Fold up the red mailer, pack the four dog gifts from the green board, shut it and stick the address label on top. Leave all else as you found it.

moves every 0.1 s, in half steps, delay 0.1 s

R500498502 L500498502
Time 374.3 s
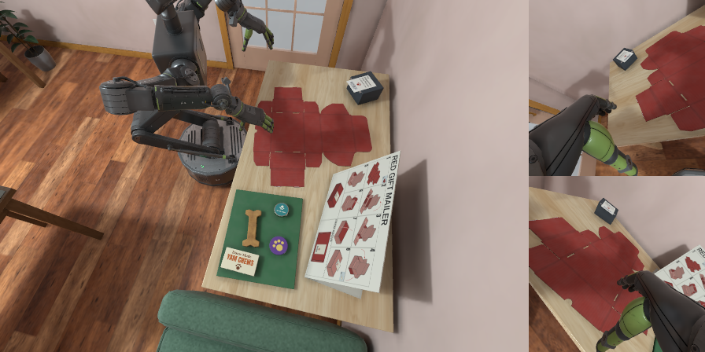C563 R483694400500600500599500512096t515488623i521606624m504606625r487607622l472604602e388629380 L484670489501600500401500488096t515512623i521394624m504394625r487393622l472396602e460624564

R500496502 L500496502
R500488502e500490500 L500488502e500490498
R500478502e500478500 L500478502e502478498
R500468502e502468500 L500468502e502466498
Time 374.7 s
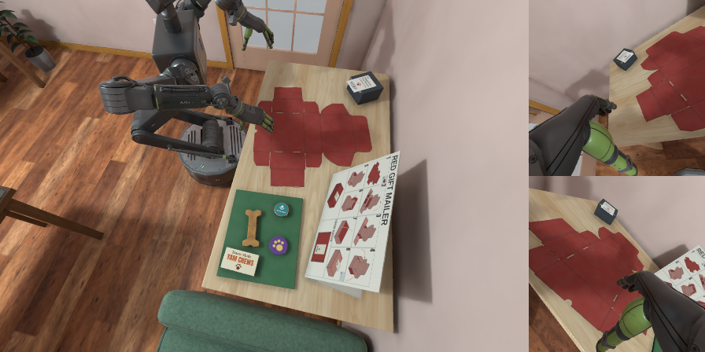C563 R483692400500600500599500512096t515488623i521606624m504606625r487607622l472604602e388628380 L484669489500600500401500488096t515512623i521394624m504394625r487393622l472396602e459623564

R500460502e500462498 L500460502e500460498
R500450502e500460498 L500452502e500456498
R500444502e498458500 L500446502e498454498
R500448502e498460500 L500448502e498456498
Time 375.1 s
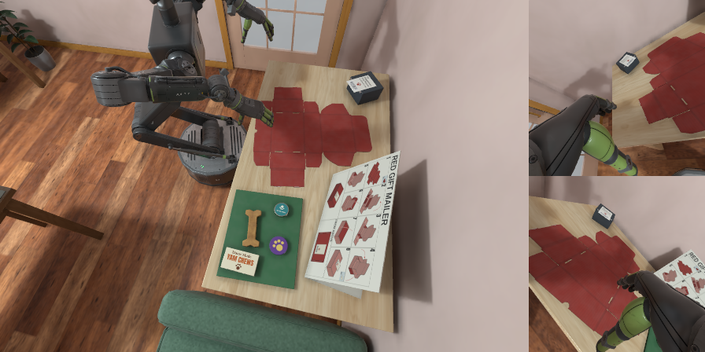C563 R483683400500600500599500512096t515488623i521606624m504606625r487607622l472604602e388620380 L484659489500600500401500488096t515512623i521394624m504394625r487393622l472396602e459615564

R500458502e500462500 L501458504e500460498
R500458502e502462498 L501462504e500460498
R501458504e502460498 L500458502e502458498
R503454504e502458500 L500454502e502456498
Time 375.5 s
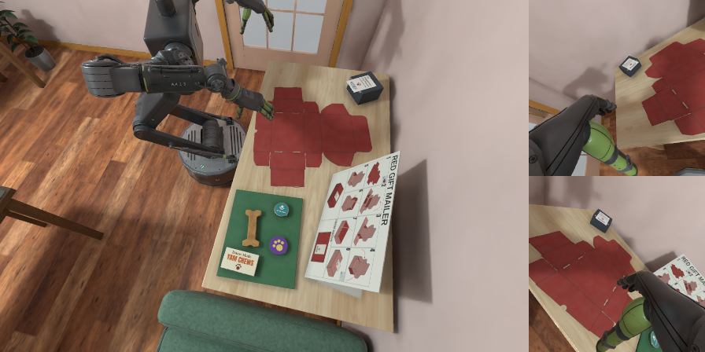C563 R483674400500600500599500512096t515488623i521606624m504606625r487607622l472604602e388611380 L484650489500600500401500488096t515512623i521394624m504394625r487393622l472396602e459605564

R500458502e502458500 L500458502e502458498
R500456502e500458500 L500458502e500458498
R500458502e500460500 L500460502e500460498
R500460502e500462500 L500462502e500460498
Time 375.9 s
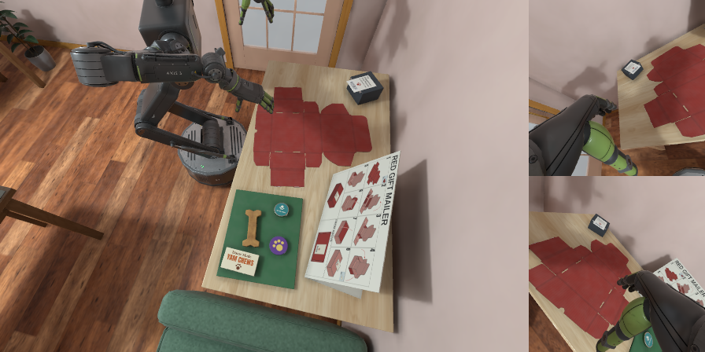C563 R484664400500600500599500512096t515488623i521606624m504606625r487607622l472604602e388602380 L484641489500600500401500488096t515512623i521394624m504394625r487393622l472396602e459596564

R498460502e500462498 L500460502e500460498
R498456502e500460498 L498456502e502458498
R500456502e500458498 L498456502e502458498
R500454502e500458500 L500456502e500458498
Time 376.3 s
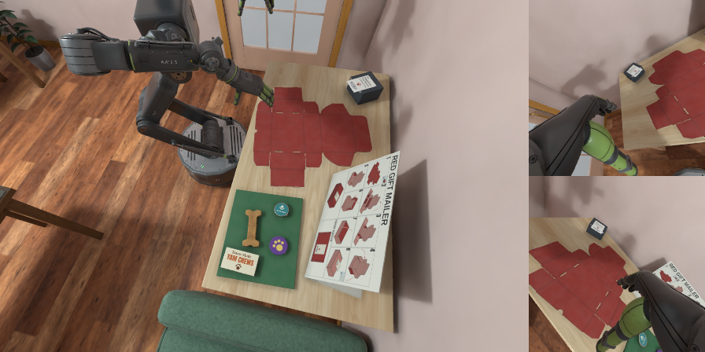C563 R484656400500600500599500512096t515488623i521606624m504606625r487607622l472604602e388593380 L484632489500600500401500488096t515512623i521394624m504394625r487393622l472396602e459587564

R500458502e500460500 L500458502e500460498
R498458502e500462498 L498460502e500460498
R498458502e500460498 L498460502e502460498
R498458502e502458498 L498458502e502458498
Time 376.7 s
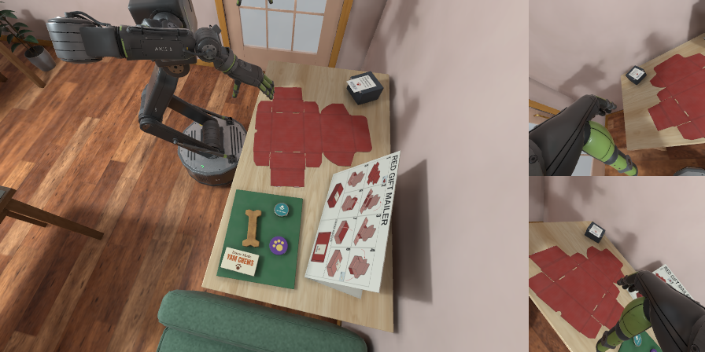C563 R484647400500600500599500512096t515488623i521606624m504606625r487607622l472604602e388584380 L484623489500600500401500488096t515512623i521394624m504394625r487393622l472396602e459579564

R500462502e502456500 L498460502e502458498
R500468502e504458499 L501468504e502460500
R498478502e502470500 L501478504e502472500
R498488502 L498488502
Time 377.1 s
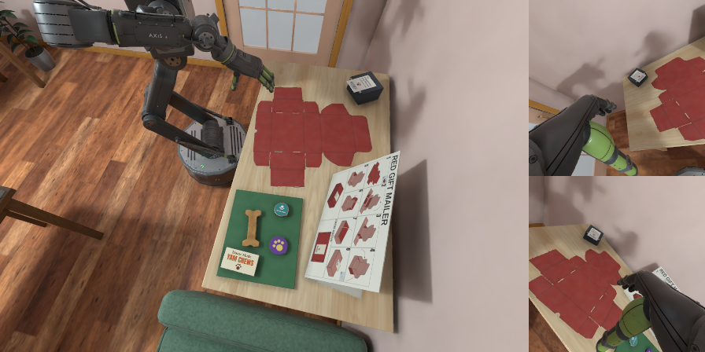C563 R484639400500600500599500512096t515488623i521606624m504606625r487607622l472604602e388575380 L485616490500600500401500488096t515512623i521394624m504394625r487393622l472396602e459570564

R498494502
hold
hold
hold
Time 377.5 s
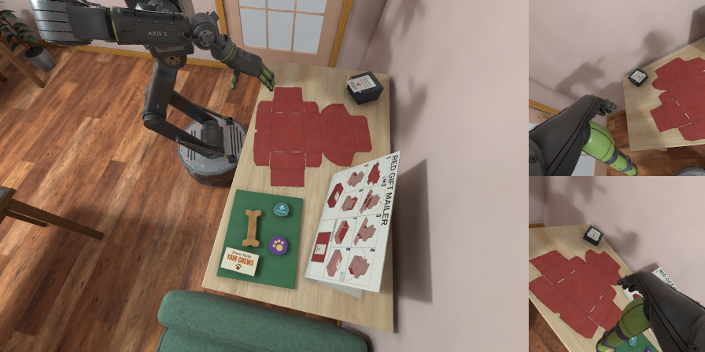C563 R484639400500600500599500512096t515488623i521606624m504606625r487607622l472604602e388573380 L485615489500600500401500488096t515512623i521394624m504394625r487393622l472396602e459568564

hold
B499497499
B498490497
B496481494
R497500494 B494473491
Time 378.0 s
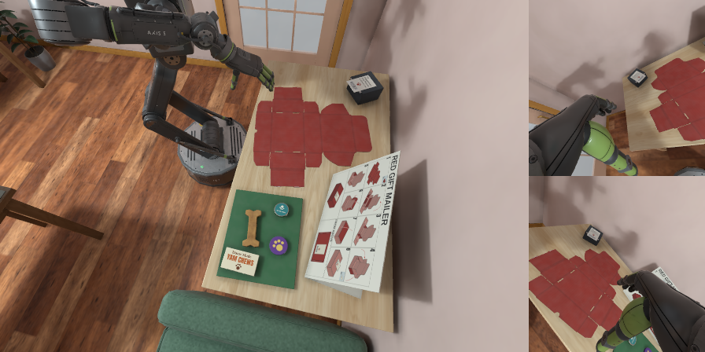C563 R483639399500600500599500511096t515488623i521606624m504606625r487607622l472604602e388573378 L485615488500600499401500488096t515512623i521394624m504394625r487393622l472396602e460568562

B493464488
B491457486
B490452485
B489449483
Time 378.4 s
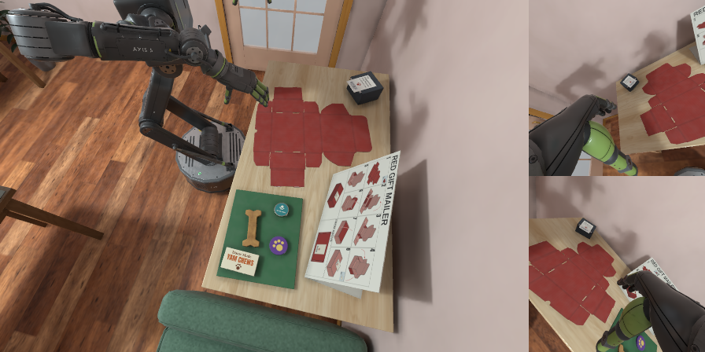C563 R479639381500600500600500508096t515488623i521606624m504606625r487607622l472604602e382574363 L483615470500600500400500491096t515512623i521394624m504394625r487393622l472396602e460568545

B488446482
B488445482
B488445482
B488447483
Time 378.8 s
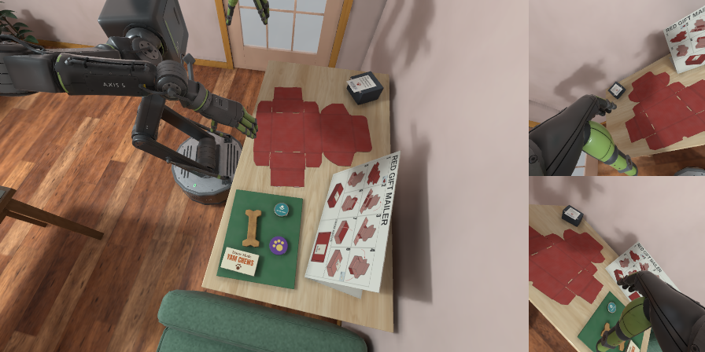C563 R470639352500600500600500503096t515488623i521606624m504606625r487607622l472604602e373574341 L479615442500600500400500497096t515512623i521394624m504394625r487393622l472396602e461568518

B489450484
B491456486
B492462487
B493469490
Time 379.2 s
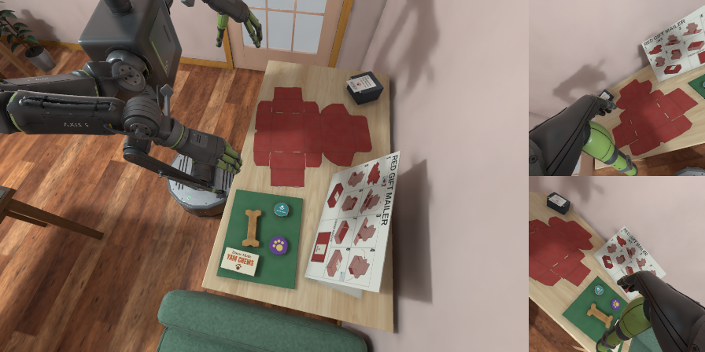C563 R461639327500600500600500498096t515488623i521606624m504606625r487607622l472604602e364573321 L474615415501600500400501501096t515512623i521394624m504394625r487393622l472396602e459568494

B495477493
B498486496
hold
hold
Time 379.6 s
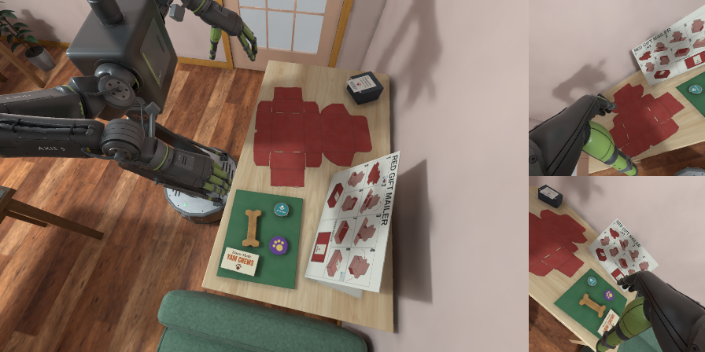C563 R456639315500600500600500496096t515488623i521606624m504606625r487607622l472604602e359573311 L471615403501600500400501504096t515512623i521394624m504394625r487393622l472396602e458568482

hold
hold
hold
hold
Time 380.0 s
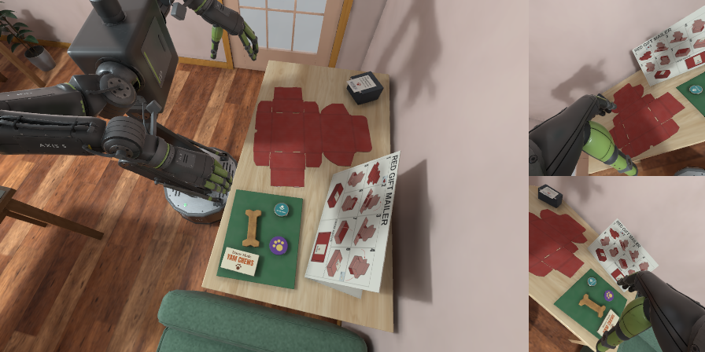C563 R457639316500600500600500496096t515488623i521606624m504606625r487607622l472604602e359573311 L472615404500600499400500504096t515512623i521394624m504394625r487393622l472396602e459568482

hold
hold
hold
L499498504
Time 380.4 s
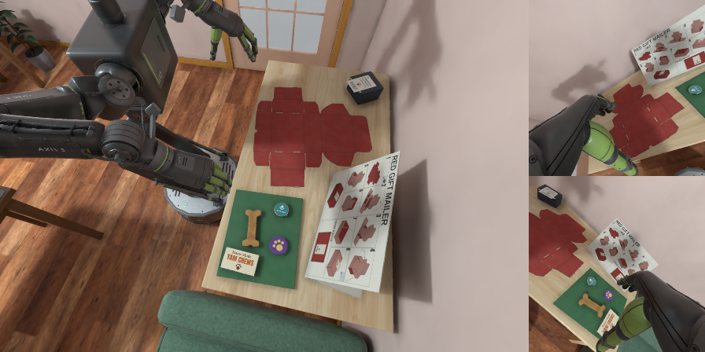C563 R456639315500600500600500496096t515488623i521606624m504606625r487607622l472604602e359573310 L471615403500600500400500504096t515512623i521394624m504394625r487393622l472396602e459568481

Li499500500m500508500r500502501
Li497500500m500530494r500525500l501510505
Li495500500m501553474r501555484l504540505
Li495500500m502551453r502560458l507562484
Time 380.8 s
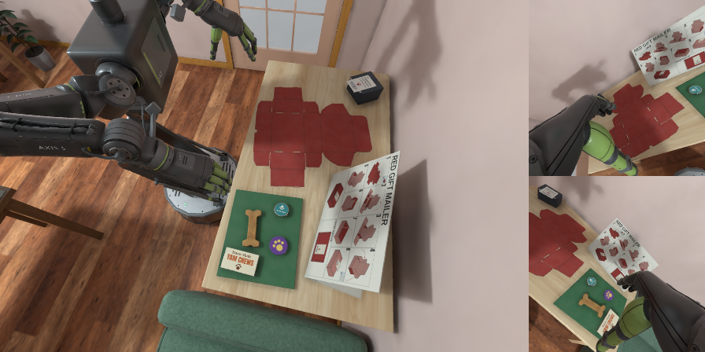C563 R456639315500600500600500496096t515488623i521606624m504606625r487607622l472604602e359573310 L471615403500600500400500504096t515512623i520394624m504405625r487400623l472397603e459568481

Lm502530457r502538446l506552457
Lr501513462l503525456
Lr501501484l500503473
Lm500501498r501500496l500500493
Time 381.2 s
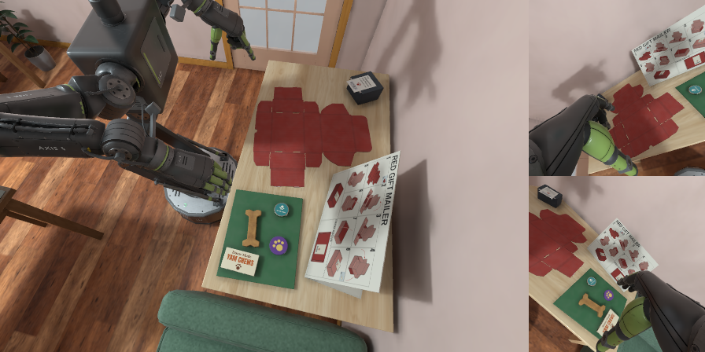C563 R456639315500600500600500496096t515488623i521606624m504606625r487607622l472604602e359573310 L471615403500600500400500504072t515512623i515395624m506456576r490460570l479462570e459568481

Ll501500498
Lr500500499l501500498
Ll500499497
Ll500500499
Ri499500500m500493500r500499500 Ll500500499
Ri497500500m500467494r500480501l501492504
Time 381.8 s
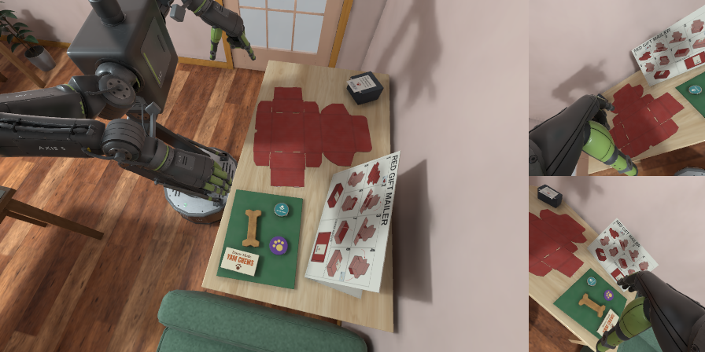C563 R456639315500600500600500496096t515488623i521606624m504606625r487607622l472604602e359573310 L471615403500600500400500504072t515512623i515395624m506457574r490460566l479461560e459568481

Ri495500500m501444473r501448487l503463506
Ri495500500m502449457r502437457l507439486
Rm501472460r502458447l506446460
Rm501492478r502486460l505473455
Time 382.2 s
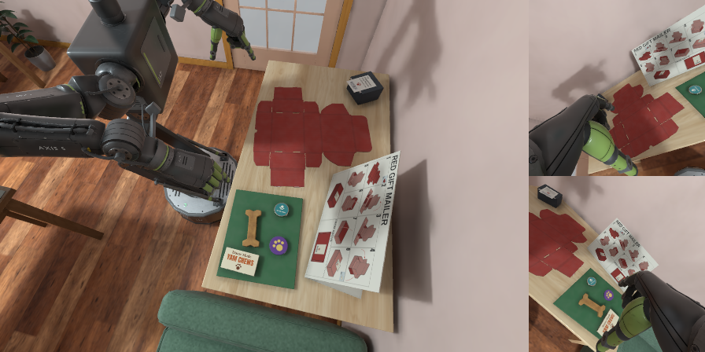C563 R456639315500600500600500496073t515488623i516605624m505547592r489545595l476552600e359573311 L471615403500600500400500504072t515512623i515395624m506457574r490460566l479461560e459568481

Rm501498492r501499487l501496473
Rm500499495r500500498l500500491
Rm500500496r500500498
Rr500500498l500500498
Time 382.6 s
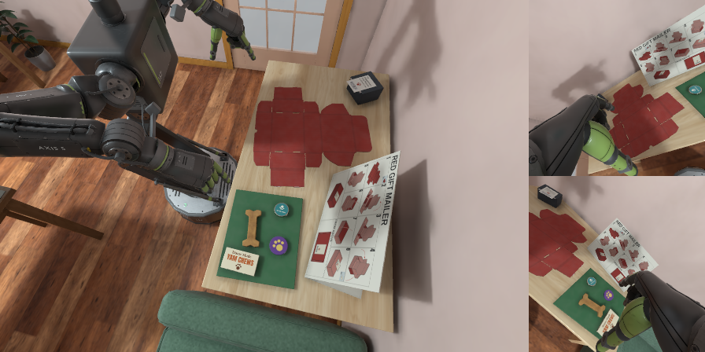C563 R456639315500600500600500496072t515488623i515605624m506543576r490540569l479539563e359573311 L471615403500600500400500504072t515512623i515395624m506457574r490460566l479461560e459568481

Rr500500498
Rr500500498l500500498
Rl500500498
Rt500503501i500498501 Lt500497501i500502501
R509508509502494498500 L504508510500504498500
R523524521501486496500t500501500i500495501 L512524522500510498500t500499500i500505501
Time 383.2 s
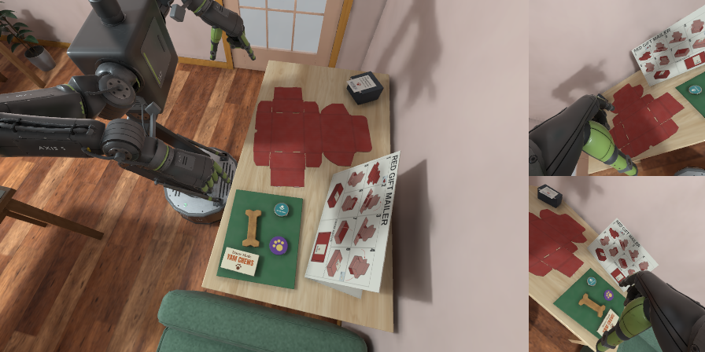C563 R456639315500600500600500496070t515489623i515605624m506544575r490540566l478539560e359573310 L471615403501600500400501504070t515511623i515395624m506457574r490460566l479461560e459568481

R541542532503476495500t500503501i500494502 L524540537498516498500t500497501i500506502
R555554542503470493500t500520504i500478504m500500497r500500498l501501498 L531552546495522497500t500480504i500522504m500500497r500500498l500499498
R562560545503466493500t500507502i500494502m500500499r500501500l501500500 L534560551495524495500t500493502i500506502m500500499r500500499l500499500
R562562545505464491500t500516502i500485501m500500498r500500498l500501498 L535564553497526494500t500484502i500515501m500500498r500500498l500499499
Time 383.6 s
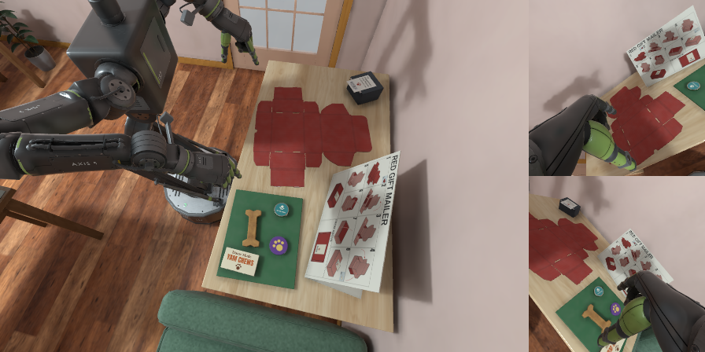C563 R466649322504600503599496515053t515500626i515590628m506544573r490540565l479539559e368579302 L477625411503600498402503517052t515500626i515410628m506457573r490460565l479461559e462575491

R561564543505464491500t500494498i500508498m500500502r500500501l500500501 L533564556497526494500t500506498i500492498m500500502r500500501l500500501
R559564541504464489500i500507498 L531562556497526494500i500493498e493558586
R557564540504464489500t500493498i500508498 L531562558497526494500t500507498i500492498
R559562539503464491500t500500499i500501499 L531562558497526494500t500500499i500499499
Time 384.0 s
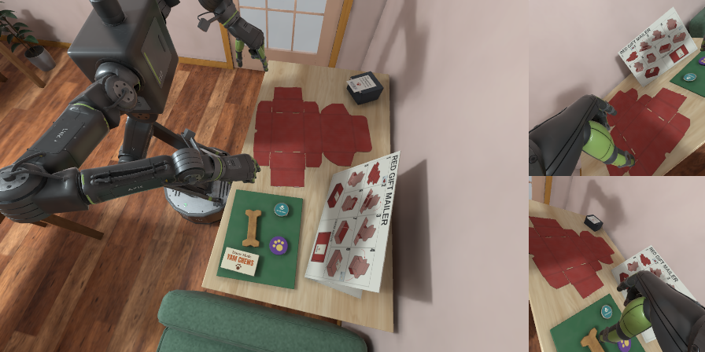C563 R480664331508599508591489541056t515498625i515594626m506544574r490540565l479539559e384599291 L485639422506600495407508536055t515502625i515406626m506457574r490460566l478461559e463588509

R558564537503464491500i500498499 L532564560495526495500i500502499
R560566535505464491500t500504500i500497500 L534566560495526495500t500496500i500503500
R560570535505464491500i500496499 L532568562495526495500i500504499
R560574535503464491500t500503499i500495496 L532570560497526494500t500497499i500505496e457550559
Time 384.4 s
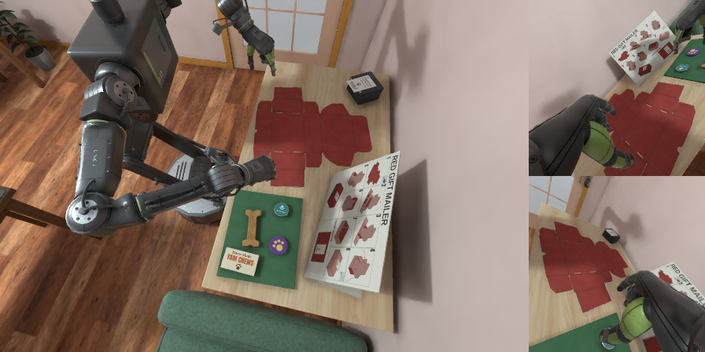C563 R494679339511598514575483564052t515501625i515592626m506544575r490540566l479539560e399629290 L492653434508599491416512554052t515499625i515408626m506457575r490460566l478461559e457602527

R558576533503464491500t500506494i500495494 L532574562497526494500t500494494i500505494e455542552
R560576533502464490500t500504496i500496492 L534574561497526494500t500496496i500504492e460536541
R562578533503470491500t500504493i500496492 L534574561495526495500t500496493i500504492e463532536
R565578528501482496500t500504493i500496493 L532572562495526495500t500496493i500504493e473522522
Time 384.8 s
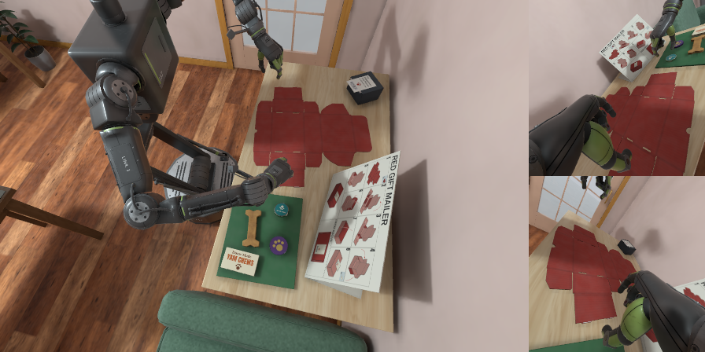C563 R507696347512597520554477581042t515507620i515584618m506544575r490540566l479539560e415651300 L500669446510599487429516569042t516493620i515416618m506457575r490460566l478461559e447612538

R556574524500492498500t499505491i500496493 L532568560497524494500t499495491i500504493e482518515
R539574516t500505491i501496493 L529566554497522494500t500495491i501504493e491522509
R528562508t500505494i500498497 L528556550497522494500t500495494i500502497e491540506
R515550504t501507499i501493499m500500498r500500499l500500499 L528554550497522494500t500493499i501507499m500500498r500500499l501500499e488568504
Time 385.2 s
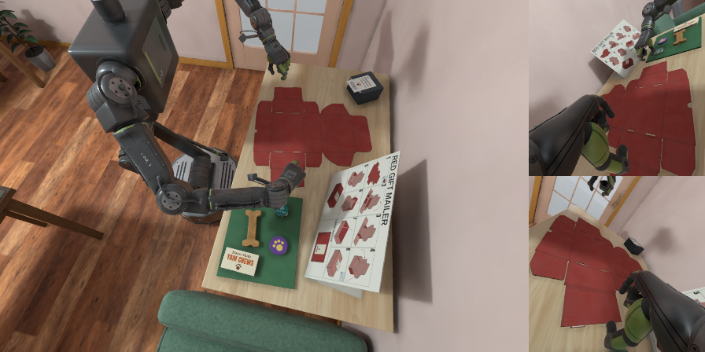C563 R518712351511597521549476584033t515513610i516579609m506544575r490540566l479539560e429661313 L507684458510598482442520579033t515487610i516421609m506457575r490460566l478461559e443617542

R506538501t500501499i500499499m500499500r500500501l501500500 L528554550497524494500t500499499i500501499m500500499r500500501l501500500e488578500
R500524500t500500498i500501499l501500500 L533558556497520494500t500500498i500499499m500499500e498568490
Rm500500501r500500501l500500501 L537562557497516496500m500500501r500500501
L540564559
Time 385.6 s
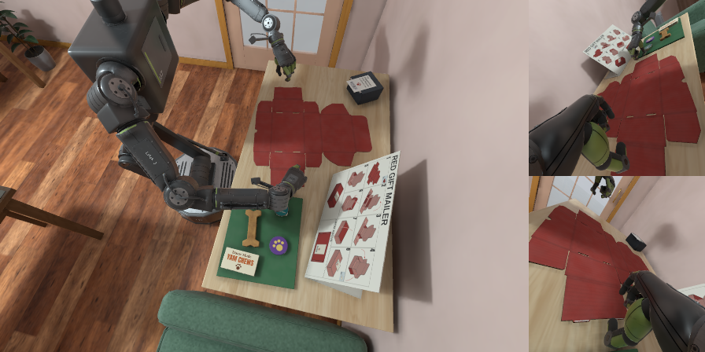C563 R520720352512597521549476584029t516516608i516577608m506543574r490540566l479539559e432664318 L515696470510597478455524586029t516484608i516423608m506456574r490460566l479461559e441631542

L539566557
L534566547502500498500
R498498500 L524566537
L514556522
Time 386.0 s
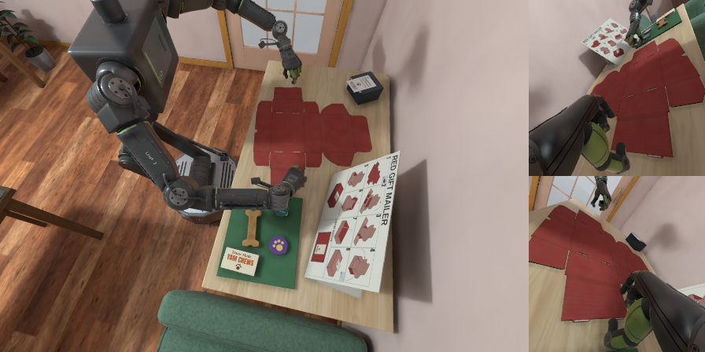C563 R520720352512597521549476584030t516516607i516578608m506544575r490540566l479539560e431664318 L523711481510597478457525587030t516484607i516422608m506457574r490460566l479461559e443642536

L504542510
L500524502
L498508500
hold
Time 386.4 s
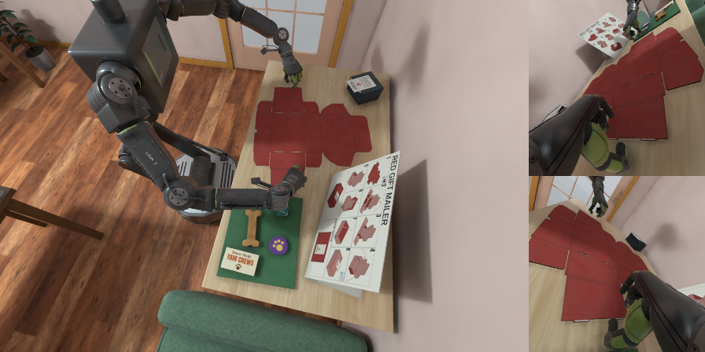C563 R520720352512597521549476584030t516516607i516578608m506544575r490540566l479539560e431664318 L524720483510597478457524587030t516484607i516422608m506457574r490460566l479461559e445648532

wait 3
R498496500
L498494498
R498496498
hold
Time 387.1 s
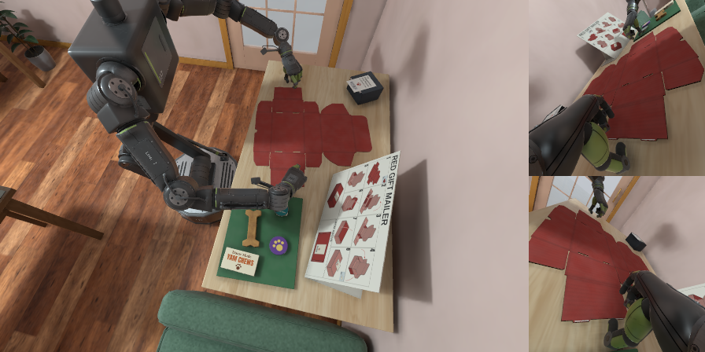C563 R520719352512597521549476584030t516516607i516578608m506544575r490540566l479539560e431664318 L524719483510597478457524587030t516484607i516422608m506457574r490460566l479461559e445648532

R498496500
hold
R498504502 L500502498
R501518504 L503512493e512504486
R501528506 L505522493
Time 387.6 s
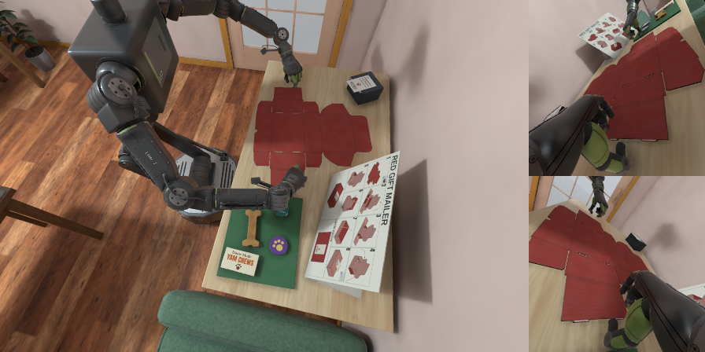C563 R520720352512597521549476584030t516516607i516578608m506544575r490540566l479539560e431664318 L524719483511597478457524587030t516484607i516422608m506457574r490460566l479461559e445648532

R501526506 L504524497
R498520502 L498520498
hold
hold
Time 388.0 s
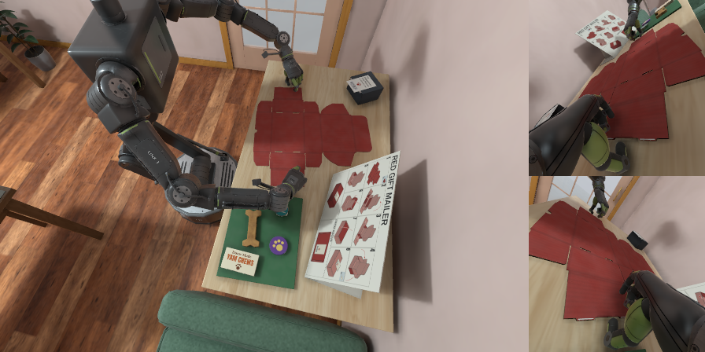C563 R520724352512597521549476584030t516516607i516578608m506544575r490540566l479539560e433666321 L525723482511597478457525587029t515484607i516422608m506457574r490460566l479461559e447650529

Rt501498501 Lt501502501
hold
Rt501498501 Lt501503501
R496502503502498500500 L495502495
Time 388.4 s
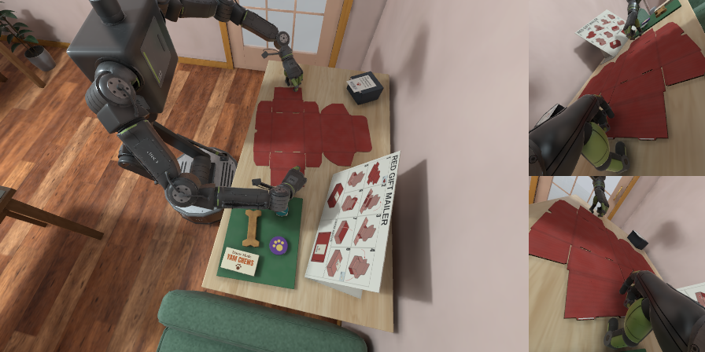C563 R520724352512597520549477584030t516516607i516578608m506544575r490540566l479539560e433666321 L525723482511597479457524587029t516483607i516422608m506457574r490460566l479461559e447650528

R497498507t501498501 L496500488
R498498512 L496500485
R492500515 L490500485t502501500
R481500509t500499500 L478500491
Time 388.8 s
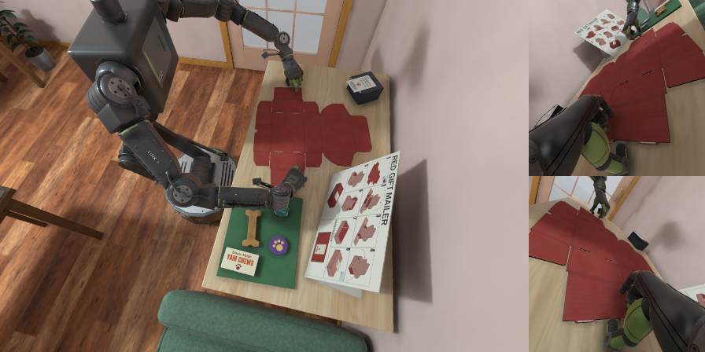C563 R520724354512597521549476584031t516515607i516578608m506544575r490540566l479539560e433666321 L526723480511597479457524587031t515486607i516422608m506457574r490460566l479461559e447650529

R466500505 L465500497t502500500
R452500503 L451500498
R446500504t502500500 L445500498
R454500503t503501500 L451500500t503499500
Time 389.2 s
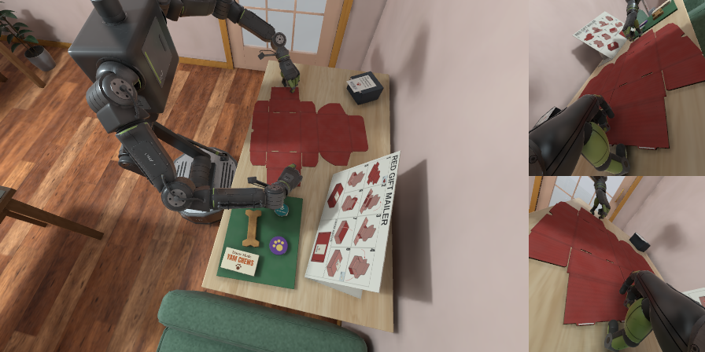C563 R515724355512597521548476584032t514514607i516578608m506544575r490540566l479539560e427667317 L520723480511597479457524587032t515486608i516422608m506457574r490460566l479461559e443649533

R468500501 L468500501
R483500497 L485502504t503498499
R493500493t502501499 L495502507e500496502
hold
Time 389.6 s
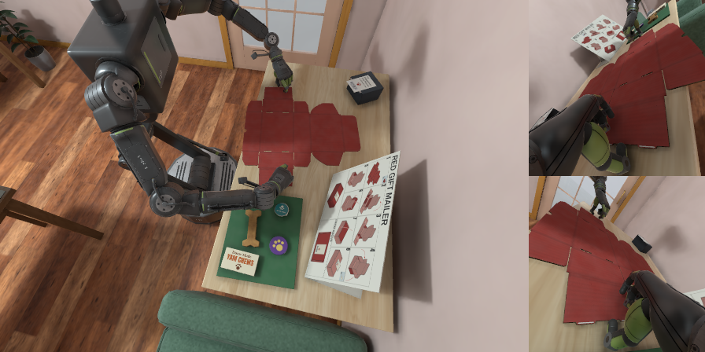C563 R508724354512597521548476584031t516515607i516578608m506544575r490540566l479539560e421667313 L513723480511597478457524587031t516485607i516422608m506457574r490460566l479461559e438648537

hold
L496500503t500501500
hold
R498496500t500499500 L496498503t499502500
R500490498 L499492504
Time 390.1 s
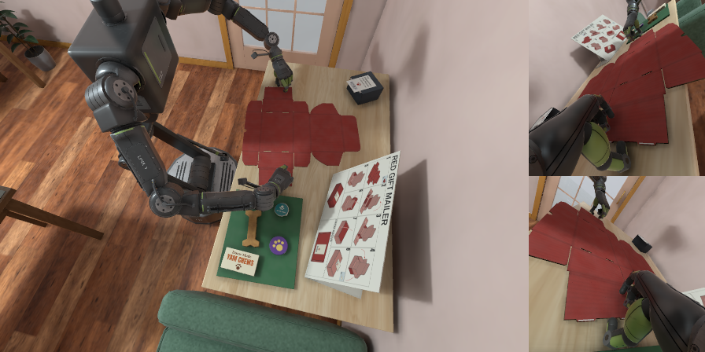C563 R508724354512597521549476584030t517516607i516578608m506544575r490540566l479539560e421667313 L513723481511597478457524587029t517483607i516422608m506457574r490460566l479461559e438647537

R500478498t499499500 L501478504
R500458500 L500458502t499501500
R498452510498498500500t498497504i499503504e501478484 L505452495t499500500
R495468533494494501500e513484494 L521468479500496500500
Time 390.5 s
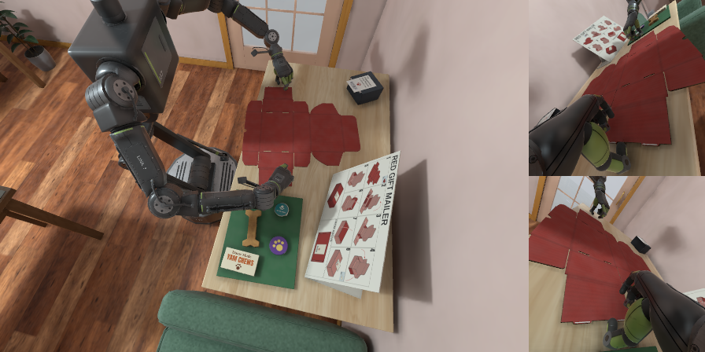C563 R508720354512597521549476584031t516516607i516578608m506544575r490540566l479539560e420665312 L513719482510597478457524587030t516485607i516422608m506457574r490460566l479461559e438645539

R495488561492488503500t499495507i499505507e526496510 L539490464500490500500
R498494587489484506500i500503505 L555500451500486500500
R496494602485480506500t500496506i500505507 L566496441500484500500
R493492610485478504500t500497505 L567496437500482500500
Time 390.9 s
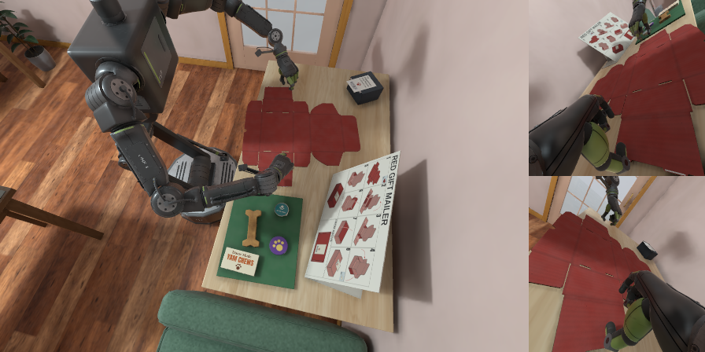C563 R507716365508598516542482589038t515510614i515584615m506544575r490540566l479539560e425664313 L521715475512597479452524584030t516485607i516422608m506457574r490460566l479461559e444644535

R491492613485478504500t500496506i500504507 L563498439500482498500e554498443
R491492613485478506500t500497506i500503505 L554508447502484498500
R493492608487480506500t500496505i500504505 L540518461502486498500
R493494598490486504500t500496503 L519528481500490498500
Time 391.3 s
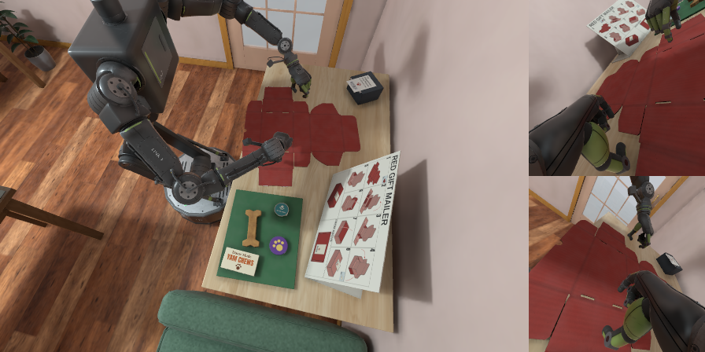C563 R506715389502600505527495596046t515506621i515590623m506544575r490540566l479539560e437665324 L535716462514597480442524578030t516485607i516422608m506457574r490460566l479461559e455644523

R492500580t501497501 L503530495500494498500
R494510554t501498501 L498524500
R494518529500500500500t500499500 L496516501
R496522511 L495508497
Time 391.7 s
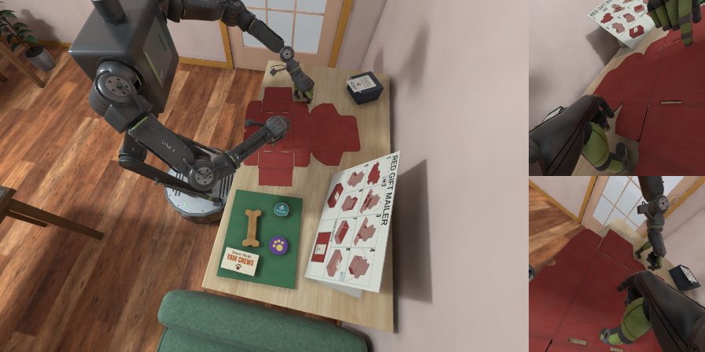C563 R505716406500600500521500598051t516502624i515592626m506544575r490540566l479539560e444666334 L538722460516597481438525575030t516485607i516422608m506457574r490460566l479461559e456649518

R498524500
R500524498
R500522500
R500520500
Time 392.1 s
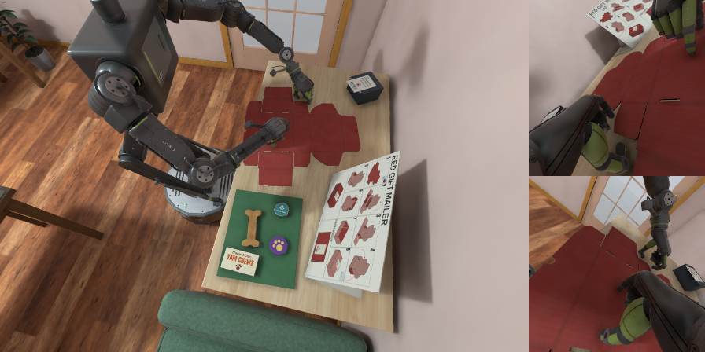C563 R505721407500600500521500598052t515501624i515592626m506544575r490540566l479539560e444668337 L538723460516597481438524575030t515484607i516422608m506457574r490460566l479461559e456649518

R497524496
Rt499503501i500501500 Lt501501501
Rt499504501 Lt502501501
hold
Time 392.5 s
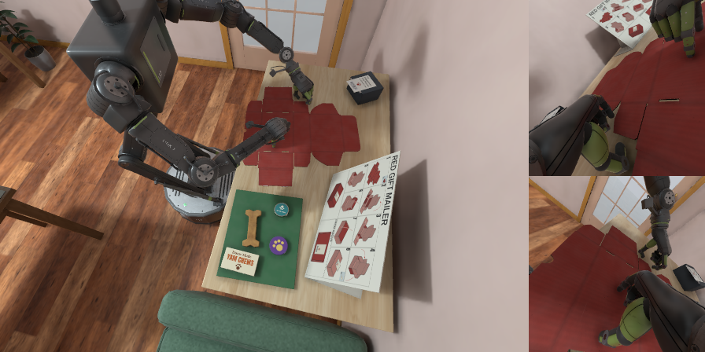C563 R505721408500600500521500598054t516499624i515591626m506544575r490540566l479539560e444668338 L538723460516597481438524575030t515484607i516422608m506457574r490460566l479461559e456650517

Rt498505501
L497504494t502501500
Rt498506501 L498504488
Rt498504501 L497504480t503501500
Rt499508501i500496500m500500499r500500499l500500499 L497504478
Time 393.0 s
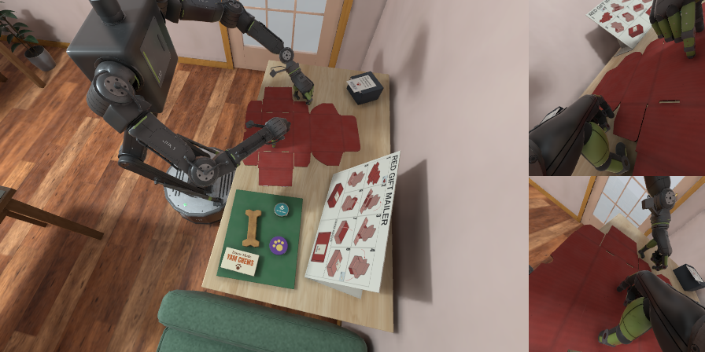C563 R505721408500600500521500598054t516499624i515591626m506544575r490540566l479539560e444668338 L538723459516597481438524575030t516484607i516422608m506457574r490460566l479461559e457650517

Rt499513501i500489501m500500497r500500497l500500497 L497500478
Rt500521500i501482500l501500497 L498492484
Ri501482500m500500497r500500497 L498482484
Rm500500497r500500497l501501497 L498474484
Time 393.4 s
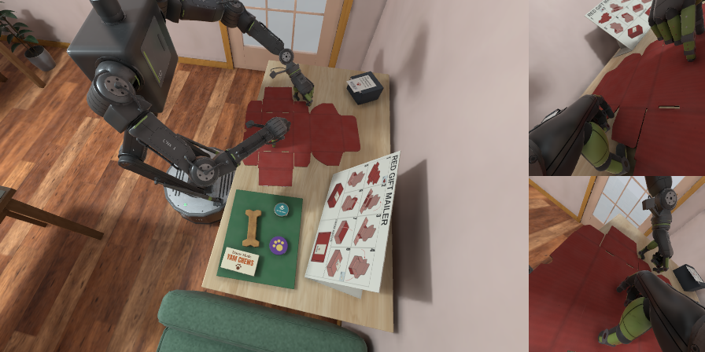C563 R505721408500600500521500598052t516499625i515588626m506544572r490540564l479539557e444668338 L538722457516597482438524575032t515486608i516422608m506457574r490460566l479461559e458649516

Rt499517500i500490500m500500497r500500497 L497470482
R493526491t499511500i500496500m500500497r500500497 L497468478t503498499
Rt499507500i500499500m500500497r500500497l500500498 L496468474t504498499e514466502
Rt499505500i500502500m500500497l500500498 L497470470
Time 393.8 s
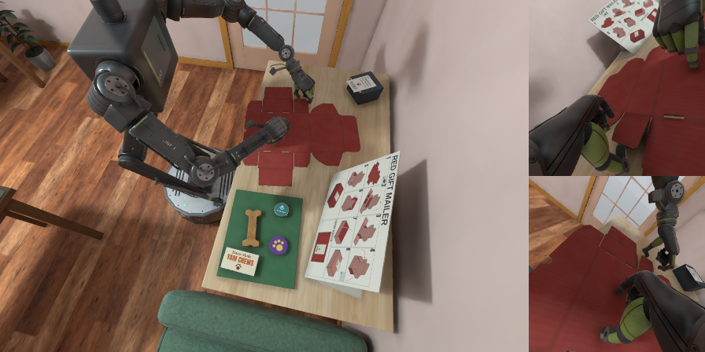C563 R505721408500600500521500598046t516503624i515584626m506544568r490540560l479540555e444668338 L538716455516597482438524575032t514486608i516422608m506457574r490460566l479461559e459644518

Rt499503500i500503500r500501499l500501498 L497472478t505497499
Rt499502500i500504500r499502500l500501500 L498474502
Rt499501501m500500502r499501502l500500502 L498492529
Rt499500501i500504500m500500503l500499503 L501524542t499500500
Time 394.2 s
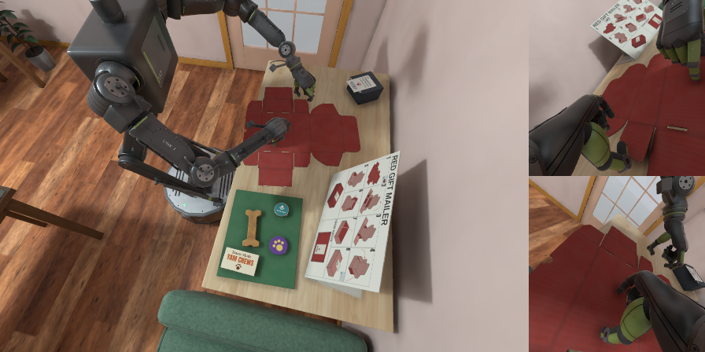C563 R505721408500600500522500598046t516504624i515586626m506544566r490541559l479541553e444668338 L538710454516597481439525575029t519483607i516422608m506457574r490460566l479461559e460639519

Ri500504500m500500504r500499503 L499552533t497501501
Rt499499500m500500503l501499502 L498558512
Rt499499500i500505500m500500503r500500502 L498544490t498501500
Rr500500502l500500502 L500522474
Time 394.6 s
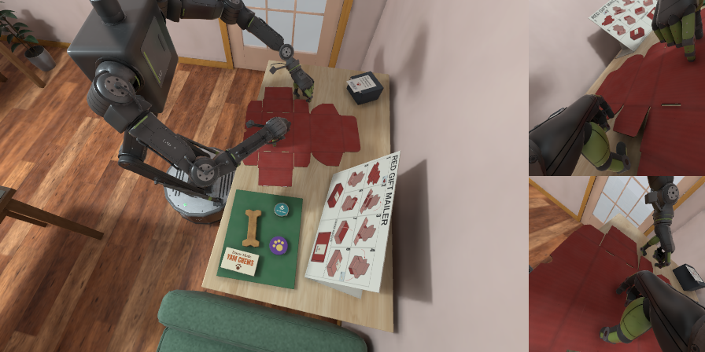C563 R505721408500600500522500598046t516504625i515585626m506544570r490540562l479540556e444668338 L538721459515597481438525575030t516484607i516422608m506457574r490460566l479461559e457647519

Rt499499500 L501500469500498500500
Rm500500501l500500501 L504484477500492500500
Rr500500501 L507470483500490500500
L507462481502490500500e524442498
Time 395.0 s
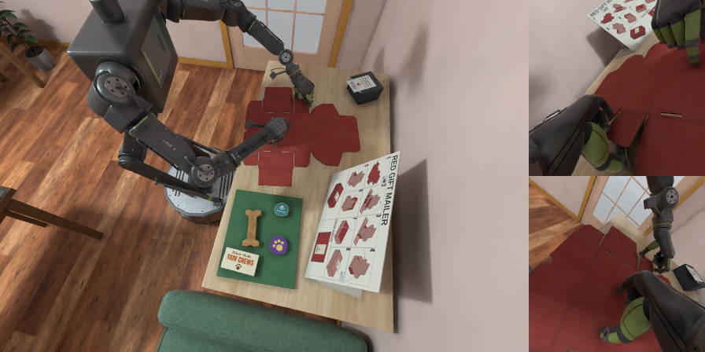C563 R505721408500600500521500598046t516504625i515586626m506544572r490541564l478540558e445668338 L538720454516597481436525572030t516484607i516422608m506457574r490460566l479461559e458647516

Rm500500501 L504460475502490500500e531432491
L505462467500490500500e531430481
L504470459500490500500e537430464
Rl500500501 L505476453500490500500
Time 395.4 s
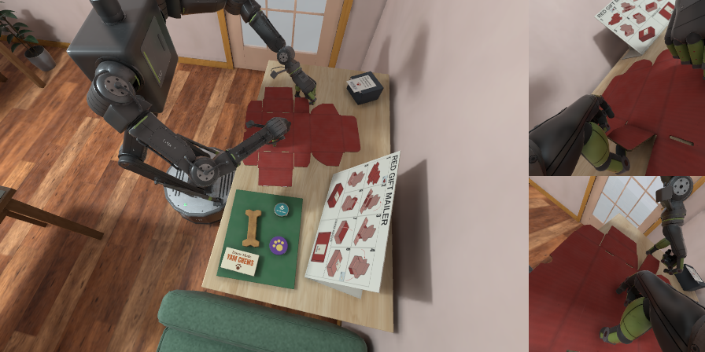C563 R505721408500600500522500598046t516503624i515586626m506544573r490541564l479539558e444668338 L539713449517597483431524568030t515485607i516422608m506457574r490460566l479461559e464634515

Rt499499500i500506500 L504486451500490500500t501500500e538434431
L507496454500490500500e529450427
L505508457500488500500e526462419
L506512459500490500500e520480424
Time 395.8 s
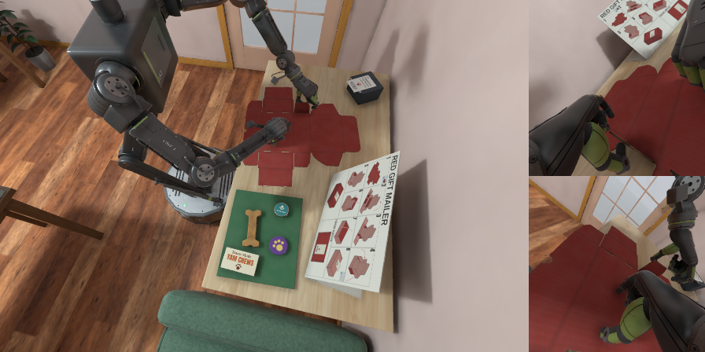C563 R505721408500600500521500598047t516504624i515586626m506544573r490541565l478539559e444668338 L540711439519597484426525563031t516485607i516422608m506457574r490460566l479461559e471621502

L505518467502492500500e513500441
L502520471e506510461
L498520476500498500500
L499520480
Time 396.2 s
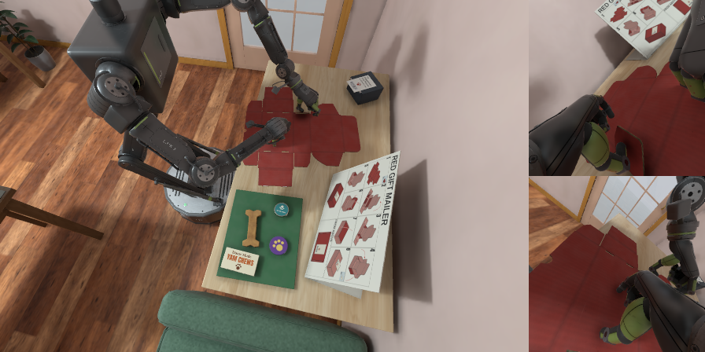C563 R505721408500600500521500598048t516503624i515589626m506544573r490541565l478539559e445668338 L541715433519597485423524559030t516485607i516422608m506457574r490460566l479461559e474620489

L497520482
L498518486
L498514490
L499508496
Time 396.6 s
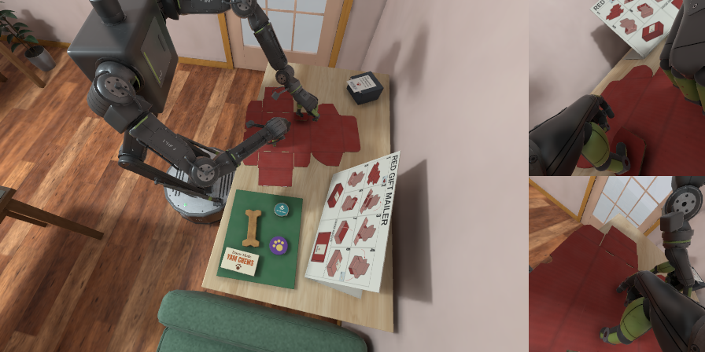C563 R505721408500600500521500598048t516503624i515589626m506544573r490541565l478539559e444668338 L541719429519597485423524559030t516485607i516422608m506457574r490460566l479461559e475623486

L496496499e500498502
L486474502e500472514
L483456505e499452520
Re492508501 L489444510e499448520
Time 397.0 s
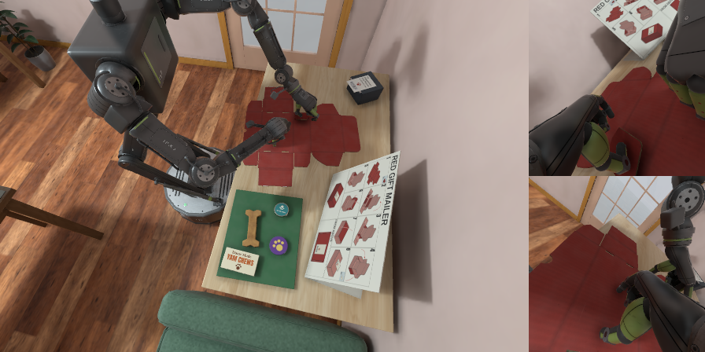C563 R505721408500600500521500598048t516503624i515589626m506544573r490541565l478539559e444668338 L539716429519597485423525559030t516485607i516422608m506457574r490460566l479461559e475622486

R493522493 L493440517500502500500e495450531
R493512493 L487438536500510500500
R493502493 L476446554500516502500
R493490495 L463462577500520502500
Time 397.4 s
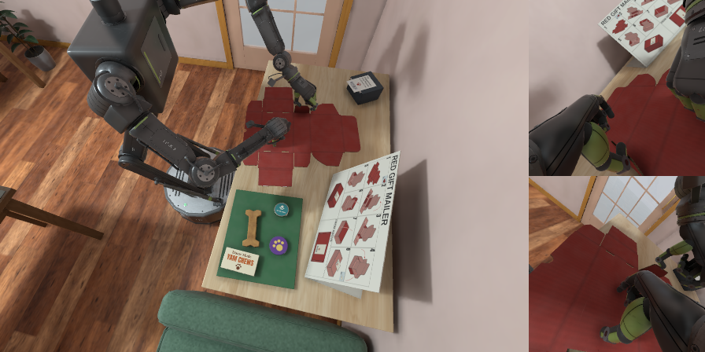C563 R505721408500600500521500598047t516505624i515591626m506544573r490541565l478539559e444668338 L537704435519597484426525562030t516485607i516422608m506457574r490460566l479461559e473611494

R494478501 L451480589500522500500
R493462517t500498500m500500501r500500502l501500501 L444496596500522500500
R487462536i500501499 L446506595500522500500
R482476566m500500501 L450516597500522502500e415586604
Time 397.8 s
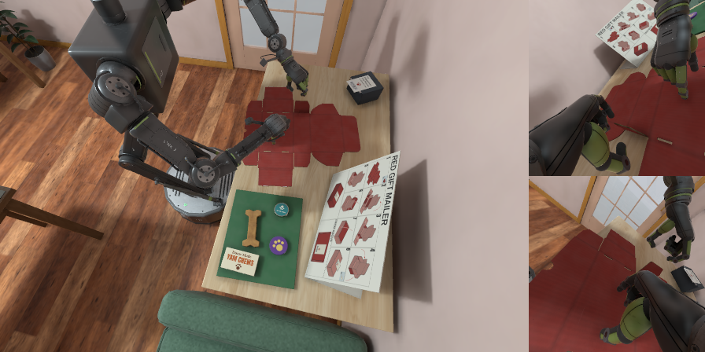C563 R504716410500600500521500598051t515502624i515592626m506543573r490540566l479539559e445667336 L527701453516597482436524573030t516485607i516422608m506457574r490460566l479461559e463613520

R477490587 L455526598500520502500e417582580
R475496597 L456532596498520500500e424572558
R474496595 L459538589498520500500
R477498585 L466546570500520500500
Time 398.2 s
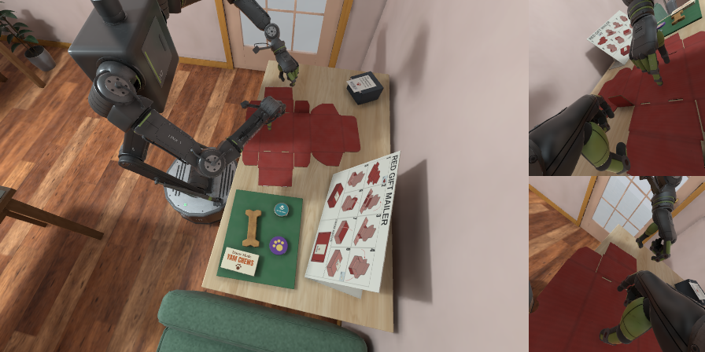C563 R500714428500600500521500598052t515502625i515593625m506543574r490541566l479539560e448669346 L517706474513597479448525582030t516485607i516422608m506457574r490460566l479461559e445629538

R480502566 L477548546500516500500
R486512543 L487544522500512500500
R491516522 L493532505502508500500
R495510507 L496516499
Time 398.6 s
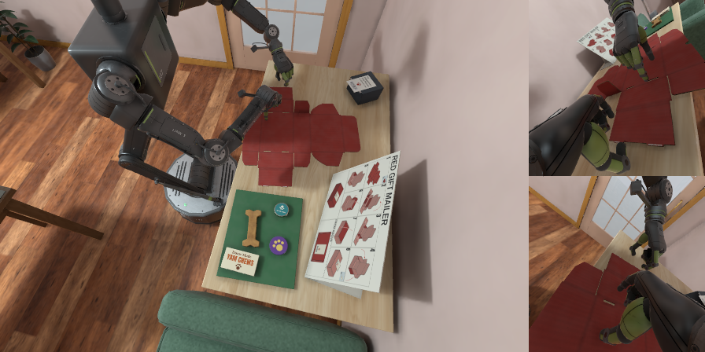C563 R496716441500600499521501598052t515502625i515593625m506543574r490541566l479539560e450670356 L513717483511597478457525587030t516485607i516422608m506457574r490460566l479461559e439639540

hold
R498498498 L498498498500500500500
hold
hold
hold
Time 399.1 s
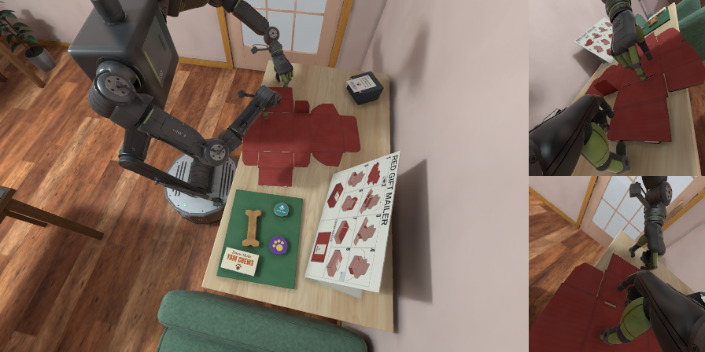C563 R496717442500600500521500598052t515502625i515593625m506543574r490541566l479539560e449671357 L513718483511597478458524587030t516485607i516422608m506457574r490460566l479461559e440640540

hold
R497498496 L499496496
hold
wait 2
R498510498 L500512498
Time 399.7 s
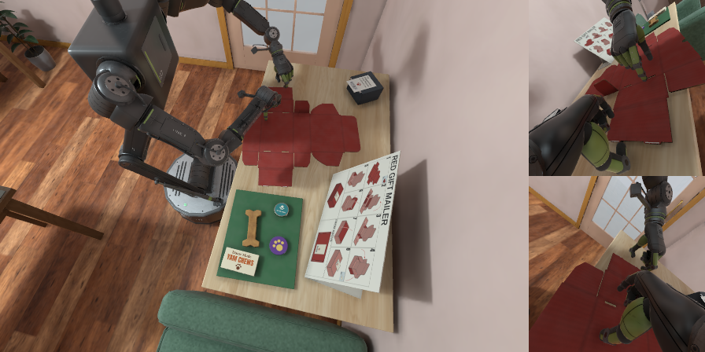C563 R496717442500600500521500598052t515502625i515593625m506543574r490541566l479539560e449671357 L513718483511597478458524587030t516485607i516422608m506457574r490460566l479461559e440640539

R498520498 L501524496
R498524498 L499526494
R500522498 L497518494e500528490
R498520498 L496508490
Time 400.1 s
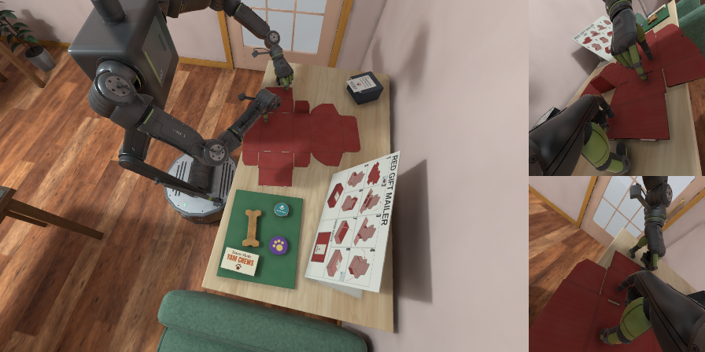C563 R496721442500600500521500598052t515501624i515593625m506543574r490541566l479539560e448672357 L514723482510597478458524587030t516485607i516422608m506457574r490460566l479461559e441643538

R497524496 L496504485
R497524494 L499502480
Rt500504500 L499500480
Rt500504501 L500492486
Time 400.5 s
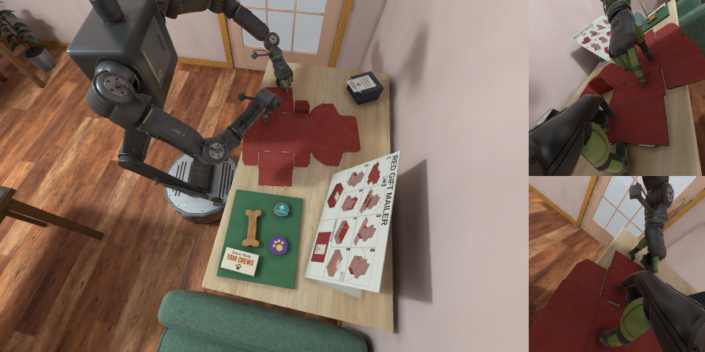C563 R496722443500600499521501598055t515498624i515592625m506543574r490541566l479539560e449672359 L513723480511597478458524587031t516485607i516422608m506457574r490460566l479461559e441645537

Rt500505501i500500501 L498482488t500499500
Rt499506501 L498472488
R496524490t499507501 L498466486t501498499
Rt499507501i500501500 L499464484
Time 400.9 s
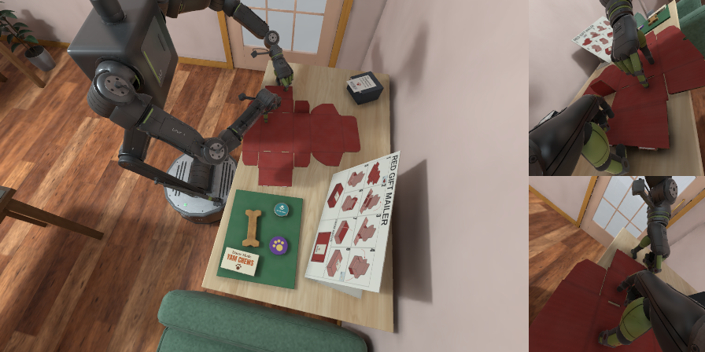C563 R496722443500600500521500598055t515498624i515592626m506543574r490541566l479539560e448672359 L513719479511597479458524587032t514486608i516422608m506457574r490460566l479461559e440643538

Rt499508501 L499464480t502497499
L500466476
Rt499509501 L500468472t503497499
Ri500501500 L499472468
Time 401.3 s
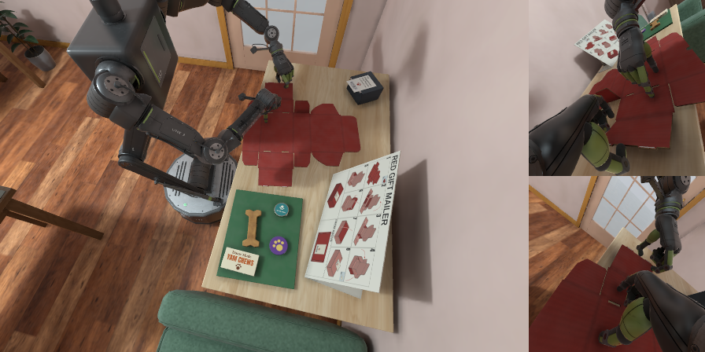C563 R496722442500600500521500598054t515499624i515592626m506543574r490541566l479539560e448672359 L513712477511597479458524588032t515486608i516422608m506457574r490460566l479461559e440639539

Rt499510501 L498476472
L499486496t502497499
L502496524t501498499
Rt499510501 L501520544t499501500
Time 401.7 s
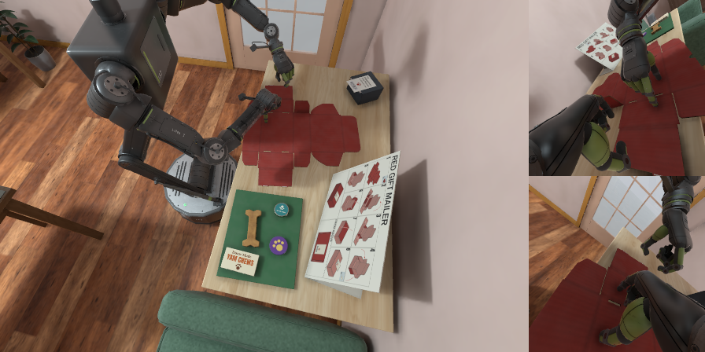C563 R496722442500600499521501598054t515500624i515593626m506543574r490541566l479539560e449672359 L513708474511597478458524588028t517483606i516422608m506457574r490460566l479461559e441637540

L501546544
Rt498510500 L500564526t499502501
Rt498511500 L501566504e509532480
Ri499499499 L499542478e513520482
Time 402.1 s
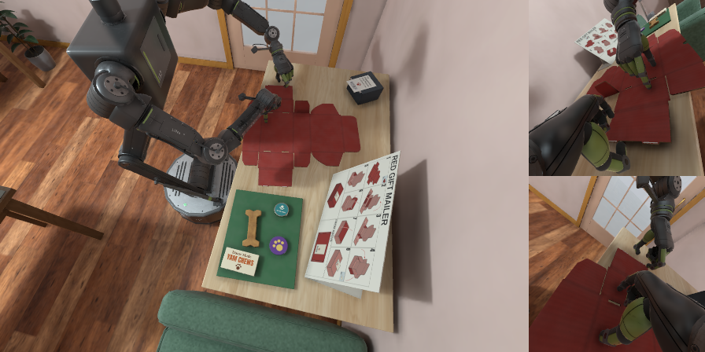C563 R496722442500600499521501598054t515500624i515593626m506543574r490541566l479539560e449672359 L513719482510597478458525587030t516484607i516422608m506457574r490460566l479461559e439643539

L500512460t500499500
Rt498512501 L505490457t500495500i501505499m500500499r500500499l500500499
L511482466t501488498i502512497m500500497r500500497l500500497
Ri499498501 L518476473502502502500t501481494i503519493
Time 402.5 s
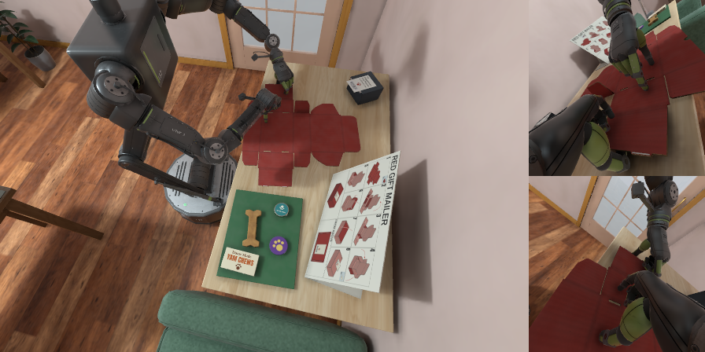C563 R496722442500600499521501598054t515500624i515594624m506543574r490541566l479539560e449672359 L514721475511597478458524587026t516482607i516424607m506457574r490460566l479461559e442645536

Rt499513501i500497501 L520476475505506503500t501484495i502514495m500500497r500500497
L522480472511508504500t501507500i498492503m500500502r500500502l500500502
Rt498514501 L522484470517508507500t501513502m500500502l500500502
L519486469524508510500t501513502i498488504
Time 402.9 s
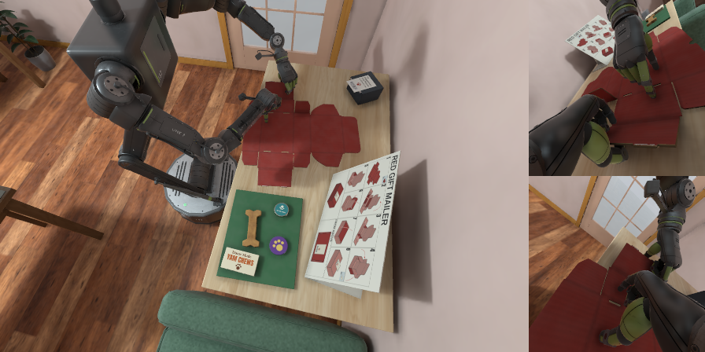C563 R496722442500600499521501598054t515500624i514593625m506543574r490541566l479539560e449672359 L518717470507598483461518590016t517476606i518433605m506457572r490460564l479461558e447642533

Rt499514501i501497501 L516488473526508510500t499506501m500500501l500500501e549460462
L510490476526510510500t499502500m500500501e548460458
Rt499514501 L506494477528510510500t499500499
L501496478528508508500t500498499
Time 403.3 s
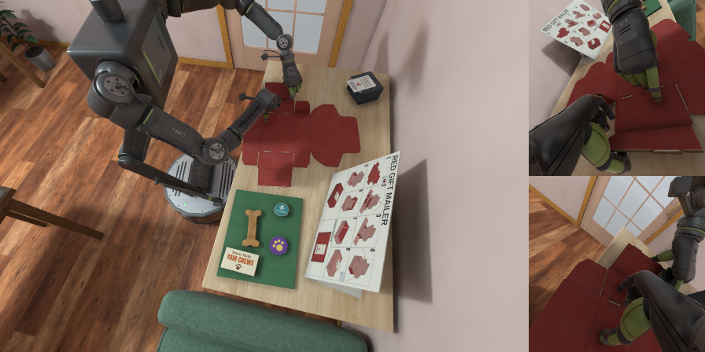C563 R496722442500600499521501598053t515500624i514593625m506543574r490541566l479539560e449672359 L520716466499600501467499594030t517486607i516426607m506457574r490460566l479461559e457635525

Rt499515501i502496501 L499498482521504507500t500497498
L496498501507498503500t500497498
L495500517491494497500t500497498
L492502528485492494500t500498498
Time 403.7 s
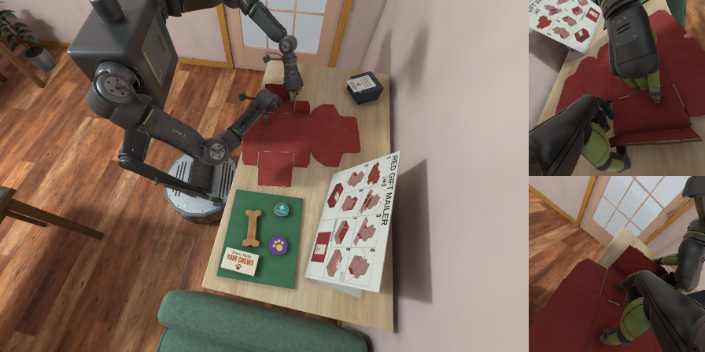C563 R497722442500600499522501598053t515501624i515594625m506543574r490541566l479539560e449672359 L520716465496599511468488594026t517483606i516425607m506457574r490460566l479461559e462630519

Ri501495501 L491504530483490495500
L487502532483490493500t501499499
L485502535483490493500t502500499
Ri501494500 L486500537483490493500
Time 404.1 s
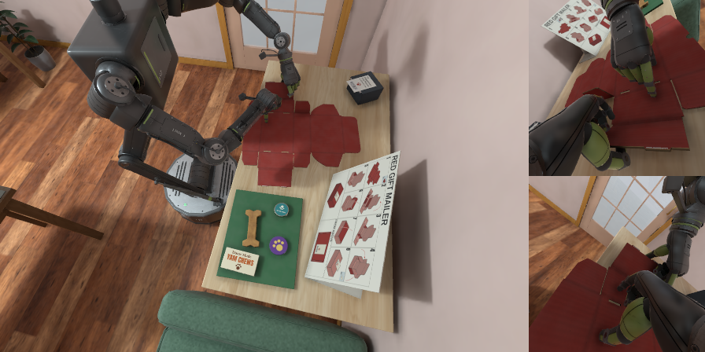C563 R497722442500600499522501598053t515501624i515593626m506543574r490541566l479539560e449672359 L518717471501600498462502592024t518480605i516425607m506457574r490460566l479461559e455634528

Rt498515500 L484500539483490493500
L477492548482488491500t501501500
L472486551482486491500t499501501
Rt498516501 L481488535487488494500t498501501
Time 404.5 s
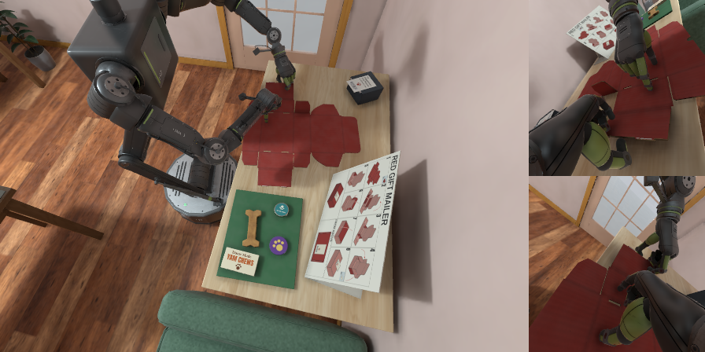C563 R497722442500600499522501598053t515500624i515593625m506543574r490541566l479539560e449672359 L514716480508599485455517587024t519480605i516425607m506457574r490460566l479461559e444638537

Le487496510
Rt498517501i502494501 L500498498500500500500t498500500
Lt499500500
hold
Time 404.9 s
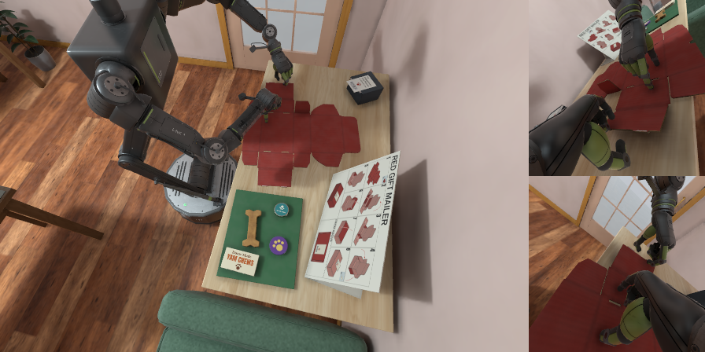C563 R496722442500600499522501598053t515501624i515593625m506543574r490541566l479539560e449672359 L513715483511598482452521585025t517481606i516425607m506457574r490460566l479461559e439638541

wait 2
Ri501493501 L500500500
L500502500
hold
Rt499518500
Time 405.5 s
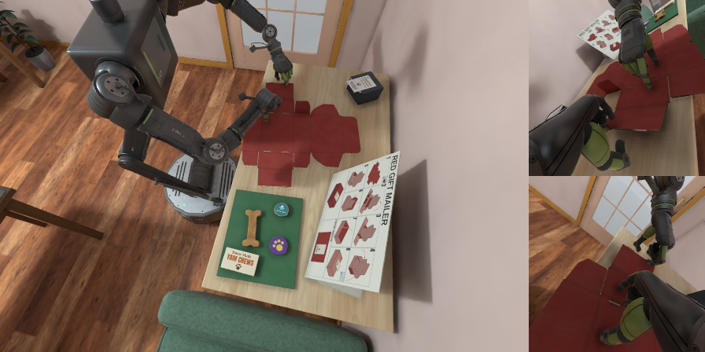C563 R496722442500600499522501598053t515500624i515592625m506543574r490541566l479539560e449672359 L512715483510598482452521585025t517481606i516425607m506457574r490460566l479461559e439638541

hold
hold
R495514495 L475476494500488498500t500501500i500499500
R495504495 L452456489497478496500t500502500
R495500495 L453460487497480494500i500499500
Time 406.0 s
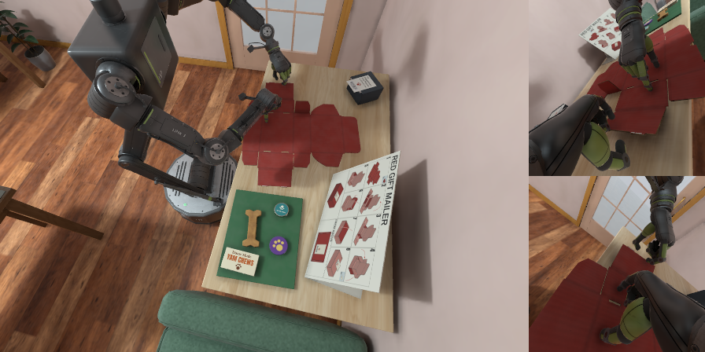C563 R497721442500600499522501598048t514505625i515591626m506543574r490541566l479539560e449672359 L509712482512598482447522582025t517481606i516425607m506457574r490460566l479461559e437636543

R495500497 L467480485497488496500i500499500
R496498499t500504499i500499500 L477490485498492498500
R498494498t501500500i500501500 L479492485500492498500
R498492498t501495500i499505500 L481492485500492498500
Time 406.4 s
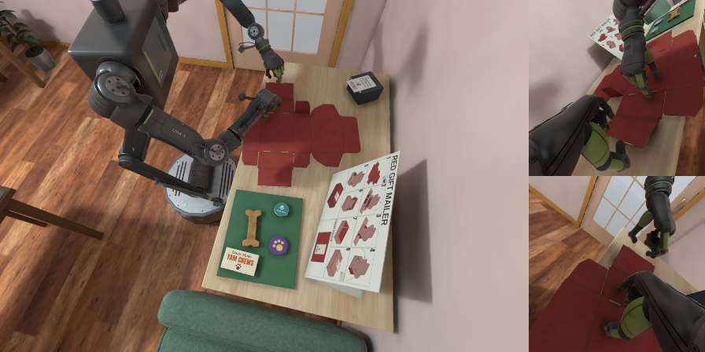C563 R496721442500600499521501598034t513516624i516586626m506543574r490541566l479539560e448672358 L503708480516597482440524576027t517482606i516424607m506457574r490460566l479461559e431629548

R498490498t501488500i499505499 L479492483498492498500
R498492498t501488500i499504499 L476490473496496499500
R500492498t501489500i500504500 L476490477498494498500i500499500
R499488496t501492500i500504500 L477492485500490498500e533446481
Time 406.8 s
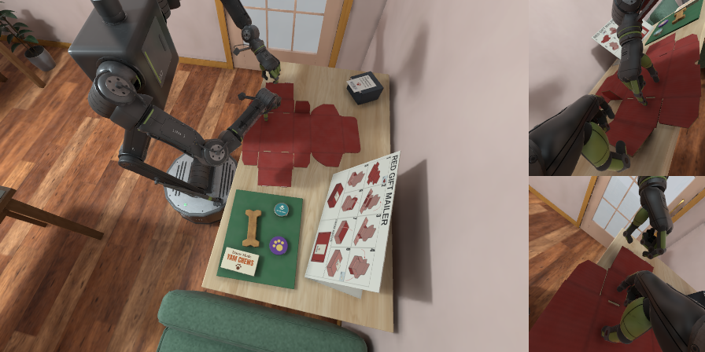C563 R496720442500600500521500598048t515505624i515592625m506543574r490541566l479539560e448672357 L499707476518596480437527573027t517482606i516424607m506457574r490460566l479461559e434622547

R503484491t500495500 L476494488502486498500e511476492
R503484491500498500500t500498500e509488493 L469502481500488498500e504498497
R501484492 L468502477500488498500e507504495
R503484491 L470500474500488498500e506506497
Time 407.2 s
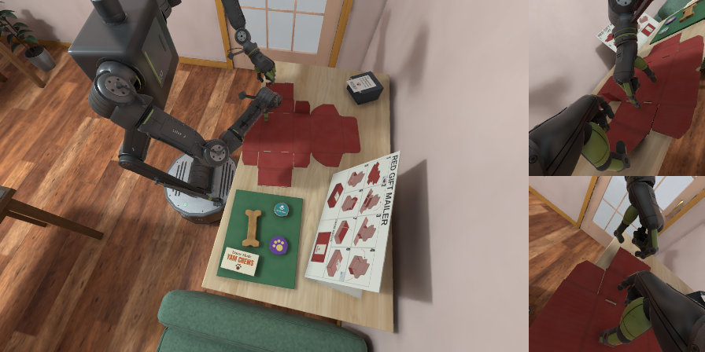C563 R497717440500600500520500598056t515498624i515595625m506543574r490541566l479539560e450670356 L494706473522596482431529567027t517482606i516423607m506457574r490460566l479461559e438614545

R513486480502498500500t500497500i500503500 L460500466500484498500t499502501e509512494
R528490457500496500500 L443498448497476494500e513534490
R541494437500494500500t500495500i500505500 L431500436495470493500i499499500e514562488
R548496430500494500500 L427502433495468493500e515590479
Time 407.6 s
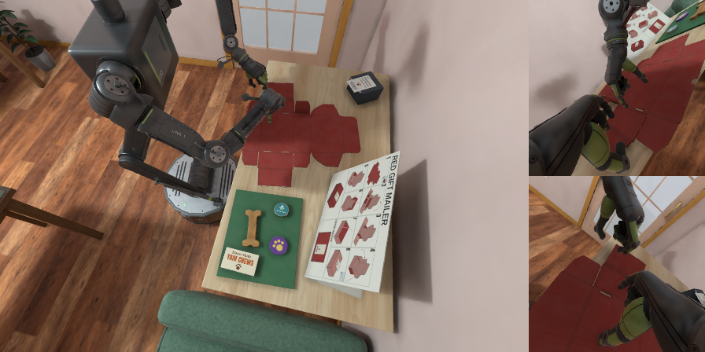C563 R501715434500600500518500598061t515496624i515598625m506543574r490541566l479539560e451668353 L484707464527595484423531555029t516484607i516423607m506457574r490460566l479461559e440618543

R548496432500494500500t500496499i500504499 L438504429497468492500i500499500e526606459
R541500441 L455512420497466492500e542620431
R531506455t500497499i500502499 L475520417497468492500e548616407
R517514469i500503499 L490530425497470492500e537604401
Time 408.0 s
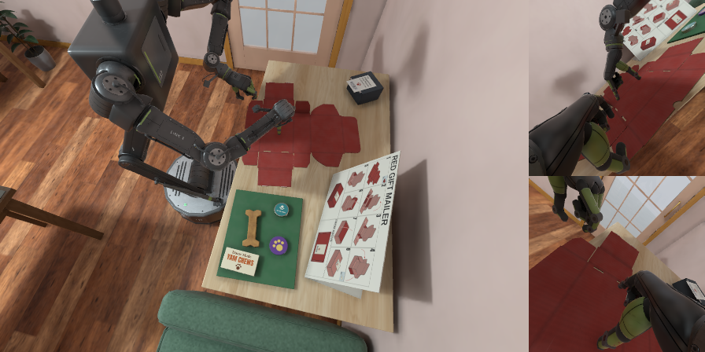C563 R511715421500600500515500599066t515491624i515600625m506543574r490541566l479539560e453665349 L473709448535593488413537534030t516484607i516422607m506457574r490460566l479461559e446639535

R507514483 L499534441497474494500e510590422
R501508494 L501536467497480496500e489568453
L500530490497488496500
hold
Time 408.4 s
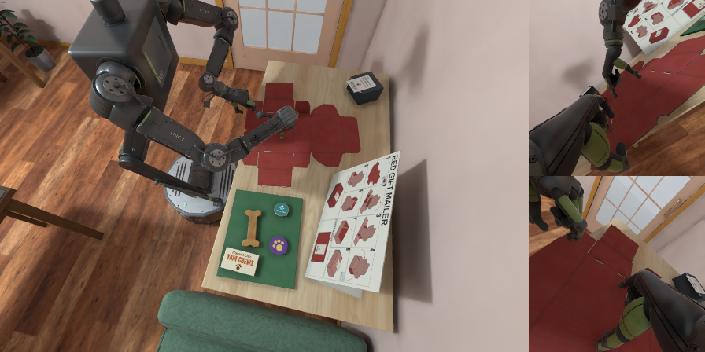C563 R513717418500600500515500599068t515489623i515601625m506543574r490541566l479539560e453664349 L473716438539592493410540518030t516484607i516422607m506457574r490460566l479461559e450659518

hold
R498498500
hold
L498498498
hold
R498498500
hold
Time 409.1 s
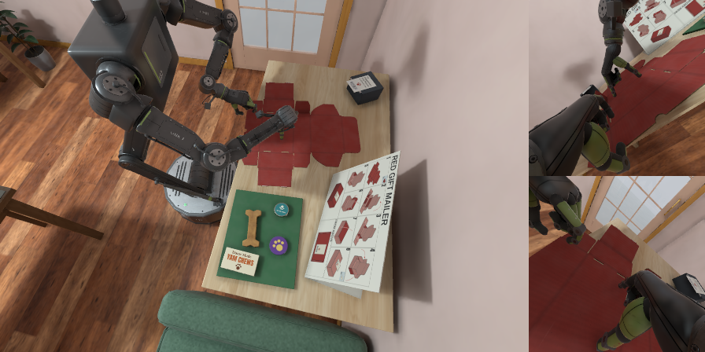C563 R513717418500600500515500599068t515489623i515602625m506543574r490541566l479539560e453664349 L473717438540591492410541517030t516484607i516422607m506457574r490460566l479461559e449661517

R498496500 L498498498
R498496500
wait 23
R500510500 L500520502
R500522502 L502540502500502500500
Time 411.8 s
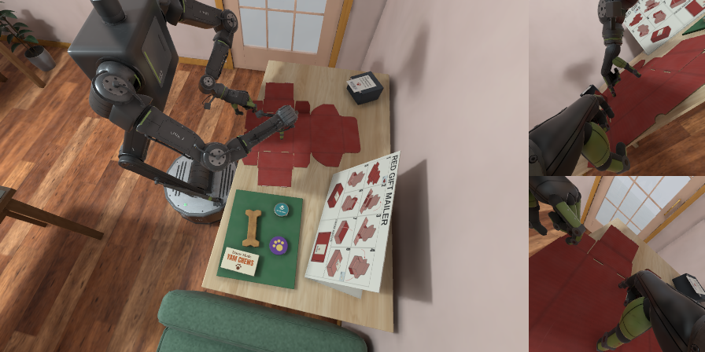C563 R513717418500600500515500599068t515489623i515602625m506543574r490541566l479539560e453664349 L473717438540591492410541517030t516484607i516422607m506457574r490460566l479461559e449661517

R500526502 L506544501
R500522500 L512534500
R498520500 L526520498
R498522498i500503499 L536504496
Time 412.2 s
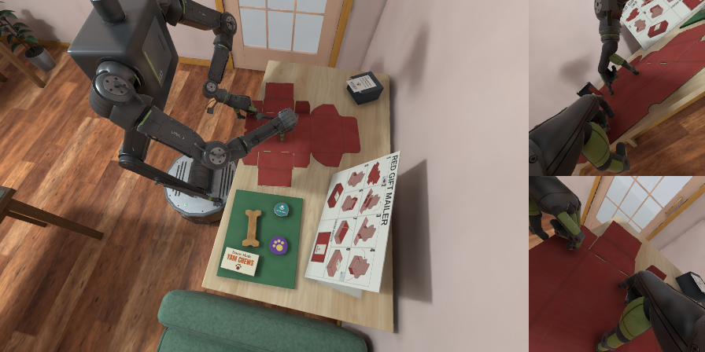C563 R514722419500600500515500599069t515489623i515601625m506543574r490541566l479539560e452666351 L475726438540591492410541517030t516484607i516422607m506457574r490460566l479461559e448663516

R497522496t500502501 L528484498e516482499
Rt500503501i500505498 L514472500
Rt500504501 L508464501500498500500t500497500i500503499r500500499
R495522495i500505498 L510458498500494500500t500493499i501507498m500500497r500500497l500500498
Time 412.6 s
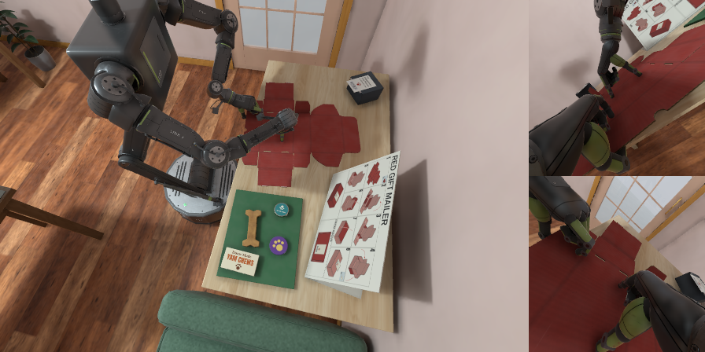C563 R514722419500600500515500599070t516487623i515601625m506543574r490541566l479539560e453666352 L480724438540591492410541518030t516485607i516422607m506457574r490460566l479461559e450660516

Rt499505502i500506498 L515454496500492500500t501487497i502512496l501500497
Ri500507498 L521452495500492500500t501485497i502511497m500500497r500500497
Rt499506502 L529452493500494500500t502483496i502509497m500500497r500500497l501499498
Ri500506498 L538458494500494500500t501502500i499496504m500500503r500500503l500500503e500498502
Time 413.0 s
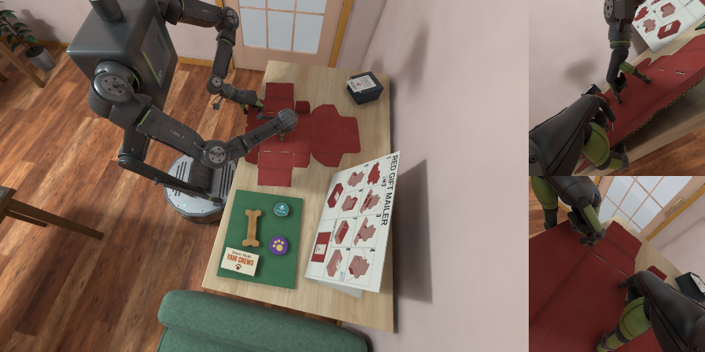C563 R514722419500600500515500599071t515487623i515602625m506543574r490541566l479539560e453666352 L483715438540591494410541513019t515479607i518433604m506457571r490460563l479461557e452658517

Rt499507502 L542466495500492500500t502504499i498491504r500500502e479524507
L544474499500492500500t502504500i498493504l500501503e461542508
R495520495502498500500t500506502i501499501 L547482501500492500500t502498499r500500502e460544502
Rt500513503i500487504m500500498r500500498l500500498 L549492504500492500500t500499499i500501500e467538495
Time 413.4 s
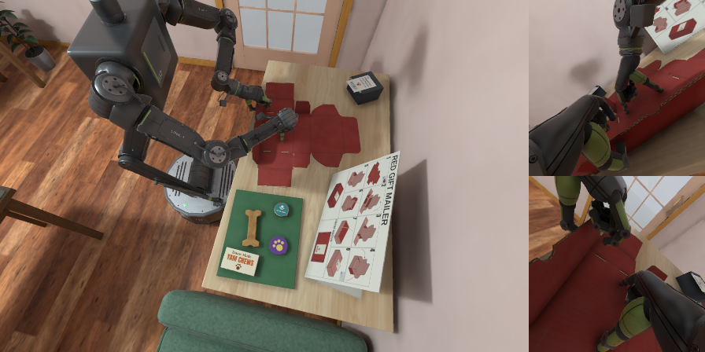C563 R514722419500600499515501599073t515488623i515608623m506543574r490541566l479539560e453666352 L491709438540591496409540509024t516482607i517428607m506457574r490460564l479461559e448662518

Rt501522505i501476506m500500497r500500497 L549502517500492498500t499495498i501505498m500500499r500499500l500500499e472528500
Rt501527505i501473506m500500497l500500497 L545508529500492498500t499490497i502509497m500500497r500500497l500500497e475518508
Rt500520504i501481504m500500497r500500497 L539516528502492498500t499494499i501504499e485510506
Rt500513503i501491502m500500497r500500497l501501498 L532518521502494498500t499498500i500499501m500500497r499500497l500499498
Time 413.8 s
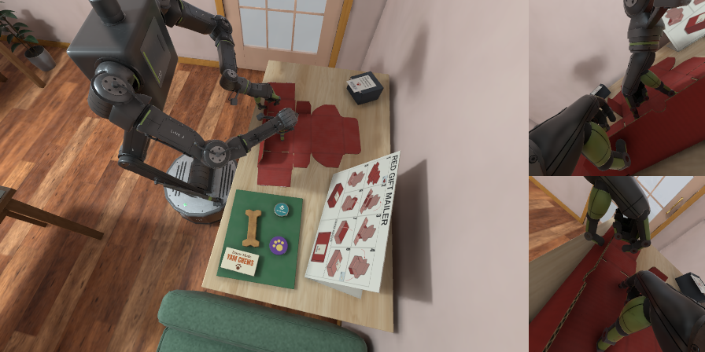C563 R514722419501600500515500599065t515491624i514598626m506544571r490540564l479539558e453666352 L501708441541591498409541503019t517479606i518433606m506457573r491460565l479461558e442668518

Rt500507501i501499500m500500497l501501498 L524518512499494496500t500497500i500500501r499499499
Rt500505501i500503499m500500497r500500497l501501498 L517516505499492492500i500502500
Rt500503501i500505499m500500497l500500498 L508514501501492492500t500496500i500504499r500499500
Rt500503501i500506499m500501498r500501498l500500498 L506510499501494492500t500495500i500504499
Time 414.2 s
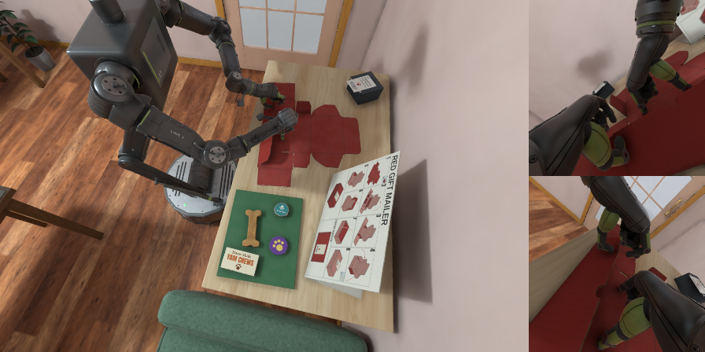C563 R514722419501600500515499599062t515492624i515593627m506544568r490541561l479540555e453666352 L506712444544590500410544499014t517475605i518435607m506457570r490459562l478460556e441669517

Rt500502501i501507499m500500501r500501500l500500499 L506506499501496494500t500495500i500504499m500500499r500500499l501500499
Rt501501500m500500502r500501501l500500501 Lt500499501i499497502m500500502r500500502l500500502
Rt501500500i501506499m500500503r500500502l500499502 Lt500501502
Rt501500500m500500503r500500503l500499503 Lt501502503r500500502
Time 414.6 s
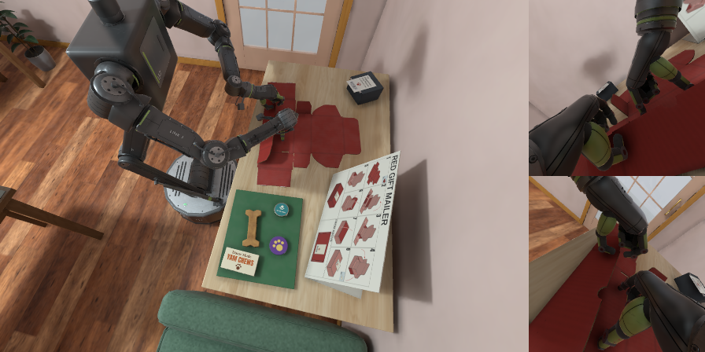C563 R514722419501600501515499599064t514492624i514597626m506544567r490541560l479540554e453666352 L506712444547588502412547496009t517471604i518438606m506457570r490459562l479460556e440671515

Ri501503499m500500503r500499503 Lm500500502r500500502l500500501
Rt501501500l501500502 Lt501502504m500500503
Rm500500502
Ri501504499r500500501 Ll501501501
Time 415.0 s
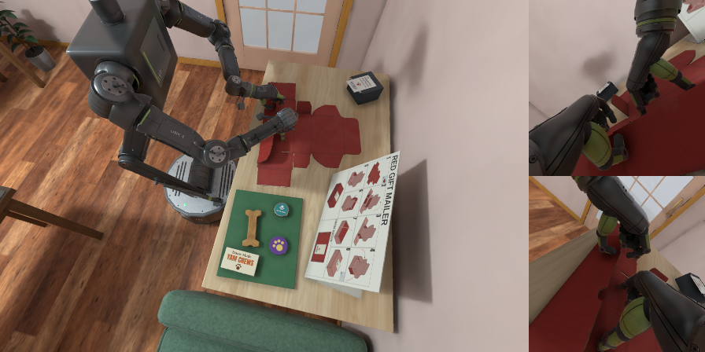C563 R514722419501600500515500599066t514490624i514599626m506544571r490540563l479539557e453666352 L506712444547588502412547496012t517472605i517434608m506457573r490459565l478460559e440671515

Rt501501501l500500501
Rm500500501 Lt500502503
Rr500500501
hold
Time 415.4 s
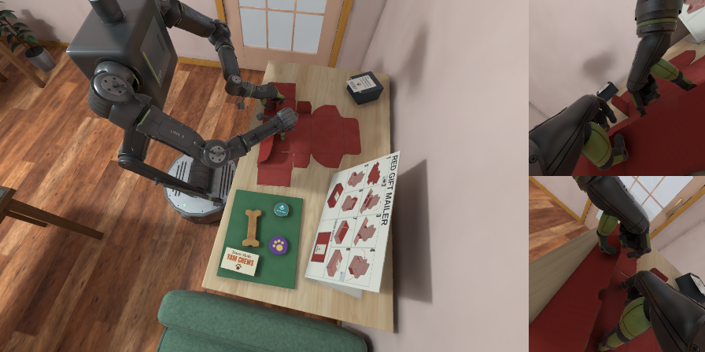C563 R514722419501600500515500599067t514490624i514600625m506544572r490540564l479540558e453666352 L507712444547588502412547496012t517472606i517434608m506457574r490459566l479461559e440671515

L502508500
hold
hold
hold
hold
hold
hold
Lt501503503
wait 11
Lt500503503
hold
hold
hold
Lt500504503
hold
hold
hold
hold
hold
hold
hold
hold
hold
Lt501503503
hold
hold
hold
Lt500503503
hold
hold
hold
hold
Lt500503502
hold
hold
Lt500502502
hold
hold
hold
hold
hold
Lt500502502
hold
hold
hold
hold
L500506500
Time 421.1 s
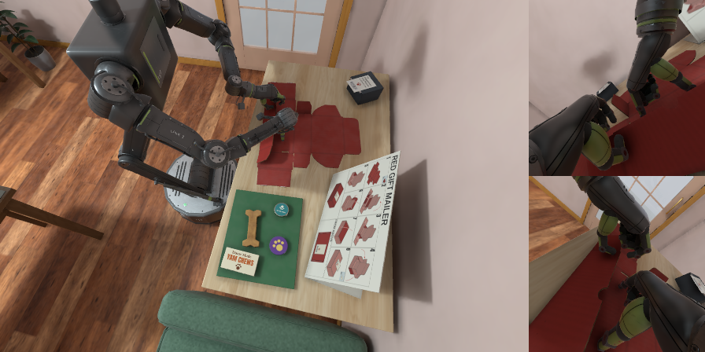C563 R514722419501600500515500599067t514491624i514600625m506544572r490540565l479540558e453666352 L507712444547588502412548496012t517473606i517434608m506457574r490459566l479461559e440671515

L496496501
L488484500
L480472501
L472462502t500501500
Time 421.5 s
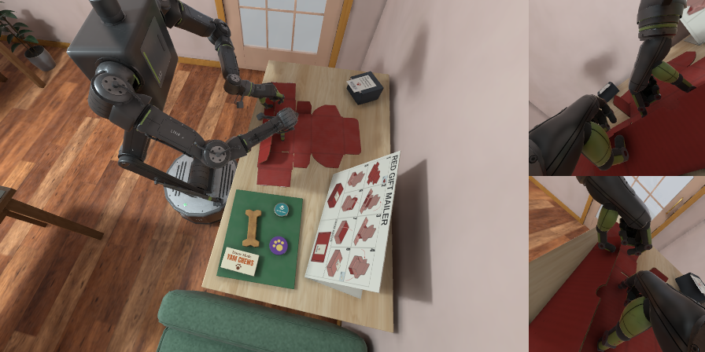C563 R514722419501600500515500599067t514490624i515600625m506544572r490540565l479540558e453666352 L505709444547588502412547496014t517474607i517434608m506457574r490459566l479461559e440671516

L470460505t500499499
L473462508500500502500t500500499i500499500
L479470509501506506500
L483476505502514510500t499500500e479498523
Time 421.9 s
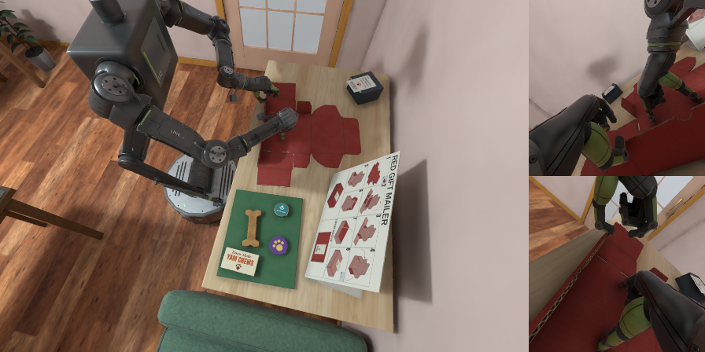C563 R514722419501600500515500599067t514490624i515600625m506544572r490540565l479540558e453665352 L499701446546589502412546496014t517474607i517433608m506457574r490459566l479461559e439669519

L487480506502518512500t500499500e435536512
L491486507501512508500e434544502
Le465522499
L500498500
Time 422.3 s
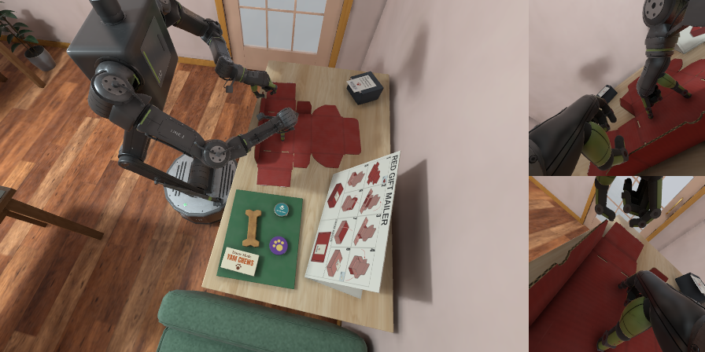C563 R514722419501600500515500599067t514490624i515600625m506544572r490540565l479540558e453665352 L496698448541591499409541505014t517474607i517433608m506457574r490459566l479461559e430673522

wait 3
L500500500
L502500500
hold
L502500498
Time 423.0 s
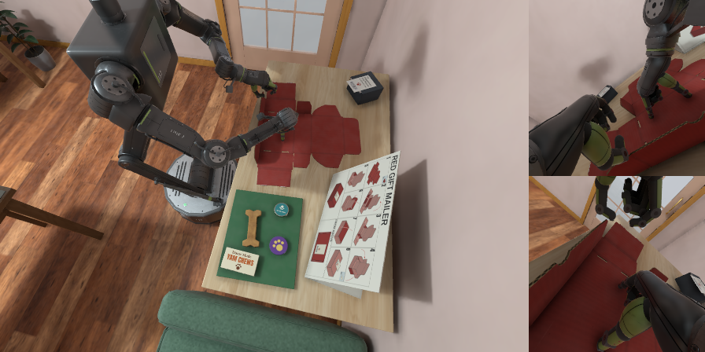C563 R514722419501600500515500599067t514490624i515600625m506544572r490540565l479540558e453665352 L497698448541591499409541505014t517474607i517433608m506457574r490459566l479461559e429674522

hold
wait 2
R494524491 L499498496 B500501500
R494524487 L499498494 B500502500
R494524485 L501500492 B500503500
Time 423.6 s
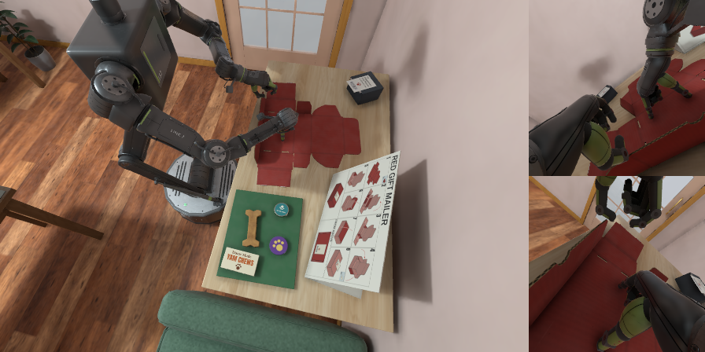C563 R514722419501600500515500599067t514490624i515600625m506544572r490540565l479540558e453665353 L497698447541591499409541505014t517474607i517433608m506457574r490459566l479461559e429674522

R493524483 L500500490 B500505500
R493524479 L500500486 B500506500
R492524477 L500498486 B500507500
R494524475 L499498484 B500508500
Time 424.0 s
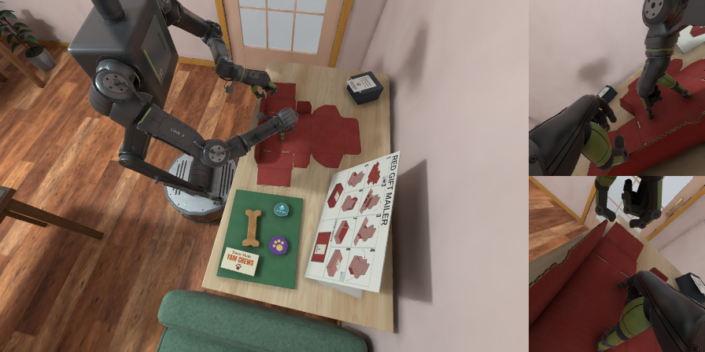C563 R514722419501600500515500599067t514490624i515601625m506544572r490540565l479540558e452665353 L497699447541591499409541505014t517474607i517433608m506457574r490459566l479461559e430675522

R494524473 L499498480 B500510500
R493524471 L499500478 B500511500
R493524469 L501500478 B500511500
R493524467 L500500476 B500512500
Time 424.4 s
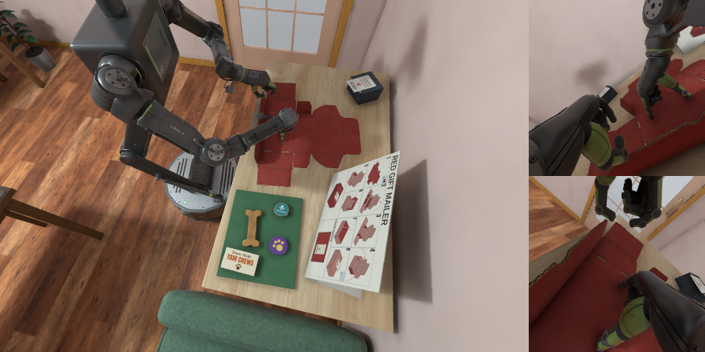C563 R514722419501600500515500599067t515490624i515601625m506544572r490540565l479540558e452666354 L497698447541591499409541505014t517474607i517433608m506457574r490459566l479461559e431677522

R492524465 L498500472 B500513500
R492524463 L497500470 B500514500
R492524463 L499498470 B500515500
R492524461 L501498469 B500515500
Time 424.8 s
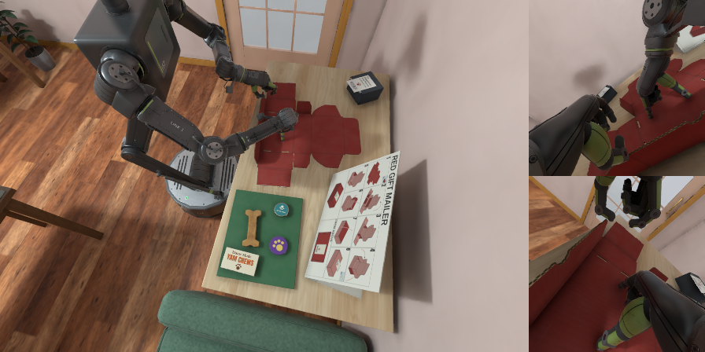C563 R514722419501600500515500599067t515490624i515601625m506544572r490540565l479540558e451666356 L497698447541591499409541505014t517474607i517433608m506457574r490459566l479461559e433679522

R492524461 L499500468 B500516500
R492524459 L499500466 B500516500
R493524459 L499498466 B500516500
R493524459 L499498466 B500517500
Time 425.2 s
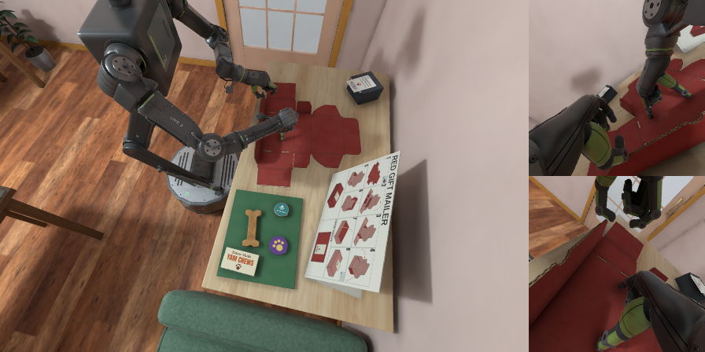C563 R514722419501600500515500599067t515491624i515601625m506544572r490540565l479540558e449666359 L497698447541591499409541505014t517474607i517433608m506457574r490459566l479461559e435681522

R493524457 L498500464 B500517500
R491524457 L499500466 B500517500
R491524457 L499500466 B500517500
R491524457 L499500466 B500517500
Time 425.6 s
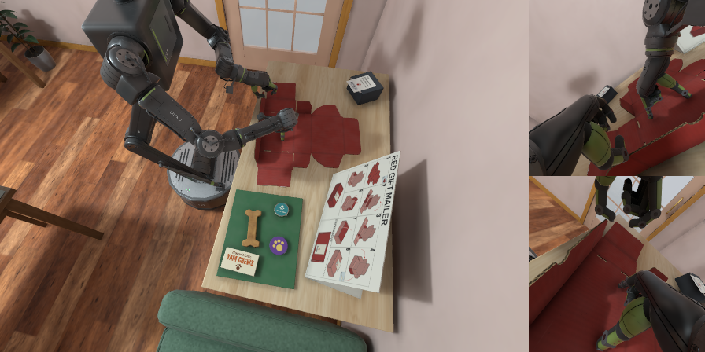C563 R514722419501600500515500599067t515491624i515601625m506544572r490540565l479540558e448665362 L497698447541591499409541505014t517474607i517433608m506457574r490459566l479461559e437683522

R492524459 L499500466 B500517500
R492524459 L499498466 B500517500
R492524459 L499498468 B500516499
R492524461 L499498468 B500516500
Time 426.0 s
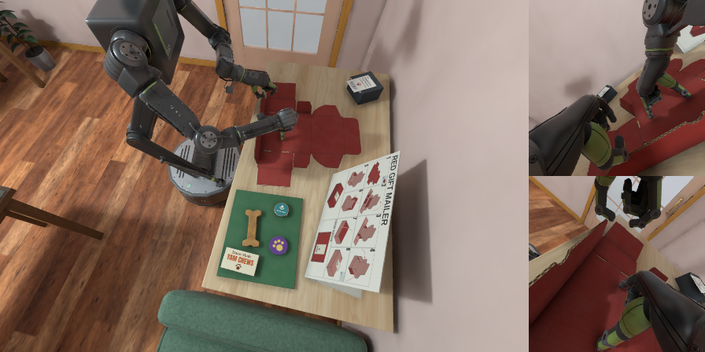C563 R514722419501600500515500599067t515491624i515601625m506544572r490540565l479540558e446665366 L497698447541591499409541505014t517474607i517433608m506457574r490459566l479461559e438684523

R494524460 L499500468 B500515500
R492524463 L499500470 B500515500
R492524465 L500500472 B500514500
R493524467e492500487 L500498474 B500513500
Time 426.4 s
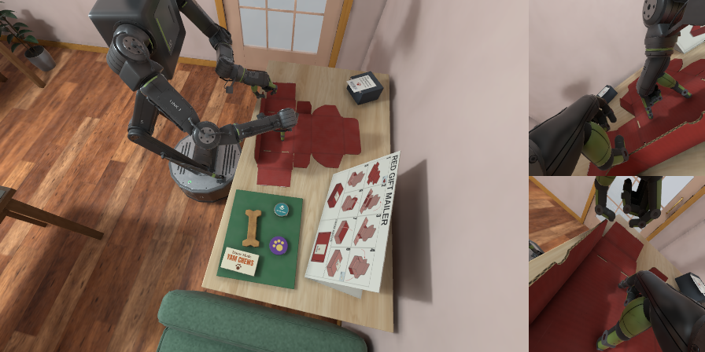C563 R514722419501600500515500599067t515491624i515601625m506544572r490540565l479540558e445664369 L497698447541591499409541505014t517474607i517433608m506457574r490459566l479461559e440684523

R493524469 L501500478 B500512500
R491524469 L498500476 B500511500
R492524473 L499500480 B500510500
R492524475 L499498482 B500509500
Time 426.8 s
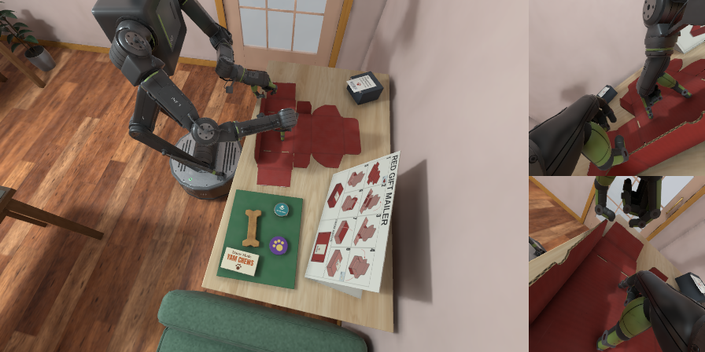C563 R514722419501600500515500599067t515491624i515601625m506544572r490540565l479540558e444663372 L497698447541591499409541505014t517474607i517433608m506457574r490459566l479461559e440684523

R492524477 L501500484 B500508500
R493524479 L500500486 B500507500
R493524481 L500498488 B500506500
R494524485 L500498490 B500505500
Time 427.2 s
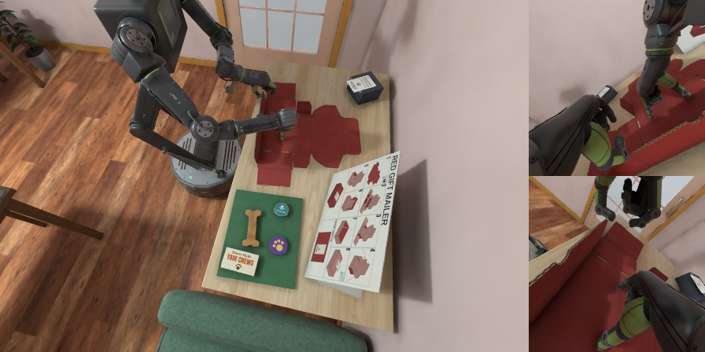C563 R514722419501600500515500599067t515491624i515601625m506544572r490540565l479540558e443662374 L497698448541591499409541505014t517474607i517433608m506457574r490459566l479461559e441684523

R494524487 L501500492 B500503500
B500502500
R493524491
hold
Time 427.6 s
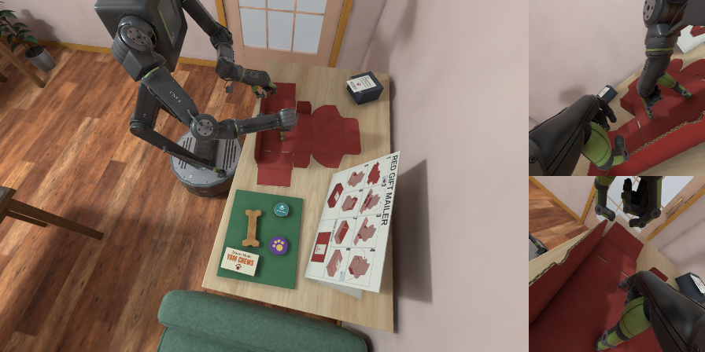C563 R514722419501600500515500599067t515490624i515601625m506544572r490540565l479540558e443662375 L497698447541591499409541505014t517474607i517433608m506457574r490459566l479461559e441684523

hold
R497512496500500500500 L492492511501512508500t500501500i500499500
R495522495500500502500 L481484523502524514500t500502500i500498500
R493524495 L476484530503528518500e489506544
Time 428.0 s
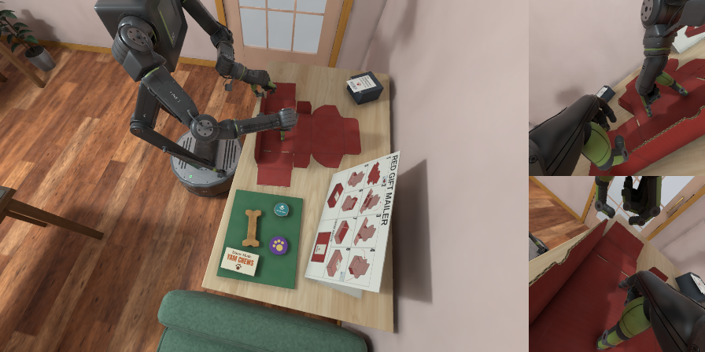C563 R514722419501600499515501599067t516492624i516602625m506544572r490540565l479540558e443662375 L495697449537593497408537511015t517474607i517432608m506457574r490459566l479461559e441684525

L474492530503528520500e433538514
R493524493 L474502528503528518500e367564468
L476510530502526516500e332560421
L488512524504516510500e377532428
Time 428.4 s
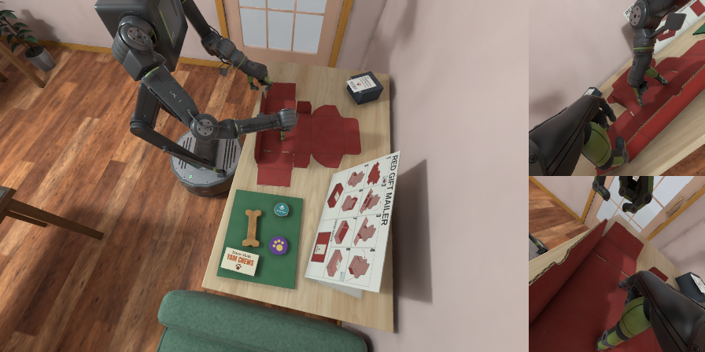C563 R514722419500600500515500599067t515491624i515602625m506544572r490540565l479540558e443662375 L489696455524597492408525531017t517476607i517431608m506457574r490459566l479461559e427691527

L496508513e450508467
Le491500493
hold
hold
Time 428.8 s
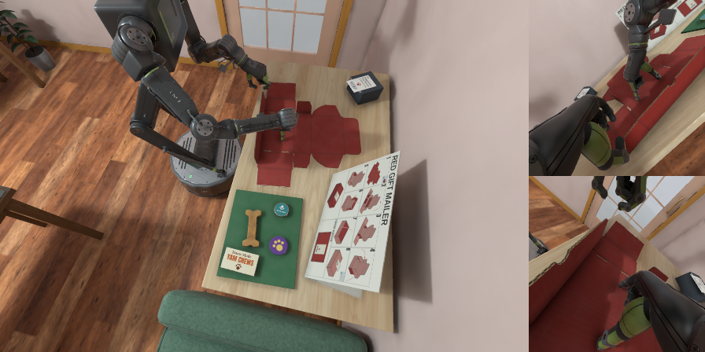C563 R514722419500600499515501599067t515491624i515602625m506544572r490540565l479540558e443662375 L488698458521598493409522535017t517476607i517431608m506457574r490459566l479461559e411695518

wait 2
R489524494 L498500498 B502500500
R485524494 L494500499 B504500500
R481524495 L490500500 B506500500
R479524495 L486500502 B508500500
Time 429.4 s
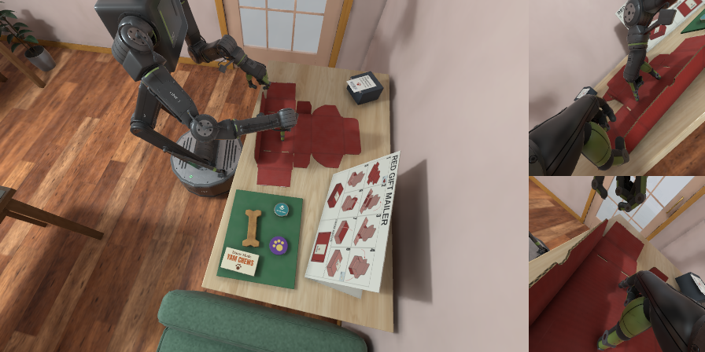C563 R514722419501600499515501599067t514491624i515602625m506544572r490540565l479540558e443662375 L488698458521598493409522535017t517476607i517431608m506457574r490459566l479461559e412695518

R475524496 L482500501 B510500500
R471524494 L480500501 B512500500
R467524495 L476500500 B513500500
R465524495 L474500500 B514500500
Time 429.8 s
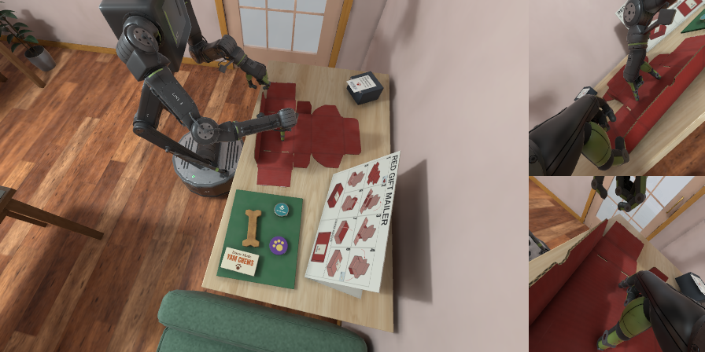C563 R514722419501600499515501599067t515491624i515602625m506544572r490540565l479540558e444663372 L488698458521598493409522535017t517476607i517431608m506457574r490459566l479461559e413695519

R465524495 L472500502 B515500500
R463524496 L470500503 B516500500
R463524496 L470500501e472502502 B516500500
R463524496 L470500501e472502500 B516500500
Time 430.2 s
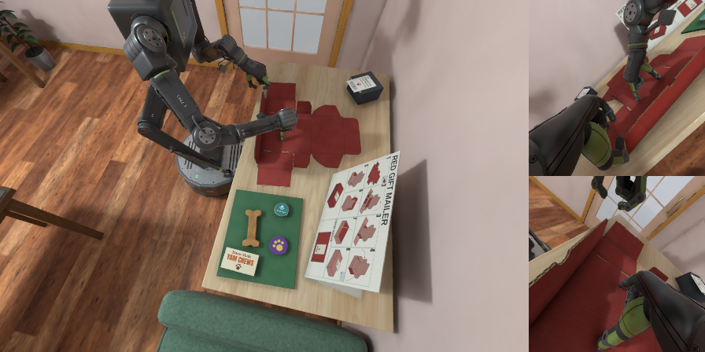C563 R514722419501600499515501599067t515491624i515602625m506544572r490540565l479540558e446664368 L488698458521597493409522535017t517476607i517431608m506457574r490459566l479461559e414696520

R463524496 L470500501e474502504 B516500500
R463524496 L472500502e479500505 B515500500
R465524495 L476500500e479500505 B514500500
R467524495 L476498500e481500505 B513500500
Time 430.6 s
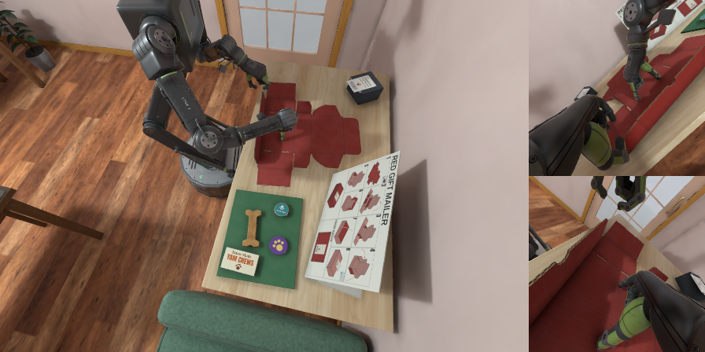C563 R514722419500600499515501599067t515491624i515602625m506544572r490540565l479540558e447664364 L488698458521598493409522535017t517476607i517431608m506457574r490459566l479461559e415696521

R471524494 L478500501e483500505 B512500500
R475524494 L482500501e485500504 B510500500
R479524495 L486500500 B508500500
R483524495 L490500500 B506500500
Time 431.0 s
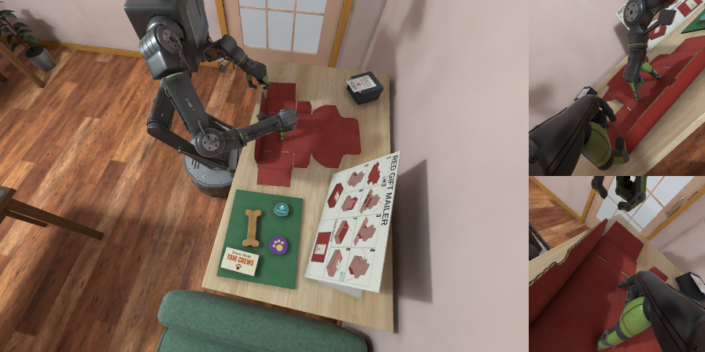C563 R514722419500600499515501599067t515491624i515602625m506544572r490540565l479540558e449663361 L488698458521598493409522535017t517476607i517431608m506457574r490459566l479461559e417696522

R485524494 L494500499 B504500500
L498500500
hold
hold
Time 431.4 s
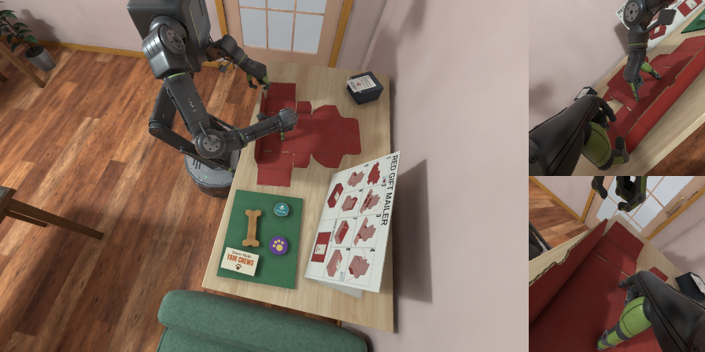C563 R514722419500600499515501599067t515491624i515602625m506544572r490540565l479540558e449663360 L488698458521598493409522535017t517476607i517431608m506457574r490459566l479461559e417696522

hold
hold
R499512496 L497506509501508506500e518502525
R495520495 L491510518502516510500e534502547
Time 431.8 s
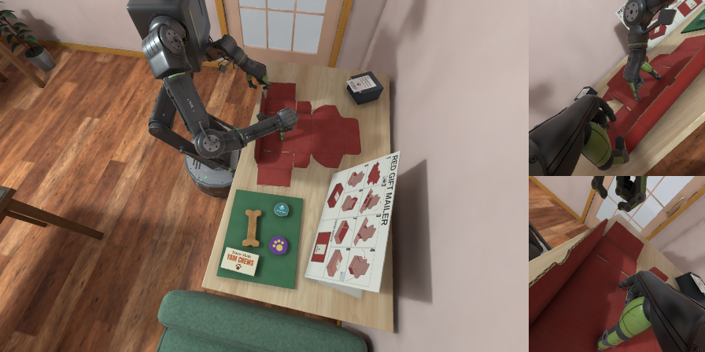C563 R514722419500600499515501599067t515491624i515602625m506544572r490540565l479540558e449663360 L488698458521598493409522535017t517476607i517431608m506457574r490459566l479461559e417696522

R495524495502500500500 L495506517e526502538
L499502508500504502500
hold
hold
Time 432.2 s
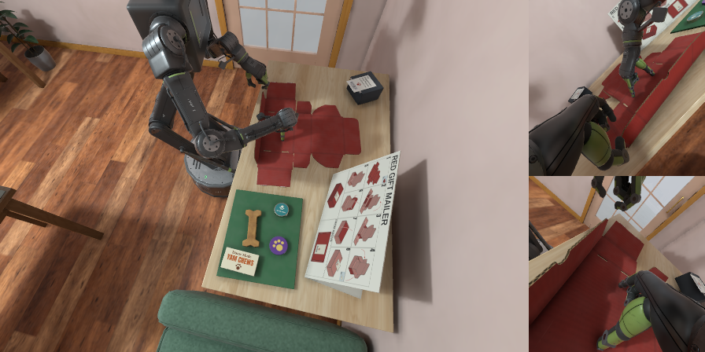C563 R514722419501600499515501599067t515491624i515602625m506544572r490540565l479540558e449663360 L486699461516598492411518542017t517476607i517431608m506457574r490459566l479461559e422697529

hold
L502500500
hold
L504502499
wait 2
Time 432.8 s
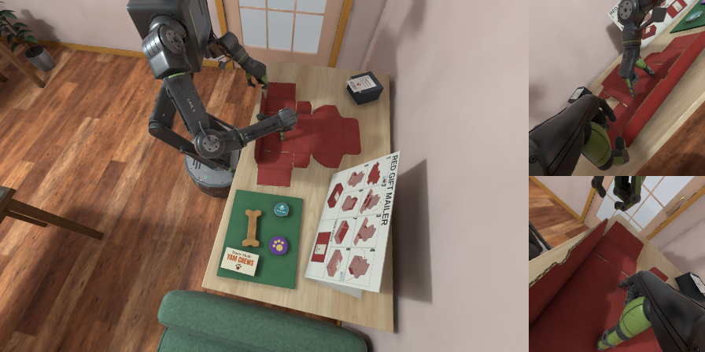C563 R514722419501600499515501599067t515491624i515603625m506544572r490540565l479540558e449663360 L486699460516598492411518542017t517476607i517431608m506457574r490459566l479461559e422697529

hold
Lt500501501i499499502
Lt500506508i499491510m499499511r500500503l500500501
Lt500518516i501478516m498491531r499499525l501502514
Lt501528516i503471514m498463547r497474551l499490538
Lt499529508i504477506m498441538r495448552l495458546
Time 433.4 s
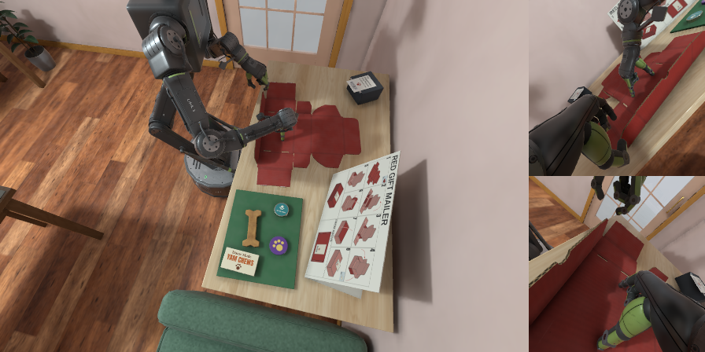C563 R514722419501600499515501599067t515491624i515603625m506544572r490540565l479540558e449663360 L487700460516598492411518542029t518482615i516420619m506456588r490461572l479462563e422697529

Li504490500m500447518r498437529l491439529
Lt497509498i502495498m501472502l494449506
Lm500490499r502480497l498473495
hold
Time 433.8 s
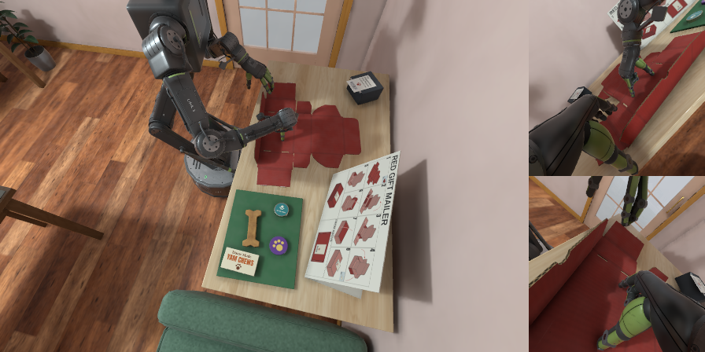C563 R514722419501600499515501599067t515491624i515603625m506544572r490540565l479540558e449663360 L487700460516598492411518542096t516511624i521400626m504397625r487400623l472407607e422697529

Lm500498500l501496498
Lr500499500l500497498
hold
hold
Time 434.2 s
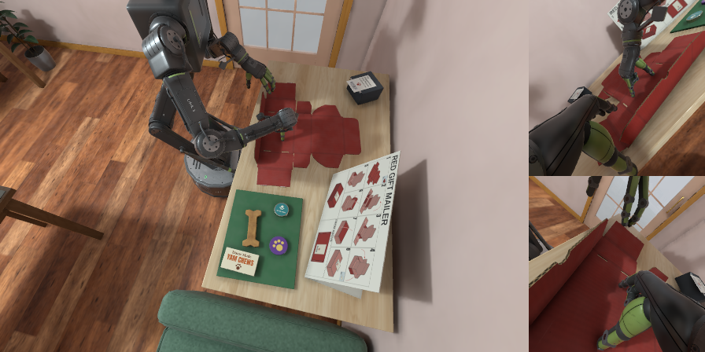C563 R514722419501600499515501599067t515491624i515603625m506544572r490540565l479540558e449663360 L487700460516598492411518542096t515512623i521399626m504394625r488393621l472397603e422697529

Ll500501501
hold
Ll500500501
Ll500499499
hold
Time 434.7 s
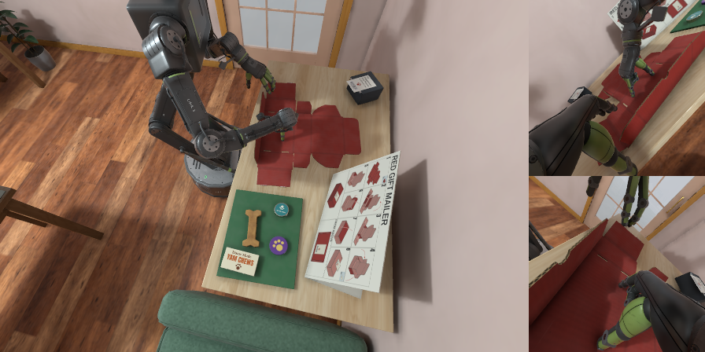C563 R514722419501600499515501599067t515491624i515603625m506544572r490540565l479540558e449663360 L487700460516598492411518542096t515512623i521399626m504394625r488393621l472397603e422697529

hold
hold
hold
hold
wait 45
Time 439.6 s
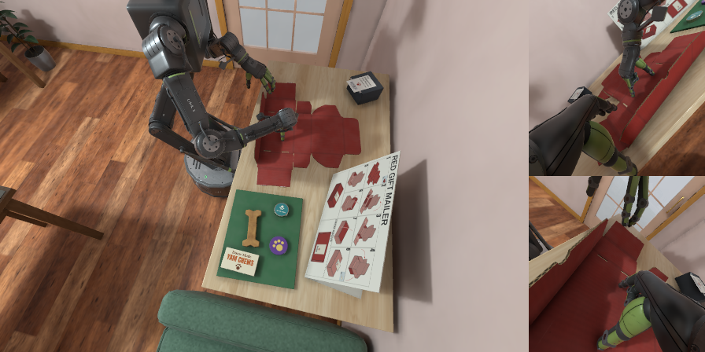C563 R514722419501600499515501599067t515491624i515603625m506544572r490540565l479540558e449663360 L487700460516598492411518542096t515512623i521398625m504394625r488393621l472397603e422697529

hold
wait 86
L500500502t500498501i500501500m500502500r500503500l500501500e505500507
L499502504t500495501i500503500m500505500r500505500l500503501e510498515
L497502505t500488503i500503501m500502501r500505500l500502501e513498518
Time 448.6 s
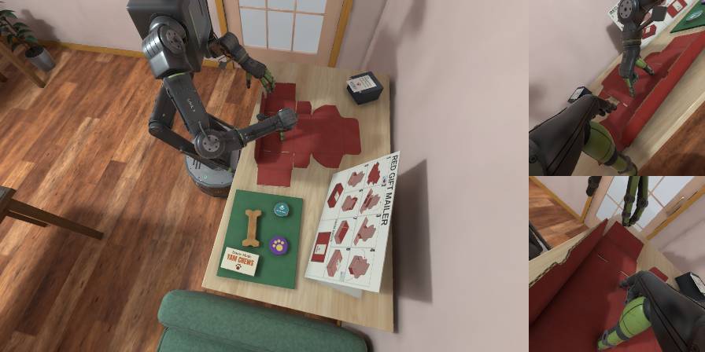C563 R514722419501600499515501599067t515491624i515603625m506544572r490540565l479540558e449663360 L486700461516598492411518542096t515512623i521398626m504395625r488395621l472399604e422697530

L495504505t500496501i500500499m500505500r500504500l500501501e511498519
L493504505t500497500i500499499m500505500r500504500e509498521
L491504506t500500499i500499499m500504500r500505500l499502501e509498521
L491506507500498500500m500505500e505498521
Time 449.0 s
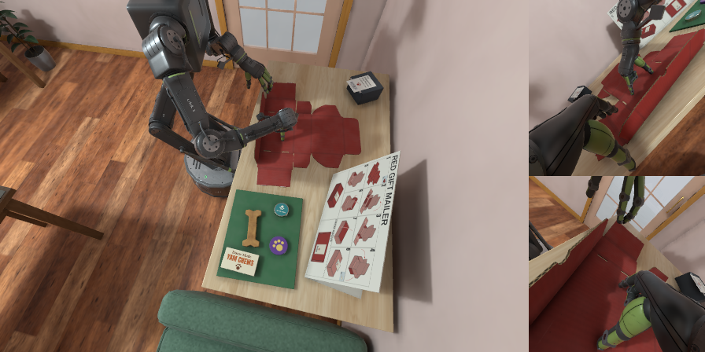C563 R514722419501600499515501599067t515491624i515603625m506544572r490540565l479540558e449663360 L485700462516598492411518542088t515505625i520404627m504401625r488401621l473402605e425696534

L489506506500496498500i501502498m500505500r500505500l500502501e497498519
L489506506499492496500t500498499i501503498m500505500l500502501e486498514
L486508504499492494500t500496500i500492498m500505500r500505500l500503501
L486510504499492494500t500495500m500504500r500504500l500504502
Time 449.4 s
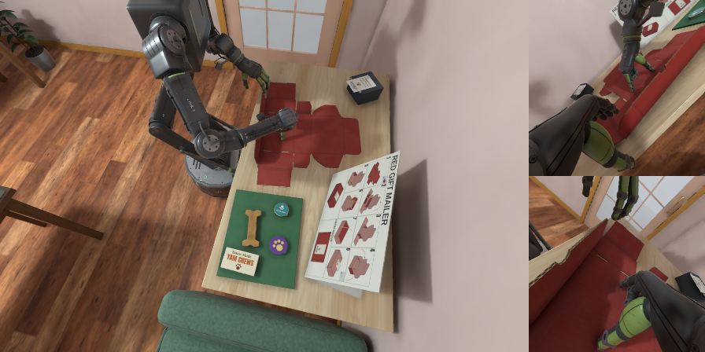C563 R514722419501600499515501599067t515491624i515603625m506544572r490540565l479540558e449663360 L482702463519598492410520538080t515502624i521407626m504407625r488406621l472404607e424696538

L486510504499492496500t500495500m500505500r500505500
L489510506499490496500t500495500m500504500r500504500l501504501
L488510504497490494500t500495500m500505500r500505500l501506501
L488512504497492494500t500495500m500504500r500504500l500505501
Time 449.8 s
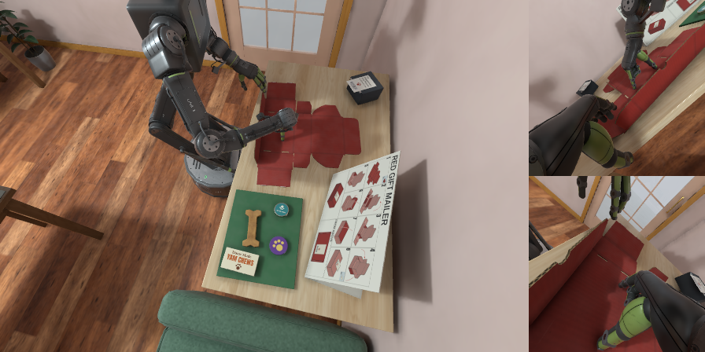C563 R514722419501600499515501599067t515491624i515603625m506544572r490540565l479540558e449663360 L479704465523597493408524532077t515496624i521396625m504412625r488412621l473410609e419695540

L490512504499492494500t500495500m500505500r500505500l500505500
L492514503499492496500t500496500m500504500r500504500
L492516503499492496500t500496500m500505500r500505500l500505500
L494518503499492494500t500496500m500504500r500504500
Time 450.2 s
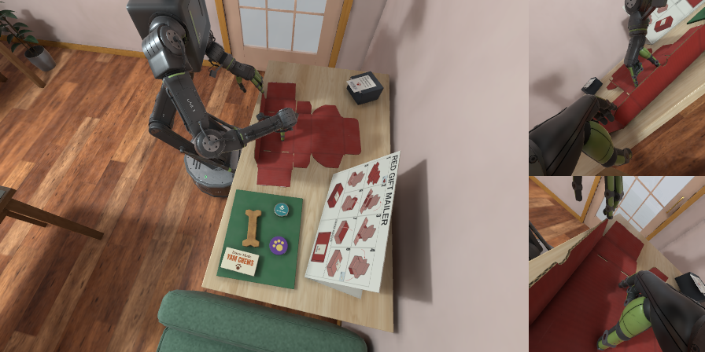C563 R514722419501600499515501599067t515491624i515603625m506544572r490540565l479540558e449663360 L477707465527596493408528526069t515491624i521396625m504418625r488418621l473416609e414695541

L496520501499492494500t500496500m500505500r500505500l500505500
L500522500499490496500t500496500m500505500r499504500
L502520498497490494500t500491500m500505500r499505500l500505500
L503520495497492494500t500497500m500504500r500504500
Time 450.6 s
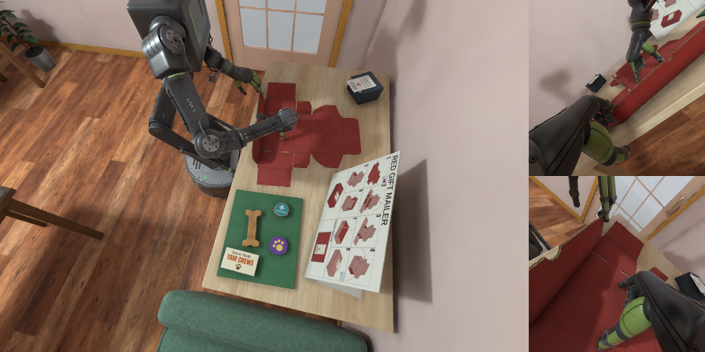C563 R514722419501600499515501599067t514491624i515603625m506544572r490540565l479540558e449663360 L476711466532595494407532519061t515486624i521396625m504424625r487423621l473422609e410694542

L506520497499494496500t500492500m500505500r500505500l500505500
L508516497499494496500t500497500r500504500
L508520497500494498500m500503500r500504500l500503500
L507522495500494500500t500497500r500502500
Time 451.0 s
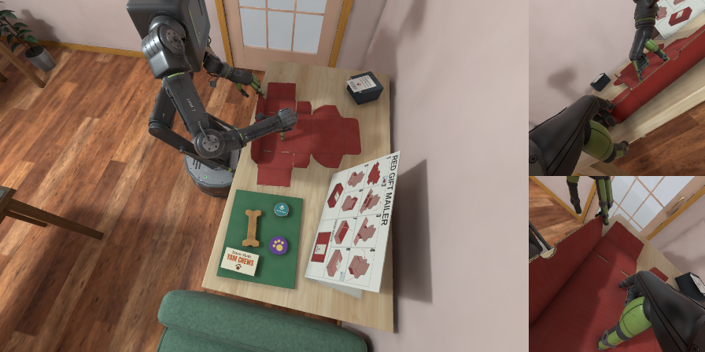C563 R514722419501600499515501599067t514491624i515603625m506544572r490540565l479540558e449663360 L477714466537593495408537513051t515479624i521396625m504430625r487429621l472427609e408694542

L513518494500496500500t500498499i500504501r500489500l500489500
L534512495500494502500t501485496i500512503m500501499
L556510495501494506500t502478494i500517504m500503499
L560506493502496512500t503470489i500521504m501505498
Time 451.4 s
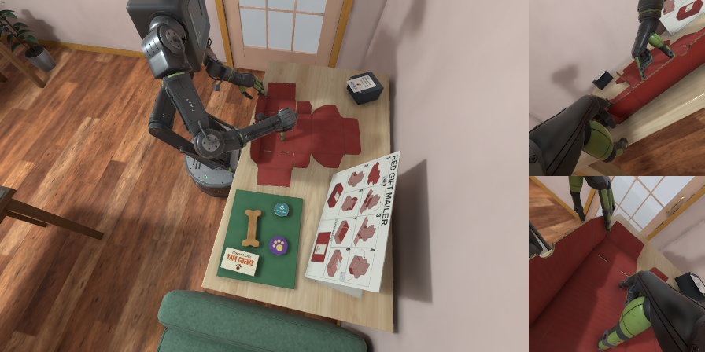C563 R514722419501600499515501599067t514491624i515602625m506544572r490540565l479540558e449663360 L481717465537593496408538509038t515470622i520401626m504433624r487420621l472417609e409694539

L549496490502498514500t499518503i501509500m500488502r500503500l500503500
L538490486502500516500i501510498m500486502
L533484481503500518500t498531507i500503498m500483502r501500500l500501500
L529480475501500520500i500503498m500492500r500498500l500498500
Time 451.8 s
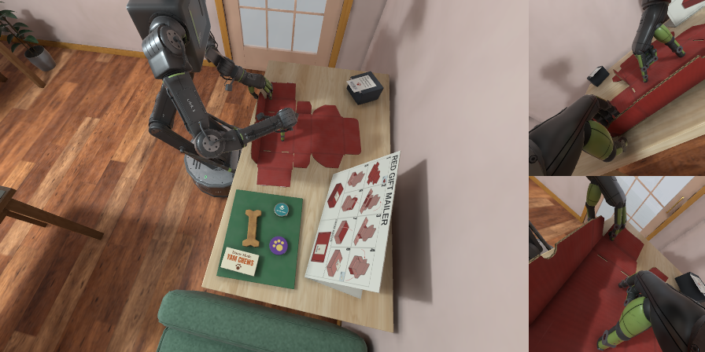C563 R514722419501600499515501599067t515491624i515603625m506544572r490540565l479540558e449663360 L491716463528596498404528508042t515478624i521418627m504424625r487421621l472419609e417696533

L522478470501500520500t500508500i500498499m500495500r500495500l500495500
L515480469503500518500e541498451
L511480468503500518500t500505500i500496500m500497500r500496500l500496500e551496462
L505484469501500516500t500504500i500497500m500497500r500497500l501499500e554494469
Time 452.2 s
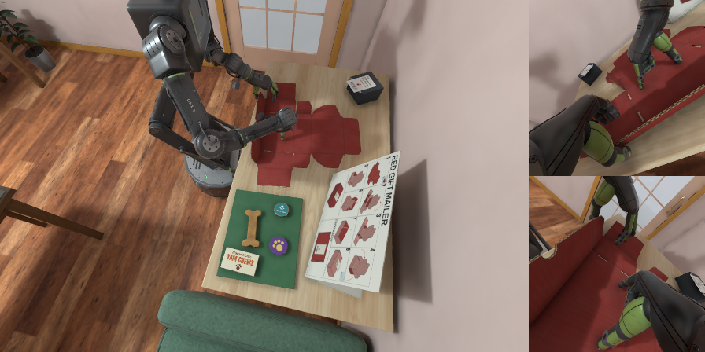C563 R514722419501600499515501599067t515491624i515603625m506544572r490540565l479540558e449663360 L494712457514599499401514508056t515488624i521417625m504417625r487417621l472414609e425696521

L501488469501500516500l501499500e551492476
L502492471502500514500l500499500e549490476
L503494469502500512500t500499500i500501500m500501500r500502500l500501500e547488476
L501498469501500508500t501492500i500504500m500502500e544488483
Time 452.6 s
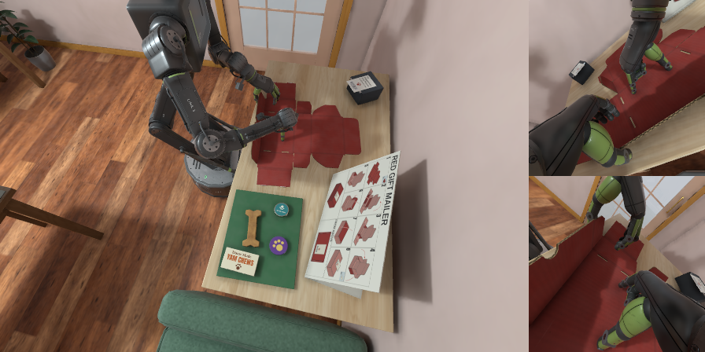C563 R514722419501600499515501599067t515491624i515603625m506544572r490540565l479540558e449663360 L494710450503600500400503509062t515492624i521415625m504415625r487414621l473412609e436695516

L499498470t501483499i500509500m500505500r500505500l500504500e539488488
L496498472t502470495i499515499m500508499l500503500e526490488
L492500475t502470493i499515498m500509499r500505500l500505500e518494487
L493498479t500508501i500499500m500503500e515494490
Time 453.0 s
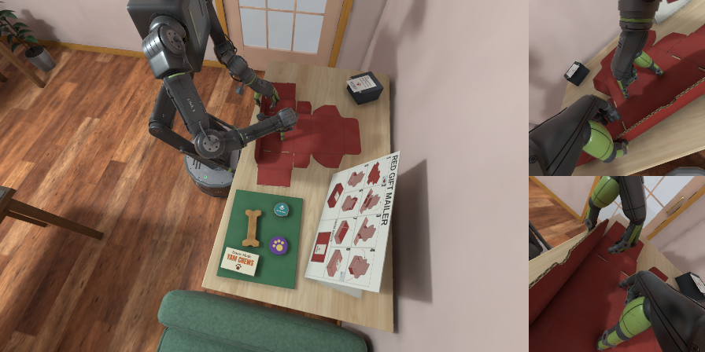C563 R514722419501600499515501599067t515491624i515603625m506544572r490540565l479540558e449663360 L493709444500600500400500509032t515471623i521427625m504421625r487419621l473417609e444692512

L493498483t499521503e515494494
Lt499525503e525492502
L500502498t499508500e532492511
Lt500499500r500503500l500503500e534490513
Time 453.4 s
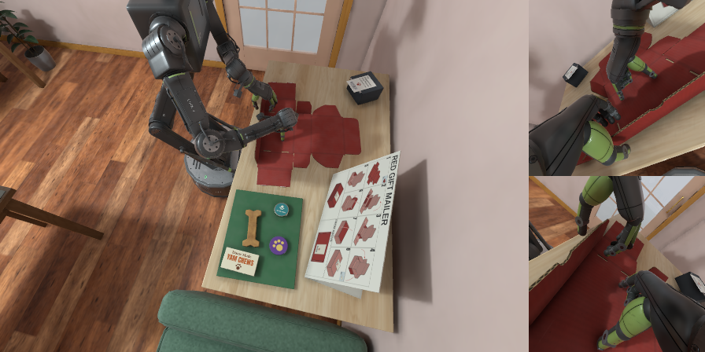C563 R514722419501600499515501599067t515491624i515603625m506544572r490540565l479540558e449663360 L491709441501600500400501509048t515486624i521423625m504423625r488422622l473420609e448691511

L500500498t501488499i500504500m500502500
L497498494t500495500i500503500m500503500r500503500l500503500
L494498491t500496500i500504500m500505500r500504500l500503500e503496493
L495500493t500492499i500505499m500503499r500506500l500506500e508496497
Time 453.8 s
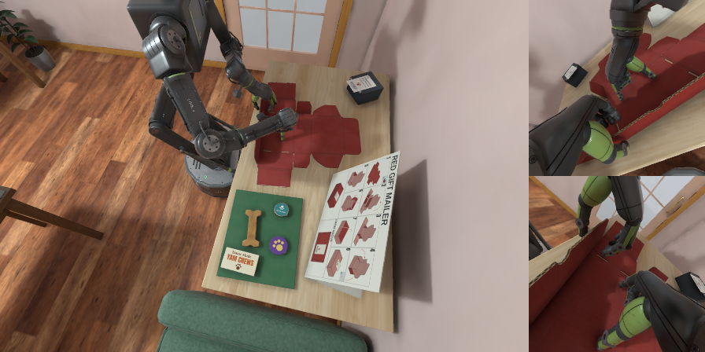C563 R514722419501600499515501599067t515491624i515603625m506544572r490540565l479540558e449663360 L491709440500600500400500509039t515479624i521426625m504425625r488425622l473423609e452690512

L497500494t500498500i500503500m500503500r500503500l500503500
Lt500497500i500504500m500504500r500505500l500505500
L502500498t500499501i500503501r500504500l500504500
L502500498i500504500m500504500r500505500l500505500
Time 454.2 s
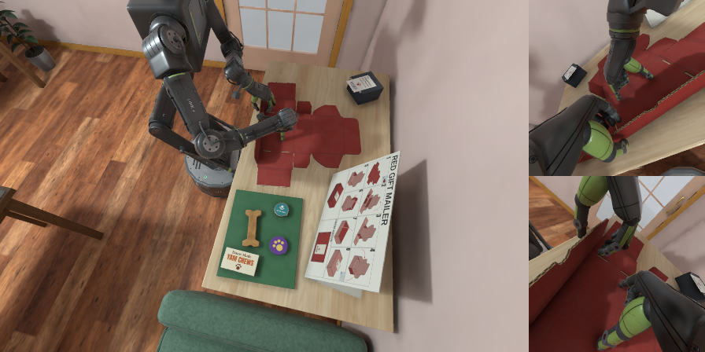C563 R514722419501600499515501599067t515491624i515603625m506544572r490540565l479540558e449663360 L490709439501600500400501509030t515476624i521431625m504430625r488431622l472428609e453689512

Lt500497500i500505500m500504500r500504500l500504500
L504498497t500496500i500505500m500504500r500505500l500505500
Lt500496500i500505500m500504500r500504500l500504500
L504500499t500496500i500505500m500504500r500505500l500505500
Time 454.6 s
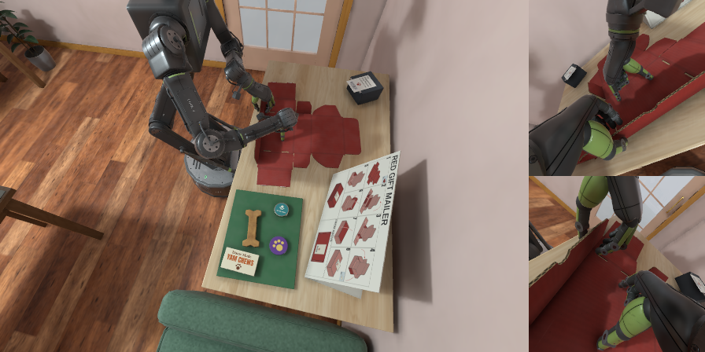C563 R514722419501600499515501599067t515491624i515603625m506544572r490540565l479540558e449663360 L490709438500600500400500509022t515472624i521436625m504434625r488436622l472434609e453689511

L504500499t499496500i500505500m500504500r500504500l500504500
L506500499t500498499i500501499m500500501r500501500l501500500
L506498499t501490497i500504498m500501499r500503500l500503500
L502494502t501485495i500506497m500502498r500502500l500502500
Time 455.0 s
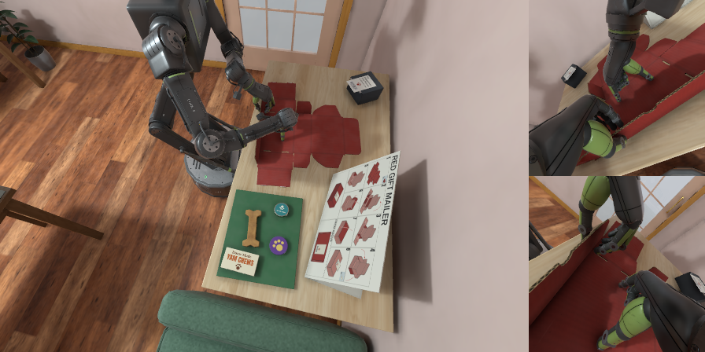C563 R514722419501600499515501599067t515491624i515603625m506544572r490540565l479540558e449663360 L491709438500600500400500509015t515469624i521441625m504438625r488440622l473438609e453689511

L501486506499504496500t501489497i500503499m500502499r500501500l500501500
L504476512498510490500t500502500i500495501m500497500r500495500l500495500
L507462517498514484500t499512502i500489502m500494501r500491500l500492500e521496531
L506446523497514482500t499514503i500490502m500494501r500491500l500492500e528492534
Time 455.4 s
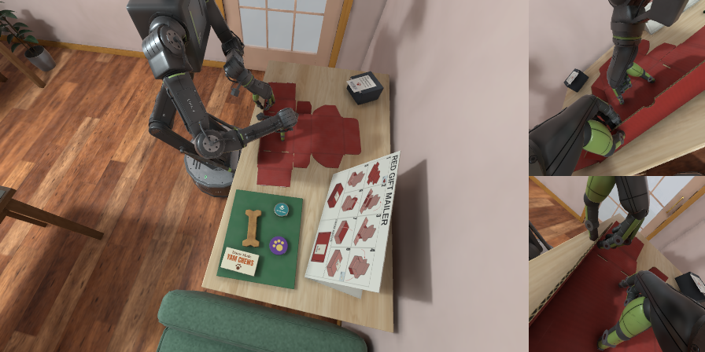C563 R514722419501600499515501599067t515491624i515603625m506544572r490540565l479540558e449663360 L491706439505600499401505514008t516463622i521441624m504438624r488439622l472437609e454689513

L504440538495516481500t499512502i500492501m500494501r500493500l500493500e503504542
L503442556495518479500i500495501r500495500l500495500e470520551
L503446572495518479500t500505500i500495500m500495500r500495500l500495500e450526567
L504450580495518479500m500497500r500497500e464514581
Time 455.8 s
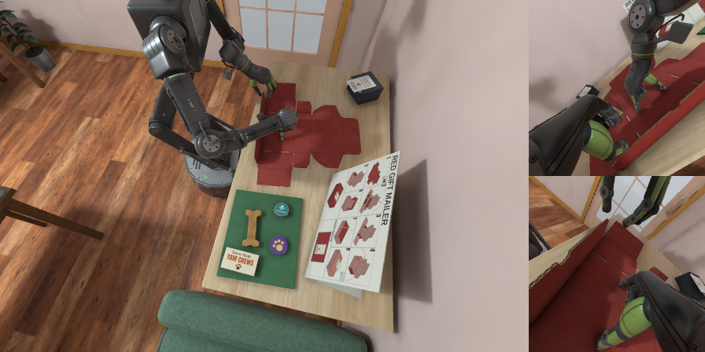C563 R514722419501600499515501599067t515491624i515603625m506544572r490540565l479540558e449663360 L493693449520598494406521525030t515476625i521431626m504431625r488430622l472428609e454690522

L505468556496512486500e485502561
hold
hold
hold
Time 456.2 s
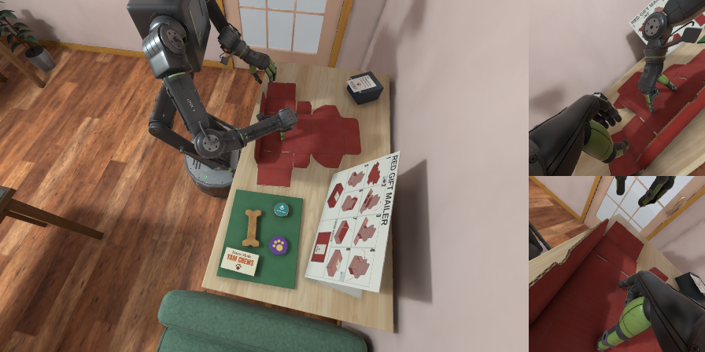C563 R514722419501600499515501599067t515491624i515602625m506544572r490540565l479540558e449663360 L493687458528596490410530531035t515478624i521428625m504428625r488428622l472426609e450692534

hold
L502500500
hold
L508498499499500496500
L518494497497498492500
L528490496492498487500e515492518
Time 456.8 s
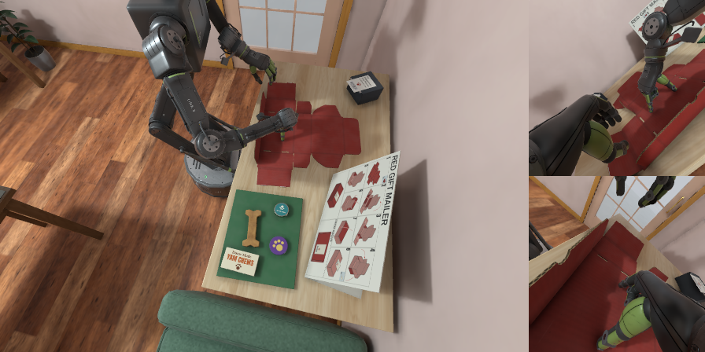C563 R514722419501600499515501599067t515491624i515603625m506544572r490540565l479540558e449663360 L494687458529595490410531531035t515478624i521428625m504428625r488428622l472426609e450692534

L537484492489500480500e522486527
L545478491486502474500e526484534
L551474490481504471500e528480538
L553470488479508467500e531476546
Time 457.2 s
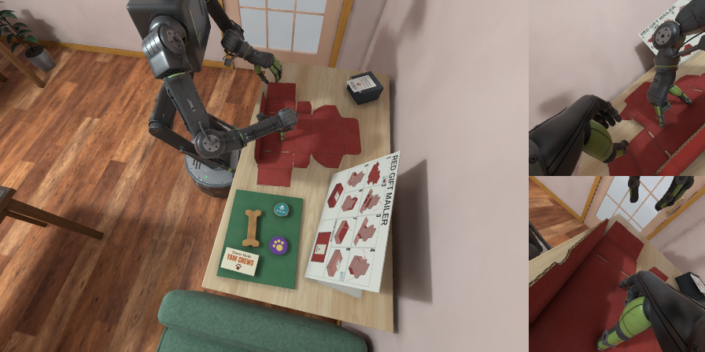C563 R514722419501600499515501599067t515491624i515603625m506544572r490540565l479540558e449663360 L502684456542589483415545528035t515478624i521428625m504428625r488428622l472426609e454689539

L552466486478512463500e534470549
L548464486480518463500e535464553
L541466488482526464500e535458557
L531472489485534468500e534454561
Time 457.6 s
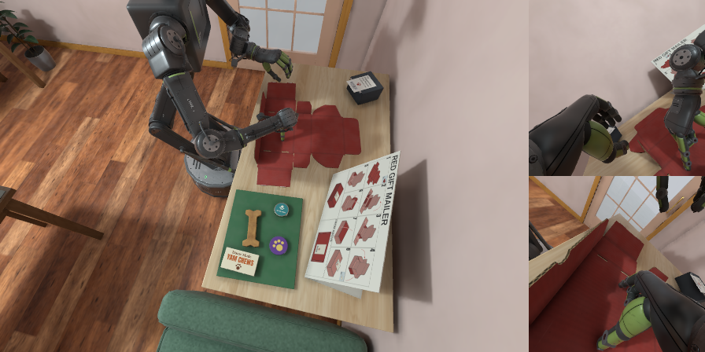C563 R514722419501600499515501599067t515491624i515603625m506544572r490540565l479540558e449663360 L513676453561572466433569526035t515478624i521428625m504428625r488428622l472426609e461683549

L523482492489538471500e530450562
L514494498494542477500e526446561
L505508505502546486500e520442562
L501524516511546492500e516440560
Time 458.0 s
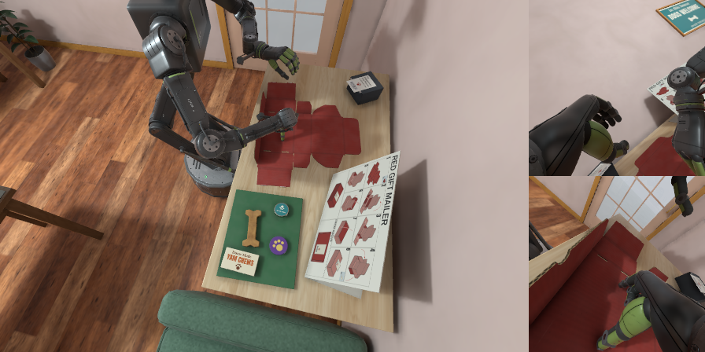C563 R514722419501600499515501599067t515491624i515603625m506544572r490540565l479540558e449663360 L518671450562554444458584535035t515478624i521428625m504428625r488428622l472426609e468672562

L499538531518544499500e511440557
L497550545523540506500e504440554
L499554557528534512500e500442551
L500556565531528515500e497448543
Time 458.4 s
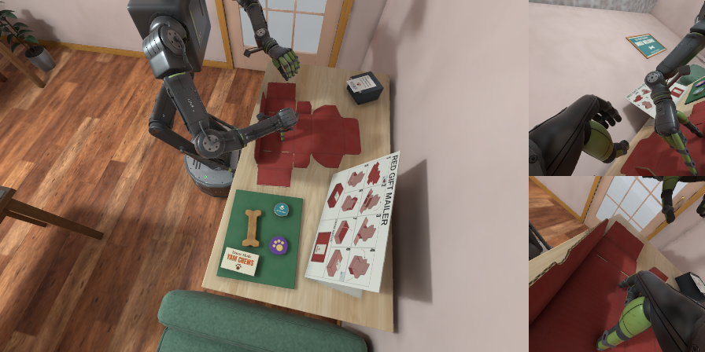C563 R514722419501600499515501599067t515491624i515603625m506544572r490540565l479540558e449663360 L517679456543561434474579556035t515478624i521428625m504428625r488428622l472426609e470659574

L501556573533522517500
L502550577531516519500
L502544575529510520500e491462530
L502538566527506518500e490470524
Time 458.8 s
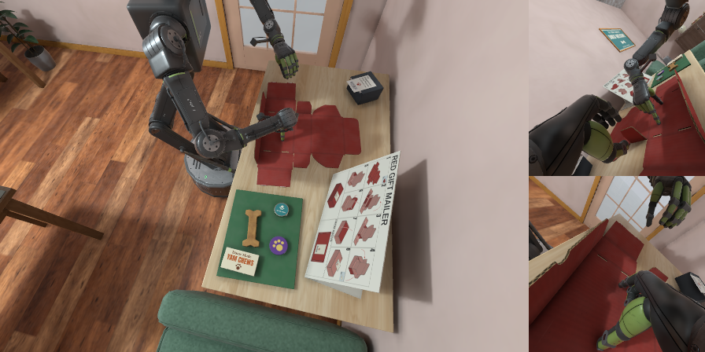C563 R514722419501600499515501599068t515491624i515602625m506544572r490540565l479540558e449663360 L516692472524579444477560576035t515478624i521428625m504428625r488428622l472426609e469649583

L503528556523504515500e493476517
L503518542516502510500
L500512526511500506500
L502504510
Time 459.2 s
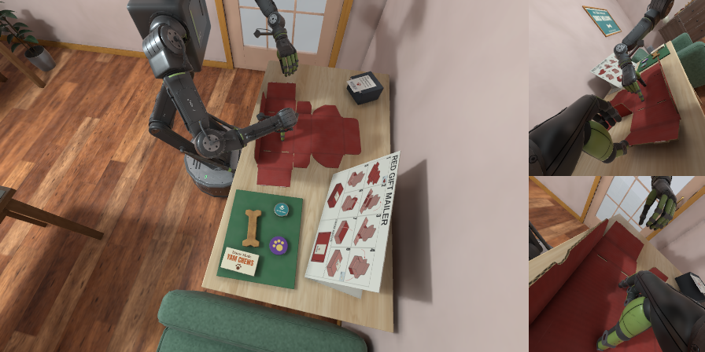C563 R514722419501600499515501599068t515491624i515602625m506544572r490540565l479540558e449663360 L516699485514589457474545586035t515478624i521428625m504428625r488428622l472426609e467644587

hold
hold
L500498498
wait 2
R495522495 L502498498
R496522499 L502500502 B499498500
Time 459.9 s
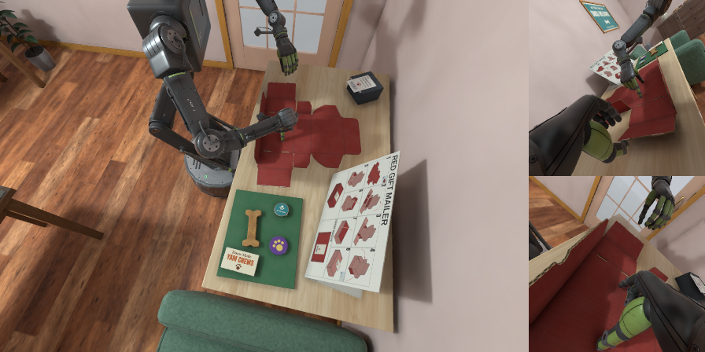C563 R514722419501600499515501599068t515491624i515602625m506544572r490540565l479540558e449663360 L516700487513591460473542586035t515478624i521428625m504428625r488428622l472426609e467643588

R498522502 L505500505 B498497500
R500522502 L505498505 B498496499
R501522506 L504498510 B498495499
R501522508 L506500513 B497494499
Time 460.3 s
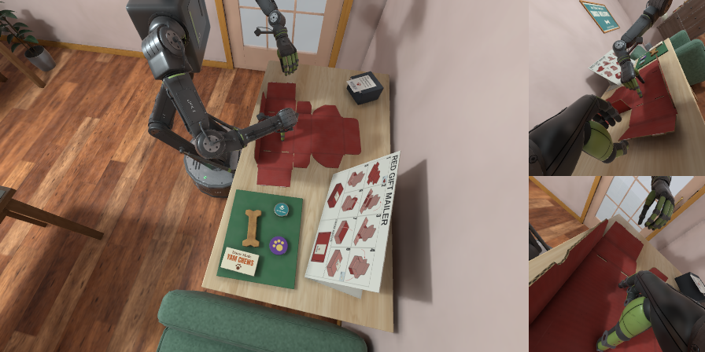C563 R514722419501600500515500599068t515490624i515602625m506544572r490540565l479540558e449663359 L516700487513591459473542586035t515478624i521428625m504428625r488428622l472426609e466643587

R504522510502498502500 L510500513 B496493499
R504522514 L508500515 B495492498
R506522515 L509498519 B495491498
R507522517 L511498520 B495490498
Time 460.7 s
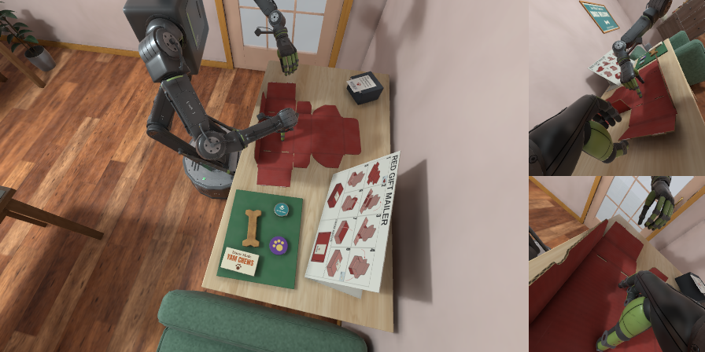C563 R514722419501600500515500599068t515490624i515602625m506544572r490540565l479540558e449665359 L516700487512591459474542587035t515478624i521428625m504428625r488428622l472426609e462644585

R507522519 L511500520500498500500 B495489499
R509522519 L512500522 B494488498
R509522521500498502500 L514500524 B493487498
R512522522 L514498526 B493487498
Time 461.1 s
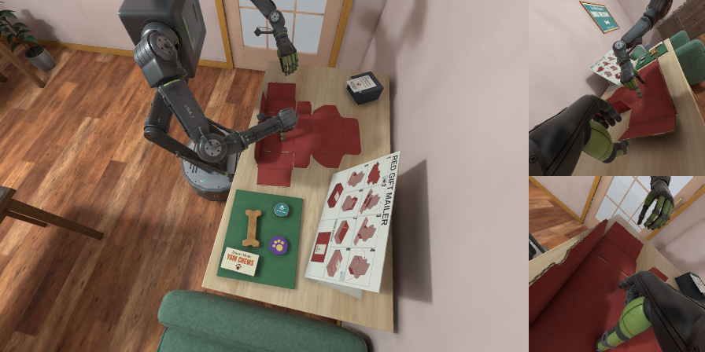C563 R514722419500600500515500599068t515490624i515602625m506544572r490540565l479540558e450666357 L516700487513590459473543586035t515478624i521428625m504428625r488428622l472426609e458645581

R512522524 L515498528 B493487498
R512522526 L515500530500498500500 B493486497
R512522526502498500500 L515500530 B493486497
R512522526 L517498530 B492485498
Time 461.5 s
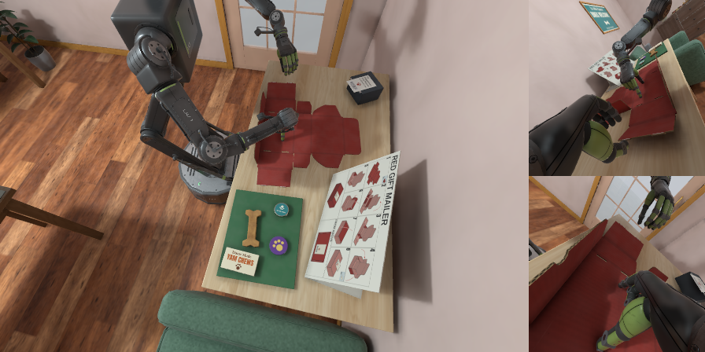C563 R514722419500600500515500599068t515490624i515602625m506544572r490540565l479540558e450667357 L516700487513590459474543586035t515478624i521428625m504428625r488428622l472426609e453645576

R512522526 L517498530 B492485498
R513522528500498502500 L515500530502498500500e497492505 B492485497
R515522528 L515498532 B492485497
R515522528 L517498534 B492485497
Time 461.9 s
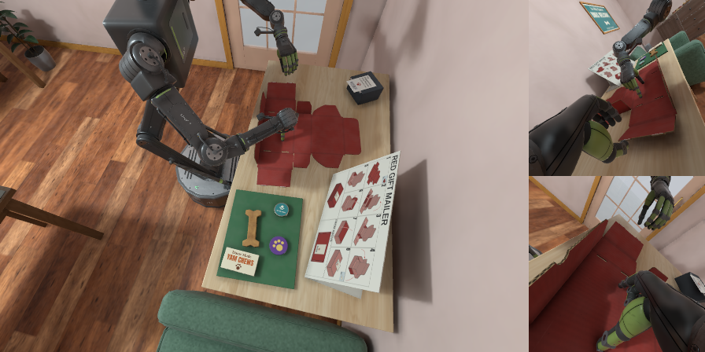C563 R514722419500600500515500599068t515490624i515602625m506544572r490540565l479540558e451668356 L516700487513590459473543586035t515478624i521428625m504428625r488428622l472426609e449645571

R513522528 L517500532 B492485497
R513522528500498500500 L517500530500498502500 B492485497
R512522526 L515498530 B492485498
R512522526 L515498530 B493486498
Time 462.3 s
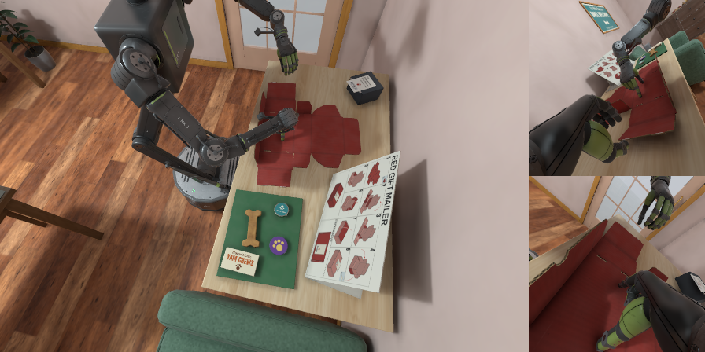C563 R514722419500600500515500599068t515490624i515602625m506544572r490540565l479540558e451668356 L516700487512591460473542587035t515478624i521428625m504428625r488428622l472426609e445644564

R512522526 L515498528 B493486498
R512522524 L514500526 B493486497
R512522522500498502500 L514500526500498500500 B493487498
R509522521 L514498526 B493488498
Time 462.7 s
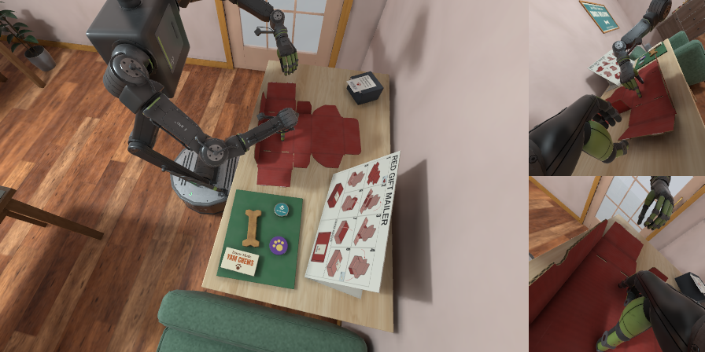C563 R514722419501600500515500599068t515489623i515601625m506544572r490540565l479540558e451668356 L516700487512591460474542587035t515478624i521428625m504428625r488428622l472426609e442645558

R509522521 L512498524 B494488498
R507522519 L512498522 B494489498
R507522517 L511498519 B495490498
R506522515500498500500 L509498519e502492502 B495491498
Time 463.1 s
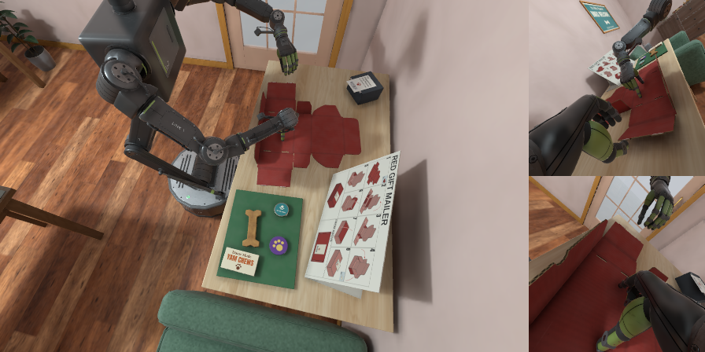C563 R514722419500600500515500599069t515489623i515601625m506544572r490540565l479540558e450667356 L516700487512591460473542587035t515478624i521428625m504428625r488428622l472426609e440645553

R504522514 L509500517 B496491499
R504522510 L508498515500498500500 B496492499
R501522508 L506498511 B497494499
R501522504 L506498511 B497495499
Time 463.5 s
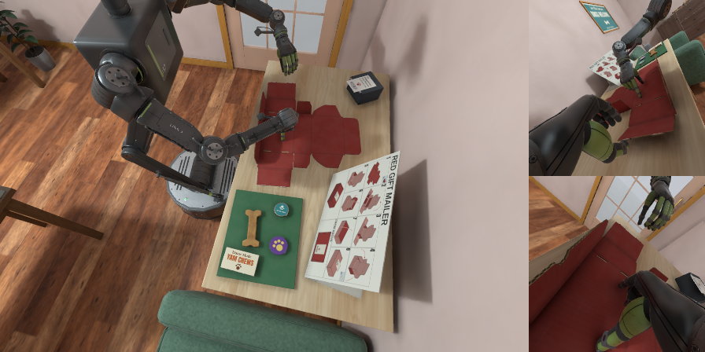C563 R514722419501600500515500599069t515489623i515601625m506544572r490540565l479540558e450667357 L516700487512591459473543586035t515478624i521428625m504428625r488428622l472426609e439644549

R499522504 L506500509 B498496499
R498522500 L503500504 B498497499
R498522498 L502498502 B499498500
hold
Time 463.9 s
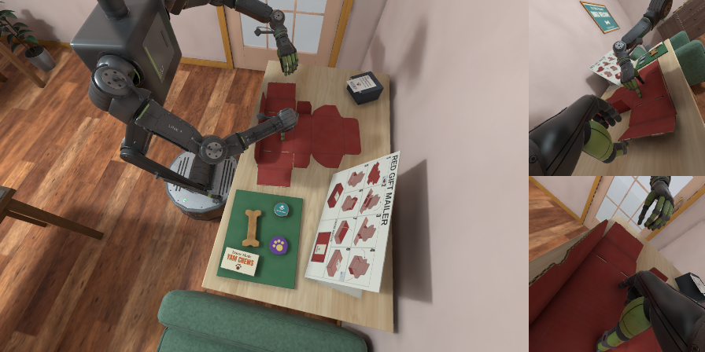C563 R514722419501600500515500599069t515489623i515601625m506544572r490540565l479540558e450666357 L516700487512590459473543586035t515478624i521428625m504428625r488428622l472426609e439644547

hold
hold
R500500498500500500500 L492496489509490505500t500499500m500501500
L484492478516480512500t500498500m500499500r500501500l500501500
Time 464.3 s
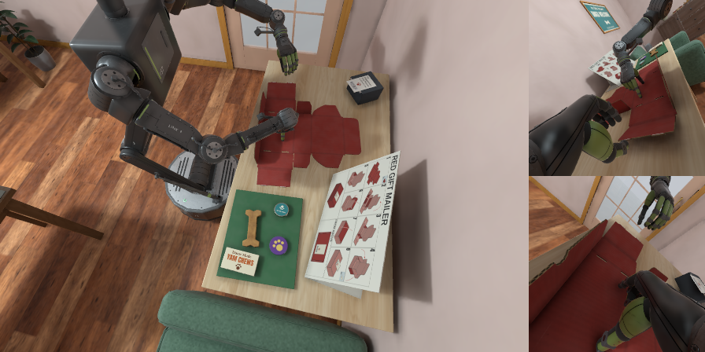C563 R514722419501600500515500599069t515489623i515601625m506544572r490540565l479540558e450666357 L516700487512591459473542586035t515478624i521428625m504428625r488428622l472426609e439644547

L480486475520474513500t500494499i500503500m500501500
L478486475520474511500t500499500i500501500m500499500r500502500l500502500
L478486473520476511500t500494499i500504499m500502500
L480488473518476513500t500502500i500501500m500499500
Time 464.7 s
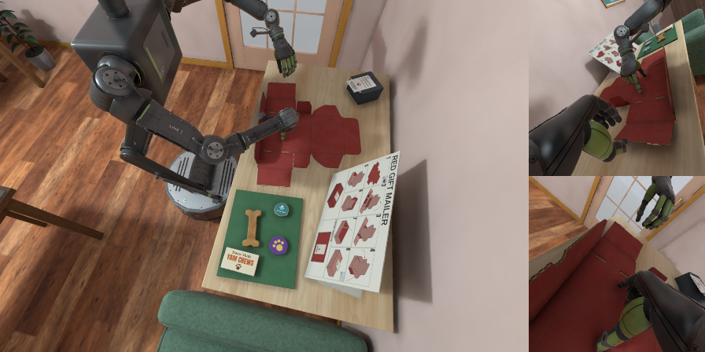C563 R515722419501600500515500599069t515489623i515602625m506544572r490540565l479540558e450666357 L513698483510596474455528585030t515475624i521430625m504429625r488429622l472427609e436637551

L483488472518474513500t500496500i500503500m500501500
L483490472518474513500t500503500i500499500m500502500
L482488473518474513500i500499500m500502500
L482490473520474511500t500503500
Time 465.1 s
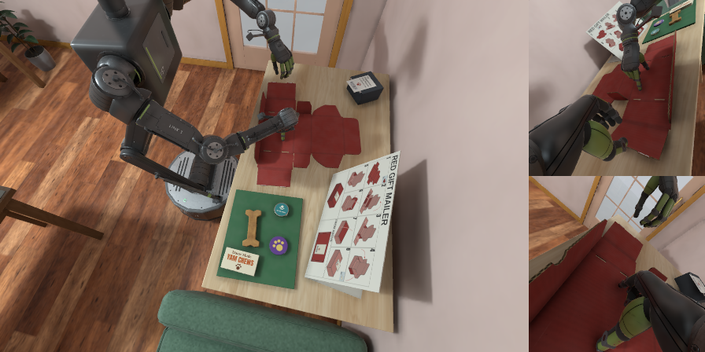C563 R515722419501600500515500599069t515489623i515602625m506544572r490540565l479540558e450666357 L509697478504599489439511578027t515473624i521432625m504429625r488430622l472428609e439631551

L483490472520474511500
L482490475518474509500e529494481
L462498480508472499500
L439506485498470486500
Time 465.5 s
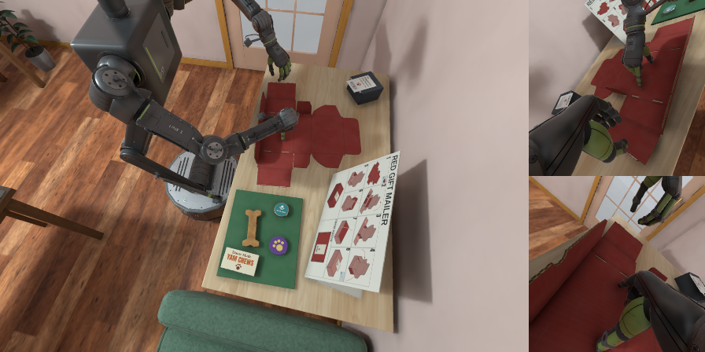C563 R515722419501600500515500599069t515489623i515602625m506544572r490540565l479540558e450666357 L505695473496600502425496566030t515476624i521431625m504430625r488430622l472428609e444629548

L425510487493470479500
L427508485490470477500
L430512483490470477500
L432516482490470477500
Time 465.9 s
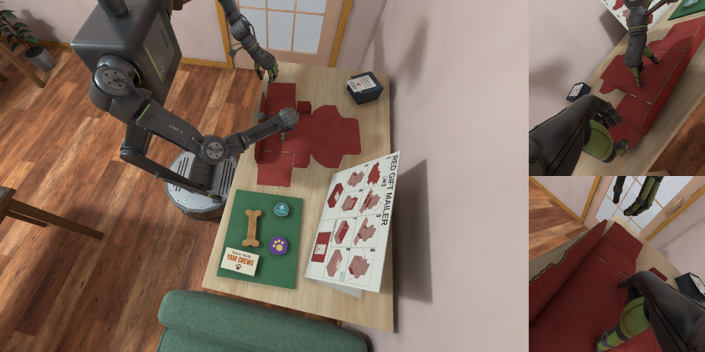C563 R515722419501600500515500599069t515489623i515602625m506544572r490540565l479540558e450666357 L491697470509600499412508547030t515476624i521431625m504430625r488430622l472428609e436633552

L438528481490470475500
L449540482492470475500
R496506499 L463554482492470477500e499580466
R496512499 L479560483491472479500e500578460
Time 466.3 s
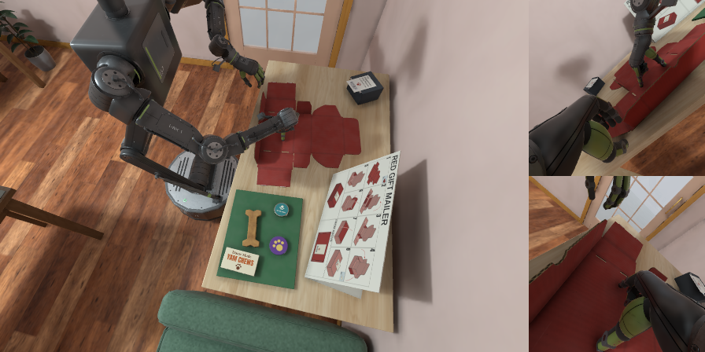C563 R515722419501600500515500599069t515489623i515602625m506544572r490540565l479540558e450666357 L479703467527596495407527525030t515476624i521431625m504430625r488430622l472428609e432645550

R496516499 L492562485494484485500e499560466
R495520497 L498554490499494494500
R495522497 L501532496
hold
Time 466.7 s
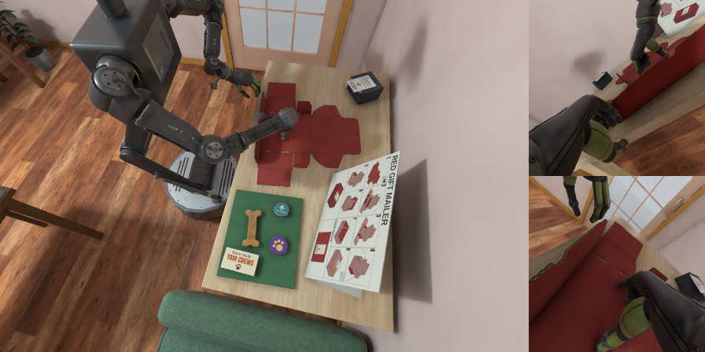C563 R515722420501600500515500599070t515488623i515602625m506544572r490540565l479540558e450666358 L477715464537593495408537511030t515476624i521431625m504430625r488430622l472428609e432658543

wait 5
L500498498
hold
hold
hold
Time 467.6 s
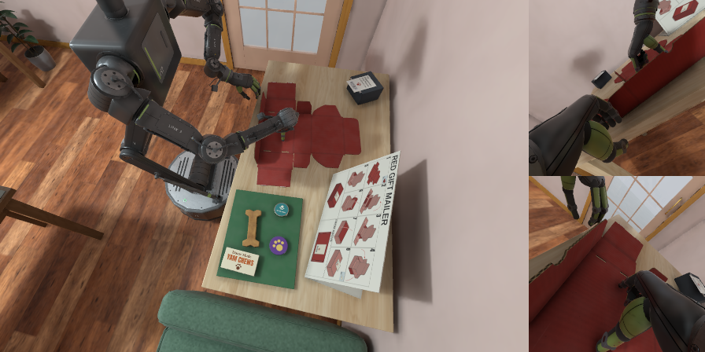C563 R515722420501600500515500599070t515488623i515602625m506544572r490540565l479540558e450666358 L477717464537593496408537511030t515476624i521431625m504430625r488430622l472428609e432659542

L516498499500496500500
L532498499500492500500t500503500i500497500m500497500r500498500l500498500
L540500500
L542498497501498504500t500505500i500495500m500495500r500495500l500495500
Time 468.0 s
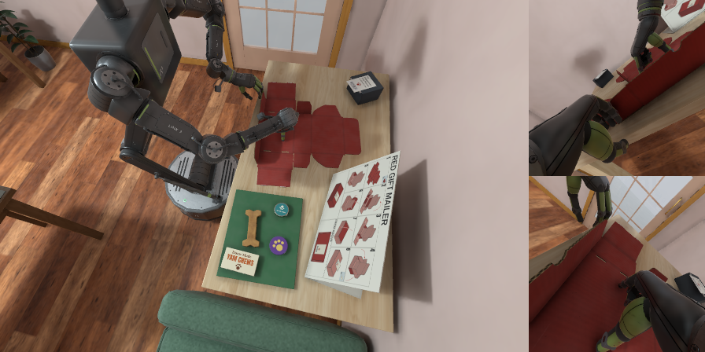C563 R515722420501600500515500599070t515488623i515602625m506544572r490540565l479540558e450666358 L481717464537593497407537508033t515477624i521429625m504429625r488429622l472427609e433659541

L540498496502500510500
L539496492500500512500t500505500i500494500m500495500r500494500l500495500
L536492486501500516500i500494500
L533484479501500518500t500505500i500491500m500495500r500495500l500495500e538486482
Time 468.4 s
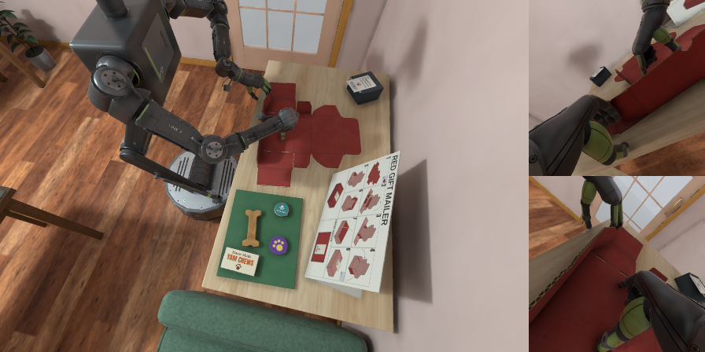C563 R515722420501600500515500599070t515487623i515602625m506544572r490540565l479540558e450666358 L489717463530595497405530508042t515482624i521425625m504424625r487423622l472422609e437658540

L526478474503500518500i500492500e541486477
L520478473502500516500i500493500e537490478
L511486480500500510500
L505494491501500504500
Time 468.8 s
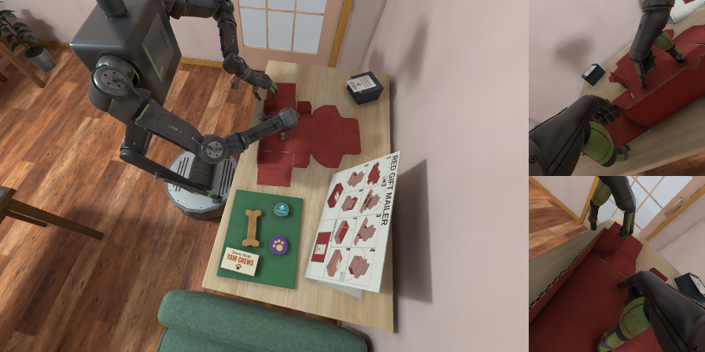C563 R515722420501600500515500599070t515487623i515601625m506544572r490540565l479540558e450666358 L494713458518598498402518508052t515486624i521418625m504420625r487419622l472418609e445656536

L500498498i501499500
hold
Li501500500
Li501501500
Li500502500
L498500498
Li500502500
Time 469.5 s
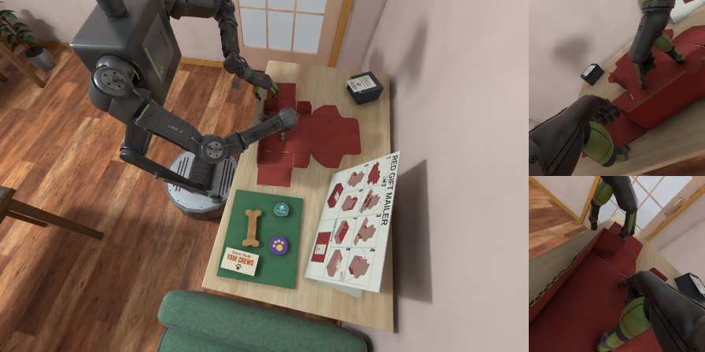C563 R515722420501600500515500599070t515487623i515601625m506544572r490540565l479540558e450666358 L494713458518598499402518508053t515486624i521418625m504420625r487419622l472418609e446655535

hold
hold
L502492486501500508500t500503500i500498500m500497500r500497500l500497500
L504486473501500516500t500506500i500494500m500494500r500494500l500494500
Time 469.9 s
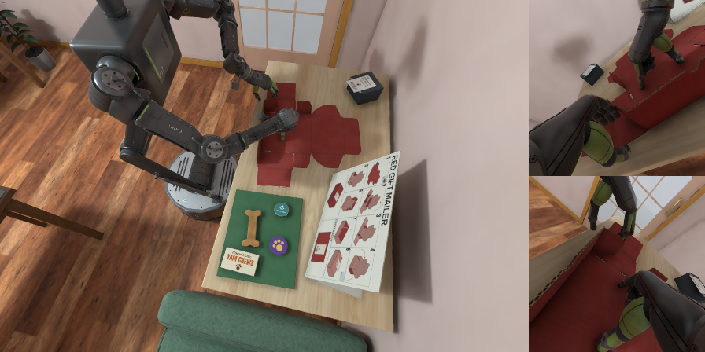C563 R515722420501600500515500599070t515487623i515601625m506544572r490540565l479540558e450666358 L493713457517599499402517508052t515486624i521419625m504420625r487419622l472417609e446656535

L505484467501500518500i501493500
L503486467502500516500i501494500m500497500
L501490467502500514500i501496500
L501492465500500512500t500497500i500499500r500503500l501503500
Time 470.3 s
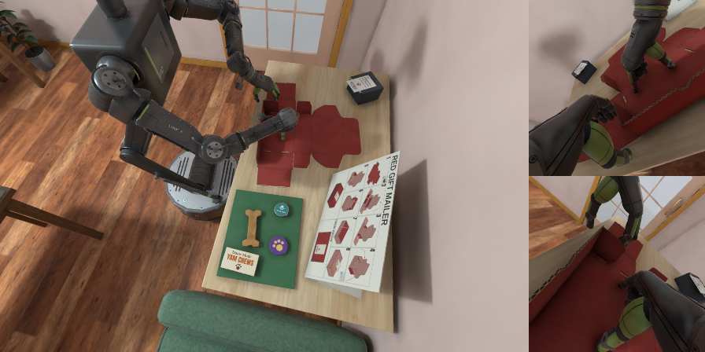C563 R515722420501600500515500599070t515487623i515601625m506544572r490540565l479540558e450666358 L493710451505600500400505508063t515492624i521413625m504414625r487414622l472411609e451655530

L499496466501500508500t501491500i500504500m500502500
L497498466t501483499i499509500m500504500r500505500l500505500
L493498471t502472496i499516499m500508499
L490500475t502470493i500518498m500510499r500505500l500505500
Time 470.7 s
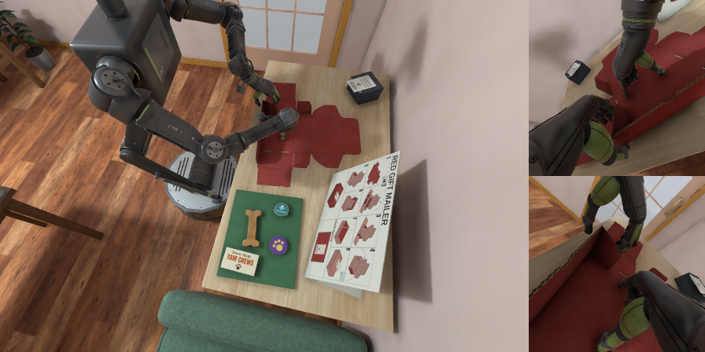C563 R515722420501600500515500599070t515487623i515602625m506544572r490540565l479540558e450666358 L493709444500600500400500508047t516480624i521418625m504417625r487418622l473416610e455657523

L489500480t502477493i500516497m500510498r500507500l500506500e508502485
L491498481t500513503i501497501m500503501r500505500l500503500
L494496485t499524505i501494502l500502500
L492500487t499525505i501495502m500501501r500503500l500504500
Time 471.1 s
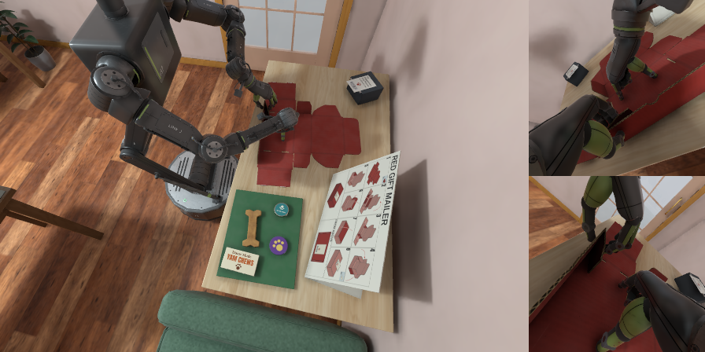C563 R515722420501600500515500599070t515487623i515602625m506544572r490540565l479540558e450666358 L491709440500600500400500508025t516467622i521429625m504426624r487424622l472422610e457658519

L493500491t499507501r500503500
L495500493t500495500i500501500m500505500r500505500
L497500494t500491499i500504499m500501500r500506500l500505500
L497500496t501482496i499509498m500502499r500504500
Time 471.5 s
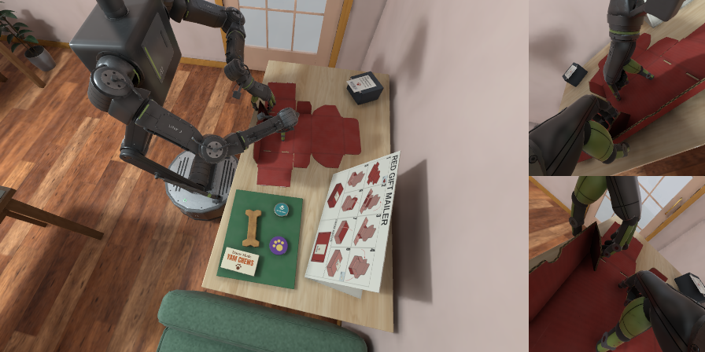C563 R515722420501600500515500599070t515487623i515602625m506544572r490540565l479540558e450666358 L490709438500600500400500508038t515480625i521426626m504429625r488428622l472426610e458659517

Lt502473491i499515496m500504498
L499498496t503472490i499516496m500506498
Lt503480493
L504498497t501495499m500504500r500502500l500501500
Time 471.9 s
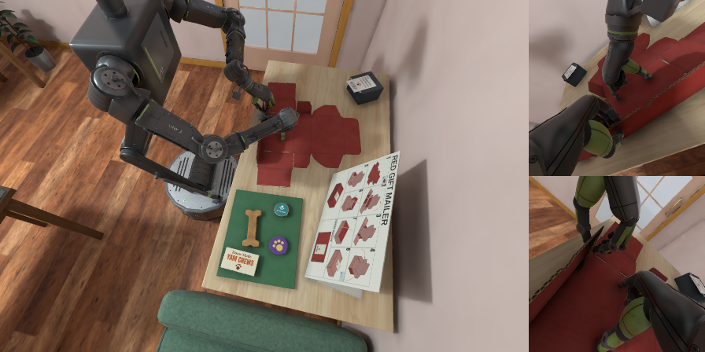C563 R515722420501600500515500599070t515487623i515602625m506544572r490540565l479540558e450666358 L489710438500600500400500508007t516457619i520438623m504433623r488431622l472430610e458660517

Lt500502502i500508499r500506500l500506500
L504498497t500500501i500509498m500503500r500507500l500507500
L504498497t500497500m500503500r500506500
L504498497t501493498i500507498m500503500r500504500l500504499
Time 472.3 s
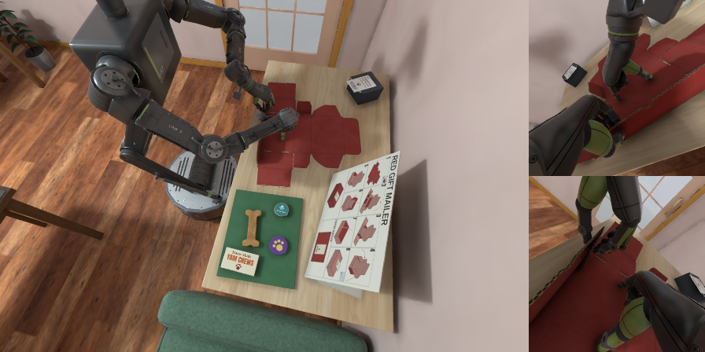C563 R515722420501600500515500599070t515487623i515602625m506544572r490540565l479540558e450666358 L490709437500600500400500508007t515461621i520441624m504437623r488437622l472436610e458659516

hold
L502494498t501491497m500502500
L502484500t501493498r500502500l500501500
L502472502t500496499i500504499r500501500
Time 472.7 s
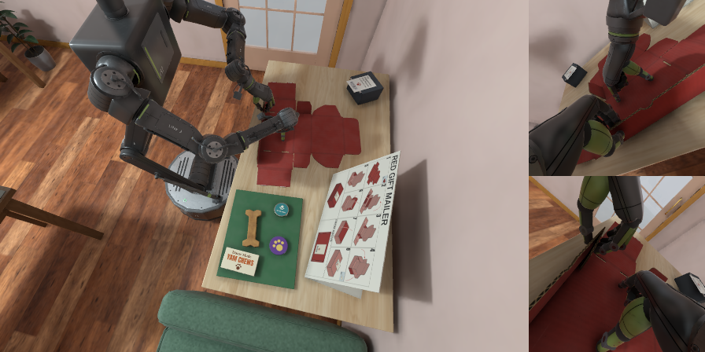C563 R515722420501600500515500599070t515487623i515601625m506544572r490540565l479540558e450666358 L490709437500600501400500508005t515460622i520440624m504440623r488440622l472439609e458659516

L505452505t500498499i500502499m500499500
L506442511498502498500t500500499i500499500r500498500l500499500
L512456526495514495500t500502499i500497500m500496500r500496500l500497500
L517482542493528493500t500509502i500493501m500494501r500490500l500491500e475460575
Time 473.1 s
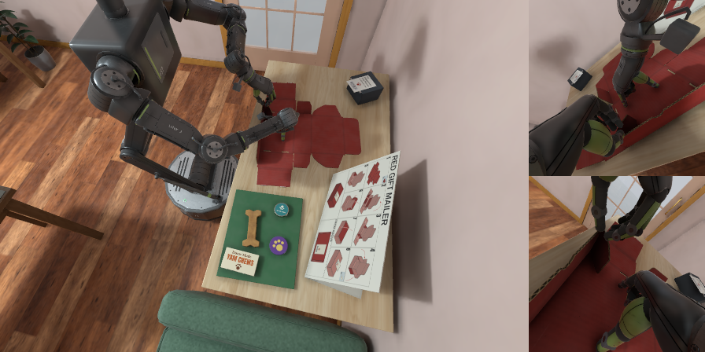C563 R515722420501600500515500599070t515487623i515602625m506544572r490540565l479540558e450666358 L492699439501600499401501510005t515460621i520441623m504439623r488440622l472439609e459656518

L522492551493536491500t500511502i500493501m500494501l500491500
L522492551490538489500t500511502i500494501m500495501r500493500l500493500
L522492549490536489500t500508502i501496501m500497501
L520492550490536489500t500506501i501496501m500497501r500498500l500497500
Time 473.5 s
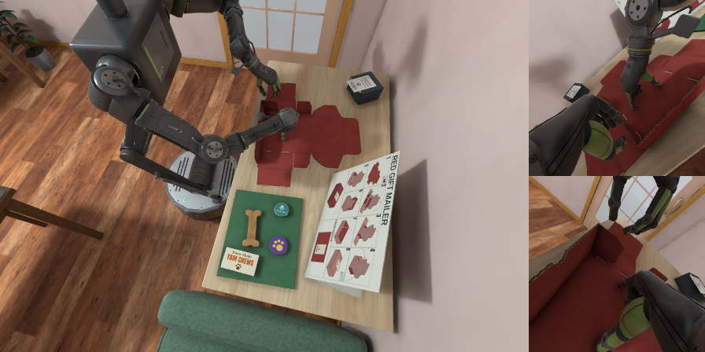C563 R515722420501600500515500599070t515487623i515602625m506544572r490540565l479540558e450666358 L497697449508599492407510535024t515472623i520433625m504433624r488431622l472429609e452648534

L522492549490536489500
L520494550490536489500t500503500i500497500m500497500r500498500
L522496549490536489500m500498500
L521496545490536489500t500502500i500498500m500498500r500498500l500498500
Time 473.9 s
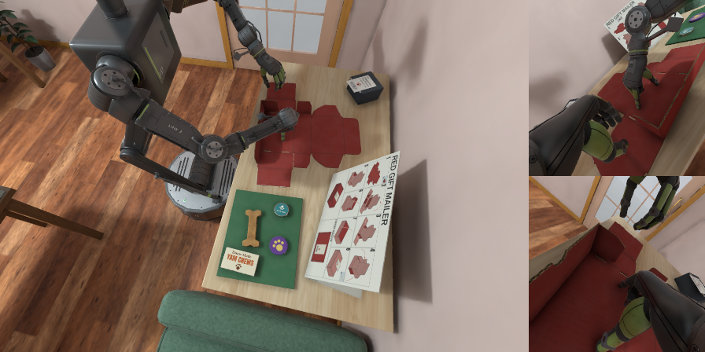C563 R515722420501600500515500599070t515487623i515601625m506544572r490540565l479540558e450666358 L501696459512598483421520558032t515477624i521429625m504429625r487429622l472427609e442639547

L517496534493528491500e492456515
L512498522495518495500e501462508
L509500517495514497500e505470503
L509500517495514497500e504476501
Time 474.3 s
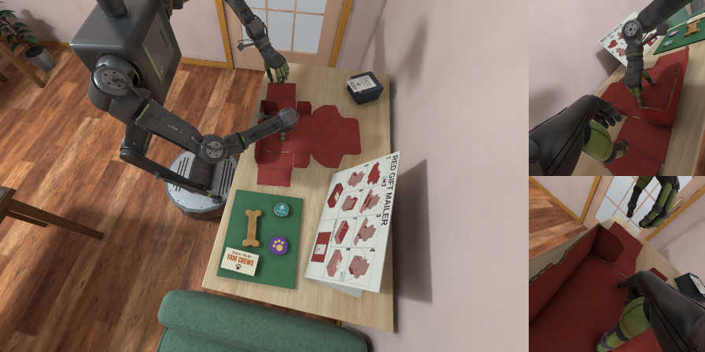C563 R515722420501600500515500599071t515487623i515601625m506544572r490540565l479540558e450666358 L504695466514596476434527570035t515478624i521428625m504428625r487427622l472425609e439630551

L509500517497514496500
L511502519497514496500
L511504520497516494500
L510502523495518495500
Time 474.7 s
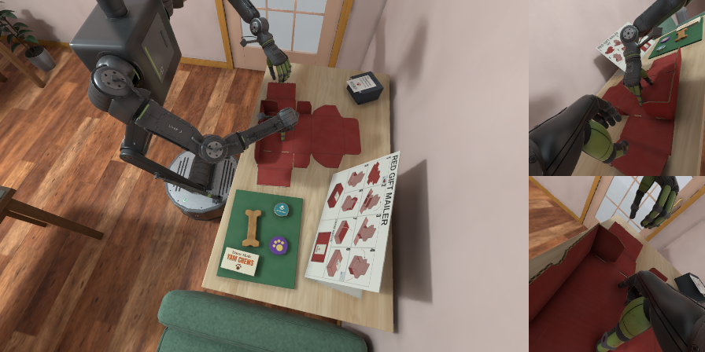C563 R515722420501600500515500599071t515487623i515601625m506544572r490540565l479540558e450666358 L507696470514595472442531576035t515478624i521428625m504428625r487427622l472425609e439627551

L510502523495520495500
L515506528495524493500
L520510537492530489500
L523516545490532489500
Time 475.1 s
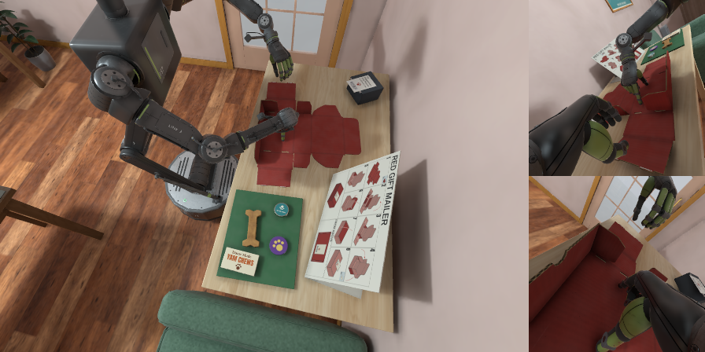C563 R515722420501600500515500599071t515487623i515601625m506544572r490540565l479540558e450666358 L510697477514593466457536583035t515478624i521428625m504428625r487427622l472425609e436634551

L526526547493528491500
L521538533497516494500
L513546516500506498500
L505536505
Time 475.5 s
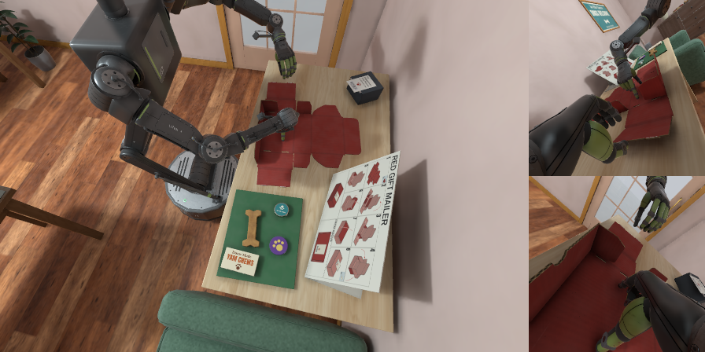C563 R515722420501600500515500599071t515487623i515601625m506544572r490540565l479540558e450666358 L514704485513591460473542586035t515478624i521428625m504428625r487427622l472425609e439643547

hold
hold
L500498498
hold
L501516494e499518492
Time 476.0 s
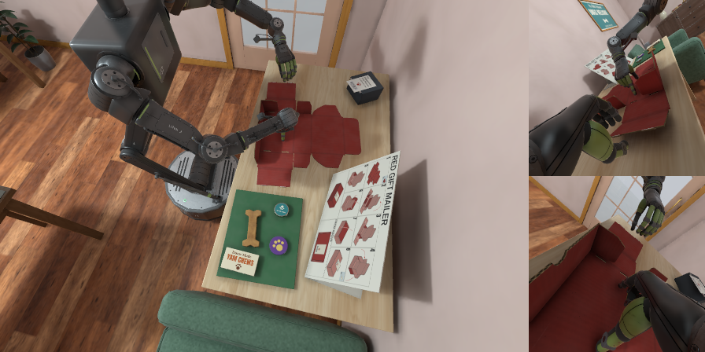C563 R515722420501600500515500599071t515487623i515601625m506544572r490540565l479540558e450666358 L515707485513591460473542587035t515478624i521428625m504428625r487427622l472425609e440645545

L500540488e499540480
L497548482
L497540478
L497524466
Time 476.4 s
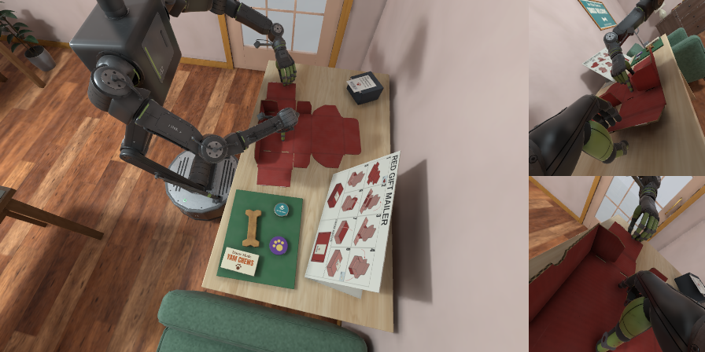C563 R515722420501600500515500599071t515487623i515601625m506544572r490540565l479540558e450666358 L515714483512591460473542587035t515478624i521428625m504428625r487427622l472425609e440651542

L495508452
L495498444
L496492446
L497476456500504500500
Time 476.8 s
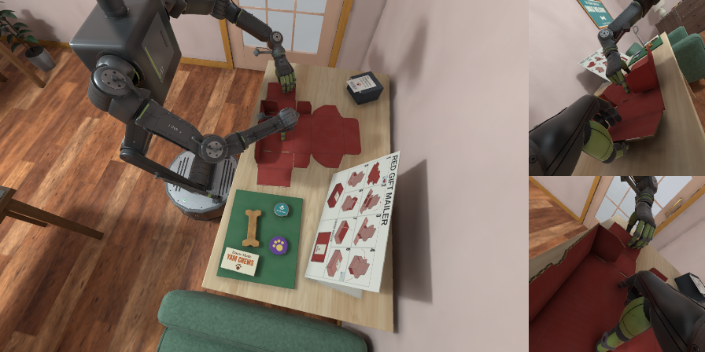C563 R515722420501600500515500599071t515487623i515601625m506544572r490540565l479540558e450666358 L514717474512591460473542587035t515478624i521428625m504428625r487427622l472425609e441654540

L497456466500508500500
L497440466500510500500e515470508
L496434462500510500500e517466507
L495432452500510500500
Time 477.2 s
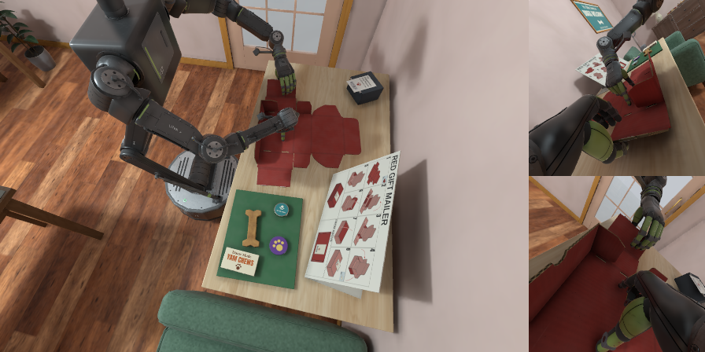C563 R515722420501600500515500599071t515487623i515601625m506544572r490540565l479540558e450666358 L513709466511591459477542588037t515480624i521428625m504428625r487427622l472425609e443651540

L495434440500510500500t501498500
L493446430500510500500
L492458426498510500500t501497500
L493474428498508500500
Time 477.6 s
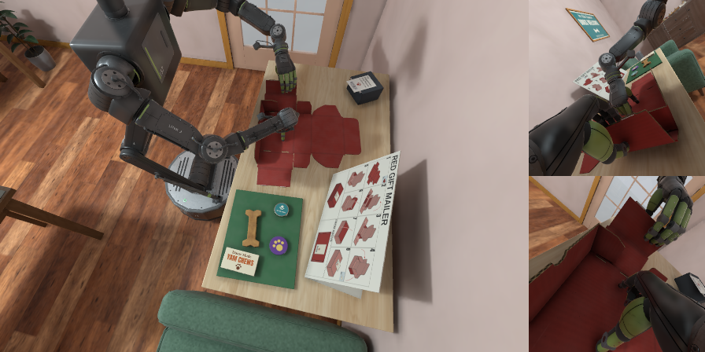C563 R515722420501600500515500599071t515487623i515601625m506544572r490540565l479540558e450666358 L512696455508591459484542589038t515481624i521428625m504428625r487427622l472425609e448646539

L493484432500508500500t501496500e532496471
L495494442500506500500e528496473
L495500454500504500500l501501500
R495512495 L498484472
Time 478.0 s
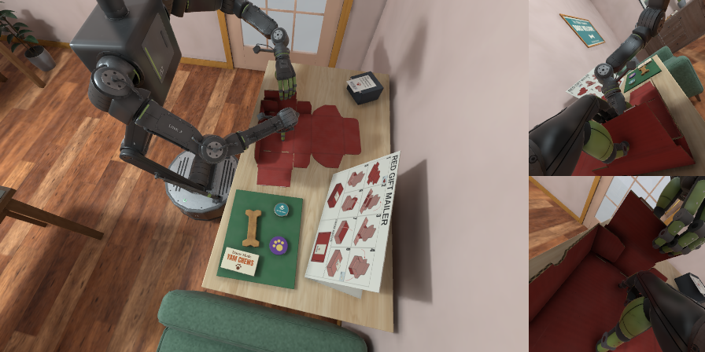C563 R515722420501600500515500599071t515487623i515601625m506544572r490540565l479540558e450666358 L511692441505591458489542590037t515480625i521428625m504428625r487427622l472424609e455645533

R495500495 L498456486t501496500
R495488495 L502436498l501502500
R495476497 L501430506
R499466504502504498500m500500501l500500501 L499448504l500500501
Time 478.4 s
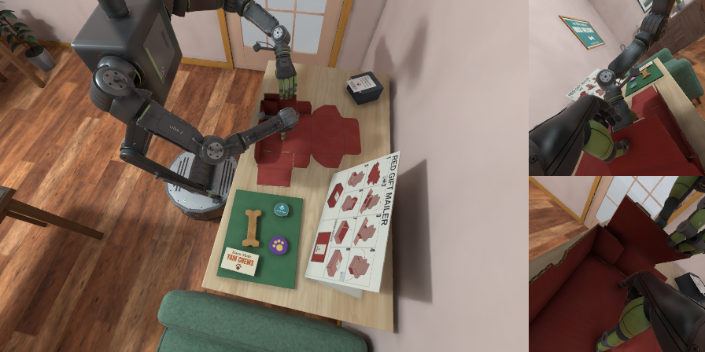C563 R515721419500600500515500599069t515490624i515602625m506544572r490540565l479540558e450666357 L511685437505591458490542590034t516477625i521428625m504428625r487427622l473425609e457642533

R504464512506512497500t500503501i500498501m500500502r500500501 L498474502t500500499i500499500m500498500r500499500l500498500
R513462504508518497500t500508502i500494502m500500501 L495502493504502499500t500504500i500497500m500497500r500497500l500497500
R522458488508522497500t500502500i500499500m500500501r500500501 L493516483508502501500t499503500i500499500m500499500r500499500l500499500
R529464463508524497500t500503500i500497500 L492528473514500502500t499507500i500495500m500496500r500496500l500496500e521488479
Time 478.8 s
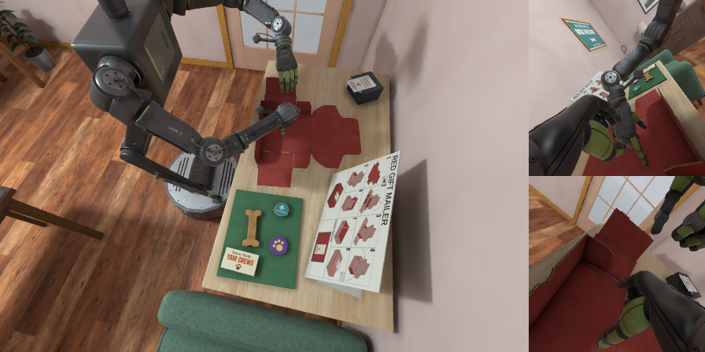C563 R516714421502600503522497597064t515493625i515600626m506544574r490540565l479539559e450666355 L511679438505591459490541591035t516477624i521427625m504426625r487426622l473424609e457639533

R525478441510526496500t500501499i500500499 L491534467518500501500t499503500i500499500m500499500r500499500l500499500e528484471
R522488432509526494500t500504500 L488538463520502501500t500507500i500494500m500494500r500494500l500494500
R521492430507524495500t500504500i500501499 L486546464523502503500t500502500i500499500m500498500r500498500l500498500
R519490430508524497500t500504500i500497498 L487550472523500503500t500507500i500493500m500493500r500493500l500495500
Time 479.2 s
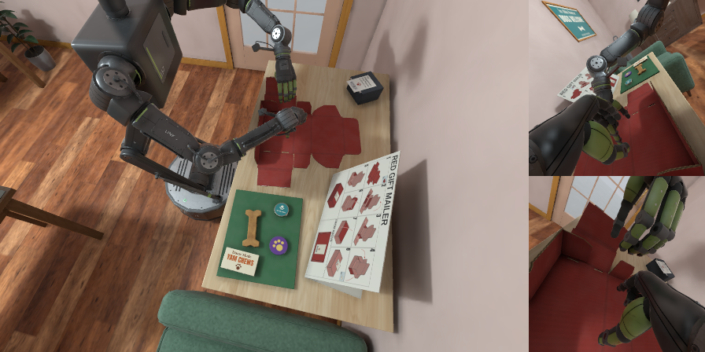C563 R522709411506600508540490591056t515497625i515593627m506544574r490540566l479540559e447666347 L509686432503596471490530595044t515483624i521423626m504423625r487423622l473421609e462637528

R519492430510526496500t500504500i500501499 L493556481523500503500t500502500i500499500m500499500r500499500l500499500
R519496430509526494500t500504499i500510497 L494558489525500502500t500508500i500493500m500493500r500493500l500493500
R518500432507524495500t500504497 L497560494524502500500t500502500i500498500m500498500r500499500l500496500e522498458
R518502432508524497500t500504495i500507499 L497556496520502501500t500507500i500492500m500492500r500493500l501496500
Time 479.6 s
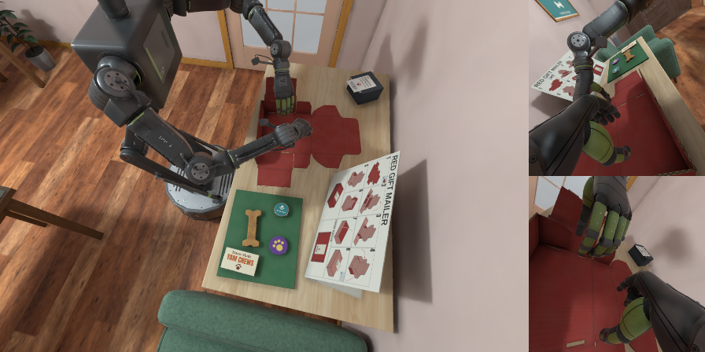C563 R527708396511599513556483581052t515503624i515595626m506544574r490540566l479540559e441667339 L508699428500599488490512599055t515488624i521419626m504418625r487418622l473415610e468636519

R518502432508524497500t500504493 L498554498516500501500t500502500i500498500m500498500r500498500l500499500
R516508435508522497500t500503494 L498548500510500500500t500508500i500493500m500493500r500492500l500494498
R515514439506516497500t500505491 L498540500t500503500i500498500m500498500r500497500l499497499
R510526450502508498500t500506491 L498530500t500505500i500495500m500495500r500495500l500496498
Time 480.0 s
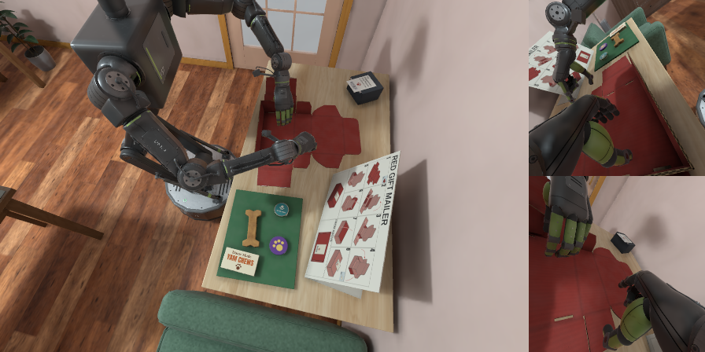C563 R532709382516597516568477569050t515508617i515602625m506544574r490540566l479540559e437667334 L508711428499600500491500600066t515494625i521412626m504412625r487412622l473410609e470638513

R505538465t500506498i500493502 L496524503
R501540482t500500499i500499500 L498512502
R499532494t501502497i500489500
R498516498i500493499 L498498500
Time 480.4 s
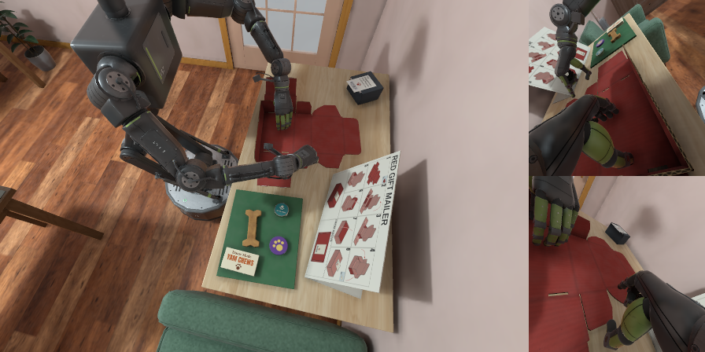C563 R533717373517597517571476567042t515514612i515598626m506544574r490540566l479540559e436669335 L508716428500600500491500600076t515498625i521408626m504408625r487407622l473410609e470642511

R498504500i500494498
Ri500492488
Rt499500500i500488484
Rt500510498i501483498m500500498r500500499l500500499
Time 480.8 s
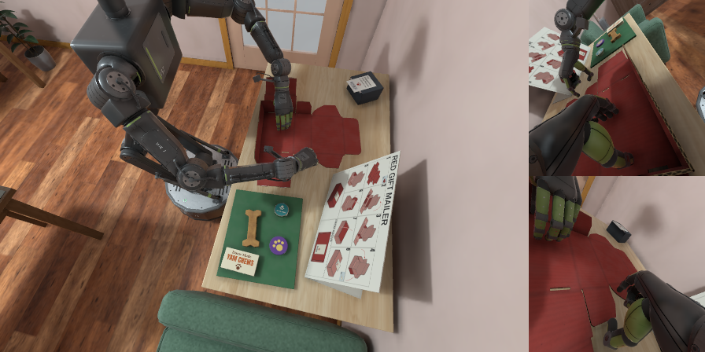C563 R534719373517597517571476567035t516516608i515587623m506544574r490540566l479540559e436669336 L508716428500600500491500600076t515499625i521408626m504408625r487407622l473410609e470642511

Rt499500500i500502500m501500500r500500501l500500501
Rt500502499i500499497m501500500r499500500
Rt501507498i502490490m500500498r500500498l501500499 L496496503
Rt500497500i500500492m499500501r500499500l501500500
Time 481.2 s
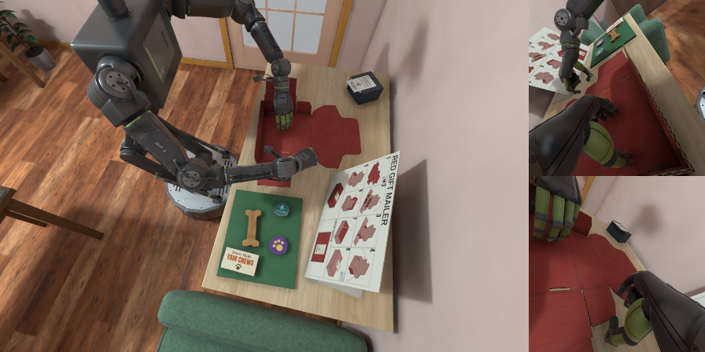C563 R534719373517597516571476567027t516519607i516578616m507544574r490540566l478539560e436669336 L508716428500600500491500600076t515499625i521408626m504408625r487407622l473410609e470642511

Rr500500501
Rm500500502
hold
R498502500 L498500500
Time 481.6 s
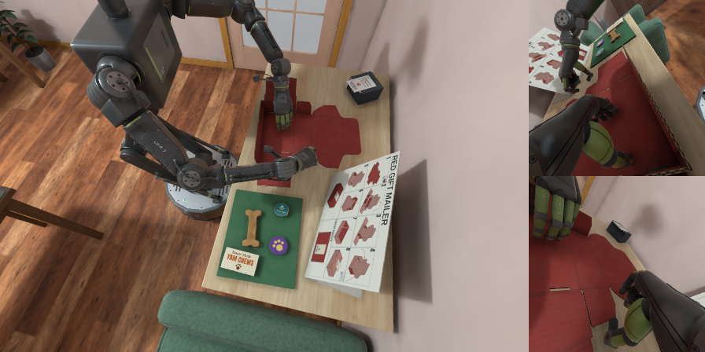C563 R534719373517597516571476567029t516517607i516578608m506544574r490540566l479539559e436669336 L507716428500600500491500600076t515499625i521408626m504408625r487407622l473410609e469642512

R500514500 L496510499
R500526500 L495520497
R500526498 L495522497
R498520498 L498520498
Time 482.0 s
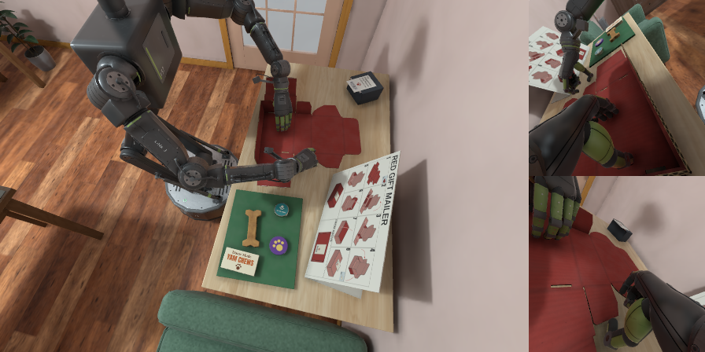C563 R534722373517597517571476567030t516516607i516578608m506544575r490540566l479539560e437670338 L507719428500600500491500600076t515499625i521408626m504408625r487407622l473410609e469643511

L496524503e502506490
L497528505e500510490
R500506502 L497530505t501499500m500497501
Rt501498501 L495530507i499499499
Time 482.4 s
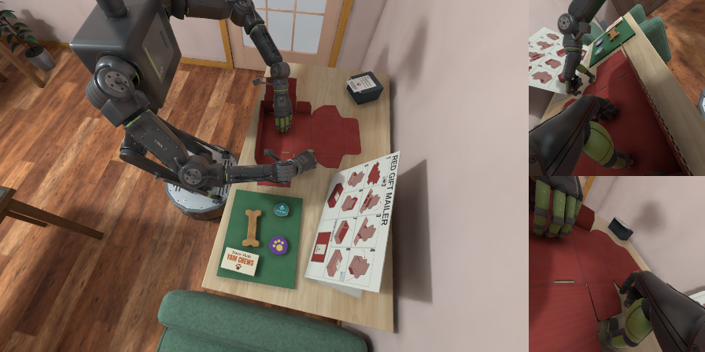C563 R534724373518597516570476567029t515517607i516578608m506544575r490540566l479539560e437670339 L507720427500600498491502600075t515500624i522409626m504410625r487407622l473410609e470644510

Lm500496501
Rt502498501 Li499498499
R498506502t502498500 Lt500497500i499498500m499495501
R499504508 Lm499494502
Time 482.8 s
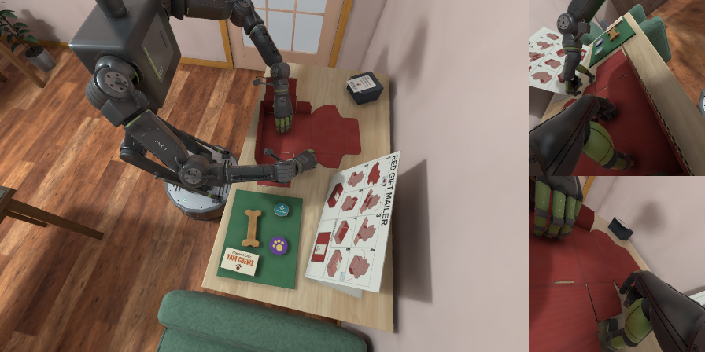C563 R534724373518597516571476567030t515516607i516578608m506544575r490540566l479539560e437670339 L507720426501600499491501600076t515501624i521408625m505410624r487407622l473410609e470644509

R501504516e502500500 Lt500496501m499493502
R499504522t502499500e502500502 Lt500496501
R500502524t503500500 Lm499493502
R500494524 Lt500495501m499492502
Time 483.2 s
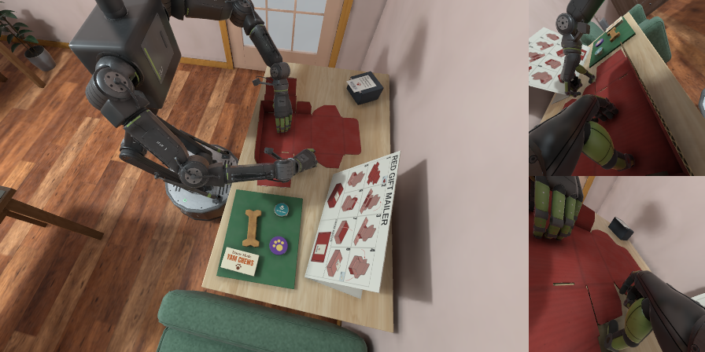C563 R534724374518597515571477567032t514514607i516578608m506544575r490540566l479539560e438670339 L507720426501600499491501600077t515501624i520407625m504410624r487407622l473410609e470644509

R499484522t506502500 Lm499491502
R501476522t507503499 Lt500494501m499490502
R502472524t508504498 Lt500493501i500499501m498489502
R500470526t509504498 Lm498488502
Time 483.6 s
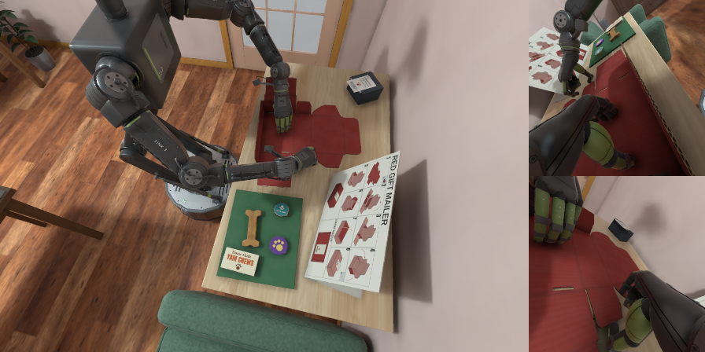C563 R534721375518597515570477567034t511513608i516578608m506544575r490540566l479539560e438669338 L508720426501600499491501600077t515501624i520407625m504411624r487407622l473410609e469644510

R499470531t510504498 Lt499492500
R500472536t510504498 Lt499494501i501499500
R501476532t511503498 Lt500493501i501501500m500496501
R497482509 Lt500489501i501504500m500500501
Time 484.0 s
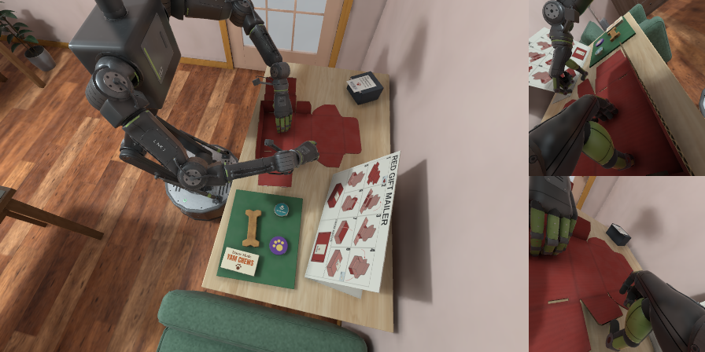C563 R534714377518597515570476567030t513516607i516578608m506544575r490540566l479539560e438668336 L507720427501600498491502600077t515500624i520406626m504410625r487407622l473409609e469644510

R495498479t508500499 Lt500485500i500506500m500501500
R496526462t502498500 Lt500483501i500507501
R498548464t495497501 Lt500485501i500506501
R498556486t493497501 Lt500488501i500505501m500501501
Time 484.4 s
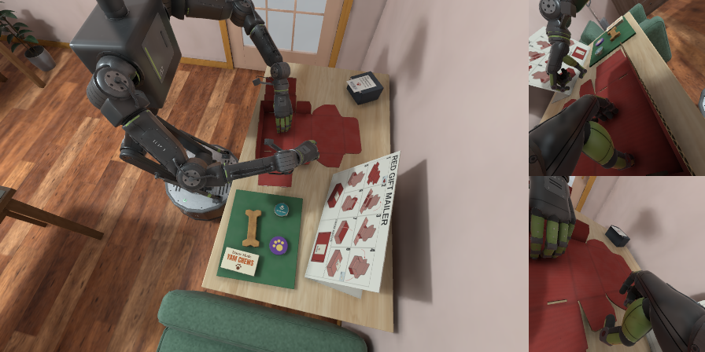C563 R534714375517597516570476567028t523518606i516578608m506544575r490540566l479539560e437667335 L508720427500600499491501600077t515500624i521406625m504410624r487407622l473409609e470644510

R501546506 Lt500490501m500500501
R502526524
R505502530
R506486523500506500500 Lt500488501
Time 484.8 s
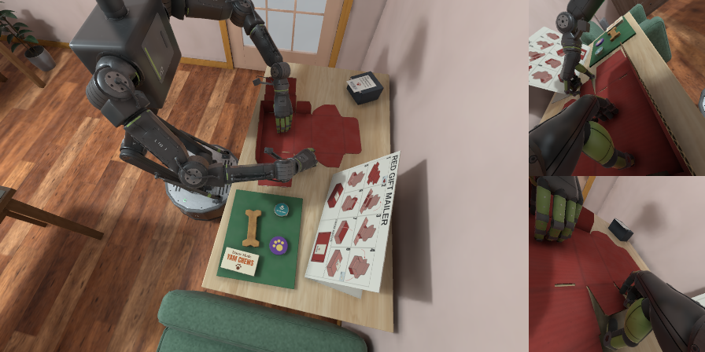C563 R534724375517597517571476567031t516516607i516578608m506544575r490540566l479539560e437670339 L508720427500600499491501600077t516500625i521407626m504411625r487407622l473409608e470644509

R508472515500510500500 Lt500487501i500505501m500500501
R508466515500510500500 Lt500486501
R510460523500510500500 Li500506500
R509462529500510500500 Lt500484500i500507500m500501500
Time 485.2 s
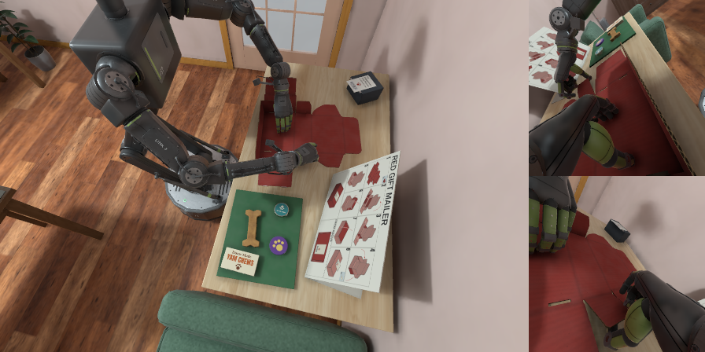C563 R535719379518597516574476563031t516515607i516578608m506544575r490540566l479539560e438670339 L508720427500600499491501600076t516500625i521407626m504411625r487407622l473409608e470644509

R510468535500508500500 Lt500482500i500508500
R509478543500508500500 Lt500484501i500507501
R509486547500510500500e513500516 Lt500487501i500505501m500500501
R511496547500512500500 Lt500491501i500503501m500499501
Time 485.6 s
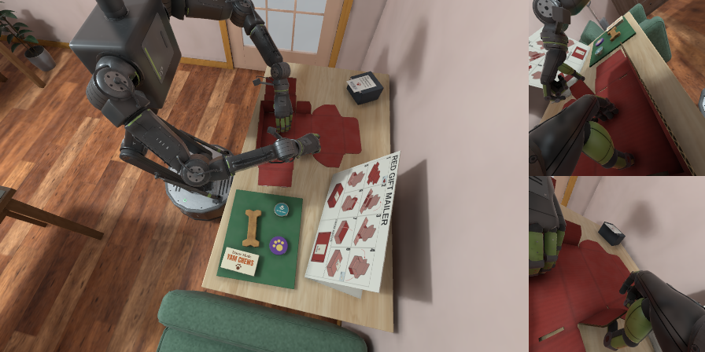C563 R537713386519597514578476558031t516515607i516578608m506544575r490540566l479539560e439669340 L508720427500600499491501600075t516499624i521407625m505411624r487407622l473409608e470644509

R511506543500510500500 Lt500493500i500502500
R508514539500510500500t500501500 Lt500494500m499498501
R505520534500508500500
R502522528500506500500 Lt499495500
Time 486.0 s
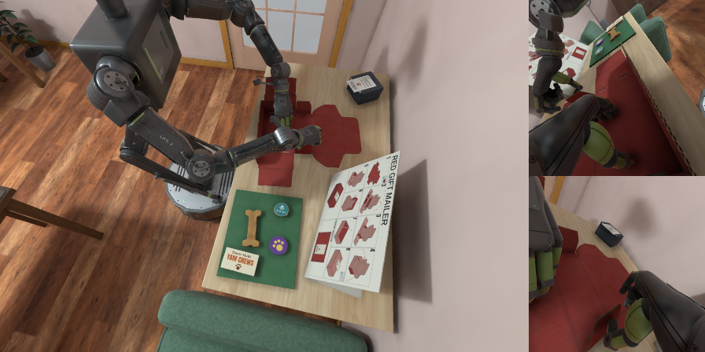C563 R539713395520597513582476551031t515515607i516578608m506544575r490540566l479539560e442670346 L508720427500600499491501600076t516500624i521407625m505411624r487407622l473409608e470644509

R501522522t501500500 Lt500496501i500501500
R501520520
R502520516 Lt500497501m500497501
R502518514
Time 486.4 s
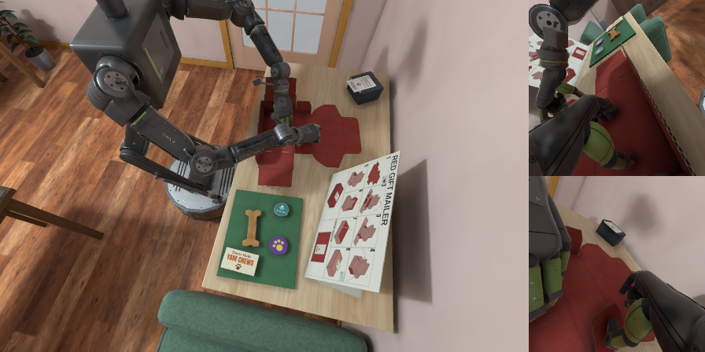C563 R540718400521597512584476549030t516516607i516578608m506544575r490540566l479539560e442672350 L508720426500600499491501600076t515500624i521407625m504411624r487407622l473408608e470644509

R502516510
hold
R496498501
R486476498
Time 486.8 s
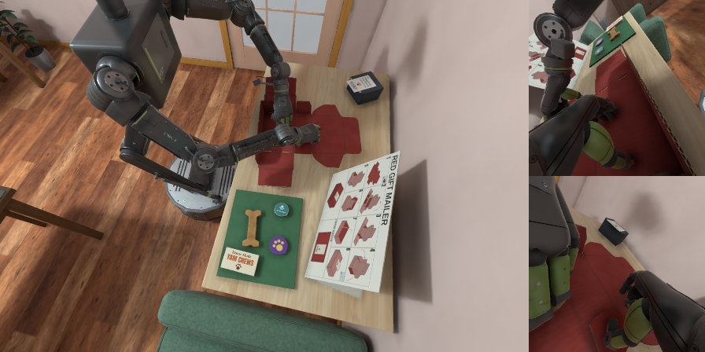C563 R540721403521597512584476549030t516516607i516578608m506544575r490540566l479539560e443673353 L508720426500600499491501600076t516500624i521407625m505411624r487407622l473408608e470644509

R481458497t501499500
R487446492
R491440483500498500500t500499500 L493526509t499498500
R487438468500490500500 L493516509
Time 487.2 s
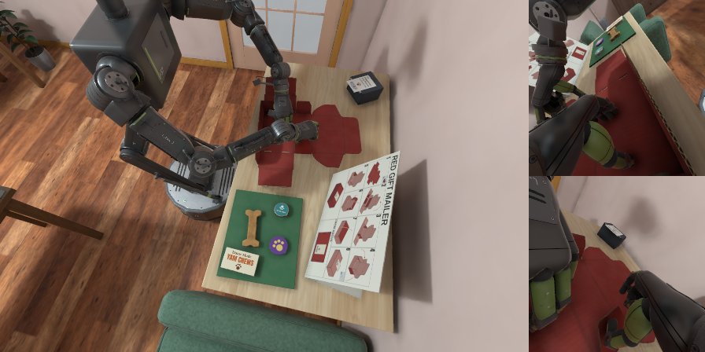C563 R537714402521597512584476549031t516515607i516578608m506544575r490540566l479539560e441673349 L508720426500600499491501600076t516500624i521407625m505411624r487407622l473408608e470644509

R474444451500484500500t499500500 L493506507
R455460432500480500500 L493494505
R441476418500478500500 L492482501
R434492413500478500500 L490468485m500499500
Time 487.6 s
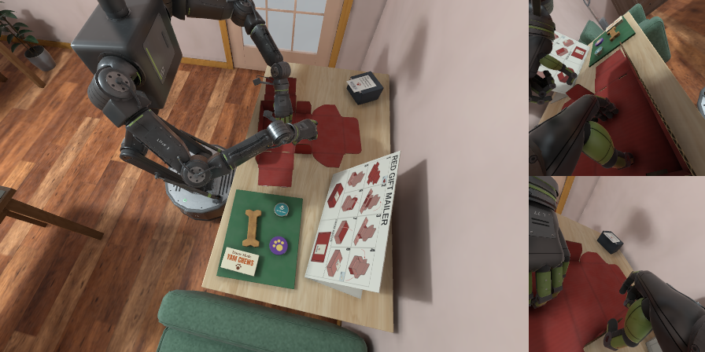C563 R532703392520597514578476557031t516515607i516578608m506544575r490540566l479539560e437669337 L507720427500600500491500600075t515498624i521408625m504409625r487407622l473408608e470643510

R435502411500478500500 L485462466
R439516410500478502500 L474474439e518482463
R444524412500478502500 L467490420e521488442
R448532411500478500500 L463496407
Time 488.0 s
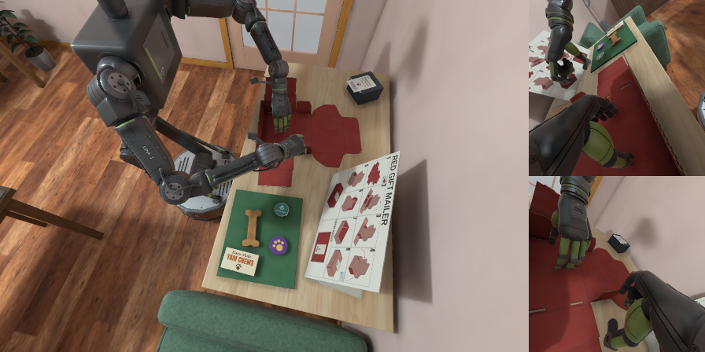C563 R519703373517597517568476569031t516515607i516578608m506544575r490540566l479539560e425665322 L504714420500600500491500600076t515498624i521408625m504408625r487407622l473408608e472640507

R452538416500480500500 L465496408
R459546434500482500500 L467498418500498498500
R469548454500484500500 L471502434t500501500
R482544476500488502500 L481512456
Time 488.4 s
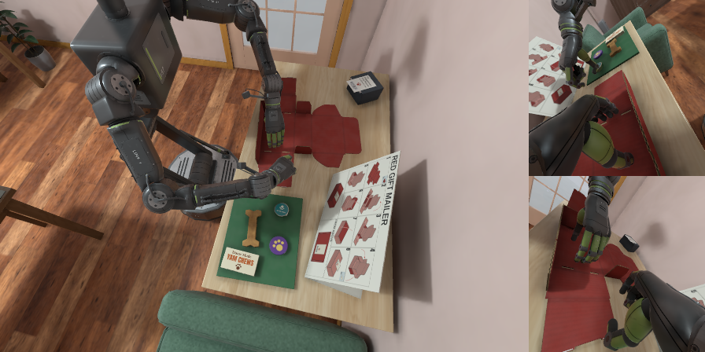C563 R509711356515597520557475578031t516515607i516578608m506544575r490540566l479539560e416664316 L497714401500600500490499600076t515498624i521408625m504408625r487407622l473408608e475639493

R491536493498492502500 L488516478
R496518503498496500500 L495510493
R498504502 L498502500
R498498500
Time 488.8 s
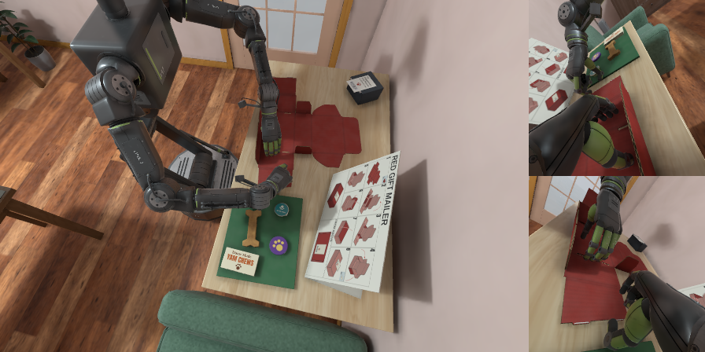C563 R507719352513597521552476582031t516515607i516578608m506544575r490540566l479539560e417666318 L495716394500600500490500599076t515499624i521408625m504408625r487407622l473408608e475641487

hold
hold
R502512502500498500500 L496508501e501500492
R504524501 L494518501
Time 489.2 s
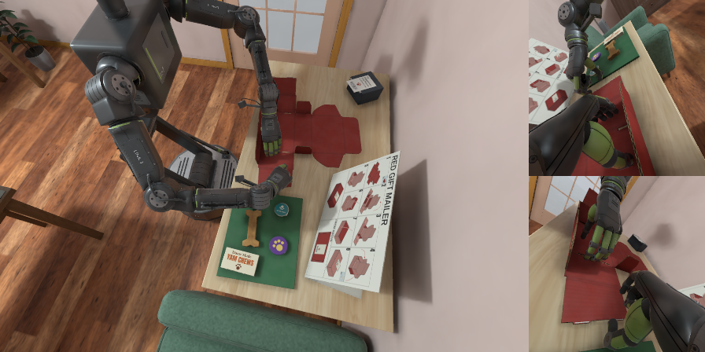C563 R507719352513597520552476582031t516515607i516578608m506544575r490540566l479539560e417666318 L494716394500600500490500600076t515499624i521408625m504408625r487407622l473408608e475641487

R503526504 L496522501
R501518504 L496522503
R497516509 L498522502
R498512512 L499528504m500499501
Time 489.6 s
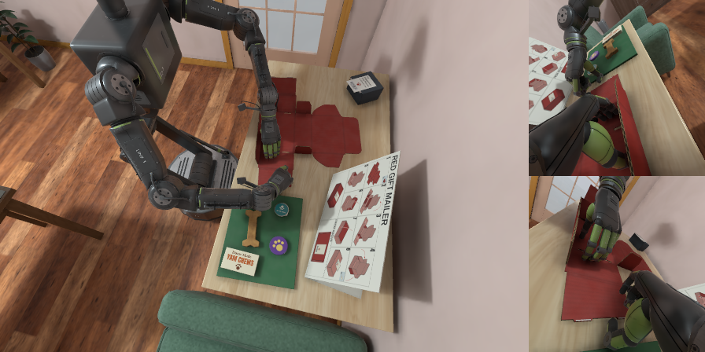C563 R508723353513597521552476582030t516516607i516578608m506544575r490540566l479539560e419668320 L494720393500600499490501600076t515499624i521408625m504408624r487407622l473408608e475643485

R500504514 L497528507t500499500
R501502518 L497528509t500497500i500498500
R501494516 Lm500496501
R500482514t502501500 Lt500496501i500497500
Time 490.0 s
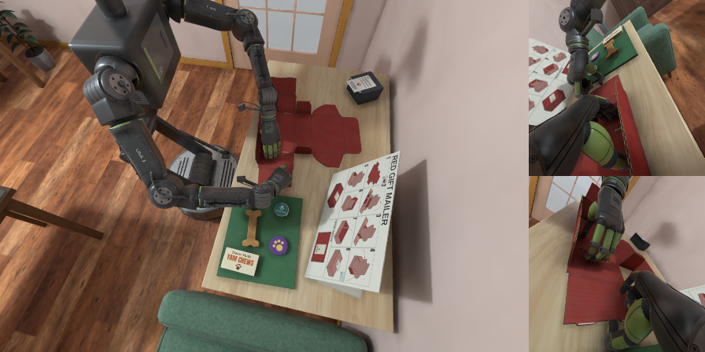C563 R507724354513597520552477582032t514514607i516578608m506544575r490540566l479539560e419669321 L494720393501600498490502599076t515502624i521410625m504411625r487407622l473408608e474644485

R502472514 Lt500495501i499496500m499494501
R502466514t504503499 Lt500494501
R501464518 Li499495500m499493502
R501464522t505504498 L497528509504500501500t500494501m499493502
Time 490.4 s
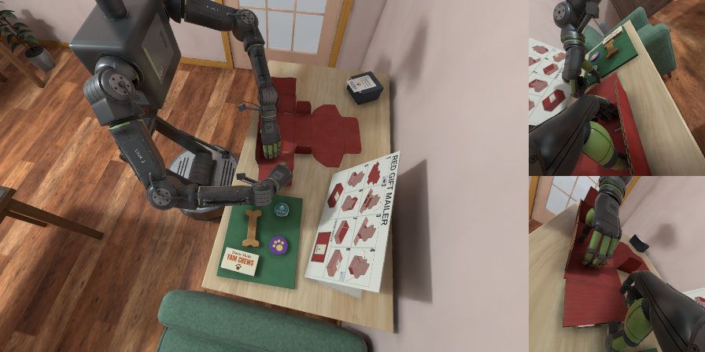C563 R507720355513597520552476582033t513513608i516578608m506544575r490540566l479539560e418667319 L494720393501600498490502600076t515501624i521410625m504411625r487407622l473408608e474644485

R502466528 Lt500493501i500495500m499492502
R503470532 Li500496500
R501474534 Lt500492501i500501500m499491502
R500480528t504502499 Li500503500m499490502
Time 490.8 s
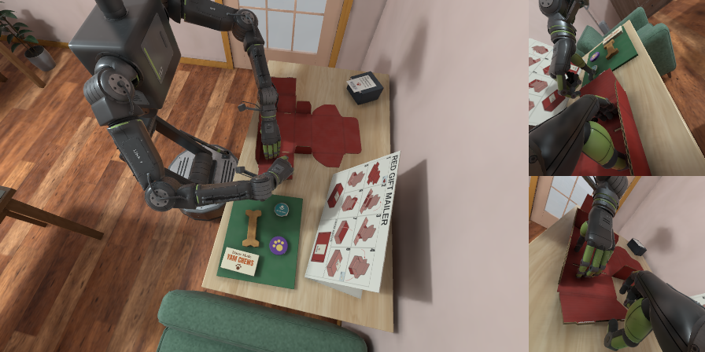C563 R508712358513597520551476582031t515515607i516578608m506544575r490540566l479539560e419665318 L494720393501600498490502600079t515501624i521405625m504411625r487407622l473408608e474644485

R499490504 Lt500491501m499489502
R498500476e494490489
R499522458t499499500 Lt500491500m499489501
R499546456t497498501
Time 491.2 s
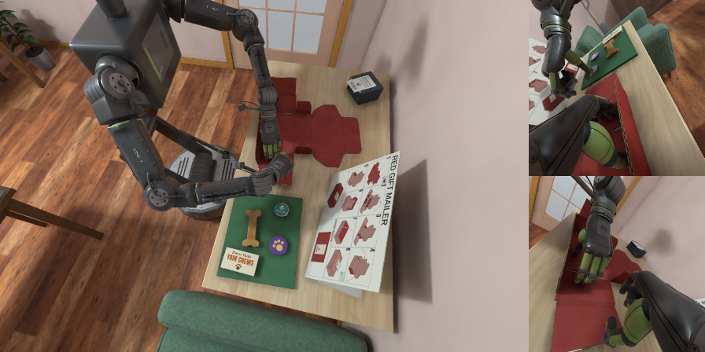C563 R507710359512597520551476582029t519518606i516578608m506544575r490540566l479539560e418664317 L494720393501600499490502600076t515500625i521408625m504409625r487407622l473408608e474644485

R498564472
R501566494 Lm499490502
R503542522 Lm498489502
R506512540t500502499i500497500
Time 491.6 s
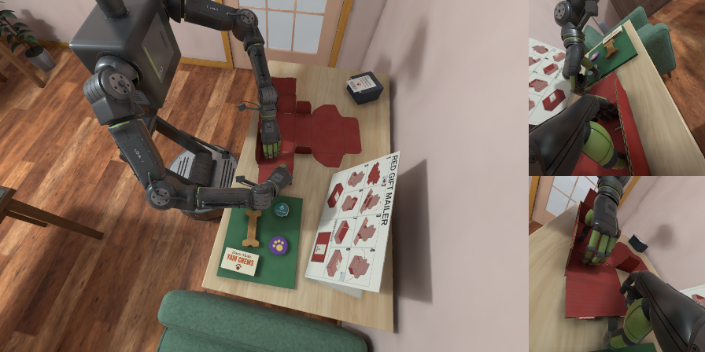C563 R507722353513597521552476582030t516516607i516578608m506544575r490540566l479539560e418667320 L494720393501600499490502600076t515499624i521407625m504408625r487407622l473408608e474644485

R510492539t500505500i501495499m500500499r500500499l500500499 Lt500491501
R515484530t501511499i502489497m500500497r500500497l500500497
R520478525498498500500t501518495i503484494
R524478523496496503500t500500499i499502501m500500501r500500501l500500501 Lm498488501
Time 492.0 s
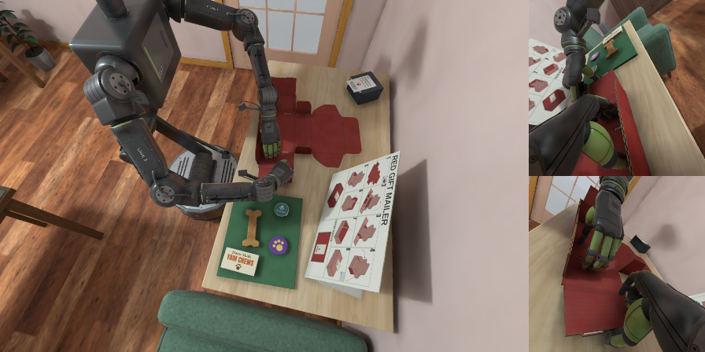C563 R509722360513597520552476582024t516519607i517573607m506544573r490540565l479540559e420669322 L494720393501600498490502600076t515499624i521408625m504408625r487407622l473408608e474644485

R526482524489492508500t501494500l500500502
R526484526483490511500t500490501 Lt500490501
R522488525478490512500t501495500
R518492522476492512500 Lm498487501
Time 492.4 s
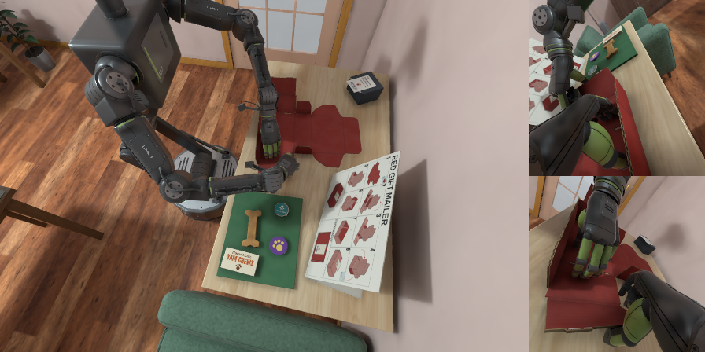C563 R513718365507599514548484586026t517518607i516574608m506544574r490540566l479540559e428666325 L494720393501600498490502600076t515499624i521408625m504409625r487407622l473408608e474644485

R513494520476492512500
R508496523476490512500t500501499
R503498522476492512500t500502499
R503500518479496509500t500503499
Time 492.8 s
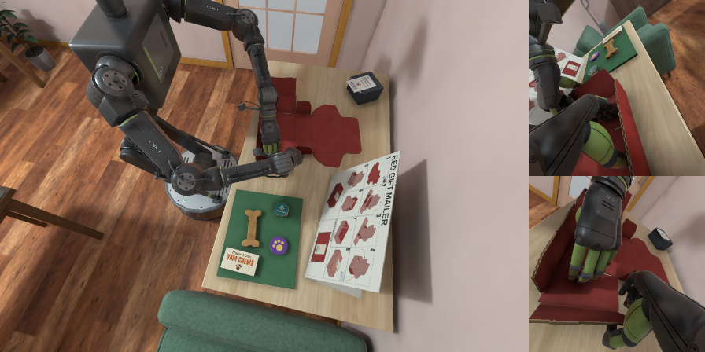C563 R516717369499600496543504590029t518516607i516575608m506544574r490540566l479540559e437662329 L494720393501600499490501600076t515499624i521408625m504408625r487407622l473407608e474644485

R498500500492502503500t500503499
R493502481508506497500t500503499 Lm498487502
R491504469517508493500
R489502469517510491500t500502499 Lt499491501
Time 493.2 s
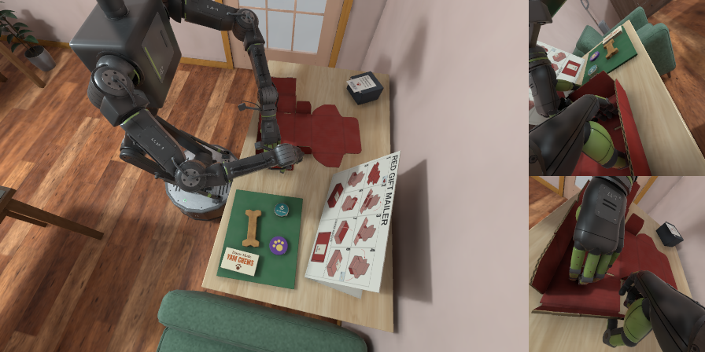C563 R515717369496599490543511590026t518519606i516575608m506544574r490540566l479540559e438661329 L494720393501600499490501600076t515499624i521408625m504408625r487407622l473407608e474644485

R487502468517510491500t500501499 L497530505m497486501
R482502464517510491500
R482502462517510491500t501500500
R480500461515510492500e455502469
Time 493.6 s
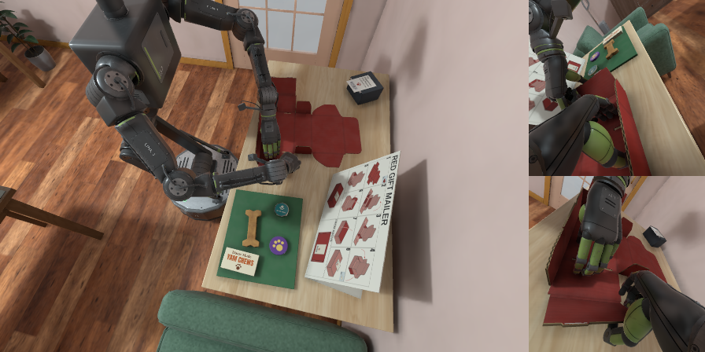C563 R512718362502600503549496587024t517520605i516575608m506544574r490540566l479540559e430664323 L494720393501600498490502600076t515498625i521408625m504408625r487407622l473407608e474644485

R474494453517512489500e443498462
R470488450517514489500t498499501
R478490465511510494500
hold
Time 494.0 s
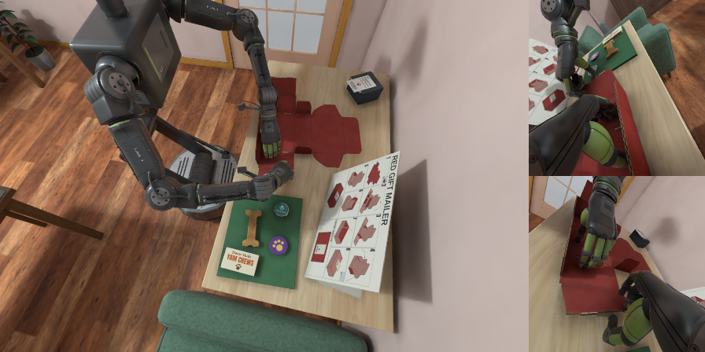C563 R507716354511598515556482581025t518520606i516575608m506544574r490540566l479540559e418664316 L494720393501600498490502600076t515498625i521408625m504408625r487407622l473407608e474644485

hold
R504502499500500500500
R502502500 Lm498485501
hold
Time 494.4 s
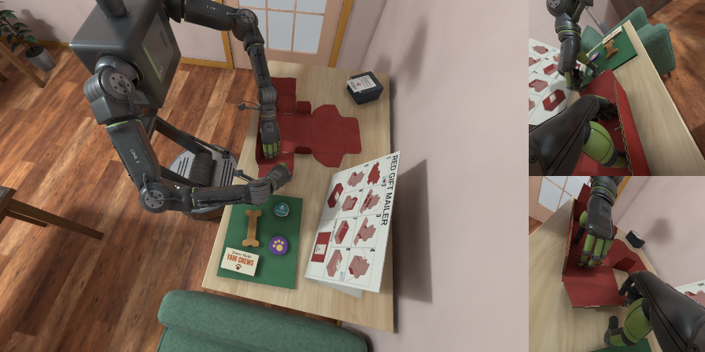C563 R506716352512598516557480579025t516519606i516575608m506544574r490540566l479540559e416664315 L494720393501600498490502600076t515498625i521408625m504408625r487407622l473407608e474644485

Lt500492500
hold
R504502499 Lm499485500
R504504499
R504504499
Lt500492500
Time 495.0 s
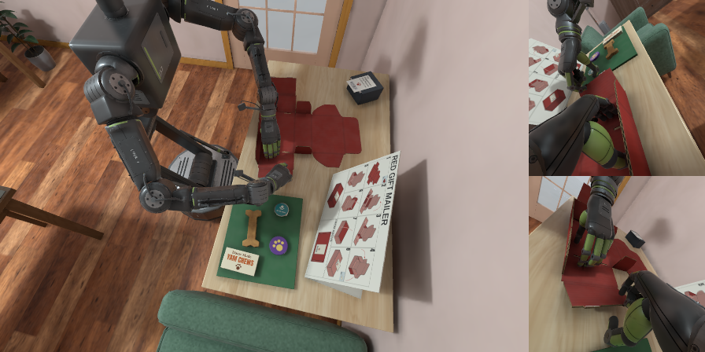C563 R506716352512598516557480579025t516519606i516575608m506544574r490540566l479540559e416664315 L494720393501600498490502600076t515498624i521408625m504407625r487407622l473407608e474644485

hold
hold
R496470499500512500500t500499500 L496518503t500492501m498486501
R488440502500524502500i500501500 L496508503
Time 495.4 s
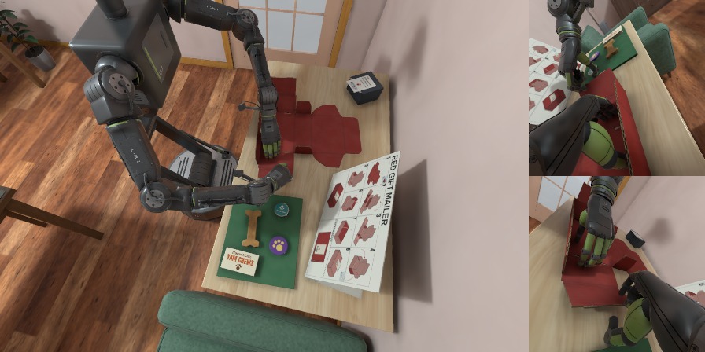C563 R506716352512598516558480579025t516519606i516575608m506544574r490540566l479540559e416664315 L494720394501600499490502600076t515498624i521408625m504407625r487407622l473407608e474644485

R474426512498530502500t500499500 L498498502
R462432528498532502500t500498500i500502500 L499486504t500501501i500497500m499488500r500497500l499496498
R455452550500534500500 L502472512t500507500m500494499
R450474567500534502500 L510462525t500512500i500495500m501503500r500495499l499494498
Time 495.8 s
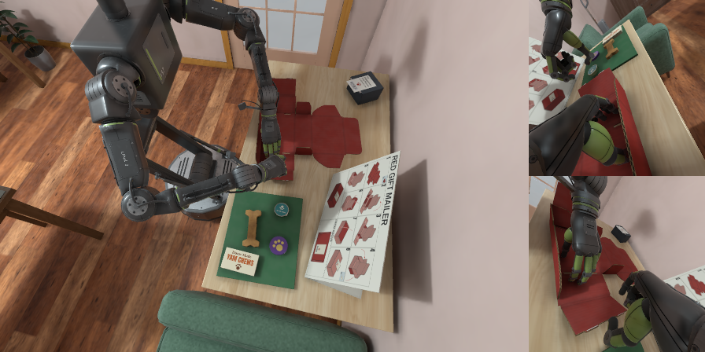C563 R501702355514598512575481564028t516517607i516576608m506544574r490540566l479540559e408657307 L494718394500600500490500600079t515493625i521406625m502392626r487406622l473407608e475643486

R449490573500534502500i500501500 L522472549t500510499m501509500e502480538
R452498570500534502500 L534486572t500509499i500495500m501506500r500495500l499494497e498488551
R457500561500532502500 L539494583e493498556
R464500552500528500500 L541498583500498500500t500505500i500497500m501498500r500496500l500496498e489502556
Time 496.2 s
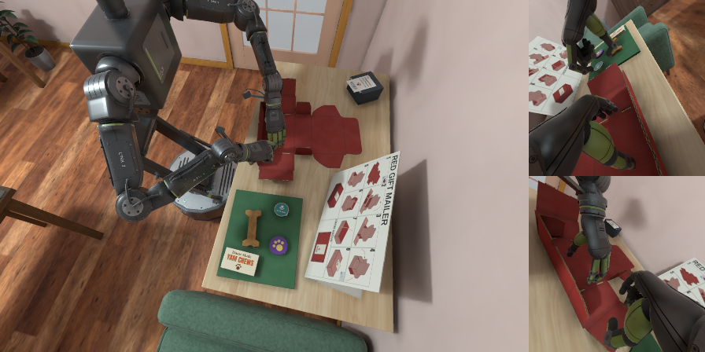C563 R490701370516598508588482544029t516517607i516577608m506544574r490540566l479540559e402660308 L500714405500600500490500600091t515505624i521400625m504399626r487400622l472401605e475639494

R472498539500522500500 L538500575l501498499e487506547
R478500528500514500500 L530504564t500501500i500499500m500499500e487508536
R488498514498508500500 L521508543e491510520
L510516525e495510507
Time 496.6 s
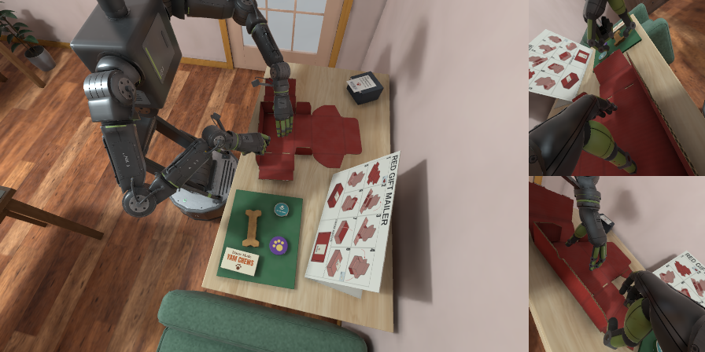C563 R485701377517598506593482531029t516517607i516577608m506544574r490540566l479540559e399668314 L508714420500600500489500599096t515509624i521398625m504398626r487397621l472399604e472640505

R498498500500500500500 L504512512e498510500
Ll499500500e500506498
L498498500
R498498502
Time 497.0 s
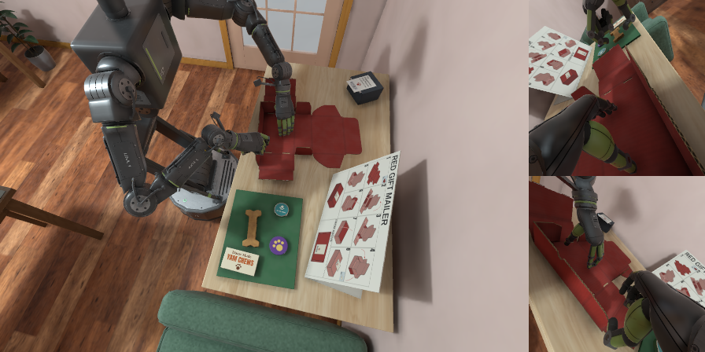C563 R485701377517598505594483530029t516517607i516577608m506544574r490540566l479540559e399669315 L509716422500600500489500599096t515509624i521398625m504398626r487397621l472399604e472641506

hold
Rt500498504i500503505m500500504r500500501
Rt503491512i500512514m499501520r500498512l501498506
Rt500482516i502522516m498522541r499508537l501500526
Rt497476512i504523510m498555545r496541553l497523546
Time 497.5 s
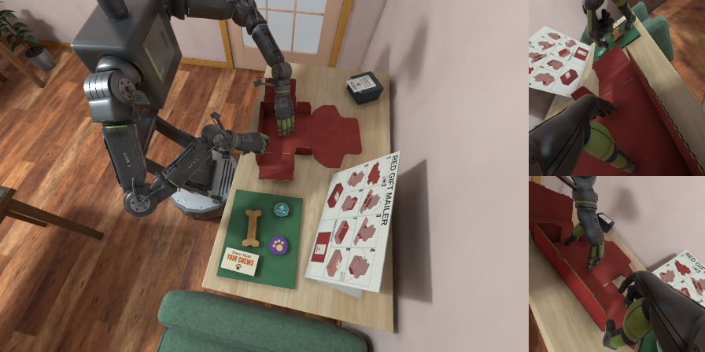C563 R485701377516598505594483531039t518511615i516586618m506543587r490538574l479538563e399669315 L509716422500600500489500599096t515509624i521398625m504398626r487397621l472399604e472641506

Rt499481505i505514503m499554529r498568541l492558539
Rt499489500i503505500m500539510l492560517
Rt500496499m500518500r501524501l497537498
Rr500509498l501513495
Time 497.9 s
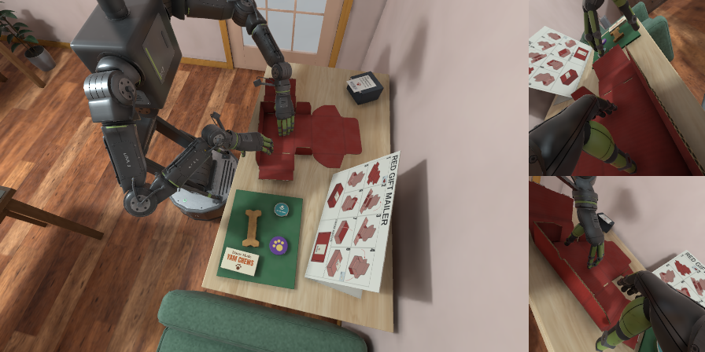C563 R485701378516598505594483531096t516489623i521606624m504601626r488602623l472593607e400669315 L509716422500600500489500599096t515509624i521398625m504398626r487397621l472399604e472641506

Rl501506497
Rt499502501i500499501m500498500r500502499l500504498 L498500500
R494498499 L499508494
R490498498t500505502i500497501m500496500r500496500l499499500 L500518488
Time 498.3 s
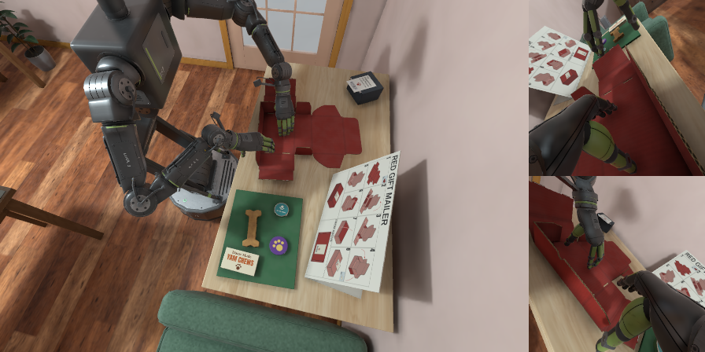C563 R485701377517598505594483531096t515489623i521603625m504605626r488605622l473602603e400669315 L509717422500600500489500599096t515509624i521398625m504398626r487397621l472399604e472641506

R488496498t500504501i500496501m500499500r500497500l500498501 L498522490
R485496496t500514503i500490502m500497500r500495500l500497502 L498522498
R483496497t500503500i500496500m500496500 L496522503
R483498495t500503499i500498499r500495500l500496502 L497528505502500502500
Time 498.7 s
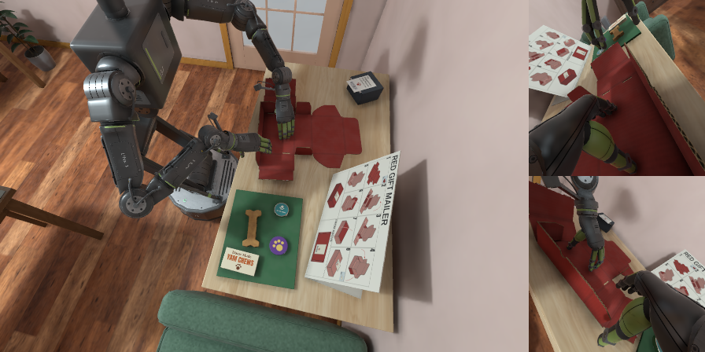C563 R482700376517598505594483530086t515498626i521596627m504602626r488600622l472600605e398668313 L509720420501600499489501599095t515509624i521398625m505399625r487397621l472399604e471644503

R481500493500502500500i500500499m500496500r500496500 L497528507m499498501
R479500493500504498500t500502499i500497499m500496499r500495500l500497501 Lm499497501
R477498494501506496500t500503500m500496500r500496500
R475500494501508494500t500505500i500496500m500495500r500495500l500496502 Lm498496502
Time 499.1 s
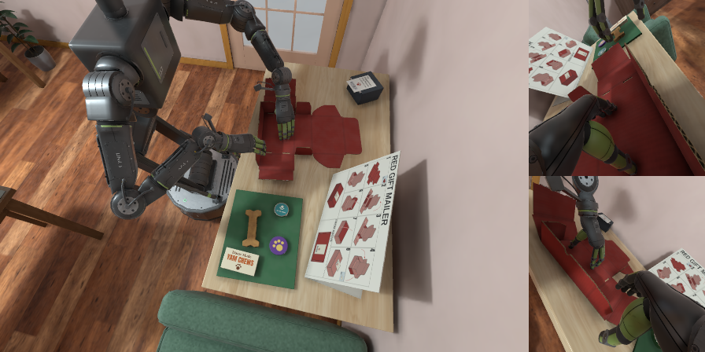C563 R477700375518598505594481529081t515499624i521594625m504596625r488595622l472596606e393666312 L509720419501600497489503599096t515510624i521398625m505400624r487397621l472399604e471646503

R473500494501510494500i500496500m500495500l500496502 Lt500498501m498495502
R473500494501512494500t500505500i500494500m500495500r500495500l500494502
R474502492499512496500t500504500m500495500l500496501 Lm498494502
R474504492499510496500t500508500i500496500m500498500r500494500l500495501
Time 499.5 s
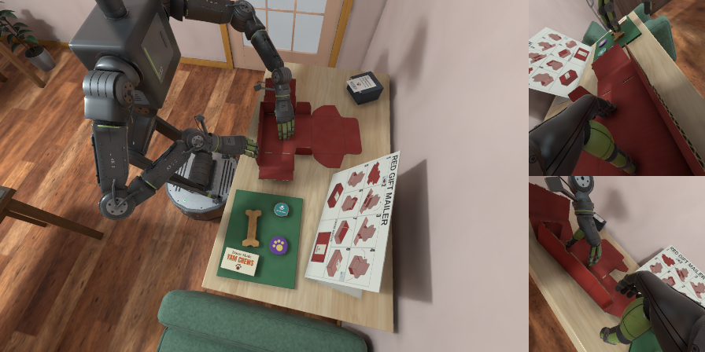C563 R471700374523597505595476521070t515504624i520588625m504590625r488589622l472590609e385666311 L509720419501600497489503599095t515509624i521398625m505400624r487397621l472399604e471646503

R479510495501510494500t501521499i500490500m500494500 Lm498494502
R483518495501510494500t500505500i501495500r500495500l500495500 Lt501498501m498494502
R490524498501510494500m500495500r500496500 Lm497493502
R498528500499508494500t499497500i500498500m500495500r500495500l500496500
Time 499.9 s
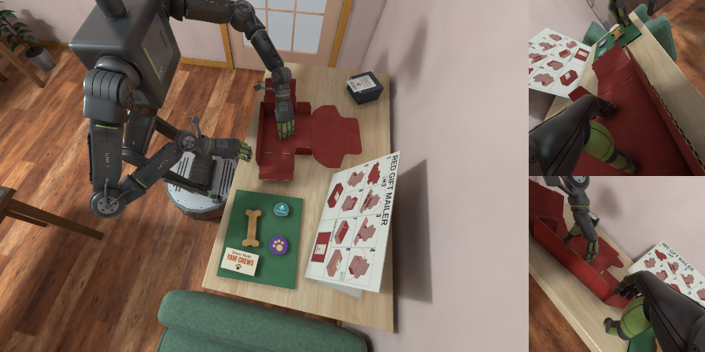C563 R467703372528596503595472514051t516517624i521580625m504584625r488583622l472585609e376666313 L509720420501600497489503599095t515509624i521398625m505399625r487397621l472399604e471646504

R505532503501508496500m500495500l500497500e482524525 L497528505
R509532503501510496500t500505500m500499500r500495500l500495500e486524528 Lm497492501
R510530502501510496500t501519497i500490499m500496499 Lm497492500
R511528504501508496500t500504500i500495500m500495500r500495500l500495500
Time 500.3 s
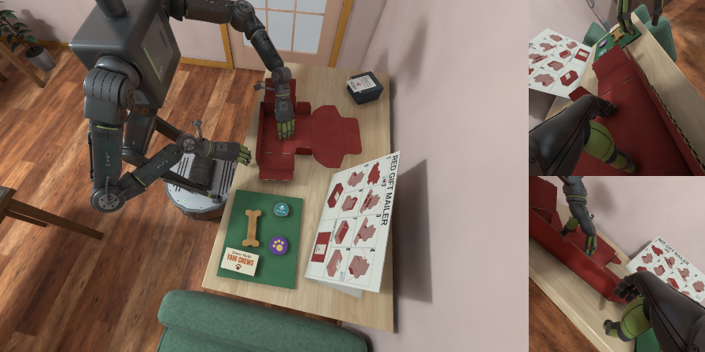C563 R467709373532595502594468507048t515517624i521578625m504580625r488578622l472580609e372671319 L509720420501600496489504599095t515508624i521398625m504399626r487397621l472399604e471646504

R510528502499508496500t500501500i500496500
R510524502499508496500t499497502i500497501m500496501r499495500l500495500 Lm497491500
R510522502501508496500t500501501m500495500r499496500
R510520500501506496500m500495500r500496500l500497500
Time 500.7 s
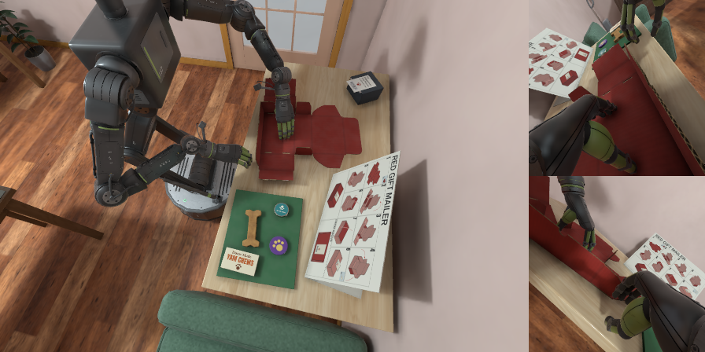C563 R469715374535594500594465502036t515522624i521571625m504575626r487573622l472574609e369676325 L509720420501600497489503599095t515508624i521398625m504399625r487397621l472399604e471646504

R508518501499504496500t500507498i500496499m500497499
R510514500500504498500t500501500i500499500m500498500 Lt501499500m497491500
R522508499500508500500
R536504494500508500500t500495500i500504500m500502500r500503500l500502500 Lm496490500
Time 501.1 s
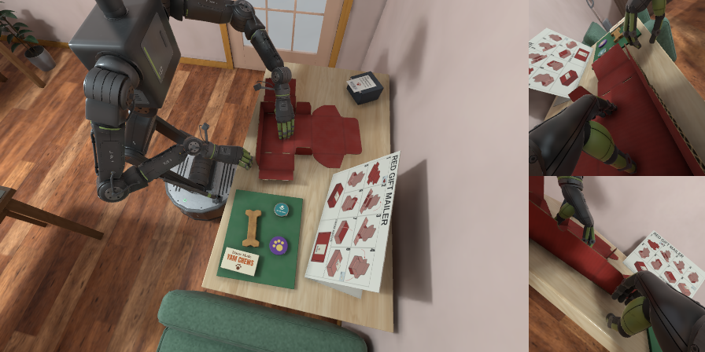C563 R471718374537593499593463498028t515526624i521568625m504570625r488570622l472572609e367680330 L509720420501600497489503599095t515508624i521398625m504399625r487397621l472399604e471646504

R541502493500506502500t500496500
R541500493501502504500t500494500i500506500m500505500r500505500l500505500
R542500497501500508500
R542498499502500514500t500495500i500507500m500505500r500505500l500505500 Lt502499500m497490499
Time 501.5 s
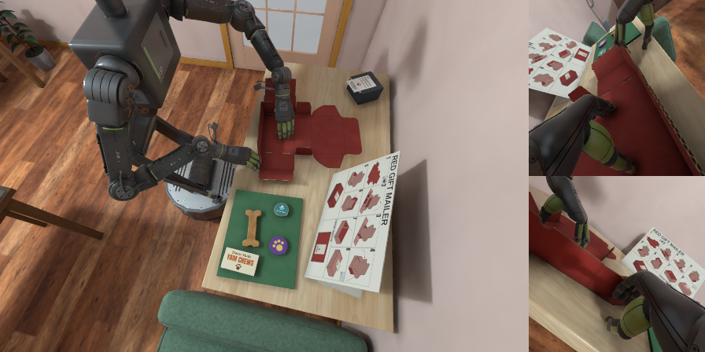C563 R479718373536593498593464495038t515520624i521572625m504574625r488574622l472576609e374683333 L509720420501600497490503599095t515508624i521398625m504398625r487397621l472399604e471646504

R539492506502500516500i500506500 Lm497489499
R536486513501500518500t500495500i500509500m500504500r500505500l501505500
R532482521501500518500t500496500i500508500m500503500 Lt502497500
R526480526501500520500t500495500i501509500m500505500r500505500l500505500 Lt501496501m498495501
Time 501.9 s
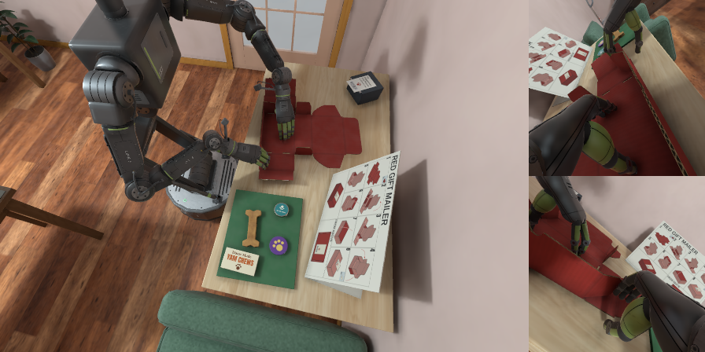C563 R486717375524597498597476494049t515516624i521579625m504578625r488579622l472581609e387685333 L509720420501600497489503599096t515510623i521398625m503394624r487397621l472399604e471646503

R519480529501500520500t500496500i501508499r500504500 Lt501495501
R515480530501500518500t500494500i501508499m500505500r500505500l500505500 Lm498496501
R509484529502498516500i500506499m500504500r500504500l501501500e549504519 Lm499497501
R507488529502498516500i500504500l500502500e544502519 Lm499498501
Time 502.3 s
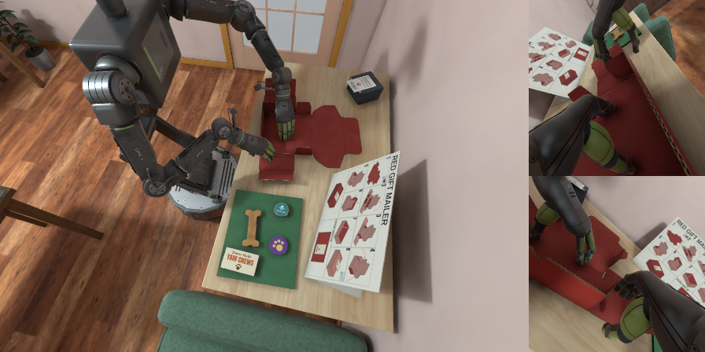C563 R489712382511599499599489494062t515510624i521589625m504584625r488584622l472587609e399687338 L509720420501600497489503599096t515509623i521398625m503394625r487397621l472399604e471645503

R507494529500500514500l500501500e541504526 Lm499499501
R507494533502500512500t500501500i500499501r500498500l500499500e537504529
R505498532501500508500t501510500i500492501m500498500 Lm499500502
R502500528501500504500t501522498i500486500m500494499 Lm499501502
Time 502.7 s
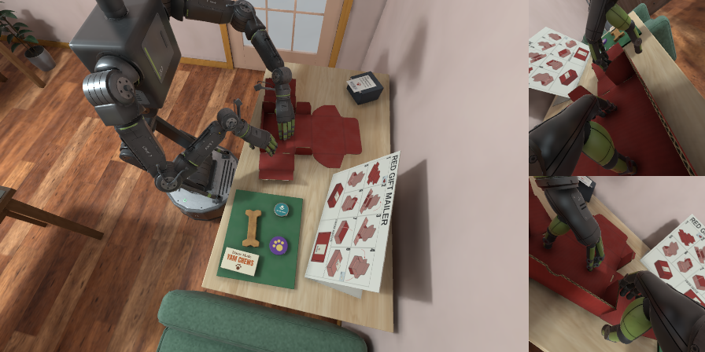C563 R490711388501600500600499494065t515508624i521590625m504586625r488585622l473587609e408688343 L510720420501600497489503599096t516509623i521398625m504394625r487397621l472399604e471646503

R501500518t502533494i500480499m500491499r500499500 Lt500495501m499502502
R501500506t500493500i500499500m500500501
Rt500483501i501505500m500503501 Lm499503502
Rt500476502i501509501 Lm499504502
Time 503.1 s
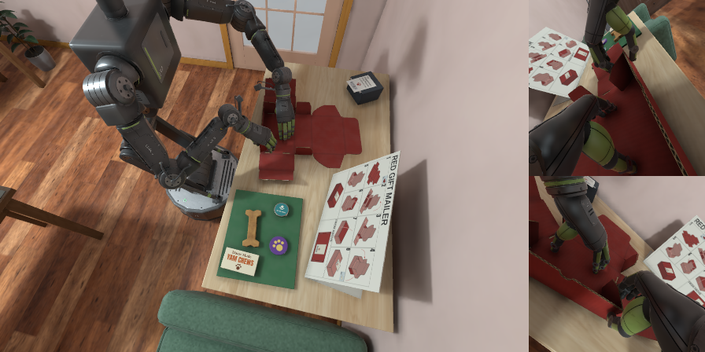C563 R490711392500600500600500494040t515524623i520578625m504581625r488584622l473586609e410689346 L510720420501600497489503599096t516509623i521398625m504394625r487397621l472399604e471646503

Rt500491500i501505500 Lt499495501
Rt500499500i500503500 Lm499505502
Lm499506502
hold
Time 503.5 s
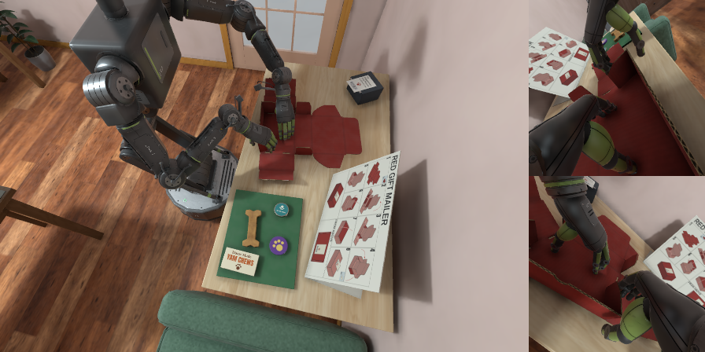C563 R490711392500600500600500494060t515509624i521585625m504583625r488584622l473586609e410689346 L510720420501600497489503599096t516509623i521398625m504394625r487397621l472399604e471646503

Lt499495501m499507502
Rt500503500i500496500m500497500r500497500l500497500
R499500508 Lm499508502
R497500519t500505500i500495500m500495500r500495500l500496500 Lt499494501
R494500523t500504500i500495500l500497500 Lm500508503
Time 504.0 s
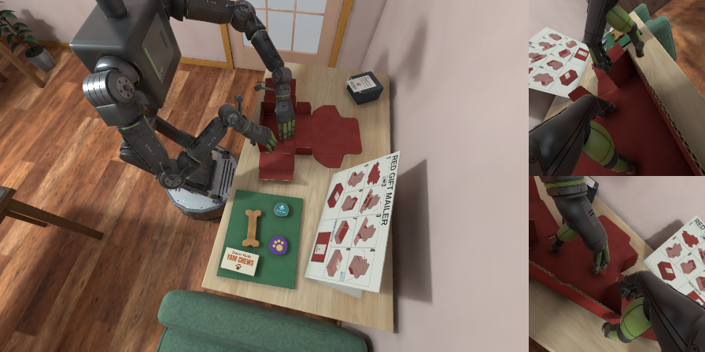C563 R490711392500600500600500494056t515512624i521583625m504581625r488582622l473583609e410689346 L510720419501600497489503599096t515510623i521398625m504395625r487397621l472399604e471646503

R493500519t500504500i501500500m500495500r500495500l500496500 Lm500508503
R494500515t500504500i500501500r500496500l500496500 Lm500509503
R496500511t500502500i500498500m500499500r500495500l500495500 Lt498495501
R495500509t500514498i500490499m500497499 Lm500510502
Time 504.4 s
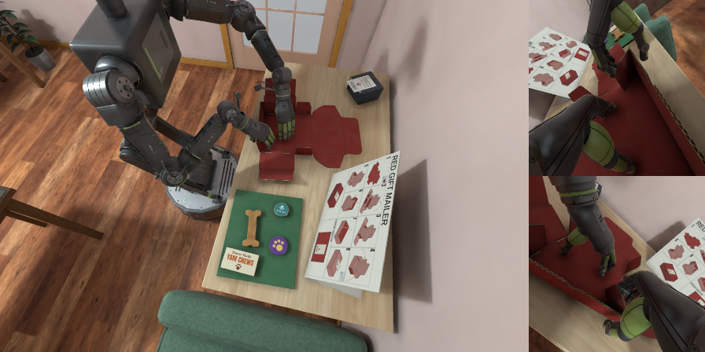C563 R488711396500600500600500494047t516516624i521581625m504576625r488577622l473579609e410690349 L510720419501600497489503599096t515509623i521398625m504395625r487397621l472399604e471646503

R495500507t501523495i500485498m500495498
R497500507t502530491i500483497m500492498 Lm500510502
Rt503526490i500485496m500494498
R503498504t502512496i500490498m500495499r500499500l500499500 Lm500510502
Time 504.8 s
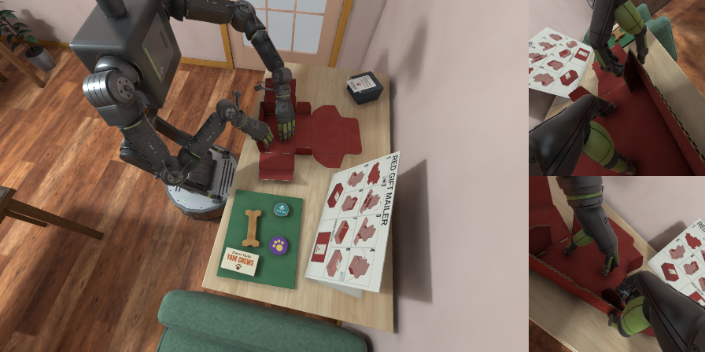C563 R487711398500600500600500494020t515535621i521569624m504571624r488573622l473575609e410690350 L510720419501600497489503599096t515510623i521398625m504396625r487397621l472399604e471646503

Rt500498502i500493499m500494500r500491500l500491500
R505498503t500499501i500493499
Rt500501501i500494499
R505500503t500504500i500496500m500497500r500496500l500497500 Lm500510503
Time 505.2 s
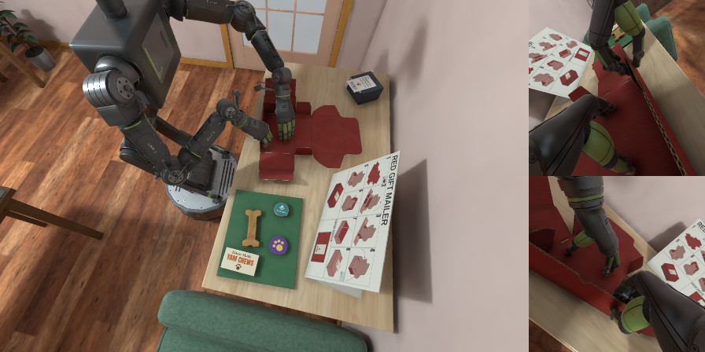C563 R487711398500600500600500494007t516540620i521561623m504564623r488567622l472568609e410690351 L510720419501600497489503599096t515510623i521398625m504397625r487397621l472399604e471646503

Rt501509498i500494499m500496500r500496500l500496500
R504500501t502513495i500492498m500495499 Lm500511503
R506500501t503516492i499490496
Rt503518492i499489496m500497499 Lm500511502
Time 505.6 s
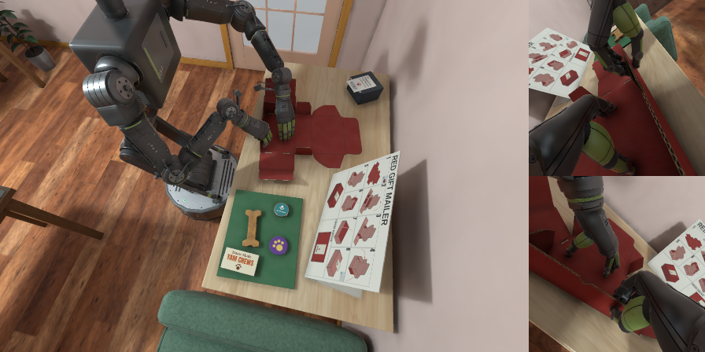C563 R488711399500600500600500494004t515541621i521560624m504559623r488562622l472564609e411690351 L510720419501600496489504599096t515510623i521398625m504397625r487397621l472399604e471646503

R504496501t503515493i500491497
R506486499t501506498i501497499m500499500 Lm501511502
R506474499t500499500i501500500m500501500r500501500l500501500
R507452495t500498500i500502500m500503500r500503500l500503500
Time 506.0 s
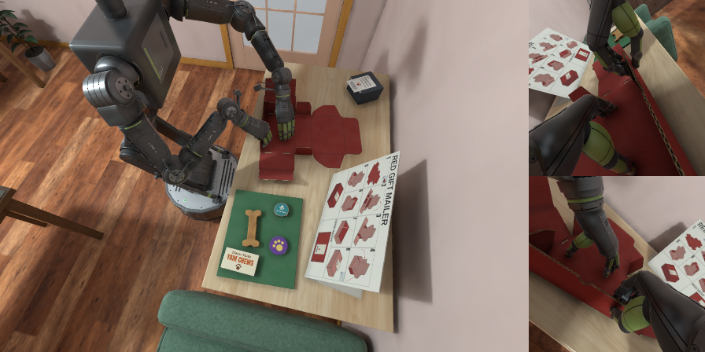C563 R488710399500600500600500494004t515540621i521560624m504559623r488561622l472563609e411690351 L510720419501600496489504599096t514510623i521398625m504397625r487397621l472399604e471646503

R506440489500498500500t500502499i499500500m500500499r500499500l500499500
R510454472501486496500t500501499i500501500m500501500r500501500l500501500 Lt500494501
R513476455505472491500t500495501i500504501m500505501r500507500l500507500
R514490447506466489500t500490502i500506501m500507502
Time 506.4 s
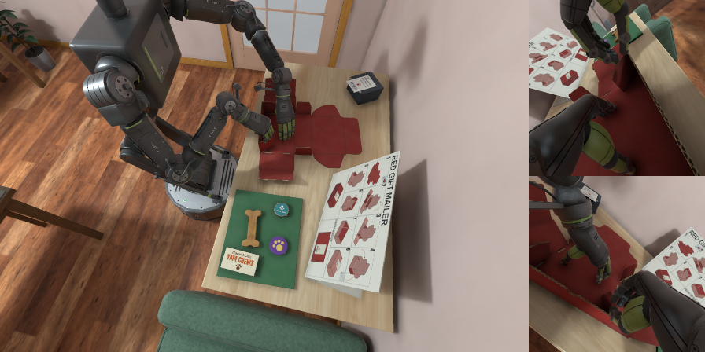C563 R490701396501600501600499499006t515539621i521561624m504560623r488562622l472563609e415688349 L510720419501600496489504599096t515510623i521398625m504397625r487397621l472399604e471646503

R514492447508464487500t500489503i500506501m500507502l500507500
R514490447508462487500t500491502i500505501m500505501 Lm500512501
R514492447506464487500t500493502i500504501m500504501r500502500l500502500
R514492449506464487500i500503500
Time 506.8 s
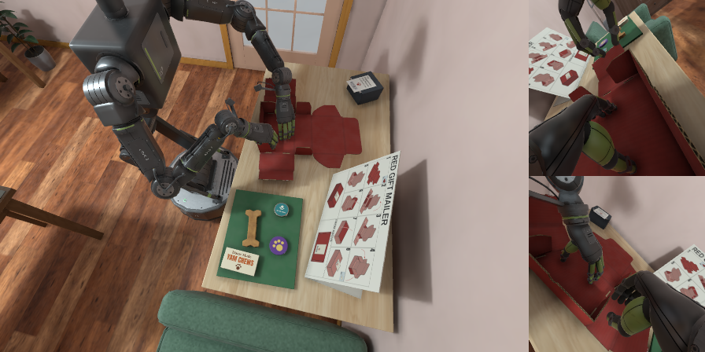C563 R493699385509599507596490525025t515528624i521567625m504568625r488569622l472572609e409682333 L510720419501600497489503599096t515508623i521398625m504397625r487397621l472399604e471646503

R514494449508464489500t500496500i500502500m500503500r500502500l500502500
R514494449508464489500l500501500
R515496451508464487500t500498500i500502500m500502500r500502500l500502500 Lm500512502
R517498451508464487500
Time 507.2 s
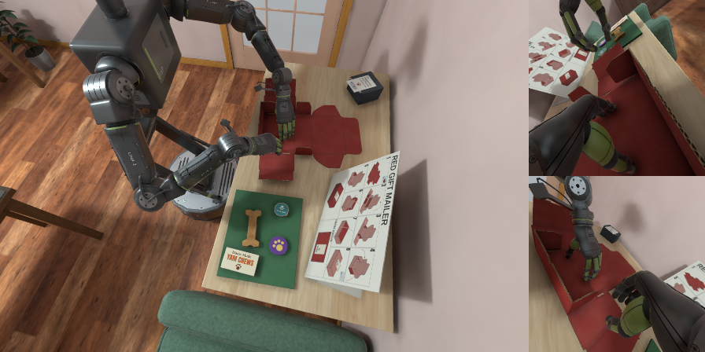C563 R496697374514598516585479548033t515523624i521571625m504571625r488572622l472574610e405673319 L510720419501600497489503599096t515509623i521398625m504397625r487397621l472399604e471646503

R517502451506464489500t500499500
R517504451506464489500
R517506451508464489500 Lm500512503
R517510451508464487500
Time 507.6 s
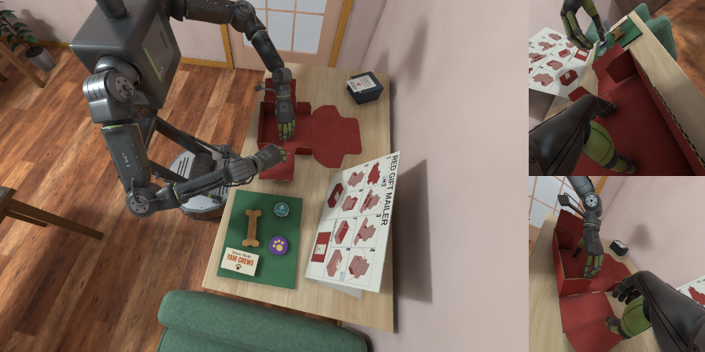C563 R500698363518595526567469567036t515522624i521572625m504572625r488573622l472575609e405666314 L510720419501600497489503599096t515509623i521398625m504397625r487397621l472399604e471646503

R517514453506464487500
R519520453504468489500
R519528453505474491500
R515542467501484496500 Lt500496501
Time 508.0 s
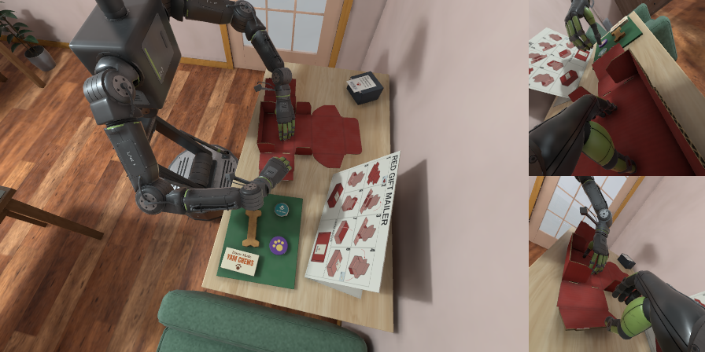C563 R504700352519592536545460580036t515521624i521572625m504572625r488573622l472575609e413667317 L510720419501600497489503599095t515508623i521398625m504398625r487397621l472399604e471646503

R510546484
R504532497
hold
Lm500510502
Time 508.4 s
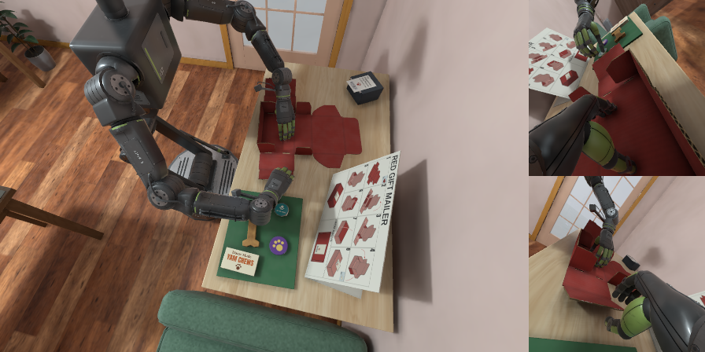C563 R506709347518591538538458582036t515521624i521572625m504572625r488573622l472575609e419668320 L510720418501600497489504599096t515509623i521398625m504398625r487397621l472399604e471646503

R500500500500500500500
R500500500
hold
hold
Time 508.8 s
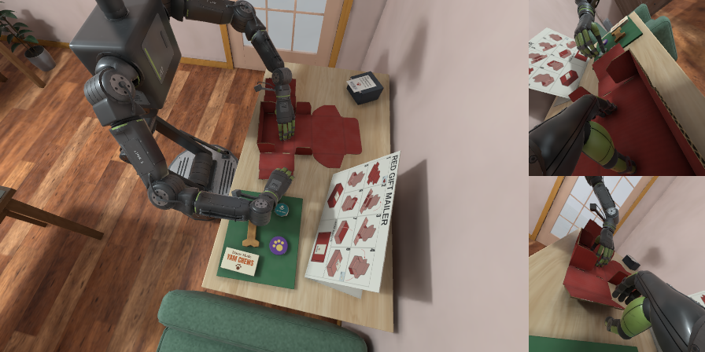C563 R506709347518591538538458582036t515521624i521572625m504572625r488573622l472575609e419668321 L510720418501600497489503599096t515509623i521398625m504398625r487397621l472399604e471646503

Lt501495501
R498496502
Lm500509502
R500496502
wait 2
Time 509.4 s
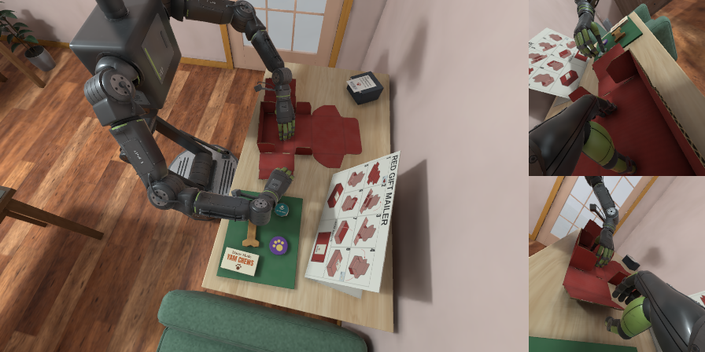C563 R506708347518591538538458582036t515521624i521572625m504572625r488573622l472575609e419668320 L510720419501600497489503599096t515509623i521398625m504398625r487397621l472399604e471646503

Lm499509502
R499510506
R500532512
R501546518 Lt501496501
R501542522
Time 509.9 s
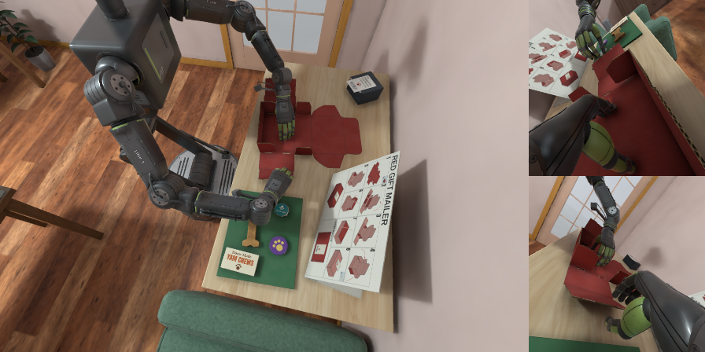C563 R506712348518591538538458582036t515521624i521572625m504572625r488573622l472575609e419669322 L510720419501600497489503599096t515508623i521398625m504398625r487397621l472399604e471646503

R503528530
R503512544
R502500554 Lm500508502
R502492554
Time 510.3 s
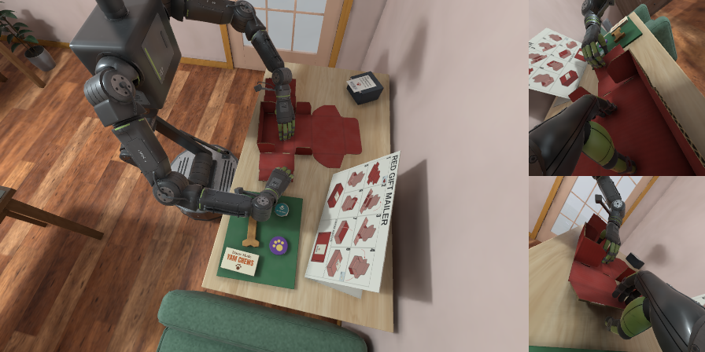C563 R506718355518591538538458582036t515521624i521572625m504572625r488573622l472575609e420673325 L510720418501600497489503599096t515509623i521398625m504398625r487397621l472399604e471646503

R502482548
R502462538500496500500
R501444532500490500500 Lm500508501
R501434534500490500500
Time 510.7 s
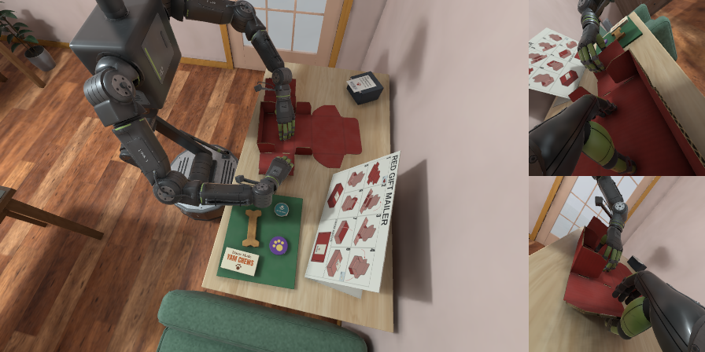C563 R507715365517591538537458583036t515521624i521572625m504572625r488573622l472575609e419674327 L510720419501600497489503599096t515509623i521398625m504398625r487397621l472399604e471646503

R501432544500490500500t501501500
R501434559500490500500
R503440568500490500500e525488504 Lm499507502
R504454574502490500500t501503500
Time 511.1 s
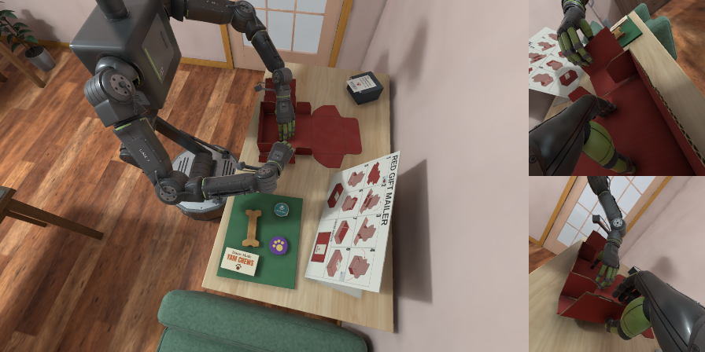C563 R507701374514591539531458585038t515519624i521572625m504572625r488573622l472575609e422672326 L510720418501600497489503599096t515509623i521398625m504398625r487397621l472399604e471646503

R503468572502492500500 Lm499507503
R503482568500492500500t501504500
R501490561500492500500
R502498550
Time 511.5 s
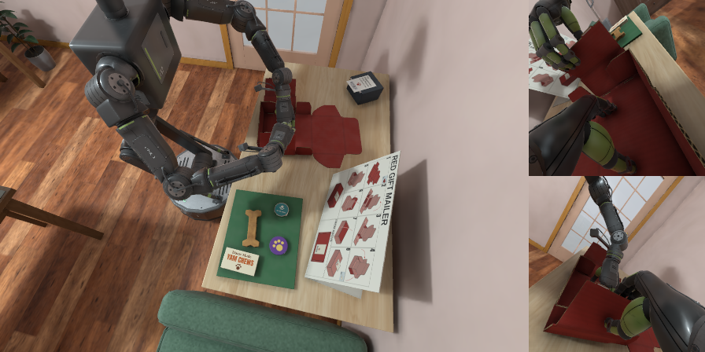C563 R508694389512591540525458587038t515519625i521572625m504572625r488573622l472576609e428671330 L510720419501600497489503599096t515508623i521398625m504398625r487397621l472399604e471646503

R501490534502498500500t501504499l501498500
R501464516
R499442504t502506499l501498499 Lm500507502
R501432496
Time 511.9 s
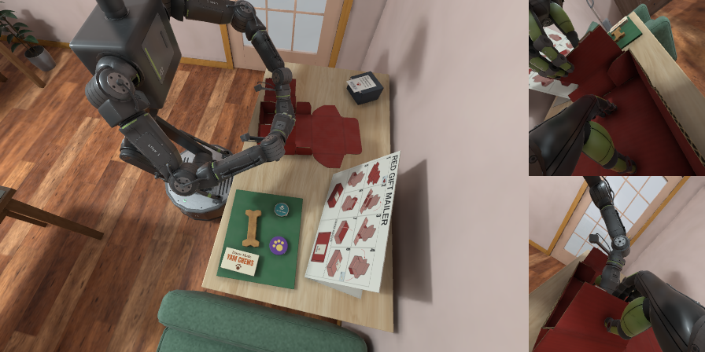C563 R508690396510591541523458588036t515521624i521572625m504572625r488573622l472575610e431671332 L510720419501600497489503599096t515508623i521398625m504398625r487397621l472399604e471646503

R510438488495500497500t500503500i500499500m500499500r500494500l500494500
R527458476487500494500t500506499i500496499m500498499r500497500l500498500
R546484471476500492500i500495499m500497499r500496500l500497500
R567510477470500487500t500506499i500495500m500497500
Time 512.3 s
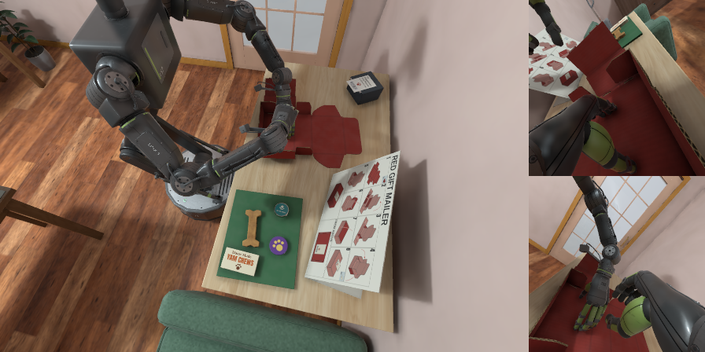C563 R511678393513592537522461590030t516526624i521571625m504571625r488569622l473571609e435665330 L510720419501600497489503599096t515508623i521398625m504398625r487397621l472399604e471646503

R575534486467500485500t499500501i500498501m500496501r500497500l500497500
R566558494465500483500i500498501
R552572498465500483500t500503500i500498500m500499500 Lm499507502
R538578500465500485500t502517495i500490497m500495498 Lt501496501
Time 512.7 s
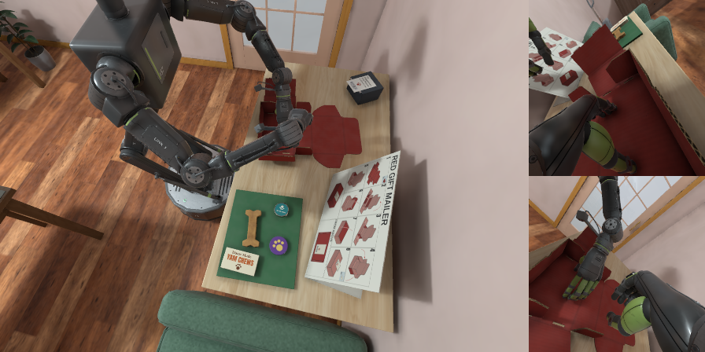C563 R525685388522596515519481596023t515529624i521567625m504567625r488567622l472569609e445659335 L510720419501600497489503599096t515508623i521398625m504398625r487397621l472399604e471646503

R526572500470500487500t500499500i500499500m500499500
R518556501478500487500i500502501
R510536500487500492500
R504516501493500497500
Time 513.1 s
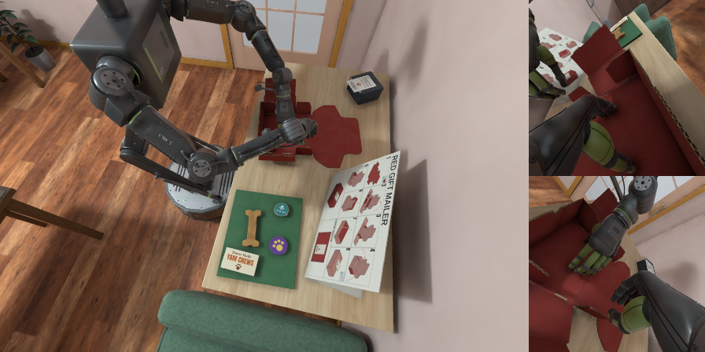C563 R532700387531595494518500598017t516533623i521563625m504565625r488566622l473568609e447661340 L510720419501600497489503599095t515508623i521398625m504398625r487397621l472399604e471645503

hold
hold
R506518497
R511538494
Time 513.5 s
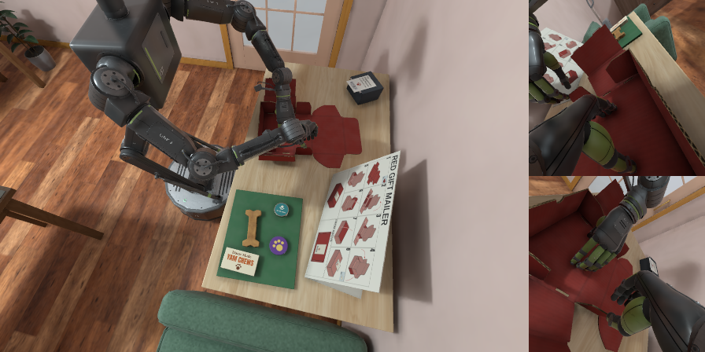C563 R533702387533594491518503598022t515529624i521565626m504566625r488566622l473568609e447661341 L510720419501600497489503599095t515508624i521398625m504398625r487397621l472399604e471645503

R511546492
R511540492
R508526497
R502508500
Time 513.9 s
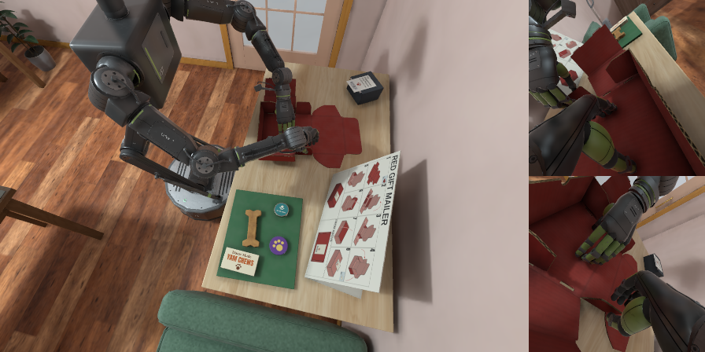C563 R535711385532594491518503598022t515529624i521565626m504566625r488566622l473568609e448663344 L510720419501600497489503599095t515508624i521398625m504398625r487397621l472399604e471645503

hold
Rt500504501i500494500m500495500r500494500l500496500
hold
Rt500504500i500493500m500495500r500494500l500495500
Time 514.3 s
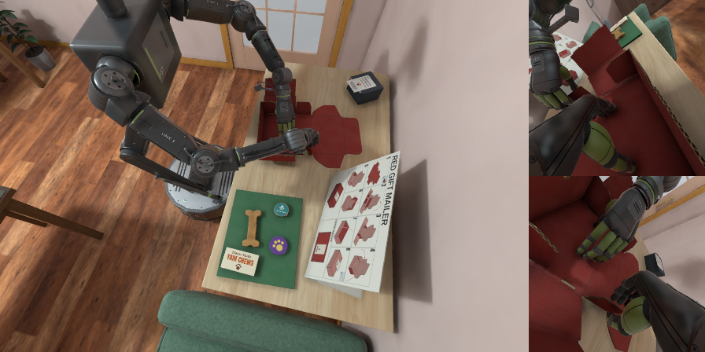C563 R536712385533594491518503598021t515529624i521564626m504565625r488565622l472567609e448663344 L510720419501600497489503599095t515508624i521398625m504398625r487397621l472399604e471645503

Rt500506500i500493500m500495500r500494500l500496500
Rt500506500i500493500m500495500r500494500l500496500
Rt500505500i500493500m500495500r500494499l500496500
Rt500506500m500494500r500494499l500496500
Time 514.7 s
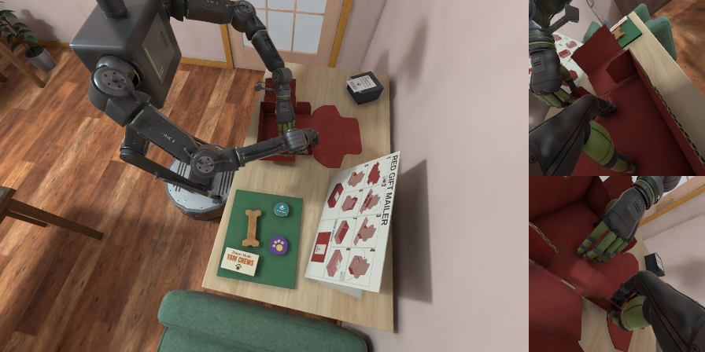C563 R536712385533594491518503598006t515535625i521555626m504558626r488557622l472561609e448663344 L510720419501600497489503599095t515508624i521398625m504398625r487397621l472399604e471645503

Rt500503500m500495500l500496500
Rt500505498i500495498m500499499r500494500l500491500
Rt501513495i499492497m500499498
Rt502520491i499489495m500497497
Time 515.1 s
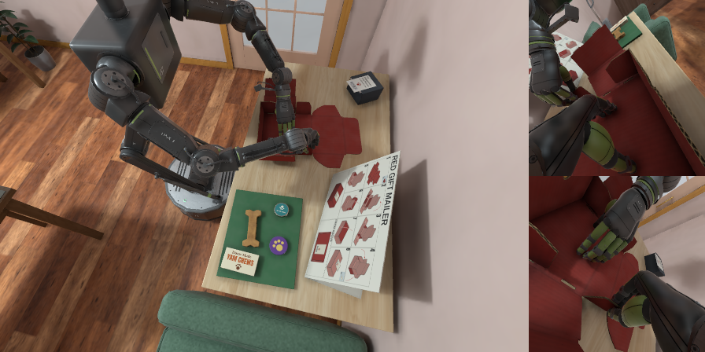C563 R536712385533594491518503598001t515537625i521552626m504554626r488551621l472555609e448663344 L510720419501600497489503599095t515508624i521398625m504398625r487397621l472399604e471645503

Rt502521491i498488495m500496497
R498496502t502519492i498487494m500494497l501499500
R491490506499500496500t502518493i498486495 Lt502496500
R481484509498500490500
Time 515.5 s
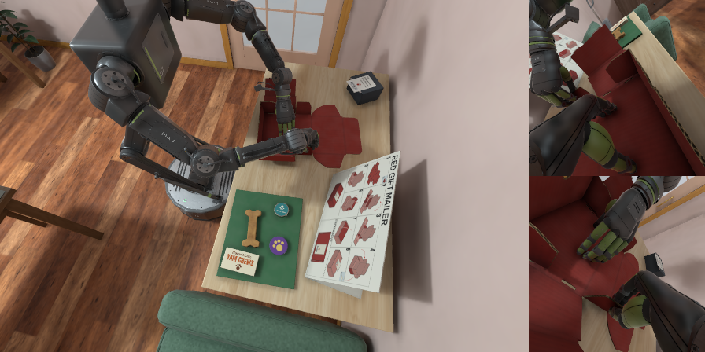C563 R536712385533594491518503598000t515540624i520552626m504555625r488547621l472550609e447663344 L510720419501600497489503599095t515508624i521398625m504398625r487397621l472399604e471645503

R471480507498500488500
R462480504500500488500e463512459
R454484503500502486500
R446490504499500484500t504520492m501496498 Lt501497501
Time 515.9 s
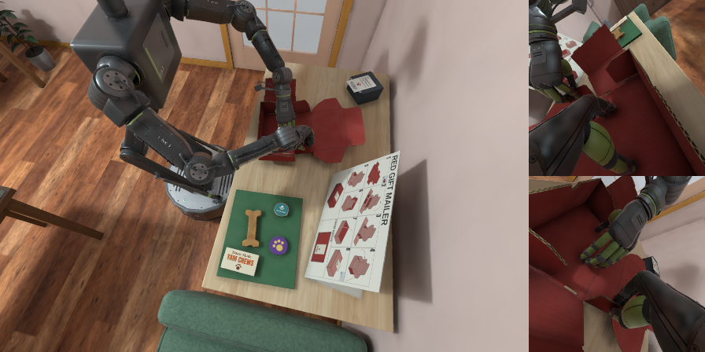C563 R531709387540591490518502598000t514539624i519551626m504554624r488547621l473549609e441666338 L510720419501600497490503599095t516508623i521398625m504397625r487397621l472399604e471645503

R440500505499500484500
R438512506500500486500
R440524505498500488500m500495498r499503502 Lm498508502
R444534505498500490500i500486494r499506504 Lt501496501
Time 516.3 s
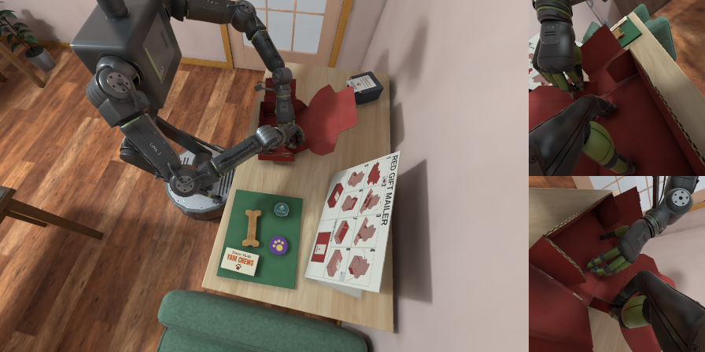C563 R521706387554584490519500598000t515539624i519552626m504554625r488544619l473549609e430670330 L510720419501600497490503599096t515508623i521398625m505397625r487397621l472399604e471645503

R452542503499500494500
R462544500497500496500r498511506
R474544500
R484542499t503518493i501485495r498509505 Lt503497501
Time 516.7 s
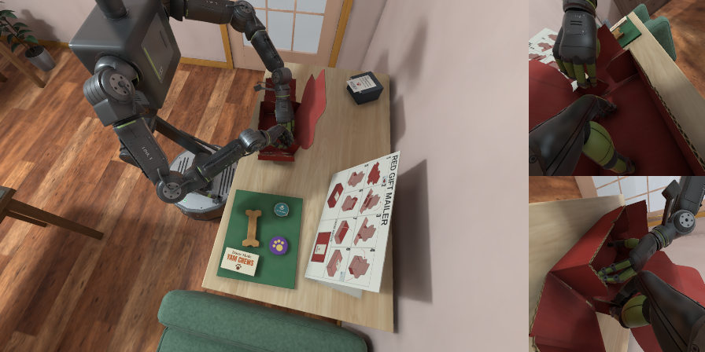C563 R512709388562577490519498598000t514541624i519553626m504555625r490538617l473549609e419674326 L509720419501600497490503599096t514508623i521398625m504397625r487397621l472399604e471646503

R491536497
hold
Lt504497501
hold
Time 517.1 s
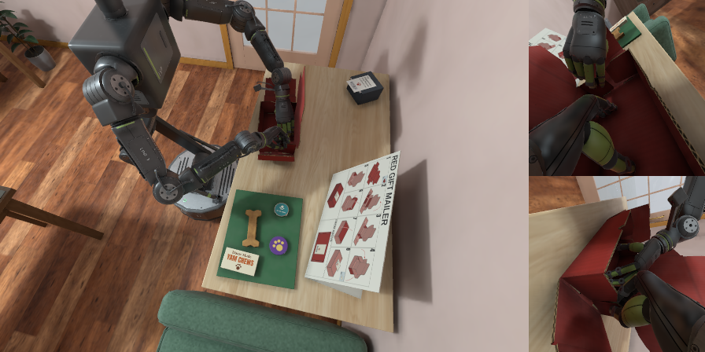C563 R510711389563577490518498598000t515542624i524553627m504555625r490536615l473549609e417675326 L509720419502600497490503599095t514508623i521398625m503397625r487397621l472399604e471646503

L498526510
R503520495 L498514510t505497501
R504512497 L498502510t505497500
R504506497 L499490508t503498500m501509501
R502502500 L499478506t499499501i500503500m501507500r500503500
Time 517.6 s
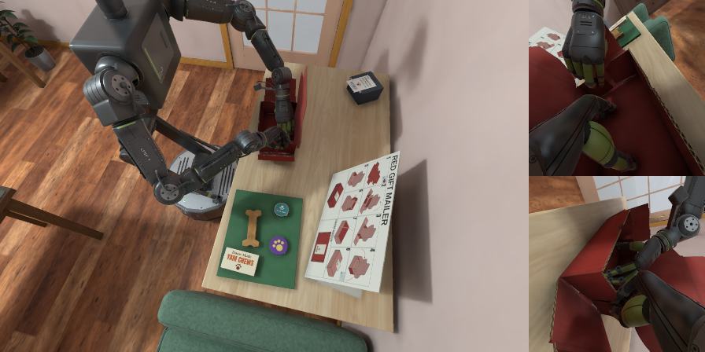C563 R510711388562578490519498598000t515542624i524553627m504555625r490536615l473549609e417674326 L509719420501600499490501599091t519505624i521398625m503400626r487397621l472399604e471645503

R500504500 L495466507500500500500t497501501m501501499l501502501e504474514
L490456512496500499500t497498501i500503500r500505500l501500500e500470528
Rr498509505 L486448516492500499500t498495500i500499500l500503502
L485440521490500500500t499486501i500504502m500503500r500505500l500505502
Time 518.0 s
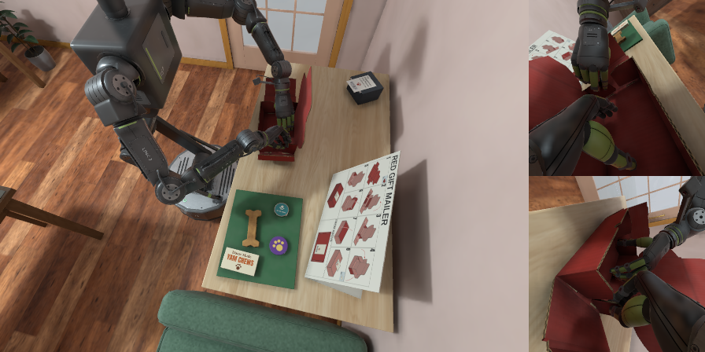C563 R511710388561579490519498598000t515542624i524553627m504556625r490537616l473549609e418674326 L508712421501600497490503599087t516504625i521401626m504404626r487402621l472399604e472640507

L486432525490500500500t499498500i500504500m500502500l500501501
L486428528490500500500t500499499i500506499m500504499r500505500l500501501
L487430534488500500500t500499500i500498500m500501500r500502500l500502501
L492434542488500500500t501484500i500503501m500505500r500502500l500505502e476478552
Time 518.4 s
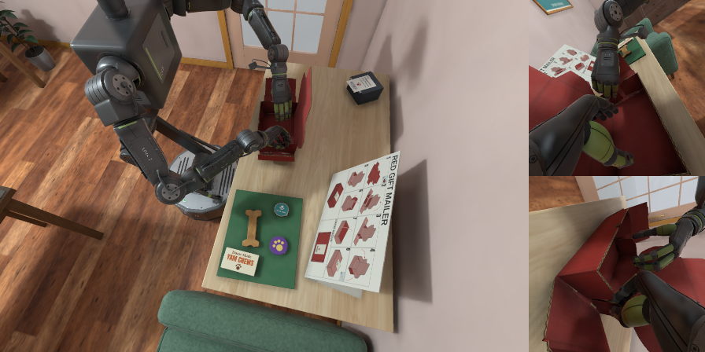C563 R511710388561579490519498598000t515542624i524553627m504556625r490537616l473549609e418674326 L505698427502599490490510599076t515498625i521406626m504407625r487407621l472402606e469635518

L499438547488500500500t500497499i500502499r500504500l500505502e474478551
L502442550490500500500t500501499i500505499m500505500r500506500l500505502
L503446556490500500500t499503499i500501498m500504500r500506500
L503452560488500500500t500497500i500506499m500505500r500505500l500504500
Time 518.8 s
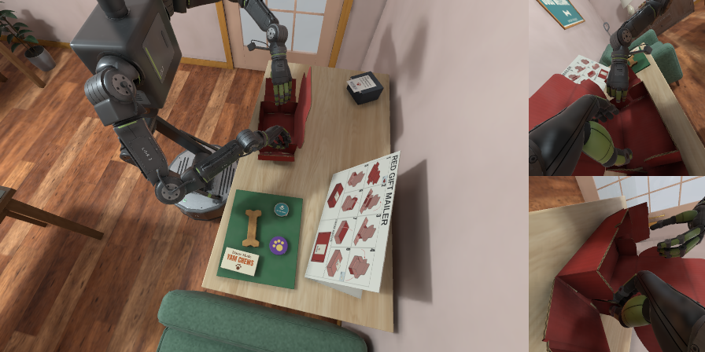C563 R511710388561579490519498598000t515542624i524553627m504556625r490537616l473549609e418674326 L505685437502598481490519598068t515493624i521408626m504412625r487412621l473411609e463631529

L505468568488500500500t500499500i500505500m500501500r500502500l500502500
L503484572490500500500t501489499m500503499r500502500
Rt501517493i496486494r498508504 L504496576490500500500t500496500i500502500m500505500r500505500l500503500
L504504578488500500500t500496500i500509499l500504500
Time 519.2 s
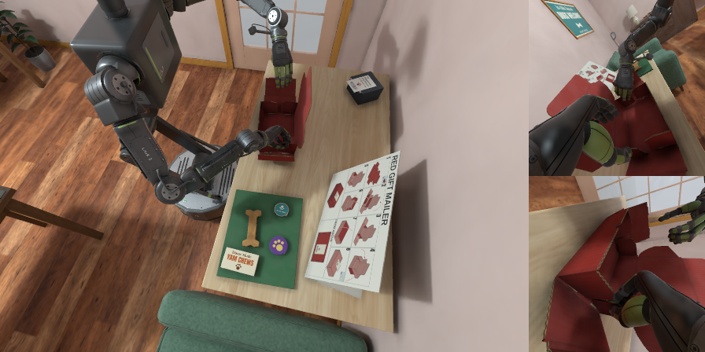C563 R511710388561579490519498598000t515542624i524554627m504556625r490537616l473549609e418674326 L506679451503596473490527596057t516487624i521413626m504416625r487415621l473414609e454631539

L504508578488500500500t499498500i500510499m500505500r500505500e462506530
L504508578490500500500t500496500i500510500m500505500r500505500l500503500
L506506576490500498500i500505500m500505500r500505500l500504500
L506512574490500498500t500497500i500504500m500505500r500505500
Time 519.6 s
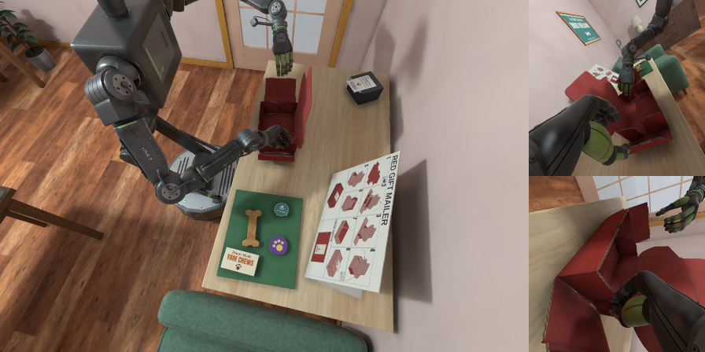C563 R511711389561579490519498598000t515542624i522554627m504556625r490537615l473549609e418674326 L508681468504593465490536593045t515483624i521424625m504422625r487422621l473419610e445633546

L503532560490500500500t500497500i500504500m500505500r500505500l500503500
L500550540490500500500t500497500i500505500m500505500r500505500l500504500
L499558516492500499500t500496500m500505500r500505500
L500554500494500499500t500496500i500504500m500505500r500505500l500504500
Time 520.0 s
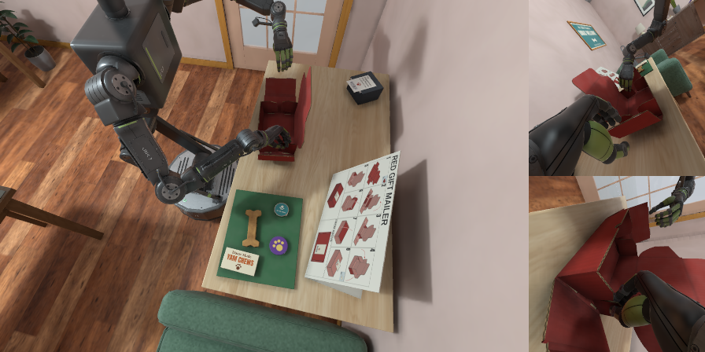C563 R511711389561579490519499598000t515542624i522555627m504556625r490537615l473549609e418674326 L509688479505590457490543590036t515480624i521429625m504429625r487428621l473424610e440637548

L499544492494500499500t500496500r500503500l500504500
L499530492t500496500l500504500
L497514496t500495499i500503499m500502499l500504500
Rt501515493r498507505 L498504498500500500500t501486497i500508498m500504499
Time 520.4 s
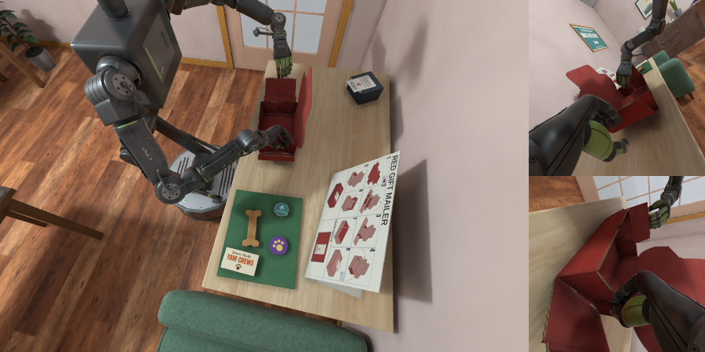C563 R511711389561579490519499598000t515542624i522555627m504556625r490537615l473549609e418674326 L509697478505588453490547588028t515475624i520433625m504433625r487432621l473428610e441643546

Lt500497500i500501500m500501500
Lt500492499i500503500m500502500
Lt499507502i501495502m500497501
Li500497501
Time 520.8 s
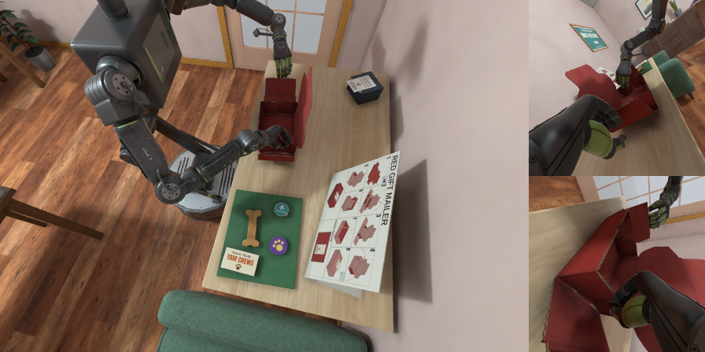C563 R511710389561579490519499598000t515542623i522554627m504556625r490537616l473549609e418674326 L509697478505588453490547588016t516467623i521437625m504435625r487432621l473430610e441643546

L500496498
L499496496i500499500
hold
Rt501515494r499506503
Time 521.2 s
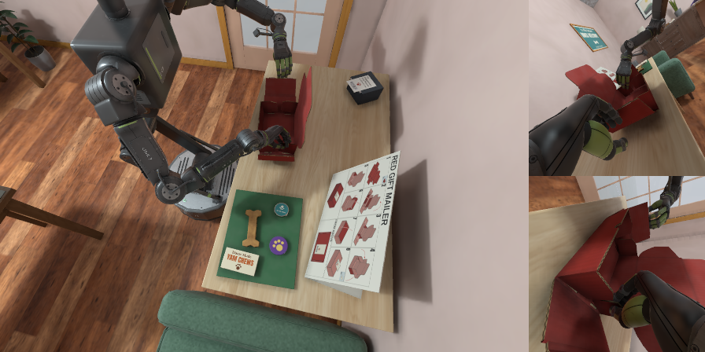C563 R511710389561579490519499598000t515542623i522554627m504556625r490537616l473549609e418674326 L509697478505588453490547588026t515474625i521433626m504433625r487432621l473430610e441643546

hold
hold
Rt502525488i497480492m501490496 L498494474500504500500t500503500i500497500m500497500r500497500l500497500
Rt504535480i497474488m501488494 L496492450500508500500t500505500i500495500m500495500r500495500l500495500
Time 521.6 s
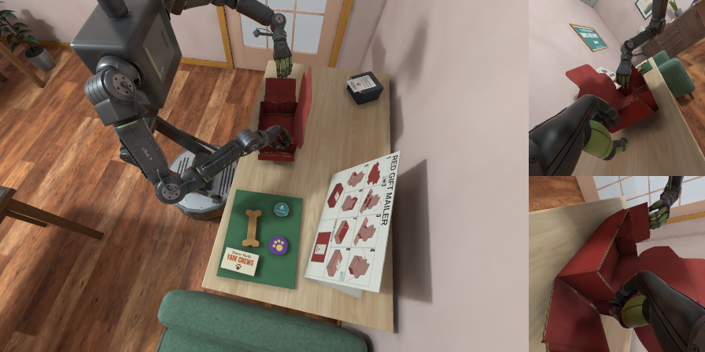C563 R511711389561579490519499598000t515542623i522554627m504556625r490537615l473549609e418674326 L509697477505588453490547588026t515474625i521433626m504432625r487432621l473430610e441643546

Rm501487494 L496490438500510500500t500505500i500495500m500495500r500495500l500495500
Rt504536479 L497490440500510500500t500504500i500496500m500496500r500496500l500496500
Rt504535479i496473487m501487493 L497492442500510500500t500504500i500496500m500495500r500496500l500496500e530502475
L497494442500508500500t500504500i500496500m500495500r500496500l500496500
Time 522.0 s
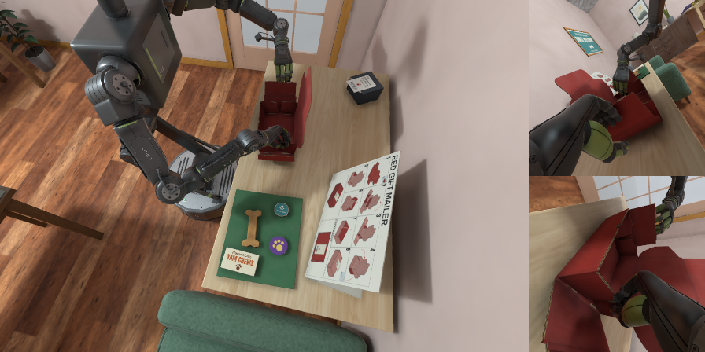C563 R511711389561579490519499598000t515543623i521554627m504556626r490537616l473549609e418674326 L509696465501588453497547588037t515479625i521427626m504427625r487426621l473425610e445645542

L497496440500508500500t500504500i500496500m500495500l500496500
L496500438502508500500t500504500i500496500m500494500r500496500l500496500
L496504438504506499500t501504500i500496500m500494500r500496500l500496500
L495510440506502499500t501505500i500495500r500495500l500496500
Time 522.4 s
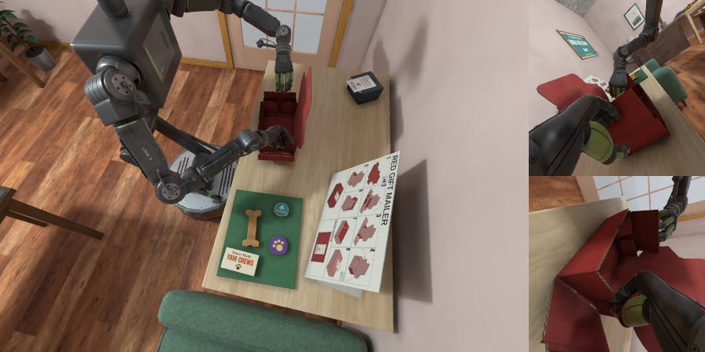C563 R511710389561579490519498598000t515543623i522554627m505555625r490537616l473549609e418674326 L508696452498589454502546589047t514484625i521423626m504420625r487422621l473419610e451646536

L494520448506500499500i500494500l500496500e520504475
L495526458t500504500i500494500m500499500r500497500l500497500
L497532466504500499500i500494500m500499500
L495538470508500499500t500500499i500497500m500501500r501500500l500501500
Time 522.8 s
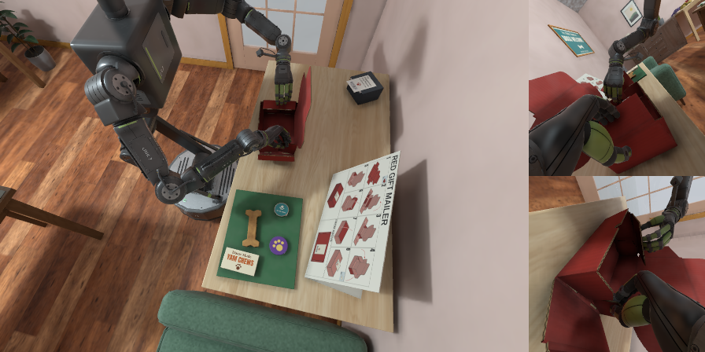C563 R511710389561579490519498598000t515543623i522554627m505556625r490537616l473549609e418674326 L508700442498590457503543590056t515489625i521416626m504418625r487417621l472415610e456648530

L495540481514500498500t500499500i500502500r500501500
L496538490518500499500t500498500i500504500m500502501r500502500l500502500
Rt504534480i496474487m500486493r499504503 L499530496516500499500t500498500i500504500m500500501
L498520500514500500500t500492500m500502500r500504500l500504500
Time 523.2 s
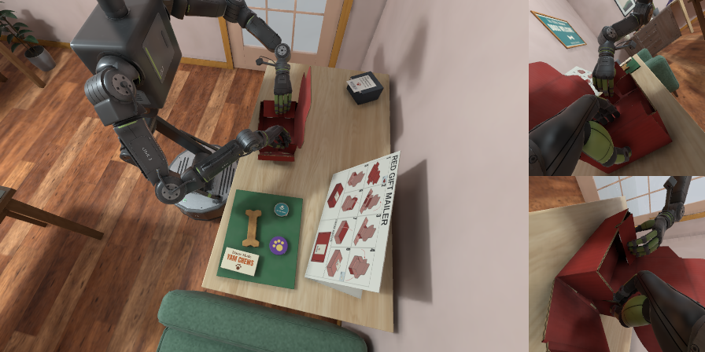C563 R511710389561579490519498598000t515543623i522554627m505556625r490537616l473549609e418674326 L507709439499594466503534594056t515489624i521418626m504418625r488418621l472416610e458649526

L498510502
L498502500504500499500t500492499i500502499m500504499r500504500l500504499
Li500504499m500505499r500503500
Li500503500m500504500r500504500l500502500
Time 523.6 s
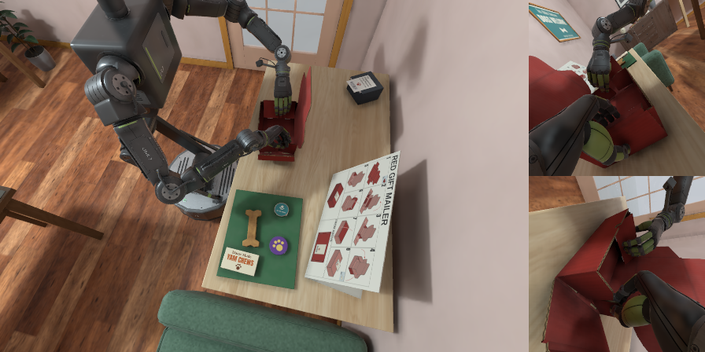C563 R511710389561579490518498598000t515543623i522554627m507555625r490537616l473549609e418674326 L507711439499596471503529596049t515484624i521420625m504419625r488422622l473421609e459648525

Rm498485492 Lt501494500l500502500
Lt501493500i500502500
Rm500486493r499504502 Lt501494500i500501500r500501500
Rm503489495 Lt500496500i500499500
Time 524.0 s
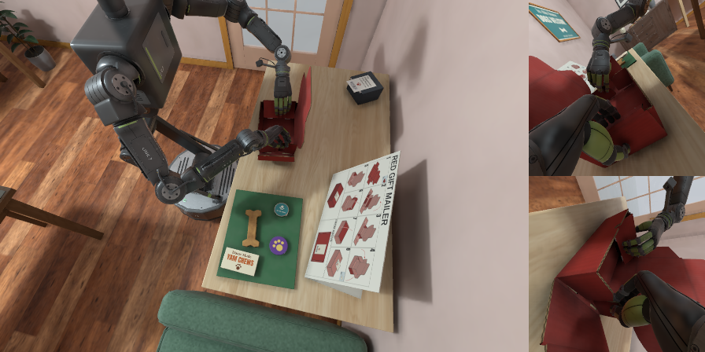C563 R511711389561579490518499598000t515543623i522554627m501555625r490537616l473549609e418674326 L507711439499596471503529596046t515483624i521422625m504421625r488424622l473424609e460648525

Lt500497500
Rm501487493 L498502500504500497500t500498500i500499500m500501500
L499506504511500494500t500499500i500501500l500499500
L499508506514500488500t500493499i500503500m500502500l500501500e507478505
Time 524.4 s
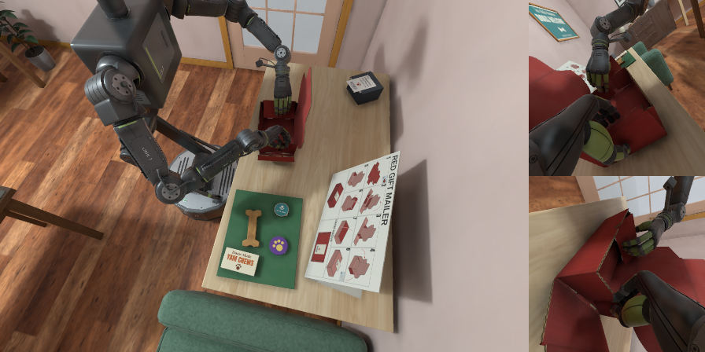C563 R511711389561579490518499598000t515543623i522554627m502555625r490537615l473549609e418674326 L507711439500596473504527596047t515483625i521421625m504422625r488424622l473424609e460648525

Rm503488494 L499508506512498484500t500492499i500504500
L499506504507498483500i500504500m500503500r500501500l500502500
L501504504507498481500t500495499i500504499m500504499l500502500
Rt504533481 L501504504507500481500t500495499i500505499m500504499r500501500l500503500
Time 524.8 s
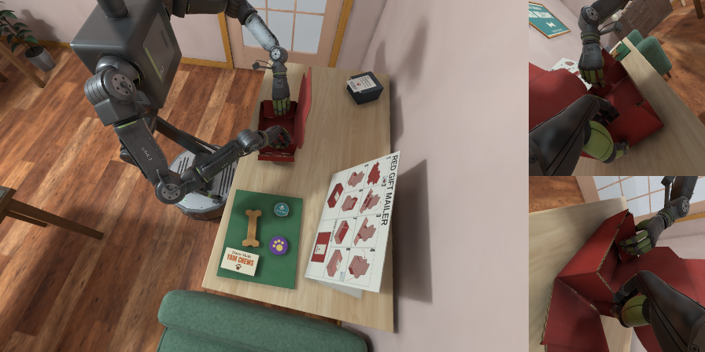C563 R511711389561579490518499598000t515543623i522554627m502555625r490537615l473549609e418674326 L507713440512597480505519598039t515477624i521423625m504423625r488425622l472425609e460645526

L500504502507500481500t500495499i500506499m500504499r500501500
L501506504506498477500t500494500
L501506506504498471500t500494500i499506500m500503500r500502500l500501500
L501506506503498467500t500493499i499506500m500503500l500502500
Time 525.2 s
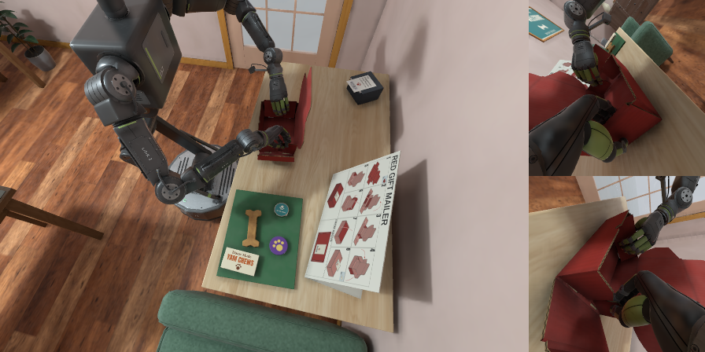C563 R511711389561579490518498598000t515543623i522554627m502555625r490537615l473549609e418674326 L508714441528595485507513599032t515473623i521426625m504427625r488426622l472427609e460642528

L503508506503498467500t500492498i499508499m500505499l500503500
L503508504498502472500t501491498i500510499m500505499r500502500l500503500e495494509
L503506504490506477500t501490498i500510498m500505499e489508510
L505504505485508482500t501489497i500510498r500502500e472536515
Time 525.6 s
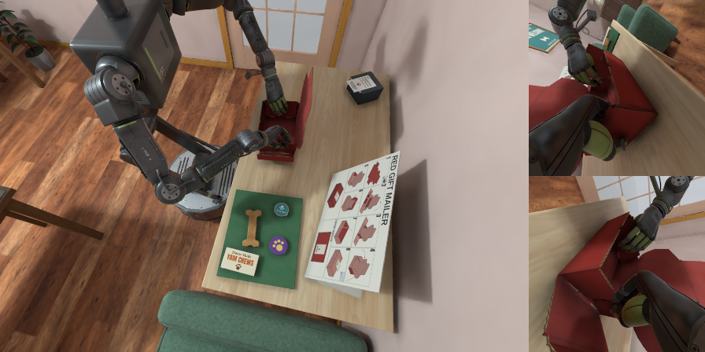C563 R511711389561579490518498598000t515543623i522554627m502555625r490537615l473549609e418674326 L510715442548586484510513599027t515471623i521428625m504430624r488428622l472430609e459640531

L507506505483510482500t501487497i500511498m500504500r500502500l500502500
L505508505488508486500t502486496m500504499r500502499
Rt503533481m503487493 L501514504493504493500t502485496i499512498m500505499r500503499
L500518502t502485496i499514497m501506498l500501500
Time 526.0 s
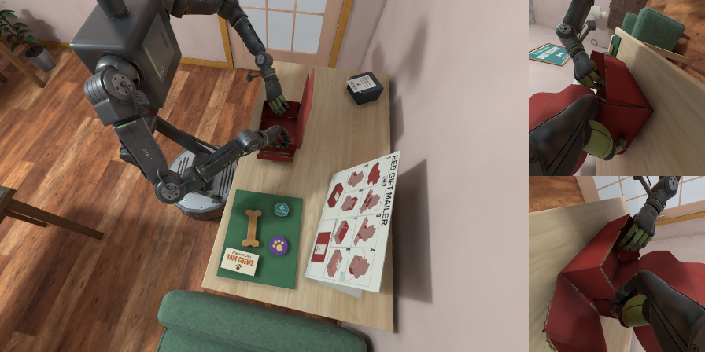C563 R511711389561579490519499598000t515543623i522555627m502555625r490536615l473549609e418674326 L511715443556578473518521596024t515469623i521429625m504431625r488431621l472432609e450650534

L500526500500500500500
Rm500486492 L500532500t504485495i500514496m501506498
L498536500t504482494i500513497r500501500
L498538500t504481494
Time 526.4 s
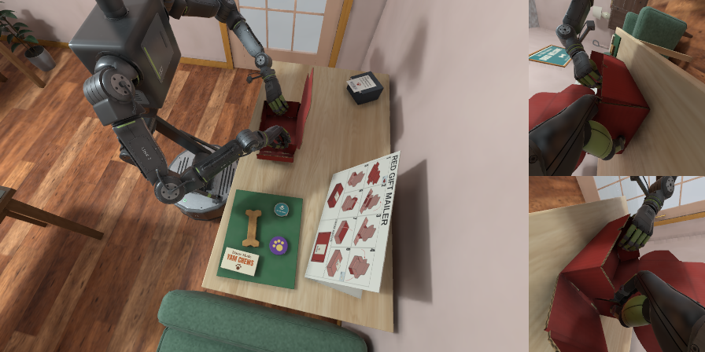C563 R511711388561579489519499598000t514543623i522555627m504555625r490537615l473549609e418674326 L511716443557577471518523596021t513468622i520431625m504432624r488432621l472433609e448654534

Lt505480493i500513497r500501500
hold
Lt506478492i500514496m500506498r500502500
hold
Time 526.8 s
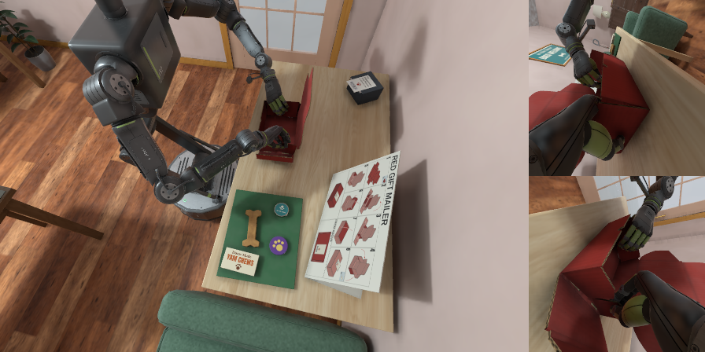C563 R510711388561579490519499598000t514543623i522555627m504555625r490536615l473549609e418674326 L511716443556578472517522596021t512467622i520431625m504432624r488433621l472433609e448654534

Lt506477491i500515496m500507498
Lt506476490i500516496r500503500
L498524500t506475490
L498504500t506474489m500508498
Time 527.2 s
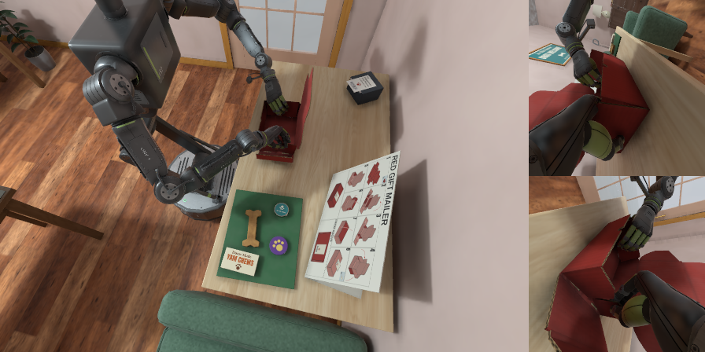C563 R510711388561579490519499598000t514543623i522555627m504555625r490536615l473549609e418674326 L511716443556578472517522596020t512467622i520431625m504432624r487433621l472433609e448654534

L500496498t506473489i500517495r500504499
L500496498t506471487i500520494m501510497l500502500
Lt506469486i500521494m501511497r501504499
hold
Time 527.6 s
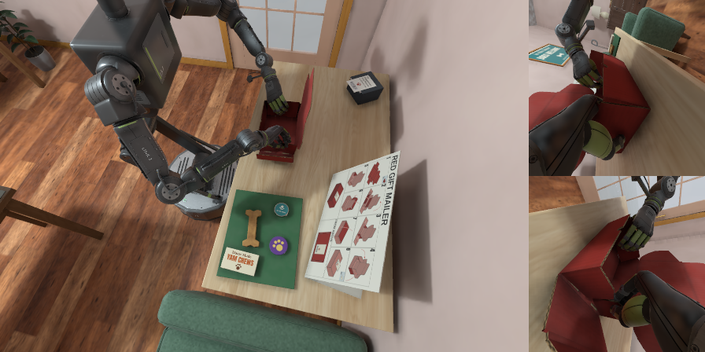C563 R511711389561579490519499598000t515543623i522555627m504555625r490536615l473549609e418674326 L511716443556578472518521596020t513466622i521431625m504432625r487434621l472434609e449653534

Lt506467485r501504499l500501500
Rt503532482m501487493r499506504 Lt506466484i499521493m500511496r500504499
hold
Lt506465482i498523492r500505499
L498504498
L498514498e499510494
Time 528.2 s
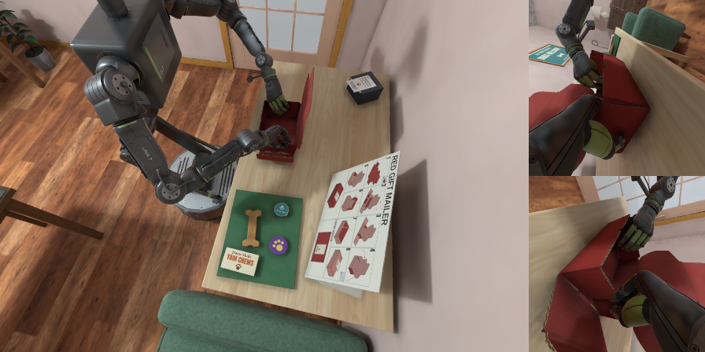C563 R511711389561579490519499598000t515543623i522555627m502555625r490536615l473549609e418674326 L511716443556578472518521596018t513466622i521432625m504433625r488434622l472435609e449653534

L498522498
L498530498
L498534498
L498536498
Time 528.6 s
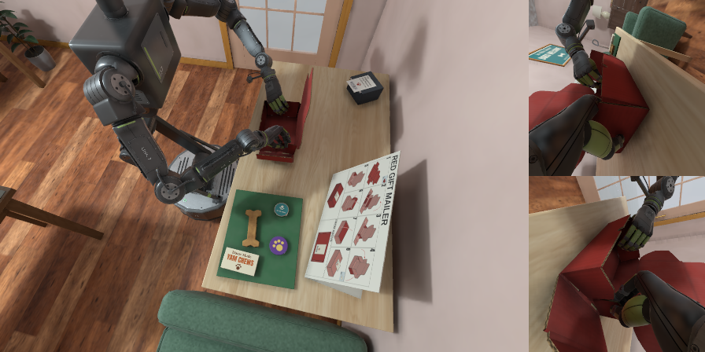C563 R510711389561579490519499598000t515543623i522555627m502555625r490536615l473549609e419674326 L511716443556578472517522596018t512466622i519433625m504433625r488435622l472435609e449654534

hold
L498536498
hold
L498538498
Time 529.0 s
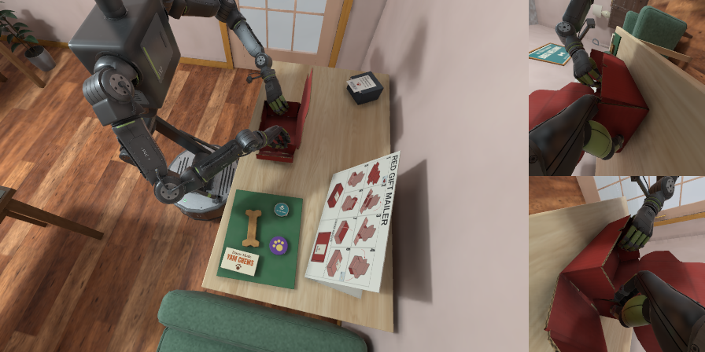C563 R510711388561579489519499598000t515543623i522555627m502555625r490536615l473549609e418674326 L511717443556578472516522596017t511465622i519433625m504433624r487435622l472435609e449654534

Lt508467484i501520493
Lt508469485
hold
Lt508470486i500519494m501510497
hold
Rt502532482
L498530498t508467484i500520493r500505498
L498516498t508466483i500521493r500506498
L498510498
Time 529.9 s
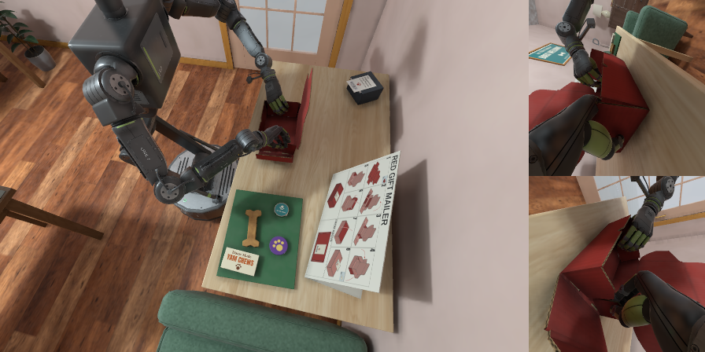C563 R510711388561579490519499598000t515543623i522555627m502555625r490536615l473549609e418674326 L511716443556578472516522596017t512466622i521433625m504434625r487435622l472435609e449654534

Lm500511496r501505499
hold
hold
R502508498 L498510498498508500500
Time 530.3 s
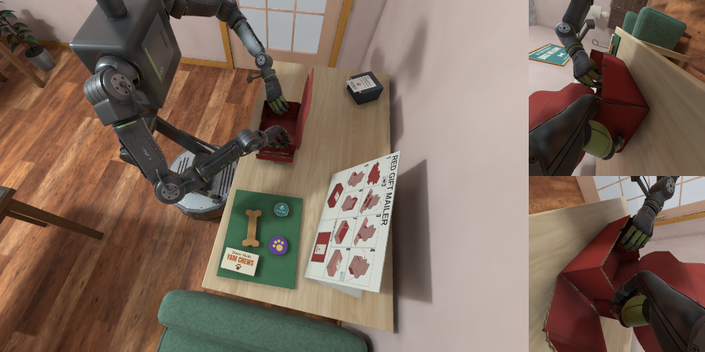C563 R510711389561579490519499598000t515543623i522555627m502555625r490536615l473549609e418674326 L511716443556578472517522596017t512466622i522433625m504434625r488435622l472435609e449653534

R502510498 L496510499496512501500t507467484i498520493m500510496
R502512498 L496512499t506470486i498519494m500509497
L496514499t504477491i499514496m500507498r500503499
R502514498t501531482i496473487r498507505 L496516499t502492498i501505499m500502499r500501500
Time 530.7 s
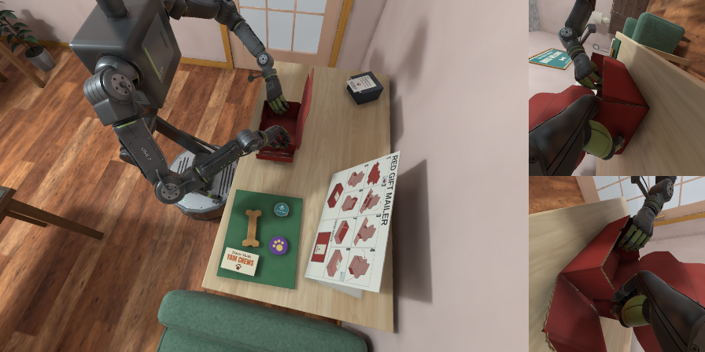C563 R510711389561579490519498598000t515543623i522555627m502555625r490536615l473549609e418674326 L511716443555578469521523595018t513466622i520433625m504434625r488435622l472435609e447656533

L495520497502502500500t500501500i501499500m500499500r500499500l500499500
L495524497506500499500t500502500i501498500m500498500r500497500l500497500
L497526496508498499500
L498526498510496498500
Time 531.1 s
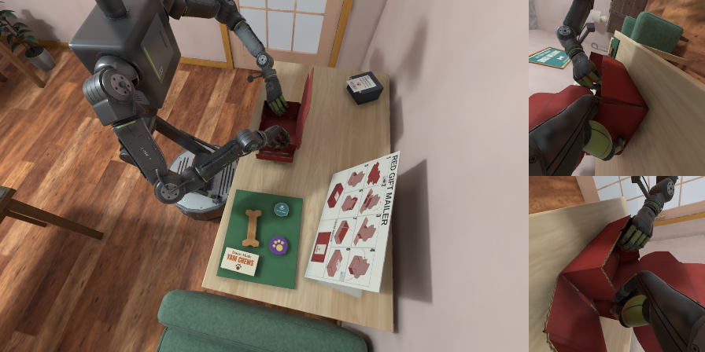C563 R510711389561578490519498598000t514543623i522555627m502555625r490536615l473549609e418674326 L511717442555579471520521596024t511470623i521430626m504432625r488434622l472434609e449654533

Rr498508505 L498526500510494496500
L498524500507496495500t502498499e529468489
L498524500505498495500m501500499e524474488
Le511492492
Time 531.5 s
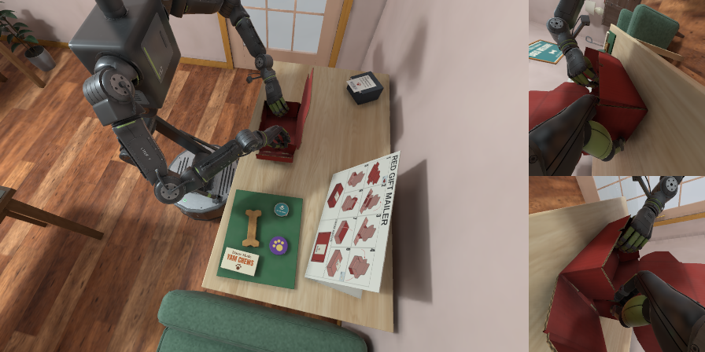C563 R510711389561578490519498598000t514543623i522555627m502555625r490536615l473549609e418674326 L511718442555581478516516597025t512470623i521429626m504431625r488432622l472432609e455646532

Li501501499e501506496
L498522502501500496500t503502501i500503499r500503500l500501500e496512499
Lt504495500i499506499m499502500e494516499
Lt504486497i499510498m499504499
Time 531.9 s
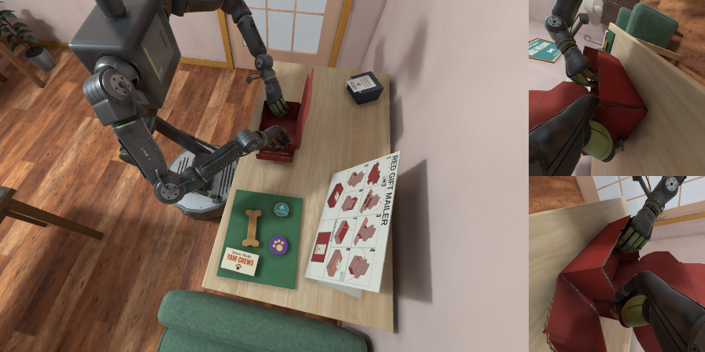C563 R510711389561578490519498598000t514543623i522555627m502555625r490536615l473549609e418674326 L511718442555581479515515598025t513470622i522430625m505431624r488432622l472432609e457643531

Lt503479494i499513497m500505499
Lt502484495i499509498
Lt502489497i500505499m500502500r500502500l500502500
L496520501t501494499i500502500m500499501
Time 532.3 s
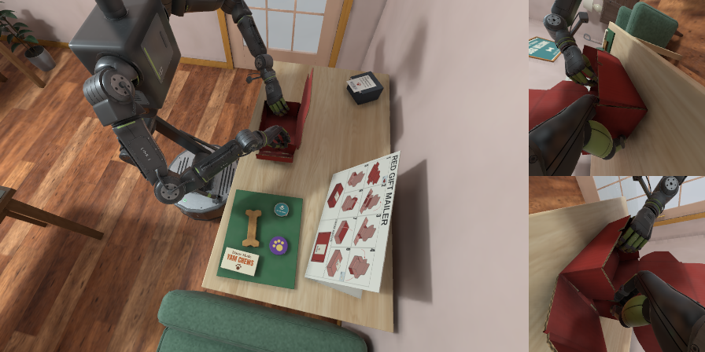C563 R510711389561578490519498598000t514543623i522555627m502555625r490536615l473549609e418674326 L511718442555581480515514598017t515468623i521436624m504435623r488435622l472433609e458643531

Lt501497500i500501500
Lt501499500i500499500m500498501
Lt501501500
Lt501499500
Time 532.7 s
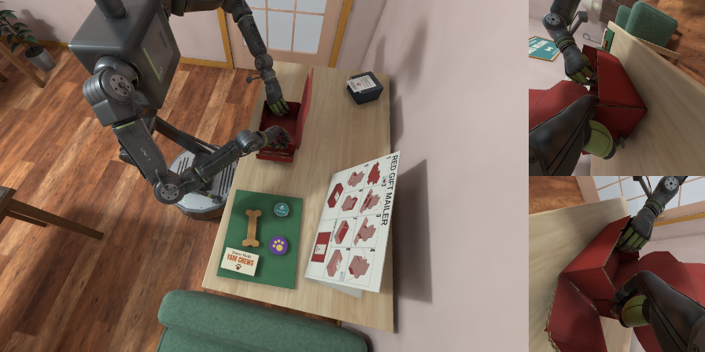C563 R510711389561578490519498598000t514543623i522555627m502555625r490536615l473549609e418674326 L511718442555581481514514598019t515468623i521435625m504434624r488436622l472435609e458642531

L496518503497504494500t501495499i500503500r500502499
L497516505495506495500t502484495i499509498m500503499r500503499
L497512505t504470487i499516495m500507497r500505498
Rt501531483m503486493r498509505 L497510505495504495500t505463482i499519493m500509497r500505498
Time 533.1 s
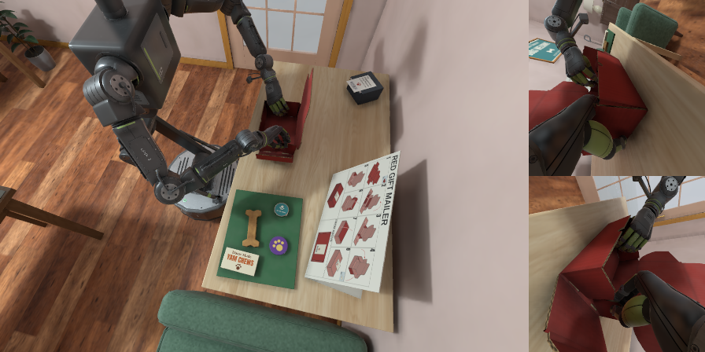C563 R510711389561578490518498598000t514543623i523555627m502555625r490536615l473549609e418674326 L511718442555581479516515598019t515469624i521435625m504434625r488437621l472435609e455646532

L497508505493506495500
L494506503491508495500t505463481i500516493m500507498l500503500
Rt502531483m499485491r498508505 Lt504464481i500515494m500507499l500505500
L491508497488506498500t504463481i499515494
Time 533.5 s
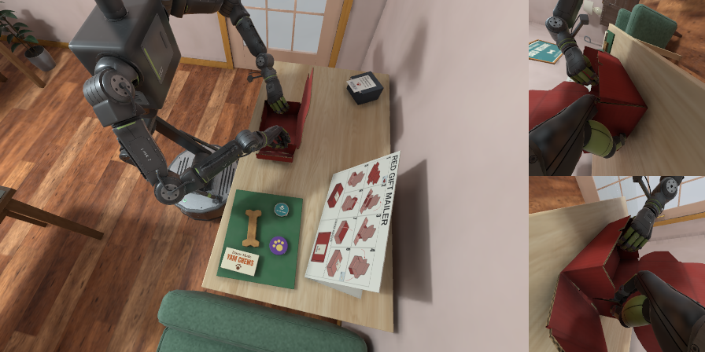C563 R510711389561578490518498598000t514543623i523554627m507555625r490536615l473549609e418674326 L512718443555581478517515597007t517465623i521443623m504442622r488441620l472436609e454648533

L491508497488506498500t504463480m500505498r500502500
L490508498486506500500
L490510498t502464481
Lt502465482i500512495r500502500
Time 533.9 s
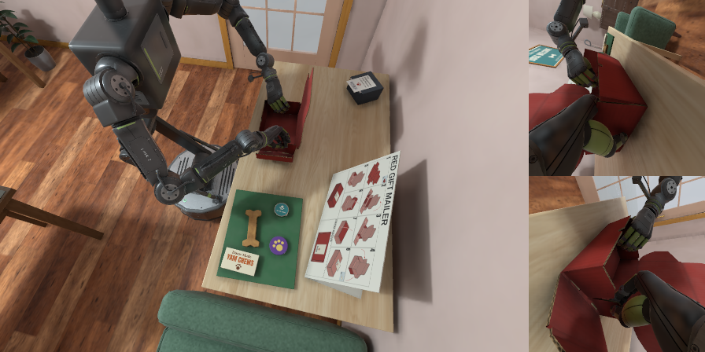C563 R510711389561578490518498598000t514543623i523554627m506555625r490536615l473549609e418674326 L512717443556579476520515597006t518465623i520445623m504444623r488442620l472440609e452650533

Lt502466483i500511495m501503499
Lt501469485i500510496m501502499
R502512498 L492506499488506504500t502464481i500512494m501503498r501502500
R502510498 L496498503488512502500t503462480i500513494m500504498r501503499
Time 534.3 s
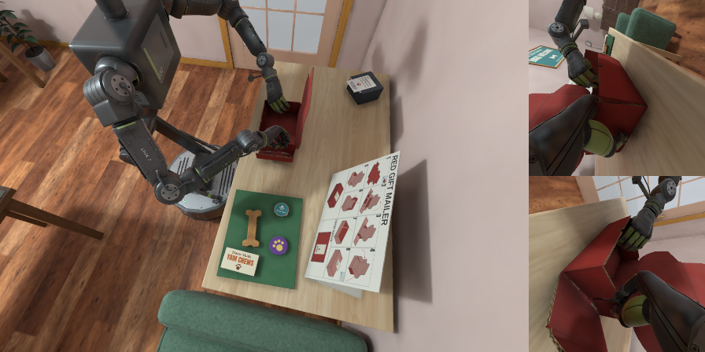C563 R510711389561578490518498598000t514543623i523554627m506555625r490536615l473549609e418674326 L512717443556579475520516597006t518466624i520445623m504444623r487443620l472440609e451650533

L496494503488512500500t503459479i499516493m500507498l500503500
R502508498 L494494499490510498500t503459478
Rt503531483i496474488 L493496497i498516492m500507497l501502500
Li499517491m500508496r500504499l501503499
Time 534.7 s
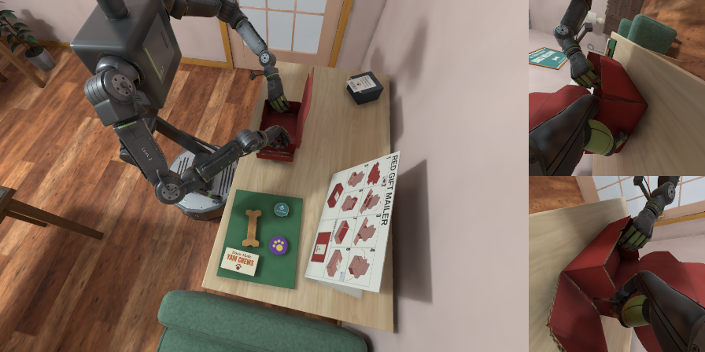C563 R511711389561579490518498598000t514543623i523554627m506555625r490536615l473549609e418674326 L512717444553580472523519596004t519464624i521445624m504444623r488443621l472441609e449654533

L495502495t503461478
L495512495i500517492
Rt504531483i496473487 L495522495m501507497
L495530495
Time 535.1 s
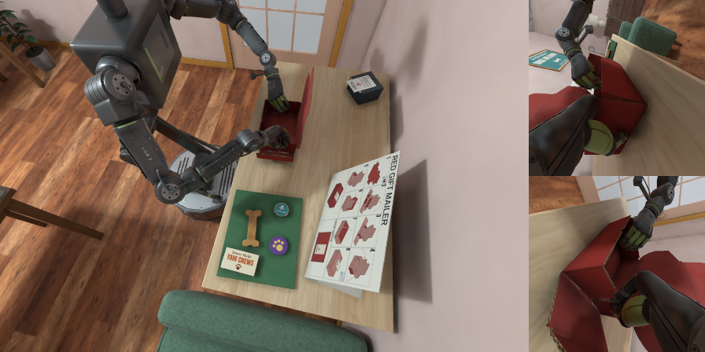C563 R511711389561579490518498598000t514543623i522554627m506555625r490536615l473549609e418674326 L512717444552580470524520595004t518464624i517446623m504445623r488444621l472441609e448655533

L495534495
R502508498i496475488 L495536495
L495538495t502467484i503512495m500504498r500503499
Lt501474490i503508497m500502499r500502500l501502500
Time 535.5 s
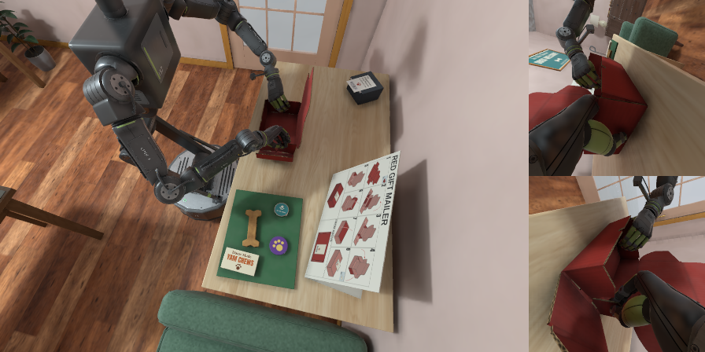C563 R510711389561579490519498598000t514543623i523554627m506555625r490536615l473549609e418674326 L512717444552580470523521595004t517464624i517446623m505445623r488444621l472441609e448656532

Ri496474487 Lt500487496i501504499m500501500r500501500l500501500
Lt500499500i498500500m500501500r501500500l500500499
Lt500502500i498498500m500498500r500498500l500498500
L495538497t500503499i499496500m500496500r500496500l500497500
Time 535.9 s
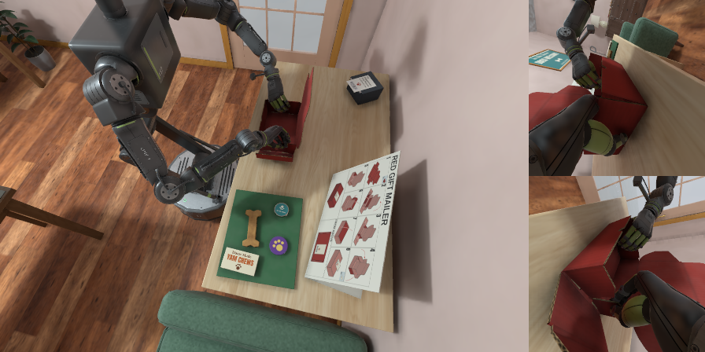C563 R510711389561579490519498598000t514543623i522554627m506555625r490536615l473549609e418674326 L512717444551580469523522595006t517466625i519446624m505444624r488443621l471441609e448656532

Li499497500l500496500
Lm500499500
L496538499
Lt501498500i499500500
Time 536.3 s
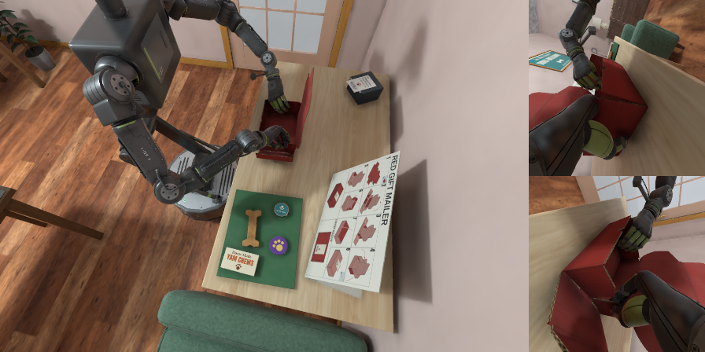C563 R510711389561579490519498598000t514543623i523554627m506555625r490536615l473549609e418674326 L512717444550580467524523594014t517470624i517441624m505441624r488440621l471437609e448657532

Rt505531483i496475488 Lt499496500i504497501m499498501r500503500l501504500
Lt499491498i504500500m499499500
L496530499t500481494i503506498m500503499
L496514499t503469487i500514495m500507497r500504499
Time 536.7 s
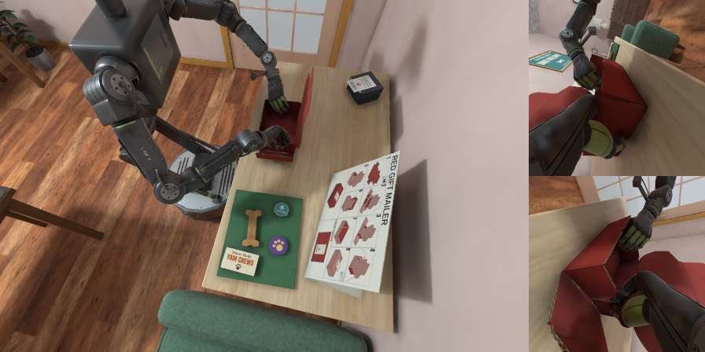C563 R510711389561579490519498598000t515543623i522554627m506555625r490536615l473549609e418674326 L512717444550580467524523594015t516469624i520440624m504440624r488441622l472439609e448657532

L496510499t504462481i499517493m501508497r500505498l501502500
L495508497t504463481r500505498
Lt504462480i500514494m500506498
Li500515494m500507498l500502499
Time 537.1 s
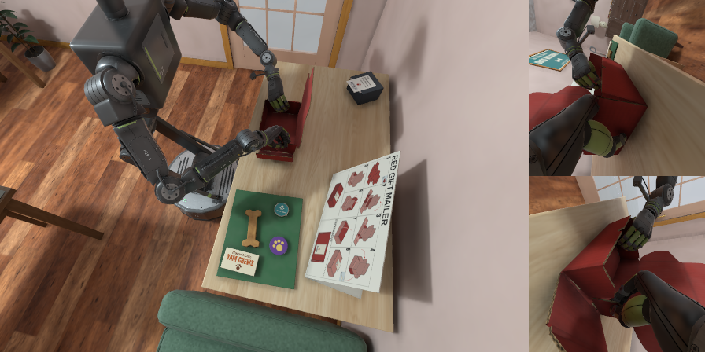C563 R510711389561579490518498598000t515543623i522554627m506555625r490536615l473549609e418674326 L512717444551580469524521595005t516465623i520446623m505445623r487444621l473441609e448656533

L495510495i500514494
Lt503467483i500512495m500505498r501503499
Lt502473488i501509496m500503498r501502499l500501500
L495506497t501486495i500504498m500502499r500501500
L494502499t499500500i499500500m501500500r499500500l500499500
L496498499t500502500i499498500m500498500r499498500l500498500
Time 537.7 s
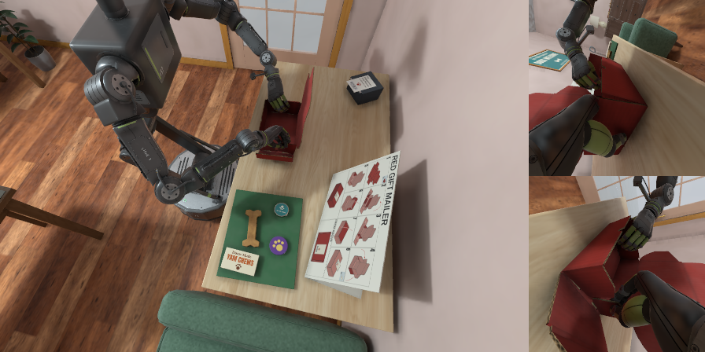C563 R510711389561579490518498598000t515543623i522554627m506555625r490536615l473549609e418674326 L512717444551580469524521595005t517465624i520446623m504445623r488444621l472441609e448656533

R502512498 L500496498t500502500i499498500m500497500r500497500l500497500
R502514498 L506496497
R499516496 L514496496t499500500i500499500m500497502r501498501
L520498497t499493499i502499501m500499501r500503500l500504500
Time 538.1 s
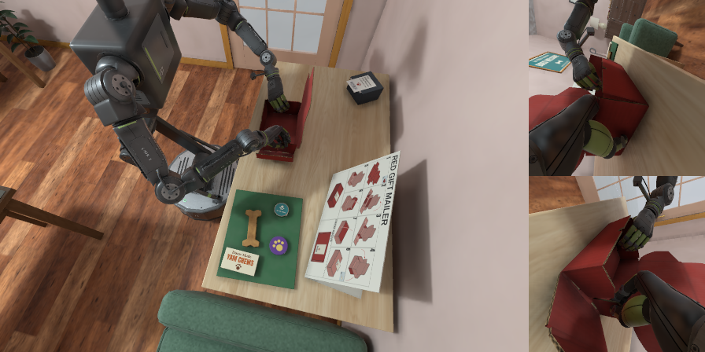C563 R511711389561578490518498598000t515543623i522554627m506555625r490536615l473549609e418674326 L512716444552579468525521594012t517469624i519443624m504442624r487441621l472438609e448656533

R501516496i496474487m499485492r498507505 L522500497t500483495i501504499m500502500
R501516496 L518500497t502471488i500513495m500507497r500503500
L508502497t504461480i499520491m500510496r501506498l501502499
Rt505532483i496474488m502489494r498509505 Li500516492m500508496r501507497l501504499
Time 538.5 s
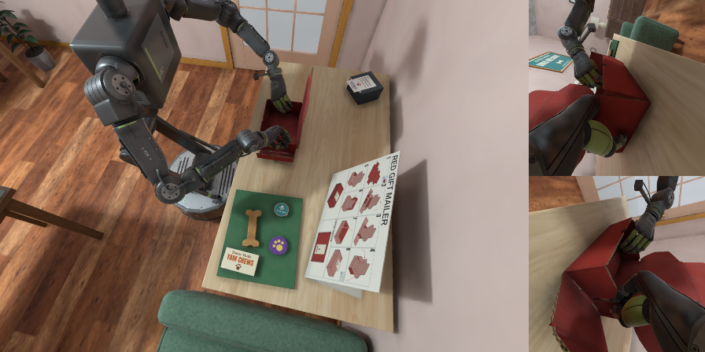C563 R511711389561578490518498598000t515543623i522554627m503555625r490535614l473549609e418674326 L516716444553578468525521594006t516465623i520445623m504443624r487442622l472440609e449657531

Li501516493r501507497
Lt505464481l500503499
Rt505531483i496473487m501487493 L499500496t504466483i498514494m501506497r501506498l500504499
Lt505464481i498515493m501507497
Rm500486493r498508505 Lt505463480
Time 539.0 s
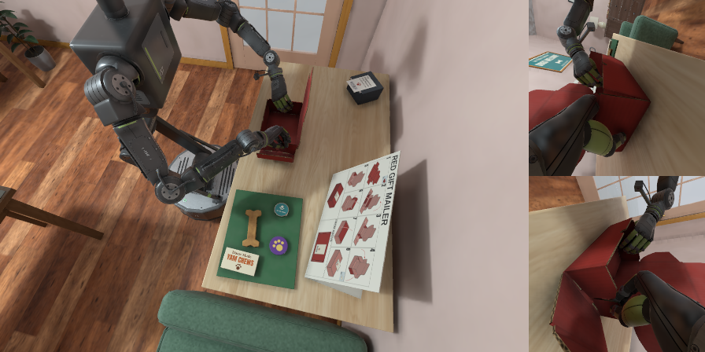C563 R511711389562578490519498598000t515543623i522554627m505555625r490536614l473549609e418674326 L517716444553579469526520595004t516464623i521446623m504444624r488443622l472441609e449657531

Rm499485492
hold
Rm501488494 L499508496
Rm504491496r498509506 L499518496e497512492
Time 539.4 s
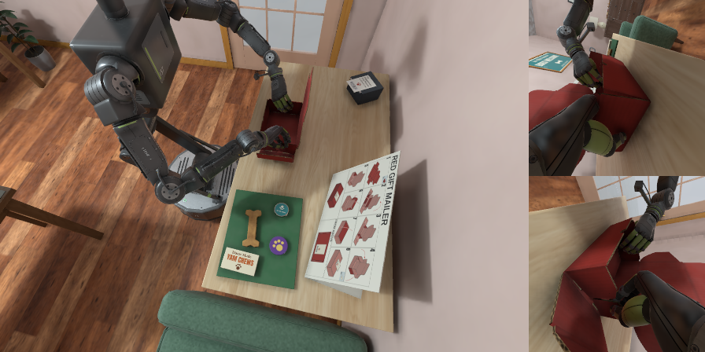C563 R511711389561578490519498598000t515543623i522554627m501554625r490535614l473549609e418674326 L517716444554578469526520594004t517464623i522446623m505444624r488443622l473441609e449657531

L497528496e496516488
Ri496474487m502488494 L497536496e494522487
Rm501487493 L497540496
L497542496
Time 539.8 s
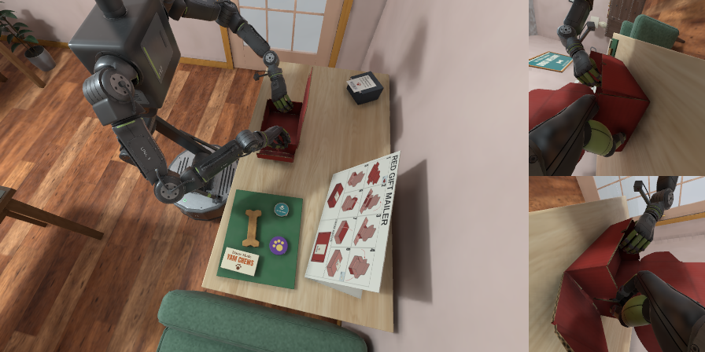C563 R511711389562578490519498598000t515543623i522554627m503555625r490536615l473549609e418674326 L517717444554578468525521595004t516464623i522446623m505444624r488443622l472440609e449657530

Lt504468484i498512494m500506497r500505498l501503500
Lt503474489i498509496m500504498r500504498
Lt502487495i499504498m500502499r500502499l500501500
L499540496t501500500i501500500m501500500r501500500l500500499
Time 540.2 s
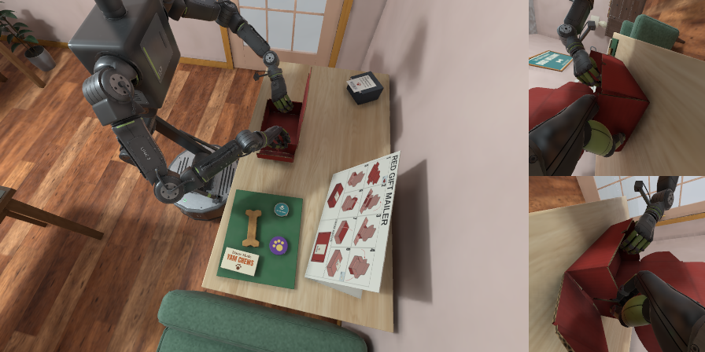C563 R510711389562578490519498598000t515543623i522554627m502555625r490536615l473549609e418674326 L516717444553579469524521595004t515464623i521445623m505444624r487443622l472440610e449657530

L499540496t501502500i502498500m500498500r501498500l500498500
L499540496t501501500i501498500l500498500
hold
Li500501500
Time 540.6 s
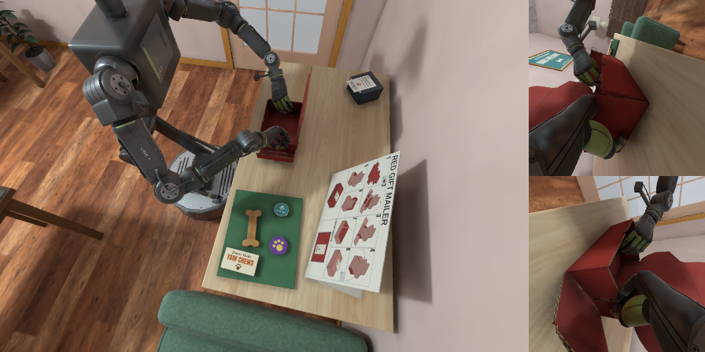C563 R510711389562578490518498598000t515543623i522555627m502555625r490536615l473549609e418674326 L516717443552579468524522594010t514468623i522443623m505442624r488441622l472438610e450658529

Li500501500
Lt502497499
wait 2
Lt502501501i499495502m499497501r499502500l500503500
Lt502490498i499500500m499500500r499503500l500504500
Lt503476492i498508497m500505499
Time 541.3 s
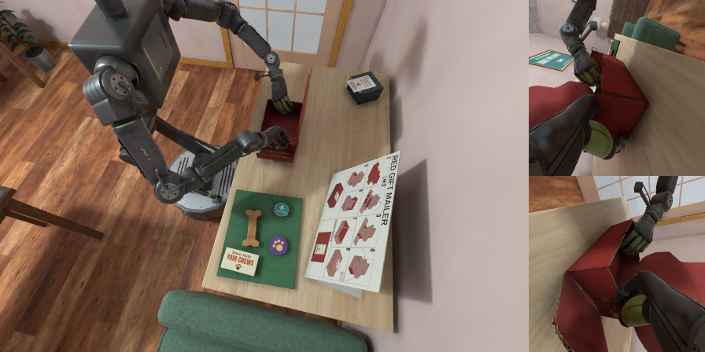C563 R510711389562578490519498598000t515543623i522555627m502555625r490536615l473549609e418674326 L516717443551580467524523594011t514468623i522443624m504441624r488441622l472438610e450658529

Lt505463482i499518492m501510496r500502500l501504499
Lt505463480l501504499
Lt506462480i499516493m500508497r501506497
Lr501507497
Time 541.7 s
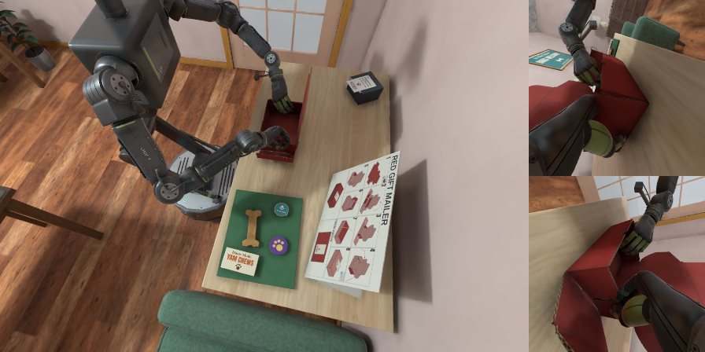C563 R510711389562578490519498598000t515543623i522555627m502555625r490536615l473549609e418674326 L517718443551580468524522595004t515465623i522447623m505445623r487443622l472440610e450658529

Rt504531483i496473487r498510506 L498538498i497515494r501506498
Lt503474489i496510496m500505498r501504499l500503499
Lt501492497i498503498m500501499r500501500l500501500
Lt500499500i499500500m501500500r500500499
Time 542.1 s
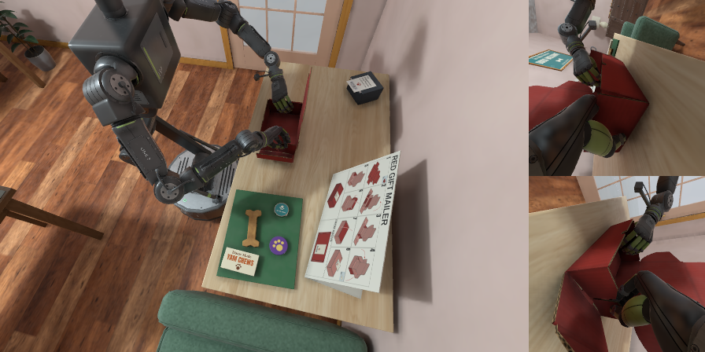C563 R510711389562578490519498598000t515543623i522555627m502555625r490536615l473549609e418674326 L516718443551580468524522594004t515465623i523447624m504445624r488444622l472441610e450658529

hold
L498536500i500501500m500501500r500501500l500501500
Lr500501500
hold
L500536500501502492500t500498500i499499500m500498501l500502499
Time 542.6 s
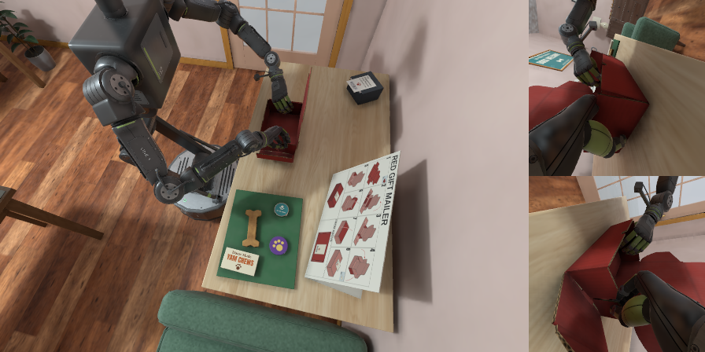C563 R510711389562578490519498598000t515543623i522555627m502555625r490536615l473549609e418674326 L516718443551580468525523594007t514468624i524446624m504445624r487443622l472440610e450658529

L500536502503506491500t500499500m500499500r500499500l500501500
L500536502505508491500t500501500i500499500m500499500r500498500l500498500
L500538502509504491500t500503499i501497500m500498499r500496500l499496500
L499538504511498490500t500500499i501499500m500499500r500499500l500498500
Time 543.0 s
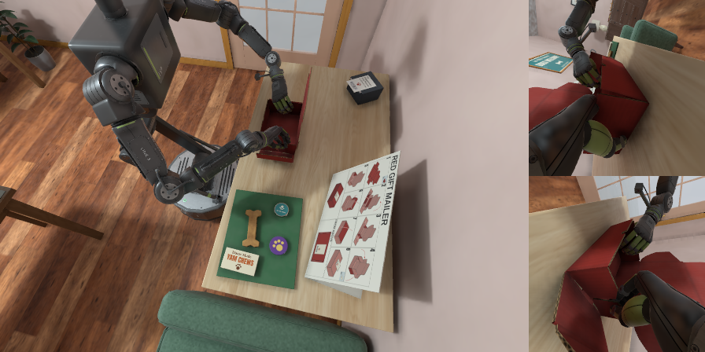C563 R510711389562578490519498598000t515543623i522555627m502555625r490536615l473549609e418674326 L516718443550580467527522594010t514469625i523445624m504444624r487443622l472441610e450658528

L499540504513494492500t500502500i501498500m500497500r500498500l500497500
L498540502515492490500t500500501
L500540500515492490500i500499500
Rt503531483 L500540500513492490500t500499500
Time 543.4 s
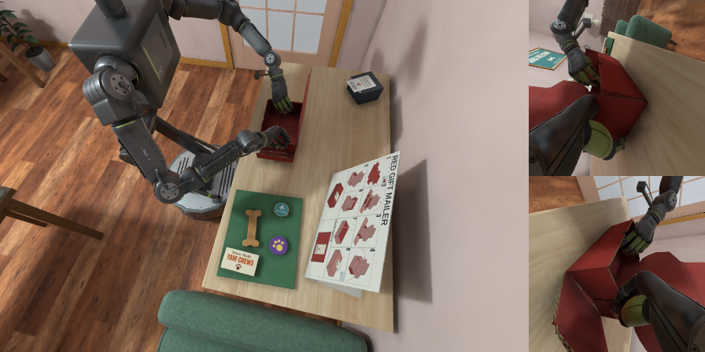C563 R510711389562578489519499598000t515543623i522555627m502555625r490536615l473549609e418674326 L517718444552582474524515596015t514471624i524442624m504441624r487440622l472437610e452654529

L498540498511494490500
Li500499500m500499500r500497500l500497500
Li500496501l500496500
Lr500497500
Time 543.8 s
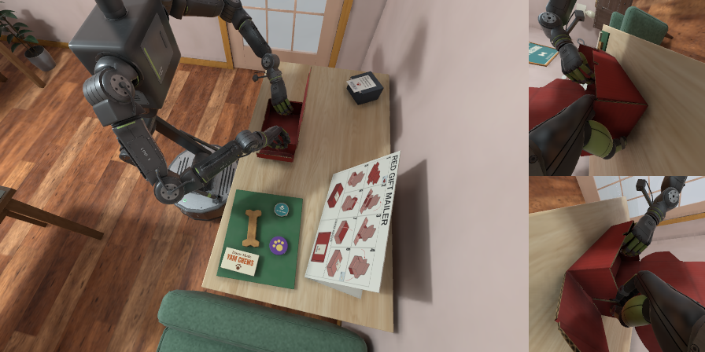C563 R510711389562578490518498598000t515543623i523554627m502555625r490536615l473549609e418674326 L516719443554582480521509597014t514471624i524443623m504440624r487439622l472436610e455651529

R504512497499500504500 Li500496501
Li501496501
Li501496502
Li501496502
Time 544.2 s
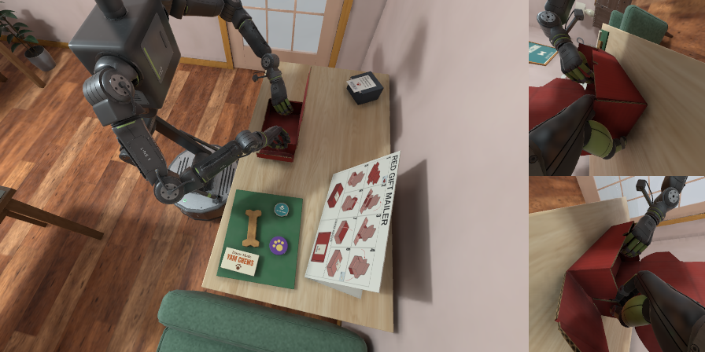C563 R510711389562578490518498598000t515543623i523554627m502555625r490536615l473549609e418674326 L517719443554582481520509597015t514470624i523442623m504439624r487436622l472432610e455650529

Rt501523489i497481492m502490495r498507505 L499528504t501497500i498497502m500500501r500503500l500505499e495510497
Rt500507498i499494499m501497499r500502501 L498520500t501490497i497499500m500501500e500502498
R502508498t500499500i501501500m500501500r500502500l500501500 L496512499t502480494i498505499m500504499r500505500l500507500
R498494500t500497500i501504500m499503500r499504501l500504500 L495510497t504468486i499514494m501508497r500505500l500505500
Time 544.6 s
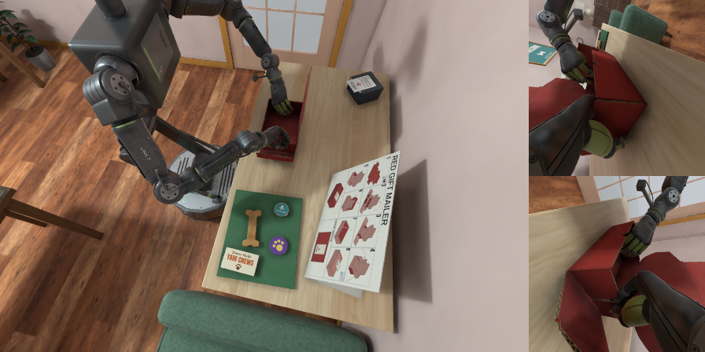C563 R510711389562578490518498598000t514542624i521555627m502556625r490536615l473549609e418674326 L517719443554582482520508598013t515468624i522440625m504439625r487438622l472436609e456649529

R496474503t500495499i501507500m499506499r499507502l499506500 Lt506461480i499517492m501509496
R491448506t500484500i501518498m500514500r498528506l499517501 Lt505463480
R484434502502500502500t500491500i499510497m501503500r498518505l499509500 Li499516493m500508497r501506497l500502500
R482434499507500507500t500490500i499512498m502505500r499521505l500510500 Lt505466482r501507497l501503499
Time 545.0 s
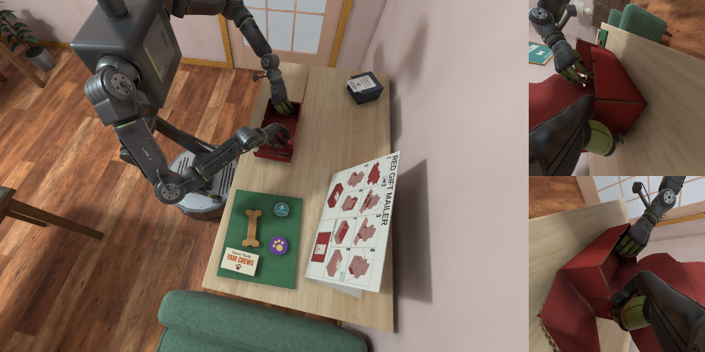C563 R509706390560579489518499598011t515535624i523560628m502562625r489545616l472557609e419673325 L517719443555582482520508598004t515462623i520444623m505443623r487441622l472440609e456648529

R483436495514500512500t500497500i499502499r500511503l501507500 Lt505469484i499515494m500508497
R482428487521500517500m501503500l501507500 Lt504472486i498512495m500506497r501505498
R480422475526498522500r500504500 Lt503477490i499508497m500504498r501504499l501501500
R479438447528498524500i500499500e486464462 Lt503481492i500506498m500503499r500503499
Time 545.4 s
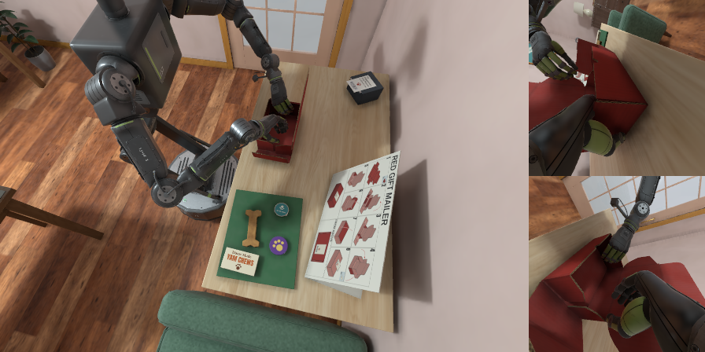C563 R505692389554584497519491598027t515526624i521569625m504567625r488566622l472569610e420667320 L517719443555582482521508597004t515463623i520445623m504443624r487442622l472441609e456648529

R481460418528500524500e467468459 Lt502483494l500501500
R485482401528500524500 Lt502485495i500505498m500502499
R488496397530500524500 Lt502486495i500504498
R488514401530500524500 Lt502486495
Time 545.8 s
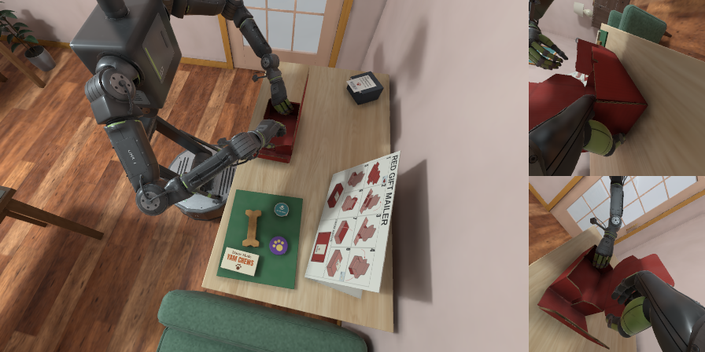C563 R501682374538591516522474594027t515526624i521568625m504567625r488568621l473570609e414660312 L517719443555582482521508597005t515464624i520445624m504443624r487442622l472441609e456648529

R490530412528500522500
R495552444525500520500 Lt503481493i500506498m500503499
R498568476521498519500 Lt503478491i500508497m500504498
R500564498517498516500 Lt503477490r501504499l501502500
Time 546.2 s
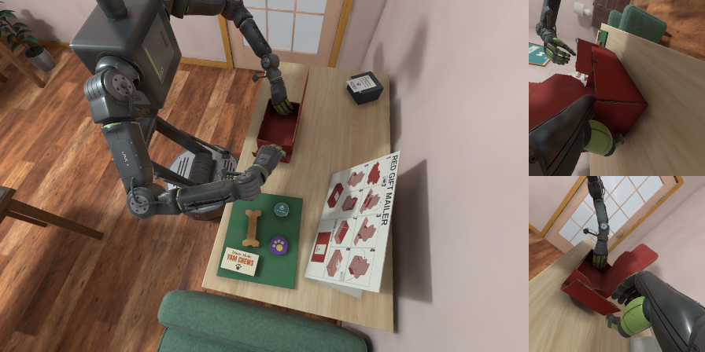C563 R499689356524590536527459587027t515526624i521568625m504567625r488568621l473570609e410661311 L517719443555582482521508597005t515464624i521444623m504443624r487442622l472441609e456648529

R501546504512500510500 Lt503476490i499509497m501506498
R499522504 Lt503477491
R498506500500500502500
Lt503479491i500508497m500504498l500502499
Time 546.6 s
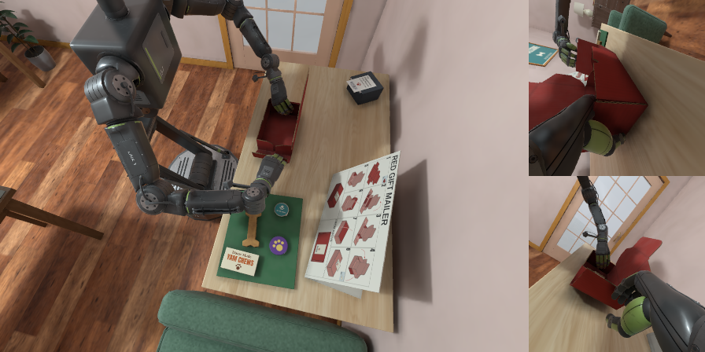C563 R498699357517588544530453583027t515526624i521568625m504567625r488568621l473570609e412666315 L517719443555582482521508597004t515464624i521445624m505444624r488442622l472441610e456648529

Lt503481493i500506498m500504499
R495498509t500497500i500502500m500503500r500503500l500503500 Lt502485494i500505498m500503499
R485494533500504500500 Lt502486495i500504498m500502499r500503499
R478490554t500495500i500505500m500505500r500505500l500505500 Lt502487496i500503499l501501500
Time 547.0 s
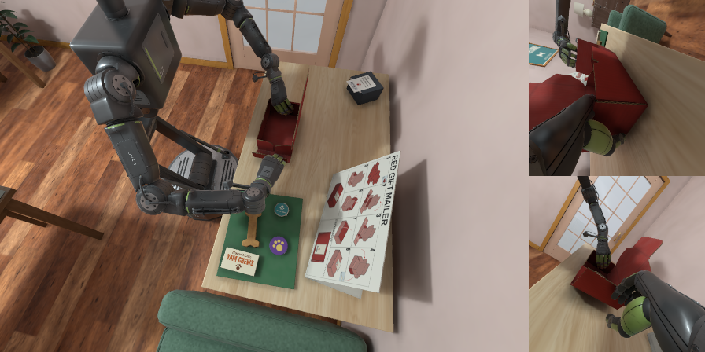C563 R498699357516588544530453583027t515526624i521568625m504568625r488568621l473571609e412666315 L517719443555582481521508597005t515464624i521445624m505444624r488443622l472441609e456648529

R489488560500500500500 Lt502487496
R507490558500494500500t500495500i500505500m500506500r500505500l500505500 Lt502485495i499504499
R515492556500492500500 Li499505498m500503499
R515494556500490500500t500496500i500504500m500505500r500504500l500504500
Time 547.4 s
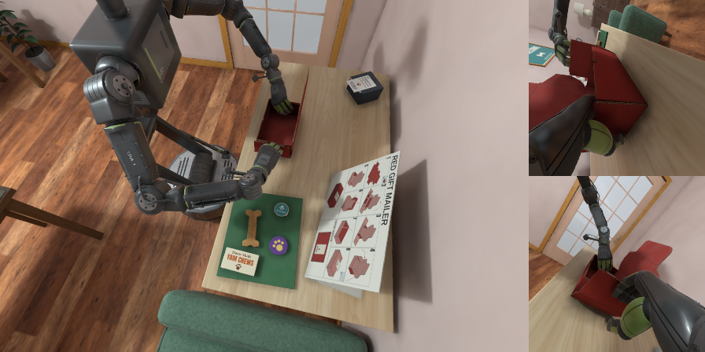C563 R496697369516588544530453583038t515521624i521573625m504573625r488573621l473576609e411667316 L517719443555581481521508597005t515464624i521445624m504443624r487443622l472441610e456649529

R515496556500490500500m501504500
R515500556500492500500t500495500i500505500m501506500r500505500l500504500 Ll500501500
R513506557496496501500
R513512557494498501500t500495500i499506500m500504500r500505500l500505500e527504520
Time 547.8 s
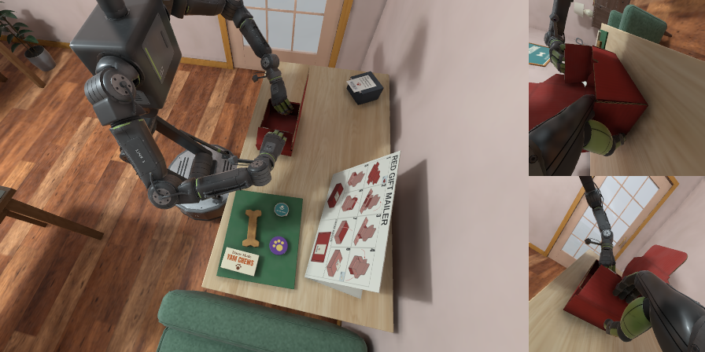C563 R500697381513588545524453585047t515517624i521577625m504579625r488578621l473580609e419670322 L517719443555582481521508597005t515464624i521445624m504443624r487443622l472441610e456648529

R510520549494500501500i499505500l500503500 Ll500502499
R508526539t500497500i499506500r500503500l500503500
R507532533496500501500i500505500
R505538530492500501500t500500501i500501500m499499500r500500501l500499500
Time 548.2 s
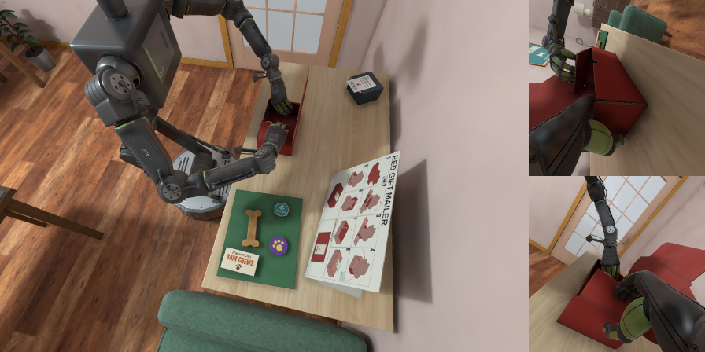C563 R502701391512590542524457587056t515512624i521583625m504582625r488583621l472585609e423671326 L517719443555582481521508597005t515464624i521445624m504443624r487443622l472442609e456648529

R503540520486500504500i500497500m499500501r500499500
R502536510483500505500t500503500i500495500m500497501r500496500l500496500
R500528502482500503500t501500500i500495500m500500501
R498520498484500501500t501508499i500498500m500498500r500496500l500497500
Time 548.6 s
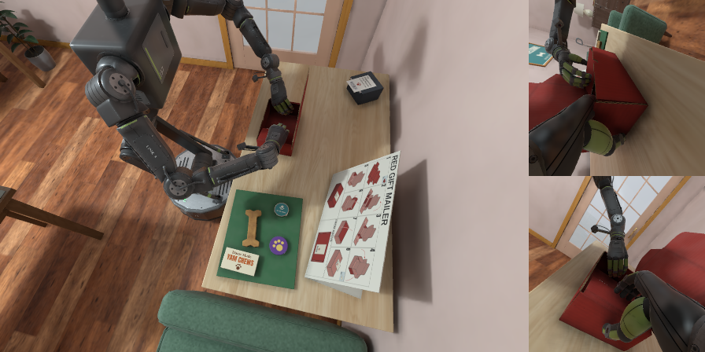C563 R503709395509594534525465590057t514511625i520583625m504582625r488582621l472583609e426672330 L517719443555582481521508597005t515464624i521445624m504443624r487443622l472442609e456648529

R497514496484500499500t501508499i500498500m500498499r500496500l500497500
R497512494481502497500t500508499i500498500m500497499r500496500l500497500
R497512496482502489500i500495500m500496500r500496500l500496500
R497510496483502480500t500504500i500495500m500496500r500499500
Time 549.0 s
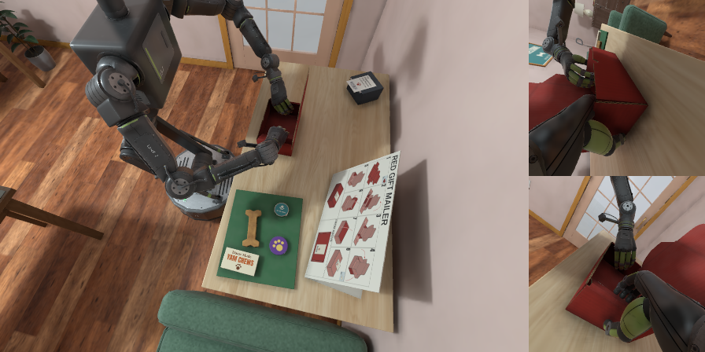C563 R503713393510597521525477594048t515517624i520580625m504580625r488577621l472579609e427671329 L517719443555582481521508597005t515464624i521445624m504443624r487443622l472442609e456648529

R497510494482502476500t500504500i500495500m500496500r500499500l500497500
R499508494482502475500t500504500i500496500m500497500r500499500l500497500
R499506496486502474500t500505500m500497500r500499500l500497500
R499506496487502472500t500504500i500496500m500497500l500497500
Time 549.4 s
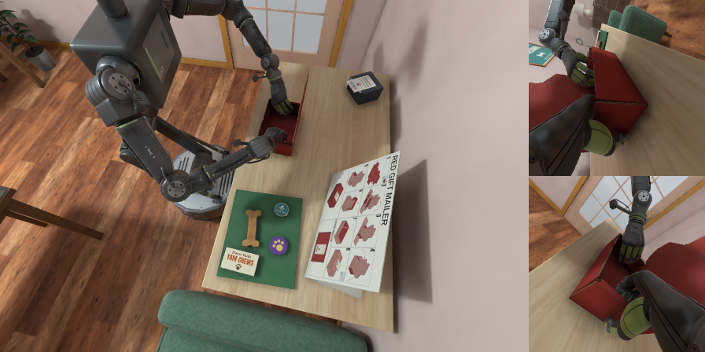C563 R503716392526596508523485596040t515521624i521576625m504576625r488575621l472575609e423672327 L517719443555582481521508597005t515464624i521445624m504443624r487443622l472442609e456649529

R499506494487502470500t500504500m500497500r500499500l500497500
R501504496491500469500t500505499i500495499m500497500l500497500
R501502496500496472500t500506499i500494499m500497500l500497500
R503500493506492475500t500507499i500493499m500496500r500499500l500497500
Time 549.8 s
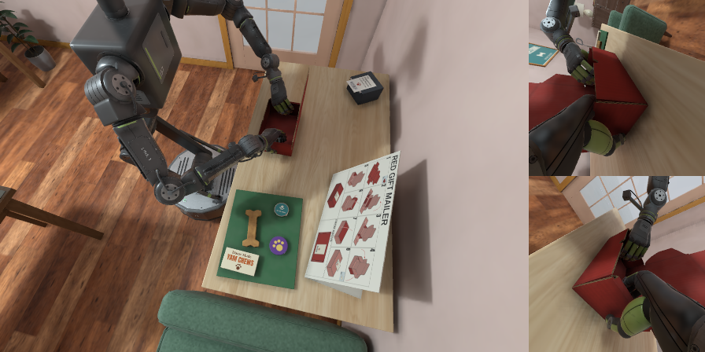C563 R504717391546589501521488597033t515526624i521574625m504572625r488574621l472572609e417673325 L517719443555582481521508597005t515464624i521445624m504443624r487443622l472442609e456649529

R505500493511490478500t500507498i500493499 Lt502484495l501501500
R505502495511492480500t500508498i500493499m500496499r500499500l500498500
R503508495506496487500t500509498i500493499r500498500l500498500 Ll501500500
R500512498t500509498i500493499m500497499 Lt502485495i500504499
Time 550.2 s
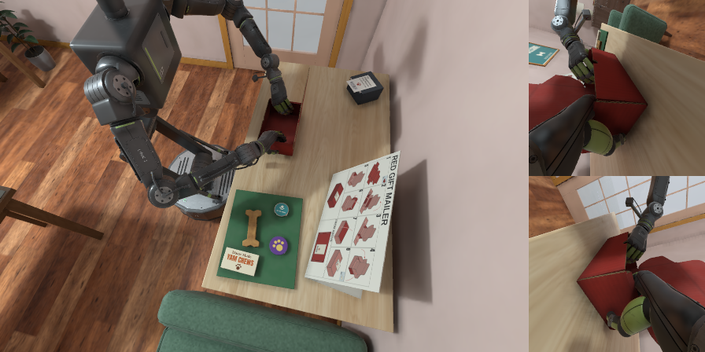C563 R506717390560579509512479597024t516530623i521570625m504568625r488573621l472569609e413673322 L517719443555582482521508598005t515464624i521445624m504444624r487443622l472442609e456648529

R500516500t500509498i500493498m500497499r500498500l500498500 Lt502486495
R500524502t501509498i500493499m500496500r500498500 Li500503499l499500500
R500530502t502510498i500493499l501498500 Lt502487496l500501500
R498534500t502512497i499493499m500497500r500498500 Lt502488496i500502499m500502499
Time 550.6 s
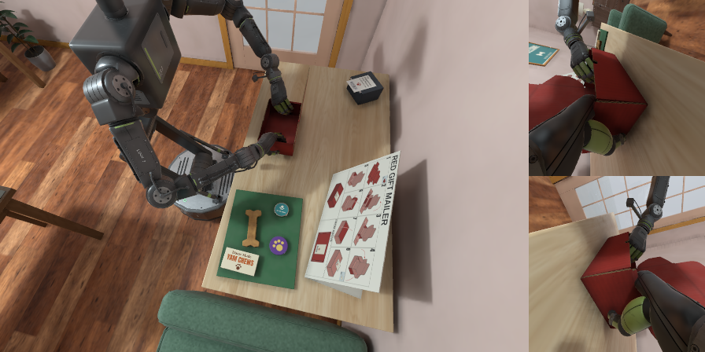C563 R506718390562578510512478597018t515533622i521566624m504566624r488571621l472566609e412673323 L517719443555581482521508598005t515464624i521445624m504444624r487443622l473441609e456648529

R498536500t502513496i499493498r500498500 Lt502489496
Rt503514496m500497499r500498500 Lr500502499
Rt503516495i500492498m500496499r500497499l500498500
Rt504517495i500492498m500496499 Lt502486496i500503499
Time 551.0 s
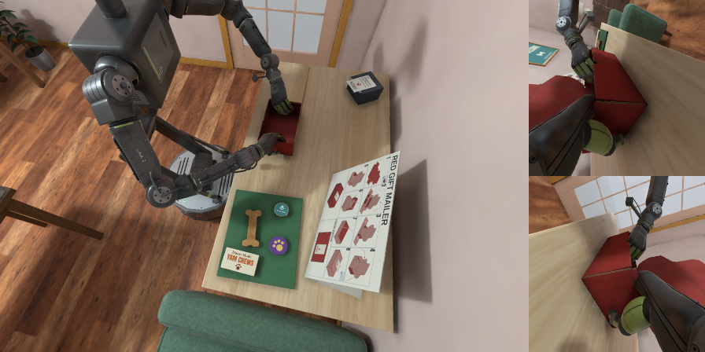C563 R506718389561579510513477597014t514535622i520563624m504563624r488569621l473565609e413673323 L517719443555581482521508598006t515465624i521444624m504444624r487443622l473442609e456649529

Rt504517494r500498500 Lt502483494i500505498m500503498
Rt504518494i500493498m501497499
Rt504519493r500499500 Ll500501500
Rt504520493i500493498r500498500
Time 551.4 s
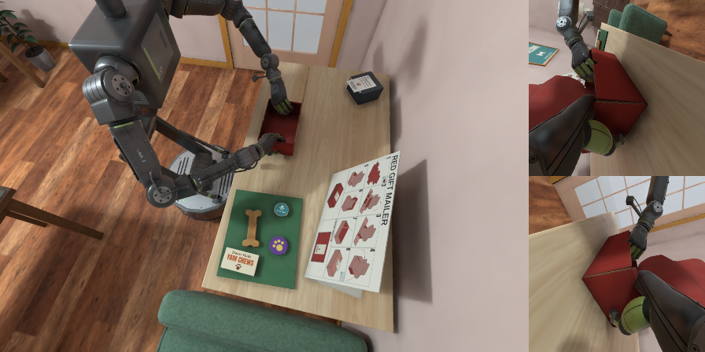C563 R506719389561579509514478597009t513536622i521559623m504561624r488566621l473564609e413673323 L516719443555581482520508598005t515464624i521445624m504444624r487443622l473442609e456649529

Rt505520492m500497499r500497499 Lr501503499
Rt505521491i499493497
Rt505522491r500498500 Lt502483494l500502499
Rt505522490i500493497
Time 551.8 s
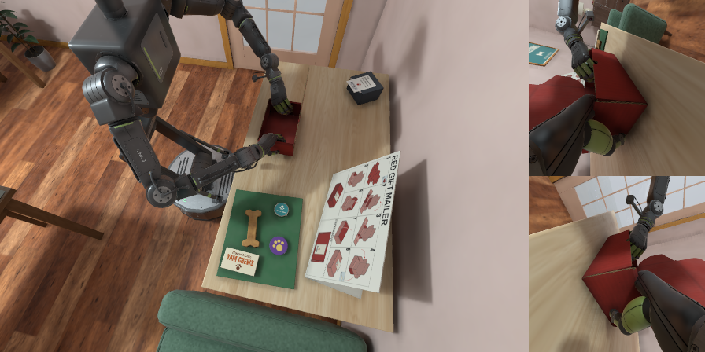C563 R506719389561579509514479597007t513537622i521557623m504559623r488563620l473564609e413673323 L516719443555581482520508598005t515464624i521445624m504444624r488443622l472442610e456648529

Rt505523490i500493497m500498499r500499500 Lr500502499l500501500
Rt506524489r500498500l500498499
Rt506525489i500492497m500497499r500497500
Rt506525488
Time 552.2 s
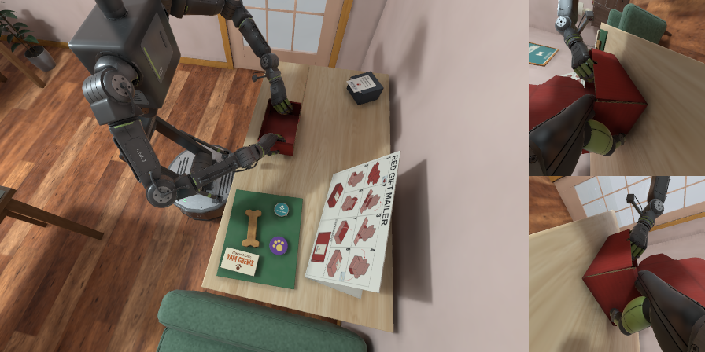C563 R506719389560579508515479597005t513538621i521556622m504559623r488562621l473563609e413673323 L516719443555581482520508598005t515464624i521445624m504444624r488443622l472442610e456648529

Rt504517493i500495498m500498499r500499500l500499500 Lm500503499l500502499
R501530506499492496500t501504499i499499500m500500499r500501500l500500501
R501530506497490496500t500499500i499502500m500502500r500503500l500501500
R501530506495494497500t500498500i500503500m500503500r500504500l500503500 Lt502484494l500501500
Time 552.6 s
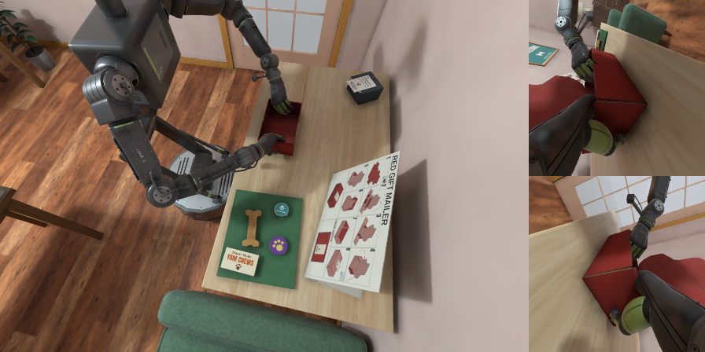C563 R506719389560579508514479597005t513537621i521556623m504558623r488560621l473563609e413673323 L516719443555581482520507598005t515464624i521445624m504444624r487443622l472443609e456648529

R501530506491498497500t500501500i500501500m500502501r500502500l500502500
R499532506490502500500t501500499i500503500m500503500r500502500l500503500e501506508 Li499504499
R499532506488506500500i500501500r500502500e500508510 Ll501501500
R501534506486506498500m500502500
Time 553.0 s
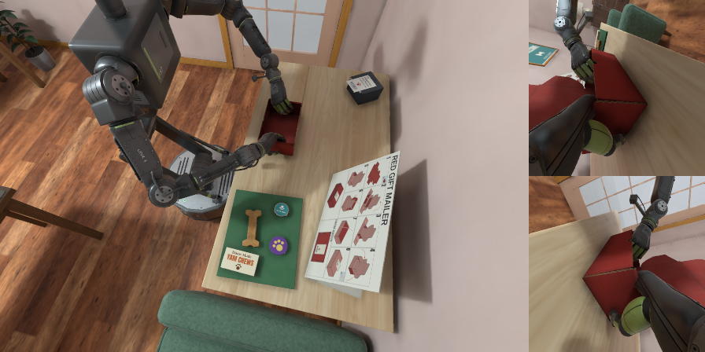C563 R506719389560580506514482597011t512533622i521558623m504561623r488564621l473566609e414673323 L516719443555581482521507598005t515465624i521445624m504444624r487443622l472443609e456648529

R500532502488506498500
Lt502485495
Rt501504499
R498528498495500497500 Lm500502499r500501500l500501500
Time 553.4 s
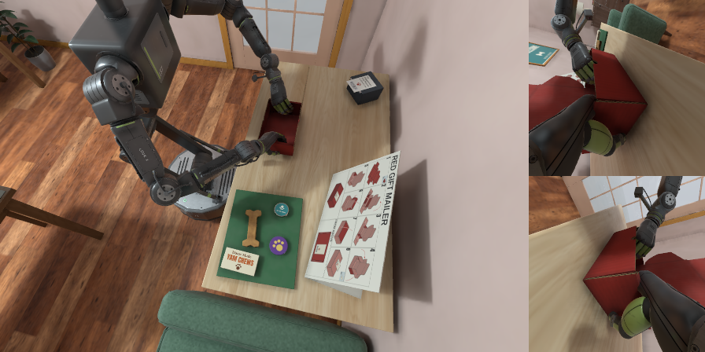C563 R506720390559581500517488598015t512531621i521559623m504563623r488566621l473567609e415674325 L516719443555581482521507598005t515465624i520445624m504444624r487443622l473443610e456648529

Rt501505500 Lt501486495
Ri500499500 Li500503498
Lt501487496i500503499r500502499
R498526500t503498502i500506502m500503502r500496501l499497500 Lt501486495
R498518502t504511498i500499501m500500501 Lt502483494i500505498
R499512504t505524491i500492497m500495499l500497500 Lm500503499l500501499
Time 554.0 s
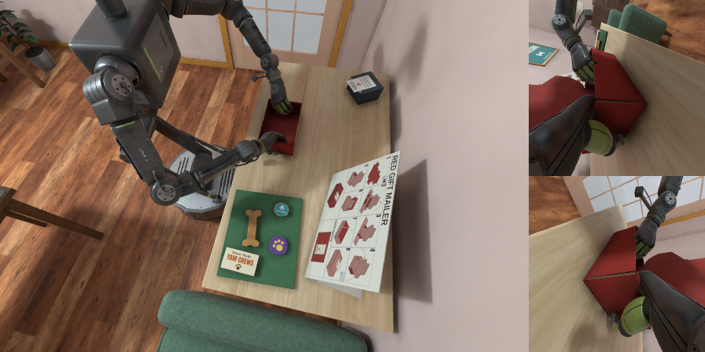C563 R506720390558581499518488598018t513530623i521562624m504564624r488564622l472566609e415674325 L516719443555581482521508598005t515465624i521445624m504444624r487443622l473443610e456648529

R501506504t506536482i499483493m500491496 Lt502484495
R499502506t505532484i499487494m500493497 Lt502483494i500504499
R499500506t505533483i500487494 Lt502484494
Rt505535482i500486495m500494499r500496500l500497500 Ll499500500
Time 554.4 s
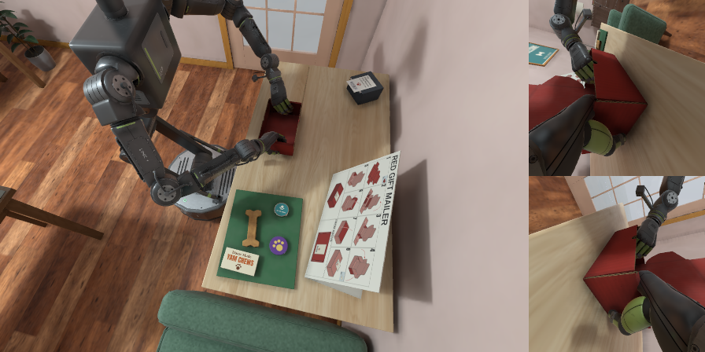C563 R506720389558581498518490598007t515535622i520556622m504558622r488562622l473564609e415674325 L516719443555582482521508598005t515465624i521445624m504444624r487443622l472443609e456648529

Rt505536481l500496500 Lt501485495i500503499m500502499r500501500
R497500509t505536481i499487495m500494499r500495500l500495500
Rt505537480i500487495l500496500 Lt501486495
Rm501495498 Ll501501500
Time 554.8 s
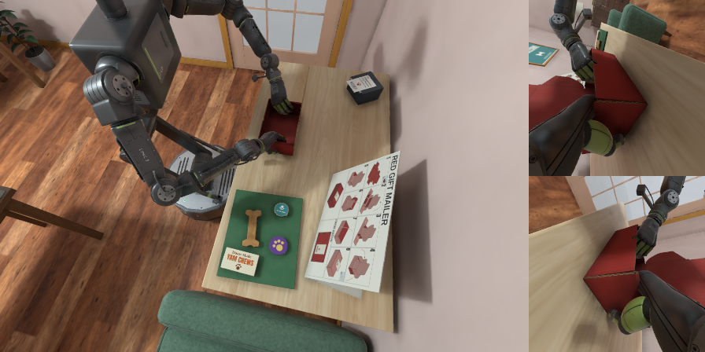C563 R506720389558581497518490598004t515536623i520554622m504556623r488557622l473559609e414675325 L516719443555582482521508598005t515465624i521445624m504444624r487443622l472442609e456648529

Rr500494497
Rl500498499
Rm500495498 Lt501485495
Rr501496498 Lt501484495
hold
Rl501499500 Lt501485495
Rt504538479i498488495
Lt501486495
hold
R499504508
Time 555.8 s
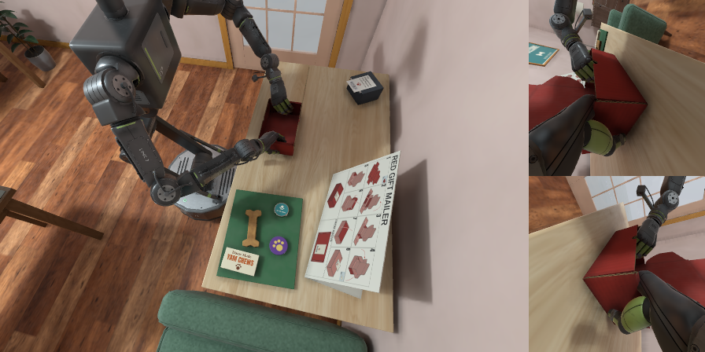C563 R506720389559581497518490598004t515535623i520553623m505555623r488556621l473558609e414675325 L516719443555582482521508598005t515465624i521445624m504444624r487443622l472443609e456648529

R499514508
R499522508
R499528508r500497499 Lt501485495
R499532508500498498500t505534483r500496499l500499500
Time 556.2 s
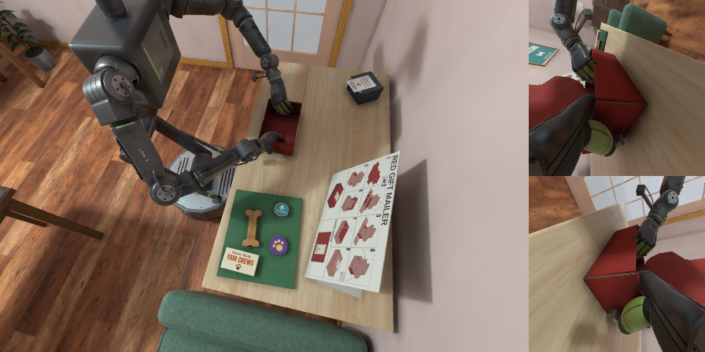C563 R506720390559581498518490598004t514535623i520553623m505555623r488556621l473558609e414675325 L516719443555581482521508598005t515465624i521445624m504444624r487443622l472443609e456648529

R499534508498500498500t505530486i500491496m500497499r500497499
Rt503520492i500494497m500498499r500498499
Rt501505499i500499500m500499500r500499500l501500500
R499534506t500499500i500502500m500502500r500502500l500502500 Lt501486495
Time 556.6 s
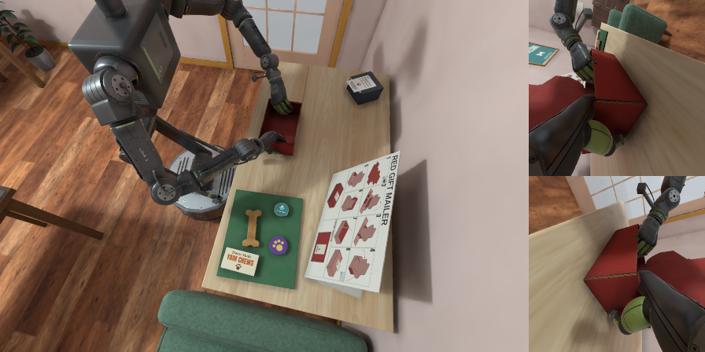C563 R506720390559581496519490598005t514534623i520553623m504555623r487556621l473558609e414675326 L516719443555581482520508598005t515465624i521445624m504444624r487443622l472443609e456648529

Rt501499500i500503501m500503500r500503500l500503500 Ll499500500
Rt501501499i500502500l500502500
Rt501502499l500502500 Lt501485495i499504498r501502499
Ll501501500
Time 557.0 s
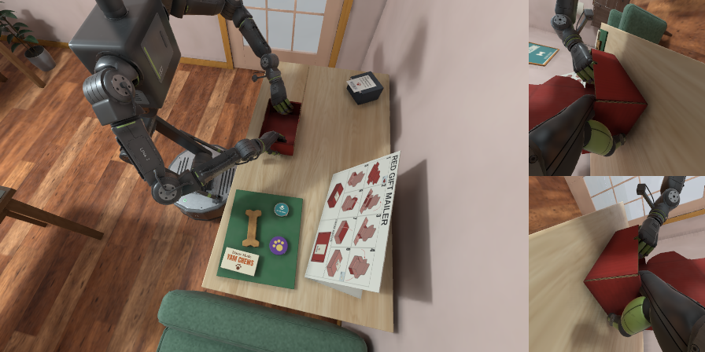C563 R506721391558581498519489598013t513529624i520555623m504557623r487558621l473560609e415675326 L516719443555581482520508598005t515465624i521445624m504444624r487443622l472442610e456648529

Rt502504499 Lt501484495
Rt502505499 Lt501483494i500505498
Lt501482493m501503498
Rt503506499 Lr500501500
Lt501483494
Rt503507498 Lt501481493i499506498
R498526500t503503500i501506502m500504502r500498500l500498500 Lt502477491i499508497m500505498r500503499
R498518498t503513497i501501500m500501501 L496508499
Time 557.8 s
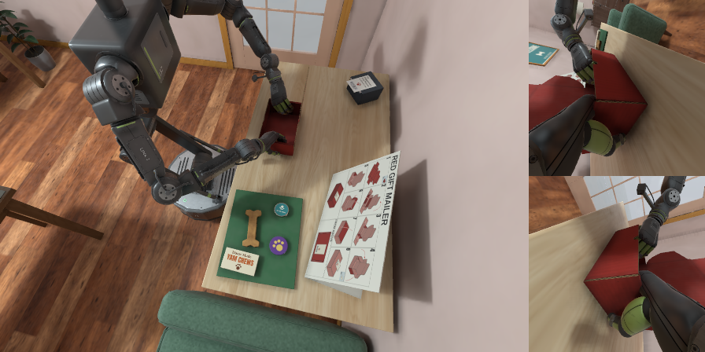C563 R506721391558581497519490598012t513529623i520555623m504558623r487559621l473561609e415675326 L516719443555581482520508598005t515465624i521445624m505444623r488443622l472442610e456648529

R500510498497500496500t504524493i500494498m500498500l500498500 L496506499t502478491
R500508498t506535485i499485494m500493497 Lt502479492m500504498
R500508500t506538481i499485493m500492496 L495506497t502480492i500507497
R503508495t506538480i499486494m500493497r500498500l500498500 L498506488t501481493i500506498
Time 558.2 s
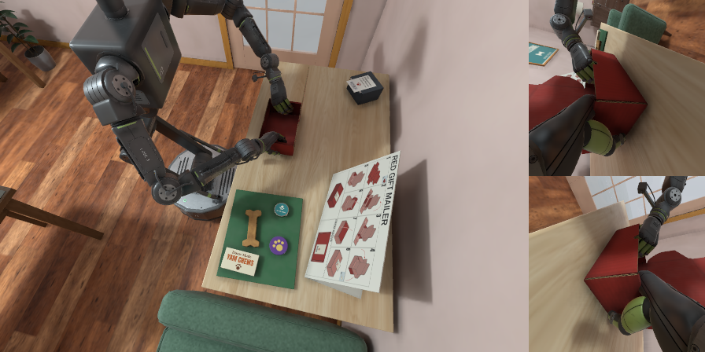C563 R506721390558581496519491598006t514533623i520553622m504556623r487557621l473559609e415675326 L516719443555582482520507598005t515464624i521445624m504444624r487444622l472442610e456648529

R508508485l500497500 L503506477t501482493m500503499
R513508468t506537481 L510506460i500505498
R519508451t506535482m500495498r501494498l501498499 L516506445t501482494
R525510437t505533485i503488495m500496499r501495498l501498499 L522506432t501483494i499504498m500502499r500501500e532508446
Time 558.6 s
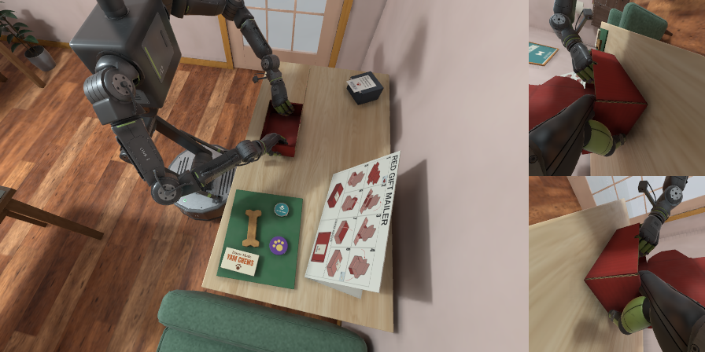C563 R508721387558582495520492598004t514534623i517552622m504554622r487556622l472557610e415674324 L518719440555581482520508598005t515465624i521446624m504445624r487444622l473443610e458648526

R526510433t505529487i503489495m500497499l500498499 L523506426e533508438
R526510431t504526489i503491496m500498499r500497499l500499500 L525506425t501484494l500502499e528510435
R524510433t503523491i501493497m500499500r500498499 L523506428t501483494r500502499e524512435
R521510440t502521492i500495498 L520506434t501481493i500505498e519514440
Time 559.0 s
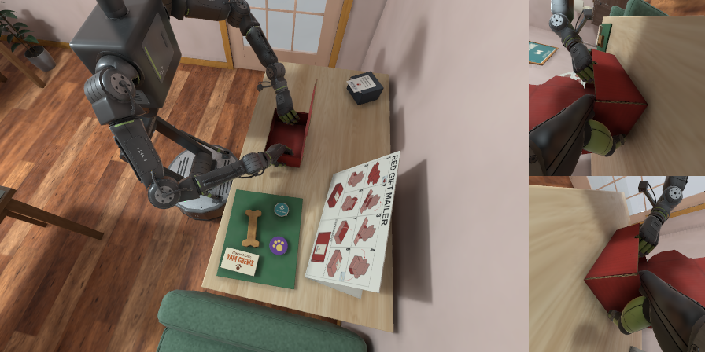C563 R514721373558581495520491598005t514534623i520552623m504554623r487555621l472557609e417668319 L523719426555582482521508598005t515465624i520446624m504445624r487444622l472443609e465649514

R517510451t502520493i499496498m501500500l499499500 L516506445t502479492m500503499l500501500e512514449
R513512466t502519494 L512506460i500506498e506512463
R507512479t502520493 L506506473e502508475
Rt502522492i500494498m500498500 Li500505498l501501500
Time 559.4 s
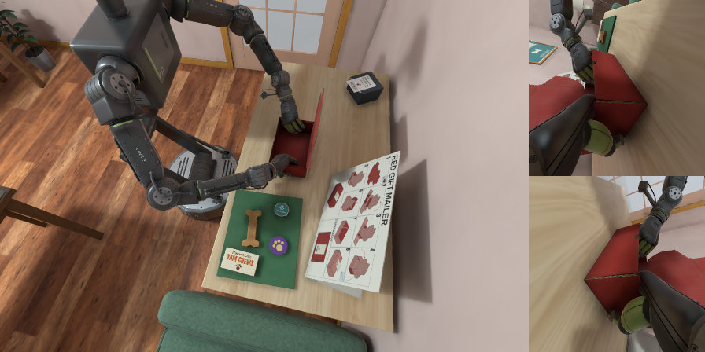C563 R518720362558581495520491598006t514534624i520553623m505555623r487555621l472557609e418666318 L527719416555582482521507598005t515465624i520446624m504445624r487444622l472443609e469651504

Rt503523490i500493497m500498499 Lt501481493
Rt503524490l500499500 Lt501482493i500504498
Lt501482494m500502499
R498508502i500492497m500498499 L497504496t501483494
R498500500t503525490 L495498497t501482494
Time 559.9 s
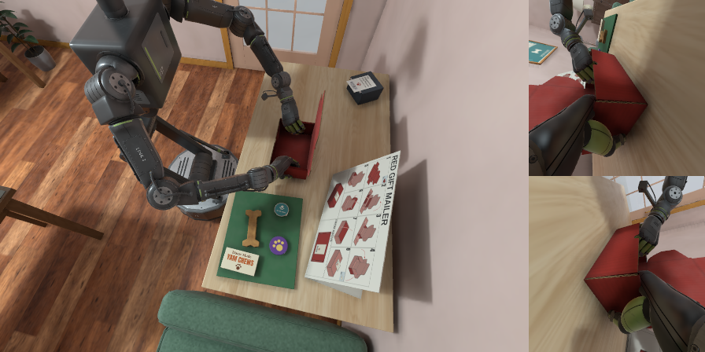C563 R518720361558581495520491598005t514534623i521553623m505555623r487556622l472557610e418666318 L528719414555582482521508598005t515465624i521446623m504445624r487444622l473443610e469651503

R498494500t501517494i500495498r500498499 L495494497t501488496i500503499m500501499r500501500
Rt500504499i499499499m500499500r500499500l500499500 L496494499t500497500i500501500m500501500r500501500l500501500
R497496505502498498500t500498500i499501500m500502500r500501500l500502500 Lt500502500i500499500m500499500r500498500l500498500
Rt500497500i500504500m500504500r500504500 Lt500504500i500497500m500497500r500496500l501497500
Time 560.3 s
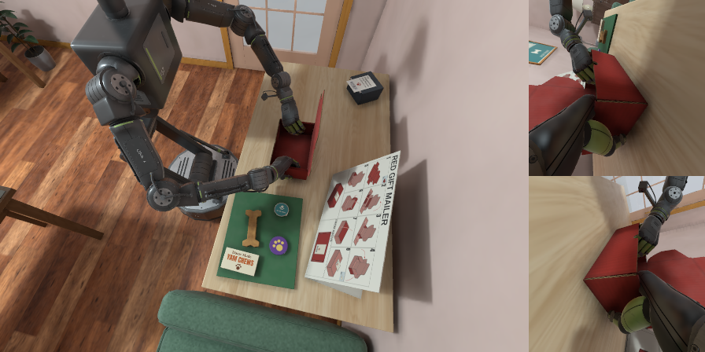C563 R519720360559581496519491598007t514533624i521553623m505555623r487556622l472557610e418666318 L528718414555581482521507598007t515466625i521445624m504444624r487444622l473444610e469650503

Rt500495499i500507500m500507500r500505500l500507500 Lt500506499i500493500m500492500r500491500l500492500
Rt501495500i500510501m500508501r500510500l500510500 Lt500506500i500491501m500492501r500491499l500493500
Rt501497501i500508502m500506502l500509499 Lt500504500m500493501r500493499l500493500
Ri500505502m500504502 Lt500501500i500496501l500494500
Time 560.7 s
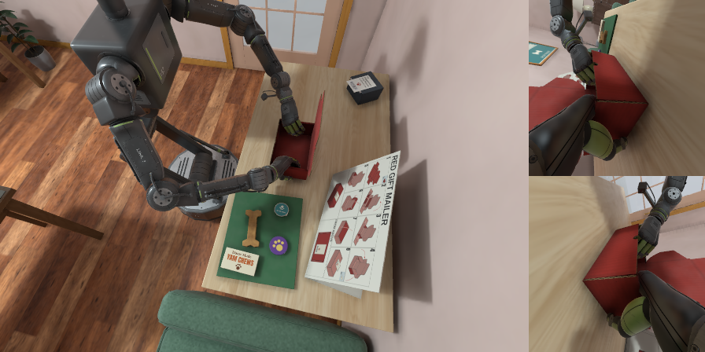C563 R518720361559581496519491598020t514527624i520562624m505563624r487564622l472566610e418666318 L527718414556581482521508597021t515473624i521437624m504437625r487435622l473436610e469650503

R498490500502500502500t500498500i500505501m500505501r500505500l500505500 L500490502496500503500t500503500i500495501m500495500r500496500l499493500
R496464501510500511500t500498500 L504464501492502513500
R492436503515500520500t500495500i500506500m500506500r500505500l500505500 L504438501490500526500t500505500i500494500m500495500r500495500l500495500
R485418504514504526500 L492420501495496531500i500496500
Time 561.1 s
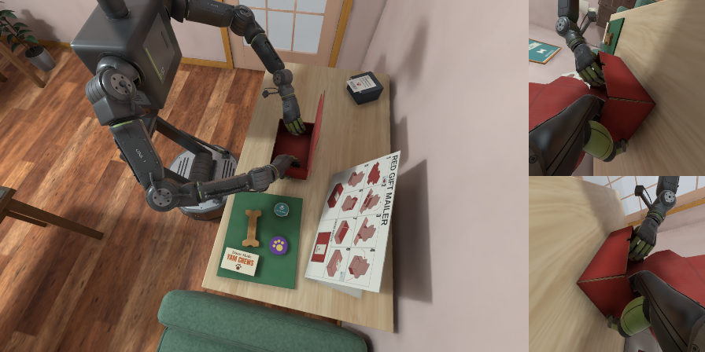C563 R518715361554584500520487597028t515525624i521568625m505568625r487570622l473572610e418665317 L528713414550584478521512597029t515475624i521432625m504431625r487431621l472429610e469650504

R478412503509508531500t500494500i500506500m500506500r500505500l500505500 L483412505503492532500t500505500i500495500m500495500r500495500l500495500e524430510
R476410500507510533500t500496500 L481408509507490531500e524420510
R480420499505508530500 L483418511507490529500
R488454500502504516500 L489454508505494517500i500499500
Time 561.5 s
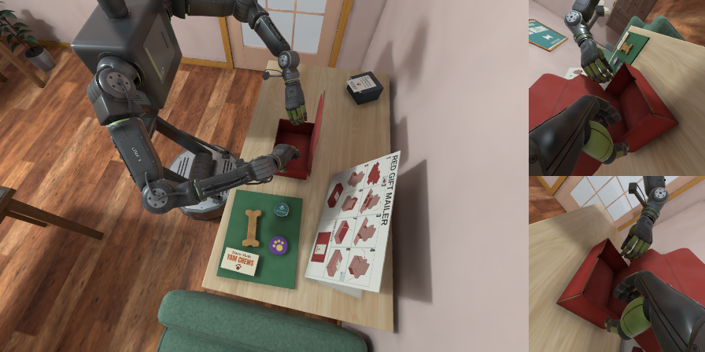C563 R513697361535594504529485595040t515519624i521574625m504574625r487575622l473577609e421656312 L524696415531594482512515598039t515480624i521426625m504426625r487425621l473423610e473637507

R496484503501502506500 L495484505
hold
hold
hold
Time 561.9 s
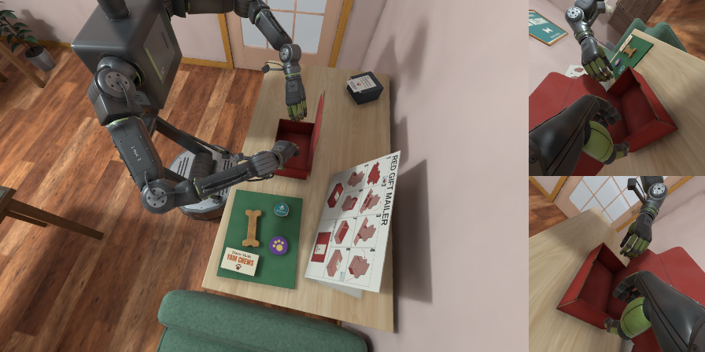C563 R512694361530595504531486594041t515519624i521575625m504575625r487575622l473577609e423653311 L523692416526595484510513599040t515481624i521426625m504426625r487425621l472423610e474633507

hold
R496498503
L499500504
hold
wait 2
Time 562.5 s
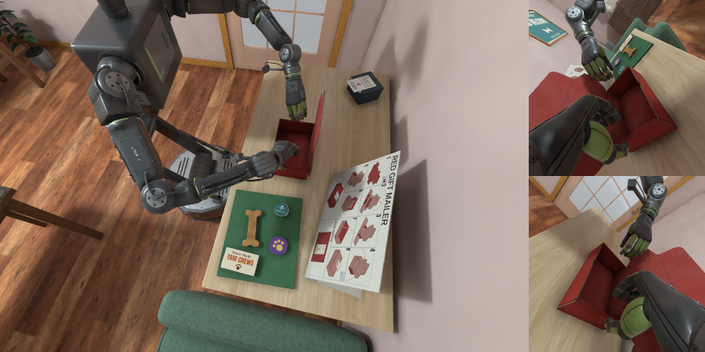C563 R512694361530595504531486594041t515519624i521575625m504575625r487575622l473577609e422653311 L523692416526595484510513599040t515481624i521426625m504426625r487425621l472423610e473633507

R484496499501514504500
R469494495504528510500
R462494492504534514500
R464494491504534514500
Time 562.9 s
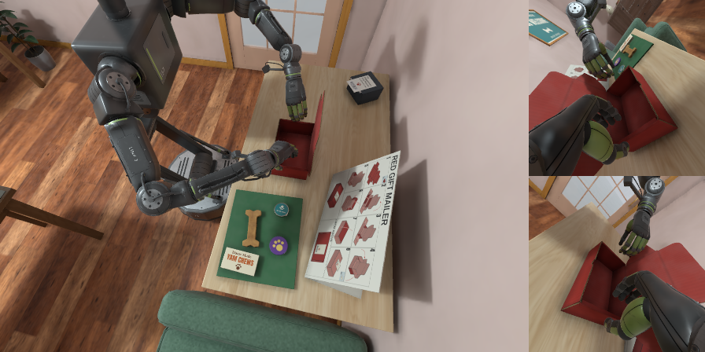C563 R509694360527596502541487590041t515519624i521575625m504575625r487575622l473577609e419652308 L524693416526595484510514599040t515481624i521426625m504426625r487425621l472423610e473633507

R465494493504532512500
R465496493504532512500 L498498502
R464496491504534514500
R464496491504534514500
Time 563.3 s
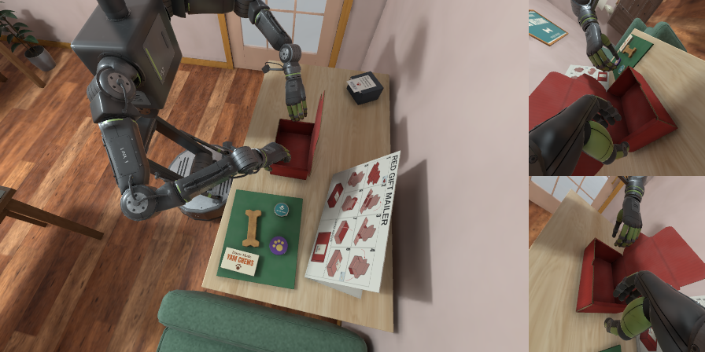C563 R501693358518598499563489577041t515519624i521575625m504575625r487575622l473577609e412648304 L523692416526595484510514599040t515481624i521426625m504426625r487425621l472423610e473633507

R464494491504534514500
R466496491504534514500
R466496491504534514500
R464496491502532514500
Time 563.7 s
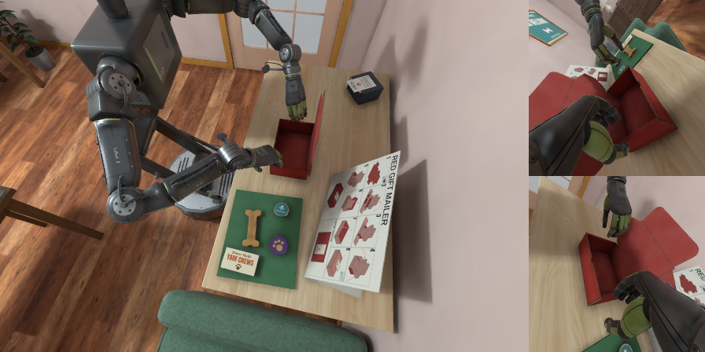C563 R493693355508600499581494558041t515519624i521575625m504575625r487575622l473577609e406645301 L523692416526595484510514599040t515481624i521426625m504426625r487425621l472423610e473633507

R466496491502524510500
R469496493501514506500
R479496497501506504500
hold
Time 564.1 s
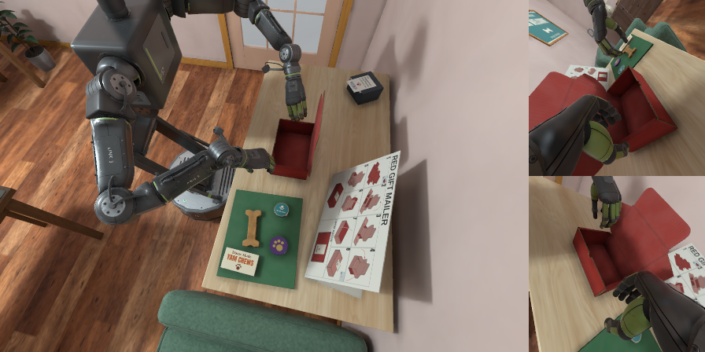C563 R486693353501600500590500543041t515519624i521575625m504575625r487575622l473577609e402641299 L523692416526595484510514599040t515481624i521426625m504426625r487425621l472423610e473633507

R498498502
R498498502500500500500
R498498502
Lt500504501i500495501m500498501r501501500
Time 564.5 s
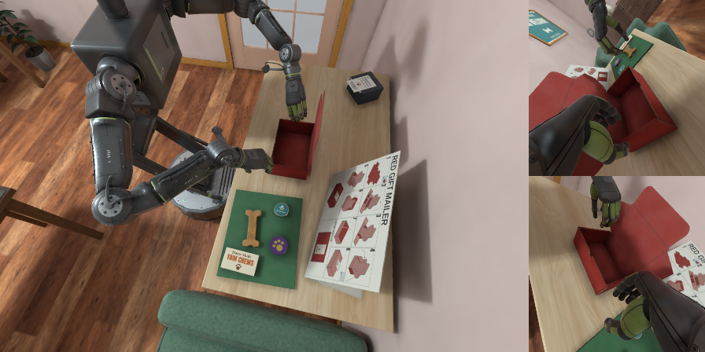C563 R485693353500600500591500542041t515519624i521575625m504575625r487575622l473577609e401641299 L524693416526595484510514599040t515481624i521426625m504426625r487425621l472423610e473633507

Lt500513502i501486502m501490502r501512495l501504499
Lt500523501i502475501m502479502r501527479l505526490
Lt500526498i502476498m502473500r502533455l507537471
Lt500519497i502484497m502478499r502520457l505530456
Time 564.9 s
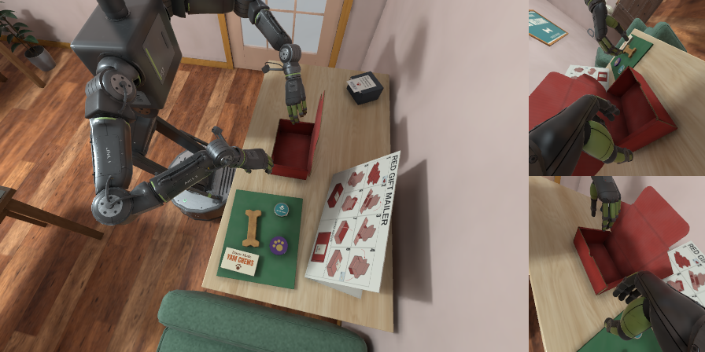C563 R485693353500600500591500542041t515519624i521575625m504575625r487575622l473577609e401641299 L523692416526595484510513599075t515498626i523405627m505411627r488446608l476440605e473633507

Li501493498m501488498r501507471l502512464
Lr500501490l500501479
Lr500500497
L496498503500498502500t500496501i500505501m500504500r500500496
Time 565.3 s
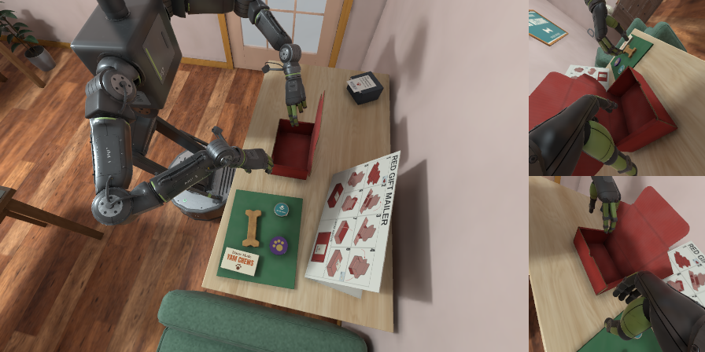C563 R485693353500600500591500542041t515519624i521575625m504575625r487575622l473577609e401641299 L523692416526595484510514599096t515512623i524394624m506394625r490460570l479461562e473633507

L494496501503490508500t500494501i500505501m500505500
L492496501506482515500i500505501m500505500
L490496500507478519500t500495501m500501500l500499499
L488496500507476521500t501488502i500506501m500505500r500500497l500499498
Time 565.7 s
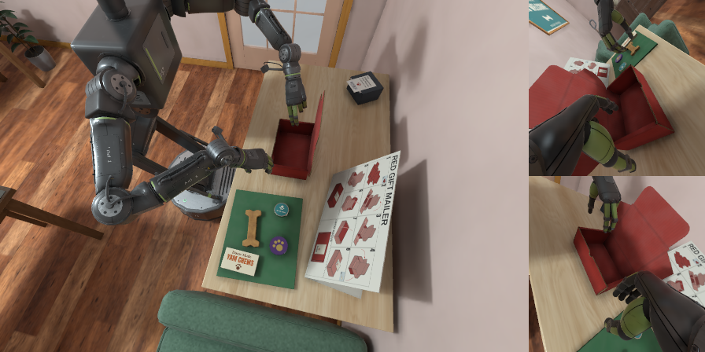C563 R485693353500600500591500542041t515519624i521575625m504575625r487575622l473577609e401641299 L522692416520597490500511599092t515506624i524400626m506399625r490460567l479461560e474631507

L488496500507476521500t501500500i500501500m500502500r500500499l501500500
L488496500507476519500t500503500m500501500l501500500
L488498502507478517500i500497499
L488498502506482515500
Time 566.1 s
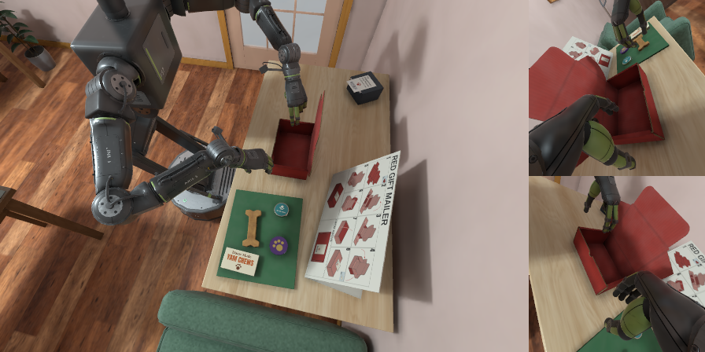C563 R485693353500600500591500542041t515519624i521575625m504575625r487575622l473577609e401641299 L520692416506600497481504598089t515505625i524402626m506401625r490460566l479461559e476627504

L492496501506490509500e506484485
L496496501503496504500
hold
hold
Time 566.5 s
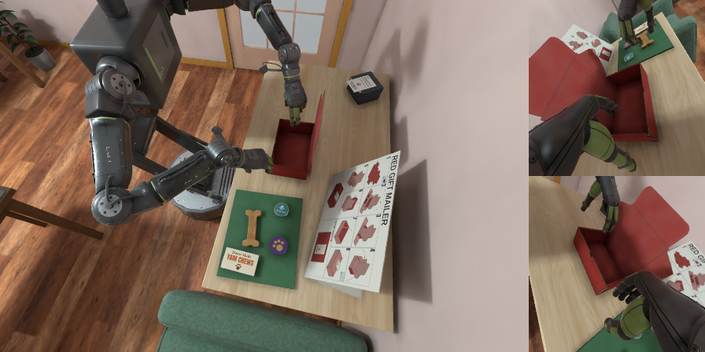C563 R485693353500600500591500542041t515519624i521575625m504575625r487575622l473577609e401641299 L518692416500600501474499597090t515506625i524401625m506401625r490460566l479461559e476623502

hold
B500495496
B500487489
B501478481
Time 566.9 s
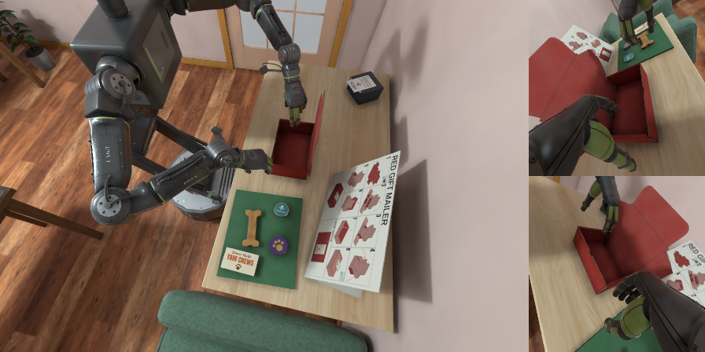C563 R485692352500600500591500541041t515519624i521575625m504575625r487575622l473577609e401641298 L518692415500600500475500597090t515506625i524401625m506401625r490460566l479461559e477624501

B501470474
B500462468
B500455462
B500450457
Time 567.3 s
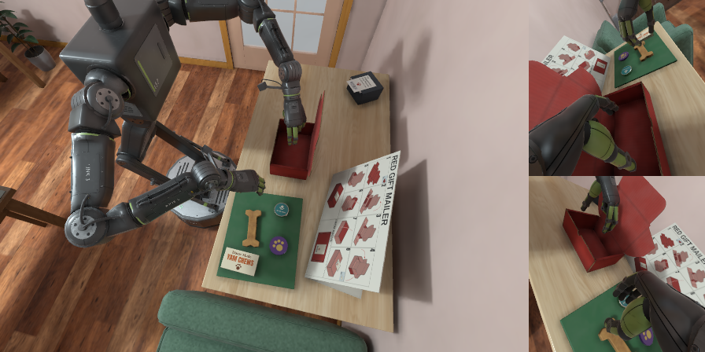C563 R477693329500600500594500533041t515519624i521575625m504575625r487575622l473577609e390641285 L515693389500600500483500599090t515506625i524401625m506401625r490460566l479461559e481624482

B500445453
B500442451
B500441449
B499440449
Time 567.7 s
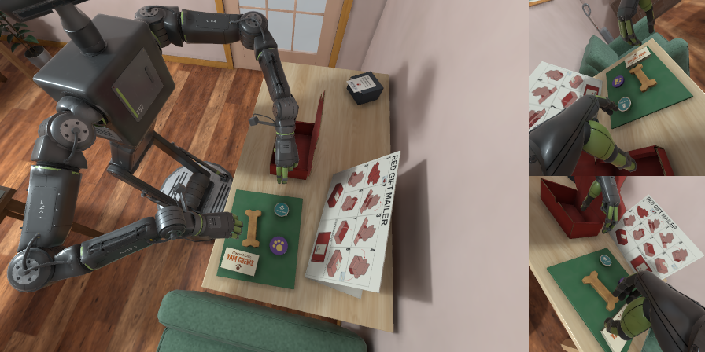C563 R459693293500600500598500520041t515519624i521575625m504575625r487575622l473577609e368641263 L505692347500600501497499600090t515506625i524401625m506401625r490460566l479461559e484624446

B499441449
B499444452
B500448455
B500453460
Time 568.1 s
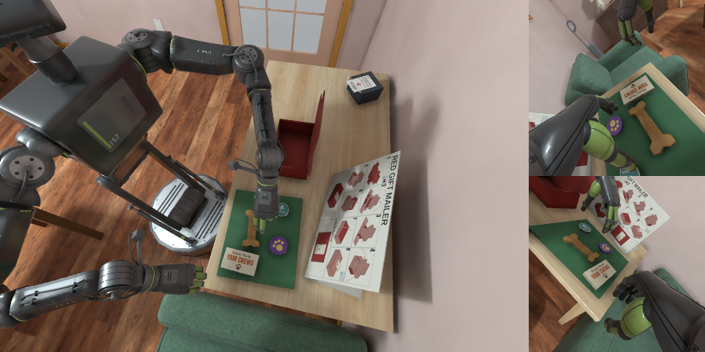C563 R434693259500600500600500505041t515519624i521575625m504575625r487575622l473577609e339641242 L488692305500600501512499599090t515506625i524401625m506401625r490460566l479461559e482623405

B500459465
B500466471
B501475478
B501484486
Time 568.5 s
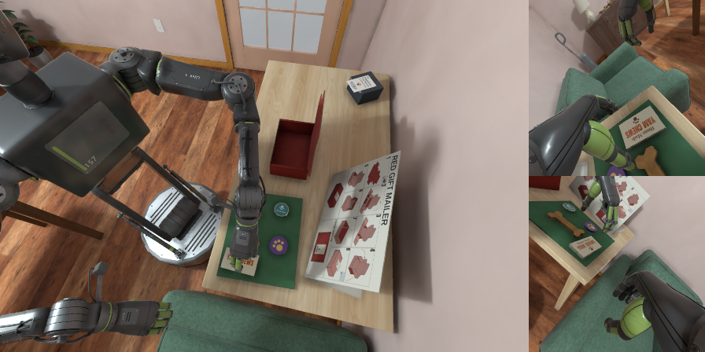C563 R415693238500600501600500495041t515519624i521575625m504575625r487575622l473577609e318641230 L474692279500600501522499598090t515506625i524401625m506401625r490460566l479461559e477624377

B500492494
hold
hold
hold
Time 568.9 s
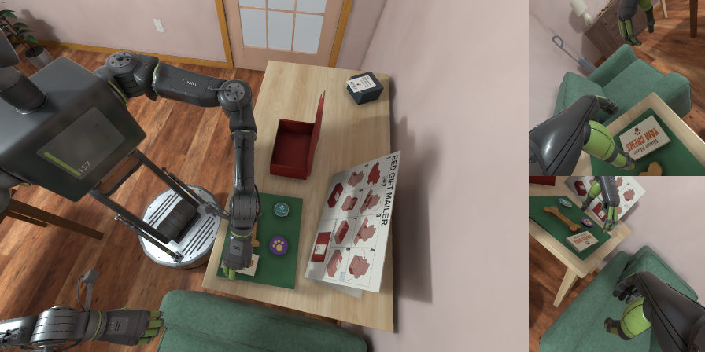C563 R412692235500600500600500493041t515519624i521575625m504575625r487575622l473577609e312641228 L471692275500600501524499597090t515506625i524401625m506401625r490460566l479461559e475624371

hold
hold
hold
hold
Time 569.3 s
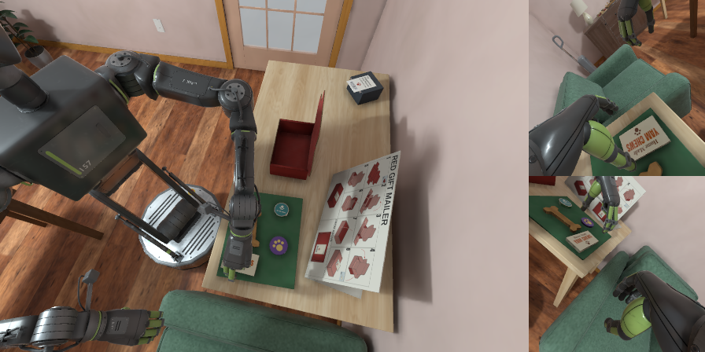C563 R412693235500600500600500493041t515519624i521575625m504575625r487575622l473577609e312641228 L471692274500600501524499597090t515506625i524401625m506401625r490460566l479461559e475624370

hold
hold
L500512502
L500524502
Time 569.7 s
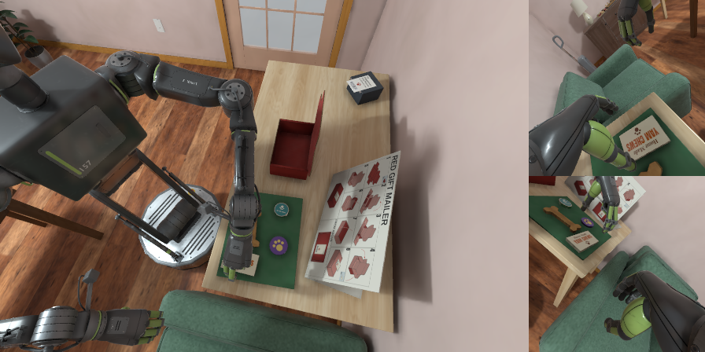C563 R412693235500600500600500493041t515519624i521575625m504575625r487575622l473577609e312641228 L471693275500600500524500597090t515506625i524401625m506401625r490460566l479461559e475624370

L501526504
L503520504
hold
L498502502
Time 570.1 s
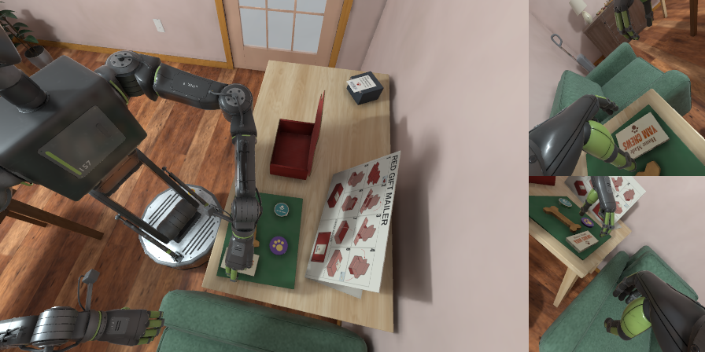C563 R412693235500600500600500493041t515519624i521575625m504575625r487575622l473577609e312641228 L472698275500600501524499597090t515506625i524401625m506401625r490460566l479461559e475627370

hold
hold
L496524503
L494552503
L495572505
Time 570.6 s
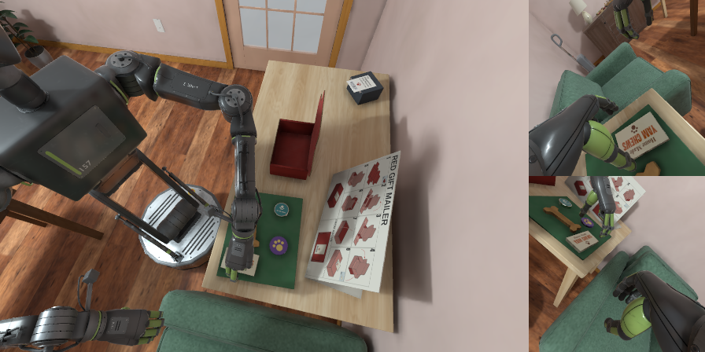C563 R412693235500600500600500493041t515519624i521575625m504575625r487575622l473577609e312641228 L471700275500600500524500597090t515506625i524401625m506401625r490460566l479461559e475629369

L496574503e486544486
L499562504e486538488
L498542502e489528492
L499520504e493516495
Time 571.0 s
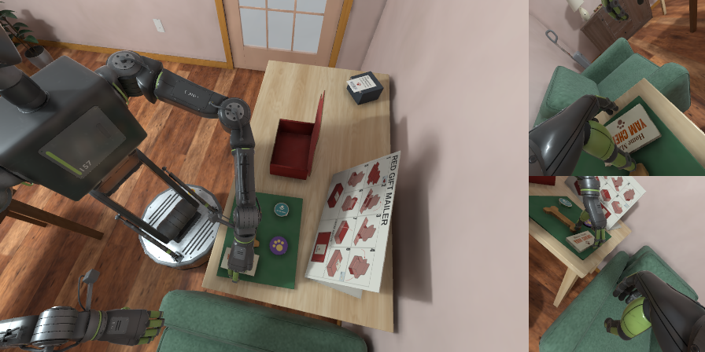C563 R412693235500600500600500493041t515519624i521575625m504575625r487575622l473577609e312641228 L471715275500600501524500597090t515506625i524401625m506401625r490460566l479461559e472638367

Lt500494500i500507500m500506500e497510496
L501514508t501487500i500513500m500512500
Li500512500m500512500
Lt500484501i500512500m500512500
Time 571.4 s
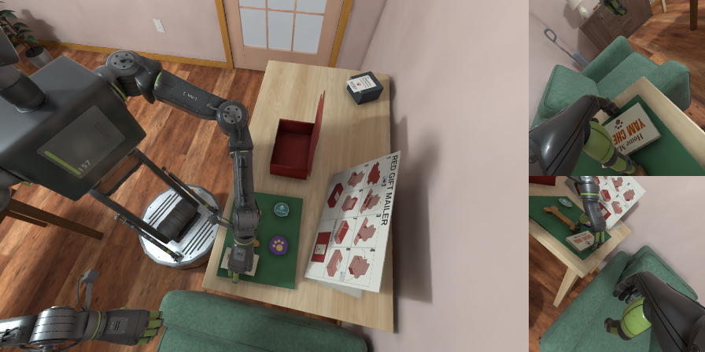C563 R412693235500600500600500493041t515519624i521575625m504575625r487575622l473577609e312641228 L470716274500600502523498597087t515509623i524408625m506406625r490460566l479461559e471638366

Lt499484501i500505500m500505500
Lt499485501i500505500m500505500
Lt499485501m500503500
Lt499485501
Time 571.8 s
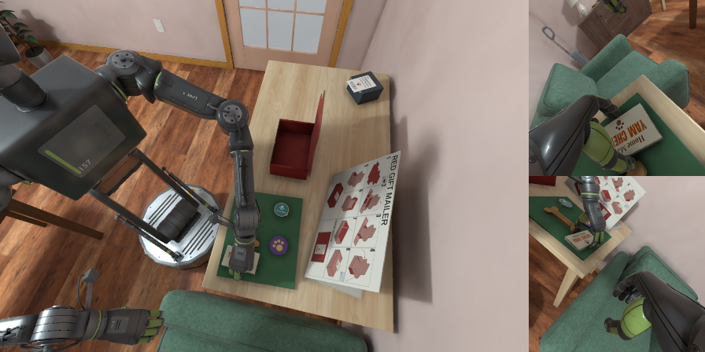C563 R412692235500600500600500493041t515519624i521575625m504575625r487575622l473577609e313641228 L471716275501600503523497597073t516505624i524418625m506417625r490460566l479461559e471638365

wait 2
Lt500491501
Li500503500m500503499
Lt500485502i500506500m500506499r500499498l500500498
Lt500478501i499508499m500508498r500500497
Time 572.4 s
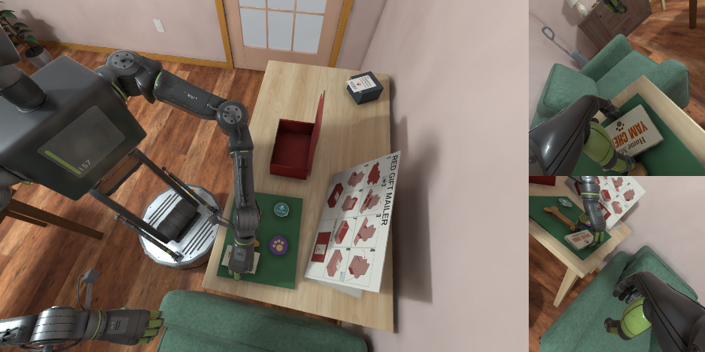C563 R412693235500600500600500493041t515519624i521575625m504575625r487575622l473577609e312641228 L471716275501600503523497597069t515505624i524421625m506421625r490460566l479461559e471638365

R500498502 Lt500476501i499507499m500507499l501500497
Lt500478501r500500497
L497512505t500484501i500501500m500500501r500500497l501499498
L496500503t500487501i500499500l500500498
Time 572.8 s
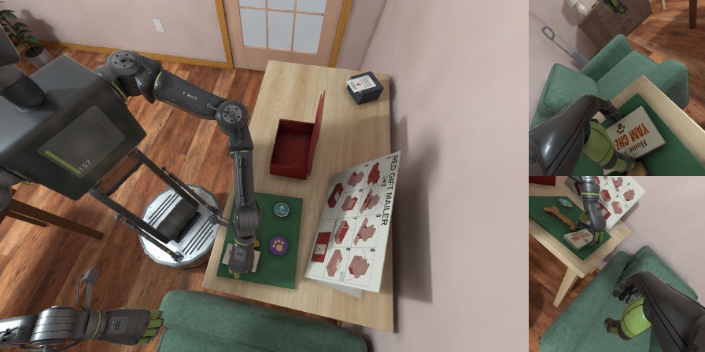C563 R412692235500600500600500493041t515519624i521575625m504575625r487575622l473577609e312641228 L471716275501600503523497597062t515504624i523426625m506426624r490460562l479461556e471638365

L496484503t500487501r500499498l500499499
L496456503t500489501i500498501m500498500
L498434502494500501500t500493500i500498500r500499500
L499448504i501495500m500494500r500500506l500501505
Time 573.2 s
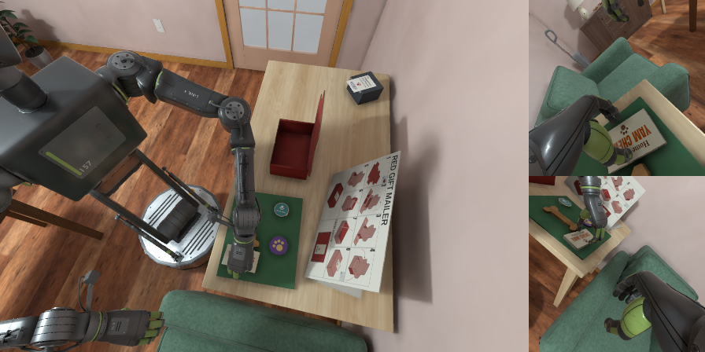C563 R412693234500600500600500493041t515519624i521575625m504575625r487575622l473577609e312641228 L471710274500600501523499597051t515491625i523424625m506425625r490459560l479460555e472636367

Lt500497499
hold
hold
L500488502t500502500i500497500m500498500
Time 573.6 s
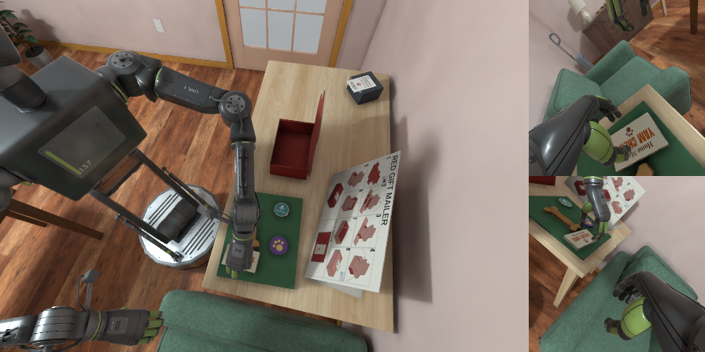C563 R412693235500600500600500493041t515519624i521575625m504575625r487575622l473577609e312641228 L470706275500600500524500597052t515487624i524420625m506419625r490460566l479461559e474632369

L498476502t500506500i500494500m500494500
L499470504t500512500i500488500m500488500
L499472504t500505500i500496500m500495500
L500472502t500513500i500487500m500487500
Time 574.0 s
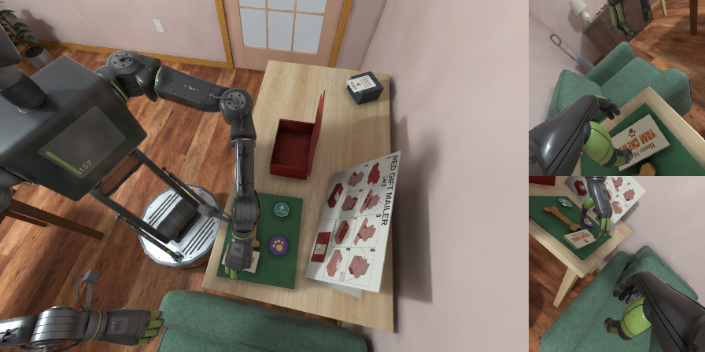C563 R412693235500600500600500493041t515519624i521575625m504575625r487575622l473577609e312641228 L470702275500600500524500597068t515495624i524411625m506411625r490459566l479461559e474631370

L498476502t500510500
L498486502
hold
L500496502
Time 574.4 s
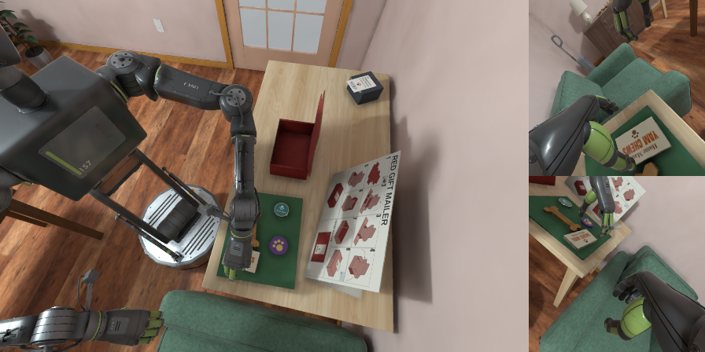C563 R412693235500600500600500493041t515519624i521575625m504575625r487575622l473577609e312641228 L470698275500600500524500597089t515505624i524401625m506401625r490459566l479461559e475628370

hold
hold
hold
L502524510
L502552516
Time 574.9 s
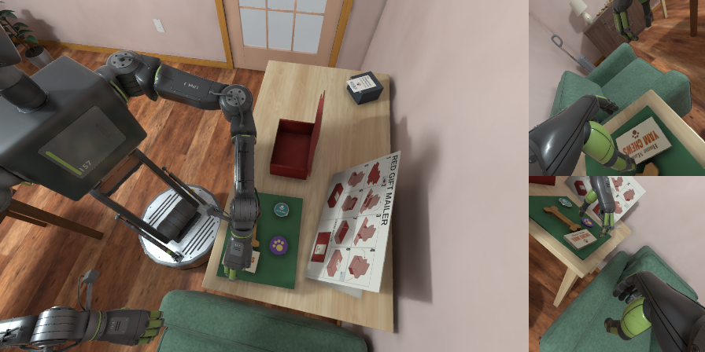C563 R412693235500600500600500493041t515519624i521575625m504575625r487575622l473577609e312641228 L471698275500600500524500597090t515506624i524401625m506401625r490459566l479461559e475628370

L502572516e491540497
L502576512e489542492
L499564508
L499544506
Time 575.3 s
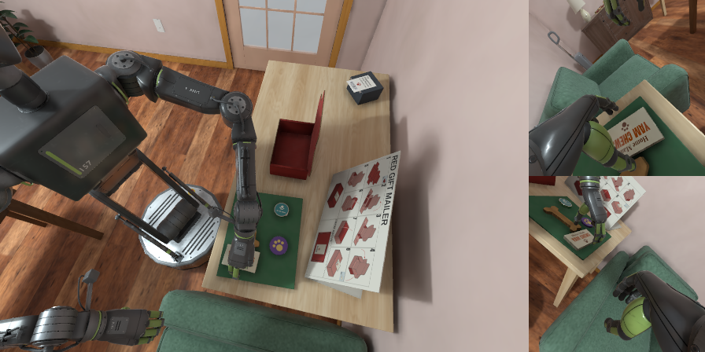C563 R412693235500600500600500493041t515519624i521575625m504575625r487575622l473577609e312641228 L471712277500600500524500597090t515506624i524401625m506401625r490459566l479461559e473636370

L499520504
Lt500491501i500507500m500506500
Lt500485501i500513500m500512500
L501514508t501485501i500512500m500512500
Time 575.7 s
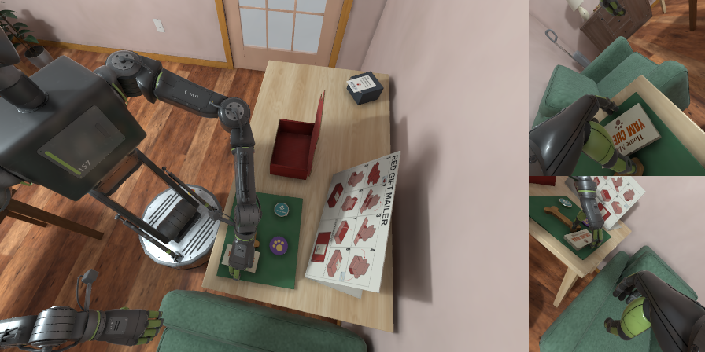C563 R411693235500600500600500493041t515519624i521575625m504575625r487575622l473577609e312641228 L471716277501600501523499597091t514508623i524402625m506402625r490459566l479461559e472639369

Lt500484501i500512500m500512500
Lt500485501i500505500m500505500
Lt499485501i500505500m500505500
Li499500500m500499500
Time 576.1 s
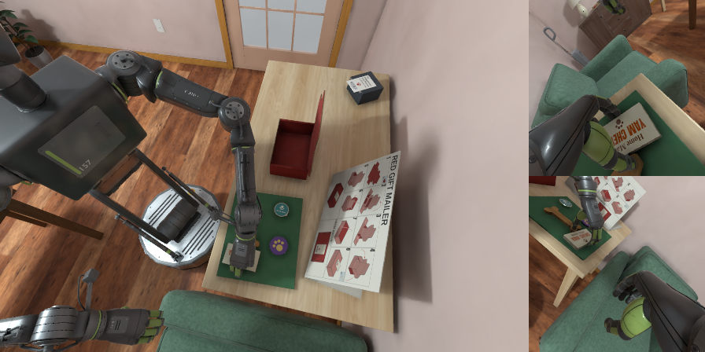C563 R412692235500600500600500493041t515519624i521575625m504575625r487575622l473577609e313641228 L472716278501600502523498597073t516504624i524416625m506415625r490459566l479461559e472638368

Li500499500m500499500
Lm500499500
hold
Lt500494501i500502500m500502500
Lt500488502i499505500m500504500r500500498l500500499
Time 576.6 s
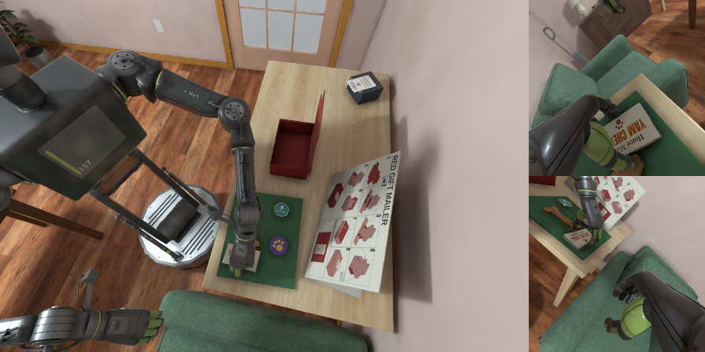C563 R412693235500600500600500493041t515519624i521575625m504575625r487575622l473577609e312641228 L472716277501600502523497597073t515504624i524415625m506415625r490459566l479461559e472638368

Lt500481501i499508500m500507499r500500497l501500497
Lt500476501i499508499m500508498r500500497
Lm500506499r500500497l501499497
Lt500476501i500507499m500506499r500500497l501500498
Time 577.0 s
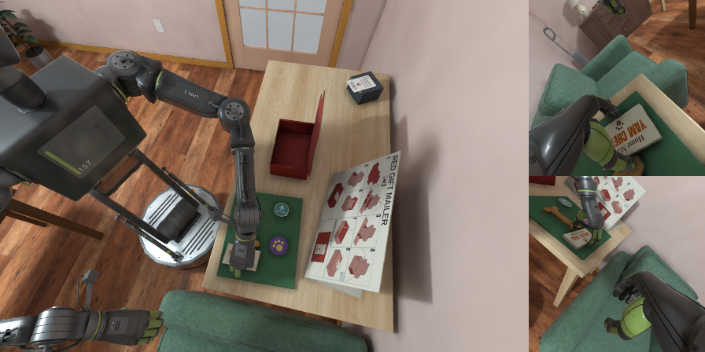C563 R412693235500600500600500493041t515519624i521575625m504575625r487575622l473577609e312641228 L472716277501600502523498597069t515504624i523419625m506420624r490460563l479461557e472638368

Lt500483501i500504500m500503500r500500497l500500498
Lt500489501i500501500m500501500r500500497l500500498
Li500501500r500499498l500499499
Lt500489501i500502500r500499500
Ll500500501
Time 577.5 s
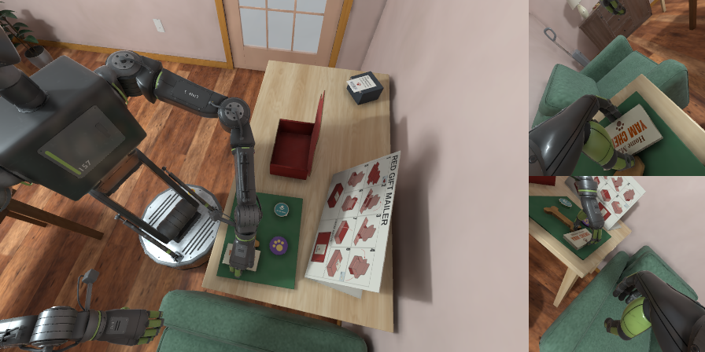C563 R412693235500600500600500493041t515519624i521575625m504575625r487575622l473577609e312641228 L471716277501600502523498597066t515501624i523420625m506420625r490459560l479460554e472638368

hold
Lr500500501
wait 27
L497514509
L497504507
L497486507
L499458506
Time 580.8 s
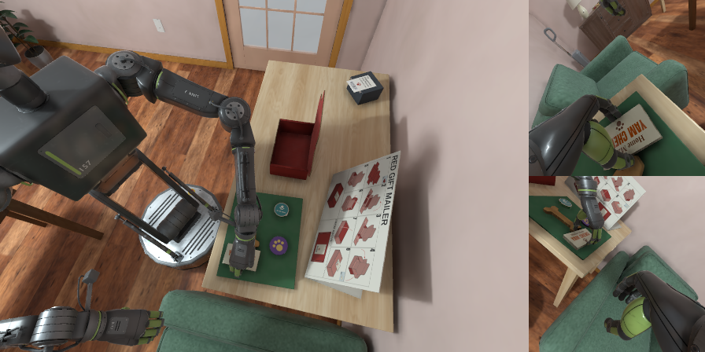C563 R412693235500600500600500493041t515519624i521575625m504575625r487575622l473577609e312641228 L471715277500600502523498597062t515497625i523420625m506420625r490459561l479460555e472638369

L499434504t500494500i500503500m500503500
L496448503t500494499i500503500m500503500
Lt500499499i500498500m500498501r500501505l500501505
Lt500499499i500498500m500498500
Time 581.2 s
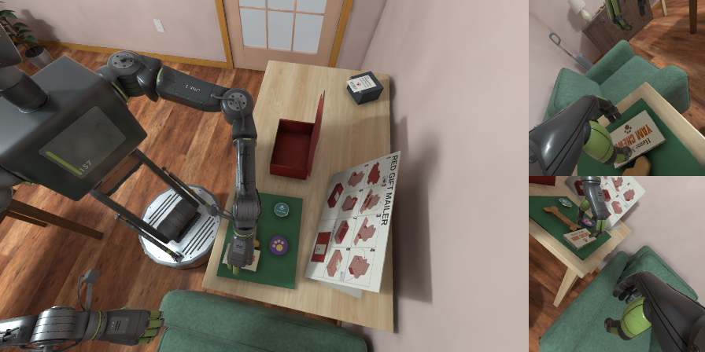C563 R412693235500600500600500493041t515519624i521575625m504575625r487575622l473577609e312641228 L471706278500600500523500597049t515487625i523424625m506423625r491459561l479460555e474633372

Li500496500m500497500r499500502l500500502
L500496502t500504500i500493500m500493500r499500502l500500501
L500486502t500505500i500492500m500493500r500500501e501488496
L498476502i500495500
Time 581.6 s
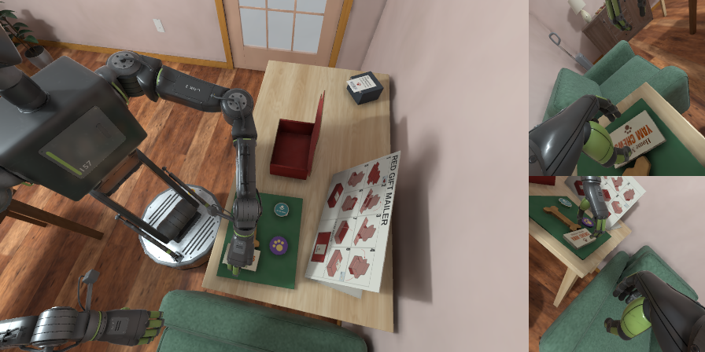C563 R412693235500600500600500493041t515519624i521575625m504575625r487575622l473577609e312641228 L471706277500600500524500597057t515489624i523417625m506417625r490460565l478461559e474633372

L498474502t500509500i500491500m500491500
L499474504t500505500i500496500m500496500
L500472502t500512500i500488500m500488500
L500474502
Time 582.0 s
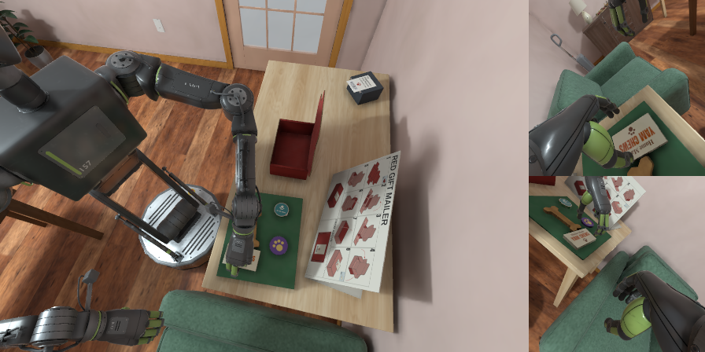C563 R412693235500600500600500493041t515519624i521575625m504575625r487575622l473577609e312641228 L471700277500600500524500597073t515497624i523409625m506409625r490460566l478461560e475629372

L498484502
Lm500498500
hold
hold
L501524506
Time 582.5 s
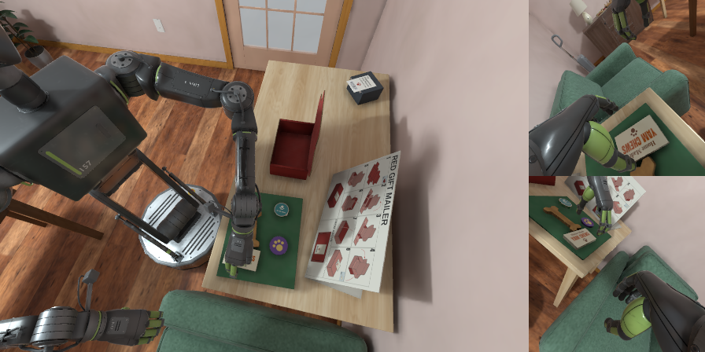C563 R412693235500600500600500493041t515519624i521575625m504575625r487575622l473577609e312641228 L471698277500600500524500597090t515506624i524401625m506401625r490460566l478461560e476628373

L503552508
L501572508e490540487
L501574506
L501562504
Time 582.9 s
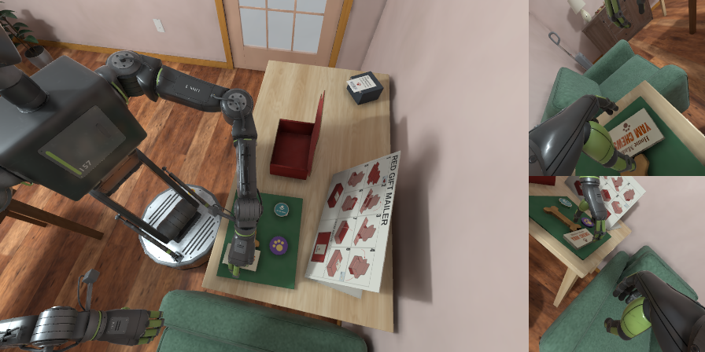C563 R412693235500600500600500493041t515519624i521575625m504575625r487575622l473577609e312641228 L472710278500600500524500597090t515506624i523401625m506401625r490460566l478461560e474633372

L501544504
L498520502
L497516509t499491501i500506500m500506500
Lt500484501i500512500m500513500
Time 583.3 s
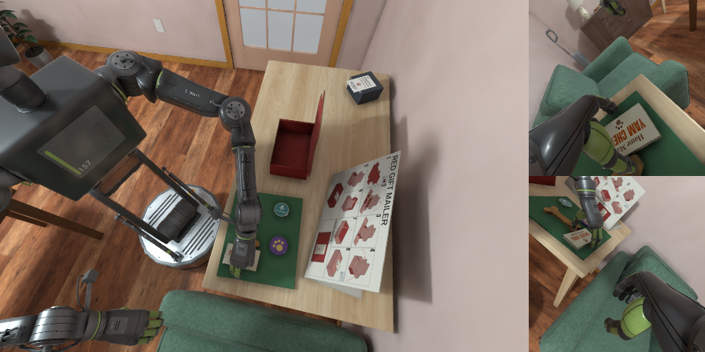C563 R411692235500600500600500493041t515519624i521575625m504575625r487575622l473577609e312641228 L472716277500600500523499597093t514509623i523401625m506401625r490460566l478461560e472639370

Li500512500m500512500
Lt500484501i500512500m500512500
Lt500485501i500505500m500505500
Lt500485501i500499500m500499500
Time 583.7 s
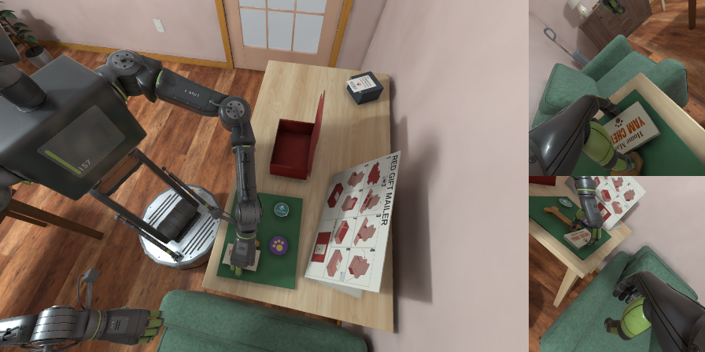C563 R412693235500600500600500493041t515519624i521575625m504575625r487575622l473577609e312641228 L472716278501600502523498597076t515504624i524413625m506413625r490460566l478461560e472638369

hold
Li500499500m500499500
Lt500485501
hold
Lt500494501i500501500m500501500
Lt500488501i500504500m500504500r500500499l501500499
Lt500482501i500507500m500507499r500500497l501500497
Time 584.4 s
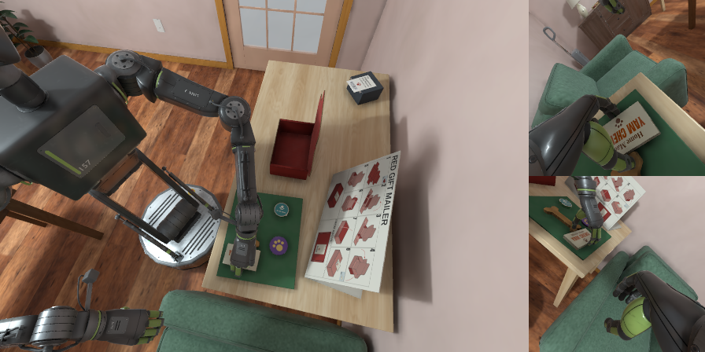C563 R412693235500600500600500493041t515519624i521575625m504575625r487575622l473577609e312641228 L472716278501600502523498597076t515504624i524412625m506412625r490460566l478461560e472638369

Lt501477501i500508500m500508499
Lr500500497l501500497
Lt501476501i499508500m500507499r500500497l501499497
Lt500480501i499506500m500505500r500500497
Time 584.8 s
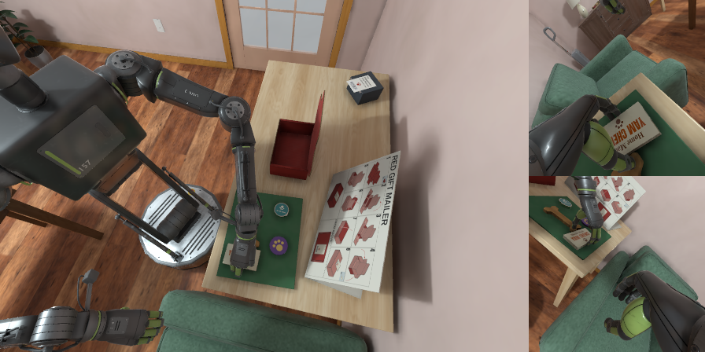C563 R412693235500600500600500493041t515519624i521575625m504575625r487575622l473577609e312641228 L472716278501600502523498597072t515503624i524415625m506416625r490460563l479461557e472638369

Lt500487501i500502500m500502500r500500497l500500498
Lt500488501m500501500r499499498l499499499
Lt500489501r499498500
Lt500488501i500502500m500502500r500499501l500500501
hold
Lr500500501
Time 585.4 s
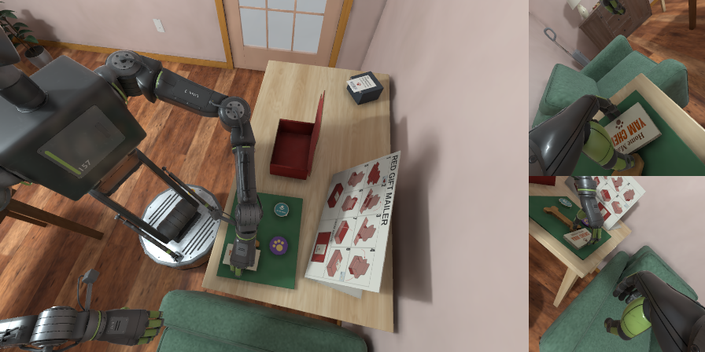C563 R412693235500600500600500493041t515519624i521575625m504575625r487575622l473577609e312641228 L472716278501600502523498597070t515502624i523416626m506417625r490459560l478460555e472638369

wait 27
L497514509
L497502509
L499486506
L499458504i500503500
L499434504t500494500i500504500m500504500
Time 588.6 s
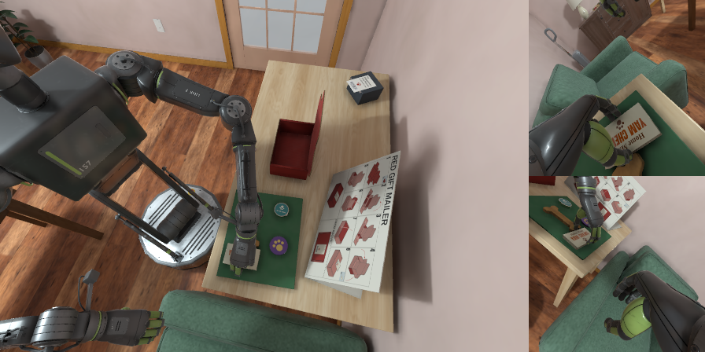C563 R412693235500600500600500493041t515519624i521575625m504575625r487575622l473577609e312641228 L472714278500600501524499597059t515492625i523417626m506418625r490459561l479460555e473638370

L497448505t500494499i500505499m500505499e509468509
Lt500499499i500501500m500501500r500501505l500501505
L498496500t500497500i500502500m500501500
Lt500501500i500498500m500498500r500500502l500500502
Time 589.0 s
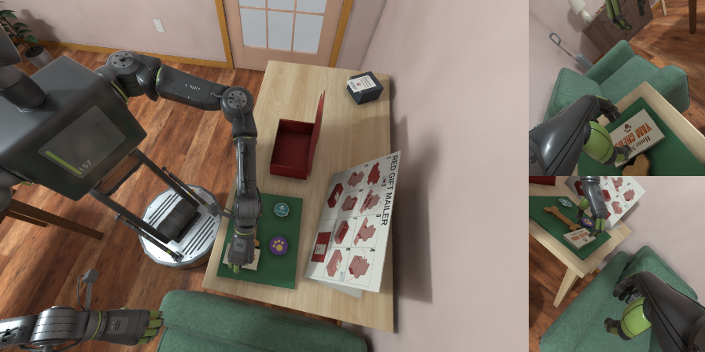C563 R412693235500600500600500493041t515519624i521575625m504575625r487575622l473577609e312641228 L472706278500600500524500597051t515487624i523421625m506422625r490460563l478461557e475632372

L500496502t500505500i500493500m500493500r500500502l501500501
L499488504t500507500m500492500r500500501
L499478504t500505500
L498472502t500509500i500492500m500491500
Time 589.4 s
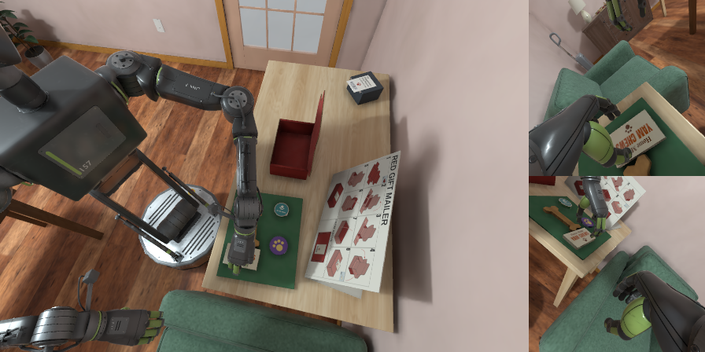C563 R412693235500600500600500493041t515519624i521575625m504575625r487575622l473577609e312641228 L472705278500600500524500597062t515491624i523415625m506415625r490460566l479461559e475632373

L500472502t500505500i500495500m500495500
L500472502t500512500i500488500m500488500
L500476502
L500484502
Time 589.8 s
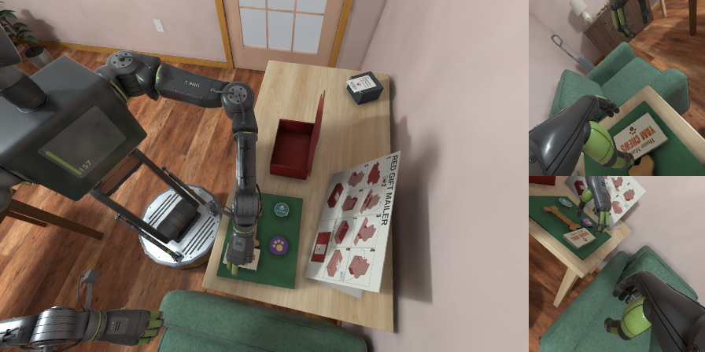C563 R412693235500600500600500493041t515519624i521575625m504575625r487575622l473577609e312641228 L472699278500600500524500597082t515502625i524404626m506405625r490460566l479461560e476629373

Lm500498500
hold
hold
L489514506500498500500
L477532510500496500500
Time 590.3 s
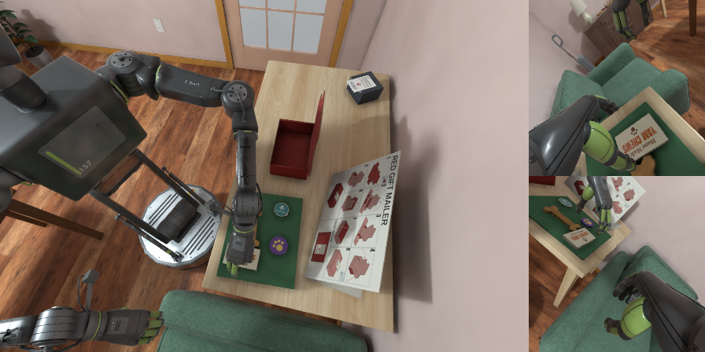C563 R412693235500600500600500493041t515519624i521575625m504575625r487575622l473577609e312641228 L472698278500600500524500597090t515506624i524401625m506400625r490460566l479461560e476628374

L471550511500496500500e497512494
L473558510500496500500e495520493
L479558509e493528493
L487552506
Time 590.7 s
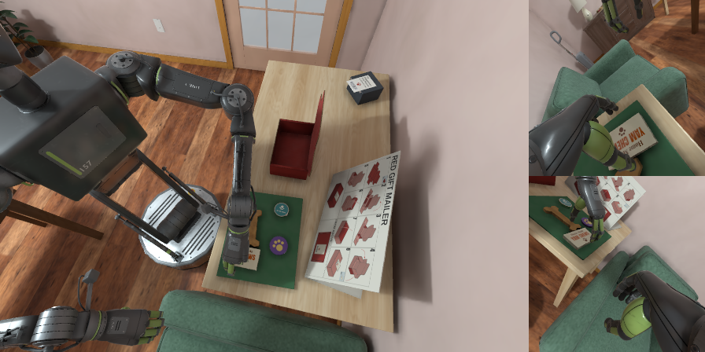C563 R412693235500600500600500493041t515519624i521575625m504575625r487575622l473577609e312641228 L467708280500600500521500598090t515506624i524401625m506400625r490460566l479461560e475631373

L495542505
L498528502
L500514502
hold
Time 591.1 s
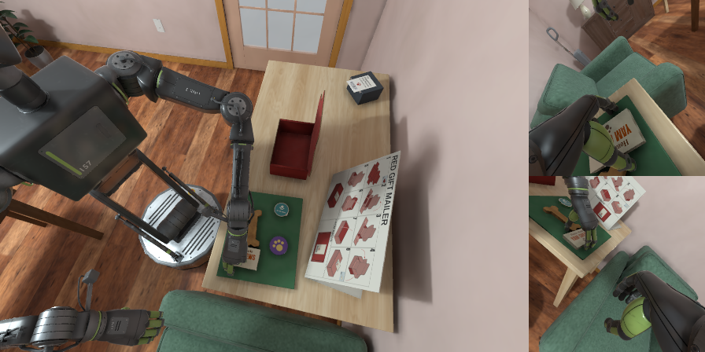C563 R412693235500600500600500493041t515519624i521575625m504575625r487575622l473577609e312641228 L465717280500600500520500598090t515506624i524401625m506400625r490460566l479461560e474636372

hold
Lt500494500i500506500m500506500
Lt500488500i500512500m500512500
Lt500489500i500511500m500512500
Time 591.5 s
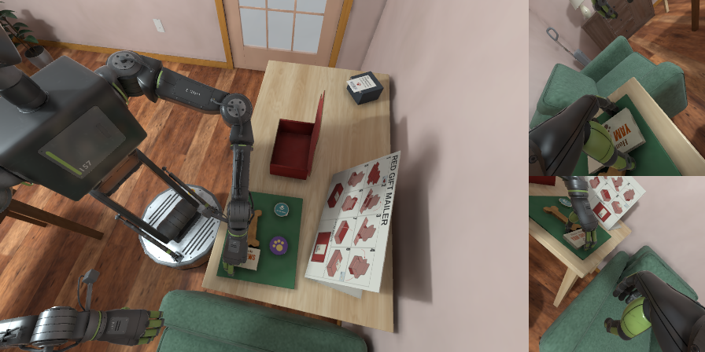C563 R412693235500600500600500493041t515519624i521575625m504575625r487575622l473577609e312641228 L465718280500600500520500598083t515502625i523404626m506404625r490460566l479461560e473637372

Lt500490500i500511500m500512500
Lt500499500i500501500m500501500
Lt500492500i500503500m500503500r500500499l500500499
Lt501483499i500506500m500505499r500500497l500500497
Lt501479499i499509500m500509499
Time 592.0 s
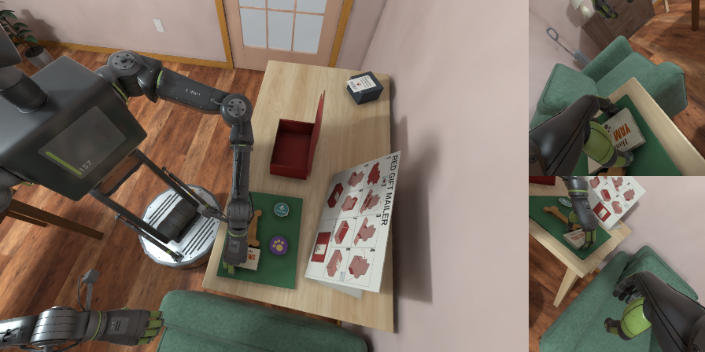C563 R412693235500600500600500493041t515519624i521575625m504575625r487575622l473577609e312641228 L465718280500600500520500598067t515495625i524413625m506413625r490460566l479461559e473637372

L498496502r500500497
L498484502t501479498i499512499m500512498r500500497l501499497
L498468502
L500444502r500500497
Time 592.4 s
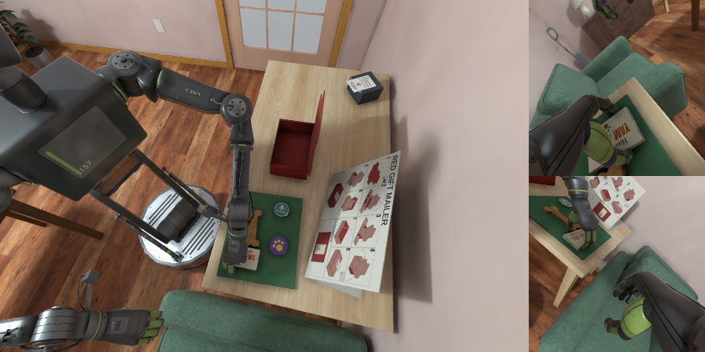C563 R412693235500600500600500493041t515519624i521575625m504575625r487575622l473577609e312641228 L465717280500600500520500598064t515492625i523413625m507413625r490460562l479461556e474636372

L500432502r500500497l500500498e510456511
L498452502
L498482502
L498498502500500500500m499510499r500499498l500499498
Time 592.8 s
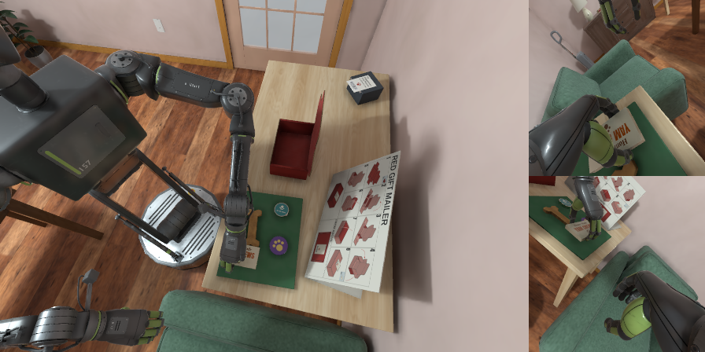C563 R412692235500600500600500493041t515519624i521575625m504575625r487575622l473577609e312640228 L465706280500600500520500598064t515493624i524414625m507414625r490460559l479460553e475629373

hold
hold
L501472504r499499499l500499499
L504448510
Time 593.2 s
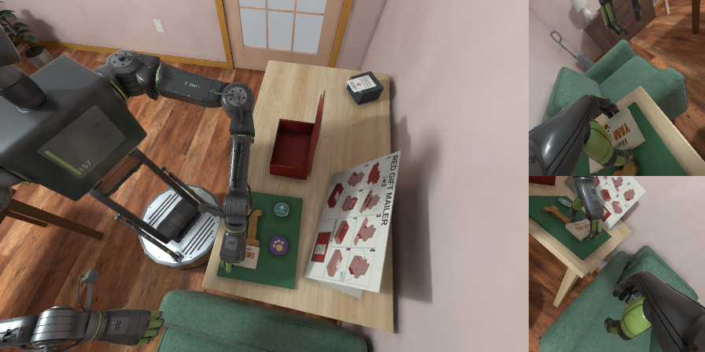C563 R412693235500600500600500493041t515519624i521575625m504575625r487575622l473577609e312641228 L465706280500600500520500598064t515493624i523414625m506414625r490459557l478459551e475629373

L513434528498496500500
L522438549500490500500r500498499
L533452566500478500500e510458565
L536474575500468500500e506468574
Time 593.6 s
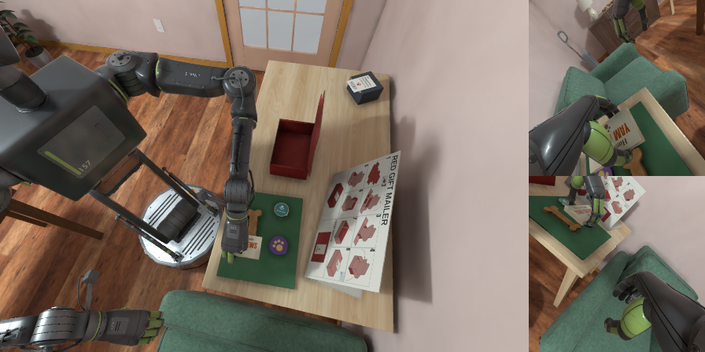C563 R412693235500600500600500493041t515519624i521575625m504575625r487575622l473577609e312641228 L469693287501600500515500599064t515493624i523414625m506414625r490457556l478458551e477622381

L536490577500464500500e502480575
L538494577500464500500e497486573
L539498579500464502500e493494574
L539498579500464500500
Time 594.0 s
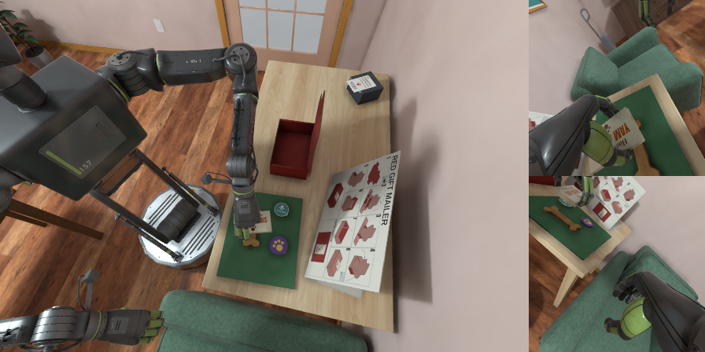C563 R412693235500600500600500493041t515519624i521575625m504575625r487575622l473577609e312641228 L477691303500600499489501599064t515493624i523414625m506414625r490457556l478458551e478617397

L537498579502462500500
L536498577502462500500
L538498577500464500500
L538498577500464500500
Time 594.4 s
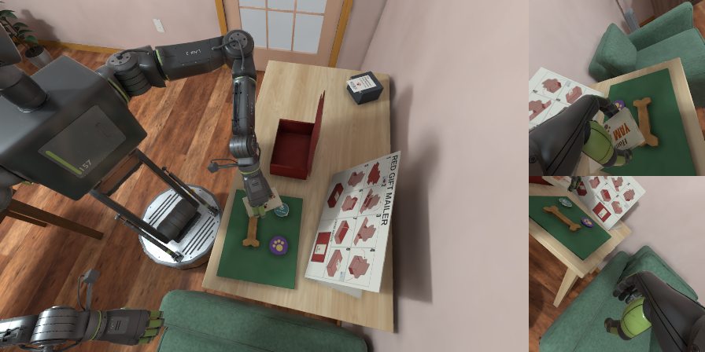C563 R412693235500600500600500493041t515519624i521575625m504575625r487575622l473577609e312641228 L486691320500600500461500592064t515493624i523414625m506414625r490457556l478458551e475618413

L536496577500464500500
L536498577500464500500e474498557
L538498577502464500500e475498546
L538498577502464500500e475498544
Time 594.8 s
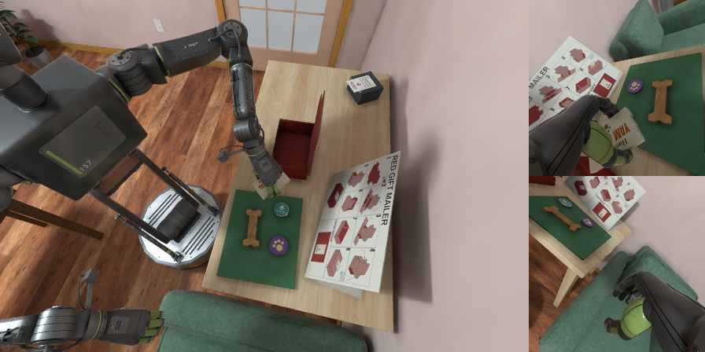C563 R412693235500600500600500493041t515519624i521575625m504575625r487575622l473577609e312641228 L494691336500600499438501579064t515493624i523414625m506414625r490457556l478458551e469619427

L536496577500462500500
L536498577500462500500
L536498577500464500500
L538498577502464500500
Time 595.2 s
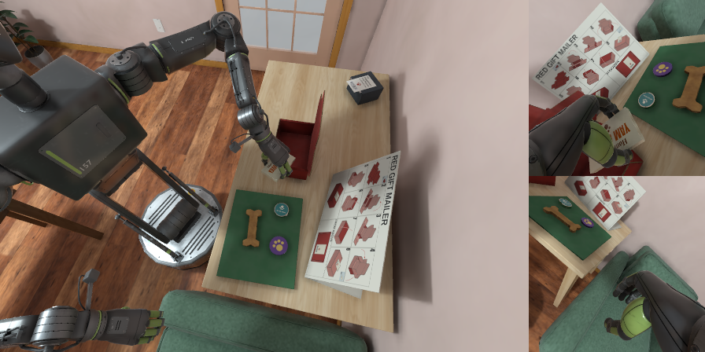C563 R412693235500600500600500493041t515519624i521575625m504575625r487575622l473577609e312641228 L503691353500600499419500558064t515493624i523414625m506414625r490457556l478458551e463619437

L538496577502464500500
R498498500 L536496575502464500500
L536496577500464498500t500479498
L536498575500464498500
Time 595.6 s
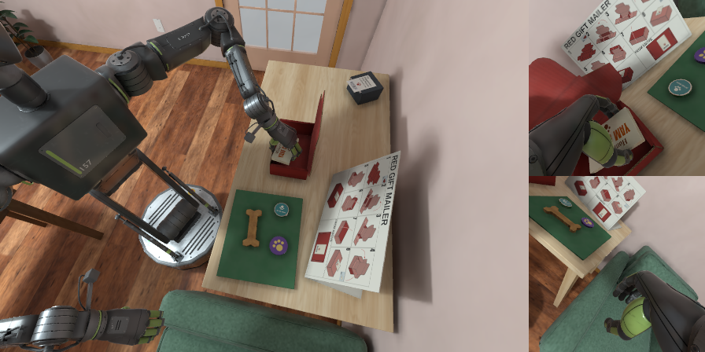C563 R412693235500600500600500493041t515519624i521575625m504575625r487575622l473577609e312641228 L511690369500600500406500535064t515493624i523414625m506414625r490457556l478458551e457619444

L536498573502474500500
L533496568502486500500
L527496555
L518496540
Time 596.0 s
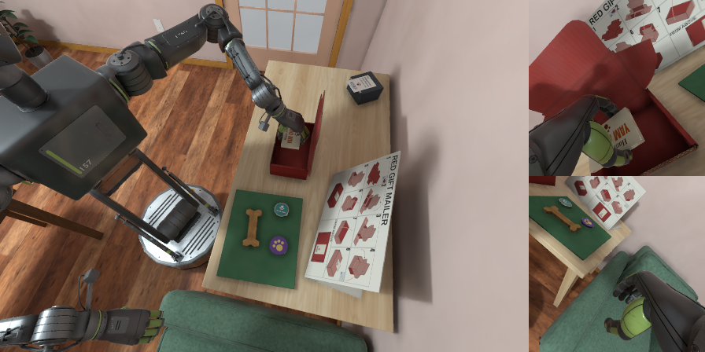C563 R412693235500600500600500493041t515519624i521575625m504575625r487575622l473577609e312641228 L519690384500600500402500519064t515493624i523414625m506414625r490457556l478458551e452619449

L507496521
hold
L498498500
hold
L498502500
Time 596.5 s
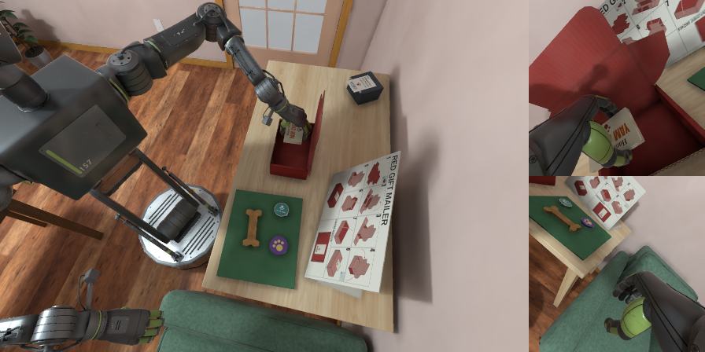C563 R412693235500600500600500493041t515519624i521575625m504575625r487575622l473577609e312641228 L521690388500600500402500519064t515493624i523414625m506414625r490457556l478458551e451619450

L498522500
L500548500
L500574500
L500588500e528512473
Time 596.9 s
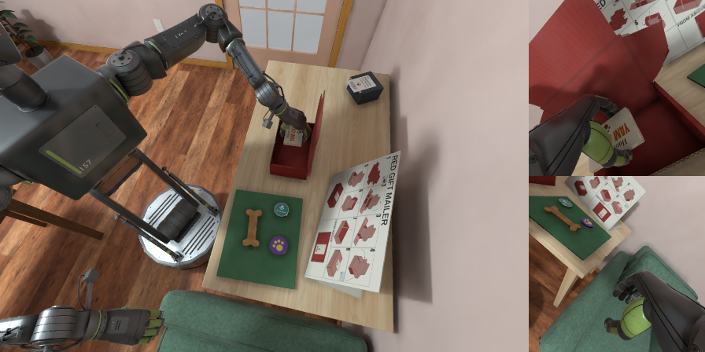C563 R412692235500600500600500493041t515519624i521575625m504575625r487575622l473577609e312641228 L521696388500600500402500519064t515493624i523414625m506414625r490457556l478458551e452620449

L498586500e530512469
L498574500
L496556503
L498538502t501484499i500508500m500508499
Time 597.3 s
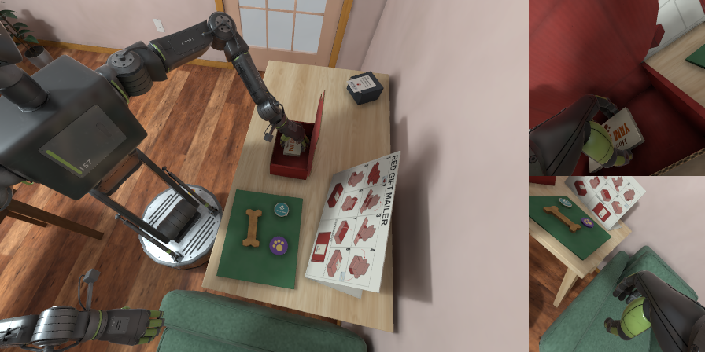C563 R412693235500600500600500493041t515519624i521575625m504575625r487575622l473577609e312641228 L521715388500600500402500519064t514493624i523414625m506414625r490457556l478458551e458623443

L498516500t500495500i500503500m500503500
L498502500t500501500i500499500m500499500
Lt500503500i500497500m500497500
Lt500504500i500495500m500495500
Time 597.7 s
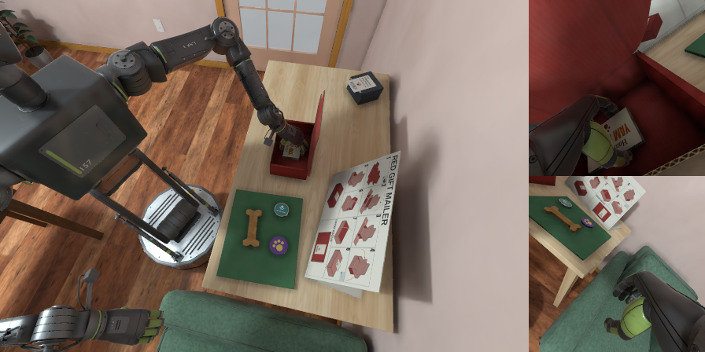C563 R412692235500600500600500493041t515519624i521575625m504575625r487575622l473577609e312641228 L521720388500600500402500519067t514495624i524413625m506413625r490457556l478458551e459625441

Lt500506500i500493500m500493500r500502504l500501504
Lt500504500i500495500l500501503
Li500498500m500495500r500502507l501502506
Lt501500500r500500504l500501503
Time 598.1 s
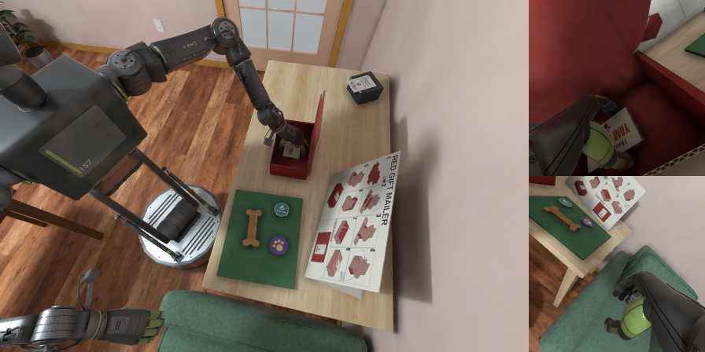C563 R412693235500600500600500493041t515519624i521575625m504575625r487575622l473577609e312641228 L521720388500600500402500519079t514500624i524406625m506406625r490459559l478460554e459625441

Li500501500r500500502
Lr500500502l500500502
Lm500501500
Lr500500502
Lr500500502l501500502
Lm500501500
L498498498m500502500
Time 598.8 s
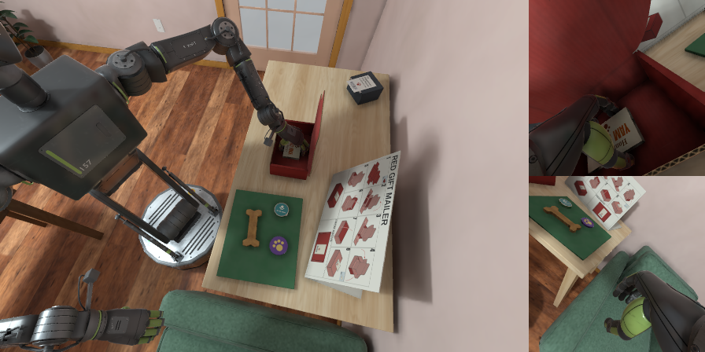C563 R412693235500600500600500493041t515519624i521575625m504575625r487575622l473577609e312641228 L521720388500600500402500519079t515500624i524407625m506405625r490459565l479461559e459625441

Lm500501500r500501501
hold
hold
L498474500
L498450500
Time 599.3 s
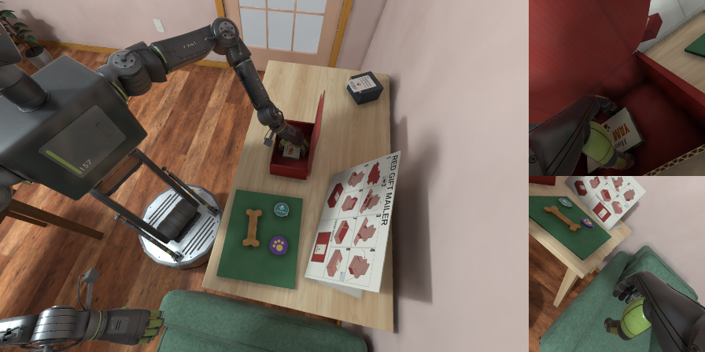C563 R412693235500600500600500493041t515519624i521575625m504575625r487575622l473577609e312641228 L521720388500600500402500519079t515500624i524407625m506406625r490460566l479461560e460625441

L498430500
L498424498
L498420498
L495426497t500498500i500502500m500501500
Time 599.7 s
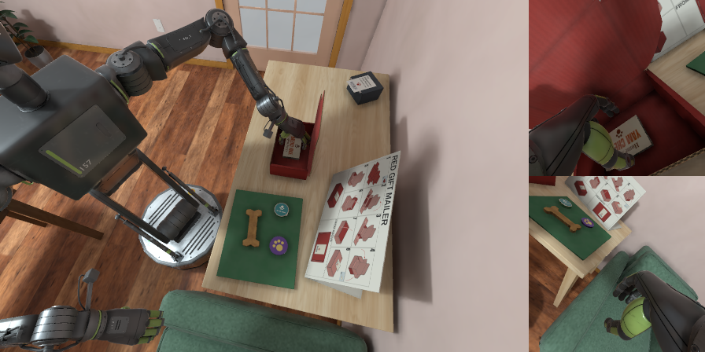C563 R412692235500600500600500493041t515519624i521575625m504575625r487575622l473577609e312641228 L521705388500600500402500519079t515500624i524407625m506406625r490460566l479461560e455621446

L477454485i500501500
L455482469t500499500
L434498452
L418498442
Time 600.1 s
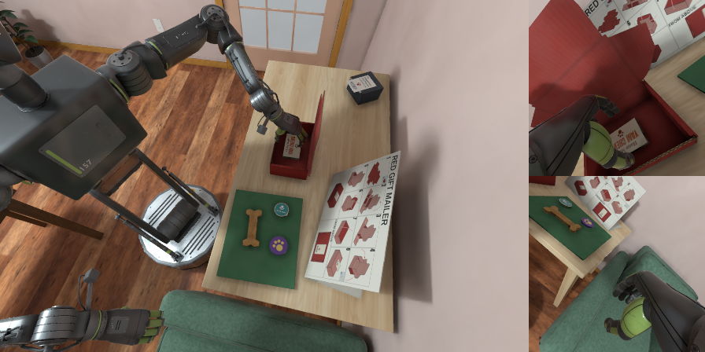C563 R412693235500600500600500493041t515519624i521575625m504575625r487575622l473577609e312641228 L515697383500600500402500519076t515499624i524408625m506407625r490460566l479461560e452620449

L411498435
L409498433e525502478
L408500431e535502464
L416498428e545506448
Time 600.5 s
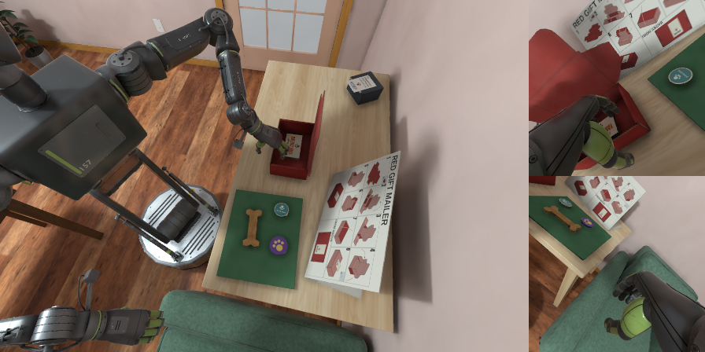C563 R412692235500600500600500493041t515519624i521575625m504575625r487575622l473577609e312641228 L496697369501600500402501519076t515499624i524408625m506407625r490460566l479461560e455621446

L438500415e559508424
L467500404
L509500401
L546502406
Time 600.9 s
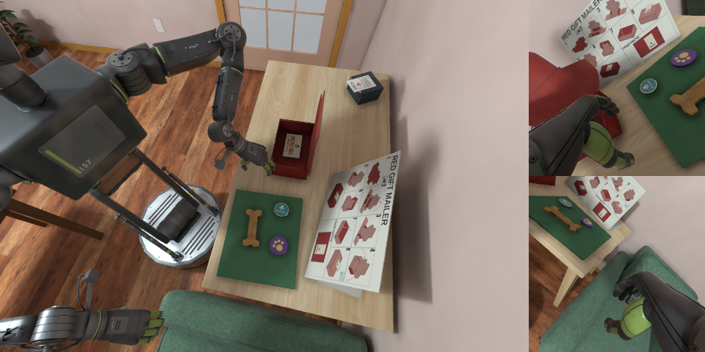C563 R412693235500600500600500493041t515519624i521575625m504575625r487575622l473577609e312641228 L485697351500600500402500519076t515499624i524408625m506407625r490460566l479461560e467622430

L567502413
L572500420e526498423
L568498429e521494426
L561498438498500498500
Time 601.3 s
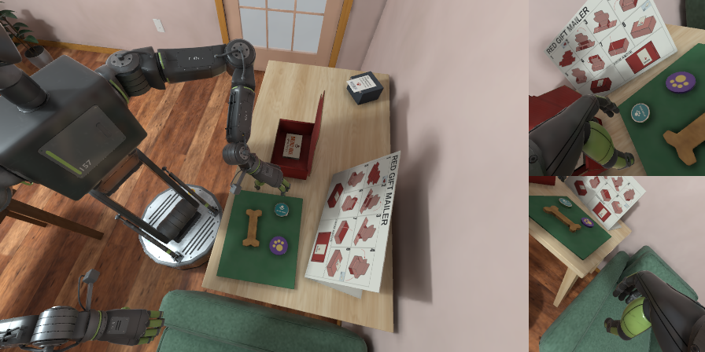C563 R412693235500600500600500493041t515519624i521575625m504575625r487575622l473577609e312641228 L500698332500600501402499519076t515499624i524408625m506407625r490460566l479461560e475624411

L547498450
L533500466
L516498485
hold
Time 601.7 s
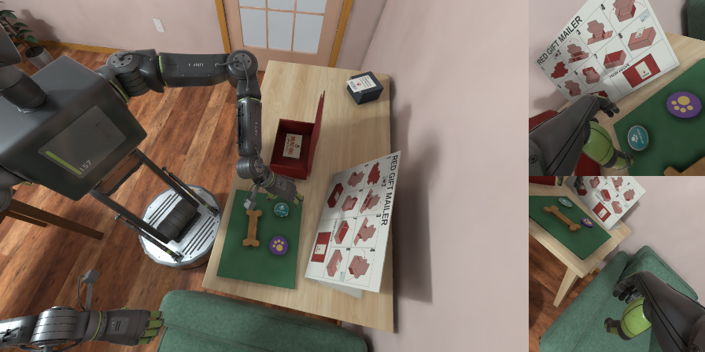C563 R412693235500600500600500493041t515519624i521575625m504575625r487575622l473577609e312641228 L509698322500600500402500519076t515499624i524408625m506407625r490460566l479461560e477624400

hold
hold
hold
L500500502
L500514502
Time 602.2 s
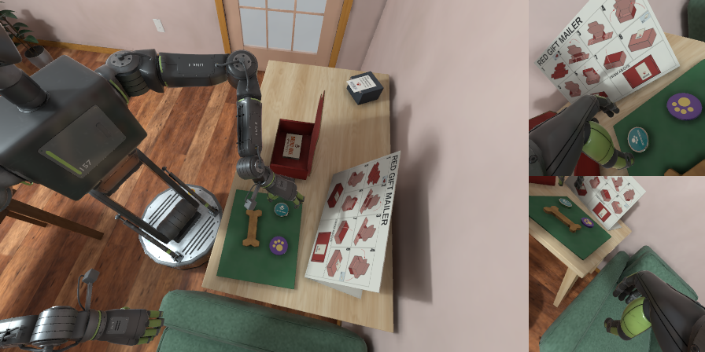C563 R412693235500600500600500493041t515519624i521575625m504575625r487575622l473577609e312641228 L509698322500600500402500519076t515499624i524408625m506407625r490460566l479461560e477624400

L498538502
L496560503
L496574503e497534480
L498570502e497530478
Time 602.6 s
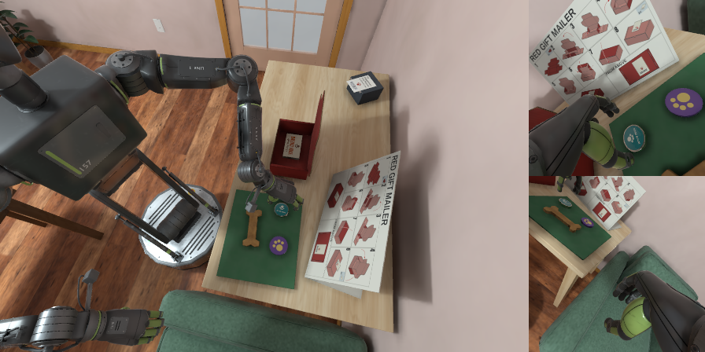C563 R412693235500600500600500493041t515519624i521575625m504575625r487575622l473577609e312641228 L509706322500600500402500519076t515499624i524408625m506407625r490460566l479461560e477628398

L498554502
L498530502
L498512502
hold
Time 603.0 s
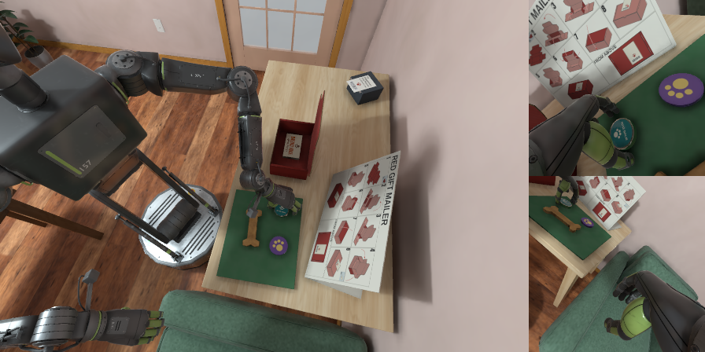C563 R412693235500600500600500493041t515519624i521575625m504575625r487575622l473577609e312641228 L509718322500600500402500519076t515499624i524408625m506407625r490460566l479461560e476634395

hold
Lt500488500i500513500m500512500
hold
Lt500488500i500512500m500512500
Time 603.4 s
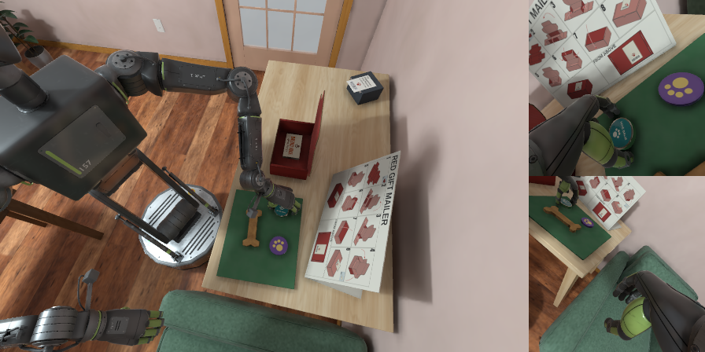C563 R412693235500600500600500493041t515519624i521575625m504575625r487575622l473577609e312641228 L509718322500600500402500519064t515493625i524415625m506413625r490460566l479461560e476634395

Lt500490500i500505500m500511500
Lt500492500i500505500m500505500
Lt500502500i500501500m501500500
Lt500496499i500503500m500502499r500500499l500500499
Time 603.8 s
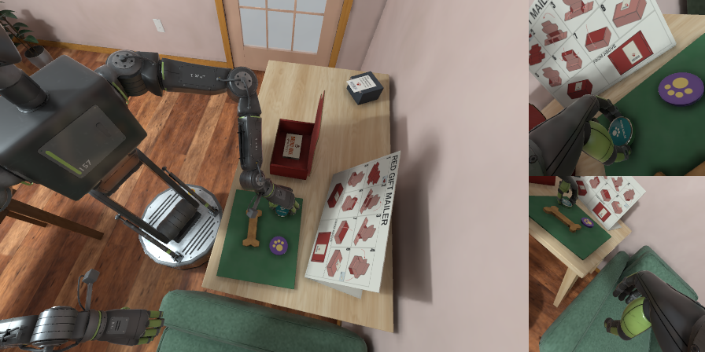C563 R412693235500600500600500493041t515519624i521575625m504575625r487575622l473577609e312641228 L509718322500600500402500519050t515486625i524421625m506422626r490460566l479461560e476634395

Lt500490499i499505500m500505499r500500497l500500497
Lt501485498i499507499m499506498
Lr500500497
L500490502t501485498i499509499m500508499r500500497l501499498
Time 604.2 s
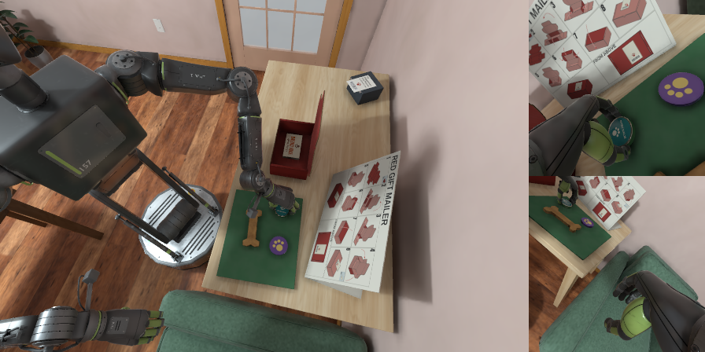C563 R412693235500600500600500493041t515519624i521575625m504575625r487575622l473577609e312641228 L509718322500600500402500519048t515486624i524422625m506423625r490460564l479461557e476634395

L500478502m500508499r500500497l501499498
L498456502r500500497l501499498
L498436502t501485498r500500497l500500498
L500440502
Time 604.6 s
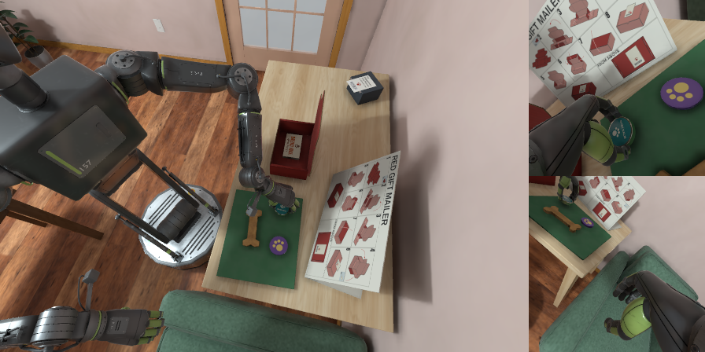C563 R412693235500600500600500493041t515519624i521575625m504575625r487575622l473577609e312641228 L509712322500600500402500519048t515486624i523423626m506423625r490460560l479460555e477632396

L498468500r500499497l500500498
hold
L500498500
Lr499499499l500499499
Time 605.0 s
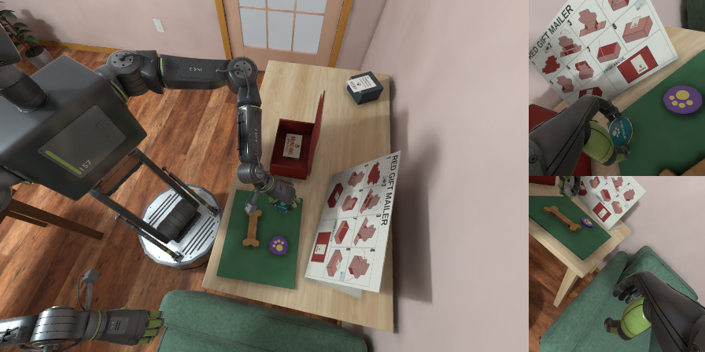C563 R412693235500600500600500493041t515519624i521575625m504575625r487575622l473577609e312641228 L509706322500600500402500519048t515486624i523423626m506423625r490459557l479460552e477628398

hold
L497494505
L491476509r500498499l500499499
L483460519e501474520
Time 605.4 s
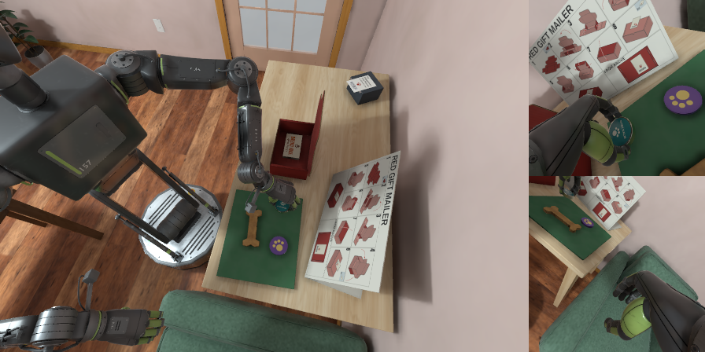C563 R412693235500600500600500493041t515519624i521575625m504575625r487575622l473577609e312641228 L508706322500600500402500519048t515486624i523423626m506423625r490459557l478459552e477628399

L464462540
L445474561
L435486573
L429494578e481494570
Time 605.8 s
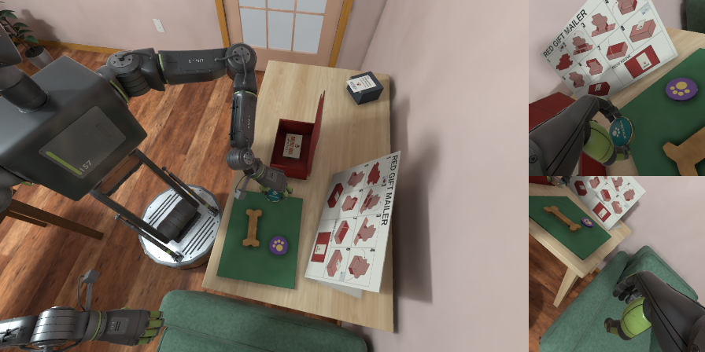C563 R412693235500600500600500493041t515519624i521575625m504575625r487575622l473577609e312641228 L500699332501600499402501519048t515486624i523423626m506423625r490457556l478458551e476624408

L430500582e477492570
L438498583
L467494588
L502488591
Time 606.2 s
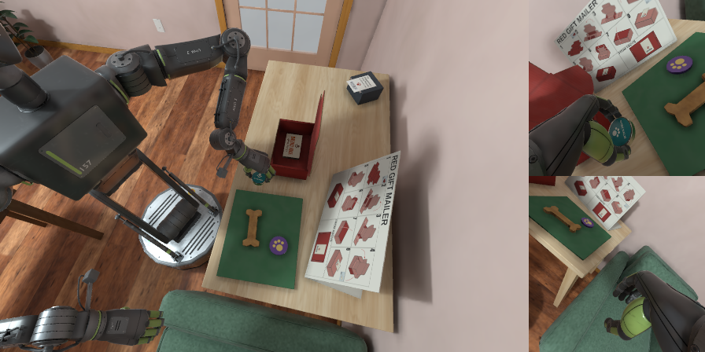C563 R412693235500600500600500493041t515519624i521575625m504575625r487575622l473577609e312641228 L486698349501600499402501519048t515486624i523423626m506423625r490457556l478458551e470623424

L542484576
L574482557
L592480544
L593480540
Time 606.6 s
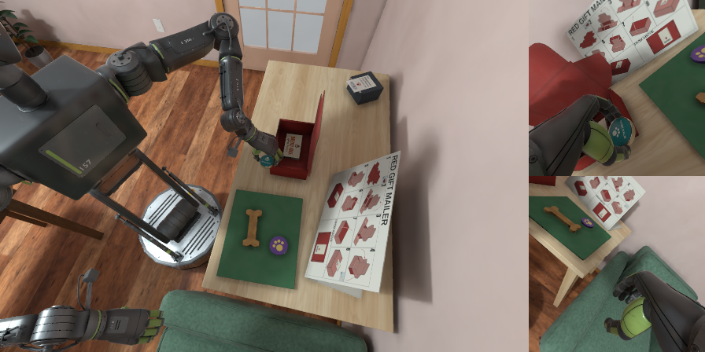C563 R412692235500600500600500493041t515519624i521575625m504575625r487575622l473577609e312641228 L497695364500600500402500519048t515486624i523423626m506423625r490457556l478458551e461621440

L584482535500500500500
L571484529
L554486524
L537488516
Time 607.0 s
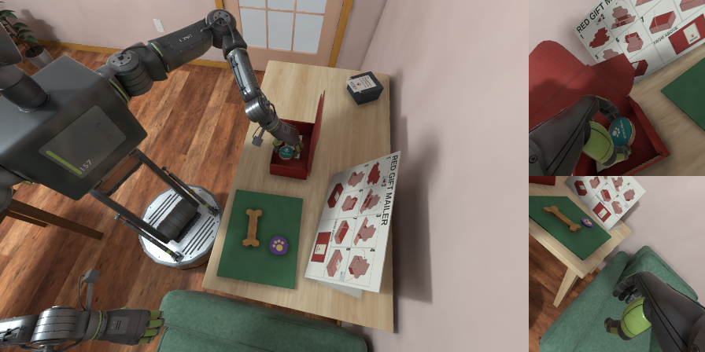C563 R412693235500600500600500493041t515519624i521575625m504575625r487575622l473577609e312641228 L515692371500600500402500519048t515486624i523423626m506423625r490457556l478458551e459619442

L518494509
hold
L498498500
hold
L498502500
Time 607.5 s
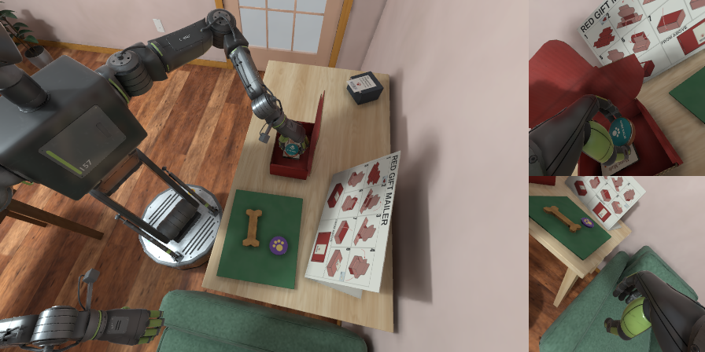C563 R412693235500600500600500493041t515519624i521575625m504575625r487575622l473577609e312641228 L519691372500600500402500519048t515486624i523423626m506423625r490457556l478458551e459619442

L498522500e509500491
L498548500e514502484
L498570500
L498586502
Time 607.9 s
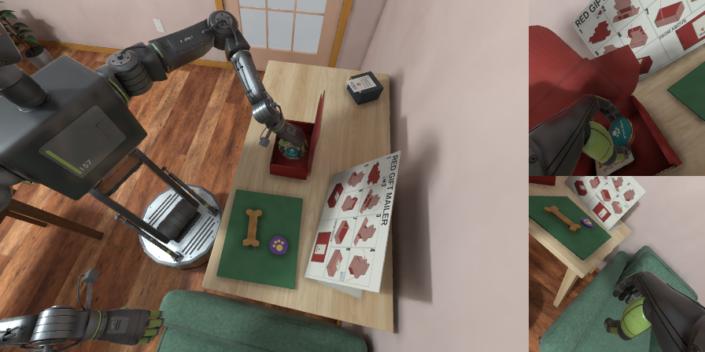C563 R412692235500600500600500493041t515519624i521575625m504575625r487575622l473577609e312641228 L519699372500600500402500519048t515486624i523423626m506423625r490457556l478458551e460619440

L498584502
L498572500
L498554500
L498536500t501488499i500506499m500506499
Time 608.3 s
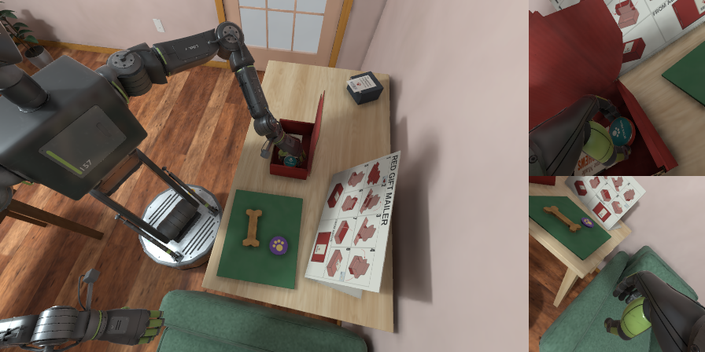C563 R412693235500600500600500493041t515519624i521575625m504575625r487575622l473577609e312641228 L519716372499600500402500519048t515486624i523423626m506423625r490457556l478458551e464625435

L498516500t500496500i500502500m500502500
Lt500501500i500499500m500499500
Lt500503500i500496500m500496500
Lt500505500i500495500m500495500
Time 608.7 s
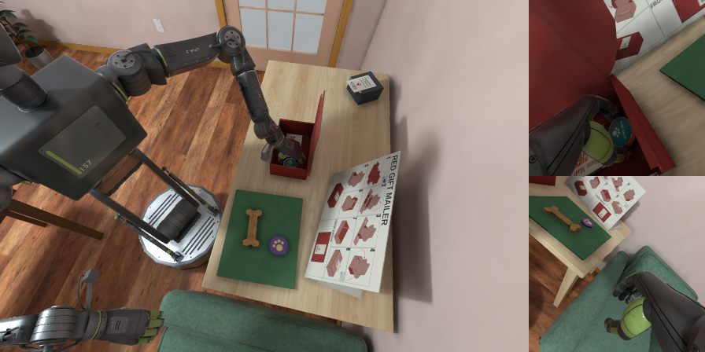C563 R412692235500600500600500493041t515519624i521575625m504575625r487575622l473577609e312641228 L519720372500600499402500519051t515488625i524422626m506422626r490457556l478458551e465627433

Lt500507500i500491500m500491500r500502504l501502503
Lt500504500r500501504l501503504
Li500494500m500493500r500502507l500501504
Li500499500r500500504l500501502
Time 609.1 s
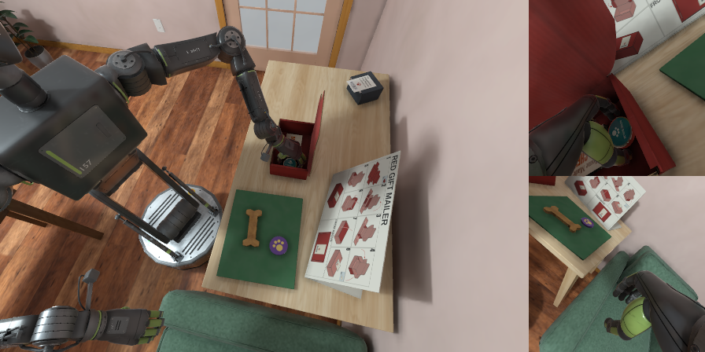C563 R412693235500600500600500493041t515519624i521575625m504575625r487575622l473577609e312641228 L519720372500600500402500519065t515493625i524413626m506414625r490458559l479460554e465627433

Li500501500m501497500r500500504l500500502
Li500502500r500500502
Lt500499500m501499500r500500502l500500502
Lr500500502
L498494500m500501500l500500502
L498476500r500501501
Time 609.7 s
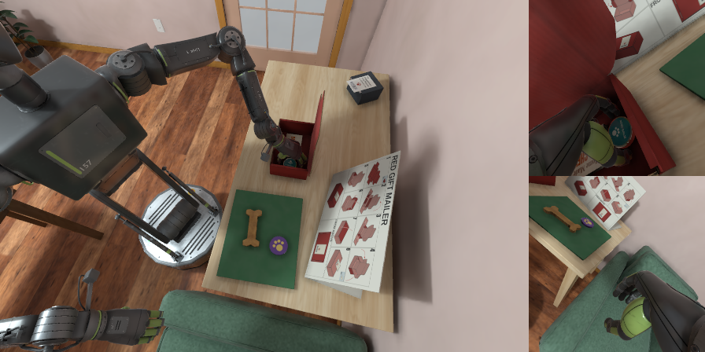C563 R412693235500600500600500493041t515519624i521575625m504575625r487575622l473577609e312641228 L519720372500600500402500519065t515493625i524414626m507411625r490459565l478460557e465627433

L498452500m499502500
L498432502l501500501
L498424500
L498420500m500501500e487474520
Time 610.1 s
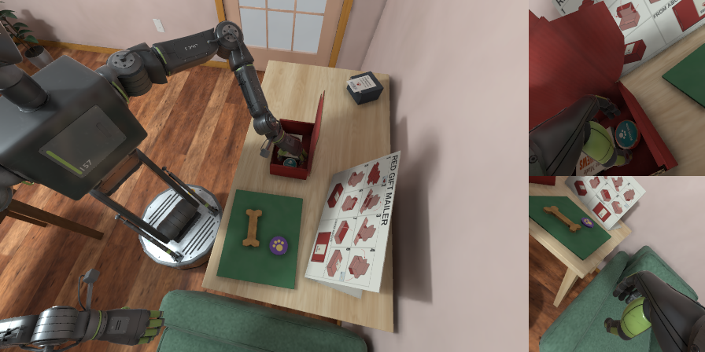C563 R412693235500600500600500493041t515519624i521575625m504575625r487575622l473577609e312641228 L518711372500600500402500519064t515493625i524414626m506413625r490460566l478460559e463624436

L495426497t500507500i500493500m500494500e489474518
L476452490t500511500i500489500m500490500
L451484481
L429496473m500495500
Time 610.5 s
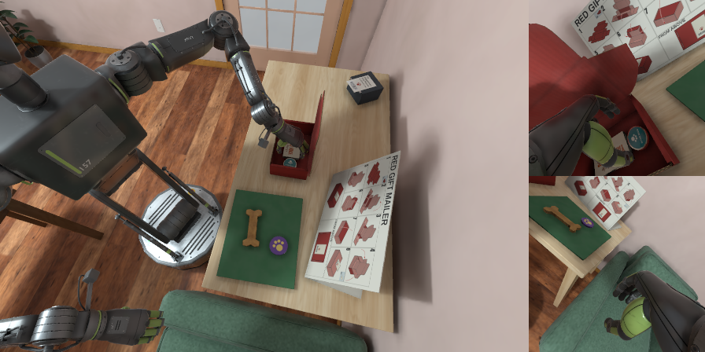C563 R412693235500600500600500493041t515519624i521575625m504575625r487575622l473577609e312641228 L516697371500600500402500519076t515498625i524407626m506408625r490460566l479460559e460620440

L414498467
L405498462
L402500459
L407500448e530506459
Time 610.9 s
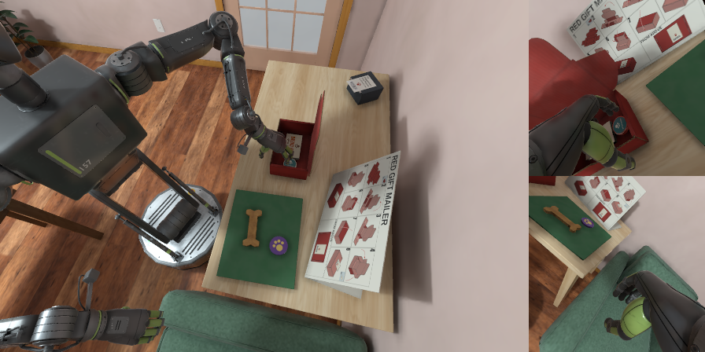C563 R412693235500600500600500493041t515519624i521575625m504575625r487575622l473577609e312641228 L499697365500600500402500519086t515504624i524403626m506403625r490460566l479460559e460621440

L421500433
L454500416l500501500
L485502403
L512500397e544508394
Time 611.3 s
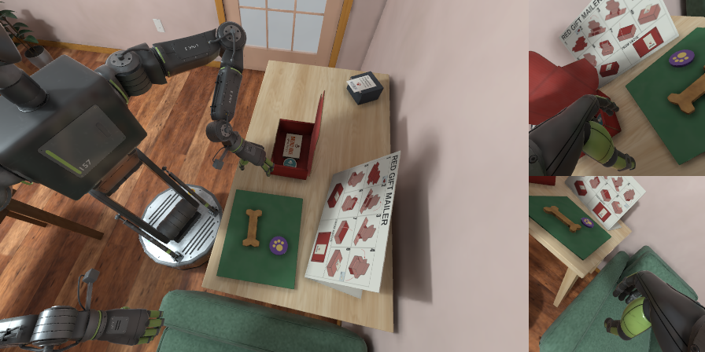C563 R412692235500600500600500493041t515519624i521575625m504575625r487575622l473577609e312641228 L484697351500600500402501519086t515504624i524403626m506403625r490460566l479461559e468623428

L529500400e534500395
L539498403
L540500405
L540498405
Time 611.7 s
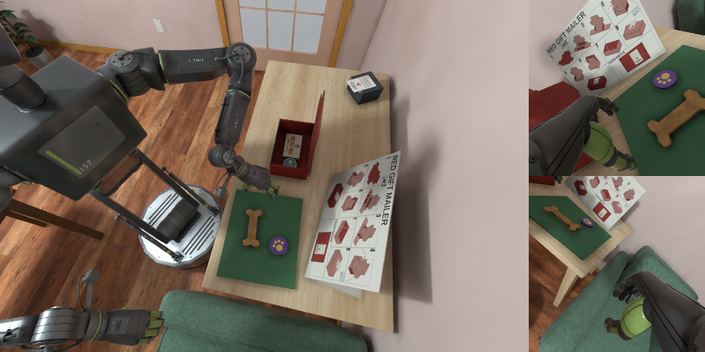C563 R412693235500600500600500493041t515519624i521575625m504575625r487575622l473577609e312641228 L489698329500600500402500519086t515504624i524403626m506403625r490460566l479461559e476624406

L540500405
L542500404e499504405
L540500405
L537498415
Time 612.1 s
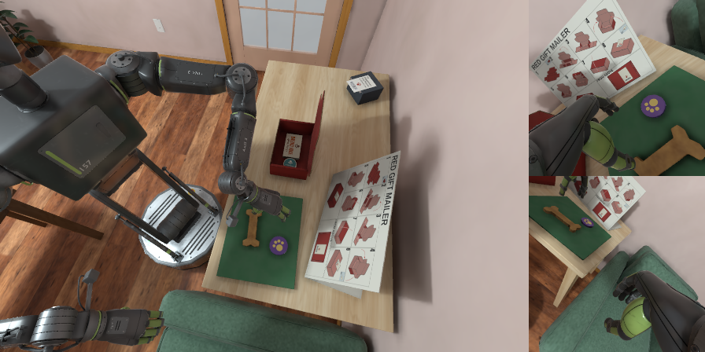C563 R412693235500600500600500493041t515519624i521575625m504575625r487575622l473577609e312641228 L498698307499600500402499519086t515504624i524403626m506403625r490460566l479461559e478626386

L531500428
L524498446
L516498463
L510498484
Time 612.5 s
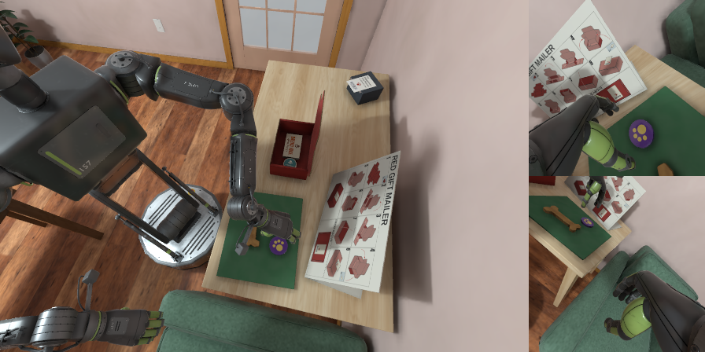C563 R412693235500600500600500493041t515519624i521575625m504575625r487575622l473577609e312641228 L504698291499600500402499519086t515504624i524403626m506403625r490460566l479461559e475628370

hold
L501498504
hold
hold
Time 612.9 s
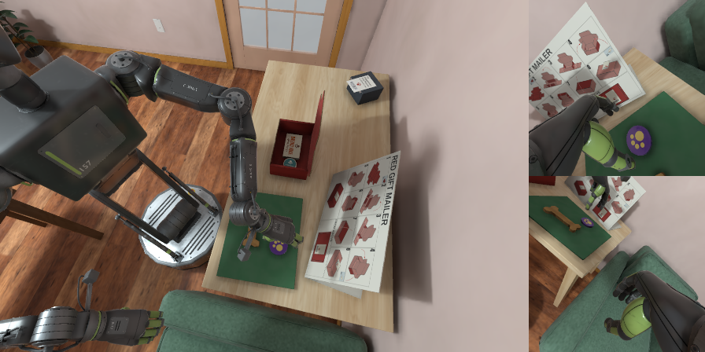C563 R412693235500600500600500493041t515519624i521575625m504575625r487575622l473577609e312641228 L506698288500600500402500519086t515504624i524403626m506403625r490460566l479461559e474629368

hold
hold
L501498504
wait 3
L497524505
L495552505e492524489
L493572505e489534481
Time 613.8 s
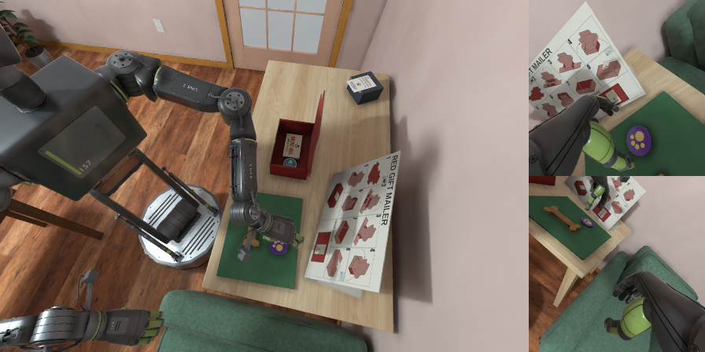C563 R412693235500600500600500493041t515519624i521575625m504575625r487575622l473577609e312641228 L506700288500600500402500519086t515504624i524403626m506403625r490460566l479461559e474630368

L494572503
L496564503
L498542502
L498520502500500498500
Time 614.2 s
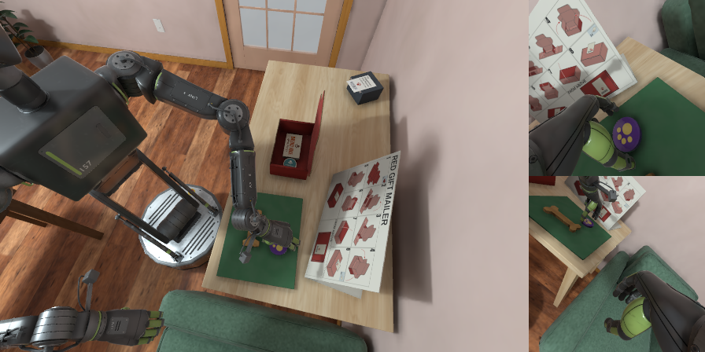C563 R412693235500600500600500493041t515519624i521575625m504575625r487575622l473577609e312641228 L505716289499600500402499519086t515504624i524403626m506403625r490460566l479461559e471637365

hold
hold
L501498504t500495500i500505500m500506500
Lt500488500i500511500m500512500
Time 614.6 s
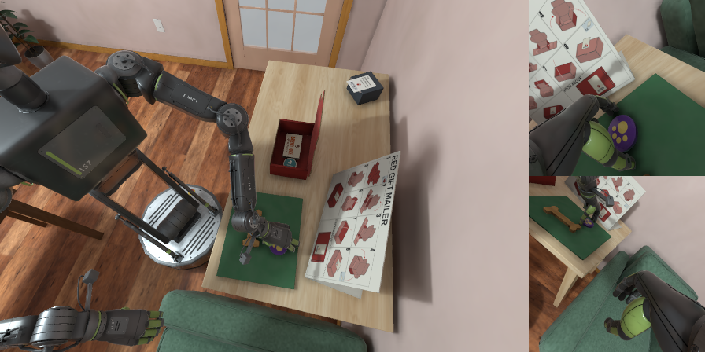C563 R412693235500600500600500493041t515519624i521575625m504575625r487575622l473577609e312641228 L505718289500600500402500519086t515504624i524403626m506403625r490460566l479461559e471639364

Li500511500m500512500
Lt500489500i500510500m500512500
Lt500491500i500509500m500505500
Lt500501500i500504500m500505500
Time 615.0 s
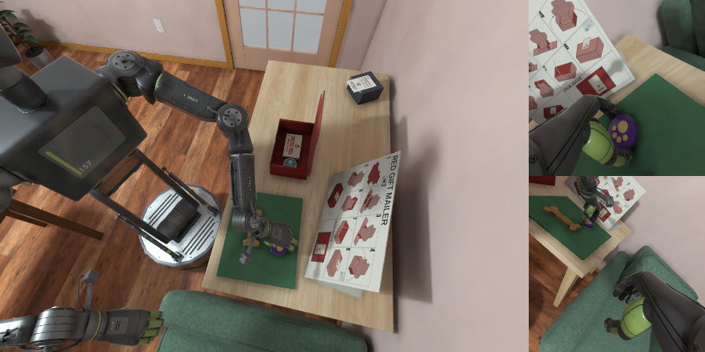C563 R412693235500600500600500493041t515519624i521575625m504575625r487575622l473577609e312641228 L505718289500600500402500519062t515492625i524415626m506416625r490460566l479461559e471639364

Lt500498500i500500499m500501500
Lt501491499i499502499m500504499r500500498l500499498
Lt501484499i499504500m500505499r500500497l501500497
Li499506500l501499497
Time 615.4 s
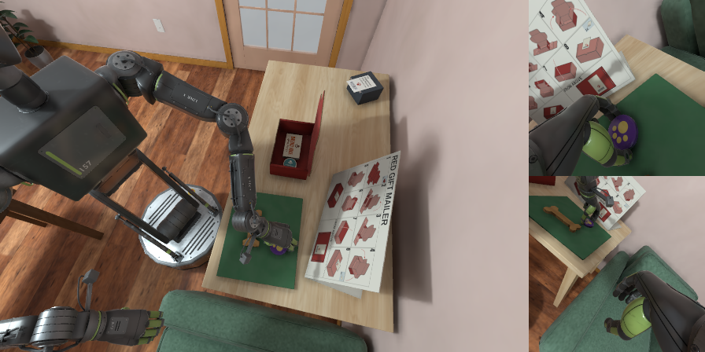C563 R412693235500600500600500493041t515519624i521575625m504575625r487575622l473577609e312641228 L505718289500600500402500519060t515492624i524416625m506418625r490460565l479461559e471639364

L498496502t500485499i500509500m500509499r500500497l501499498
L498486502r500500497l501499498
L500468502l500500498
L500444502r500500497l500500498
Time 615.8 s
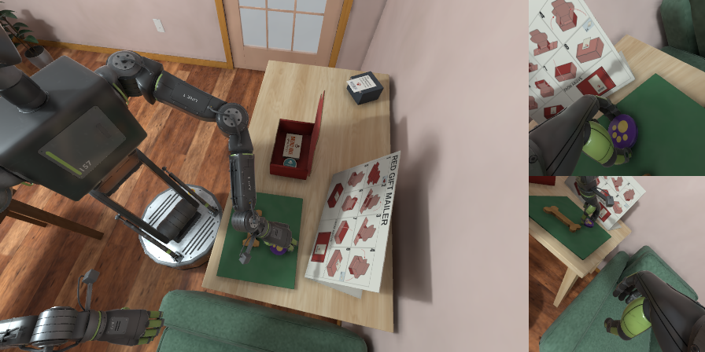C563 R412693235500600500600500493041t515519624i521575625m504575625r487575622l473577609e312641228 L505718289500600500402500519058t515490624i524417625m506418626r490460562l479460555e471639364

L500432502e512460512
L498452502m500508498r500499497l500499498
hold
hold
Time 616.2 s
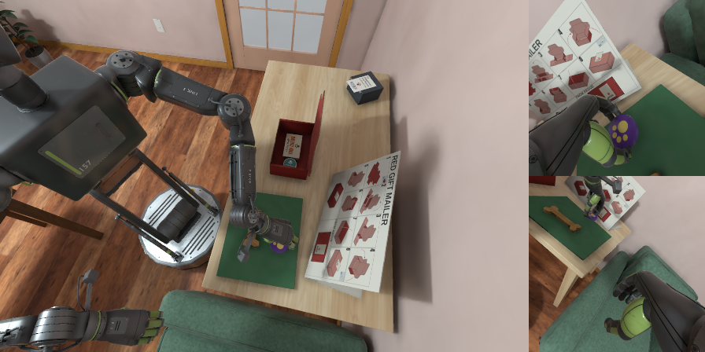C563 R412692235500600500600500493041t515519624i521575625m504575625r487575622l473577609e312640228 L505706289501600500402501519058t515490624i524417625m506418626r490460559l479460553e473632367

Lt501484499r499499499l500499499
L499494504
L494476513
L488458528r500499499l500500499
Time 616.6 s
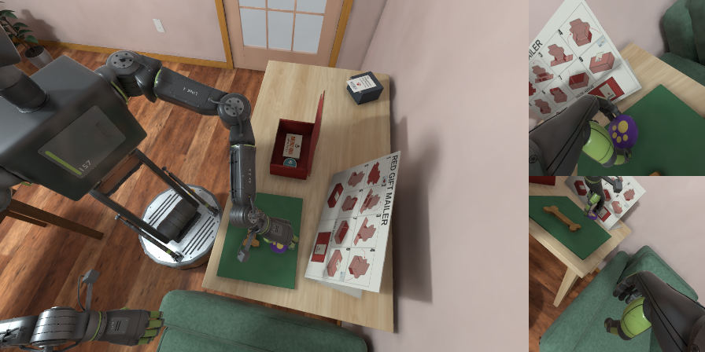C563 R412693235500600500600500493041t515519624i521575625m504575625r487575622l473577609e312641228 L505706289500600500402500519058t515490625i524417625m506418625r490459557l478458552e473632367

L477462558
L467474586e519478582
L459488602e515484593
L458494606e508486592
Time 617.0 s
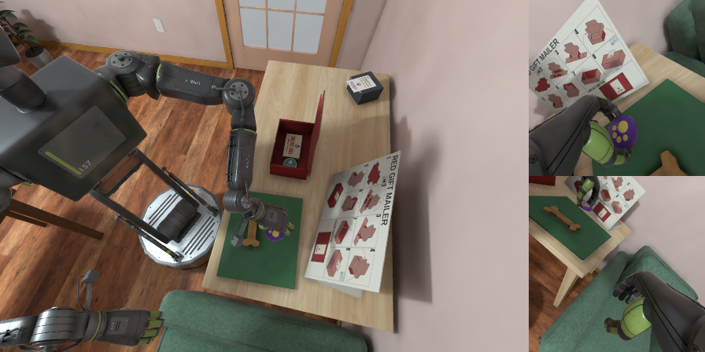C563 R412693235500600500600500493041t515519624i521575625m504575625r487575622l473577609e312640228 L500700300501600500402501519058t515490625i524417625m506418625r490458556l478458551e477628379

L456500606500500502500e502488591
L456500606
L456500606
L458500608
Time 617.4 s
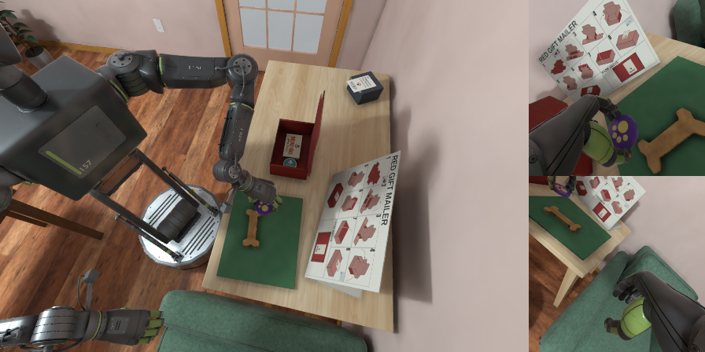C563 R412693235500600500600500493041t515519624i521575625m504575625r487575622l473577609e312641228 L491699322501600499402501519058t515490625i524417625m506418625r490458556l478458551e477625400

L460500609
L466498609
L487494609e454482606
L513492607
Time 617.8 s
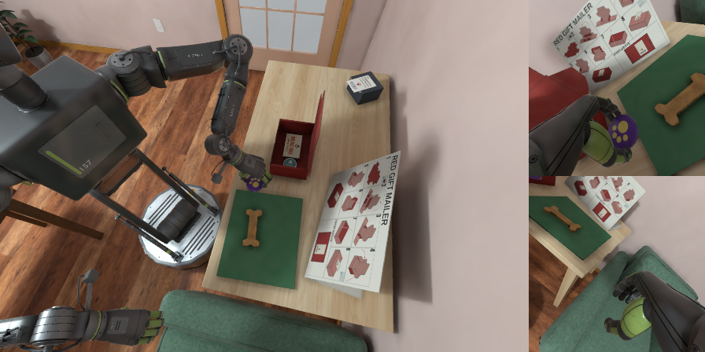C563 R412693235500600500600500493041t515519624i521575625m504575625r487575622l473577609e312641228 L483699345501600499402501519058t515490625i524417625m506418625r490458556l478458551e471625422

L542488599
L563486589
L577484579
L584482572
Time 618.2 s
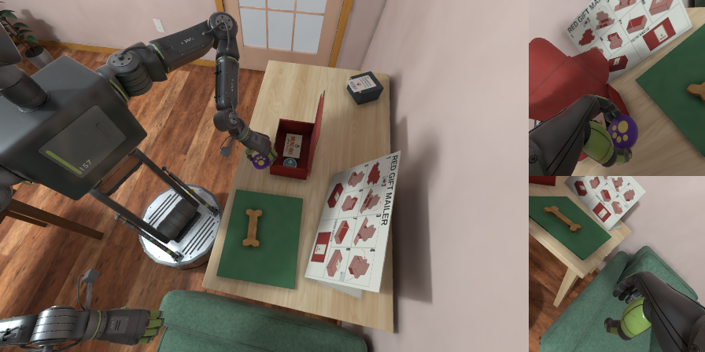C563 R412692235500600500600500493041t515519624i521575625m504575625r487575622l473577609e312641228 L491697366500600500402500519058t515490625i524417625m506418625r490458556l478458551e458621443

L588480569
L585482568
L577484563
L568486556
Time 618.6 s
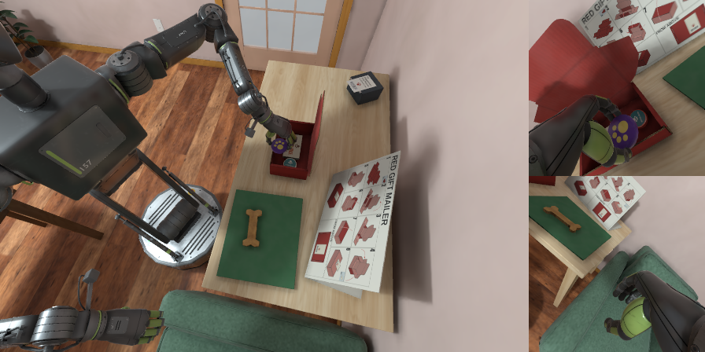C563 R412693235500600500600500493041t515519624i521575625m504575625r487575622l473577609e312641228 L509694381500600500402500519058t515490625i524417625m506418625r490458556l478458551e450619450

L551486543
L535490531t502484499i498507500r500499499
L517492516
hold
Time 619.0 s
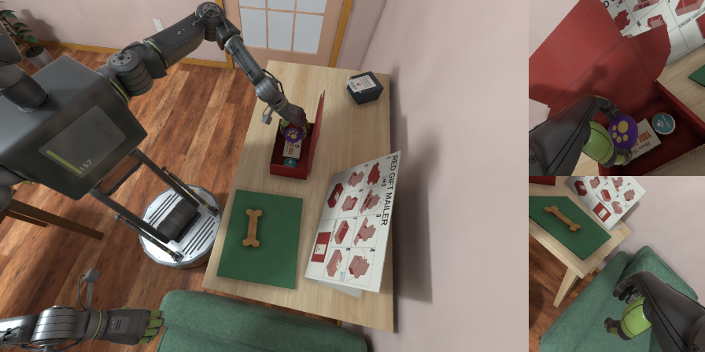C563 R412692235500600500600500493041t515519624i521575625m504575625r487575622l473577609e312641228 L521692391500600500402500519058t515490625i524417626m506418625r490458556l478458551e449619451

L498496500
hold
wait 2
L496498499
hold
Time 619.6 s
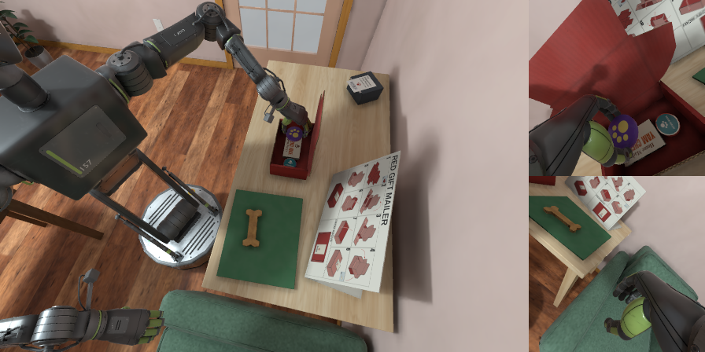C563 R412693235500600500600500493041t515519624i521575625m504575625r487575622l473577609e312641228 L522691392500600500402500519058t516490625i523417626m506418625r490457555l478458551e449619451

L496498499
Lt500484498
hold
L498496500
L498508500
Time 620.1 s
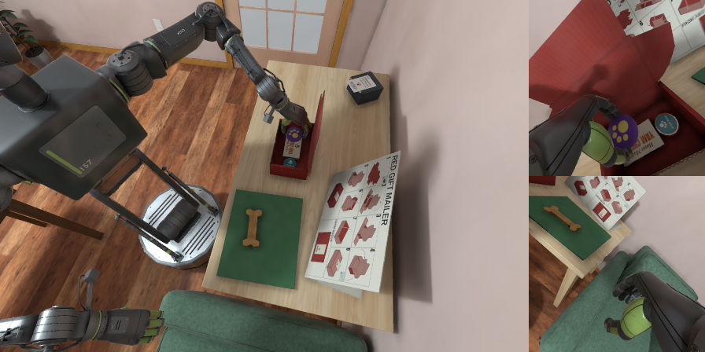C563 R412693235500600500600500493041t515519624i521575625m504575625r487575622l473577609e312641228 L522692391500600500402500519058t516490624i523417626m506418625r490457555l478458551e449619451

L498530500
L498554502
L498570500t499485499i500508499
L498576500e529508475
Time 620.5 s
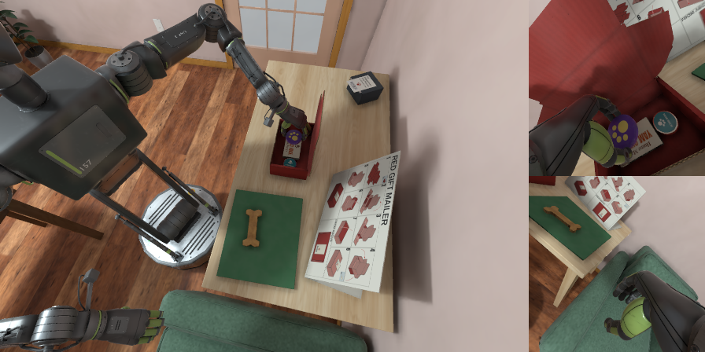C563 R412692235500600500600500493041t515519624i521575625m504575625r487575622l473577609e312641228 L522698391500600500402500519058t516490624i523417626m506418625r490457555l478458551e451620450

L498570500e528510471
L500552500e523510476
L496540501
L496522501t501492500i499503500m500504500
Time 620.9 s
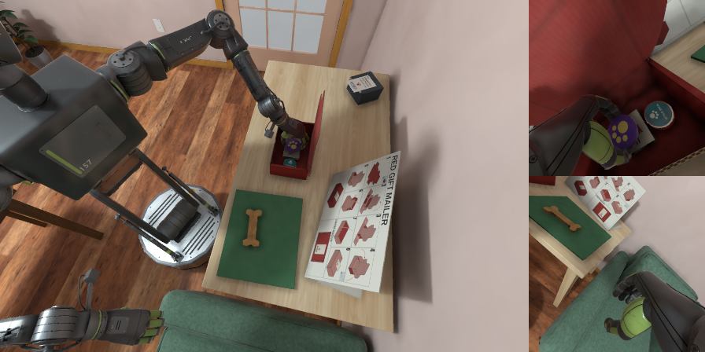C563 R412693235500600500600500493041t515519624i521575625m504575625r487575622l473577609e312641228 L522713391500600500402500519058t514491624i524418625m506418625r490457555l478458551e457622444

Lt501500500i500499500m500501500
Lt500502500i500498500m500497500
Lt500504500i500496500m500495500
Lt500507500i500492500m500490500r500501502l500501501
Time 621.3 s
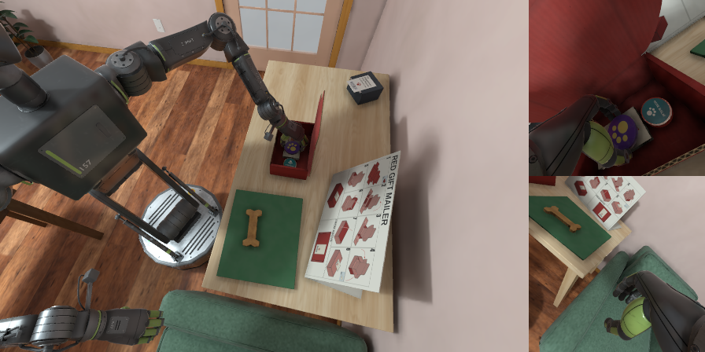C563 R412692235500600500600500493041t515519624i521575625m504575625r487575622l473577609e312641228 L522716391500600499402500519061t514493624i524416625m506418625r490457555l478458551e457623443

Lm500489500r500502506l501502505
Lt501503500i500496500m500494500r500501504l500501504
Lm500499500r500503504l501502504
Lt500499500r500501505l501501504
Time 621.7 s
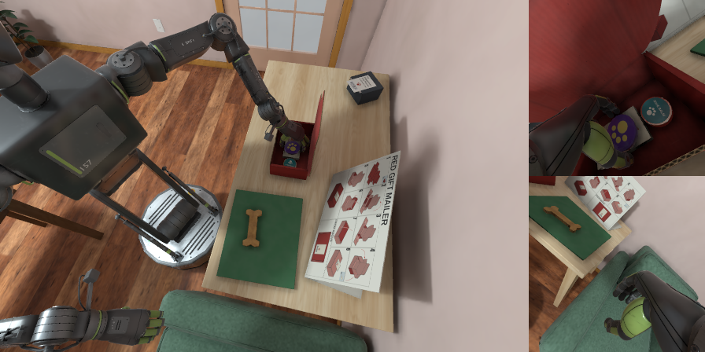C563 R412693235500600500600500493041t515519624i521575625m504575625r487575622l473577609e312641228 L522717391500600500402500519076t515499624i524409625m506407625r490459560l478460554e458623443

Lt500499500l501501504
hold
L500498500r500500502
Ll500500501
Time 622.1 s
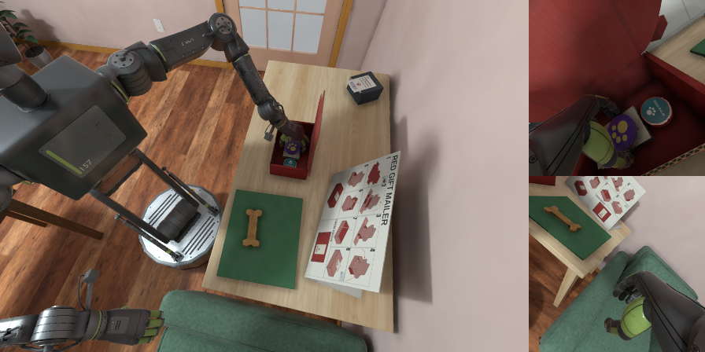C563 R412692235500600500600500493041t515519624i521575625m504575625r487575622l473577609e312641228 L522717391500600500402500519075t515498624i524409625m506408625r490460565l479461559e457623443

L498486500r500500501
L496464501
L498444500
L498436500
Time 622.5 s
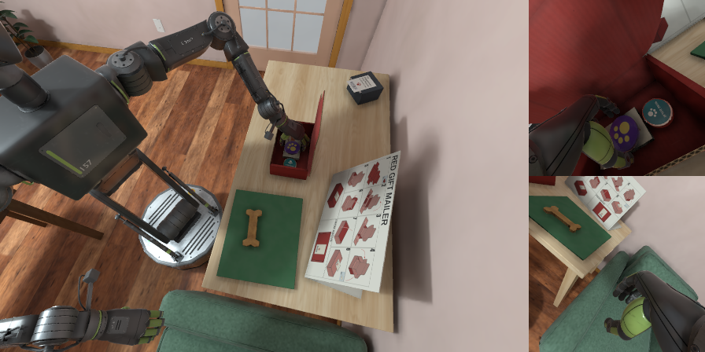C563 R412693235500600500600500493041t515519624i521575625m504575625r487575622l473577609e312641228 L522713391500600500402500519075t515498624i524409625m506408625r490460566l479461560e456622445

L498436500
L498436500
L492450487t500489500i500511500m500512500
L483474466500498500500t500496500i500502500m500502500
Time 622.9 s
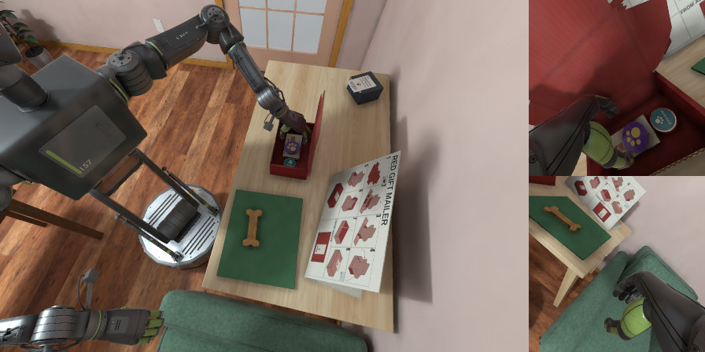C563 R412693235500600500600500493041t515519624i521575625m504575625r487575622l473577609e312641228 L522700391501600500402501519075t515498624i524409625m506408625r490460566l479461560e452620449

L475494445500496500500t500497500i500503500m500503500
L466500426t500497500i500505500m500505500
L458500413500496500500i500504500m500505500
L455498408500494500500t500496500i500505500m500505500e547500448
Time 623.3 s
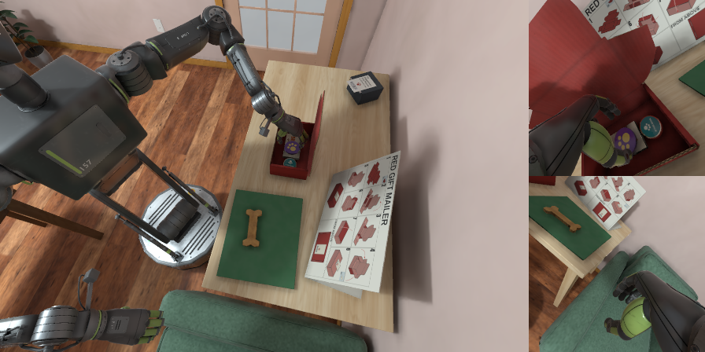C563 R412693235500600500600500493041t515519624i521575625m504575625r487575622l473577609e312641228 L517697381500600500401500517063t515492625i524415626m506414625r490460566l479461560e455620446

L455498406t500499500i500501500m500501500e548498442
L455498406500496500500t500494500i500504500m500504500r500500499l500500499e548500434
L453502408500494500500t500498500i500501500m500501500r500499500l500499500
L455500408t500495500i500503500m500503500
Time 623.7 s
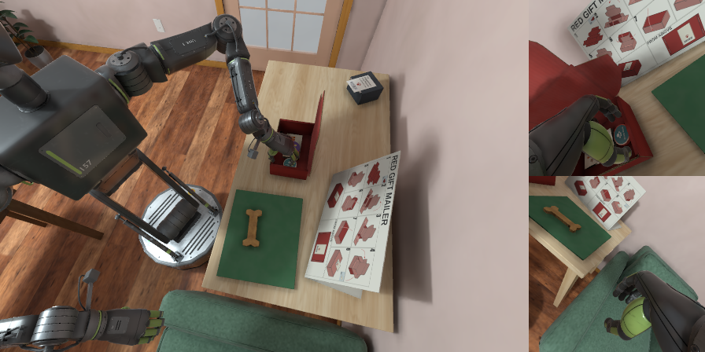C563 R412693235500600500600500493041t515519624i521575625m504575625r487575622l473577609e312641228 L508697361500600500401500513054t515488625i524419626m506419625r490460566l479461559e465620434

L455500406500496500500t500501500i500499500m500499500r500500501l500500501
L455498406500496500500
L455498406500494500500e531510402
L455500408e524508397
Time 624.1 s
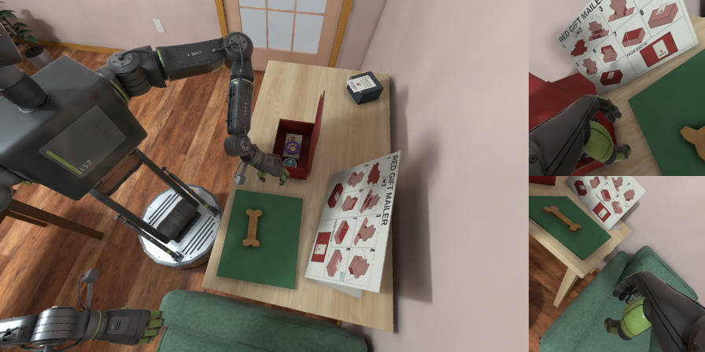C563 R412693235500600500600500493041t515519624i521575625m504575625r487575622l473577609e312641228 L498698340501600500400501510050t515486625i524420626m506420625r490460566l478461560e474623416

L455500408500496500500e518506394
L455500408500494500500
L458498413
L462498425500498500500
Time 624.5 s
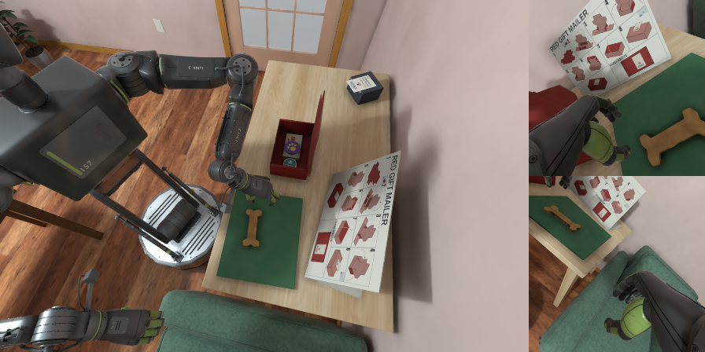C563 R412693235500600500600500493041t515519624i521575625m504575625r487575622l473577609e312641228 L489698320501600500400501506052t515486625i524420626m506420625r490460567l478461560e478625393

L470498440
L479498457
L486498476
L493498491
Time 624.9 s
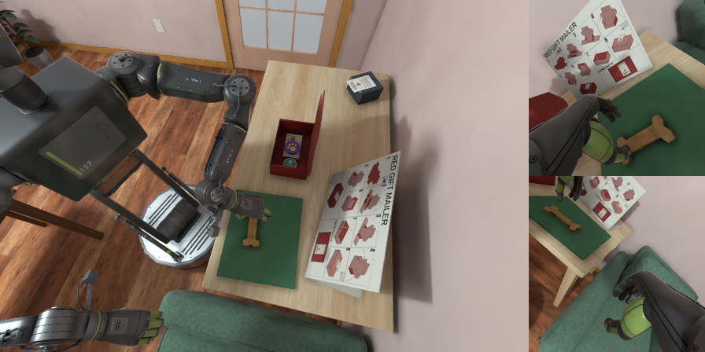C563 R412693235500600500600500493041t515519624i521575625m504575625r487575622l473577609e312641228 L482698306500600500400500505052t515486625i524420626m506420625r490460567l478461560e477628379

hold
hold
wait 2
L503498504
hold
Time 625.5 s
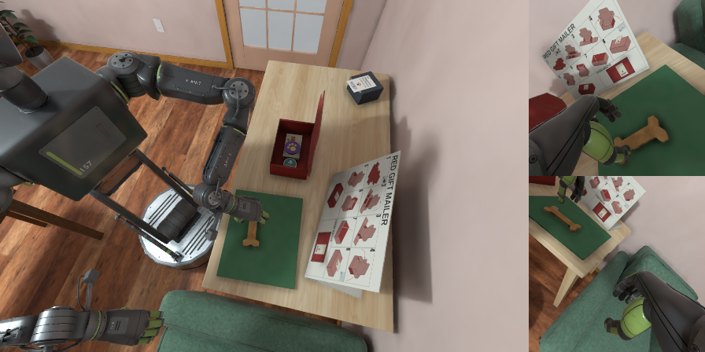C563 R412693235500600500600500493041t515519624i521575625m504575625r487575622l473577609e312641228 L481698305500600500400500505052t515486625i524420626m506420625r490460567l478461560e476628377

hold
L501498504
hold
L498502502e499496496
L496526503e497508494
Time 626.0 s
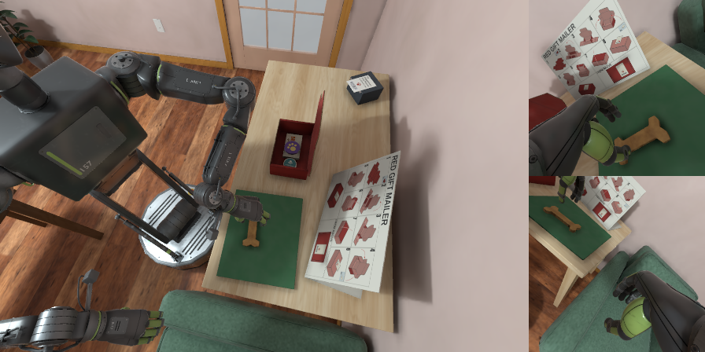C563 R412693235500600500600500493041t515519624i521575625m504575625r487575622l473577609e312641228 L482698305500600500400500505052t515486625i524420626m506420625r490460567l478461560e476628378

L495550505e495524495
L495570507e490542489
L495574505e490540489
L497562505
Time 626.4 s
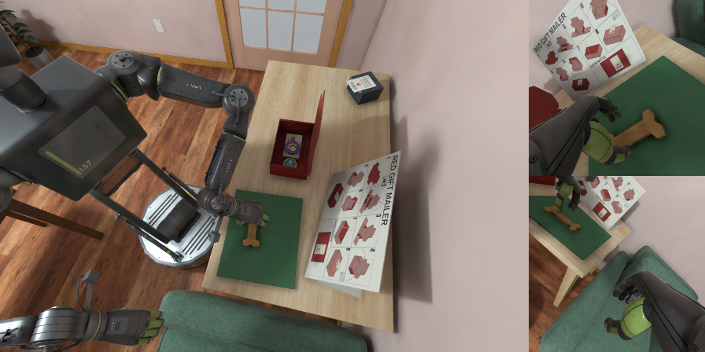C563 R412693235500600500600500493041t515519624i521575625m504575625r487575622l473577609e312641228 L481710305500600500400500505052t515486625i524420626m506420625r490460567l478461560e475633376

L498544502
L500520502
L498506502
hold
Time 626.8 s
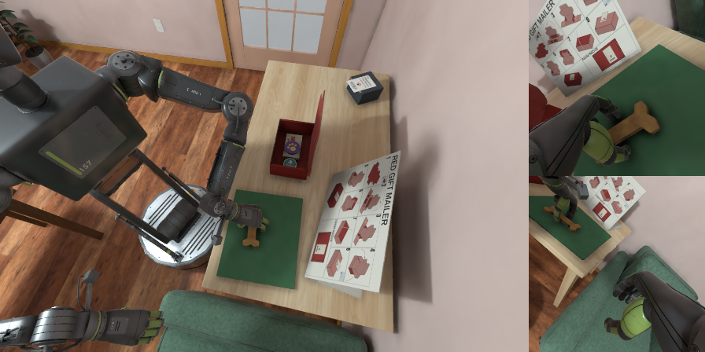C563 R412693235500600500600500493041t515519624i521575625m504575625r487575622l473577609e312641228 L481718305500600500400500505052t515486625i524420626m506420625r490460567l478461560e474638374

Lt500494500i500506500m500506500
Lt500488500i500512500m500512500
Lt500488500i500512500m500512500
Lt500489500i500513500m500512500
Lt500491500i500506500m500505500
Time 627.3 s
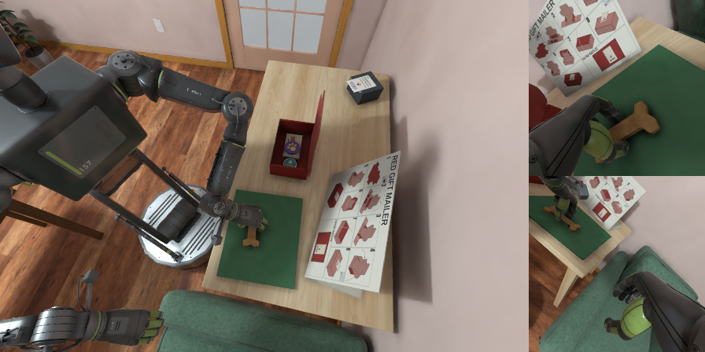C563 R412693235500600500600500493041t515519624i521575625m504575625r487575622l473577609e312641228 L481718305500600500400500505032t515477625i524430626m506430626r490460567l478461560e474638374

Lt500499499i500502499m500501499
Lt501494498i499502499m500502499r500500498l501500498
Lt501492497i499504498m500503498r500500497l501500497
L500496502t501491498m500504499r500500497
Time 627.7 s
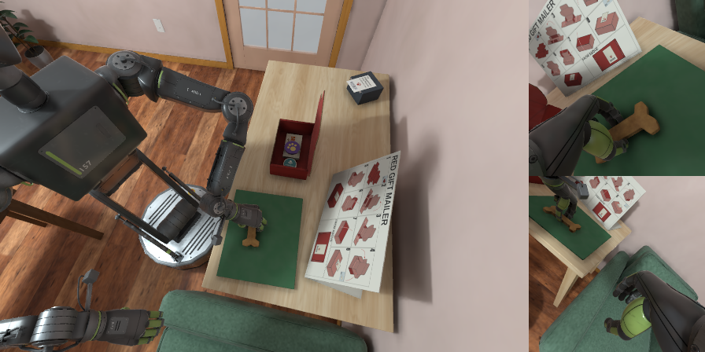C563 R412693235500600500600500493041t515519624i521575625m504575625r487575622l473577609e312641228 L481718305500600500400500505028t515476625i524433626m506432626r490460566l479461560e474638374

L500484502i499505499r500500497l501500497
L500468502m500504499r500500497
L498446502r500500497l500500498
L498432502r500500497l500500498
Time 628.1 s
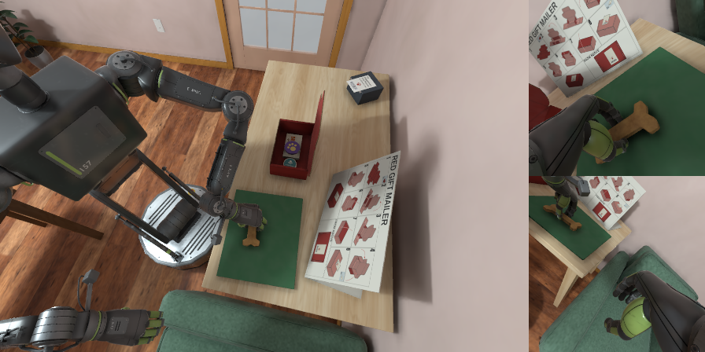C563 R412693235500600500600500493041t515519624i521575625m504575625r487575622l473577609e312641228 L481715305500600500400500505027t515475624i524433626m506433626r490460562l479461556e474637375

L498452502e507470505
L499482504r500499498l500499498
L500496502
hold
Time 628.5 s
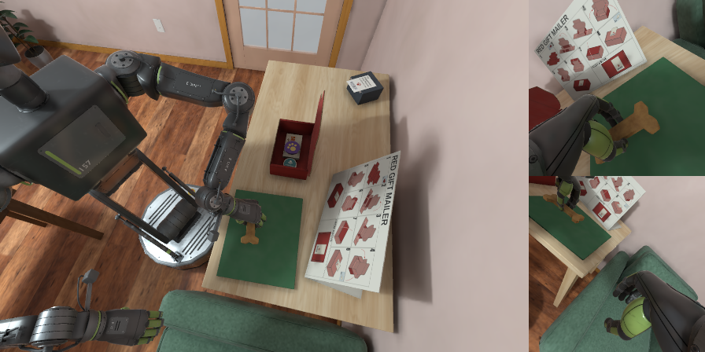C563 R412692235500600500600500493041t515519624i521575625m504575625r487575622l473577609e312641228 L481706305500600500400501505027t515475624i524433626m506433626r490460559l479461554e476631376

L500494502r499499499l500499499
L501472504
L504448512
L513434532
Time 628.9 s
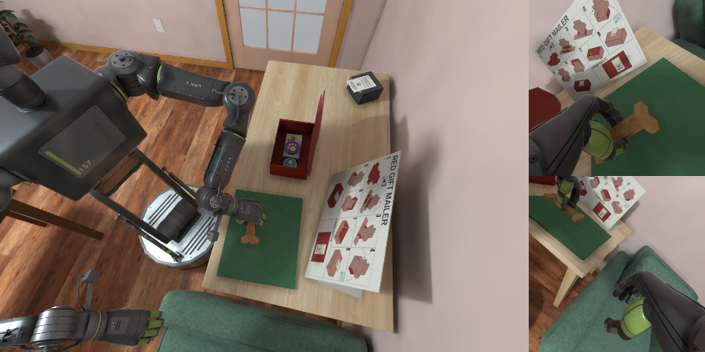C563 R412693235500600500600500493041t515519624i521575625m504575625r487575622l473577609e312641228 L481704305500600500400500505027t515475624i524433626m506433626r490459558l478459552e476630377

L525436559
L537456583500504502500e508464592
L545478596500506502500e501474607
L548492602500506500500e491484613
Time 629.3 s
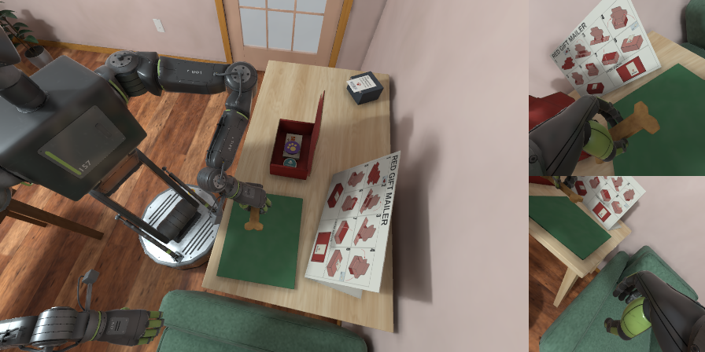C563 R412693235500600500600500493041t515519624i521575625m504575625r487575622l473577609e312641228 L486692316500600500400500506027t515475624i524433626m506433626r490459558l478459552e478623391

L548498602500504500500e483488610
L546500602500504500500t500493499r500499499e474490607
L546498602500506500500e466490607
L546498602500506500500e459492602
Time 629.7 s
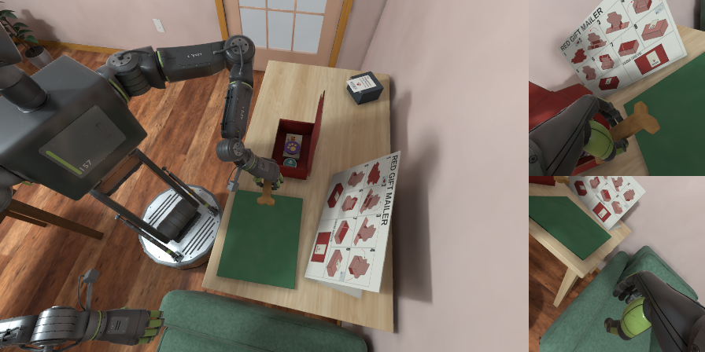C563 R412692235500600500600500493041t515519624i521575625m504575625r487575622l473577609e312641228 L497691338500600500400500510027t515475624i524433626m506433625r490458558l478459552e474620414

L548498602500504500500e454494594
L548498602500504500500e452496582
L546498600500506500500e449498575
L546498600500506500500e450498567
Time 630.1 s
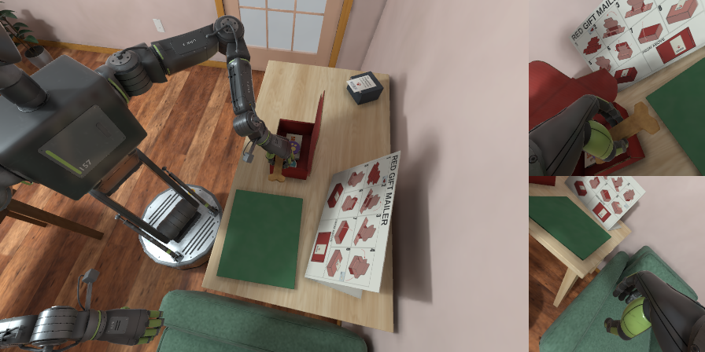C563 R412692235500600500600500493041t515519624i521575625m504575625r487575622l473577609e312641228 L507691359500600500401500514027t515475625i524434626m506433625r490458557l478459552e465619434

L546496598500506498500
L541498591
L535498580500502500500
L528498560
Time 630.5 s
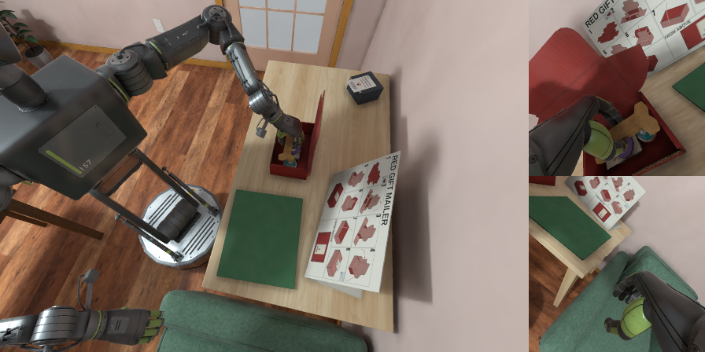C563 R412692235500600500600500493041t515519624i521575625m504575625r487575622l473577609e312641228 L517692380500600500402500518027t515475625i524434626m506433625r490458557l478459552e454619447

L519498544
L510496523
hold
hold
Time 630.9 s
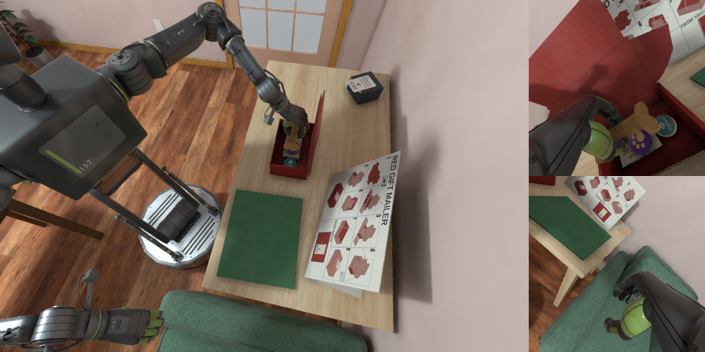C563 R412693235500600500600500493041t515519624i521575625m504575625r487575622l473577609e312641228 L522692390500600500402500518027t515475625i524434626m506433625r490458557l478459552e450619450

hold
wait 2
L496498499
L496498499
hold
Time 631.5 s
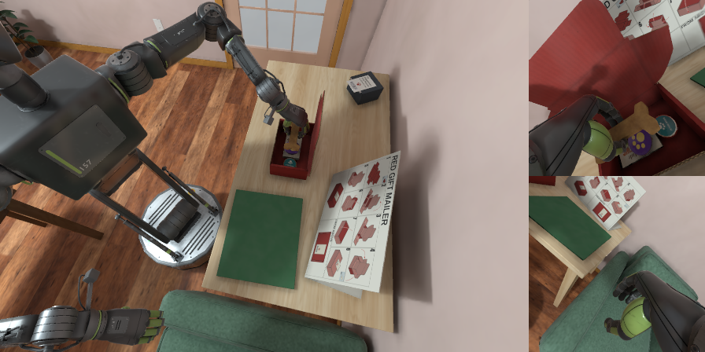C563 R412692235500600500600500493041t515519624i521575625m504575625r487575622l473577609e312641228 L522692390500600500402500518027t515475625i524434626m506433625r490458557l478459552e450619450

hold
L498516498
L498538500
L498558500
L498566500
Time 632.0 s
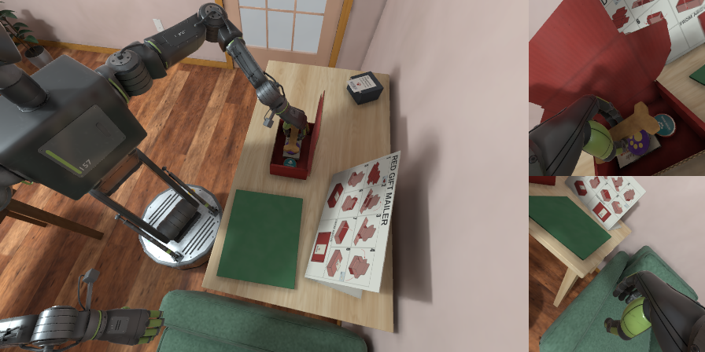C563 R412693235500600500600500493041t515519624i521575625m504575625r487575622l473577609e312641228 L522696389500600500402500518027t515475625i524434626m506433625r490458557l478459552e452619449

L496564501
L496554503
L498538500
L498526500t500494499i500503500m500503499
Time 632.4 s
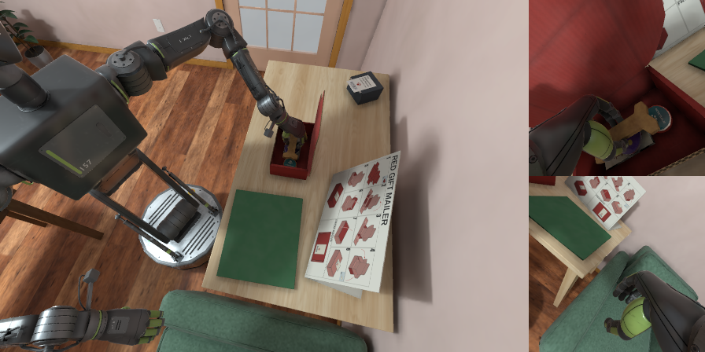C563 R412693235500600500600500493041t515519624i521575625m504575625r487575622l473577609e312641228 L522710389500600500402500518027t515475625i524434626m506433625r490458557l478459552e456622445

L498512500t500498500i500501500m500501500
L498502500t500501500i500499500m500499500
Lt500503500i500496500m500496500
Lt500505500i500495500m500495500
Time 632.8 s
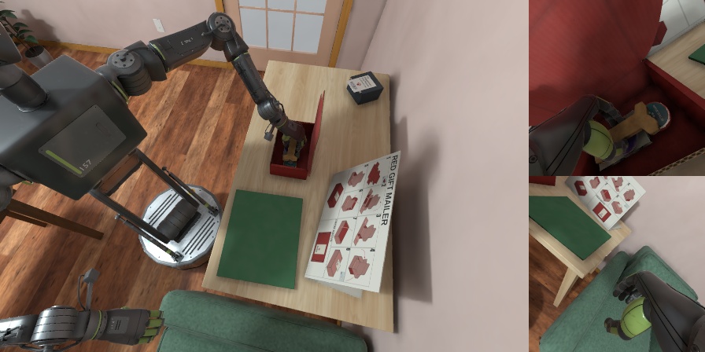C563 R412692235500600500600500493041t515519624i521575625m504575625r487575622l473577609e312641228 L522713389500600500402500518028t515476625i524433626m506433626r490458557l478459552e457623444

Lt500506500i500492500m500493500r500501504l500501503
Lt500503500i500492500m500496500l500501504
Li500493500l500501503
Li500497500r500500502l500500502
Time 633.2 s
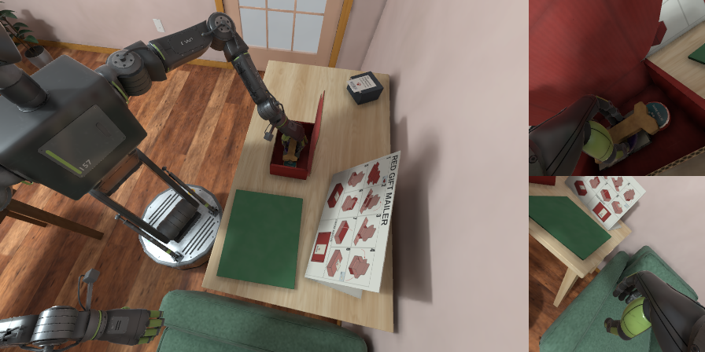C563 R412693235500600500600500493041t515519624i521575625m504575625r487575622l473577609e312641228 L522714389500600500402500518041t514482625i524426626m506426626r490459560l478460555e457623444

Lt501499500i500501500r500500502l500500502
Li500503500r500500502
Lr500500502l501500502
Lr500500502
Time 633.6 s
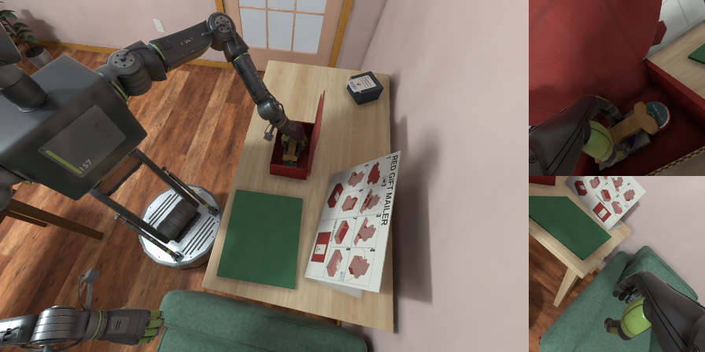C563 R412692235500600500600500493041t515519624i521575625m504575625r487575622l473577609e312641228 L522714389500600500402500518041t515481625i524425626m506426625r490459563l478460557e457623444

Lt500499500r500500502
Ll500500501
Lt500499499r500501501
Lr500501501l500501501
hold
L500498502
hold
Lt500501501
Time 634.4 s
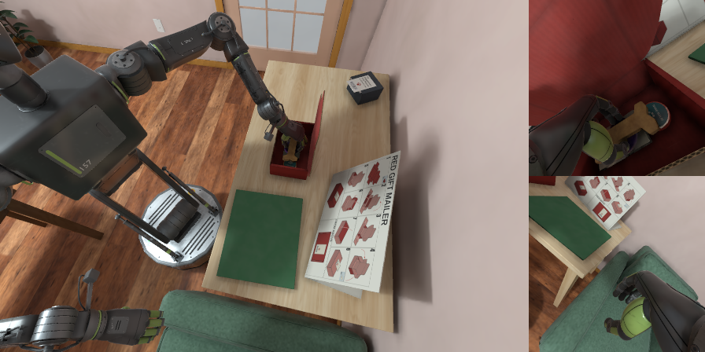C563 R412693235500600500600500493041t515519624i521575625m504575625r487575622l473577609e312641228 L522714389500600500402500518039t515480624i524426626m506426625r490460566l478461560e457623444

hold
hold
L498476500
L498454500
L498444500
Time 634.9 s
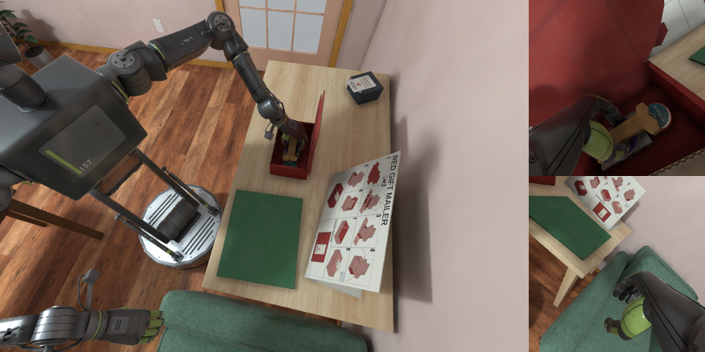C563 R412693235500600500600500493041t515519624i521575625m504575625r487575622l473577609e312641228 L522711390500600500402500518040t515481625i524426626m506426625r490460566l478461560e456623445

L498446500
L498448500
L498452498
L498470500
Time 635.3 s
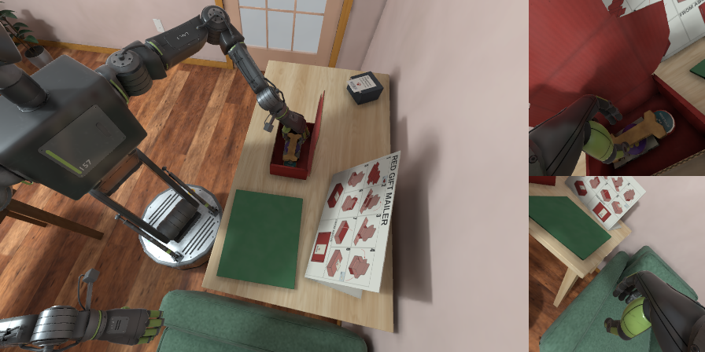C563 R412692235500600500600500493041t515519624i521575625m504575625r487575622l473577609e312641228 L522700390500600500402500518040t515481625i524426626m506426625r490460566l478461560e453620448

hold
L498496500
hold
L496498503t500505500i500495500m500495500
L485498521t500516500i500484500m500484500
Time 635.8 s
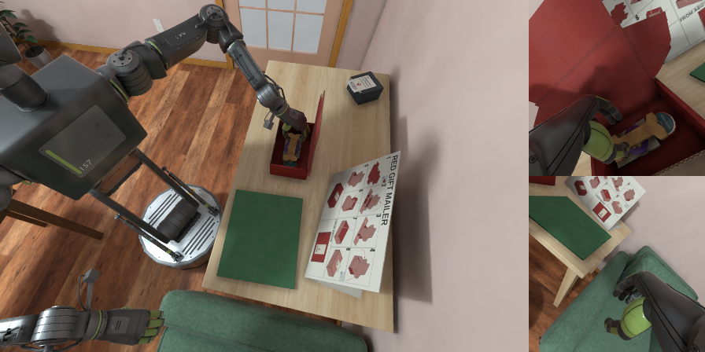C563 R412693235500600500600500493041t515519624i521575625m504575625r487575622l473577609e312641228 L522697390500600500402500518041t515481625i524425626m506426625r490460566l478461560e452620449

L470498543
L455498564
Re502500500 L447498577e427500550
L442498584
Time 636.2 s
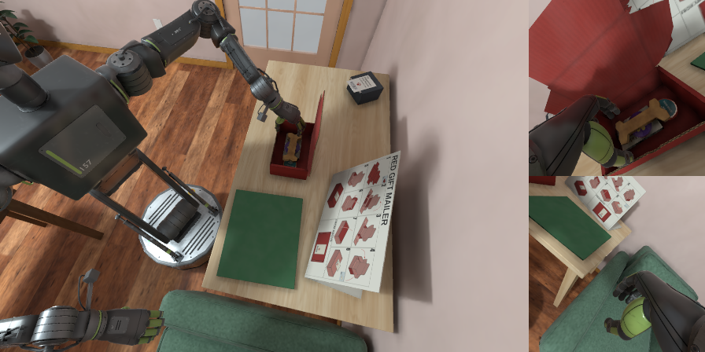C563 R412693235500600500600500493041t515519624i521575625m504575625r487575622l473577609e312641228 L515697400500600500402500518071t515496625i524410626m506410626r490460566l478461560e445619455

L440498584
L439498589
L443492586e408490533
Re500500500 L451472573e415486524
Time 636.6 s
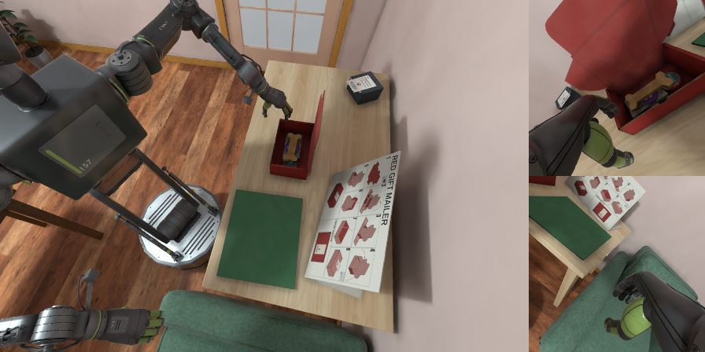C563 R412692235500600500600500493041t515519624i521575625m504575625r487575622l473577609e312641228 L503697418501600500402501518072t515497625i524410626m506410625r490460566l478461560e425618465

L465448550e429480515
Re500496498 L493430507e470484505
L523420466e512494498
Re502508502 L537420442e539504492
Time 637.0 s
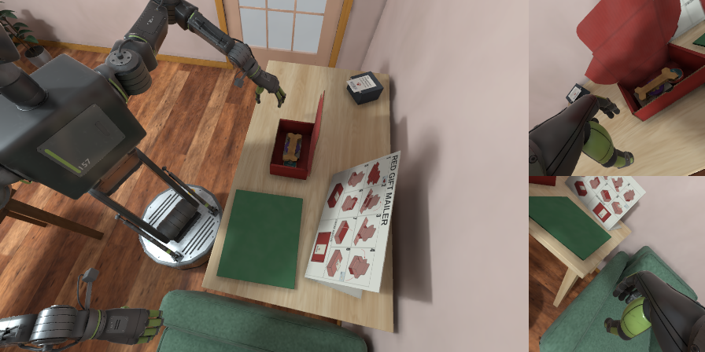C563 R411693235500600500600500493041t515519624i521575625m504575625r487575622l473577609e312640228 L498686425501600500402501518072t515497625i524410626m506410625r490460566l478461560e411615469

L543418437e553504488
L539422437e558504483
L539420439e562504480
L539422439e567506475
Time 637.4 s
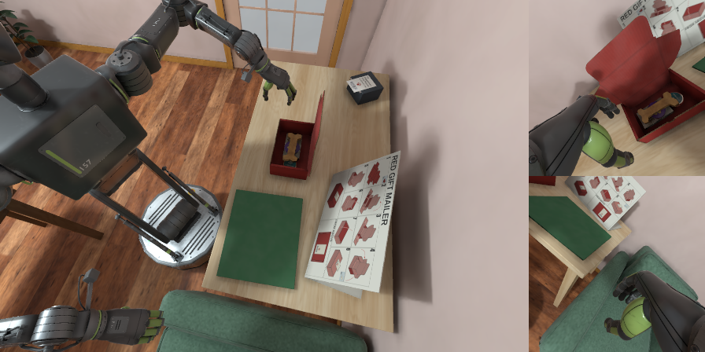C563 R412693235500600500600500493041t515519624i521575625m504575625r487575622l473577609e312641228 L507668413500600500402500518072t515497625i524410626m506410625r490460566l478461560e421615466

L539420439
L539422439
L537424440
L534430446498500500500
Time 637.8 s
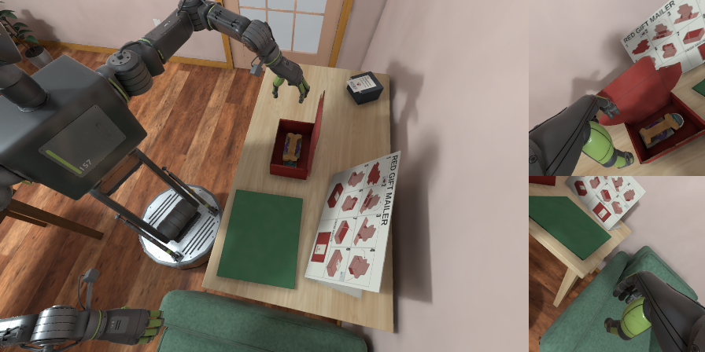C563 R412692235500600500600500493041t515519624i521575625m504575625r487575622l473577609e312641228 L515652400500600500402500518072t515497625i524410626m506410625r490460566l478461560e436616460

L529438453
L521452464
L512464476
L506480489
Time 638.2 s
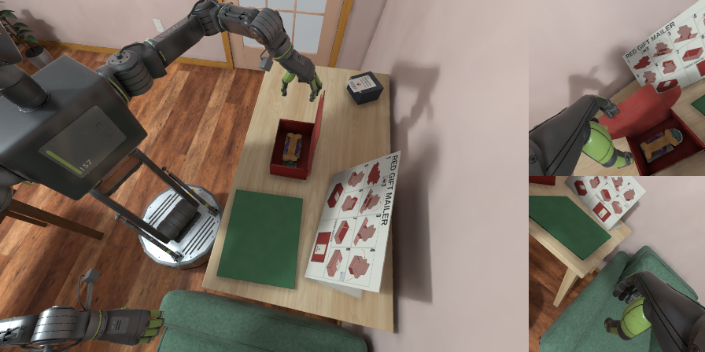C563 R412693235500600500600500493041t515519624i521575625m504575625r487575622l473577609e312641228 L521640390500600499402500518072t515497625i524410626m506410625r490460566l478461560e449615452

hold
hold
hold
B501502502
B502509507
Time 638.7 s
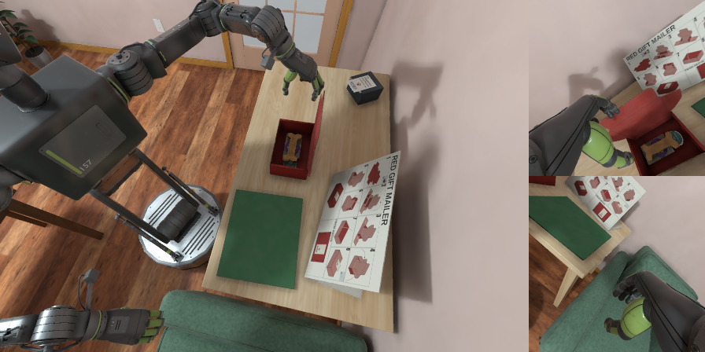C563 R412692235500600500600500493041t515519624i521575625m504575625r487575622l473577609e312641228 L522639390500600499402500518072t515497625i524410626m506410625r490460566l478461560e451615450

B504520515
B506530523
B508539531
B509547537
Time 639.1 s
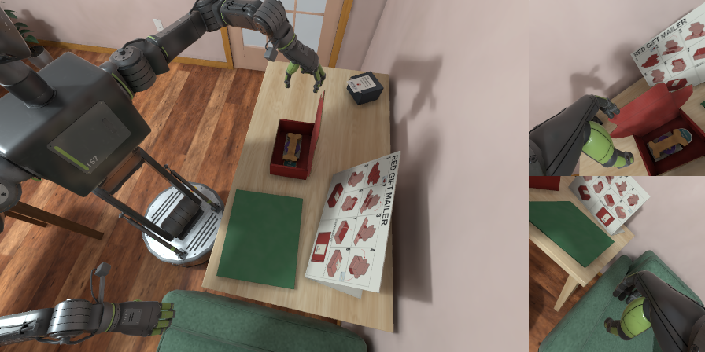C563 R421693242500600501600500497041t515519624i521575625m504575625r487575622l473577609e323641231 L525638400501600500401501514072t515497625i524410626m506410625r490460566l478461560e452615459

B510554541
B510558545
B510560547
B510561548
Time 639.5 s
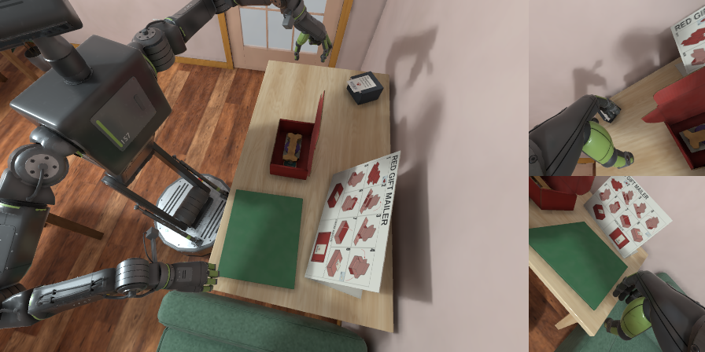C563 R450693267500600500600500509041t515519624i521575625m504575625r487575622l473577609e353641244 L534639437500600500400500502072t515497625i524410626m506410625r490460566l478461560e454615486

B511560546
B510557544
B509551540
B508545535
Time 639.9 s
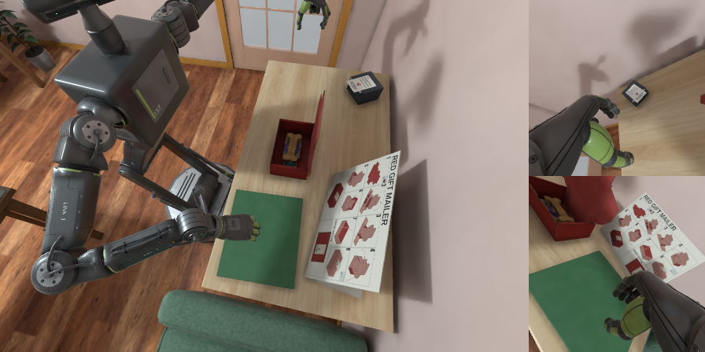C563 R478692300500600500597500523041t515519624i521575625m504575625r487575622l473577609e385641263 L538639481500600499401500488072t515497625i524410626m506410625r490460566l478461560e451615517

L493494493 B507537529
B506527521
B504517513
B502507506
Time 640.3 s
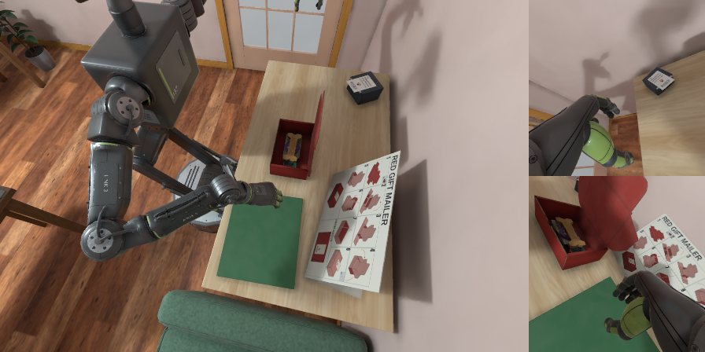C563 R494692324500600500595500532041t515519624i521575625m504575625r487575622l473577609e404641278 L537639508500600499402500479072t515497625i524410626m506410625r490460566l478461560e447615537

hold
hold
hold
hold
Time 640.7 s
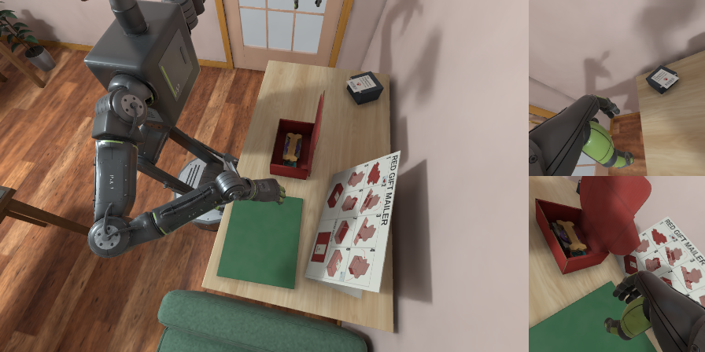C563 R495693325500600500595500533041t515519624i521575625m504575625r487575622l473577609e406641280 L536638510501600500402500479072t515497625i524410626m506410625r490460566l478461560e447615539

hold
hold
hold
hold
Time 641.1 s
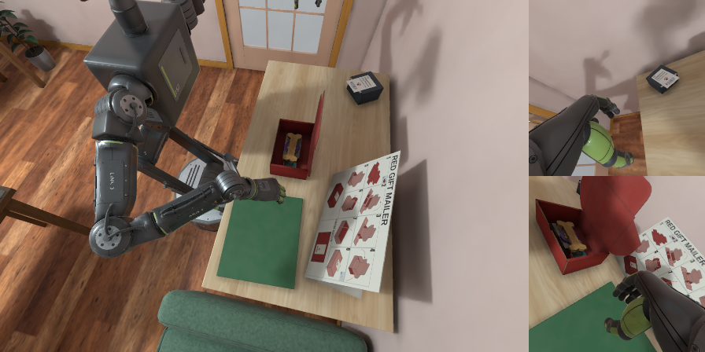C563 R495692326500600500594500533041t515519624i521575625m504575625r487575622l473577609e406641280 L536639511500600500402500478072t515497625i524410626m506410625r490460566l478461560e447615539

hold
Lt500501500i500498500m500499500r500500501
Lt500506500i499492500m500495500r500502512l501501504
Lt500511499i498489499m499489500r499493537l501499526
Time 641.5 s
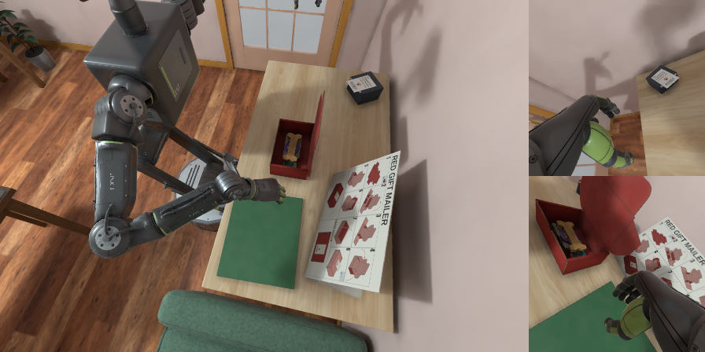C563 R495693325500600500594500533041t515519624i521575625m504575625r487575622l473577609e406641280 L536639510500600500402500479073t515497625i524409626m506410625r490460566l478461560e447615539

Lt500513498i497490499m498486500r495457553l497476546
Li498493499m498489500r498432541l492441539
Li499495499l492438516
Lr501476501l496462498
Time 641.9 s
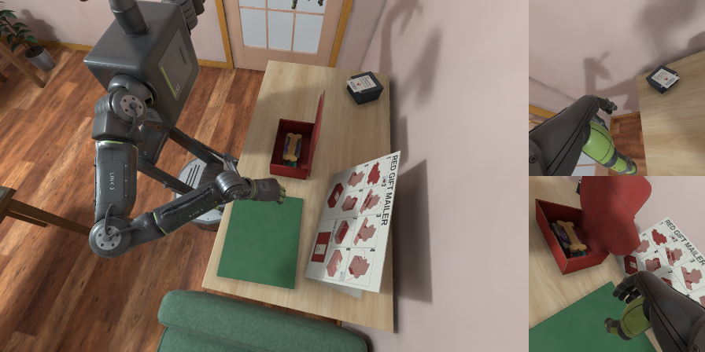C563 R495693325500600500594500533041t515519624i521575625m504575625r487575622l473577609e406641280 L536639511500600500402500479096t515510623i521396625m504396626r487424622l476439607e447615539

Lr500492498l500486495
Lr500496499
Ll501497498
Ll500497499
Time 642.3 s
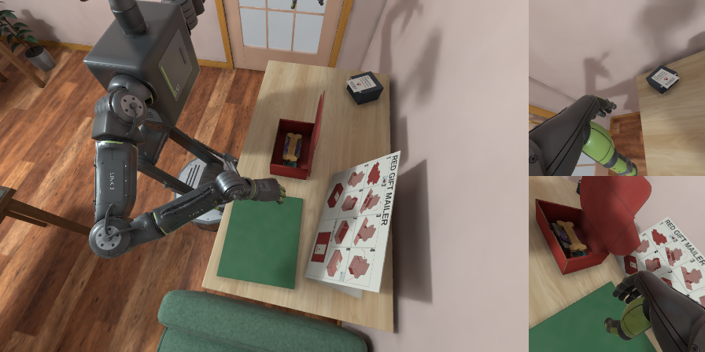C563 R495693325500600500594500533041t515519624i521575625m504575625r487575622l473577609e406641280 L536639511500600500402500479096t515512623i521394624m504394626r487395622l472398604e447615539

hold
hold
hold
R505494517505502493500t500488500i500512500m500511500r500512500l500511500 L506498477497504494500t500489502i500512502m500512500r500512500l500509504
R515490530510506484500t500484500i500516500m500515500r500515500l500513499 L515498451494508491500l500510505
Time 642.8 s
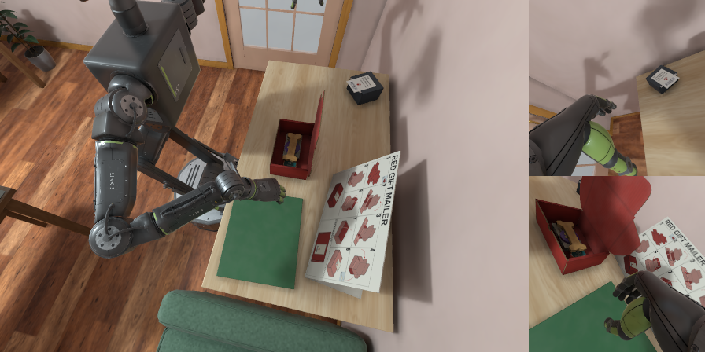C563 R495692326500600500595500532041t515519624i521575625m504575625r487576622l473578610e406641280 L537639510501600499402501479096t515512623i521394624m504394626r488393622l472397603e447615539

R542492512515508477500 L523498428492512487500t500491501i500513500m500511499r500511500l500505503
R570496483518510475500 L529498412491514483500t500495500i500502499l500502501
R586498464520512473500 L533498402491516481500t500496500i500502500m500504500r500504500
R589498458520512471500 L535498397489516480500t500499500m500501500
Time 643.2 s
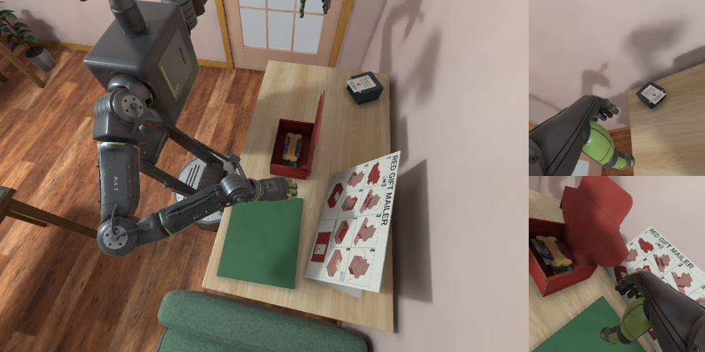C563 R507691327517598511595481525072t515504624i521590625m504590625r487590622l473590609e408645281 L543639494511599493401510488077t515500624i521408625m504407625r488406622l472407608e452615537

R586498456520512471500 L535500399487516480500t500495500i500505500m500502500
R587496460522512470500 L533498402489516480500t500498500i500502500m500501500
R587490476522512470500 L531498402489518481500t500496500i500499500m500502500
R588484496519512469500 L533500400489518481500t500501500i500499500m500501500e547504474
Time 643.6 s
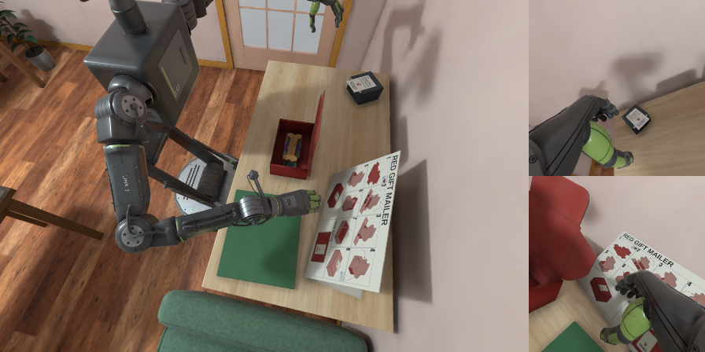C563 R528691319538589524590458512072t515503624i521590625m504590625r487590622l473590608e413652285 L551639471524596483403524499071t515496624i521411626m504409625r488409622l472407608e461617533

R581474524519512469500 L535500401489516480500
R570466548520512471500 L535498401489516480500t500501500
R554466558516512475500 L533502404489516480500
R539468557513510480500 L533504404487516480500
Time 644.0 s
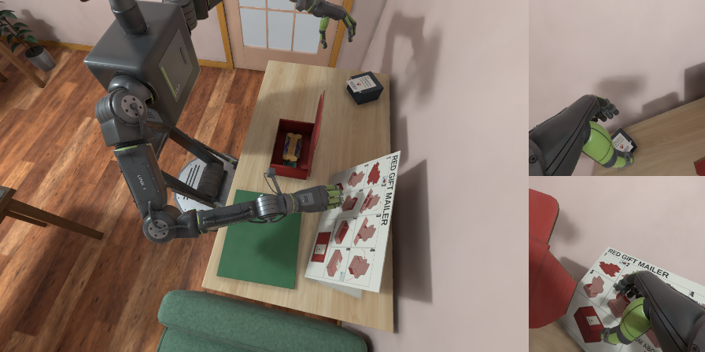C563 R545685326558575532580440498072t515503624i521590625m504590625r487590622l473590608e423663294 L559639449533590472408537508072t515497624i521410626m504410625r488409622l472407608e471619526

R526474547 L532516404487518480500
R517480534501502496500 L530532410489516480500
R509488517 L524560432489516480500
R503494506 L515586455489516480500
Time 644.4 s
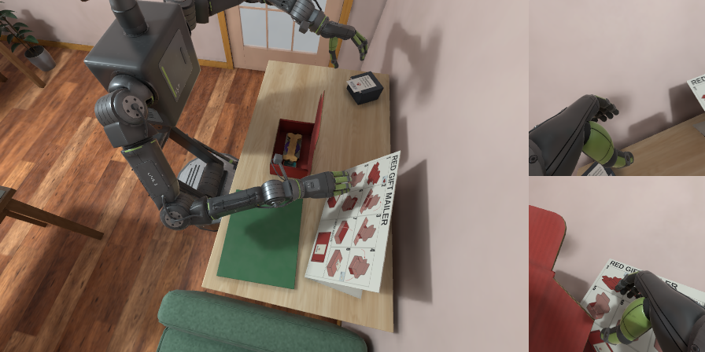C563 R551680335564570533575435493072t515503624i521590625m504590625r487590622l473590608e428673306 L567644429542581459415551516072t515497624i521410626m504410625r488409622l472407608e481626516

L505604481489516480500
L499608494489516480500
L496600503492512485500
L496586503497508492500
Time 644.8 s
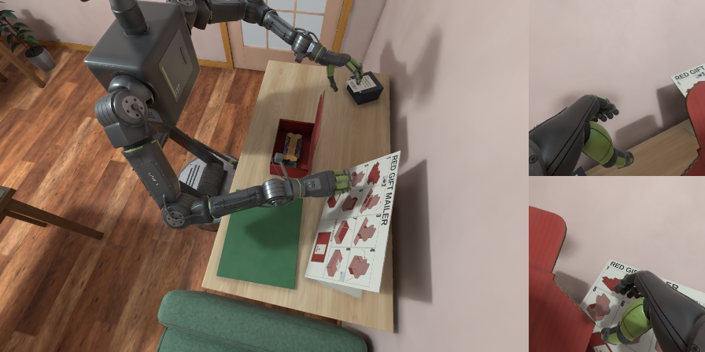C563 R551680336564570533575435493072t515503624i521590625m504590625r487590622l473590608e429674307 L569666424547571448426564520072t515497624i521410626m504410625r488409622l472407608e479643513

L496566503
L498546500500500498500
L498522498
hold
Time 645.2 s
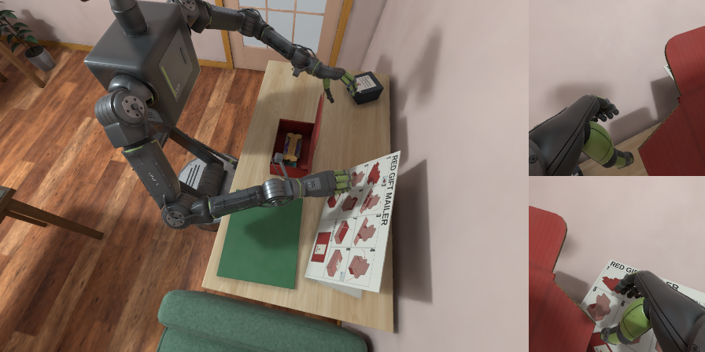C563 R552680336564570533575435493072t515503624i521590625m504590625r487590622l473590608e429674307 L569679425547570446428566521072t515497624i521410626m504410625r488409622l472407608e474656510

hold
hold
L498498500
hold
hold
R498498498
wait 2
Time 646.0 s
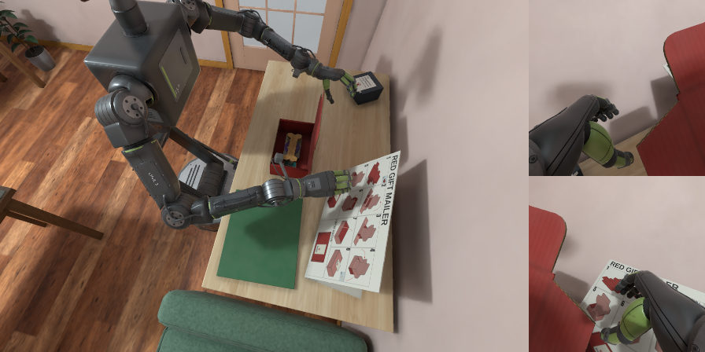C563 R551680335564570533575435493072t515503624i521590625m504590625r487590622l473590608e429674306 L569679425547570446428566521072t515497624i521410626m504410625r488409622l472407608e474657509

hold
R489496518 L484496486
R477496534500502498500 L468496475500498500500e495510497
R463498534500510498500 L454498479500490500500
R455498523500520500500 L450498492500482500500
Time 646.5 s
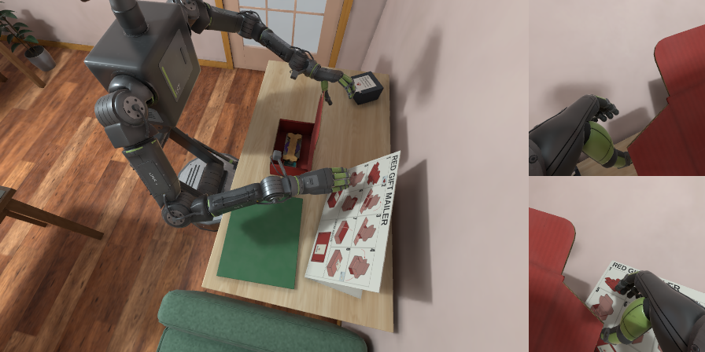C563 R550680339564569533575434493072t515503624i521590625m504590625r487590622l473590608e427677310 L566679422547570446427566521072t515497624i521410626m504410625r488409622l472407608e473658509

R454498515500526500500 L451498500500476500500
R459498510500528500500t501500500 L456498501500474500500
R463500512500530500500t503500500 L459498496500470500500t503500500
R466500517502534502500e479536613 L462498490500468500500t505500500
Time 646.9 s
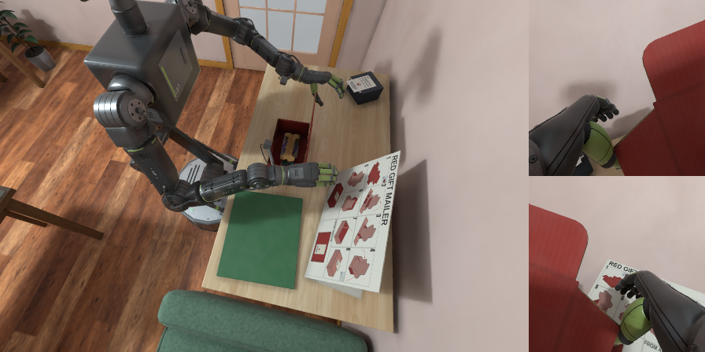C563 R541680342569569522573434481072t511503624i521590625m504590625r487590622l473590608e419689327 L557679423556570455425566509072t511497624i521410626m504410625r488409622l472407608e466665509

R471502523502534502500t506500500e484526608 L463498484500468498500t506500500
R477502524500532500500t506500500e488518601 L467500481500470500500t507500500
R482502527500530500500e490510593 L470500478500472500500
R485500531500526500500t503500501e493504584 L476500475500474500500
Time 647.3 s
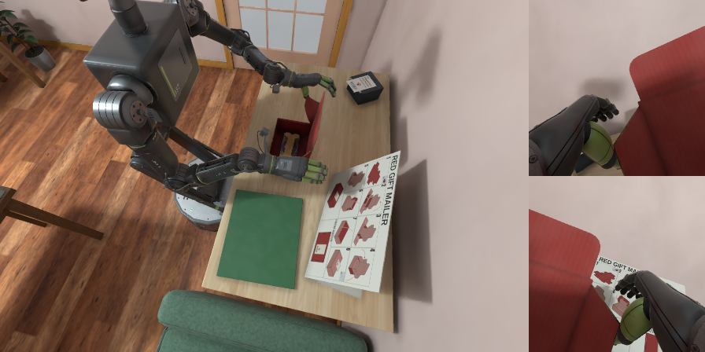C563 R534680345572569506567434465072t515504624i521590625m504590625r487590622l473590608e414695347 L549678422564570467425566493071t515497624i521410626m504410625r488409622l472407608e462674502

R491500532500520500500e497500573 L480500473500478500500t502500501
R495500533500516500500e500496563 L481500471502482500500
R501498532t501500500e503496542 L487500468
R503498530498504498500e505498521 L491498469t501500500
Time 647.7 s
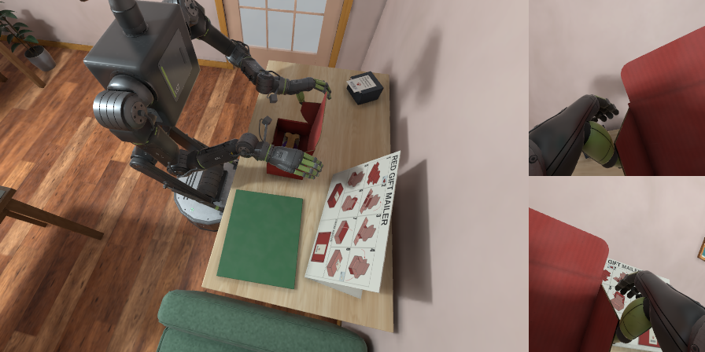C563 R532680351572570496561435455072t517504625i521590625m504590625r487590622l473590608e413695362 L545678417568570478427565481071t517497625i521410626m504410625r488409622l472407608e461681491

R503498520t500499500 L495498481t500501500
R502498510500500500500
hold
hold
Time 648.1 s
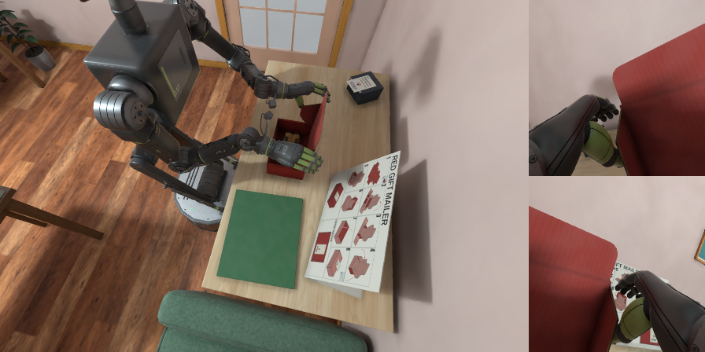C563 R533680354572570494560434454072t515504625i521590625m504590625r487590622l473590608e414695365 L544678414569570479427566480071t515496625i521410626m504410625r488409622l472407608e462682487

R501496504509488507500t501498500i500499500r500499500l500501500e512502446 L497498494495512509500t501502500i500499500r500502500l500502501
R500494510516476514500t501506500i500495500m500498500r500497500l500499501e523498391 L496496490491524520500t501494500i500503500m500502500r500504500l500503501
R500490512517470516500t502521499i500488500m500494500e530488370 L496494488492530524500t502479499i500511500m500506500l500503501
R500490512517470518500t504526498i500486500m500492499r500496500l500496501e531476378 L496492488492530524500t504474498i500514500m500508500r500504500l500503501
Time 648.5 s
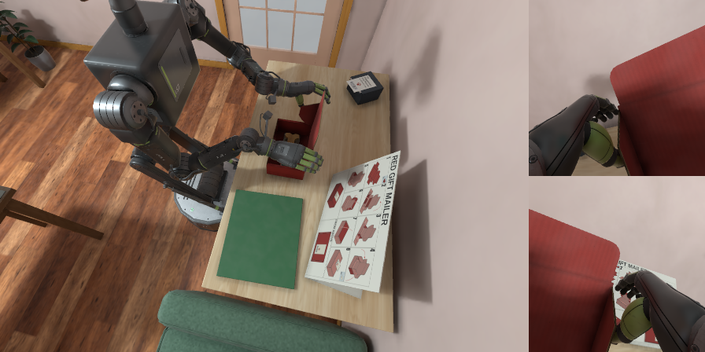C563 R533680356568573503567440456070t512504625i521589625m504590625r487589622l473591609e416695353 L544679413561574472421560485070t512495625i521410626m504410625r488411622l472409609e463680490

R500492512519470517500t506535493i500480498m500487499e531472402 L496492490490530524500t506465493i500520498m500513499l500502500
R500494512519472517500t504489500i500503500m500499500r500497500l499499500e529472427 L496492490490528524500t503512500i500497499m500502500r500504500
R502496512519472519500t504477502e529474441 L498494490490528524500t504524501i500492500
R504496512519470519500t504471503i500509501m500502501r500495500l499498500e530472449 L500496490490530526500t504528503i500493501m500499501r500505500l499503500
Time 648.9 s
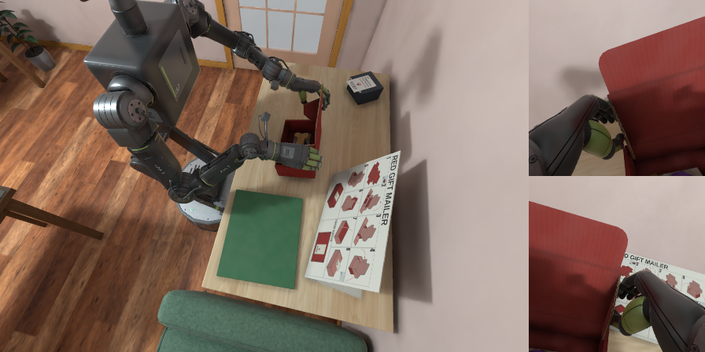C563 R532680358554580526582455465026t513534621i521571624m504578624r487585622l473587610e422690332 L543678410540580456410545501026t513466621i521428625m504422625r488415622l473413609e468672498

R506498509517470518500t505482500i500502500m499500500r500497500l500499500 L502498490490530526500t505517500i500498500m500500501r500502500l500503500
R506498509517470518500t504496500m499500500r500496500l501495500 L502496488490530524500t503504500m500499500r500504500l500506500
R506500509519472519500t502513500i500496500m500499500 L502500488492530524500t502483499i500506499m500502499r500502500l500503500
R506500511519472519500t502529497i500490499m500496499r500497500l500495500 L502500490492530524500t502467496i500513499m500506498r500503500l500503500
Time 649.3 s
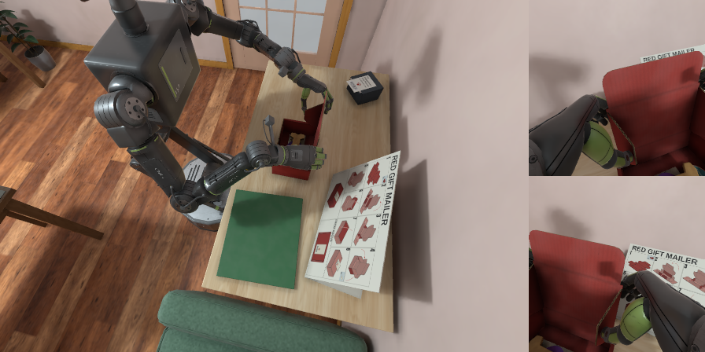C563 R533680361535582546594471480062t515504624i521581625m504582625r487581622l472585610e429684322 L543678407513582444406528519062t515496624i521419625m504419626r488419622l472417609e474663503

R506500511519472517500t503539492i500483497m500492498 L502500488490528526500t503456490i500519497m500510498r500503500l500503500
R508500511517474516500t504537489i500482496m500490498r500495500l500495500 L504500485492526524500t504462487i500519496m500509498
R504496510510482511500t503526491i500483496m500492499 L500496486494518515500t503476492i500521495m500511499r500504500l500504500
R498492510t501506499i500490498m500497500 L493492491t500496500i500512498m500509500r500511500l500511500
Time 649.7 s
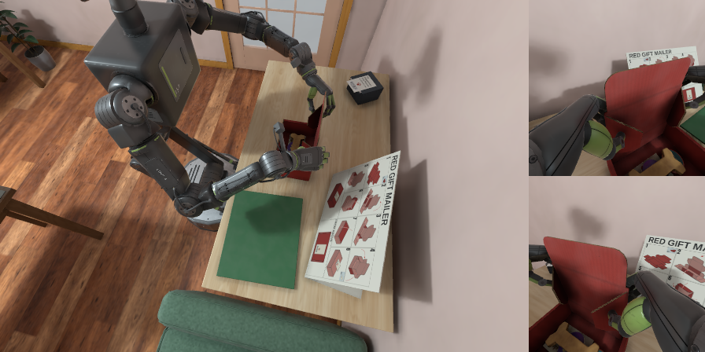C563 R534680363513578561599486496019t516537620i520569624m504574623r487578622l472579610e436678317 L543679404487578439408514538014t516459618i521432623m504428623r488423622l472421609e480655503

Rt499500502i500492499m500493500r500490500l500490500 L489492496t498508505i500505500m500505501r500512500l500512500
R493494507t499493504i500497501m500495501r500490500l500490500 Lt498510505i500502501r500511500l500511500
Rt499492503i500500501m500497501r500491500l500491500 L493498497t498509504i500500501m500500501r500507500l500507500
R498498500t499494502m500499501r500494500l500495500 Lt499506502i500499501r500505500
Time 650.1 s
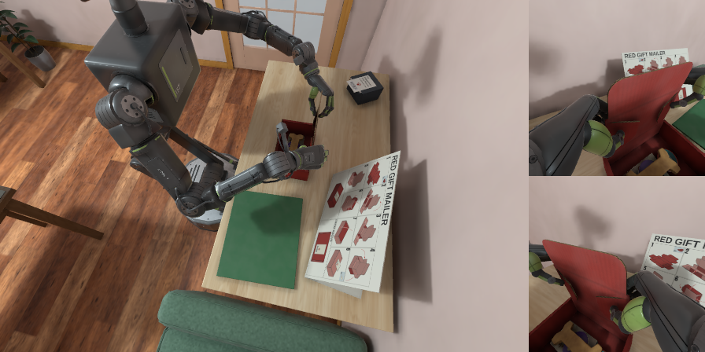C563 R534679365510577563599488500009t515540621i520561623m504567623r487568622l473570610e437677317 L542677403483577439409512541010t515462622i521439624m504436624r488435622l472433609e481654502

Rt500496502i501501501m500500501l500496500 Lt500503501l500503500
Rt500498501l500498500 Lt501500500
R498498500t500501500i500499500r500501500l500501500 Lt500498500r500499500l500499500
Ri499500499m500501499r500504500l500504500 Lt500499500i500499500m500499500r500497500l500497500
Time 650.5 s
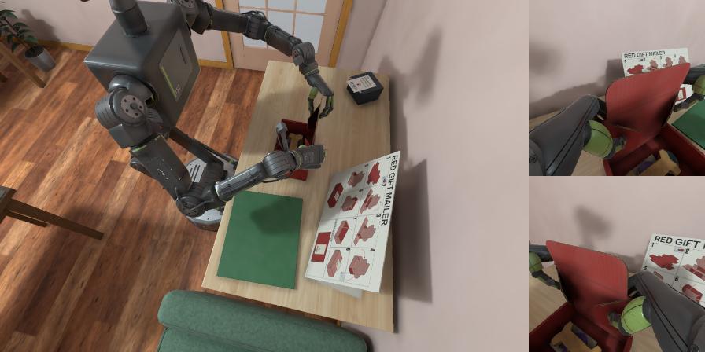C563 R534679365510577563599488500019t514531624i521563625m504566625r487562622l473564610e437677317 L542677403483577439409512541018t514469624i521437625m504436624r488439622l472438609e481654502

Rt500501499i499501499r500505500l500504500 L498498498t500501500i500497500m500496500r500495500l500495500
Rr500503500l500503500 Lt500502500m500497500r500495500l500496500
Rt501501499 L498498498l500497500
hold
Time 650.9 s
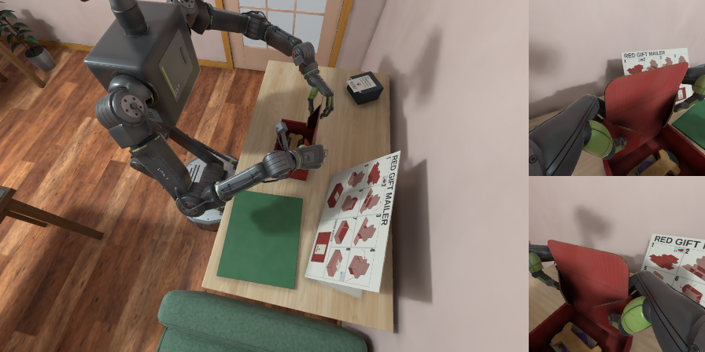C563 R534679365510577563599488500020t514531623i520565624m504567624r487567622l473568610e437677317 L542678403483577439409512541022t514471624i521434625m504433624r488435622l472433609e481654502

Lt501500499
hold
Rt501502499
Rt502495501i501504501m500502501l500499500 Lt502502501i500498501m500498501r500501500
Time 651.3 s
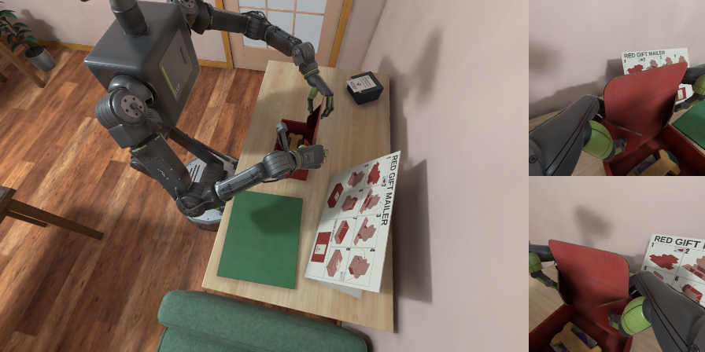C563 R534679365510577563599488500020t514531622i520566624m504567624r487567622l473569610e437677317 L542678403483577439409512541024t513472623i521433625m504433624r488433622l472432609e481654502

R500496502t502505500i501499501m500500501r500498500l500498500 Lt502495500i500502500m500500501r500503500l501502500
R502496502t503517495i500492498m500496499 L500496498t502489498i500505499m500502500
R504498501t504532487i499483495m501492497 L504498497t502482495i500509497m500504498
R504498499t505533484i499481493m501491497 L503498495t502484495i500510497m500504498
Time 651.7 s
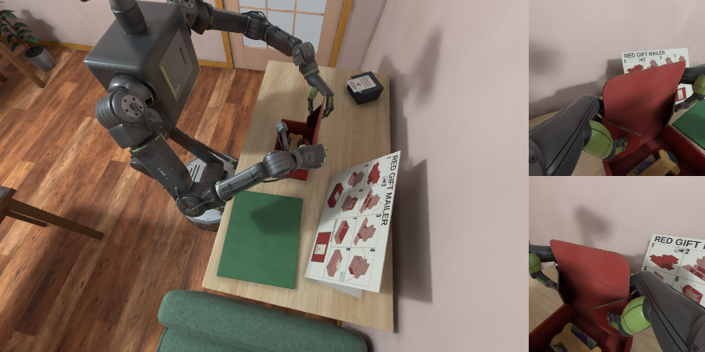C563 R534679365510577563599488500019t515533623i521566625m504567625r487565622l473567610e438677317 L542677402483577439409512541023t514471624i521433625m504432625r488436622l473434609e481654502

R504498499t503524488i500480493m500492498r500498500l500498500 L504498497t501487496i500511497m500504499r500502500l500502500
R504496499i500478492m500493499r500497500l500497500 L504496497t500493498e506494497
R504496499t501515493i500481493m500495499r500496500l500496500 L504496497i500508498m500502500r500502500l500503500
R502498500t501516493i499481493m500495499r500496500l499496500 L504496499t500494498m500502500r500502500
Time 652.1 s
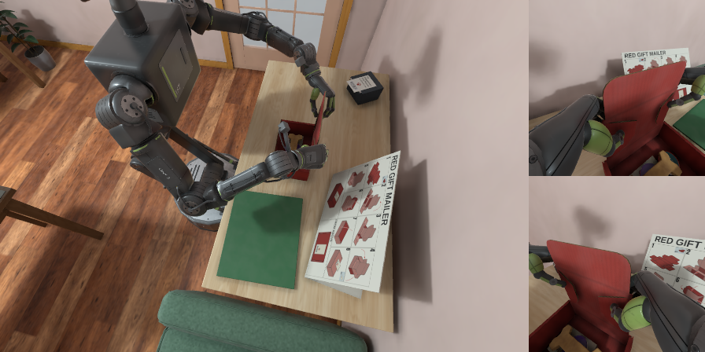C563 R536679365510577563599488499002t517545620i521562624m504560623r487563622l473565610e438677318 L543678402483577439409512541006t516460621i521440623m504437623r488438622l473435609e482654501

R502500502t501521490i498480492m500494498 L502498500t500492498m500502500r500502500l500502500
R500500502502500498500t502524487i498478491m500493497 L500500498500500498500i500506498m500502500r500502500l500502500
R492502503499500492500 L492502499499500492500t500491497i500507498m500502500r500502500l500502500
R483504505496500486500t502526486i500476489m501492496r500498500l500498500 L484504502496500486500t501488495i499510497m500503499
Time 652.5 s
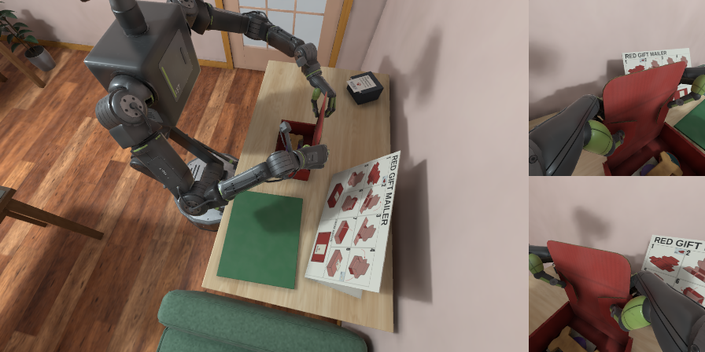C563 R537679365511577563599487499001t516544620i520562624m504559623r487559622l472561610e439677318 L544678401483577439409512540005t515460622i521440624m504440623r488440622l473438609e482654500

R479506505495500483500m501491496 L478504503495500483500t501484493i499512496m500503499
R477506506497500482500 L476504504497500480500t501480491i499514495m500504499
R479506505495498483500 L478506501497502480500t502477489i500517493m500503499
R479506507495498481500 L480506503495502481500t502474486i500519492m500504498
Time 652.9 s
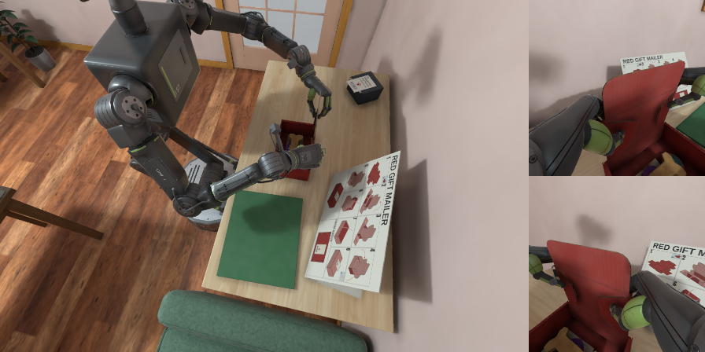C563 R533680365520577561597475499001t517545620i522562625m505559623r487558622l472560610e433680318 L541678402493577437411524540002t516459621i520440624m504443623r488441622l473439609e478656504

R477506508495498479500t500525487 L478506501495500479500t502473485i499521491m500505498
R475506508495500479500 L476506502497500478500t502471484i498523490m501507497r500503500l500502500
R475506508495500479500 L474506502497502478500l500503500
R475506508494498477500 L474508504494502477500t502472485i501524490
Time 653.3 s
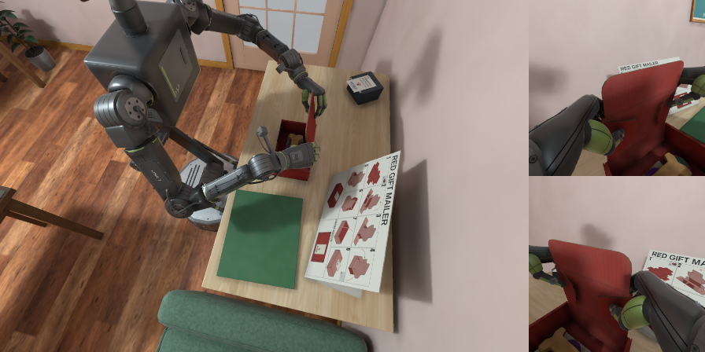C563 R530681366532575558592461500001t517545621i522562625m505559623r487557622l472559610e424684318 L538679403504575434416539539001t516457621i519440624m504443623r488442622l473440609e472660507

R471510509493498471500 L470510505493502471500
R465512510493498467500t500524487i498475489m500490495 L466514503493500467500
R463512510492498463500t499523488 L462516504492500465500t501475487i502523490
R463514510492498463500t499517492i499481493m500493497 L460516504492502463500t500482492i501518493m500506498
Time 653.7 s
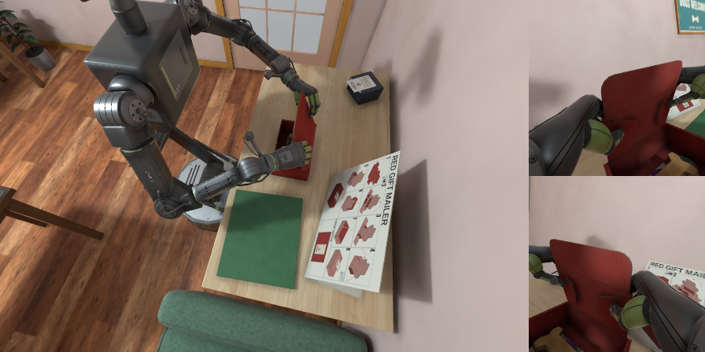C563 R525683367546570555582443503001t517545621i521562625m505558623r487557622l472559610e414686318 L533681404519570431426557537000t516457621i518440625m505443623r488444622l473442609e463668509

R465518510492500463500t500506498i502493498m500498499 L462520504492502463500t499494498i500506498m500502499
R465522510492500463500t501499500i503501500m500501500r500501500l500501500 L462524506492502463500t500501500i499500500m500499500r500499500l500499500
R465524508492500463500t501498500i502502500m500502500r500502500l500502500 L463530510492502463500t500502500i500498500m500497500r500497500l500497500
R464526504492500463500t501500500i501500500m501500500r500501500l500501500 L465532512492500463500t500500499i500500499m500500499r500499500l500499500
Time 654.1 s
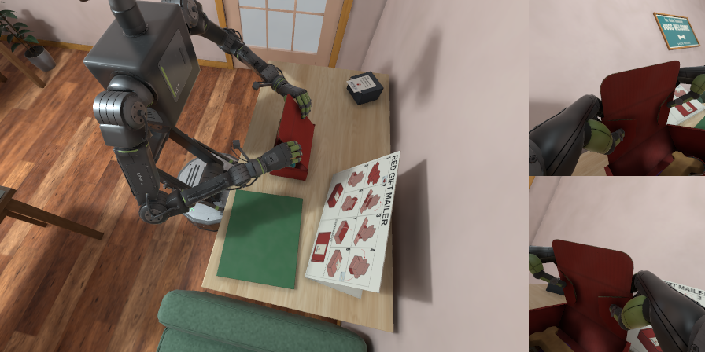C563 R518686369564557551564423507003t516544621i521563625m504559624r487558622l472560610e404684312 L526684406537558427445577533002t516458622i518439625m505442623r488444622l473442609e449677509

R469528499493500467500t500499500i500501500m501502500r500503500l500503500 L470532513493500467500t500502500i500499500m500499500r500497500l500497500
R473526496493498471500t499492500i500504499m500506500r500509500l500508500 L474530514496500472500t499508500i500496499m500495499r500491500l500491500
R479522495494498477500t498486501i500506499m499508500r500510500 L482526515496500476500t498513502i501495500m500492501l499489500
R481520497495500481500t498484501i500506499m499509500l500508500 L486522512495500481500t498516502i503495500m500491501r500490500l500491500
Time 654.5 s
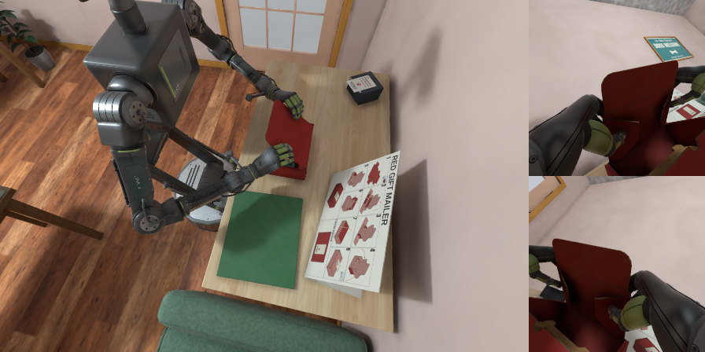C563 R512691368576543548543410511012t517539622i522568626m505563624r487562622l472564610e404677303 L521689408549543424465589528012t517462622i518433626m505437624r488440622l472438609e439682506

R485516496498500486500t498483502i499506500m499506501r500505500l500506500 L490516512496500486500t498516502i503495500m500490501r500493500l500494500
R491510497t499486502i499505500m500502501 L491512509499502492500t499513501i503497499m500496501
R495504497500498498500t500496501i499502500m500501501r501500500l500500499e507494493 Lt500505500i503499499m500501500
Rt501511499i500495500m500499500e505494493 L498500502500500500500t501495500i501501499m499500500r500501500l500501500
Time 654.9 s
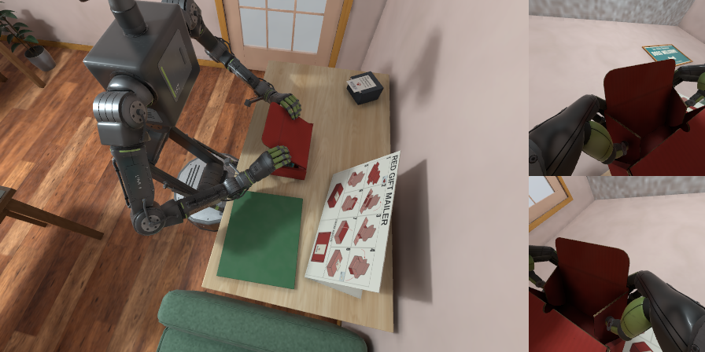C563 R509695367580536548534407513040t514519624i521577625m504572625r487570622l472573610e404676302 L519693411553536423475593526041t514481624i521424625m504426625r488429622l472428609e436683505

Rt502520497i500491499m500497499r500498500 Lt502481497i499508499m500502499
Rt502522495i500489498m500495498 Lt503467491i498517497m500505498
Rt501512497i500490498m500497499 Lt505460484i499525494m500510497
Rt500503500i500493499m500498500r500498500l500498500 Lt503476490m500507498
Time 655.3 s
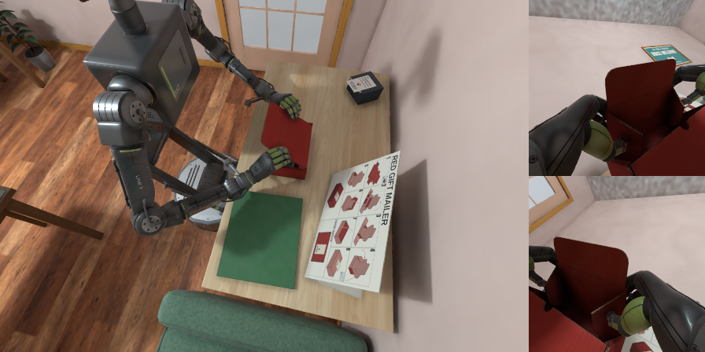C563 R509695367580535548533407513023t515533622i521573625m504569624r487569622l472571609e405676302 L519693411553536423475593526024t515467622i521427625m504429624r488430622l472428609e436683505

Rt499497502i500498501m500500501 Lt500494499i500513497m500505500r500504500l500504500
Rt499496502i500500501r500498500l500497500 Lt498506504i499508499m500501501r500506500l500505500
R500498500496500501500t500498500l500499500 L499500504504502499500t498504503i499505500r500503500l500503500
R507496493486494502500t501502499i500500499r500501500l500501500 L503500506514506498500t500499499i500501500m500499500r500498500l500498500
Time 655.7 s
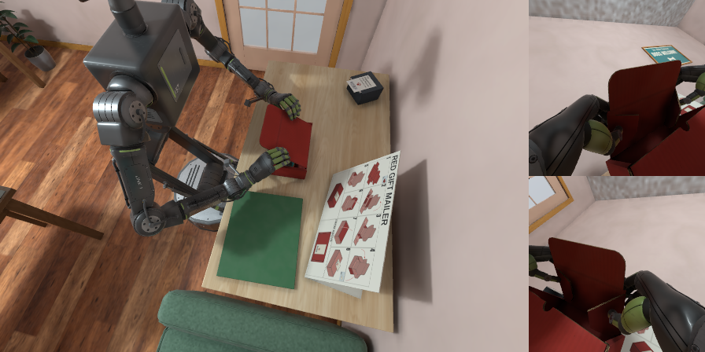C563 R509695367580536548533407513020t515533623i521569625m504568625r487567622l472569609e405676302 L519693411553536423475593526003t517453618i521434624m504437623r488433622l472432609e436683505

R512494488476488504500t501502499i500501499m500501499r500503500l500503500 L507496509524508496500t501496497i501498499m500498499r500494500l500494500
R512490486473486506500t500499499i500504499m500504499r500505500l500506500 L510492511528510496500t501498497i501497499m500495499r500492500l500492500
R508488489473486506500t500501500i500501500m500500499r500501500l500502500 L512490512527512494500t500496497i500504498m500500499r500498500l500499500
R504490487475486506500t500499500i500501500m500501500r500502500l500502500 L508490515527512494500t500498499i500504499m500499500r500499500l500499500
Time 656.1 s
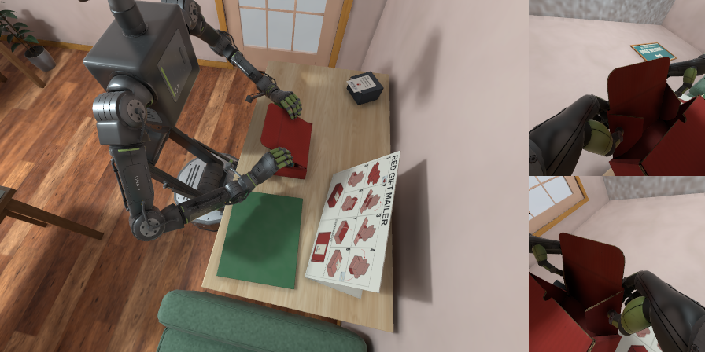C563 R511695364576545548535411529022t515533622i521571624m504569624r487569622l473572609e408670296 L520693412550545426479589540009t517455618i522427625m504434623r488429622l472427610e442677511

R498496488475486506500t500490501i500507501m500506501r500509500l500508500 L504496515528510496500t499513503i499497500m500492501r500493500l500493500
R494502491472486504500t500486502i500509501m500508501l500507500 L498502512528510496500t498525505i499493500m500490502
R491508493472486504500t500486502m500507501l500506500 L494508511528510496500t498527506i499493501m500492502r500495500l501495500
R489516496473488506500t500489501i500504500m500506500r500504500l500504500 L492514511525512494500t499520504i499491501m500493502r500496500l501496500
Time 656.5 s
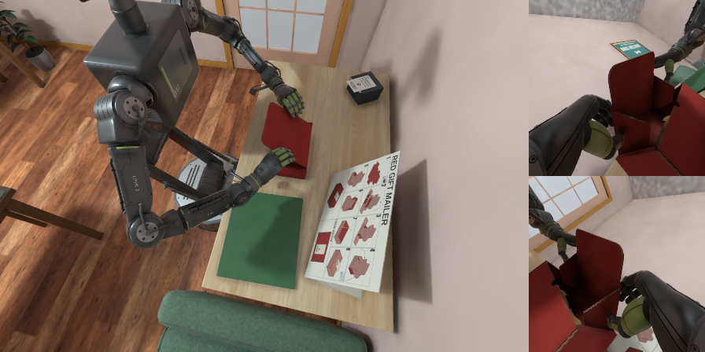C563 R511695362569557545534420549036t515525623i521578625m504575625r487577622l473579609e413659289 L521693415547558433486579559026t516466621i521422625m504427623r488423622l472421610e451667519

R487520496473488506500t500490500i500504500m500506500r500505500l500506500 L489520510525512494500t500512502i500492501m500493501r500495500l500495500
R488524498473486506500i500504500m500505500 L491524507528510496500t500507501i500492500m500493501
R490526500473486506500t500495500 L491522506528510496500t500505500
R494524501475486506500i500501500 L495522505528512496500m500498500
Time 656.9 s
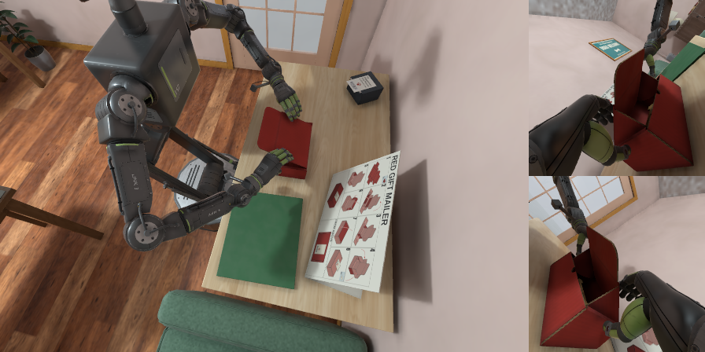C563 R509699360562568538532433568056t515513624i521585625m504582625r487583622l473585609e417651285 L519698417544569442494566575057t515487625i520411626m504419625r488417622l472415610e458657522

R496524501477488506500 L496522503524510496500
R496524501 L496522503i501502500
R496524501494498501500 L496524501504502499500i501503500
R498518500i500498500 L496518501i500504500
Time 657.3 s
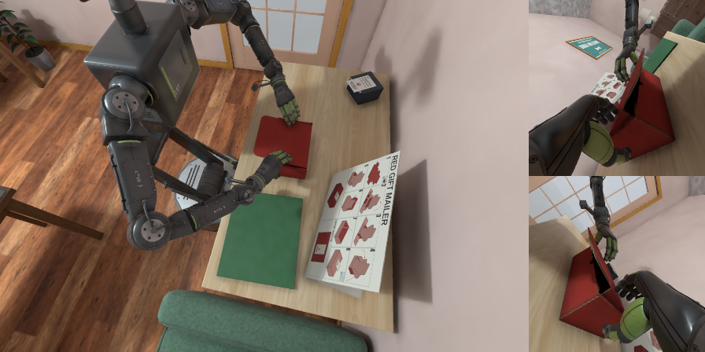C563 R508705360557576532528446579060t515510624i521587625m504583625r487584622l473586609e423646284 L519703418543576451501554584062t515489624i521408625m504417625r488417622l472415610e464651522

R500508502 L498500500t500503500i500501500m500497500r500497500l501497500
L500468498500498502500
R500500500500500500500i501498501 L501442496501492504500t500505500i500497500m500495500r500495500l501496499
Ri501498501 L503430491504482510500t500504500i500501500m500496500l500497499
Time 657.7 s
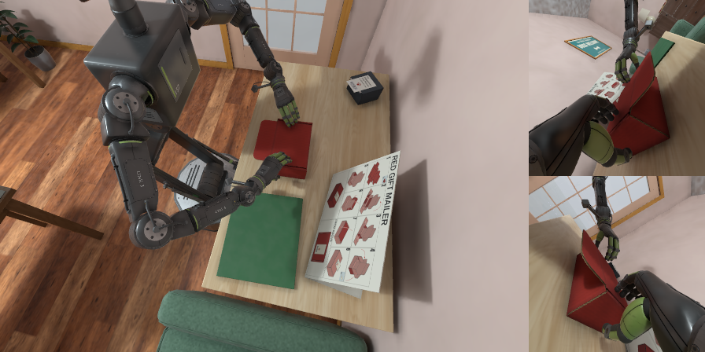C563 R508708360557576532528446580060t515510624i521586625m504583625r487584622l473586609e423648285 L518703418542576451501554584064t515491624i521410625m504415625r488414622l473412609e465650522

L500432486505472517500t500506500i500499500m500494500r500494500l500495498
Ri500497500 L492440477505468519500t500504500m500496500
L483452470505468519500t500506500i500496500m500495500r500494500l499494498
L474468462505468519500t500504500l499495498
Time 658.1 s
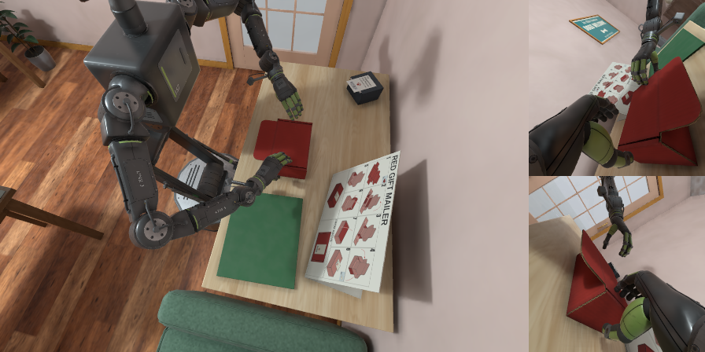C563 R508708360557576532528446579060t515510624i521586626m504583625r487584622l473586609e423648285 L518690415542582461480550584073t515497625i521409625m504409625r488408622l473409608e470640523

Ri500497500 L469480456505468519500t500505500i500495500m500495500r500495500l499494497
L467488455505468519500i500496500e542524447
R498498498501502504500t500497500i500499500m500503500r500503500l500503500 L469494456505468519500t500504500i500495500m500495500r500496499l500495498e545526436
R499488492506506515500i501500500 L472498454505468517500e545532426
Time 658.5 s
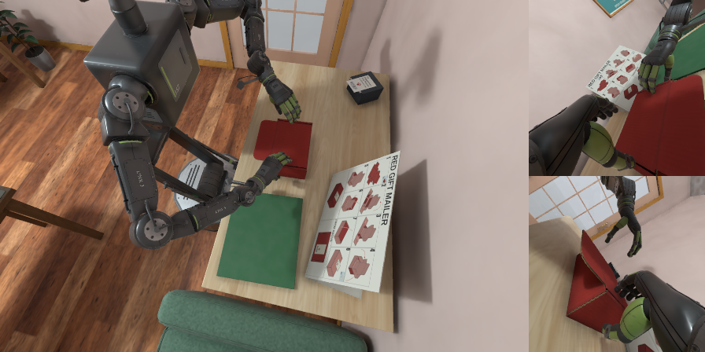C563 R508708360557576532528446579059t515510624i521586626m504583625r487584622l473586609e423648285 L512685407536589474453542578084t515503624i521404625m504404625r487403622l473405607e478642515

R498480486514510526500t500495500i500503500m500505500r500505500l500505500 L478500453505468517500
R498476484517512532500i500504500 L482504452507468519500r500499500
R500476486517512534500t500495500i500506500m500506500r500505500l500504499 L484508450507468519500
R504478487515512532500t500496500i500505500 L488512449505468519500
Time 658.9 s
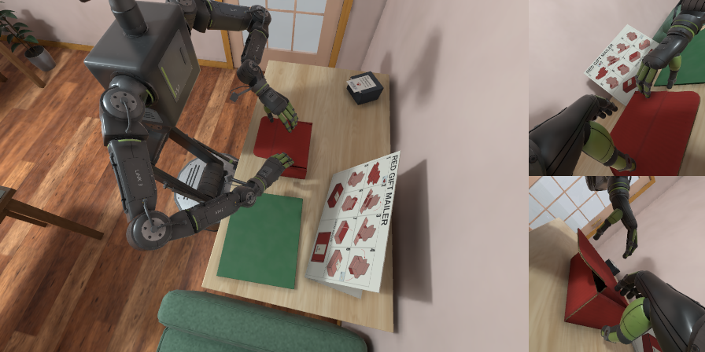C563 R507705357546581535542445572068t515506624i521590625m504588625r487588622l473591608e425642283 L507686397528595485431531565090t515505624i521400625m504401625r487400621l473401605e487649497

R506482489515510532500t500494500i500506500m500506500r500506500l500504498 L490514451505468519500
R511482490517510532500i500502500 L492514451507468517500
R513484492517512532500t500494500i500502500m500505500r500506500l500504498 L492514451505468517500e507516406
R515488492515512532500l499505498 L491516453505468517500
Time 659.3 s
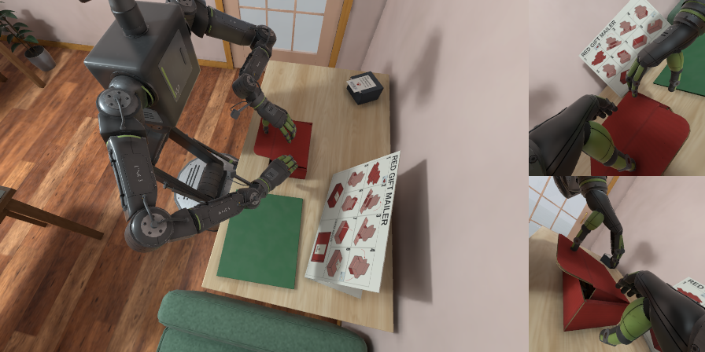C563 R509701354530585543560449561081t515500624i521597625m504594625r487594622l473593608e429633282 L505690386516599494414517547090t515506624i521400625m504401625r487400621l473401605e491656476

R515490494515512532500t500498500 L489514455505472517500
R520490497515512532500 L487510457504480512500
R522492501515512532500 L488506465501490504500
R522490501515512532500 L493502481500496500500t501500500
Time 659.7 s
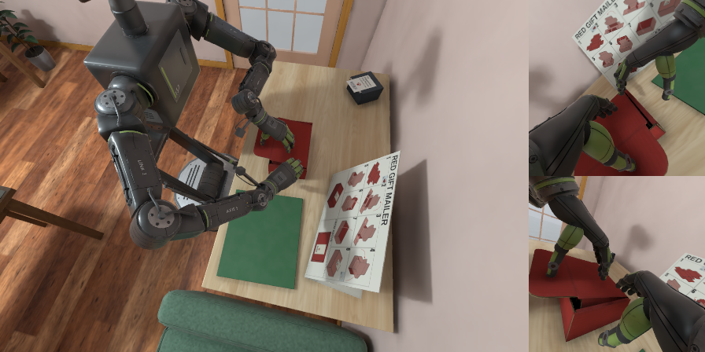C563 R512699353514585551577458549086t515496624i521597625m504597625r487598622l472598606e436625284 L503693376504600500404504529090t515506624i521400625m504401625r487400621l473401605e490659459

R522492501515512532500
R524490500517512532500 L498498502
R524490500517512532500e534488521
R524490498515512530500e527494518
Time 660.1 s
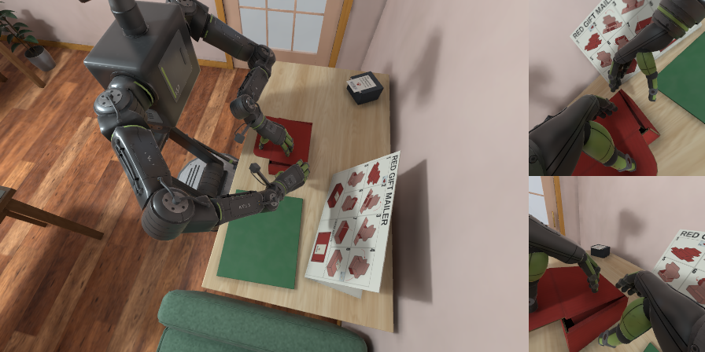C563 R517697352499579561589473537086t515496624i521597625m504597625r487598622l472598606e445619289 L502693373504600500404503528090t515506624i521400625m504401625r487400621l473401605e490659455

R524492498515512530500e525500518
R526492500515512532500e525502520
R527494502517512532500e525508520
R527498502517512532500e523514521
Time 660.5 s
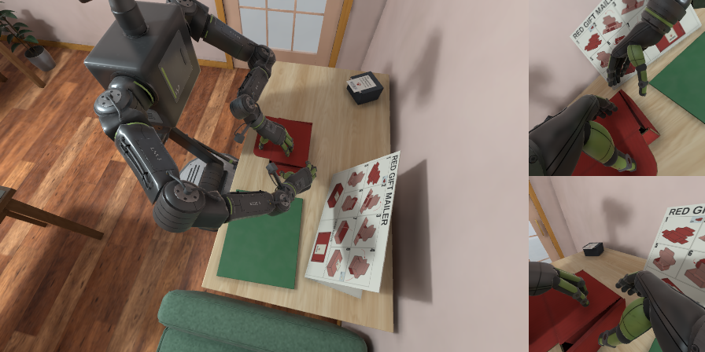C563 R522696352488570570596491526086t515496624i521597625m504597625r487598622l472598606e450619292 L502693373504600500404504528090t515506624i521400625m504401625r487400621l473401605e490659455

R523504503515512532500e523520521
R523504506515512532500e524524523
R518516511515512528500e526524526
R512528514509508519500
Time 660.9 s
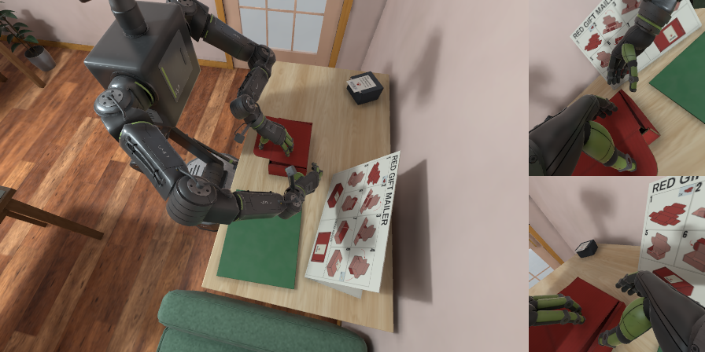C563 R527696353479556580598511518086t515496624i521597625m504597625r487598622l472598606e455622297 L502693373504600500404504528090t516506624i521400625m504401625r487400621l473401605e490659455

R508530515504504510500
R504518510 Lt499500500
hold
hold
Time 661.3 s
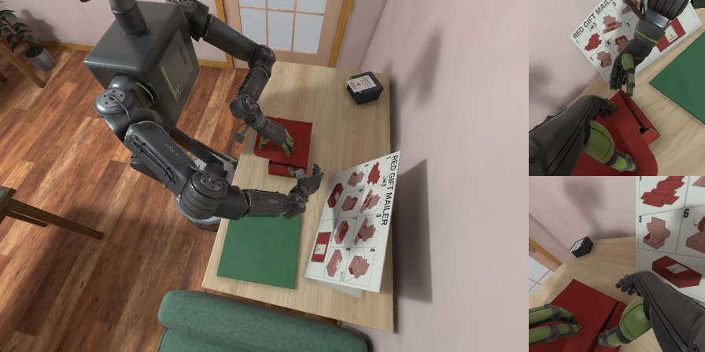C563 R530701355477551583597520515086t515496624i521597625m504597625r487598622l472598606e459627301 L502693373504600500404503528090t516506624i521400625m504401625r487400621l473401605e490659455

hold
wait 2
R499496504 L499500504
hold
hold
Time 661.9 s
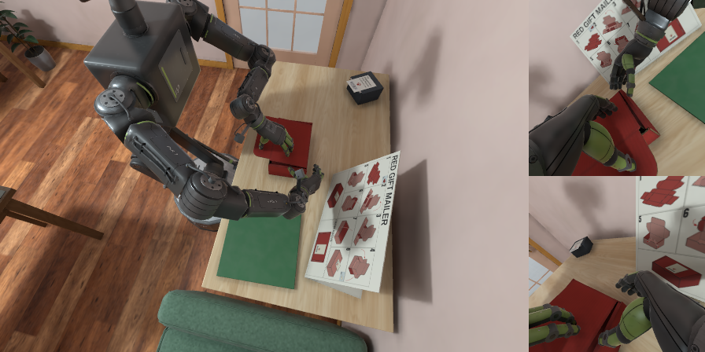C563 R530701355478551583597519514086t515496624i521597625m504597625r487598622l472598606e459627301 L502694373504600500404504528090t515506624i521400625m504401625r487400621l473401605e490659456

hold
R488506516 L496522503502500510500
R478516528 L494544503503500518500
R477522524 L492540503501500506500
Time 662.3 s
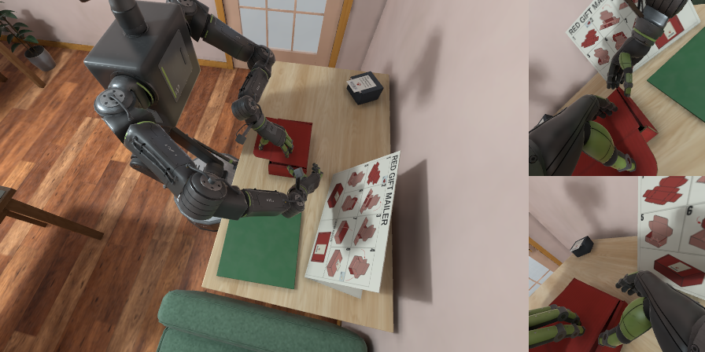C563 R528702357477551583597519515086t515496624i521597625m504597625r487598622l472598606e459627301 L501697373499600501404499528090t515506624i521400625m504401625r487400621l473401605e489660456

R484520513 L490522504496500488500
R489520506 L490520504496500476500e495510505
R492518503 L492522503495500470500e494510503
R493516505 L494524503495500468500t501500500m501502501e492512503
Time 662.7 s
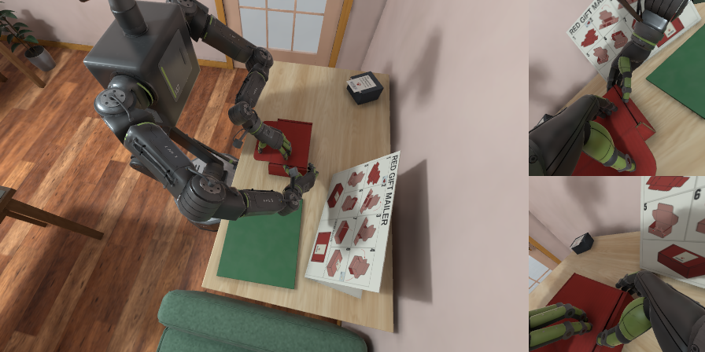C563 R526706359478551583597519514087t519495624i521597625m504597625r487598622l472598606e458630301 L501701373509600499404510527091t514506624i521400625m503400625r487400621l473401605e487663457

Rt494501500 L499522504495500468500
R497506505500500498500t491502500 L501520504495502470500
R497506505t489502500 L505518503496502472500
Rt488503500 L507514503497500480500
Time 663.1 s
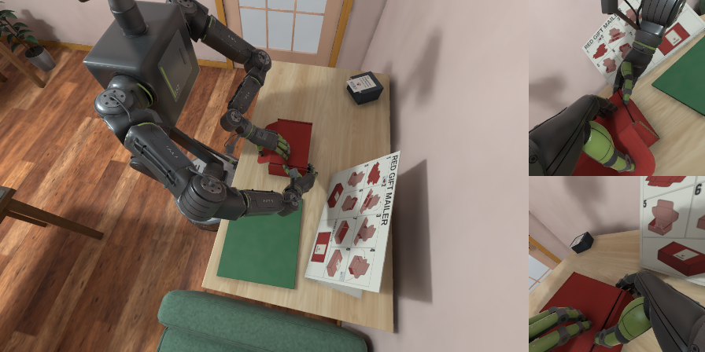C563 R526707359477550584597520515088t522494624i521597625m504597625r487598622l472598606e458631301 L501704373531595495409531527090t514506624i521400625m504401625r487400621l473401605e486665457

Rt487504500 L505510503498500488500t502499501
Rt486504500 Lm500499500
Rt485504500 L503504504t502499501i500498500m500497500r500498500l500497499
Rt484505500 L495486505501498504500t502498501
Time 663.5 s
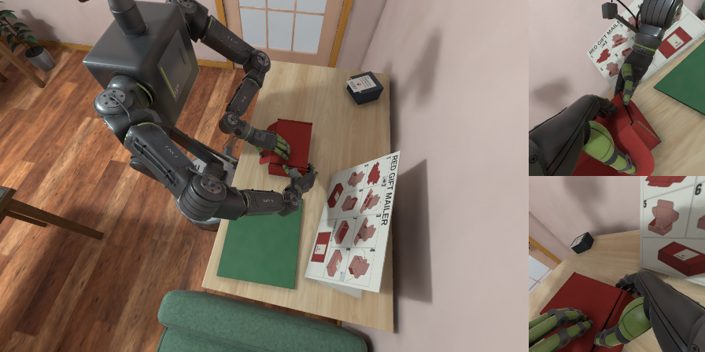C563 R526707360477550584597520514088t520494624i521597625m504597625r487598622l472598606e458631301 L502704373536593494411537527094t514509624i521400625m504401626r487400621l473401605e485666457

Rt484505500 L483466507502498510500t502500500i500496499m500495499r500496500l499496498
Rt483506500 L477458506501500508500e507488495
Rt482507499 L470462505501500504500t501502500i500496499m500496500r500496500l500497498e507490491
L460472506m500497500r500497500e500498488
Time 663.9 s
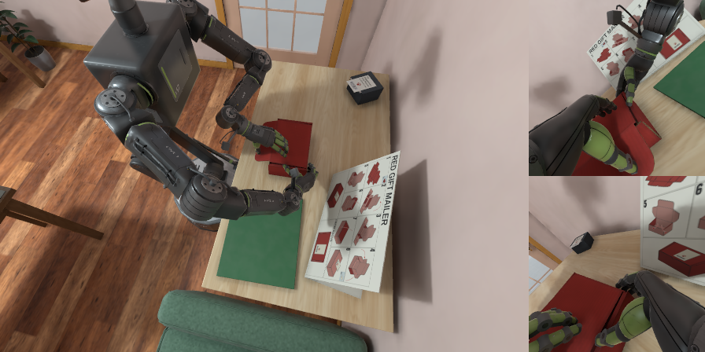C563 R526707360477549584597521514088t519494625i521597625m504597625r487598622l472598606e459631301 L498698374531595495409531527096t516509624i521396625m504396625r487396621l472397603e486665456

Rt482508499 L455480509t500503499
Rt481508499 L469488507
Rt480509499 L488496504t499501500
Lt499500500
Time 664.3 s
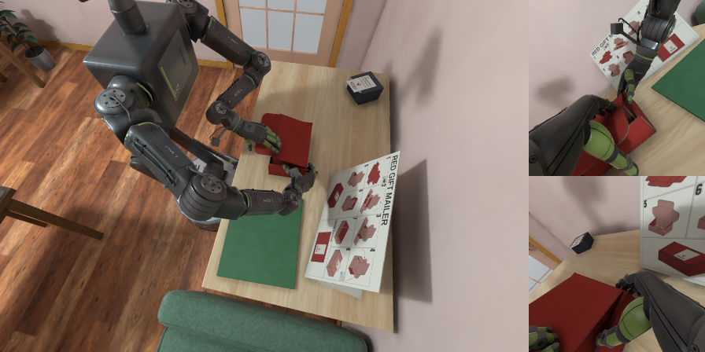C563 R526706360477549584597521514088t518494624i521597625m504597625r487598622l472598606e459631301 L491695375531595495409531527096t516512623i521393624m504393625r487393621l473398604e485665454

Rt480509498 Lt499500500
Rt480510498 L500498502500500502500t499499500i500502500m500501500r500504500l499500500
Rt479510498 L504494499502500510500t500494502i500504502m500503501r500506500l499501501
Rt479511499 L510490498503500518500t500492503i500505502
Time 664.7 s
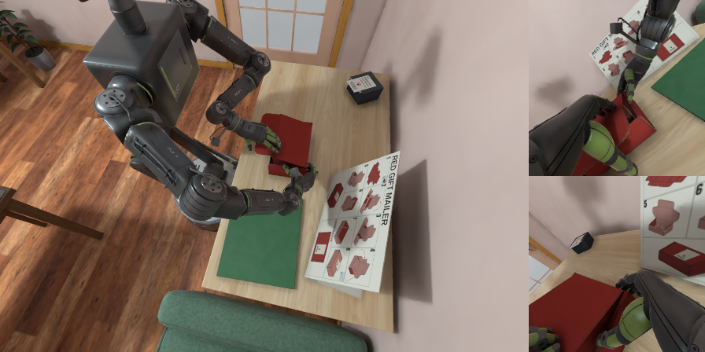C563 R526706360477549584597521514088t517494624i521597625m504597625r487598622l472598606e459630301 L491695375529595495408530527096t515512623i521394624m504394625r487395621l473399604e485665454

L512488500503500522500t500499500i500502501m500502500r500499500l499497499
Rt479512499 L512490500503500522500t500499500i500503501m500504500r500500501l500499500
Rt478512498 L510494500t500495501i500505501m500501500r500501500
Rt478513498 L510496500501500504500t500491502i500507501m500501500r500504500l500503501
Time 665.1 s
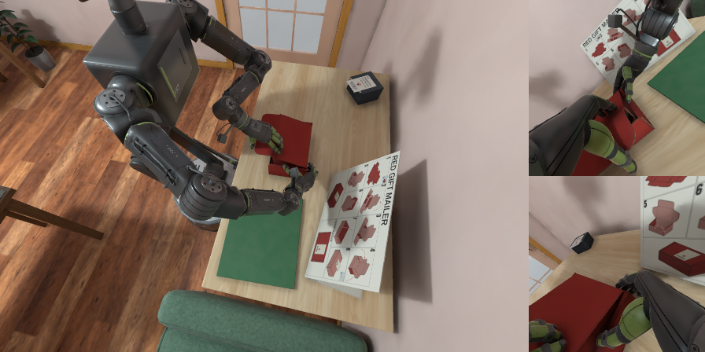C563 R526706360477549584597521514088t517494624i521597625m504597625r487598622l472598606e459630301 L493693374515599498405515527095t515508624i521398625m504398625r487397622l472399604e486664454

L508498501t500490502i500506501l500502501
Rt478513498 L512500502499500496500m500501500r500503500l500503501
Rt478513498 L520498501498500484500t500494502i500502501m499500500
L526496500496498472500t500495502l500502501e509490503
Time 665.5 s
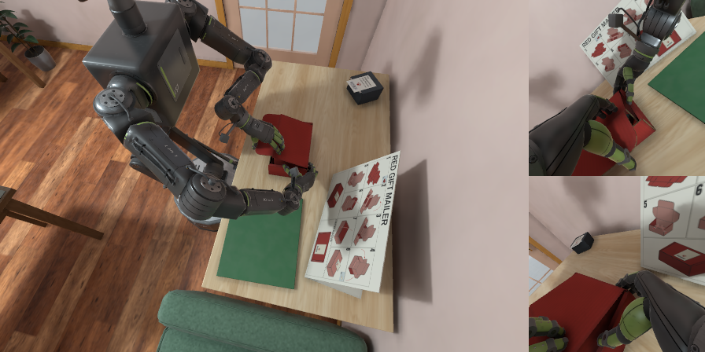C563 R526706360477549584597521514088t516495624i521598625m504598625r487598622l472598606e459630301 L495693374517599497405517528091t516506624i521402626m504398626r487402622l472402605e487663455

Rt478514498i499498500 L530494499492498465500t499496501i500499500m500499500r500499500l500498500e509488503
Rm500498501 L532494497492500465500t499501500i500495499m500497500r500494500l500495498
L536498496497500478500t499503499i500492498m500496500r500493500l500494497
Rt478515498i500497501 L538502496t499502499r500493500l500495497
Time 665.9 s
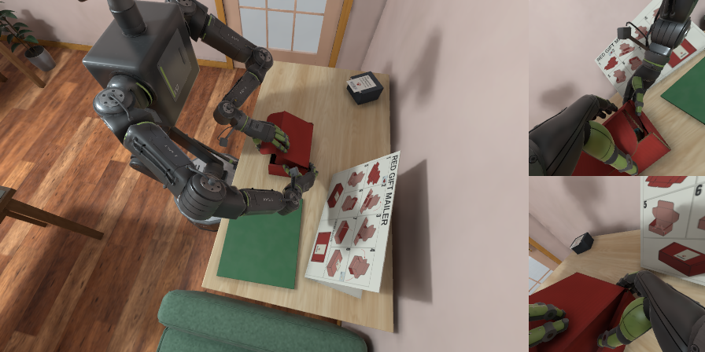C563 R526706360477549584597521514090t516495624i521599625m504599625r487598622l472598606e459630301 L501691373538592493412539527096t516512623i521399626m504396626r487399622l472400605e488662455

Rm500497500 L538504498499500496500
Rt479516498i500496501 L534506499t499495502i500501500r500503500l500502501
L530506499t498492503m500502500r500502500l499500500
Rt479516499 L528506500t498489504i500503501m500504500r500504500l500501501
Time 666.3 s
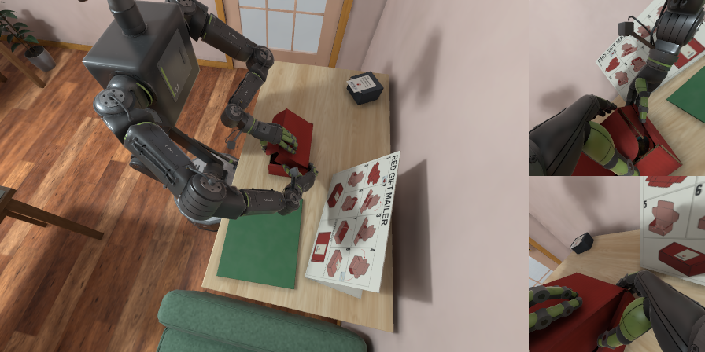C563 R526706360477549584597521514089t516494624i521598625m504598625r487598622l472598606e459630301 L508693372540592494412540526096t517517621i521398625m504394626r487396622l472399604e489661456

Rt479517499 L526508500t498496502m500504500
Rm500497501 L524508500t498494502i500498500m501500500r500504500l500501500
L516504501t499481504i500506501m500502500e505494503
Rt479517499 Lt499463505i500515503m500507501e504494501
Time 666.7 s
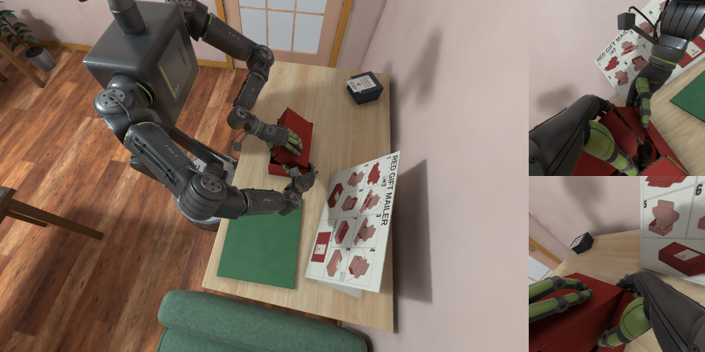C563 R526706360477549584597521514088t516495624i521597625m504597626r487598622l472598606e459630301 L512694371540592493412540526096t517513623i521400626m504397626r487400622l472401605e489660456

Lt500458503i499518503m500510501
Rt480518499 Lt500473502i500511502m500505501
Rt489511501m500499500r500495500l500496502 Lt500487501i500514501m500504500r500504500l500503502
Rt496511502i500494501m500498500 L507502503500500502500t499494500i500514501m500503499
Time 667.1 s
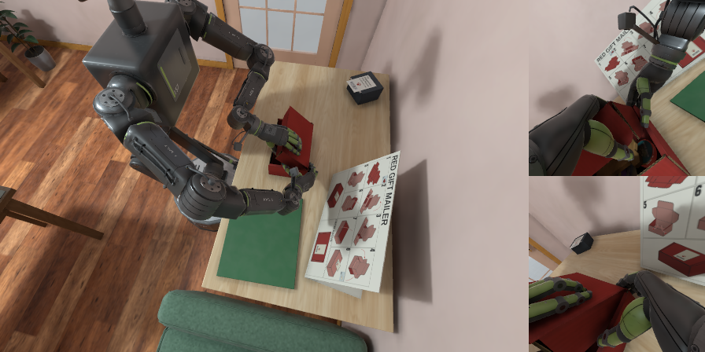C563 R526706360477549584597521514089t516495624i521598625m504598626r487598622l472598606e459630301 L512694371540591493412540526075t516494627i521403627m504403626r488401622l472401605e489660457

Rt499517502i500491502m500496500 L504506512502500510500t500484500i500517501m500504499
Rt498523502i499488502m500495500 L501510520502500516500t500475500i500518501
Rt496524501m500495500 L499512520502498516500t499468499i499522501m500505500
Rr500498500 L499516516504498515500t497469498i498526501m500507500
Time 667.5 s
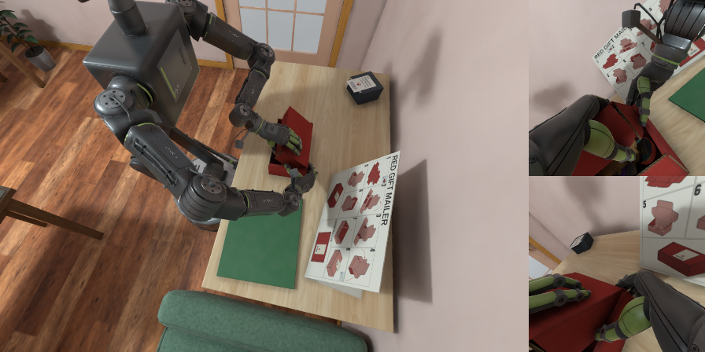C563 R526707360477550584597520514077t523503626i522595626m504596626r487594622l472594607e458631301 L512694372534594493410535527075t519494627i522403626m504404625r488404622l472404607e490660458

Rt493512500m500497500 L500520514507498519500t497468498i498529501m500510501
Rt493506500i499493500l500499500 L502524512508498523500t497468497i498531501m500512501
Rt492501500i499495500m500499500r500499500 L500526512508498523500t499466496i498525502m500510501r500506500
Rt492498500i500497500 L496530513508498523500
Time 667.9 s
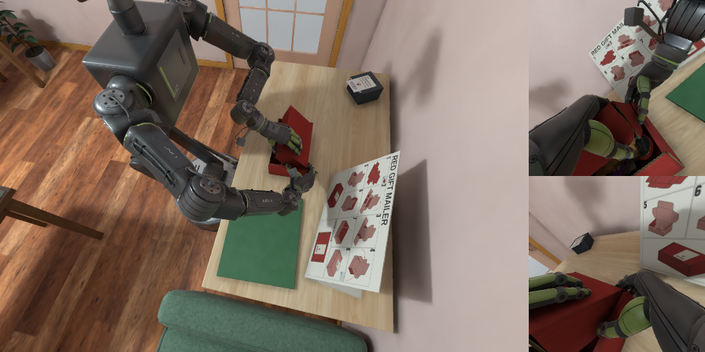C563 R526707360478550584597519514074t523507626i521595626m504595626r487594622l472593608e458631301 L512693372528596493408529527075t518491627i522400625m504401625r487403622l472404607e490659459

Rt492497499i500498500m500501500 L494534515508498525500
Rt492496499i500499500 L494536515511498529500e500500502
Rt492495499 L490538516512498535500t499472497i499526503e502498500
Rt492496499m500499500l500499501 L486540516512498539500t499480498i499520503m500510501r500506501
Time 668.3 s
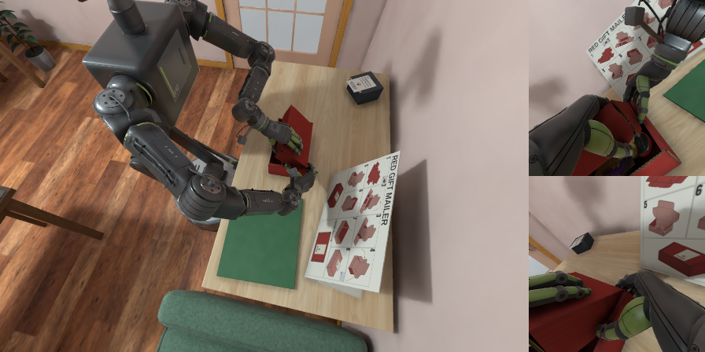C563 R526707360478550584597519514077t523504626i521595626m504596626r487594622l472593607e458631301 L511693373523597494407523528075t518487628i521396624m504398624r487401621l472404607e490659459

L484546517512498537500t500493500i500508502m500504501r500503501
Rt492496499 L486546514511496533500t500499500i500501500m500501500r500500501
Rl500498501 L494524511506496527500m500497500r500496499
L495520509506498523500r500497499
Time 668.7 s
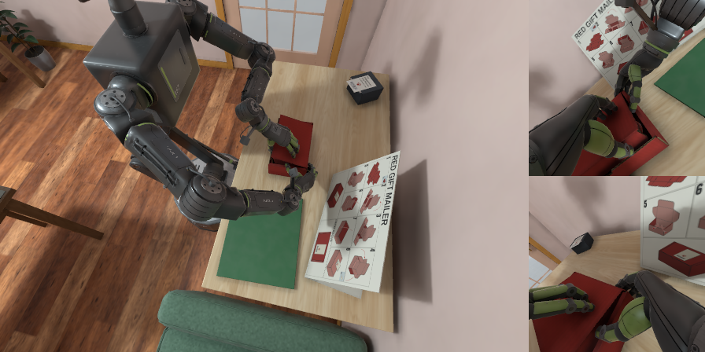C563 R526707360478550584597520514078t524502625i521595626m504595626r487593622l472592608e458631301 L507698374507600498404507528076t519490627i522398625m505399623r487403621l472404607e490659459

L497522509505498519500m499500501
L497526507505498517500
L499530508505498517500t499496500m498501502
L499532508507498519500i500500501m498501503
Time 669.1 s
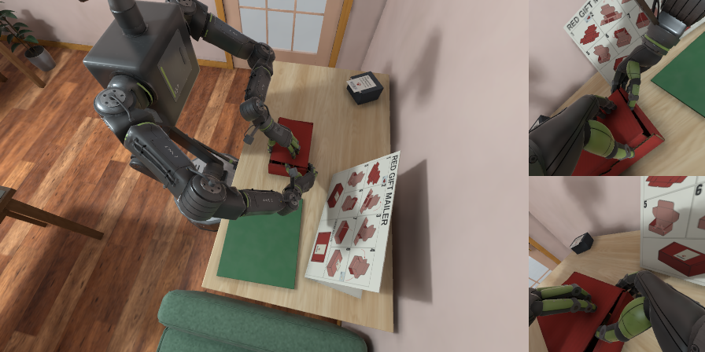C563 R526707360478550584597519514078t523502625i521595626m504595626r487593622l472591609e458631301 L507699374500600499404500528079t519491627i521396624m505397622r487401621l472404607e490659459

L499534508t500495500m498501504
Rr500501500
Lt500494500m499502505
hold
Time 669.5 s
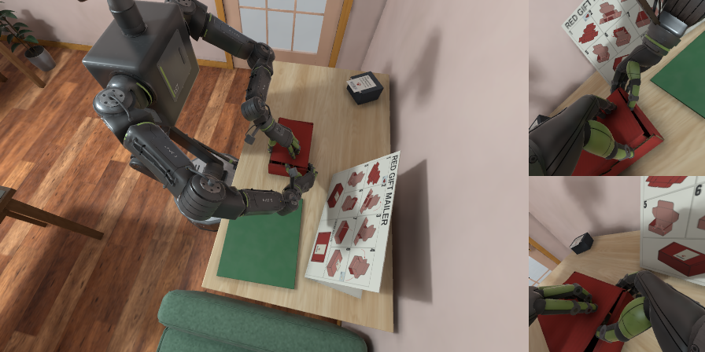C563 R526707360478550584597519514078t523503625i521596625m504596626r487594622l472591609e458631301 L507699374498600499404498528078t518490627i521396625m504397622r487401621l472404607e490659458

Lt500493501
Lm498502505
L498532510
L498516512506502513500t500492500i501500499
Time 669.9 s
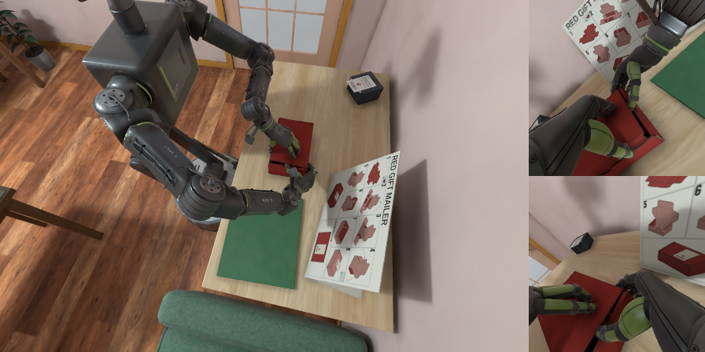C563 R526707360478550584597519514078t523503625i521596625m504596626r487594622l472591609e458631301 L507698374499600499404499528078t518490628i521397625m504398623r487401621l472404607e490659458

R496504501 L500500514505502507500t497513498i500502501m499505503r500503501
R497492496 L506490511502500502500t497507499i499506502m499508501
R499480492 L507482509502500498500t497497500i499510503m499510500
R498474484t493496500i500501500m500502500r500503500l500503499 L501482504500500498500t499486501i499511503r500496500l500496498
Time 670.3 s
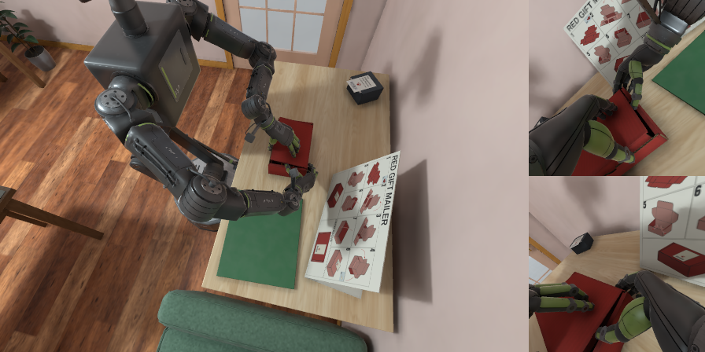C563 R526706359478550584597520514080t520500625i521594626m504595626r487594622l472591609e458631301 L509697375500600500404500529080t516497627i521400626m504403626r487404621l472404607e490659459

R495476483i500503500l500507497 Lt500489500i500507501m500504499r500501500l500499500
R496484488t499497500i500502500 Lt499518496i500494498m500493499r500496500l500496498
Lt499524495
hold
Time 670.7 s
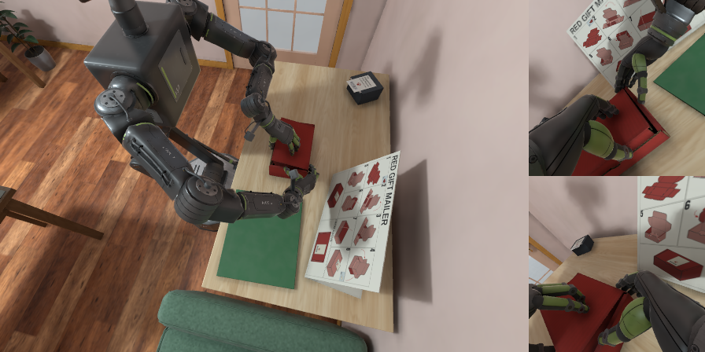C563 R526703356478550583597519514086t515497625i521598626m504598626r487597622l473596607e457628299 L508695375500600500404500529077t515497626i521405627m504404625r487401622l472401605e491658459

Lt500506499
Lt500498501
hold
R500496498t500503500i500497500m500497500r500498500l500499500 L496498501
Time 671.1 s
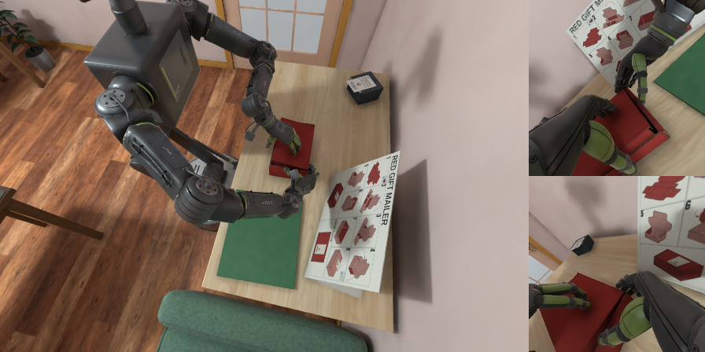C563 R526703356478550583597519514087t515496625i521597626m504598626r487597622l473596606e457627299 L509695375500600500404500529094t515509624i521400626m504399625r487399622l472400604e491658459

R508490487t500510501i500495501 L483494497500500502500
R514482472t501526501i499487502m500493500 L469490495501502504500e502496488
R512472458498498498500t502541496i499479500m500489499 L462494500501502504500
R504466447493496495500t500500499i500500499m500498500 L460500506501500504500
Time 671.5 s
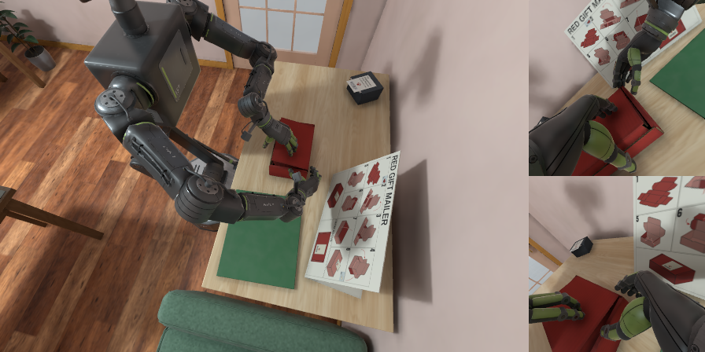C563 R528700352478551583597519515062t516513626i521588627m504592626r487595622l474592608e457627299 L504694374498600501405498530092t515507625i521400626m504399625r487399622l472400604e491658458

R493466453486494488500t499479499i501511498m500504500e478480477 L471512507501500504500
R484470464479490481500m500507500 L485520504501500504500
R478472475474488476500 L492524503501500504500
R473474482472486476500t500495499 L494524503
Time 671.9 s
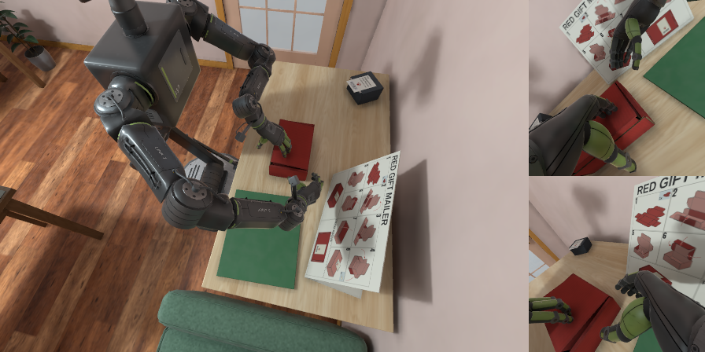C563 R526694342479562575598511518077t515502625i521594625m504594625r487595622l474592608e453621294 L499697375496600501405495530093t515507625i521400626m504398625r487399622l472400604e490660458

R468476487472486478500e461472472 L497522505500500502500m501502501
R464478491474486478500e455472473 L499518504501500504500
R463478494474488476500e460472476 L498516502
R463480496472488478500e460468480 L498520502
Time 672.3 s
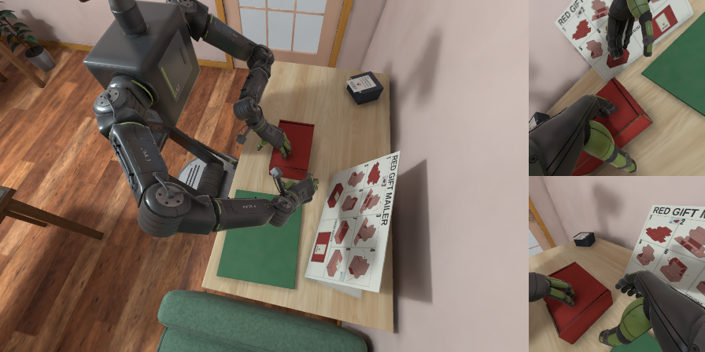C563 R520690338485579559596498527081t515499624i521595625m504595625r487595622l474592608e444614288 L499700375495600501405495530092t515507625i521400626m504399625r487399622l472400604e489661458

R463482496472488478500e458474480 L497520505
R463484498474486478500
R465482499477488479500 L497518505
R470484503479490483500 Lm501501503
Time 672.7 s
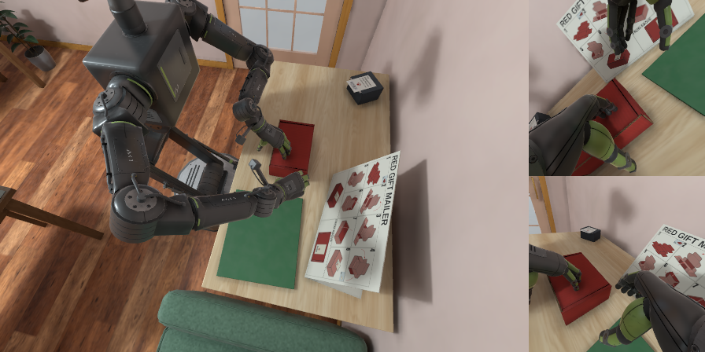C563 R512687336495591541592489537081t515499624i521595625m504595625r487595622l474592608e435608284 L499701375497600500405497530092t515507625i521400626m504400624r487399622l472400604e488661459

R482490503488494490500 Lm501500503
R492496501495496497500 Li501499500
Li500499500
hold
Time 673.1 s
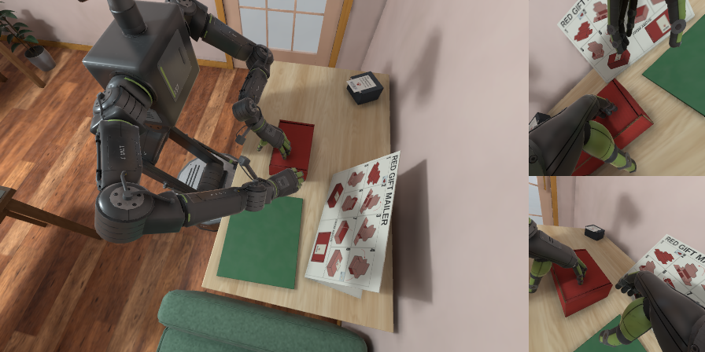C563 R509686336499594534590486541081t515499624i521595625m504595625r487595622l474592608e432604283 L500701375497600500405497530092t515507625i521399626m504401625r487399622l472400604e488661459

Lm501499503
hold
R502500502
Lm501498502
hold
R500500502 Lm502497502
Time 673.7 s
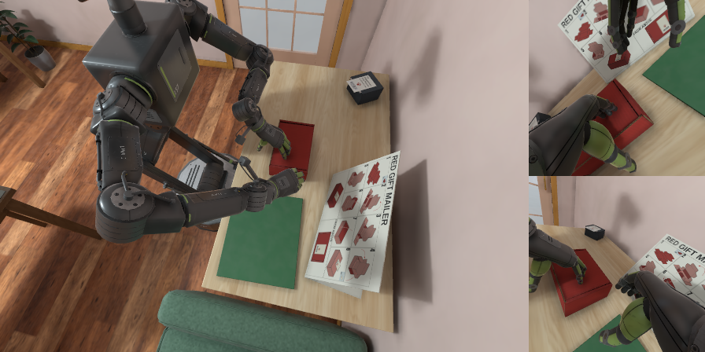C563 R509686336499594534590486541081t515499624i521595625m504595625r487595622l474592608e432604283 L500701375498600500405498530092t515507625i521399626m504401626r487399622l472400604e488661458

hold
Lm502497501
L497510505
L499490504m501497501
L500464502
L500434500m500499500
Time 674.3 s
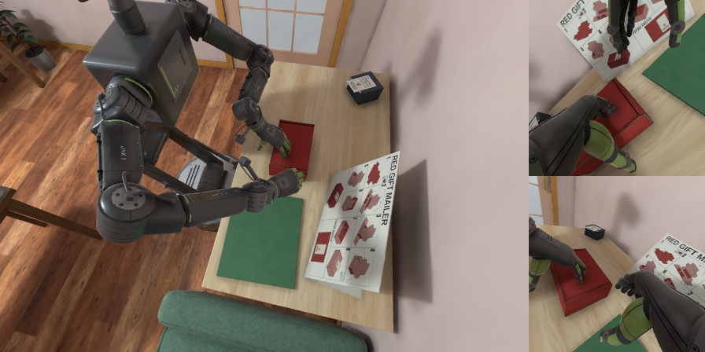C563 R509686336499594534590486541081t515499624i521595625m504595625r487595622l474592608e432604283 L499700375496600501405496530093t515507625i521399626m505399626r487399622l472400604e489661458

R496496503 L496436503m499501499e517470489
L496464503m499502499
hold
hold
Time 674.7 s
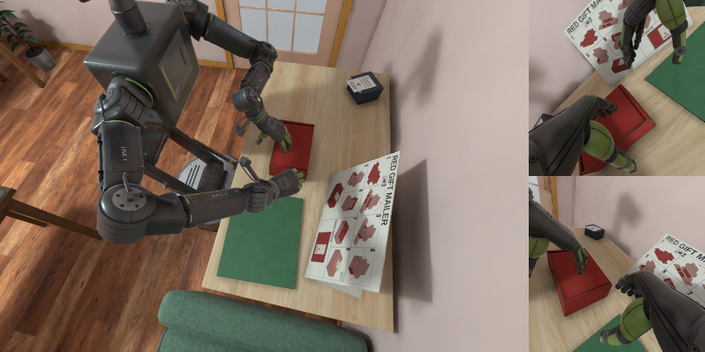C563 R509686336499594534590486541081t515499624i521595625m504595625r487595622l474592608e432604283 L499690375494600501405494530093t515507625i521399626m504399626r487399622l472400604e491656457

hold
hold
Lt500501500i501499500m500499500r500508500l500502501
Lt500503499i502497499m501497500r501535494l502519505
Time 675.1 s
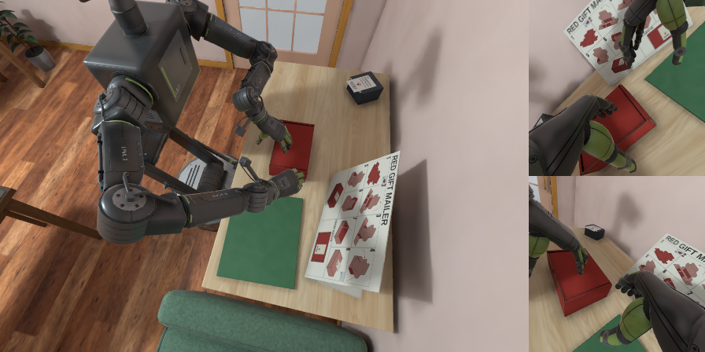C563 R509686336499594534590486541081t515499624i521595625m504595625r487595622l474592608e432604283 L499690375493600502405493530093t515507625i521399626m504400626r487399622l472400604e491656457

Lt500504499i503496499m502495500r502555472l506550496
Lt500504499i502497499m502495500r503549449l507559469
Lr502525456l504538453
Ll502512461
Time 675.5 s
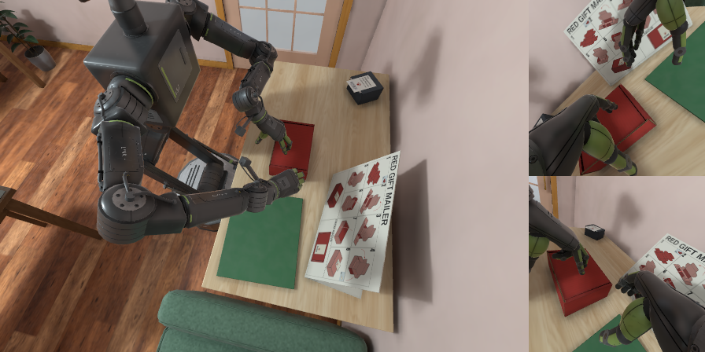C563 R509686336499594534590486541081t515499624i521595625m504595625r487595622l474592608e432604283 L499690375493600502405493530096t515511623i524396625m506394626r490459583l478459589e491656457

Ll500499482
Lr500500498l501500497
L506498513499498496500t500489501i500512500m500512499r500500496l500500498
L523498531500496488500
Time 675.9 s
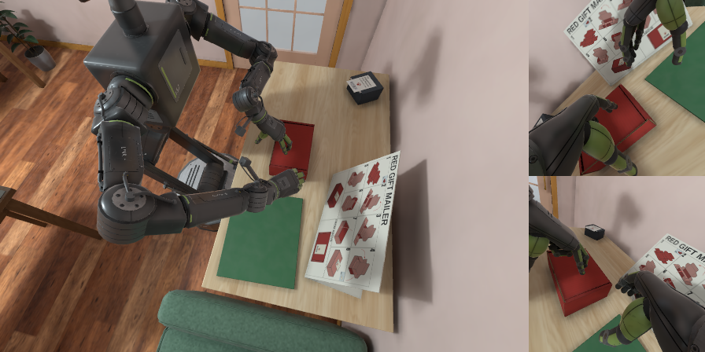C563 R509686336499594534590486541081t515499624i521595625m504595625r487595622l474592608e432604283 L500690375494600501405493530096t515512623i524396625m506394626r490460570l479462561e491656457

L541498552499492482500t500486501i500511500m500511500
L553498567498490476500t500488500i500511500m500512500
L561498578497490470500t500488500i500513500m500512500
L565498581499488468500t500488500i500512500m500512500e500488575
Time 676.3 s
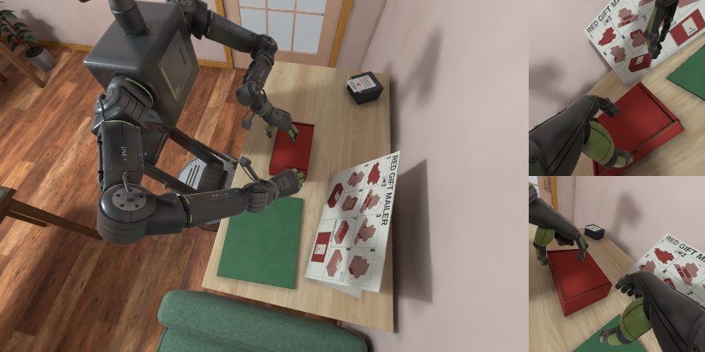C563 R509686336499594534590486541081t515499624i521595625m504595625r487595622l474592608e432604283 L510689387509600501403508524067t515494625i523413626m506411625r490460566l478461560e492656466

L568500583499488468500t500489500i500512500m500512500e495486574
L567500581499488468500t500490500i500511500m500512500e489488573
L566500583499488468500t500491500i500505500m500510500e483492570
L568500583499488468500t500498500i500504500m500505500e480494566
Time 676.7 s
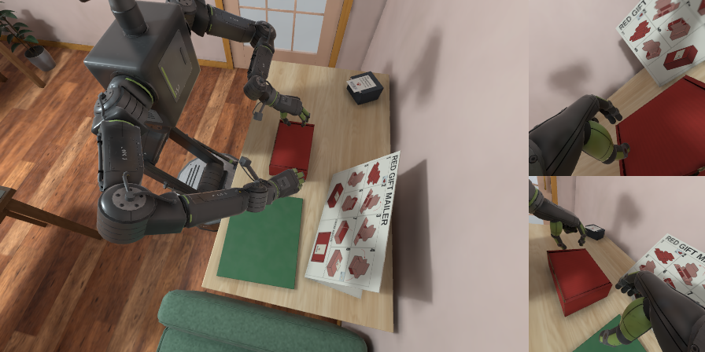C563 R509686336499594534590486541081t515499624i521595625m504595625r487595622l474592608e431604283 L525689404532595502406531515039t515481625i523428625m506426625r490460566l478461560e490654483

L568502583499488468500t500497500m500503500e479494560
L568500583499488468500t501497500e478494554
L568500583499488468500t501486497i499507498m500507498r500499498l501499498e477496548
L568502583497488468500t501495499i500503499m500502499r500500499l501500500e478498542
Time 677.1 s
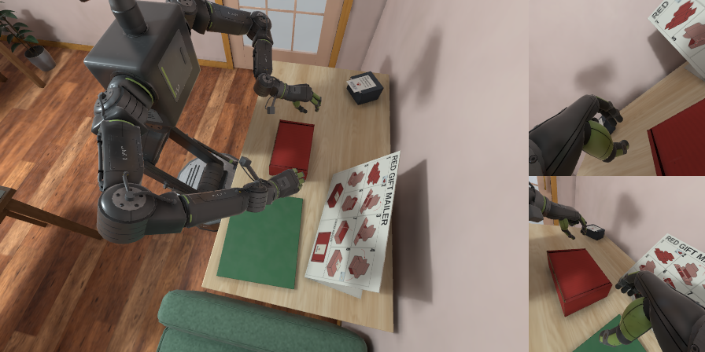C563 R509686336499594534590486541081t515499624i521595625m504595625r487595622l474592608e431604283 L541689421553585505415552507031t515477625i523431625m506431625r490460566l478461560e486652496

L567502581497488468500t500501500i500499500m500499500e481498533
L567502581499488468500i501496501r500500501l500500501e484500525
L567500581499488468500m500498501e485504519
L569502580499488468500e489508510
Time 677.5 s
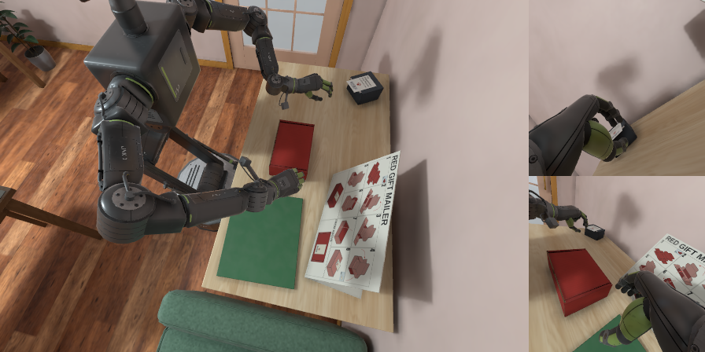C563 R509686336499594534590486541081t515499624i521595625m504595625r487595622l474592608e431604283 L557690439571570509429571499028t515475624i524431625m506431625r490460566l479461559e482651504

L569506580499488466500e494510499
L567516579499488466500e498518486
L557530566498490472500e502526473
L540550548499494482500e503532465
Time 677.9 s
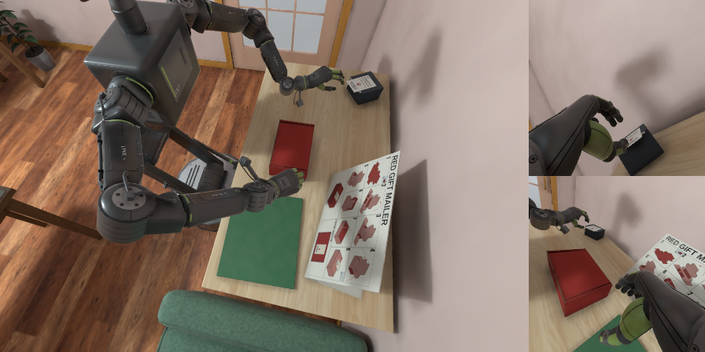C563 R509686336499594534590486541081t515499624i521595625m504595625r487595622l474592608e431604283 L573692456584552516449586493029t515475624i524431625m506431625r490460566l479461560e480654504

L523556529499496492500
L508546513
L498530502
L496512501500500500500
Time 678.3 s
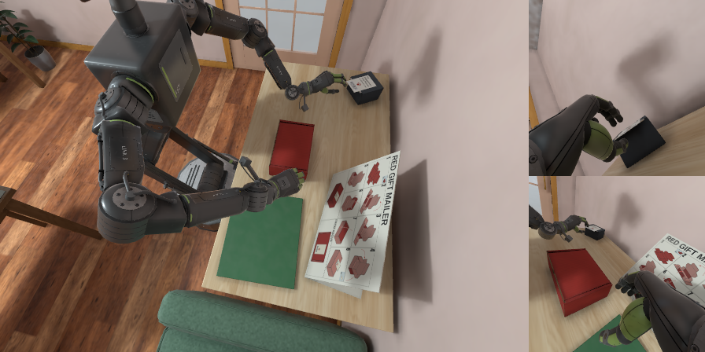C563 R509686336499594534590486541081t515499624i521595625m504595625r487595622l474592608e431604283 L578703461587547517454588491029t515475624i524431625m506431625r490460566l479461560e480660498

hold
hold
L520500509t500497500i500501500m500501500
L541500516t501489498i499505499m500505499r500500498l500500498
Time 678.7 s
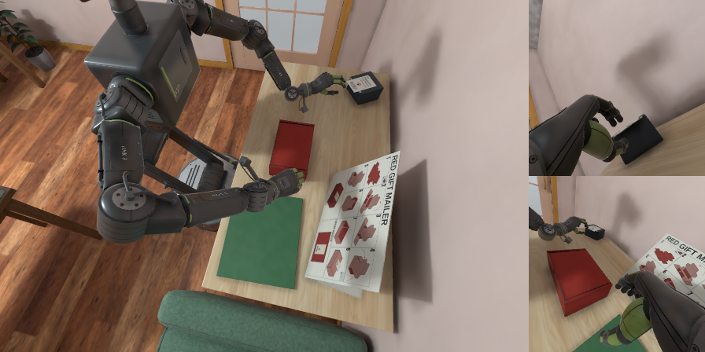C563 R509686336499594534590486541081t515499624i521595625m504595625r487595622l474592608e431604283 L578704461587547517454588491029t515475624i524431625m506431625r490460566l479461560e480661497

L551500518t500495499i500502499m500502499r500500499l500500499
L551502518t501488497i499506499m500506498r500500497l500500498
L543500516t499506501i500499501m500499501r500500501l500500501
L528498512i500498501m500498501
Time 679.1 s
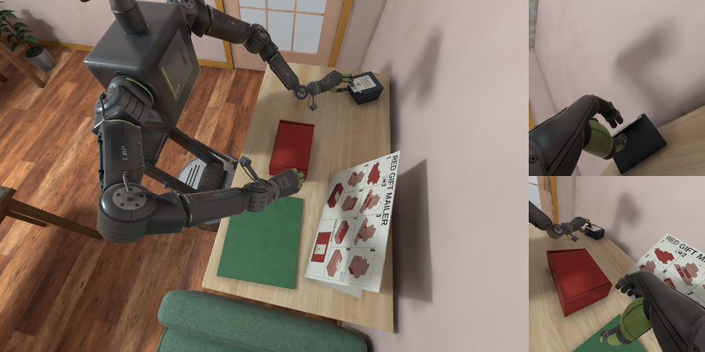C563 R509687336499594534590486541081t515499624i521595625m504595625r487595622l474592608e431604283 L589705465587547517454588491015t516465622i523436624m506436624r490460564l478461558e483661491

L511496506
hold
L498498502
L498498502t500495500i500504500m500504500
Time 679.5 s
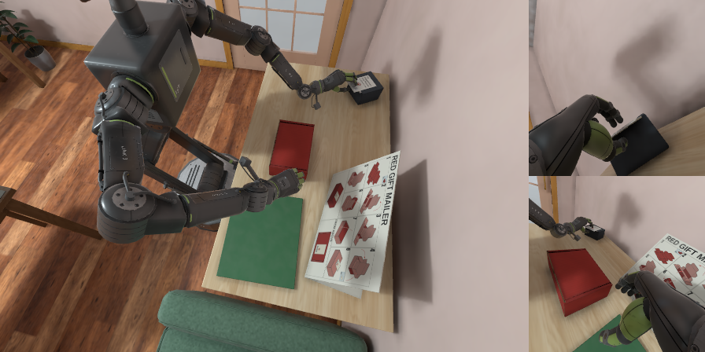C563 R509686336499594534590486541081t515499624i521595625m504595625r487595622l474592608e431604283 L592705466587547517454588491026t515474624i523433625m506433625r490460566l478461559e484661488

Lt500495500
Li500505500m500505500
Lt500497500i500505500m500505500
Lt500497500i500505500m500505500
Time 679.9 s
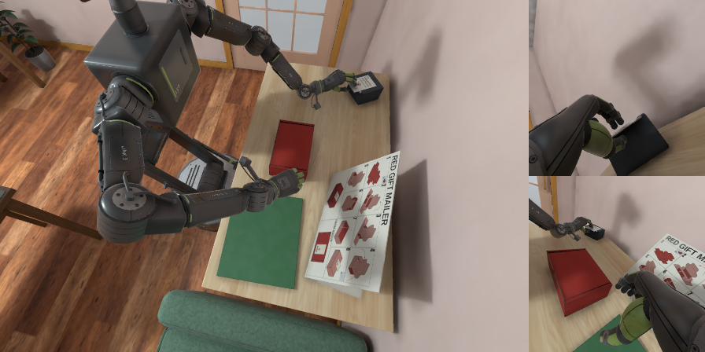C563 R509686336499594534590486541081t515499624i521595625m504595625r487595622l474592608e431604283 L592705466586547517454588491017t515469624i523437625m506437625r490460566l478461559e484661487

Li500505500m500505500
Lt500497500i500505500m500505500
Lt500497500i500505500m500505500
Lt500497500i500505500m500505500
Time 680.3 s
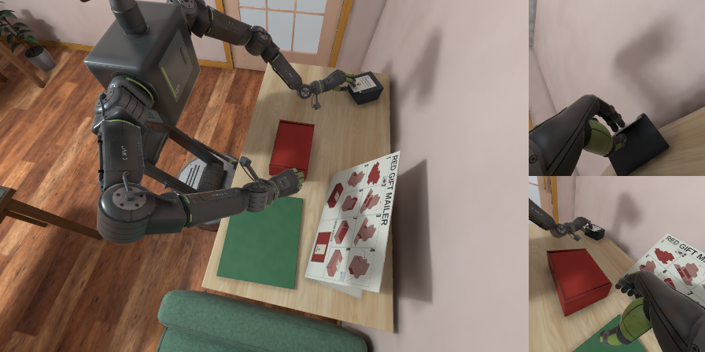C563 R509686336499594534590486541081t515499624i521595625m504595625r487595622l474592608e431604283 L592705466586547517454588491007t515466624i524443626m506444625r490460566l478461559e484661487

Lt500496500i500504500m500505500
Li500500499m500499500
Lt500496500i500499499m500499499
Lt500495500
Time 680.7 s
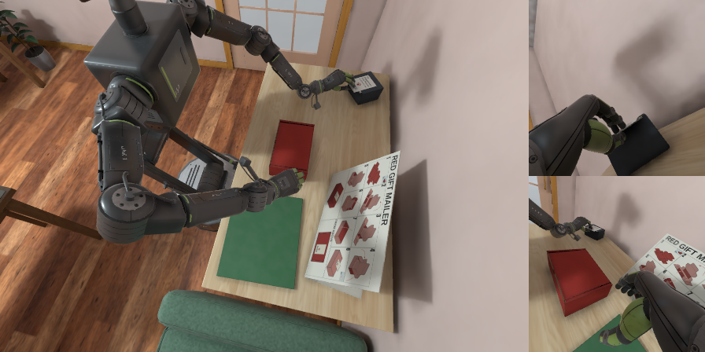C563 R509686336499594534590486541081t515499624i521595625m504595625r487595622l474592608e431604283 L592705466587547517454588491003t515463624i524445626m506445626r490460566l478461559e484661487

Lt500495500
Lt500499500
Lt501491496i499505498m500505497r500500499l501500499
Lt502482492i498510496m499510495r500500497l501500497
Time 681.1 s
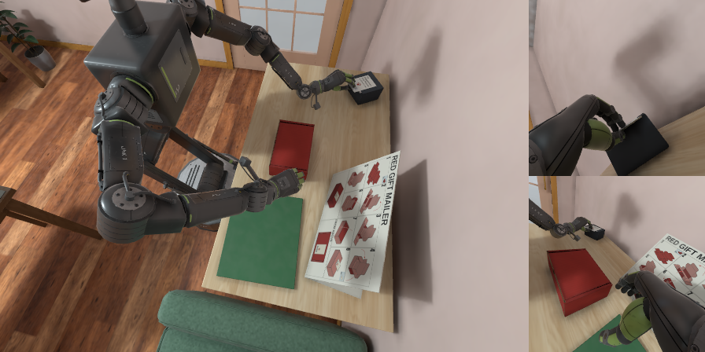C563 R509686336499594534590486541081t515499624i521595625m504595625r487595622l474592608e431604283 L592705466586547517454588491002t515461625i524444625m506444625r490460566l478461559e484661487

Lt503476489i497512495m499513494
L498500500500500500500t503478490r500500497
Lr500500497l501499498
L498502500l501499498
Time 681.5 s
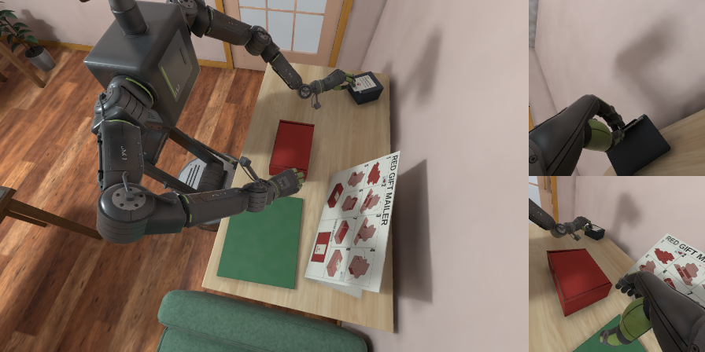C563 R509686336499594534590486541081t515499624i521595625m504595625r487595622l474592608e431604283 L592704466587546518455589491000t515457623i523446625m507445625r490460563l479461556e484661487

L500496500r500500497l500500498
L500484502t502480491r500500497l500500498
L500468502l500500498
L498452500e505472530
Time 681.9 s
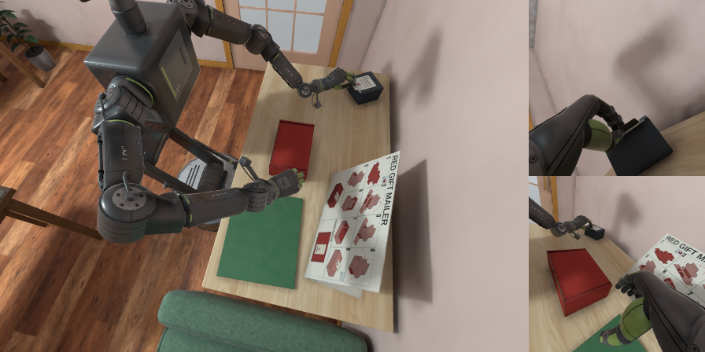C563 R509687336499594534590486541081t515499624i521595625m504595625r487595622l474592608e431604283 L593702466587547517454588491000t515457623i523446625m507447625r490460559l479460554e484660488

L490432498i498511495r500499498l500499498e505464542
L483422495e500462549
L477428494e495468543
L472438492i498510496r500499499l500499499
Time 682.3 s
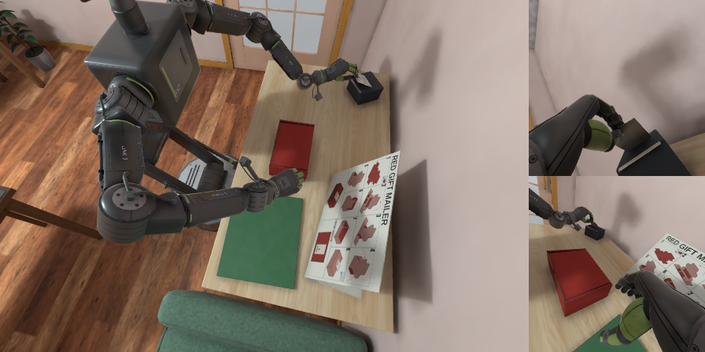C563 R509686336499594534590486541081t515499624i521595625m504595625r487595622l474592608e431604283 L590688465587547517454588491000t515457623i523446624m507447625r490459557l478459551e484654497

L475454494
L481468495
L490482498m498511494r499498499
hold
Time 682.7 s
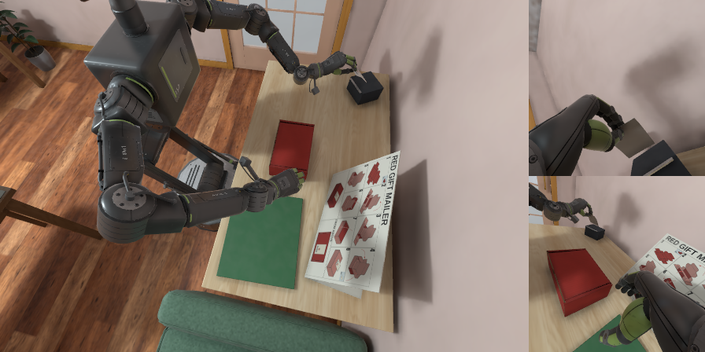C563 R509686336499594534590486541081t515499624i521595625m504595625r487595622l474592608e431604283 L586680464587547517454588491000t515457623i523446624m507447625r490458556l478458551e483649504

L498498500
hold
hold
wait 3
L498498498
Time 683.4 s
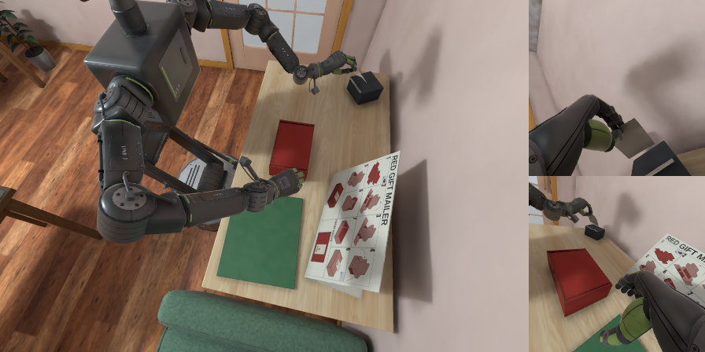C563 R509686336499594534590486541081t515499624i521595625m504595625r487595622l474592608e431604283 L586679464587547517454588491000t515457623i523446624m507447625r490457556l478458551e483649504

hold
hold
hold
R506498509493488497500t500513500i500487500m500488500r500489500l499487501 L481496485500504500500
R515498518487474494500 L464494463500508500500
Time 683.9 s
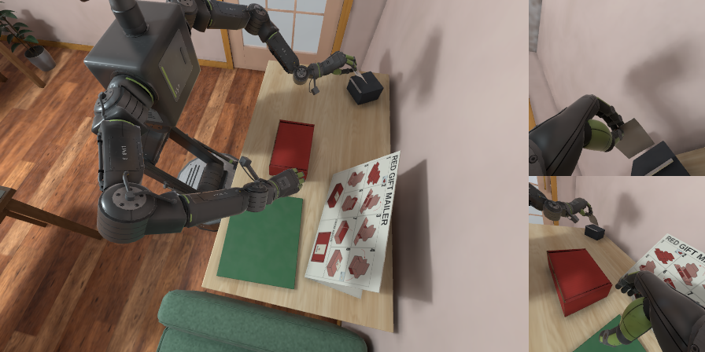C563 R509686336499594534590486541081t515499624i521595625m504595625r487595622l474592608e431604283 L586680463587547517454588491000t515457623i523446624m507447625r490457556l478458551e483649504

R518498522483468495500t500512500i500488500m500488500r500489500l499488500e539510516 L451494447500512500500
R517498520483468495500t500511500i500488500m500488500r500488500e532516513 L443494436500514500500
R517500518485470492500t500510500i500489500m500488500r500488500l500495500e532516513 L436494427500514500500e500504498
R517500520485470492500t500509500i500495500m500495500r500495500e535510519 L433492421500516500500t502482492m498511493e501506494
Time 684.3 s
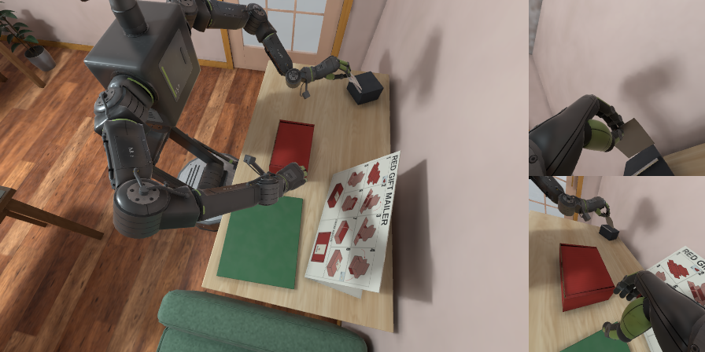C563 R513687339496597523579489561051t515514624i521579625m504580625r487581622l472578609e438605286 L576679453588547510453588495000t515457623i523446624m507447625r490457556l478458551e481650506

R517498520485468494500t500502500i500497500m500496500r500495500e538504522 L433492421500516500500e502508490
R517498520485468494500t500499500i499500500m500499500 L433494423500516500500e504512485
R517500520485470492500t500506499i500495499m500497499 L433494423500518500500e503514483
R517500520485470492500t500502500i500499500m500499500 L433494423500518500500m502510495e505516479
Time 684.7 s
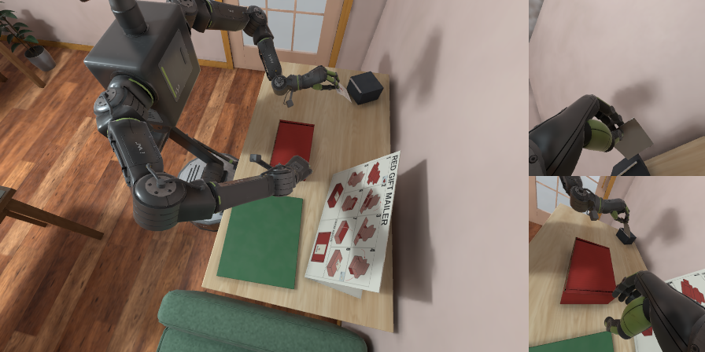C563 R517687343497599511562493579037t515520624i521572625m504572625r487573622l473574609e445606290 L562677435588547500453588500000t514457623i523446625m503448624r490457556l478458551e481652504

R517498520487474496500t501509498i500495499m500497499 L433492421500516500500e508516472
R515500518490482498500t500499500i500501500m500500501 L433492421500516500500e507518469
R508498511495490497500 L433492421500516500500e507520467
Ri500503501 L433494423500516500500e507520465
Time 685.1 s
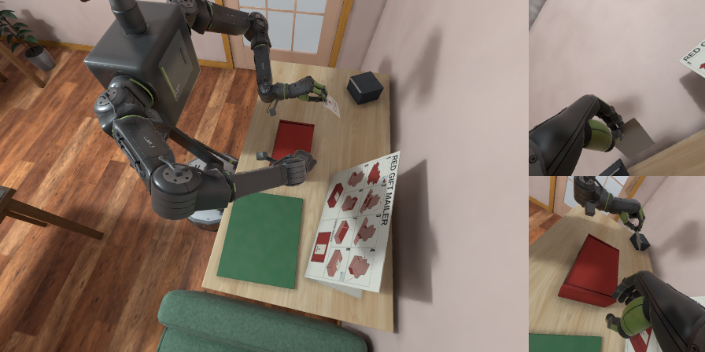C563 R522687346499600501546500589028t516526623i521569625m504570625r487572622l473574609e453606295 L548676418588547489453588506000t515457623i523446625m506447624r490457556l478458551e483655499

R498498500500500500500t500498501 L431492424498518498500e508520460
L433492423498518498500e507520456
L433494423500516500500e507520452
L436494425500516500500e504520449
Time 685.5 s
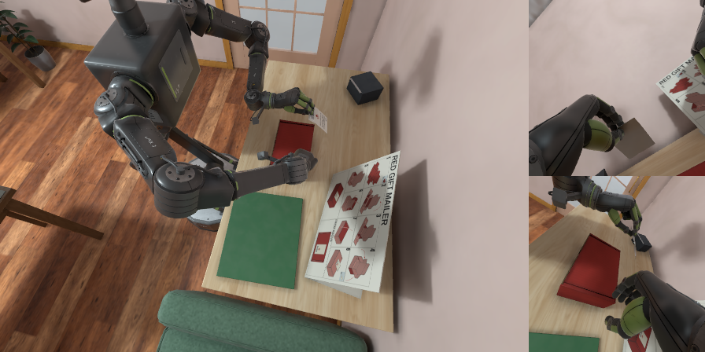C563 R522687347500600500544500590034t515522624i521572626m504571626r487572622l473574609e453606296 L533675401586547478455589511000t515457623i523446625m506447624r490457556l478458551e484660490

L441494432500512500500e502520447
L448494441500508500500e500520447
L458494454e499516456
L471496470
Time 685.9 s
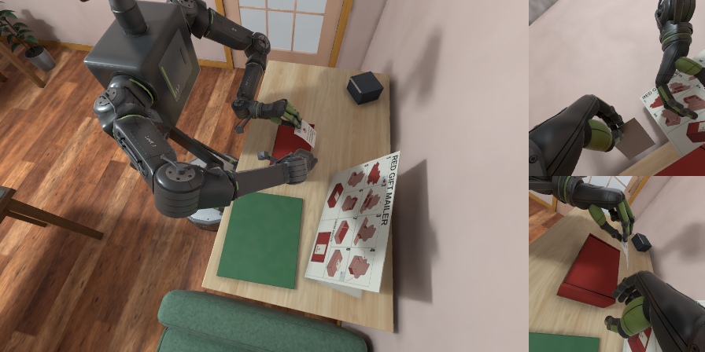C563 R522687346500600500544500590034t515522625i521572626m504571626r487572622l473574609e453606296 L521674386584547471456588516000t515457623i523446625m506447624r490457556l478458551e485664479

L486496486
hold
L498498502t501483492i498511495m499511494
hold
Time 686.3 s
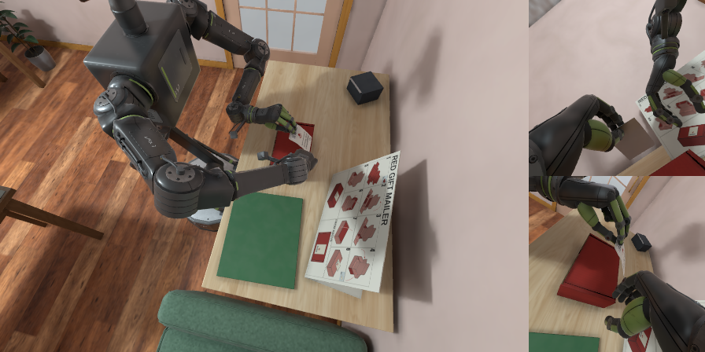C563 R522687346500600500544500590034t515522625i521572626m504571626r487572622l473574609e453606296 L517674381583547471456588516000t515457623i523446625m506447624r490457556l478458551e484666474

hold
hold
R496496501
hold
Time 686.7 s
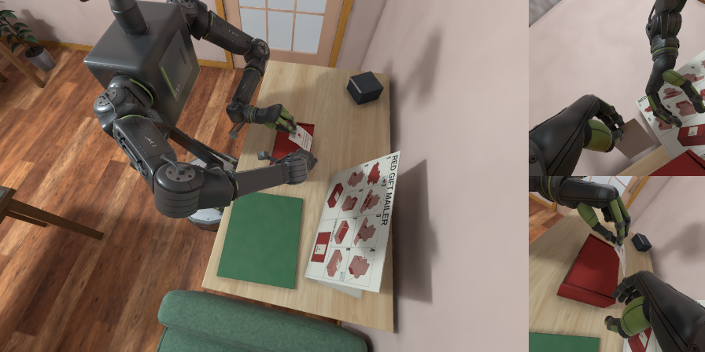C563 R522687346500600500544500590034t515522625i521572626m504571626r487572622l473574609e453606296 L517674381583547471456588516000t515457623i524447624m504448624r490457556l478458551e484666474

hold
hold
R501506520500496500500 L497510505
R504514536500490500500 L495524507
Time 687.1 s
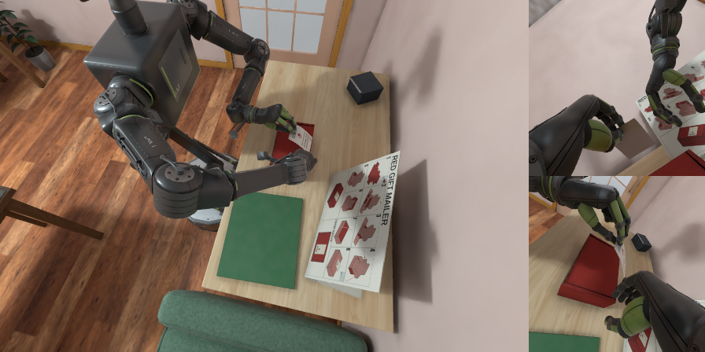C563 R522687347500600500544500590034t515522625i521572626m504571626r487572622l473574609e453606295 L517674381583547471456588516000t515457623i524447624m504448624r490457556l478458551e484666474

R503520546500486500500 L493532507
R505520548500486498500 L491534507
R504518540500490498500 L489536506e492510499
R502512528500492500500 L486534504t500482492m501510494
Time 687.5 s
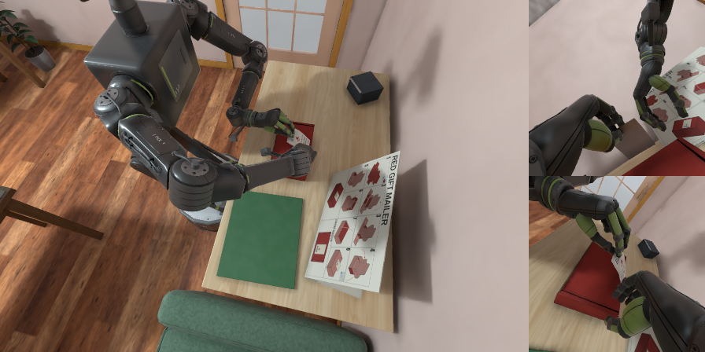C563 R523692356500600500535500594034t515522625i521572626m504571626r487572622l473574609e458609300 L516681382583547471456588516000t515457623i524447624m504448624r490457556l478458551e482669475

R501504516 L483530505
L479530505
L477528506
L477530506
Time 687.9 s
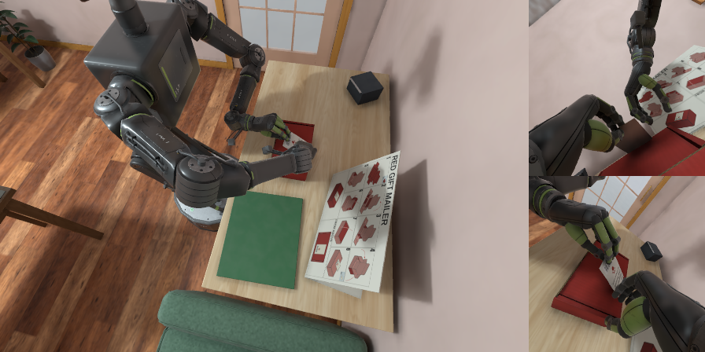C563 R524693359500600500533500594034t515522625i521572626m504571626r487572622l473574609e461611302 L512688383583547471456588516000t515457623i524447624m506448624r490457556l478458551e479672475

L481532505
L485532504e491510495
L489528506e495508495
L490524504e493508497
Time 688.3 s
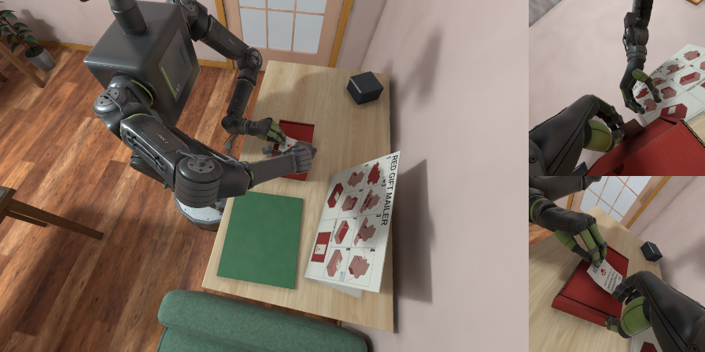C563 R524693359500600500533500594034t515522625i521572626m504571626r487572622l473574609e461611302 L509696384583547471456588516000t515457623i524447624m506448624r490457556l478458551e476675474

L492516503
hold
hold
hold
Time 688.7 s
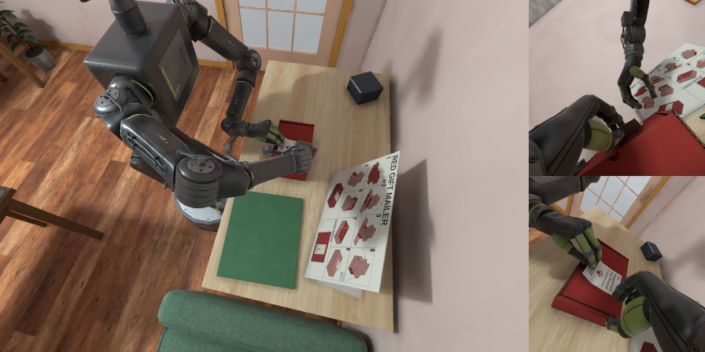C563 R524693358500600500533500594034t515522625i521572626m504571626r487572622l473574609e461611302 L508699384583547471456588516000t515457623i524447624m506448624r490457556l478458551e475676474

hold
hold
L500496502
hold
hold
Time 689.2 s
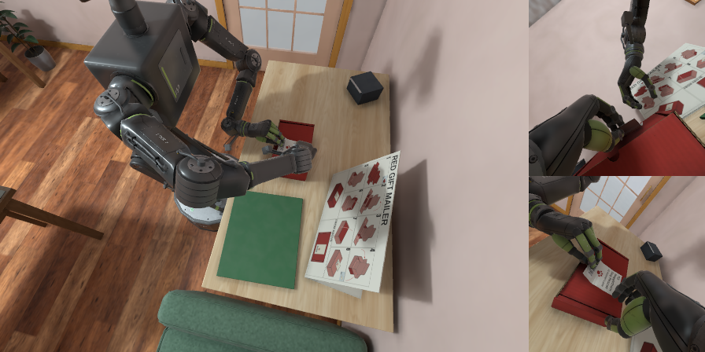C563 R524693358500600500533500594034t515522625i521572626m504571626r487572622l473574609e461611302 L508698384583547471456588516000t515457623i524447624m506448624r490457556l478458551e475676474

hold
R502502524
R504508550
R507512570
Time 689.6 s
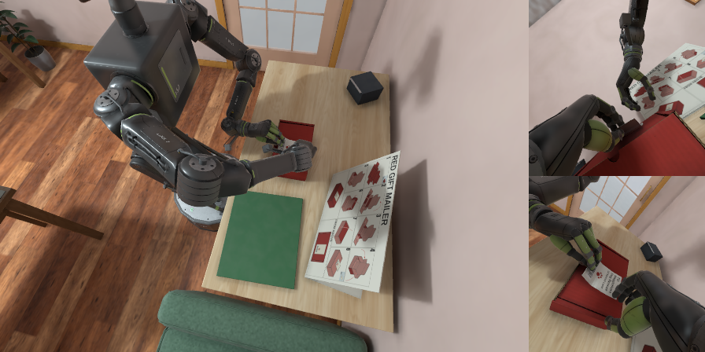C563 R524694362500600501533500594034t515522625i521572626m504571626r487572622l473574609e462611303 L508698384583547471456588516000t515457623i524447624m506448624r490457556l478458551e475676474

R508512576
R509510567 L498498502
R506508554
R501516534
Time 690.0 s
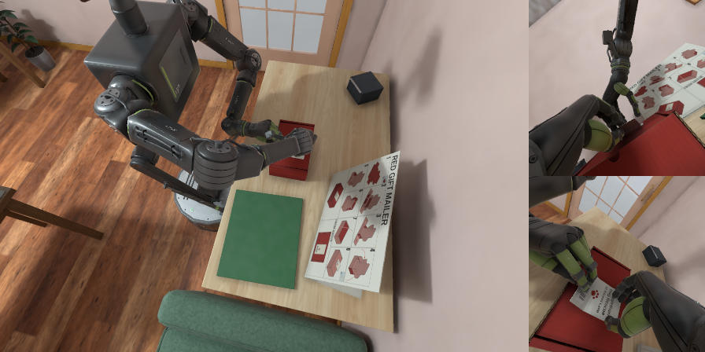C563 R526697376500600500533500594034t515522625i521572626m504571626r487572622l473574609e469612312 L508698384583547471456588516000t515457623i524447624m506448624r490457556l478458551e475676474

R499524516 Lt500483493i497511495
R499526506
R500520502
R498518500m500501500
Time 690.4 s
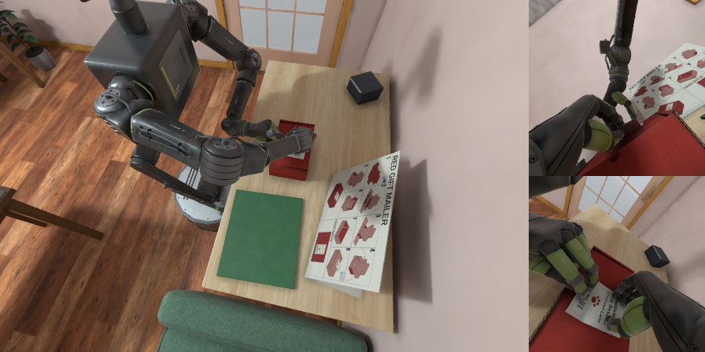C563 R527701380500600500533500594034t515522625i521572626m504570625r487572622l473574609e471615316 L508698384583547471456588516000t515458623i524447624m506448624r490457556l478458551e475676474

R496522499
R496524499m500503501
Rt499501500m500503501 Lt500486495i497508497m500507496
Lt500495499i499503499m500503499
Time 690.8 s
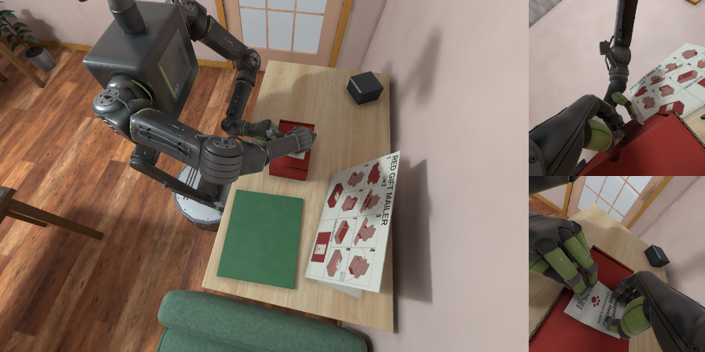C563 R527702380500600500533500594034t516521624i521571626m504570625r487572622l473574609e471615317 L508698384583547471456588515000t514458623i524447624m506448624r490457556l478458551e475676474

Lt500501500i500499500m500499500
Rt498502500m500504501 Lt500503500i501497500m500497500
Lt500505500i501495500m500495500
Lt501509500i500491500m500491500r500502504l500502504
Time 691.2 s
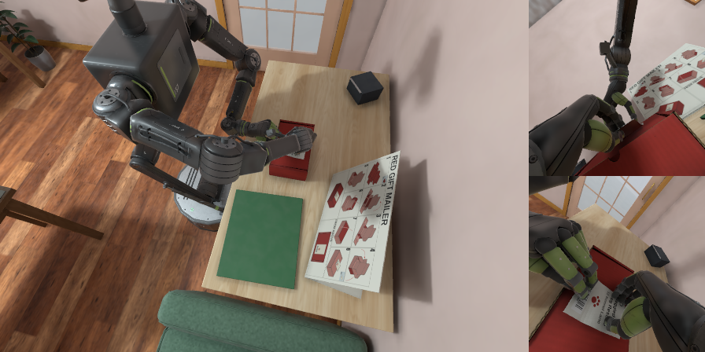C563 R527702380500600500533500594035t516521624i521571625m504570625r487572622l473574609e471615317 L508698384583547471456588516000t514460624i524445624m506446624r490457556l478458551e475676474

Lt501511501i500494501m500493501r500501504l500501503
Rm500504502 Lt501510500m500495501r500502507l501502506
Lt501507500i500499501r500500504l501500503
Rt497503500 Lr500500504l500500503
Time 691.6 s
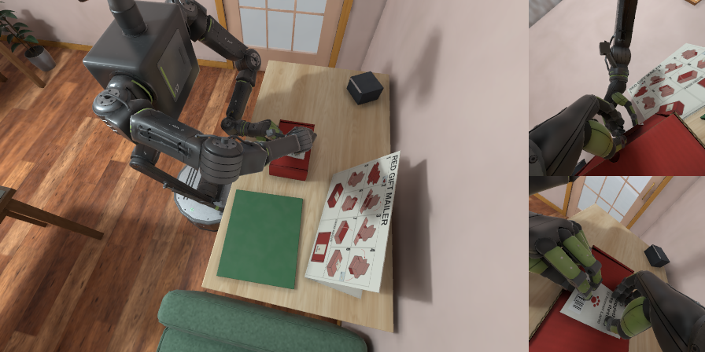C563 R527702380500600500533500594035t516521624i521571625m504571625r487572622l473574609e471615317 L508698384583547471456588515017t515469624i524438625m506438625r490459562l478460556e475676474

L496500503r500500502l500500502
L488500504r500500502
Ri499499500 L479496505t500504501
L463496508r500500501l501500501
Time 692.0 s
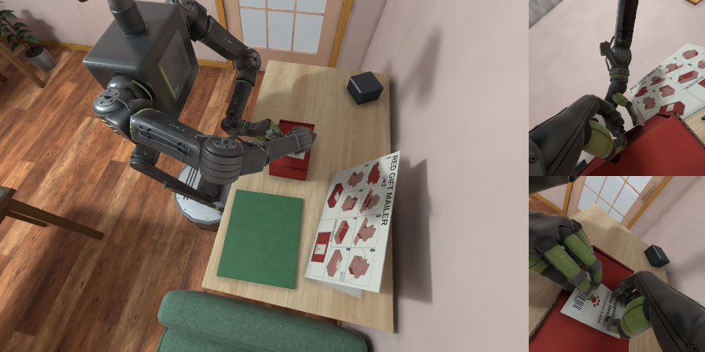C563 R527702380500600500533500594035t516522624i521571626m504571625r487572622l473574609e471615317 L507698384584546471456589515018t516471624i524437626m506437625r490459565l478460558e475676474

Rm499505502 L449496510t500501501r500501501
L438494516e485512506
Rt495500500 L434494518t500499500l500501501e485510508
Rt496499500 L458496515t500499500
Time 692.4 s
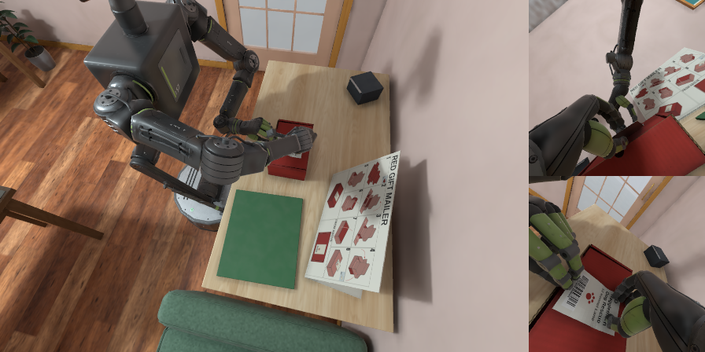C563 R527702380501600500533499594031t516526624i520570625m504572625r487572622l473574609e471615317 L498697387583547470456589515020t515472625i524437626m506437625r490460566l479460559e473678475

Rt496498500i501501499 Lt500497499
Rt496497501
Rt496496501i501501500
L502498500
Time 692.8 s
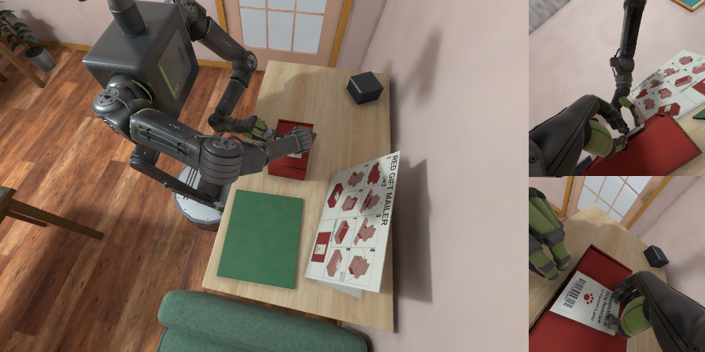C563 R527702380501600501533499594031t515526624i521571625m503572625r487572622l473574609e471615317 L494697388583547471456588515017t516470624i524437626m506437625r490460566l478461560e471679476

Rt496495501m500504503
Rt496494501 L502500500
Rt496493501 L504500497
Rm501504502
Rt496493501
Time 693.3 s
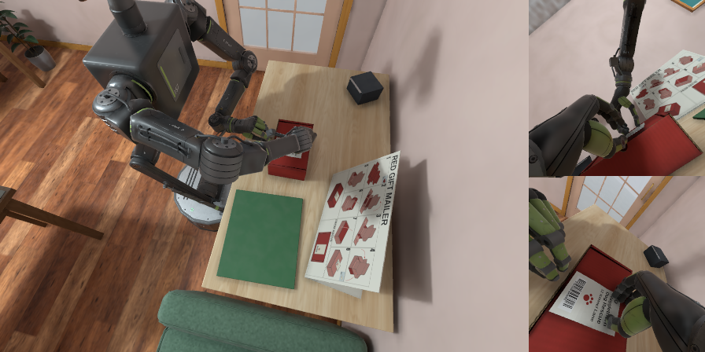C563 R527701380501600501533499594032t515525624i521572625m503571625r487572622l473574609e471615317 L495697388583547471456588515017t516469624i524437626m506437625r490460566l478461560e471679476

hold
Rt496492501
R493514495t495492501m501505502 L499498506t499503500i500497500m500497500
R493496495t495491501 L499496518502502502500
R483482497 L499492531503502504500t500505500i500495500m500495500
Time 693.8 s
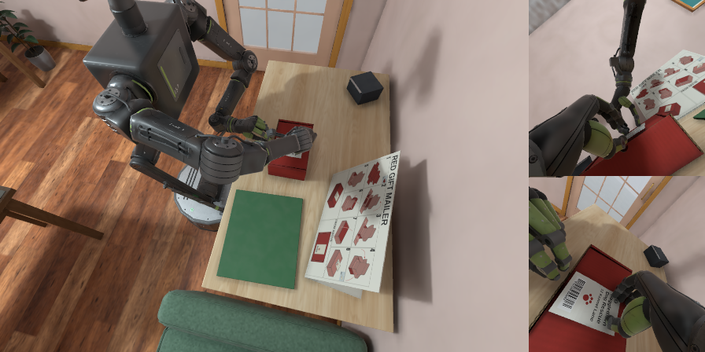C563 R527701380501600500533500594035t514522625i521572625m504572626r487572622l473574609e471615317 L495697389583547471456588516020t515471624i524436626m506436625r490460566l478461560e471679476

R464472506t500499500m500503501 L496488539501502504500
R453478509t503504499m499498499 L495486545501504504500t500505500i500495500m500495500
R449500510t504505499m499496498 L498484551501504504500m500496500e510472553
R461518508 L504484554501504504500t500506500i500494500m500494500e511466555
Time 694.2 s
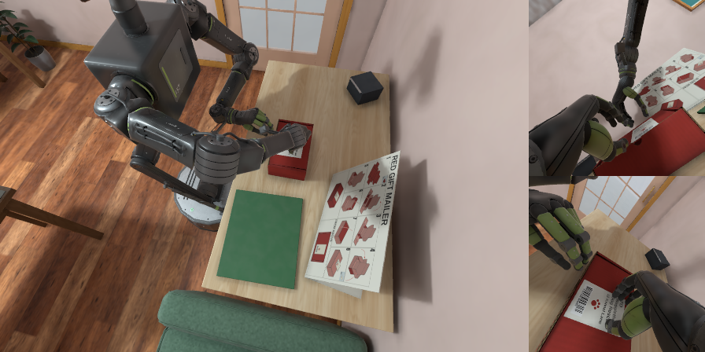C563 R520698381500600500533500594039t513519625i521572625m504574627r487572622l473574609e470609314 L495694397581550469453587518030t515476624i524431626m506431625r490460566l478461560e472676485

R481522505t501502500 L509486557503504504500m500496500e506462562
R494520503 L511486555503504506500t500506500i500494500m500495500e502460562
R500518500 L510484553503504506500e499460559
R498516498t500501500 L512486549503502504500t500505500i500495500m500495500e498460555
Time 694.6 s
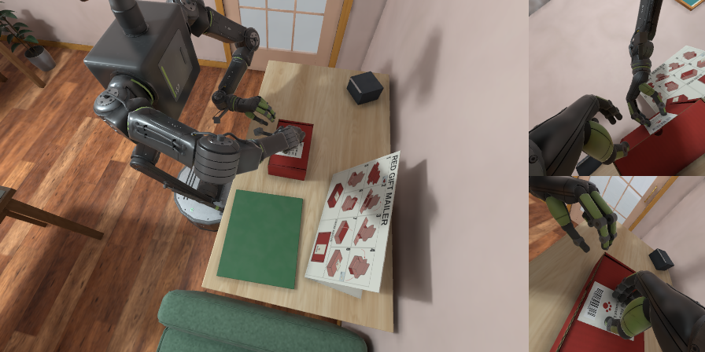C563 R517702382500600500533500594036t515521624i521572625m504571625r487572622l473574609e470609314 L497692409578554467451584521042t515482624i524424626m506425625r490460566l478461560e473668498

L513488543501502504500m500496500e496462549
R496508499t500504499i500499500 L514490536501502504500t500505500i500495500m500494500e495466543
R496492499t500509498i500496499m500499500 L513492530501502504500t500504500m500496500e495470535
R488478500t501515497i500493499m500497500 L508492525500502502500t500505500i500496500m500496500
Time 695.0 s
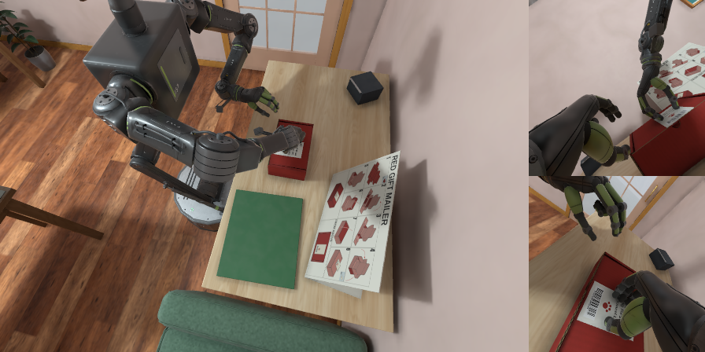C563 R517702382500600500533500594034t515522624i521571625m504571625r487572622l473574609e470609315 L499690418576556467449583523052t515487624i524419626m506419625r490460566l478461560e472660508

R472468502t500498501i500501501m500500501 L503492520500502502500
R457480507i500503501 L500492512
R455502509t499491502 Lm500499500
R466518505m500501500
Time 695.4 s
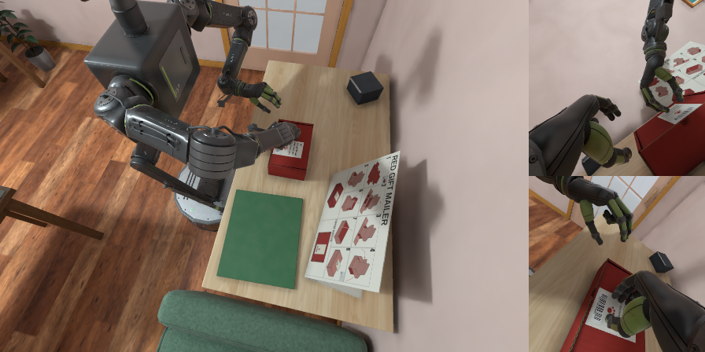C563 R511698383500600500533500594031t515524624i521570626m504571626r487572622l473574609e468603314 L500688422574557466448582524059t515490624i524416626m506416625r490460566l478461560e471655514

R484522502
R494520501
R498518498
R498514498
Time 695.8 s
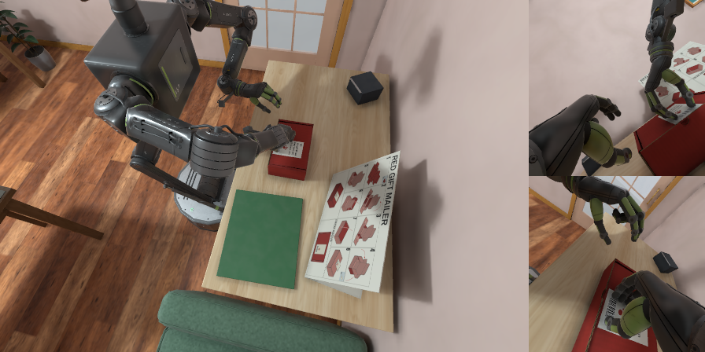C563 R508702384500600500533500594034t515522624i521571625m504571625r487572622l473574609e469604315 L501688422574557466448582524060t515491624i524416626m506416625r490460566l478461560e471655514

hold
R497506496
R497490496
R497474496502504500500t499498500i500503500m500505501r500503500l500502500
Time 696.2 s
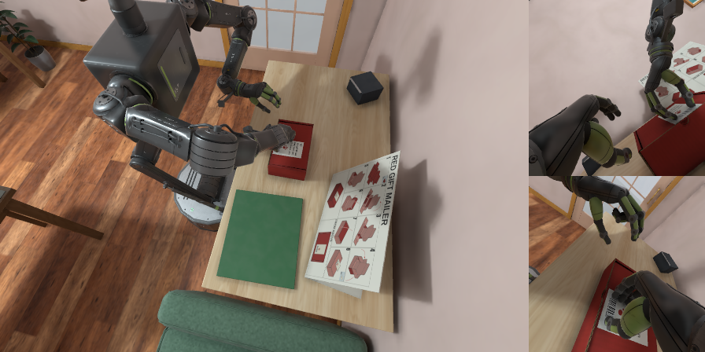C563 R508702384500600500533500594034t515522624i521571625m504571625r487572622l473574609e469604315 L501688422574557466448582523060t515491624i524416626m506416625r490460566l478461560e471655513

R497462496502508500500t500497500m500504500
R494456491504512497500t500495500i500505500m500505500r500505500l500505500
R493450483504514497500i500504500
R494452464504518497500t500495500i500506500m500504500r500505500l500506500
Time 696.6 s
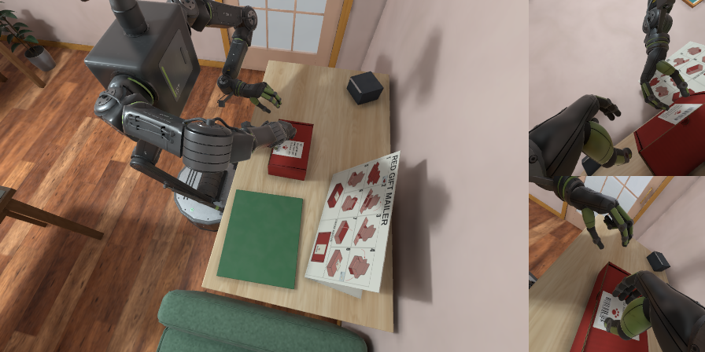C563 R508694382501600502539498592042t515518624i521575626m504576626r487576622l473578609e467598314 L501688422574557466448582523060t515491624i524416626m506416625r490460566l478461560e471655514

R493460442506522497500t500496500i500504500
R491472427508524497500t500494500i500505500m500505500r500506500l500505500
R491480418506526497500t500496500e442496438
R491484418505524495500t500494500i500505500m500506500r500506500l500503500e437508437
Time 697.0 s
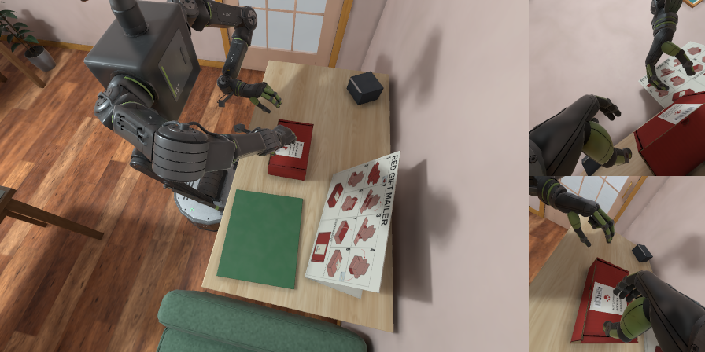C563 R506687370504600506554493584053t515513624i521581626m504581626r487581622l473584609e458590306 L501688422574557466448582524060t515491624i524416626m506416625r490460566l478461560e471655514

R492486424505524495500t500496500l500502500e433518436
R493488432504522497500t500494500i500506500m500506500r500505500l500503500e436524443
R495488442504518497500t500496500
R495492454504514497500t500496500i500504500m500503500r500503500l500502500
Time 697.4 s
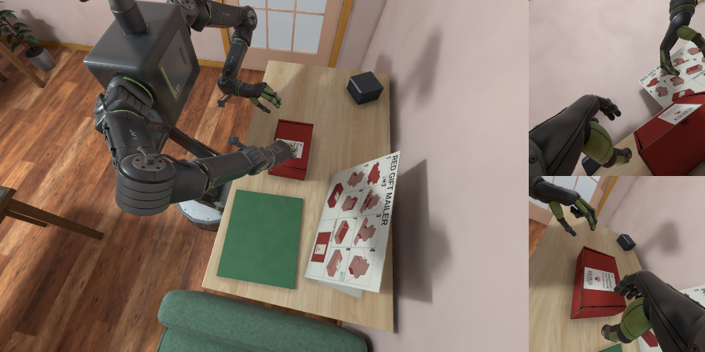C563 R505684354509599509567488573065t515507625i521587626m504587626r487587622l473588609e444593292 L500688421574557466448582524060t515491624i524416626m506416625r490460566l478461560e471655514

R495494466502510498500e466514477
R497494478500506500500m500501500l500502500e477514483
Rl500502499
hold
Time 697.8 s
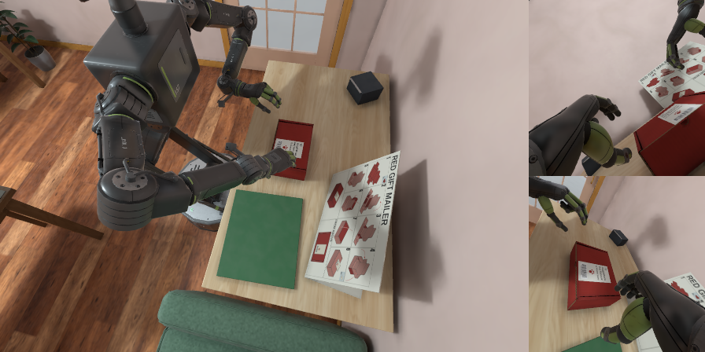C563 R505683347510599510572486568070t515504625i521589626m504589626r487589622l473590609e436596287 L501688421575557466448582524060t515491624i524416626m506416625r490460566l478461560e471655514

hold
Rl499503499
hold
L496498501
L494498501
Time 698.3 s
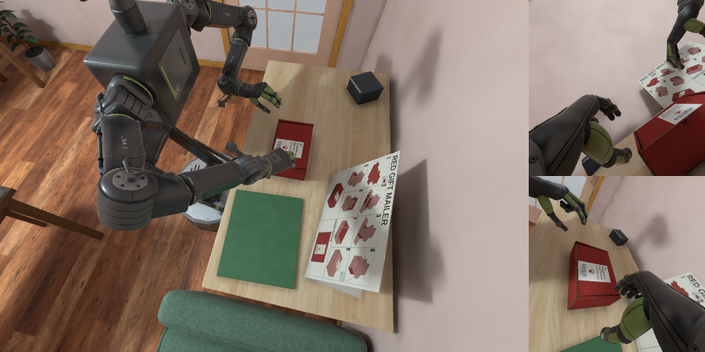C563 R505683347510599510572486569070t515504625i521589626m504589626r487589622l473589609e436596287 L501688421574557466448582524060t515491624i524416626m506416625r490460566l478461560e471655513

hold
hold
hold
hold
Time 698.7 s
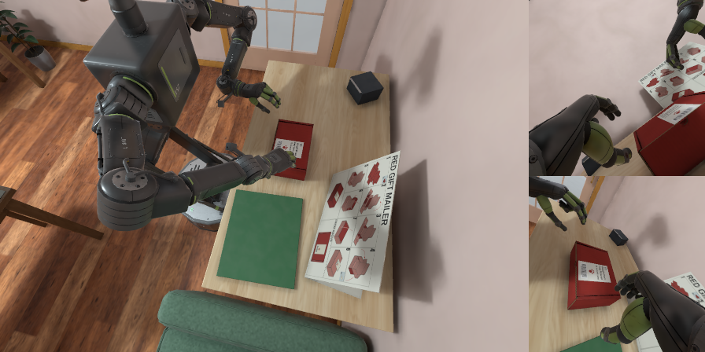C563 R505683347510599510572486569070t515504625i521589626m504589626r487589622l473589609e436596287 L500688421574557466448582524060t515491624i524416626m506416625r490460566l478461560e471655514

hold
hold
hold
hold
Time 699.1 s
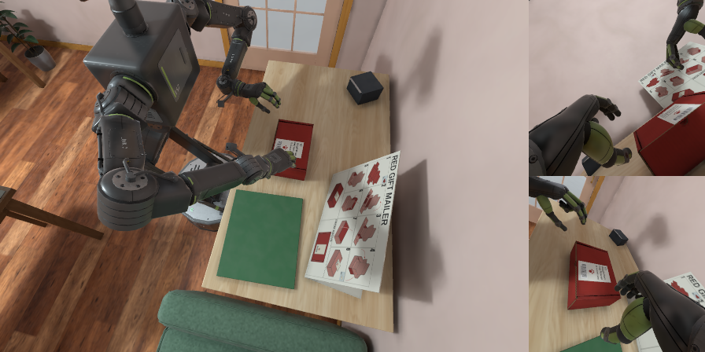C563 R505683347510599510572486569070t515504625i521589626m504589626r487589622l473589609e436596287 L500688421574557466448582524060t515491624i524416626m506416625r490460566l478461560e471655514

hold
hold
hold
hold
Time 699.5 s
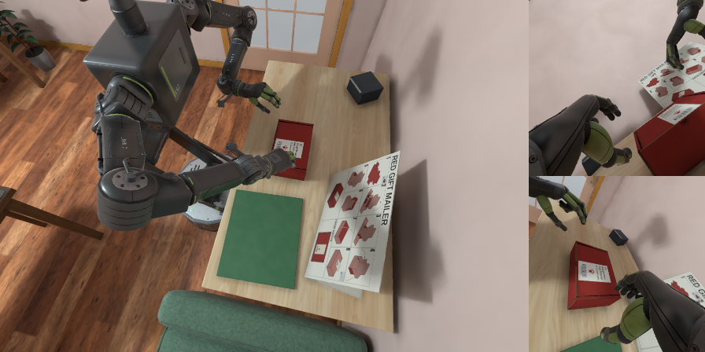C563 R505683347510599510571486569070t515504625i521589626m504589626r487589622l473589609e436596287 L500688421574557466448582524060t515491624i524416626m506416625r490460566l478461560e471655514

done
